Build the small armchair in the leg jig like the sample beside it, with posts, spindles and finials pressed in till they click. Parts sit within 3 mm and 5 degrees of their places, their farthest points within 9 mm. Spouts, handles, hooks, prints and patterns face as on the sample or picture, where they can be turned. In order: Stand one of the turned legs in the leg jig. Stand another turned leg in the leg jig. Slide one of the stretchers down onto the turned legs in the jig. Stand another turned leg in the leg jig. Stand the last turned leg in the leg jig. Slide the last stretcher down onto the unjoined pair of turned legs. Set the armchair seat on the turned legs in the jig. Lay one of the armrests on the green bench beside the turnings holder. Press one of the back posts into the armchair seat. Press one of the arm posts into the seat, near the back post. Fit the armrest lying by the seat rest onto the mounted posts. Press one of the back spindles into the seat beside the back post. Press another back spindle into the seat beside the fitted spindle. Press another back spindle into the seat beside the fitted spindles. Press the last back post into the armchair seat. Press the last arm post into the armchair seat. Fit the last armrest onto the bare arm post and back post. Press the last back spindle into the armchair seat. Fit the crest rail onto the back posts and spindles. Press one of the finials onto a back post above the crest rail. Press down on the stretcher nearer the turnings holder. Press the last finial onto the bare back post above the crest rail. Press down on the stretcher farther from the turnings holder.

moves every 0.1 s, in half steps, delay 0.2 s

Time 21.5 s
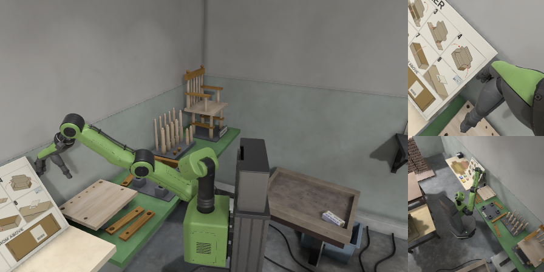C525 R363636458500600500401500512096t515488623i521606624m504606625r487607622e441634475

hold
R500494500
R500482500e500482500
R500464500e500466500
R500450500e502456501
R500444500e502452501
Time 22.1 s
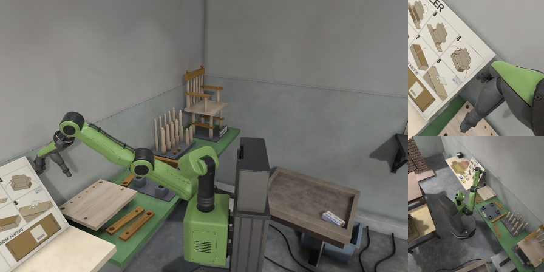C525 R363632458500600500401500512096t515488623i521606624m504606625r487607622e441630475

R498444499e502452501
R498450499e502454501
R498464499e500456500
R498482499e498474499
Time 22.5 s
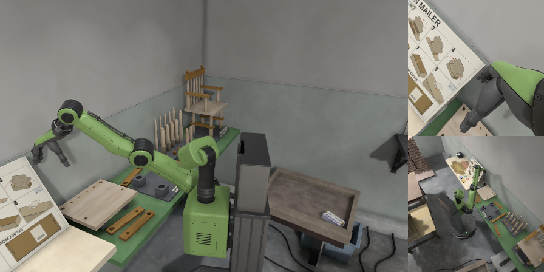C525 R363621458499600500401499512096t515488623i521606624m504606625r487607622e441619475

hold
hold
hold
hold
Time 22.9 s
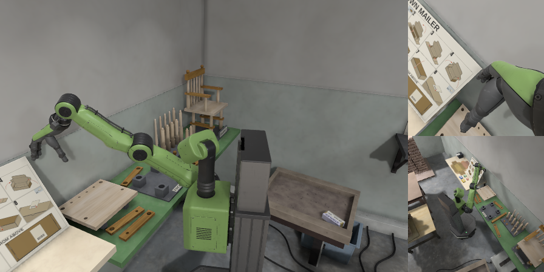C525 R363619458500600500401500512096t515488623i521606624m504606625r487607622e441616475

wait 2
Ri501500500m501500500r500484501
Ri502500500r500456492
Ri502500500m502500500r502439465
Rr503454448
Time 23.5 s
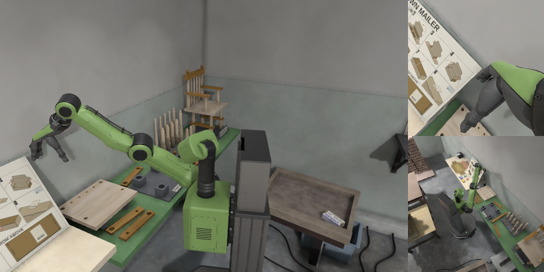C525 R363619458500600500401500512096t515488623i522605624m505606625r487585622e441616475

hold
hold
Rr500499494
Rt500502501i500496501m500498500r500501496
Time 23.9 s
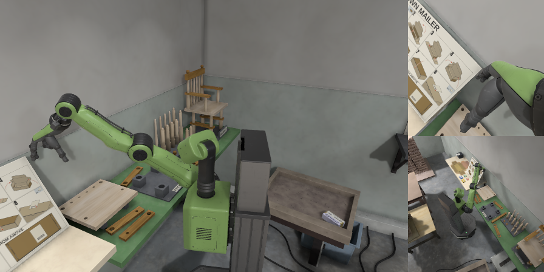C525 R363619458500600500401500512096t515488623i523606624m506606625r490539571e441616475

R502498501t500511501i500486501m500489500
R508496503498500499500t500511501i500486501m500488500r500501498
R517492504498498496500t500513500i501489500m500488500
R526492508496498495500t500512500i501489500m500488500
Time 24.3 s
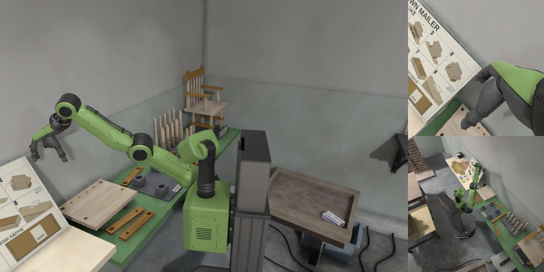C525 R364618458500600500401500512082t515497624i523593626m506597625r490540567e440617475

R541490511501500488500t500513500i500489500m500488500
R552488513508504481500t500514500i500489500m500488500
R551484510512506482500t500512500i500488500m500488500
R533488505t500510500i500495500m500488500
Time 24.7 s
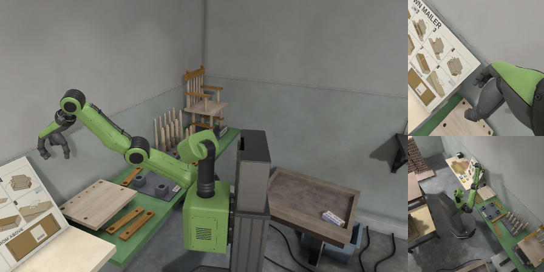C525 R372616460509600501401508513053t515513624i524579626m506582625r490540566e439618476

R511496502502500497500t500503500i500494500m500495500
Rt500502500m500496500
Rt500499500i500499500m500499500
Rt500506499i499497499m500496499r500500499
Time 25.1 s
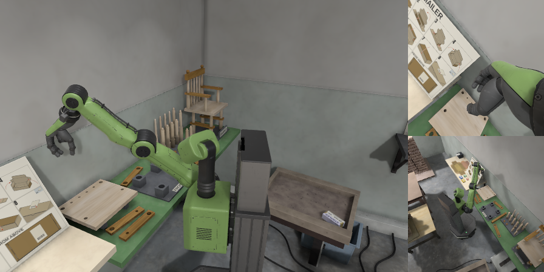C525 R376615461513599504402512514035t515521624i524571626m506572625r490540566e444613476

Rt500502500i500499500m500499500r500500501
Rt500505499i500497499m500498499r500500499
Rt500500501i500501500m500501500r500500501
hold
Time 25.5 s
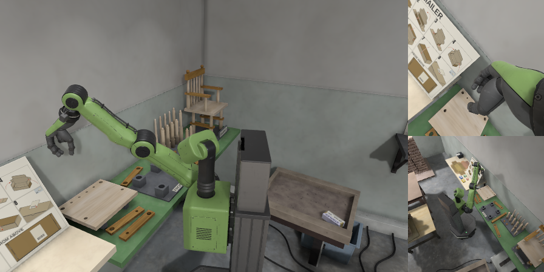C525 R376614461513599504402512514029t515525624i524568625m506569625r490540566e444613476

hold
hold
hold
Rr500500499
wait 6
R503500499
R503498499501500498500
hold
hold
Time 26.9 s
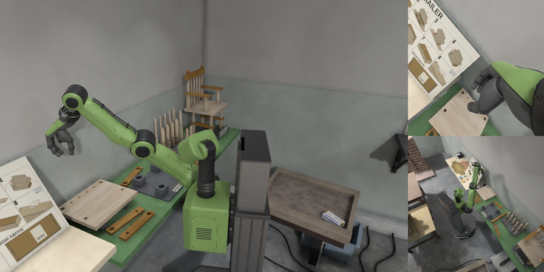C525 R376614461513599504402513514031t515524625i523570625m506570625r490540566e444613475

R500500500
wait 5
R500496500
R500490500
R500480500e500482500
R500472500e500472500
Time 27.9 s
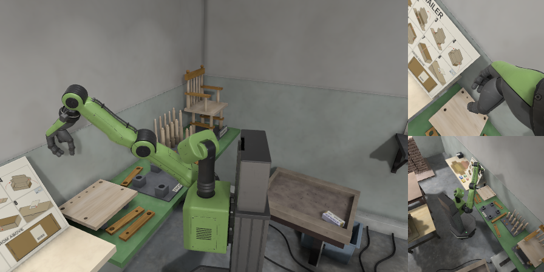C525 R376614461514599504402513514031t515524625i523570625m506570625r490540566e444611475

R498462499e500462500
R498452499e502456501
R498444499e503452499
R500442500500500500500e504450501
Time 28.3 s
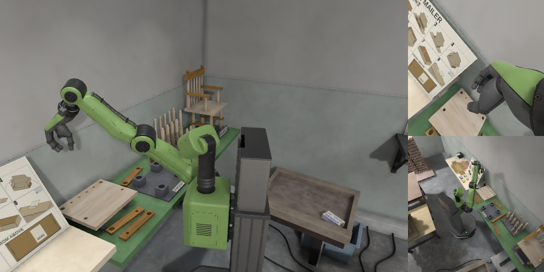C525 R376607461513599504402513514031t515524625i523570625m506570625r490540566e444604475

R498444499e503452499
R498450499e500454500
R496454499e500456500
R496452499e500454500
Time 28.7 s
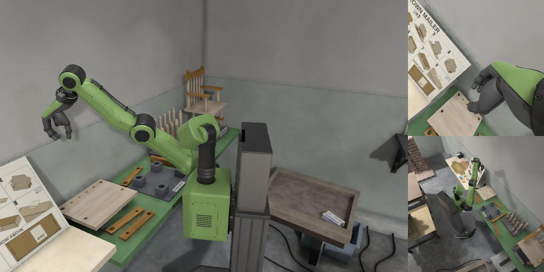C525 R377595461512599504402511514031t515524625i523570625m506570625r490540566e445593476

R498450499e502454501
R498450499e503454499
R498452499e500454500
R497450498e500454500
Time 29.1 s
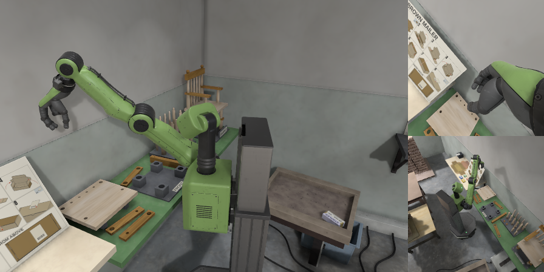C525 R377586461512599504402511514031t515524625i523570625m506570625r490540566e445583476

R497452498e500454500
R498452499e500454500
R498452499e500454500
R497452501e502454501
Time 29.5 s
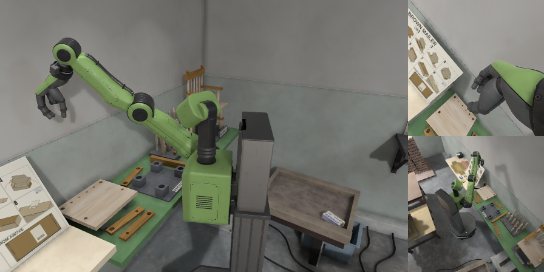C525 R377576461512599504402511514031t515524625i523570625m506570625r490540566e445573476

R497450501e502454501
R498450499e500454500
R498456499e500456500
R497466498e498458499
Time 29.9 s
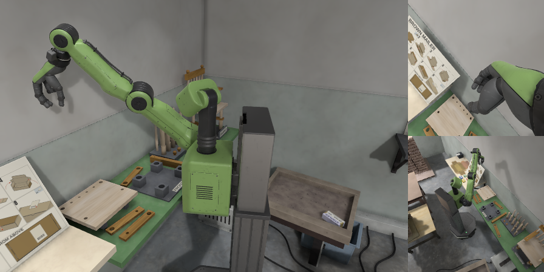C525 R377566461512599504402511514031t515524625i523570625m506570625r490540566e445563476

R497476498e498470499
R498488499
hold
hold
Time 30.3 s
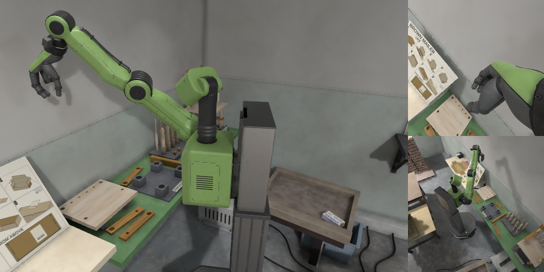C525 R376559461513599504402513514031t515524625i523570625m506570625r490540566e444557475

hold
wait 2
B500500496
B500500490
B500500482
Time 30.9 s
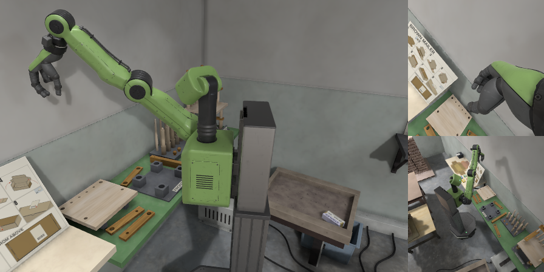C525 R376559461513599504402512514031t515524625i523570625m506570625r490540566e444557476

B500500475
R501498503 B500500468
B500500462
B500500456
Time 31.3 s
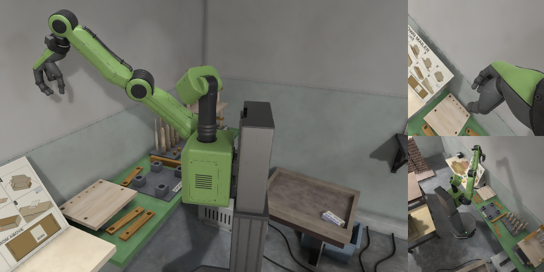C525 R377559469513599504403512520031t515524625i523570625m506570625r490540566e446557481

R502500501 B500500450
B500500445
B500500440
B500500435
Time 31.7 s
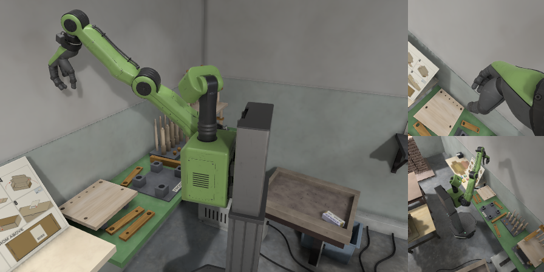C525 R381559488514599502407513533031t515524625i523570625m506570625r490540566e451557490

B500500430
B500500426
R502500501 B500500423
B500500420
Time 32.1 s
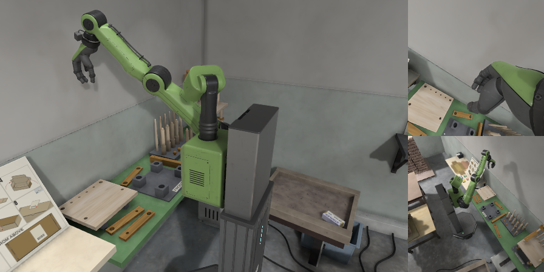C525 R391559514514599499415513551031t515524625i523570625m506570625r490540566e461557503

B500500417
R500498500 B500500415
B500500414
B500500415
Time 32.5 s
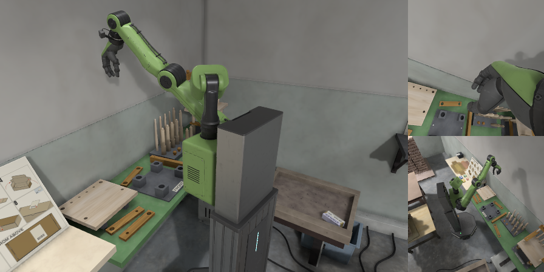C525 R410559542514599495429513570031t515524625i523570625m506570625r490540566e475557515

B500500414
B500500415
B500500415
B500500417
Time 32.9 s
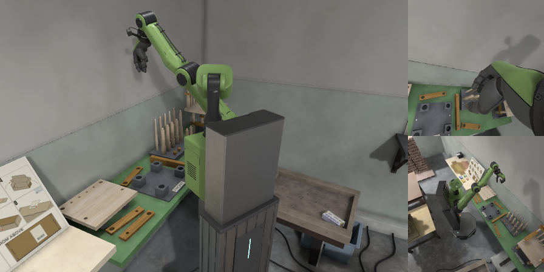C525 R436559566512599492449513585031t515524625i523570625m506570625r490540566e492557523

B500500419
B500500422
B500500426
B500500429
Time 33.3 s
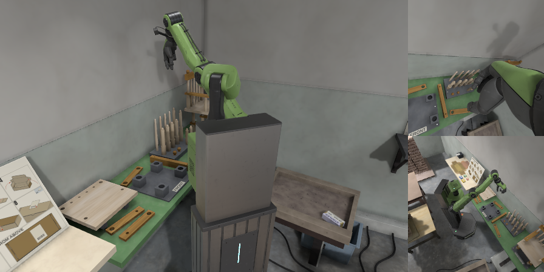C525 R467559582510599490472513595031t515524625i523570625m506570625r490540566e510557526

B500500434
B500500439
R498500499 B500500444
B500500449
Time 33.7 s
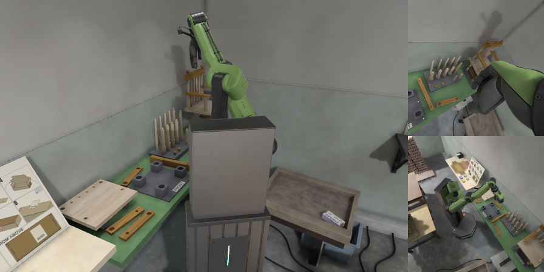C525 R495559589507599488492513599031t515524625i523570625m506570625r490540566e526557526

B500500455
B500500461
B500500467
R497500501 B500500474
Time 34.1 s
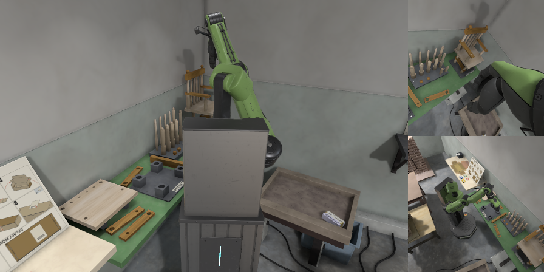C525 R516559591505599487506513599031t515524625i523570625m506570625r490540566e536557524

B500500481
B500500488
R497500501
B506500499
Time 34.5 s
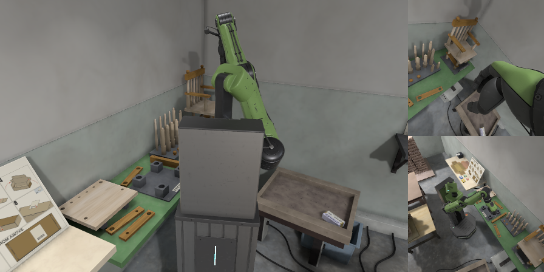C525 R525559590504599487514512598031t515524625i523570625m506570625r490540566e540557522

B518500501
B533500501
R502506511 B545500501
B554500501
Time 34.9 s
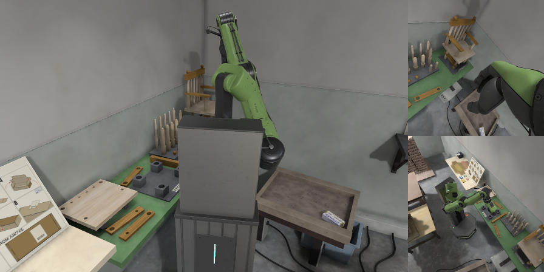C525 R526558594505599487514512598031t515524625i523570625m506570625r490540566e541557529

B560500501
B562500501
B561500501
B556500501
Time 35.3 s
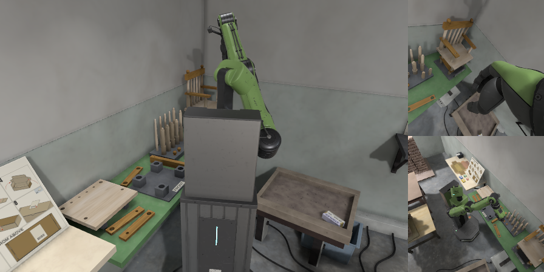C525 R529559618505599487514512598031t515524625i523570625m506570625r490540566e544557554

B549500501
B538500500
B525500500
B511500500
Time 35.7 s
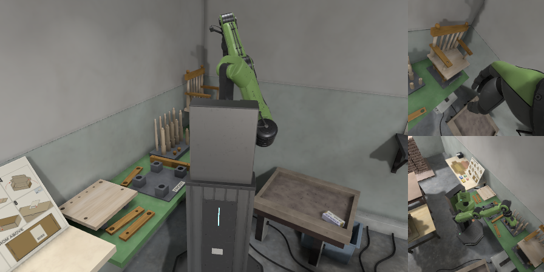C525 R531559642504599486514513598031t515524625i523570625m506570625r490540566e546557575

B502500506
B499500518
R497498498 B499500534
B500500547
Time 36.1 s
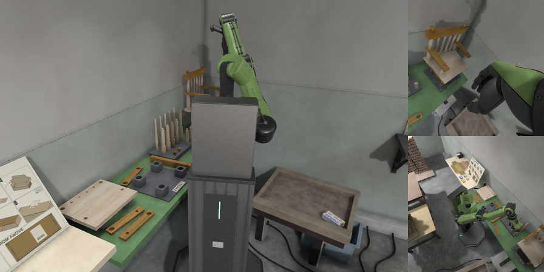C525 R530559646505599487512513598031t515524625i523570625m506570625r490540566e545557578

B500500558
B500500566
R497498498 B500500572
B500500575
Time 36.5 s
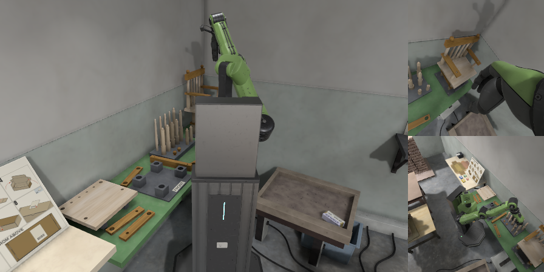C525 R509559645506599487498513599031t515524625i523570625m506570625r490540566e533557581

B500500575
R500500500 B500500572
B500500566
B500500557
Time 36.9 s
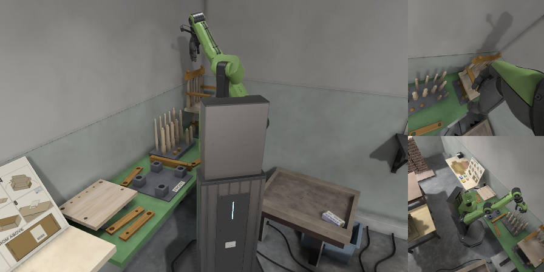C525 R479559639509599489476512596031t515524625i523570625m506570625r490540566e516557581

B500500546
B500500534
R503498502 B500500520
hold
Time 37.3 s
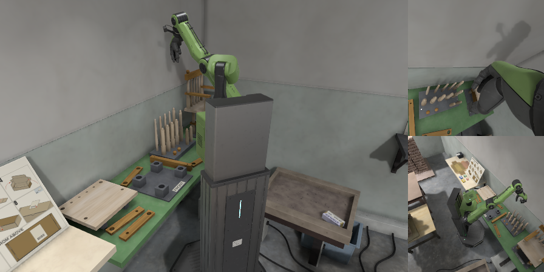C525 R458559630511599491461513591031t515524625i523570625m506570625r490540566e505557579

R503500502
hold
hold
hold
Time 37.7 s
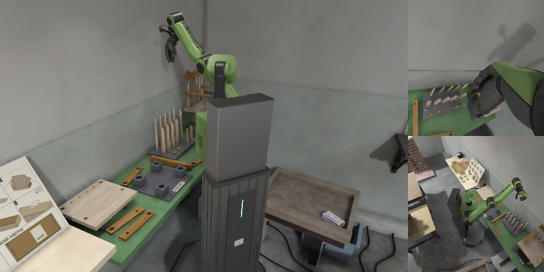C525 R456559629511599491459513590031t515524625i523570625m506570625r490540566e504557579

R494508508500498500500
R489520519499494502500
R483540537499490502500
R476558551499486502500
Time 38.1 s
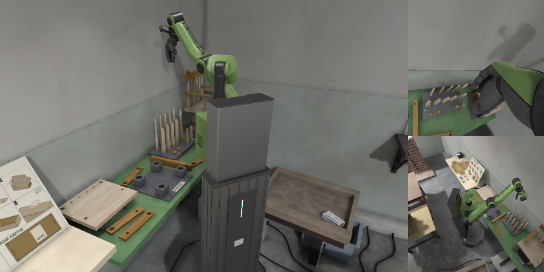C525 R455560630511599491458512590031t515524625i523570625m506570625r490540566e504559582

R474574557499482504500
R476586558501480506500
R480596559501482506500
R486600553501484506500
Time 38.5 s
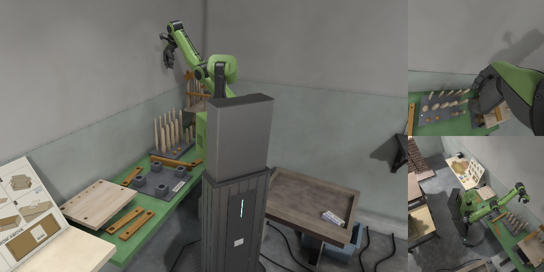C525 R450573640509599492448512584031t515524625i523570625m506570625r490540566e499576593

R493602546503484507500
R498606539503486507500
R503608531501488506500
R508610524502488504500
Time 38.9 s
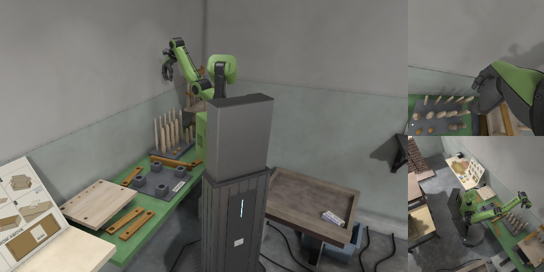C525 R447595651505600494437508577031t515524625i523570625m506570625r490540566e497600603

R515610517504488505500
R521610512504490505500
R523610506505492503500
R521612502503492502500
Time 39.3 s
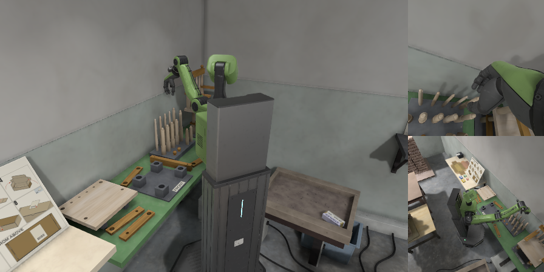C525 R449619656502600497430504572031t515524625i523570625m506570625r490540566e498626604

R517610497502492501500
R511598495502494501500
R505572496
R500544500500498500500
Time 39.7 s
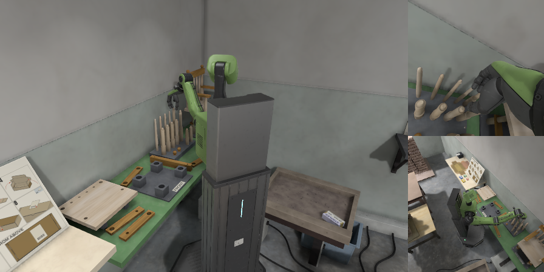C525 R453642657500600500427500568031t515524625i523570625m506570625r490540566e501647599

R500520500
hold
R500500500
hold
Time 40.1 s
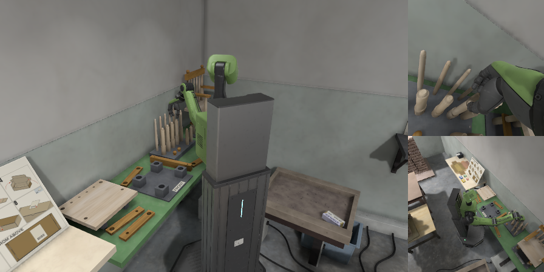C525 R453651656500600500426500567031t515524625i523570625m506570625r490540566e502651598

R500502500
R502516501
R503534502
R503550502
R502558501
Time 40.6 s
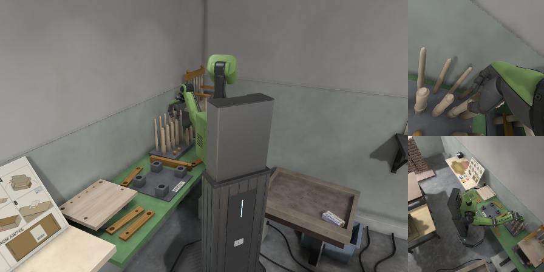C525 R454654657500600500426500567031t515524625i523570625m506570625r490540566e502654597

R502550501500498500500
R500534500
R500516500
hold
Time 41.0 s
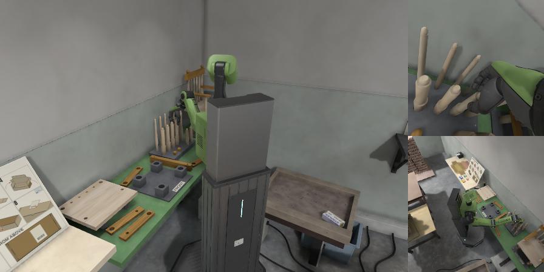C525 R454664657500600500425500566031t515524625i523570625m506570625r490540566e504660594

hold
Rt500506499i500496500m500497500
Rt500507499m500496500
Ri500495500m500496500
Rt500504500i500496500m500496500
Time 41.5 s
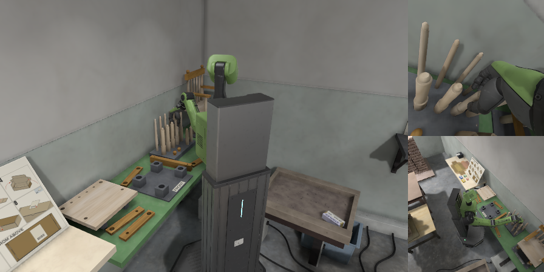C525 R454665657500600500425500566026t515527625i523568625m506569625r490540566e504660594

Ri500495500m500496500
Rt500503500i500495500m500496500
Rt500498500i500495500m500501500
Ri500495500
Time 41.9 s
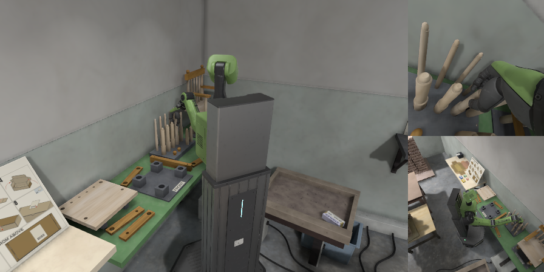C525 R454665657500600500425500566017t515531624i523562625m506564625r490540566e504660594

Ri500495500
Ri500495500
Ri500495500
Rt500502500i500499500m500499500
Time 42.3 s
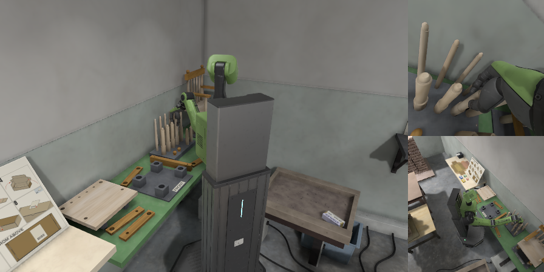C525 R454665657500600500425500566017t515529624i523556626m506566625r490540566e504660594

Rt500509498i499497498m500496499r500500499
Rt500504500i500497500m500497500r500500501
Rr500500501
Rt500504499i500499499m500498499r500501500
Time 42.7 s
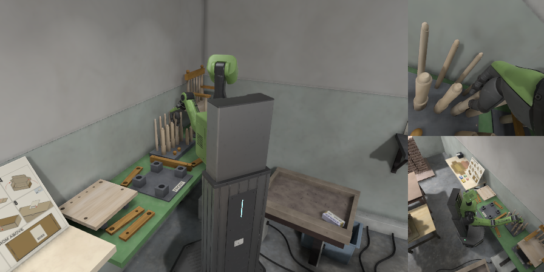C525 R454665657500600500425500566011t515532624i523552625m506564625r490540565e504660594

Rt501512496i499496497m500495497r500500497
Rt501516494i498495496m500493496
Rt501514495i499496498m500492497r500500497
Rm500490497r500500497
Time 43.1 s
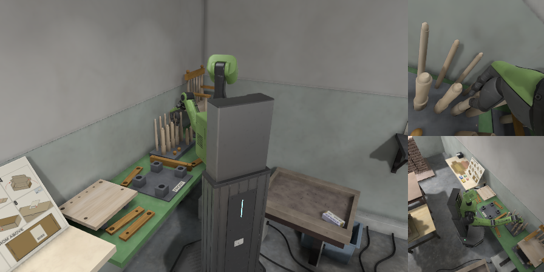C525 R454665657500600500425500566007t516535623i523549624m506564625r490541564e504660594

Rr500500497
Rt500512496r500500497
Rm499489496r500501497
R500498500
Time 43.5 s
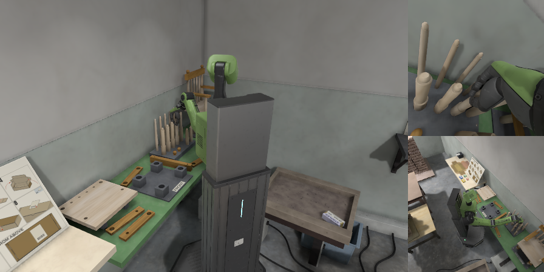C525 R454665657500600500425500566005t516536623i523548623m507564625r490540561e504660594

R500490500t500513496i499498500r500501498
R500480500
R501466498r500501498
R501456498500502500500
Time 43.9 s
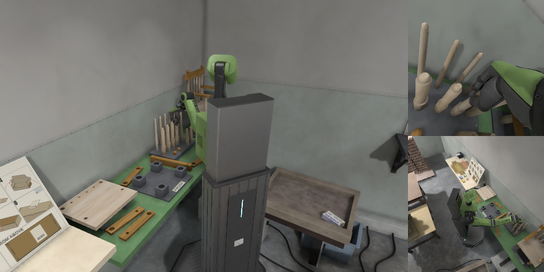C525 R454664657500600500425500566005t516536623i523548624m506564625r490542558e504659594

R500460500
R500474500t499514495m500488495r500501499
R500486500
hold
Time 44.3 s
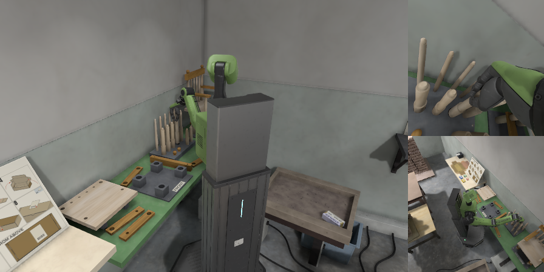C525 R454656657500600500426500567005t516536623i522548624m506564625r490543556e503655597

hold
hold
R498498499
R498492499e500492500
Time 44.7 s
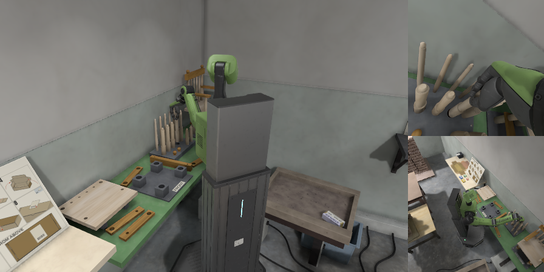C525 R454655657500600500426500567005t516536623i522548624m506564625r490543555e503654597

R500480500e500480500
R500470500e500470500
R500462500e500462500
R500454500e499456502
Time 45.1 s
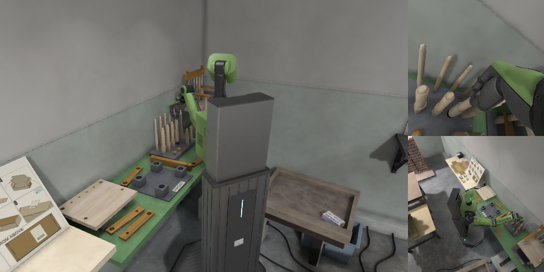C525 R454652657500600500426500567005t516536623i522548624m506564625r490543555e503650597

R500448500e499452502
R500448500t498514496i500499500e499452502
R500454500e500456500
R500458500e500460500
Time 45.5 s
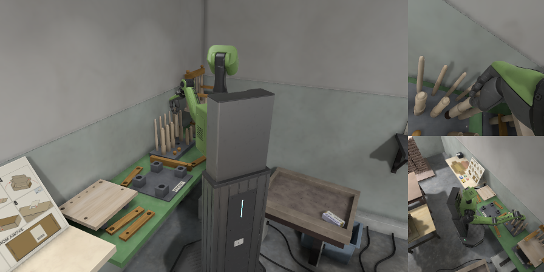C525 R454642657500600500426500567005t516536623i522548624m506564625r490543555e502640597

R500462500e500462500
R500462500e500462500
R500460500e500462500
R500464500e501464498
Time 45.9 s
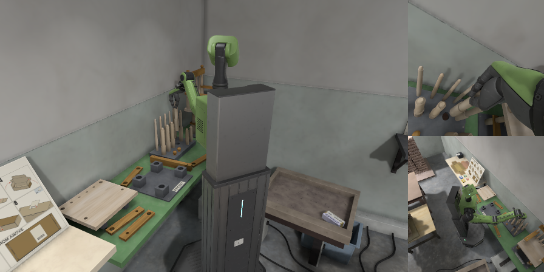C525 R454633657500600500426500567005t515536624i523548624m506564625r490543555e502632597

R500462500e501462498
R501460498e501460498
R500456500e500458500
R500458500e500460500
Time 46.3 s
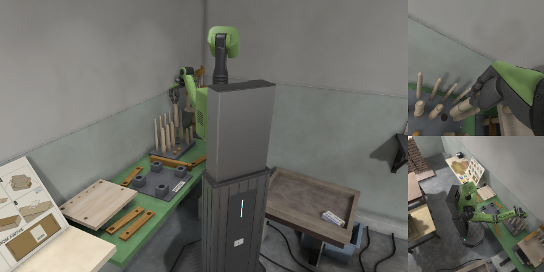C525 R454625657500600500426500567005t515536624i523548624m506564625r490543555e502623597

R500460500t498514495i501500500m500487495e500462500
R500460500e500462500
R500462500e500462500
R500460500t500514495i498496498m499488495e500460500
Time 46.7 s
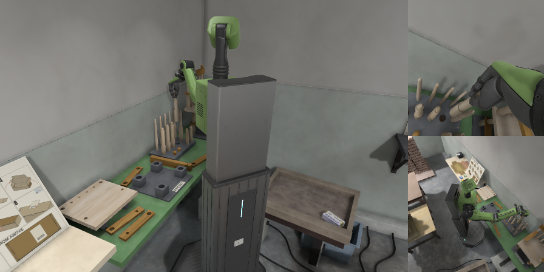C525 R454616657500600500426500567005t515536624i523548624m506564625r490543555e502615597

R500462500e501462498
R500460500e500460500
R500460500e500460500
R500458500m499487494e500460500
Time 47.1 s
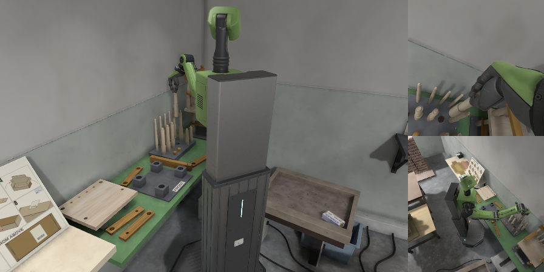C525 R454608657500600500426500567004t515536624i522546624m506564626r490543555e502606597

R500460500e500460500
R501462498e501462498
R501468498e502466497
R500476500e502474497
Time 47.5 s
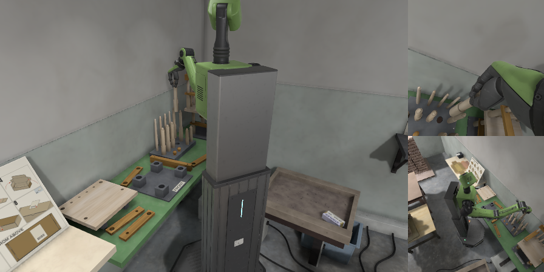C525 R454599657500600500426500567004t515536624i522546624m505564625r490543555e502598597

Re501486498
R500496500
hold
hold
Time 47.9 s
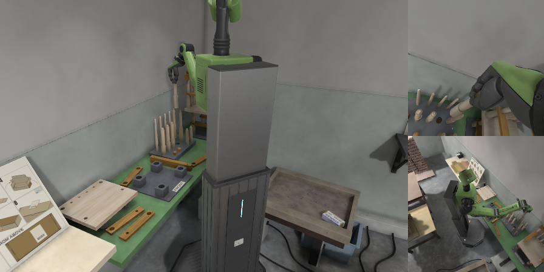C525 R454595657500600500426500567004t515536624i522546624m505564625r490543555e503594597

hold
B499500504
B495500513
B488500528
R498498496 B482499543
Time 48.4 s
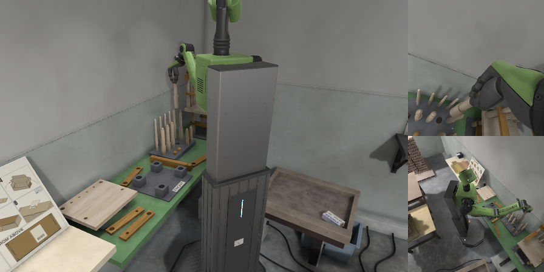C525 R453595656500600500425500566004t515536624i522546624m505564625r490543555e502594596

R497496493 B477499555
B474498563
B471498570
R500498500 B470498573
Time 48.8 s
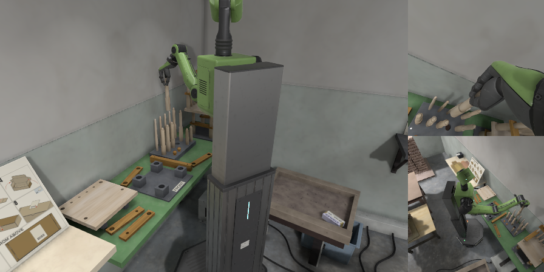C525 R437595638500600500417500556004t515536624i522546624m505564625r490543555e493594583

B469498573
B470498571
B473498565
B477499556
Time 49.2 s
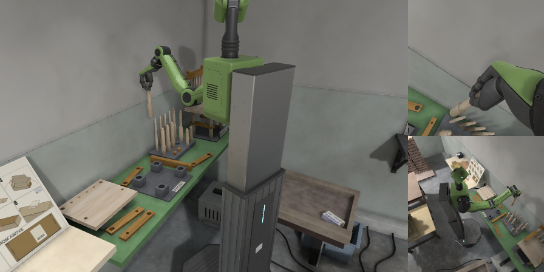C525 R417595606500600500407500536004t515536624i522546624m505564625r490543555e483594564

R501500503500500500500 B481499545
Rt499513495 B486499533
R502500501 B492500519
B498500510
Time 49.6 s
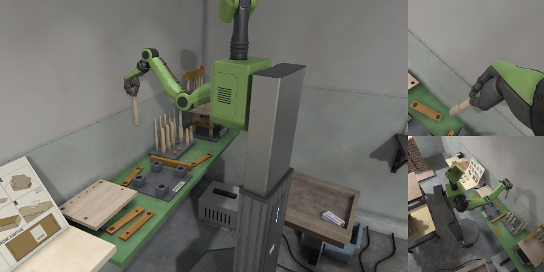C525 R408595579500600500402500521004t515536624i522546624m505564625r490543555e480594551

R499502504 B500500517
R498502503 B501500534
R497500498 B500500545
R497498493 B500500542
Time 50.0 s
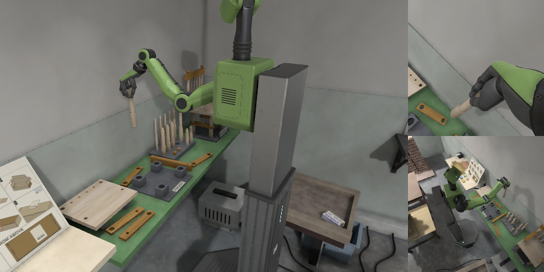C525 R405595573500600500401500516004t515535624i522546623m505564625r490543555e477594547

B500500527
hold
R504500508
hold
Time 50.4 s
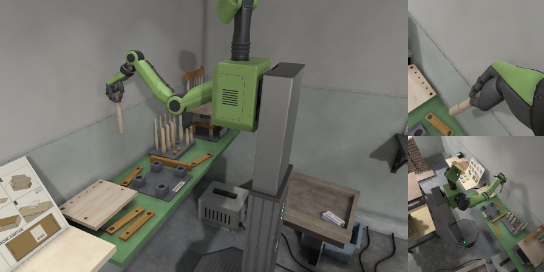C525 R395595557500600500400500506004t515535624i522546623m505564625r490543555e471594541

hold
hold
hold
hold
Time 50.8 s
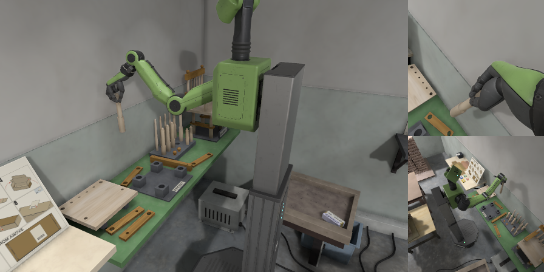C525 R396595558500600500400500506004t515535624i522546623m505564625r490543555e471594541

hold
hold
hold
R506508502
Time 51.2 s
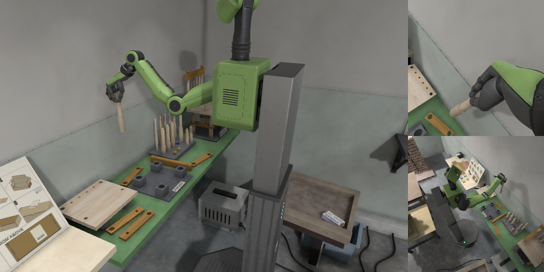C525 R396595558500600500400500506004t515535624i522546623m505564625r490543555e471594541

R516520508500502500500
R527540518500506500500
R536554522500508500500
R545570526500510500500
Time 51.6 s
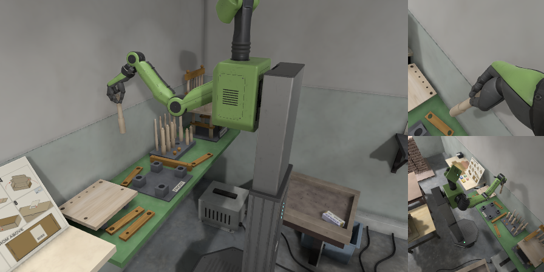C525 R398598559500600500400500507004t515535624i522546623m505564625r490543555e474599541

R552578527500512500500
R557584531501514498500
R555584532500516500500
R555584532500518500500
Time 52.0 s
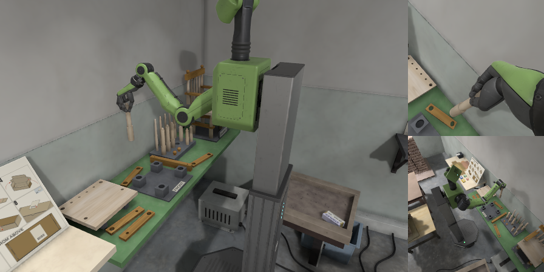C525 R408614565500600500401500515004t515535624i522546623m505564625r490543555e485613541

R555584532500520500500
R555584532501520498500
R555582532501520498500
R549574528501518498500
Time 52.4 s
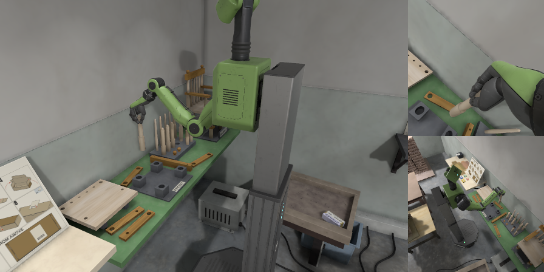C525 R420632572500600500404500529004t515535624i522546623m505564625r490543555e500625542

R542562523500516500500
R529544517500512500500
R519528511
R510514507501502498500
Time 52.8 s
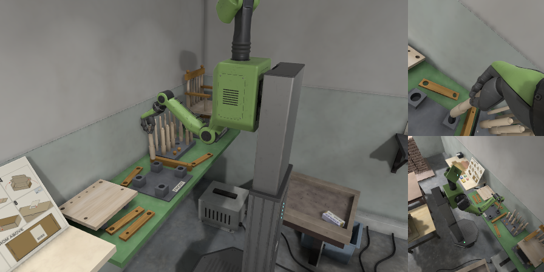C525 R429647577500600500409500541004t515535624i522546623m505564625r490543555e512632543

hold
hold
hold
R502504497501500503500
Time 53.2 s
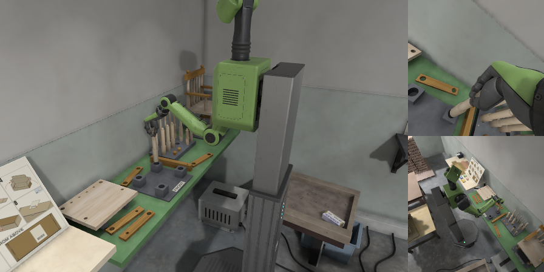C525 R431649579501600500409501542004t515535624i522546623m505564625r490543555e513632543

R505510496502500504500
R506514494502500504500
R505512496502500504500
R502516497
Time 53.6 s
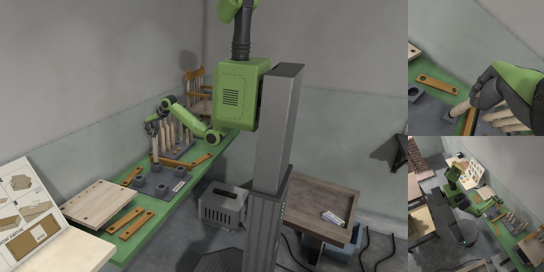C525 R432651578499600501409499542004t515535624i522546623m505564625r490543555e516634542

R501518498
hold
hold
R500500500
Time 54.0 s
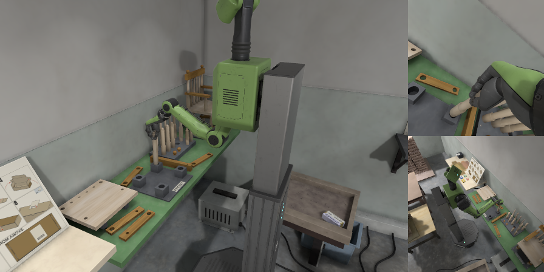C525 R432654578498600501409497542004t515535624i522546623m505564625r490543555e518635541

Rt498513495
R500502500
R500510500
R500522500
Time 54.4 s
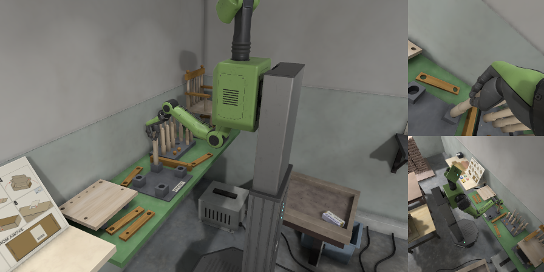C525 R432655578498600501409497542004t514535624i522546623m505564625r490543555e518635541

R500536500t498508498i501500500m501490496
R500542500
R500536500t499506498i500501500m501492497
R500524500t500506499i500502501m500494498
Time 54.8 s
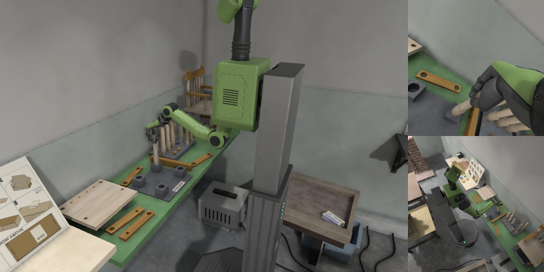C525 R432661578498600501409498542005t513534624i523546623m506564625r490543555e519635540

Rt501506498r500500501
hold
hold
R500500500
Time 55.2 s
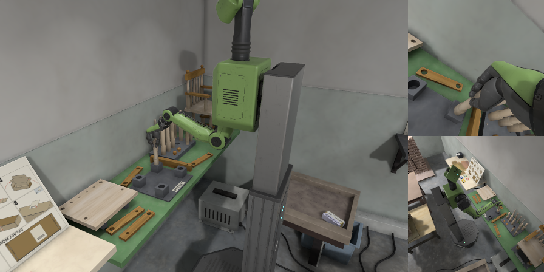C525 R432665578498600501409497542007t514534624i523548624m507564625r490543556e520636539

Rt500505499m499495498
Rt500502500m500498500
Rt500499500i500501500m500501500
Rt500498500i500503500m500502500
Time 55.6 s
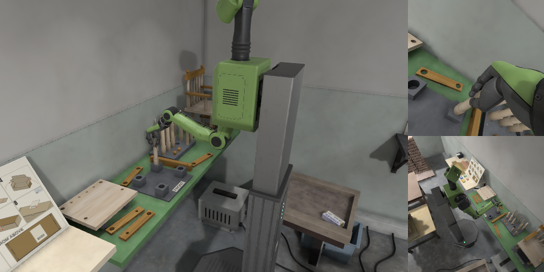C525 R432665578498600501409497542007t514533624i523548624m506564625r490543556e520636539

Rt500497499i500504500m500503499
Rt500496500i500505501m500504500
Rt500491500i501519501m500508500r500498504
Rt501494500m500505500r500499505
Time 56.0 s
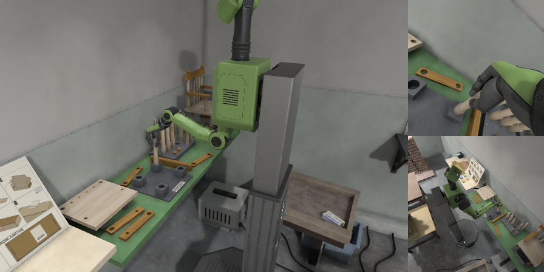C525 R432665578498600501409497542014t514530624i523552624m506568625r490543556e520636539

Ri501513500m500501500r500499505
Rm500498500r500499505
Ri500502500r500499504
Rr500499503
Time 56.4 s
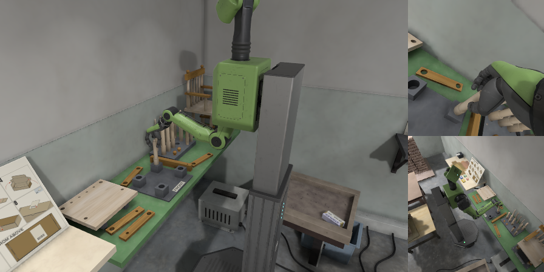C525 R432665578498600501409497542031t515524624i524569625m506571625r490541562e520636539

Rr500499502
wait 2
R501486498
R500472500498500499500
R498452499
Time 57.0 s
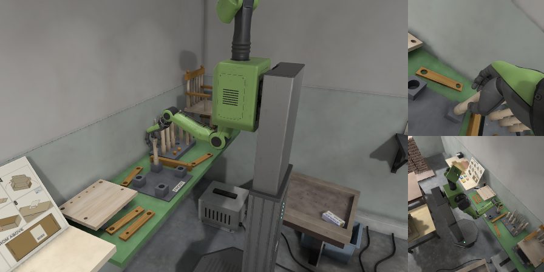C525 R432664578498600501409497542031t515524624i524570625m506570625r490540566e520636539

R499440502498500496500
R502442508498504496500
R506456521499508497500
R509474540498516499500
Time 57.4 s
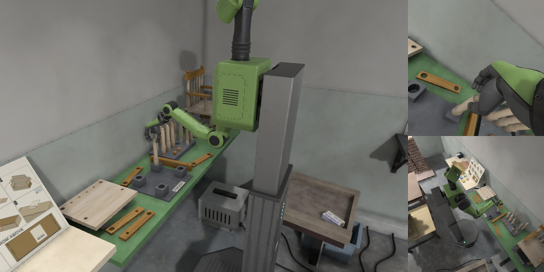C525 R432654578499600500409499542031t515524624i524570625m506570625r490540566e516634542

R514486562500524500500
R521490584500532500500
R525490599500536500500
R527488604500538500500
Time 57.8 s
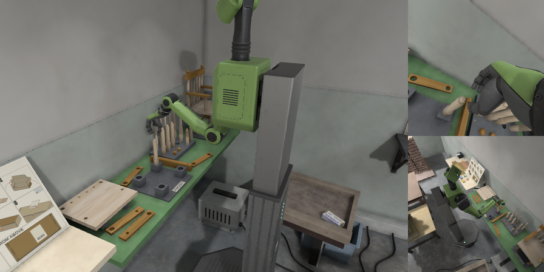C525 R435649588500600500416500555031t515524624i524570625m506570625r490540566e516632551

R527488607500538500500
R527492607500538500500
R527496607500536500500
R529502608502534501500
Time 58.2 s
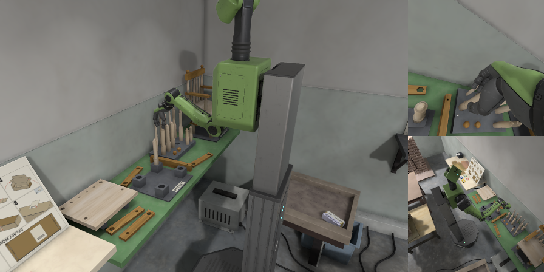C525 R440646610500600499435501576031t515524624i524570625m506570625r490540566e518626566

R528510605502530501500
R526516594500526500500
R523518580500520500500
R519514558502514501500
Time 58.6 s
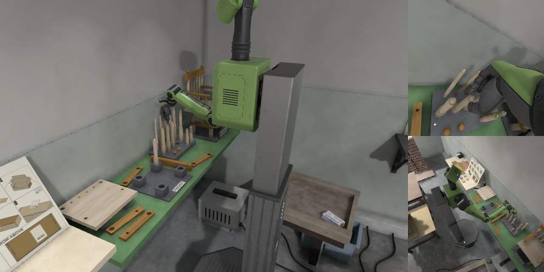C525 R445648633500600499455500589031t515524624i524570625m506570625r490540566e518619577

R513508538502508501500
R508504517
hold
hold
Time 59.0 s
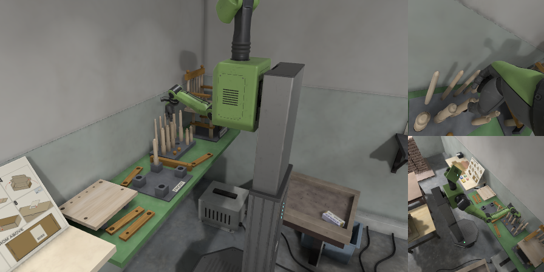C525 R447651644500600500464500593031t515524624i524570625m506570625r490540566e517616580

hold
R500500500
R500502500
R500516500
R502536501500498500500
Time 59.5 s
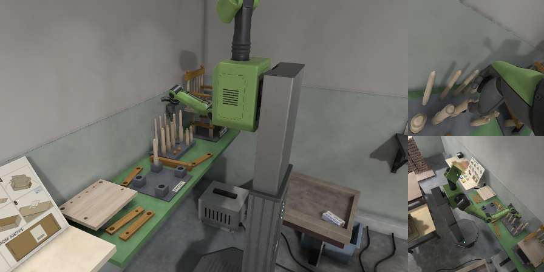C525 R448651644500600500464500593031t515524624i524570625m506570625r490540566e518616580

R502552501500496500500
R502558501500494500500
R501550498
R499534497500496500500
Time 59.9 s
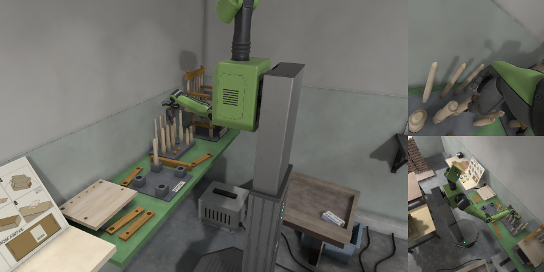C525 R448661644500600500461500592031t515524624i524570625m506570625r490540566e518618579

R500516500
R500504500
hold
Rt500503500i500497500m500496500
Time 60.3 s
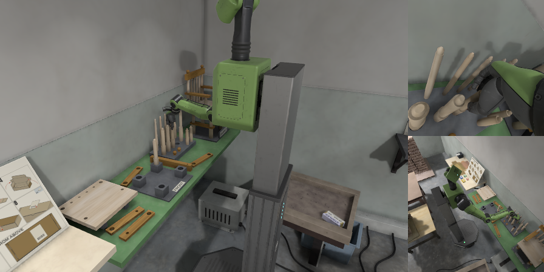C525 R448665644500600500460500592031t515524624i524570625m506570625r490540566e518618578

Ri500496500m500495500
Rt500503500i500496500m500495500
Rt500503501i500496500m500495500
Ri500496500m500495500
Rt500503500i500496500m500495500
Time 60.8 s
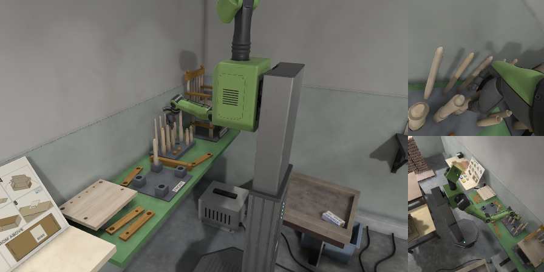C525 R448665644500600500460500592023t515527624i524566625m506565625r490540566e518618578

Rt500505500i500496500m500495500
Rt500501500i500496500m500500499
Ri500496500m500501499
Ri500495500
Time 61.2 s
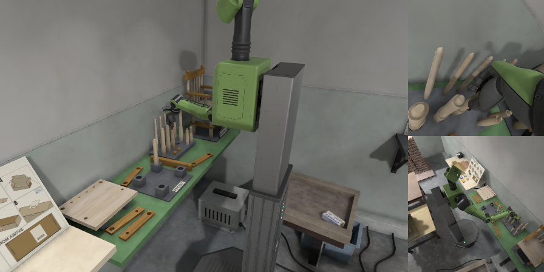C525 R448665644500600500460500592016t515529625i524561625m507561626r490540566e518618578

Ri500495500
Ri500495500
Ri500495500
Rt500506498i500499499m500498499
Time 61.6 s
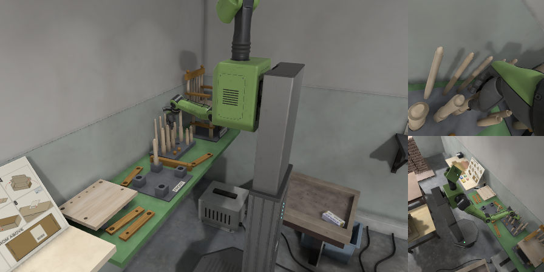C525 R448665644500600500460500592015t515529625i524555625m507563625r490540566e518618578

Rt500510497i499498498m500496498r500500498
Rt500509498r500500497
Rm499495498r500500497
Rt500508498i499498499m499494498r500500497
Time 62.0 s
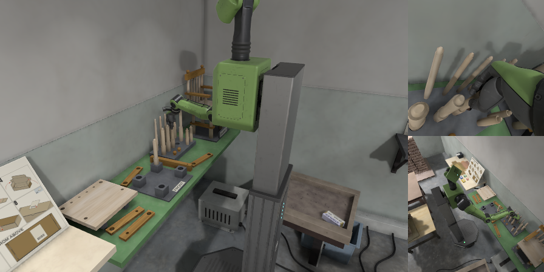C525 R448665644500600500460500592010t516532624i523552624m507563625r490540565e518618578

Rt500510497i499497499m499493497r500500497
Rr500500497
Rt500510497m500492497r500500497
R500496500t500510497r500501497
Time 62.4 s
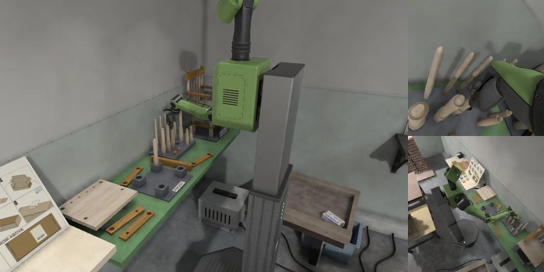C525 R448665644500600500460500592009t516533624i523551624m506563625r490540561e518618578

R500486500500502500500t500511497
R500470500m500491497r500501498
R501456498500504500500r500501499
R504446493500506500500t500512496i500497499m500490496r500501499
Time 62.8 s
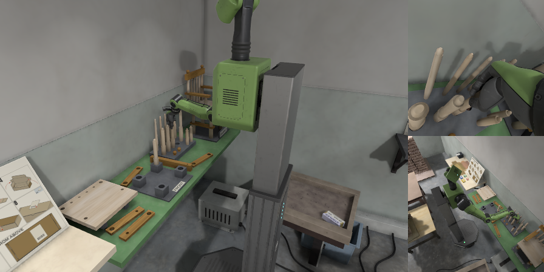C525 R448663644500600500461500592008t516534624i523551624m506563625r490541558e518618578

R514448483501504498500t500514496i500496499m500489496r500501499
R526454469502502497500r500501499
R538450453502502497500t499515495i499497499m499488495
R547440440504504498500m499487495
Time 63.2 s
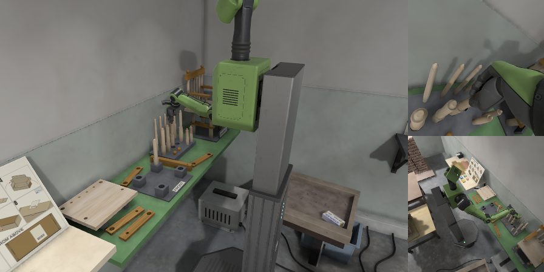C525 R450653642500600501463499593007t516534624i523549624m507563625r490542556e522619579

R553436432504504498500
R555434428503502495500
R554434426503500495500
R551440423
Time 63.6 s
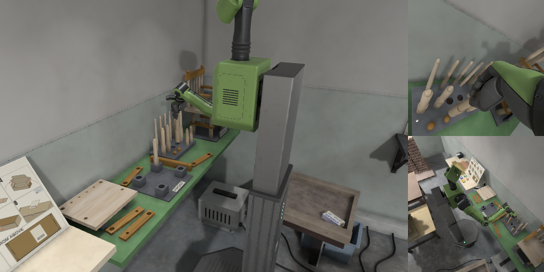C525 R461640630502600504465497594006t515534624i523549624m507563626r490543556e532623578

R540458418499494497500
R528480415499486497500
R511506408497474498500
R499528403494464498500
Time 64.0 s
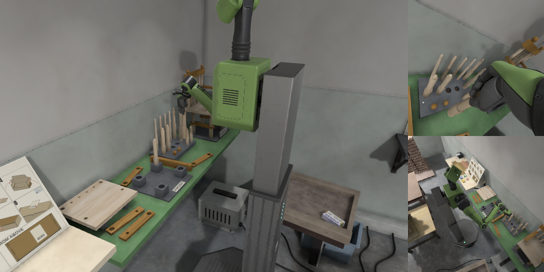C525 R471629613503600506463496593006t515534624i523549624m507563626r490543556e539626575

R490542400494458498500i500499500m499486494
R486550399494456501500
R484552398493456503500
R484550401494456501500
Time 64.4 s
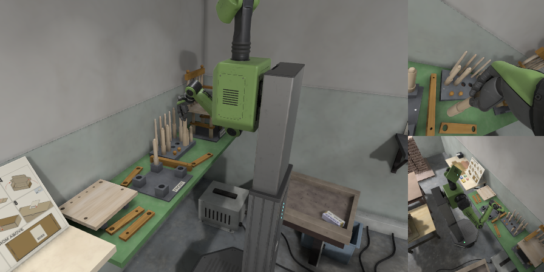C525 R471636593503600504439499579006t515534624i523549624m507563626r490543556e543634559

R484544408494460501500
R486538421496468502500
R489530440496476502500
R494520462499484502500
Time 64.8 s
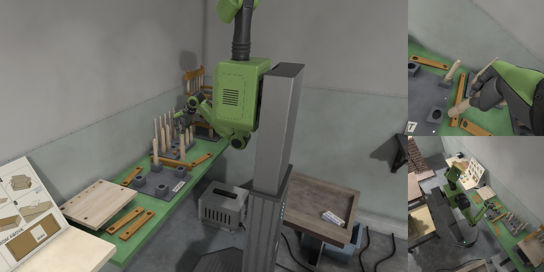C525 R469646573501600501418500558006t515534624i523549624m507563626r490543556e546640539

R496508481
hold
hold
R500500500
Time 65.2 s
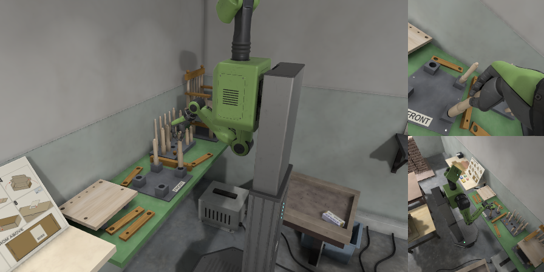C525 R468649566500600500413500549006t515534624i523549624m507563626r490543556e546640532

R500500500500500500500m499485493
R501506498502496501500
R502512497504492501500
R503514495506492502500
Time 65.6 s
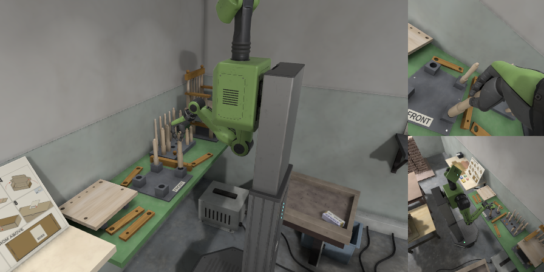C525 R468649566500600500413500549006t515534624i523549624m507563626r490543556e547640532

R502512494505492503500
R501508496503494502500
R501502498502498501500
hold
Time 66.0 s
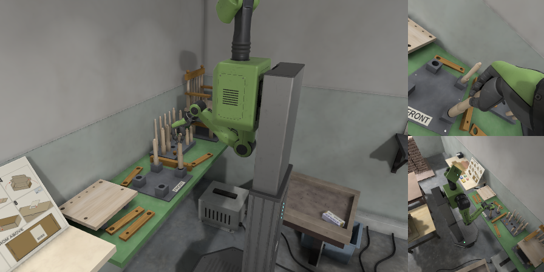C525 R468652565498600504410496544006t515534624i523549624m507563626r490543556e550640529

hold
R500500500
R500502500
R500510500i500501500
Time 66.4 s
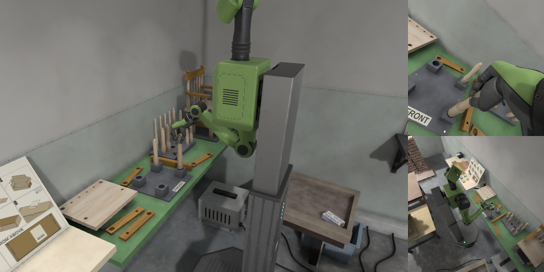C525 R468652565498600505410496544006t515534624i523549624m507563626r490543556e550640529

R500516500
R500512500
R500504500
hold
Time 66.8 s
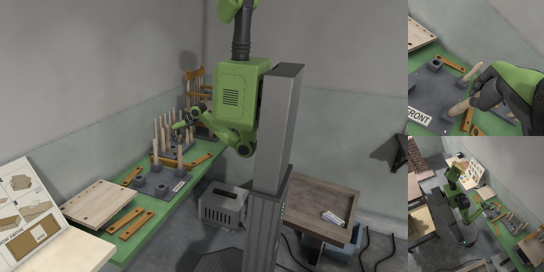C525 R468655565498600505410496544007t515534624i523550624m507563626r490543556e551640529

hold
R500510500
R500524500
R501536498
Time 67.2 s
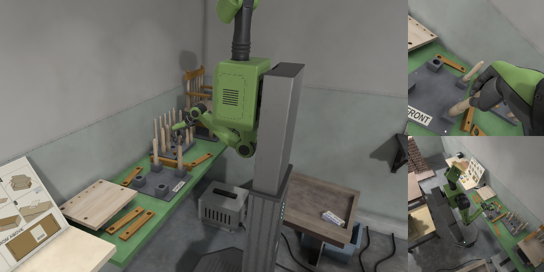C525 R468656565498600505410496544007t515534624i523550624m507563626r490543556e552640528

R501542498
R500536500
R500524500
Rt499514496m499484492
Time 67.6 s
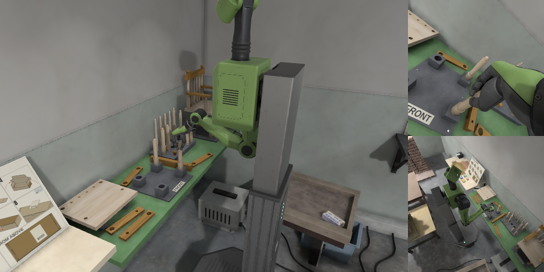C525 R468664565498600505410496543007t515534624i523550624m507563626r490543556e555640527

R500502500
hold
hold
Rt499507498m499492497
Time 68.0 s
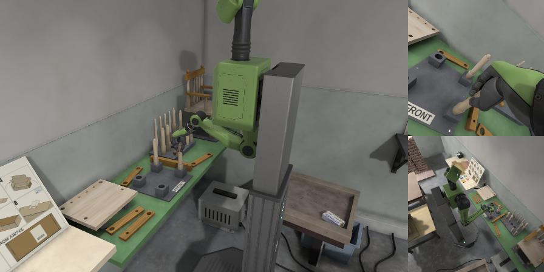C525 R468665565498600505410496543008t515533624i523550624m506563626r490543556e556640526

Rt500500499m500499500
Rt500498500i500502500m500501500
Rt500498500i500503500m500503500
Rt500497500i500505500m500504499
Rt500493500i501514501m500507499r500499502
Rt500492500i501516501m500507500r500499505
Ri501513501m500502500r500499506
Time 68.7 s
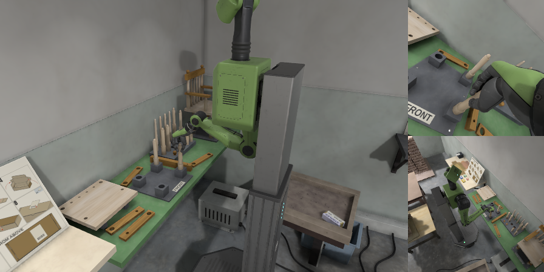C525 R468665565498600505410496543015t515530624i523554624m507567625r490543556e556640527

Rt500498500r500499506
Rr500499505
Rr500499504
hold
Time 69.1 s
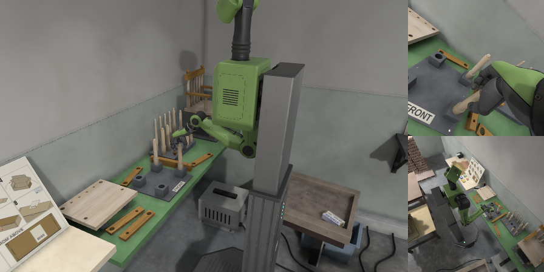C525 R468665565498600505410496543031t515524624i524569625m507571625r490541563e556640526

hold
Ri500501500
hold
hold
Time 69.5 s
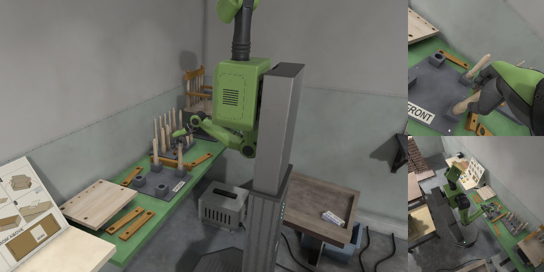C525 R468665565498600505410496543031t515524624i524569625m507570625r490540566e556640526

hold
hold
hold
hold
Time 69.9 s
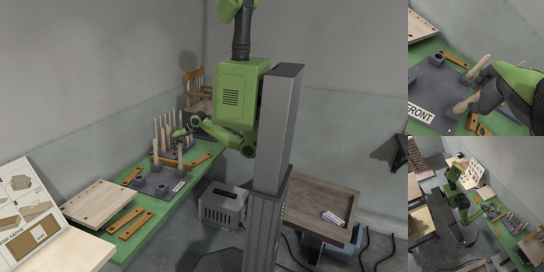C525 R468665565498600505410496543031t515524624i524570625m507570625r490540566e556640526

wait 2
R500490500
R498476499498502499500
R497458501496504499500
R499446502494506498500t500495500i500505500m500505500
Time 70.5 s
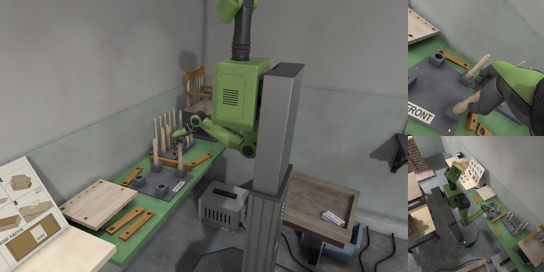C525 R468664565498600504410496544031t515524624i524570625m507570625r490540566e555640527

R503444502495508497500t500491500i500508500m500508500
R509452504495510497500
R522462510498514499500
R537472517500518500500
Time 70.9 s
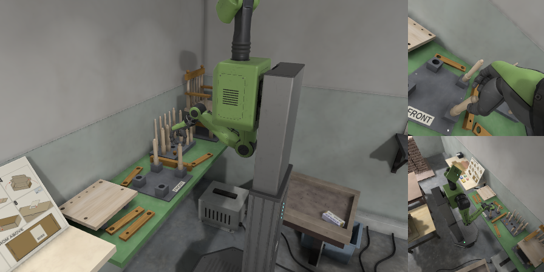C525 R468653565500600501412499548043t515518624i524576625m507576625r490540566e549640531

R549478521500522500500
R550482522500524500500
R541486518500520500500
R526490512501512498500
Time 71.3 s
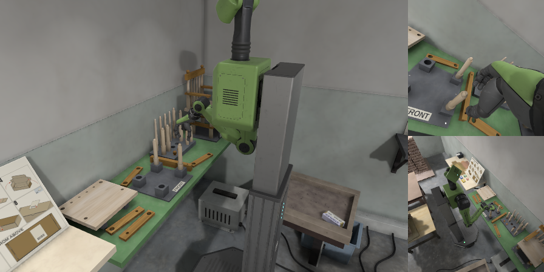C525 R477647569499600500420500560048t515515624i524578625m507578625r490540566e557639539

R513494506501506498500
hold
R500500500
R500500500500500500500
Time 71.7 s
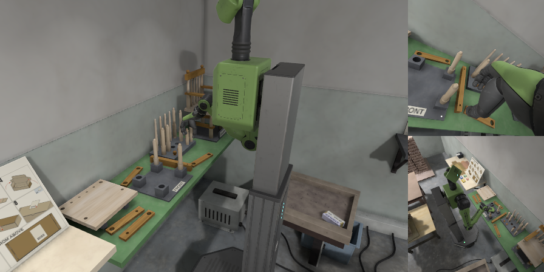C525 R482645571500600500425500566048t515515624i524578625m507578625r490540566e560638542

hold
B503500506
B508500518
B514500532
R494502501 B519501545
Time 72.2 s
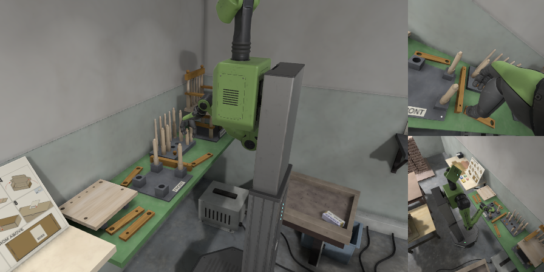C525 R479645571499600500424499565048t515515624i524578625m507578625r490540566e557638543

B524501555
R497500498 B528502563
R497500498 B531502569
B533502574
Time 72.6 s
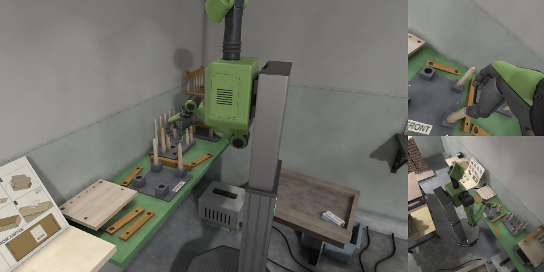C525 R457645563500600500415500552048t515515624i524578625m507578625r490540566e539638548

B535502576
B535503578
B533502576
B531502570
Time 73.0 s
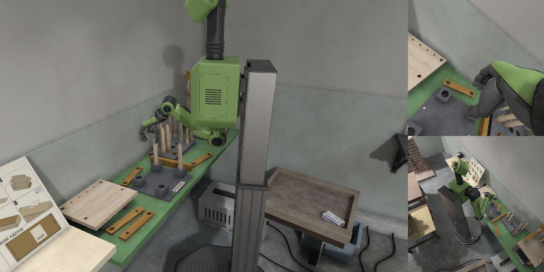C525 R426645547500600500405500532048t515515624i524578625m507578625r490540566e510638550

B529502563
B525502555
B520501544
B514501532
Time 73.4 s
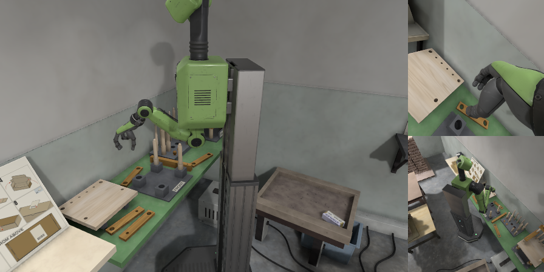C525 R404645527500600500401500513048t515515624i524578625m507578625r490540566e486638547

R504498501 B509501520
hold
R503500502
hold
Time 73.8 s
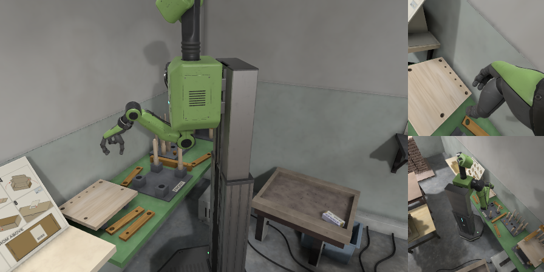C525 R398645519500600500400500506048t515515624i524578625m507578625r490540566e477638545

hold
hold
R500502500
R500510507500502500500
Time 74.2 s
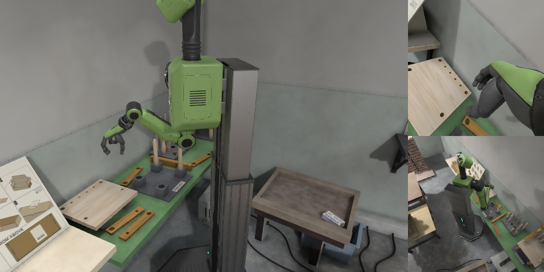C525 R398645520500600500400500506048t515515624i524578625m507578625r490540566e478638545

R501524517500506500500
R502544533500510500500
R502562547500514500500
R502578559502514501500
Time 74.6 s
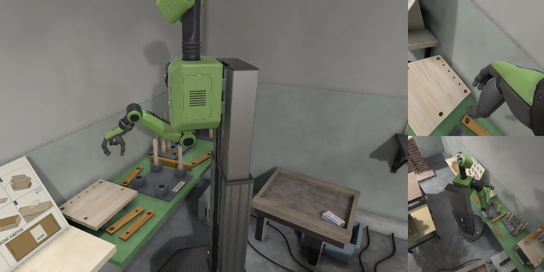C525 R398650524500600500401500510048t515515624i524578625m507578625r490540566e482636550

R502588566502514501500
R502590569502512501500
R501590570501508503500
R501588570501506503500
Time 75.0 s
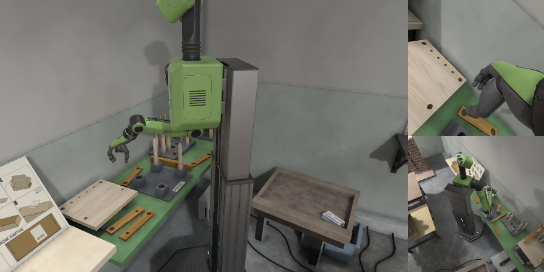C525 R399668537500600501402499520048t515515624i524578625m507578625r490540566e489630564

R502588569502504501500
R501580563502504501500
R501568556
R499548540
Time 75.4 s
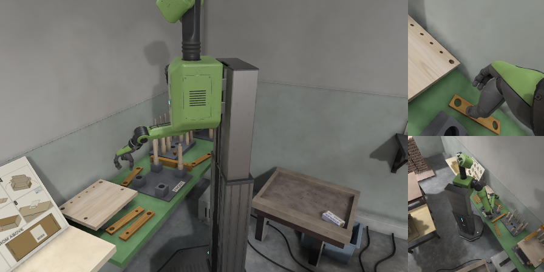C525 R399687551499600501403499524048t515515624i524578625m507578625r490540566e491625572

R499530526
R498514513
hold
hold
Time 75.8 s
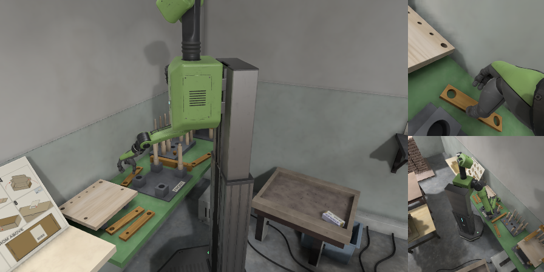C525 R399695557498600502403498524048t515515624i524578625m507578625r490540566e491624573

hold
hold
R500510500
R499524497498500499500
R501538496
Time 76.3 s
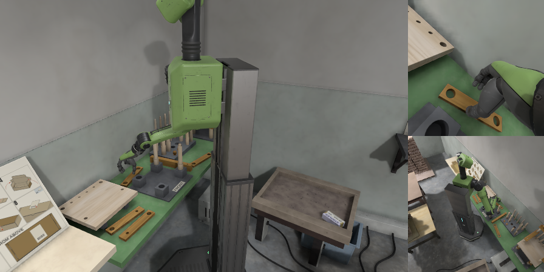C525 R399696558498600502403498524048t515515624i524578625m507578625r490540566e491625572

R501544496498500499500
R501538498498500499500
R501528498
R501514498
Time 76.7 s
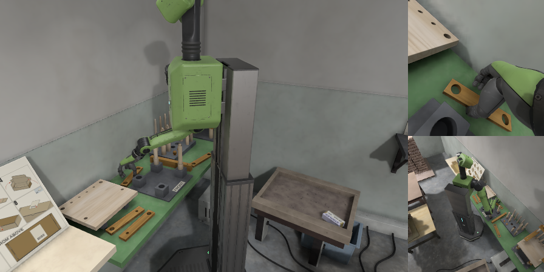C525 R399704557499600500403499524048t515515624i524578625m507578625r490540566e490628567

R500504500500500500500
hold
Rt500506500i500495500m500495500
hold
Rm500495500
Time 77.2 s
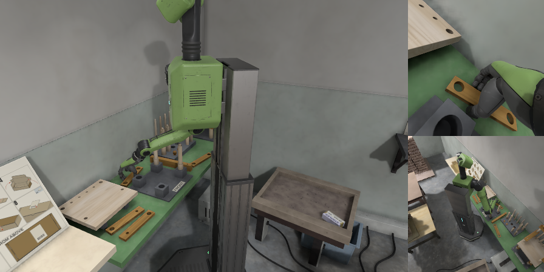C525 R399706556500600500403500524048t515515624i524578625m507578625r490540566e489628566

Rt500505500i500496500m500495500
Rt500505500i500496500m500495500
Ri500496500m500495500
Rt501505500i500496500m500498500
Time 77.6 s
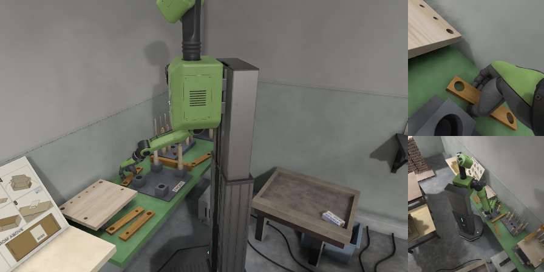C525 R399706556500600500403500524038t514518624i524572625m507571625r490540566e490628566

Rt501501500i500496500m500501500
Rt501506499i499499500m500497499
Rt502517496i499495498m499492497r500500498
R498502503t503528493i498489497m499487496r500500497
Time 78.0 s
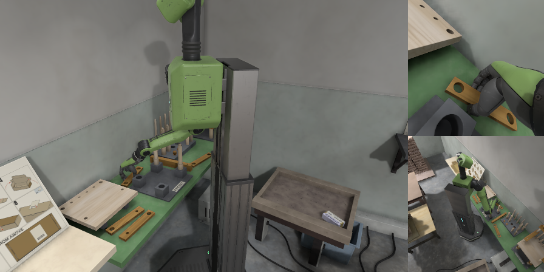C525 R399706556500600500403500524035t514519625i524569625m507570625r490540566e490628566

Rt503530491i498487496m499487495r500500497
Rm500487495r500500497
Rm500487495r500500497
Rr500500497
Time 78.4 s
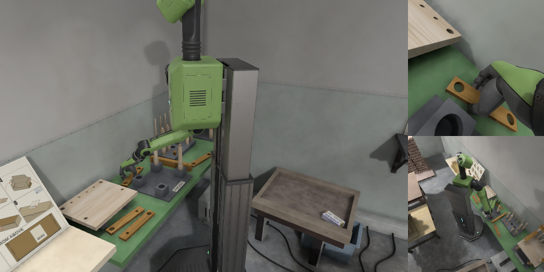C525 R399706556500600500403500524032t515521624i523568625m506568625r490540563e490628566

Rr500500497
hold
R498496503m499486495r500501497
R498486503
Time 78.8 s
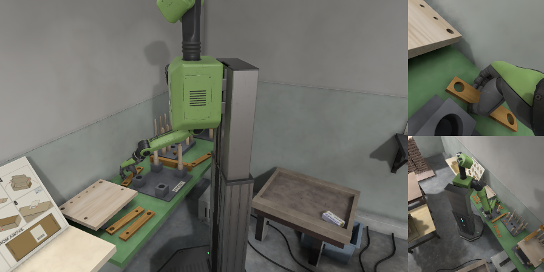C525 R399706556500600500403500524032t515521624i523568625m507568625r490540559e490628566

R498474503502500501500
R499460502t502528492i499487497r500501499
R500458500502502501500
R500466500
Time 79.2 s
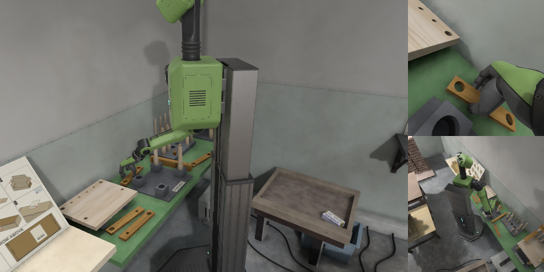C525 R399702557499600501403499524032t515521624i523568625m506568625r490541557e490627569

R498480499
R500492500
hold
hold
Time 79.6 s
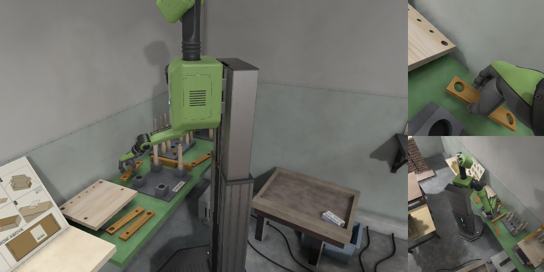C525 R399696557499600501403499525032t514521624i524568625m506568625r490542556e491625572

hold
R500488500500500500500
R500476500500502500500
R500458500500508500500
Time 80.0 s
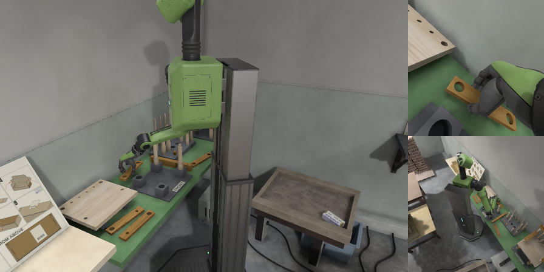C525 R399695557499600501403498525032t514521624i524568625m506568625r490542556e491625572

R500440500500512500500
R498422499500518500500
R498410499500526500500
R501408498500532500500
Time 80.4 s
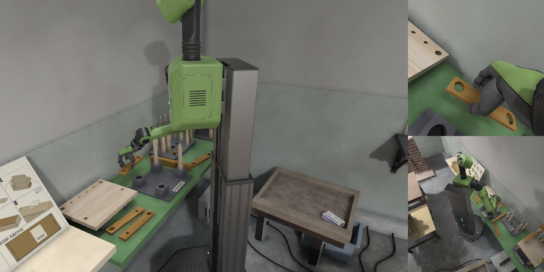C525 R399683557499600501406498533032t514521624i524568625m506568625r490542556e490621578

R501412498501536498500
R500426500501534498500
R498440499500530500500
R498460499500522500500
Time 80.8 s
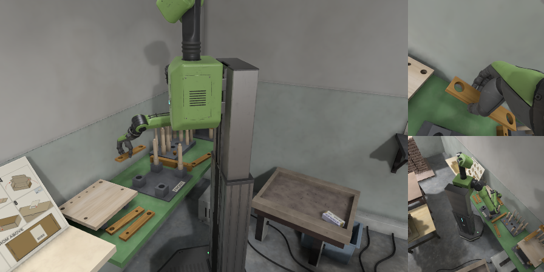C525 R399665557499600502417498555032t514521624i524568625m506568625r490542556e484619582

R500474500500514500500
hold
R500496500
R500498500t501528492r499501500
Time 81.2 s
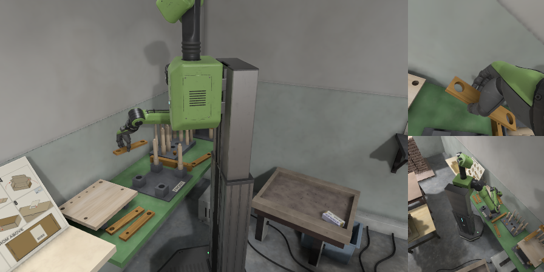C525 R399658557499600501424498565032t514521624i524568625m506568625r490542556e481619581

hold
hold
R500492500e498494499
R500480500e498480499
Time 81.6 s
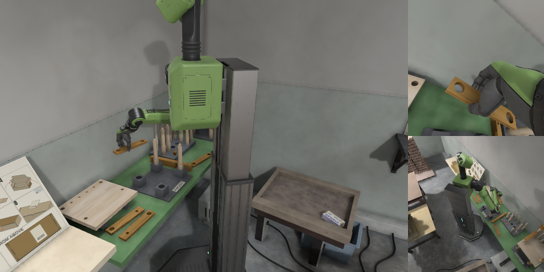C525 R399658557499600502424498565032t513521624i524568625m506569625r489543556e481619581

R500464500e498466499
R500452500e497458501
R500442500e494454501
R500446500e496454502
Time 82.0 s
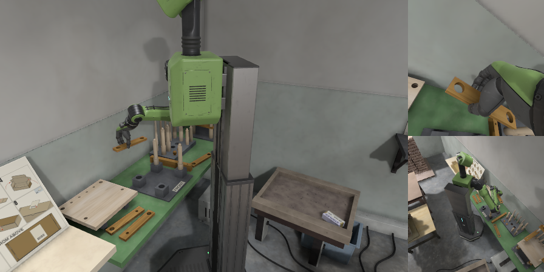C525 R399651557499600502424498565032t513521624i524568625m506569625r489543556e481613581

R499450502e497454501
R501454503e500456500
R502454501e500456500
R500454500e500456500
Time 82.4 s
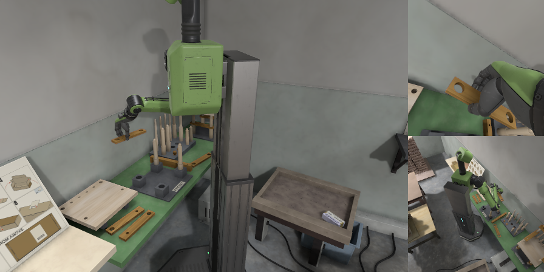C525 R399640557499600502424498565032t513521624i524568625m506569625r489543556e480603581

R500454500t504528492e498456499
R500458500e500456500
R500466500e504458498
R502480501e502472497
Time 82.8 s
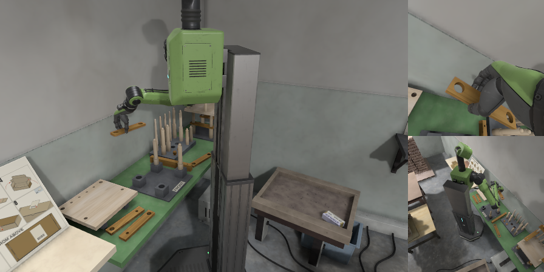C525 R399631557499600502424498565032t513521624i524568625m506568625r489543556e480593581

R502492501
hold
hold
hold
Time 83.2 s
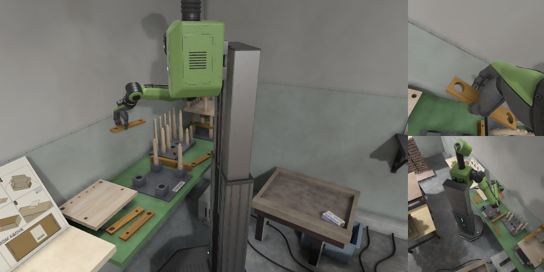C525 R399628557499600502424498565032t514521624i524568625m506568625r489543556e481589581

R506504502498506499500
R514510504497514498500
R527520511493524496500
R539530517492534494500
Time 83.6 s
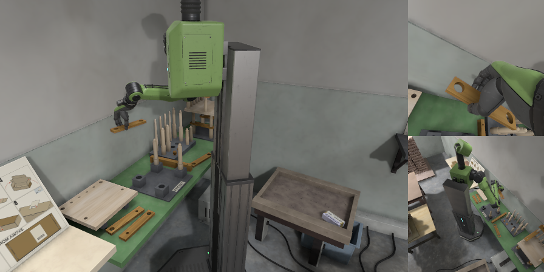C525 R400629557500600500427500568032t514521624i524568625m506568625r489543556e481589581

R550538522492544494500
R559542523493552493500
R565540524496554495500
R567538526498554496500
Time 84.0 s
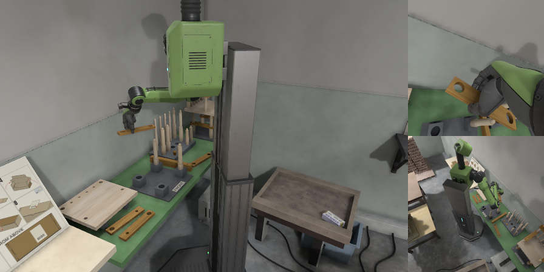C525 R411637561503600494451507587032t514521624i524568625m506568625r489543556e486589580

R569534527502554497500
R572532529505556496500
R575528528508556498500
R574526526510554499500
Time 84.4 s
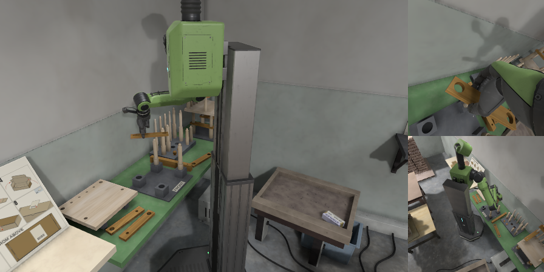C525 R426645567503600493490507599032t514521624i524568625m506568625r489543556e493589579

R568520524511546498500
R559514520513538499500
R543508514510528499500
R528504509507518500500
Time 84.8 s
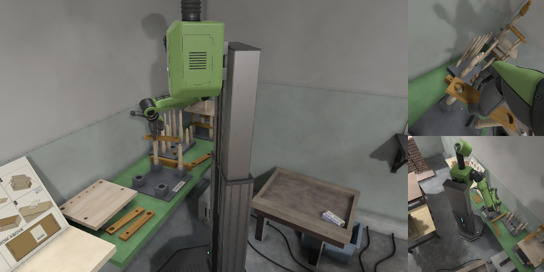C525 R440650573502600501525499597032t514521624i524568625m506568625r489543556e499588578

R512502503
R502500501501502498500
R500500500
hold
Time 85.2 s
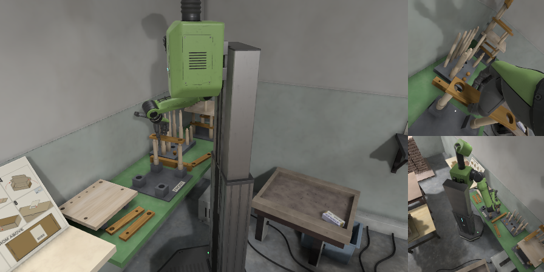C525 R444650575502600503533496594032t514521624i524568625m506568625r489543556e500587578

R500500500500500500500
R498504503500502500500
R497508508501504498500
R497512508501504498500
R497510508501504498500
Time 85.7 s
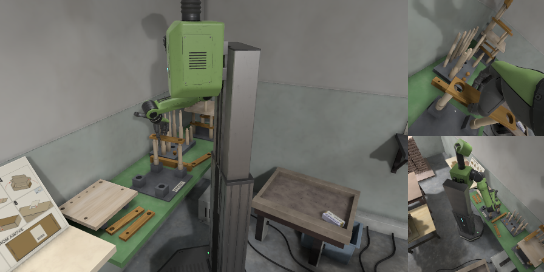C525 R444651575502600504534495594032t514521624i524568625m506568625r489543556e500588578

R498506506
hold
R500500500500500500500
hold
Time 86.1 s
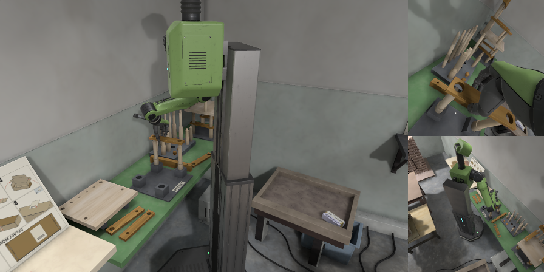C525 R443653577503600505536494593032t514521624i524568625m506568625r489543556e499588577

hold
R501498496
R501498491498500499500
R500504493
R499510497497500501500
R498514499
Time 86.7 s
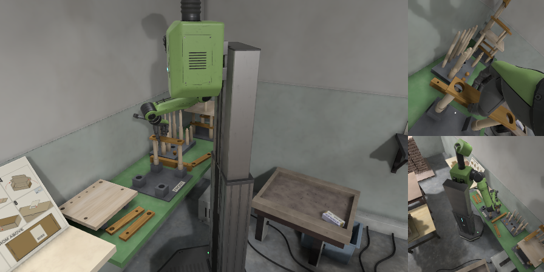C525 R443653576504600504536495593032t514521624i524568625m506568625r489543556e499589576

R500514500498500499500
Rt504528492i499486496
R501502498
hold
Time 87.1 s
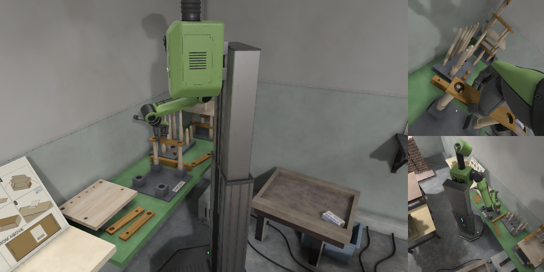C525 R443656576504600503536496593032t514521624i524568625m506568625r489543556e499590576

hold
hold
R498500499500498500500
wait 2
R501500498500500500500
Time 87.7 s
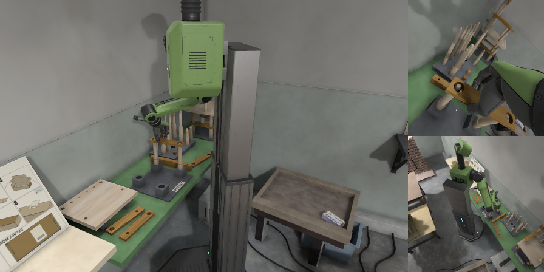C525 R443656576504600503535496594032t514521624i525568625m507568625r489543556e499590576

hold
hold
hold
R499500502500498500500
R496500502
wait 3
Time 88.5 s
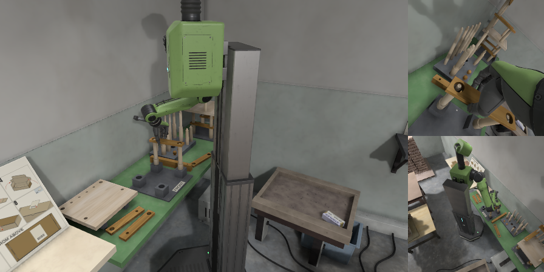C525 R443656576504600502534496594032t514521624i525568625m507568625r489543556e499589576

R501502498
R501510498e500510500
R500514500e500516500
R500510500e500512500
hold
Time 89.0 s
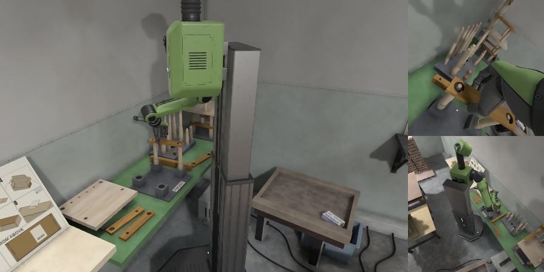C525 R443657576504600503534496594031t514521624i524568625m507568625r489543556e499591576

hold
R501500503500502500500
R502494504503504499500
R502494504
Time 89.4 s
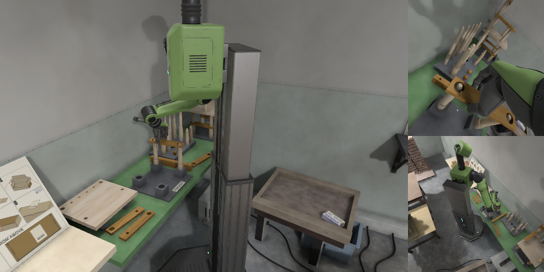C525 R443657576504600503534496594031t514521624i524568625m507568625r489543556e499591576

hold
hold
hold
hold
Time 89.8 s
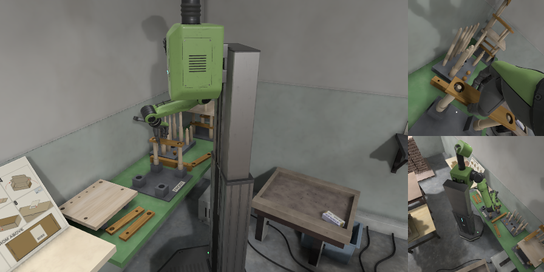C525 R443656577504600504536494593032t514521624i524568625m507568625r489543556e499591576

hold
R501498496
R500496493497498501500
hold
hold
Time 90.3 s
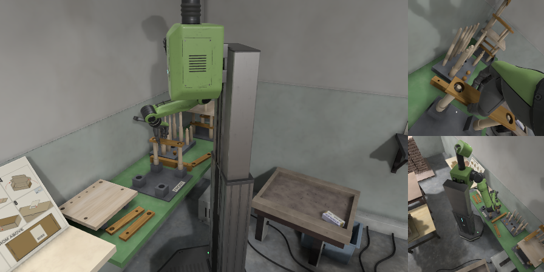C525 R443656576504600504536495593032t514521624i524568625m507568625r489543556e499591576

hold
R499502502501502498500
R498502503
hold
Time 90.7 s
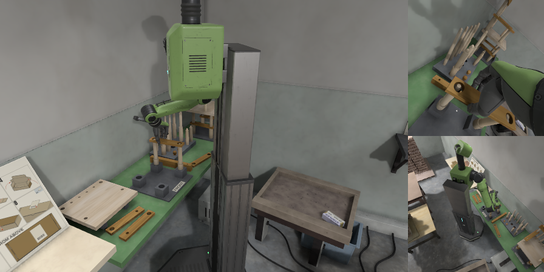C525 R443656576504600504535495593032t514521624i524568625m507568625r489543556e499591576

hold
hold
R500498500502502501500
R502498501502504501500
hold
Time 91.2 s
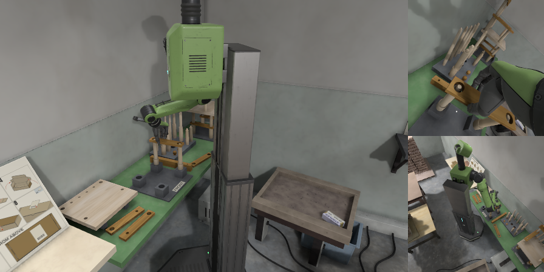C525 R443656576504600504536494593032t514521624i524568625m507568625r489543556e498592576

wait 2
R501500498
R501500498499498502500
hold
R500500500500498500500
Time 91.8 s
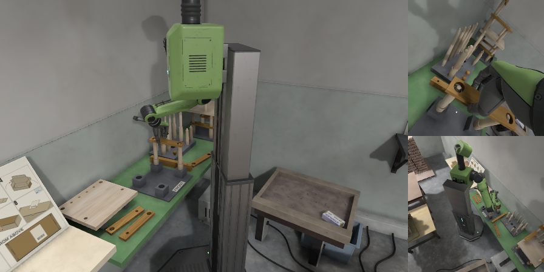C525 R443656576504600505537494593032t514521624i524568625m507568625r489543556e499591576

hold
hold
hold
R500498500
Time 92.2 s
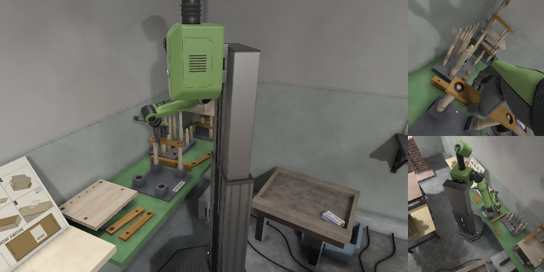C525 R443656577503600504536495593032t514521624i524568625m507568625r489543556e499591577

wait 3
R500500500499498497500
R500500500499496497500
R500500500
hold
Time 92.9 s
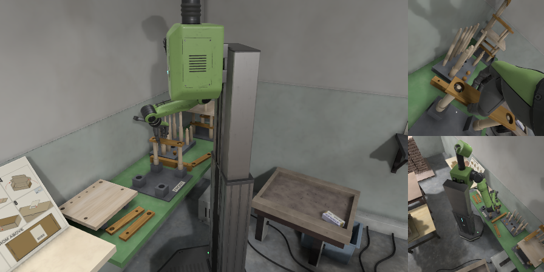C525 R443656577504600504535494594032t514521624i525568625m507568625r489543556e499591577

hold
R500502500
R500508500e500510500
R501514498e500516500
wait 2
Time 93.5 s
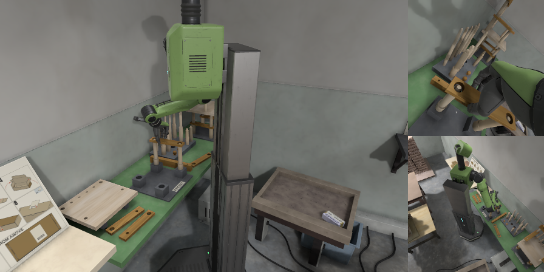C525 R443657577504600504534494594032t514521624i525568625m507568625r489543556e499593577

hold
R500502500
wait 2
R501508498e500506500
R501518498e500518500
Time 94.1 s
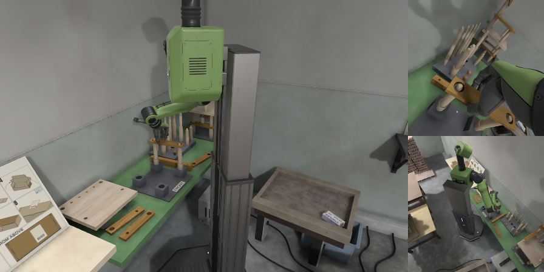C525 R443658577504600504534494594032t515521624i525568625m507568625r489543556e499593577

R503526499e501524498
R500520500t502528492i497486495e500518500
hold
R504504501
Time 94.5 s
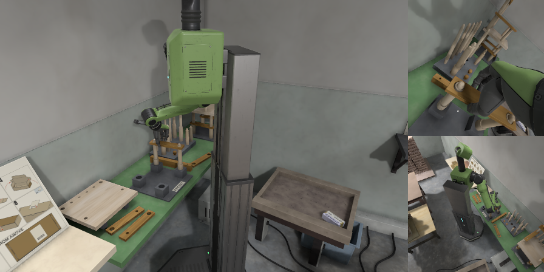C525 R443661577504600504534495594032t515521624i525568625m507568625r489543556e498597577

hold
hold
hold
R503508502
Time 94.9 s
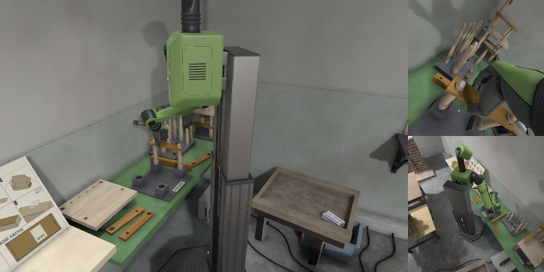C525 R443661576504600504534495594031t515521624i524568624m507568625r489543556e498597577

R503516502e501512498
R504524501e503520499
R503520499e501518498
R502510501
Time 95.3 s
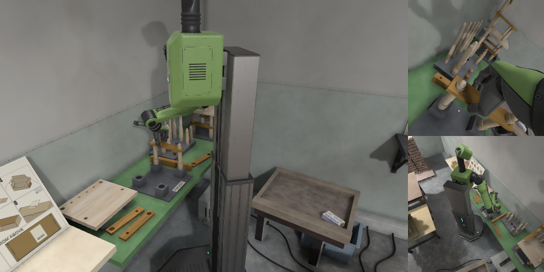C525 R443663577504600504534494594031t514521624i523568624m506568625r489543556e499599577

hold
hold
hold
hold
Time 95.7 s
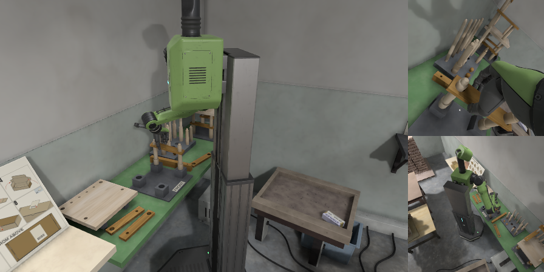C525 R443665577504600504534494594032t514521624i523568624m506568625r489543556e499600577

Rt501515497i499493498m500493497
Rt501500500i500499500m500499500
Rt500499500i500501500m500501500
Rt500498500i500503500m500503500
Rt500497500i500504500m500504500
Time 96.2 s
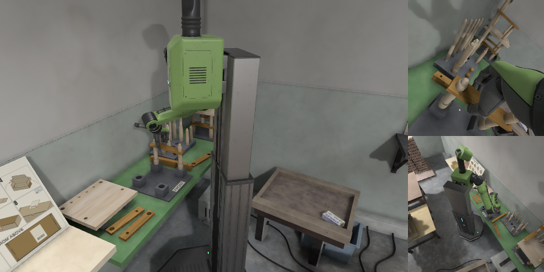C525 R443665577504600504534494594035t514519624i523569624m506569625r489543556e499600577

hold
Rt500499500m500503500r500499502
Rt501501500i500501501r500499505
Rt501502500i500502501m500502500r501499505
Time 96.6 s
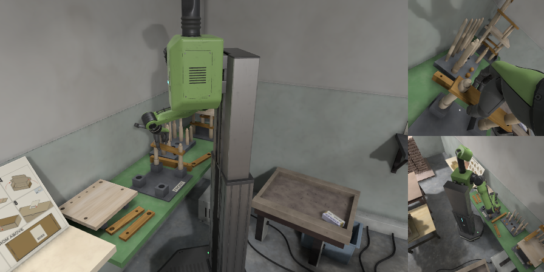C525 R443665577504600504534494594041t514516624i523572624m507573625r489543556e499600577

Rr501499506
Rr500499505
Rr500499504
hold
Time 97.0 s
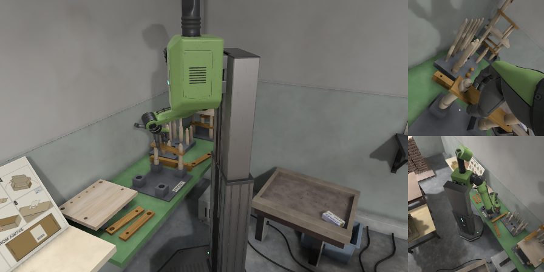C525 R443665577504600504534494594041t515518624i523574625m507575625r490541564e499600577

hold
R500488500502500501500
R500474500503498502500
R500468500503494502500
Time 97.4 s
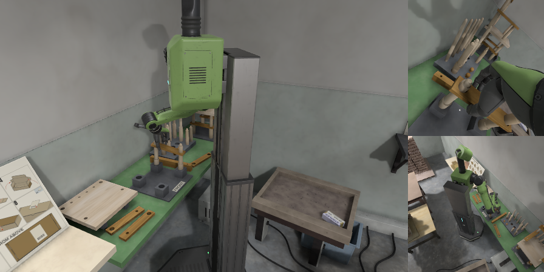C525 R443664577504600505534494594041t515518624i523574625m507575625r490540566e499600577

R498470499501490503500
R497482498498484503500
R493494500493478503500
R494500498494478501500
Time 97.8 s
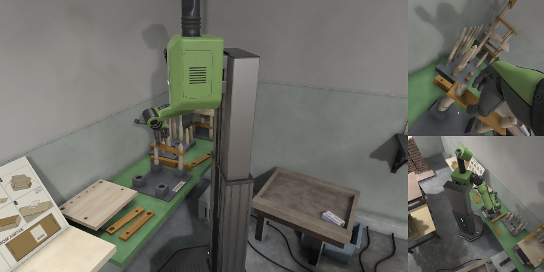C525 R443658577501600505527494596041t515518624i523574625m507575625r490540566e500596581

R494500498494482501500
R497500498
hold
hold
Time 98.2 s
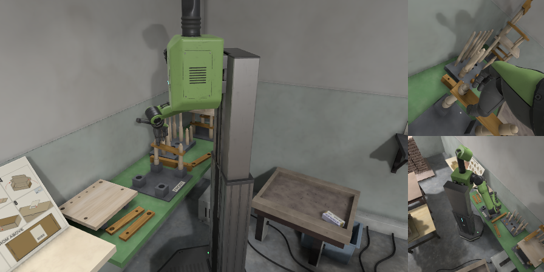C525 R441658576500600502515498599041t515518624i523574625m507575625r490540566e501593584

Rt500504500i500496500m500496500
Rt500512500i500488500m500488500
Rt500512500i500488500m500488500
Rt500511500i500494500m500494500
Rt500504500i500496500m500495500
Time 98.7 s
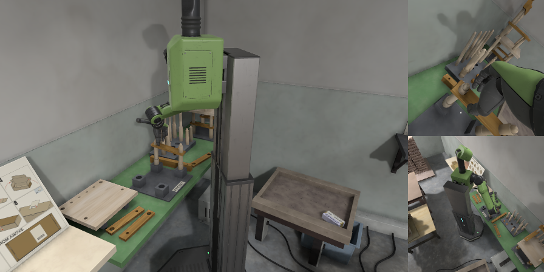C525 R441658576500600502515498599026t515526624i523567626m507567626r490540566e501593584

Rt500503500
Rt501505499i500495499m500495499
Rt500501500i500499500m500499500
hold
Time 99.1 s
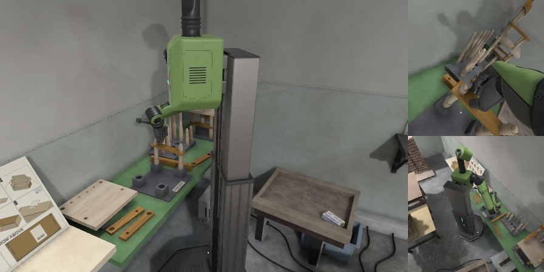C525 R441658576500600502515498599013t515533624i523561626m507561626r490540566e501593584

hold
R500504500
R500518500e500518500
R500534500e500536500
R500546500e500546500
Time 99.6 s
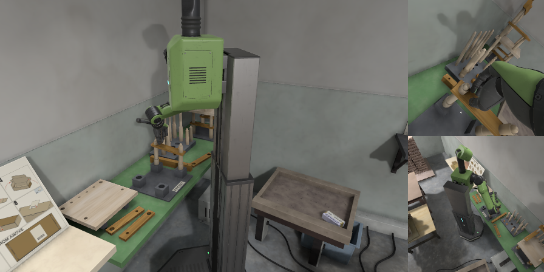C525 R441659576500600502515498599011t515534624i523560626m507560626r490540566e501594583

R500546500e500546500
R501542498e500542500
R500528500e500528500
hold
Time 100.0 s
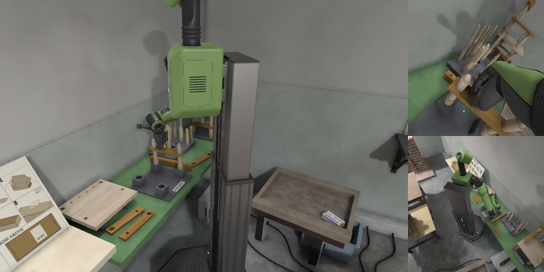C525 R441668576500600502515498599011t515533624i523559625m507560626r490540566e501604584

Ri501502500
hold
hold
hold
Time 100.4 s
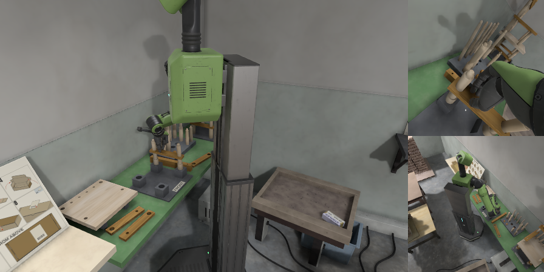C525 R441670576500600502515498599011t515533624i524559625m507560626r490540566e501605584

R499510502i500502501
R499522502e500520500
R499540502e500538500
R501554503t501499500e501548498
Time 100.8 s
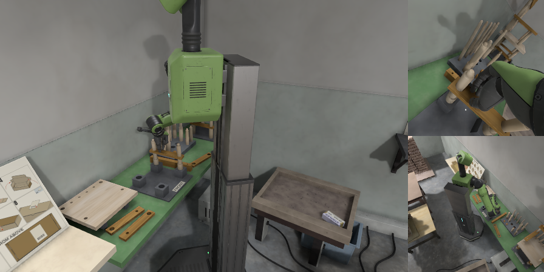C525 R441670576500600502515498599011t515534624i524559625m507560626r490540566e501606584

R498556503i501503501e501548496
R498550503e499544497
R497532501e499528497
Ri501503501
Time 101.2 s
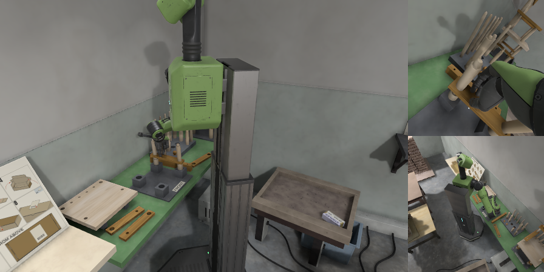C525 R442680576500600502515498599011t515533624i524560625m507560625r490540566e501616584

Rt501498501i500502501
Rm500501500
Ri500501501
hold
R499510504t501497501
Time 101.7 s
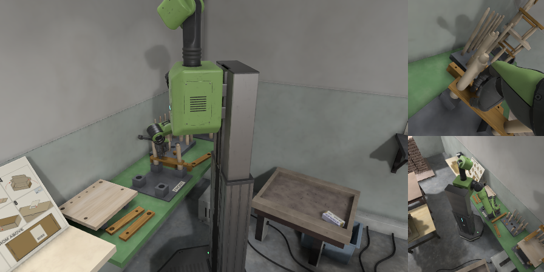C525 R442680576500600503515497599011t515535624i524561625m507561625r490540566e501616584

R499502504501500498500
R498486503503498499500
R497466501504498501500
R501460498506498502500t501500500i500499500
R502468497504500501500t500501499i500499499
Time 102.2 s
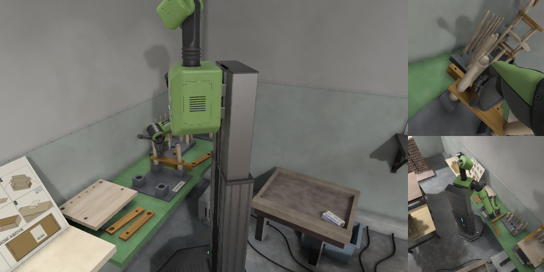C525 R441677576500600505514495599014t515532625i524562626m507561625r490540566e500615586

R500480500504500501500
Rt499501500
R500498500
R501500498500500500500
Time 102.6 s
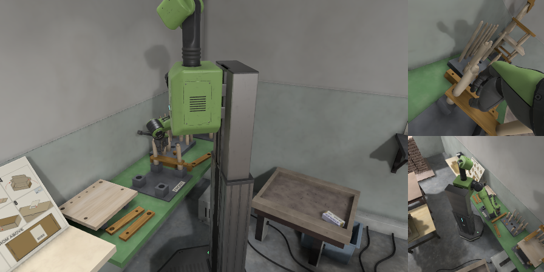C525 R441672576499600508514493599012t516533624i524561625m507561625r490540566e499614587

hold
hold
hold
R500494500e500494500
R500480500e500480500
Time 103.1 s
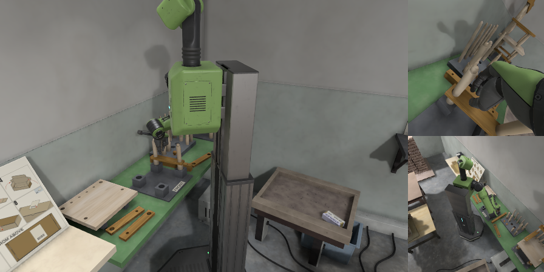C525 R441672576499600507514493599012t515533624i524561625m507561625r490540566e499614587

R500464500e500464500
R500452500e499456502
R500442500e498452503
R499446502e498452503
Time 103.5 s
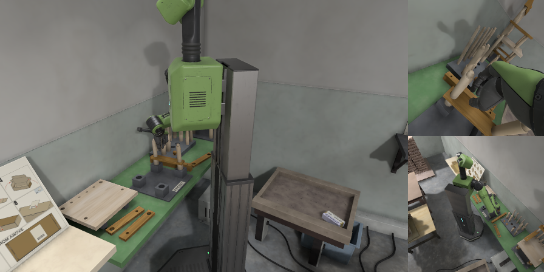C525 R441665576499600508514493599012t515533624i524561625m507561625r490540566e499607587

R499452502e499454502
R499454502e500456500
R500454500e500456500
R500454500e500454500
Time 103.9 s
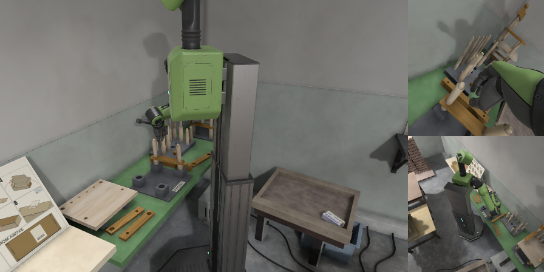C525 R441654576499600508514492599012t515533624i524561625m507561625r490540566e498597588

R502456501e500454500
R502458501e500456500
R499468502e502458497
R499482502e501474498
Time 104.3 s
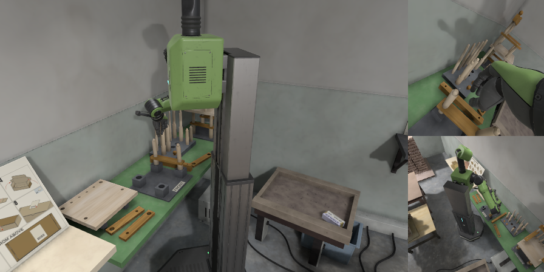C525 R441645576499600508514492599012t515533624i524561625m507561625r490540566e499587588

R500494500
hold
hold
hold
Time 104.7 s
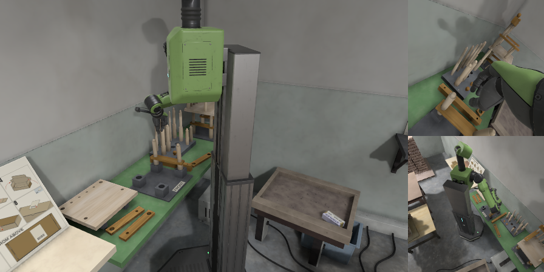C525 R441642576499600507514493599012t515533624i524561625m507561625r490540566e499584587

B500500499
B494500498
B483500494
B471500495
B460500498
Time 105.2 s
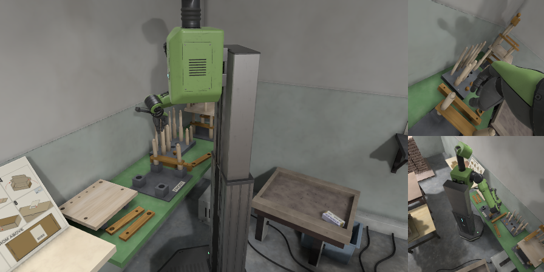C525 R444642577500600508516493598012t515533624i524561625m507561625r490540566e504584588

B450499495
B442499492
B438499488
B435499485
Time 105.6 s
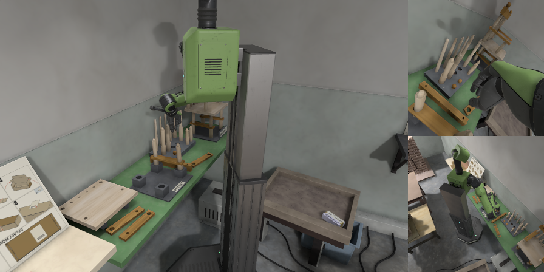C525 R466642583500600507520493598012t515533624i524561625m507561625r490540566e528584591

B435499483
B437499482
B442499482
B449499484
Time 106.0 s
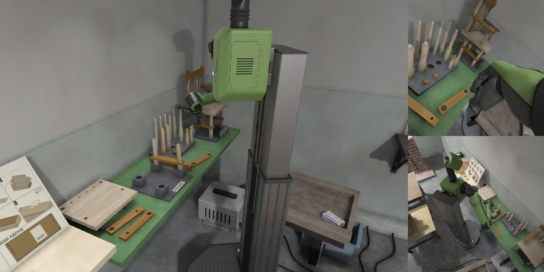C525 R499642589500600507525493597012t515533624i524561625m507561625r490540566e561584594

B457499485
B468499487
B480499491
B492498495
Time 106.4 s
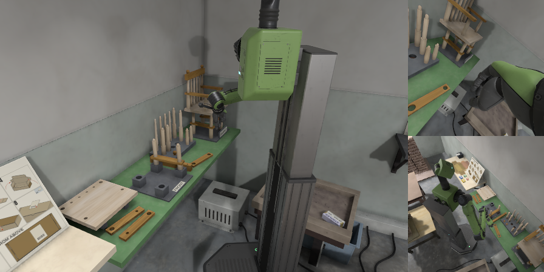C525 R524642593500600507529493595012t515534624i524561625m507561625r490540566e584584595

hold
hold
hold
hold
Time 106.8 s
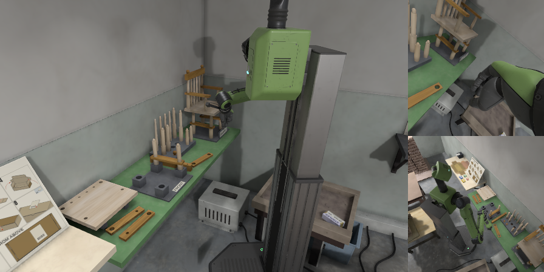C525 R528642594500600507530493595012t515534624i524561625m507561625r490540566e587584595

hold
hold
hold
R487504506t500495500i500504500m500504500 B500500500
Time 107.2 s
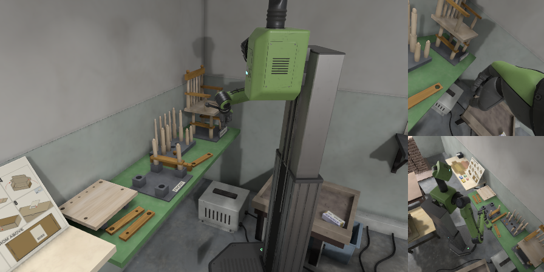C525 R528642594500600507530493595012t515534624i524561625m507561625r490540566e587584595

R472506513500498500500t500490500i500509500m500509500
R451510523502494501500
R431510531502492501500
R411510539503492499500
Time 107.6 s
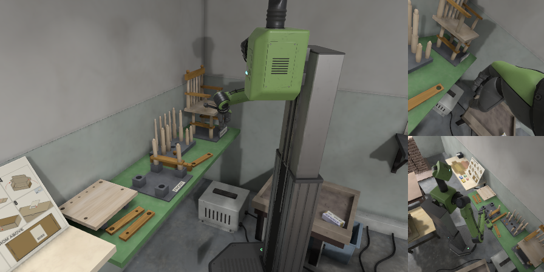C525 R524643595500600508529492595025t515527625i524567625m507567625r490540566e583586595

R401506544501492498500
R397500547503492499500
R398492548502492501500
R400486549500492500500
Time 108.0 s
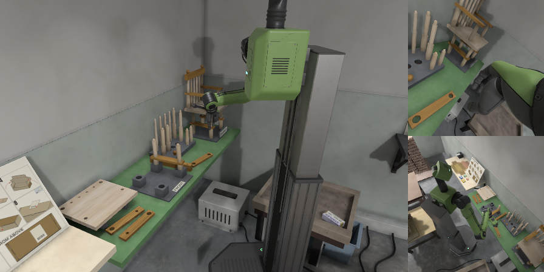C525 R505645604501600509523491597031t515524624i524570625m507570625r490540566e568593594

R402480550500492500500
R400472549500490500500
R403466548499490502500
R406460548497492501500
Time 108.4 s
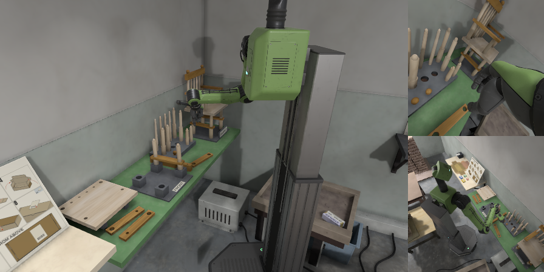C525 R483642614501600509518491598031t515524624i524570625m507570625r490540566e550595593

R407456549496492499500
R408450547494492501500
R415444544494490501500
R426444539494490501500
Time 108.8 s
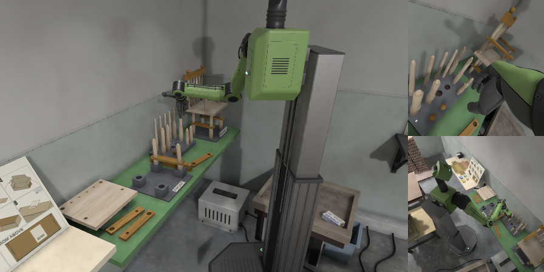C525 R462634623501600506511494599031t515524624i524570625m507570625r490540566e531592592

R437448533494492501500
R456460523496494502500
R471474514499496502500
R488486507499498502500
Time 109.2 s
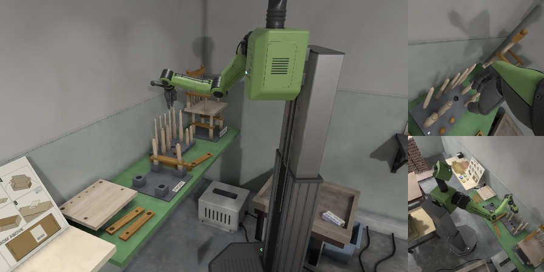C525 R447623631501600501505499600031t515524624i524570625m507570625r490540566e517585592

hold
hold
hold
hold
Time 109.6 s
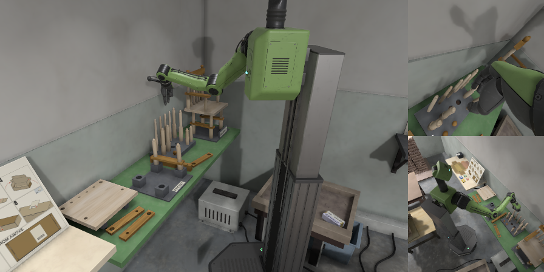C525 R444620632500600500504500600031t515524624i524570625m507570625r490540566e516584592

R500502500
R500508500e500508500
R500520500e500522500
R501536498e500536500
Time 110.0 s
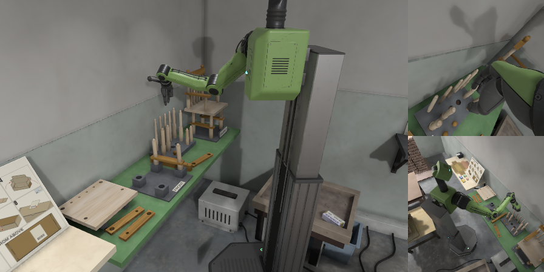C525 R444621632500600500504500600031t515524624i524570625m507570625r490540566e516584592

R500548500e501542498
R498550499e501544498
R498546499e500544500
R500542500e500544500
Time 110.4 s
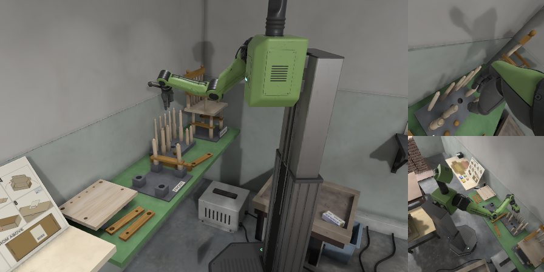C525 R444630632500600500504500600031t515524624i524570625m507570625r490540566e516593591

R500542500e500542500
R500540500e500540500
R500540500e500540500
R500540500e500540500
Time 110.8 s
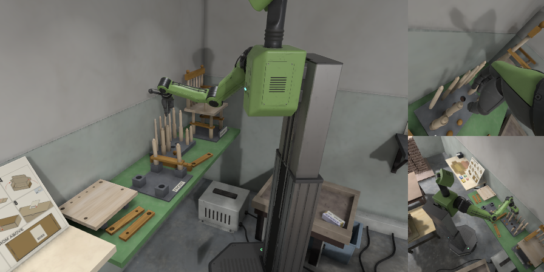C525 R444640632500600500504500600031t515524624i524570625m507570625r490540566e516602591

R500538500e500540500
R499536497e500540500
R498530499e499538502
R500516500e499526502
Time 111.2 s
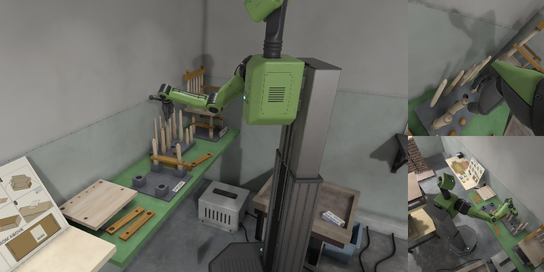C525 R444648632500600500504500600031t515524624i524570625m507570625r490540566e516611591

R500504500
hold
hold
hold
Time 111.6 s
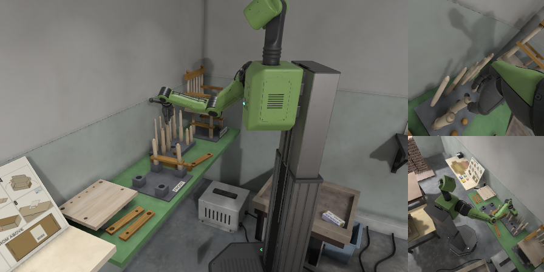C525 R444650632500600500504500600031t515524624i524570625m507570625r490540566e516614592

R500504500500498500500
R497518501500494500500
R494534501500490500500
R494552501500486500500
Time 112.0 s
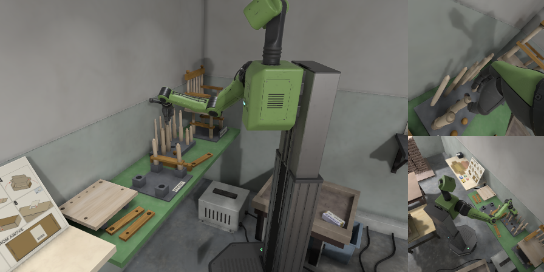C525 R444652632500600500502500600031t515524624i524570625m507570625r490540566e516614591

R494560501500484500500
R497550501500486500500
R500532500500492500500
R501516498500496500500
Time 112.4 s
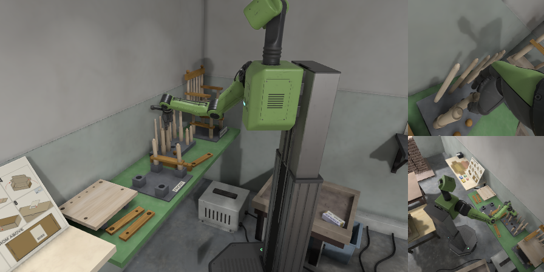C525 R443663633500600500491500600031t515524624i524570625m507570625r490540566e518617590

R501506498
hold
Rt500505500i500496500m500496500
Rt500506500
Ri500496500m500495500
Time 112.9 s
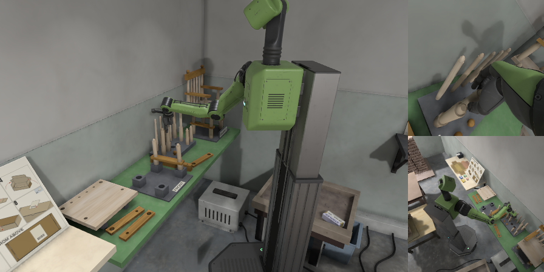C525 R443665632500600500490500599030t515524624i524569625m507570625r490540566e518618589

Rt500505500i500496500m500495500
Rt500504500i500496500m500495500
Rt500499500i500495500m499500500
Rt500499500i500495500m500501500
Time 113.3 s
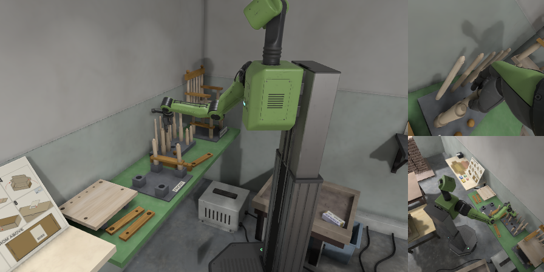C525 R443665632500600500490500599019t515530625i524564625m507564625r490540566e518618589

Ri500495500
Ri500495500
Ri500495500
Rt500503499i499499499m500499499
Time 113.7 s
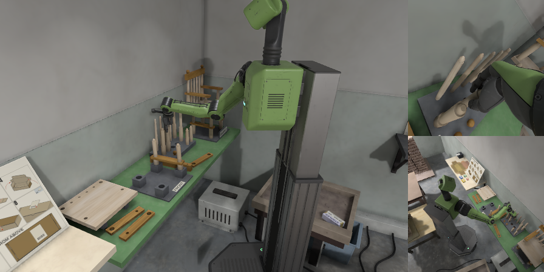C525 R443665632500600500490500599017t515529625i524558625m507564625r490540566e518618589

Rt501509498i499498499m500496499r500500499
Rt501511498r500500497
Rt501510498i499496499m500496499
Rt501510497i499494498m499495498r500500497
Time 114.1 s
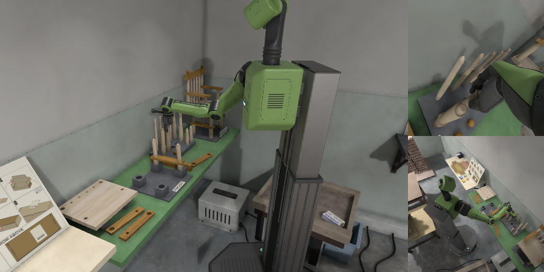C525 R443665632500600500490500599014t515531624i524557625m507563625r490541565e518618589

Rt501511496i499493497m499494497r500500497
hold
Rt501512497m500493498r500500497
Rm500494498
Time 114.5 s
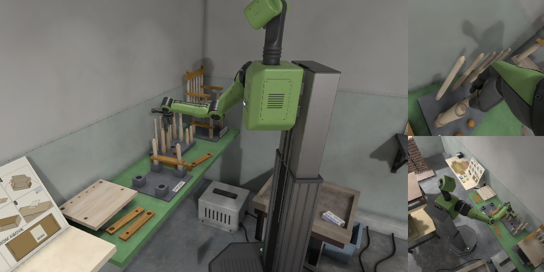C525 R443665632500600500490500599013t515532624i524556625m506563625r490541561e519618589

R500496500i498495499r500501497
R500486500500504500500
R500472500500506500500
R501458498500508500500i499494498r500501499
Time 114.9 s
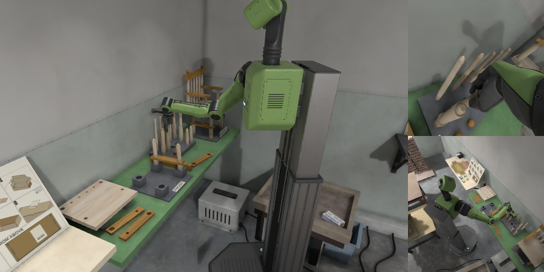C525 R443664633500600500490500599013t515532624i524556625m506563625r490541558e518617590

R503446495500510500500t501513496
R511442488503510499500t501515495i499493497m500493497r500501499
R519442482504506498500t501517495i498492497m500492497
R529436474506504494500m500491497
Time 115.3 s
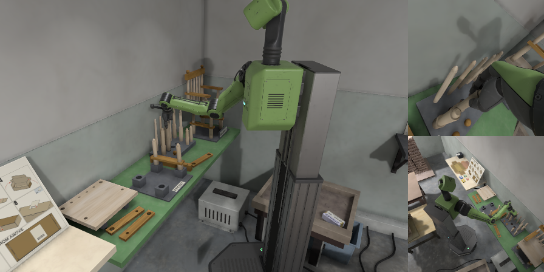C525 R443655632500600501497499600012t515532624i524556625m506563625r490542556e518615591

R537424467508502496500
R540420462511498498500
R539422459515494503500
R531438453516482506500
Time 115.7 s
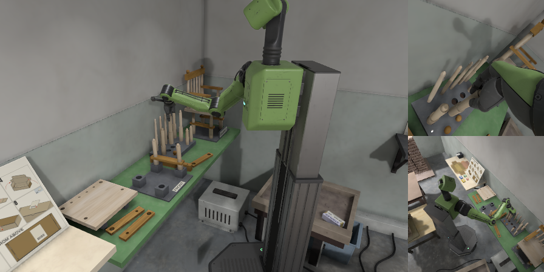C525 R450640626502600506499494600012t515532624i523556625m506563625r490543556e522614595

R519458443514472507500
R502480429505466503500
R487498419495462497500
R472510409488458489500
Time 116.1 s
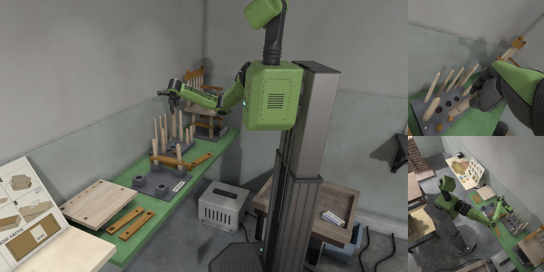C525 R456628616495598517484483597012t514532624i523556625m506563625r490543556e529615598

R463514401486454486500
R461512397486452486500t501511497i499495498m499493497
R463506396488452489500
R463496396488452492500
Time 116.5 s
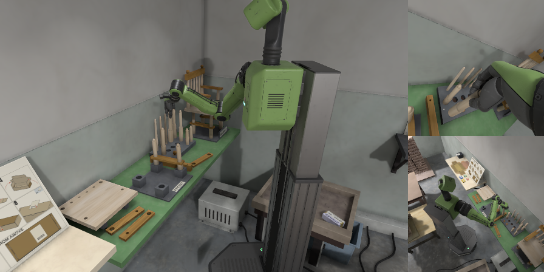C525 R450630596499600508454493588012t515532624i523556625m506563625r490543556e523623586

R465490395490450493500m500493497
R466484396493448496500
R469480395496448499500
R471472396497448501500t501514496i499494498m500492497
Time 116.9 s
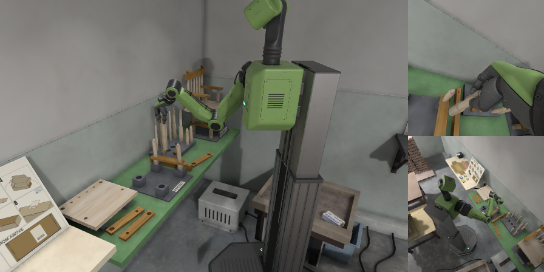C525 R444630574504600501425502566012t514532625i523556625m506563625r490543556e514628570

R471470399498450503500t501516495i499493498
R469480410499454504500t502517494i499493497m500491496
R466496425499462504500
R459522446499472504500
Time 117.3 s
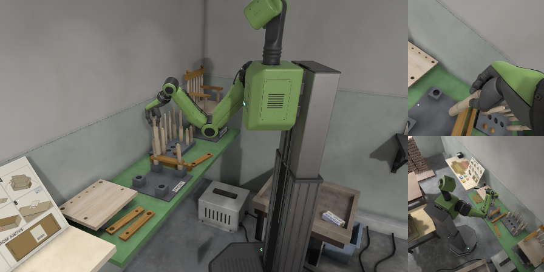C525 R438624553503600501406502534012t514532624i524555625m506563625r490543556e507629554

R453546466499482504500m500490496
R448570484499490502500t501515495i498494498m500491496
R443582498t501516495i498493498m500490496
R446582502
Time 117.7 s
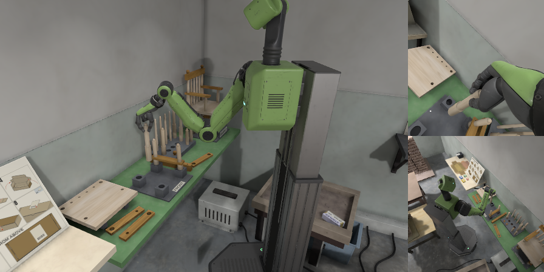C525 R428630543500600501401500515011t515532624i524555625m506563625r490543556e507630546

R455570503499500502500
R467550502
R479532503
R492514502
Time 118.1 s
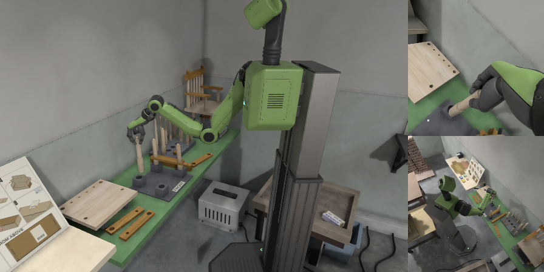C525 R418646542500600500401500514012t515532624i524555625m507563625r490543556e507631545

R499504502t501511497i499496498m499493497
hold
hold
R500504500t501512497
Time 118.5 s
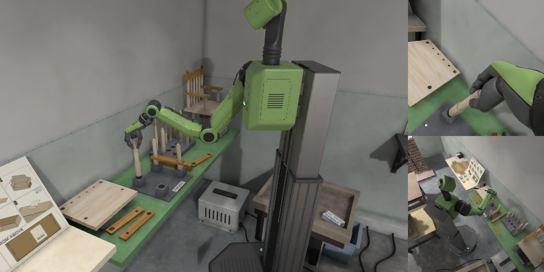C525 R416649543500600500401500514012t515532624i524555625m506563625r490543556e507631545

R501510498502498501500
R502514497
R502514497501498503500
R501516498
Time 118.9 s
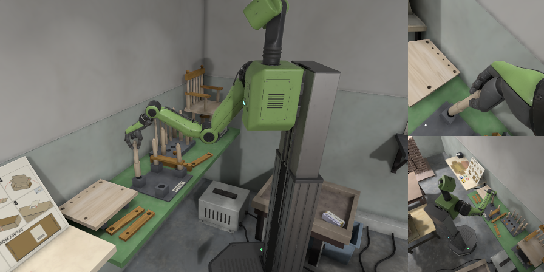C525 R416651543499600501401499513012t515532625i524556625m506563625r490543556e508631545

R502518501
R500512500
Rt501514496m500492497
Rt501515495i499495498m500491496
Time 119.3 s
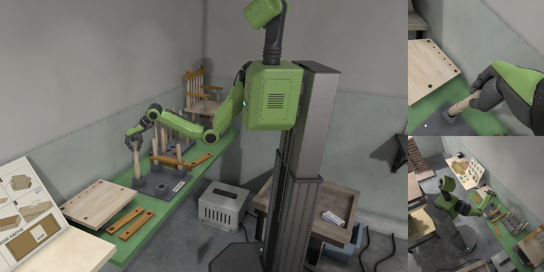C525 R416653542497600501401497512012t514532625i524555625m506562625r490543556e509632545

Rt501517494i499494498m500490496
R502508501
R502500501t501516495
R500490500
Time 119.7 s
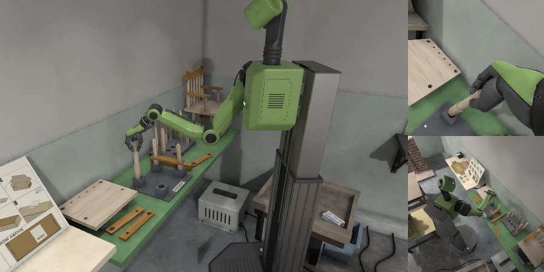C525 R416653542497600501401497512011t514532624i524555625m506562625r490543556e509632545

R500490500
Rt501511497i499497499m500492497
hold
R500498500
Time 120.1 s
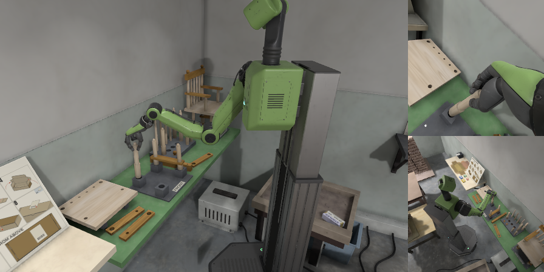C525 R416652542498600501401498512011t515532624i524555625m506563625r490543556e509632545

hold
R500502500501498498500
R501506498
R501510498501498498500
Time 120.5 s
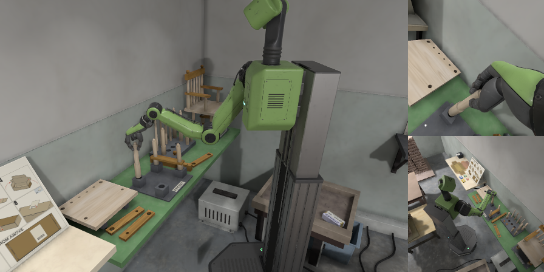C525 R416651542498600501401498512012t515532624i524555625m506563625r490543556e508632545

R501516498502498501500
hold
R500504500500500500500
hold
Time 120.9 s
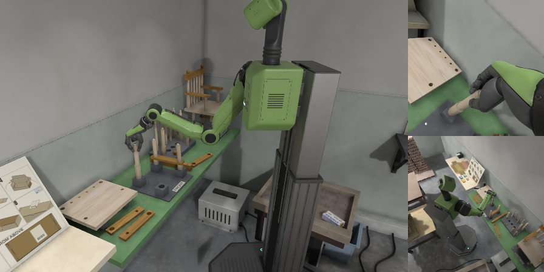C525 R416654542499600502401498511012t515532624i524555625m506563625r490543556e510632545

hold
R500510500
R500524500
R500538500
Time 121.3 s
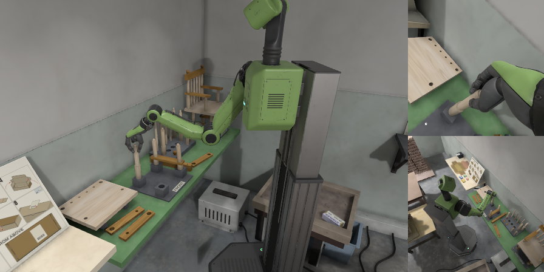C525 R416654542499600502401499511012t515532624i524555625m506563625r490543556e509632545

R500542500500498500500
R501536498
R501522498
R500510500
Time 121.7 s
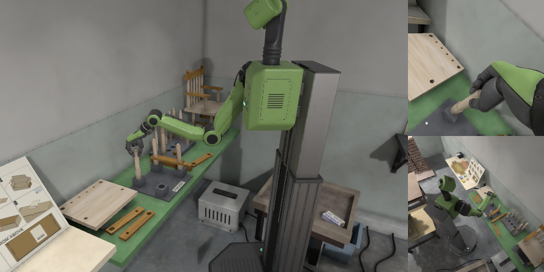C525 R416662542499600502401499510012t515532624i524555625m506563625r490543556e512634544

hold
hold
Rt501509498i499497499m500494497
Rt500503499i500499500m500498499
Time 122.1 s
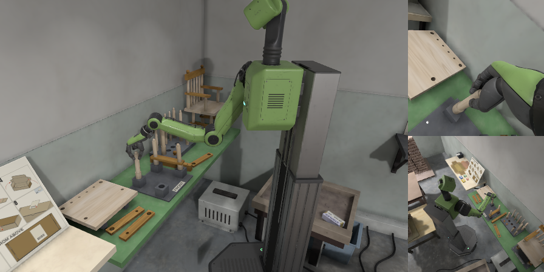C525 R416664542499600502401499510012t515531624i524555625m506563625r490543556e512634544

Rt500499500i500501500m500501500
Rt500498500i500502500m500502500
Rt500497500i500504500m500503500
Rt500496500i500505500m500504500
Rt500494500i500512500m500507500r500498504
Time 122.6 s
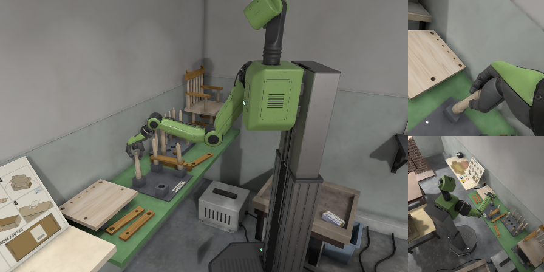C525 R416664542499600502401499510017t514529624i524558625m507565625r490543556e512634544

Rm500503500r500497506
Rm500501500r500498506
Rr500500506
Rt501500500
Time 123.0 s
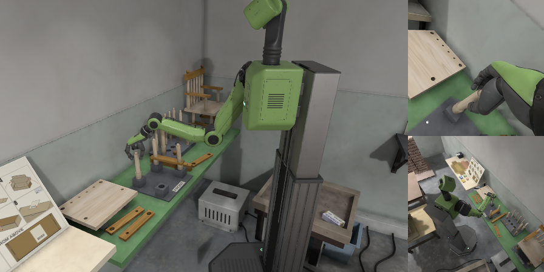C525 R416664542499600502401499510031t514523624i524569625m507570625r490540562e512634544

hold
Rr500500501
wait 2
R500486500
R501470498500502500500
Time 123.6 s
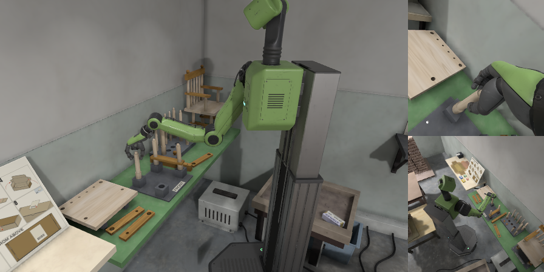C525 R416664542499600502401499510031t515523624i524570625m507570625r490540566e512634544

R500450500498504499500
R501438503498506499500
R502442511498508499500
R506458523498512499500
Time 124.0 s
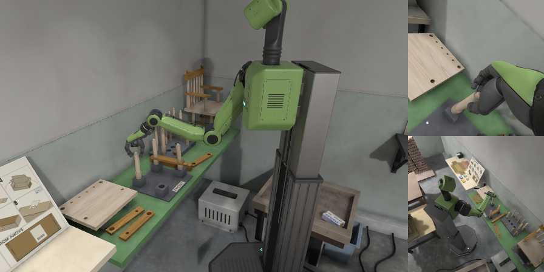C525 R416657542499600501401499512031t515523624i524570625m507570625r490540566e509632545

R513476545498518499500
R521488567500526500500
R527494590500534500500
R529494604500542500500
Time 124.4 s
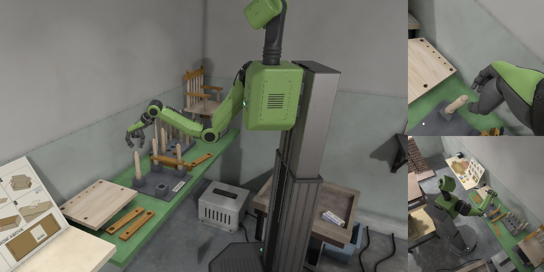C525 R418649549500600500403500523031t515523624i524570625m507570625r490540566e509631551

R530492609500546500500
R532492610500546500500
R532492610500548500500
R532492610500550500500
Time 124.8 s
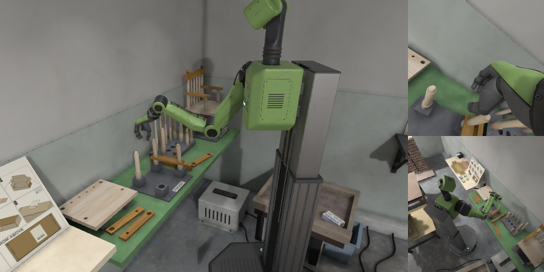C525 R424647571499600500414500552031t515523624i524570625m507570625r490540566e513629566

R532492610501552498500
R532492610501552498500
R533490609501552498500
R532492603500552500500
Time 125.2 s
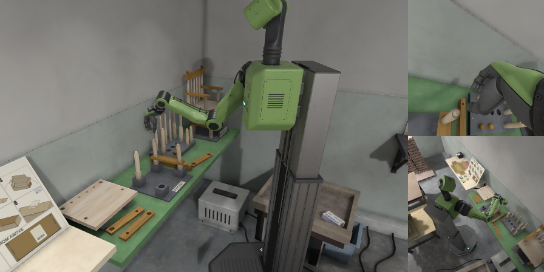C525 R430646594500600500439500579031t515523624i524570625m507570625r490540566e515624579

R527502590502542501500
R523516570502530501500
R516524544501518498500
R509526523
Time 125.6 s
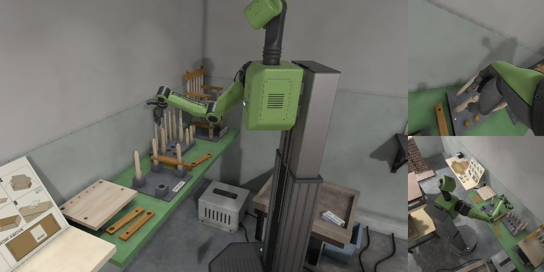C525 R435646615500600500469500595031t515523624i524570625m507570625r490540566e515618587

R504518508
R503506502502500501500
hold
hold
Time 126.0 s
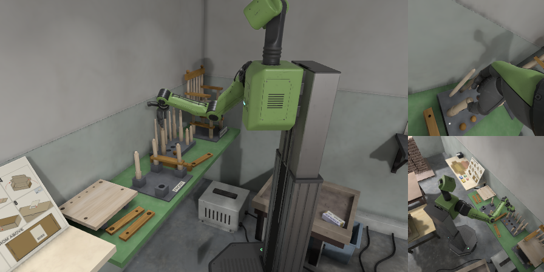C525 R437650619500600500475500597031t515523624i524570625m507570625r490540566e516618587

R500518500500498500500
R499538502500496500500
R502552501500492500500
R502556501500490500500
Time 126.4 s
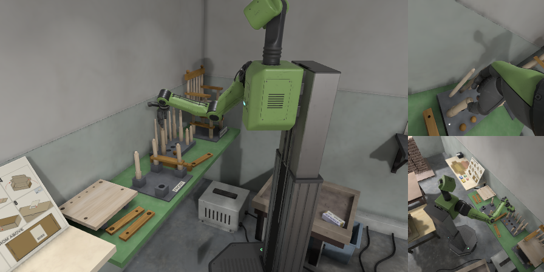C525 R437653620500600500474500596031t515523624i524570625m507570625r490540566e517619587

R501550498500490500500
R501534498500492500500
R500516500
R500504500
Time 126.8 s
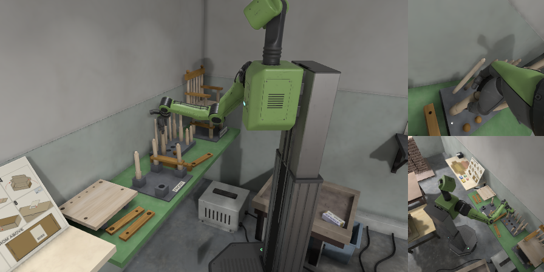C525 R437664620500600500467500595031t515523624i524570625m507570625r490540566e520622586

hold
Rt500504500i500496500m500496500
Rt500505500
Rt500505500i500496500m500496500
Rt500505500i500496500m500496500
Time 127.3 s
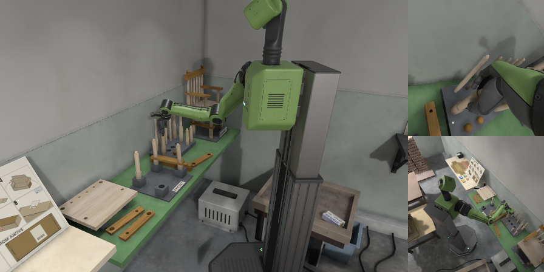C525 R437665620500600500466500594027t515525624i524568625m506568625r490540566e520622585

Rt500504500i500496500m500496500
Rt500504500i500496500m500495500
Rt500499500i500495500m500501500
Ri500495500
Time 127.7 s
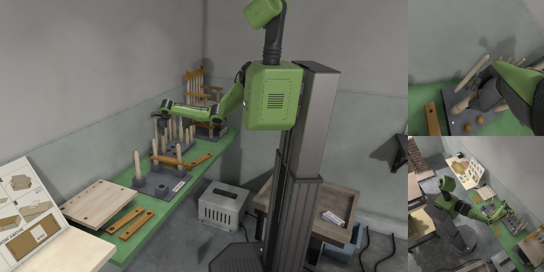C525 R437665620500600500466500594018t515530625i524563625m507564625r490540566e520622585

Ri500495500
hold
Rt500508498i499499499m500497499
Rt501511498i499499499m500495499r500500497
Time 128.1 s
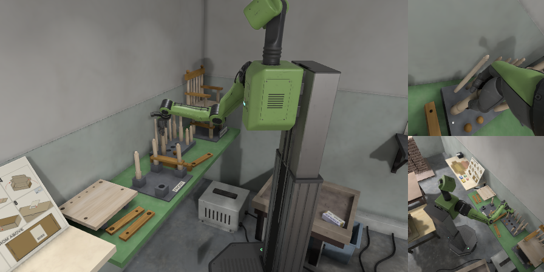C525 R437665620500600500466500594018t515528625i524557626m507565625r490540566e520622585

Rt501510498i499498499
Rt501509498i499496499r500500497
Rt500510497i499495498m499494498r500500497
Rm499494497
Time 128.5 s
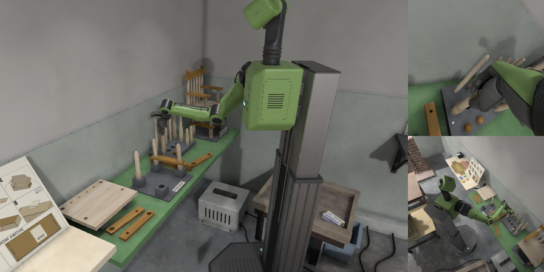C525 R437665620500600500466500594014t516532624i524558625m507564626r490540563e520622585

Rt500512497i499494498m499493497r500500497
R498498499r500501497
R498488499500502500500m500493498
R500474500500504500500r500501498
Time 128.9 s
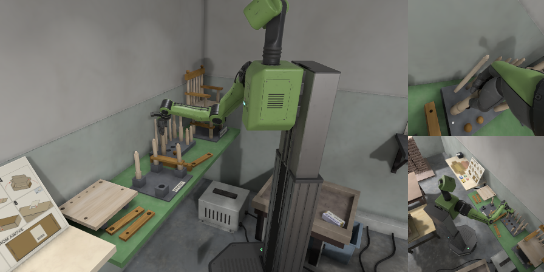C525 R437665620500600500466500594013t515532624i523557625m506564625r490541560e520622585

R500460500500506500500
R501452498501506498500t500512496r500501498
R502460494503496499500t500514495m500492496
R501472488507484500500t500515495i499494498m500491496r500501499
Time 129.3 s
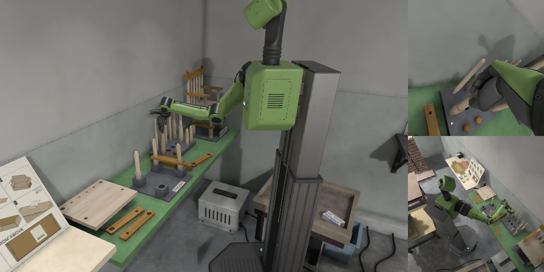C525 R437659620500600500470499595012t515532625i524556625m506564625r490542557e518620587

R502480479511470498500t501516495i499493498m500490496
R503480471517460497500
R506476456518452495500
R506468441518450491500
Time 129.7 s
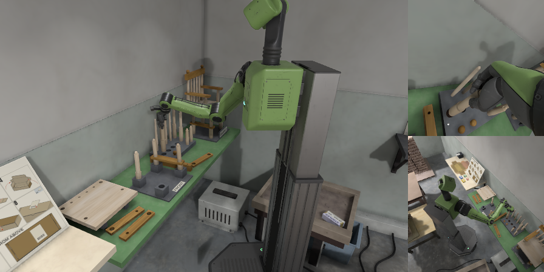C525 R438653617500600507456494589012t515533624i524556625m506564625r490543556e523621588

R506458427516450487500
R505452417516450484500
R505448410514450483500
R506446408512452482500
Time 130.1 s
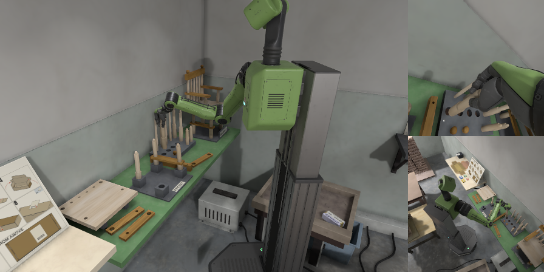C525 R439645604502598521426487566012t515533624i524556625m506563625r490543556e527624586

R504444407511454481500
R506446408508456481500
R507454411504460483500
R508466412500462486500
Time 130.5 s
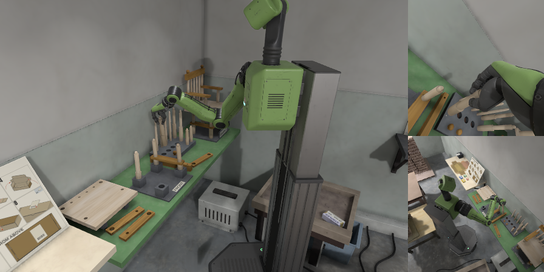C525 R441633586505595531406494535012t515533624i524556625m506563625r490543556e521628577

R507486413496468492500
R509506415489476498500
R509528415484482502500
R511542411480486501500
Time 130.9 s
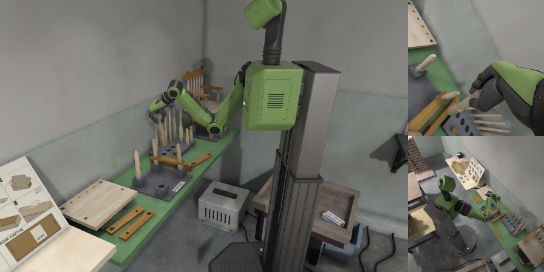C525 R443628567504595532400501510012t515533624i524556625m506563625r490543556e516632564

R511546408479488503500
R509548407477486502500
R509548407478486500500
R509546410478488500500
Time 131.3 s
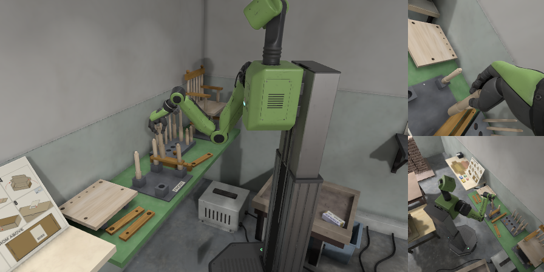C525 R446636548500598519400500499012t515533624i524556625m506563625r490543556e523638549

R508542419481490499500
R508536431484490499500
R506526448488492499500
R503516466493496500500
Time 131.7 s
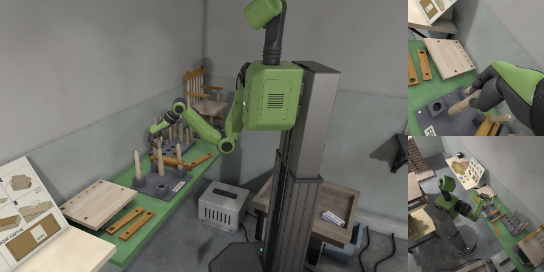C525 R448646530500600505401500490012t515533624i524556625m506563625r490543556e530642535

R501508484
R501502496
hold
hold
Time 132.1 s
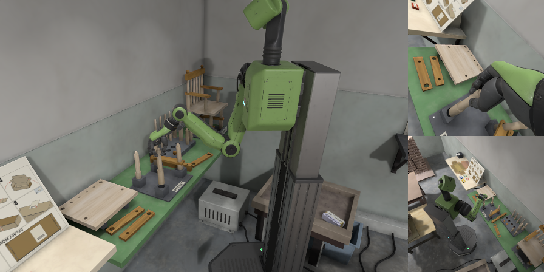C525 R448649524500600500401500487012t515533624i524556625m506563625r490543556e532642532

R505508496501498503500
R507518493499498504500
R506522494
R501520498
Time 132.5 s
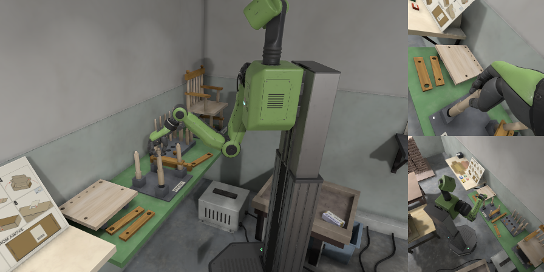C525 R449650523499600500401499486012t515533624i524556625m506563625r490543556e534643531

R500514500
hold
hold
hold
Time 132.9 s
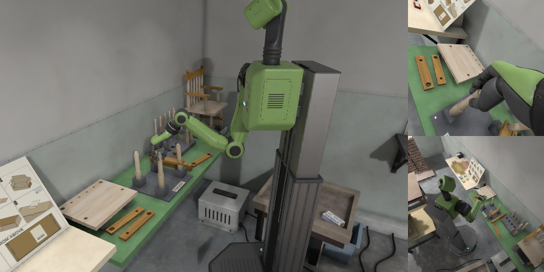C525 R449654523498600500401498486012t515533624i524556625m506563625r490543556e536643531

R500510500t500516495i498495498m499489495
R500522500
R500536500
R500542500500502500500
R500536500
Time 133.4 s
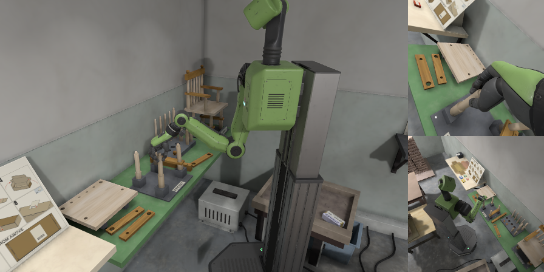C525 R449657523498600500401498486012t515533624i523556625m506563625r490543556e539644531

R500524500
R500512500
hold
hold
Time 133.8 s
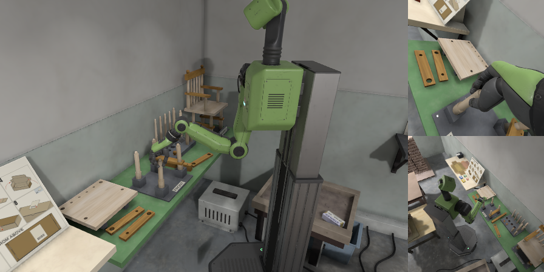C525 R449664523498600500401498487012t515533624i523556625m505563625r490543556e541644531

Rt500512497i500496499m500492497
Rt500504499i500498499m500497499
Rt500499500i500501500m500501500
Rt500498500i499502500m500502500
Rt500497500i500504500m500503500
Rt500496500i500504500m500504500
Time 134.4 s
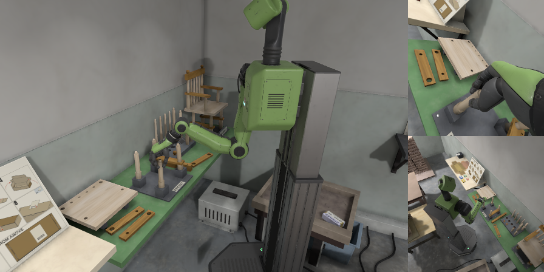C525 R449664523498600500401498487015t515531625i523557625m505564625r490543556e541644531

Rt500494500i500511500m500507500r500498504
Rm501504500r500497506
Ri500507500m501501500r500498508
hold
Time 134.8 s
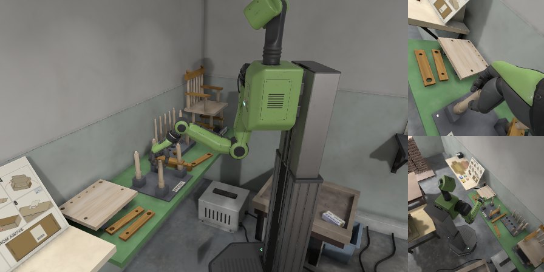C525 R449664523498600500401498487027t515525625i523565625m506570625r490541558e541644531

Rr500500504
hold
hold
R500486500
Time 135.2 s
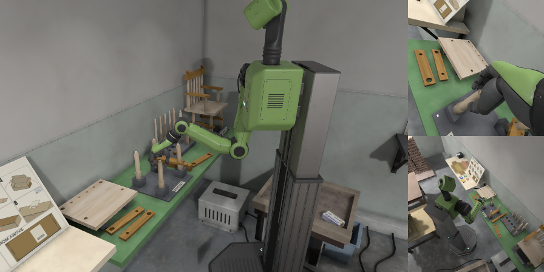C525 R449664523498600500401498487031t515524625i523570625m506570625r490540566e541644531

R500470500
R500452500501498498500
R501440498t500496500i501504500m500504500
R509442501499498497500t500491500i501509500m500508500
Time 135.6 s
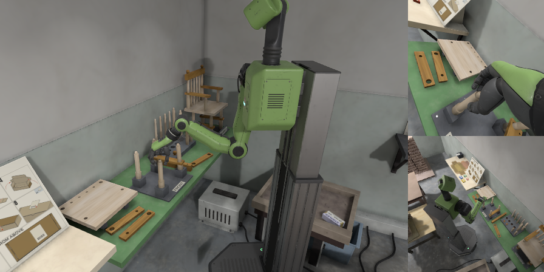C525 R449658523498600500401498486031t515524625i523570625m506570625r490540566e538644531

R522454503
R545470508499502497500
R565482514498506499500
R580494527498514499500m500501500
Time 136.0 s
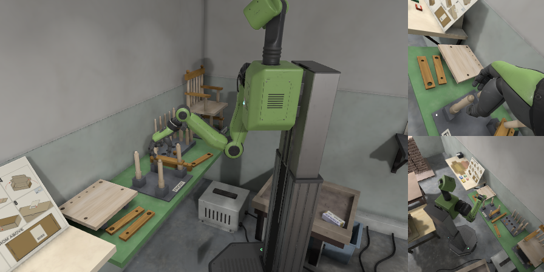C525 R454648524500600500401500486047t515515625i524578625m507578625r490540566e536643531

R585508538498522496500
R581526552496532495500
R572542562496538495500
R566550570497542493500
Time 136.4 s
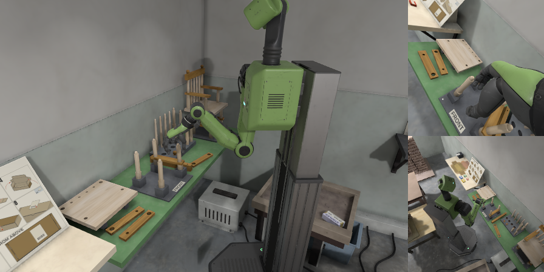C525 R472650532501600498400501502049t515515625i524579625m507579625r490540566e553645540

R564554574496542492500
R562554573497542493500
R562554573497540493500
R564554574499538494500
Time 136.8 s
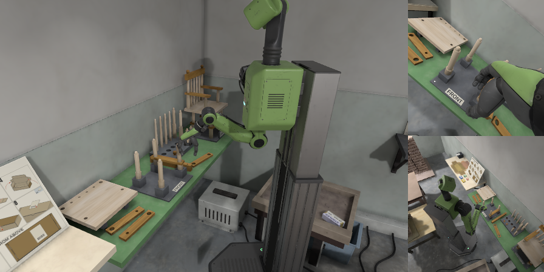C525 R485661547505600494406506532049t515515625i524579625m507579625r490540566e572640561

R564556574499536494500
R562556573499534494500
R562554573499530494500
R562554573501524496500
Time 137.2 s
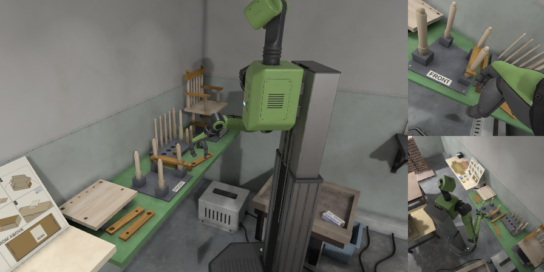C525 R499673563507599491418511556049t515515625i524579625m507579625r490540566e585626581

R559554573501520496500
R548550573502510497500
R534546575504500498500
R506538578506492502500
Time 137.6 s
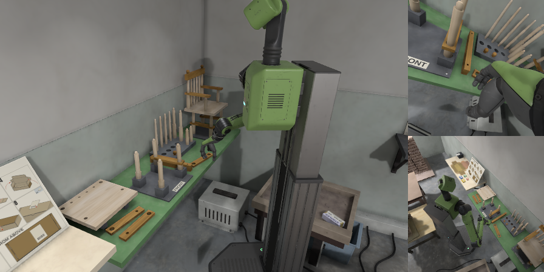C525 R511685578509599490427513566049t515515625i524579625m507579625r490540566e590610596

R480528580508488506500
R457520582509490508500
R442516584509496511500
R441512578509500511500
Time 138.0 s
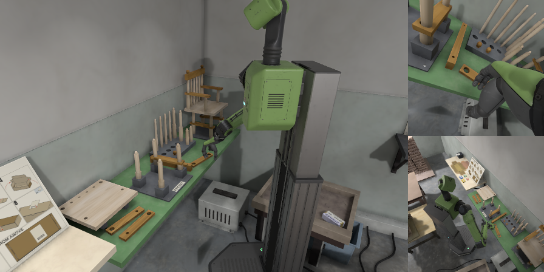C525 R508691595506600496422508562049t515515625i524579625m507579625r490540566e584602605

R447510565508500510500
R461506548506500509500
R473504530
R484502516
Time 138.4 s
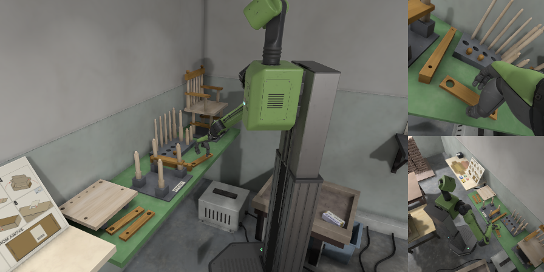C525 R498694609499600501421499562049t515515625i524579625m507579625r490540566e578604606

hold
hold
hold
R500510500
R500524500500502500500
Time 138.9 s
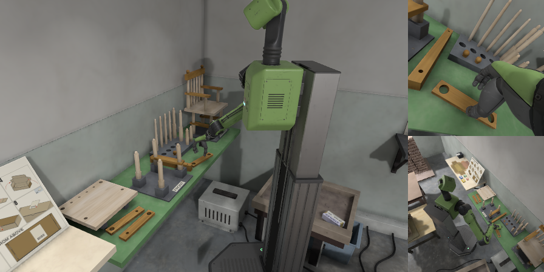C525 R496694612498600502422497562049t515515625i524579625m507579625r490540566e578605606

R502540501498502499500
R502548501499502497500
R502540501499502497500
R500528500
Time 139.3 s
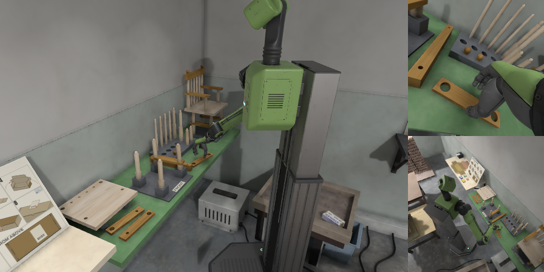C525 R496701612498600501422498563049t515515625i524579625m507579625r490540566e578613599

R500514500
hold
hold
Rt500505500i500495500m500495500
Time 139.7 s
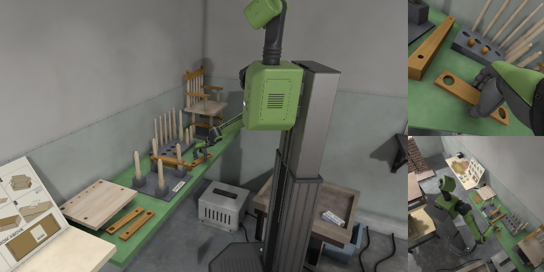C525 R496706612499600501423499563049t515515625i524579625m507579625r490540566e578616597

hold
Rt500505500i500495500m500495500
Rt500505500i500495500m500495500
Rt500505500i500495500m500495500
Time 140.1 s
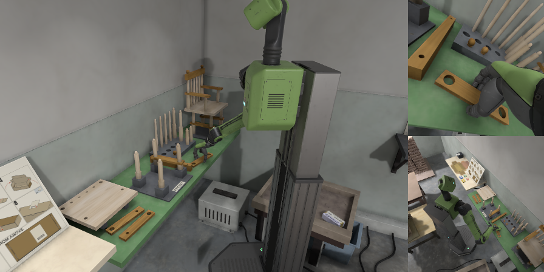C525 R497706611499600501423499563041t515518625i524574625m506574625r490540566e578616597

Rt501505500i500495500m500495500
Rt501506500i499495500m500495500
Rt501506499i499498500m500498499
Rt502517496i499494498m499494497r500500498
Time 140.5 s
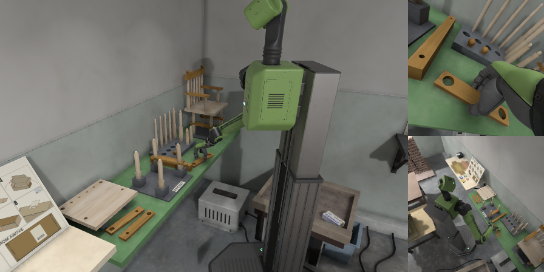C525 R497705611499600501423499563035t514519625i524569626m507569626r490540566e578616597

Rt503528492i499489497m499489496r500500497
Rt503530491i498487496m499487495r500500497
Rt502530491i498485496m500486495r500500497
Rt502529491r500500497
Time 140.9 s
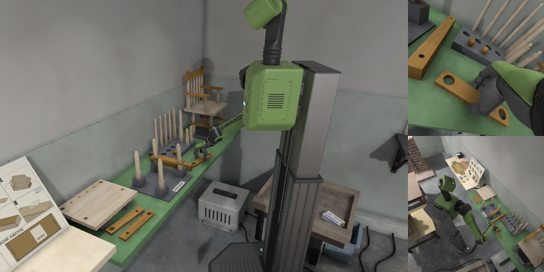C525 R497706611500600501423499563032t515522624i524569625m506569625r490540563e578616597

Rr500500497
Rr500501497
R499496502
R499486502r500501498
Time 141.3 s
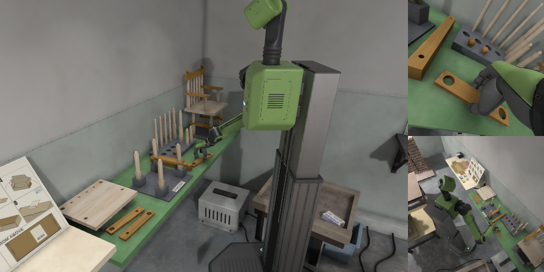C525 R496706612499600501423499563032t515522624i524569625m507569625r490540559e578616597

R497472501
R500460500502502501500r500501498
R500458500
R500468500
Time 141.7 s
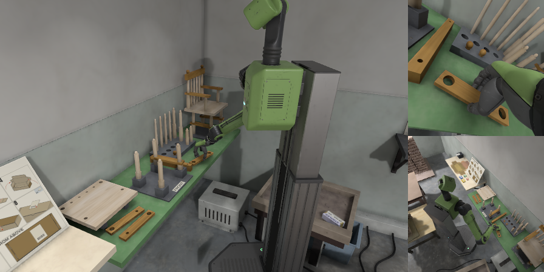C525 R496700612499600501423498564032t514522624i524569625m507569625r490542557e578612600

R498480499
hold
R501498498
hold
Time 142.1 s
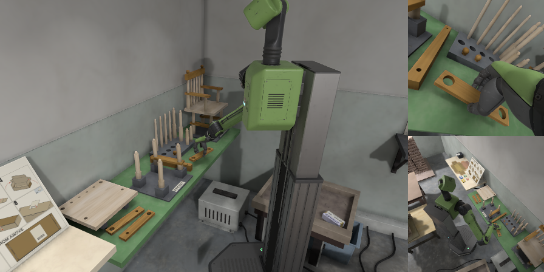C525 R496696612498600502423498564032t514522624i524569625m507569625r490542556e578607604

hold
hold
R494490498499506502500
R485480497501512503500
R474464495502524504500
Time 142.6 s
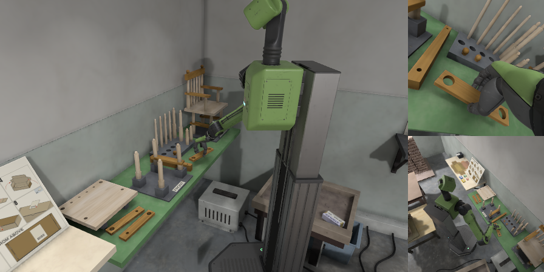C525 R496696612498600502424498564032t514522624i524569625m507569625r490542556e578607604

R468450493503536507500
R465432491502544511500
R468420491503550514500
R475410491504554515500
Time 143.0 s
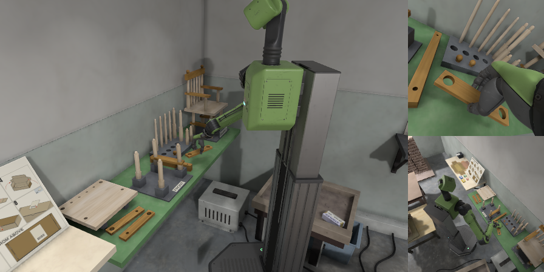C525 R491687611495600503439494579032t514522624i524569625m507569625r490542556e574608605

R483408489506554516500
R493406488506552516500
R503410488506550516500
R511416491506546516500
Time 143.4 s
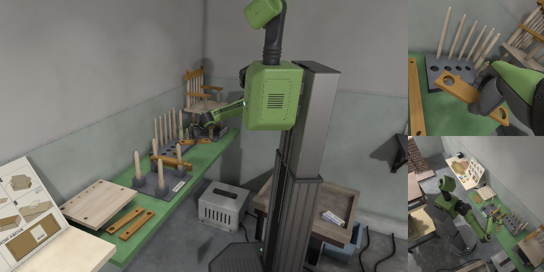C525 R485668608485598510474487596032t514522624i524569625m507569625r490542556e567610605

R516428491506540516500
R515448496505528511500
R511468498503518507500
R506486499501510503500
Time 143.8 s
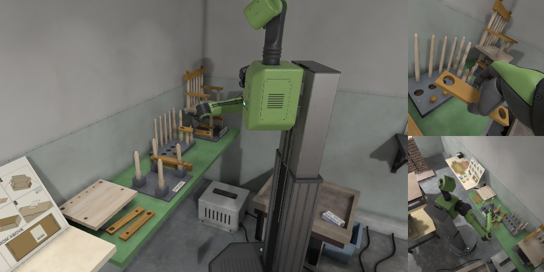C525 R487651606477596519507482598032t514522624i524569625m507569625r490542556e562611605

R501494498
hold
hold
hold
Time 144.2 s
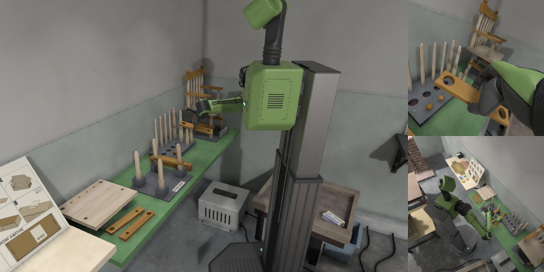C525 R488648606477595521514482597032t514522624i524569625m507569625r490542556e561611605

R502492501e502490501
R502478501e502478501
R500464500e502462501
R501452498e499454502
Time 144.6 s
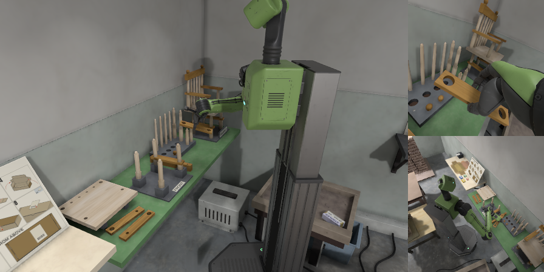C525 R488646606477595521514482597032t514522624i524569625m507569625r490542556e561609605

R500442500e496450502
R500442500e495452504
R500448500e499452502
R502450501e499452502
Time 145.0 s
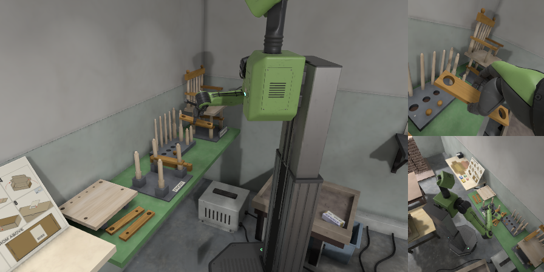C525 R488635606477595522514481597032t514522624i524569625m507569625r490542556e561599605

R502452501e501454503
R502454501e502454501
R500460500e503456499
R500468500e504460498
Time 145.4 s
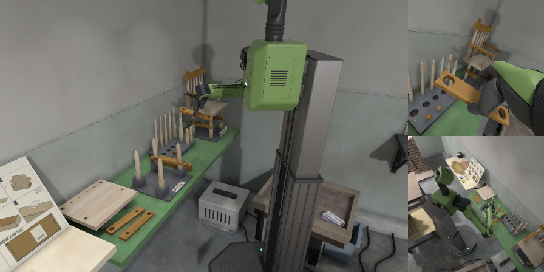C525 R488625606477595522514481597032t514522624i524569625m507569625r490542556e561589605

R500482500
R502496501500500500500
R500500500t501529491r500501500
hold
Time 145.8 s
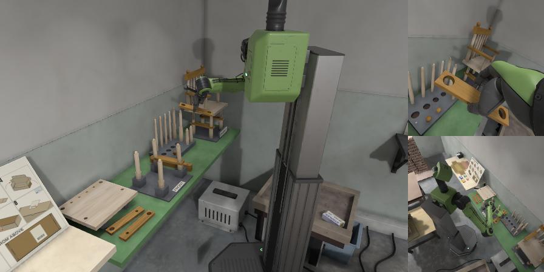C525 R488621606477595521514481597032t514522624i524569625m507569625r490542556e562583605

hold
hold
B500500503
B500500511
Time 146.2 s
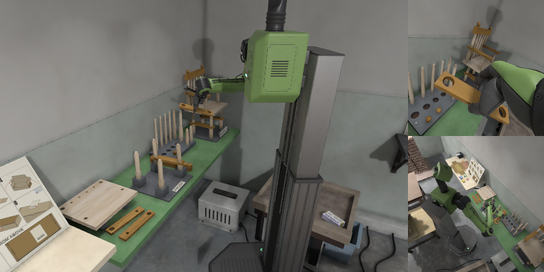C525 R488620606477595521514481597031t513522624i524568625m507569625r490543556e561583605

Rt504529492i499486496m499485495 B500500522
B500500533
B500500543
B500500552
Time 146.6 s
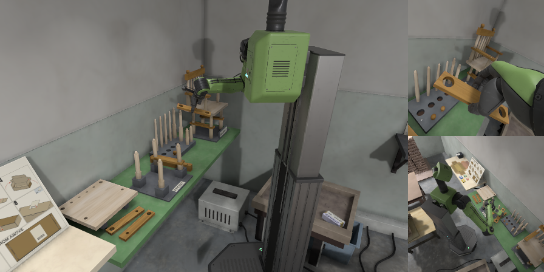C525 R482620602476595520508481598031t513522624i524568625m507569625r490543556e555583604

R498498499 B500500559
B500500566
R499500497 B500500572
R499500497t505529491m499485494 B500500576
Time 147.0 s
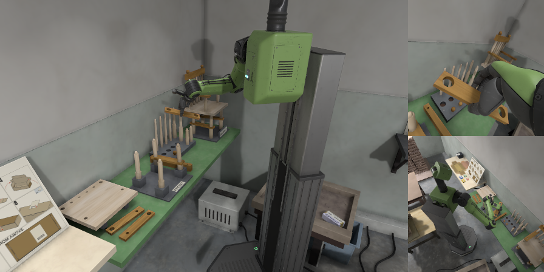C525 R465620584473595516491481598032t513522625i525568625m507569625r490543556e537584600

R499498497500498500500 B500500579
B500500581
B500500582
B500500581
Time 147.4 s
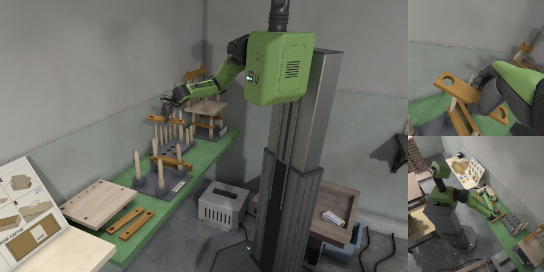C525 R448620557470595509468482593032t514522625i525568625m506569625r490543556e514583589

B500500578
B500500574
B500500570
B500500563
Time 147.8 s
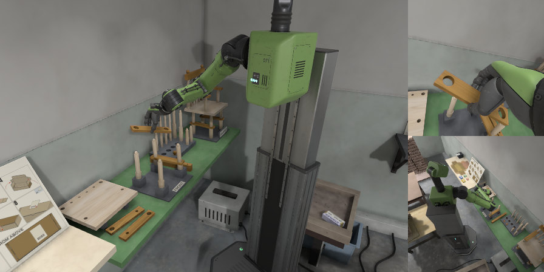C525 R437620526469595501447481583031t514522625i525568625m506569625r490543556e494583572

B500500556
R502500501 B500500548
B500500538
B500500528
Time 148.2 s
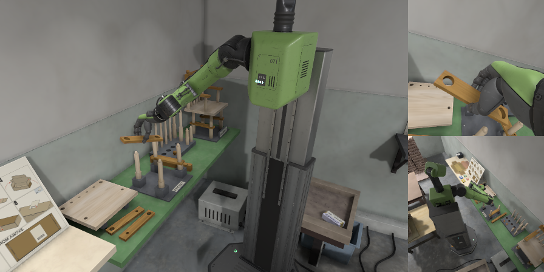C525 R434620502469595496434481573031t514522625i525568625m506569625r490543556e482583558

B500500518
B500500508
R501500503500502500500 B504500501
B511500499
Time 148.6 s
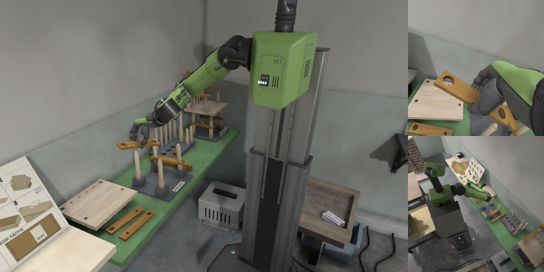C525 R434620494469595494430481569031t514522625i525568625m506569625r490543556e478583552

B519500500
B528500500
B536500500
B543500500
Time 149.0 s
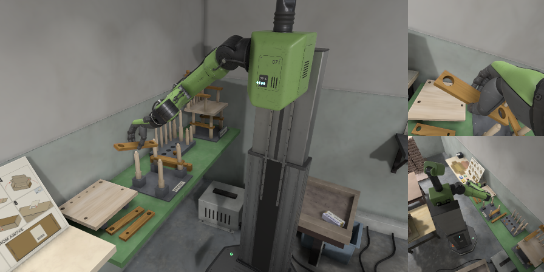C525 R430620489469595494430481569031t514522625i525568625m506569625r490543556e474583546

B549500500
B556500500
B561500500
B565500500
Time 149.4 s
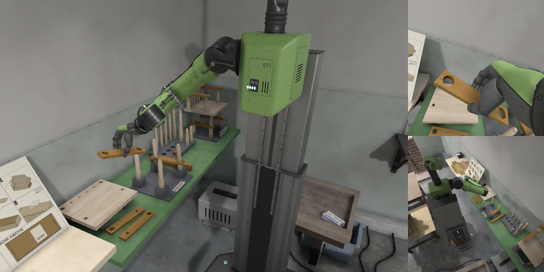C525 R418620472469595494430481569031t514522625i525568625m506569625r490543556e463583529

B568500500
B571500500
B571500500
B571500499
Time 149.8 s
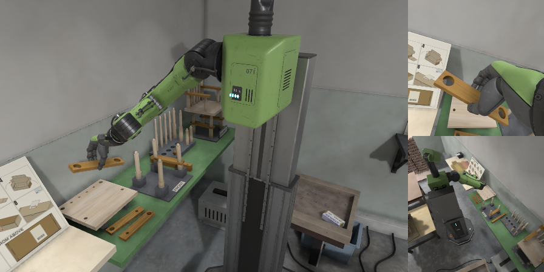C525 R402620447469595494430481569031t514522625i525568625m506569625r490543556e446583505

B571500499
B570500500
B567500500
B563500500
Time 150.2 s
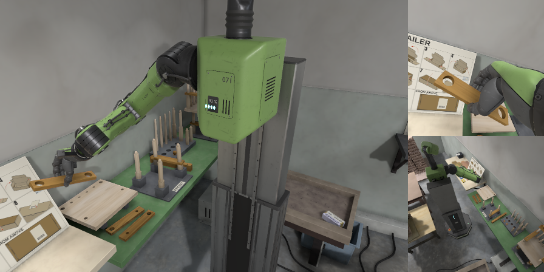C525 R384620422469595495430481569031t514522625i525568625m506569625r490543556e429583480

B558500500
B553500500
B546500500
B540500500
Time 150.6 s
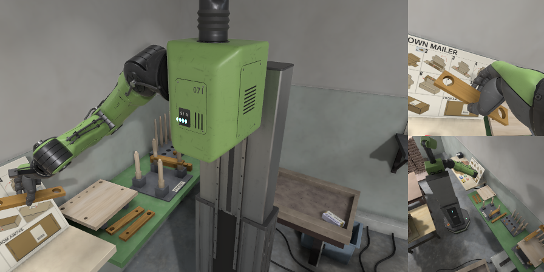C525 R370621401469595495430481569031t514522625i525568625m506569625r490543556e415583459

B532500500
B524500500
B515500500
B507500500
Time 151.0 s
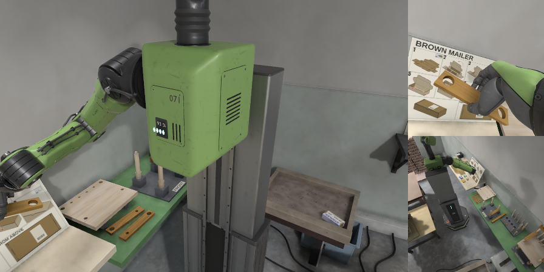C525 R362621389469595495430481569031t514522625i525568625m506569625r490543556e407583447

B502500497
B500500489
B500500480
B500500470
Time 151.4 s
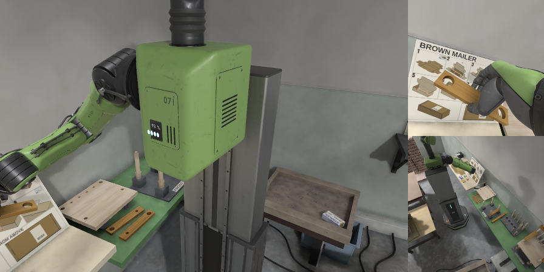C525 R361620390469595495431481570031t514522625i525568625m506569625r490543556e406583447

B500500462
R502500501 B500500454
B500500447
R502498501 B500500440
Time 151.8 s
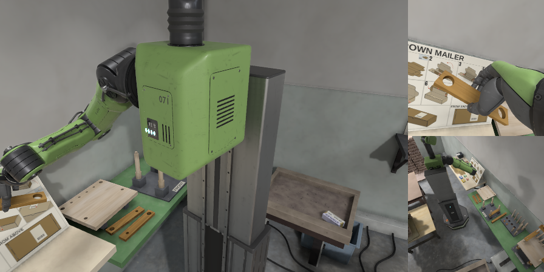C525 R362621404469595498439481577031t514522625i525568625m506569625r490543556e413583457

B500500435
B500500430
R502500501 B500500425
B500500421
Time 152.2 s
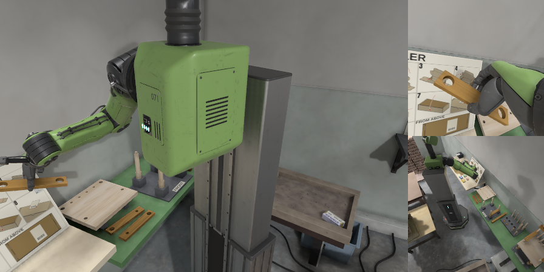C525 R367620431469595504455481587031t514522625i525568625m506569625r490543556e427583472

B500500418
B500500417
B500500417
B500500417
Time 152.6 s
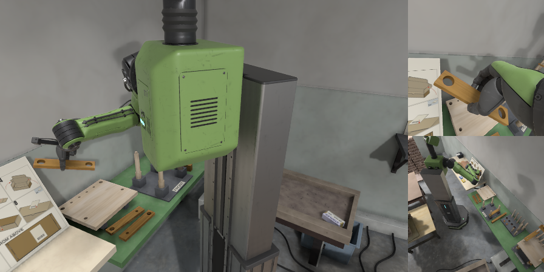C525 R381621461471595512477481596031t514522625i525568625m506569625r490543556e449583487

B500500418
B500500421
B500500425
B500500429
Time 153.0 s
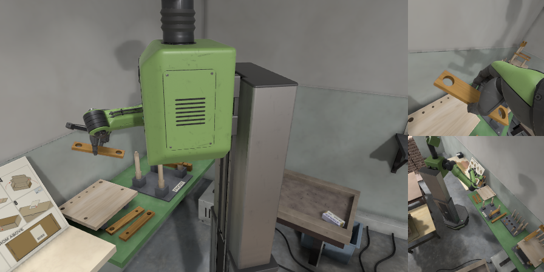C525 R402621488474595518501481598031t514522625i525568625m506569625r490543556e475583496

B500500434
B500500440
B500500447
B500500455
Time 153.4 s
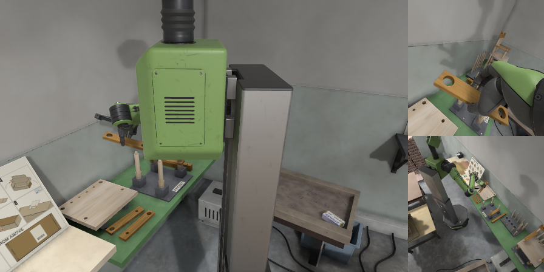C525 R424621505479595523520481596031t514522625i525568625m506569625r490543556e496583499

R498498499 B500500463
B500500471
B500500480
B500500489
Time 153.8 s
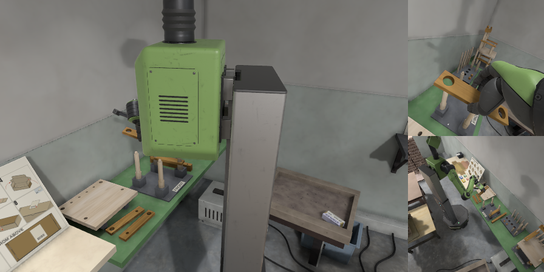C525 R437620514481595525531481593031t514522625i525568625m506569625r490543556e509583499

R498498499
hold
hold
R500500500
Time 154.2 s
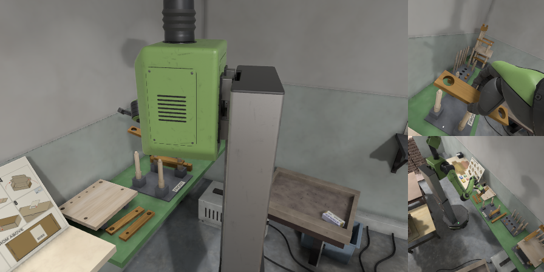C525 R440620515482595526533481592031t514522625i525568625m506569625r490543556e511583499

Rt505529491i497485495
hold
hold
R496510507498504496500
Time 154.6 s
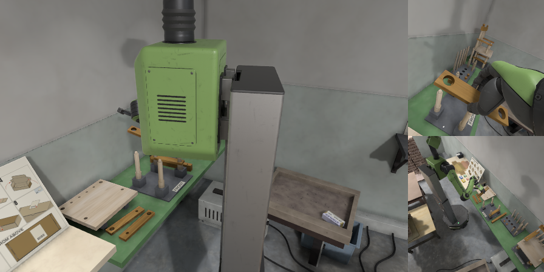C525 R440620515482595526533481592031t516521625i523568625m506568625r490543556e511583499

R491524518494508491500
R483544532490514486500t501530491m499487496
R477562542483520482500
R474574550478524478500
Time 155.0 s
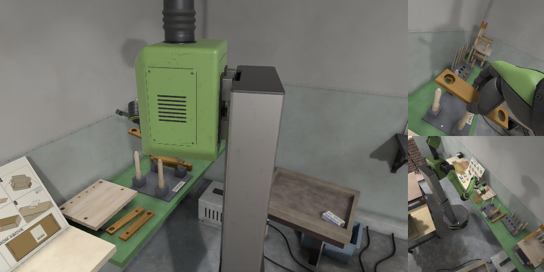C525 R438626518489597522538483591031t516521625i523568625m506568625r490543556e507589496

R476578554478526478500
R480574552483518489500
R485568548489506498500
R491550535496500502500
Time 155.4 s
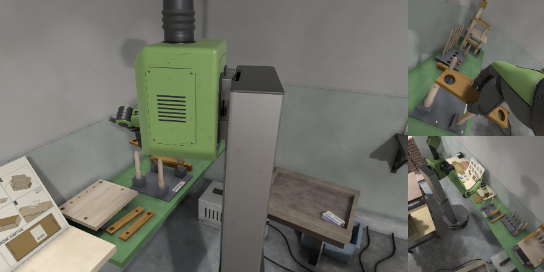C525 R433642529505600508551490586031t515521625i523568625m505568626r490543556e491597490

R496532524498500503500
R498514511
R498504503t501529491i499485496m500487495
hold
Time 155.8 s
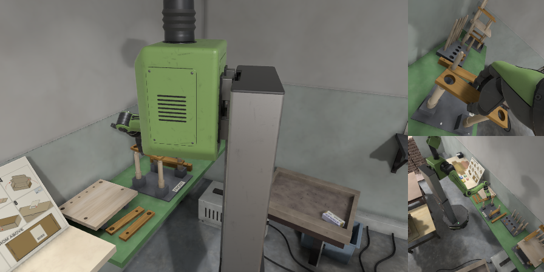C525 R432650534505600505551493586031t515521625i523568625m505568626r490543556e488598489

R502498501502500501500
hold
hold
R499504502498500499500
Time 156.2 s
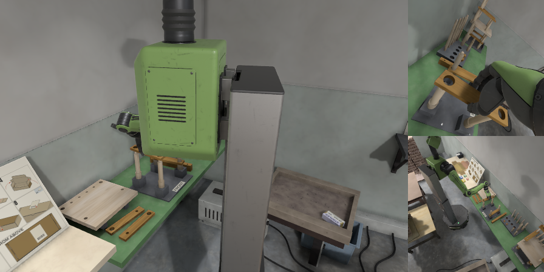C525 R432650534504600506551493586031t514522625i524568625m506568626r490543556e488598489

R498508503497500498500
R497508505495498497500
R498508506496498495500
R499510504497500498500
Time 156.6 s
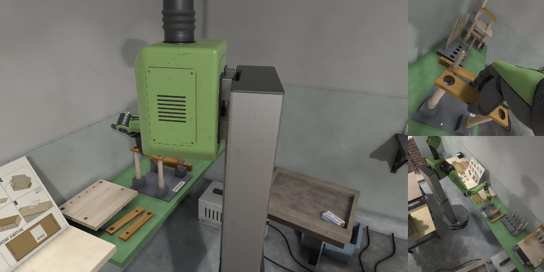C525 R431652535506600504550494586031t514522625i524568625m506568626r490543556e487598488

R499512502
R500512500499500502500
R500512500
R501508498
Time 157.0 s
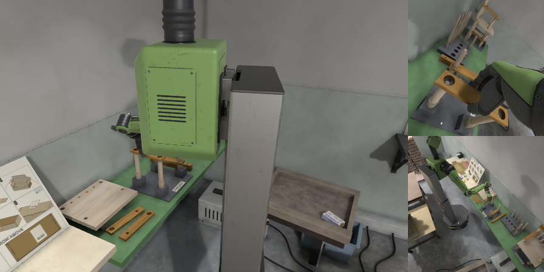C525 R431654536506600502550495586031t514522625i524568625m506568626r490543556e485598488

hold
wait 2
R498500499
R497502501498502499500
hold
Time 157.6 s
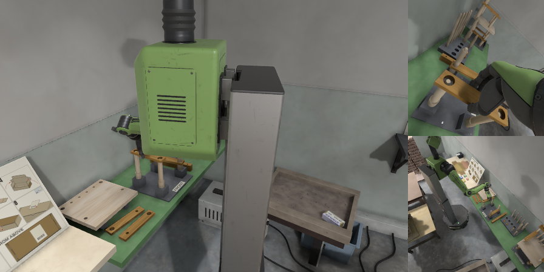C525 R431655535506600502550495586031t514522625i524568625m506568626r490543556e485598488

hold
hold
hold
R501506498t501529491m500486494e500508500
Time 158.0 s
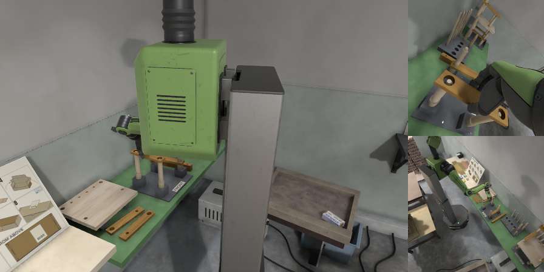C525 R431656536507600501551496586031t514522625i524568625m506568626r490543556e484598488

R500516500e500516500
R498518499e500518500
hold
hold
hold
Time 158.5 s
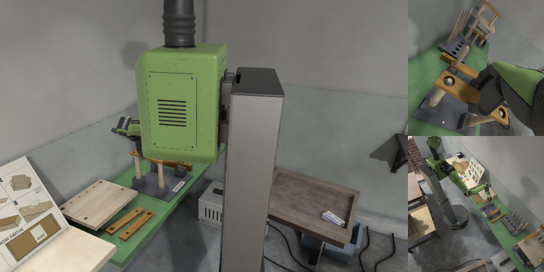C525 R431657535506600501551496586031t513522624i524568625m506569625r490543556e484601488

hold
R503516499e504510498
R503524499t504529492e504518498
R503528499t505530491i498486496e502518497
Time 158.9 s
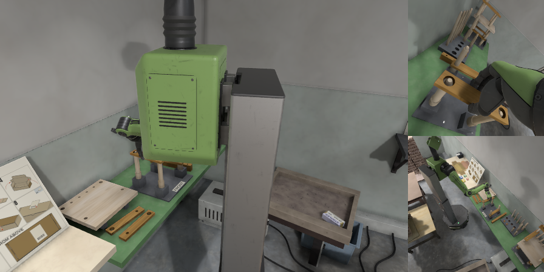C525 R431657535506600501551496586031t513522624i524568625m506569625r490543556e484601488

hold
hold
hold
hold
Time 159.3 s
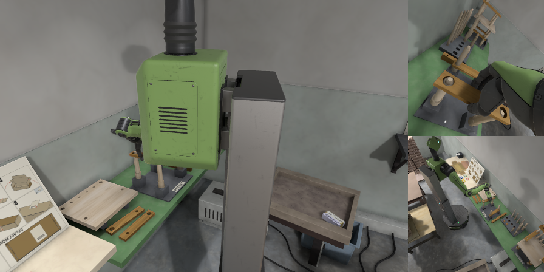C525 R430658535506600502551496586031t513522624i524568625m507569625r490543556e484603488

hold
hold
R504504498
R504514501e503512499
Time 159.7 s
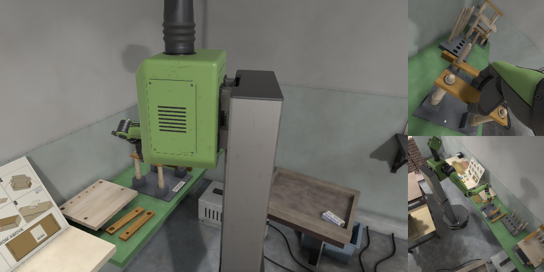C525 R430661535506600501551496586031t514522624i524568625m507569625r490543556e484604488

R504526501e503524499
R504530498e501526498
Rt502530491
hold
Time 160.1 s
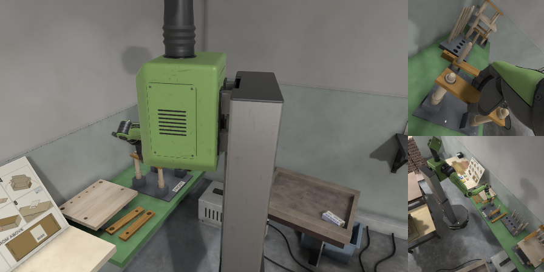C525 R431663536506600501551496586031t514522624i524568625m507569625r490543556e484607488

R506514502
hold
hold
Rt502523494i499490497m499489496
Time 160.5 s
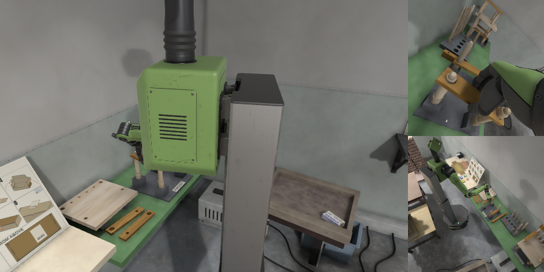C525 R430663535506600502551496586031t514522624i524568625m507569625r490543556e484607488

Rt500508499i500496500m500496499
Rt500499500i500501500m500501500
Rt500498500i500502500m500502500
Rt500497500i500503500m500503500
Rt500496500i500504500m500504500
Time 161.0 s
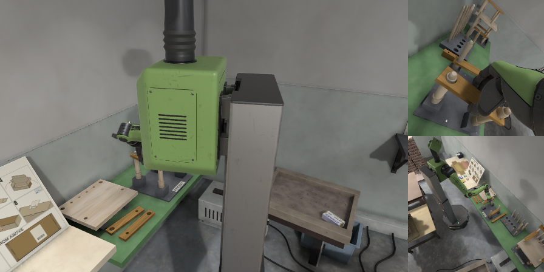C525 R431665535506600501551496586036t514519624i524570625m507571625r490543556e484608488

Rt501498500m500504500r500498504
Rt501500500r500497506
Ri500501500r500498507
Rt501501500r500499505
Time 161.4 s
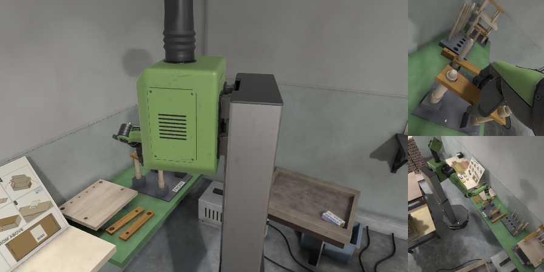C525 R431665535507600501551496586042t514517624i524574625m507575625r490541560e485608487

Ri500501500r500500504
hold
Rt500501500
R498498499
R498486499501500498500
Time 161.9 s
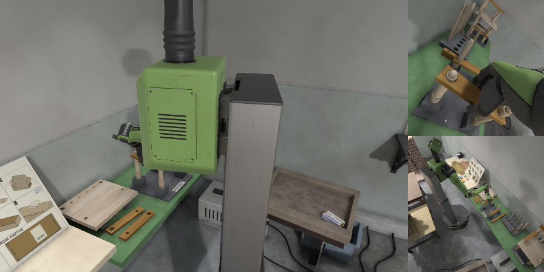C525 R431665535507600501551496586042t515518624i524575625m507575625r490540566e485608488

R498470499504500498500
R497460501
R493460503504498501500
R479472510506494509500
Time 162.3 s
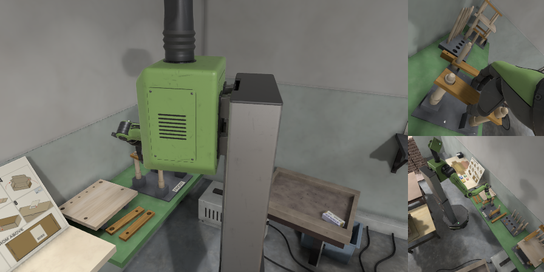C525 R431660535507600503551494586041t515518624i524575625m507575625r490540566e485607489

R467490517508492517500
R464500517507490519500
R472502513506490516500
R486502507503492509500
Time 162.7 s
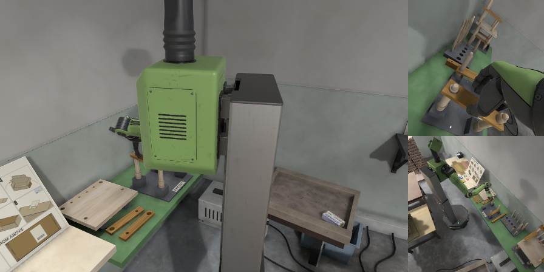C525 R424656538498600508547494588041t515518624i524575625m506575625r490540566e485606490

hold
hold
Rt500504500i500496500m500496500
Rt500512500i500489500m500488500
Rt500512500i500489500m500488500
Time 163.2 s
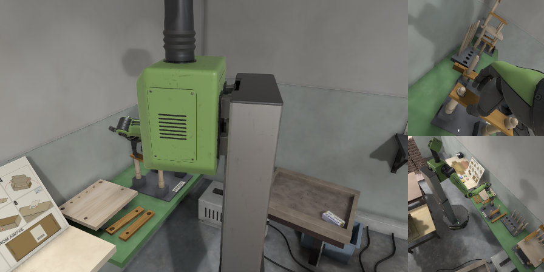C525 R422656539493599509544495590041t515519624i524575625m506575625r490540566e486605490

Rt500505500i500495500m500495500
Rt501507498i499497499m500497499r500500499
Rt500502500i500497500m500496500r500500501
Rt500503500i500496500
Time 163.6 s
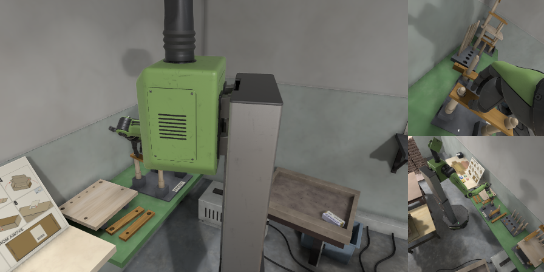C525 R422656539493599509544495590020t515529624i524564625m507564625r490540566e486605490

hold
Rt500509497i499496499m500495498r500500498
Rt500501500i500499500m499500500r500500499
Rt500505499i499498500m500497499r500500499
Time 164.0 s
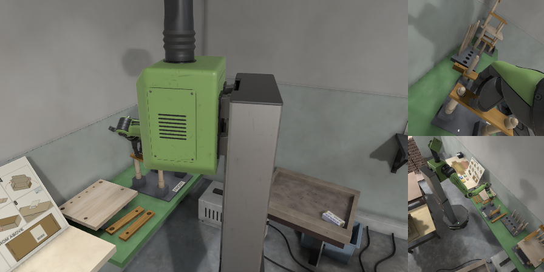C525 R422656539493599509544495590012t515533624i524560625m506560625r490540567e486605490

Rt501509497i499495499m500495498r500500497
Rt500497501i500501501m500502501r500500501
Ri501503501
hold
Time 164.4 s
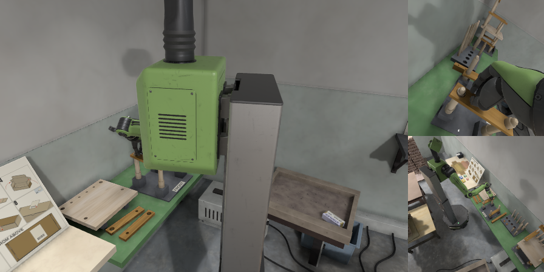C525 R422656539493599509544495590000t516542622i523556624m506555623r490540564e486605490

hold
R500510500e500510500
R500526500e500526500
R500542500e500540500
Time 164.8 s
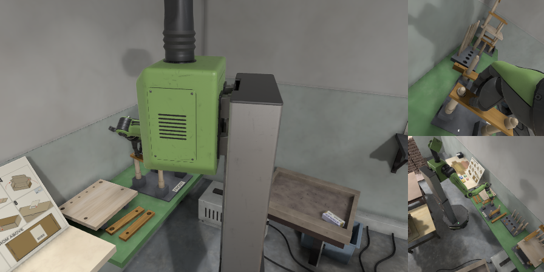C525 R422657539493599509544495590011t515534624i524560626m506560626r490540566e486606490

R498550499e499546497
R503560499e502548497
R502560504e504546498
R502544504t499498501e503534499
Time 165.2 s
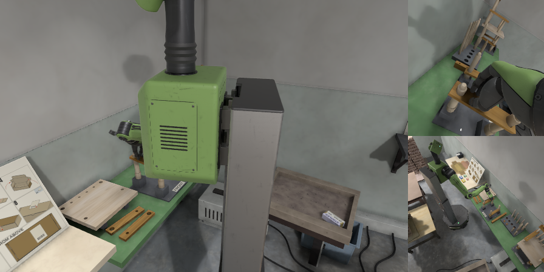C525 R422663539492599510544495590011t515534624i524561625m506561625r490540566e486615490

hold
hold
R503508502
hold
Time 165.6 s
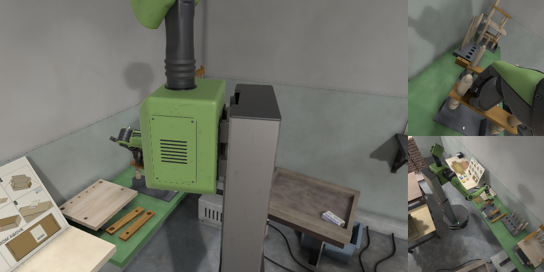C525 R422669539493599509544495590010t515534624i524560625m506560625r490540566e486619490

Rt500498500m501501501
R503512502
R502526501t500498500m501502501e503520499
R502544501e503538499
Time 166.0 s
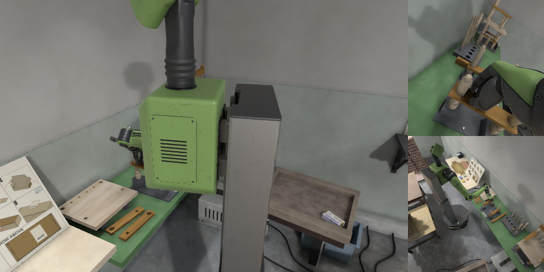C525 R422669539493599509544495590010t515534624i524560625m507559625r490540566e486619490

R502556501t500498501e501548498
R501562503m500502501e502548497
R502556501e501546498
R502546501m499502501e503540499
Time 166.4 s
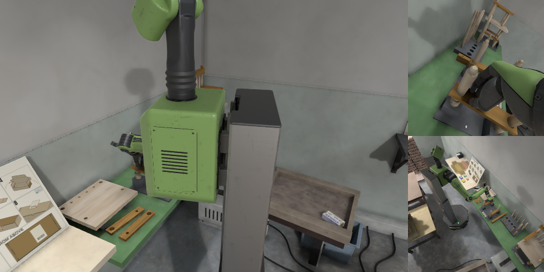C525 R422677539493599509544495590010t514534624i524560625m507560625r490540566e486627490

R503530502t501497501e502524501
R503522502t502496501
Rm500501503
Rt503496501
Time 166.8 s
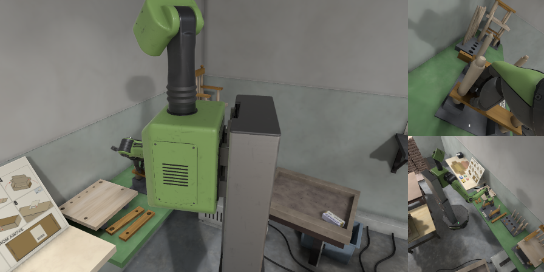C525 R422680539493599510544494590010t513535624i524560625m506561624r490540566e485632491

Rt503496501
Rt504496501
R504512501498502499500m500503503
R504500501501502498500
R503480499
R501462498504500498500t499500500
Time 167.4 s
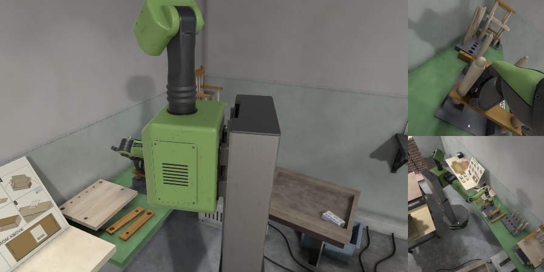C525 R422680539494599510544494589013t516532625i524560625m506560625r490540566e486632491

R501458498504500498500t498502499m500499499
R501470498t498503499
R500484500501502498500
Rm500499499
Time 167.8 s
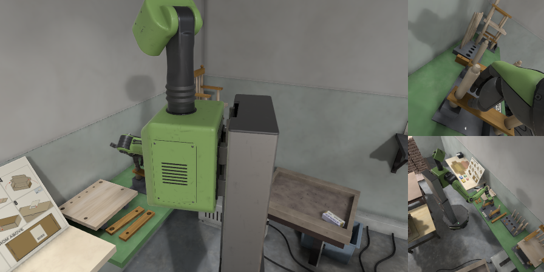C525 R422673539495599513544491589014t516532624i524560625m506561626r490540566e486630493

R500500500500500500500
hold
hold
R500492500e500492500
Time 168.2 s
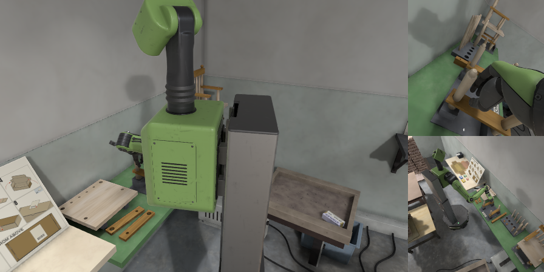C525 R422672539496599513545490589012t515533624i524560625m506560625r490540566e486630493

R500478500e500476500
R500460500e500462500
R501448498e501454503
R501444498e501452503
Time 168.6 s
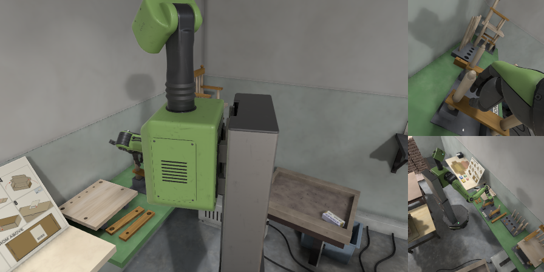C525 R422669539496599513545490589011t515533624i524560625m506560625r490540566e486625493

R500450500e500454500
R502456501e500456500
R502454501e500456500
R500458500e500456500
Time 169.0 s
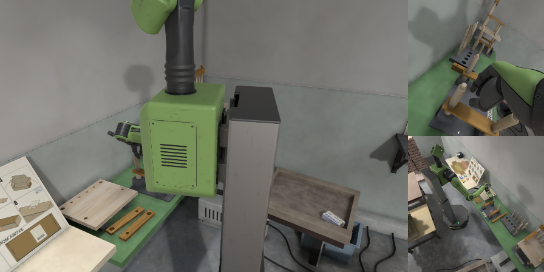C525 R422657539496599513545490589011t515533624i524560625m506560625r490540566e486615494

R500468500e502460497
R501486498
hold
hold
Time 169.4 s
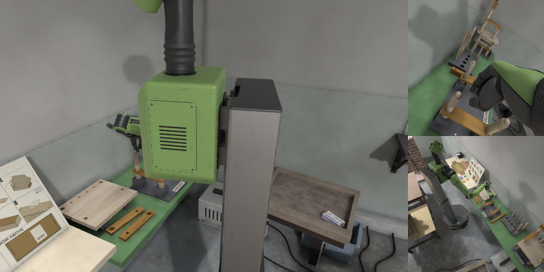C525 R422650539496599513545490589011t515533624i524560625m506560625r490540566e486607493

hold
hold
hold
Rt500496501i500506501m500502500
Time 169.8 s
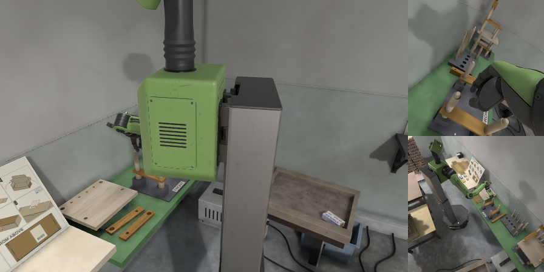C525 R423650539496599513545490589011t515533624i524560625m506560625r490540566e486607493

Rt499483503i500520503m500513503r500498511
Rt500470502i499531502m500524503r498509538
Rt501466499i498536497m498536501r497538552
Rt501471496i497525495m498533497r496564540
Rr499555516
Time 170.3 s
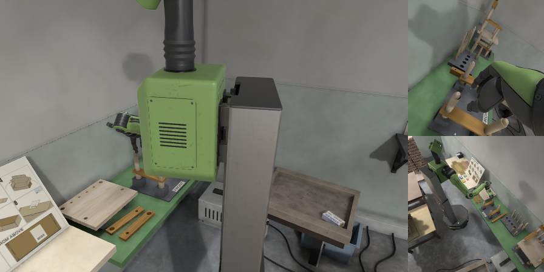C525 R422650539496599513545490589056t515511627i524587628m506579628r489542594e486607493

Ri499505499r501525501
Rr501510498
hold
hold
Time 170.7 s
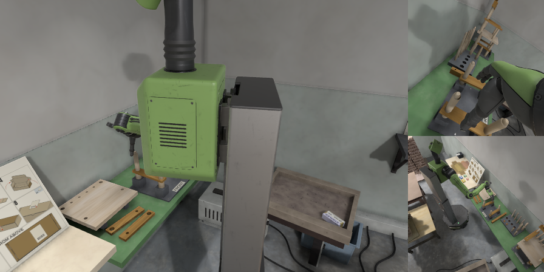C525 R422650539496599513545490589096t516489623i521606624m504606625r487602623e486607493

R499496487500494500500t499508501i500497501m500496500r500497500
R497492472500486500500t499516501i500488501m500488500r500488500
R494488451500474500500t500515501i500489501m500487500
R491486434498462499500t500512500i500488500m500488500r500489500
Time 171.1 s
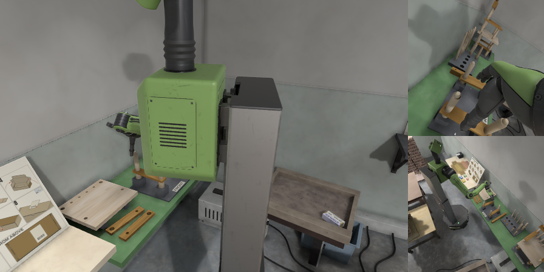C525 R422649538496599513542490590095t515493624i521604625m504603625r487603622e488607493

R491488427497454493500t500513500i500489500m500488500r500489500
R494494429496450488500t500514500i500488500m500488500r500489500
R498506441495448482500t500513500i500489500m500488500r500489500
R501516455495450475500t500510500i500488500m500488500r500488500
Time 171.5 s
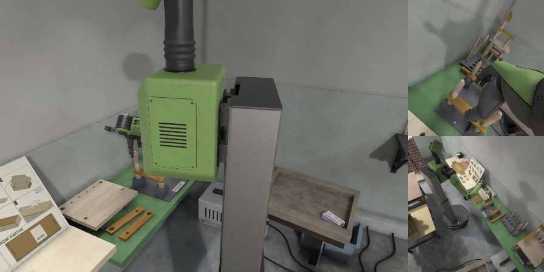C525 R421647524495599510514490599060t515511624i521587626m504586625r487587622e495609491

R503524466494452469500t500502500i500489500m500489500r500488500
R507526471495452468500t500502500i500495500m500495500r500495500
R508526474495452468500m499500500r500496500
R508524477497452469500t501511498i500494499m500498500
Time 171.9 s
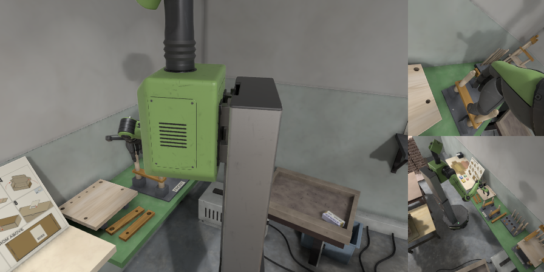C525 R423650515512599508476495597035t515521624i521572626m504572625r487573622e498611488

R510524478497452469500t500502500i500498500m500499500
R509524479497452469500t501510498i500493499m500495499
R509522479498452470500t500496501i500501500m500499500
R509520479498452470500
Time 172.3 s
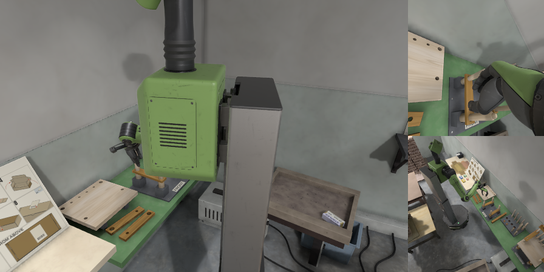C525 R426655511531594514444506582027t515527624i521569625m504570625r487570622e499614485

R509520482500450471500t499494501m500502501
R508520484500450471500
R508518484500450471500
R507516483502450472500
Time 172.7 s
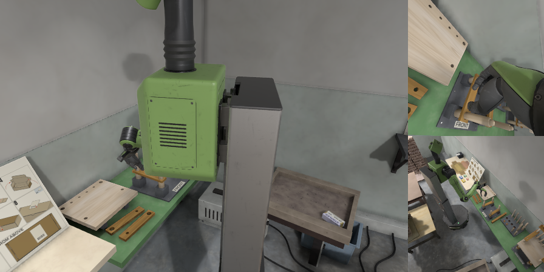C525 R428659507543586528421521557030t515524624i521569625m504570625r488570622e501616481

R507516483502450472500
R504516486503450473500
R503516488502450475500
R503516485502450475500
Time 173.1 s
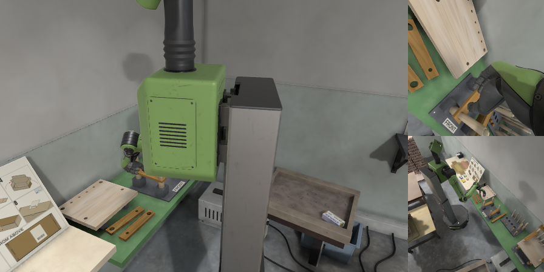C525 R430662505546576546411538526031t515524624i521569625m504570626r488570622e502618478

R502514487505448474500
R502514487504448476500
R499514487506448477500
R497514486506448477500
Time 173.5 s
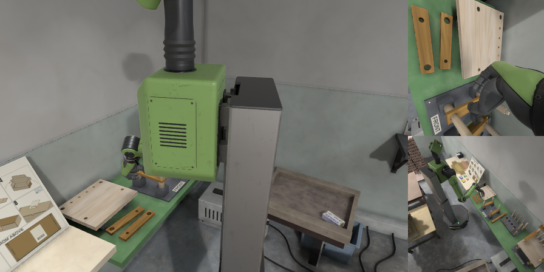C525 R430665503538566565416554494031t515524624i521569625m504570626r488570622e504620474

R496512488506448477500
R494512487507448478500
R493512486507446478500
R494512484507446478500
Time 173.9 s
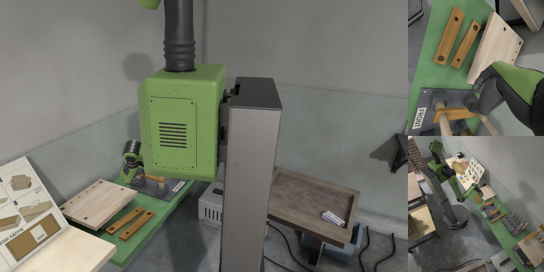C525 R429667501521558579434568468031t515524624i521569625m504570626r488570622e505622470

R491512484508446481500
R489510483509446482500
R489510483509446482500
R489510481509446482500
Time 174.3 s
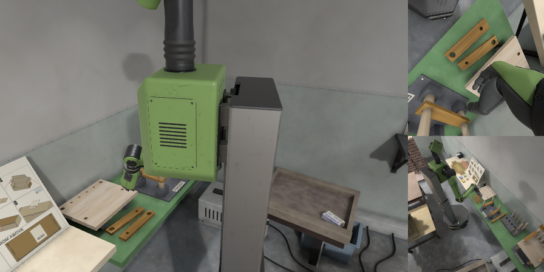C525 R426670498495551586461578451031t515524624i521569625m504570626r488570622e507623465

R489510481509448482500
R487510479511446483500
R487512477511446483500
R485510476513446484500
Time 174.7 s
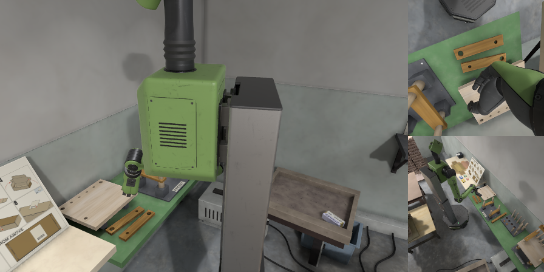C525 R423672494468547582492585448031t515524624i521569625m504570626r488570622e508625461

R486510474512446486500
R486512474513446487500
R489524476512452489500
R492538480510458492500
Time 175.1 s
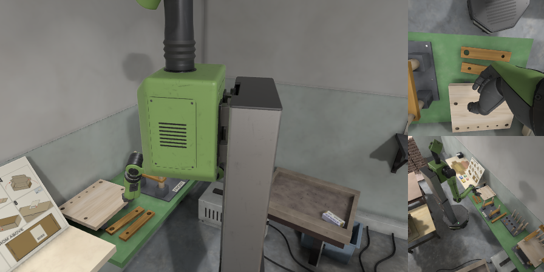C525 R419674488443545569521589459031t515524624i521569625m504570626r488570622e510626457

R494554487506468494500
R497564491505478496500
R499554494501486498500
R499536497
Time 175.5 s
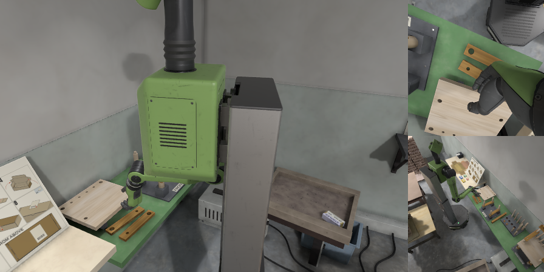C525 R417683484428545553535590473031t515524624i521569625m504570626r487570622e510627453

R501518498500498500500
hold
hold
hold
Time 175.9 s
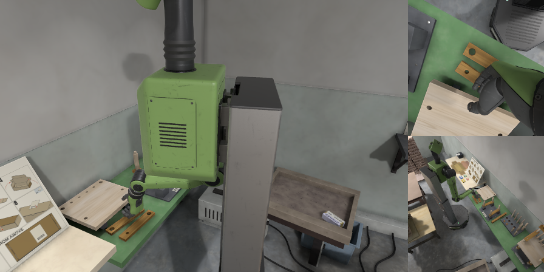C525 R417690483426544550537590475031t515524624i521569625m504570626r487570622e509627452

R488506504
R476514511
R461518519502500501500
R450516524502498504500
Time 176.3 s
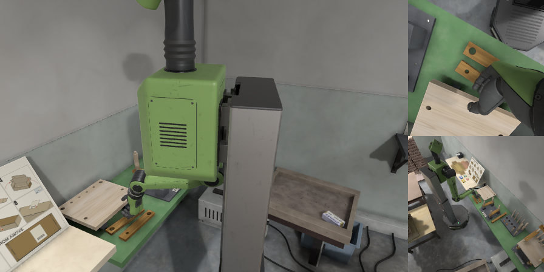C525 R415692484426544550537590475031t515524624i521569625m504570626r487570622e507628452

R447510525506494509500
R450504524509490516500
R465504520511486519500r500499499
R478504514513482521500
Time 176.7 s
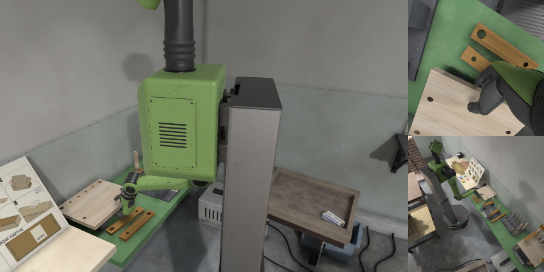C525 R404694489421537549532593480031t515524624i521570625m504570626r487571622e498628454

R483502511513482521500
R484502509511486519500
R486502507509490516500
R488502507505494511500
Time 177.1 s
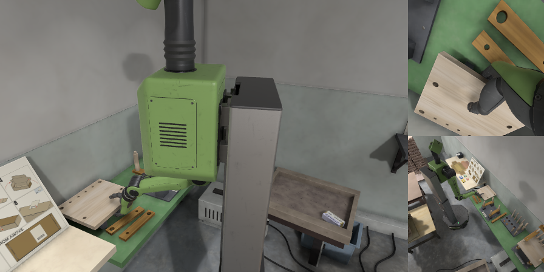C525 R399694492411521541519598491031t515524624i521570625m504570626r487570621e498628455

hold
hold
hold
Rt500505500i500496500m500494500r500496500
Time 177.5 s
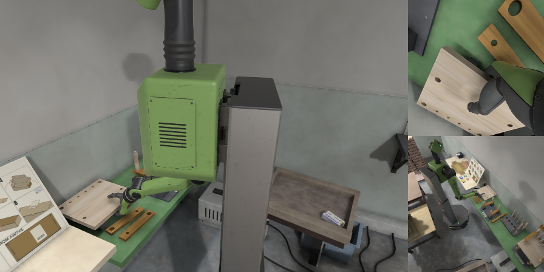C525 R397694493409516539514599494031t515524624i521570625m504570626r487570621e497628455

hold
Rt500505500i500499500m500497499r500499500
Rt500505500i500502500m500500499r500502500
R498496499t500504500i500502500
Rt500504500
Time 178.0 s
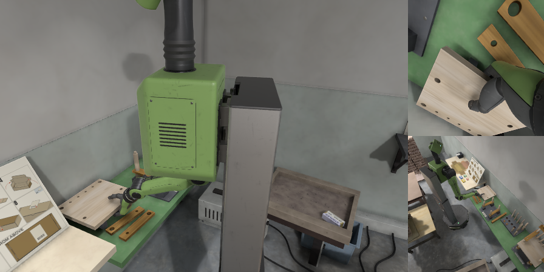C525 R397694493409516539515599494023t515530624i521568625m504568626r487569621e498628455

Rt500504500
Rt500504500
Rt500504500
Rt500504500
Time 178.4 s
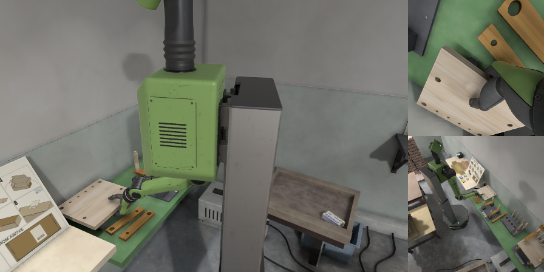C525 R397694493409516539515599494019t515535624i521570625m504569626r487570621e498628455

Rt500504500
R500500500t500500499
Rt501511495i500492498m500495498r500499500
Rt503523489i499485496m500491497r500497499
Rt504531485i499482494m501489496r500496499
Rm501489496
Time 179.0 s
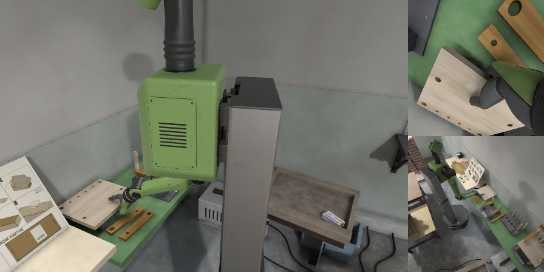C525 R397694493409516539514599494013t515540623i520567625m504568625r487569621e497628456

Rt504529486
Rr501496499
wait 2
R505492496500498500500
R509482494501498503500
R512474493502496508500
R513474492504494512500
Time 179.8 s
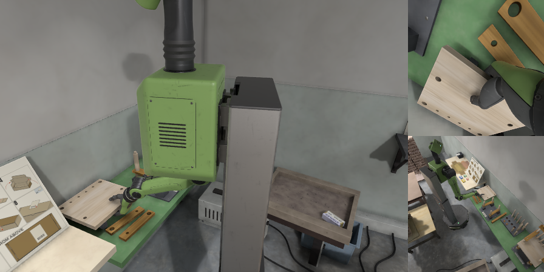C525 R398693493409515539514599494013t515540623i520568625m504568625r488569621e499628456

R513476492503492517500
R511476495504492519500
R509478497506490521500
R507480497506490521500
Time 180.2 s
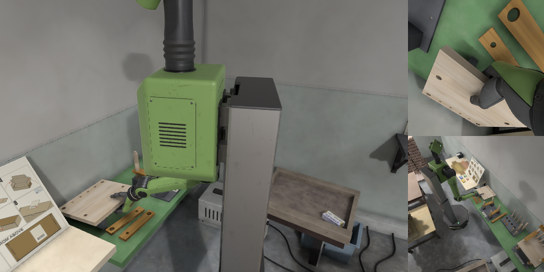C525 R401688491406505534505600497013t515539624i520567624m504567625r488568621e506627457

R509482497507490519500
R507480497507490522500t504531484i500486497m500491498r500498500
R508480498507488522500
R506480499507490522500
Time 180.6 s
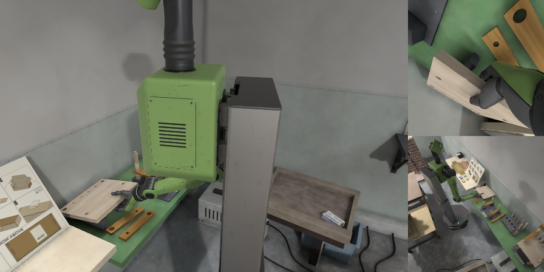C525 R403684490404492527492600501013t515538624i521566624m504567624r488568621e510625458

R506484499507492519500
R503486499506494516500
hold
hold
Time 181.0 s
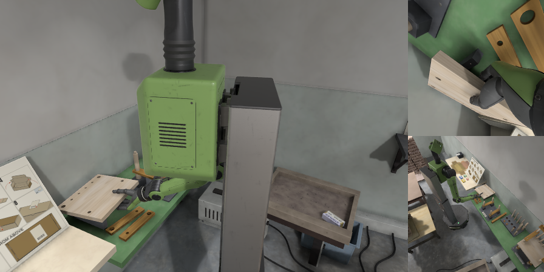C525 R404681490404480520481598504014t515538624i521566624m504567624r488568621e512625459

R497496501499500504500
R497496501
R499496502
R503488507501500506500
R509474516500498507500
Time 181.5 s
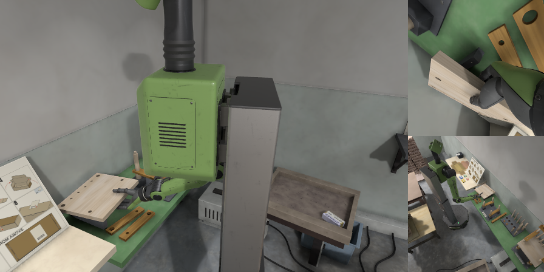C525 R404680490404479520480598504014t515538624i521566624m504567624r488568621e512624459

R517454528500496507500
R526442537500494507500
R530434542499490509500
R531430544499486509500
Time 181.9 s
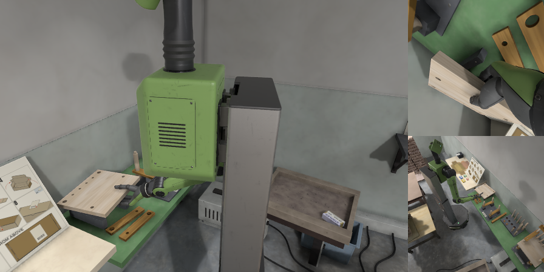C525 R408674494404478517478598503014t515538624i521566624m504568625r488568621e519619467

R529430546499480509500e530426592
R528432545497472508500e522420604
R526440544498468506500e506418600
R522440539500466507500e492416584
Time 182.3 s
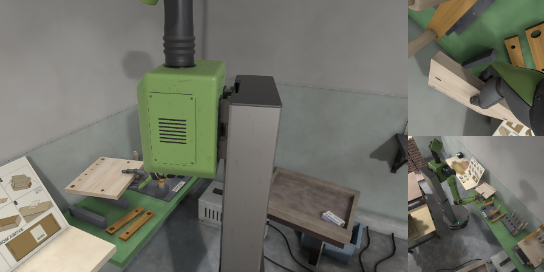C525 R415659503403476505475597499014t515538624i521566624m504567625r488568621e525602486

R519456529500472507500e488438557
R511470517498480506500e488464535
R504484508498490506500
hold
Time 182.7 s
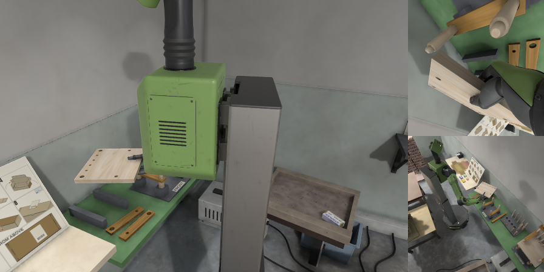C525 R420649510405475484476597492014t515538624i521566624m504568625r488568621e523588500

hold
hold
R499496497
R499494497
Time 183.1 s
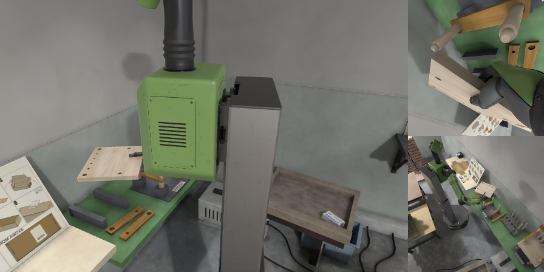C525 R420648511405474481475596491014t515538624i521566624m504568625r488568621e523588500

R499486497
R499470497t505532483r500496499e499474502
R499454497e498458503
R501446496e498450503
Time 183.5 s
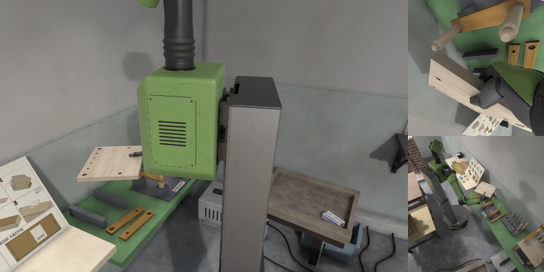C525 R420647511405474481475596492014t515538624i521566624m504568625r488568621e523585500

R501444496e498450503
R501448498e499454502
R501458498e501462498
R501476498
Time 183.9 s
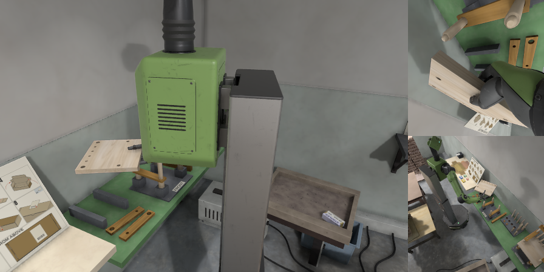C525 R420636511405474480475596491014t515538624i521566624m504568625r488568621e523574501

hold
R499498497498500503500
hold
hold
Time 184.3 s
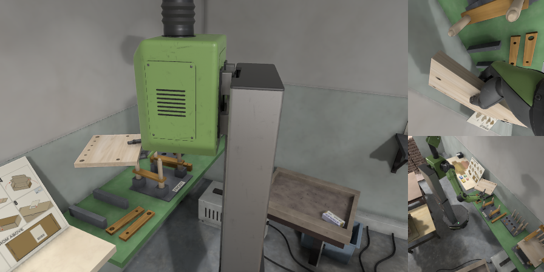C525 R420632511405474481475596492014t515538624i521566624m504568625r488568621e523572500

B500500497
B500500486
B500500469
R502498501 B500500457
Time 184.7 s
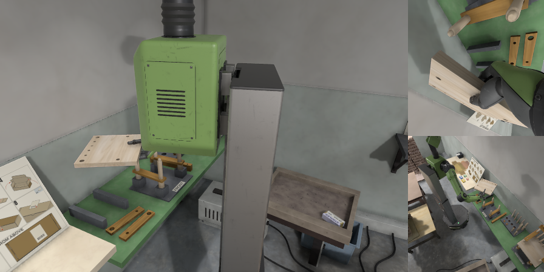C525 R421632511405474482475596491014t515538624i521566624m504568625r488568621e525572500

B500500459
B500500474
B503500488
R492496494 B511500486
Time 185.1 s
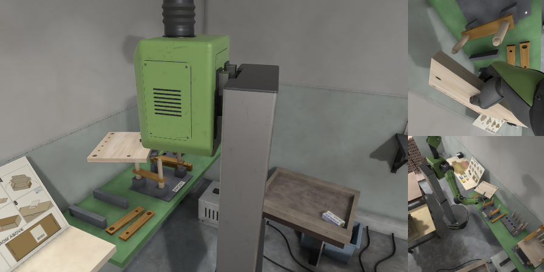C525 R435632520404474493474596494014t516538624i521566624m504568625r488568621e537572497

B522499470
R494500501 B532499452
R499502504498500503500 B541498441
B546497434
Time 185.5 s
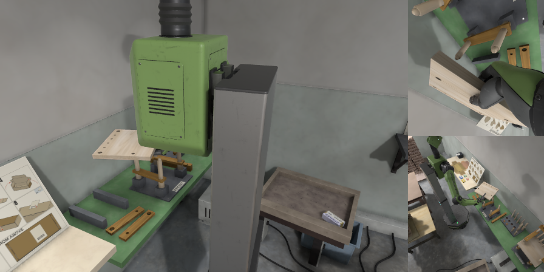C525 R438632525404474499474596496014t516538624i521566624m504567625r488567621e538572496

B548497430
B547497433
B543497439
Rm500492498 B535498449
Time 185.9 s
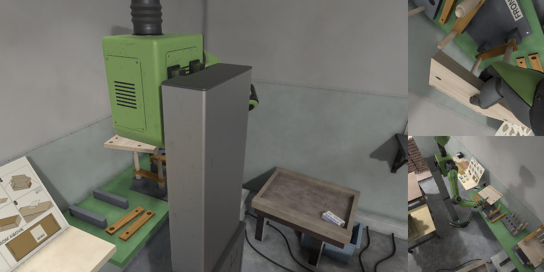C525 R448632542405474518474596501014t516538624i521567624m504568625r488567621e540572493

B526499463
R501494496 B515499479
hold
R497492493
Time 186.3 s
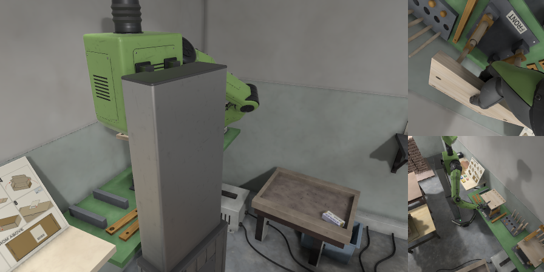C525 R456633553409474532474596505014t516538624i521567624m504568625r488567621e540572492

hold
hold
hold
hold
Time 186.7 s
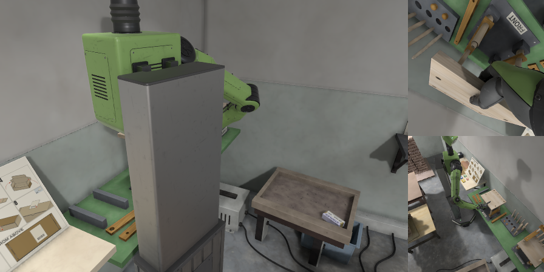C525 R457632553409474532474596505014t516538624i521567624m504568625r488568621e541572492

hold
hold
R499498497 B500500500
R499512497e499514502
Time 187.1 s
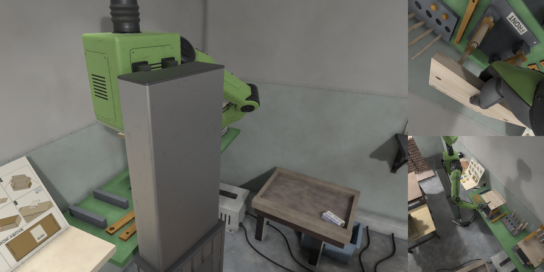C525 R457632553409474532474596505014t516538624i521567624m504568625r488568621e541572492

R498530499e500532500
R497546501e499548497
R497552501e499554494
R497550501e499552494
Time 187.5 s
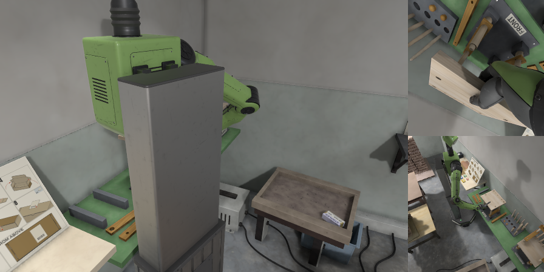C525 R457637553409474532474596505014t516538624i521567624m504568624r488568621e541577492

R496544499e498546499
R496534499e500538507
R496518499e499524504
Re499510502
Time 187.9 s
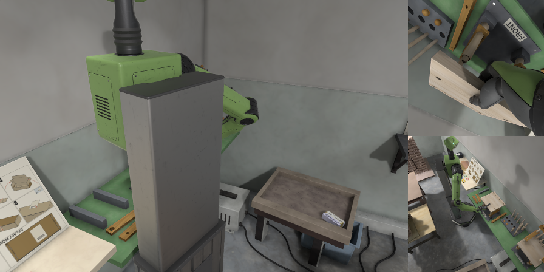C525 R457647553409474532474596505014t516538624i521567624m504568625r488568621e541587492

hold
R499496497
hold
hold
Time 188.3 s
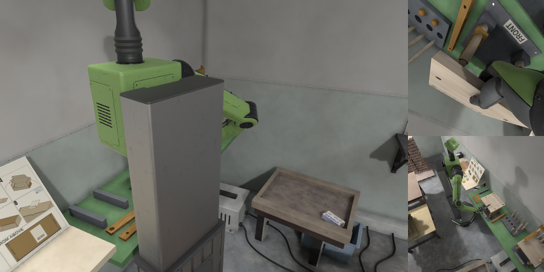C525 R457649553409474531474596505014t516538624i521567624m504568624r488568621e541588492

R499500497502500501500
R501504496503502499500
R501504496504502498500
R501504496504502498500
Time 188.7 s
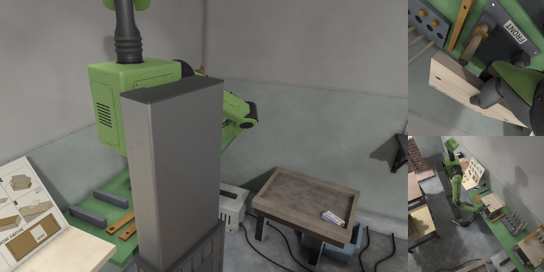C525 R457649553409475532475597505014t516538624i521567624m504568624r488568621e541588492

R501502496503500499500
R499500497502500501500
Rt504533483i500486497m500492499
hold
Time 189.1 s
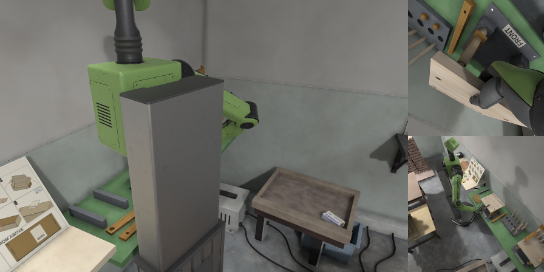C525 R457651552408477532479597507014t516538624i521567624m504568624r488567621e541588491

hold
hold
hold
R497496498
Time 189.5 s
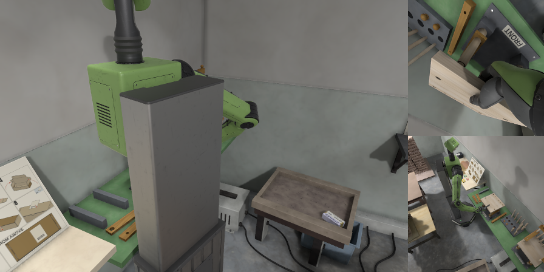C525 R457651552408478532479597507014t516539624i522567625m504568625r488568621e541588491

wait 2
R498496499498500506500
R498494499497500508500
R497494501497500508500
hold
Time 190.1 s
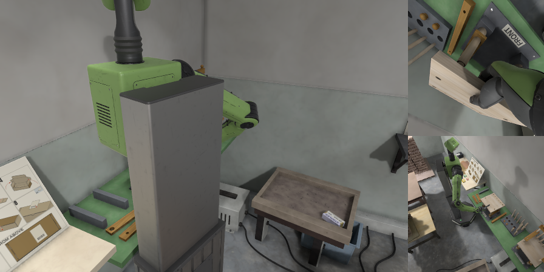C525 R457651552408477532477597506014t516539624i522567625m504568625r488568621e541588491

hold
hold
R499502497e501504503
R499514497e501516503
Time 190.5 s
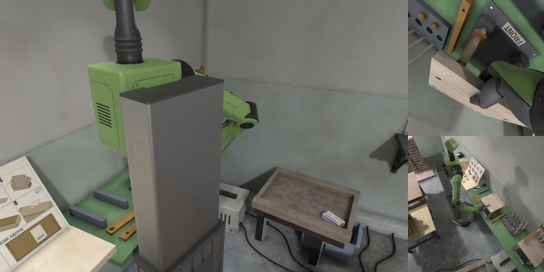C525 R457650552409476533477597505014t516539624i522567625m504568625r488568621e541588492

R498526499e501528503
R497528501e499532502
R497518501e500524500
R500508500
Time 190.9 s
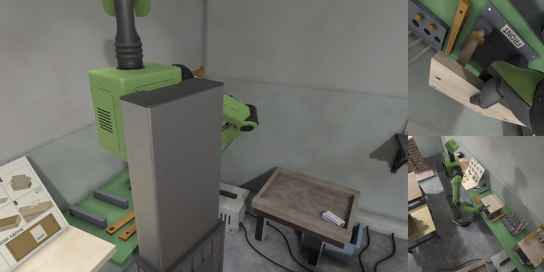C525 R457655552408476532476597505014t516538624i522566625m504567625r488567621e541593492

hold
hold
hold
hold
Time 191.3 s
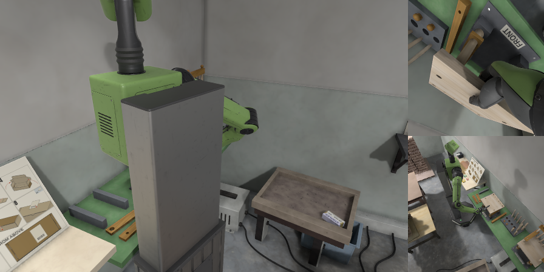C525 R457656552409476532476597505013t516537625i522566625m504566625r488566621e541594492

R501500506501502503500
R502500511
R504500515501502503500t502533482i499488497m500495499r500497499
R504502515501502503500
hold
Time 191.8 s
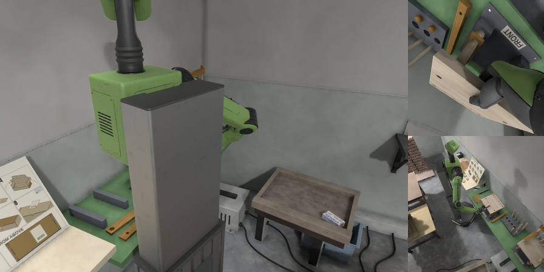C525 R458656554409476533476597505013t516537625i521566625m504566625r488566621e541594492

hold
R496496502501502503500t504533482i500487496m500492498r500497499
hold
hold
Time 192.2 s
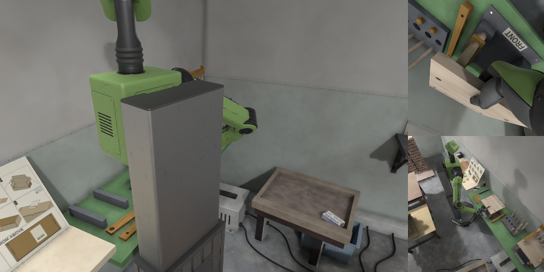C525 R458656555409476534476597505014t515538624i521566625m504567625r487567621e540594492

R499500497
R500504493
R501506488
R501506488
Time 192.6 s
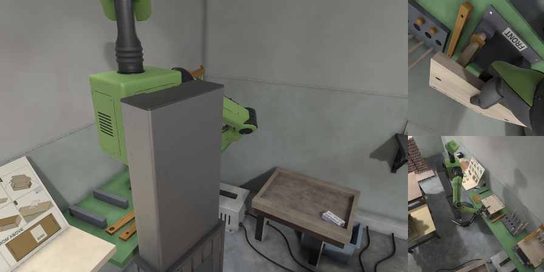C525 R458657554409476534477597506014t515538624i521567624m504568625r487567620e541595491

R500504493
R501504498
hold
hold
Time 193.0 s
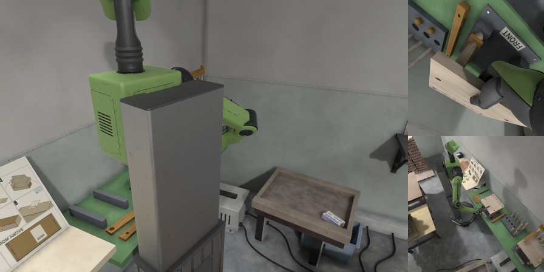C525 R458657553409475535476597506014t515537624i521566624m504567625r487567620e541595490

R502500501
R502502501499498497500t503526488i499491498m500495499r500498500
Rt501509497i500497500m500498500r500499500
Rt500499500i500501500m500501500r500501500
Rt500499500i500503500m500502500r500503500
R500500500t500498499i500504500m500504500r500504500
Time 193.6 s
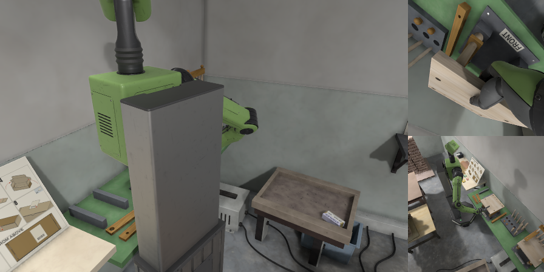C525 R459657553409477534478597505015t515536625i521566624m503567625r487567620e541594491

Rt500497499i500504500m500505500r500505500
Rt500483499i500511501m500510500r500511501
Ri500509501m500507500r500508501
Rt500489500i500504500m500502500r500503501
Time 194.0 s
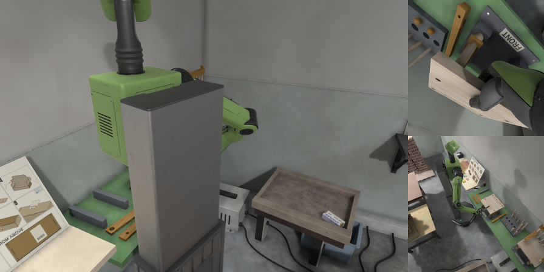C525 R459657553409477534477597505024t515532624i521571624m503572625r487572621e541595491

Ri500498500r500498500
hold
hold
R512502496502498501500
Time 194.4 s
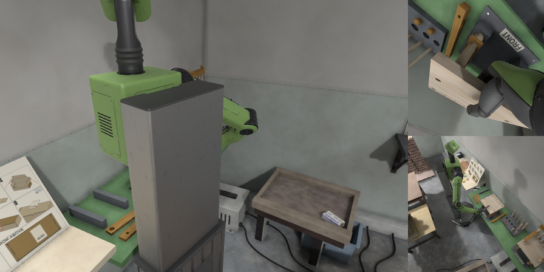C525 R459657553409477534477597505043t515518624i521576625m503576625r487577622e541595491

R526504493502492501500
R549506484500484500500
R565504478500480500500
R573502474500480500500
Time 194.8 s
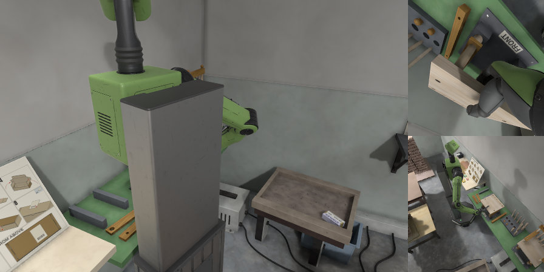C525 R462658552408476530476597505042t515518624i521575625m503576625r487576621e542593492

R571500473500482500500
R556498477500486500500
R537498484500492500500
R517500492
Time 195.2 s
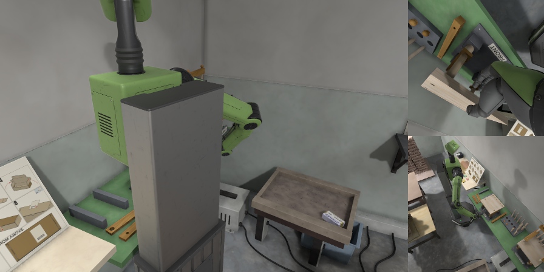C525 R477659546404476517476597501042t515518624i521575625m503576625r487576621e544588492

R506500499
hold
hold
hold
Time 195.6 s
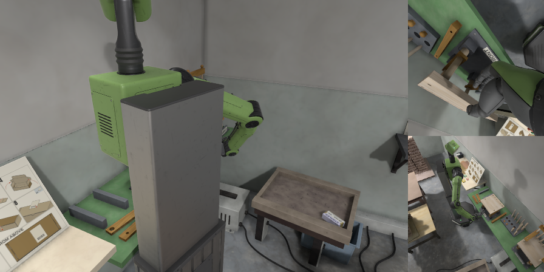C525 R481659545404476514476597501042t515518624i521575625m503576625r487576621e544588492

Rt500497501i500504501m501501501r500498500
Rt500488502i501514502m501509502r501487495
Rt500478501i502524501m502520502r502468476
Rt501476498i502523498m502526500r502467456
Rt501483497i502515497m502521498r502482458
Ri501506498m501511498r501495474
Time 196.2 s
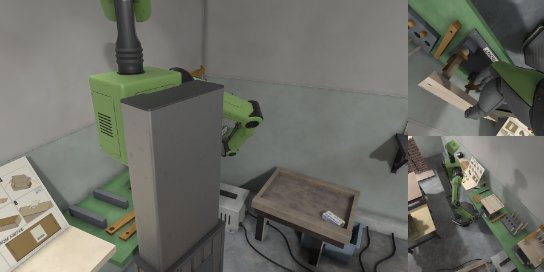C525 R481659545404476515476597501078t514500626i523596627m505591627r488550605e544588492

Rt500496499r500501489
Rr500500494
hold
B499500501
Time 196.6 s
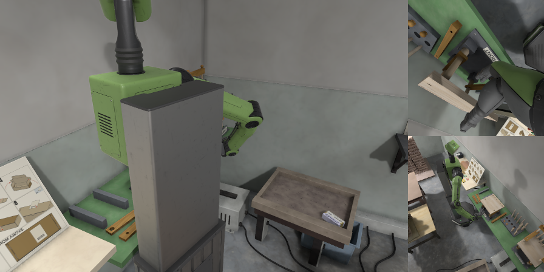C525 R481659545404476515476597501096t515488623i524605624m506606625r490540569e544588492

B494500507
B483500517
B470499531
R502496497502500501500 B459498542
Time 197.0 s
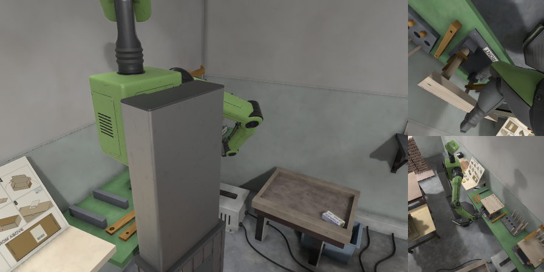C525 R480659544404476513476597500096t515488623i524606624m506606625r490540566e545588492

R501496496 B450498552
B442497557
B437496564
B435496567
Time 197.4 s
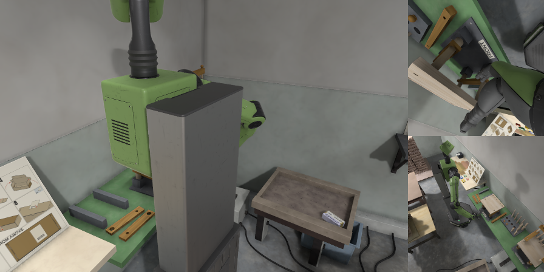C525 R477658534403476500476597498096t515488623i524606624m506606625r490540566e548588491

B435496566
B437496563
B442497559
B450497550
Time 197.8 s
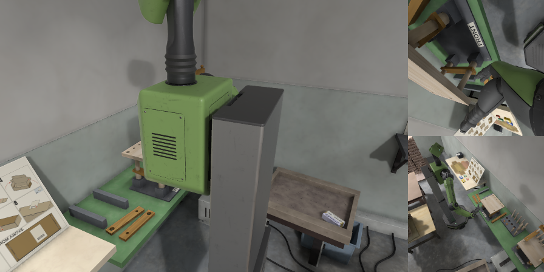C525 R475658518405476481477597493096t515488623i524606624m506606625r490540566e553588490

B460498542
B471499530
R497500501 B482499517
R499500502
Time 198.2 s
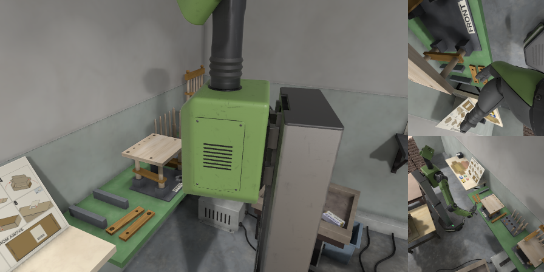C525 R475658507409476467478597490096t515488623i524606624m506606625r490540566e557588491

hold
hold
hold
hold
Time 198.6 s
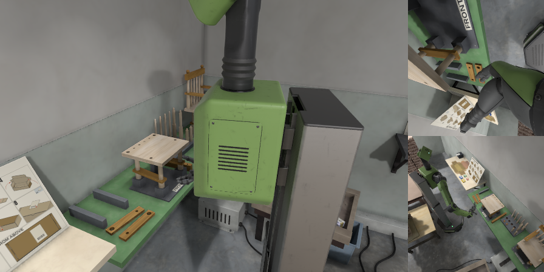C525 R476658506409476466478597489096t515488623i524606624m506606625r490540566e557588491

hold
hold
R500500500
hold
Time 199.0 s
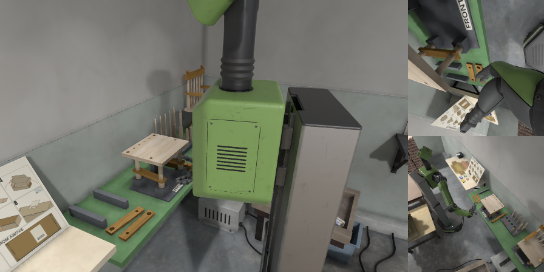C525 R476658505409476466478597489096t515488623i524606624m506606625r490540566e557588491

hold
R496504502497504498500t500506501i500491501m500494500
R491510503491512496500t500512501i500485501m500488500
R483516508483520493500t500513501i500486500m500488500
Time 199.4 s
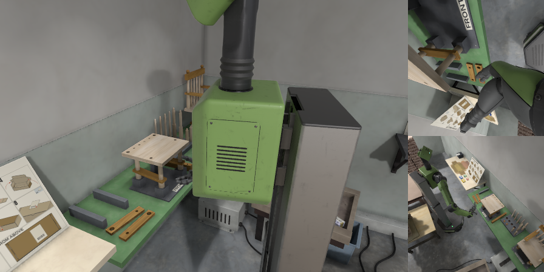C525 R476659506409476466478597489096t515488623i524605624m506606625r490540566e557588491

R479524510476528489500t500513500i500489500m500488500
R473530511470534487500t500513500i500488500m500488500
R471532514465540488500t500513500i500494500m500488500
R471534514462540489500t500505500i500495500m500495500
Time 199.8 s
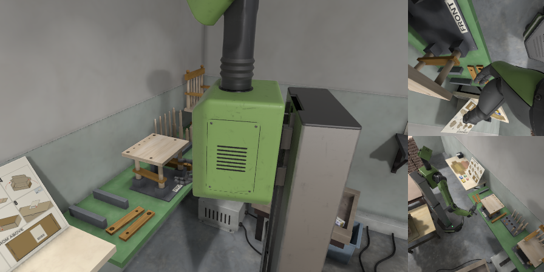C525 R472663508404478485482596478069t515504624i524587625m506590625r490540566e557593488

R472534510462540489500t500504500i500497500m500495500
R473532508461542491500i500498500m500498500
R476530508461542493500t501513499i499493500m500493499r500501498
R478530504461540493500t500503500i500498500m500498500r500500499
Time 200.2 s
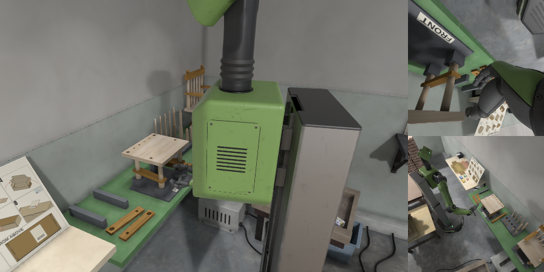C525 R466670512403487519480589458051t515513624i524579625m506581625r490540566e557599483

R478530500460540495500t500498500i500501500r500500501
R477528499459540497500r500500501
R478526497459540497500m500501500
R480524494458540498500
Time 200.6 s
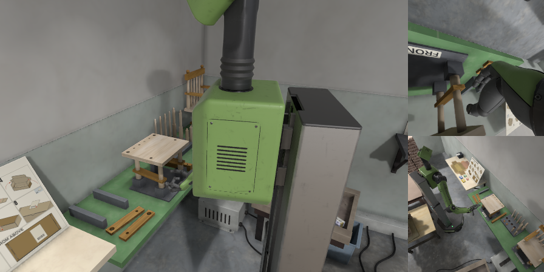C525 R461677514413501549468575442046t515517624i524578625m506578625r490540566e555606479

R481524489458540501500
R479522488460540502500
R481522485460540502500
R481520482459540504500
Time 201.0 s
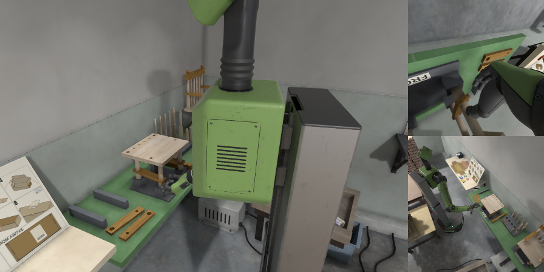C525 R457684513431520570449555434048t515515624i524579625m506579625r490540566e553612474

R480518479459540504500
R479516477459540504500
R479514474461540505500
R478514471460540507500
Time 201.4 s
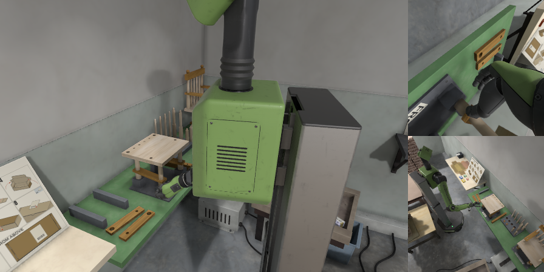C525 R454689510453542578429535439048t515515624i524579625m506579625r490540566e549618469

R477512470460540507500
R476508467461540508500
R476508464461540508500
R475506462461542508500
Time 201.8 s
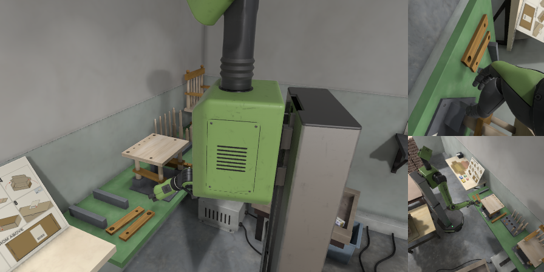C525 R450693504474563573412515456048t515515624i524579625m506579625r490540566e544623464

R473502461461542508500
R473500458461542508500
R473498458463542509500
R471496457463542509500
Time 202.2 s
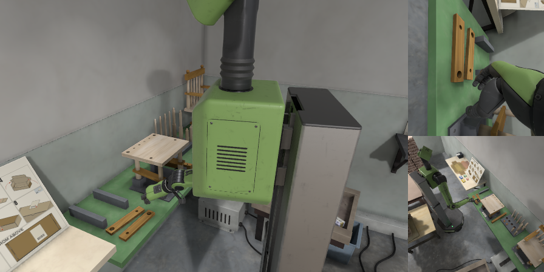C525 R445694495491582557402501483048t515515624i524579625m506579625r490540566e539627459

R471494454463542509500
R469492453463542509500
R469488453463542509500
R467486456464542507500
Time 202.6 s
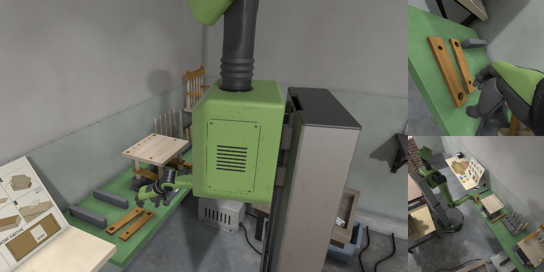C525 R439694484500594533401494515048t515515624i524579625m506579625r490540566e533631454

R462488460467540507500
R452494475472536506500
R443502491478530504500
R436510510486520503500
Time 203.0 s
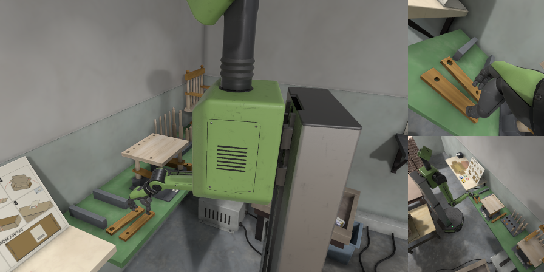C525 R432692475501600508411497545048t515515624i524579625m506579625r490540566e524634449

R434514523494510501500
R448512523497506501500
R469508518
R486504510
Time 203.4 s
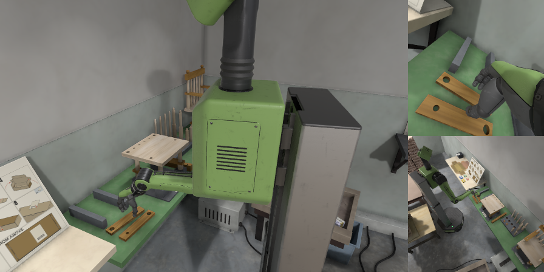C525 R418694476500600499417501556048t515515624i524579625m506579625r490540566e509633448

hold
hold
hold
hold
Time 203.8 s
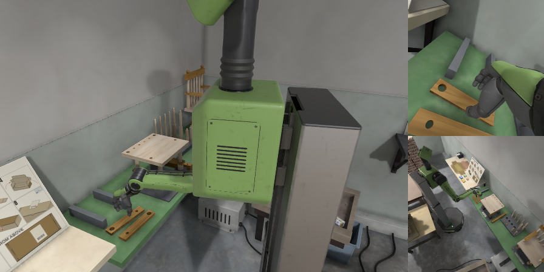C525 R415695478500600499418501557048t515515624i524579625m506579625r490540566e507633449

hold
R501500503
hold
R502500501
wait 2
R500512500500498500500
R500526500
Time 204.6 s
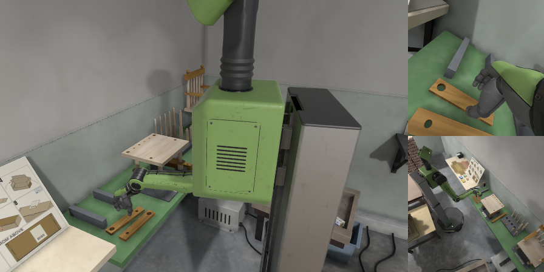C525 R416695478500600499418501557048t515515624i524579625m506579625r490540566e507633449

R498538499500496500500
R500546500500496500500
R500540500500496500500
R500528500
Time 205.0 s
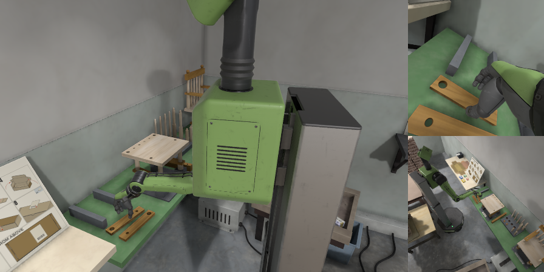C525 R415701478500600499417501555048t515515624i524579625m506579625r490540566e505633448

R500512500
R500504500
Rt500505500i500496500m500496500
Ri500495500
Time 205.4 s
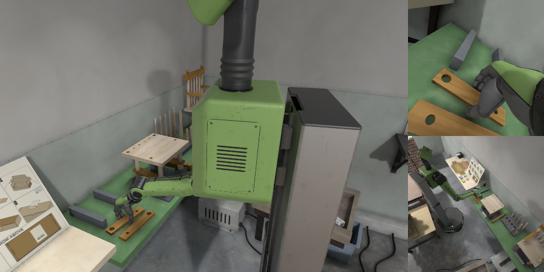C525 R415706478500600499416500554048t515515624i524578625m506579625r490540566e503633447

Rt500505500i500495500m500495500
Rt500504500i500495500m500496500
Rt500504500i500495500m500496500
Rt500504500i500495500m500496500
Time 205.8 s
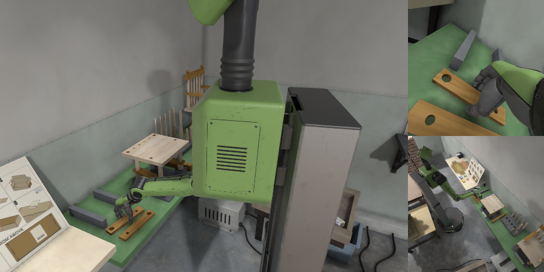C525 R415706479500600499416500554040t515519624i524575625m506574625r490540566e503633447

Rt500505500i500495500m500496500
Rt500501500i500499500m500500501
Rt500511498i499495499m500496499r500500499
Rt501522494i499490497m500491496r500500497
Rt502529491i498486496m499487495
Rr500500497
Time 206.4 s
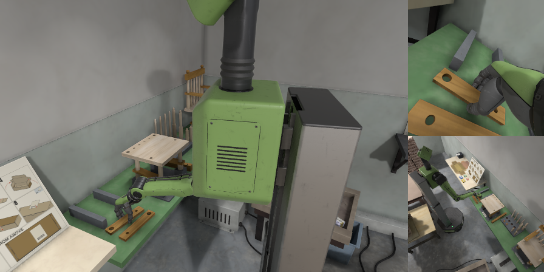C525 R415706479500600499416500554033t515522624i524570625m506570625r490540565e503633447

Rt503528491i499485496m499486495r500500497
Rm500486495
Rr500501497
hold
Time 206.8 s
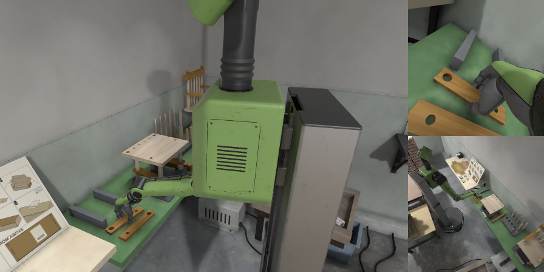C525 R415706479500600499416500554032t515523624i524570625m506570625r490541561e503633447

R501494498
R501482498i498485496r500501497
R499466502502500501500
R500456500
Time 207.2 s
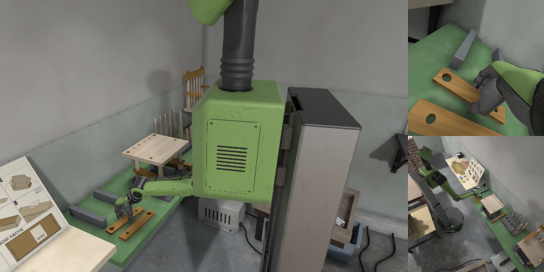C525 R416704478500600499416501554032t515523624i524570625m506570625r490542558e504633448

R500460500
R500472500501500498500
R500486500
R498496499500500500500
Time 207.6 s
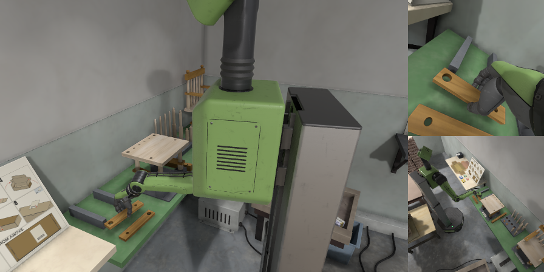C525 R416697479500600501416500555032t515523624i524570625m506570625r490542556e507633449

hold
hold
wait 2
R514498504500502500500
R529498510500506500500
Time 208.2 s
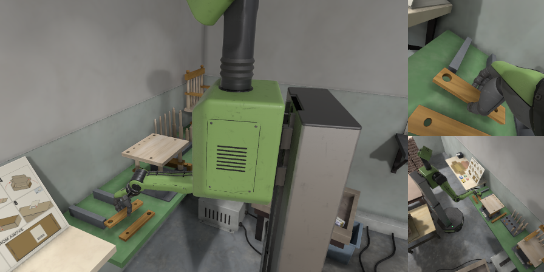C525 R415696478500600501416500555032t515523624i524570625m506570625r490542556e507633449

R553500518500510500500
R573500524500514500500
R590500531500516500500
R599500535500518500500
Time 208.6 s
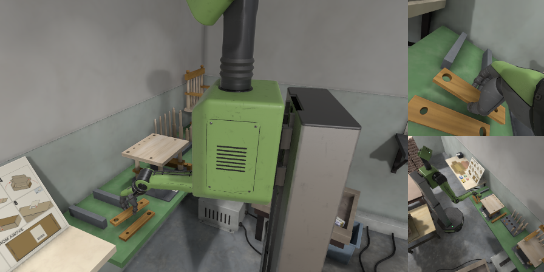C525 R426696482500600501420500560032t515523624i524570625m506570625r490542556e516633452

R605500537500520500500
R605498537500518500500
R605498537500516500500
R605500537500514500500
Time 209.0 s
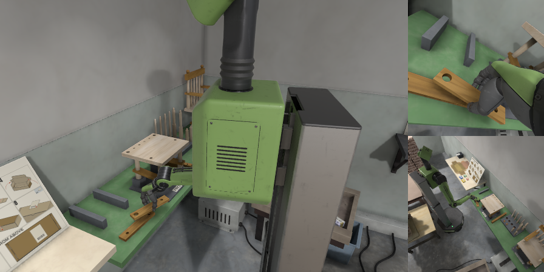C525 R448696490500600501429500571032t515523624i524570625m506570625r490542556e536628460

R605500537500510500500
R605500537500502500500
R605500537500488500500
R600500533500474500500
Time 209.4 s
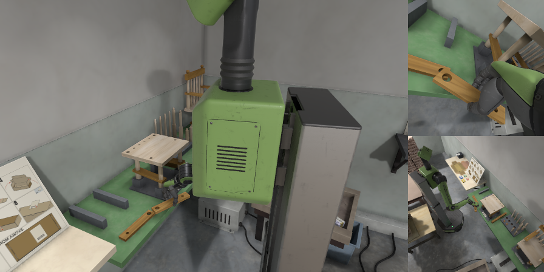C525 R470696499500600501434499575032t515523624i524570625m506570625r490542556e553615471

R591500529498460499500
R580500527498448499500
R574498526498444499500
R576498527498446499500
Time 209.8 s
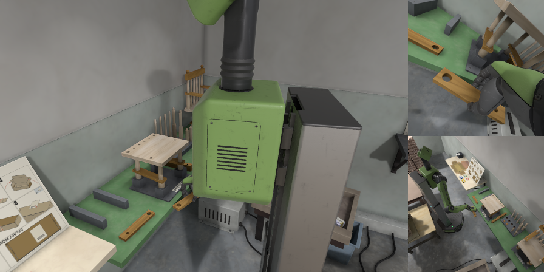C525 R490696506500600500416500554032t515523624i524570625m506570625r490542556e562596483

R585500528500450500500
R594498532500456500500
R600498533500466500500
R605498534500478500500
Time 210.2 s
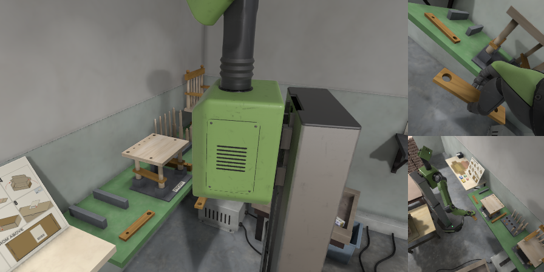C525 R508696512500600500402500520032t515523624i524570625m506570625r490542556e563586488

R605498534500490500500
R602498534
R593498531500506500500
R580498527500510500500
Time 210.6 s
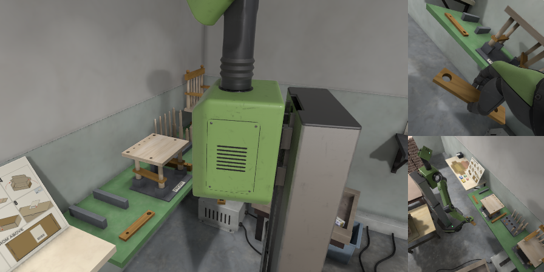C525 R530696521500600499400500510032t515523624i524570625m506570625r490542556e565586486

R557498519500510500500
R537500513500508500500
R518500505501504498500
hold
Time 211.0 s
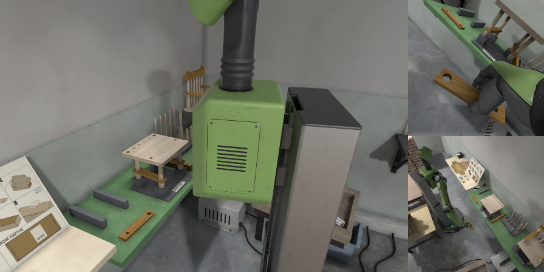C525 R543695525499600499401500516032t515523624i524570625m506570625r490542556e567589484

hold
R500500500
hold
B500500499
B500500494
B500500488
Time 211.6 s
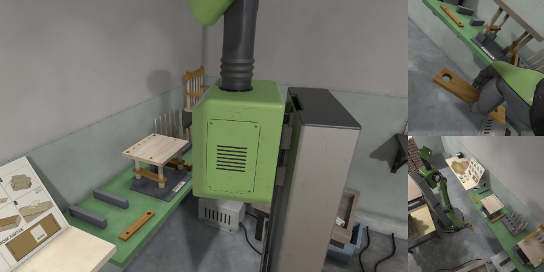C525 R544695525500600499401500516032t515523624i524570625m506570625r490542556e567589484

B500500481
Rt504528491r500501499 B500500475
B500500468
R503500499 B500500463
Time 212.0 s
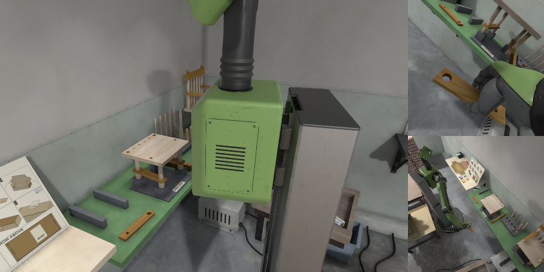C525 R550695525500600499402500520032t515523624i524570625m506570625r490542556e572589481

B500500457
B499500453
B499500447
B500500442
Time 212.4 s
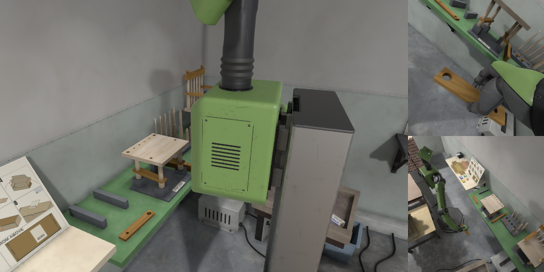C525 R567696521500600500405500532032t516523624i524570625m506569625r490543555e585589475

B500500437
B499500434
R501498498 B499500429
B499500425
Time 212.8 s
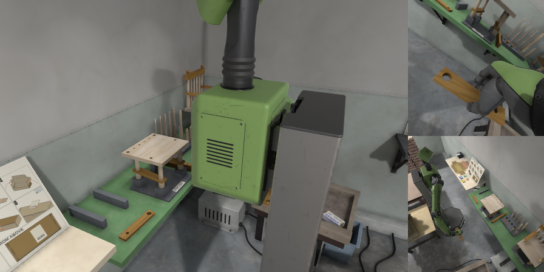C525 R591696512500600500412500548032t516523624i524570625m506569625r490543555e601589463

B500500422
B499500420
B499500418
B499500416
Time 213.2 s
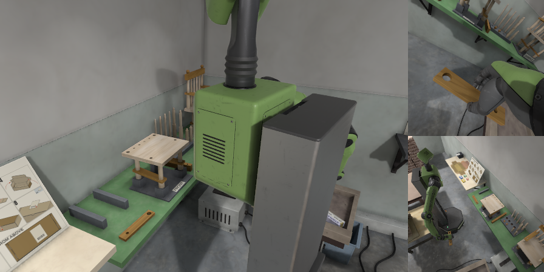C525 R620695495500600499425500566032t516523624i524570625m506569625r490543555e619589444

B500500414
R500500500 B499500414
B499500413
Rt502528491 B499500412
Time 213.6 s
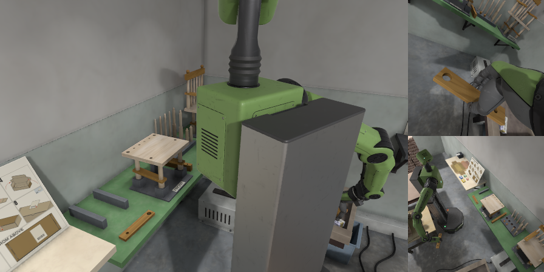C525 R646695468500600499444500583032t516523624i524570625m506569625r490543555e633589420

B500499413
B499499416
B499499417
B499499418
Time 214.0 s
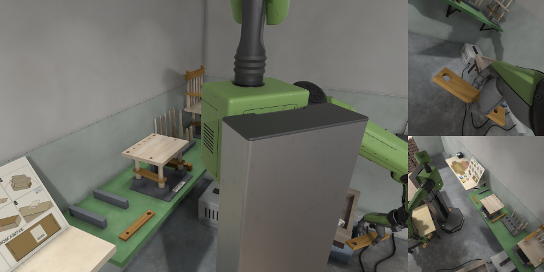C525 R665696435500600500467500594032t516523624i524570625m506570625r490543555e640589392

B500499420
B499499424
B499499427
B499499431
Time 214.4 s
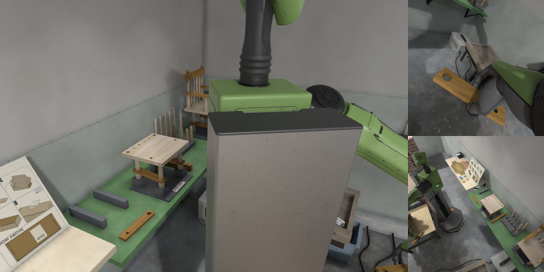C525 R675695401500600500491500600032t516523624i524570625m506570625r490543555e640589365

B499499435
B499499440
B499499444
B499499449
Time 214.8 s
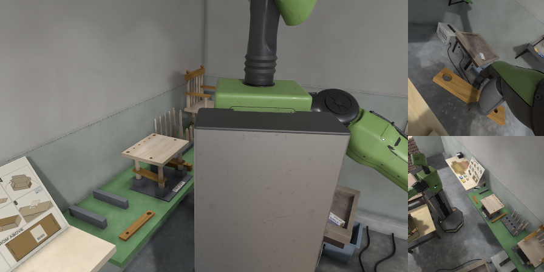C525 R676695371500600500511500599032t516523624i524570625m506570625r490543555e635589344

R499498502 B499499455
B500499460
R501500503 B500499466
Rt501528491 B499499473
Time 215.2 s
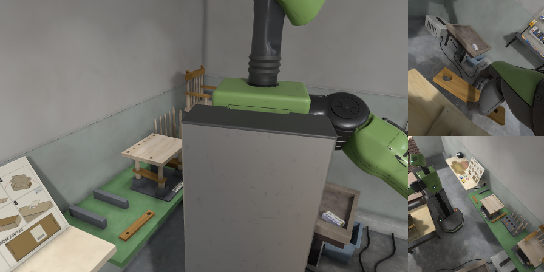C525 R674695349499600500525500597032t516523624i524570625m506570625r490543555e629589329

B499499479
B499499484
R499498502 B500499490
R501498503
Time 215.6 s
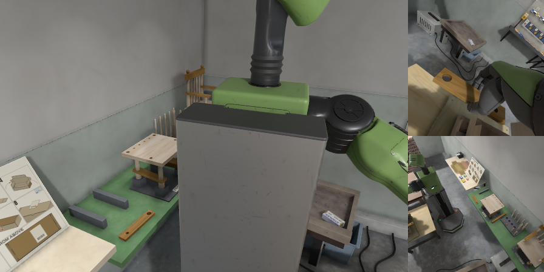C525 R671696338500600500533500594032t515523624i524570625m506570625r490543555e625589323

B505499500
B513499501
B523499503
B531499508
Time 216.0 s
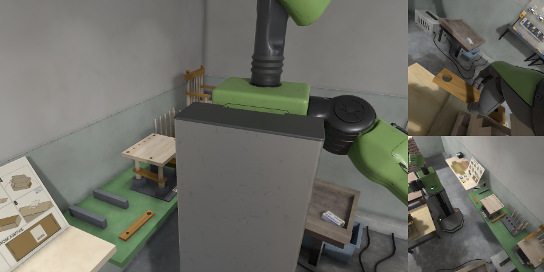C525 R671695337500600500535500594032t515523624i524570625m506570625r490543555e625589323

B539500511
B546500512
B552501511
B558501510
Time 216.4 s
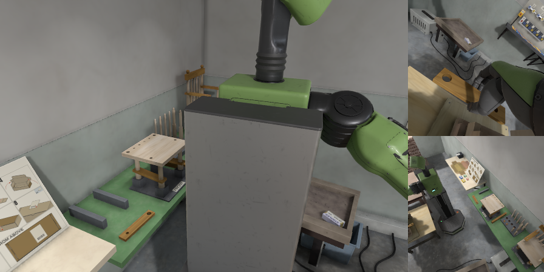C525 R676695349500600500536500593032t515523624i524570625m506570625r490543555e631589337

B563502509
B567502507
B569502506
B571502503
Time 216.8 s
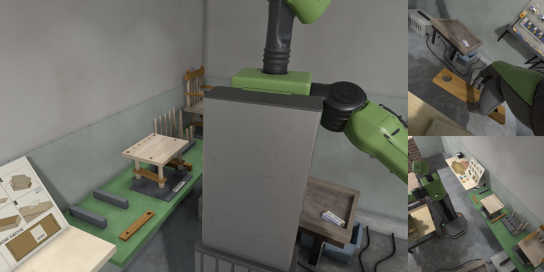C525 R685695374499600500535500594032t515523624i524570625m506570625r490543555e641589363

B571502503
B571502501
B569502500
B567502498
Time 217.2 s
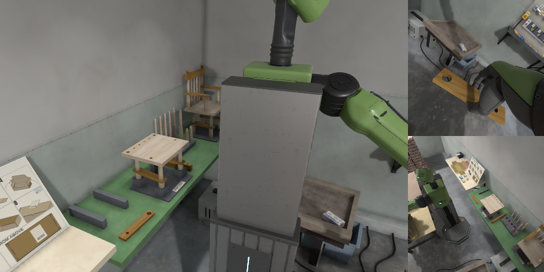C525 R696695404499600500534500594032t515523624i524570625m506570625r490543555e652589392

B563502497
B558501496
B552501496
B546501497
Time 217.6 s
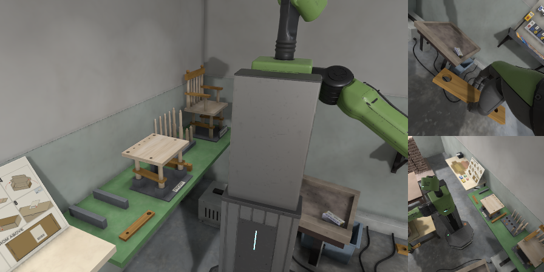C525 R706695431499600500534500594032t515523624i524570625m506570625r490543555e662589418

B539501498
B531501497
B523501497
B514501498
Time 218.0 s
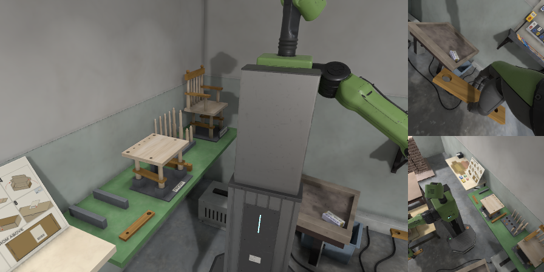C525 R713695448499600500534501594032t515523624i524570625m506570625r490543555e668589434

Rt503528491
B501501502
B500501508
B500501515
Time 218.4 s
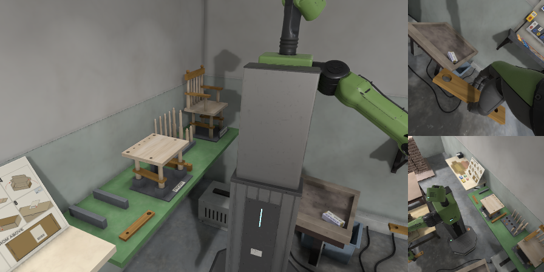C525 R714695451499600500535500594032t515523624i524570625m506570625r490543555e669589437

B500501520
B500501524
B500501527
R499498502 B500501531
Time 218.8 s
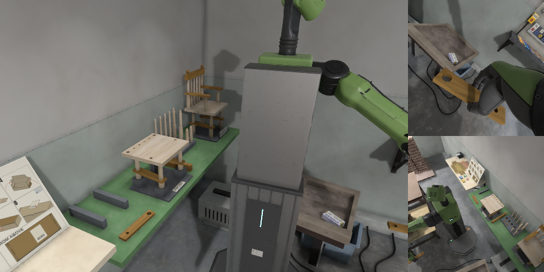C525 R716695457499600500531500595032t515523624i524570625m506570625r490543555e672589442

B500501536
B500501540
B500501544
B500501548
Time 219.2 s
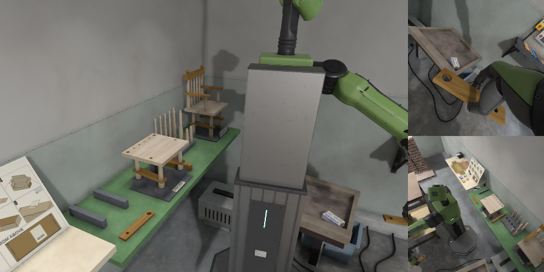C525 R719695472499600500521500598032t515523624i524570625m506570625r490543555e677589452

B499501552
B499501556
R499500502 B500501560
B500501564
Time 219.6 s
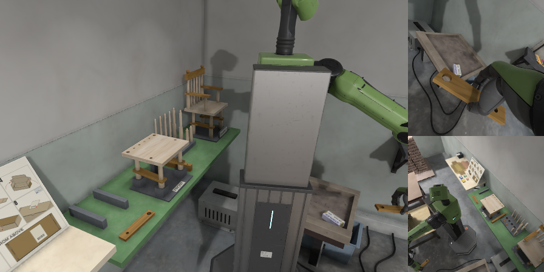C525 R720695493499600500507500600032t515523624i524570625m506570625r490543555e682589468

B499501566
B499501569
B499501573
B500501576
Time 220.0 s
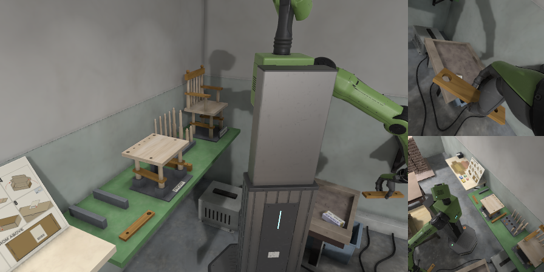C525 R718695522499600500488500599032t515523624i524570625m506570625r490543555e685589491

B499501578
B499501580
B499501582
R500498500 B499502584
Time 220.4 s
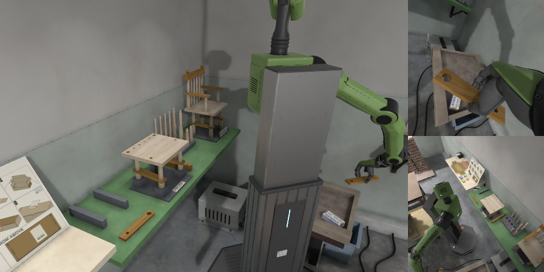C525 R708695554500600499465500594032t515523624i524570625m506570625r490543555e682589517

B499502585
B499502586
B499502588
B499502588
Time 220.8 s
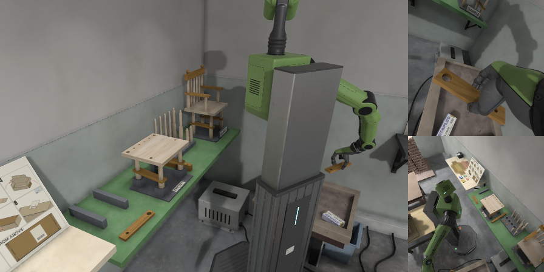C525 R688695586500600499443500582032t515523624i524570625m506570625r490543555e673589544

B499502588
B498502588
B498502588
B498502589
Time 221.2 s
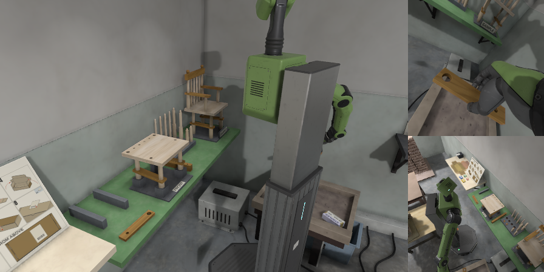C525 R660695614500600499423500564032t515523624i524570625m506570625r490543555e657589569

B498502587
B498502586
B498503586
B498503584
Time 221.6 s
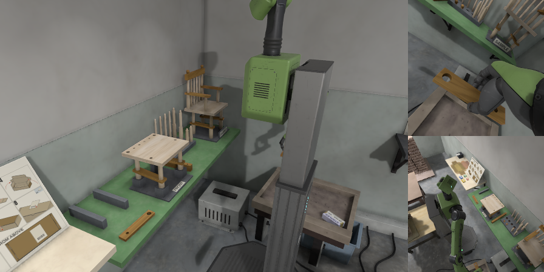C525 R626695632500600499409500542032t515523624i524570625m506570625r490543555e634589588

B498503582
B499503581
B499503578
B499503575
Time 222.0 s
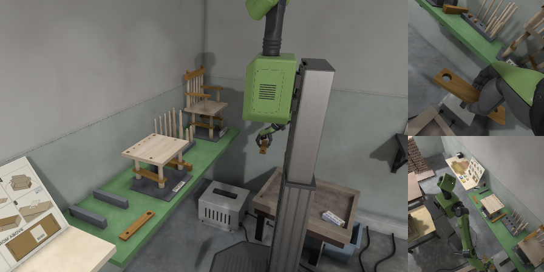C525 R590695641500600499402500519032t515523624i524570625m506570625r490543555e610589600

Rt504528491 B499503572
B499503570
B500503566
B500503563
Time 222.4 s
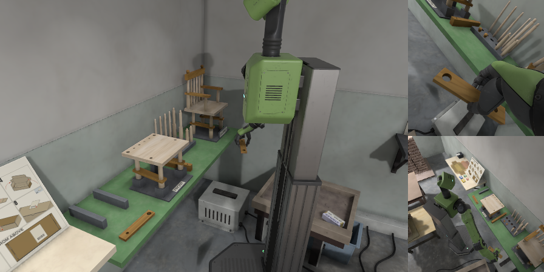C525 R557695642500600499400500497032t516523624i524570625m506570625r490543555e586589606

B500503559
B499503555
R503500499 B500503552
B500503548
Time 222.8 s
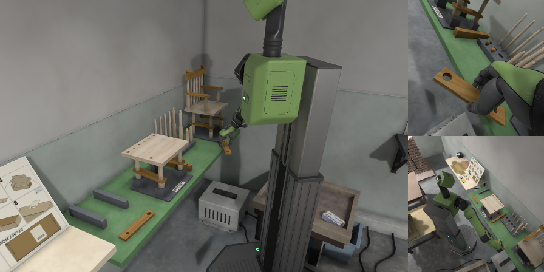C525 R530695637501600500402500478032t516523624i524570625m506569625r490543555e566589607

B500503543
B500503538
B500503535
B500503530
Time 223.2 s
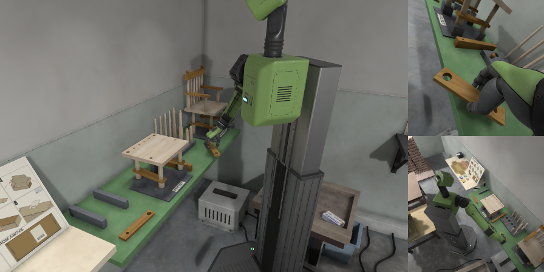C525 R511695629501600500406500465032t516523624i524570625m506569625r490543555e551589605

R502498501 B500503525
B500503520
B500503515
R503500499t502528491 B500503510
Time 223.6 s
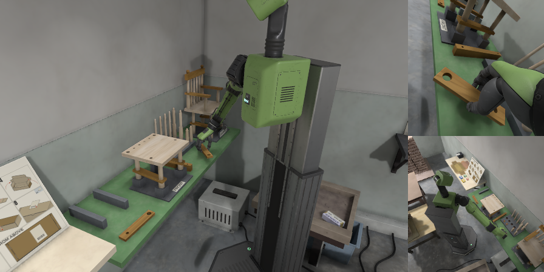C525 R500695624501600500410500457032t516523624i524570625m506569625r490543555e542589603

B499503506
hold
hold
hold
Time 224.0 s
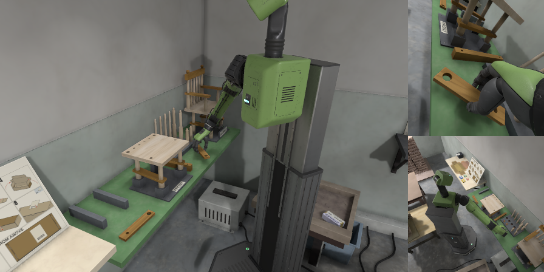C525 R497695622501600500411500455032t516523624i524570625m506569625r490543555e540589602

hold
R502506501500506500500 B500500500
R503516502500512500500
R504526505500522500500
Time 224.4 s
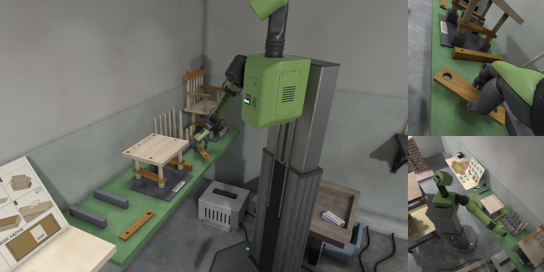C525 R496696622501600500411500455032t516523624i524570625m506569625r490543555e540589602

R504534508500528500500
R506534509502526501500
R506530506500522500500
R502520504500516500500t501528491
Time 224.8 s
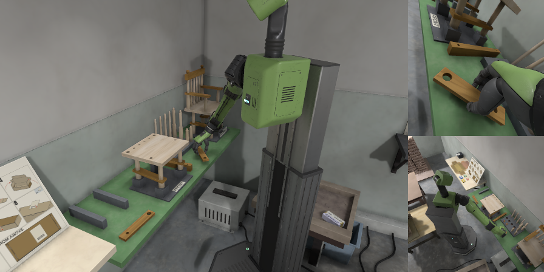C525 R498701623500600499404500470032t516523624i524570625m506569625r490543555e542596598

R501514503500512500500
R502506501
hold
hold
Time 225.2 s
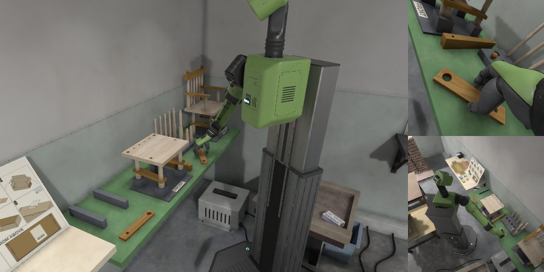C525 R498706624500600499402500481032t515523624i524570625m506570625r490543555e543599596

Rt501515497i499493499m500493498
Rt501500500i500499500m500499500
R500500500t500499500i500501500m500501500
Rt500498500i500503500m500503500
Rt500497500i500504500m500504500
Rt500494500i500506500m500506500r500499503
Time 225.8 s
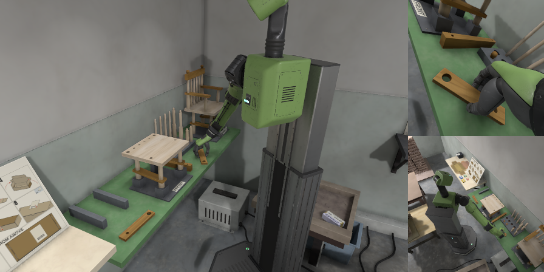C525 R498706624500600500402500481036t516520625i524572625m507571625r490543555e543599596

Rt500496500i500503500m500504500r500499505
Ri500502500r500499505
Rr500499505
Rt500501500r500499505
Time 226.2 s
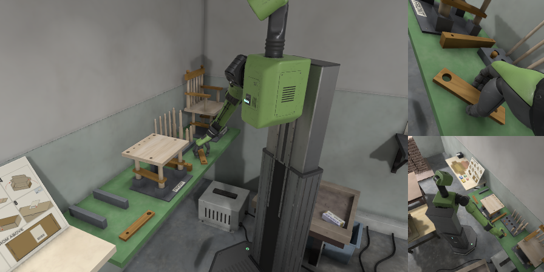C525 R498706624500600500402500481046t515516625i524577626m507577625r490542559e543599596

Rr500499504
Rr500499503
hold
hold
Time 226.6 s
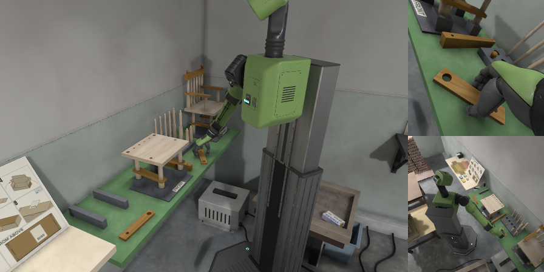C525 R498706624500600500402500481045t515516625i524577626m507577625r490541565e543599596

R500490500498498499500
R499476502496496495500
R499462502491494492500
R499454502489492491500
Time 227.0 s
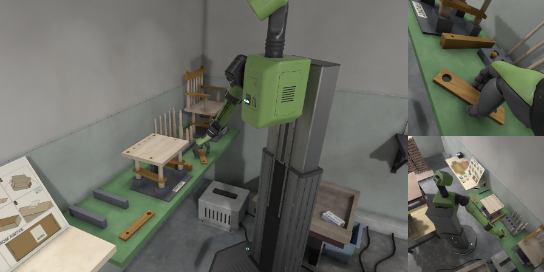C525 R498703624502600498402501480045t515517625i524577626m507577625r490540566e543597598

R497458501489494491500
R498470499492496494500
R500484500495498497500
hold
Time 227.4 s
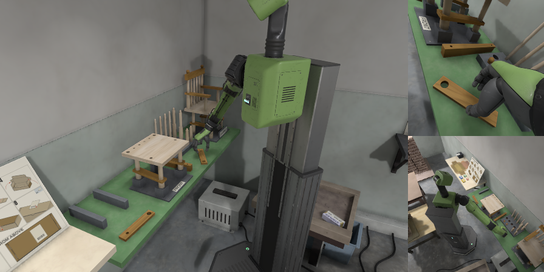C525 R498695624508599491403506475045t515517625i524577626m507577625r490540566e540588602

hold
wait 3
R499500497
hold
hold
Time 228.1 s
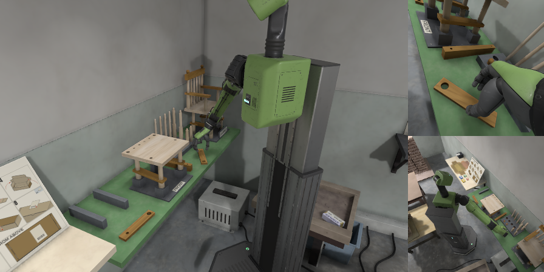C525 R498695624509599491403506475045t515517625i524577626m507577625r490540566e540587602

hold
B500500497
B500500487
B500500472
R504500501 B500500458
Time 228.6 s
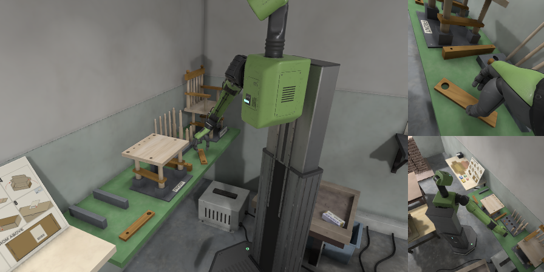C525 R500695625509599491403506476045t515517625i524577626m507577625r490540566e541587603

B500500446
R503500502 B500500437
R502500501 B500500430
B500500426
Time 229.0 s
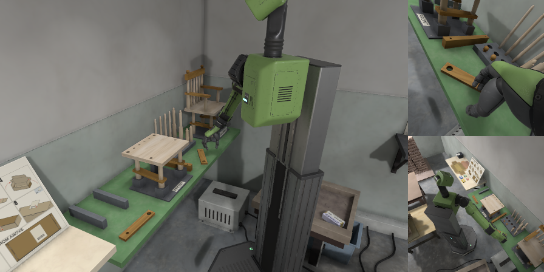C525 R521695634507599490401506491045t515517625i524577626m507577625r490540566e558587606

R501500498 B501500425
B501500427
B501500431
B500500439
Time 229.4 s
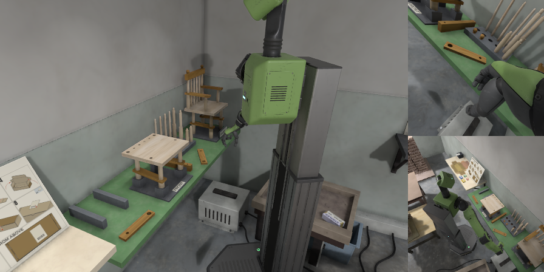C525 R553695642505599488401506513045t515517625i524577626m507577625r490540566e583588607

B500500450
B500500463
R496498499 B501500476
hold
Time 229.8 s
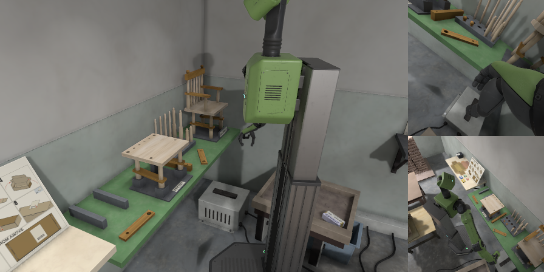C525 R576695643503599488404506528045t515517625i524577626m507577625r490540566e600588603

hold
R498500499
hold
hold
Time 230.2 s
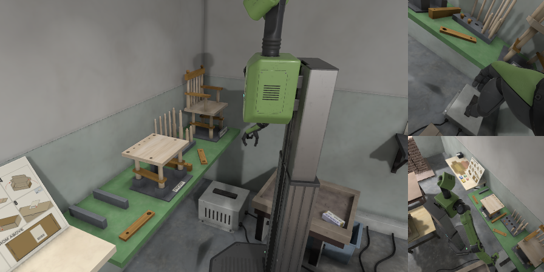C525 R578695643502599488405506530045t515517625i524577626m507577625r490540566e602587603

hold
R488504504502502501500t500505500i500495500m500495500
R473510508504504501500
R451516513507508500500t499505500i500494500m500495500
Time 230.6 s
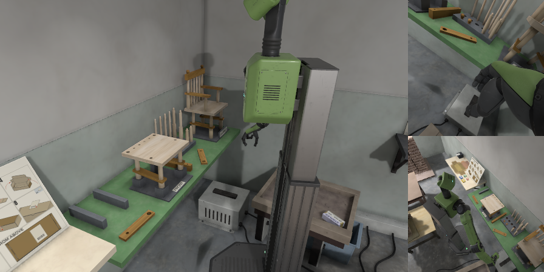C525 R577695644502599488405506530043t516518625i524576626m507576625r490540566e601588603

R432520519512512501500t499505500i500495500m500496500
R411520525513516502500t500506499i499496499m500497499
R400518524516520501500t500502500i500498500m500498500
R394510525516522501500
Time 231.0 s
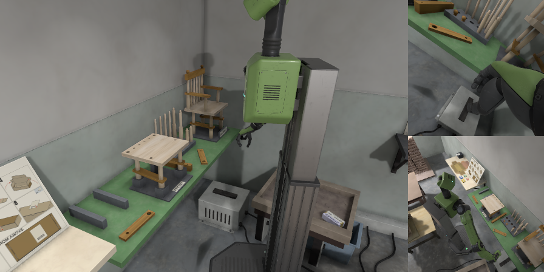C525 R563699647501600496408502539029t515525624i524569625m507570625r490540566e598591603

R392502524516522501500
R392494524515524503500
R393486523515526503500
R393476523515526503500
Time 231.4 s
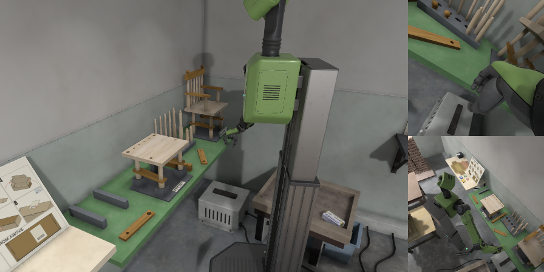C525 R540699653500600507416496554029t515524625i524568626m507569625r490540566e592596604

R394468518515526503500
R398460516514528504500
R402452514511530505500
R407440510511530505500
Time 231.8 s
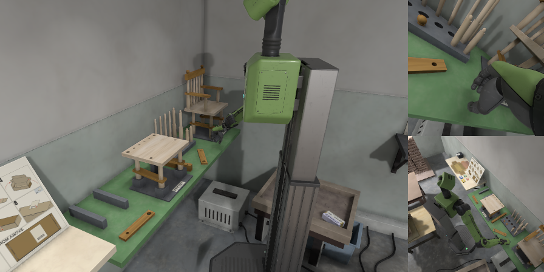C525 R518693656500599517428488568029t515524625i524568626m507569625r490540566e584600605

R412432506511530505500
R417424502509532504500
R425418498508532506500
R435410493508534506500
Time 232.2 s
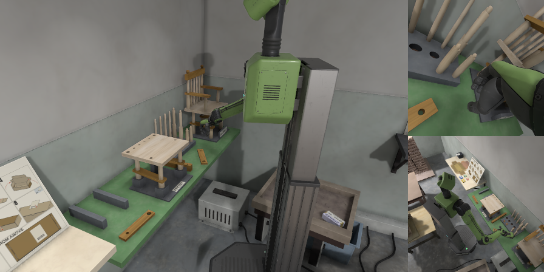C525 R499679658501597524446480582029t515524625i524568626m507569625r490540566e575603605

R443404488507534504500
R452402482506534506500
R461400479503534507500
R472396474503534507500
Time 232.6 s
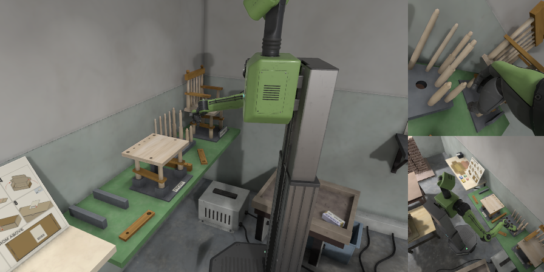C525 R486659655502596528469474591029t515524625i524568626m507569625r490540566e565604606

R481396471501534506500
R489398469499534504500
R494404469497534505500
R493420481490534501500
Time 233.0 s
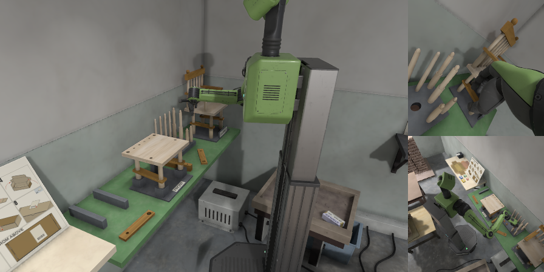C525 R481637649505596528494472596029t515524625i524568626m507569625r490540566e555604607

R489442502485532497500
R474468528479524496500
R461490551475516498500
R451506570479506503500
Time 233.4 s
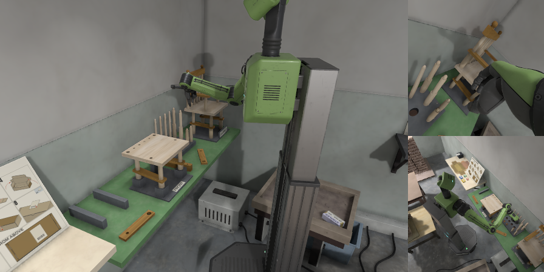C525 R478624648510598516516483597029t515524625i524568626m507569625r490540566e540602606

R447512583484498509500
R450514579489494512500
R457510568494492513500
R469508547498494511500
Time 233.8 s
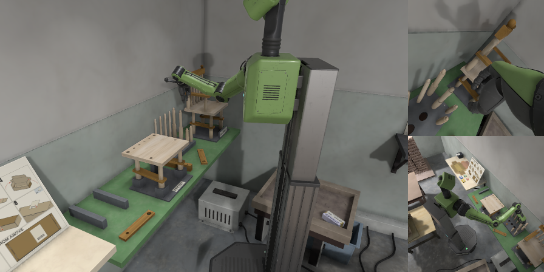C525 R467626663506600501517498598029t515524625i524568626m507569625r490540566e524595604

R481506528499496509500
R491504513
hold
hold
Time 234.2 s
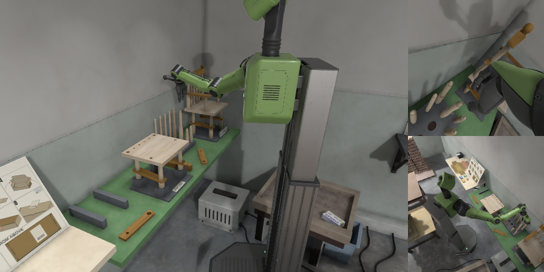C525 R462627670501600499514501599029t515525625i524568626m507569625r490540566e519590604

hold
hold
R501498503
hold
hold
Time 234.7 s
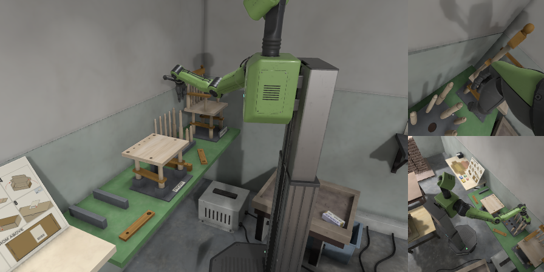C525 R462627670500600499514501599029t515525625i524568626m507569625r490540566e519591604

hold
R500504500
R500518500e500518500
R500536500e500538500
R500546500e500548500
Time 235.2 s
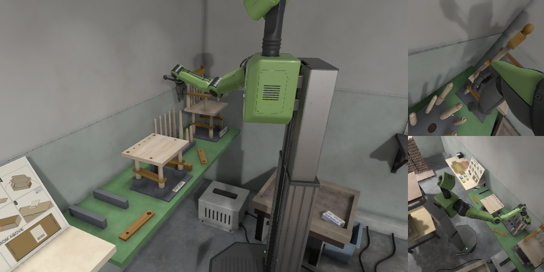C525 R462628671500600500514500599029t515525625i524568626m507569625r490540566e519592604

R500546500e502546501
R500538500e502542501
R501524498e500528500
hold
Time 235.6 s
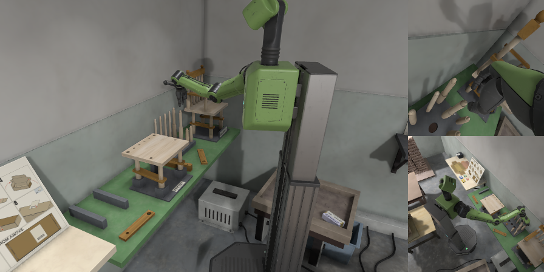C525 R462638671500600499514500599029t515525625i524568626m507569625r490540566e519602604

hold
hold
hold
hold
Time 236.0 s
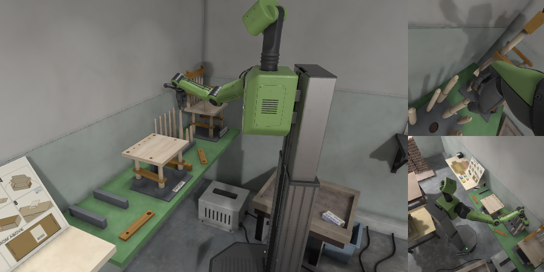C525 R462639671500600500514500599029t515524625i524568626m507569625r490540566e519603604

R497520498500498500500
R495542497500496500500
R495562497500494500500
R498574499500492500500
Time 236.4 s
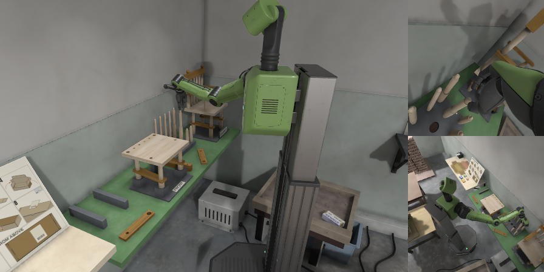C525 R462644670500600499513501599029t515525625i524568626m507569625r490540566e519604603

R499582497500490500500
R498578499502490501500
R500560500502490501500
R500540500500492500500
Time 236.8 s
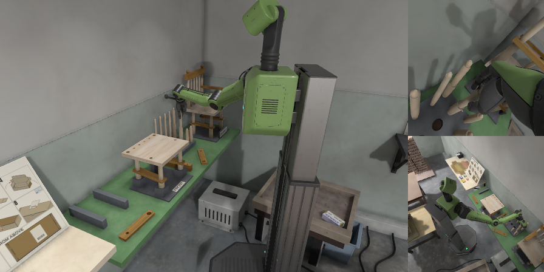C525 R461660670500600500506500600029t515524625i524568626m507569625r490540566e520609601

R500518500
R500504500
hold
Rt500505500i500495500m500496500
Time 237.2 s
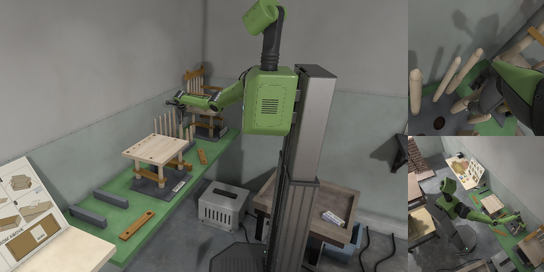C525 R461665670500600500503500600029t515524625i524568626m507569625r490540566e520610600

Ri500494500m500495500
Rt500506500i500494500m500495500
Rt500505500i500494500m500495500
Rt500505500i500494500m500495500
Rt500505500i500494500m500495500
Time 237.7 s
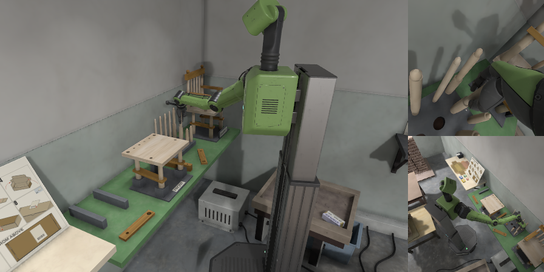C525 R461665670500600500503500600016t515531625i524561626m507563625r490540566e520610600

Rt500500499i499499500m500494500
Rt501508497i499496498m500497498
Rt502515495i498494497m499496497r500500497
hold
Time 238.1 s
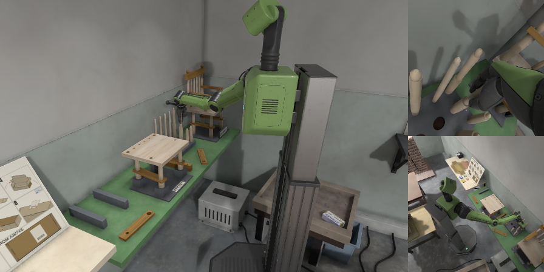C525 R461665670500600500503500600012t515531625i524558626m507559626r490540566e520610600

Rt501514496i499494498r500500497
Ri499493498m500495498r500500497
hold
Rr500500497
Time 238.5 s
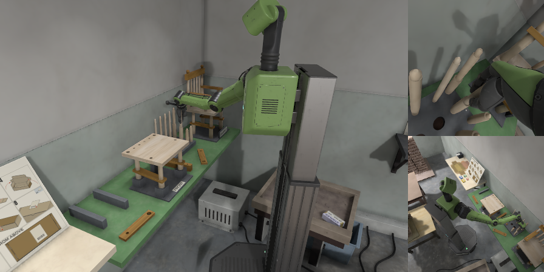C525 R461665670500600500503500600010t515533624i524558625m506560625r490540562e520610600

Rm500494497r500501497
Rt501514496i498493497
Ri498492497r500501497
R499500497r500501498
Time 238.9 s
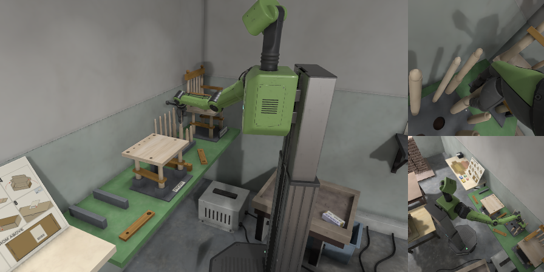C525 R461665670500600500503500600010t515533624i524558625m506560625r490541558e520610600

Rt502515495
Rm500493497r500501499
Rt502516495r500501499
hold
Rm499493497
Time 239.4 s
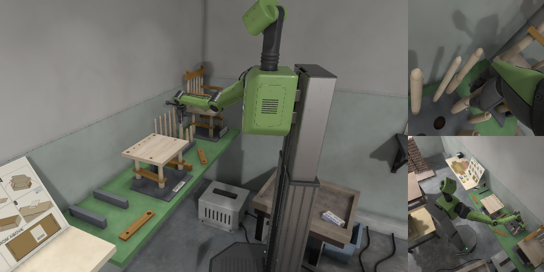C525 R461666670500600500503500600010t515533624i524558625m507560625r490543556e520610600

R500492500500502500500t502517494i499491497
R500480500500504500500
R500464500502506501500i498491497m500492497
R500450500500508500500
R501440498500508500500
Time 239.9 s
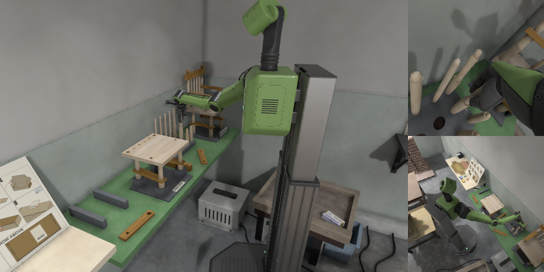C525 R461663670500600500505500600009t515534624i525557625m506560625r490543556e520609600

R498434499500508500500
R498426496500506500500
R498414492500504500500
R493412478
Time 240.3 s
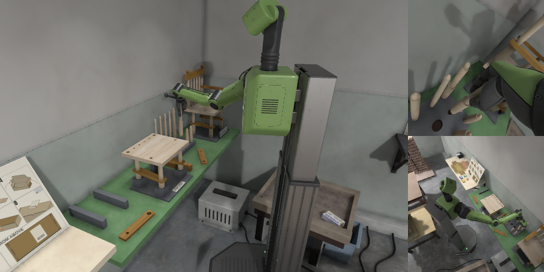C525 R461650670500600500511500599010t515534624i524558625m506560625r490543556e520606603

R485420461500496500500
R475436440498490499500
R466454422498484499500
R462466410500478500500
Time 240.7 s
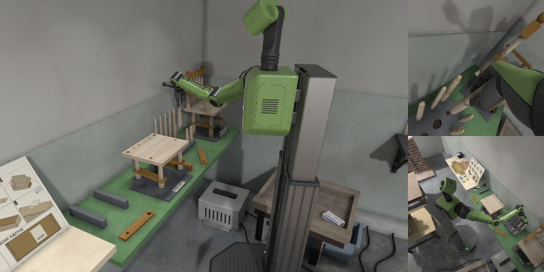C525 R459632664500600501510499600010t515534624i524558625m506560625r490543556e519604603

R461472404500472500500
R459472403498468499500
R456472403498464499500
R455472402498462499500
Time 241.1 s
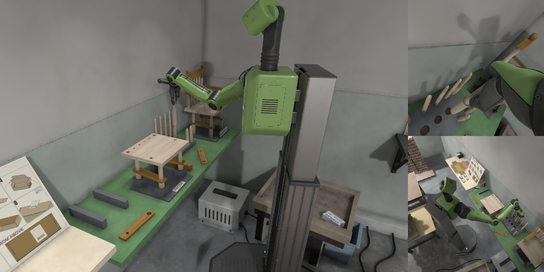C525 R451625645500600501492499600010t515534624i524558625m506560625r490543556e517609598

R456472403500460500500
R456470403500458500500
R456470403498458499500
R455470402498458499500
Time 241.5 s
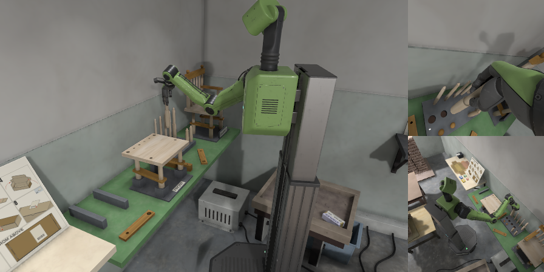C525 R443619624500600501464499593010t515534624i524558625m506560625r490543556e511613591

R456472401500456500500
R457472402500456500500
R458474405500458500500
R457476406499460502500
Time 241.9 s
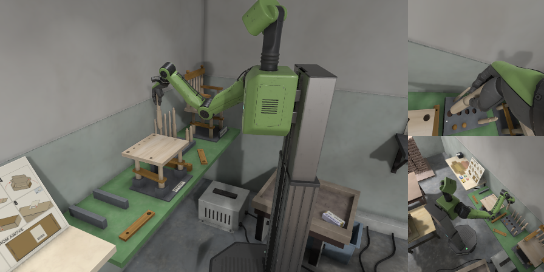C525 R434613603500600500436500577010t515534624i524558625m506560625r490543556e503615580

R458484405499460502500
R458490405500460500500
R459500403498460499500
R457504402500460500500
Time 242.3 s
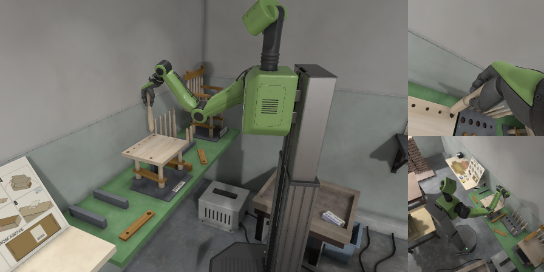C525 R426609583500600500416500554010t515534624i524558625m506560625r490543556e495614567

R457508399500460500500
R457510399500462500500
R457510399499464502500
R461510404499466502500
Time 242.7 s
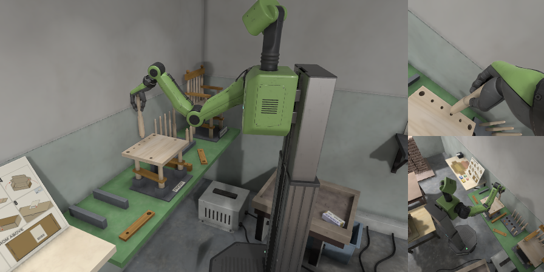C525 R417610563501600500404500526010t515534624i524558625m506560625r490543556e490614553

R466508415500470500500
R472506433500478500500
R481504453499486502500
R490502472499492502500
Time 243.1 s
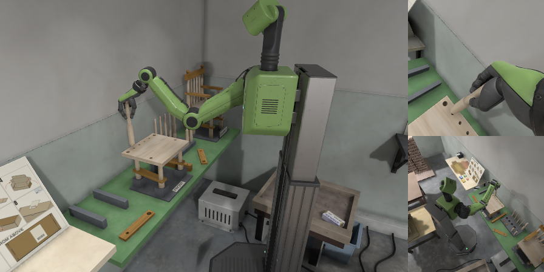C525 R409612544500600500400500503010t515534624i524558625m506560625r490543556e487612541

R498502489500496500500
hold
R500500500
hold
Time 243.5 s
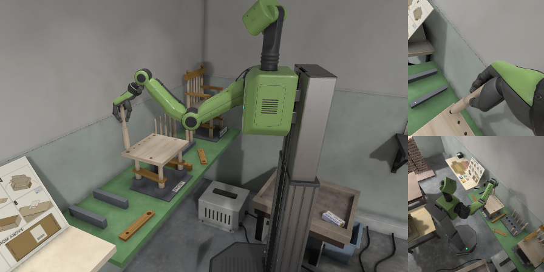C525 R408613539500600500400500497010t515534624i524558625m506560625r490543556e487611539

R501504498499500502500
R504512498499500504500
R506518499501500506500
R503520499
R500516500
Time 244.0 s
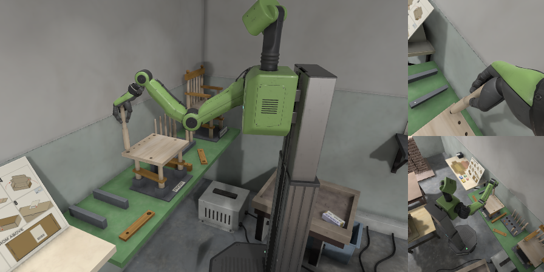C525 R408614539498600500400498497010t515534624i524558625m506560625r490543556e489614539

R500508500
hold
hold
R500510500
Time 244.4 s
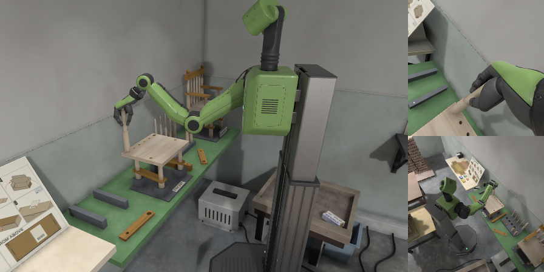C525 R408617539497600500400497497010t515534624i524558625m506560625r490543556e490615539

R500520500
R500530500
R500534500
R500544500
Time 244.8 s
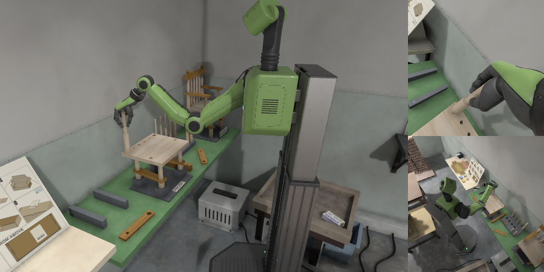C525 R408619539496600500400496497009t515534624i524557625m506560625r490543556e491616539

R499550502
R499550502
hold
hold
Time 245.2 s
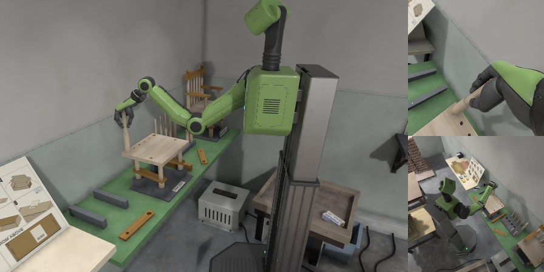C525 R408620539495600500400495497009t514533624i524556625m506559624r490543556e491617539

R499534502
R499520502
R499506502
R500494500
R500494500
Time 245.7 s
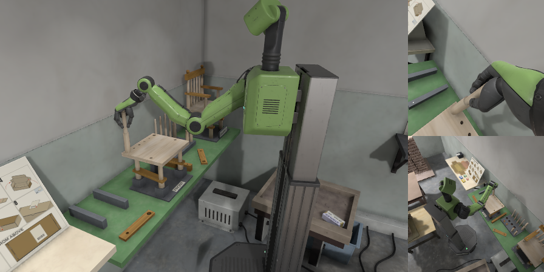C525 R408619539497600500400497497009t514533624i524556625m506559624r490543556e490616539

R501494498
hold
hold
R500496500
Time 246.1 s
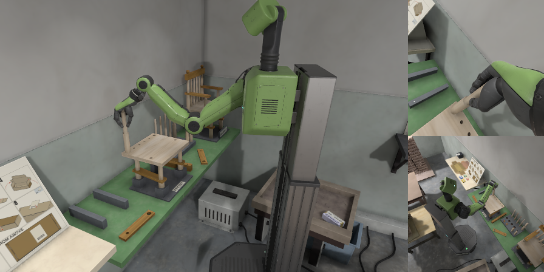C525 R408619539498600500400498497010t514533624i524557625m506559625r490543556e490616539

Rt501513497i499494498m500494498
R500496500500500500500t500504499i500498499m500498499
Rt500499500i500501500m500501500
Rt500498500i500502500m500502500
Rt500497500i499503500m500503500
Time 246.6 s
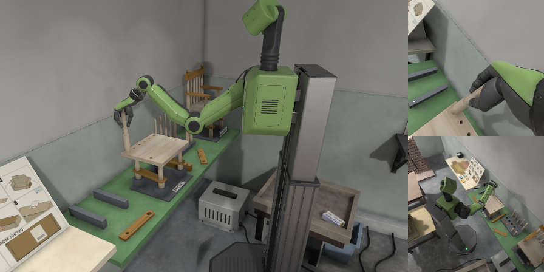C525 R408619539498600500400498497012t514532624i524558625m506560625r490543556e490616539

Rt500496500i500504500m500504500
Rt500494500i500509500m500507500r500498504
Rr500499505
Rr500499505
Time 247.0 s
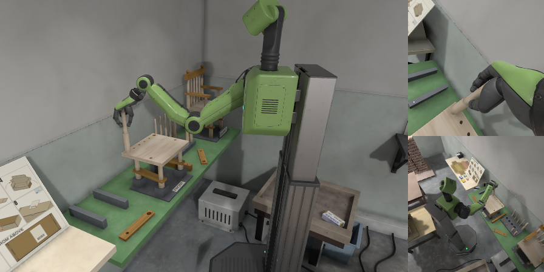C525 R408618539497600500400497497022t514527625i524564626m506565625r490542557e490616539

Rr500499506
Rt501500500
Rr500499504
hold
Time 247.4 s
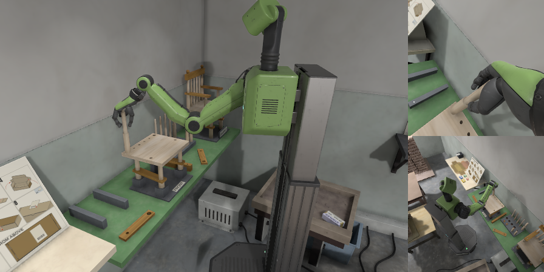C525 R408618539497600500400497497029t514525624i524569626m507569625r490541564e490616539

hold
R501488498
R501470498
R500446500501500498500
R500430500
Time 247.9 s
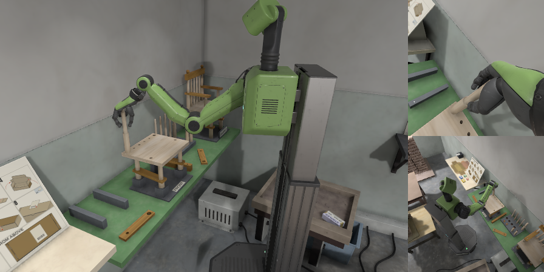C525 R408617539497600500400497497029t515525624i524569626m507569625r490540566e489614539

R500416500499502497500
R500414500499502497500t500498500i500503500m500502500
R499424502499502497500
R501440506t500498500
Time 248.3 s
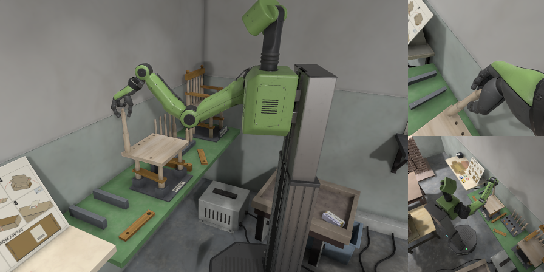C525 R408601539499600500400499498029t515525624i524569626m507569625r490540566e482603539

R503466517498508499500
R506492528498512499500
R511526545497518498500
R516554559497524498500
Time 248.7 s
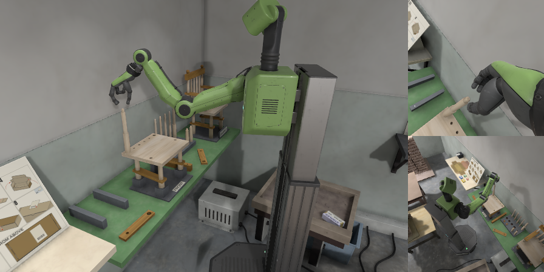C525 R409591541500600499400500502033t515523624i524572626m507571625r490540566e480597542

R522572568496528499500
R527578571498528499500
R533578573498528499500
R538574573501528498500
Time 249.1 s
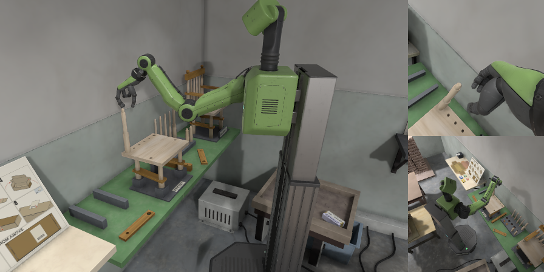C525 R412603553501600497402502520033t515523624i524572626m507571625r490540566e486609550

R545572573503528499500
R547568570503526499500
R548560561504524501500
R543550550504520501500
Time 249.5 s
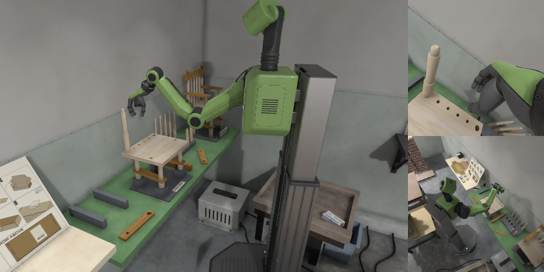C525 R420618569501600497408502539033t515523624i524572626m507571625r490540566e497621560

R533536537504514501500
R522522524503508499500
R511510512
R502502504500502500500
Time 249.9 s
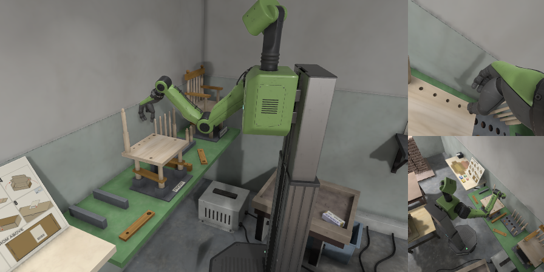C525 R428628579500600500414500551033t515523624i524572626m507571625r490540566e506627565

R500500500
hold
B500500499
B503500493
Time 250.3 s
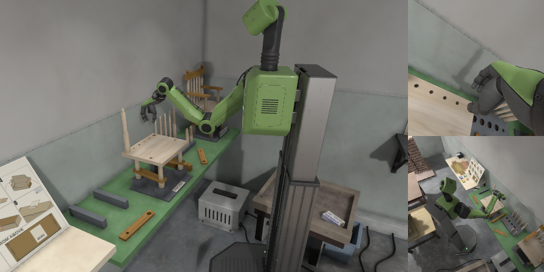C525 R429629580500600500415500552033t515523624i524572626m507571625r490540566e507627566

B507500482
B513500469
R498502503 B518499457
R499502504 B523499446
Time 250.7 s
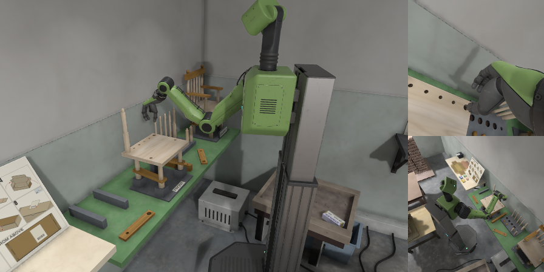C525 R431629586500600500417500556033t515523624i524572626m507571625r490540566e507627569

B526498437
R502500501500500500500 B529498431
B531498426
B533498423
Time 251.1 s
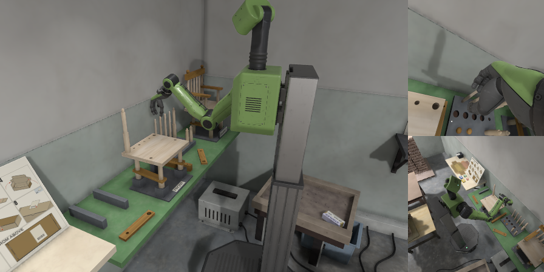C525 R439629613500600500429500570033t515523624i524572626m507571625r490540566e512627582

B533497422
B532497423
B530498428
B528498435
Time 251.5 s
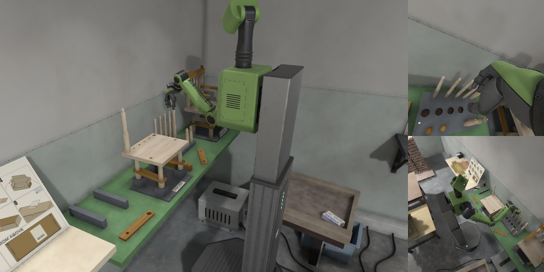C525 R456629643500600500447500585033t515523624i524572626m507571625r490540566e520627596

B525498442
B521499451
R500498500 B516499463
R499498497 B511499474
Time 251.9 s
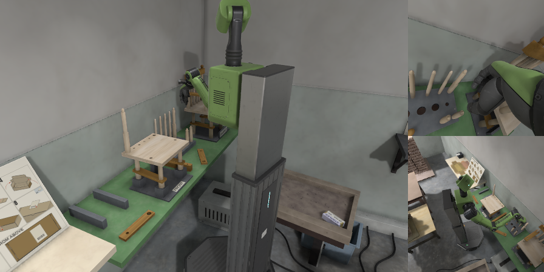C525 R473629663500600500463500593033t515523624i524572626m507571625r490540566e528627606

B505499486
R499498497
hold
hold
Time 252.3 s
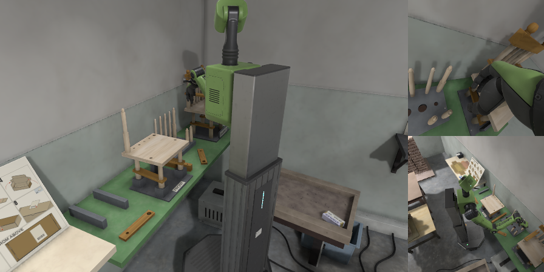C525 R479629668500600500467500594033t515523624i524572626m507571625r490540566e530627608

hold
R499502502 B500500500
R500514500
R498530499
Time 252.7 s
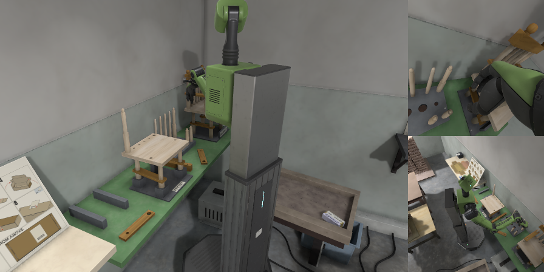C525 R479629668500600500467500594033t515523624i524572626m507571625r490540566e530627608

R498554499500498500500
R500576500
R500598500500496500500
R500606500500494500500
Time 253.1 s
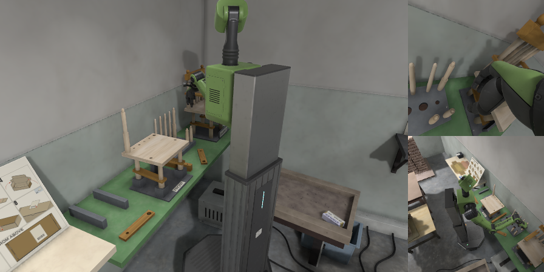C525 R478640668500600500466500594033t515523624i524572626m507571625r490540566e533631604

R498600499500494500500
R498588499
R498564499502496501500
R500540500
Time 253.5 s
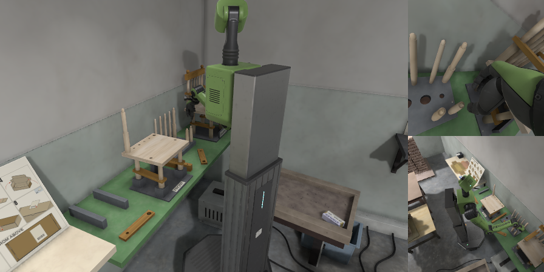C525 R478661668500600499463501593033t515523624i524572626m507571625r490540566e538637598

R500520500
R501506498
hold
hold
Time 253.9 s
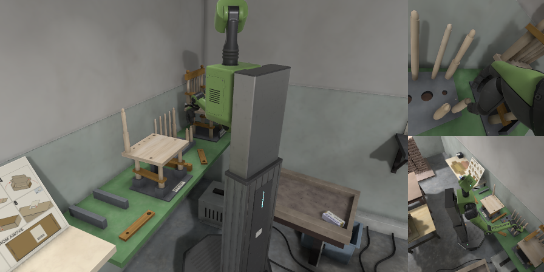C525 R478666668500600500462500592033t515523624i524572626m507571625r490540566e539638596

R500520500500500500500
R500542500500498500500
R500562500500496500500
R500572500500496500500
R501580498500494500500
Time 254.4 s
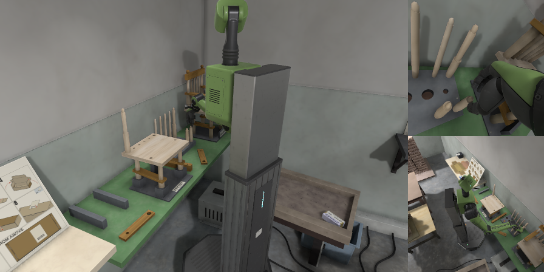C525 R478672668500600500461500592033t515523624i524572626m507571625r490540566e540639594

R501576498
R500560500500496500500
R500538500
R500518500
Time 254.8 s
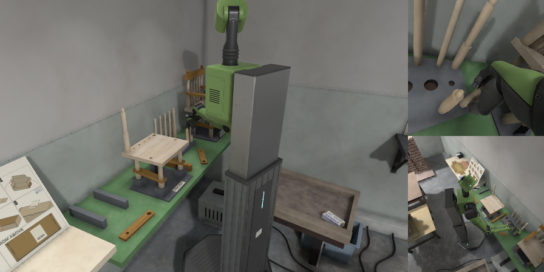C525 R479688668500600500458500591033t515523624i524572626m507571625r490540566e540640592

hold
hold
Rt500505500i500495500m500496500
Rt500506500i500494500m500495500
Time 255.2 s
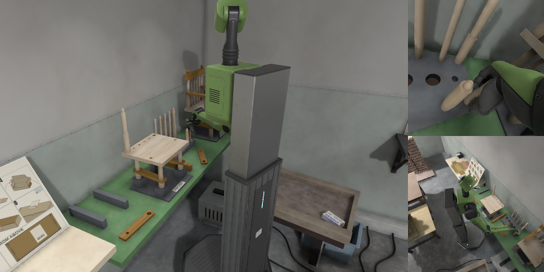C525 R479692668500600500457500590033t515523624i524572626m507571625r490540566e539640592

Ri500494500m500495500
Rt500505500i500494500m500495500
Rt500504500i500494500m500495500
Rt500504500i500494500m500495500
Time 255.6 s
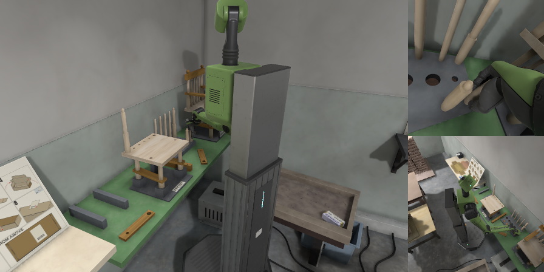C525 R479692668500600500457500590021t515529625i524564626m507565625r490540566e539640592

Rt500503499i499498499m500498499
Rt501511497i499496498m500497498r500500498
Rt502517495i498494498m499494497r500500497
Rt502518494i498492497m499492497r500500497
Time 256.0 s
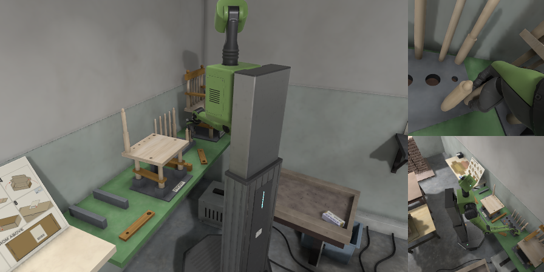C525 R479692668500600500457500590018t515530625i524562625m507563625r490540566e539640592

Ri498490497r500500497
Rm500491497r500500497
Rr500500497
Rr500501497
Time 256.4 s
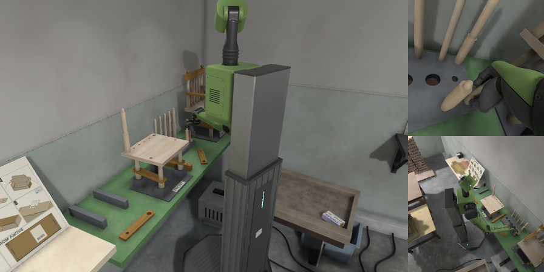C525 R479692668500600500457500590016t515531624i523562625m506562625r490540561e539640592

hold
R500498500i499491497r500501497
R498486499
R498472499
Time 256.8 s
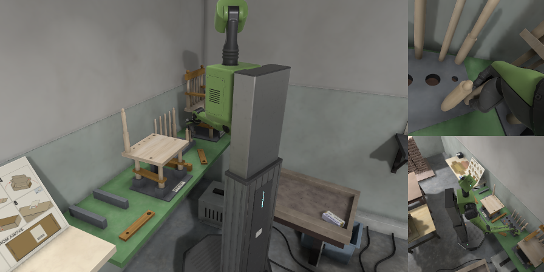C525 R479692668500600500457500590016t515531624i524561625m506562625r490541558e539640592

R500456500500502500500t501517495r500501499
R500442500500504500500
R500432500500504500500
R498426499500504500500
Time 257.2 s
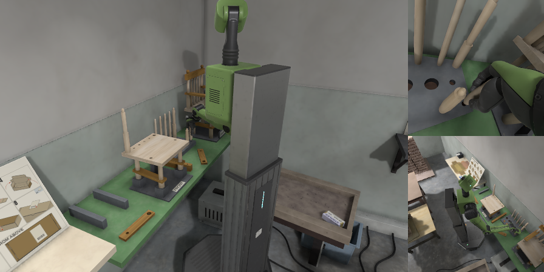C525 R478683668500600500458500591016t515531624i524561625m506562625r490542556e540640593

R493412496
R485400490
R471404476498492499500
R455412463498484499500
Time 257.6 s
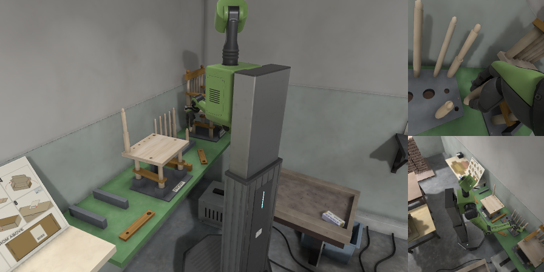C525 R477665667500600500460500592016t514531624i524561625m506562625r490542556e538638595

R442424450500476500500
R432432443500468500500
R428436438500464500500
R427438440500464500500
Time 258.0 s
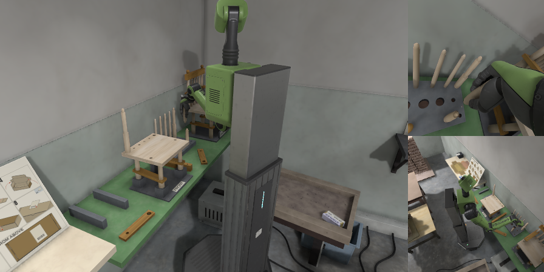C525 R466648657500600500445500584016t514531624i524561625m506562625r490542556e527636594

R432444443500468500500
R441452451498472499500
R457464464498480499500
R472478477500486500500
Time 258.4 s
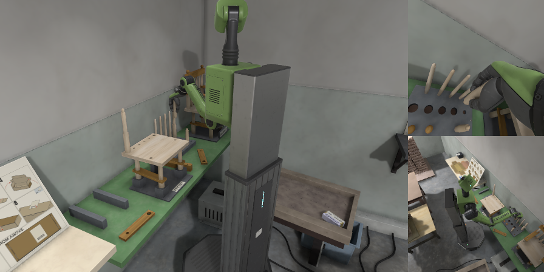C525 R453636645500600500427500568016t514531624i524561625m506562625r490542556e514631591

R486490486
hold
hold
hold
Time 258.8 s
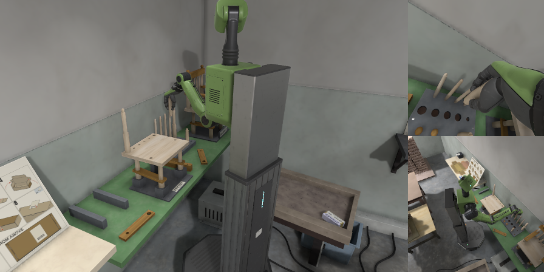C525 R449633642500600500422500563016t514531624i524561625m506562625r490542556e510630589

R500500500500500500500
hold
R500500500t503517495r500501500 B497500506
B491500517
B483500529
R501496496 B476499540
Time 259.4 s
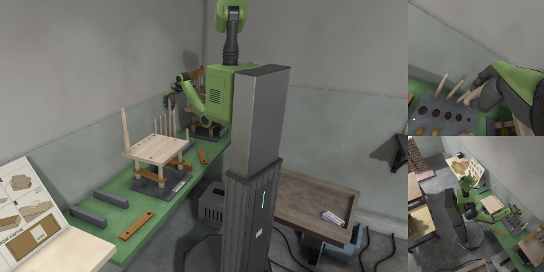C525 R447633640500600500421500562016t515531624i524561625m506562625r490543556e509630588

R501496496 B471499551
R499498497 B466498560
B462498566
B458497572
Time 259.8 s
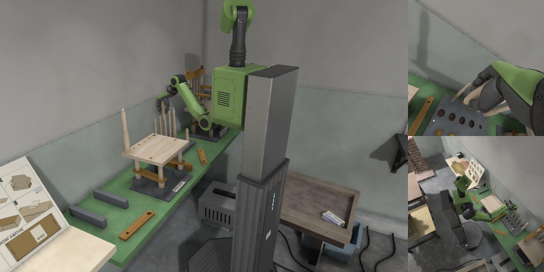C525 R438633617500600500413500549016t515531624i524561625m506562625r490543556e507630576

R502498497 B456497576
B455497579
B455497578
R499500502500500500500 B456497577
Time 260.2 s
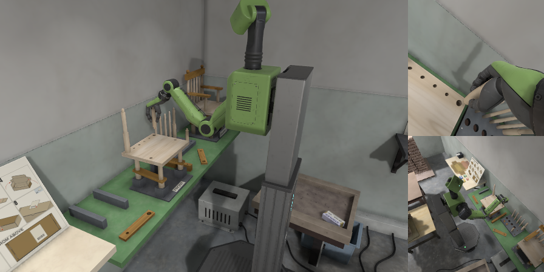C525 R432633581500600500404500529016t515531624i524561625m506562625r490543556e508630556

B458497573
B461497568
B465498561
B470498551
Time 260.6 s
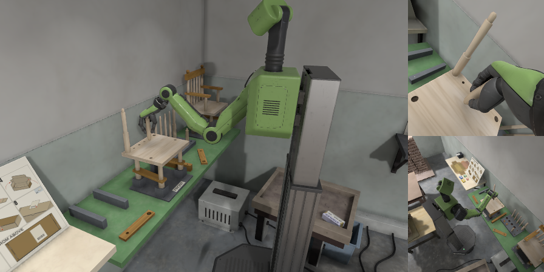C525 R433633545500600500400500507016t515531624i524561625m506562625r490543556e513630538

R499502502 B476498542
R499502502 B482499531
B488499518
R499500502 B495499508
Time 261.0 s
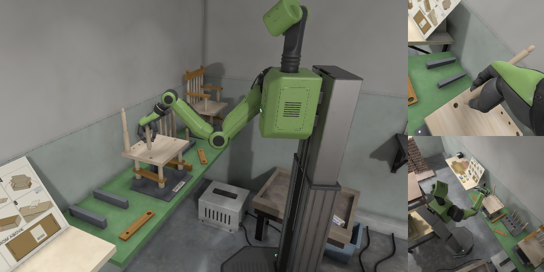C525 R438633525500600500400500494016t515531624i524561625m506562625r490543556e518630528

R501500503
hold
R498502499
hold
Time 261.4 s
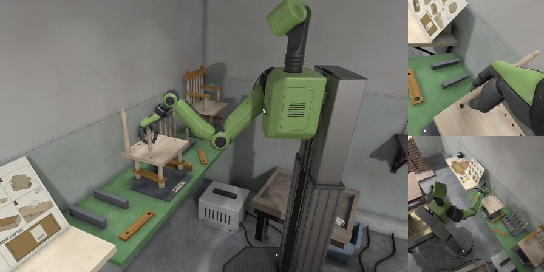C525 R439633523500600500400500493016t515531624i524561625m506562625r490543556e519630527

hold
hold
hold
R498512503500502500500 B500500500
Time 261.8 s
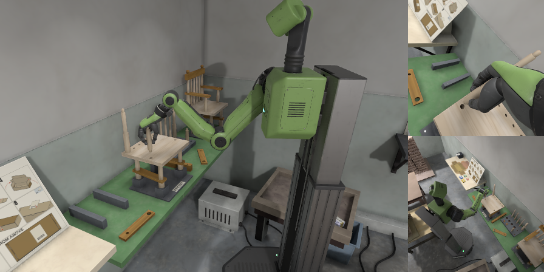C525 R439633523500600500400500492016t515531624i524561625m506562625r490543556e519630527

R498524506
R500530507500504500500
R500528507
R499518504
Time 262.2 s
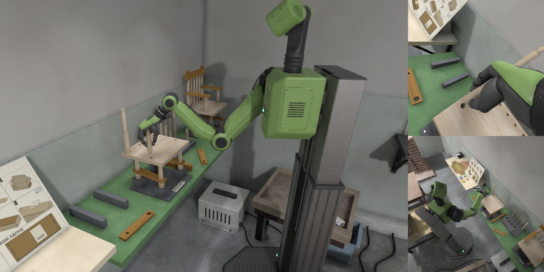C525 R438637524500600500400500494016t515531624i524561625m506562625r490543556e521631527

hold
hold
hold
R503508502502498504500
R506516502503496507500
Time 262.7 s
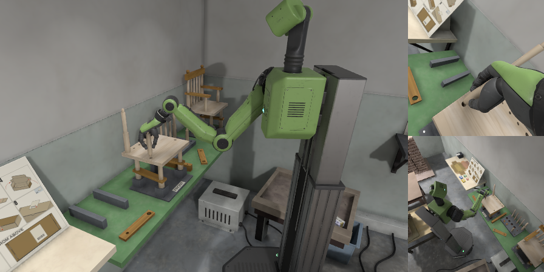C525 R438639524500600500400500495016t515531624i524561625m506562625r490543556e522632528

R506520502
R502518501501498503500
R500512500
R500504500500500500500
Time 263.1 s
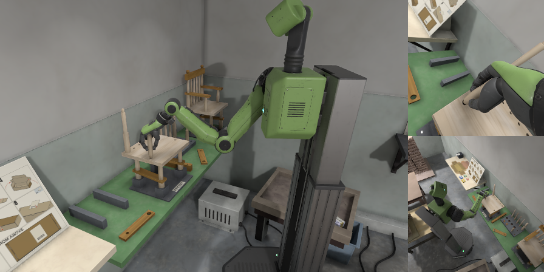C525 R439642525497600501400497493016t515531624i524561625m506562625r490543556e526635528

R500500500
hold
R500502500
R500510500
R500522500
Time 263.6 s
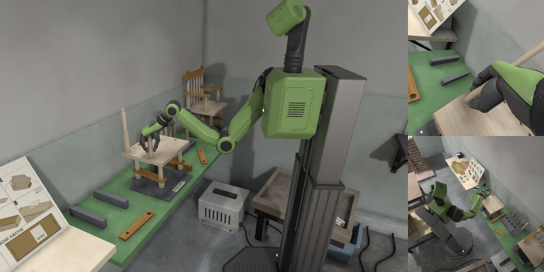C525 R439644525496600502400497493016t515531624i524561625m506562625r490543556e526635528

R500530500t501517495m500491496
R503538499
R502550501
R500556500m499493498
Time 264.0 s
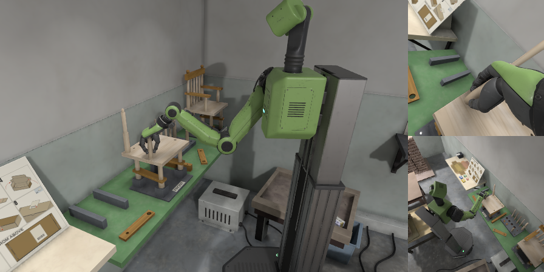C525 R439646525495600502400495493015t515531624i524561625m507562625r490543556e527636528

R499550502
hold
hold
R502550501
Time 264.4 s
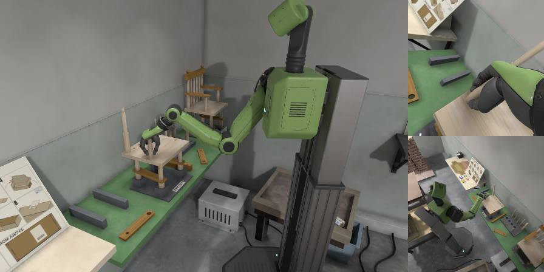C525 R439648524494600502400494493014t515530624i524560625m506560624r490543556e528636528

R502552501
hold
hold
R502536504
R502522504
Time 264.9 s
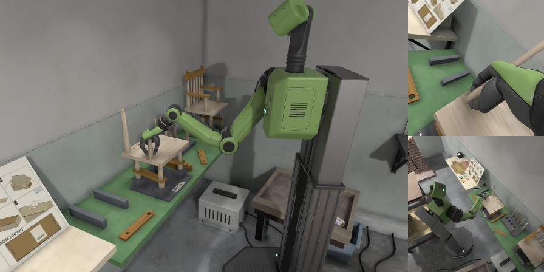C525 R439648524494600502400494493014t515530624i524560625m506560624r490543556e528636528

R501506503
R502494501
R502494501
hold
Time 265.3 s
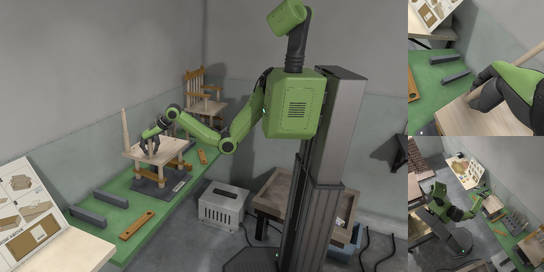C525 R439647525497600502400497493015t515531624i524560625m506561625r490543556e527636528

hold
Rt501509498i499496499m500496499
R500496500t500500499i500499500m500499500
Rt500499500i500501500m500501500
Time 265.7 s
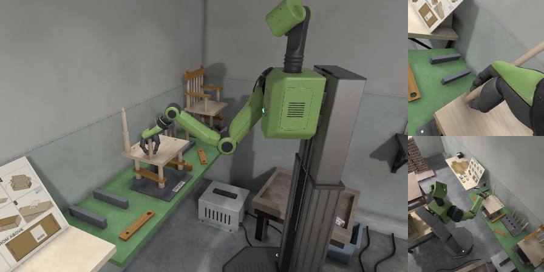C525 R439647525497600502400497493016t515529625i524561625m506561625r490543556e527636528

R500496500t500498500i500503500m500503500
Rt500497500i500504500m500504500
Rt500493500i500508500m500508500r500499502
Rt500495500i500507500r500498506
Rr500497507
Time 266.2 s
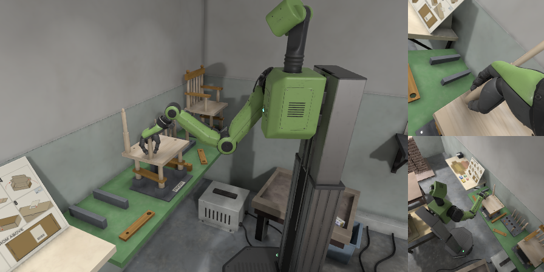C525 R439646525496600502400497493026t515525625i524566625m506566625r490543556e527636528

Rr500498506
Rr500499504
hold
hold
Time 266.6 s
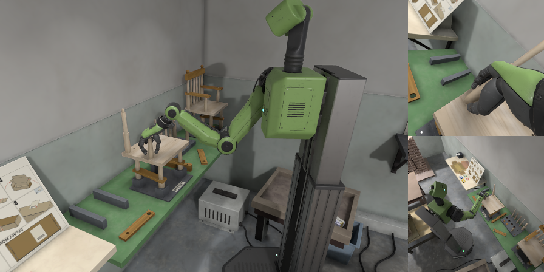C525 R439646525497600502400497493033t515522625i524571625m506571626r490540564e527636528

Rr500500501
hold
R500502500
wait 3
R501486498
R501468498498500499500
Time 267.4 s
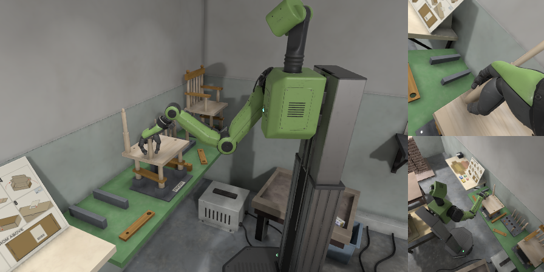C525 R439646525497600502400497493033t515522625i524571625m506571626r490540566e527636528

R498442499
R498422499499502497500
R500410500498502496500
R500408500498502496500t500497500i499504500m500504500
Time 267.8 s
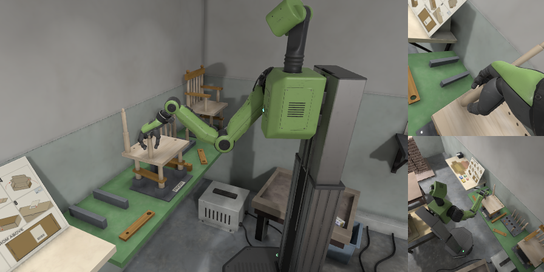C525 R439635525498600501400498493033t515522625i524571625m506571626r490540566e522632528

R500420500t500493500i499508500m500508500
R500434500499502497500
R500450500i500504500
R500462500
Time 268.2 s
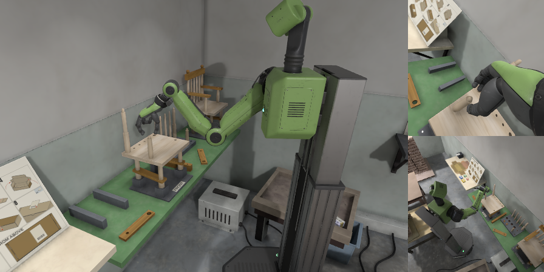C525 R439618525500600500400500495045t515517625i523577625m506577626r490540566e512623528

R500480500
hold
hold
R500500500
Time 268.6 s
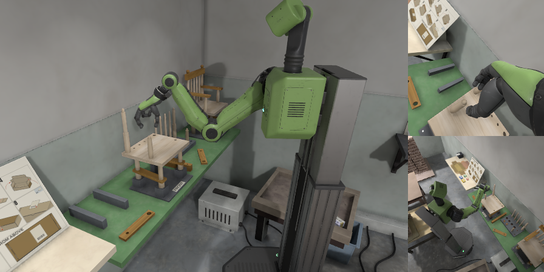C525 R439613525500600500400500495048t515515625i523578625m506579626r490540566e509620528

hold
B500500505
B500500513
B500500523
R498500496 B500500533
B500500542
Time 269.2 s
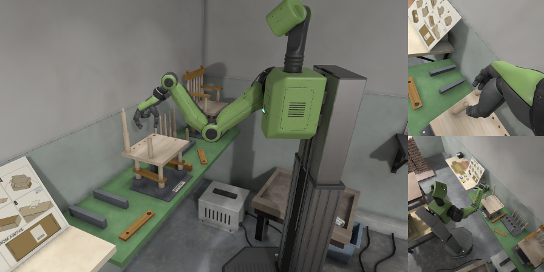C525 R438613520500600500400500492048t515515625i523578625m506579626r490540566e508620525

B500500550
B500500556
R501500498500500500500 B500500563
B500500569
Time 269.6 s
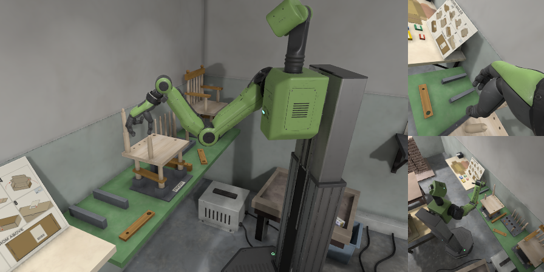C525 R435613497500600500403500478048t515515625i523578625m506579626r490540566e503620513

B500500574
R499500497 B500500577
B500500580
B500500583
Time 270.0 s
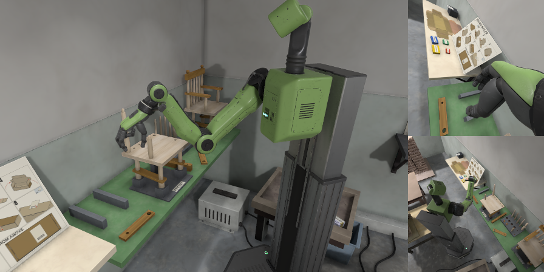C525 R436613463500600500410500457048t515515625i523578625m506579626r490540566e500620494

B500500583
B500500582
B500500581
B500500578
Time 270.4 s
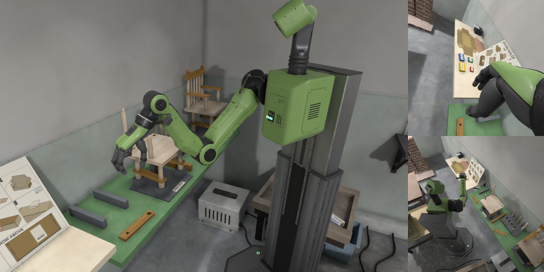C525 R447613426500600500423500436048t515515625i523578625m506579626r490540566e501620471

B501500574
B501500569
B500500563
B500500555
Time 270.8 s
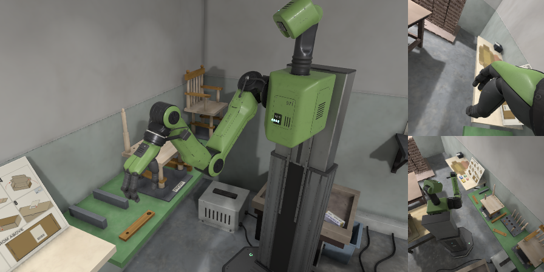C525 R464613396500600500439500421048t515515625i523578625m506579626r490540566e507620452

R501498503 B500500548
B500500540
B500500532
B500500522
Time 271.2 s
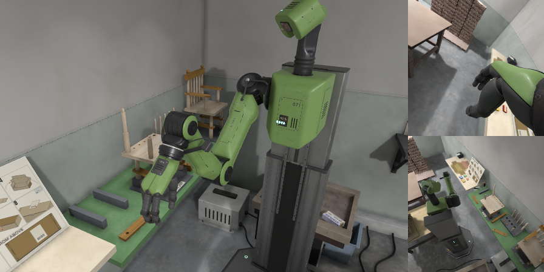C525 R479613378500600500451500413048t515515625i523578625m506579626r490540566e513620440

R501500503 B500500512
hold
R499500502
hold
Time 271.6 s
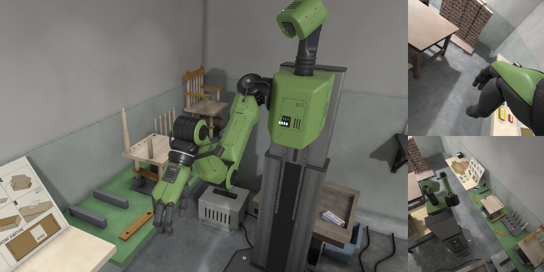C525 R484613374500600500455500411048t515515625i523578625m506579626r490540566e515620437

hold
hold
R496506509500504500500
R492516523497508501500
R486530543497516501500
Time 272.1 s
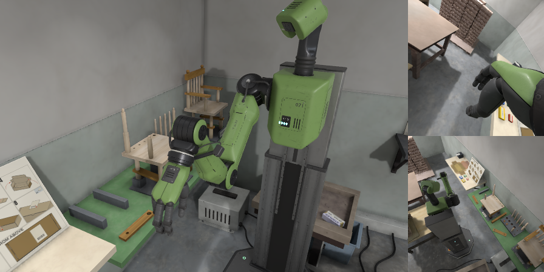C525 R484613374500600500455500411048t515515625i523578625m506579626r490540566e515620437

R480540559494522501500
R474550572494528501500
R472556582494532501500
R470560588494536501500
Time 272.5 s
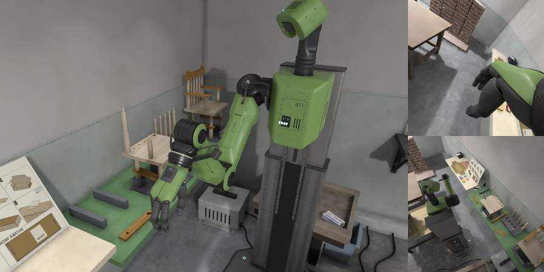C525 R480620384499600497443497418048t515515625i523578625m506579626r490540566e514630449

R470562588493536503500
R468560587494536501500
R468560587494536501500
R469560585494536501500
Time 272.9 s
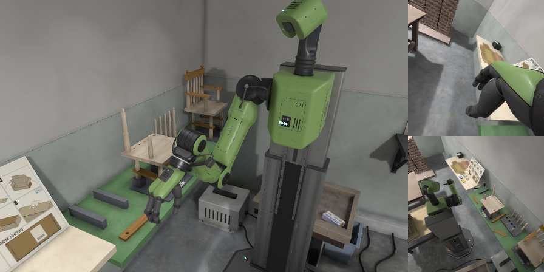C525 R473633402497600492424493435048t515515625i523578625m506579626r490540566e511640472

R471560587494536501500
R470560588496536499500
R468562587496534499500
R468562587496534499500
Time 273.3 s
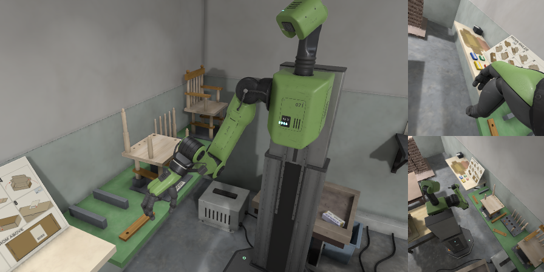C525 R466646420494599489410490458048t515515625i523578625m506579626r490540566e508642498

R469560585496532499500
R469558585496530499500
R469560585496530499500
R469560585496530499500
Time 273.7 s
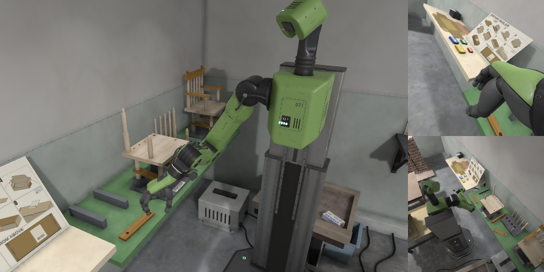C525 R459659438492599487402490481048t515515625i523578625m506579626r490540566e505635521

R468560587496528499500
R469560585496526499500
R469560585497526498500
R469558585497524498500
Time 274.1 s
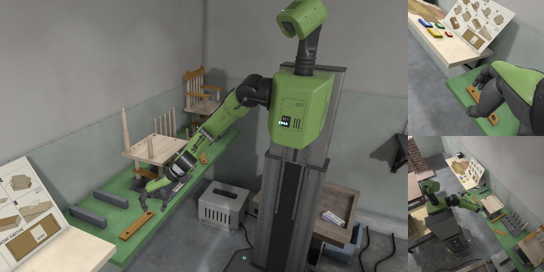C525 R452672457490598485400491502048t515515625i523578625m506579626r490540566e502624537

R469558585497524498500
R469560585497526498500
R470558581497528498500
R477544564498532499500
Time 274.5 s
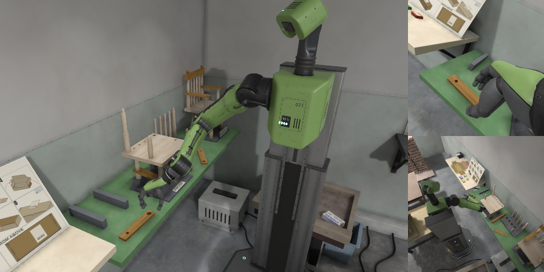C525 R446685475489598484402493520048t515515625i523578625m506579626r490540566e500617545

R484528542500536500500
R492516523500530500500
R498510513500520500500
R498502506500510500500
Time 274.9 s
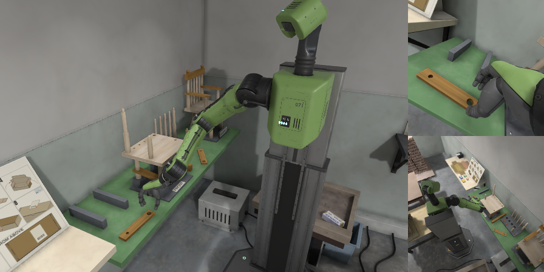C525 R441694487487598486410495543048t515515625i523578625m506579626r490540566e502620543

hold
R500500500
hold
R501502498
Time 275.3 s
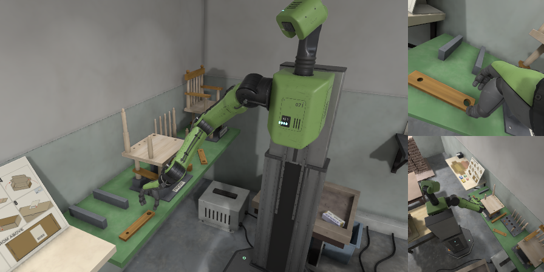C525 R441695488486598486413495549048t515515625i523578625m506579626r490540566e502620543

R500510500501500498500
R500524500499500497500
R498538499499500494500
R500546500497500493500
R500540500499500494500
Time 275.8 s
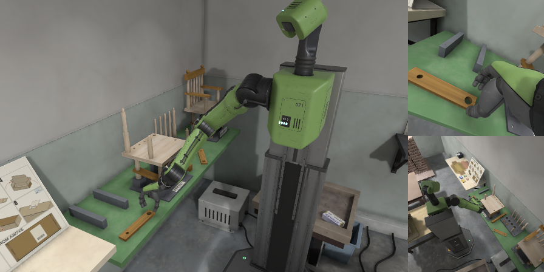C525 R440700488489598486413497549048t515515625i523578625m506579626r490540566e504623541

R500526500499500497500
R500512500
hold
hold
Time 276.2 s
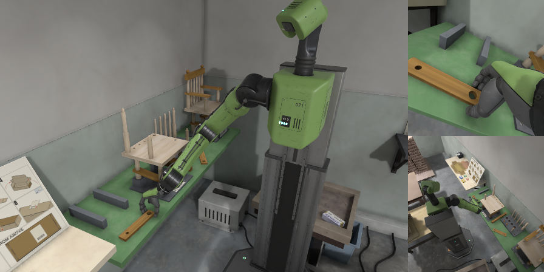C525 R440705488492599485413500549048t515515625i523578625m506578625r490540566e506627538

Rt500506500i500496500m500497501
Ri500495500m500496501
Rt500506500i500495500m500496501
R503506499498500499500t500505500i500495500m500495500
Rt500504500i500495500m500495500
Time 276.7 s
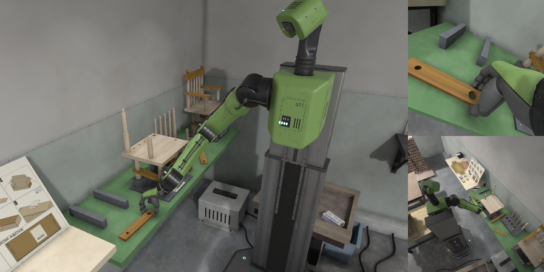C525 R440705488492599486413500549040t515520625i523575626m506577625r490540566e506627538

Rt500499500i500499500m500495500
Rm500495500
R504506498m500495500
Rm500495500
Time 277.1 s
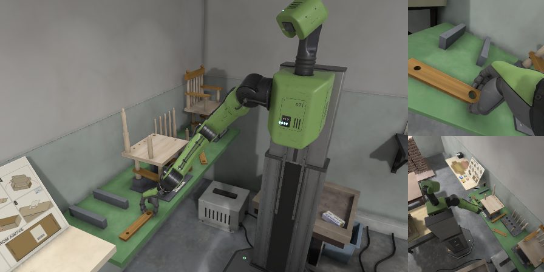C525 R440705488492599485413500549037t515521625i524572626m506573625r490540566e506626538

Rm500495500
Rt501506499i500497500m500498500
Rt501518496i499492498m499494498r500501498
Rt502527492i499487496m499489496r500500497
Rt503528491i499486496m499487496r500500497
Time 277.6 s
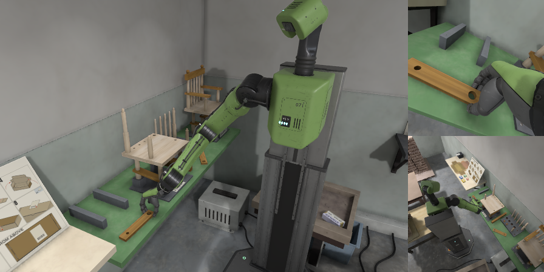C525 R440705488492599485413500549033t515522624i524571626m507571625r490540565e506627538

Ri499485496m500486496r500500497
Rr500500497
Rr500500497
Rr500501497
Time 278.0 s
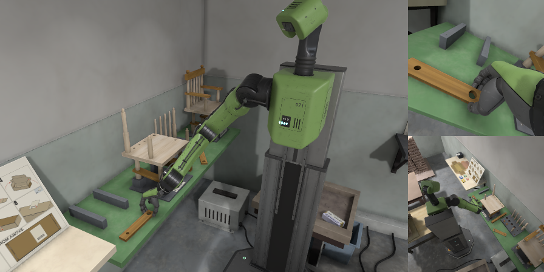C525 R440706488492599485413500549032t515524624i524570625m507571624r490540561e506627538

hold
R501502498r500501497
R501494498500500500500
R501484498501500503500
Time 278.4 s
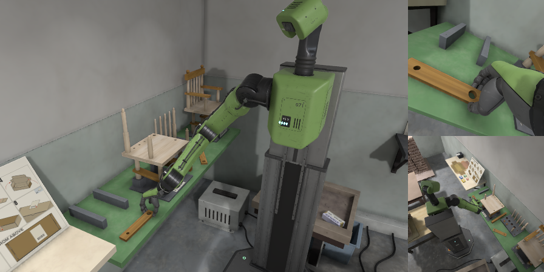C525 R440705488492599485413500549032t515524624i524570625m507571624r490541558e506627538

R501468498501500506500t502524493i498487497m499488496r500501499
R503458499501500506500t502519495i498490498m499491497
R503462499501500506500t502520495i498489498m499490497r500501499
R501472498t502523493i498487497m499489496
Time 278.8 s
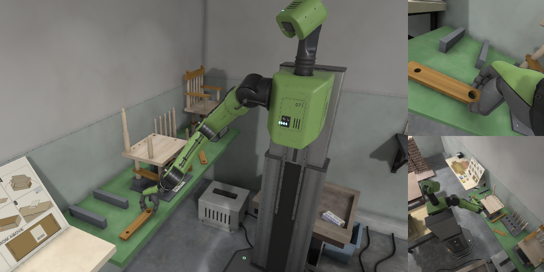C525 R441700488489598486413497549032t515524624i524571625m507571625r490542556e504623541

R500486500t502526492i499486496m499487496
R500494500500500500500t503528491i499485496
R500498500500500500500
hold
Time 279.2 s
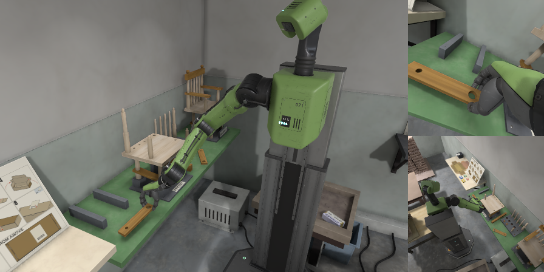C525 R441696488487598487413495549032t515524624i524570625m506571625r490543555e503621542

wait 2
R490492493498496503500
R478484486497490505500
R467470473493480510500
R456456461489472512500
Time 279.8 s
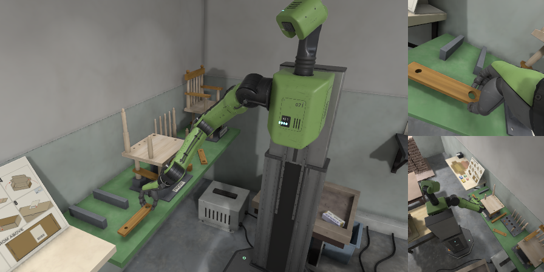C525 R438694487486598485411494546032t515523624i524570625m506571625r490543555e502620542

R450442450487464516500
R447432438486458517500
R453426433489452517500
R463422430489450517500
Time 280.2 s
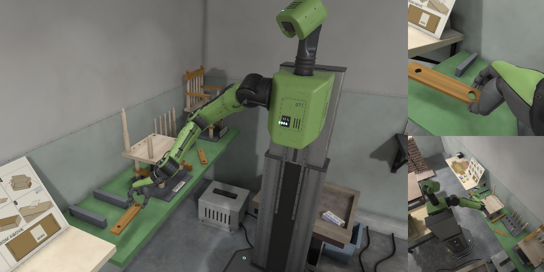C525 R428683476481594473403488523032t515523624i524570625m506571625r490543555e494611543

R475420426488448514500
R487420422489446512500
R500422421492446512500
R512424421492444512500
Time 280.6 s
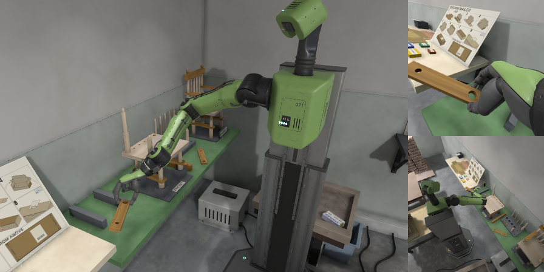C525 R423666460485590459404478486032t515523624i524570625m506571625r490543555e483597543

R524428425494442508500
R535430430496442507500
R546438435498442503500
R555438443498440503500
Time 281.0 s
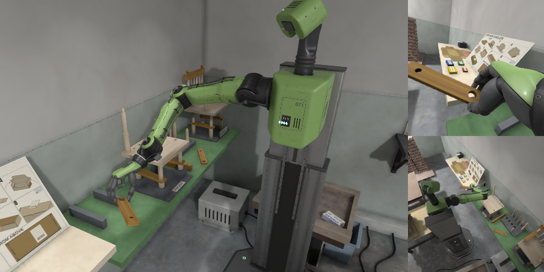C525 R429651443498588452419471449032t515524624i524570625m506571625r490543555e475582539

R564444451500440500500
R571446458501442498500
R575452466502442497500
R578454477505442496500
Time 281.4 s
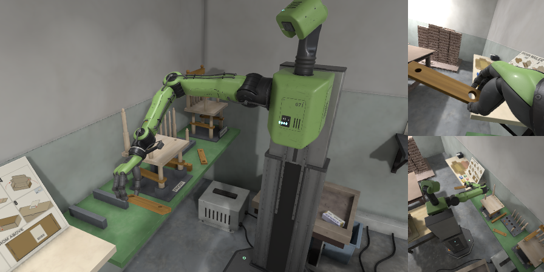C525 R443639433518588456449470419032t515524624i524570625m506571625r490543555e469567532

R581456487506442494500
R583456495510442492500
R584458503511442491500t502527491
R583458512512442489500
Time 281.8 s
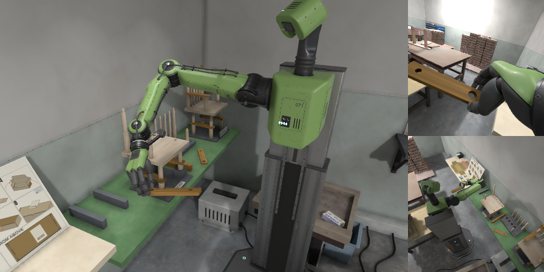C525 R461629430537589472487476404032t515524624i524570625m506571625r490543555e466553522

R580458520513444487500
R576458527516446487500
R567460530516450487500
R555464529515458488500
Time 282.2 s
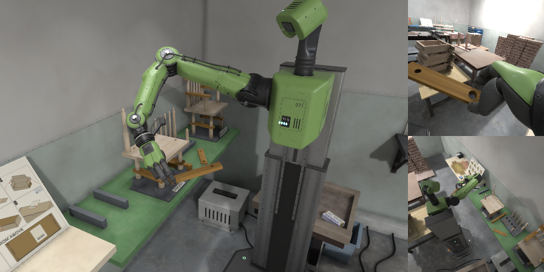C525 R478621435550587500526485404032t514524624i524570625m506571625r490543555e466540510

R538474523511470491500
R522482517509482494500
R511490509505490496500
R504496505
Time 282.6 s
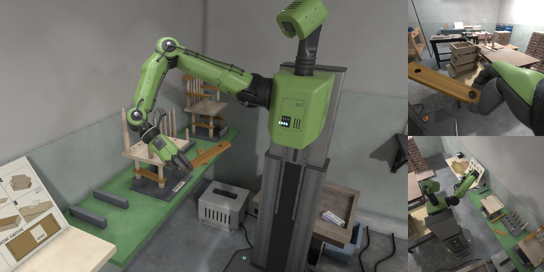C525 R487615441553583520547491412032t514524624i524570625m506571625r490543555e467533503

hold
hold
hold
R500492500e499492502
R500478500e499478502
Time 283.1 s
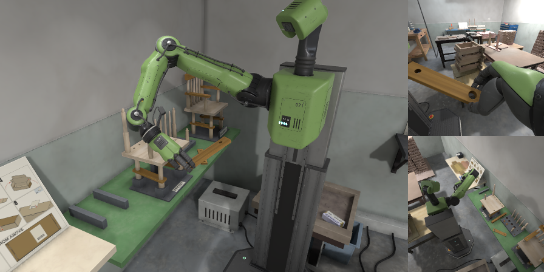C525 R487614442553582521548491413032t514524624i524570625m506571625r490543555e467532502

R500462500e500464500
R502450501e502456501
R502444501e502452501
R502446501e502452501
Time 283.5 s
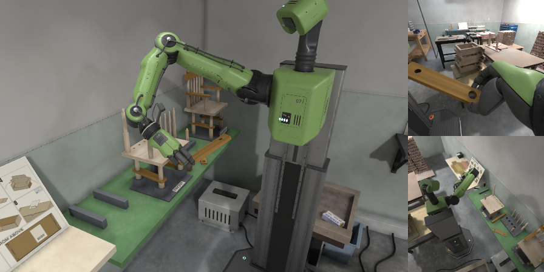C525 R487608441553582521548491413032t514524624i524570625m506571625r490543555e467525502

R502450501e502454501
R502454501e500456500
R502454501e500456500
R501454503e500456500
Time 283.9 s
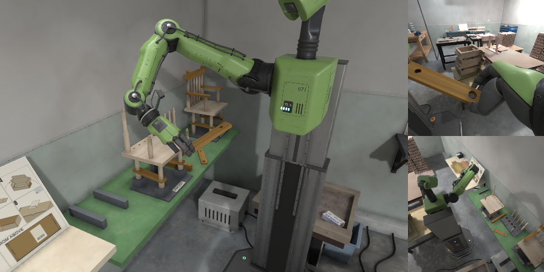C525 R487597441553582521548491413032t514524624i524570625m506571625r490543555e468515502

R501460503e498458499
R502474501e498468499
hold
R500498500
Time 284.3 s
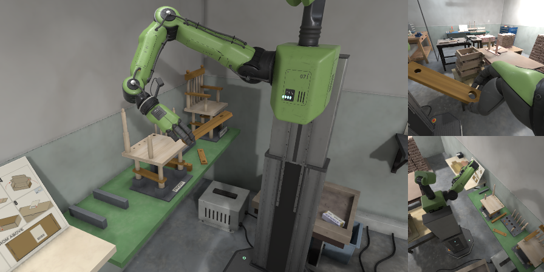C525 R487588441553582521548491413032t514524624i524570625m506571625r490543555e467506502

hold
hold
hold
hold
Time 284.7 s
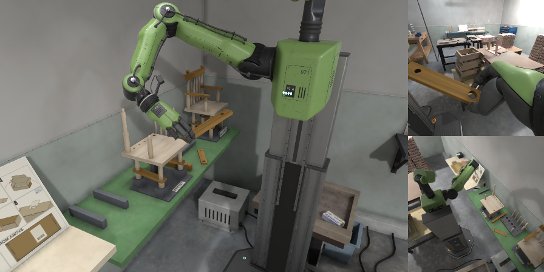C525 R487588441553582521548491413032t514524624i524570625m506571625r490543555e467506502

B500500497
B500500491
Rt504527492i497485496m500487496 B500500484
B500500477
B500500472
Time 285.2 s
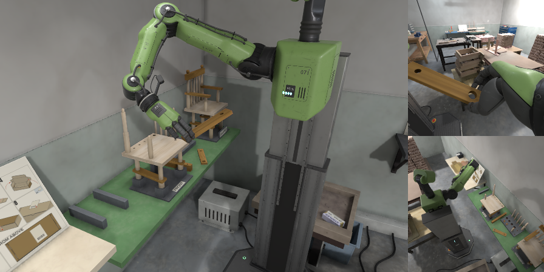C525 R486588443553582521547492412032t514524624i524570625m506571625r490543555e468506505

B500500466
R500498500501502498500 B500500460
B500500454
R499500502 B500500449
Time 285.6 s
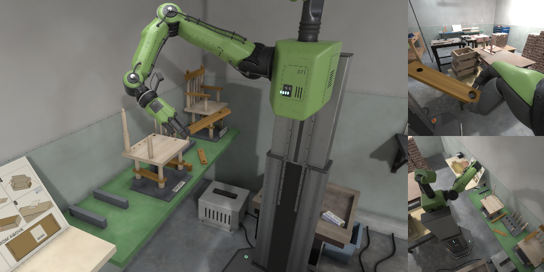C525 R483588452555582516539492408032t515523624i522570625m506570625r490543555e470506517

R501500503 B500500445
Rt502528491m500488496 B500500440
B500500435
B500500431
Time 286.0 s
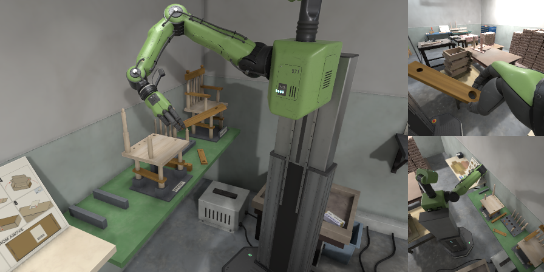C525 R478588470557582507523492403032t515523624i522570625m506570625r490543555e476506536

B500500428
B500500425
B500500422
B500500419
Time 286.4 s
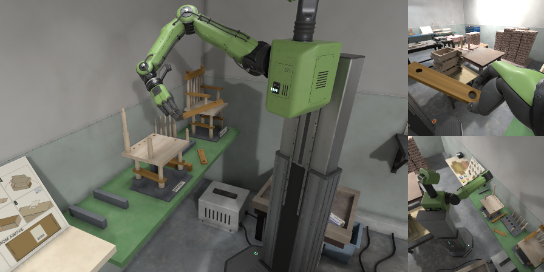C525 R477588494558582495503492400032t515523624i522570625m507570625r490543555e489506560

B500500416
B500500414
B500500413
B500500413
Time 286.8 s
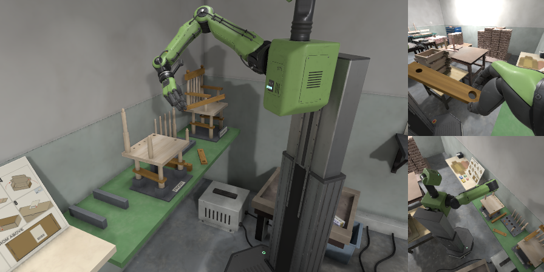C525 R482588521555582481478492403032t515523624i522570625m507570625r490543555e510506582

B500500413
B500500413
B500500414
Rt501527491 B500500415
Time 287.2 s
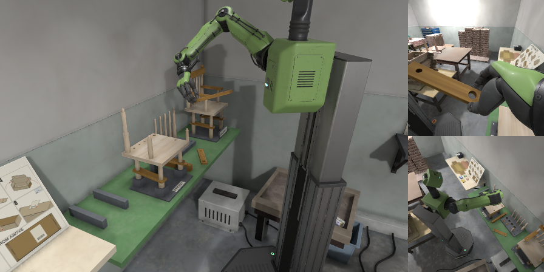C525 R494588548548582467454492412032t515523624i522570625m507570625r490543555e537506600

B500500416
B500500418
B500500420
B500500424
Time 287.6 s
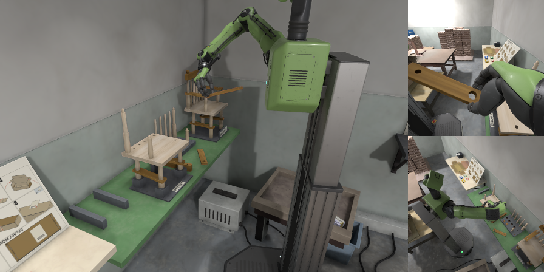C525 R512588570538582457434491426032t513523624i522570625m507570625r490543555e567506610

B500500427
B500500431
Rt504528492i500486496m499488496 B500500435
B500500439
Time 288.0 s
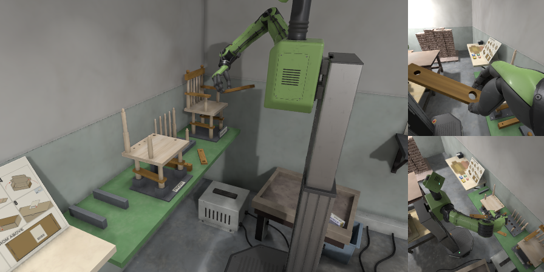C525 R533588585527582449419491443032t513523624i522570625m507570625r490543555e594506612

B500500444
B500500449
B500500454
B500500460
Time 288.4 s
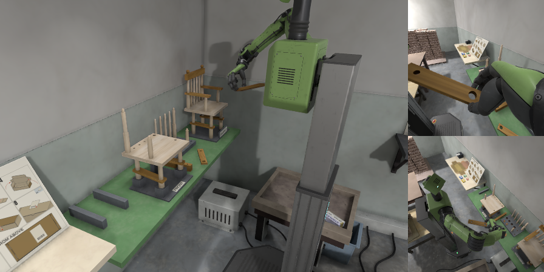C525 R551588594518582445410491458032t513523624i524570625m506570625r490543555e615506610

B500500465
B500500471
B500500478
B500500484
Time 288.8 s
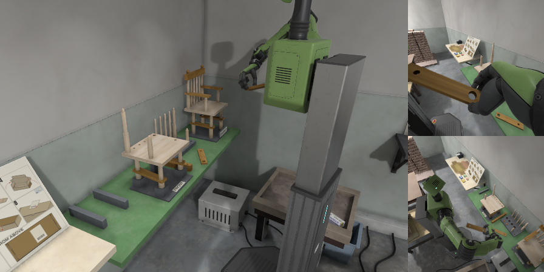C525 R564588598511582443405491469032t513523624i524570625m506570625r490543555e628506606

R498498499t505528491i498486496 B500500490
hold
B502500504
B506500514
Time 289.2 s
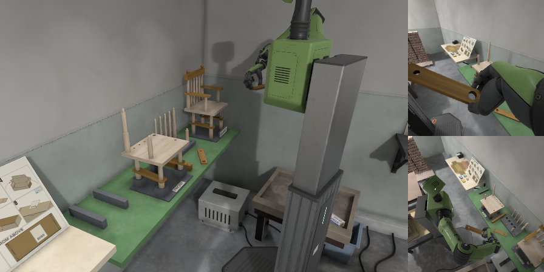C525 R568588599509582443404492473032t514523624i524570625m506570625r490543555e632506605

B511500525
R494502501500498500500 B516500535
B520501544
B524501553
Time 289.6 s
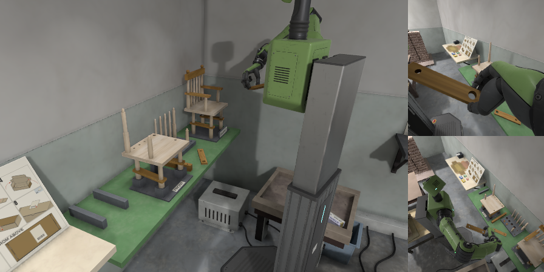C525 R561587599512582444406491468032t515523624i523570625m506570625r490543555e621506610

B527501559
R498498499 B530502565
B532502572
B535502576
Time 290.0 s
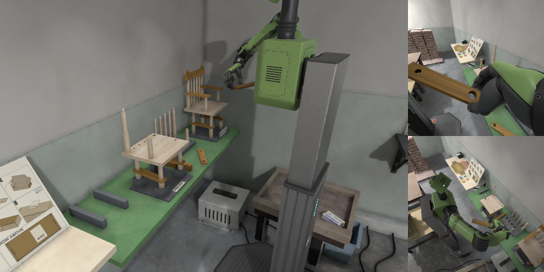C525 R535588600521582447412491453032t515523624i523570625m506570625r490543555e591506621

R497500498 B537503579
B537503582
B537503582
R501498496 B537503581
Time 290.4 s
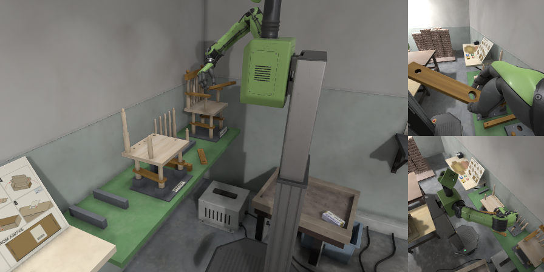C525 R499588594533582453426491434032t515523624i523570625m506570625r490543555e547506626

B537503580
B536503577
B534503572
B531502566
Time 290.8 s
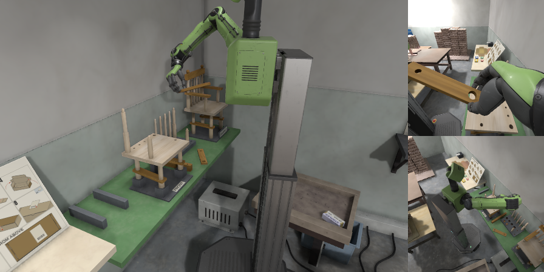C525 R463588578543582462444491418032t515523624i523570625m506570625r490543555e503506621

B528502559
B524502553
B520502546
B517501536
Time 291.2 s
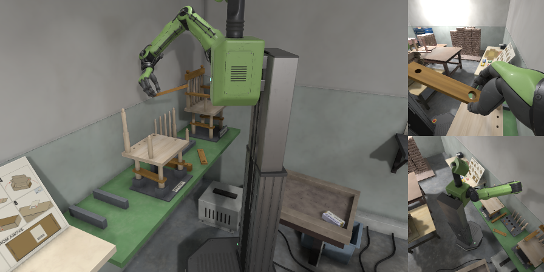C525 R438588559550582471461492408032t515523624i523570625m506570625r490543555e470506610

R502498501 B513501526
B508501517
R503500502
hold
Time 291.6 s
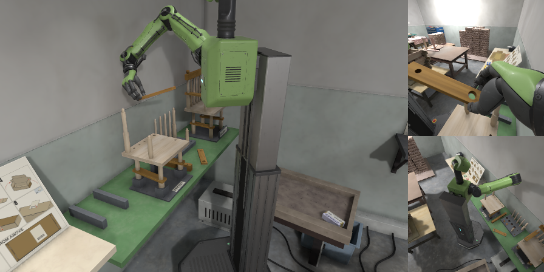C525 R426588547552582476470492405032t515523624i523570625m506570625r490543555e456506603

hold
hold
hold
R492502494503502502500 B500500500
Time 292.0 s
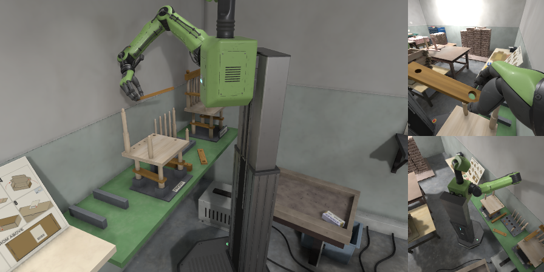C525 R426588547552582476471491405032t515523624i523570625m506570625r490543555e456506603

R484504492507506507500
R474508485513510513500
R463510480518514519500
R449512476524518526500
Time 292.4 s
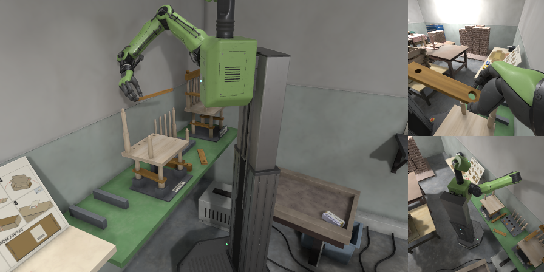C525 R423589546549585478468494405032t515523624i523570625m506570625r490543555e455504602

R443512474526520529500
R449510476524520528500
R459506482519516525500
R473502489514510519500
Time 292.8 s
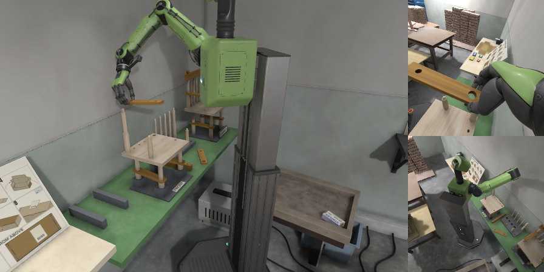C525 R412592541529595489456503410032t515523624i523570625m506570625r490543555e453496594

R483500493508506513500t502525492i499487496m500490497
R492500497503504507500t501520495i499490497m500493498
hold
R500500500t502522494i499488497m499491498
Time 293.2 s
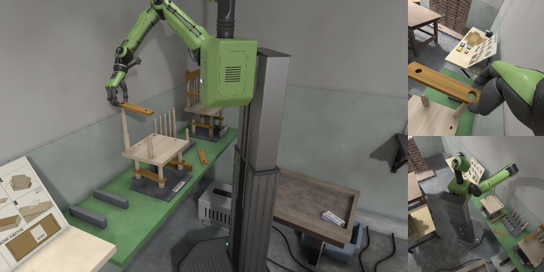C525 R406592539516599496449505414032t515523624i524570625m507570625r490543555e452493591

Rt503525492i499486496m499489497
R501498498t503528491i498485496m499488496
R501488498499496497500
R500476500499492497500
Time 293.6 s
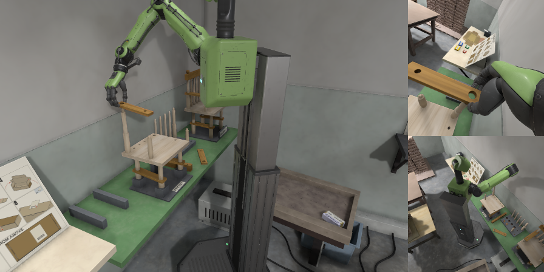C525 R406592539515599496449504414032t514523624i524570625m506571625r490543555e452493591

R500458500499486497500
R500440500498482496500
R500422500496484495500
R502410501496490495500
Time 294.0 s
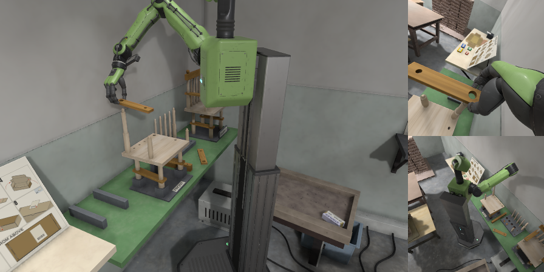C525 R406586539518598497456505410032t514524624i523570625m506571624r490543555e454489589

R502404501493496496500
R502404501493502496500
R502416504496508495500e537476503
R501432503496508495500
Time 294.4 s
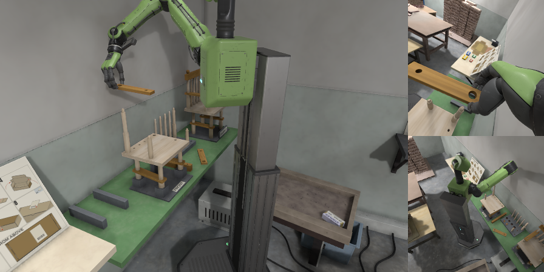C525 R406567539521598494461503408032t514524624i523570625m506571624r490543555e461481589

R502452501497508498500e527494503
R499466502498506499500e519498501
R502488501
hold
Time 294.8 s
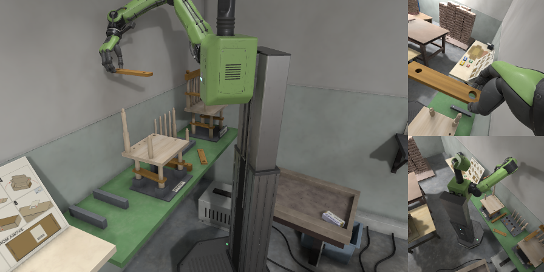C525 R407554540522597491456501410032t514524624i523570625m506571624r490543555e467479589

R501500498
hold
hold
R500506500
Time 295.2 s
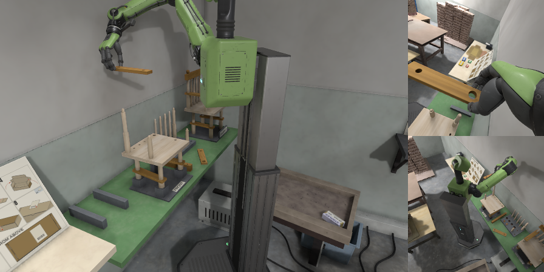C525 R407552540523597491455502410032t514524624i523570625m506571624r490543555e467479589

R500518500e501520503
R500532500e502534501
R500542500e502544501
R500548500e499546502
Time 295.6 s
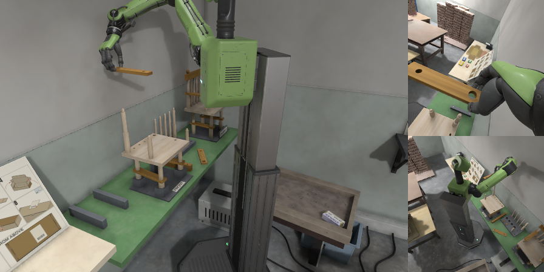C525 R407555540523597491455502410032t514524624i523570625m506571624r490543555e467483589

R500552500e498548503
R500550500e498548503
R500546500e499546502
R503546499e499546502
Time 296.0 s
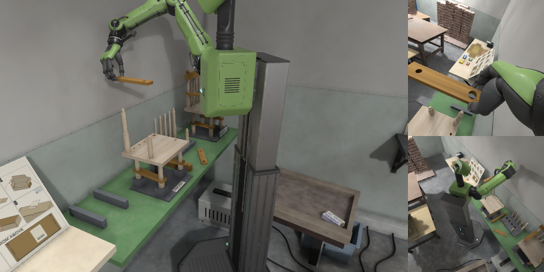C525 R406566540523597490456502410032t514524624i523570625m506571624r490543555e466493589

R503544499e502544501
R502544501e501546503
R500542500e502544501
R500542500e502544501
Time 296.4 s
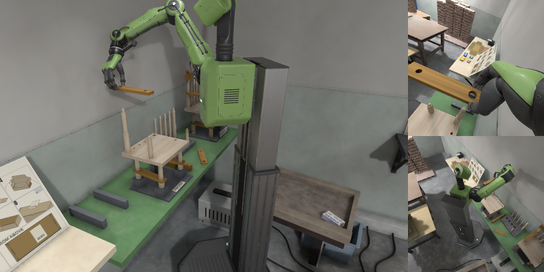C525 R407576540523597490456502410032t514524624i523570625m506571624r490543555e466502590

R500544500e502544501
R501544498e501546503
R503544499e502544501
R502536501e504542501
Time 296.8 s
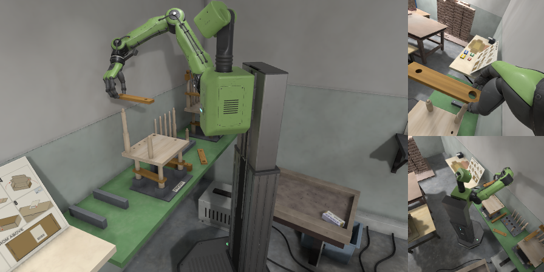C525 R406585540523597490456502410032t514524624i523570625m506571624r490543555e466512589

R500524500e504532501
R500510500e504516501
hold
hold
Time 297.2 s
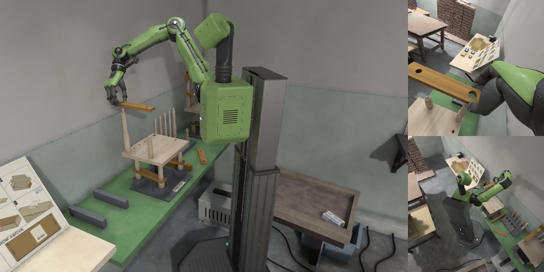C525 R407592540523597490455502411032t514524624i523570625m506571624r490543555e467519589

hold
hold
R500514500
R500528500497498501500t502527491m500488497
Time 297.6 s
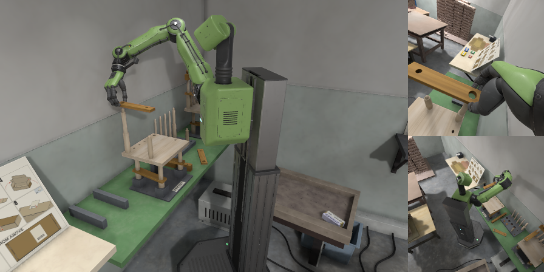C525 R407592540523597491455502410032t514524624i523570625m506571624r490543555e467519589

R498534499
R500532500499498502500
R501520498
R501506498
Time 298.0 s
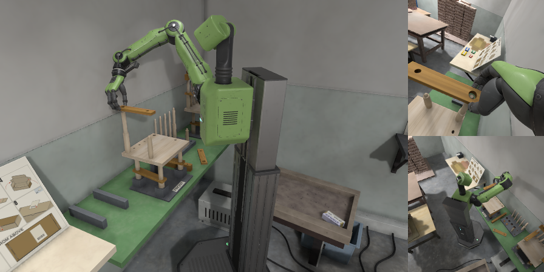C525 R406598540522597490457500410032t514524624i523570625m506571625r490543555e465521591

R501500498500500500500t502524493i499486496m500489497
Rt502518495i499489497m500491497
hold
R500506500t502519495m500491498e499508502
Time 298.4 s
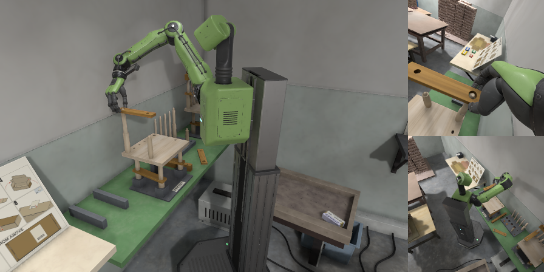C525 R407599540522597490457500410032t514523624i523570625m507571625r490543555e464522591

R500516500m500492498e499516502
R500518500e500520500
R500510500t502521495m499491498
Rt503524494i499487497m499490497
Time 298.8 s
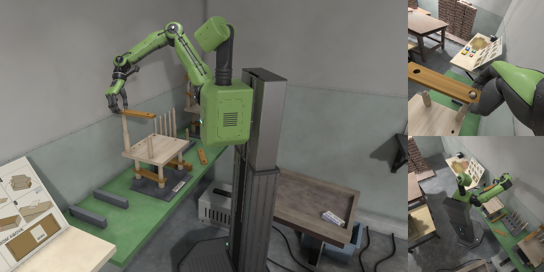C525 R406602540522597489457500410032t514523624i523570625m507571625r490543555e464524591

Rt503526492i499486496m499488496
Rt503528491
Ri498485496
R500506500
R500514500e499512502
R500528500e499526502
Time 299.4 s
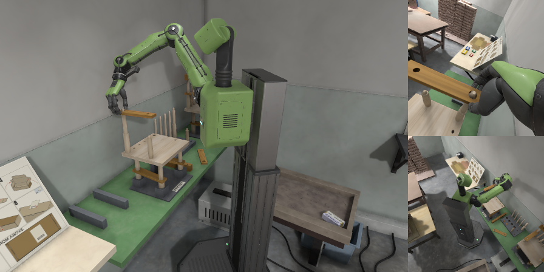C525 R406602540522597490457500410032t514523624i524570625m506571625r490543555e465525591

R500544500e497540501
R500558500e494548501
R500560500e494550501
R500556500e496548502
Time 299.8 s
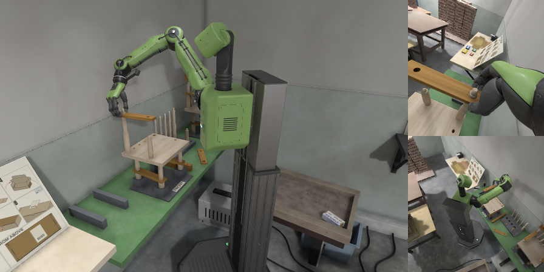C525 R407608540522597489457500410031t514524624i523570625m506571625r490543555e464532591

R500552500t504527492e497546501
R501550498e497544501
R500542500e500540500
R500530500e504534498
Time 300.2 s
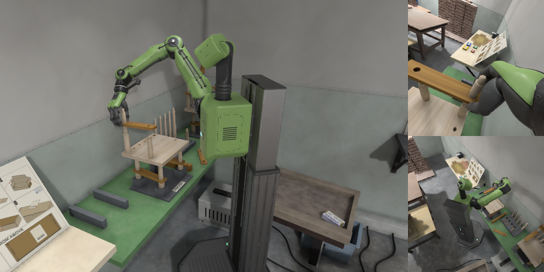C525 R406618540522597489457500410032t515523624i523570625m506571625r490543555e464542591

hold
hold
hold
Rt502525492i499486496m500490497
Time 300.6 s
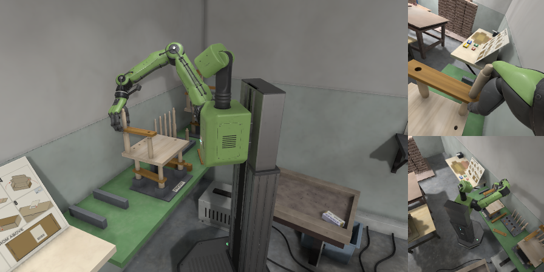C525 R406623540522597489457500410032t515523624i523570625m506570624r490543555e465546591

Rt503528492i498485496m500488497
R501506498
R501516498e499514502
R500528500e499528502
R500532500e499530502
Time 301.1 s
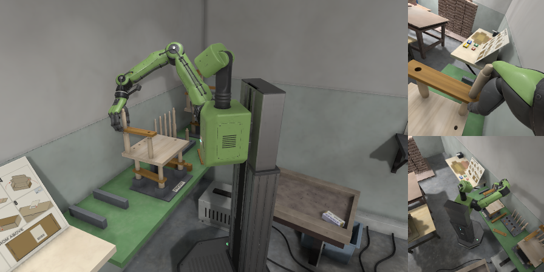C525 R407623540522597490457500410032t515523624i523570625m507570625r490543555e465546591

R500524500e497520501
Rt503528491i499486497m499488496
hold
hold
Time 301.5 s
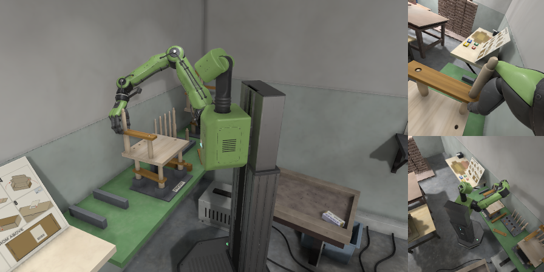C525 R407626540521597489457500410031t515524624i523570625m507570625r490543555e465550591

hold
R501508498
R501502498t502521494i499489497m499490497
Rt500507498i500496499m500497499
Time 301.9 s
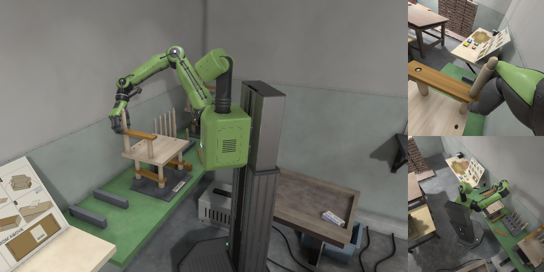C525 R407626540521597489457500410031t515524624i524571625m507571624r490543555e465550591

Rt500499500i500501500m500501500
Rt500498500i500502500m500502500
R500502500t500498500i500503500m500503500
Rt500497500i500504500m500504500
Rt500495500i500504500m500505500r500498505
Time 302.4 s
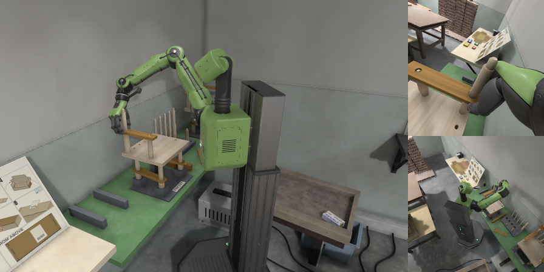C525 R407626540522597490457500410036t515521624i524572625m506573624r490543555e465550591

Rt500496500m500502501r500499505
Rt500498500m500501501r500499505
Rr500499506
hold
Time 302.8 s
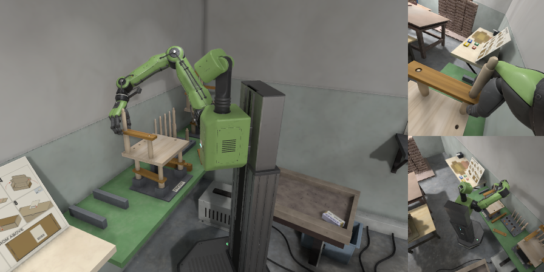C525 R407626540522597489457500410045t515517624i524577625m507577625r490541560e465550591

Rr500499504
hold
Rr500500501
hold
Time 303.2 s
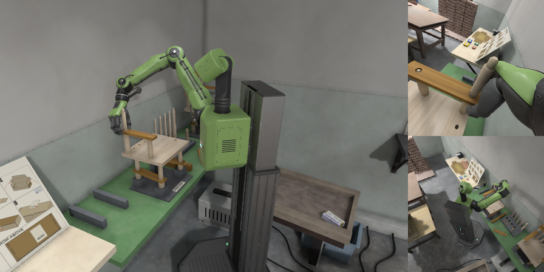C525 R407626540522597489457500410045t515516624i524577625m507577625r490540566e465550591

hold
R500494500e500492500
R501480498e500480500
R501466498e500466500
R501456498e501458498
R500446500e504454498
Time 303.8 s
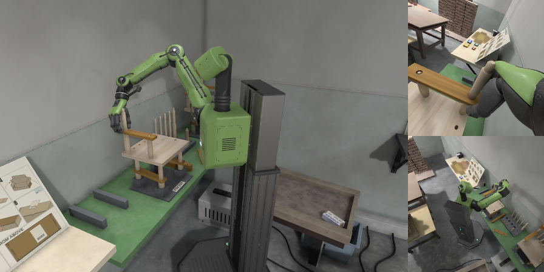C525 R407622540522597489457500410045t515516624i524577625m507577625r490540566e465546591

R498450499e503454499
R498454499e500456500
R500458500e500456500
R500456500e500456500
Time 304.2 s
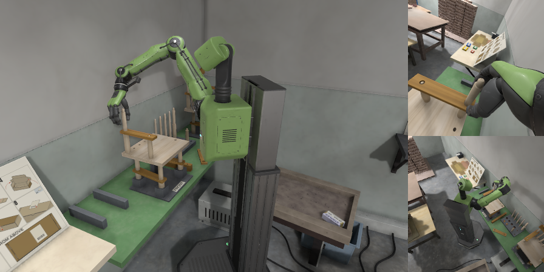C525 R407611540522597490457500410045t515516624i524577625m507577625r490540566e466536590

R500454500e500456500
R498456499e500456500
R498458499e500456500
R501456498e500456500
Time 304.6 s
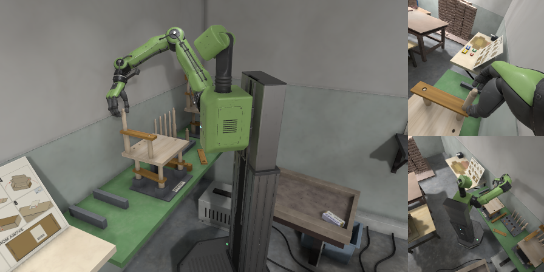C525 R407602540522597490457500410045t515516624i524577625m507577625r490540566e466526591

R501456498e500456500
R500464500e497458501
R498478499e494470501
hold
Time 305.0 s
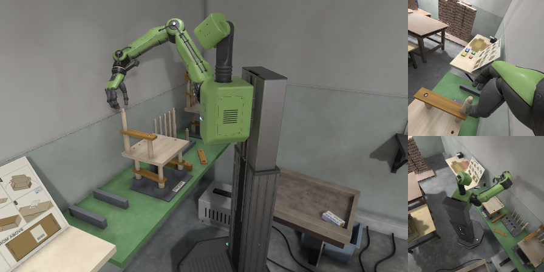C525 R407593540522597490457500410045t515516624i524577625m507577625r490540566e465517591

R500498500
hold
hold
hold
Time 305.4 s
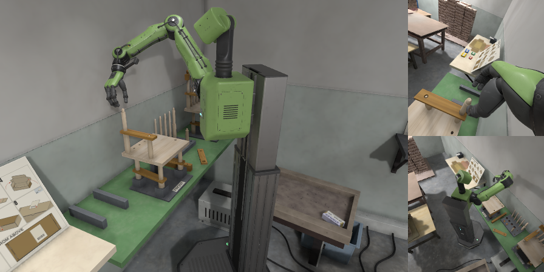C525 R407592540522597489457500410045t515516624i524577625m507577625r490540566e465516591

R501486498t500505500i500495500m500495500
R501474498500502500500
R500470500500504500500t500508499m500496499r500500499
R500472500t500502500i500497500m500497500r500501500
R500482500500502500500t500503500i500495500m500495500r501500500
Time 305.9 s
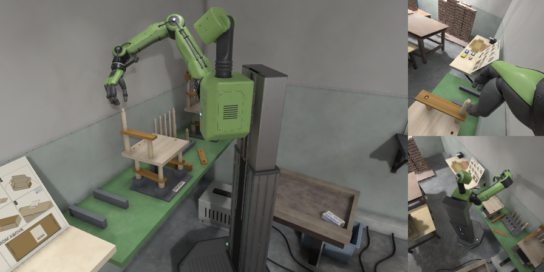C525 R407588540522597489456500410037t515521624i524572625m506573625r490540566e467514590

Ri500495500r500500501
Rt500503500m500496500
Rt500503500
Rt501508499i499496499m500496499r500500499
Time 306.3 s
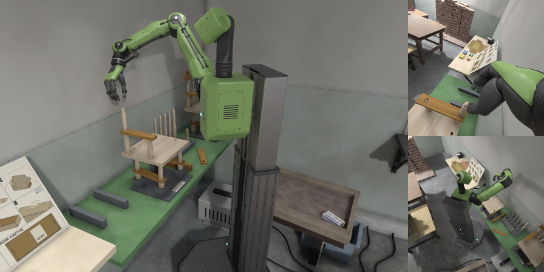C525 R407585540522597489455500411028t515524624i524567625m506568625r490540566e468513590

Rt500502500i500499500m500499500 B500500499
Rt500506499i499496499m500497499 B498500493
Rt499498501i500502501m500502501 B494500482
B489500468
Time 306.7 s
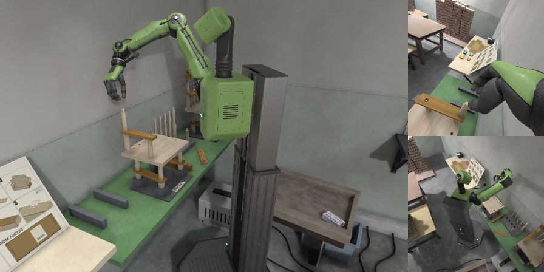C525 R407586540522597489455500411020t516529624i524565625m506565625r490540566e469513591

Rr500500501 B484501455
B481501445
B478501437
R500498500 B475502430
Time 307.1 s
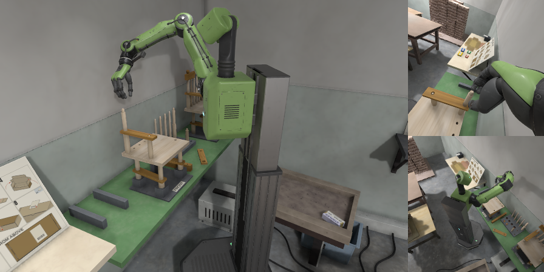C525 R416586554521597487445500416023t515528625i523566626m506566626r490540566e486513599

B474502425
B473502423
B473502425
B474502427
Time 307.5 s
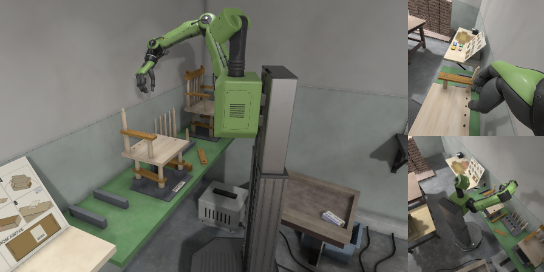C525 R440585578517597483429500430023t515528625i523566626m506567626r490540566e518513608

B476502432
B479501439
B482501448
B486501458
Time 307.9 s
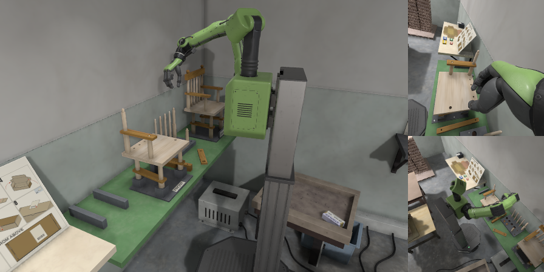C525 R469585597513597479416500446023t515528625i523566626m506567626r490540566e550513609

B490501470
R497502498 B494500483
hold
hold
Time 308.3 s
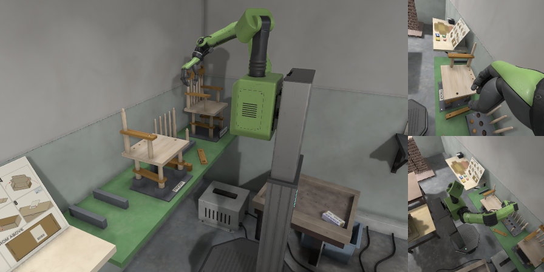C525 R485585605510597478410500456023t515528625i523566626m506567626r490540566e565513608

hold
hold
hold
R496496507502502508500
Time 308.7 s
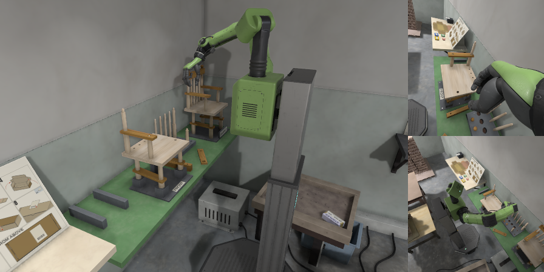C525 R485586605511597478410500457023t515528625i523566626m506567626r490540566e565513608

R487494516503504517500
R481490528506506528500
R475484541507510536500
R469476554511516545500
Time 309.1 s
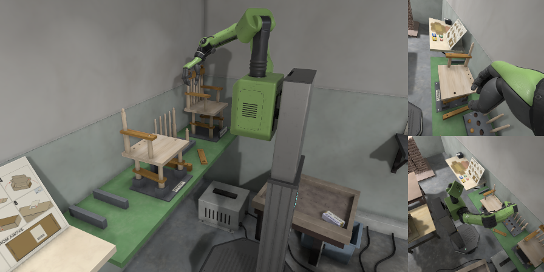C525 R483585607502598479409493458023t515528625i523566626m506567626r490540566e569516610

R465472563514520550500
R468468570515522553500
R474466572516524552500
R479464575516528549500
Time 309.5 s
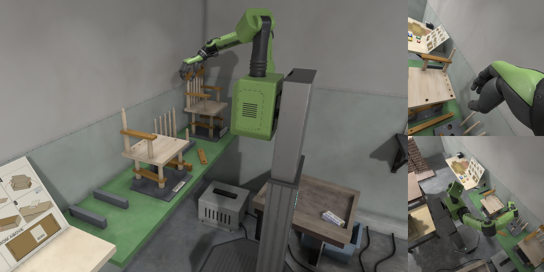C525 R475580619467594489412465467023t515528625i523566626m506567626r490540566e580527617

R485464577515532546500
R492464581515536546500
R499468584514540543500
R506474585511542541500
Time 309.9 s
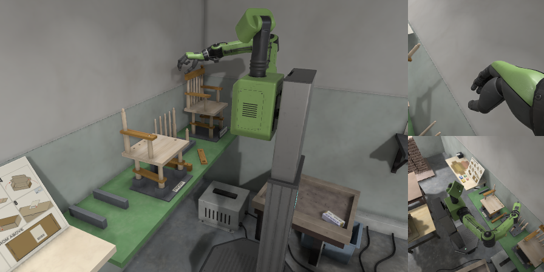C525 R470571636436576509424438480023t515528625i523566626m506567626r490540566e590543623

R513480585507546536500
R518490584505550532500
R523504580501552527500
R528516577496554521500
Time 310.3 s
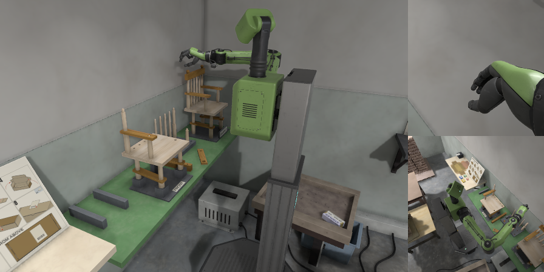C525 R471565656424554537441419497023t515528625i523566626m506567626r490540566e594566627

R531530569489556517500
R529550553483556511500
R521566538476554503500
R507582514469548496500
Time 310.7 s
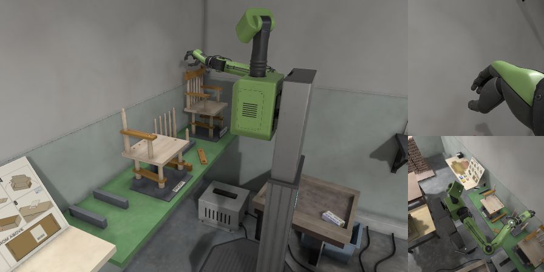C525 R478569673437546562458412523023t515528625i523566626m506567626r490540566e588591627

R494590491462540489500
R482588466459530482500
R475582447457520478500
R471574432458510477500
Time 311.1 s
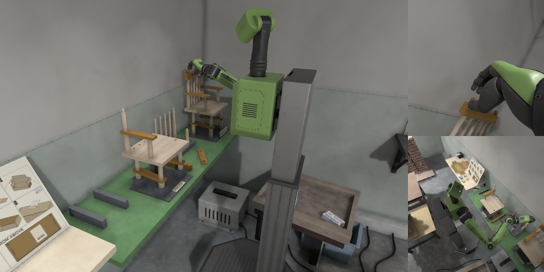C525 R479588675461565565466424555023t515528625i523566626m506567626r490540566e567616620

R467564420461502476500
R465552412462496477500
R466542407465490477500
R465532405467486478500
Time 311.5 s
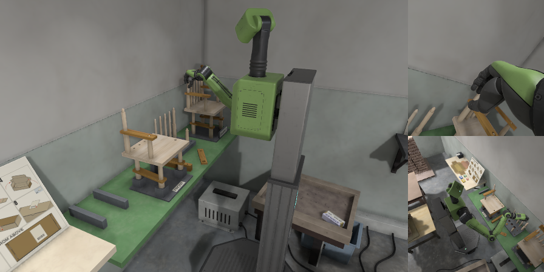C525 R473604659477587544458450576024t515528625i523566626m506567626r490540566e545626610

R466526407467484478500
R464526428468486476500
R459530453468488476500
R449538490474492481500
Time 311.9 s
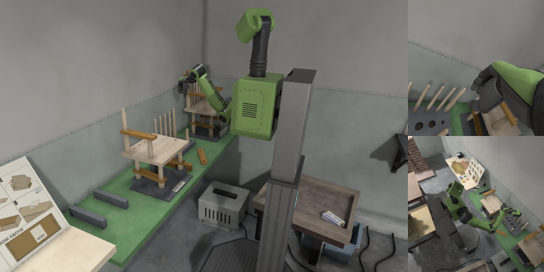C525 R467611638490597520444477580024t515528625i523566626m506567626r490540566e527628601

R439550519483494486500
R435560543490496493500
R433564557496500499500
R432568563498500503500
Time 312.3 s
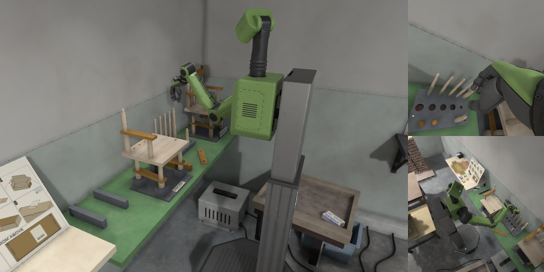C525 R456620637503600503438499578024t515528625i523566626m506567626r490540566e518624597

R433566561499500504500
R441558557499498504500
R451548549499500504500
R467534535
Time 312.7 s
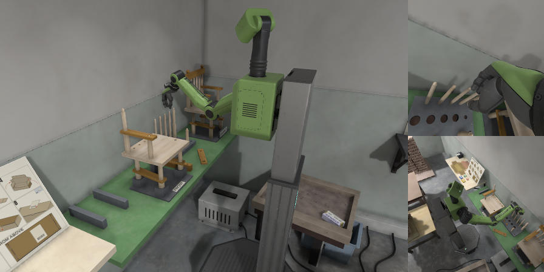C525 R442634649502600500437501578024t515528625i523566626m506567626r490540566e513618597

R481522521502500504500
R492510512
hold
hold
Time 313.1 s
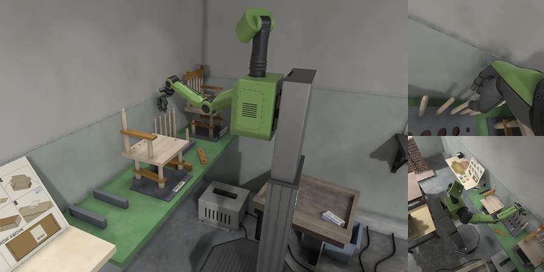C525 R435641655501600500436501577024t515528625i523566626m506567626r490540566e510614598

hold
R505498496500502500500
R512494489
R524490478500504500500
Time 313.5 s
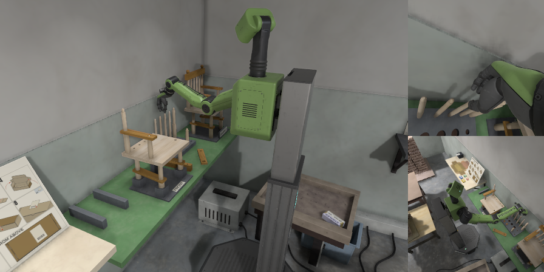C525 R435641655500600500437500577024t515528625i523566626m506567626r490540566e510614598

R536486468500506500500
R544484462500506500500
R545482461500506500500
R538486468
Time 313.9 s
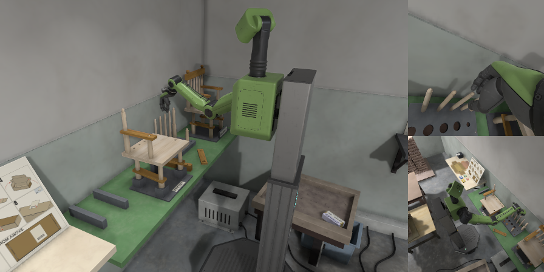C525 R442638649500600500440500580024t515528625i523566626m506567626r490540566e516622597

R524492478498504499500
R512496489
hold
hold
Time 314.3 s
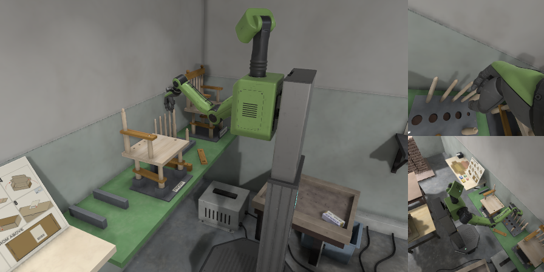C525 R448636644499600500442500581024t515528625i523566626m506567626r490540566e519626596

hold
B500500499
B500500490
B500500472
R502500501 B500500454
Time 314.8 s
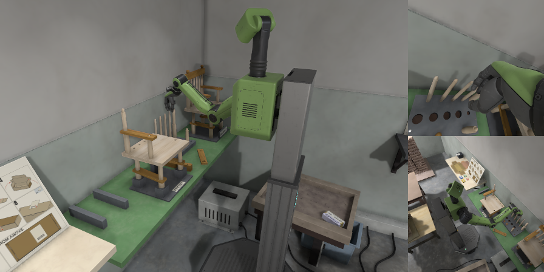C525 R449636645500600500443500582024t515528625i523566626m506567626r490540566e520626596

R505500503500500500500 B500500445
B500500446
B500500456
B500500473
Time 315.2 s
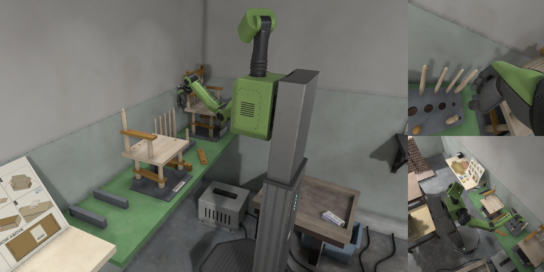C525 R472636660500600500455500589024t515528625i523566626m506567626r490540566e535626602

R497500498
R497500498
hold
hold
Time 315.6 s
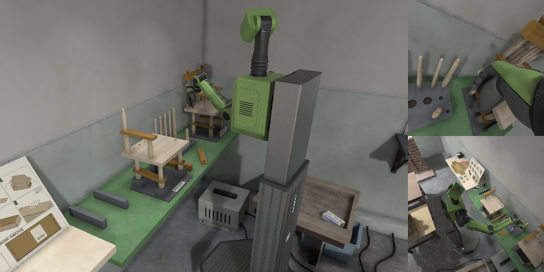C525 R480636664500600500460500591024t515528625i523566626m506567626r490540566e539626603

hold
hold
R489494498500496500500
R478486497501490498500
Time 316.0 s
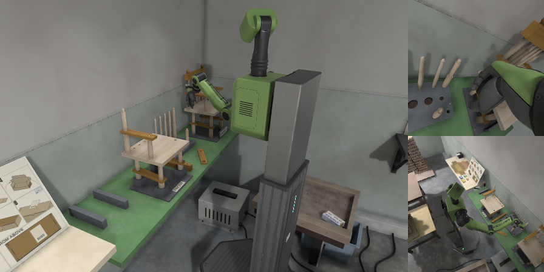C525 R479636664500600500459500591024t515528625i523566626m506567626r490540566e539626603

R463476494501484498500
R448466492503480499500
R431456488503474499500
R422450487504470498500
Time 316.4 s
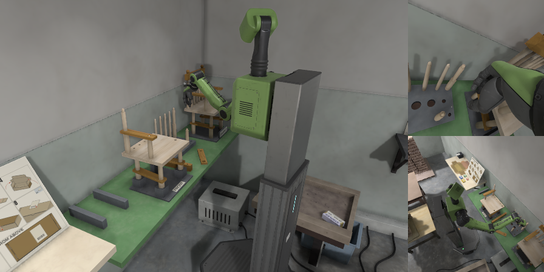C525 R472632663501600501450500587024t515528625i523566626m506567626r490540566e533622602

R416448485502468497500
R415446487502470497500
R415446487502472497500
R418448486504474498500
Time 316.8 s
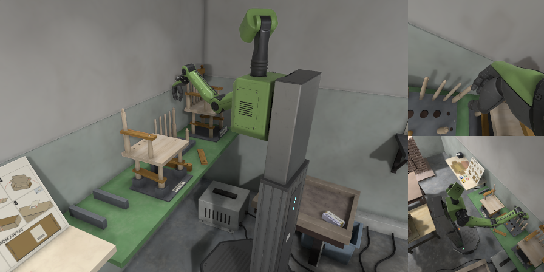C525 R455621660503600503432500573024t515528625i523566626m506567626r490540566e520608601

R430454487503478499500
R443462491501484498500
R461474493501490498500
R477484494502494501500
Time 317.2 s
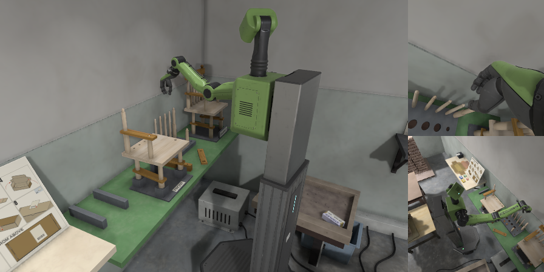C525 R440611657504600505421501561024t515528625i523566626m506567626r490540566e511591600

R489494498
R496498499
R498500499500500500500
hold
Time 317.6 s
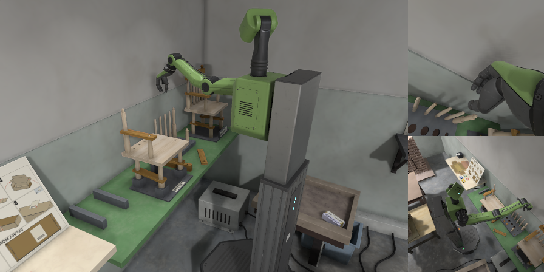C525 R437609657504600506419500559024t515528625i523566626m506567626r490540566e509587600

hold
R500502500
R500508500e500508500
R500520500e500520500
R500534500e500534500
R500546500e500544500
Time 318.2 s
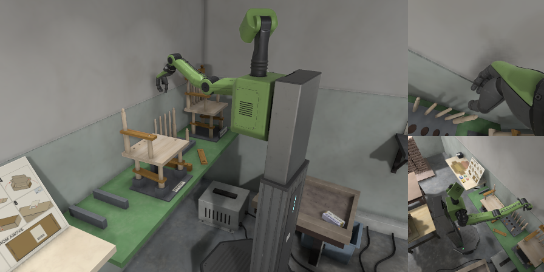C525 R437610657504600506419500559024t515528625i523566626m506567626r490540566e509589600

R500552500e501548498
R500544500e500542500
R500538500e500538500
R501538498e497538501
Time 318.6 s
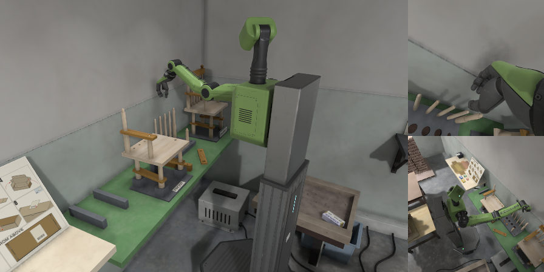C525 R437620657504600505419500559024t515528625i523566626m506567626r490540566e510598600

R500536500e500536500
R500534500e500534500
R500532500e500532500
R501530498e500532500
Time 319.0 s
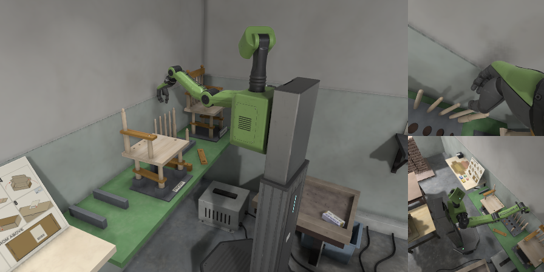C525 R437628657504600506419500559024t515528625i523566626m506567626r490540566e510606600

R500526500e499528502
R500534500e499534502
R500538500e499538502
R500536500e498538499
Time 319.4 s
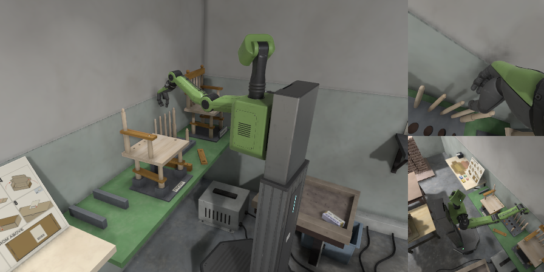C525 R437635657504600506419500559024t515528625i523566626m506567626r490540566e510613600

R500524500e499528502
hold
hold
hold
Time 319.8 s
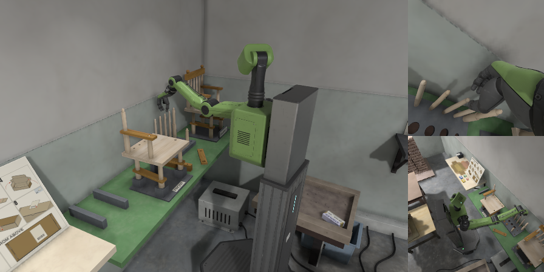C525 R437641657504600506419500559024t515528625i523566626m506567626r490540566e509619600

hold
hold
R500522500
R498544499
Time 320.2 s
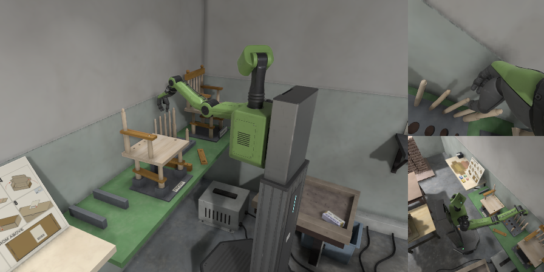C525 R437641657504600506419500559024t515528625i523566626m506567626r490540566e509619600

R498564499
R500574500
R500582500
R500580500500502500500
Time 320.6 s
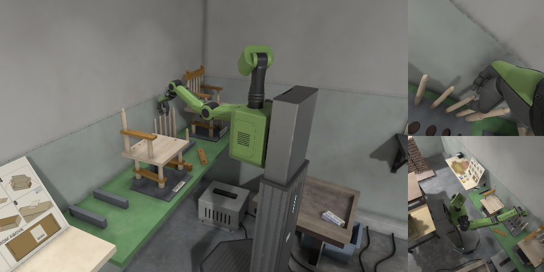C525 R437651657504600506419500559024t515528625i523566626m506567626r490540566e511626599

R500562500
R500540500
R500518500
R499506497
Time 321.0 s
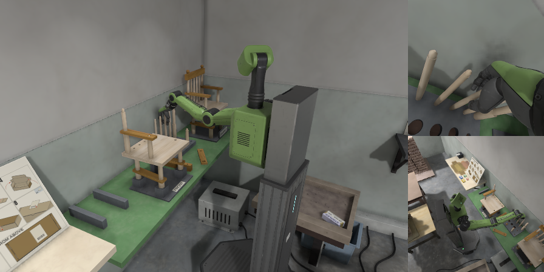C525 R437666657504600505420500559024t515528625i523566626m506567626r490540566e512632598

hold
R500500500t500505500i500494500m500495500
Rt500506500m500494500
Rt500506500i500493500m500494500
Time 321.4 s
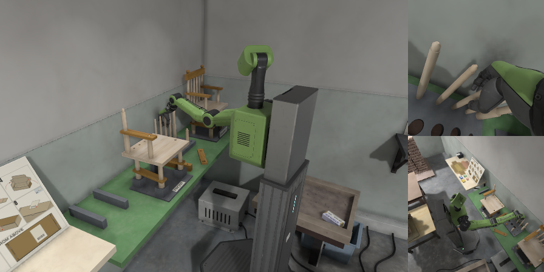C525 R437667657504600505420500559023t515528625i523566626m506566626r490540566e512633597

Rt500505500i500493500m500494500
Rt500505500i500493500m500494500
Ri500493499m500494499
Rt500505498i500497498m500497498r500500499
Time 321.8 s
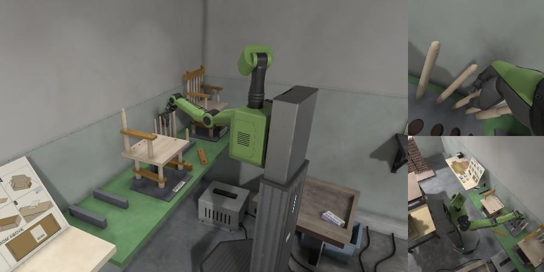C525 R437667657504600505420500559009t515534625i524558626m506559626r490540566e512633597

Rt501512496i499495498m499496497r500500497
Rt502519493i498494497m499493496
Rt502519493i498492497m499492496r500500497
Ri498491497m500491496r500500497
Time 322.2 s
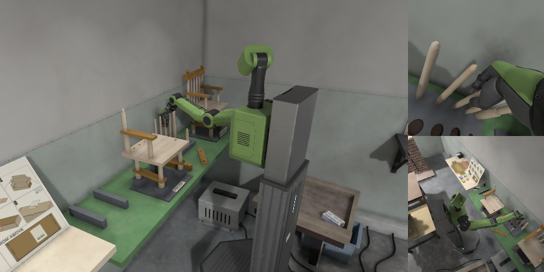C525 R437667657504600505420500559005t515536624i524555626m506557625r490540564e512633597

Rr500500497
Rr500500497
Rr500501497
hold
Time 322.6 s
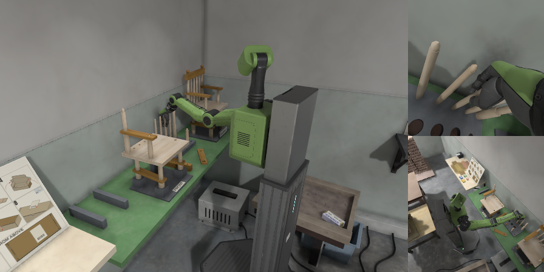C525 R437667657504600505420500559004t515537624i524555626m507557625r490540561e512633597

R498498499r500501497
R498488499
R500474500
R501458498r500501499
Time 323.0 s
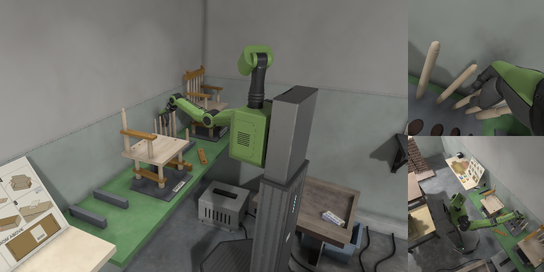C525 R437667657504600505420500559004t515537624i524555626m507557625r490542557e512632597

R502448497
R504442491500498500500
R507436486
R511424481500498500500
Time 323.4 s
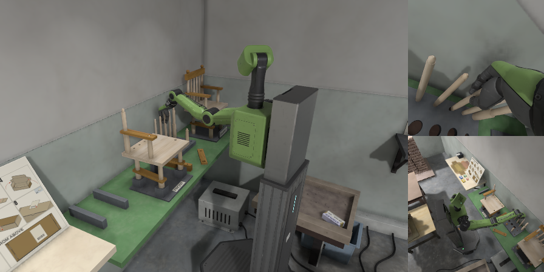C525 R437658656504600505420500559004t515536624i524555626m507557625r490543556e511629598

R513412477
R514404476500498500500
R514400476498496499500
R512398474
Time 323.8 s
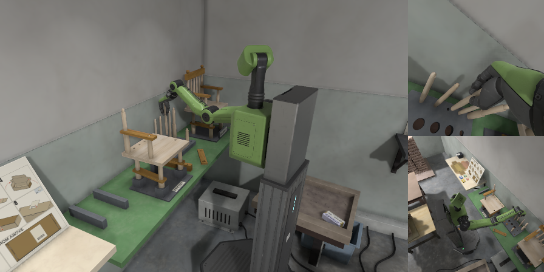C525 R440641652504600506419500558004t515536624i524554626m507557625r490543556e510625598

R514400476500496500500
R513412477
R511428481500498500500
R507446486498498499500
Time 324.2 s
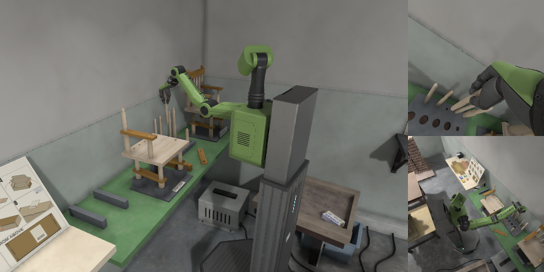C525 R443620647504600506417500556004t515536624i524554626m507557625r490543556e508615598

R506464492
R502484497
hold
hold
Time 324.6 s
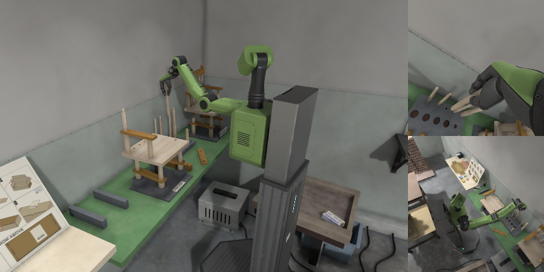C525 R444609644504600506417500555004t515536624i524554626m507557625r490543556e507609598

hold
B500500501
B496500509
B490500525
R501498496 B483499543
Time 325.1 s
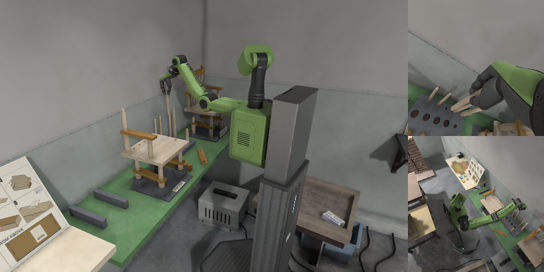C525 R444610644504600505417500555004t515536624i524554626m507557625r490543556e507609598

R500496493 B477499556
R499496494 B473499564
R500498500 B472498566
B474498565
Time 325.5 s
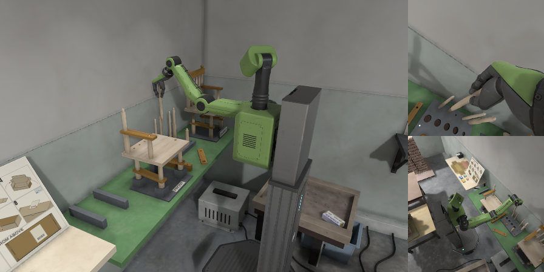C525 R432610623503600506410501544004t515537624i524554626m507557625r490543556e500609583

B477499556
R500500500 B482499542
B489500526
R501500503
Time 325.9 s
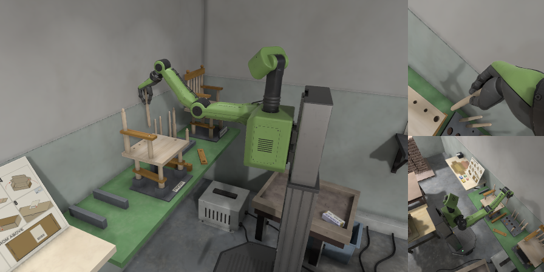C525 R422609591502600506404500527004t515537624i524554626m507557625r490543556e496609566

R499502504500500500500
hold
R500500500
hold
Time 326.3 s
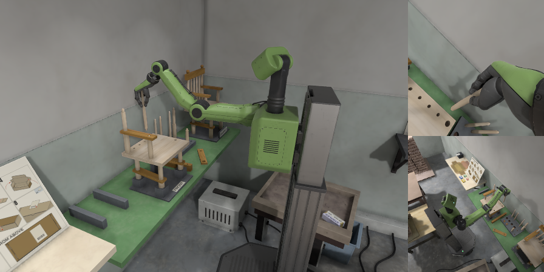C525 R421610587502600507403500524004t515537624i524554626m507557625r490543556e496609565

hold
hold
R496502488500498500500
R492504468500494500500
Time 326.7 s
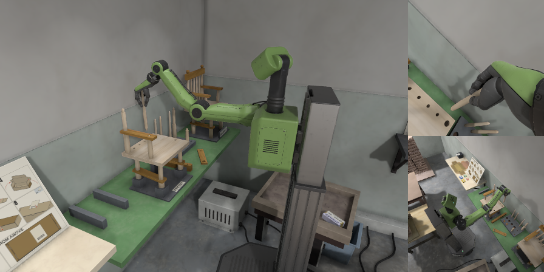C525 R421609587502600507403500524004t515537624i524554626m507557625r490543556e496609565

R486508442500488500500
R481510420500482500500
R478512403500478500500
R476514395500476500500
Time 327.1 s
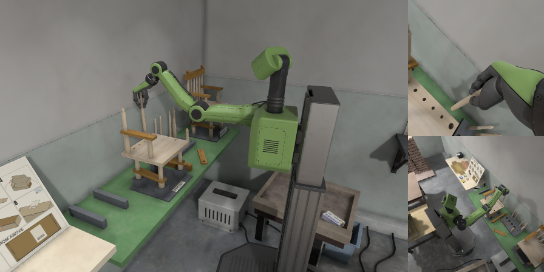C525 R419611578501600507402500518004t515537624i524554626m507557625r490543556e494611559

R477512398500476500500
R479512409500480500500
R485510432500486500500
R490506457500490500500
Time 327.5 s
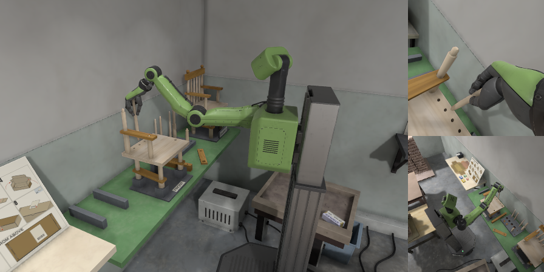C525 R414613557500600507400500500004t515537624i524554626m507557625r490543556e492612548

R496502478
hold
Rt503517494i497491496r500501500
hold
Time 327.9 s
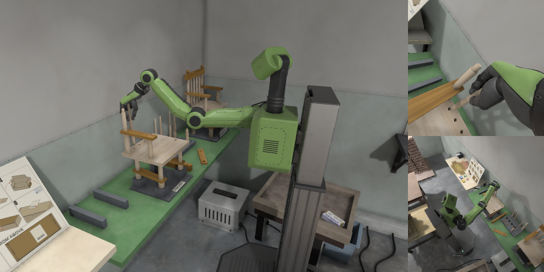C525 R412614549500600507400500494004t515537624i524554626m507557625r490543556e492612545

R502502501
R502506501499502502500
R503508502498502503500t502515495i498492497m499493497
R504510501498504503500t501512496i499493497m499494497
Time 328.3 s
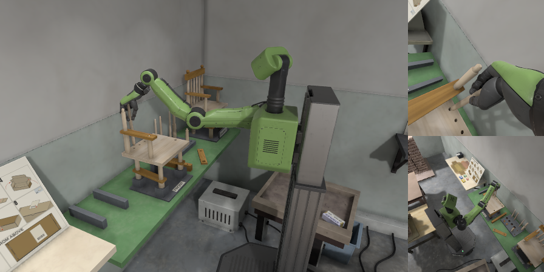C525 R413615549500600507400500494004t516536624i524555625m507557625r490544556e492613545

R504512501496504502500
R503516499
R500516500500498500500i498493498
R500512500
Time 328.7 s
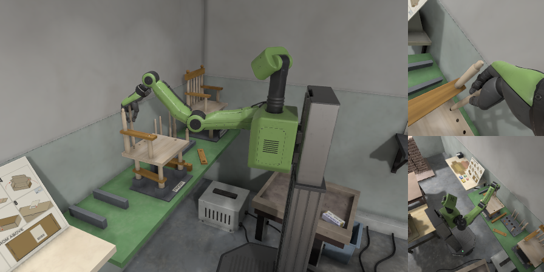C525 R413617549498600505400498497004t516536624i524555625m506557625r490544556e492618545

Rt501513496
Rt501515495i498492497m500493497
Rt502517494i498491496m500492496
R497508501
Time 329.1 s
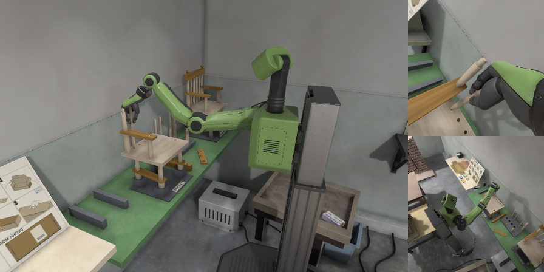C525 R413618549497600505400497496004t515536624i524554626m506557625r490544556e492618544

R497498501
R499490502498502499500m499492497
R499488502
R500492500500500500500
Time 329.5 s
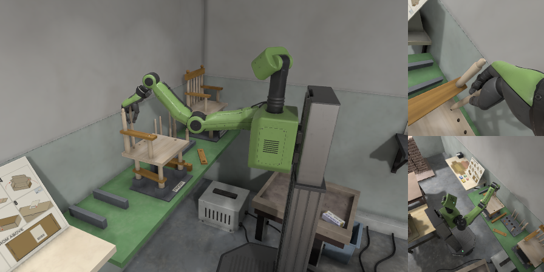C525 R413617549498600505400498497004t515536624i524554625m506557625r490544556e492617545

hold
hold
R500500500
hold
R501500498502498501500
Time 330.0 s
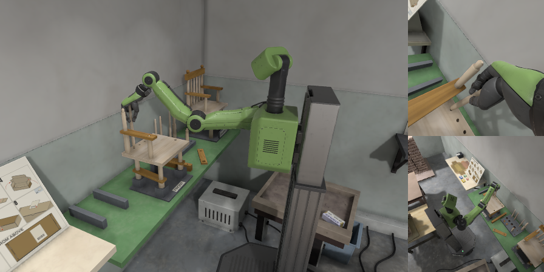C525 R413616549498600505400498497004t515536624i524554625m506557625r490544556e492616545

R499502497503494499500
R498508499503494499500
R500514500
R500514500500498500500
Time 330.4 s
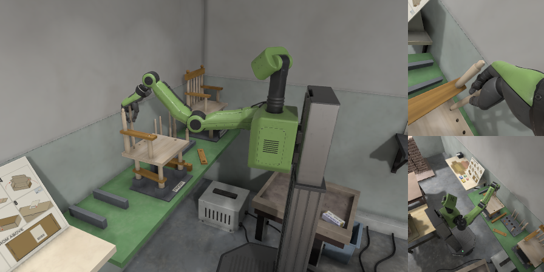C525 R413617549498600507400498494004t515536624i524554625m506557625r490544556e492617544

R500508500
hold
hold
hold
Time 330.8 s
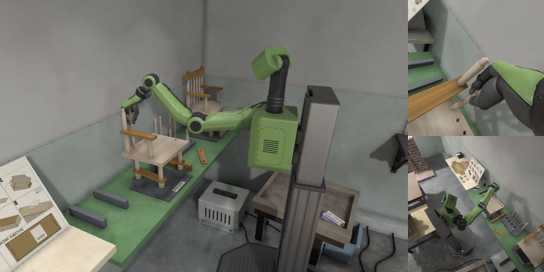C525 R413619549498600507400498493004t515536624i524554625m506557625r490544556e492618544

Rt501518494
hold
R500498500500500500500
hold
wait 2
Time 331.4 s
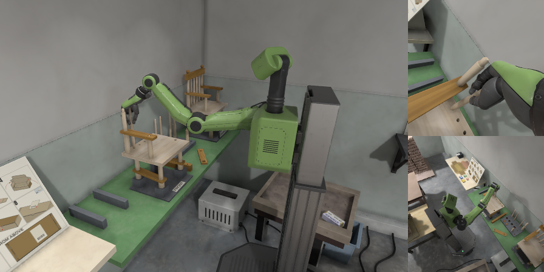C525 R413619549498600507400498493004t515537624i524554625m506557626r490544556e492618544

R500510500
R500520500
R500528500500498500500
R500532500
R499542502
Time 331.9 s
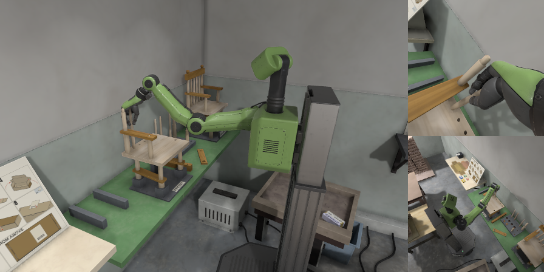C525 R413621549497600507400498493004t515537624i524554625m506557626r490544556e493620544

R496548502499498497500
R496548502
hold
hold
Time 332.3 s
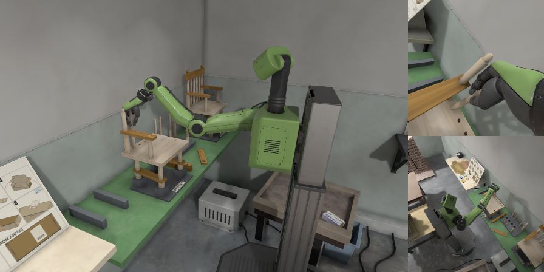C525 R413622549495600507400495492003t514537624i524553625m506557625r490544556e493622544

R495534504
R495520504499500494500
R494506506
R497496505499502497500
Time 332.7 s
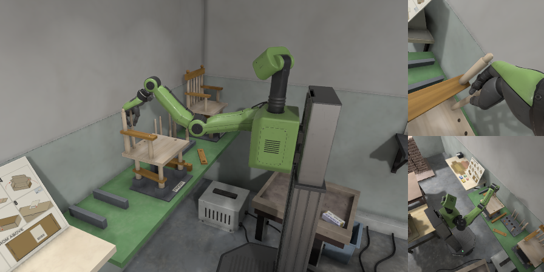C525 R414622549496600507400497492003t514537624i524553625m505557625r490544556e493621544

R498494503
hold
hold
hold
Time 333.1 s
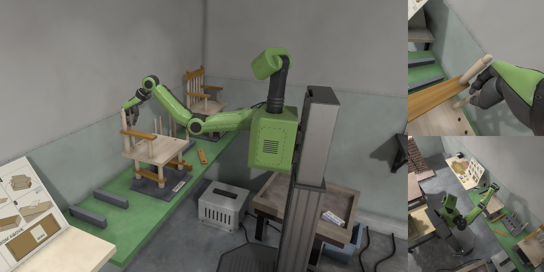C525 R413621549498600507400499493004t515537624i524554625m506557626r490544556e493620544

Rt501508497i499496499m500495498
Rt499500500i500499500m500499500
R501496498t500499500i500501500m500501500
Rt500498500i500503500m500503500
Rt500497499i500504499m500504499
Rt500493499i501511500m500508499r500499502
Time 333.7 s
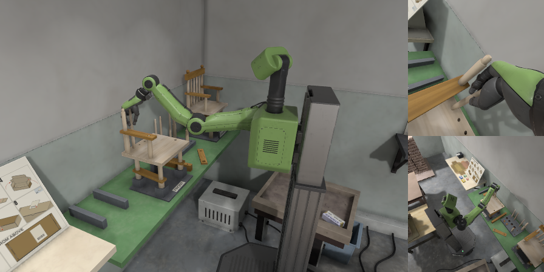C525 R413621549498600507400498493008t515534625i525556626m506559626r490544556e493619544

Rt500493500i499509500m500506500r500499505
Rt500496500r500499505
Rm501501500r500499505
Rr500499504
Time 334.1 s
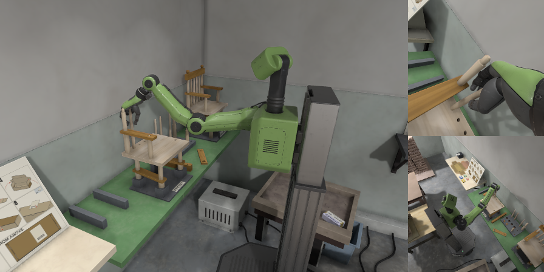C525 R413620549498600507400498493023t515527624i524566625m506566625r490542560e493619544

Rr500498504
hold
Rr500499502
hold
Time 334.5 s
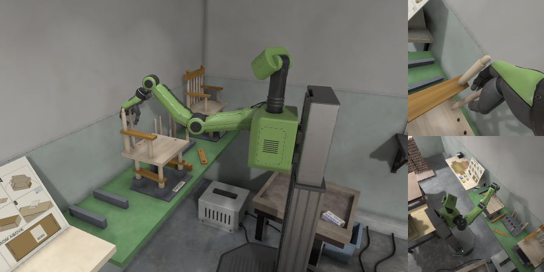C525 R413620549498600507400498493023t515528624i524566625m507567625r490540566e493619544

hold
R500488500
R500470500500502500500
R500444500500504500500
R502426501501506498500
R500414500501508498500
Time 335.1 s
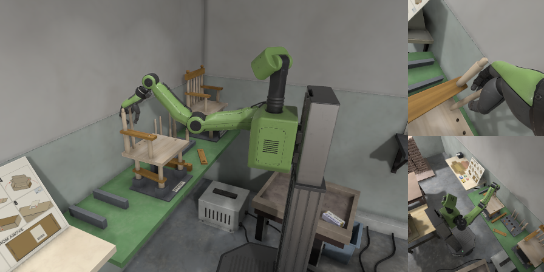C525 R413616549498600507400498494023t515528624i524566625m507567625r490540566e492614545

R499412502499508497500
R502428508500508500500
R506448521500508500500
R508472542500510500500
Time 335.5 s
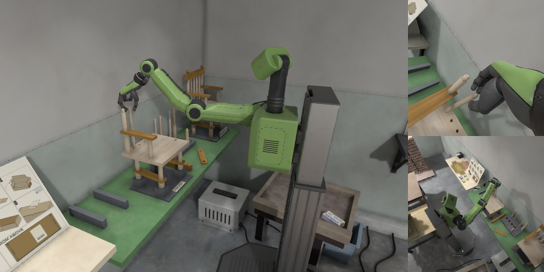C525 R413598550500600507400500500023t515528624i524566625m507567625r490540566e492596546

R511482563500512500500
R517486586500514500500
R520484600500516500500
R519486597500516500500
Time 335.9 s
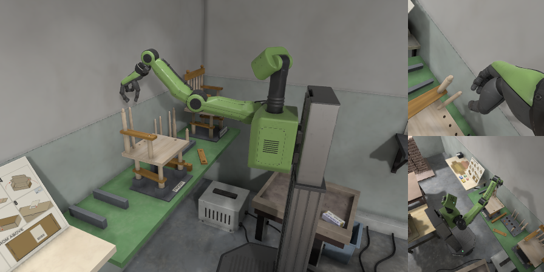C525 R415592560501600507400500507023t515528624i524566625m507567625r490540566e493591552

R518486584500514500500
R512490561500510500500
R508494539500506500500
R504498519
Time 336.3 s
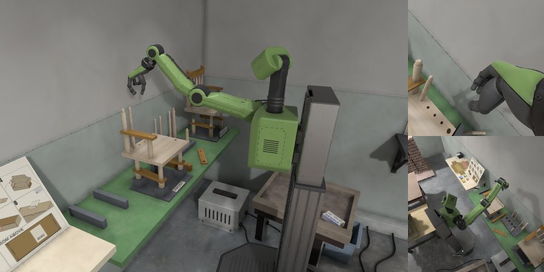C525 R419589579501600507402500518023t515528624i524566625m507567625r490540566e496587561

R502498508
R501500503
hold
B500500501
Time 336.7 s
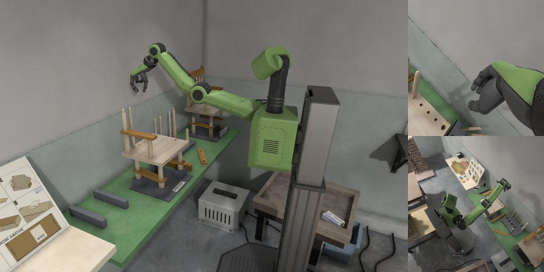C525 R419589583502600507402500520023t515528624i524566625m507567625r490540566e497586562

B500500510
B500500523
R498500496 B500500531
B500500525
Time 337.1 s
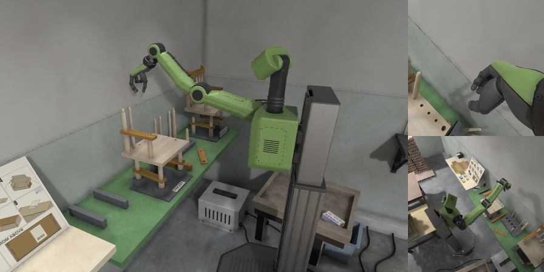C525 R417589578501600507402500517023t515528624i524566625m507567625r490540566e495586560

hold
R504500505
hold
R500500500
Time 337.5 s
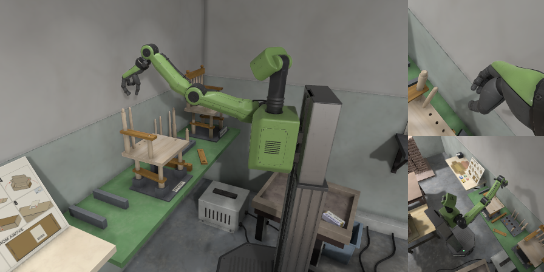C525 R413589570501600507401500513023t515528624i524566625m507567625r490540566e492586555

hold
hold
hold
R502506511500502500500
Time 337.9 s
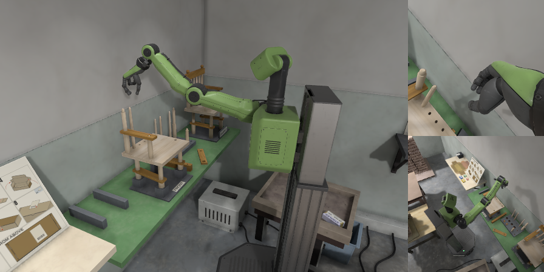C525 R413589571501600507401500513023t515528624i524566625m507567625r490540566e492586556

R506516521500504500500
R509530540500506500500
R514540558500510500500
R519552573500514500500
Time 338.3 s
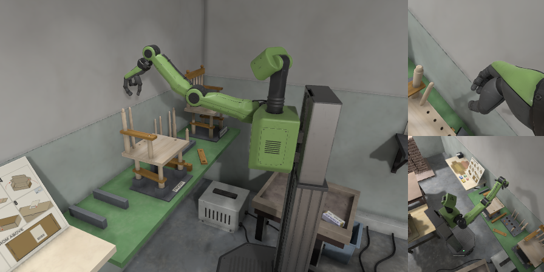C525 R414592575501600507401500516023t515528624i524566625m507567625r490540566e492591558

R522558582500518500500
R524560586500520500500
R524560586500520500500
R523560588500522500500
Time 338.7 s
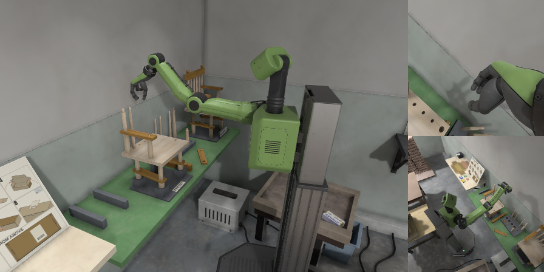C525 R418604592502600507404500528023t515528624i524566625m507567625r490540566e493603567

R523562588500522500500
R524562586500522500500
R524562586500522500500
R523560588500522500500
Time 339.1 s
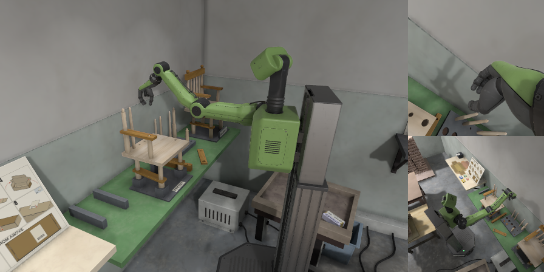C525 R423617611503600506410500543023t515528624i524566625m507567625r490540566e497612576

R524560586500520500500
R524560586500520500500
R523560585502518501500
R521554577502514501500
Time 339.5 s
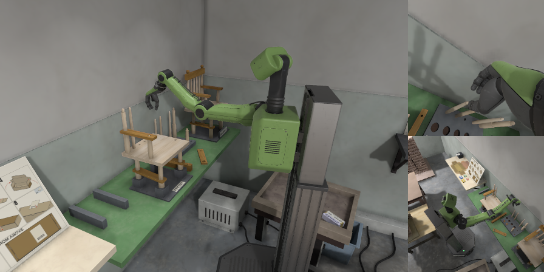C525 R427630629504600505418501557023t515528624i524566625m507567625r490540566e503616584

R517546564500510500500
R513532545500508500500
R510518528
R504508512502502501500
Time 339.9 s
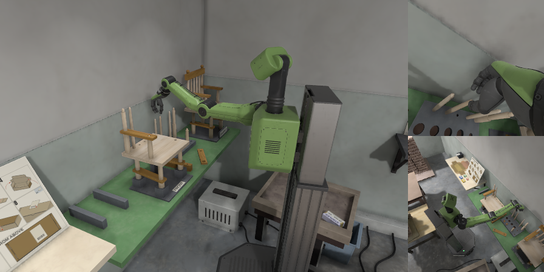C525 R431640643505600505423501564023t515528624i524566625m507567625r490540566e506615589

hold
R500500500
hold
R500504500
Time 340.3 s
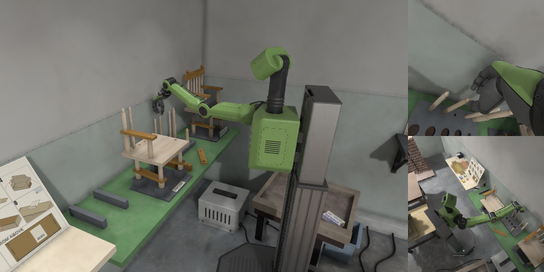C525 R431641645504600505423500564023t515528624i524566625m507567625r490540566e506615589

R500520500500502500500
R501540498500504500500
R499562497500506500500
R498574499500506500500
R498582499500506500500
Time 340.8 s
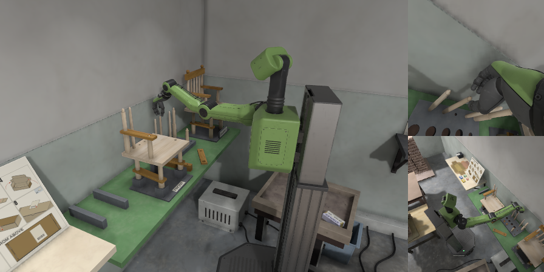C525 R431647645505600505425500566023t515528624i524566625m507567625r490540566e507620589

R500580500
R500562500500502500500
R500538500
R499518497
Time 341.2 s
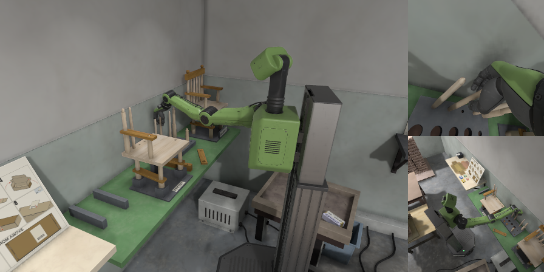C525 R431664645505600505427500568023t515528624i524566625m507567625r490540566e509628588

hold
hold
Rt500503500i500496500m500496500
Rt500504500m500495500
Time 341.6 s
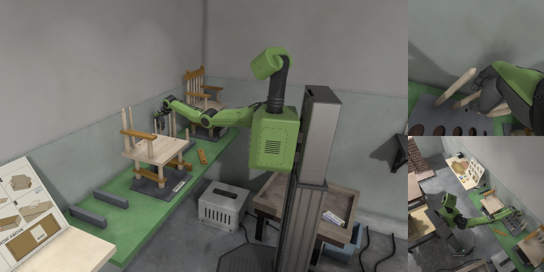C525 R431667645505600505427500569023t515528624i524566625m507567625r490540566e509629588

Ri500495500m500495500
Rt500503500i500495500m500495500
Rt500503500i500495500m500495500
Rt500503500i500495500m500495500
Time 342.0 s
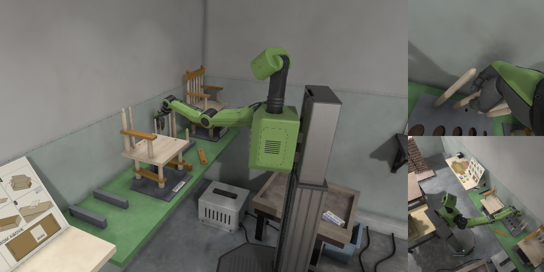C525 R431667645505600505427500569014t515532624i524560625m507561625r490540566e509629588

Rt500503500i500495500m500495500
Rt500499500i500495500m500499500
Rt500503499i499498499m500498499
Rt501510497i499497498m499496497r500500498
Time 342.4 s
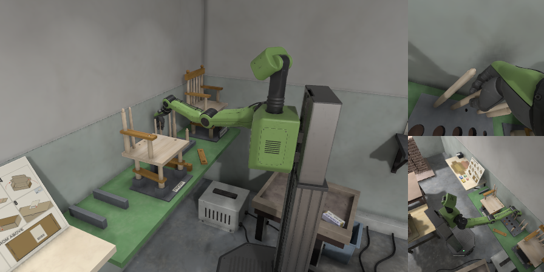C525 R431667645505600505427500569008t515532625i524555626m507556626r490540566e509629588

Rt502514496i499496498m499494497r500500497
Rr500500497
Rt501511497i499495498r500500497
Ri498494498r500500497
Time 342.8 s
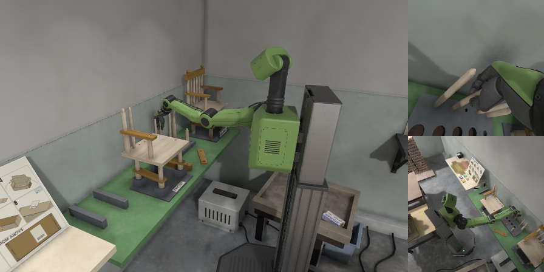C525 R431667645505600505427500569006t515535624i524556625m506556625r490540563e509629588

Rr500500497
hold
Rr500501497
hold
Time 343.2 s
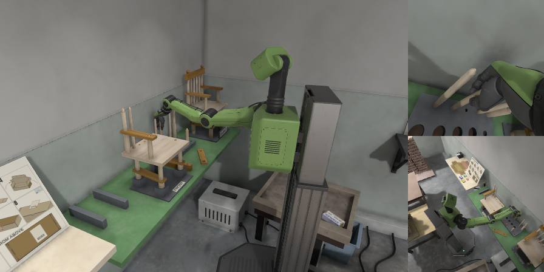C525 R431667645505600505427500569006t515535624i523555625m506555625r490540560e509629588

hold
Rt500511497m500495498r500501498
R501500498
hold
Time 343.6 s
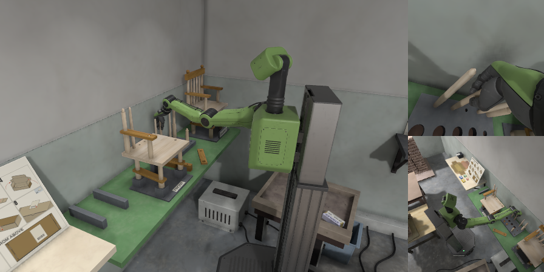C525 R431667645505600505427500569006t515535624i523555625m506556625r490541557e509629588

Rr500502499
hold
hold
R500486500
R500472500
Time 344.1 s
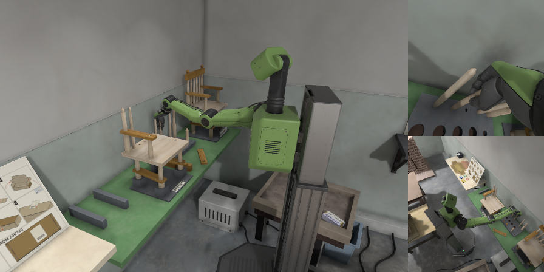C525 R431667645505600505427500569006t515535624i523555625m506556625r490544555e509629588

R504458498
R509450494
R515446488500504500500
R525444481500506500500
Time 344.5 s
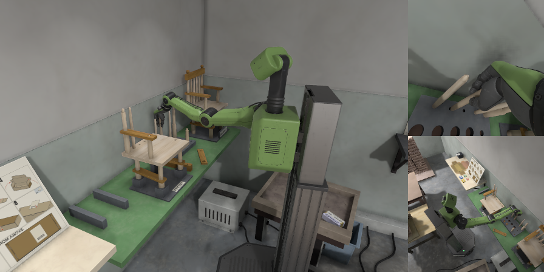C525 R432659644505600505427500569006t515535624i523555625m506556625r490544555e509628588

R536432471500508500500t500511496
R542416466500506500500t501513495i499493497m500494497
R542410463t501515495i499492497m500493497
R534410460498498499500t501515495i498492497
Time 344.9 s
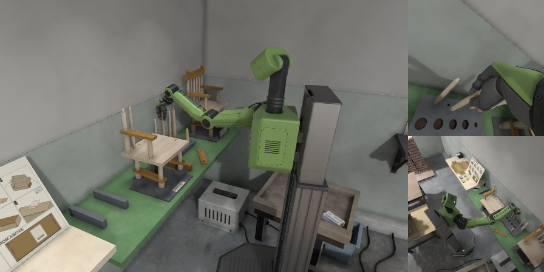C525 R439645639505600505431499572005t515535624i524555625m506556625r490544555e511631589

R512412457498490499500
R487414455498482499500m499492496
R461420455498474499500
R442426450498468499500
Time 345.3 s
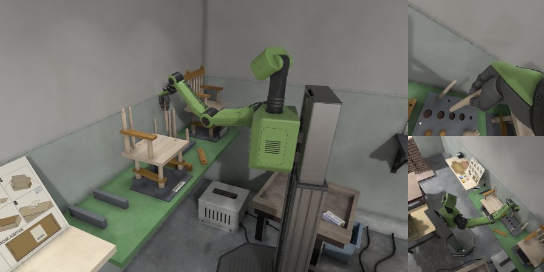C525 R442626630504600505426500567005t514535624i523555625m506556625r490544555e508625588

R438438442500468500500
R442450432500470500500
R452468420500474500500
R460482408502478501500
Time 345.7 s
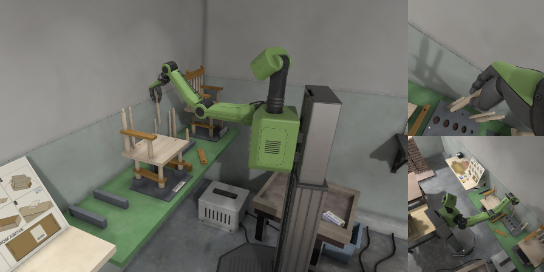C525 R430613618504600506413501549005t514535624i523555625m506556625r490544555e500611581

R470496398501480503500
R476506392500480500500
R479508390500478500500
R479508390498476499500
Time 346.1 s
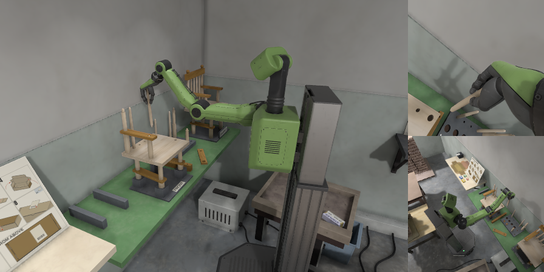C525 R423611597502600507406500534005t514535624i523555625m506556625r490544555e495613570

R479508390498476499500
R479510390500476500500
R482508401500476500500
R484506415500480500500
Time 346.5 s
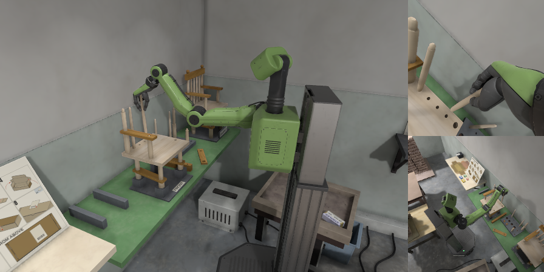C525 R420613574501600507401500517005t514535624i523555625m506556625r490544555e491618558

R489504437500486500500
R492504458498490499500
R497502479
R500500493
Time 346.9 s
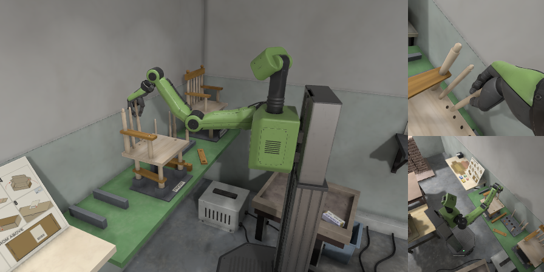C525 R417614560501600507400500505005t514535624i523555625m506556625r490544555e490619551

R501500498499500502500
hold
hold
R500502500499502502500
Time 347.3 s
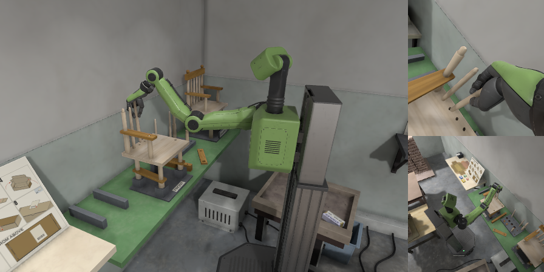C525 R417615559500600507400500505005t514535624i523555625m506556625r490544555e490619550

R500506500498502503500
R500510500498504506500
R500510500498504506500
hold
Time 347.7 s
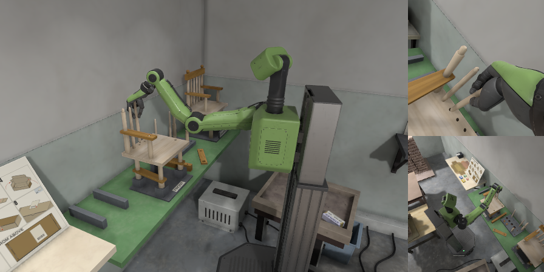C525 R417616559498600506400498507005t514535624i523555625m506556625r490544555e490621550

hold
R501500498
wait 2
R502500501
R502502501500502500500
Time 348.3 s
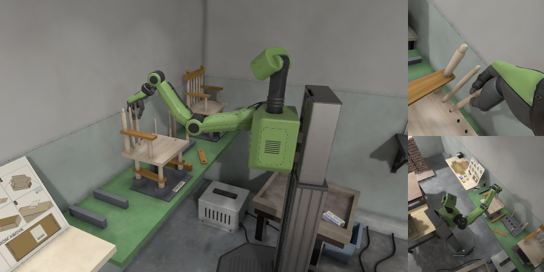C525 R417617559497600505400496508005t514535624i523555625m506556625r490544555e491623550

R502510501
R500516500
R500512500500500500500
hold
hold
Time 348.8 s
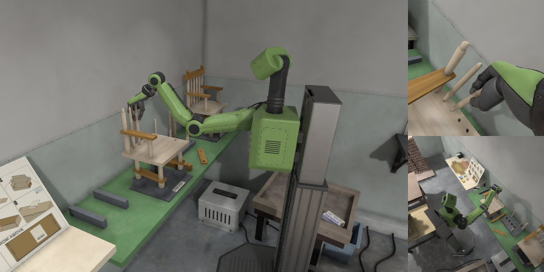C525 R417619559497600505400496508005t514535624i523555625m506556625r490544555e491625550

R501508498
R500518500
R500528500
R500534500
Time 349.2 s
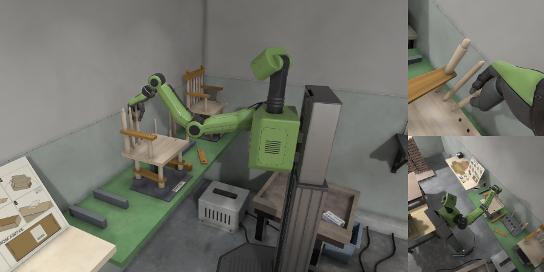C525 R417621559496600505400496508005t514535624i523555625m506555625r490544555e492627550

R500544500i498491497m500494498
R497550501t503515495i499492497m500492497
hold
hold
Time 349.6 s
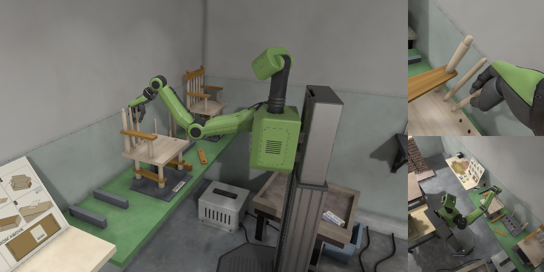C525 R418621559494600505401493508004t514535623i523555625m506555625r490544555e492629550

R496548502
hold
R497546501
R494534501
R494518501
R497504501
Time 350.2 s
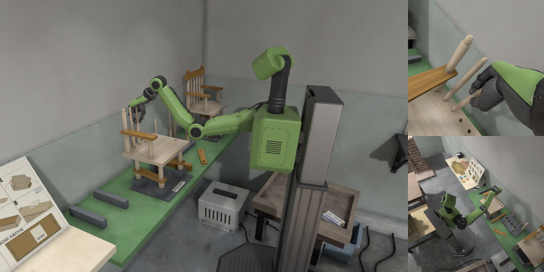C525 R418622559494600505401494508004t514536623i524554625m506556625r490544555e492628550

R498494499
R498492499
hold
hold
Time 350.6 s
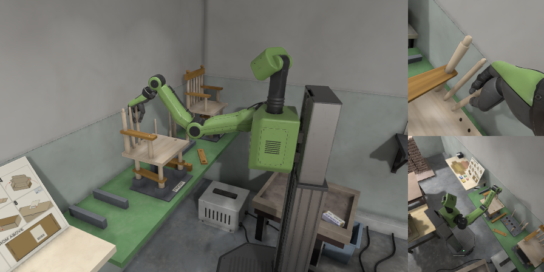C525 R417621559497600505400497508004t515535624i524555625m506555625r490544555e491626550

hold
Rt501508498i499496499m500496498
Rt500500499i500499500m500499500
Rt500499500i500501500m500502500
Rt500498500i500503500m500503500
Rt500497500i500504500m500504500
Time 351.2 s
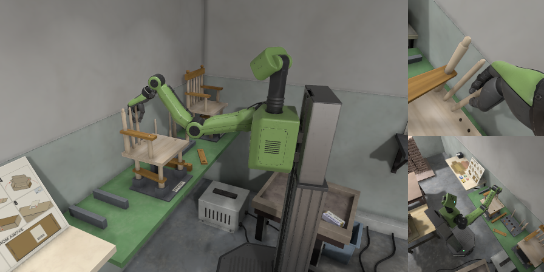C525 R417620559497600505400496508008t515533624i525556626m507557626r490544555e491626550

Rt500493500i500509500m500509500r500499503
Rt500495500r500497506
Ri499506500r500497506
Rr500498506
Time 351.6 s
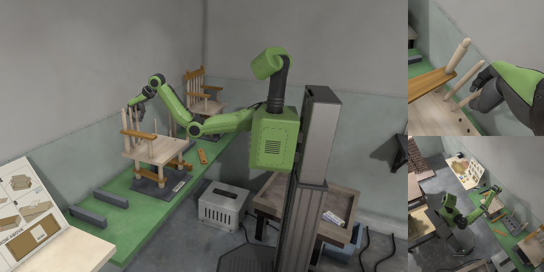C525 R417620559496600505400496508022t515528624i525564626m507565626r490542558e491626550

Rr500500505
Rr500500503
Rr500500502
hold
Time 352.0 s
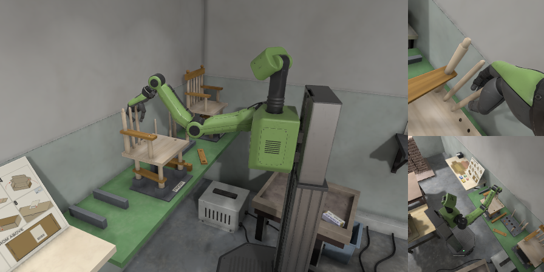C525 R417620559497600505400496508024t515527624i524566626m507567626r490540565e491626550

hold
R500486500
R500470500501500498500
R500444500501498498500
R500424500502498497500
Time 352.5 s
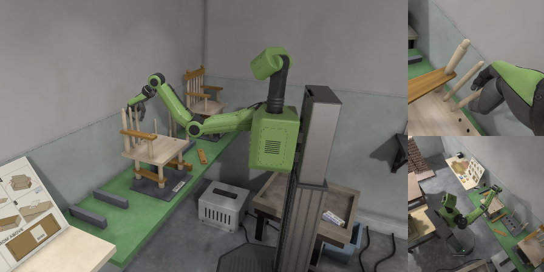C525 R417617559497600505400497508024t515527624i524566626m507567626r490540566e491623550

R501412498502498497500
R500414500502498497500
R502430508502500497500
R502450523501504498500
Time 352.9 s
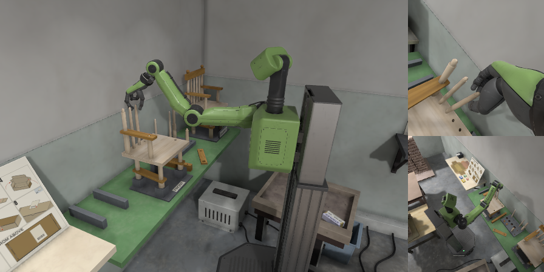C525 R417600559500600507400499507024t515527624i524566626m507567626r490540566e489607551

R505470547500510500500
R508482568500512500500
R510490586500516500500
R513496600500518500500
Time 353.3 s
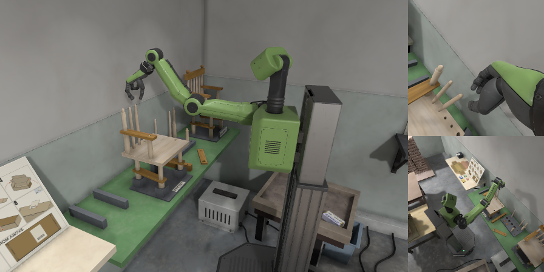C525 R418592568501600507401500512024t515527624i524566626m507567626r490540566e490597555

R513516603500518500500
R512536597502518501500
R512562587500518500500
R511576582500520500500
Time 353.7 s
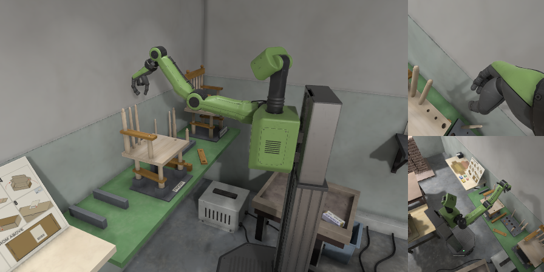C525 R421595589502600506403500525024t515527624i524566626m507567626r490540566e493597566

R510582579500520500500
R511582577502520501500
R512584575502520501500
R511584574500520500500
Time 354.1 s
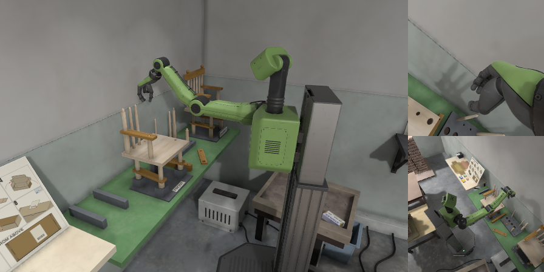C525 R422612606503600506408500539024t515527624i524566626m507567626r490540566e496609574

R509584576500520500500
R509582576500518500500
R509576569500516500500
R508564556500512500500
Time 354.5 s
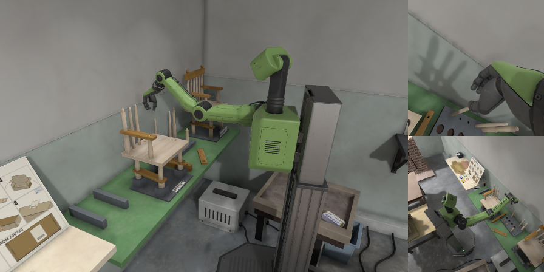C525 R424630622504600505415500552024t515527624i524566626m507567626r490540566e501617581

R507546540502508501500
R506530528502506501500
R503514514
hold
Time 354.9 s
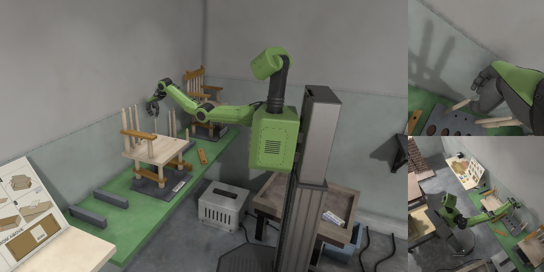C525 R425641632504600505419500558024t515527624i524566626m507567626r490540566e503620584

hold
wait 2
R501520498500502500500
R499542497
R498564499500504500500
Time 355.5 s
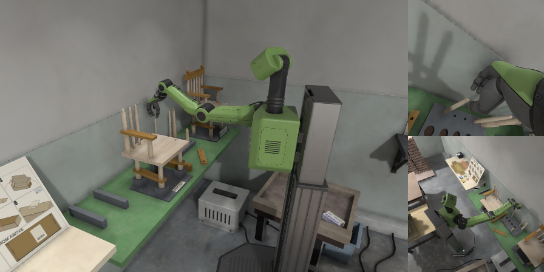C525 R425641632504600506419500559024t515527624i524566626m507567626r490540566e504621584

R498574499500504500500
R500582500500504500500
R500578500500504500500
R500560500
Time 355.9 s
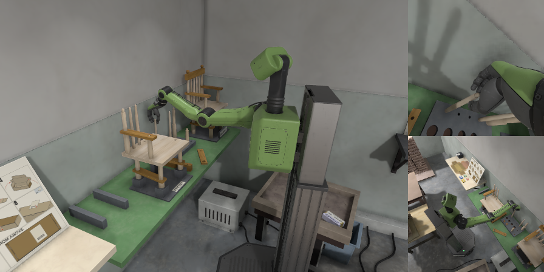C525 R425656632505600506421500561024t515527624i524566626m507567626r490540566e506629583

R500540500
R500520500
hold
hold
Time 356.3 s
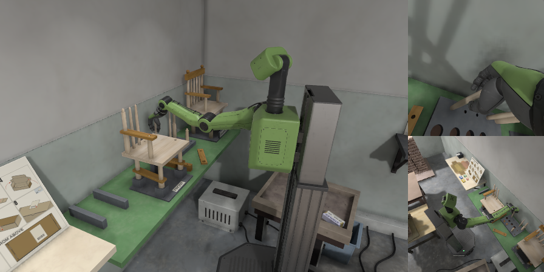C525 R425667632505600505421500562024t515527624i524566626m507567626r490540566e507634583

Rt500503501i500495500m500495500
Ri500494500m500494500
Rt500504500i500494499m500494499
Rt500506500i500494500m500494500
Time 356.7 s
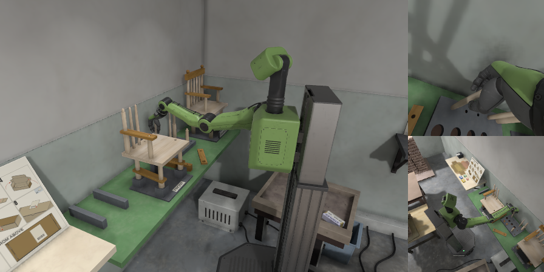C525 R425667632505600505421500562019t515529625i524563626m507563626r490540566e507634583

Rt500506500i500495500m500494500
Rt500505500i500495500m500495500
Rt500501500i500494500m500499500
Rt500504499i499499500m500498499
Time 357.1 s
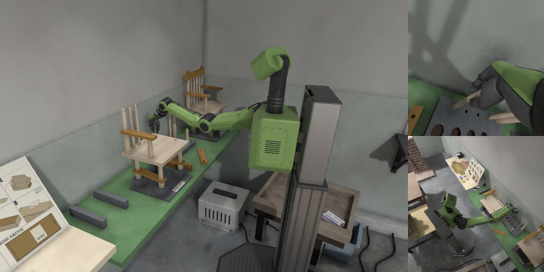C525 R425667632504600505421500562008t515533625i524556626m507557626r490540566e507634583

Rt501510497i499497499m499495498r500500499
Rt502517494i498495497m499492496r500500497
Rt501514495
Ri498493497r500500497
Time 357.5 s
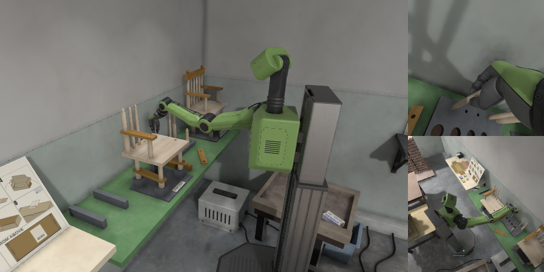C525 R425667632504600505421500562005t515535624i524555626m506556626r490540565e507634583

Rt501513496m500492497r500500497
Rt501514496r500500497
Rr500500497
R501498498t500515495m499492496r500501497
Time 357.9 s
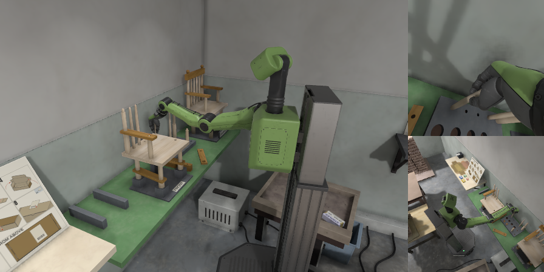C525 R425667632505600505421500562005t515535624i523555625m507556626r490540561e507634583

R501488498i499492497
R498476499t500516495r500501498
R498460496500498500500r500501498
R497454491m500491496
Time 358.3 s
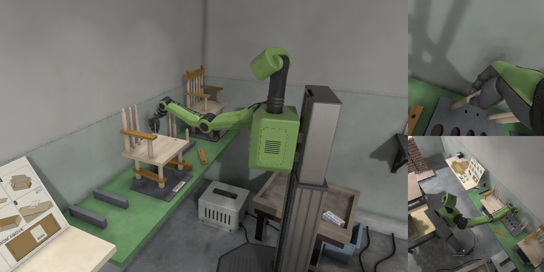C525 R425665632504600505421500562005t515535624i524555625m506556626r490541558e507633583

R488452478500494500500t501516494r500501499
R483454464498492499500
R478448450498488499500t500517494m499490495
R476440438497486501500
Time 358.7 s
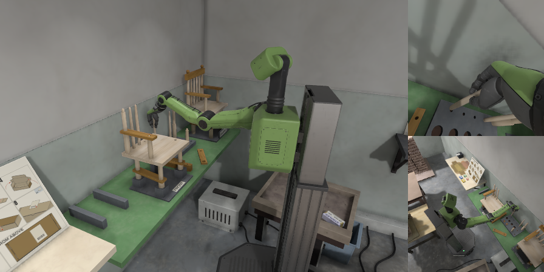C525 R423655628504600505419501559004t515536624i524555625m507556626r490543556e504629581

R473432432499484502500i498492497
R476430428500482500500
R481430427498482499500
R484428427498482499500
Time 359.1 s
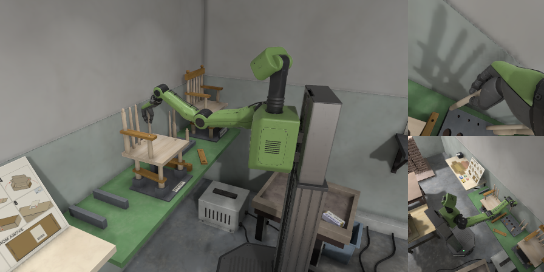C525 R418642614503600505413500549004t515536624i524554625m506556626r490543556e500624576

R488426427500482500500
R492426425500482500500
R497428426500482500500
R498428427502482501500
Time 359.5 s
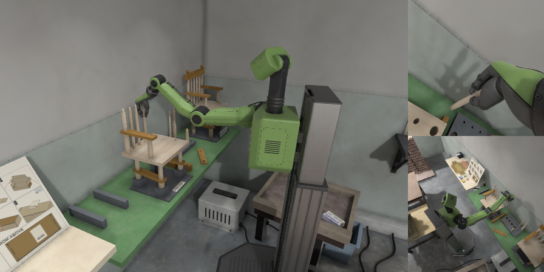C525 R416626598503600505407501537004t515536624i524554625m506556626r490543556e495618570

R502436436502484501500
R505446446501486498500
R505462460501490498500
R502476475500494500500
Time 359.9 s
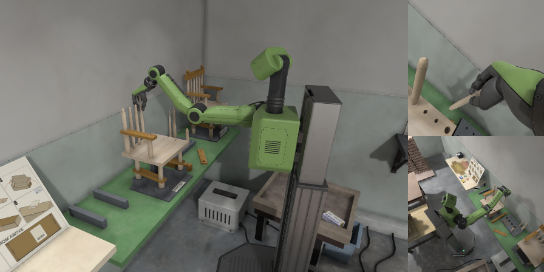C525 R417613585502600506403500525004t515536624i524554625m506556626r490543556e492612564

R499488487
R499496494
hold
hold
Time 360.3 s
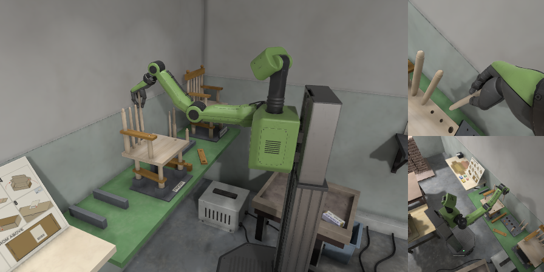C525 R417609581502600506403500522004t515536624i524554625m506556626r490543556e492611562

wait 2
B500500496
B500500485
R502500501 B500500475
B500500475
hold
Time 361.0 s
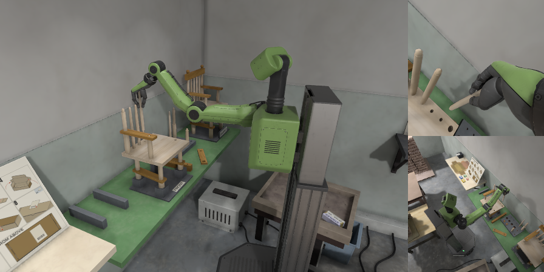C525 R420610585502600506403500525004t515536624i524554625m506556626r490543556e494611565

hold
hold
hold
hold
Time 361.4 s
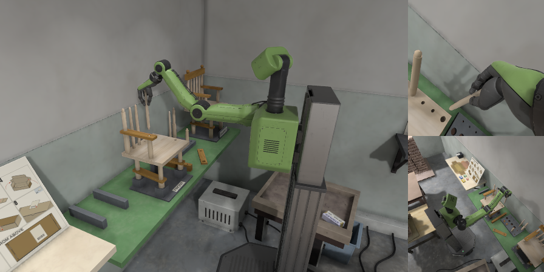C525 R423610591502600506404500528004t515536624i524554625m506556626r490543556e496611567

hold
hold
R499502487500498500500
R497506472500494500500
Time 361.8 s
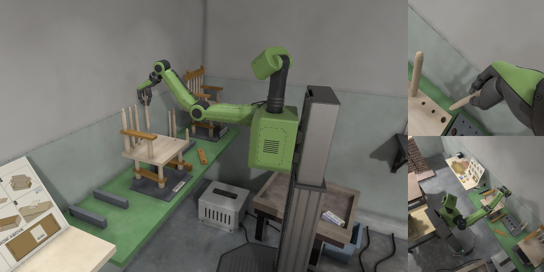C525 R423610591502600506404500528004t515536624i524554625m506556626r490543556e496611567

R494512451500490500500
R494514433500486500500
R493516423500482500500
R495516425500482500500
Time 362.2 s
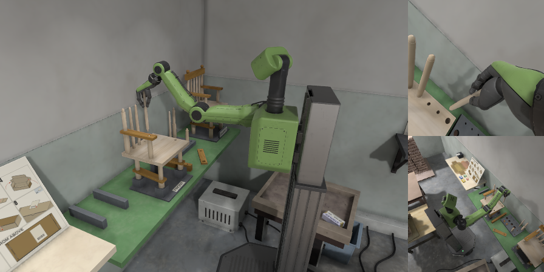C525 R422611584502600506403500523004t515536624i524554625m506556626r490543556e495615562

R497512443500486500500
R497508462500492500500
R499504480498496499500
hold
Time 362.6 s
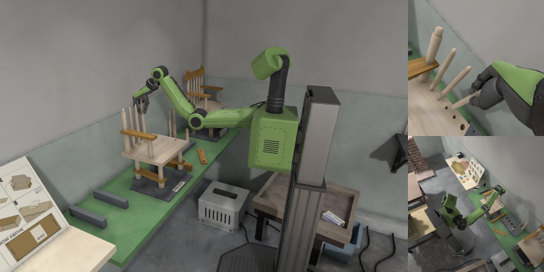C525 R422614570500600507401500512004t515536624i524554625m506556626r490543556e494619556

hold
hold
R500508500502498504500
R503518499504496505500
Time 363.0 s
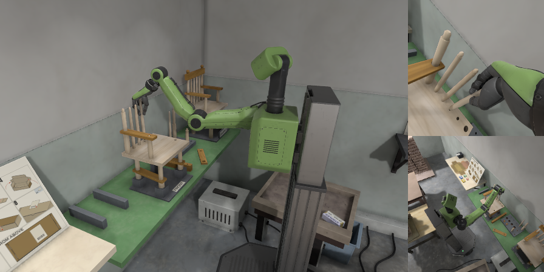C525 R422615569501600507401500511004t515536624i524554625m506556626r490543556e493619555

R503522499505496503500
R502520501502498501500
R500512500
R500504500500500500500
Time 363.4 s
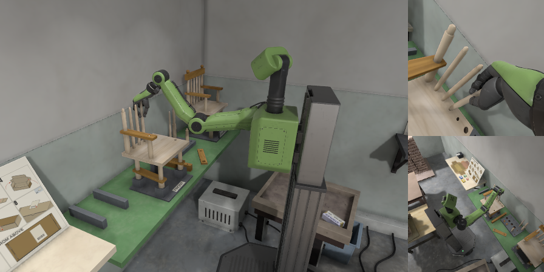C525 R422618569498600509400497508004t515536624i524554625m506556626r490543556e495624555

Rm499489494
hold
R500500500
R500508500
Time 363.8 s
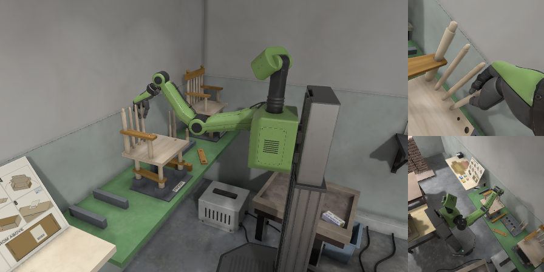C525 R422619569498600509400497508004t515536624i524554625m506556626r490543556e495625555

R500520500
R500528500
R500534500
R499544502
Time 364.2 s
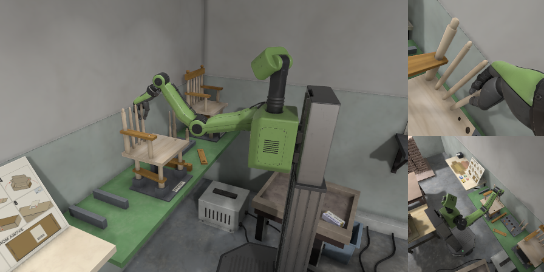C525 R422621569497600509400496508004t515536624i524554625m506555625r490543556e495627555

R496550502t502518493m500491496
R496548502
R496548502
R496548502
hold
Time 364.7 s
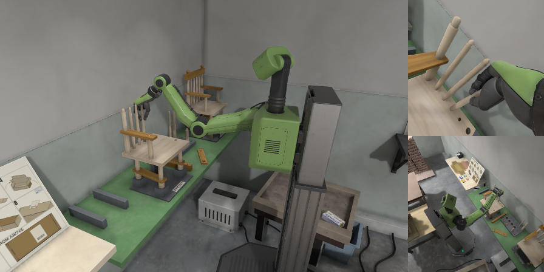C525 R422622569496599509400495508004t515536624i524554625m506556625r490543556e496628555

R496546502
R496534502
R496520502
R496506502
R497494501
R500492500
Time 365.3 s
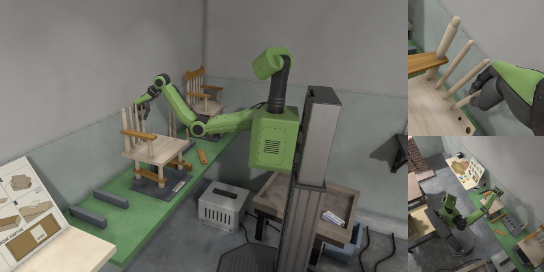C525 R422621569497600509400497508004t515536624i524554625m506556625r490543556e495627555

R500494500
hold
hold
hold
Rt501509498i499496499m500495498
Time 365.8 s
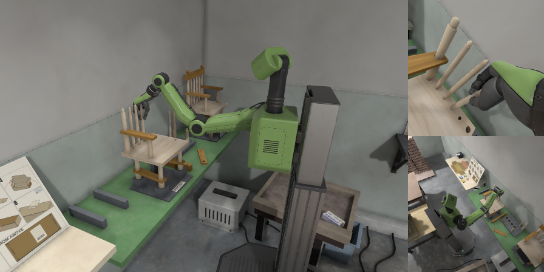C525 R422621569498600509400498508004t515536624i524554625m506556625r490543556e495626555

Rt499500500i500499500m500499500
Rt500499500i500501500m500501500
Rt500498499i500503499m500503499
Rt500497499i500504499m500504499
Rt500493500i500511500m500509500r500499502
Rr500499505
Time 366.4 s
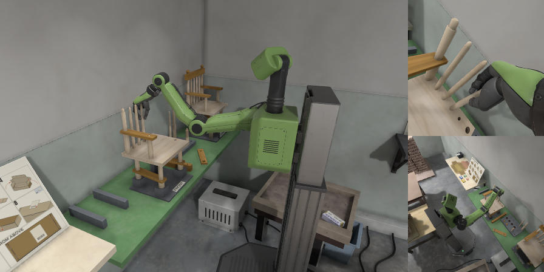C525 R422620569498600509400497508009t515533624i525556625m506559625r490543556e495626555

Rt500497500i499506500r500498506
Rm500501500r500498506
Ri499500500r500499505
hold
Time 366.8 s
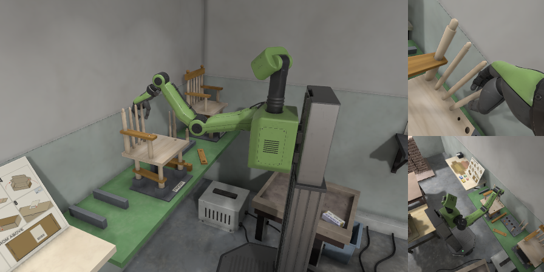C525 R422620569498600509400497508024t515527624i524566625m507567626r490541561e495626555

hold
R500486500r500500501
R500468500
R500444500498502499500
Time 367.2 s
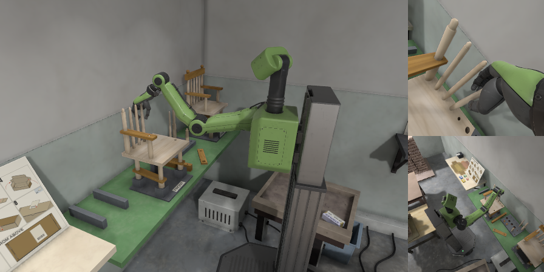C525 R422620569498600509400498508024t515527624i524566625m507567626r490540565e495625555

R500424500497504498500
R500412500497504498500
R500412500498504499500t500497500i500503500m500502499
R500422500498504499500
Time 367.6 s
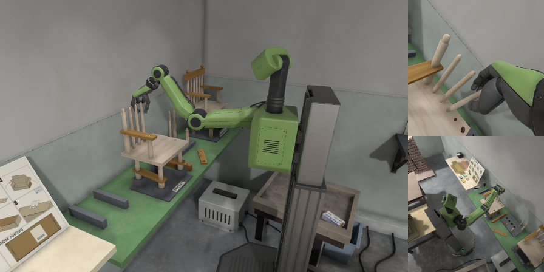C525 R422607569500600508401499510024t515527624i524566625m507567626r490540566e493611556

R500434500i500502500m500502500
R500450500
R500464500500502500500
R499480502
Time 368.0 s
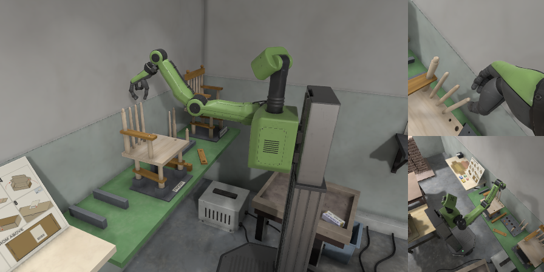C525 R422591569501600507401500513029t515525624i524569625m507569625r490540566e493596556

hold
R500500500
hold
B500500499
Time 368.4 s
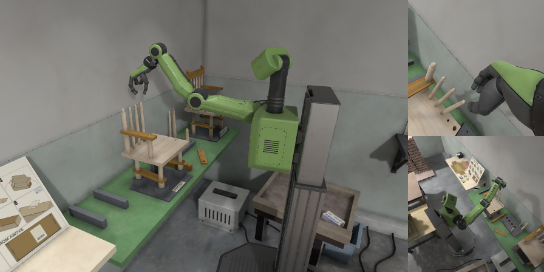C525 R422588569501600507401500513029t515524624i524569625m507569625r490540566e493593556

B500500489
B500500472
R502500504 B500500454
B500500443
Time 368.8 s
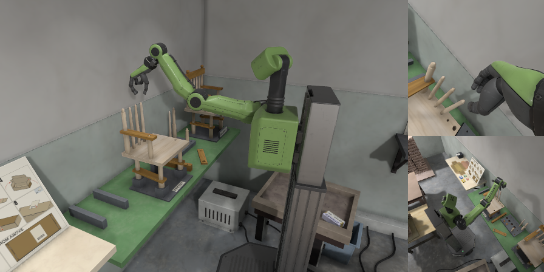C525 R423588572501600507401500515029t515524624i524569625m507569625r490540566e495593559

R503498502 B500500440
R501500498 B500500445
B500500458
B500500476
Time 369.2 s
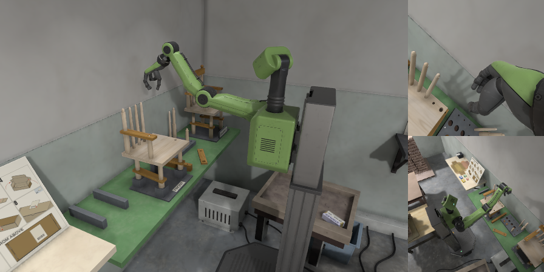C525 R439588598502600506405500532029t515524624i524569625m507569625r490540566e508593573

R497500498 B504500497
R495500497 B514500520
B527501540
R490504501 B537502552
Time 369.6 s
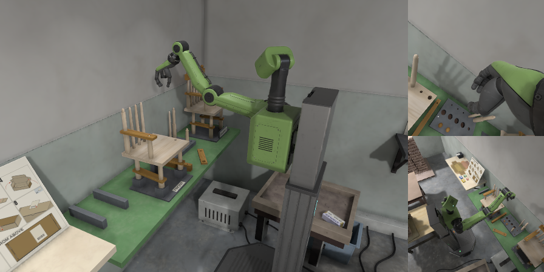C525 R445587605502600506407500537029t515524624i524569625m507569625r490540566e508593575

R490506501 B539502553
B534501545
B522501529
R510492499
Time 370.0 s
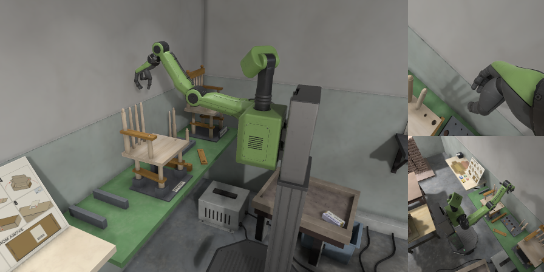C525 R414589590502600506403500522029t515524624i524569625m507569625r490540566e482593570

R511494502
hold
R500500500
hold
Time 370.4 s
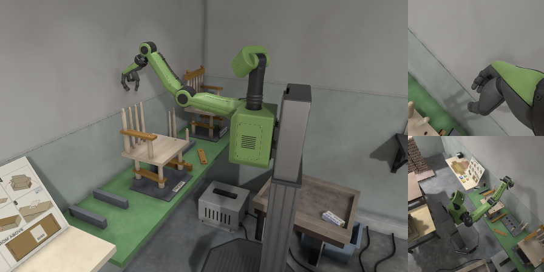C525 R409587586501600507402500519029t515524624i524569625m507569625r490540566e479593569

hold
hold
R508504510500502500500
R509512523500504500500
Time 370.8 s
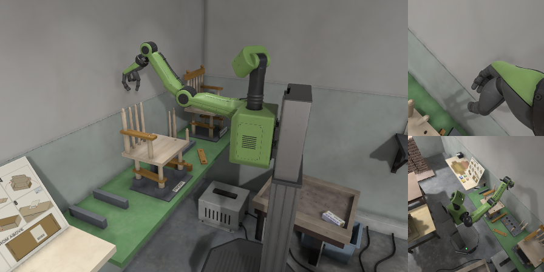C525 R409588587501600507402500519029t515524624i524569625m507569625r490540566e479593569

R516524542500508500500
R526532558499514502500
R534540575499520502500
R537546585499522502500
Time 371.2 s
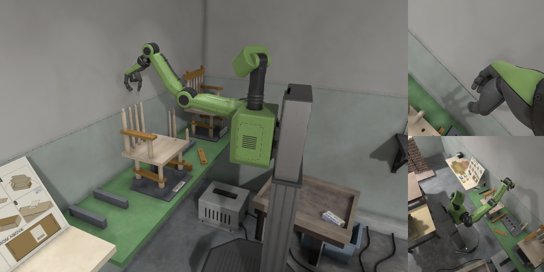C525 R411591593501600506403500524029t515524624i524569625m507569625r490540566e480599574

R539548589499524502500
R539548589497526501500
R539548589497528501500
R541548590499528502500
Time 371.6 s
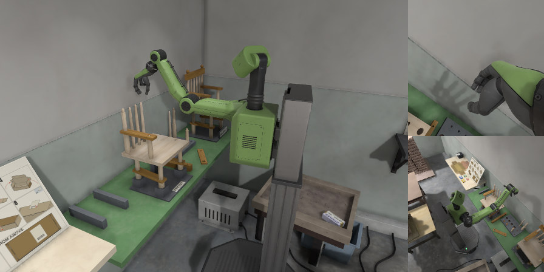C525 R419601611501600505408499540029t515524624i524569625m507569625r490540566e484610584

R541550590499528502500
R541550590499530502500
R541548590499530502500
R541548590499528502500
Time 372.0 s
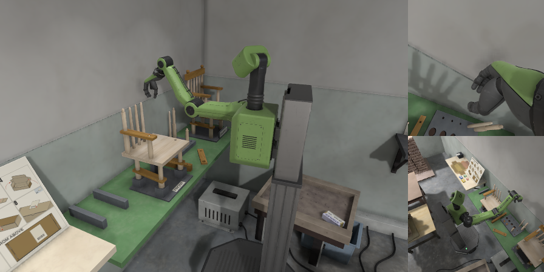C525 R427611630501600503419499558029t515524624i524569625m507569625r490540566e491618594

R539548589500528500500
R539550589497528501500
R539548589499526502500
R542548588500524500500
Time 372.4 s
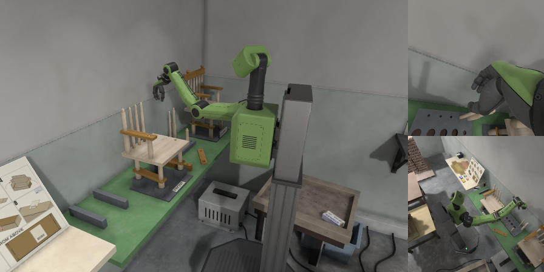C525 R435622649500600502433499574029t515524624i524569625m507569625r490540566e499622603

R540548587500522500500
R539546586499522502500
R535542577499518502500
R530534566500512500500
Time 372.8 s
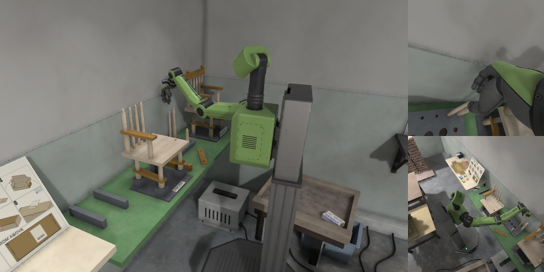C525 R443632668500600501447500585029t515524624i524569625m507569625r490540566e506621609

R522524546500506500500
R514516529500504500500
R506508513
hold
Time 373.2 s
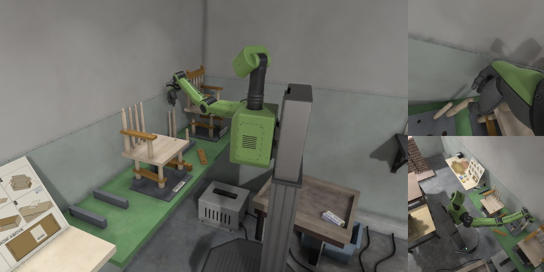C525 R448639681500600499454501589029t515524624i524569625m507569625r490540566e509618612

hold
hold
R500520500500504500500
R500542500500506500500
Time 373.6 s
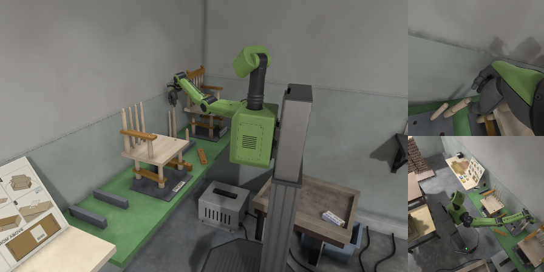C525 R449640682500600499455500589029t515524624i524569625m507569625r490540566e509618612

R499562502500508500500
R498574499500508500500
R498580499500506500500
R500578500502506501500
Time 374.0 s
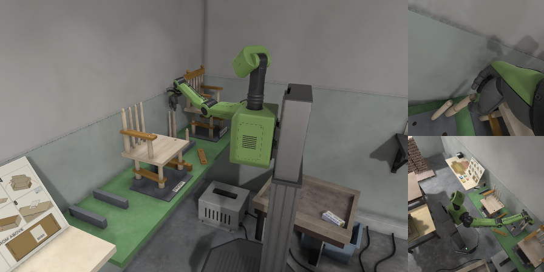C525 R449652682500600499460501592029t515524624i524569625m507569625r490540566e510625612

R500562500
R501540498500502500500
R501518498
hold
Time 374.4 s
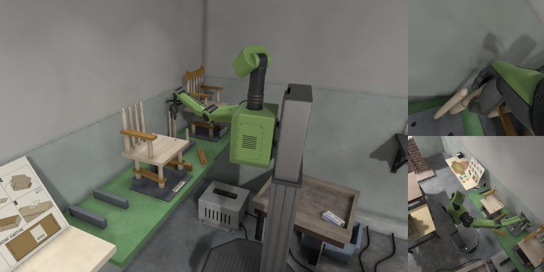C525 R449665682500600500462500593029t515524624i524569625m507569625r490540566e512632610

hold
Rt500503500i500497500m500496500
Rt500504500i500496500m500495500
Ri500496500m500495500
Rt500503500i500496500m500495500
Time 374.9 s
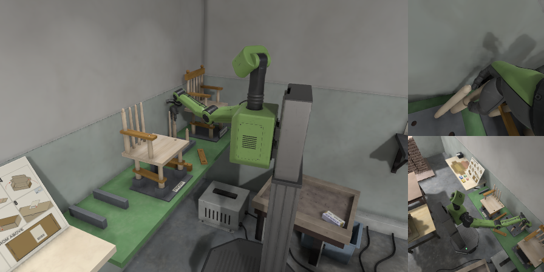C525 R449666682500600500463500593024t515527624i524566625m507566625r490540566e512632610

Rt500503500i500496500m500495500
Ri500496500m500495500
Rt500503500i500496500m500495500
Rt500503500i500496500m500495500
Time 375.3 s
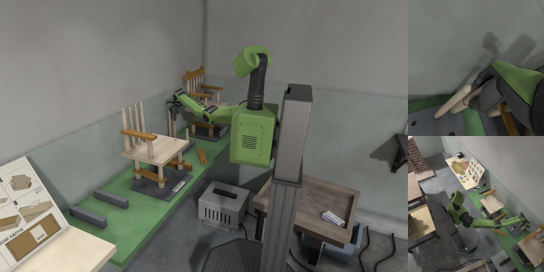C525 R449666682500600500463500593015t515530624i524561625m507560625r490540566e512632610

Rt500499500i500495500m500500499
Ri500495500
Rt500504499i500499499m500497499
Rt501512497i499498498m499493498r500500498
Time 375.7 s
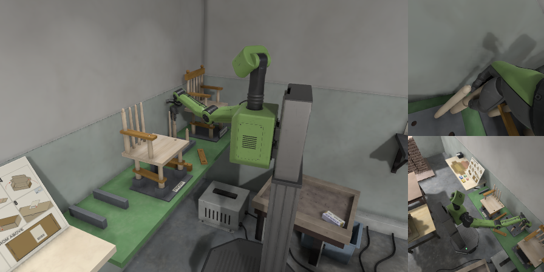C525 R449665682500600500463500593014t515529624i524557626m507558625r490540566e512632610

Rt501513497r500500497
Rt501512497i499496499r500500497
Rt501512497i499495499m500493498r500500497
Ri499494498m500493497r500500497
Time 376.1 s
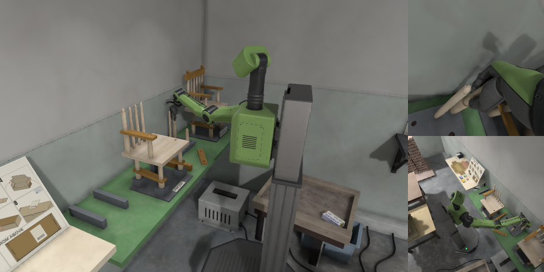C525 R449666682500600500463500593011t515531624i524558625m506557625r490540563e512632610

Rt501513497r500500497
R498498499t500513496r500500497
R498484499t501514496r500501497
R498470499500498500500m500493497
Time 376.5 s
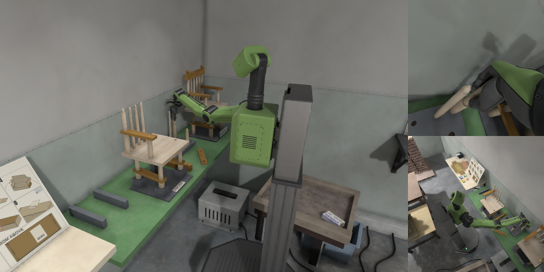C525 R449665682500600500463500593010t516531624i524557625m506556625r490540559e512632610

R500462500i499494498r500501498
R500462500500498500500t500515495m499492496r500501499
R500476500r500501499
Rr500501499
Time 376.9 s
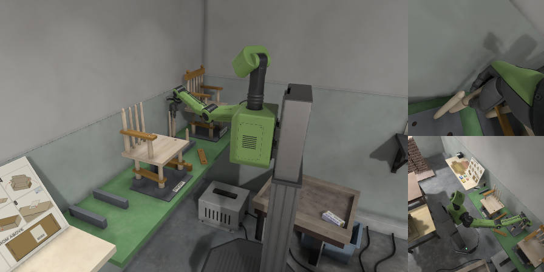C525 R449659682500600500461500592010t516531624i524557625m507556625r490542557e511629611

Rr500501499
hold
hold
R501494498
R500486500e500486500
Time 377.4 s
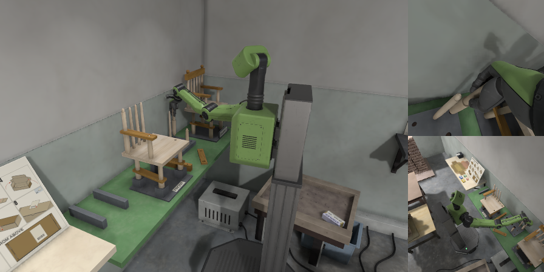C525 R449658682500600500461500592010t515532624i524558625m506556625r490543556e511628611

R500474500e500474500
R500464500e500464500
R499458497e500460500
R498450499e500454500
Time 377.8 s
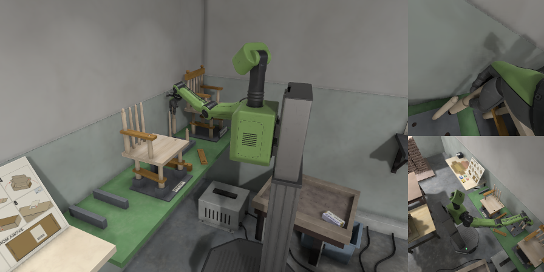C525 R449653682500600500461500592010t515532624i524558625m506556625r490543556e511624611

R500446500e499452502
R500452500e500454500
R500454500e500456500
R498456499e500456500
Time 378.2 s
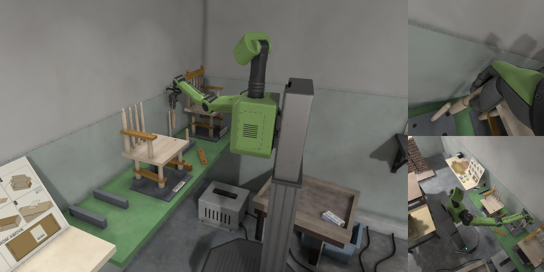C525 R449642682500600500461500592010t515532624i524558625m506556625r490543556e511614611

R498456499e500456500
R501452498e500454500
R500452500e500454500
R500452500e500454500
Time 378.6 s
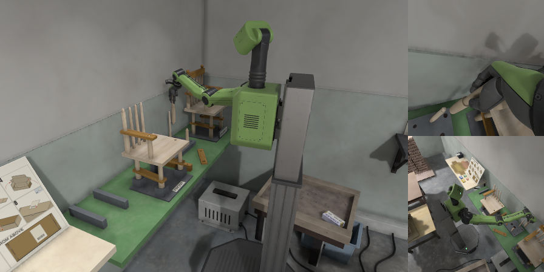C525 R449632682500600500461500592010t515532624i524558625m506556625r490543556e511604611

R500454500m500491496e500456500
R500458500e500458500
R500458500e500458500
R500458500e500458500
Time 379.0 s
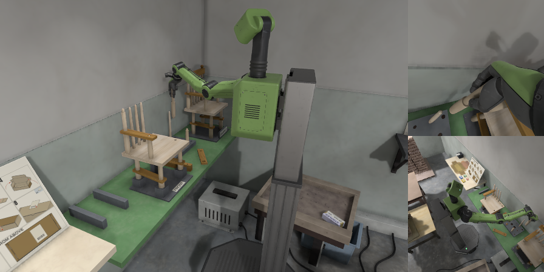C525 R449622682500600500461500592010t515532624i524558625m506556625r490543556e511594611

R498456499t500515495i498493498e500458500
R498456499m499490495e500458500
R498454499t500516495e500458500
R500456500e500458500
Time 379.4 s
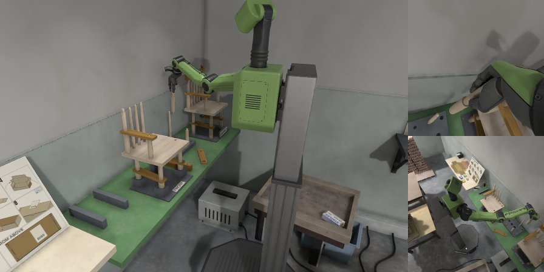C525 R449613682500600500461500592010t515531624i523557625m506556625r490543556e511585611

R500456500e500458500
R501458498e500458500
R501460498e500458500
R500466500e501460498
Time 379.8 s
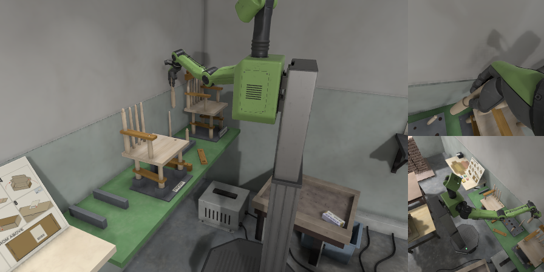C525 R449604682500600500461500592010t515531624i523557625m505556625r490543556e511576611

R500474500e501468498
R498484499
hold
hold
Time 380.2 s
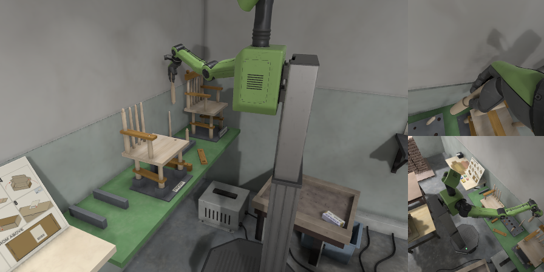C525 R449598682500600500461500592010t515531624i523557625m505556625r490543556e511569611

hold
hold
R499498487
R496502473
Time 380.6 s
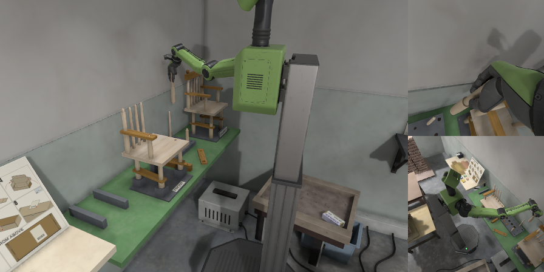C525 R449598682500600500461500592010t515531624i523557625m505556625r490543556e511569611

R490508450
R484510430500498500500
R482512408500494500500
R479514397500488500500
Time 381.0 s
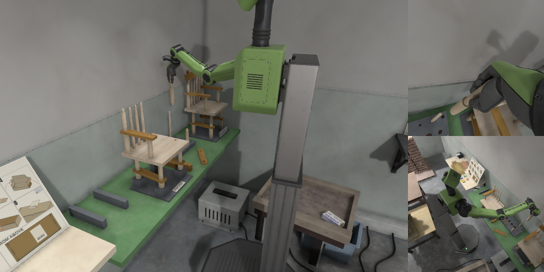C525 R447600672500600500461500592010t515531624i523557625m505556625r490543556e512578608

R478516392500484500500
R477516391498480499500
R475516390498476499500t499516495
R474516391498472499500
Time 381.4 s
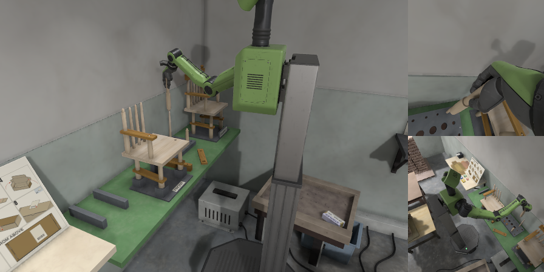C525 R443603650500600501451499587010t515531624i523557625m505556625r490543556e513591600

R474516391498470499500
R474516391498468499500
R475516390500464500500
R475516390500462500500
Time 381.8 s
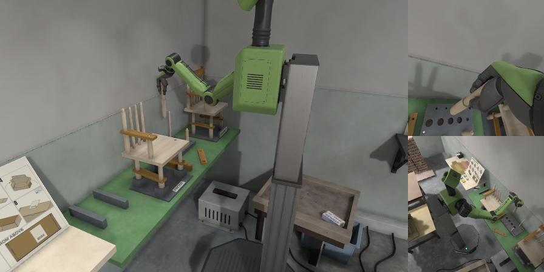C525 R439607627500600500433500575010t514531624i523557625m505556625r490543556e512601589

R475516390498462499500
R474516391498462499500
R477514401500464500500m500489494
R483512414500468500500
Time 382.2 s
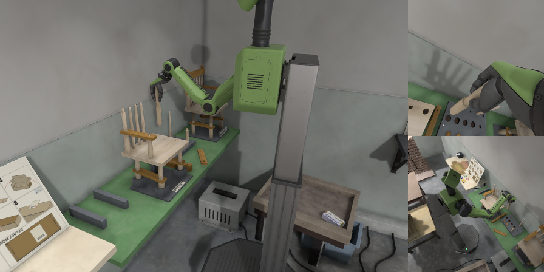C525 R434610604500600500415500553010t514531624i523557625m505556625r490543556e510607576

R486508438500478500500
R489506459497486501500
R494504479
R498502492500498500500
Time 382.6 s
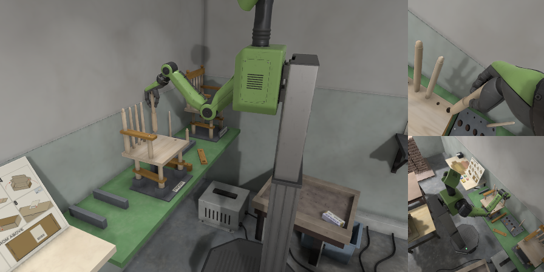C525 R431612590500600500407500537010t514531624i523557625m506556625r490543556e508610567

hold
R500498500500500500500
R500500500
R500508500502500501500
R500516500
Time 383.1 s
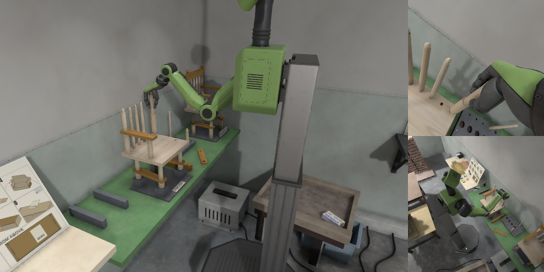C525 R431613589500600500407500536010t514531624i523557625m506556625r490543556e508610566

R500520500501500503500
R500520500
hold
hold
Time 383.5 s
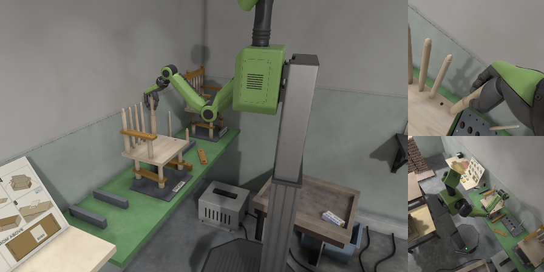C525 R431616589498600501407498536010t514531624i523557625m506556625r490543556e511612565

R498500499
hold
hold
R500508500
R500518500
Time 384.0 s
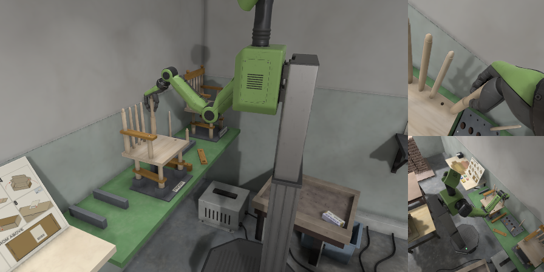C525 R431617589498600500407498536010t514531624i523557625m506556625r490543556e511612565

R500528500
R503536499
R503544499
R502550501t502517495m500492497
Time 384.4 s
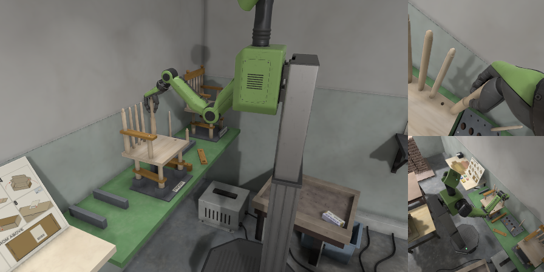C525 R431619589497600501407497536010t514531624i523557625m506556624r490543556e512613564

R499550502
hold
hold
R501532498
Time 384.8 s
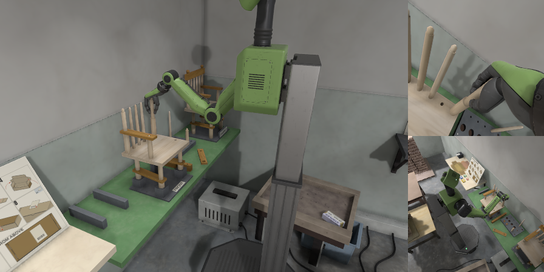C525 R431620590496600501407496536010t514531624i523556625m507556624r490543556e513614564

R501518498
R500506500
R500494500
R501494498
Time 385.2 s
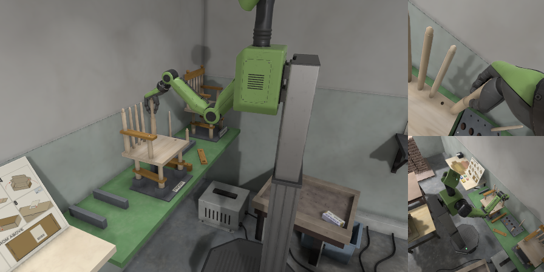C525 R431620590498600501407498536010t514531624i523557625m507556625r490543556e512613565

hold
hold
Rt501509498i500496499m499496499
Rt500499500i500499500m500499500
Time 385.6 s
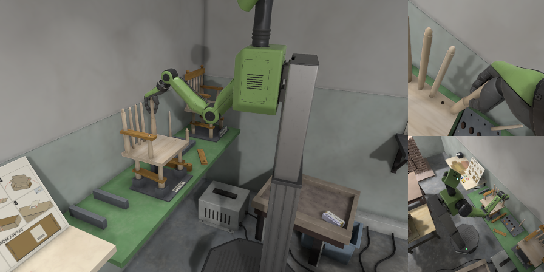C525 R431619590498600501407498536010t515531624i523557625m507556625r490543556e512613565

Rt500498500i500501500m500501500
Rt500498500i499503500m500503500
Rt500497500i500504500m500504500
Rt500494500i500510500m500511500r500499502
Rt500496500r500499505
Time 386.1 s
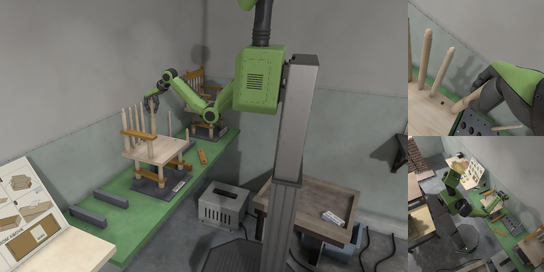C525 R431619589498600501407498536017t515528625i523560626m507559625r490543556e512613565

R500500500t500499500r500499505
Rr500499506
Rr500499505
Rr500499504
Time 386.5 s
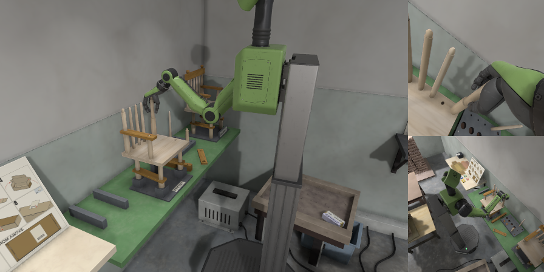C525 R431619589498600501407498536029t515524625i523569626m507569625r490541562e512613565

hold
hold
R500488500r500500501
R500470500
R498446499
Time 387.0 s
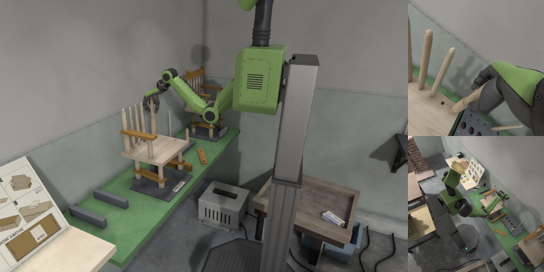C525 R431619589498600500407498536029t515525625i523569626m507569625r490540565e511613565

R498426499499500497500
R500414500
R500412500t500498500i500502500m500502500
R502424501
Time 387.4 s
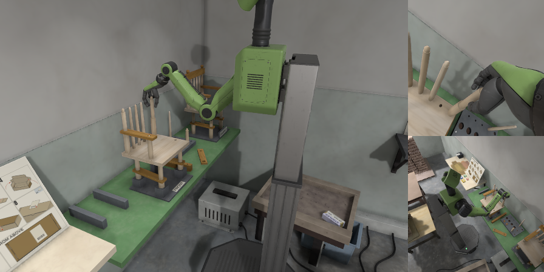C525 R431606589499600500407499536029t515525625i523569626m507569625r490540566e504606567

R502440504498502499500i500502500
R509464516498506499500
R517492526500512500500
R526528541500518500500
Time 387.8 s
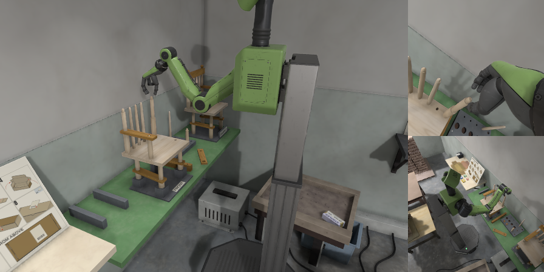C525 R431591590500600500407500537033t514523625i523571626m507571626r490540566e498599570

R534556554500524500500
R541572561500530500500
R543578565500532500500
R543580565500532500500
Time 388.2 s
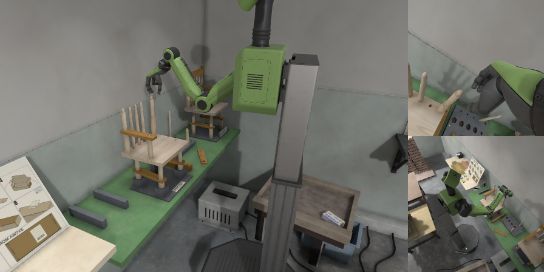C525 R437598599500600500414500551033t514523625i523571626m507571626r490540566e508605576

R543580565500530500500
R543578565500530500500
R544578568500530500500
R544578568500528500500
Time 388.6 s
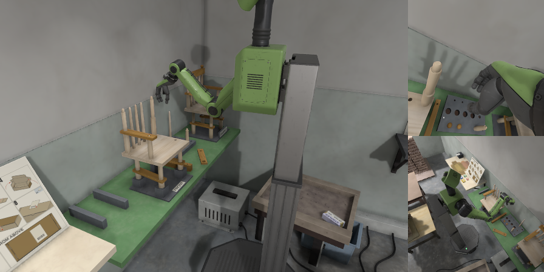C525 R446615613500600500428500569033t514523625i523571626m507571626r490540566e522612583

R545580566500526500500
R545580566500526500500
R543578565500526500500
R543578565500524500500
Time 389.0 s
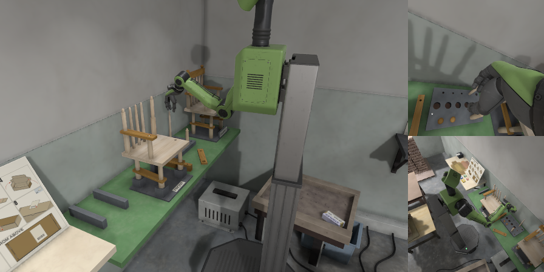C525 R455633628500600500444500583033t514523625i523571626m507571626r490540566e535615588

R545578566502522501500
R545578566502520501500
R543576565500518500500
R539568560500516500500
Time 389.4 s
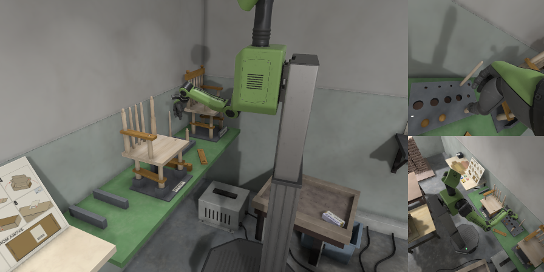C525 R464650642500600500459500591033t514523625i523571626m507571626r490540566e543615592

R534558549500512500500
R526542537502508501500
R518526524502504501500
R509512511
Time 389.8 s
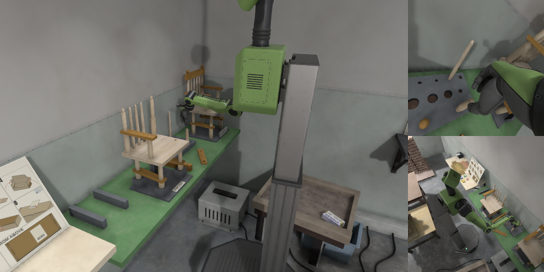C525 R471664653500600500469501595033t514523625i523571626m507571626r490540566e545613595

hold
hold
hold
R500520500500496500500
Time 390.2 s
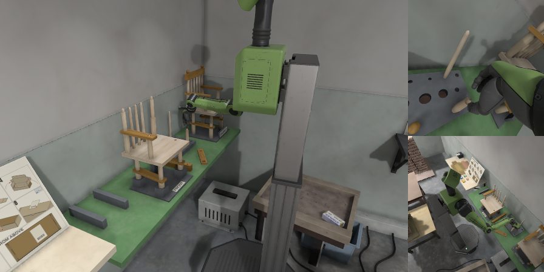C525 R473666656500600500471500596033t514523625i523571626m507571626r490540566e545613595

R500544500500492500500
R498564499500488500500
R498574499500484500500
R501580498500484500500
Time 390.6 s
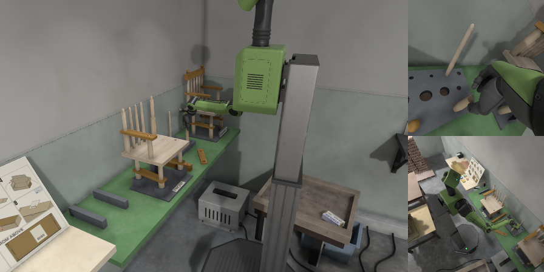C525 R473675656500600500465500594033t514523625i523571626m507571626r490540566e544614594

R500578500500486500500
R500558500500490500500
R500534500500494500500
R501514498500496500500
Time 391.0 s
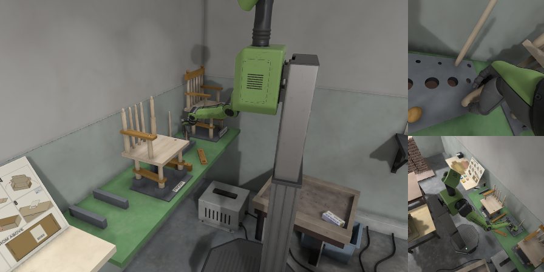C525 R473690656500600500456500590033t514523625i523571626m507571626r490540566e538613592

hold
R502500501
Rt501506500i500495500m500495500
Ri500494500
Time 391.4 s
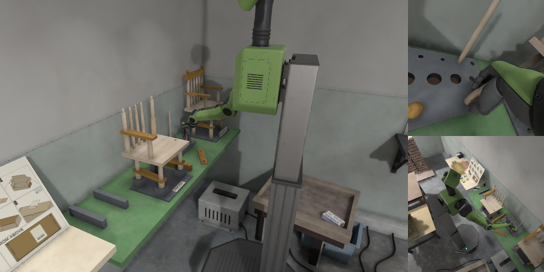C525 R473692655500600500455500589033t514523625i523571626m507571626r490540566e536613592

Rt500506500i500494500m500494500
Rt500505500i500494500m500494500
Rt500505500i500494500m500494500
Rt500500499i500494500m500499500
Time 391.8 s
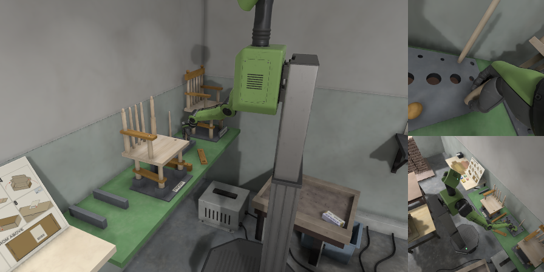C525 R473692656500600500455500589020t515529625i523564626m507564626r490540566e536613592

Rt500505499i500498499m500497499
Rt501513496i499496498m499495497r500500498
Rt502519495i499494498m499493497r500500497
Rt502517495i499493498m499493497r500500497
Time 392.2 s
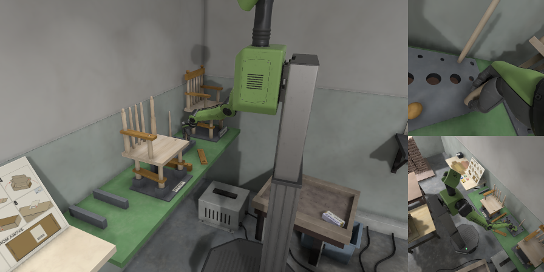C525 R473692656500600500455500589017t515530625i524562626m507563626r490540566e536613592

Ri499492497m500492497r500500497
Rr500500497
Rr500500497
Rt502516495r500500497
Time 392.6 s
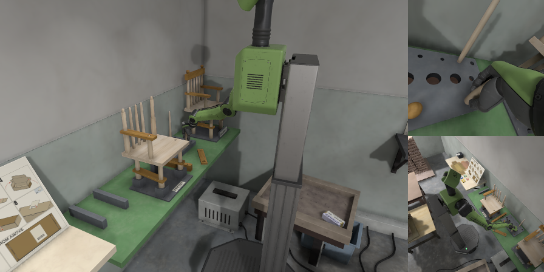C525 R473692656500600500455500589016t515531624i524561625m506563625r490540562e536613592

Rt502517495i498492498r500501497
R498496499i498491497m499491496r500501497
R498488499500502500500
R500478500500504500500
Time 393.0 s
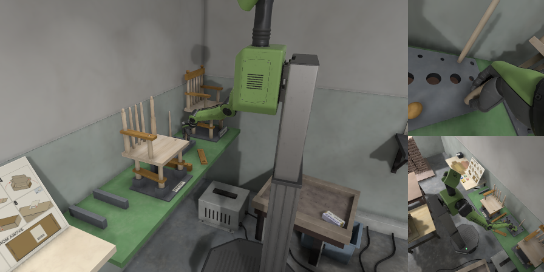C525 R473692656500600500455500589016t515531624i524562625m506562625r490541558e536613592

R499464497502506501500t502518494m500492497r500501499
R498454492499506502500
R497452479500504500500
R494452465500500500500
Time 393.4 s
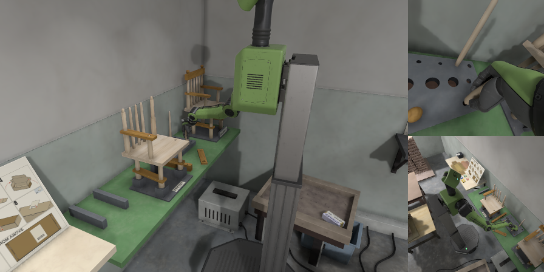C525 R472685655500600500458500591015t515531624i524561625m506562625r490542556e541615592

R492446447500496500500
R489436430500492500500
R487430422500488500500
R487426419500486500500
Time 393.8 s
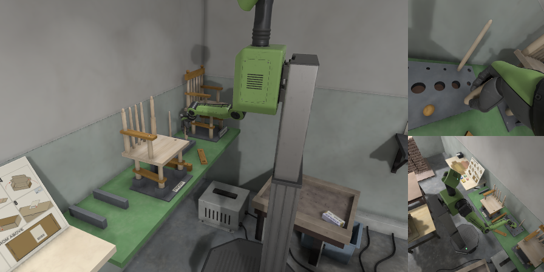C525 R471673645500600500456500590015t515531624i524561625m506562625r490542556e549618589

R485426418498486499500
R483426417498484499500
R483426417498482499500
R485426418498480499500
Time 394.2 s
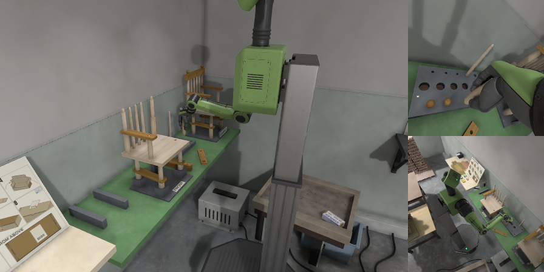C525 R469657628500600500447500585015t515531624i524561625m506562625r490542556e553621585

R484428415500476500500
R483430414500472500500
R483446410498468499500
R482462404498464499500
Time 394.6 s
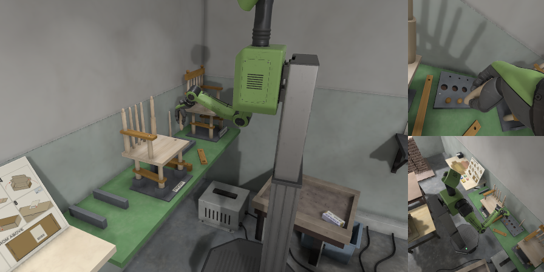C525 R467641610500600501433499574015t515531624i524561625m506562625r490542556e550624578

R482482397498458499500
R483500395500454500500
R485510403500458500500
R486512416500464500500
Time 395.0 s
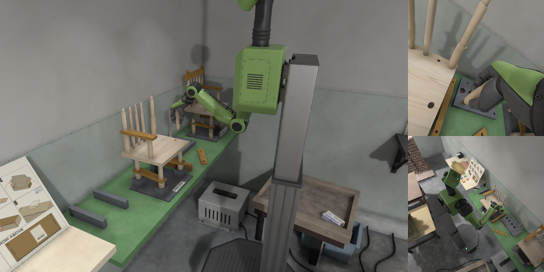C525 R464637589500600500414500551015t515531624i524561625m506562625r490542556e546627564

R489512437498472499500
R492508458500482500500
R496504478499492502500
R498500492
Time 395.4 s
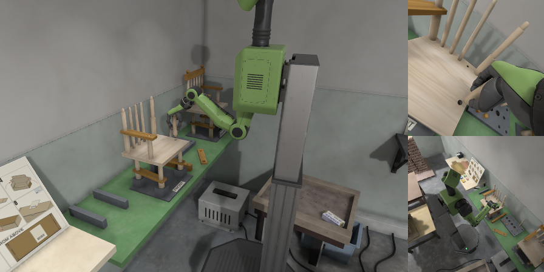C525 R462639576500600501405500532015t515531624i524561625m506562625r490542556e544629551

hold
hold
R503510499
R504518501502500501500
R504522501
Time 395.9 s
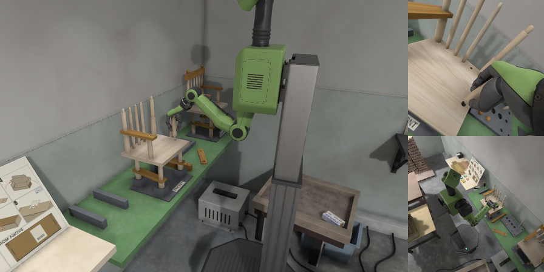C525 R462639575500600500405500531015t515531624i524561625m506562625r490542556e545629550

R501520498
R500512500
R500504500
R500500500
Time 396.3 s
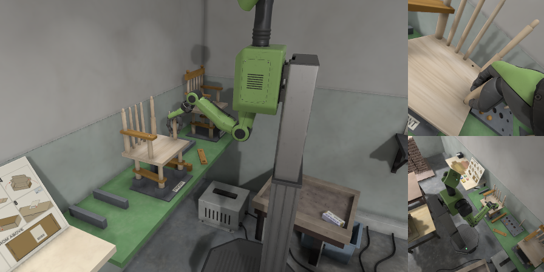C525 R463644575499600500405499531015t515531624i524561625m506562625r490542556e548630549

hold
R500502500
R500510500
R500522500
R500530500
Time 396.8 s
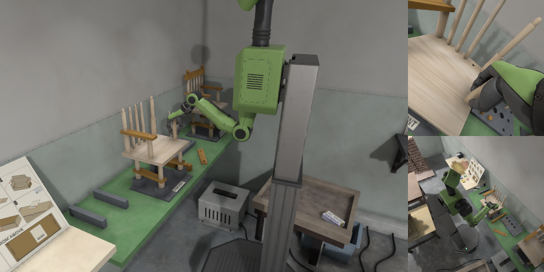C525 R462645575499600501405499531015t515531624i524561625m506562625r490542556e548630549

R501538498
R501548498
R500552500
R502548501
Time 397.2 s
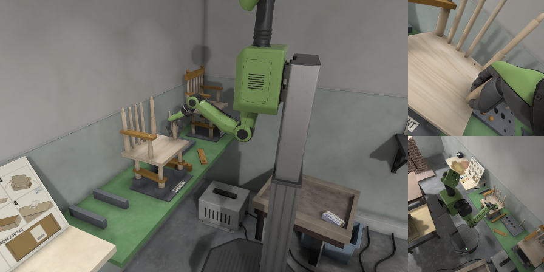C525 R462647575497600501405497531014t515531624i524560625m506561624r490542556e550630549

hold
hold
R503532499
R504518501
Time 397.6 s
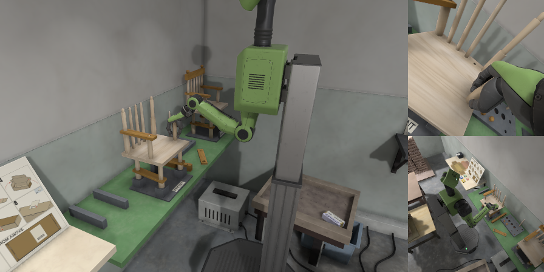C525 R462648575497600501405496531014t515530624i523560624m506560624r490542556e550630549

R502506501
R502496501
R501494498
hold
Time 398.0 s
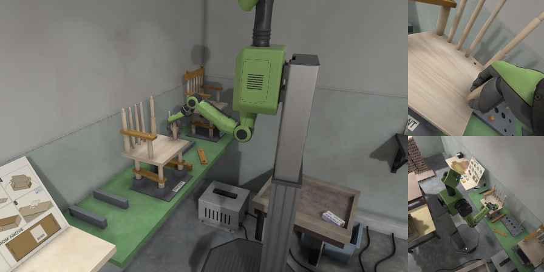C525 R462647575499600501405499531015t515531624i524561625m506561625r490542556e549630549

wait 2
Rt501509498i499496499m500496499
Rt499500500i500499500m500499500
Rt500499500i500501500m500501500
Rt500498500i500503500m500503500
Rt500497500i500504500m500504500
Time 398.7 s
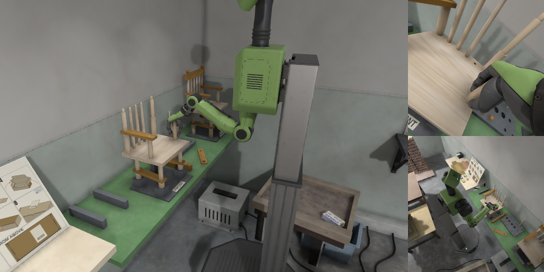C525 R462647575499600501405499531018t515529625i524562625m506562625r490542556e549630549

Rt500493500i500508500m500508500r500499502
Rt500494500r500499505
R500500500t500497500r500499505
Rr500499506
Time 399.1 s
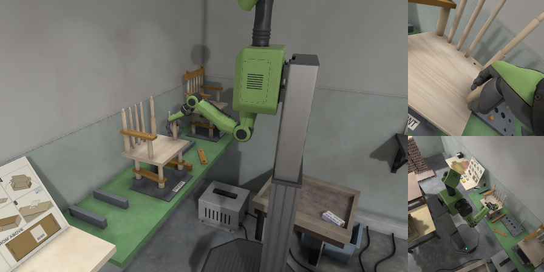C525 R462646575499600501405499531031t515523625i524569625m506570625r490541558e549630549

Rr500499505
hold
Rr500500502
hold
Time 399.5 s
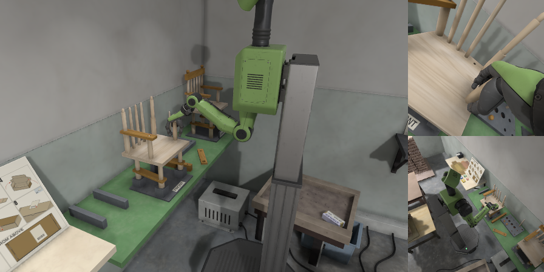C525 R462646575499600501405499531033t515523625i524571625m506571625r490540565e549630549

hold
R500488500
R500472500
R500448500
R500428500
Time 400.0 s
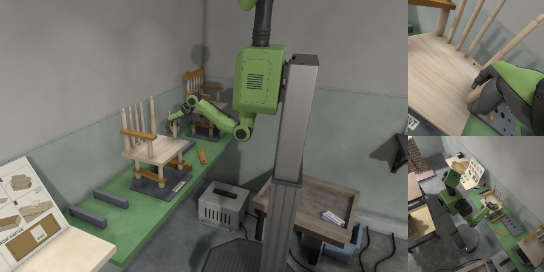C525 R462644575499600501405499531033t515523625i524571625m506571625r490540566e548630549

R500414500499500497500
R500412500t500496500i500504500m500503500
R502424504t500492500i500508500m500507500
R511444509501502498500
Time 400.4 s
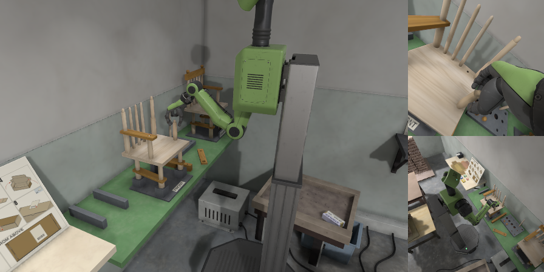C525 R463627575500600500405500531035t515522625i524572625m506572625r490540566e537627553

R526464522505506496500
R540478534506512494500
R548498539503520495500
R550516541499530494500
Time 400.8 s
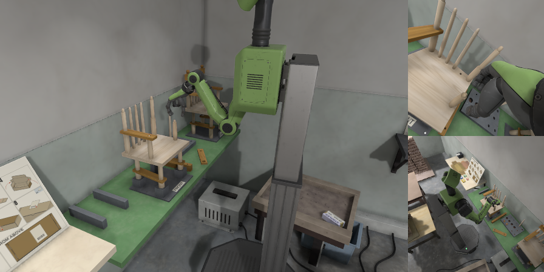C525 R468618579502600504406501535048t515515625i524579625m506578625r490540566e534625560

R544540532490538493500
R538558523483544493500
R535570516478550493500
R536574514478552493500
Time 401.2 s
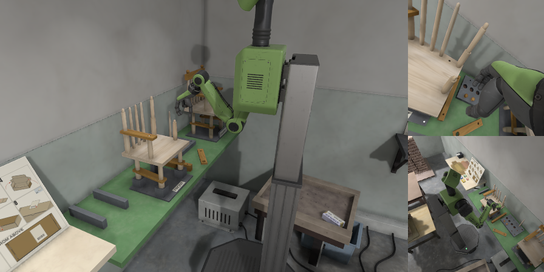C525 R477625586507600496419508559048t515515625i524579625m506578625r490540566e545627567

R538574516480554494500
R542574516483554493500
R547572517484556494500
R550572519489556495500
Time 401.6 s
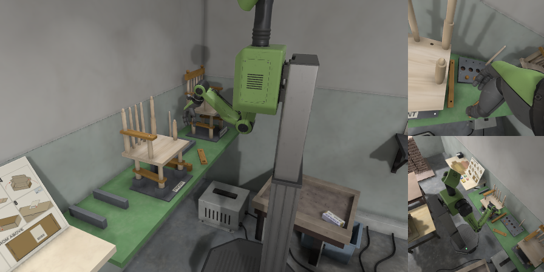C525 R485641588507597478449522583048t515515625i524579625m506578625r490540566e557627568

R554570519492556494500
R559570520494556494500
R565568522497558493500
R569566522500558493500
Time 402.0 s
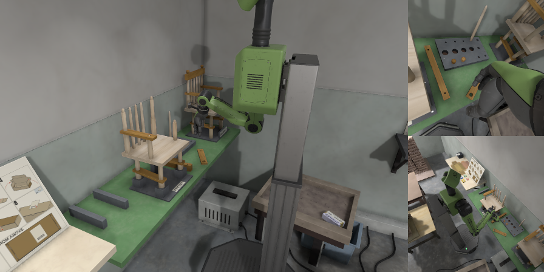C525 R496656592500595470487530595048t515515625i524579625m506578625r490540566e569627570

R574562523502558494500
R577560525504556493500
R584556525507556493500
R589554526512556493500
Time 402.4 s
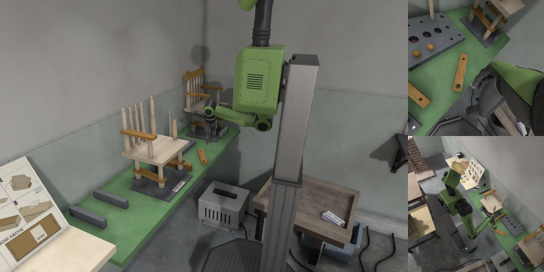C525 R511670597492596472529529591048t515515625i524579625m506578625r490540566e580624571

R593550526514556493500
R597544528516554494500
R598538527519554493500
R600534526522552493500
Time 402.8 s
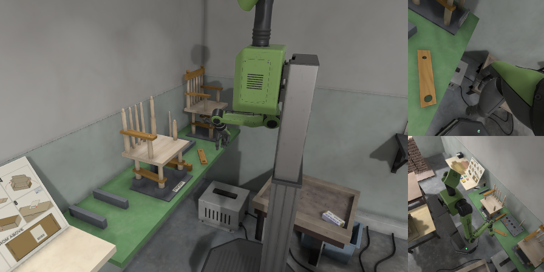C525 R531681603488598486565518574048t515515625i524579625m506578625r490540566e591620573

R600528526523548494500
R600522526523544494500
R593516523523540494500
R579512519521534494500
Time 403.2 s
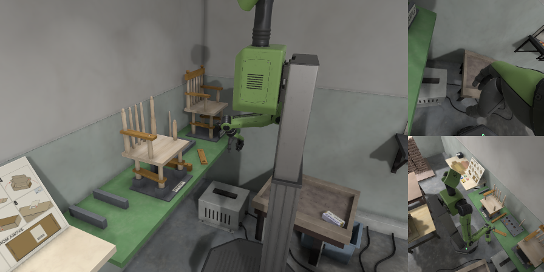C525 R552688610491599506587505548048t515515625i524579625m506578625r490540566e601615574

R556506513517524497500
R538502508511516498500
R517500504
hold
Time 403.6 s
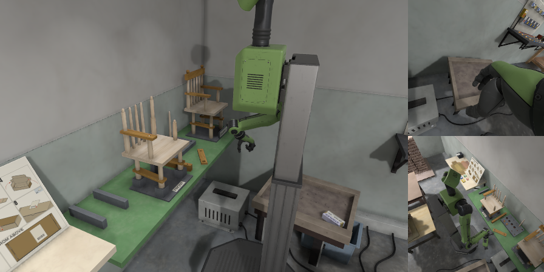C525 R565690614496598520595498531048t515515625i524579625m506578625r490540566e605612576

hold
B500500504
R500500500 B500500515
B500500532
B500500548
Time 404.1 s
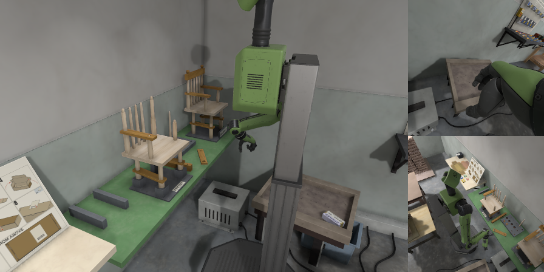C525 R565690614496598520595498531048t515515625i524579625m506578625r490540566e604611576

R497498501 B500500560
B500500567
R497500501 B499500570
R498500499 B499500568
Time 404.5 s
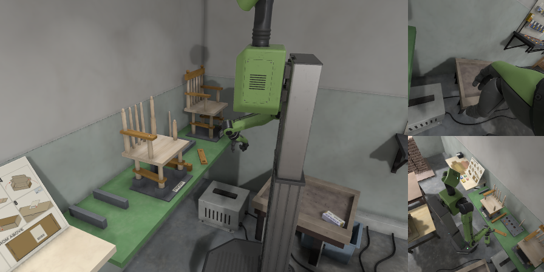C525 R548690613493598520590498545048t515515625i524579625m506578625r490540566e591611582

B499500562
B500500552
B499500538
R502500501 B499500521
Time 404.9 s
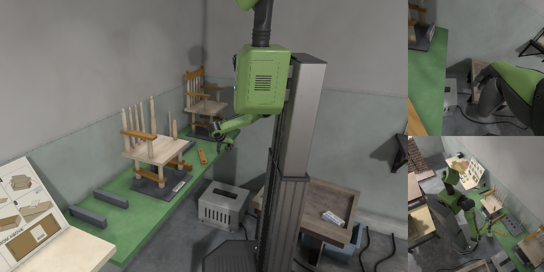C525 R526690608489598518579498561048t515515625i524579625m506578625r490540566e575612586

R504500501 B503500504
B514500486
B530499468
B544498451
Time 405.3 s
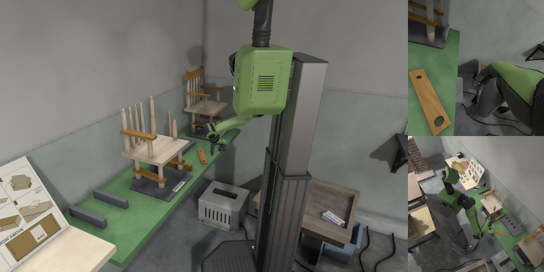C525 R520690606488598517576498565048t515515625i524579625m506578625r490540566e570611586

R494502501 B552497443
B553497442
B547497448
B536497460
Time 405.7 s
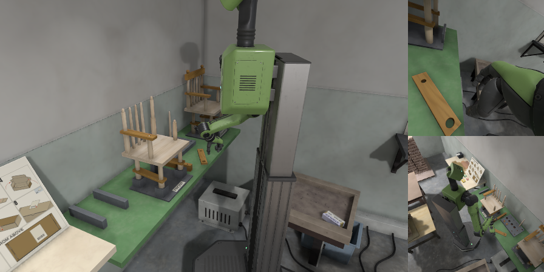C525 R514690610491598519583497556048t515515625i524579625m506578625r490540566e562611584

B520498477
hold
R504498498
hold
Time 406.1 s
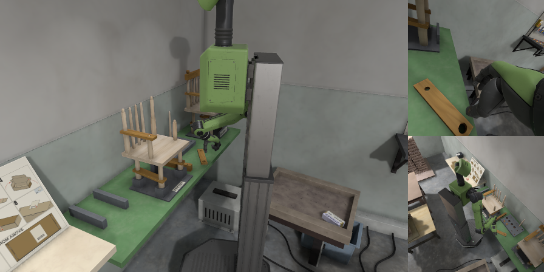C525 R512690613493598519588497547048t515515625i524579625m506578625r490540566e558611583

hold
hold
R497500501
hold
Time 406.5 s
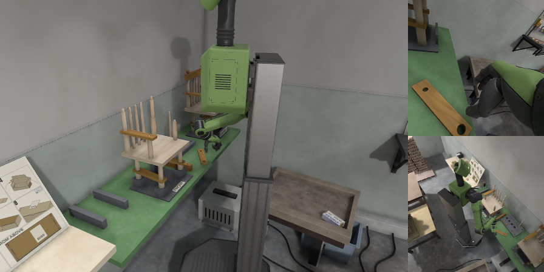C525 R512690613492598519588498547048t515515625i524579625m506578625r490540566e558611583

hold
R495502497500506500500 B500500500
R487506491500512500500
R478510483500520500500
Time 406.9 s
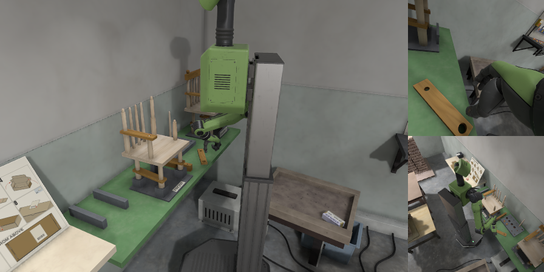C525 R512690613492598519588498547048t515515625i524579625m506578625r490540566e557612583

R471512476500526500500
R465516469500528500500
R464516471500528500500
R471512476500522500500
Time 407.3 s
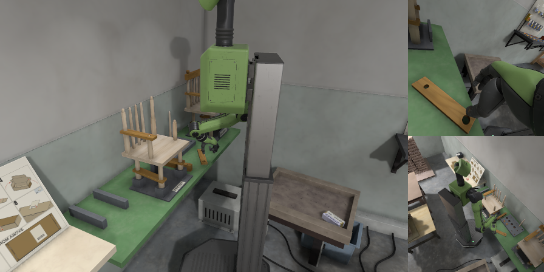C525 R507692609496598521594497533048t515515625i524579625m506578625r490540566e549618578

R479508484500516500500
R491504492
R498502496500502500500
R501500498
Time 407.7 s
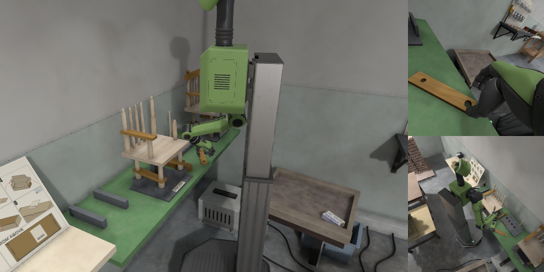C525 R501694604499598522598497519048t515515625i524579625m506578625r490540566e542622575

R500500500
hold
hold
hold
R499502502
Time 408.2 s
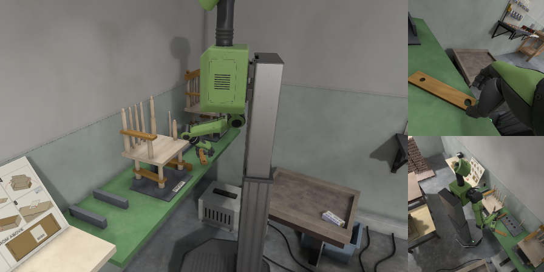C525 R502695604499598522598497519048t515515625i524579625m506578625r490540566e542622574

hold
R500500500
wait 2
R500510500
R500524500497500501500
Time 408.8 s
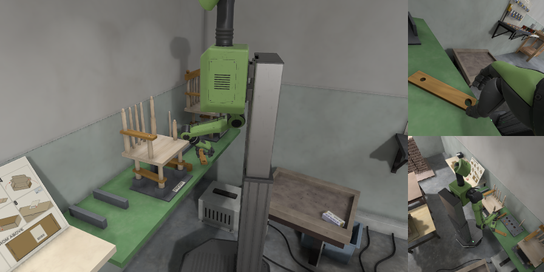C525 R502695604499598522598497519048t515515625i524579625m506578625r490540566e542622574

R500540500496498502500
R500546500495498504500
R500540500496498502500
R500528500496498502500
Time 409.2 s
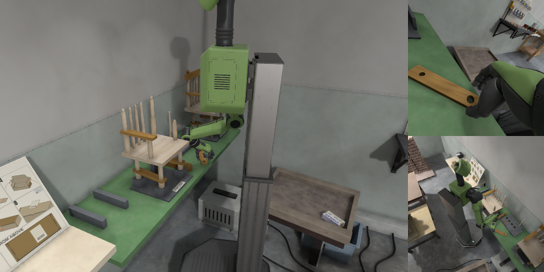C525 R502702605497598519598499519048t515515625i524579625m506578625r490540566e540623573

R498514499
hold
Rt500507500i500495500m500496501
hold
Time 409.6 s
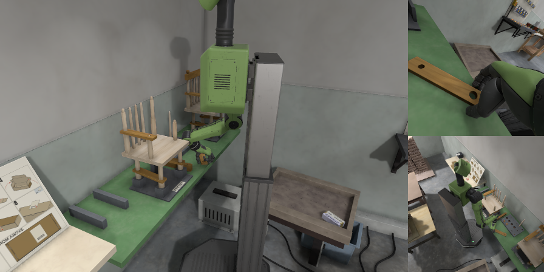C525 R502705604497598517598499520049t515515625i524579625m506579624r490540566e539624573

Rt500506500i500495500
Rt500505500i500495500m500496501
Rt500505500i500495500
Rt500500499i500499500m500495501
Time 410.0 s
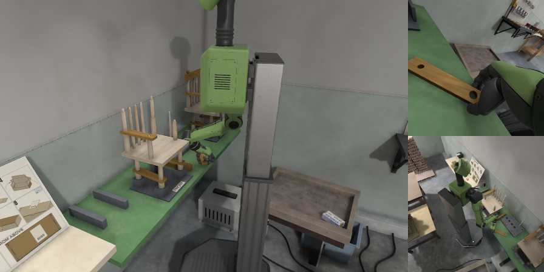C525 R502705604497598517598499520038t515522625i524573626m507577625r490540566e539624573

Rm499495500
hold
Rm499495500
Rt500499500
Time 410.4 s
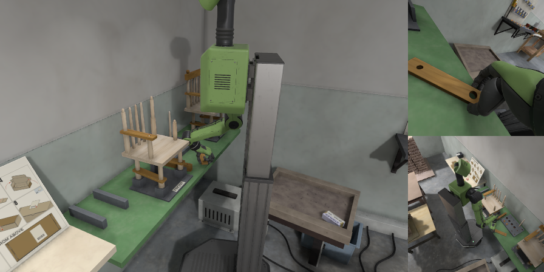C525 R502705604498598517598499520038t515521624i524573626m507576625r490540566e539624573

hold
Rm500495500
hold
Rm499500500
Rt501510499i499494499m499496499r500500499
Rt502521496i498488498m499491498r500500497
R498504499t503527492i498485496m500486496
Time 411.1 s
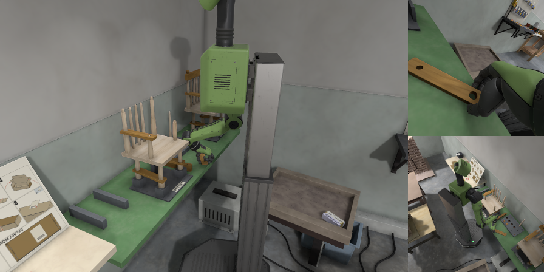C525 R502705604497598517598499520036t515521624i524572626m506575624r490540566e539624573

Ri498484496m500489497r500500497
Rt503526492i498482495m500488497r500500497
hold
Rr500500497
hold
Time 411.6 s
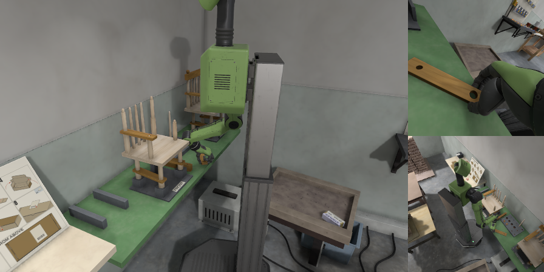C525 R502706604497598517598500520032t515524624i524571625m507571624r490540561e539624573

Rr500501497
R499498502500500500500
R499490502500498500500
R500474500500494500500t502523493i499485496m499491498r500501499
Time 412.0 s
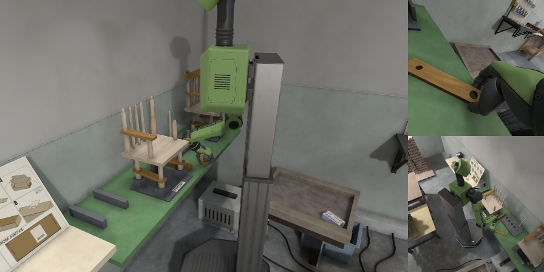C525 R502706604497598517598500520032t515524624i524571625m507571624r490541558e539624573

R500460500500490500500t502518495i499488497m499493498
R501458498500490500500r499501499
R500466500500492500500t502521494i498486497m500492498
R502478501500494500500t503525492i498485496m500490497r500501499
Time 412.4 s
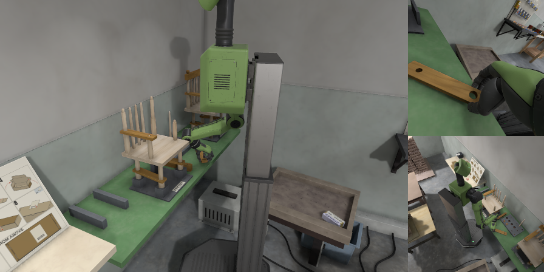C525 R501700604496598517597499525032t514524624i524571625m506571624r490542556e543622574

Rt503527492i498484496m500489497
R500498500
hold
Rt503527491
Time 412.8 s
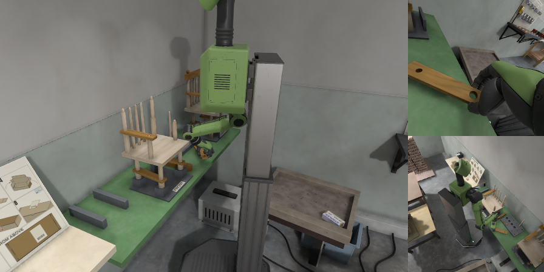C525 R502696604496598517596499529032t514524624i524571626m507571624r490543555e545621575

R504498505502496501500
R514494512502490501500
R527488525500480500500
R538482540502466501500
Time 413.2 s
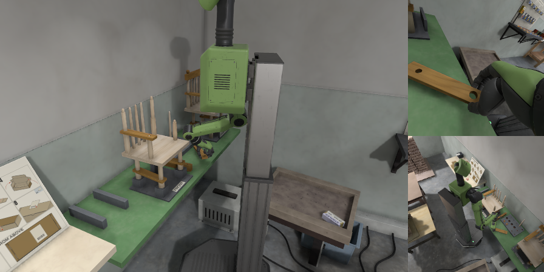C525 R503695605495598517595500532032t514524624i524571626m507571624r490543555e547620576

R536478558502456504500
R520478571503450507500
R494480580503448509500
R468480584505446511500
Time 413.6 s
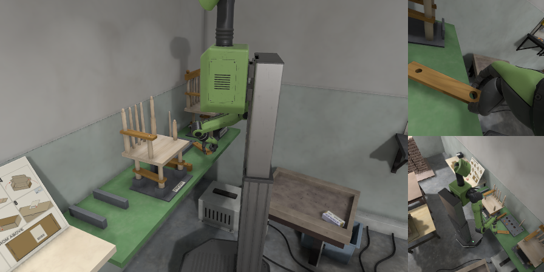C525 R509692617487598515581501558032t514524624i524571626m507571624r490543555e558610585

R449476584507446512500
R438470582507446512500
R434466574507446512500
R431462567506446509500
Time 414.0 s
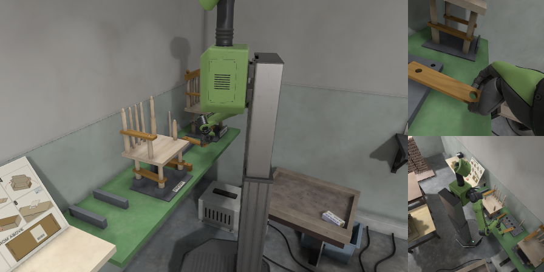C525 R498687634474596510551504586032t514524624i524571626m507571624r490543555e558599599

R431458557507444507500
R431456550507444507500
R431454543507444507500
R432452534507444504500
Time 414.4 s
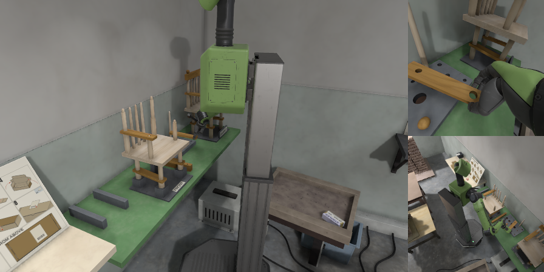C525 R483679646466594502512502599032t514524624i524571626m507571624r490543555e554588610

R435450526508444503500
R435450519508444503500
R436452513506444502500
R439450505506444502500t504527492m499489497
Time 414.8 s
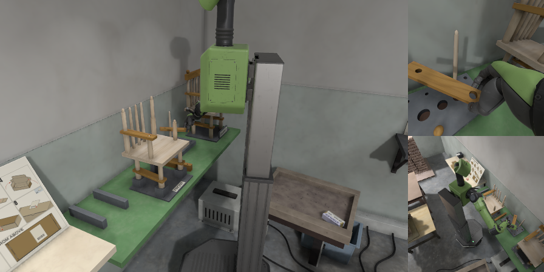C525 R469669651466594492471497596032t514524624i524571626m507571624r490543555e548576619

R442450497506444502500
R446450491506444502500
R452452485504444501500
R456450480506444499500
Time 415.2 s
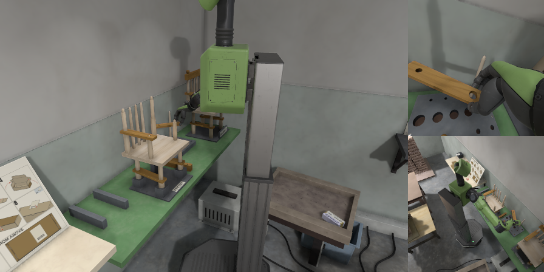C525 R457658650470594483434493575032t514524624i524571626m506571625r490543555e539565626

R458450477506444499500
R463450473506444499500
R468450469503444499500
R472450467503444499500
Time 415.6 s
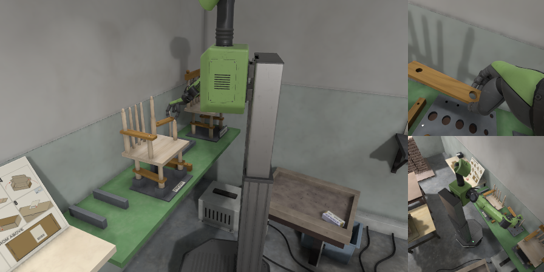C525 R449648645480595476409491541032t514524624i524571626m506571625r490543555e530554629

R477450463504444498500
R481450461502444497500
R484448458499442497500
R487448458499442497500
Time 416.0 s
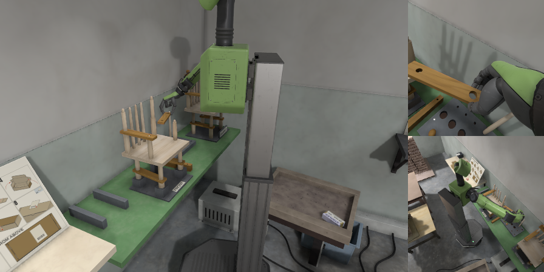C525 R444637637493596473400492500032t514524624i524571626m506571625r490543555e519544631

R490446457498444496500
R494446458496444495500
R498446456494444494500
R503448452492444494500
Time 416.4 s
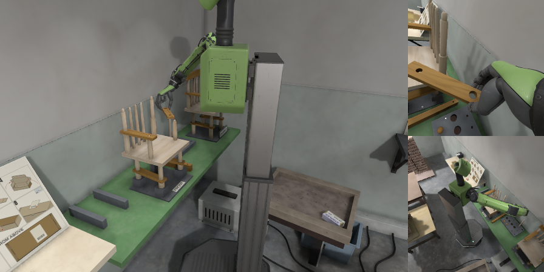C525 R442626628507596472409495459032t514524624i524571626m506571625r490543555e507534629

R512454446490446493500
R523462436484448492500
R534474427479456491500
R543486418475464491500
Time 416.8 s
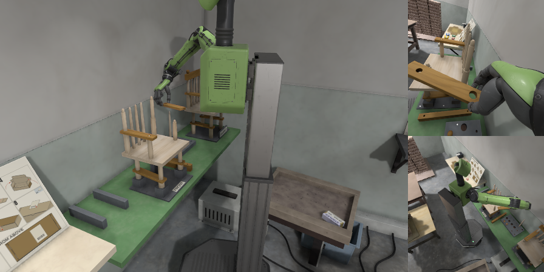C525 R445616617523593471432494427032t514524624i524571626m506571625r490543555e496527625

R547494418475474491500
R545498425477482492500
R537500441482490495500
R526500457487494498500
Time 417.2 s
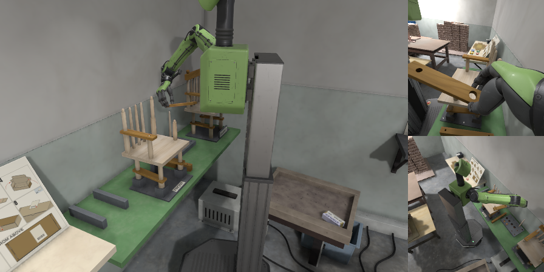C525 R455615600536585462448484416032t514524624i524571626m506571625r490543555e494527625

R516498477493498500500
Rt504524493i498485496m500491498
R501500498t504520494i498487496m500493498
R500500500499500497500t504523493i498485496m499491498
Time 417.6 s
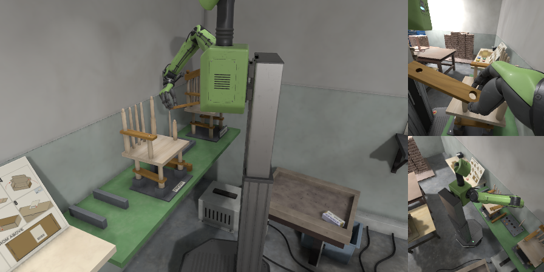C525 R459614594537583458450479416032t514524624i524571626m506571625r490543555e495527625

Rt503526492i498484496m499490497
R498500499498500499500t503527491i498483495m500489497
hold
hold
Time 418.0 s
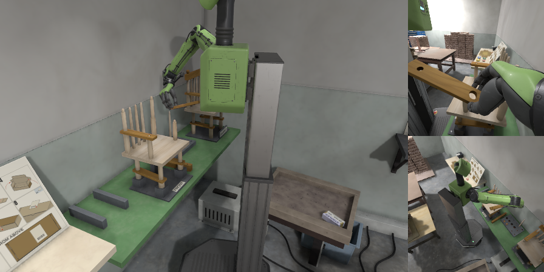C525 R459614594538582458450480416032t515524624i523571626m506571625r490543555e495528625

R500494500e500492500
R501484498e500482500
R501470498e500468500
R503456499e502460501
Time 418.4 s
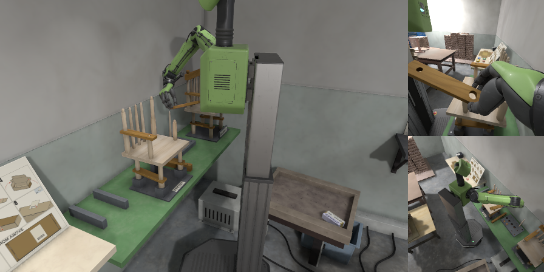C525 R459613594538582457450479416032t515524624i524571626m507571625r490543555e495527625

R503446499e502454501
R501444498e502452501
R501448498e500454500
R503454499e500456500
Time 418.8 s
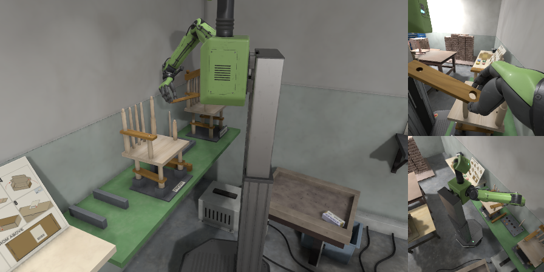C525 R459603594538582457450479416032t515524624i524571626m507571625r490543555e496517625

R503454499e500456500
R503452499e500456500
R503454499e500456500
R503464499e500458500
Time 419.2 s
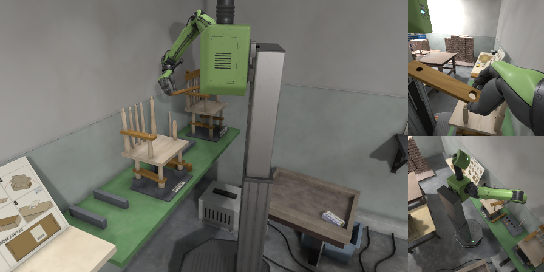C525 R459593594538582457450479416032t515524624i524571626m507571625r490543555e496507625

R501480498e500472500
hold
hold
hold
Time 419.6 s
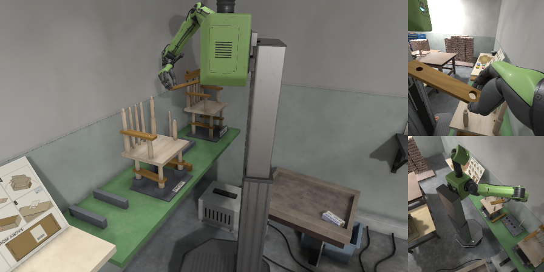C525 R459588594538582458450479416032t515524624i524571626m507571625r490543555e495501625

hold
R500498500
B500500505
B500500519
B500500537
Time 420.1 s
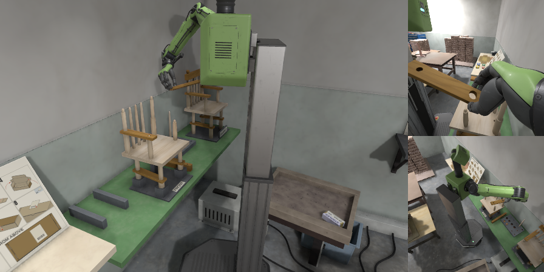C525 R459588594538582458450479416032t515524624i524571626m507571625r490543555e495501625

B500500549
R496498495 B500500548
R498498496 B500500536
B500500516
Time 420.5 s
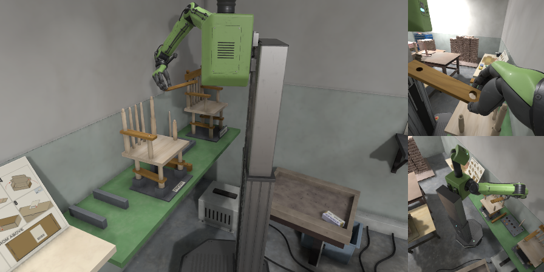C525 R449588586542582462460479411032t515524624i524571626m507571625r490543555e480501620

R505500503t502527492m499489497
hold
hold
hold
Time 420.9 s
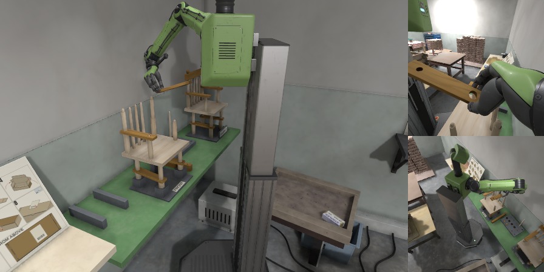C525 R445588581544582464464480409032t514524624i523571626m506571625r490543555e476501618

hold
hold
hold
hold
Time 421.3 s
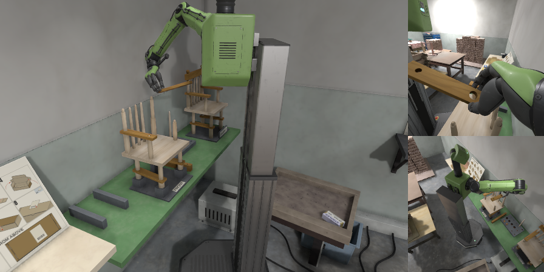C525 R445588582544582464464480409032t513524624i523570625m506571625r490543555e477501618

R492502504503502502500
R483504508508504506500
R468508515513504509500
R458512523519506511500
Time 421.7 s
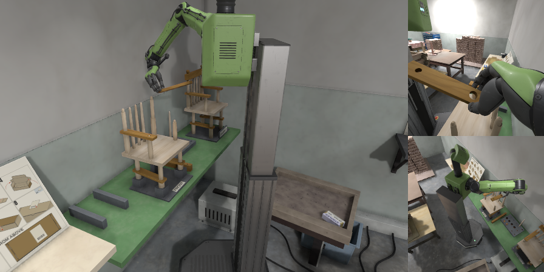C525 R444588583543583465463481409032t513524624i523570625m506571625r490543555e476501618

R452514526523508513500
R452514526523508513500
R462510521518506509500t504524492i499486496m500491497
R475506512513504506500t504521494i499487497m500492498
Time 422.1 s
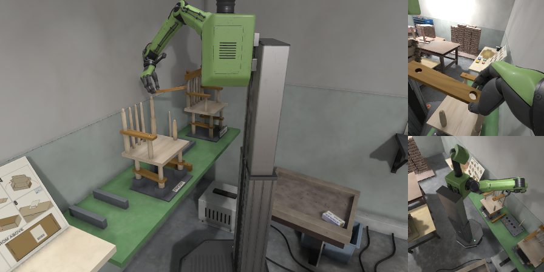C525 R435591587534591475460490409032t513524624i523570625m506571625r490543555e473498616

R487502506t504519495i499489497m500493498
Rt503519495
hold
hold
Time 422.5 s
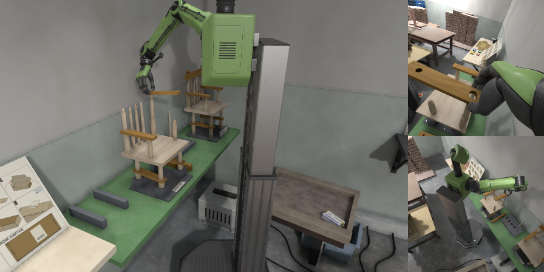C525 R430593590529594482458496409032t515523624i524571626m506571625r490543555e472497615

R506490494494498498500
R513478492489496495500
R521460487482494491500
R531444482476492486500
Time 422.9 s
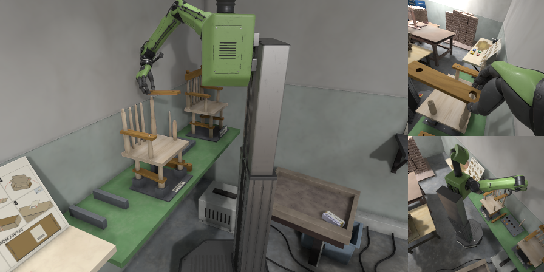C525 R431591590530593480459494409032t515523624i524571625m506571625r490543555e473497615

R539430478469488482500
R544420474468486479500t502522494i499487497m499492498
R541416474473486479500t502525492i498485496m499491497
R534418474478486483500t503527491i498484496m499489497
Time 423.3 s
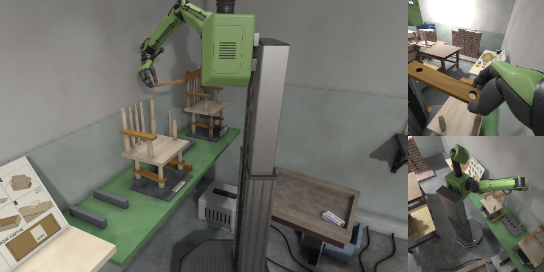C525 R438578585542584466464481409032t515523624i524571625m506571625r490543555e477496617

R516416477485486490500
R500414478495488497500
R482410481506492506500
R472406481512496511500
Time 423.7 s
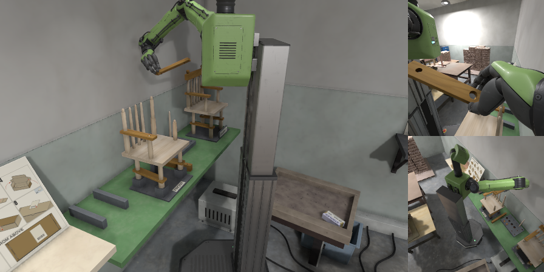C525 R443560580553575460471472408032t514524624i524571626m505571625r490543555e480490616

R472402481516498513500
R477400480518498517500
R484398480518500517500
R489396481518502517500
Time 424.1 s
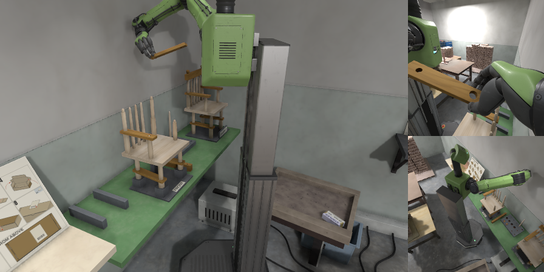C525 R438540577548583470476479405032t514524624i524571626m505571625r490543555e483477611

R493400481518504517500
R493412486519506518500
R482434495519508518500
R468456505517510518500
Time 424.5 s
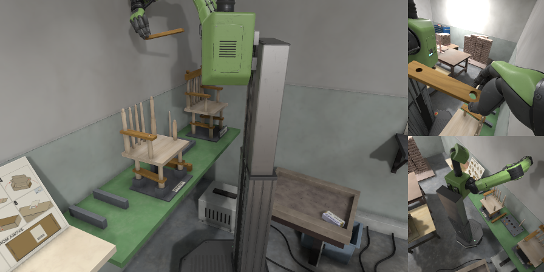C525 R435519573536592481477489403032t514524624i524571626m505571625r490543555e491463604

R452482514513510516500
R443500520513510513500
R450510517512508508500
R467508509507504504500
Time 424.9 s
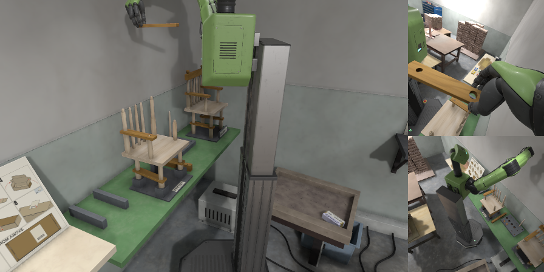C525 R427511575522597491471498404032t514524624i524571626m505571625r490543555e489458598

R486504503503502502500
hold
hold
R502500501
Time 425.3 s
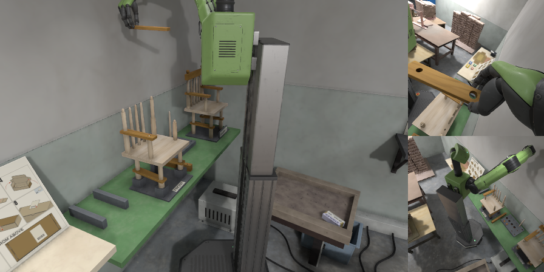C525 R420513577519598495468501405032t514524624i524571626m505571625r490543555e486457597

R498500499 B500500499
B500500489
B500500472
R503498502 B500500458
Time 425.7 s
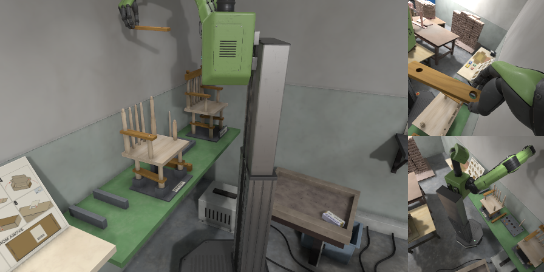C525 R420513577519598495468501405032t514524624i524571626m505571625r490543555e487457597

B500500457
B500500469
hold
R494500494
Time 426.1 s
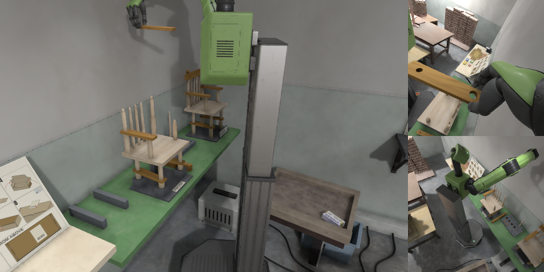C525 R430513589518598493458501409032t514524624i524571626m505571625r490543555e498457601

hold
hold
hold
hold
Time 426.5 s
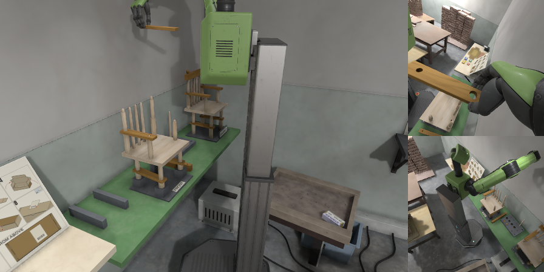C525 R430513589518598493457501410032t514524624i524571626m505571625r490543555e498457601

hold
hold
hold
hold
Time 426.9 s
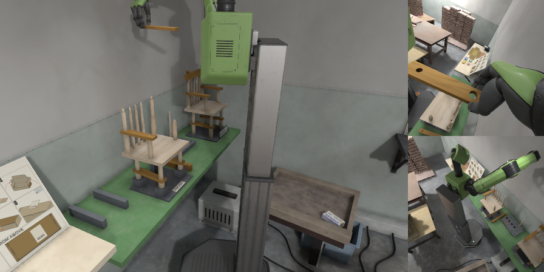C525 R431513590518598492457501410032t514524624i524571626m505571625r490543555e498457601

R500504500
R502512501e500512500
R502522501e501524498
R501528498e503532499
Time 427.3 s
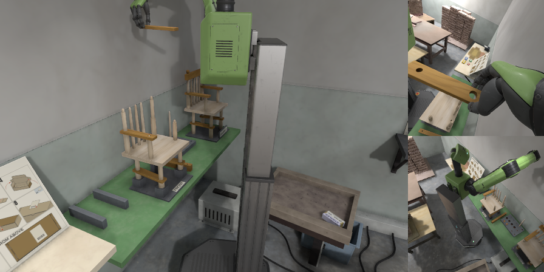C525 R430513590518598493457501410032t514524624i524571626m505571625r490543555e498458601

R501534498e501536498
R501542498e500542500
R500548500e499546502
R500554500e498548503
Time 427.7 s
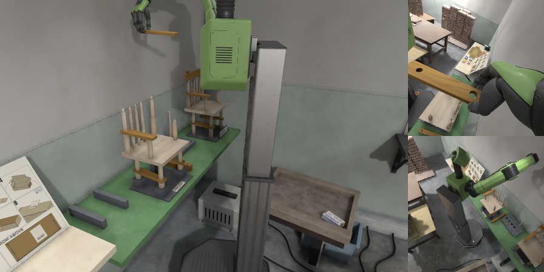C525 R430520590518598493457501410032t514524624i524571626m505571625r490543555e498466601

R502552501e498548503
R502548501e499546502
R503546499e499546502
R501546498t502522494i498485496m501491497e500546500
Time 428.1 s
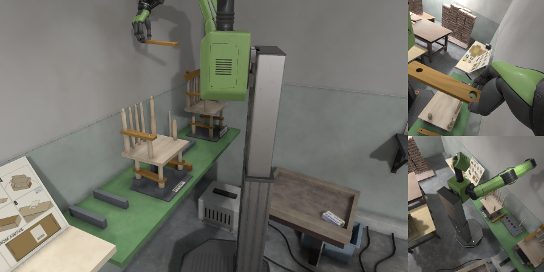C525 R430531590518598492457501410032t514524624i524571626m505571625r490543555e498476602

R501544498t502518496i498487497m501493498e500544500
R502544501t502519495m500492498e500544500
R502544501t503522494i499486497e500546500
R502546501t503524493i499486496m500491497e500546500
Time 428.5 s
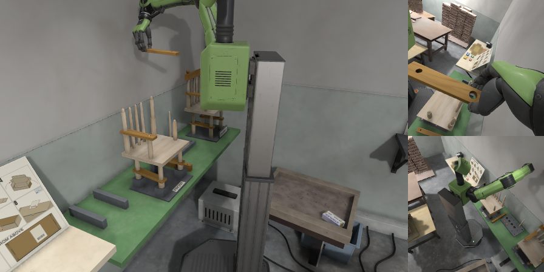C525 R430541590518598492457501410032t514523624i524570626m507571625r490543555e498486602

R503546499t503525493i498485496e500544500
R501546498t503526492m500490497e500544500
R501546498t503527491i498484495e500546500
R503546499m499489497e500546500
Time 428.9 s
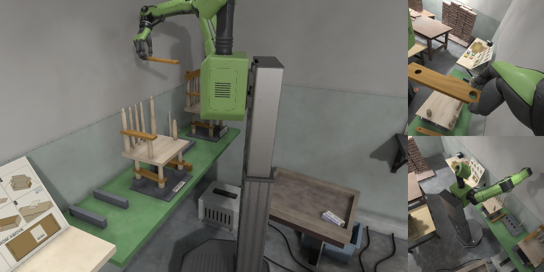C525 R430551590518598492457501410032t514523624i524570626m507571624r490543555e498496602

R502546501t503523493i498486496m499491497e500546500
R502546501t503519495i498489497m499493498e500546500
R502544501e500544500
R501546498e500546500
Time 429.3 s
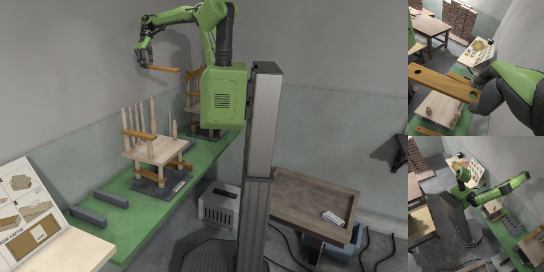C525 R430561590518598492457501410032t514523624i524570626m506571624r490543555e498506602

R501546498i499488497e500544500
R503546499e500546500
R502546501e500546500
R502548501e499546502
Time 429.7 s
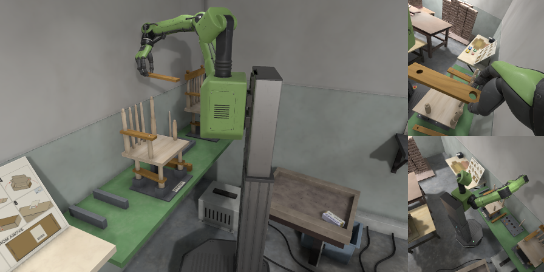C525 R430571590518598492457501410032t514523624i523570626m506571624r490543555e498516602

R500548500e499546502
R501544498e500544500
R503544499e500544500
R503542499t503522494i499487497m500492498e500544500
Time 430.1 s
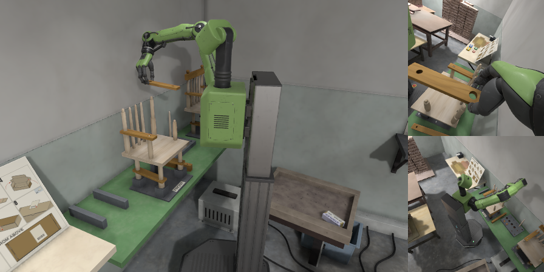C525 R430582590518598492457501410032t514523624i524570626m506571624r490543555e498526602

R502538501t503525493i499485496m500491498e501542498
R500528500t503528491i498484495m500490497e502536497
R501520498e501524498
R501514498e500514500
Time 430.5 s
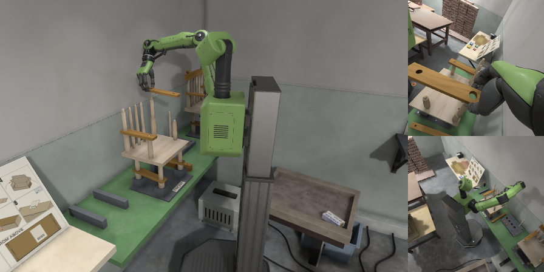C525 R430590590518598492457501410032t514523624i524570626m506571625r490543555e498535601

hold
hold
hold
R500514500497500498500
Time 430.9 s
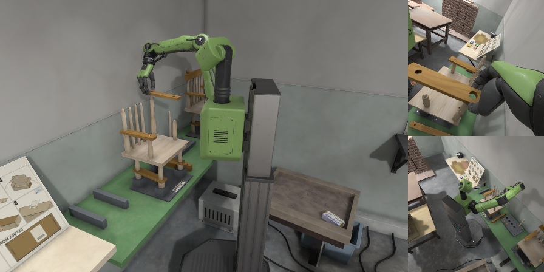C525 R430592590518598493457501410032t514524624i524570625m506571624r490543555e498537601

R500526500496502495500
R499534502494502494500
R499530502496502495500
R500518500t505527492
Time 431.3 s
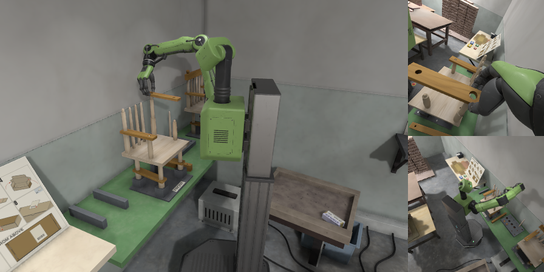C525 R430596590520598490456500410032t514524624i524570625m506571624r490543555e497539603

R501506498
R501500498500500500500t504524493i499486496m499491497
Rt503519495i499488497m500494498
R500502500
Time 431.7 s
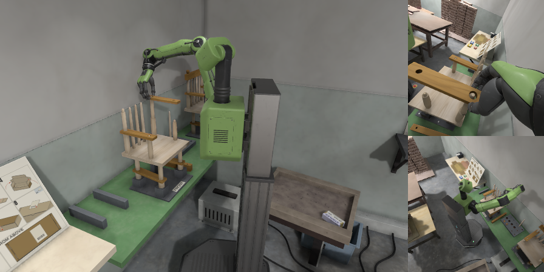C525 R430599590522597489456500410032t515523624i524570625m506571624r490543555e496540604

R500508500e500508500
R501516498e500518500
R501518498e500520500
R500512500t503522494i498487497m499492499e500512500
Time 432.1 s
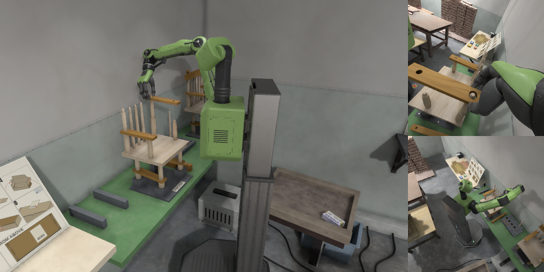C525 R430600590521597489456500410032t515523624i524570625m507571624r490543555e496541604

Rt503525493i498485496m499491498
Rt503528491i498484495m499490497
hold
hold
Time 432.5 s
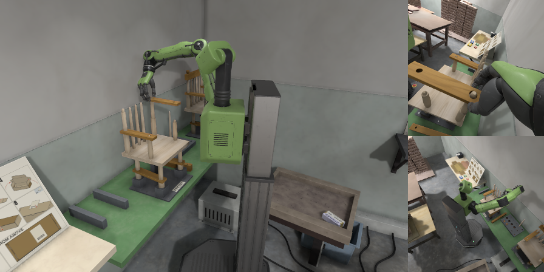C525 R430602590521597489455500410032t515523624i524570626m506571624r490543555e496543604

Ri498484496
R500514500e499512502
R500530500e499528502
R498546499e499542502
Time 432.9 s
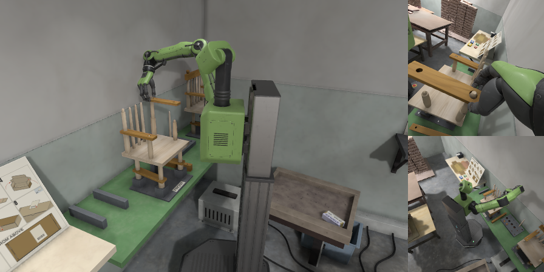C525 R430602590521597489455500410032t515524624i524570625m506571624r490543555e496543604

R498554499e499546502
R498552499e499546502
R498540499e499534502
hold
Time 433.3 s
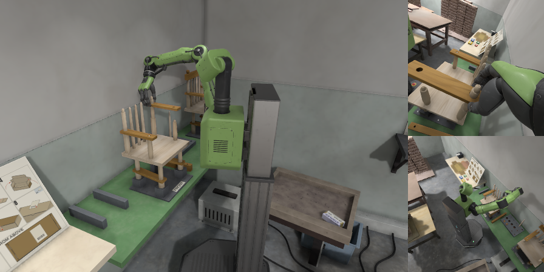C525 R431611590521597489455500410031t515524624i524571625m506571624r490543555e497552604

hold
hold
R498508499500496500500
R498508499502494501500
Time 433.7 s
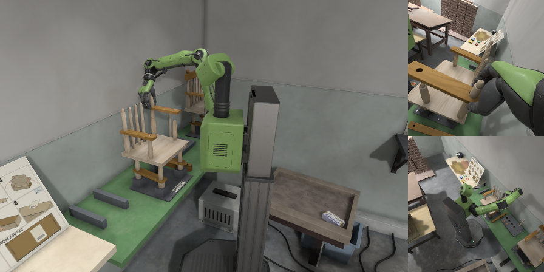C525 R430613590521597489455500410032t515524624i524571625m506571624r490543555e496554604

hold
R498506499501498498500
hold
hold
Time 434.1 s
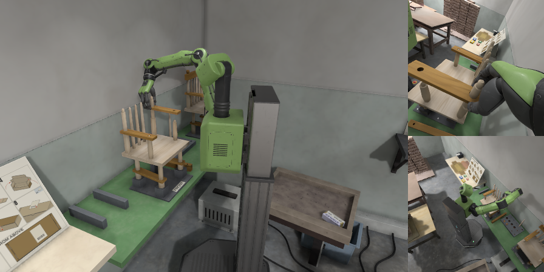C525 R431613590521597490458500409032t515524624i524571625m506571624r490543555e496554603

R498508499t502527492
R498516499e499510502
R498528499e499522502
R498534499e499528502
R498528499e499522502
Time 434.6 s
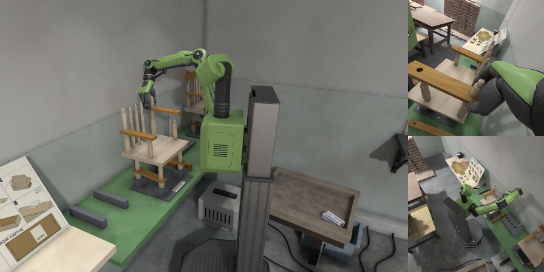C525 R431615590521597491458500409032t515524624i524570625m506571624r490543555e496555603

hold
R498508499
hold
hold
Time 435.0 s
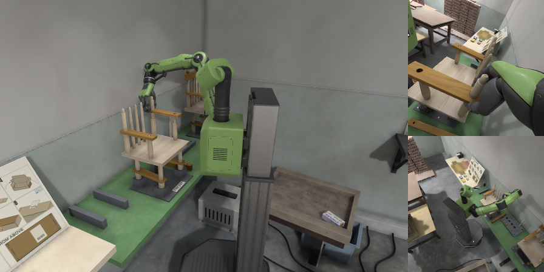C525 R431617590521597491458500409032t515524624i524570625m506571624r490543555e496558603

R498508499
R498516499e499510502
R498526499e499522502
R498530499e499524502
R497522501
hold
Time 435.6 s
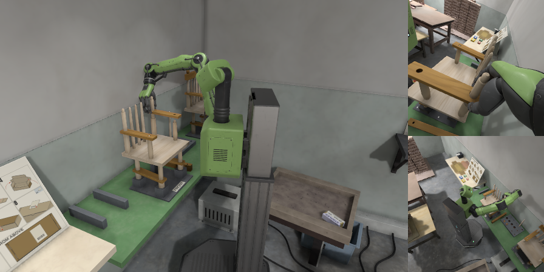C525 R431620590521597491458500409032t514524624i524570625m506571624r490543555e496561603

hold
hold
R498510499
R498518499e499512502
R498532499e499526502
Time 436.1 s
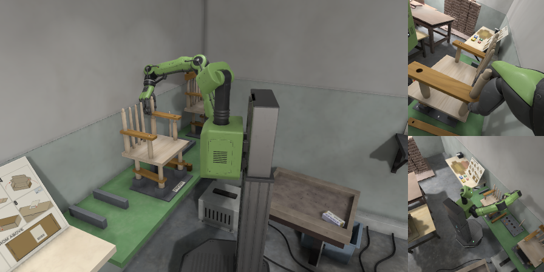C525 R431621590521597491458500409032t514524624i524570625m506571624r490543555e496561603

R498542499t502527491m500491498e499538502
R498542499e499536502
R498530499e499524502
Rt503527492i498485496m500489497
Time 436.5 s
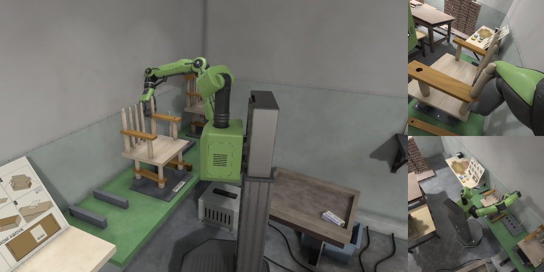C525 R431626590521597491458500409032t514524624i524570625m506571624r490543555e496568603

hold
hold
hold
R494510498
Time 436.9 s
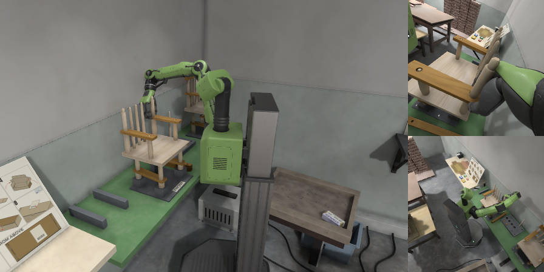C525 R431626590521597490458500409031t515524624i524570625m507571624r490543555e496568603

R494502498502500501500t502521495i499488498m499492498
Rt501507498i500496499m500497499
Rt500499500i500501500m500501500
Rt500498500i499502500m500502500
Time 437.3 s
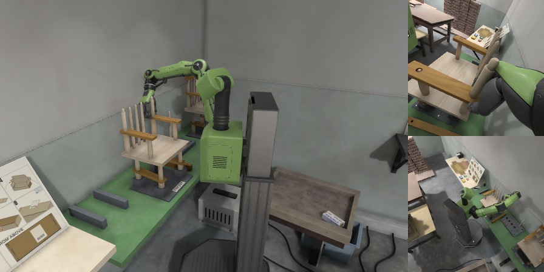C525 R430626590521597491458501409033t515523624i524571625m507571624r490543555e496567603

Rt500497500i499503500m500503500
R500502500t500497500i500504500m500504500
R501500498t500496500i500504500m500504501r500498504
Rm500502501r500497506
Rr500497507
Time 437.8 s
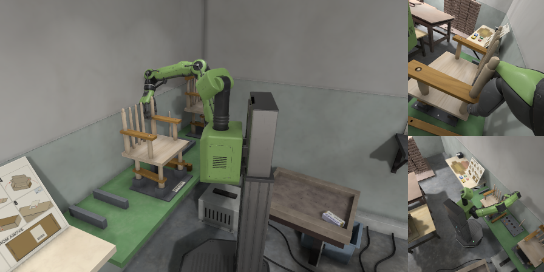C525 R430627590521597491458501409041t515519624i524575626m507575624r490543556e496568602

Rr500499506
Rr500500504
Rm500501500
Rr500500501
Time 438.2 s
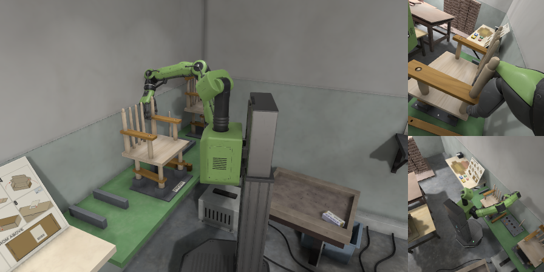C525 R430627590521597491458501409045t515517624i524577626m507577625r490540564e496568602

Rr500500501
hold
hold
hold
R499498497
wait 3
R492494502503500502500
R484486506507502504500
R473478511513504506500
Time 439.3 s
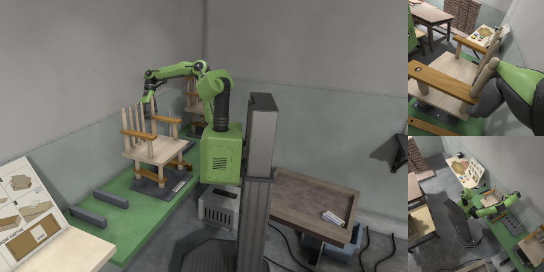C525 R430627590521597491458501409045t515517624i524577626m507577625r490540566e496568602

R468472515514506504500
R478476522
R494482530500500500500
R512484547492496497500
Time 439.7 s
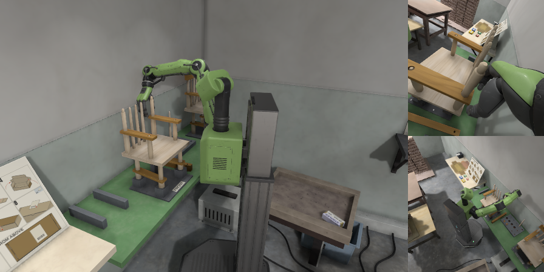C525 R425622593517598499454507411045t515517624i524577626m507577625r490540566e493565598

R523484559488496497500t500504500i500496500m500496500
R527482564488496497500t500511500i500490500m500489500
R528480559491498496500t500507499i500496499m499497499r500500499
R522472546493506496500t500501500i500497500m500498500r500500501
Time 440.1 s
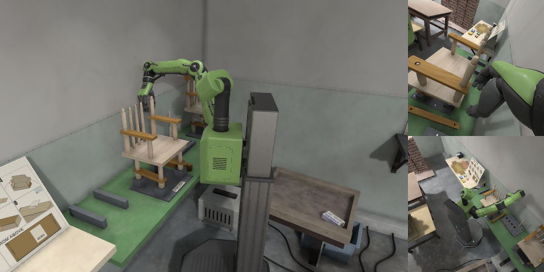C525 R428618603519598494456503410041t515519624i524574626m507575625r490540566e492571603

R515466532497514498500t500502500i500497500m500496500r500500501
R507468514498516499500t500501501m500496501
R502474504498514499500t500503501m500496500
R498486499t500505499i500497499m500497499r500500499
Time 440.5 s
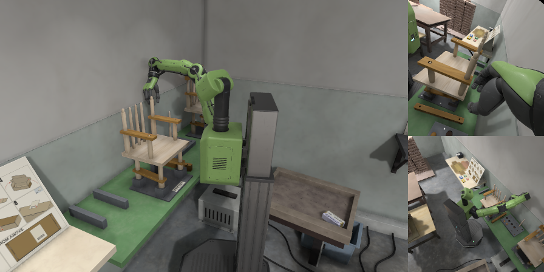C525 R432612612520597488451499413029t515524624i524568625m507569625r490540567e493573606

R498496499500504500500t501516496i499492498m500492497r500500497
Rt500501500i500500501m500500501r500500499
Rt500496501i500503501m500503501r500500501
hold
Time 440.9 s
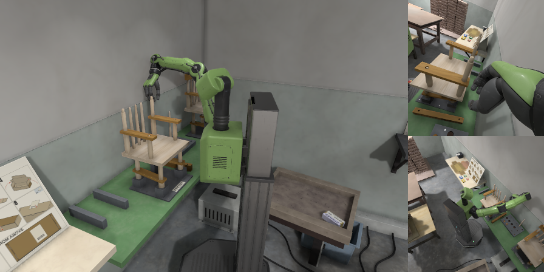C525 R432610612520597486446499416012t516535622i523562624m506562624r490540565e494572606

B500500494
B500500483
B500500468
R503498502 B500500456
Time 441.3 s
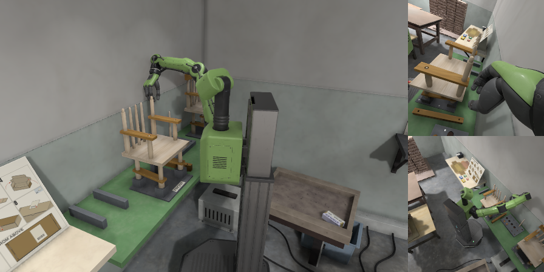C525 R433610613520597486445499416023t515528624i523566625m506567625r490540566e496572607

B500500446
R502500501 B500500438
B500500430
B500500426
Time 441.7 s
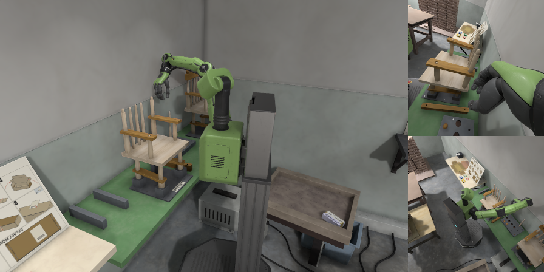C525 R449609626517597483435499424023t515528624i523566625m506567625r490540566e512572611

B500500423
B500500422
R501498498 B500500423
B500500427
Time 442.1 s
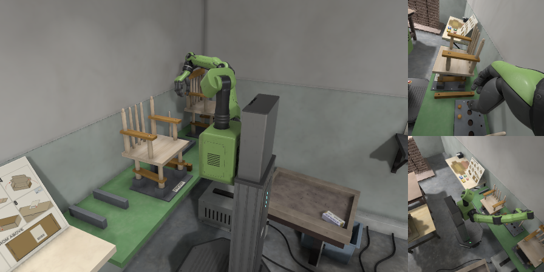C525 R479610641513597480419499441024t515528624i523566625m506567625r490540566e538572612

B500500433
B500500442
B500500451
R498502499501500498500 B500500462
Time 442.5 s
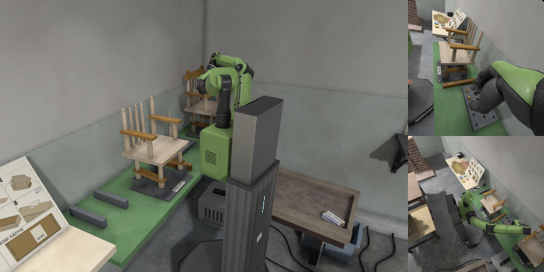C525 R510609648509597478409499459024t515528624i523566625m506567625r490540566e560572608

B500500473
R497500498 B500500487
hold
R496500499
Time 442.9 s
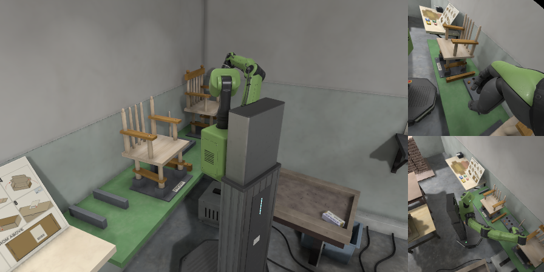C525 R525610649507597477405499469024t515528624i523566625m506567625r490540566e569573605

hold
hold
hold
R490496493504500505500
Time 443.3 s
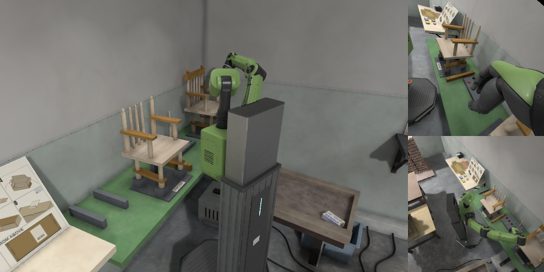C525 R525610649507597477405499469024t515528624i523566625m506567625r490540566e568572605

R479492484509498511500
R468484472518498524500
R458478462526500534500
R456476458528500545500
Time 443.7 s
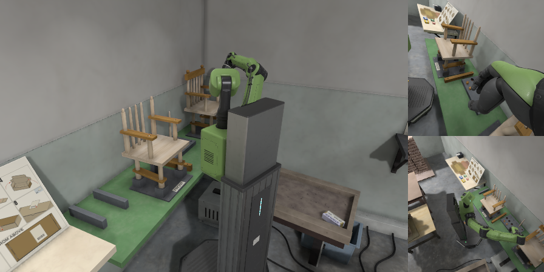C525 R522609647502598482405496468024t515528624i523566625m506567625r490540566e574570601

R456478458528500552500
R460482463523500556500
R466486468519498558500
R468488472514494562500
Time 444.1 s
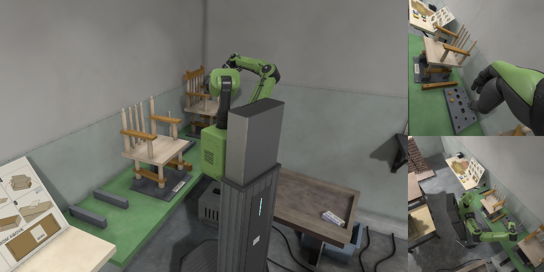C525 R511604639469595501411471465024t515528624i523566625m506567625r490540566e592575594

R470488473511492563500
R469490474511490560500
R466490475511488560500
R465490474512488558500
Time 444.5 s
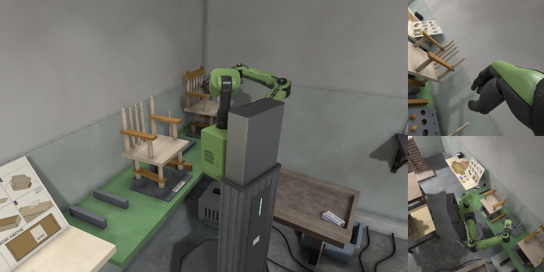C525 R503600633430571507433439457024t515528624i523566625m506567625r490540566e606599599

R463490473514490558500
R458488469520494557500
R452486463524502554500
R447484460526514548500
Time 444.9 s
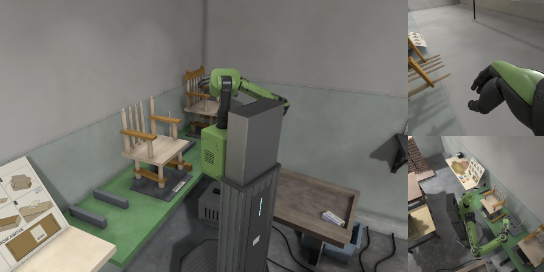C525 R495596628407535506467422447024t515528624i523566625m506567625r490540566e603627608

R447484460524526543500
R458482472517538533500
R473480494507544526500
R488474521497548522500
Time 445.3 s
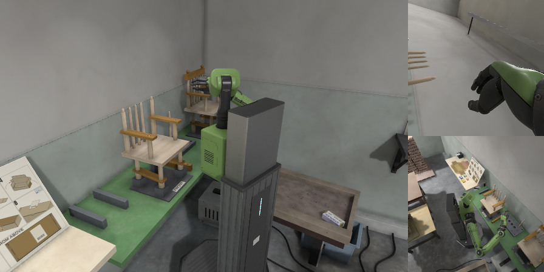C525 R484592620402499522486424436024t515528624i523566625m506567625r490540566e595646612

R502468547489548524500
R513466571482548527500
R520468585475548527500
R524478590469546525500
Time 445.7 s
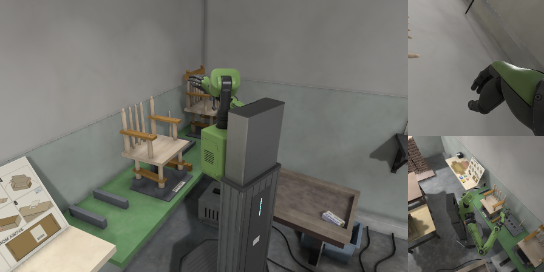C525 R483585627417485554479419445024t515528624i523566625m506567625r490540566e585656614

R521490588464544522500
R515506582457542517500
R506520574452538511500
R494534559447532503500
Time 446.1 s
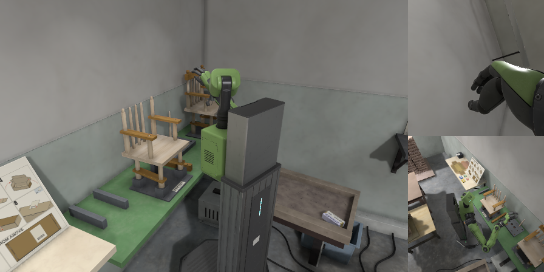C525 R488582647442490581480406474024t515528624i523566625m506567625r490540566e566667617

R483546544445524497500
R469556521443514491500
R460560499442506486500
R449562476442498478500
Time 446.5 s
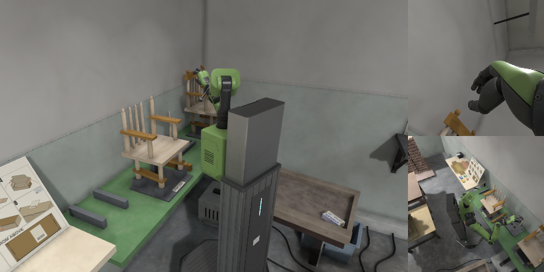C525 R487591659460523589479404516024t515528624i523566625m506567625r490540566e538670616

R441560456447490472500
R438556442451484469500
R440552443456480468500
R441550466457482467500
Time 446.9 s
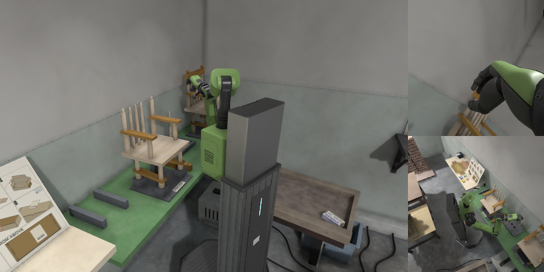C525 R475606651465562570462422550024t515528624i523566625m506567625r490540566e512665610

R441552494457486467500
R441552530456492468500
R442554555456496468500
R447550561456500468500
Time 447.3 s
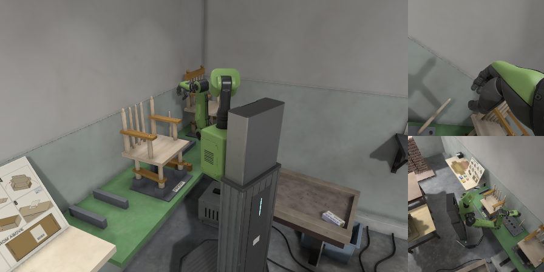C525 R463618645477587543439452564024t515528624i523566625m506567625r490540566e500657607

R455544557460500471500
R462542554465502477500
R461546555475502483500
R458550559487502491500
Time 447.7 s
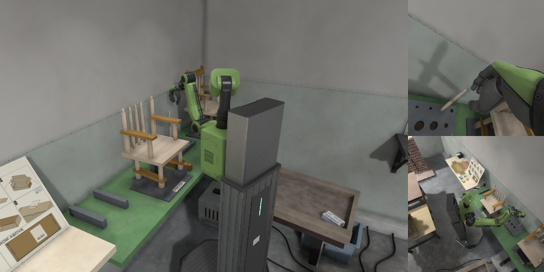C525 R453628656500599513432490572024t515528624i523566625m506567625r490540566e496644608

R457550558
R466540547
R479526532
R492512516
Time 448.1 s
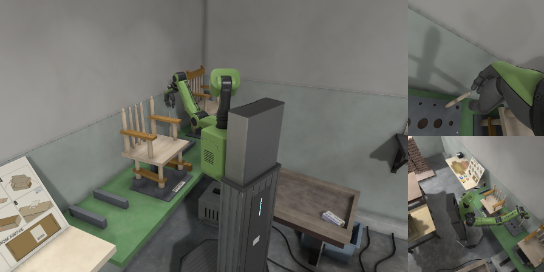C525 R445639666506600503432502573024t515528624i523566625m506567625r490540566e495638609

hold
R499500502
hold
R499504502
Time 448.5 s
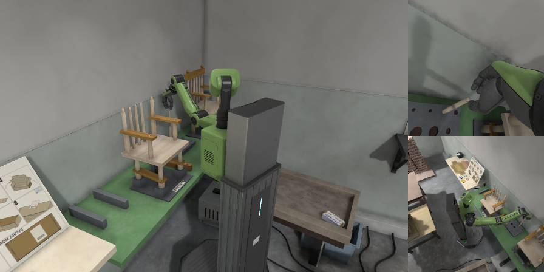C525 R443641669505600504432500573024t515528624i523566625m506567625r490540566e496638609

R500520500
R500540500500502500500
R500562500
R500574500500502500500
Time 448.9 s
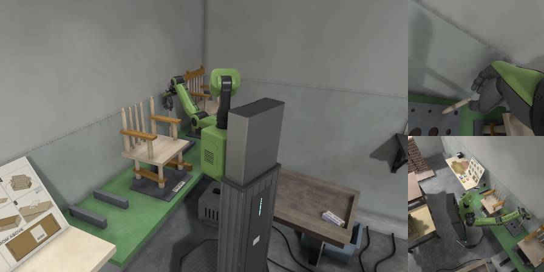C525 R443645669505600504433500574024t515528624i523566625m506567625r490540566e496642608

R500582500500502500500
R500580500500502500500
R500562500
R500540500
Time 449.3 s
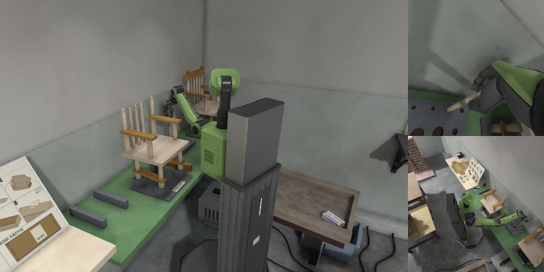C525 R443662670505600504434500575024t515528624i523566625m506567625r490540566e498654606

R498518499
hold
hold
Rt500504500i500496500m500496500
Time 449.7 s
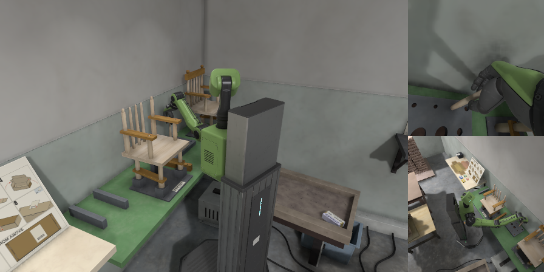C525 R443668669505600504434500575024t515528624i523566625m506567625r490540566e499658605

Ri500495500
Rt500504500i500495500m500495500
Rt500503500i500495500m500495500
Rt500503500i500495500m500495500
Rt500503500i500495500m500495500
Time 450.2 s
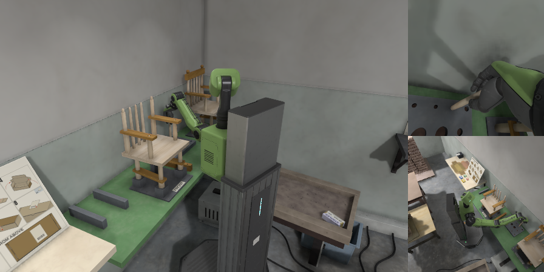C525 R443667669505600504434500575014t515532624i523561625m506562625r490540566e499658605

Rt500503500i500494500m500495500
Rt500499500i500494500m499500500
Rt500501500i500498500m500499500
Rt500509497i499498498m500496498r500500499
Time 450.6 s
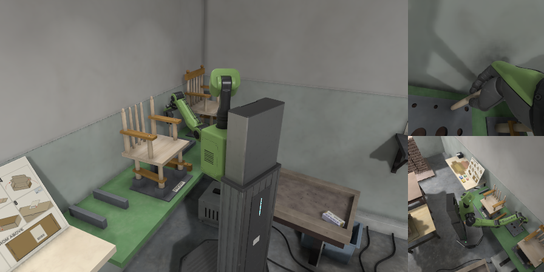C525 R443667669505600504434500575008t515533625i524555626m507557626r490540566e499658605

Rt501515495i499496497m500493497r500500497
Rt501512497i499496498m500495498
Rt501512497i499494498m499494497r500500497
Rr500500497
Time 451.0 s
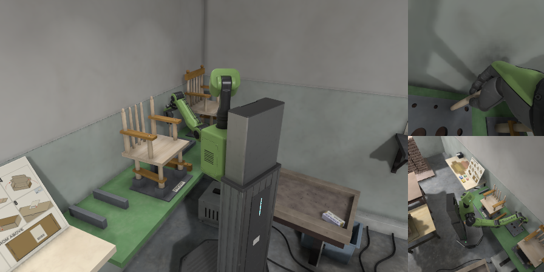C525 R443667669505600504434500575006t515535624i524555625m507557625r490540564e499658605

Rt501512496r500500497
Rm500493497r500500497
Rt501512496i498494498r500501497
R500498500t501513496r500501497
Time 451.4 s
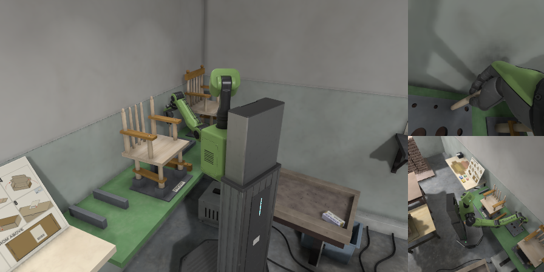C525 R443667669505600504434500575005t515535624i524554625m506557625r490540561e499658605

R500488500
R501474498r500501498
R501458498t502514495i498493497
R500446500m499492496r500501499
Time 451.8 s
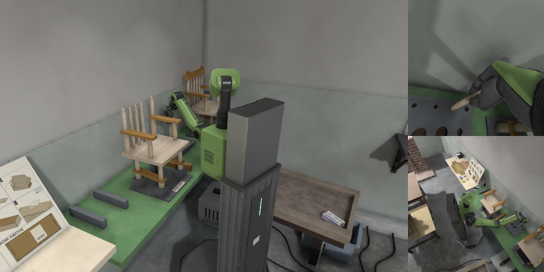C525 R442666669505600504434500575005t515535624i524555625m506557625r490541557e499656606

R500438500r500501499
R498434499500498500500
R496426495500496500500
R491418489500496500500
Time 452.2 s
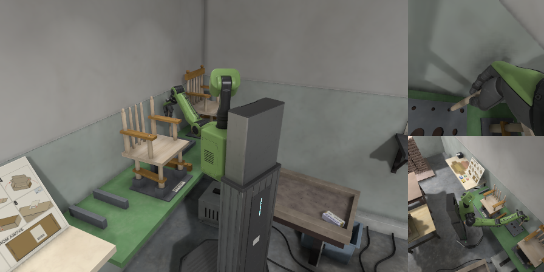C525 R443654669505600504433500575005t516535624i523555625m505556625r490543556e497647608

R484414480499494502500
R480414472497492501500
R478410464498492499500
R479408460498490499500
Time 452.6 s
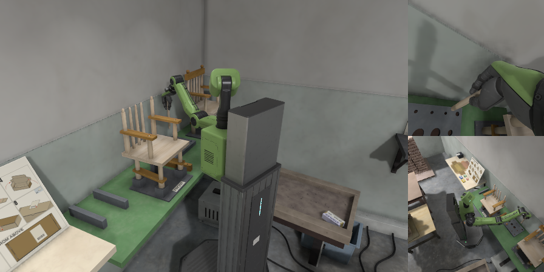C525 R440637666505600504431500572005t516536624i523555625m505556625r490543555e493633608

R481406453498490499500t500514495i499492497
R484406451498492499500
R488408446499490497500
R493410445501490498500
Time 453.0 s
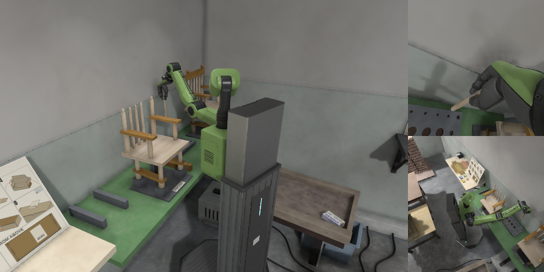C525 R436617657505600503426502567005t516536624i524555625m505556625r490543555e490616604

R496410442501490498500
R499412440501492496500
R502416436501492496500t500515495
R506418434503492495500
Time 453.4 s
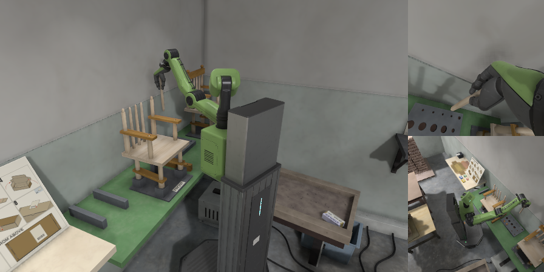C525 R435598646507600504421503562004t516536624i524554625m505556625r490543555e489599598

R508428441503492495500
R510440449502494497500
R508460462502496497500
R505476474
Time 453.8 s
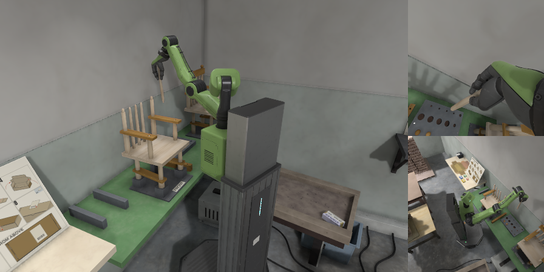C525 R437581633510599506418505557004t516536624i524554625m505556625r490543555e491586590

R502490489
R499496497
R500500500
hold
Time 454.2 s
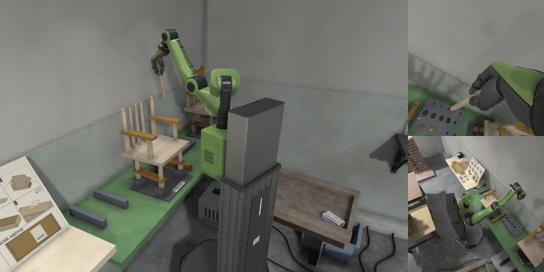C525 R438577628511599507417505556004t516536624i524554625m505556625r490543555e491583588

hold
hold
hold
Rt499515495i498492497
R502500501
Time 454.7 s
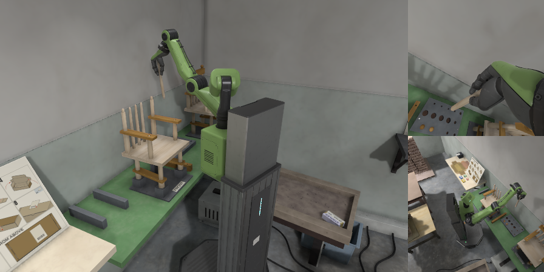C525 R438577628511599507417505556004t516536624i524554625m505556625r490543555e491583588

hold
hold
hold
R501498498
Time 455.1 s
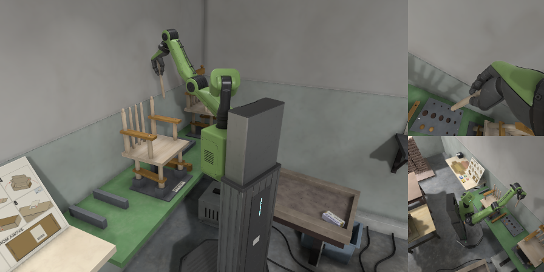C525 R438577628511599507417505556004t515536624i524554625m505557625r490543555e491584588

R501490498e501488498
R500476500e501474498
R500460500e503454495
R500450500e508440491
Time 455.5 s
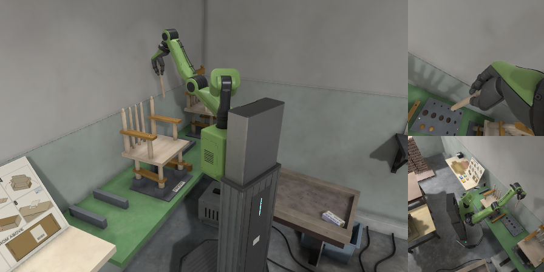C525 R438575628511599507417506556004t515536624i524553625m505557625r490543555e491581588

R500452500e507444493
R500458500e501456498
R499462502e500460500
R499462502e500460500
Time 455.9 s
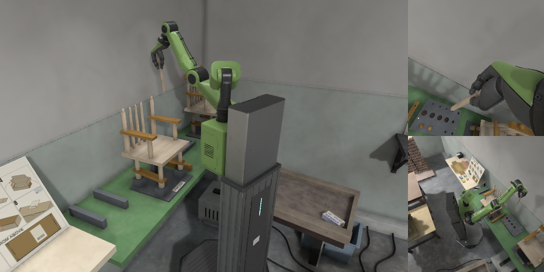C525 R439565628512599507418505556004t515536624i524553625m505557625r490543555e493570587

R500460500e500460500
R501462498e496466502
R500472500e489482509
R498488499e489496512
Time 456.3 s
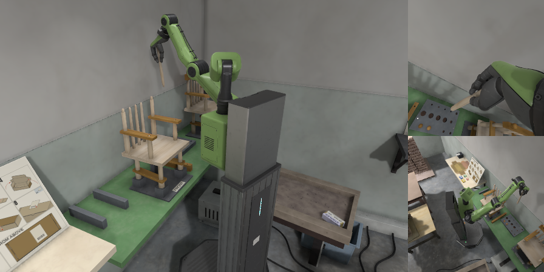C525 R438557628511599507418505556004t515536624i524553625m505557625r490543555e492562587

hold
hold
R501498498
hold
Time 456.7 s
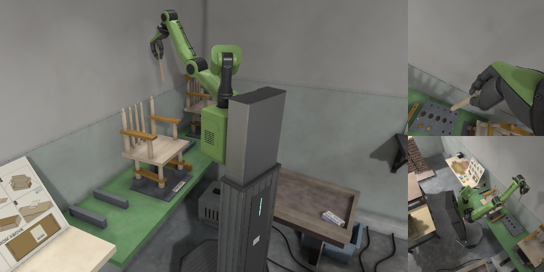C525 R438555628511599507417506556004t515536624i524553625m505557625r490543555e491561588

B499500500
B492500505
Rt501515494m501491496 B480500514
B465499526
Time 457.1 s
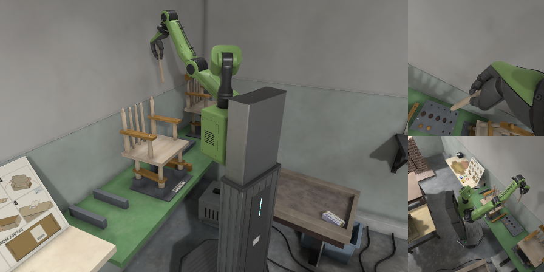C525 R438555628511599507417506556004t515536624i524553625m505557625r490543555e492561587

B453498535
R504494491 B444498540
B440498541
R502500501 B439498543
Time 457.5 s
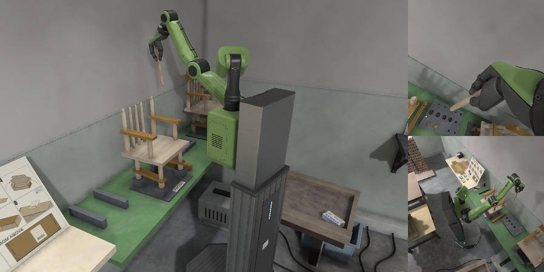C525 R440555609511599508413506549004t515535624i524553625m507557625r490543555e497561570

B442498542
Rt502516495m499491496 B449498537
B460499529
B473499519
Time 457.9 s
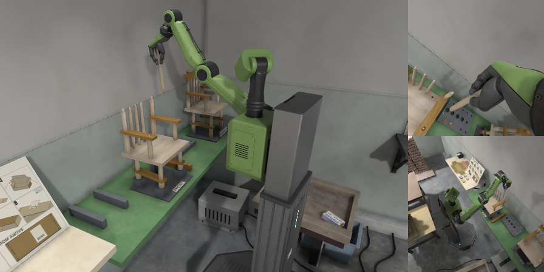C525 R446554579509599509408505538004t515535624i524553625m507557625r490543555e507561549

R496504509 B487500509
hold
hold
hold
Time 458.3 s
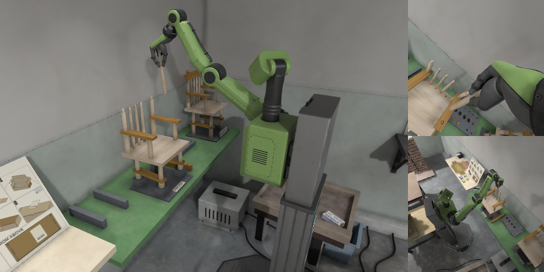C525 R450554568509599510406505533004t515535624i524553625m507557626r490543555e511561543

hold
hold
hold
Rt503516494
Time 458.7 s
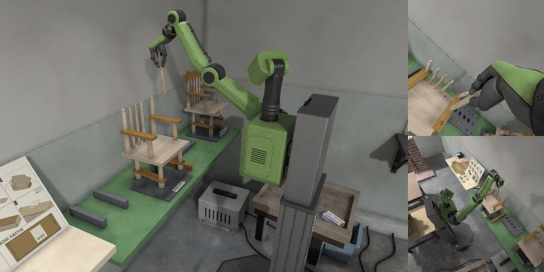C525 R449554569509599510406505533004t515535624i524553625m507557626r490543555e511561543

hold
hold
R493510503
R483526508499500502500t501511496i498496498m499493496
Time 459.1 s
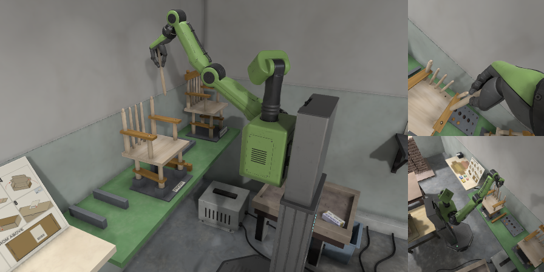C525 R449555569509599510406505533004t516536624i524553625m507557626r490543555e511561543

R469548513
R458564520498500503500
R448578523498500506500t501511497
R443588524498500506500
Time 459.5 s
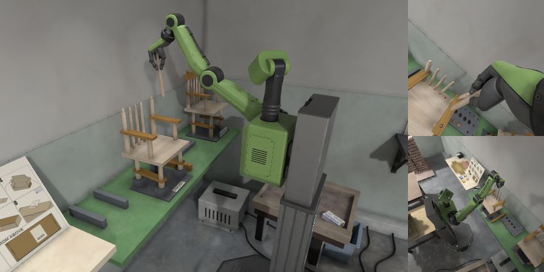C525 R445562571508599509406505533005t516535624i524554625m506557625r490543555e507569545

R442590526497502505500
R447586525497502505500
R458580520t500512496i499494498
R468576515499498504500t500513496
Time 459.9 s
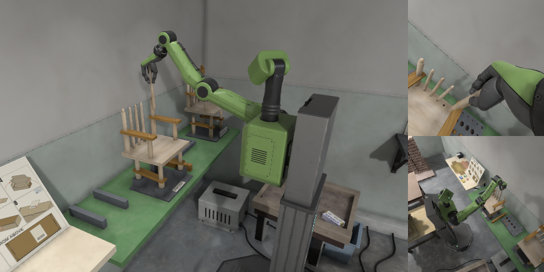C525 R432580576504600507406502534005t517535624i524555625m506556625r490543555e502582548

R480580508
R491586503499496502500i498493498
R499588502500494500500m500493497
R500582500500494500500t500513495i498493497
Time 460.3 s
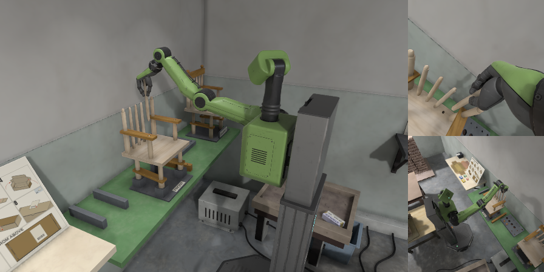C525 R426597579502600506406500533005t517536624i524555625m506557625r490543555e500598549

R501564498m499492497
R501540498500498500500
R501518498
hold
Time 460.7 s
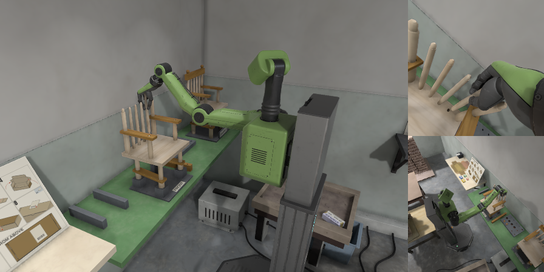C525 R426613579502600506405500530004t517536624i524554625m506556625r490543555e500612549

R500500500t499514495
Ri498493497
Rt499515495i498492497m500492496
R499506502497504501500
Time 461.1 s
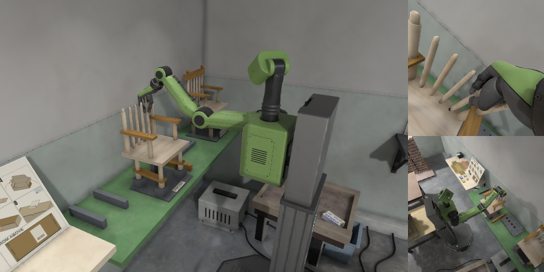C525 R426615579502600507405500530004t517536624i524554625m506556625r490543555e500613549

R501516503494506501500
R501522503
R499520502
R500510500
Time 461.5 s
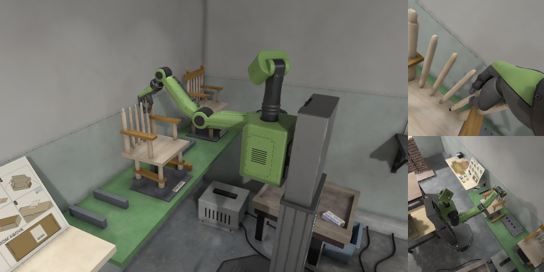C525 R426617579501600504405500532004t516536624i524554625m506556625r490543555e500615549

hold
hold
hold
R500510500
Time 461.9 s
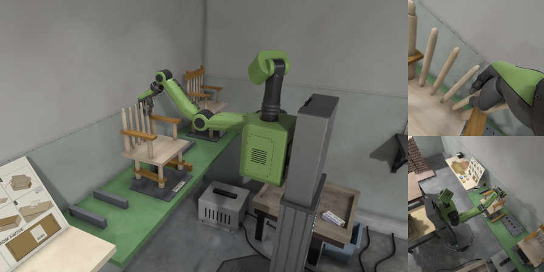C525 R426619579501600504405500532004t516536624i524554625m506556625r490543555e500616549

R500520500
R500528500t498516494
R500534500
R500542500
R496550502498498496500t501515495
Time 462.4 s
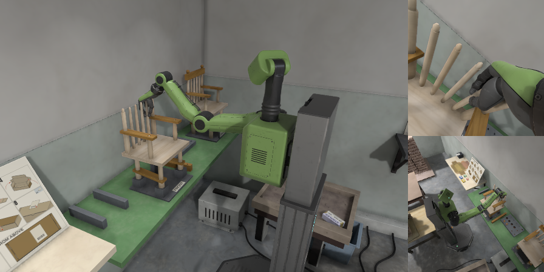C525 R426621579500600505405498532004t516536624i524554625m506556625r490543555e501620549

R495548504
hold
R497548505
hold
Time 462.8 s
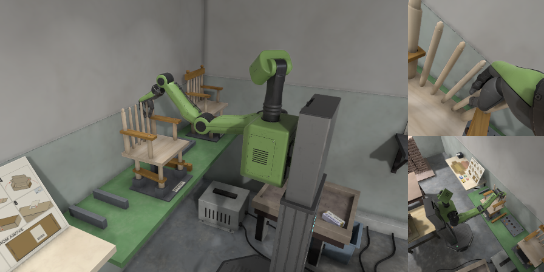C525 R426622579498600506405497532004t516536624i524554625m506556624r490543555e501621548

R497544505
R497534505
R497520505
R497506505498502496500
R498494503
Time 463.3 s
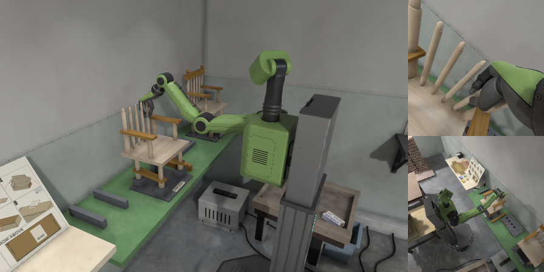C525 R426621579500600505405498532004t516536624i524554625m506556624r490543555e501620548

R499494502
hold
R500496500
hold
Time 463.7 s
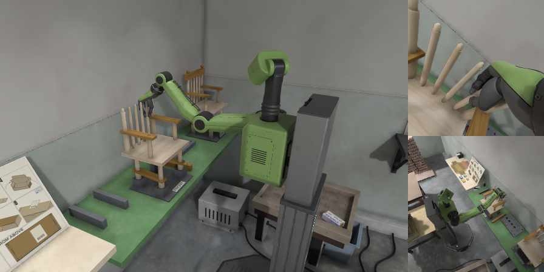C525 R426621579501600504405499532004t516535624i524554625m506556625r490543555e501618549

hold
R500504500500500500500
R500514500
R499526502
R498538503
R498546503
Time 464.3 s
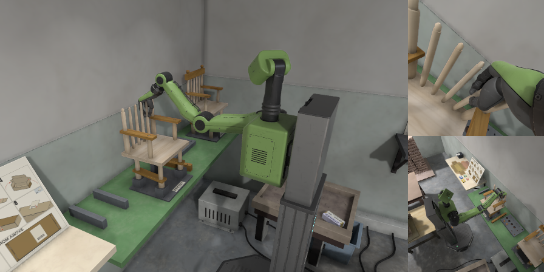C525 R426621579500600505405498532004t516535624i524554625m506556624r490543555e501620548

R497550505
R497552505497498493500
hold
hold
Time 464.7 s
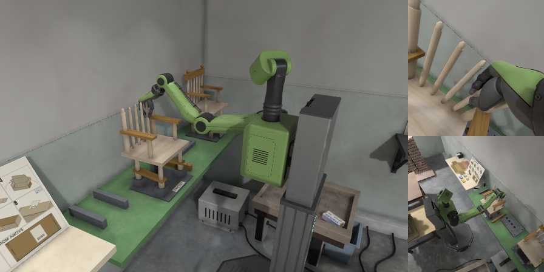C525 R426622579498600506405496532004t516535624i524553625m506555624r490543555e501621548

hold
R496536507
R496522507
R496508507496502495500
R497496505
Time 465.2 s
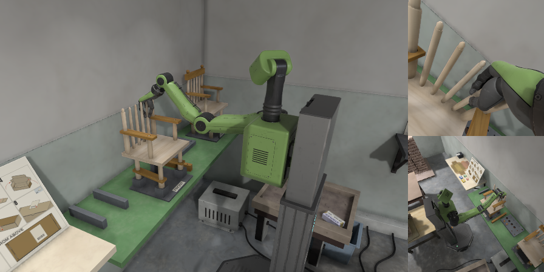C525 R426622579500600505405498532004t516535624i524553625m506556624r490543555e501620548

R499494504
R501496503500500500500
hold
hold
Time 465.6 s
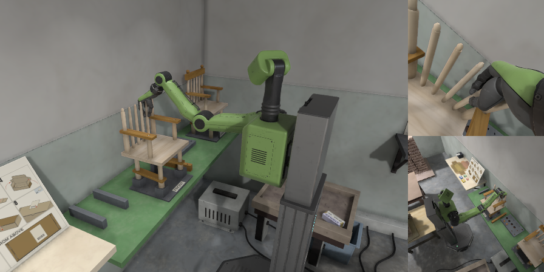C525 R426621580501600504405500532004t516535624i524554625m506556625r490543555e501618549

Rt500508498i499496499m500496499
Rt500499500i500499500m500499500
R501498498t500499500i500501500m500502500
Rt500498500i500503500m500503500
Rt500497500i500504500m500504500
Rt500493499i501511500m500508500r500499503
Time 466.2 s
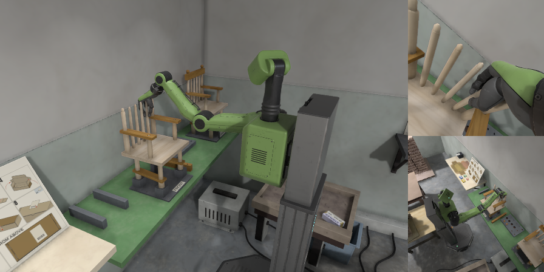C525 R426621579501600504405500532009t516532625i524555625m506558625r490543555e501618549

Rt499493499i500509500r500498506
Rm500505500r500497506
Rt499500500r500499506
Rr500500504
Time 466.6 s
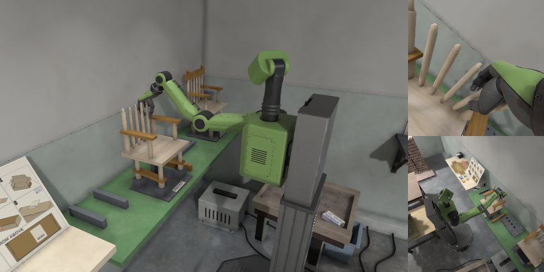C525 R426621579501600504405500533025t516525624i524565625m506565625r490541561e501618549

Rr500500503
Rr500500502
hold
hold
R500488500
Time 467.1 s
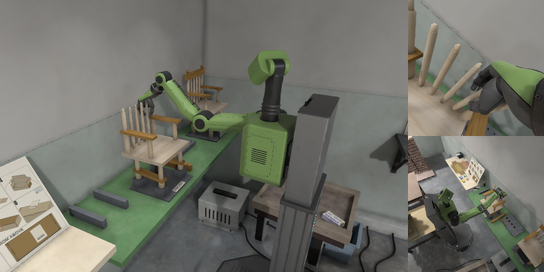C525 R426621579501600504405500532024t515526624i524566625m506566625r490540566e501618549

R499470502
R500446500503500499500
R500428500
R500416500503502499500
R500412500t500496500i500506500m500506500
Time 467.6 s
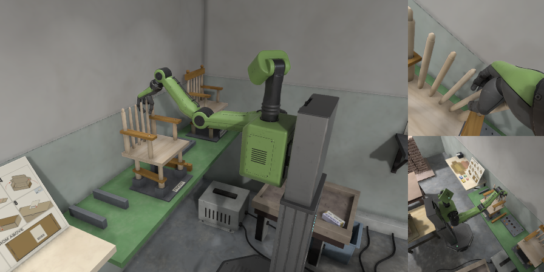C525 R426613580501600505405500532024t515526624i524566625m506566625r490540566e500608549

R506428502501502498500t500495500
R514446507500504500500
R531464518500506500500
R548476532502506501500
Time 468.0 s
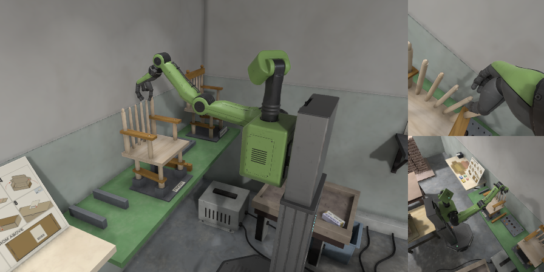C525 R427596580503600506406500534033t515523624i524571625m506571625r490540566e501593550

R561486545501510503500
R563490557501514506500
R553500569503518509500
R539512579506520516500
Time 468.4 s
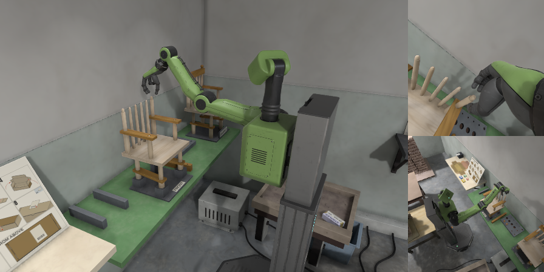C525 R437591588501600507408498540035t515522624i524572625m506572625r490540566e504597556

R528524591512522522500
R521530598517522526500
R526530602520522528500
R534526600522524529500
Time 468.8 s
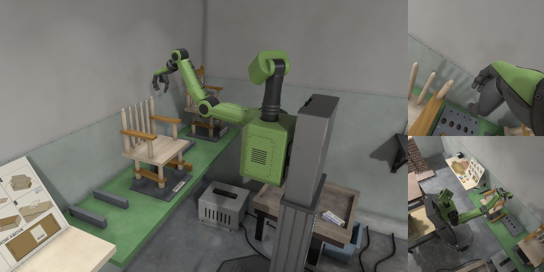C525 R444594605489598514417483553035t515522624i524572625m506572625r490540566e509609565

R544522597526524529500
R552518592531522530500
R563510583536520529500
R571502574542518531500
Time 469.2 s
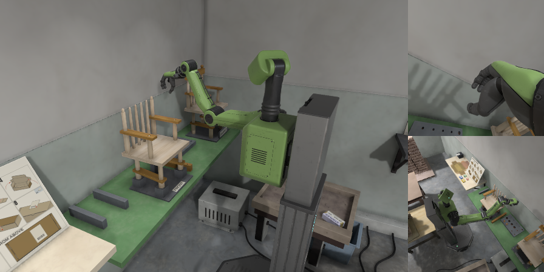C525 R451599627472590533433457561035t515522624i524572625m506572625r490540566e519626573

R577490554546512528500
R578482531550508526500
R571474502552500523500
R563470477553492521500
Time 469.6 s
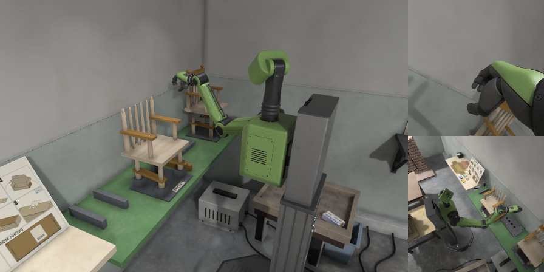C525 R465597642459567562452427549035t515522624i524572625m506572625r490540566e538643580

R552468451553486518500
R543472428552480513500
R531478410547474509500
R522484399542470506500
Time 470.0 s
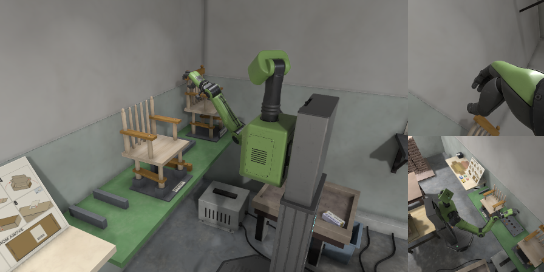C525 R477590636446532578463408513035t515522624i524572625m506572625r490540566e561653583

R515492395537468503500
R511500394532468502500
R509506396527468499500
R509512403524468497500
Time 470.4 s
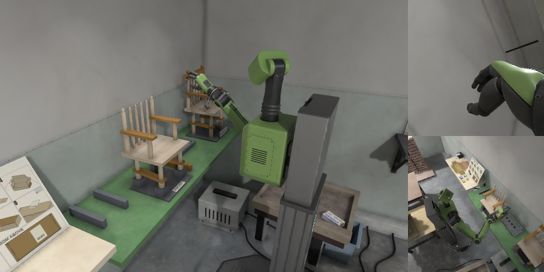C525 R482586614429507570469408477035t515522624i524572625m506572625r490540566e579655583

R508526423519472493500
R504540447511476491500
R499558480504482486500
R498574511501486481500
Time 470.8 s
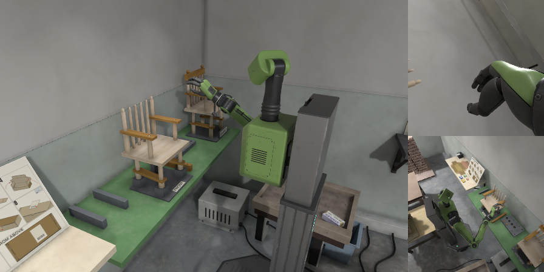C525 R483590595416499554474414456035t515522624i524572625m506572625r490540566e591653583

R499588533498492477500
R503594545497494476500
R509594547494494477500
R515596546492494476500
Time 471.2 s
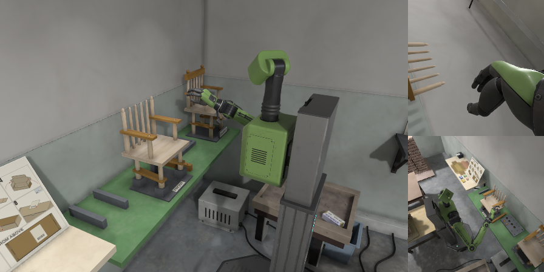C525 R483607597412511546466418453035t515522624i524572625m506572625r490540566e602649583

R522594543493496474500
R528594540493496474500
R534592539493494474500
R539590538493494474500
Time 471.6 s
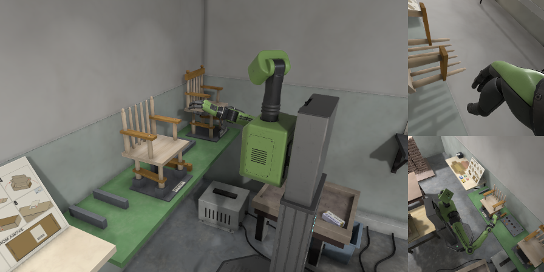C525 R487628607413528541453424455035t515522624i524572625m506572625r490540566e611642584

R546588536493494474500
R547580531492494476500
R531550518494496484500
R511516505
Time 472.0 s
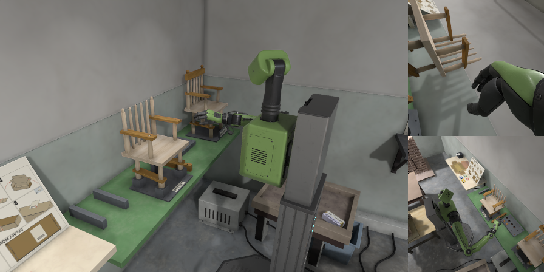C525 R496648615419546535442431456035t515522624i524572625m506572625r490540566e616633585

hold
hold
R500500500
R503506502499500497500
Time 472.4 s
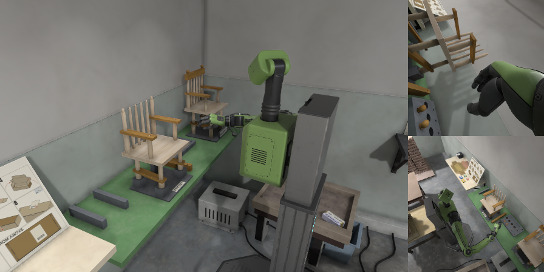C525 R498652616420550534439433456035t515522624i524572625m506572625r490540566e617632585

R526534512498496489500
R549562523493494478500
R568574528492492473500
R573570527490490472500
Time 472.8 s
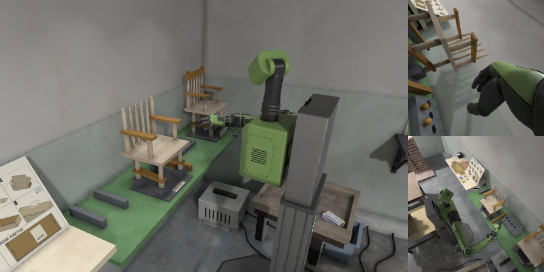C525 R502657618423555532437436456035t515522624i524572625m506572625r490540566e618628586

R577566525488490471500
R581560523488492468500
R585554523487490465500
R589548521487490465500
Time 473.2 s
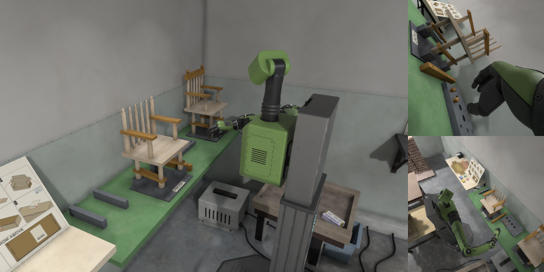C525 R518673623434572522427447456035t515522624i524572625m506572625r490540566e619618588

R595540520486488464500
R598532519482488462500
R599522518482488459500
R597514514481486456500
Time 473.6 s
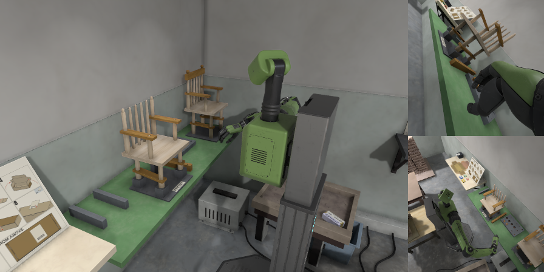C525 R539683628454588510419463454035t515522624i524572625m506572625r490540566e615608591

R586502512481486456500
R568494509482488462500
R546492507486490471500
R529492503490494479500
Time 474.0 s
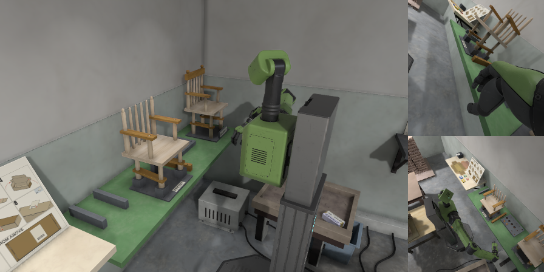C525 R559686631482598494415482450035t515522624i524572625m506572625r490540566e604600595

hold
hold
R500500500
hold
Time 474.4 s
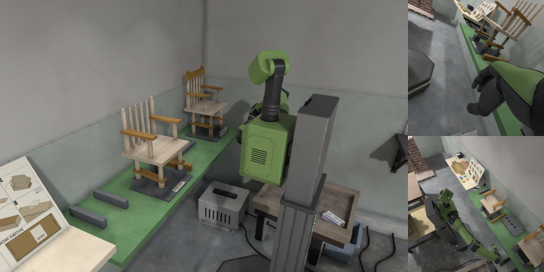C525 R565685631495599487416489448035t515522624i524572625m506572625r490540566e600599596

hold
B500500508
B500500522
B500500538
R496500499 B500500551
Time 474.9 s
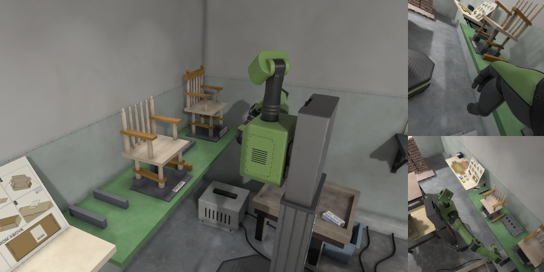C525 R561685631495599488417489446035t515522624i524572625m506572625r490540566e597599597

B500500562
R497498498500498500500 B500500569
B500500573
B500500573
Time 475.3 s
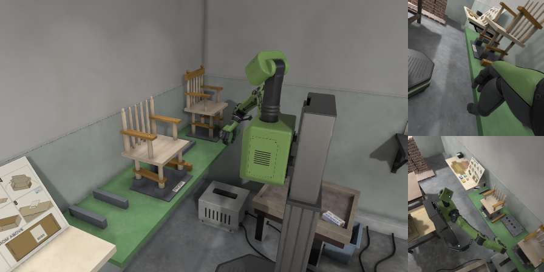C525 R533685627497599487428489432035t515522624i524572625m506572625r490540566e574599600

B500500569
R500500500 B500500562
B500500552
B500500539
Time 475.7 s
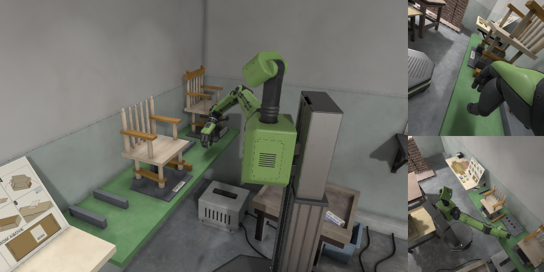C525 R501685615500599487444489418035t515522624i524572625m506572625r490540566e547599598

R502500501 B500500525
R503500502 B501500510
R505500503 B510500502
B525500500
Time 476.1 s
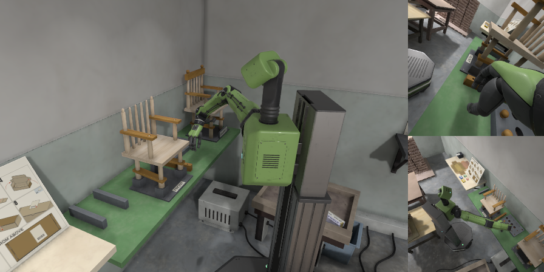C525 R489685609501599487451489414035t515522624i524572625m506572625r490540566e536599595

B540500502
B550500503
B554500504
B549500503
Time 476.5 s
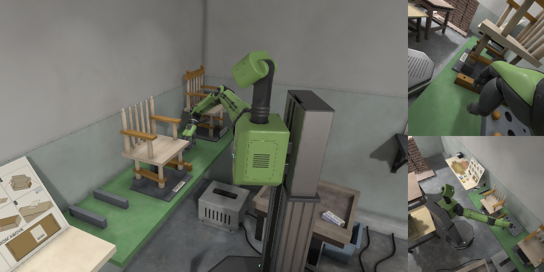C525 R474685610501599487451489413035t515522624i524572625m506572625r490540566e521599596

B539500503
B524500502
hold
hold
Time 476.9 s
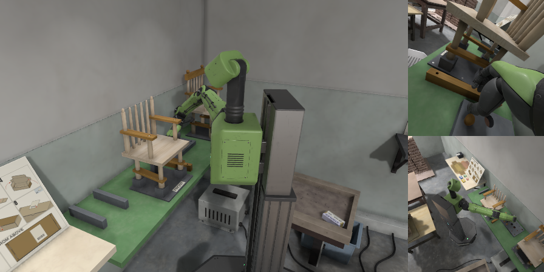C525 R455685610502599487452489413035t515522624i524572625m506572625r490540566e502599596

hold
hold
hold
hold
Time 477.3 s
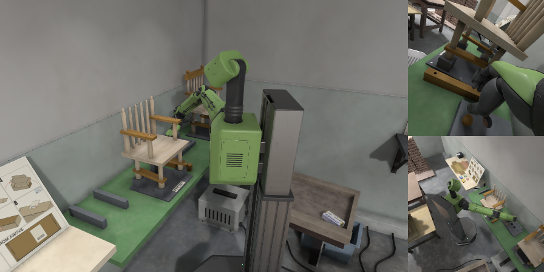C525 R456685610501599487452489413035t515522624i524572625m506572625r490540566e503599596

hold
R497504486500494500500
R489510469500488500500
R483518450500484500500
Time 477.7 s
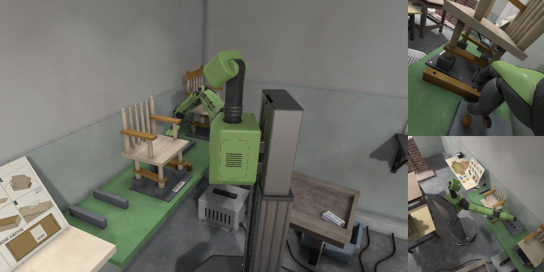C525 R455685609501599487453489412035t515522624i524572625m506572625r490540566e502599596

R481520439500482500500
R483516446500486500500
R489512462500492500500
R496506481
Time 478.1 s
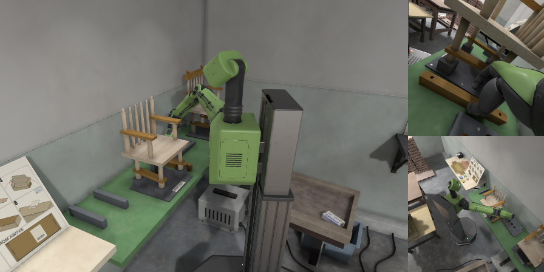C525 R452689597503599487464489407035t515522624i524572625m506572625r490540566e497597594

R500502493
hold
hold
hold
hold
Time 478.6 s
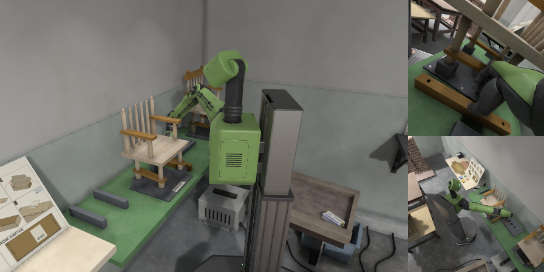C525 R451690595503599487465489407035t515522624i524572625m506572625r490540566e497597594

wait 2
R499512497504500501500
R499526497508502503500
R499540497512504503500
R501546498517506504500
R501538498515504503500
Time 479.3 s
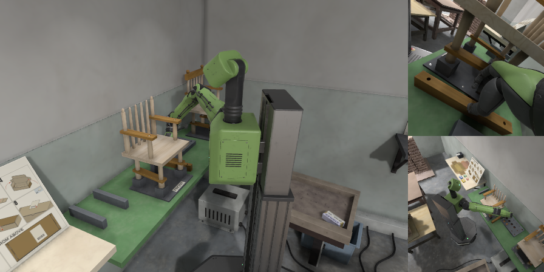C525 R451693595502600491464492407035t515522624i524572625m506572625r490540566e497597594

R501526498511504502500
hold
hold
R500500500
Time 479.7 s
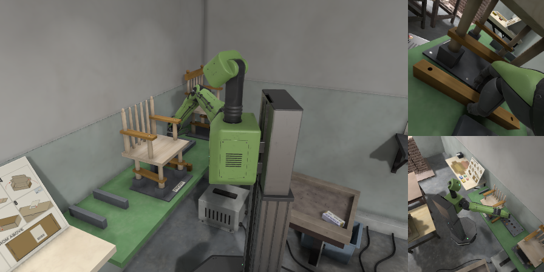C525 R451701595500600500461500408035t515522624i524572625m506572625r490540566e497598594

Rt500508500i500492500m500492500
Rt500502500i500499500m500499500
Rt501511498i499495499m500495499r500500498
Rt502521494i498490497m500491496r500500497
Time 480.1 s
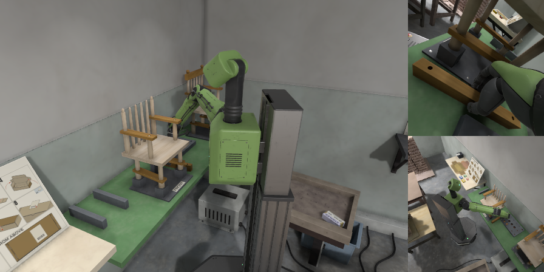C525 R451701595500600500461500408027t515526624i524567625m506568625r490540566e497598594

Rt502527491i498486496m500487495r500500497
Rt502522492r500500497
Rt502522492i499487496m499488496r500500497
Rr500500497
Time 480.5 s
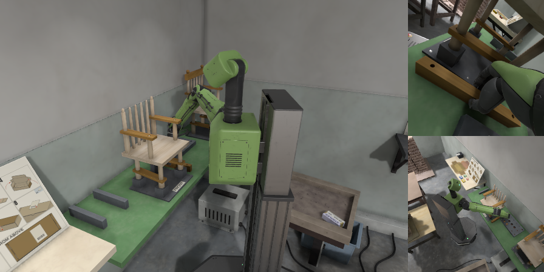C525 R451701595500600500461500408019t516532623i523566625m506566624r490540562e497598594

Rr500501497
Rr500501497
hold
R498496499t502523491r500501498
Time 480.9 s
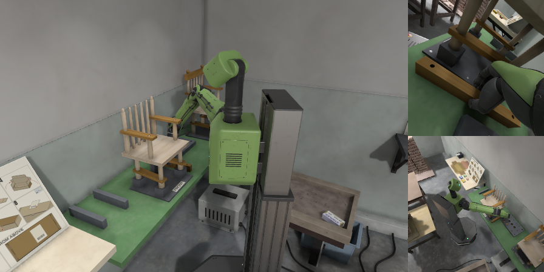C525 R451701595500600500461500408019t516531623i524565625m506565624r490541558e497598594

R500488500496498499500
R506482499491498499500
R513482494488498497500
R519486493488496497500
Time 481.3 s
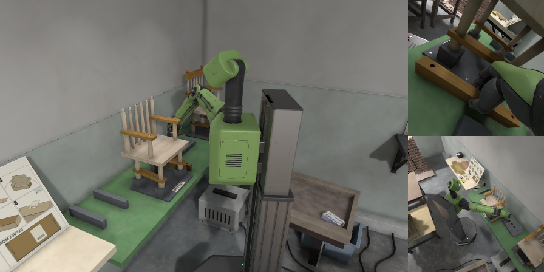C525 R452699595500600497462497408019t516531623i524565625m506565624r490542556e497598594

R521492494489496498500
R516498494492498497500
hold
hold
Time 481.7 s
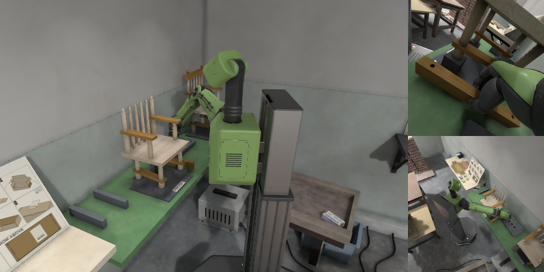C525 R456697593503599489464491407019t516531623i524565625m506565624r490542556e499599595

hold
R500494500
R500482500e502482501
R500466500e502468501
R501456498e502458501
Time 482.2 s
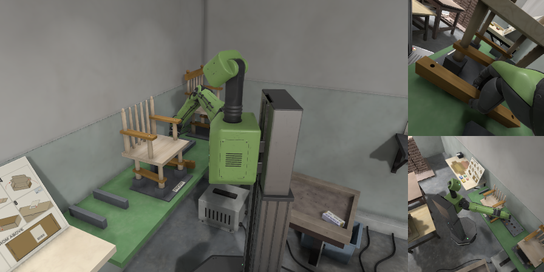C525 R456696593503599489464491407019t516531623i524565625m506565624r490542556e499598595

R501460498e502460501
R501474498e502474501
hold
hold
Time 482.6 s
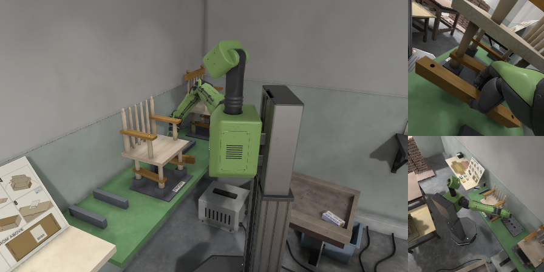C525 R456688593503599489464491407019t516531623i524565625m506565624r490542556e499590595

hold
hold
R504494512500498500500
R510490528500496500500
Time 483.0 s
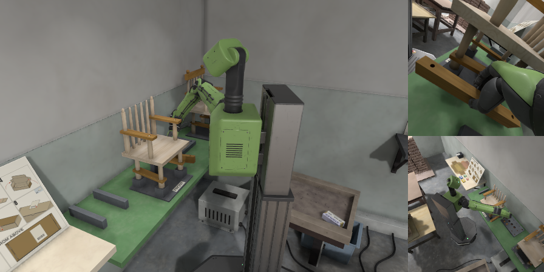C525 R456688593503599489464491407019t516531623i524565625m506565624r490542556e499590595

R518484548
R523478559500500500500
R522480550500504500500
R516484534500506500500
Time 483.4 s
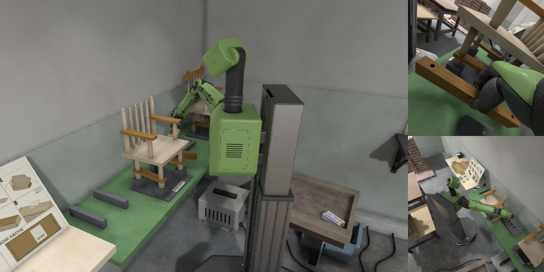C525 R459685602503599489465490407019t516531623i524565625m506565624r490542556e500591595

R508492517
hold
hold
hold
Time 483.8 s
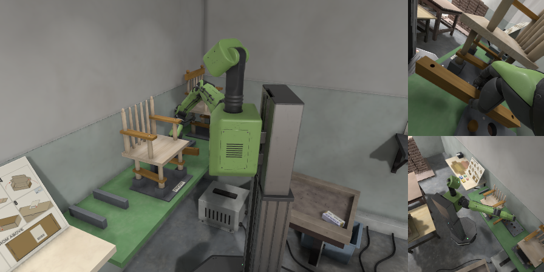C525 R461683607502599489463490408019t516531623i524565625m506565624r490542556e502592596

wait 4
R498494499
R498482499e500484500
R500470500e500468500
R501468498e500466500
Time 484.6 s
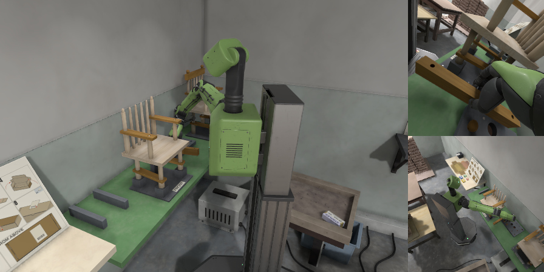C525 R461683607503599488463490408019t516531623i524565625m506565624r490542556e501591596

R501480498e500478500
hold
hold
hold
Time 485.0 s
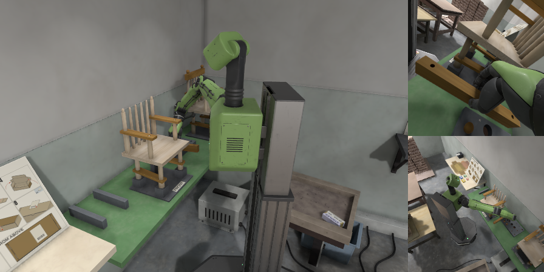C525 R461677607503599489463491408019t516531623i524565625m506565624r490542556e501586596

hold
B500500499
B500500492
B500500479
R502498501 B500500464
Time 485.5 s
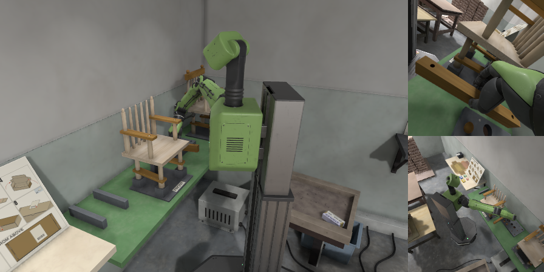C525 R461677607503599489463491408019t516531623i524565625m506565624r490542556e502586596

R504498501 B500500450
R504500501 B500500440
B500500432
R502498501 B500500428
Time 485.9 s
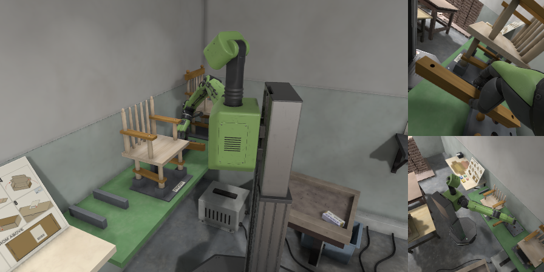C525 R478677615501599488452490413019t516531623i524565625m506565624r490542556e520586600

B500500425
B500500426
B500500429
B500500436
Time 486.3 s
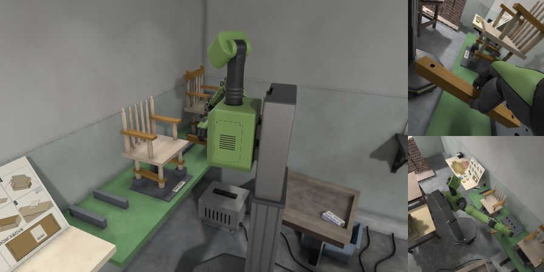C525 R511677625499599488435490425019t516531623i524565625m506565624r490542556e549586601

Rt501523491r500501499 B500500444
B500500455
B500500468
R496498499 B500500482
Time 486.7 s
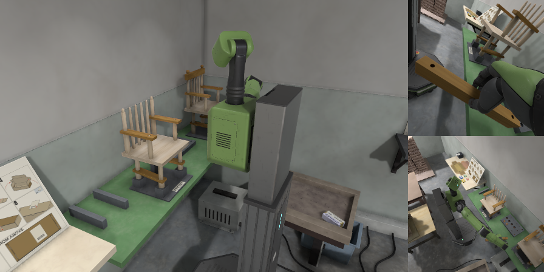C525 R540677628496599489422490438019t516531623i524565625m506565624r490543556e571586597

R494498498 B498500497
B492500513
B482499530
R498498499 B473499545
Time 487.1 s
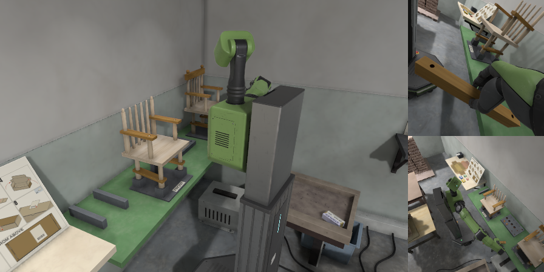C525 R546677627496599489419490442019t515531623i524565625m506565625r490543555e574586596

B465498556
R499498497 B460498565
R498498499 B457497570
B456497572
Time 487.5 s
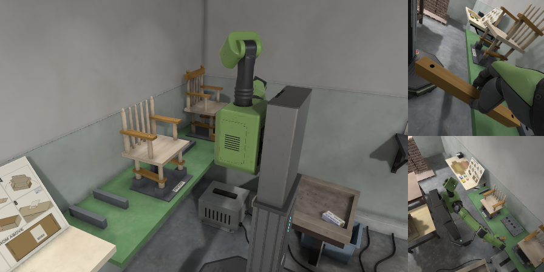C525 R534677620498599489428491431019t515531623i524565625m506565625r490543555e565586593

B458497569
B462498562
B468498552
B475499540
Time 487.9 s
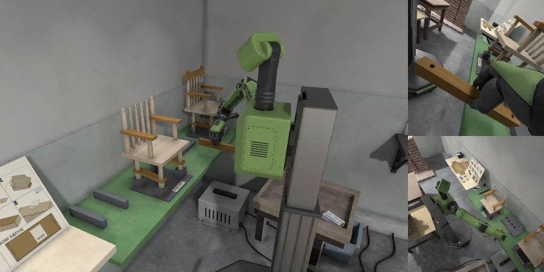C525 R519677607500599488445491417019t515531623i524565625m506565625r490543555e555586587

R502500501 B485499524
hold
R501500503
R499500502
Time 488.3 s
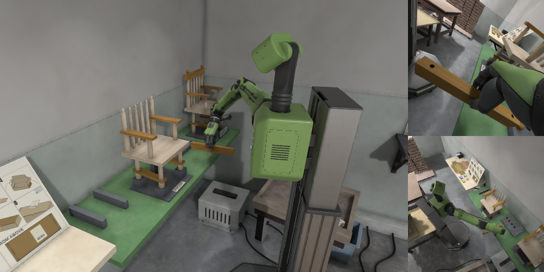C525 R513677600501599488453490412019t515531623i524565625m506565625r490543555e552586585

hold
hold
R491496506504502505500 B500500500
R477496513508506513500
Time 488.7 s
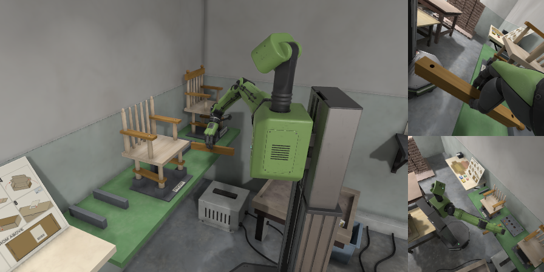C525 R513677600501599488453490412019t515531623i524565625m506565625r490543555e552586585

R457494524514512522500
R443488534522516529500
R428480546527520535500
R418472551531526540500
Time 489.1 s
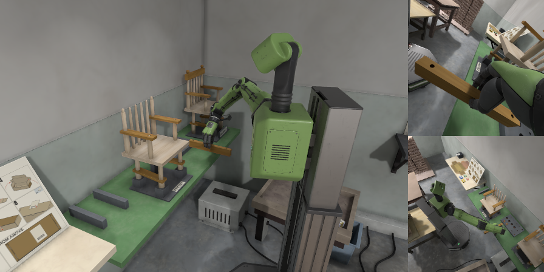C525 R506676604490599497449492415019t515531623i524565625m506565625r490543555e556586585

R418464554530528542500
R421456553528530540500
R425448555527532539500
R428440553525532538500
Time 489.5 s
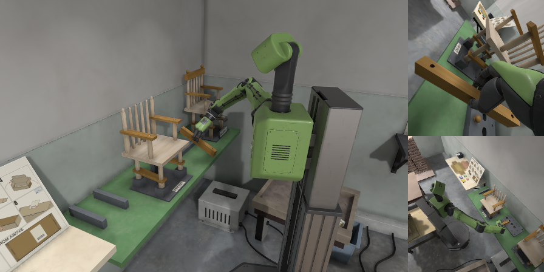C525 R489670616464591521436492424019t515531623i524565625m506565625r490543555e563587585

R434434552523534537500
R438428553523536537500
R445422550521538538500
R450416546517540536500
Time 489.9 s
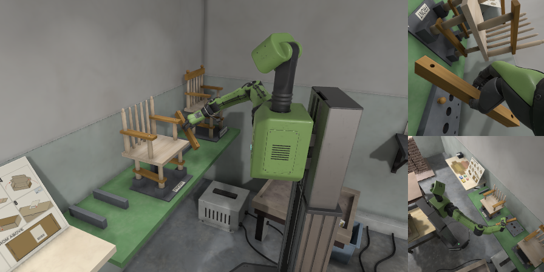C525 R473656628450573546422484439019t515531623i524565625m506565625r490543555e569592585

R456410545514542533500
R462406542511544534500
R470400538508546534500
R478394529504548534500
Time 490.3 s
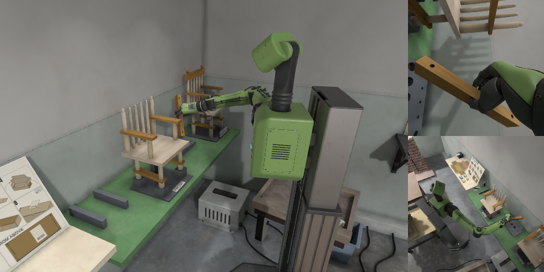C525 R463638639451554568413469462019t515531623i524565625m506565625r490543555e570600585

R487392520498550535500
R492392512494550534500
R500396500487548530500
R505398489482544527500
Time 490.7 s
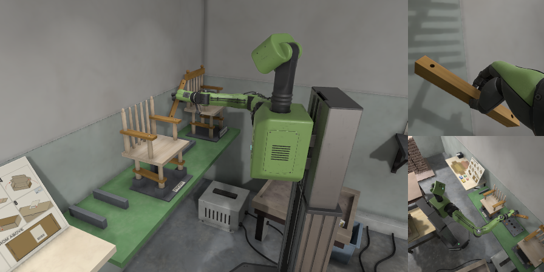C525 R460615645466544583415447494019t515531623i524565625m506565625r490543555e566610583

R510400478478540526500
R514402464472534524500
R522404450468530522500
R528410440466524518500
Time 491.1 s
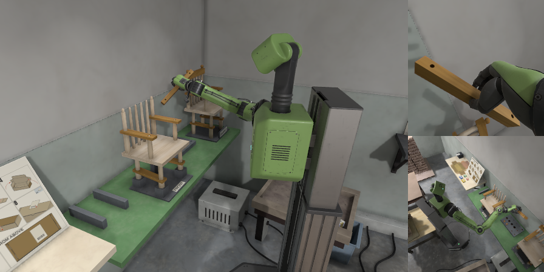C525 R462595642484552584430434527019t515531623i524565625m506565625r490543555e550617580

R532416430464518517500
R532424423464512514500
R523436419466504508500
R509452417468496501500
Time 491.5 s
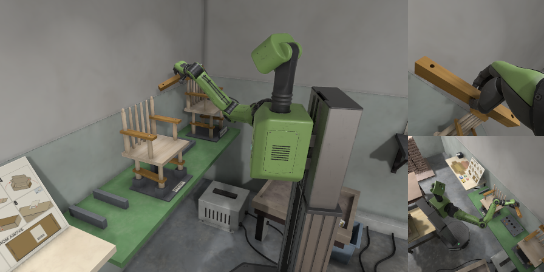C525 R467577627488570570446436555019t515531623i524565625m506565625r490543555e532613576

R485472418472486491500
R462488420477476484500
R440502424477470480500
R423512427478468478500
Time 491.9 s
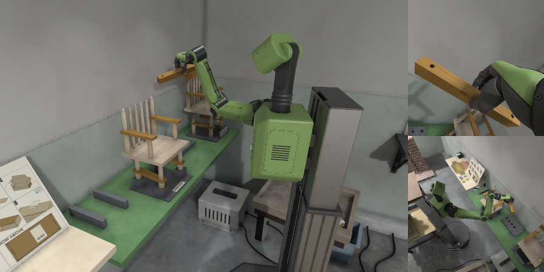C525 R467569609486584552440451564019t515531623i524565625m506565625r490543555e515606568

R417518430479470481500t503524491i498488497m500488495
R415520429478474483500
R417518430476476486500
R415518429476480489500
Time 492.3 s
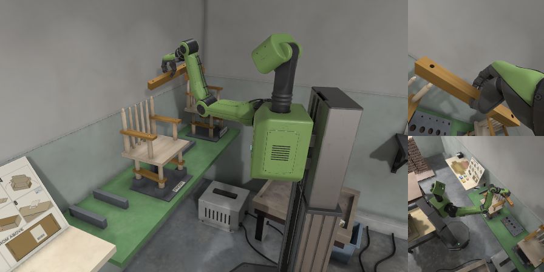C525 R451573593489593535421471554019t516531623i523565625m506565625r490543555e500600556

R415518429477484492500
R417518430477488492500
R422514436478492493500
R434512444482494495500
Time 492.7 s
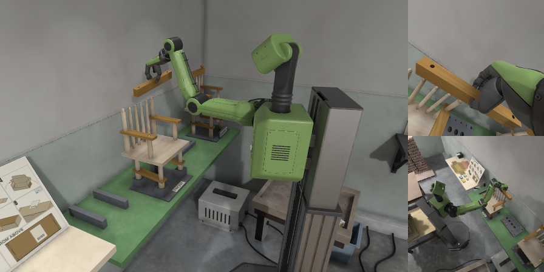C525 R434577577494599516412487546019t516531623i523565625m506565625r490543555e491594544

R453508459487498498500
R470506473491500499500
R484500487
hold
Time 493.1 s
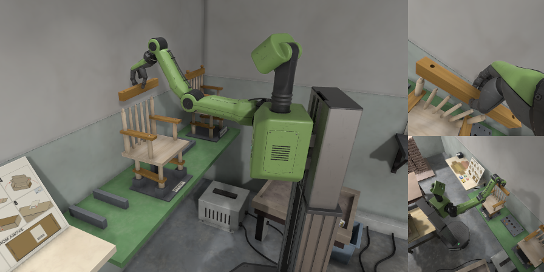C525 R422580566498600503410497544019t516531623i523565625m506565625r490543555e488588538

hold
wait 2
R501500498
R501510498
R500522500e500522500
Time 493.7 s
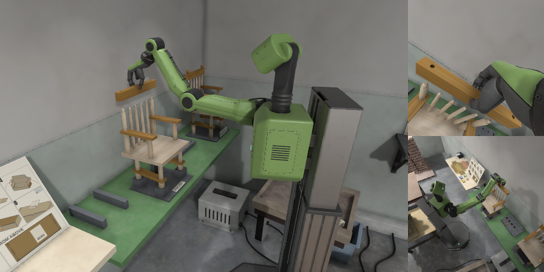C525 R420580565498600502410497544019t516531623i523565625m506565625r490543555e487588537

R500532500e500530500
R500526500e501526498
R502510501e501512498
hold
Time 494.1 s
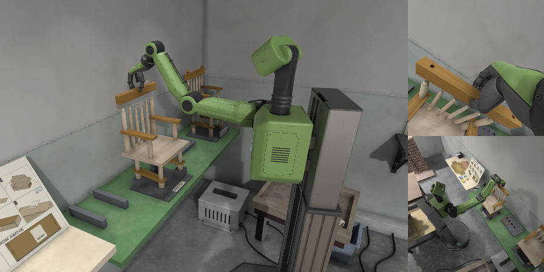C525 R420586565498600502410497544019t516531623i523565625m506565625r490543555e487593537

hold
hold
hold
R499486497500498500500
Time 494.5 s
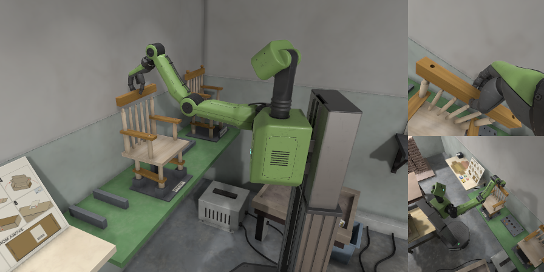C525 R420586565498600502410497544019t516531623i523565625m506565625r490543555e487593537

R498472496499496502500t501523491m500489495
R499466494497496501500
R499470494
R499480497499498502500
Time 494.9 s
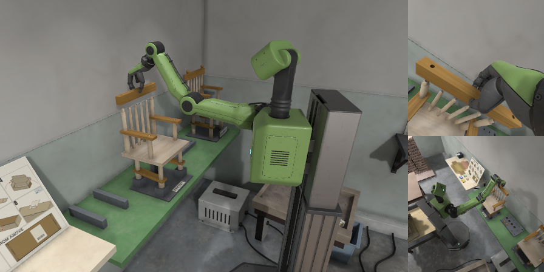C525 R420583564498600502409497542019t516531623i523565625m506565624r490543555e487589537

hold
hold
hold
R501510498500502500500
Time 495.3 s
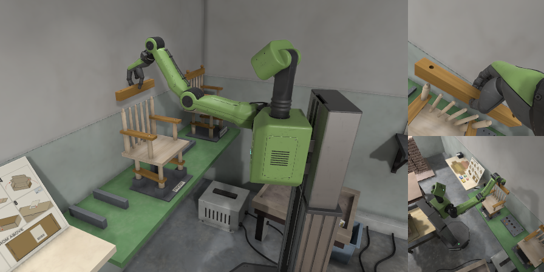C525 R420580564497600501409497541019t515531623i523565625m507566624r490543555e488586536

R501520498500504500500
R502524501498504499500
R502522501498504499500
hold
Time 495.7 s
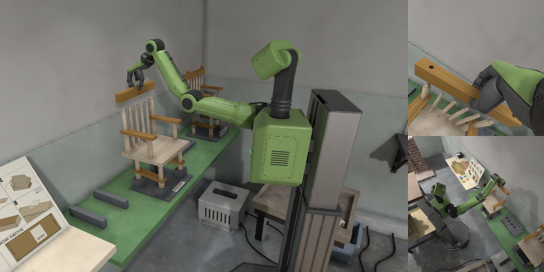C525 R420583564498600501410498543019t515531623i523565625m507566624r490543555e487590536

R501504498
hold
hold
R500502500e500504500
R500516500e500518500
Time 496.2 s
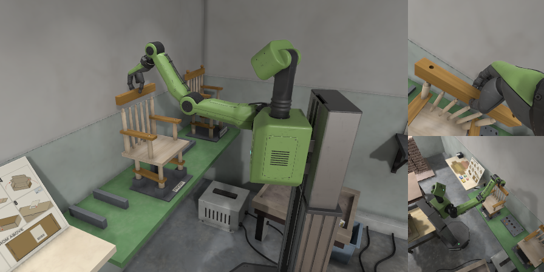C525 R420585564498600501410498544019t515531623i523565625m507566624r490543555e487592537

R500534500e500534500
R500544500e500546500
R502548501e500550500
R503542499e500544500
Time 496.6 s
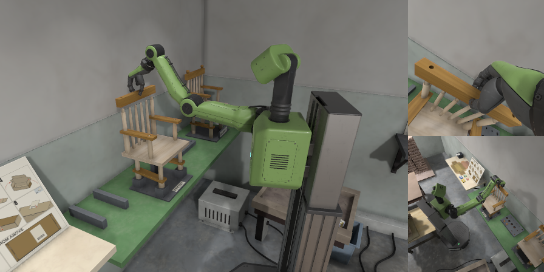C525 R420590564498600501410498544019t515531623i523565625m507566624r490543555e487598537

R501530498e500532500
hold
hold
R496516502
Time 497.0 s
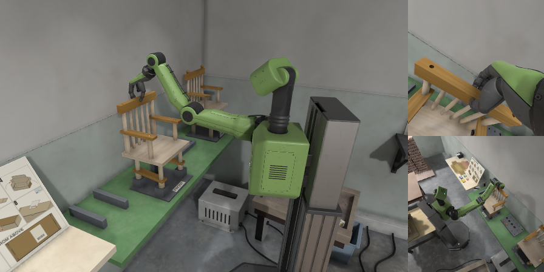C525 R420596564496600501410496544018t515532623i523566625m507566624r490543555e487604537

R497508501499498497500t503522492i499487496m499488496
R497502501t502517494i499490497m499491497
R497502501t500506498i500497499m500497499
R498502499t500499500i500501500m500501500
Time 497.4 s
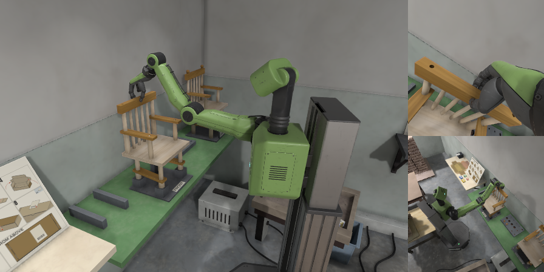C525 R420595564497600501410497544019t516532623i523565625m507566624r490543555e487603537

Rt500498500i500502500m500502500
Rt500497500i499503500m500503500
Ri499503500m500503500
Ri500502500
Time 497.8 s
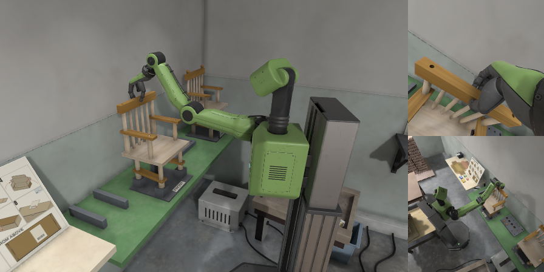C525 R420595564497600501410497544023t515529623i523568625m506568625r490543555e487603537

Rt500496501m500500501r500498504
Rr500497506
Rt500496501r500497507
Rm500501500r500499506
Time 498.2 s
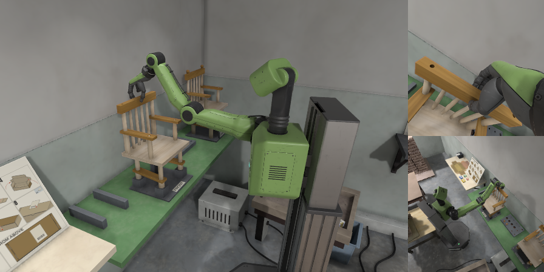C525 R420596564498600501410498543029t515526624i523570625m507570625r490542558e487603536

Rm500501500r500500504
hold
R500496500r500500501
R500486500500498500500r500500501
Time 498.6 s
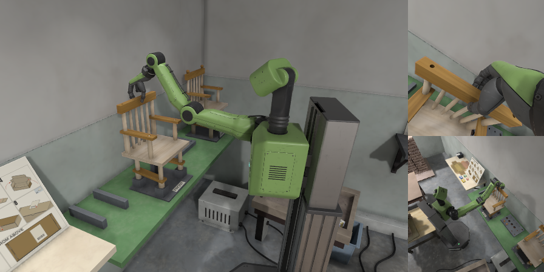C525 R420596564498600501410498543032t515523624i523570625m507571625r490540565e487603536

R502474501499498502500t500498500i500502500m500502500
R503458502499498502500
R506448506498498503500
R514456519
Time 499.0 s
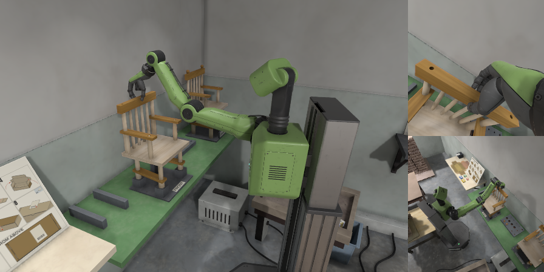C525 R420592564497600500410497543034t515522624i523571625m507572626r490540566e488597536

R523472537500500500500
R535484559501502496500
R545490573501502496500
R552490585501502496500
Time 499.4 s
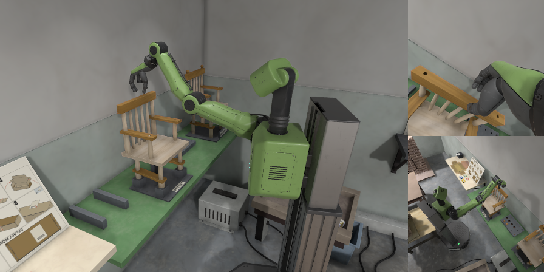C525 R424584570497600499409497542035t515522624i523572625m507573626r490540566e492589540

R555488590501500496500
R559488592
R559492592497498501500
R555498590496500502500
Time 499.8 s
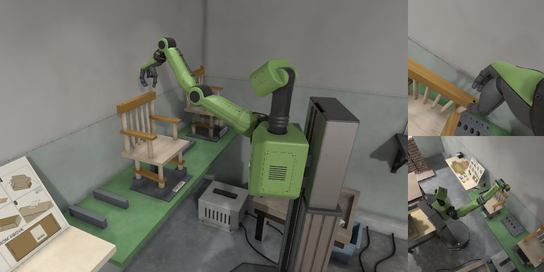C525 R435582588500600499410500543035t515522624i523572625m507573626r490540566e500581549

R550508584497504505500
R537528575497514505500
R522550565496522502500
R508574553495530497500
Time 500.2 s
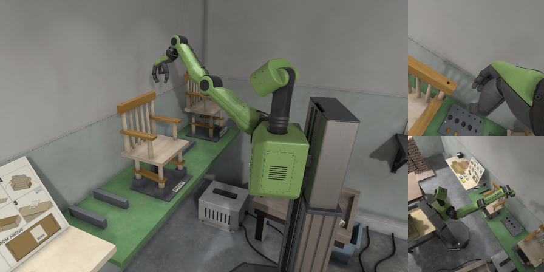C525 R446582607497600496410499544035t515522624i523572625m507573626r490540566e510576557

R500592543494538494500
R501600539493542493500
R504602534494542494500
R512602532497542493500
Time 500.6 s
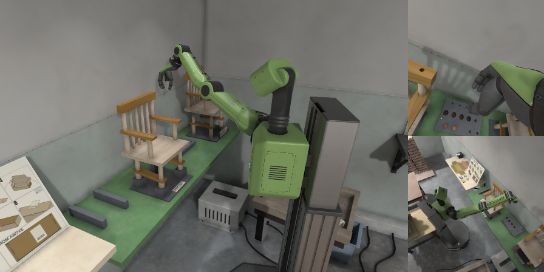C525 R447599618499600493424504565035t515522624i523572625m507573626r490540566e508590562

R517604528499542494500
R521602526501542496500
R527602525505542496500
R532602521507540497500
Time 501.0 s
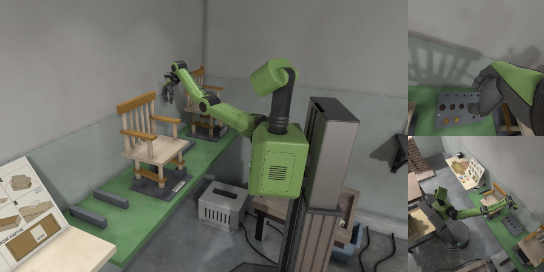C525 R450621625500600491448508585035t515522624i523572625m507573626r490540566e509610565

R537602517508540498500
R534602513508536498500
R531606508508532498500
R524608504507526500500
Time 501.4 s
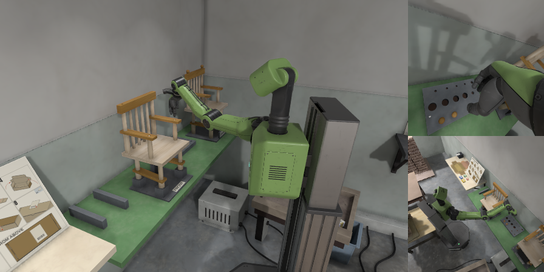C525 R457643630500600496475504597035t515522624i523572625m507573626r490540566e515630567

R515608503504520501500
R507608500503512499500
R501606498500506500500
R500596500
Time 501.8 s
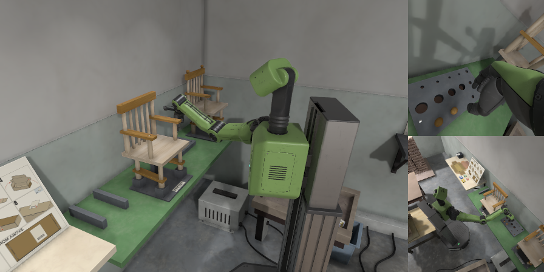C525 R461666631500600500493500600035t515522624i523572625m507573626r490540566e522643566

R500580500
R501558498
R499538497
R500518500
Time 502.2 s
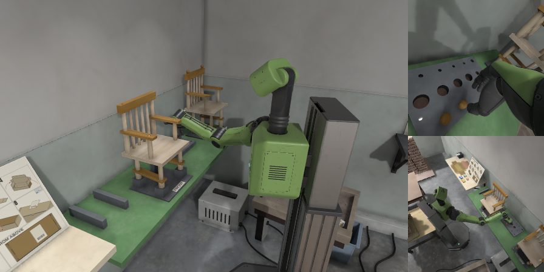C525 R461685631500600500495500600036t515522624i523572625m507573626r490540566e523649564

R500504500
hold
hold
hold
hold
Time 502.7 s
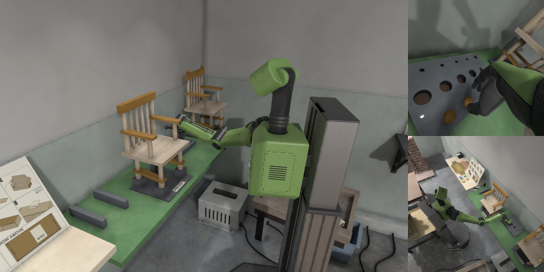C525 R461689631500600500494500600036t515522624i523572625m507573626r490540566e524650564

R500514500500498500500
R501530498
R499538497500498500500
R499534497500498500500
R500520500500498500500
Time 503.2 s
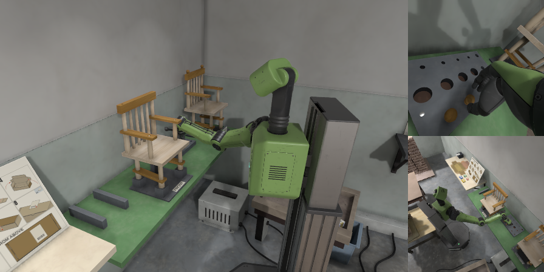C525 R461694631500600500493500600036t515522624i523572625m507573626r490540566e524651563

R500506500
hold
Rt500504500i500496500m500495500
Rt500512500i500488500m500487500
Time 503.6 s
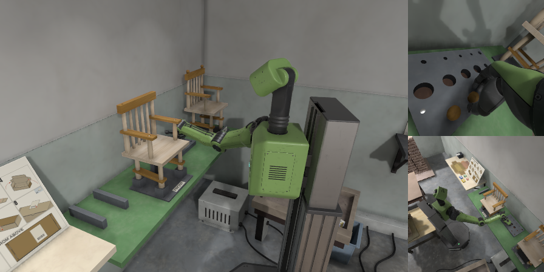C525 R461697631500600500492500600036t515522624i523572625m507573626r490540566e524652562

Rt500512500m500487500
Rt500503499i500498499m500498499
Rt501513496i499495498m499494497r500500498
Rt503526490i498490496m499489494r500500497
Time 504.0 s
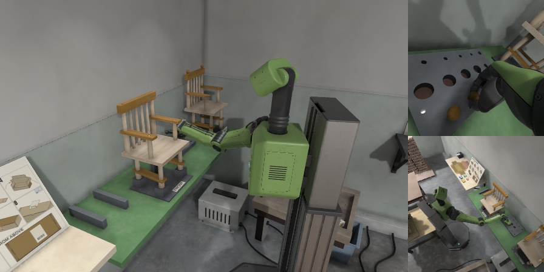C525 R461696631500600500492500600019t515529625i523563625m507563626r490540566e524652562

Rt503531487i498485495m499484493r500500497
Rr500500497
Ri498485494m499484492r500500497
Rt501522491i499489496m500487494r500500497
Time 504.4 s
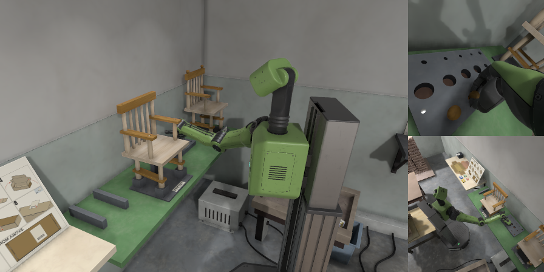C525 R461696631500600500492500600015t516533623i523562625m506563625r490540562e524652562

Rt501520493i499490497m500488495r500501497
Rr500501497
hold
R500492500r500501498
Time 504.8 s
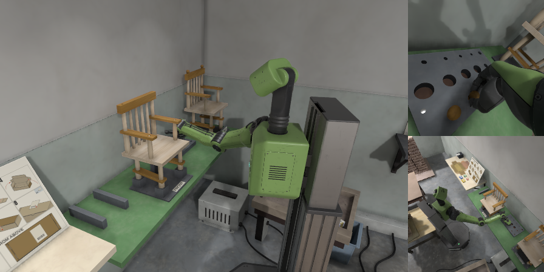C525 R461696631500600500492500600015t516532624i524562625m506563625r490541558e524652562

R500478500500502500500
R501466498
R501462498500502500500m499489495r500501499
R500470500500502500500
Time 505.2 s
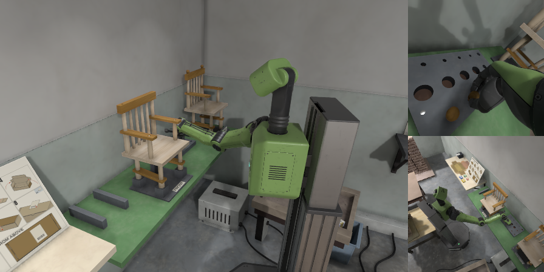C525 R461692631500600500493500600015t516532624i524562625m506563625r490542557e524651563

R502484501
hold
hold
hold
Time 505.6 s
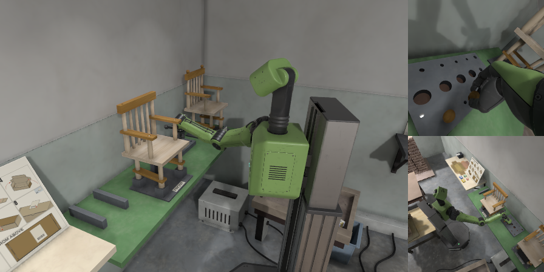C525 R461688631500600500494500600015t516532624i524562625m505563625r490543556e524650564

R501498498
R500492500e500492500
R500482500e500482500
R500472500e500472500
R501464498t500521493e500464500
R501456498e500458500
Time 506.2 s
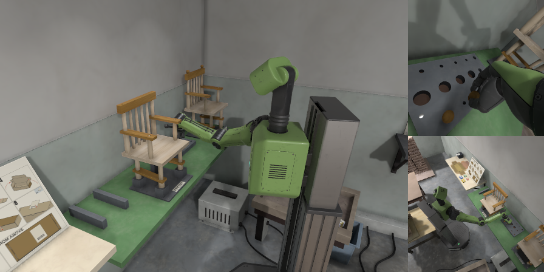C525 R461686631500600500494500600015t516532624i524562625m505563625r490543556e524646564

R500448500e500454500
R500448500e499454502
R500450500e500456500
R500456500t501522492i498490497m500488495e500458500
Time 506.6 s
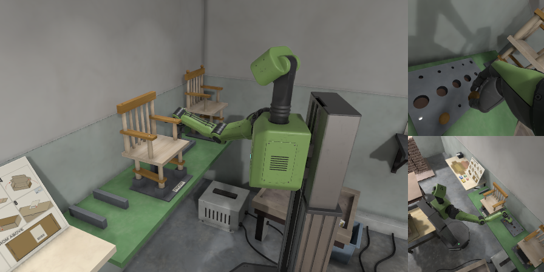C525 R461676631500600500494500600015t515532624i524561625m505563625r490543556e524637564

R500460500e500460500
R501460498e500460500
R499458497e500458500
R498454499e500456500
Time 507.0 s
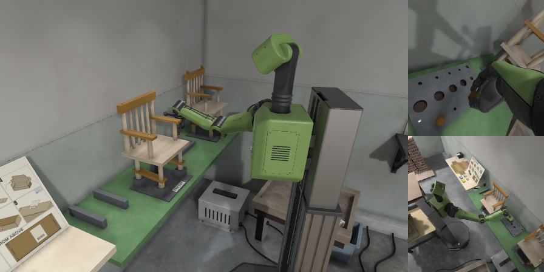C525 R461666631500600500494500600015t515532624i524561625m506563625r490543556e524628564

R500458500e500458500
R500460500e500460500
R500462500e500460500
R500458500e500458500
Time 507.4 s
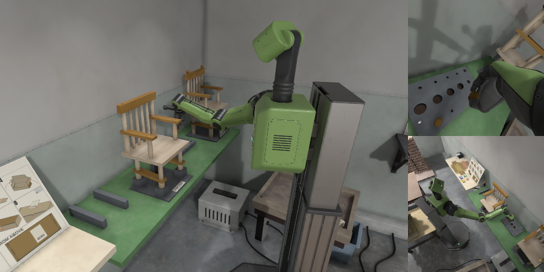C525 R461657631500600500494500600015t515532624i524561625m506563625r490543556e524619564

R501456498e500458500
R501458498e500458500
R500458500e500458500
R500458500e500458500
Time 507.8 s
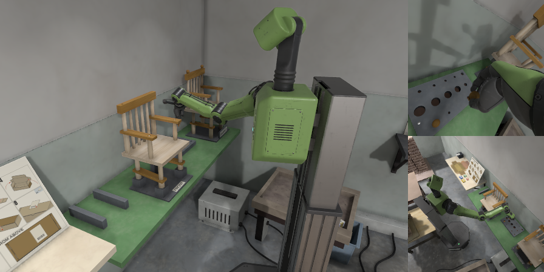C525 R461648631500600500494500600015t515532624i524561625m506563625r490543556e524609564

R500456500e500458500
R501458498e500458500
R501458498e500458500
R500458500e500458500
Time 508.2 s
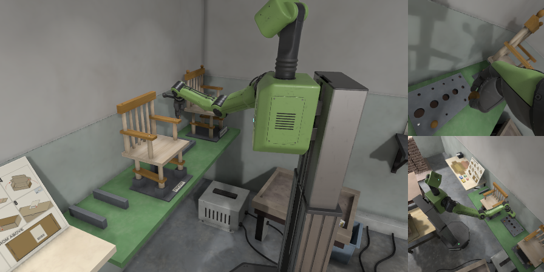C525 R461639631500600500494500600015t515532624i524561625m506563625r490543556e524600564

R500458500e500458500
R500458500e500458500
R500462500e500460500
R501468498e501464498
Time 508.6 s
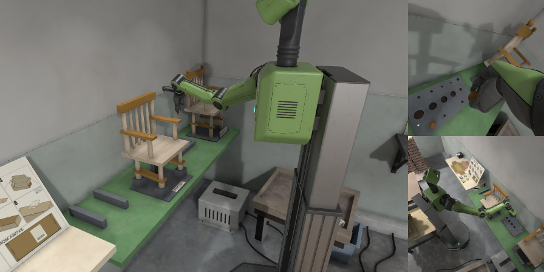C525 R461630631500600500494500600015t515532624i524561625m506563625r490543556e524591564

R501478498t502523491i498489496m500488495e501472498
R500488500
hold
Rt501521492i498490496m500489495
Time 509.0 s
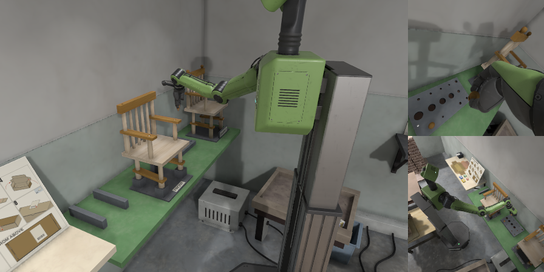C525 R461624631500600500494500600015t515532624i524561625m506563625r490543556e524585564

hold
hold
R496486492
R489472483500498500500
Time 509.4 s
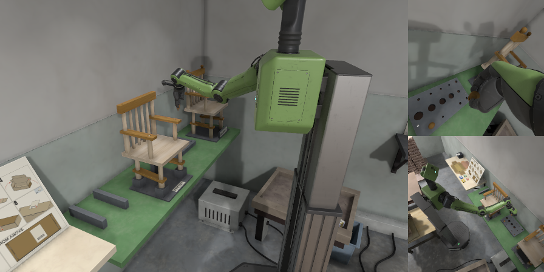C525 R461624631500600500494500600015t514532624i523561625m507563625r490543556e524585564

R480452472500492500500
R472434462500488500500
R465418455500484500500
R462410448500480500500
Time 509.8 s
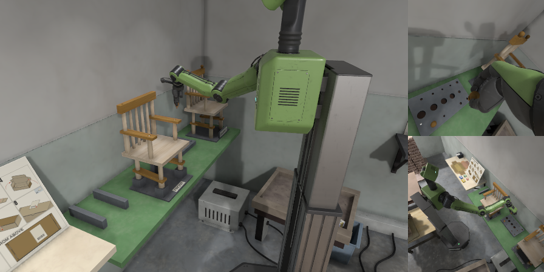C525 R458617627500600500491500600015t514532624i523561625m507563625r490543556e522585563

R459406446500476500500
R459406446498474499500
R459408446498472499500t502521492i499491497
R457414445500470500500
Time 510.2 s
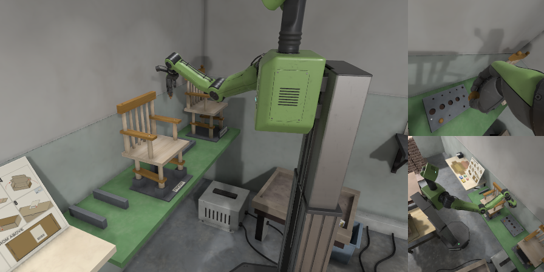C525 R451598616500600501475499597015t514532624i523561625m507563625r490543556e516580561

R452432439500468500500
R447454431500468500500
R446480430500472500500
R448500434500474500500
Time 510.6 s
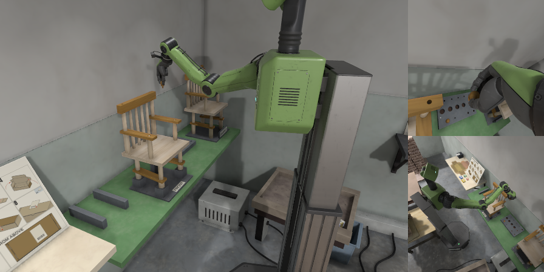C525 R441582603500600501454500589015t514532624i524561625m507563625r490543556e507575556

R460508449500480500500
R473508465500488500500
R487504484
hold
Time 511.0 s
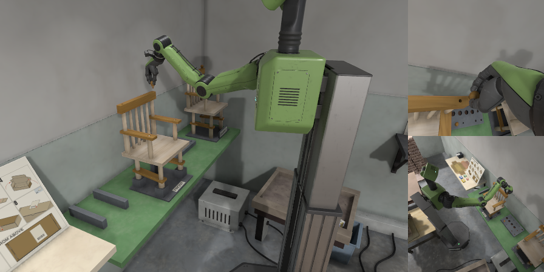C525 R432582591500600501440499580015t514532624i524561625m507563625r490543556e503577550

R498500499500500500500
hold
hold
Rt503521492
R501504498
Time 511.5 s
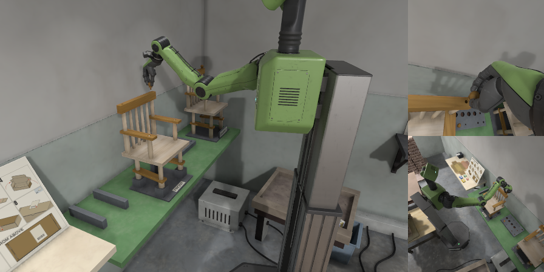C525 R431582589500600500439499579015t514532624i524561625m507563625r490543556e503577550

R502514497
R502520497
R501522498500502500500
R500516500
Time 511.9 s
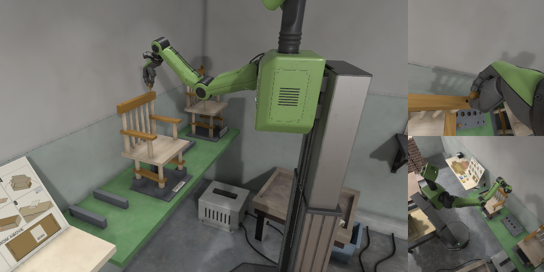C525 R431584589500600501439499579015t515532624i524561625m507563625r490543556e503579550

hold
hold
hold
R500506500
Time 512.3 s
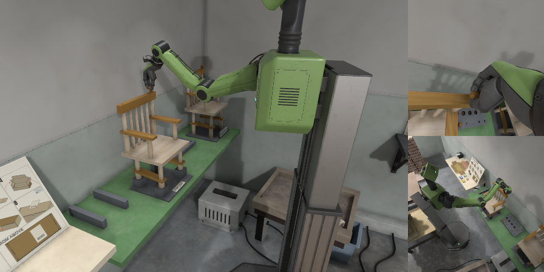C525 R431587589500600501439499580015t515532624i524562625m507563625r490543556e504580550

R500510500t502516495i498493498m499491497
R500508500t500506498i499497499m500497499
Rt500499500i500501500m500501500
Rt500498500i501502500m500502500
Rt500498500i500503500m500503500
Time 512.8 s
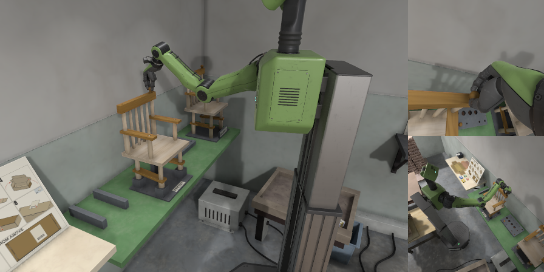C525 R431588589500600501440499580017t515531624i523562625m506563625r490543556e504581549

Ri500502500
Rt500499500
R501492498t500499500r500499503
R501482498t500498500i500501500r500498506
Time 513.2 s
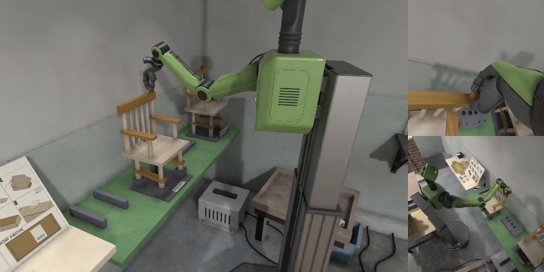C525 R431588589500600501440499580022t515529624i524565625m506566625r490543556e504581549

R500476500r500497507
R502478501r500499506
Rr500500504
R500496500t500500501
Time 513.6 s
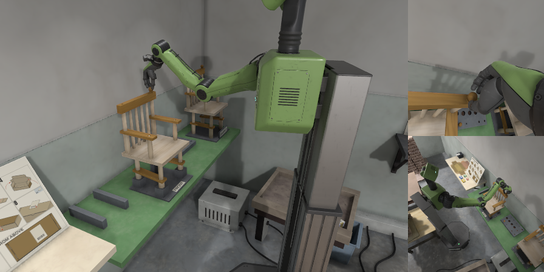C525 R431584589500600500439499579024t515527624i524566625m506567625r490540562e503578550

Rt500503501i500497501m500495500r500500502
Rt500509501
Rt500506500i500495500m500494500
Rt500506500i500493500m500495500
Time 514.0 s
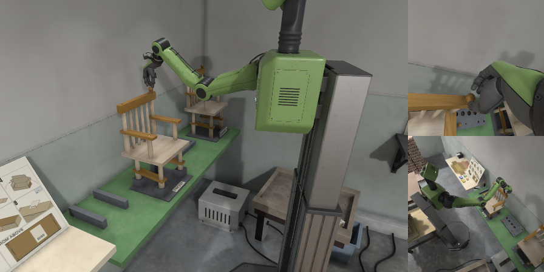C525 R431584589500600500439500579021t515528625i524565626m506564626r490540566e503578550

Rt501508497i499494498m500495498r500500499
Rt500502500i500497500m500498500r500500499
Rr500499500
R501508498r500500501
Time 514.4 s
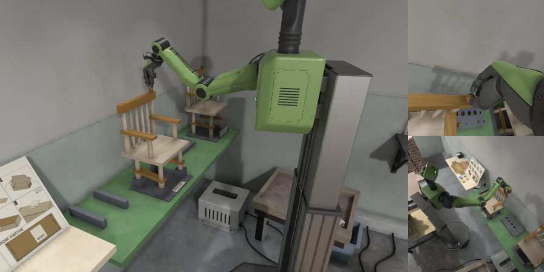C525 R431584589500600500439500579004t516538624i523557625m506558625r490540566e503578550

R501516498500502500500
R500524500
R498534499498502499500
R498540499m500502502
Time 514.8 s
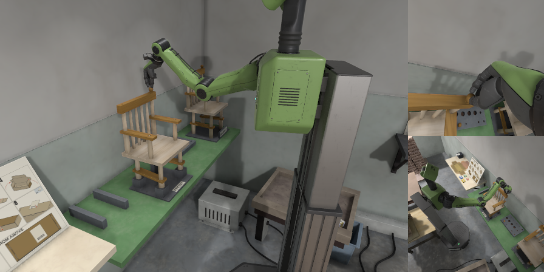C525 R432584589499600501440499580006t515536625i524558626m506557624r490540567e504579550

R497544498498502496500t500501499m500503503
R496546499m500504504
hold
Rm500505506
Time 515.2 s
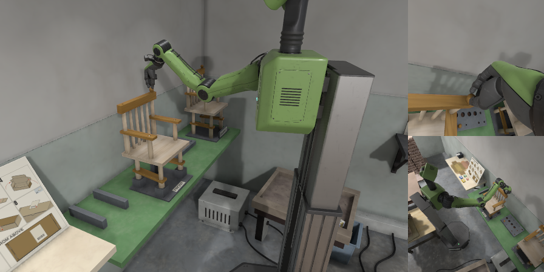C525 R432585589497600502441497580007t515535625i524558626m506555622r490540567e505580550

Rt501504499i500498499m500505504r500500499
Rt501509498i499496499m500503503r500500497
R493548500t501513496i499494498m500501501
R493550500t502515495i499494498m500498501r500500497
Rt501508498i499496499m500500503r500500497
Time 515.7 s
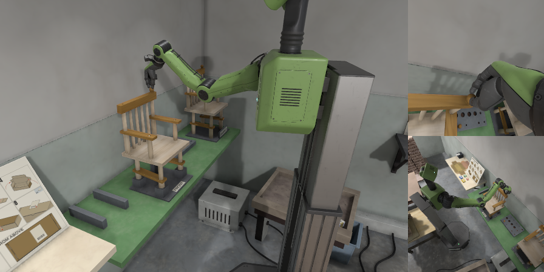C525 R432585589497600502441497580005t515536624i523556625m506557621r490540565e505581550

R494550501t501505499i499498499m500500503r500500497
Rr500501498
hold
R494548501
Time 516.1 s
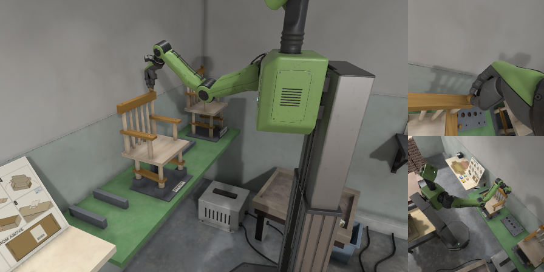C525 R432585589497600502441496581004t515537624i523556625m506558621r490541561e505581550

R494538501r500500501
R492524502
R492500502496498495500
R494478501498496496500
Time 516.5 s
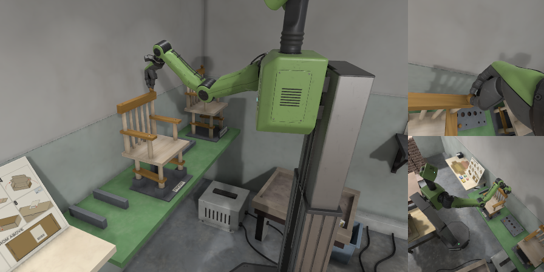C525 R432585589498600501441498580004t515537624i523556625m506557622r490541561e504580550

R498464499499496497500t501505499i500498500
R502462497500496500500t499495501i501504501m500500501r500499505
R501476496t499494502
hold
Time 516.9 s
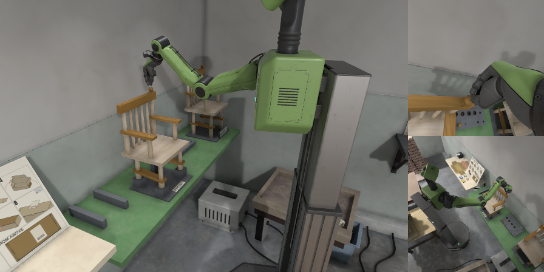C525 R432580589500600500438500579000t516541623i523555625m506558624r490541563e502576550

hold
R499502502
R503500499t500505500i500496500m500497500
R514496500501502498500t500506500m500496500
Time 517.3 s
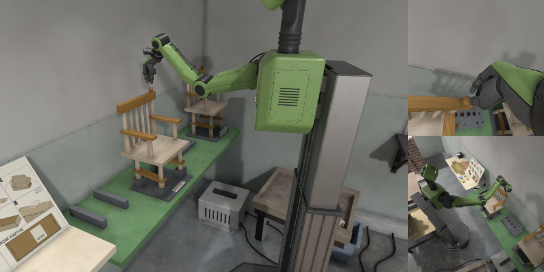C525 R431579589500600500438500579007t515536625i524558625m506558625r490540566e502575550

R526492501502502497500t500506500i500495500m500496500
R543494507505506496500t500504500i500495500m500496500
R556500513509508497500t501504498i499498499m500499499
R547520524513510502500t502515494i498494497m500494497r500500498
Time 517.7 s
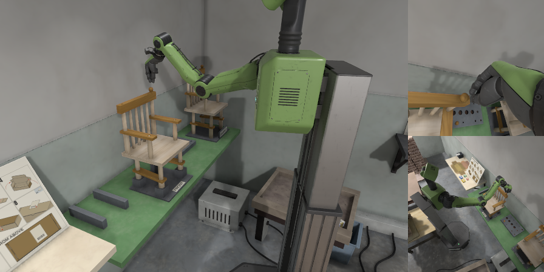C525 R437578590501600502440499580000t515542625i524553626m506553625r490540566e504577552

R528542533516510506500t503526488i497489495m499489494r500500497
R507568540516508513500t502518493i498492497m499492497r500500497
R492588545517506518500t501508498i499496499m500497499r500500497
R489600545516504523500t500501500i500499500m501500500r500500497
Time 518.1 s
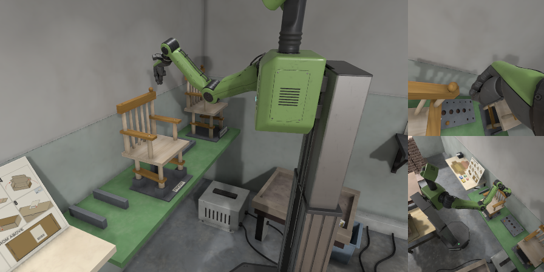C525 R443586597497599513446488583000t515547623i524552625m505551624r490540563e514586556

R493604543515500524500t500501499r500500497
R501608534514496526500r500501498
R509608526513492528500t500502499
R517610514509486530500
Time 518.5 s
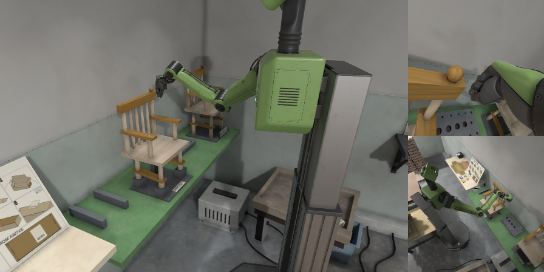C525 R441608606480595524450470581000t515544624i524552626m506553625r490540560e529598558

R527610506504482529500
R539606492500478529500r500500501
R548600479497474527500
R555592467491472525500i499498499
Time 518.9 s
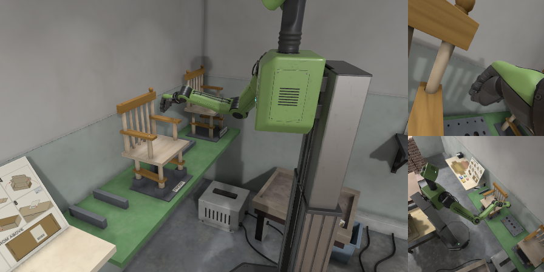C525 R446631608458588523449456574000t515544624i524552626m506553625r490541560e550605559

R564582458486472522500t500503499
R569574450481472518500
R574566446480472516500
R578556444477472513500
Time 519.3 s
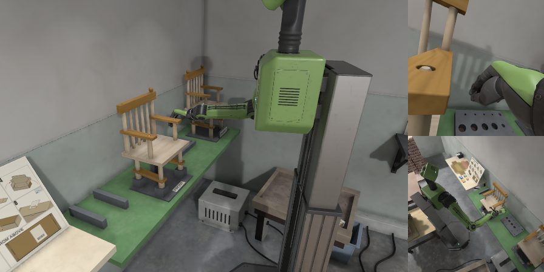C525 R458649599442581504441455567000t515544624i524552625m506553625r490541560e570605561

R584548443473472511500t501504499
R587540442473474508500
R588534441472476506500
R589524442471476504500
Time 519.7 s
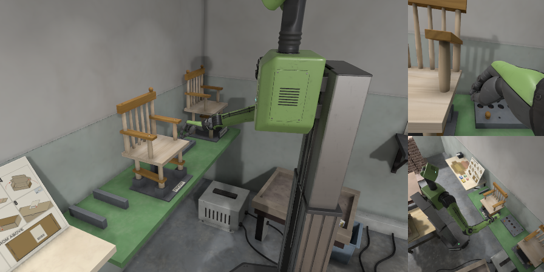C525 R476659587437575477432462562000t515544624i524552625m506553625r490541560e584601561

R592518441469476503500
R595512443468478501500
R594506445467478499500
R596498446465480498500
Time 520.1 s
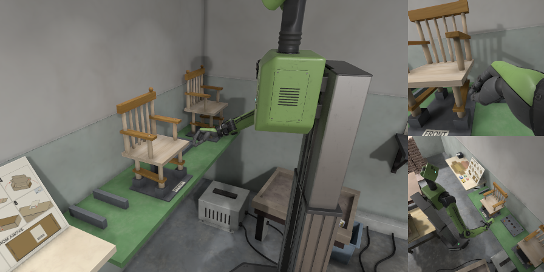C525 R495664574442566451422474557000t515544624i524552625m506553625r490541560e594596562

R594496450466482497500
R587504457471490497500
R576518462472500498500
R558538471479512498500
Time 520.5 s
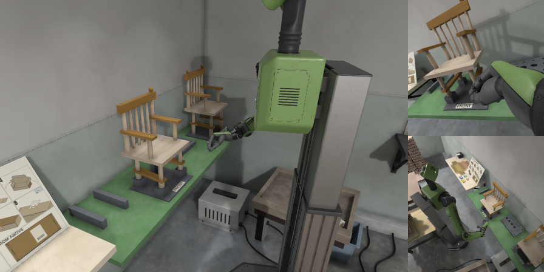C525 R515664563451552431415489552000t515544624i524552625m506553625r490541560e602590562

R538552482488522499500t500503499
R517550489496520499500
R504536493498516499500
R498520499
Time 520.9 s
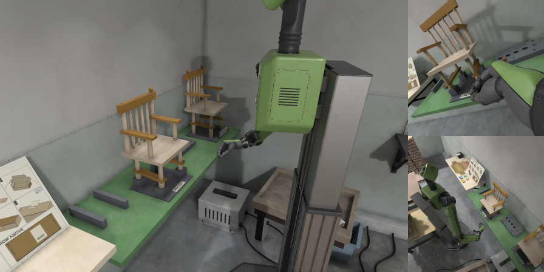C525 R524673559442545432422495562000t515544624i524552625m506553625r490541560e606598553

hold
R500500500
hold
hold
B503500494
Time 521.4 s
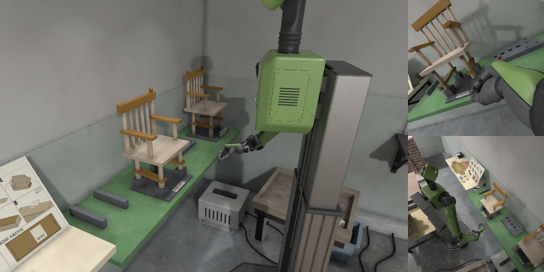C525 R524676559440545434424496565000t515544624i524552625m506553625r490541560e606600550

B509500485
B516500473
B522499462
R499502502 B528499452
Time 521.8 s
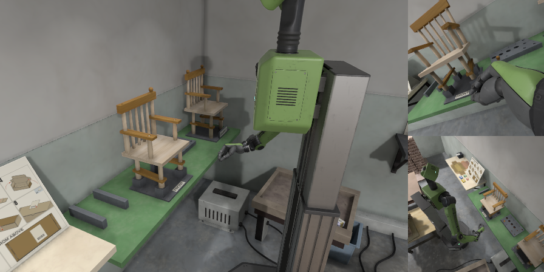C525 R525676561438545436427495568000t515544624i524552625m506553625r490541560e607600550

B534498445
B538498438
B541497431
B544497426
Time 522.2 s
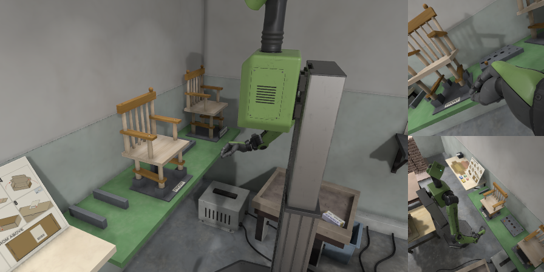C525 R529676571428545447439495579000t515544624i524552625m506553625r490541560e608600547

B547497423
B548496421
B548496419
B547496422
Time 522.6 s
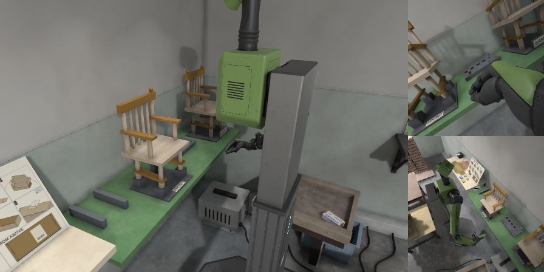C525 R537676584418545465459496591000t515544624i524552625m506553625r490541560e609600542

B545497426
B543497429
B540497434
B536497441
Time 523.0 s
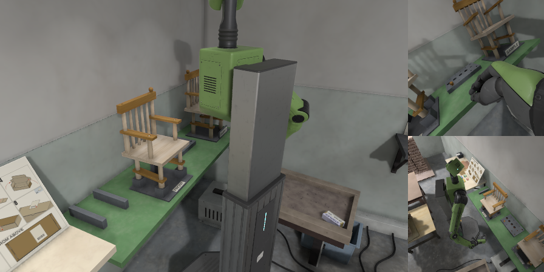C525 R548676594412545484480496598000t515544624i524552625m506553625r490541560e608600537

B530498450
B525498460
B519499470
B513499480
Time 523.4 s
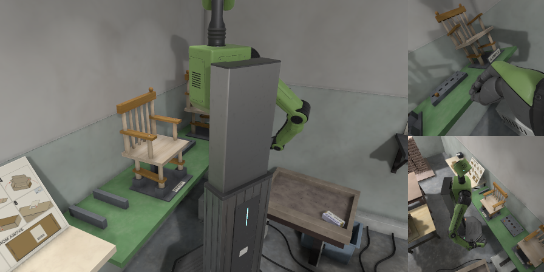C525 R557676599411545499496496600000t515544624i524552625m506553625r490541560e607600534

R498498499 B506499490
R498498499 B501499499
B499499509
B500499519
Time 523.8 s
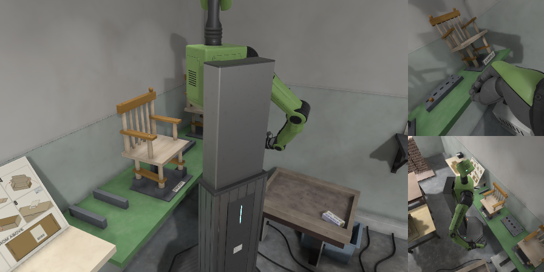C525 R559676601411545501499496600000t515544624i524552625m506553625r490541560e607600534

B500499530
R496500502 B500499540
B500499549
B500499556
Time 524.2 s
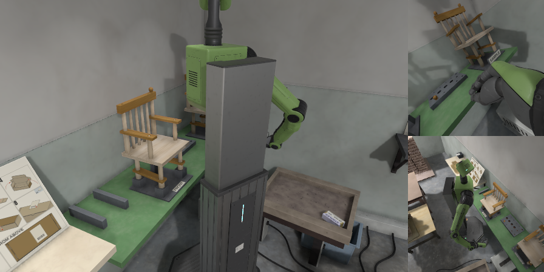C525 R550676604411545494491496599000t515544624i524552625m506553625r490541560e603600541

B500499564
R497500501 B500499569
B501499575
B501499579
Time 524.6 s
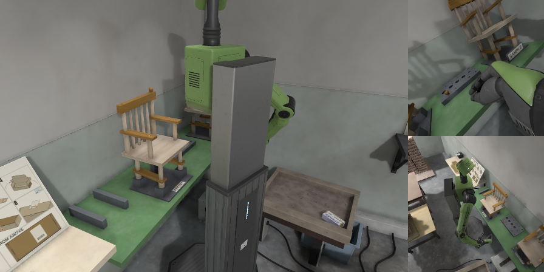C525 R529676608414545478473496596000t515544624i524552625m506553625r490541560e593600556

B501499581
B500499582
B500499582
B501499581
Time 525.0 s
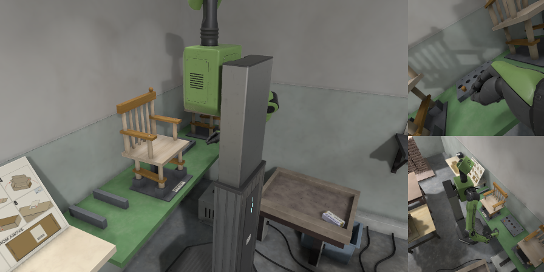C525 R501676608421545458451496587000t515544624i524552625m506553625r490541560e576600573

B501499578
B501499574
B501499569
B501499563
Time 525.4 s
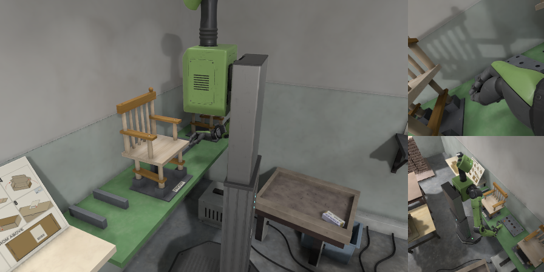C525 R475676602433545441432496573000t515544624i524552625m506553625r490541560e557600585

B501499556
B501499547
R502500501 B501499538
B501499530
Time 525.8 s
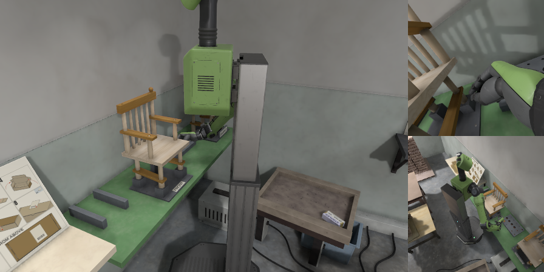C525 R458676593444545430421496561000t515544624i524552625m506553625r490541560e541600590

B501499520
B500499510
R502500501
hold
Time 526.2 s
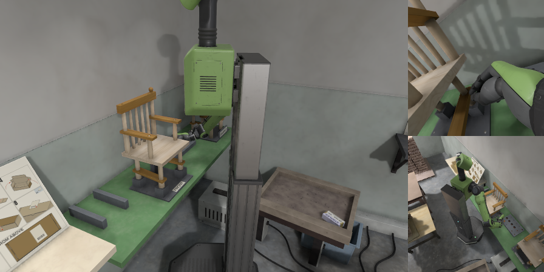C525 R451676589449545427417496555000t515544624i524552625m506553625r490541560e534600592

hold
hold
hold
R497500491 B500500500
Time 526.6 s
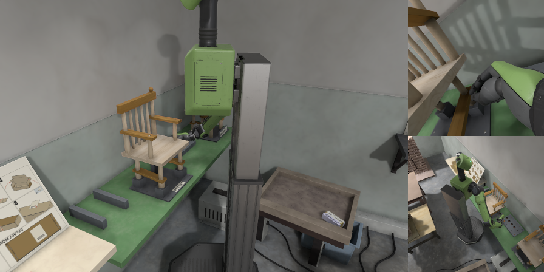C525 R452676590449545427417496555000t515544624i524552625m506553625r490541560e534600592

R493500481
R488500468500502500500
R483500457
R482500452500504500500
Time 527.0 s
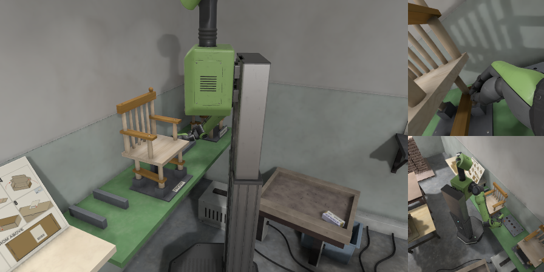C525 R450676586448545427417496556000t515544624i524552625m506553625r490541560e535600590

R483500453500504500500
R487500462
R491500474500502500500
hold
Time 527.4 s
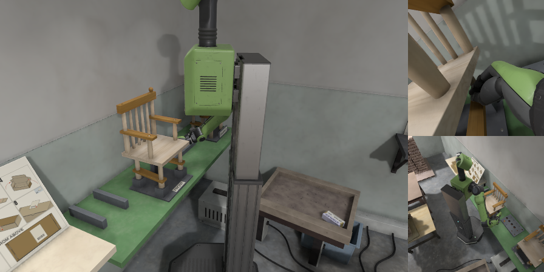C525 R447676577447545429419495558000t515544624i524552625m506553625r490541560e538603586

R498500496500500500500
hold
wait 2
R500508500e499508502
R500522500e499522502
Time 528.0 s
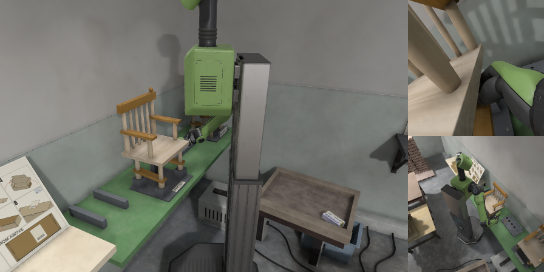C525 R446676575446545429419495559000t515544624i524552625m506553625r490541560e538603585

R500532500e500532500
R500526500e500526500
hold
hold
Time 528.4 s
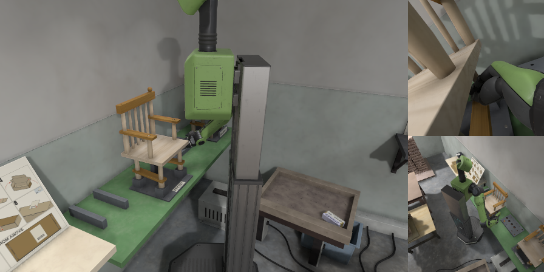C525 R446680575446544428419495558000t515544624i524552625m507553624r490541560e538608585

hold
hold
R508504503501500496500
R509496504501496496500
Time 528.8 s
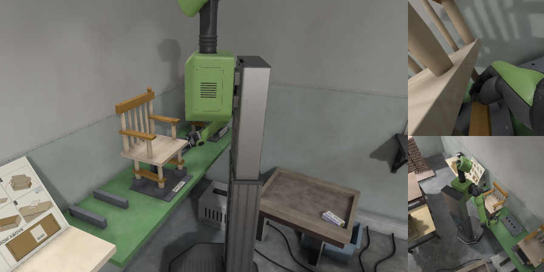C525 R446680575446544428419494558000t515544624i524552625m507553624r490541560e538609585

R507484507501492498500
R505474511500488500500
R508478524500488500500
R518490541501492498500
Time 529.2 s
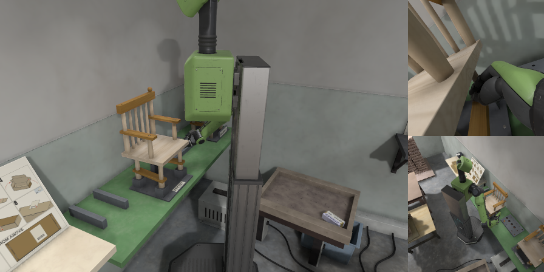C525 R447677576450545426416495553000t515544624i524552625m506553625r490541560e538605590

R524496554500494500500
R526498558500494500500
R523500549
R516500534
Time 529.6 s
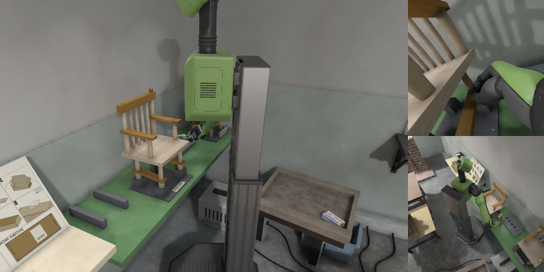C525 R451676587455545423413495548000t515544624i524552625m506553625r490541560e535600596

R508500517
R502498504500500500500
hold
hold
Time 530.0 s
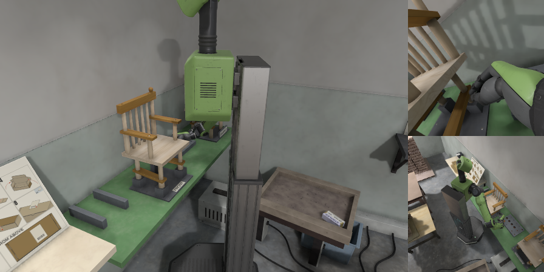C525 R454676591456545423412496548000t515544624i524552625m506553625r490541560e534600597

R495500489
R488500475500502500500
R480502458500504500500
R475500447500504500500
R474500445500506500500
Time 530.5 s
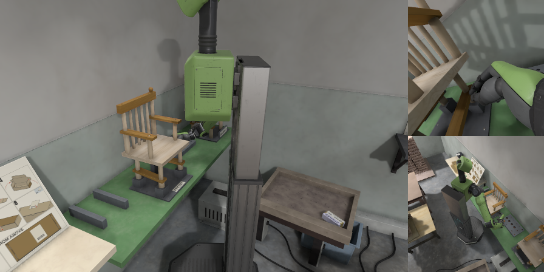C525 R452676588455545423413496548000t515544624i524552625m506553625r490541560e535601595

R477502448500506500500
R484510466500508500500
R492518480500510500500
R499520490500508500500
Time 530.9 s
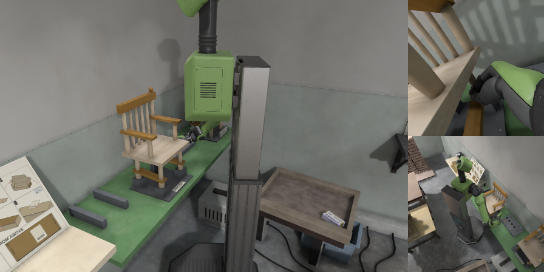C525 R447676577451545425415495552000t515544624i524552625m506553625r490541560e538604590

R504518493500506500500
R508516496500504500500
R509516497501504498500
R510514499
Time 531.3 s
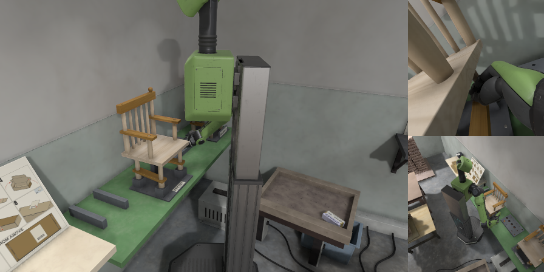C525 R446680575447545428418495557000t515544624i524552625m507554625r490541560e539608586

R508514503
hold
hold
hold
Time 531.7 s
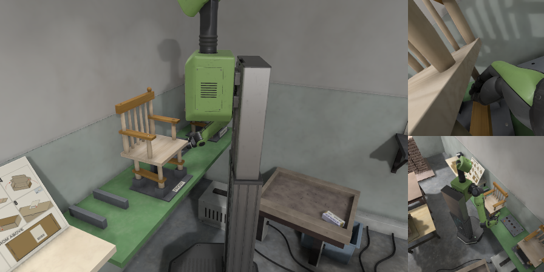C525 R447680574446544428419494558000t515544624i524552625m507554624r490541560e539609585

hold
R512512503
R516512501
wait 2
Rt501503499
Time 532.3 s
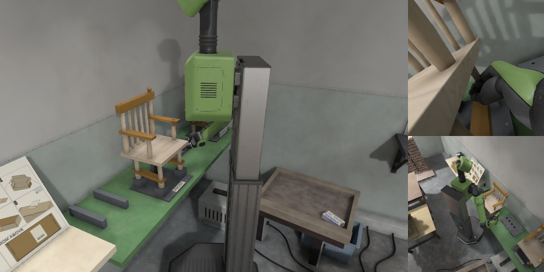C525 R447680573446544428418494557000t515545624i524552625m508557625r490541560e539609585

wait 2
R513512502
R517512499502500494500
hold
R513510502
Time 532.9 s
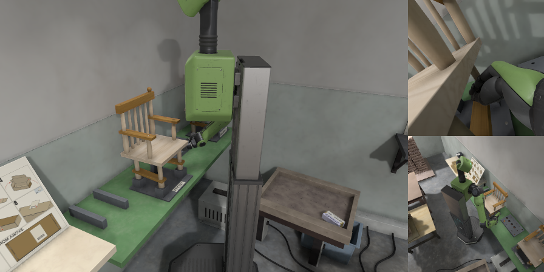C525 R448680573446544428418493557000t514545624i524552625m508558626r490541560e539609584

hold
hold
hold
R510516507
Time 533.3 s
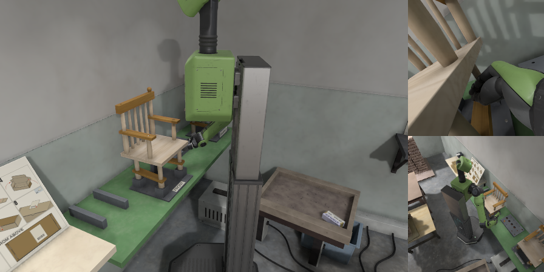C525 R449680573447544428418494557000t514545624i524552625m508557626r490541560e540608584

R508520506e504506501
R508522506e503506502
hold
hold
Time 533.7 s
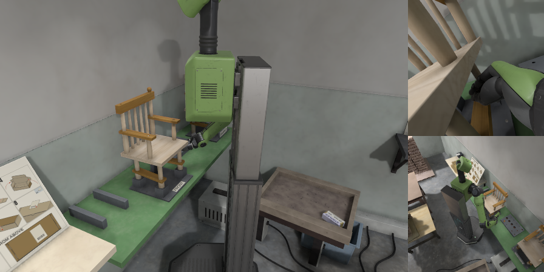C525 R449681572446543427418493556000t514545624i524552625m509557625r490541560e539610585

hold
R514518507
R519518508
R522518507501502491500
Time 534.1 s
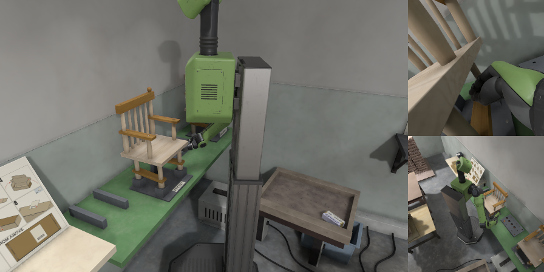C525 R449681572446543427418492556000t514545624i524552625m509558625r490541560e540610584

R523518506
R523518506502502489500
R523516506
R519516508502502489500
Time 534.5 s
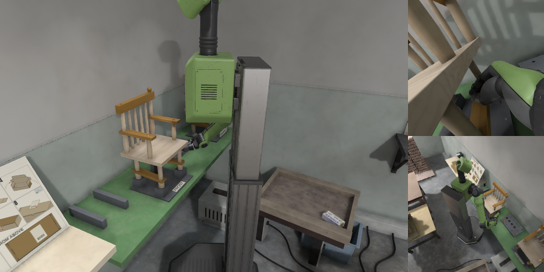C525 R451681572447542427417492556000t514545624i524552625m511563628r490541560e540609584

hold
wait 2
R514516507
hold
R516514508
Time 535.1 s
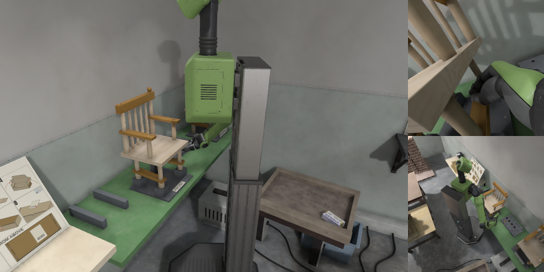C525 R451681572447542426417492555000t514545624i524553625m512565629r490541560e541609584

Rt502514495i498492497m494480493
R516514508t504525488i497487494m493474489r500500499
R516514508502502489500t505529484i496484492m493470486r500501498
Rr500501497
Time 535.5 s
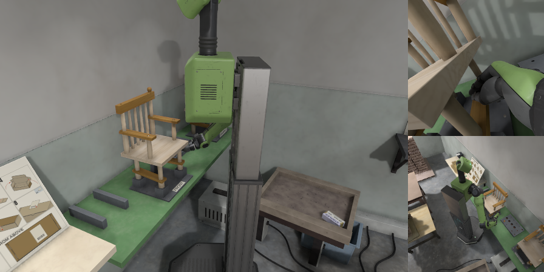C525 R452681572447542426417492555000t513553621i524551625m511566629r490541560e541609584

Rt505514492i497491496
R521518509t505512492m495471486r500501498
Rr500501498
R521518509
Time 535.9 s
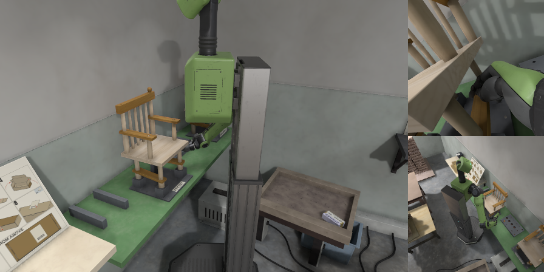C525 R452681572447542426417491555000t514562617i524544622m510566629r490542557e541609584

R522516507501502488500t504511493i496494497
Rt503505498i497497499m493474489r500501498
R522514507t502497503i499500500m494478491
Rt503489506i502503500m495482493r500501498
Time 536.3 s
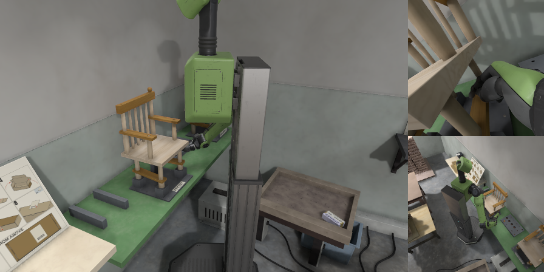C525 R452681572447542426417491555000t512563616i522546623m510567630r490543555e541609584

R522520510t502485507i502505500m497484494r499500500
R519514508t502487506i502505501r500499502
R519514508t502495503i501502501m494480493r500498504
R519514508t503508496i499495498m493473489r500498504
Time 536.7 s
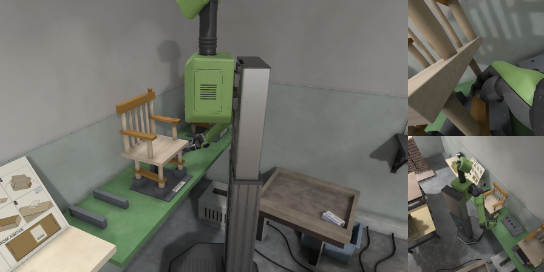C525 R453681572447542426417492555000t513556620i523548622m512569630r490544555e541609584

Rt505518488i497490495m492467485r500500502
R519514508t505518488r500501499
Rt505512491i496493497
R520512506t504508495i497496499
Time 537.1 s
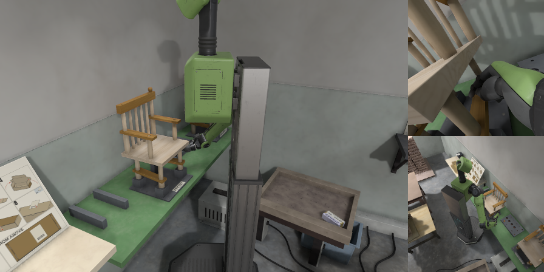C525 R453681572448542426417492554000t514565615i523543620m513568630r490542558e541609584

R520512506t504507495r500500499
R520512506i498493497
R520512506
R520512506502502489500t505507496
R520512506t504501501i500497498m492472488r500501498
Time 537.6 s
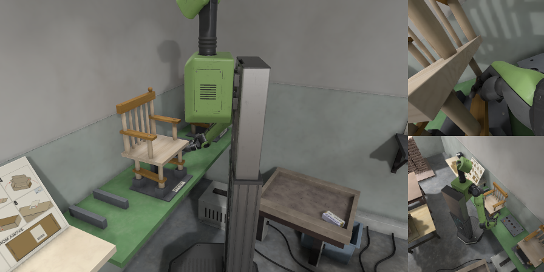C525 R454681572448542426416492554000t512565614i521544622m513568630r490543556e542608584

Rt503494505i502501499m492476490
Rt502487508i503505501m492480493r500501498
Rt501483509i503507502m493483494
Ri502506502r500499502
Rt501495502i500500501m493478493r500498505
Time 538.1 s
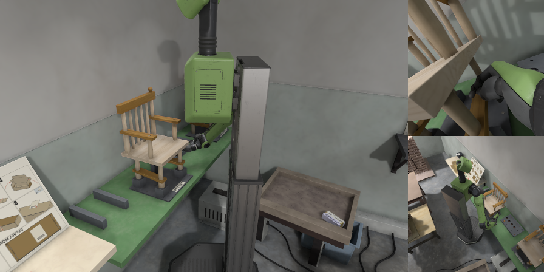C525 R454681572448542426416492554000t513559620i524547622m513569630r490544554e542608584

R519514508t501505496i498495499m493473490r500498505
Rt502507496i498495499
R517512507t501496501i499499500m493477492
Rt504517489i496489495m491466484
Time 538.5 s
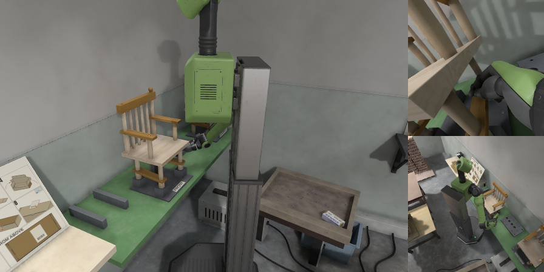C525 R455682572448543426416492554000t514557620i524547623m514569631r490542559e542608584

R518512505r500501498
R517512507502502489500t506517488i498487494
R521518509t509517489r500501498
Rr500501498
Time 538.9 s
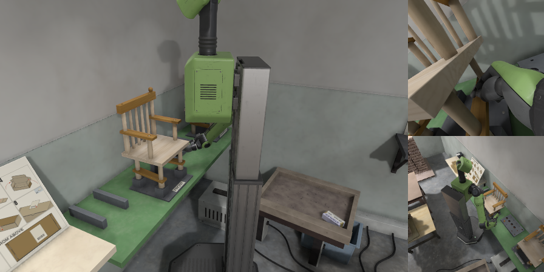C525 R455681571448542426416491554000t509558619i518546623m510566630r490542558e542608584

Rt509514491
R519514508i499489495
R513510506t508514492
R507504504502500487500
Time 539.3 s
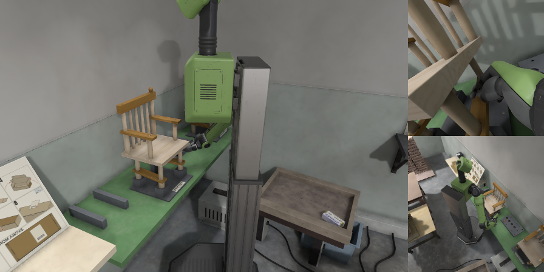C525 R455681571448542426416491554000t510560617i520545623m511566630r490543556e542608584

R502498504501498488500t507512493i498492496
R502492504m495474488
R506486509500494493500t507502498i500500499m496479490r500499502
R512484518500490493500t505484505i502512503m500492494r500497506
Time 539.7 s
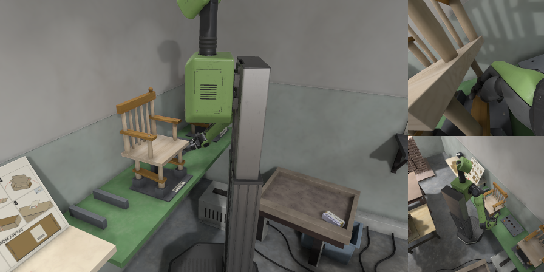C525 R453680572450543425415493553000t510561617i521542622m508563629r490543556e542607586

R520488535501488496500t503472507i503517504m503503498r500498506
R522492546499488497500t504473507i503520504m501504498r500498507
R525498553498492499500t503480505m500505499r500499505
R525498553500494500500i500506500
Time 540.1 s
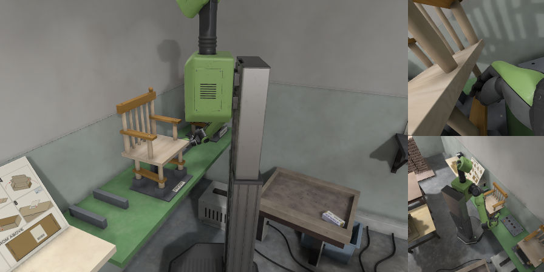C525 R456677577456545423412495548000t512543622i523555625m506561626r490541562e540601593

R522496543500496500500
R516496530t501499500
R507498514
R502500504
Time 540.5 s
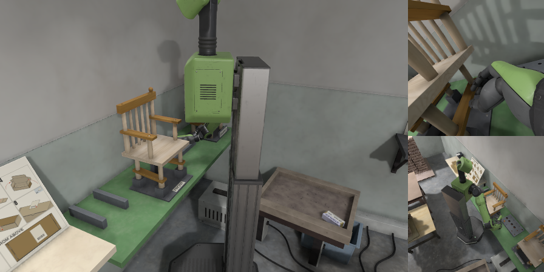C525 R461677587459545420410496544019t514530625i524564625m506565625r490540566e537599597

hold
hold
R500498500
R500490500e500488500
R500474500e500472500
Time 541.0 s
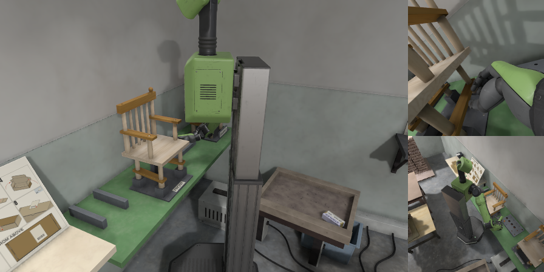C525 R462677588459545420410496543019t515530624i524564625m506565625r490540566e537599597

R501456498e499458502
R501446498e499450504
R501444498e498448506
R500448500e499450504
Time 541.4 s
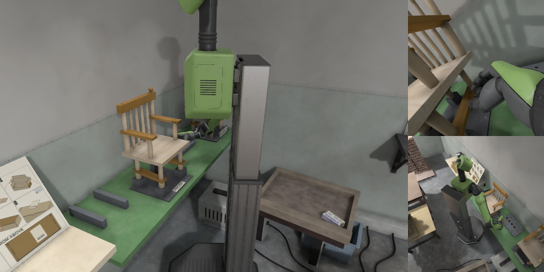C525 R462670588460545420410496543019t515530624i524564625m506565625r490540566e537591597

R500456500e501456498
R501472498e502470494
hold
hold
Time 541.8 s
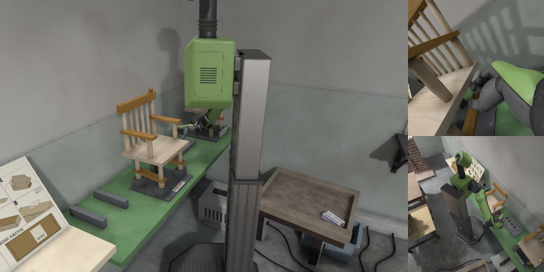C525 R461660588460545420410496543019t515530624i524564625m506565625r490540566e537582597

hold
hold
hold
R494508506507502497500t500492500i500508500m500507500
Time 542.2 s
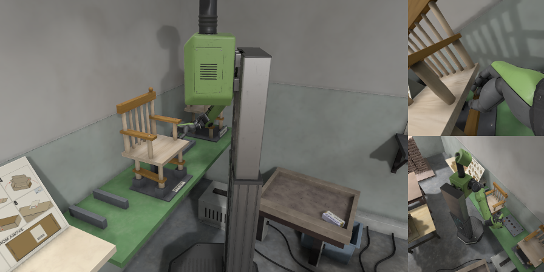C525 R462660588459545421410496544019t515530624i524564625m506565625r490540566e537582596

R485520512516504494500m500508500
R477536521527508489500m500506500
R470550531534512484500t500497500
R467560543543516478500i500501500
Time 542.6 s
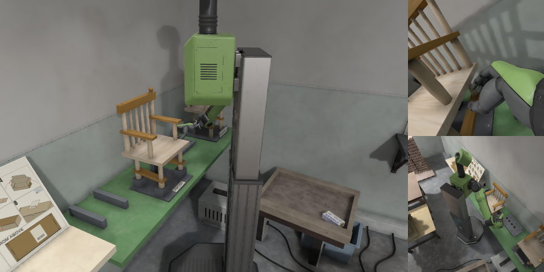C525 R460663590459552425411495545033t515523624i524571625m506571625r490540566e537583597

R468562548549516473500
R474560553550516468500
R482554555548514467500
R492546555548512465500
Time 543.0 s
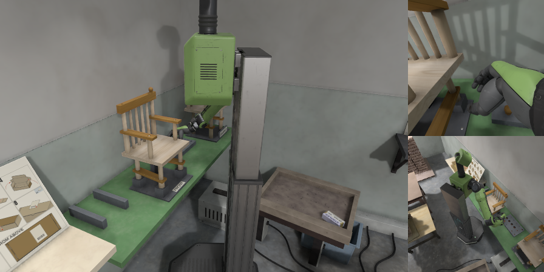C525 R453677600463579451415493553036t515521624i524572625m506572625r490540566e534586595

R499538552544512462500
R505528547540512462500
R512520539533510465500
R510512528522506474500
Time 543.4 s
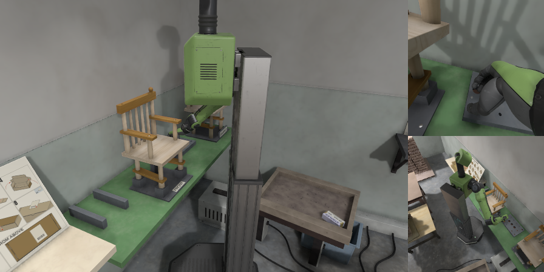C525 R452686612483597484419495558036t515521624i524572625m506572625r490540566e530590594

R508506517514504483500
R503502509507502490500
R502500504
hold
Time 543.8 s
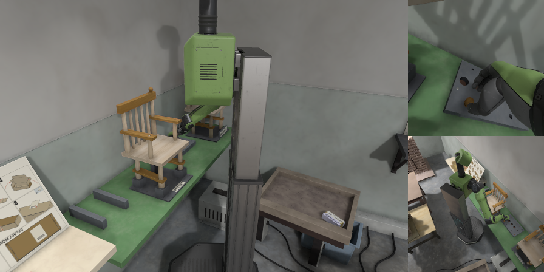C525 R455689618500600499421500562036t515521624i524572625m506572625r490540566e529592593

R500500500500500500500
R500502500
R500514500
R502528501
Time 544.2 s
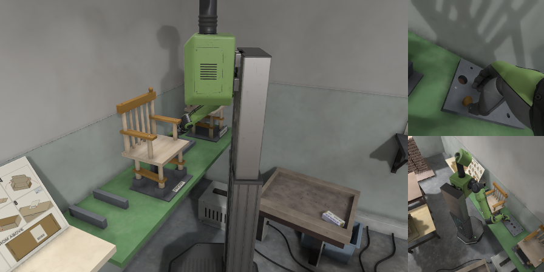C525 R455689619500600500421500562036t515521624i524572625m506572625r490540566e528592593

R501536498
R501532498
R498520499
hold
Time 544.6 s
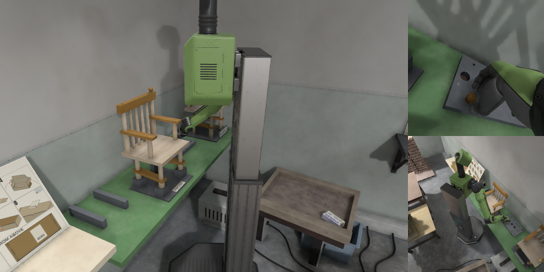C525 R456696618500600500421500562036t515521624i524572625m506572625r490540566e526597589

R500500500
Rt500505500i500496500m500496500
Rt500513500i500489500m500488500
Ri500489500m500488500
Rt500503499i500499499m500498499
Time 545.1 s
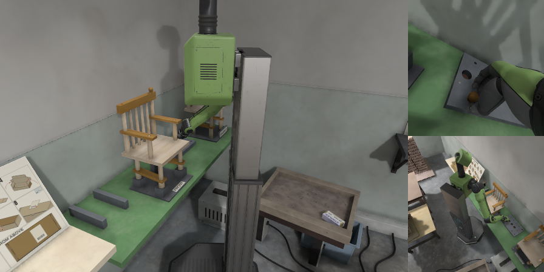C525 R455697619500600500421500562031t515524624i524570625m506570625r490540566e526597588

Rt501513495i499495498m500495497r500501498
Rt503526490i498489496m499490495r500500497
Rt504531487i498484495m499485494r500500497
Rr500500497
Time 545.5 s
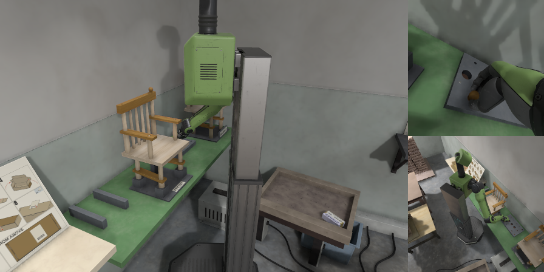C525 R455697619500600500421500562016t515532623i524564625m506563625r490540565e526597588

Ri497484494r500500497
Rm500486493r500500497
Rr500501497
R500498500t503529487r500501497
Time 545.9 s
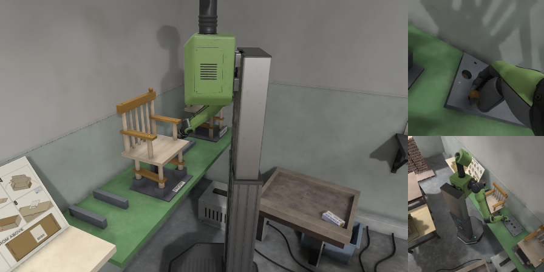C525 R456697619500600500421500562014t515533624i524563625m505562625r490540561e526597588

R500486500
R500470500
R502454501500498500500m500486494r500501499
R502444501
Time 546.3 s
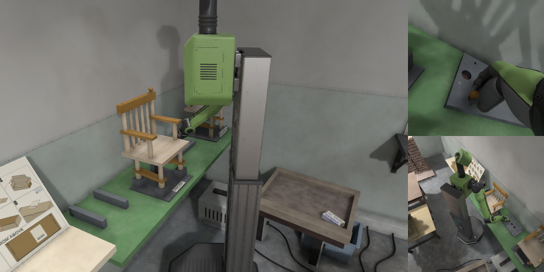C525 R455695618500600500421500562014t515533624i523563625m506562624r490541557e527595590

R500448500500496500500
R501462498500496500500r500501499
R501480498
R501494498500498500500
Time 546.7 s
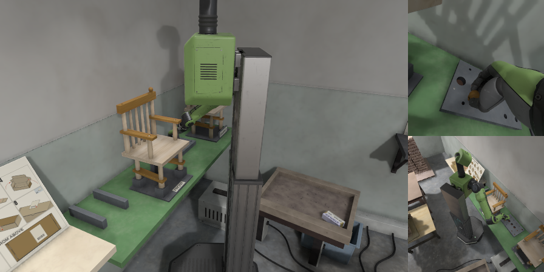C525 R455684619500600500420500560014t515533624i523563625m507562625r490542556e530586598

hold
R500500500
hold
B493500500
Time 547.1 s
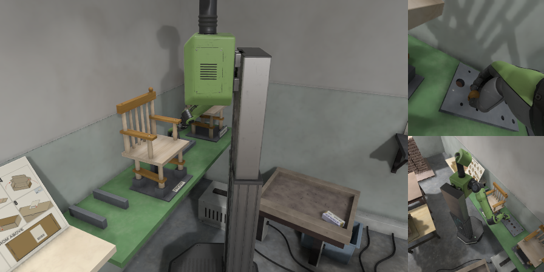C525 R456682619500600500419500559014t515533624i523563625m507562625r490543556e530585599

B482500500
R503498499 B469500500
B458500499
B448500499
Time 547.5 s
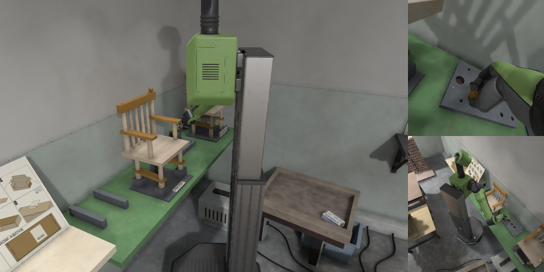C525 R462683618501600500419501559014t515533624i523563625m507562625r490543556e537585599

B440500499
B436500499
B435500499
B437500500
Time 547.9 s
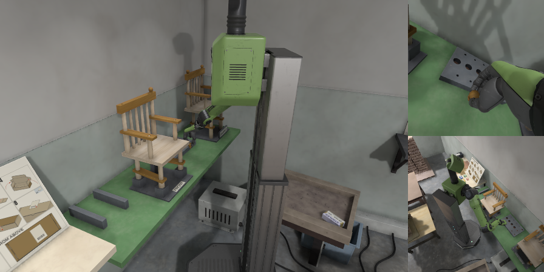C525 R487682618500600500419500559014t515533624i523563625m507562625r490543556e562585598

B440500500
B447500499
B457500499
B468500500
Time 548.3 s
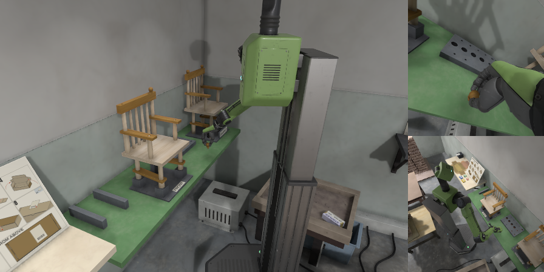C525 R513682618500600500419500559014t515533624i523563625m507562625r490543556e587585598

B480500500
hold
hold
R496500499 B500500500
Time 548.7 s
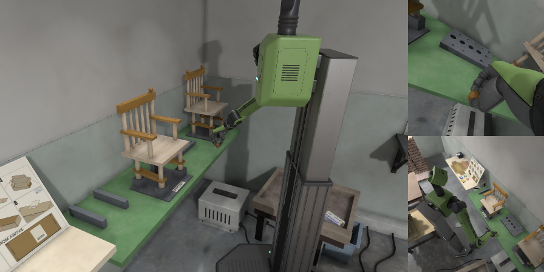C525 R523682618500600500419500559014t515533624i523563625m507562625r490543556e597585597

R493492493
R491480484499500502500
R480464472t502528487i498484494
R465452462498498503500
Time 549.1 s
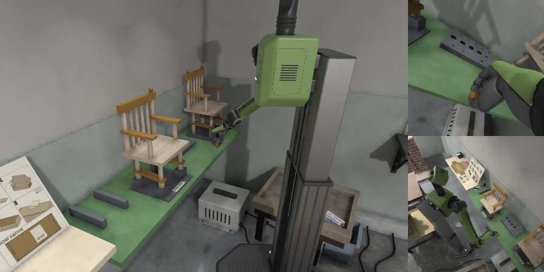C525 R521680616500600499420500559014t515533624i523563625m507562625r490543556e597584598

R455440453497500505500
R450432445498504506500
R451426441498510506500
R451426441500516507500
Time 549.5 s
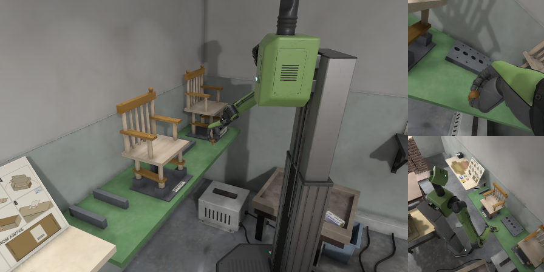C525 R512668607496600498420498560014t514533623i524563625m507562625r490543556e595579602

R448426441500518507500
R446428440500518507500
R446428440500516507500
R448428441498514506500
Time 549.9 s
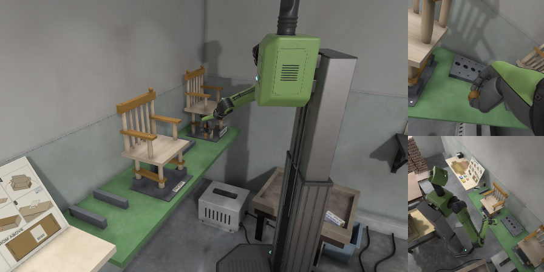C525 R501652594491600499428494569014t514533623i524562625m507562625r490543556e592585600

R448428441498508506500
R446430440497502505500
R446430440497498505500
R446428440497494505500
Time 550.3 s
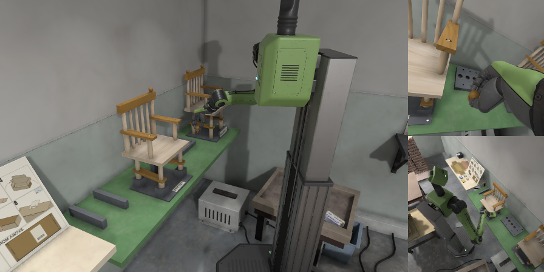C525 R490637581486599498433492574014t514533623i524562625m507562625r490543556e583599589

R445428442497490505500
R445428442495488504500
R448428441495486504500
R448428441494484506500
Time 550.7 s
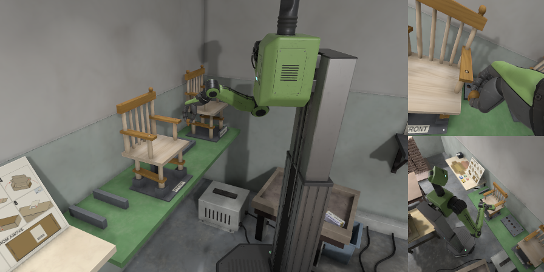C525 R479621568483598494429492570014t514533623i524562625m507562625r490543556e567610576

R447430443497480505500
R444428443497478505500t504528488
R440430446498476503500
R432432450502474501500
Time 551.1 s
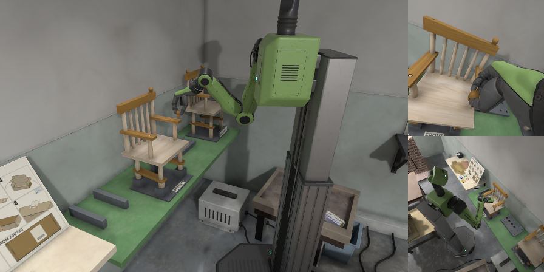C525 R467606556481598489420491560014t515533623i524562625m507562625r490543556e546614561

R422436458507470497500
R416440463509466494500
R410444469513466492500
R407450474514466490500
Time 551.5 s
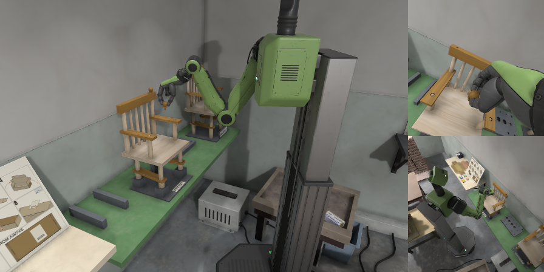C525 R452592546486598489409491541014t515533623i524563625m507562625r490543556e522607549

R403452476512466489500
R401456479512470489500
R398470483510476492500
R400486488507480493500
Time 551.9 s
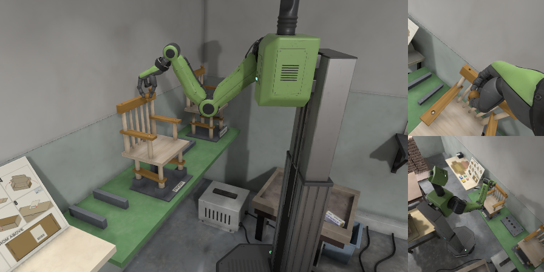C525 R432582541496600496401497517014t515533623i524563625m507562625r490543556e502591542

R407502496505488496500
R417512498501494498500
R440516501500498500500
R463512502
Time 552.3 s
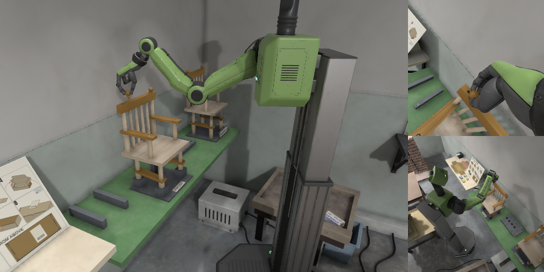C525 R412580539501600500400501506014t515533623i524563625m507562625r490543556e492578539

R483508503
hold
hold
hold
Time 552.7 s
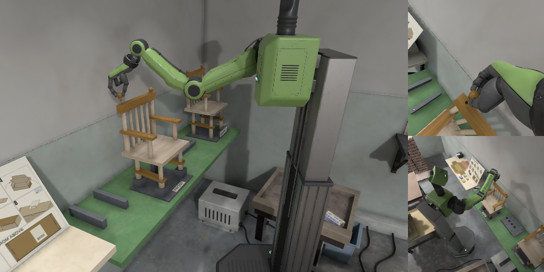C525 R407582539501600500400501506014t515533623i524563625m507562625r490543556e490575539

hold
hold
R504510501499502502500
R511518502
R508522503
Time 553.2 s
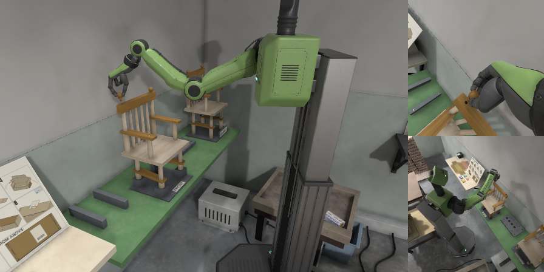C525 R407582539500600500400500506014t515533623i524563625m507562625r490543556e491576539

R502520501
R500514500
hold
hold
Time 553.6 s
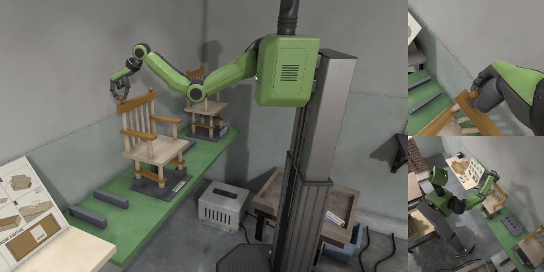C525 R408586539500600500400500507014t515533623i524563625m507562625r490543556e493579539

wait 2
R500504500
R500510500t503521492i498487495m499489495
Rt501507498i499496499m500496499
Rt500499500i500501500m500501500
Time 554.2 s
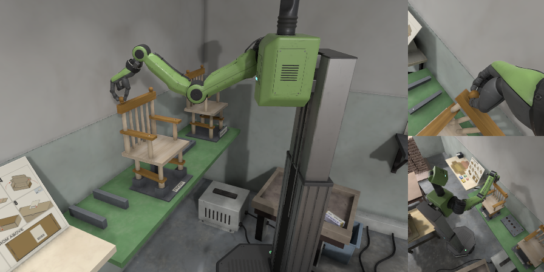C525 R408587539500600500400500507014t515533623i524563625m507562625r490543556e493580539

Rt500499500i500503500m500502500
Rt500498500i500504500m500504500
hold
Ri500501500
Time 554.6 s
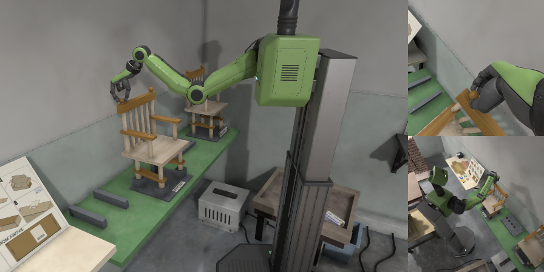C525 R408588539500600500400500507019t515530624i524565625m507564625r490543556e493580539

R498492499i500498500
R497484498
R497478498500498500500t500499500
R497480498
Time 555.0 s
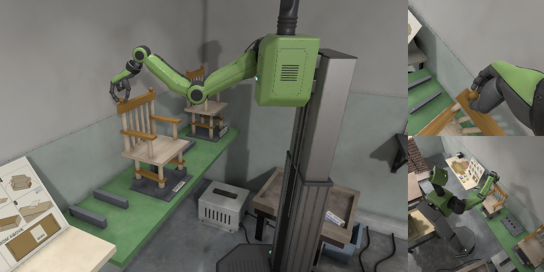C525 R408587539500600500400500507022t515529624i524565625m507567625r490543556e493579539

Rt500498500i500501500r500498504
R498496499r500499505
Ri500502500r500499505
R500498500t500504501i500497501m500496501r500499507
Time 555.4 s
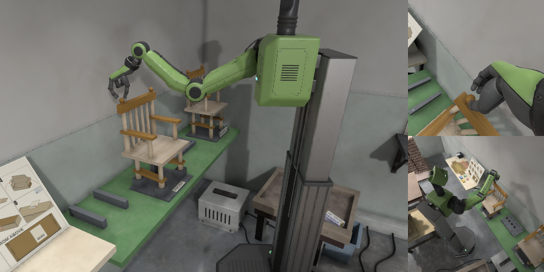C525 R407584539500600500400500506023t515528624i524565625m507567625r490542558e491577539

Ri500494501
Rt500504500i500496500m500495500
Rt500506500i499495500m500494500
Rt501508498i499496499m499495498
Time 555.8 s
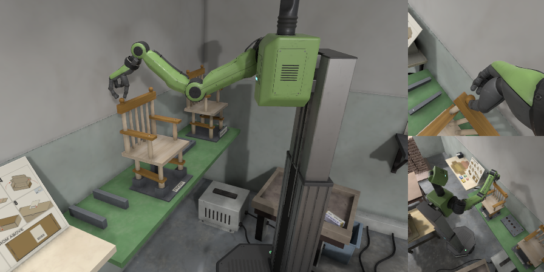C525 R407584539500600500400500506017t515531625i524562626m507563626r490540565e491577539

Rt500503500i500497500m500497500
Rt501508497i499495498m500495498r500500499
Rt502516494i499492497m500491496r500500497
R500504500t500498501i500501501m500501501r500500501
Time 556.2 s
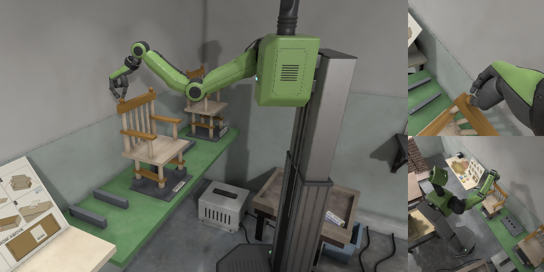C525 R407584539500600500400500506006t515537624i524558625m506558625r490540566e491577539

R500512500i501504502r500500501
R500522500t499492503m500505502r500500502
R502534501t499492502
R502542501t498491503
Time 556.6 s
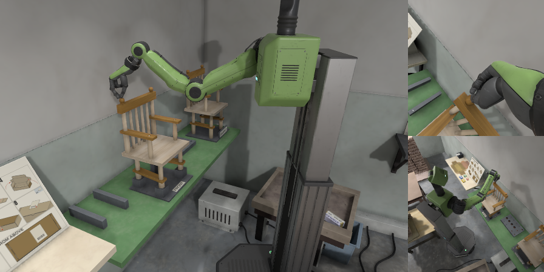C525 R407584539499600500400499506000t516542623i524557625m506557625r490540566e492577539

R499550502t498487504
R496552502t498484505
Rt499481506m500499500
Rt499478506
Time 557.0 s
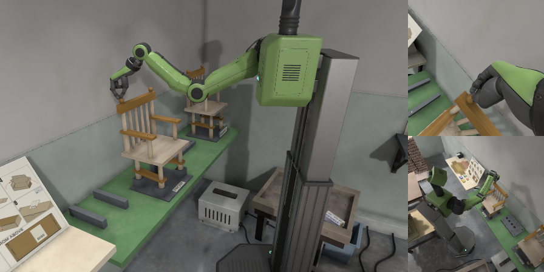C525 R408585538497600500400497506000t516547621i524558626m506559625r490540566e492578539

Rt498476506
Rt498474506
R498554503t499472507
R498558503t499471506
Rt499470506
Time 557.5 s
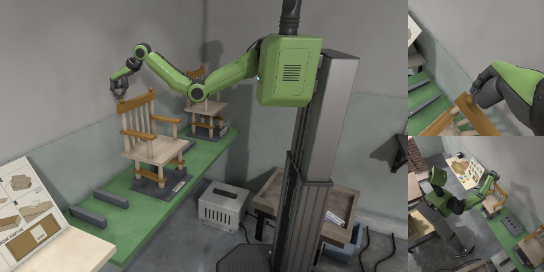C525 R407584538497600500400497506000t515544621i524558626m506558625r490540566e492578539

Rt499469505
Rt500468505
R498562506t500467505
Rt500466504
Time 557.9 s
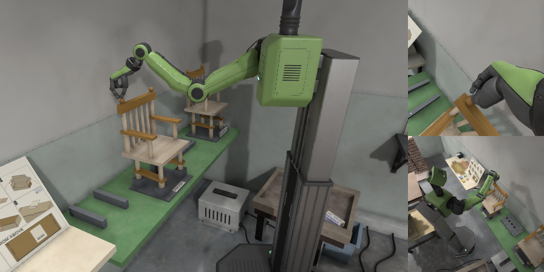C525 R407584538496600500400496506001t515542623i524558626m506558625r490540566e492578539

R499558504t500466504
R501548506t500466503
R501528506
R502504504
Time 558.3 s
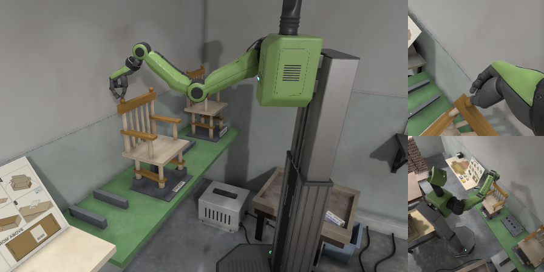C525 R407584538497600500400497506004t515538624i524558626m506558625r490540566e492577539

R501482503t499489500
R500456500t500519498
R504468498t500524498
Rt500519498
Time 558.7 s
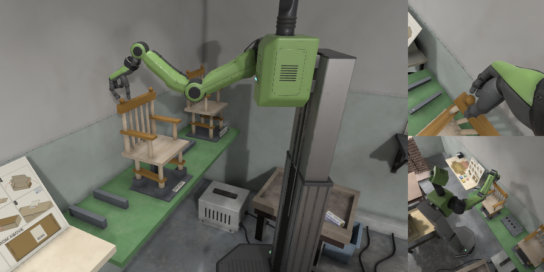C525 R407582539500600500400501506030t515512627i524558626m506558625r490540566e490575539

hold
Rt500504499
hold
hold
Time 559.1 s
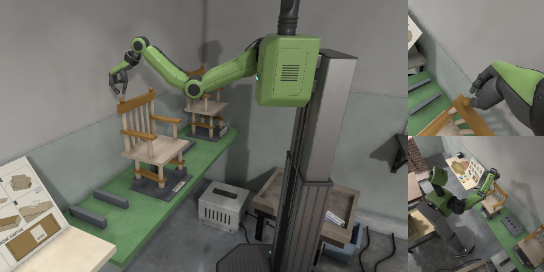C525 R407579539500600500400500506008t515535625i524558626m506558625r490540566e490574539

hold
R503500499
hold
hold
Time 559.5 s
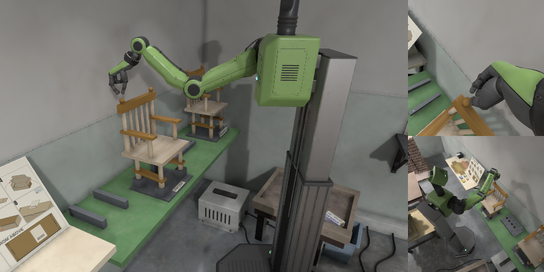C525 R407579539500600500400500506007t515536624i524558626m506558625r490540566e490574539

hold
hold
R514496497t500505500i500494500m500495500
R532492499
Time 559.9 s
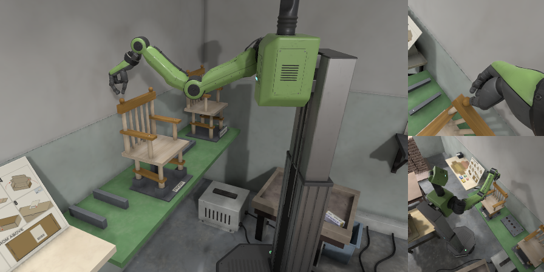C525 R408579539500600500400500506007t515536624i524558626m506558625r490540566e490574539

R558488500500502500500t500505500i500493500m500494500
R581488501499504502500t500503499i499497499m500498499
R598500505498510503500t501513495i498492497m499493497r500500498
R604514509494516506500t503525489i496487494m499488493r500500497
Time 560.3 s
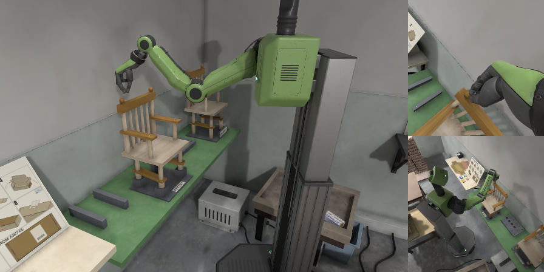C525 R419577539499600500400499508000t515541624i524551626m507552625r490540566e494581540

R605532515493522507500t503527487i496486494m499487493r500500497
R604548521492526509500t502517493i498491496m498492496r500500497
R603556523489530509500t501508497i501495498m498497499r500500497
R600556523489532509500t501500500i502498500m501501501r500500497
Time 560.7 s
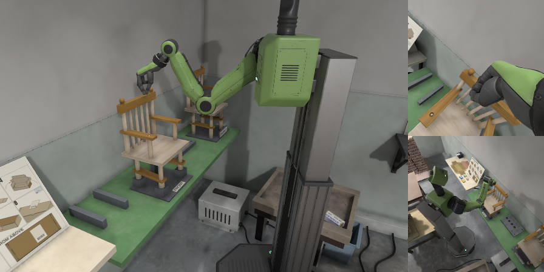C525 R440583542492600495403493523000t514545623i522551625m504549624r490540563e508597544

R590552519489528509500t500500499i500499500r500500497
R578544516490524508500r500501498
R556532513492518504500
R535522509494512501500r500501501
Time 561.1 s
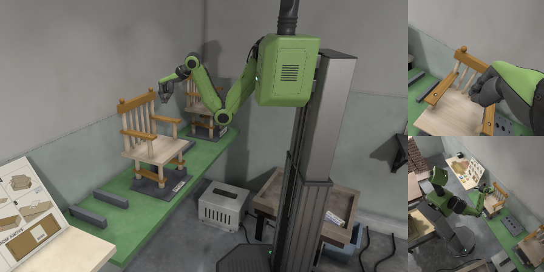C525 R459593547483598489410489543000t515542623i524549625m505550625r490541559e529610551

R517512504
Rr500500501
R500500500500500500500m501500499
Rm501499499
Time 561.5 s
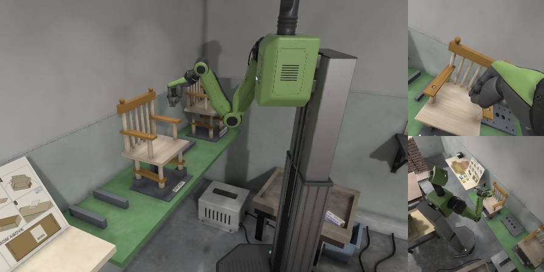C525 R464596548481598488413489548000t514541623i524549625m505550625r490542560e535613553

B500500501
Rm500499500 B500500510
B500500522
B500500529
B500500522
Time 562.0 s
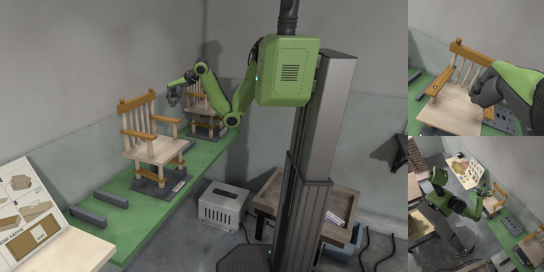C525 R463596545482598487412489545000t514541623i524549625m506550625r490541560e533613552

B502500511
B506500509
B512500517
B519500528
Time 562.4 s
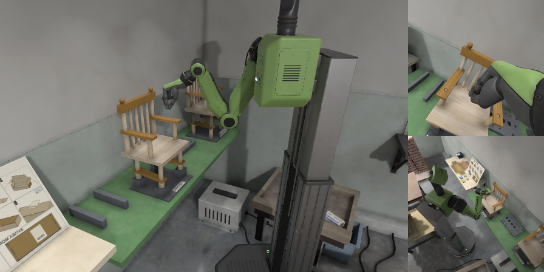C525 R460596539482598487409489541000t514541623i524549625m506550625r490541560e529612549

R493502496 B526501538
B531501548
B536502555
R498500499 B541502561
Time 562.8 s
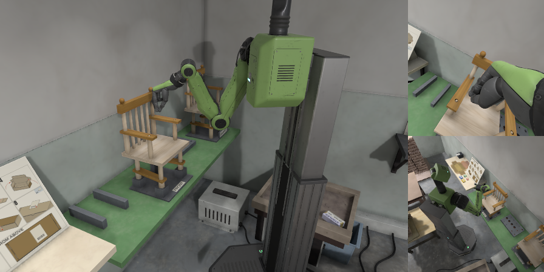C525 R445596524484597485406489531000t514541623i524549625m506550625r490541560e513613542

B546503567
B549503573
R496502495 B552504577
B554504579
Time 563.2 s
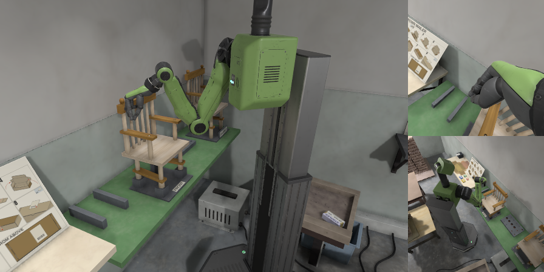C525 R423596494487597482401489512000t514541623i524549625m506550625r490541560e486612525

B555504581
Rt500503499 B555504581
B555504581
B553504579
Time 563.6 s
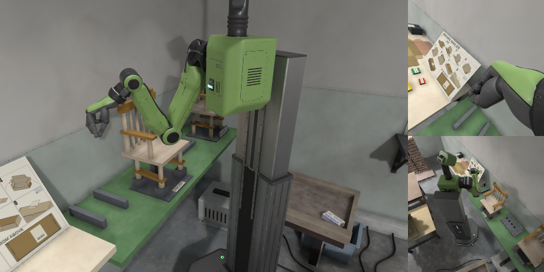C525 R404596451492598479401490488000t514541623i524549625m506550625r490541560e458612497

B551504576
B548504571
Ri500501500 B545503565
B540503558
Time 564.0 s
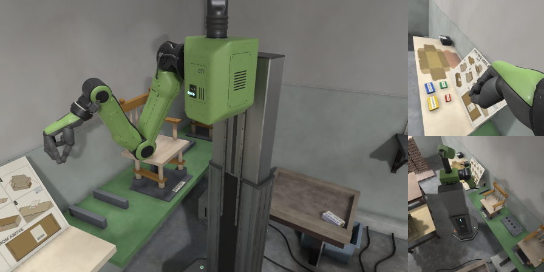C525 R396596408497598478407490465000t514541623i524549625m506550625r490541560e439612465

B536502551
B530502543
B524502535
R502498504 B518501526
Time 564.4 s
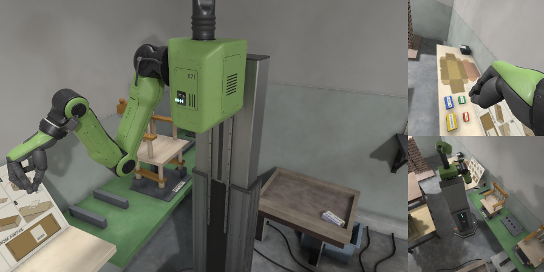C525 R396596377501598478414490451000t514541623i523548625m506550625r490541560e429612440

B512501516
R501498506
Rt500503499
hold
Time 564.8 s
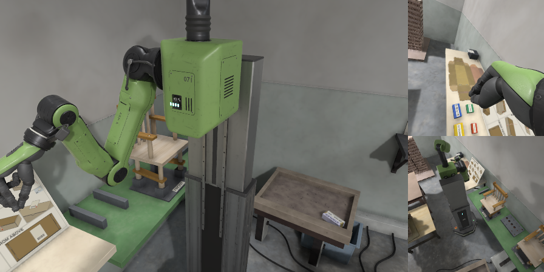C525 R397596367502598478416490446000t514541623i523548625m506550625r490541560e427612431

Ri501502500
hold
hold
hold
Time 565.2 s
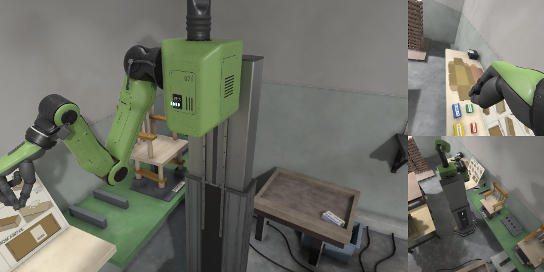C525 R398596367502598478416489447000t514541623i524548625m506550625r490541560e427612432

hold
R499512504504502498500 B500500500
R497528508508504496500
R495550518512506493500
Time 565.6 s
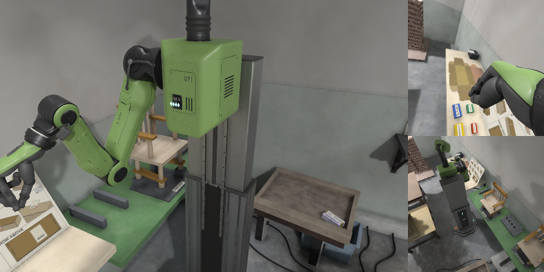C525 R398597367502598479416490447000t514541623i524548625m506550625r490541560e427613432

R496568528516508491500
R498584539521510487500
R499592548523512487500
R499594555525512488500
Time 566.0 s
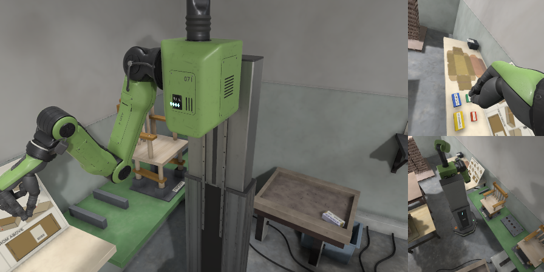C525 R397611373508599490413502451000t514541623i524548625m506550625r490541560e429615440

R502594559525512488500
R506590564524512489500
R505586568524512489500
R508582570524512489500
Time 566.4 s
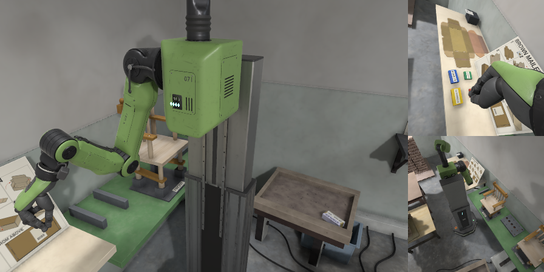C525 R398631387517598507410518461000t514541623i524548625m506550625r490541560e432616454

R511580574524510489500
R510576579524510492500
R512572583524510492500
R514568587524510492500
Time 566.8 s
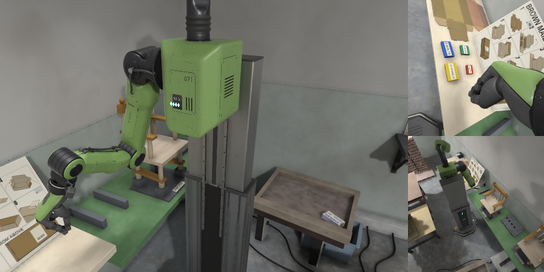C525 R400648403525594522409531473000t514541623i524548625m506550625r490541560e435616466

R516564588524512492500
R517558590523512494500
R517554593523510494500
R518550596523508494500
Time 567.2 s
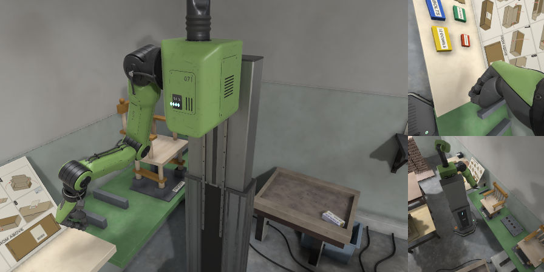C525 R403662423532587536409539487000t514541623i524548625m506550625r490541560e437613478

R518546599525508495500
R519542602524510497500
R520536600524510497500
R522532601524508497500
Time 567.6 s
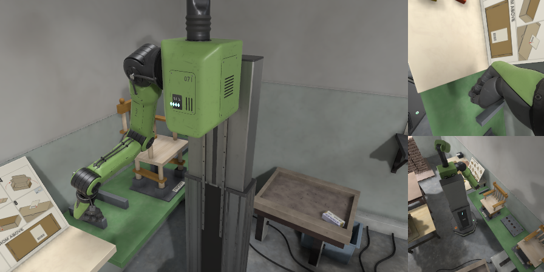C525 R407672444538579549410544500000t514541623i524548625m506550625r490541560e439609488

R521528605524506497500
R521522605523506498500
R521516605523508498500t500502499
R522512608523508498500
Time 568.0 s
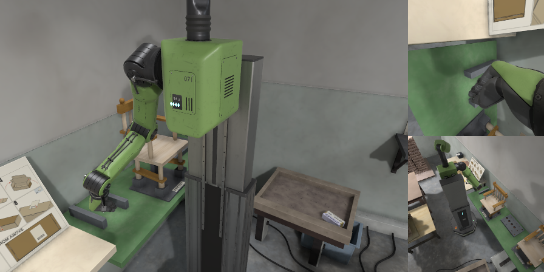C525 R412678467543568559411544513000t514541623i524548625m506550625r490541560e441604498

R523508609523506498500
R522502608523506498500t500503499
R520498607524506499500
R520492607524504499500
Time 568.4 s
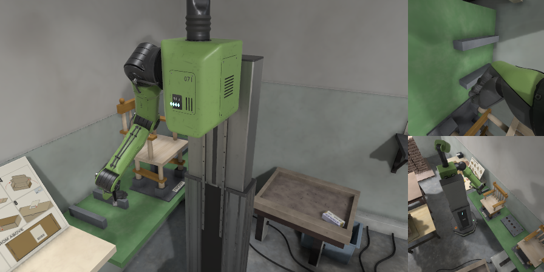C525 R416679490546557568413542525000t514541623i524548625m506550625r490541560e443598506

R519488604523504498500
R518486592519504501500
R519488580516502501500
R521490574512502501500
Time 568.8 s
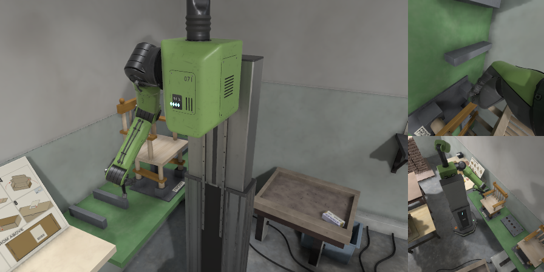C525 R420677513549546574414537534000t514541623i524548625m506550625r490541560e443591513

R524492569507500500500
R528496567
R529498560
R524500547500500500500
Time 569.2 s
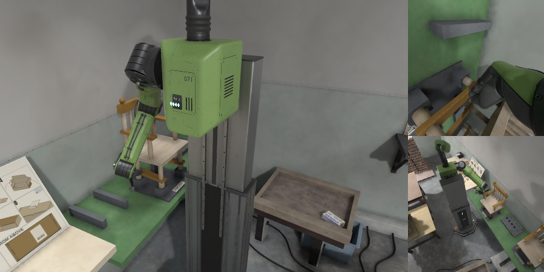C525 R425675528549541577414535537000t514541623i524548625m506550625r490541560e445585518

R517500533
R509500516
hold
hold
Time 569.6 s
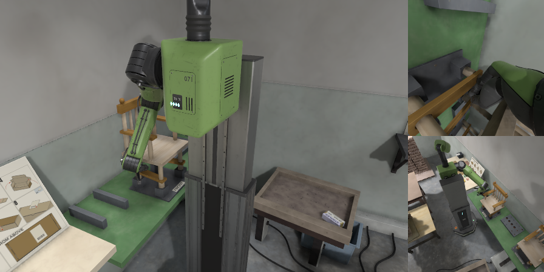C525 R429675536550541576414535537000t514541623i524548625m506550625r490541560e447581521

hold
R500500500
R500504500500502500500
R500508500
R501514498500502500500
R500516500500504500500
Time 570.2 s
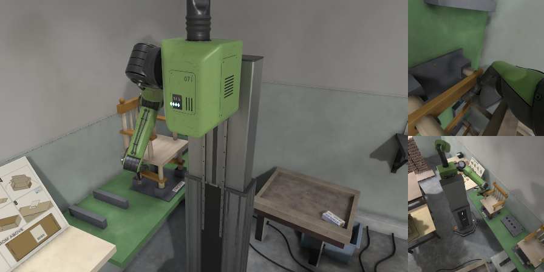C525 R429676536550541576414535538000t514541623i524548625m506550625r490541560e447582521

R500516500
R500516500500504500500i500501500
R501516498
R502518497498504499500i501503501
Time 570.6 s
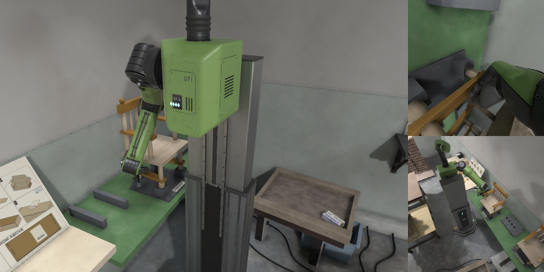C525 R429679536552541575415535540000t514540623i523546624m506550625r490541560e447585518

R502518497i502505501
R501514498497502501500
hold
R499508497
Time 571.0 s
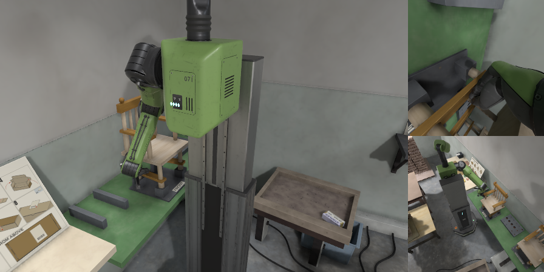C525 R429681536553540575416535541000t511538624i521541622m506550625r490541560e448587517

Rt502505499i504510503
Ri504510503
R502510497i504510503
R503510495496502502500t502505498i504510503
R504510493
R504510493i504511503
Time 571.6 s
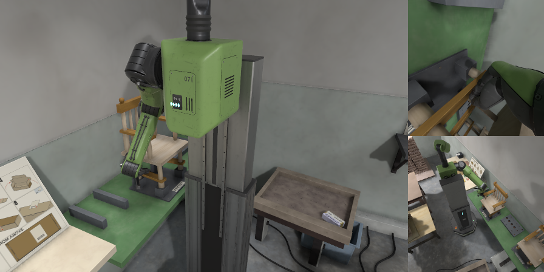C525 R429681536554540575416535542000t511537624i521540622m506550625r490541560e448587517

R504510493497502501500i505512504
R504510493i505512504
R504510493496502502500t502505499i505512504
R504510493496502502500i505513504
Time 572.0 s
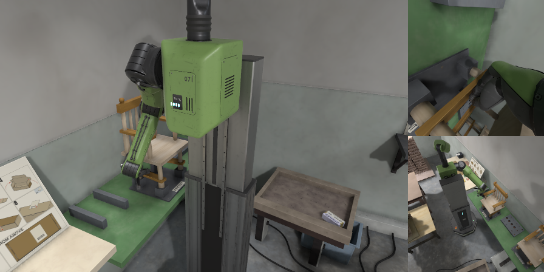C525 R430681535554539574417535543000t510537623i521540621m506550625r490541560e448588517

R503512495i505513504
R501512496496502502500t502505499i506513504
R501510496i506514505
Rt502505499i506514505
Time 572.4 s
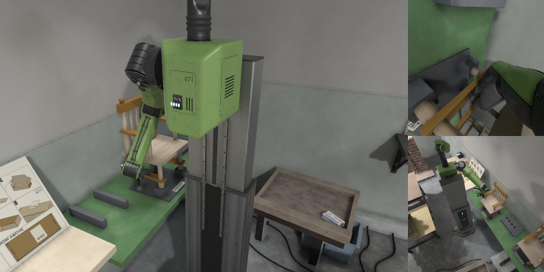C525 R431681535555540574417535543000t510536623i521538621m506550625r490541560e449588517

hold
Rt502504499
Ri506515505
R501512496i507515505
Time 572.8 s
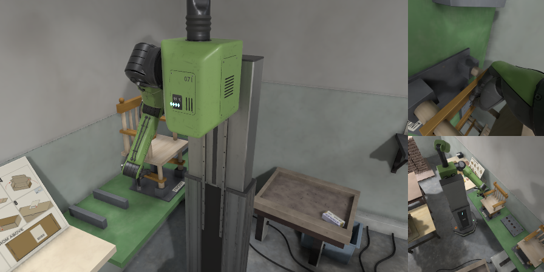C525 R431682535555540573417535543000t509536623i520538621m506550625r490541560e449588517

R501512496497502501500i507516505
R502514494i507516505
R503514492496504502500i507516505
R503514495t502504499i508517506
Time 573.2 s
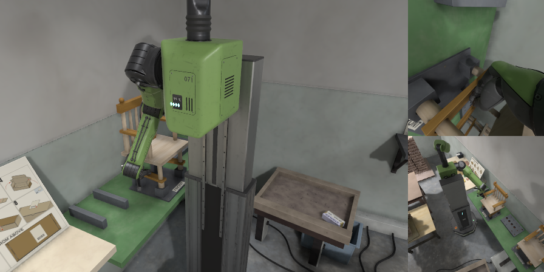C525 R432682534556539573417535544000t509536623i520536620m506550625r490541560e449589516

R502514494i508518506
R501514496496502502500i509519506
R501514496i509520506
R501514496496502502500
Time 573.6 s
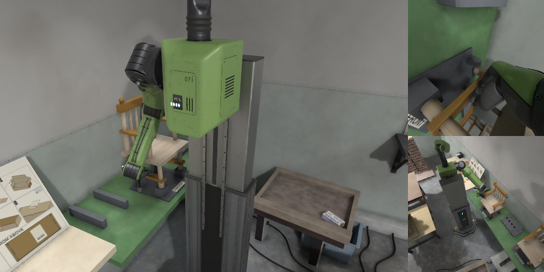C525 R433683534556540572418535545000t507535623i519534619m506550625r490541560e450589516

R499514497t503504499
R497514501497502501500
hold
R496516502i510521510
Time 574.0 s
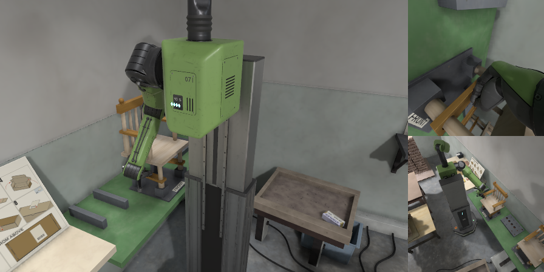C525 R434683533557541572418534545000t506537623i518534615m506550625r490541560e450589516

hold
Ri511521510
R499516502t503503500
R500516500
R501516498499502497500i511520509
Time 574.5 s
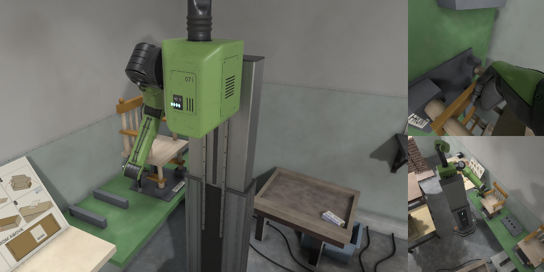C525 R434683533556541571418534545000t506537623i518534616m506550625r490541560e450589516

R501518498
R504518498
R505518496497502498500
R505518496
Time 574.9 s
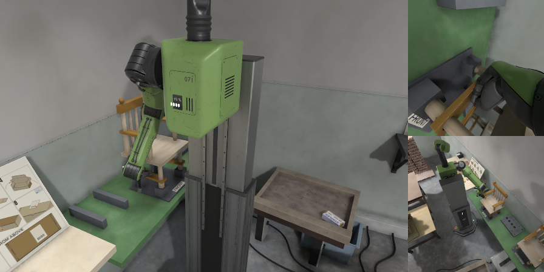C525 R434683533557541571418533546000t506537623i518534615m506550625r490541560e450589516

R505518496t503503500
hold
hold
R499502504500500500500r500500501
Rt503500501i511520508m500502500r500499503
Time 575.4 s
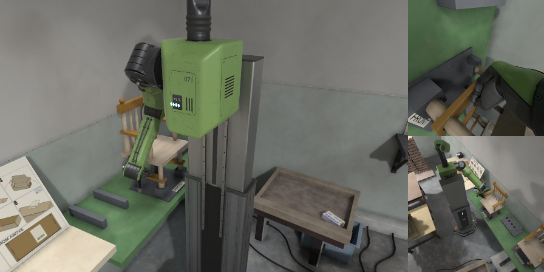C525 R434683532557541571418533547000t506537623i518534615m506550625r490541560e451589516

Rt503497501i511522508m500504500r500499505
Rt502496502i510522508m500504500r500499505
R495508504i511527510
R497508505i511530512
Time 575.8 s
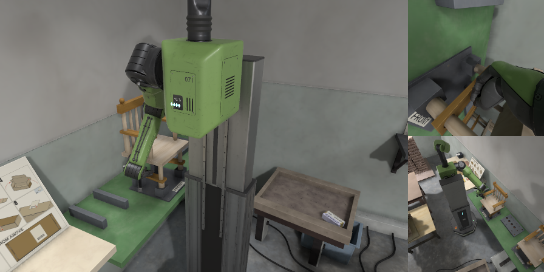C525 R435682532557542571418532547000t507536624i519537615m506554625r490540565e451589517

R499506504498500499500t502499500i510533512
R502504504i509535512
R499506504500502500500t502501500i507534510
R498510506t503502500i506534509
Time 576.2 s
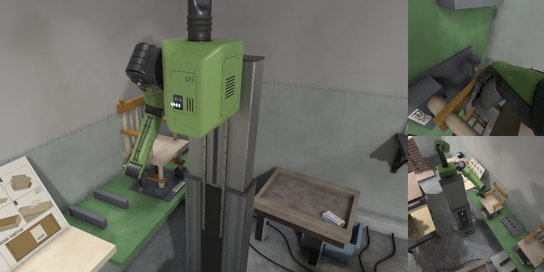C525 R436681532557543571418533546000t509534625i522544620m506555625r490540566e451588517

Ri504534508
Rt503502500i504534508
Rt502505500i505519506m500496500
R496508507498498499500t502506500i505507503
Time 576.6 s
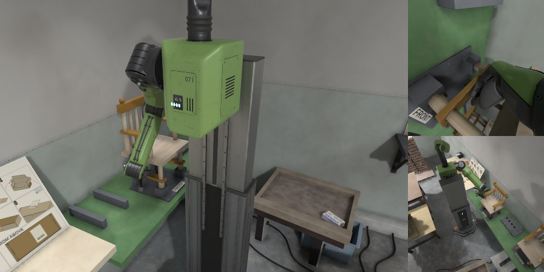C525 R436681531557542570418532547001t512536625i521548623m506555625r490540566e451588517

R498504506498498496500t501502500i504506502m501500500
R502500501498498496500t502511496i502501501m500497498r500500499
R504496498498498496500t501506498i502503502m500499499r500500497
R504490498498498499500
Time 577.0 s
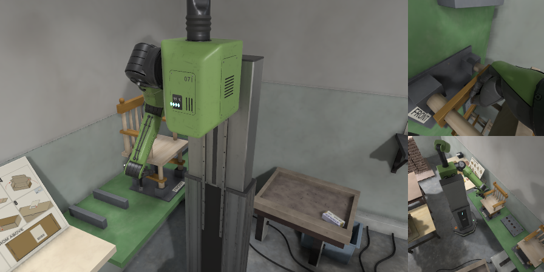C525 R436680532557541571418534546000t513539625i523547623m507552625r490540566e451587518

R503486499498496499500r500500497
R500482500r500501497
R500482500
R500488500500498500500t501504499
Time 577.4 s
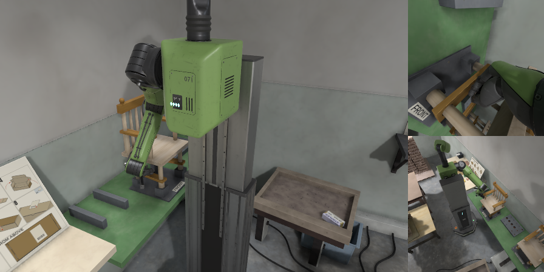C525 R436677532556542572417535544000t513541624i524550625m506552625r490540562e451585519

hold
R500500500
Ri499499499
hold
hold
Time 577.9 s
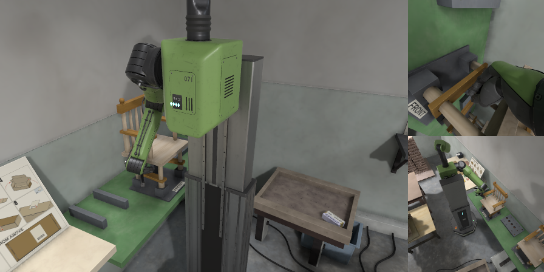C525 R436676532555542573417535543000t514542624i524549625m506552625r490541561e451583520

R498502499
hold
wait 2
R493500488
R488500475
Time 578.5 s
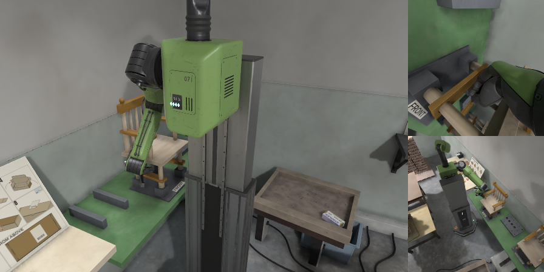C525 R436676531555542573417535543000t514542624i524550624m506552625r490541561e451584520

R480500458
R473500446t500502500i500499500m500499500
R471498440t500491502i503511503m500510503r500500501
R469494438t500469503i502532504m501529503r500499503
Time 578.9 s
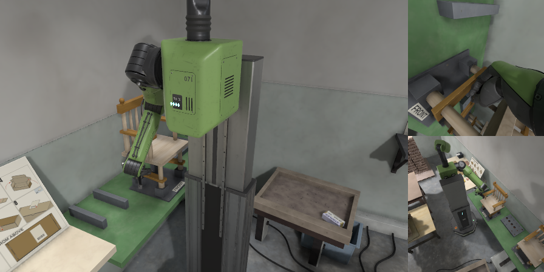C525 R433676525555542573417535543000t513542624i524550624m506552625r490541561e449588517

R467488437t501456500i503541501m500541500r500499505
R468484436t501463498i499531499m499530499
R470480434i497520496m499520497
R469478438500498500500i497510498
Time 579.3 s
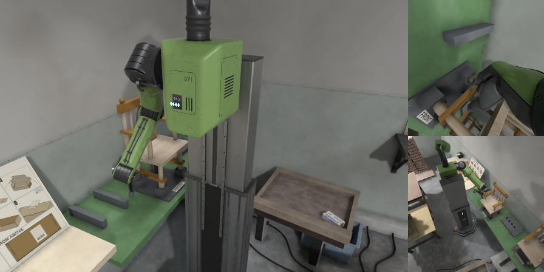C525 R427674512555542573417535543063t514507627i527585628m507587627r490540565e446593512

R476482453
R485488468t501500500m500501500
R494494484
hold
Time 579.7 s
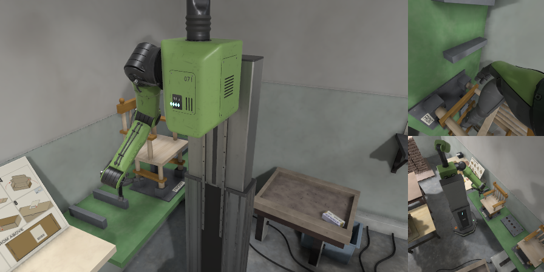C525 R421670500554542573416535542090t514494624i524599625m506600625r490540566e442597507

hold
hold
hold
hold
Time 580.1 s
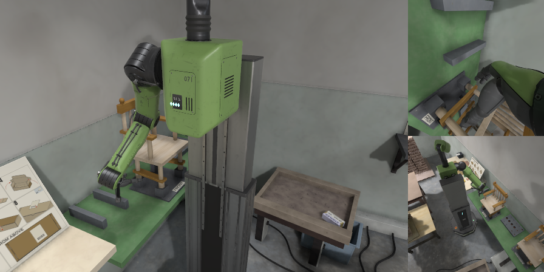C525 R421670499554542573416535542090t515494625i524599625m506599625r490540566e442597507

hold
hold
hold
hold
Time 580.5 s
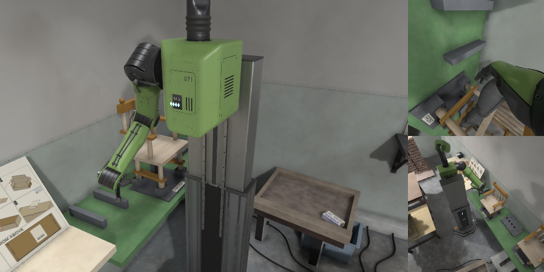C525 R421670499554542573416535542090t515494625i524599625m506599625r490540566e442597507

hold
hold
hold
hold
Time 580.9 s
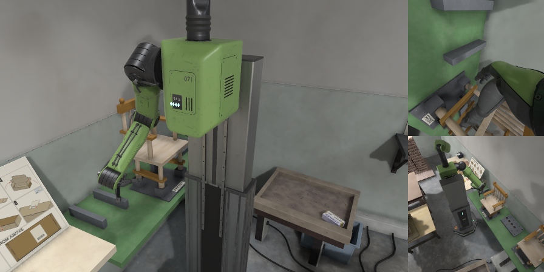C525 R421670499554542573416535542090t515494625i524599625m506599625r490540566e442597507

done
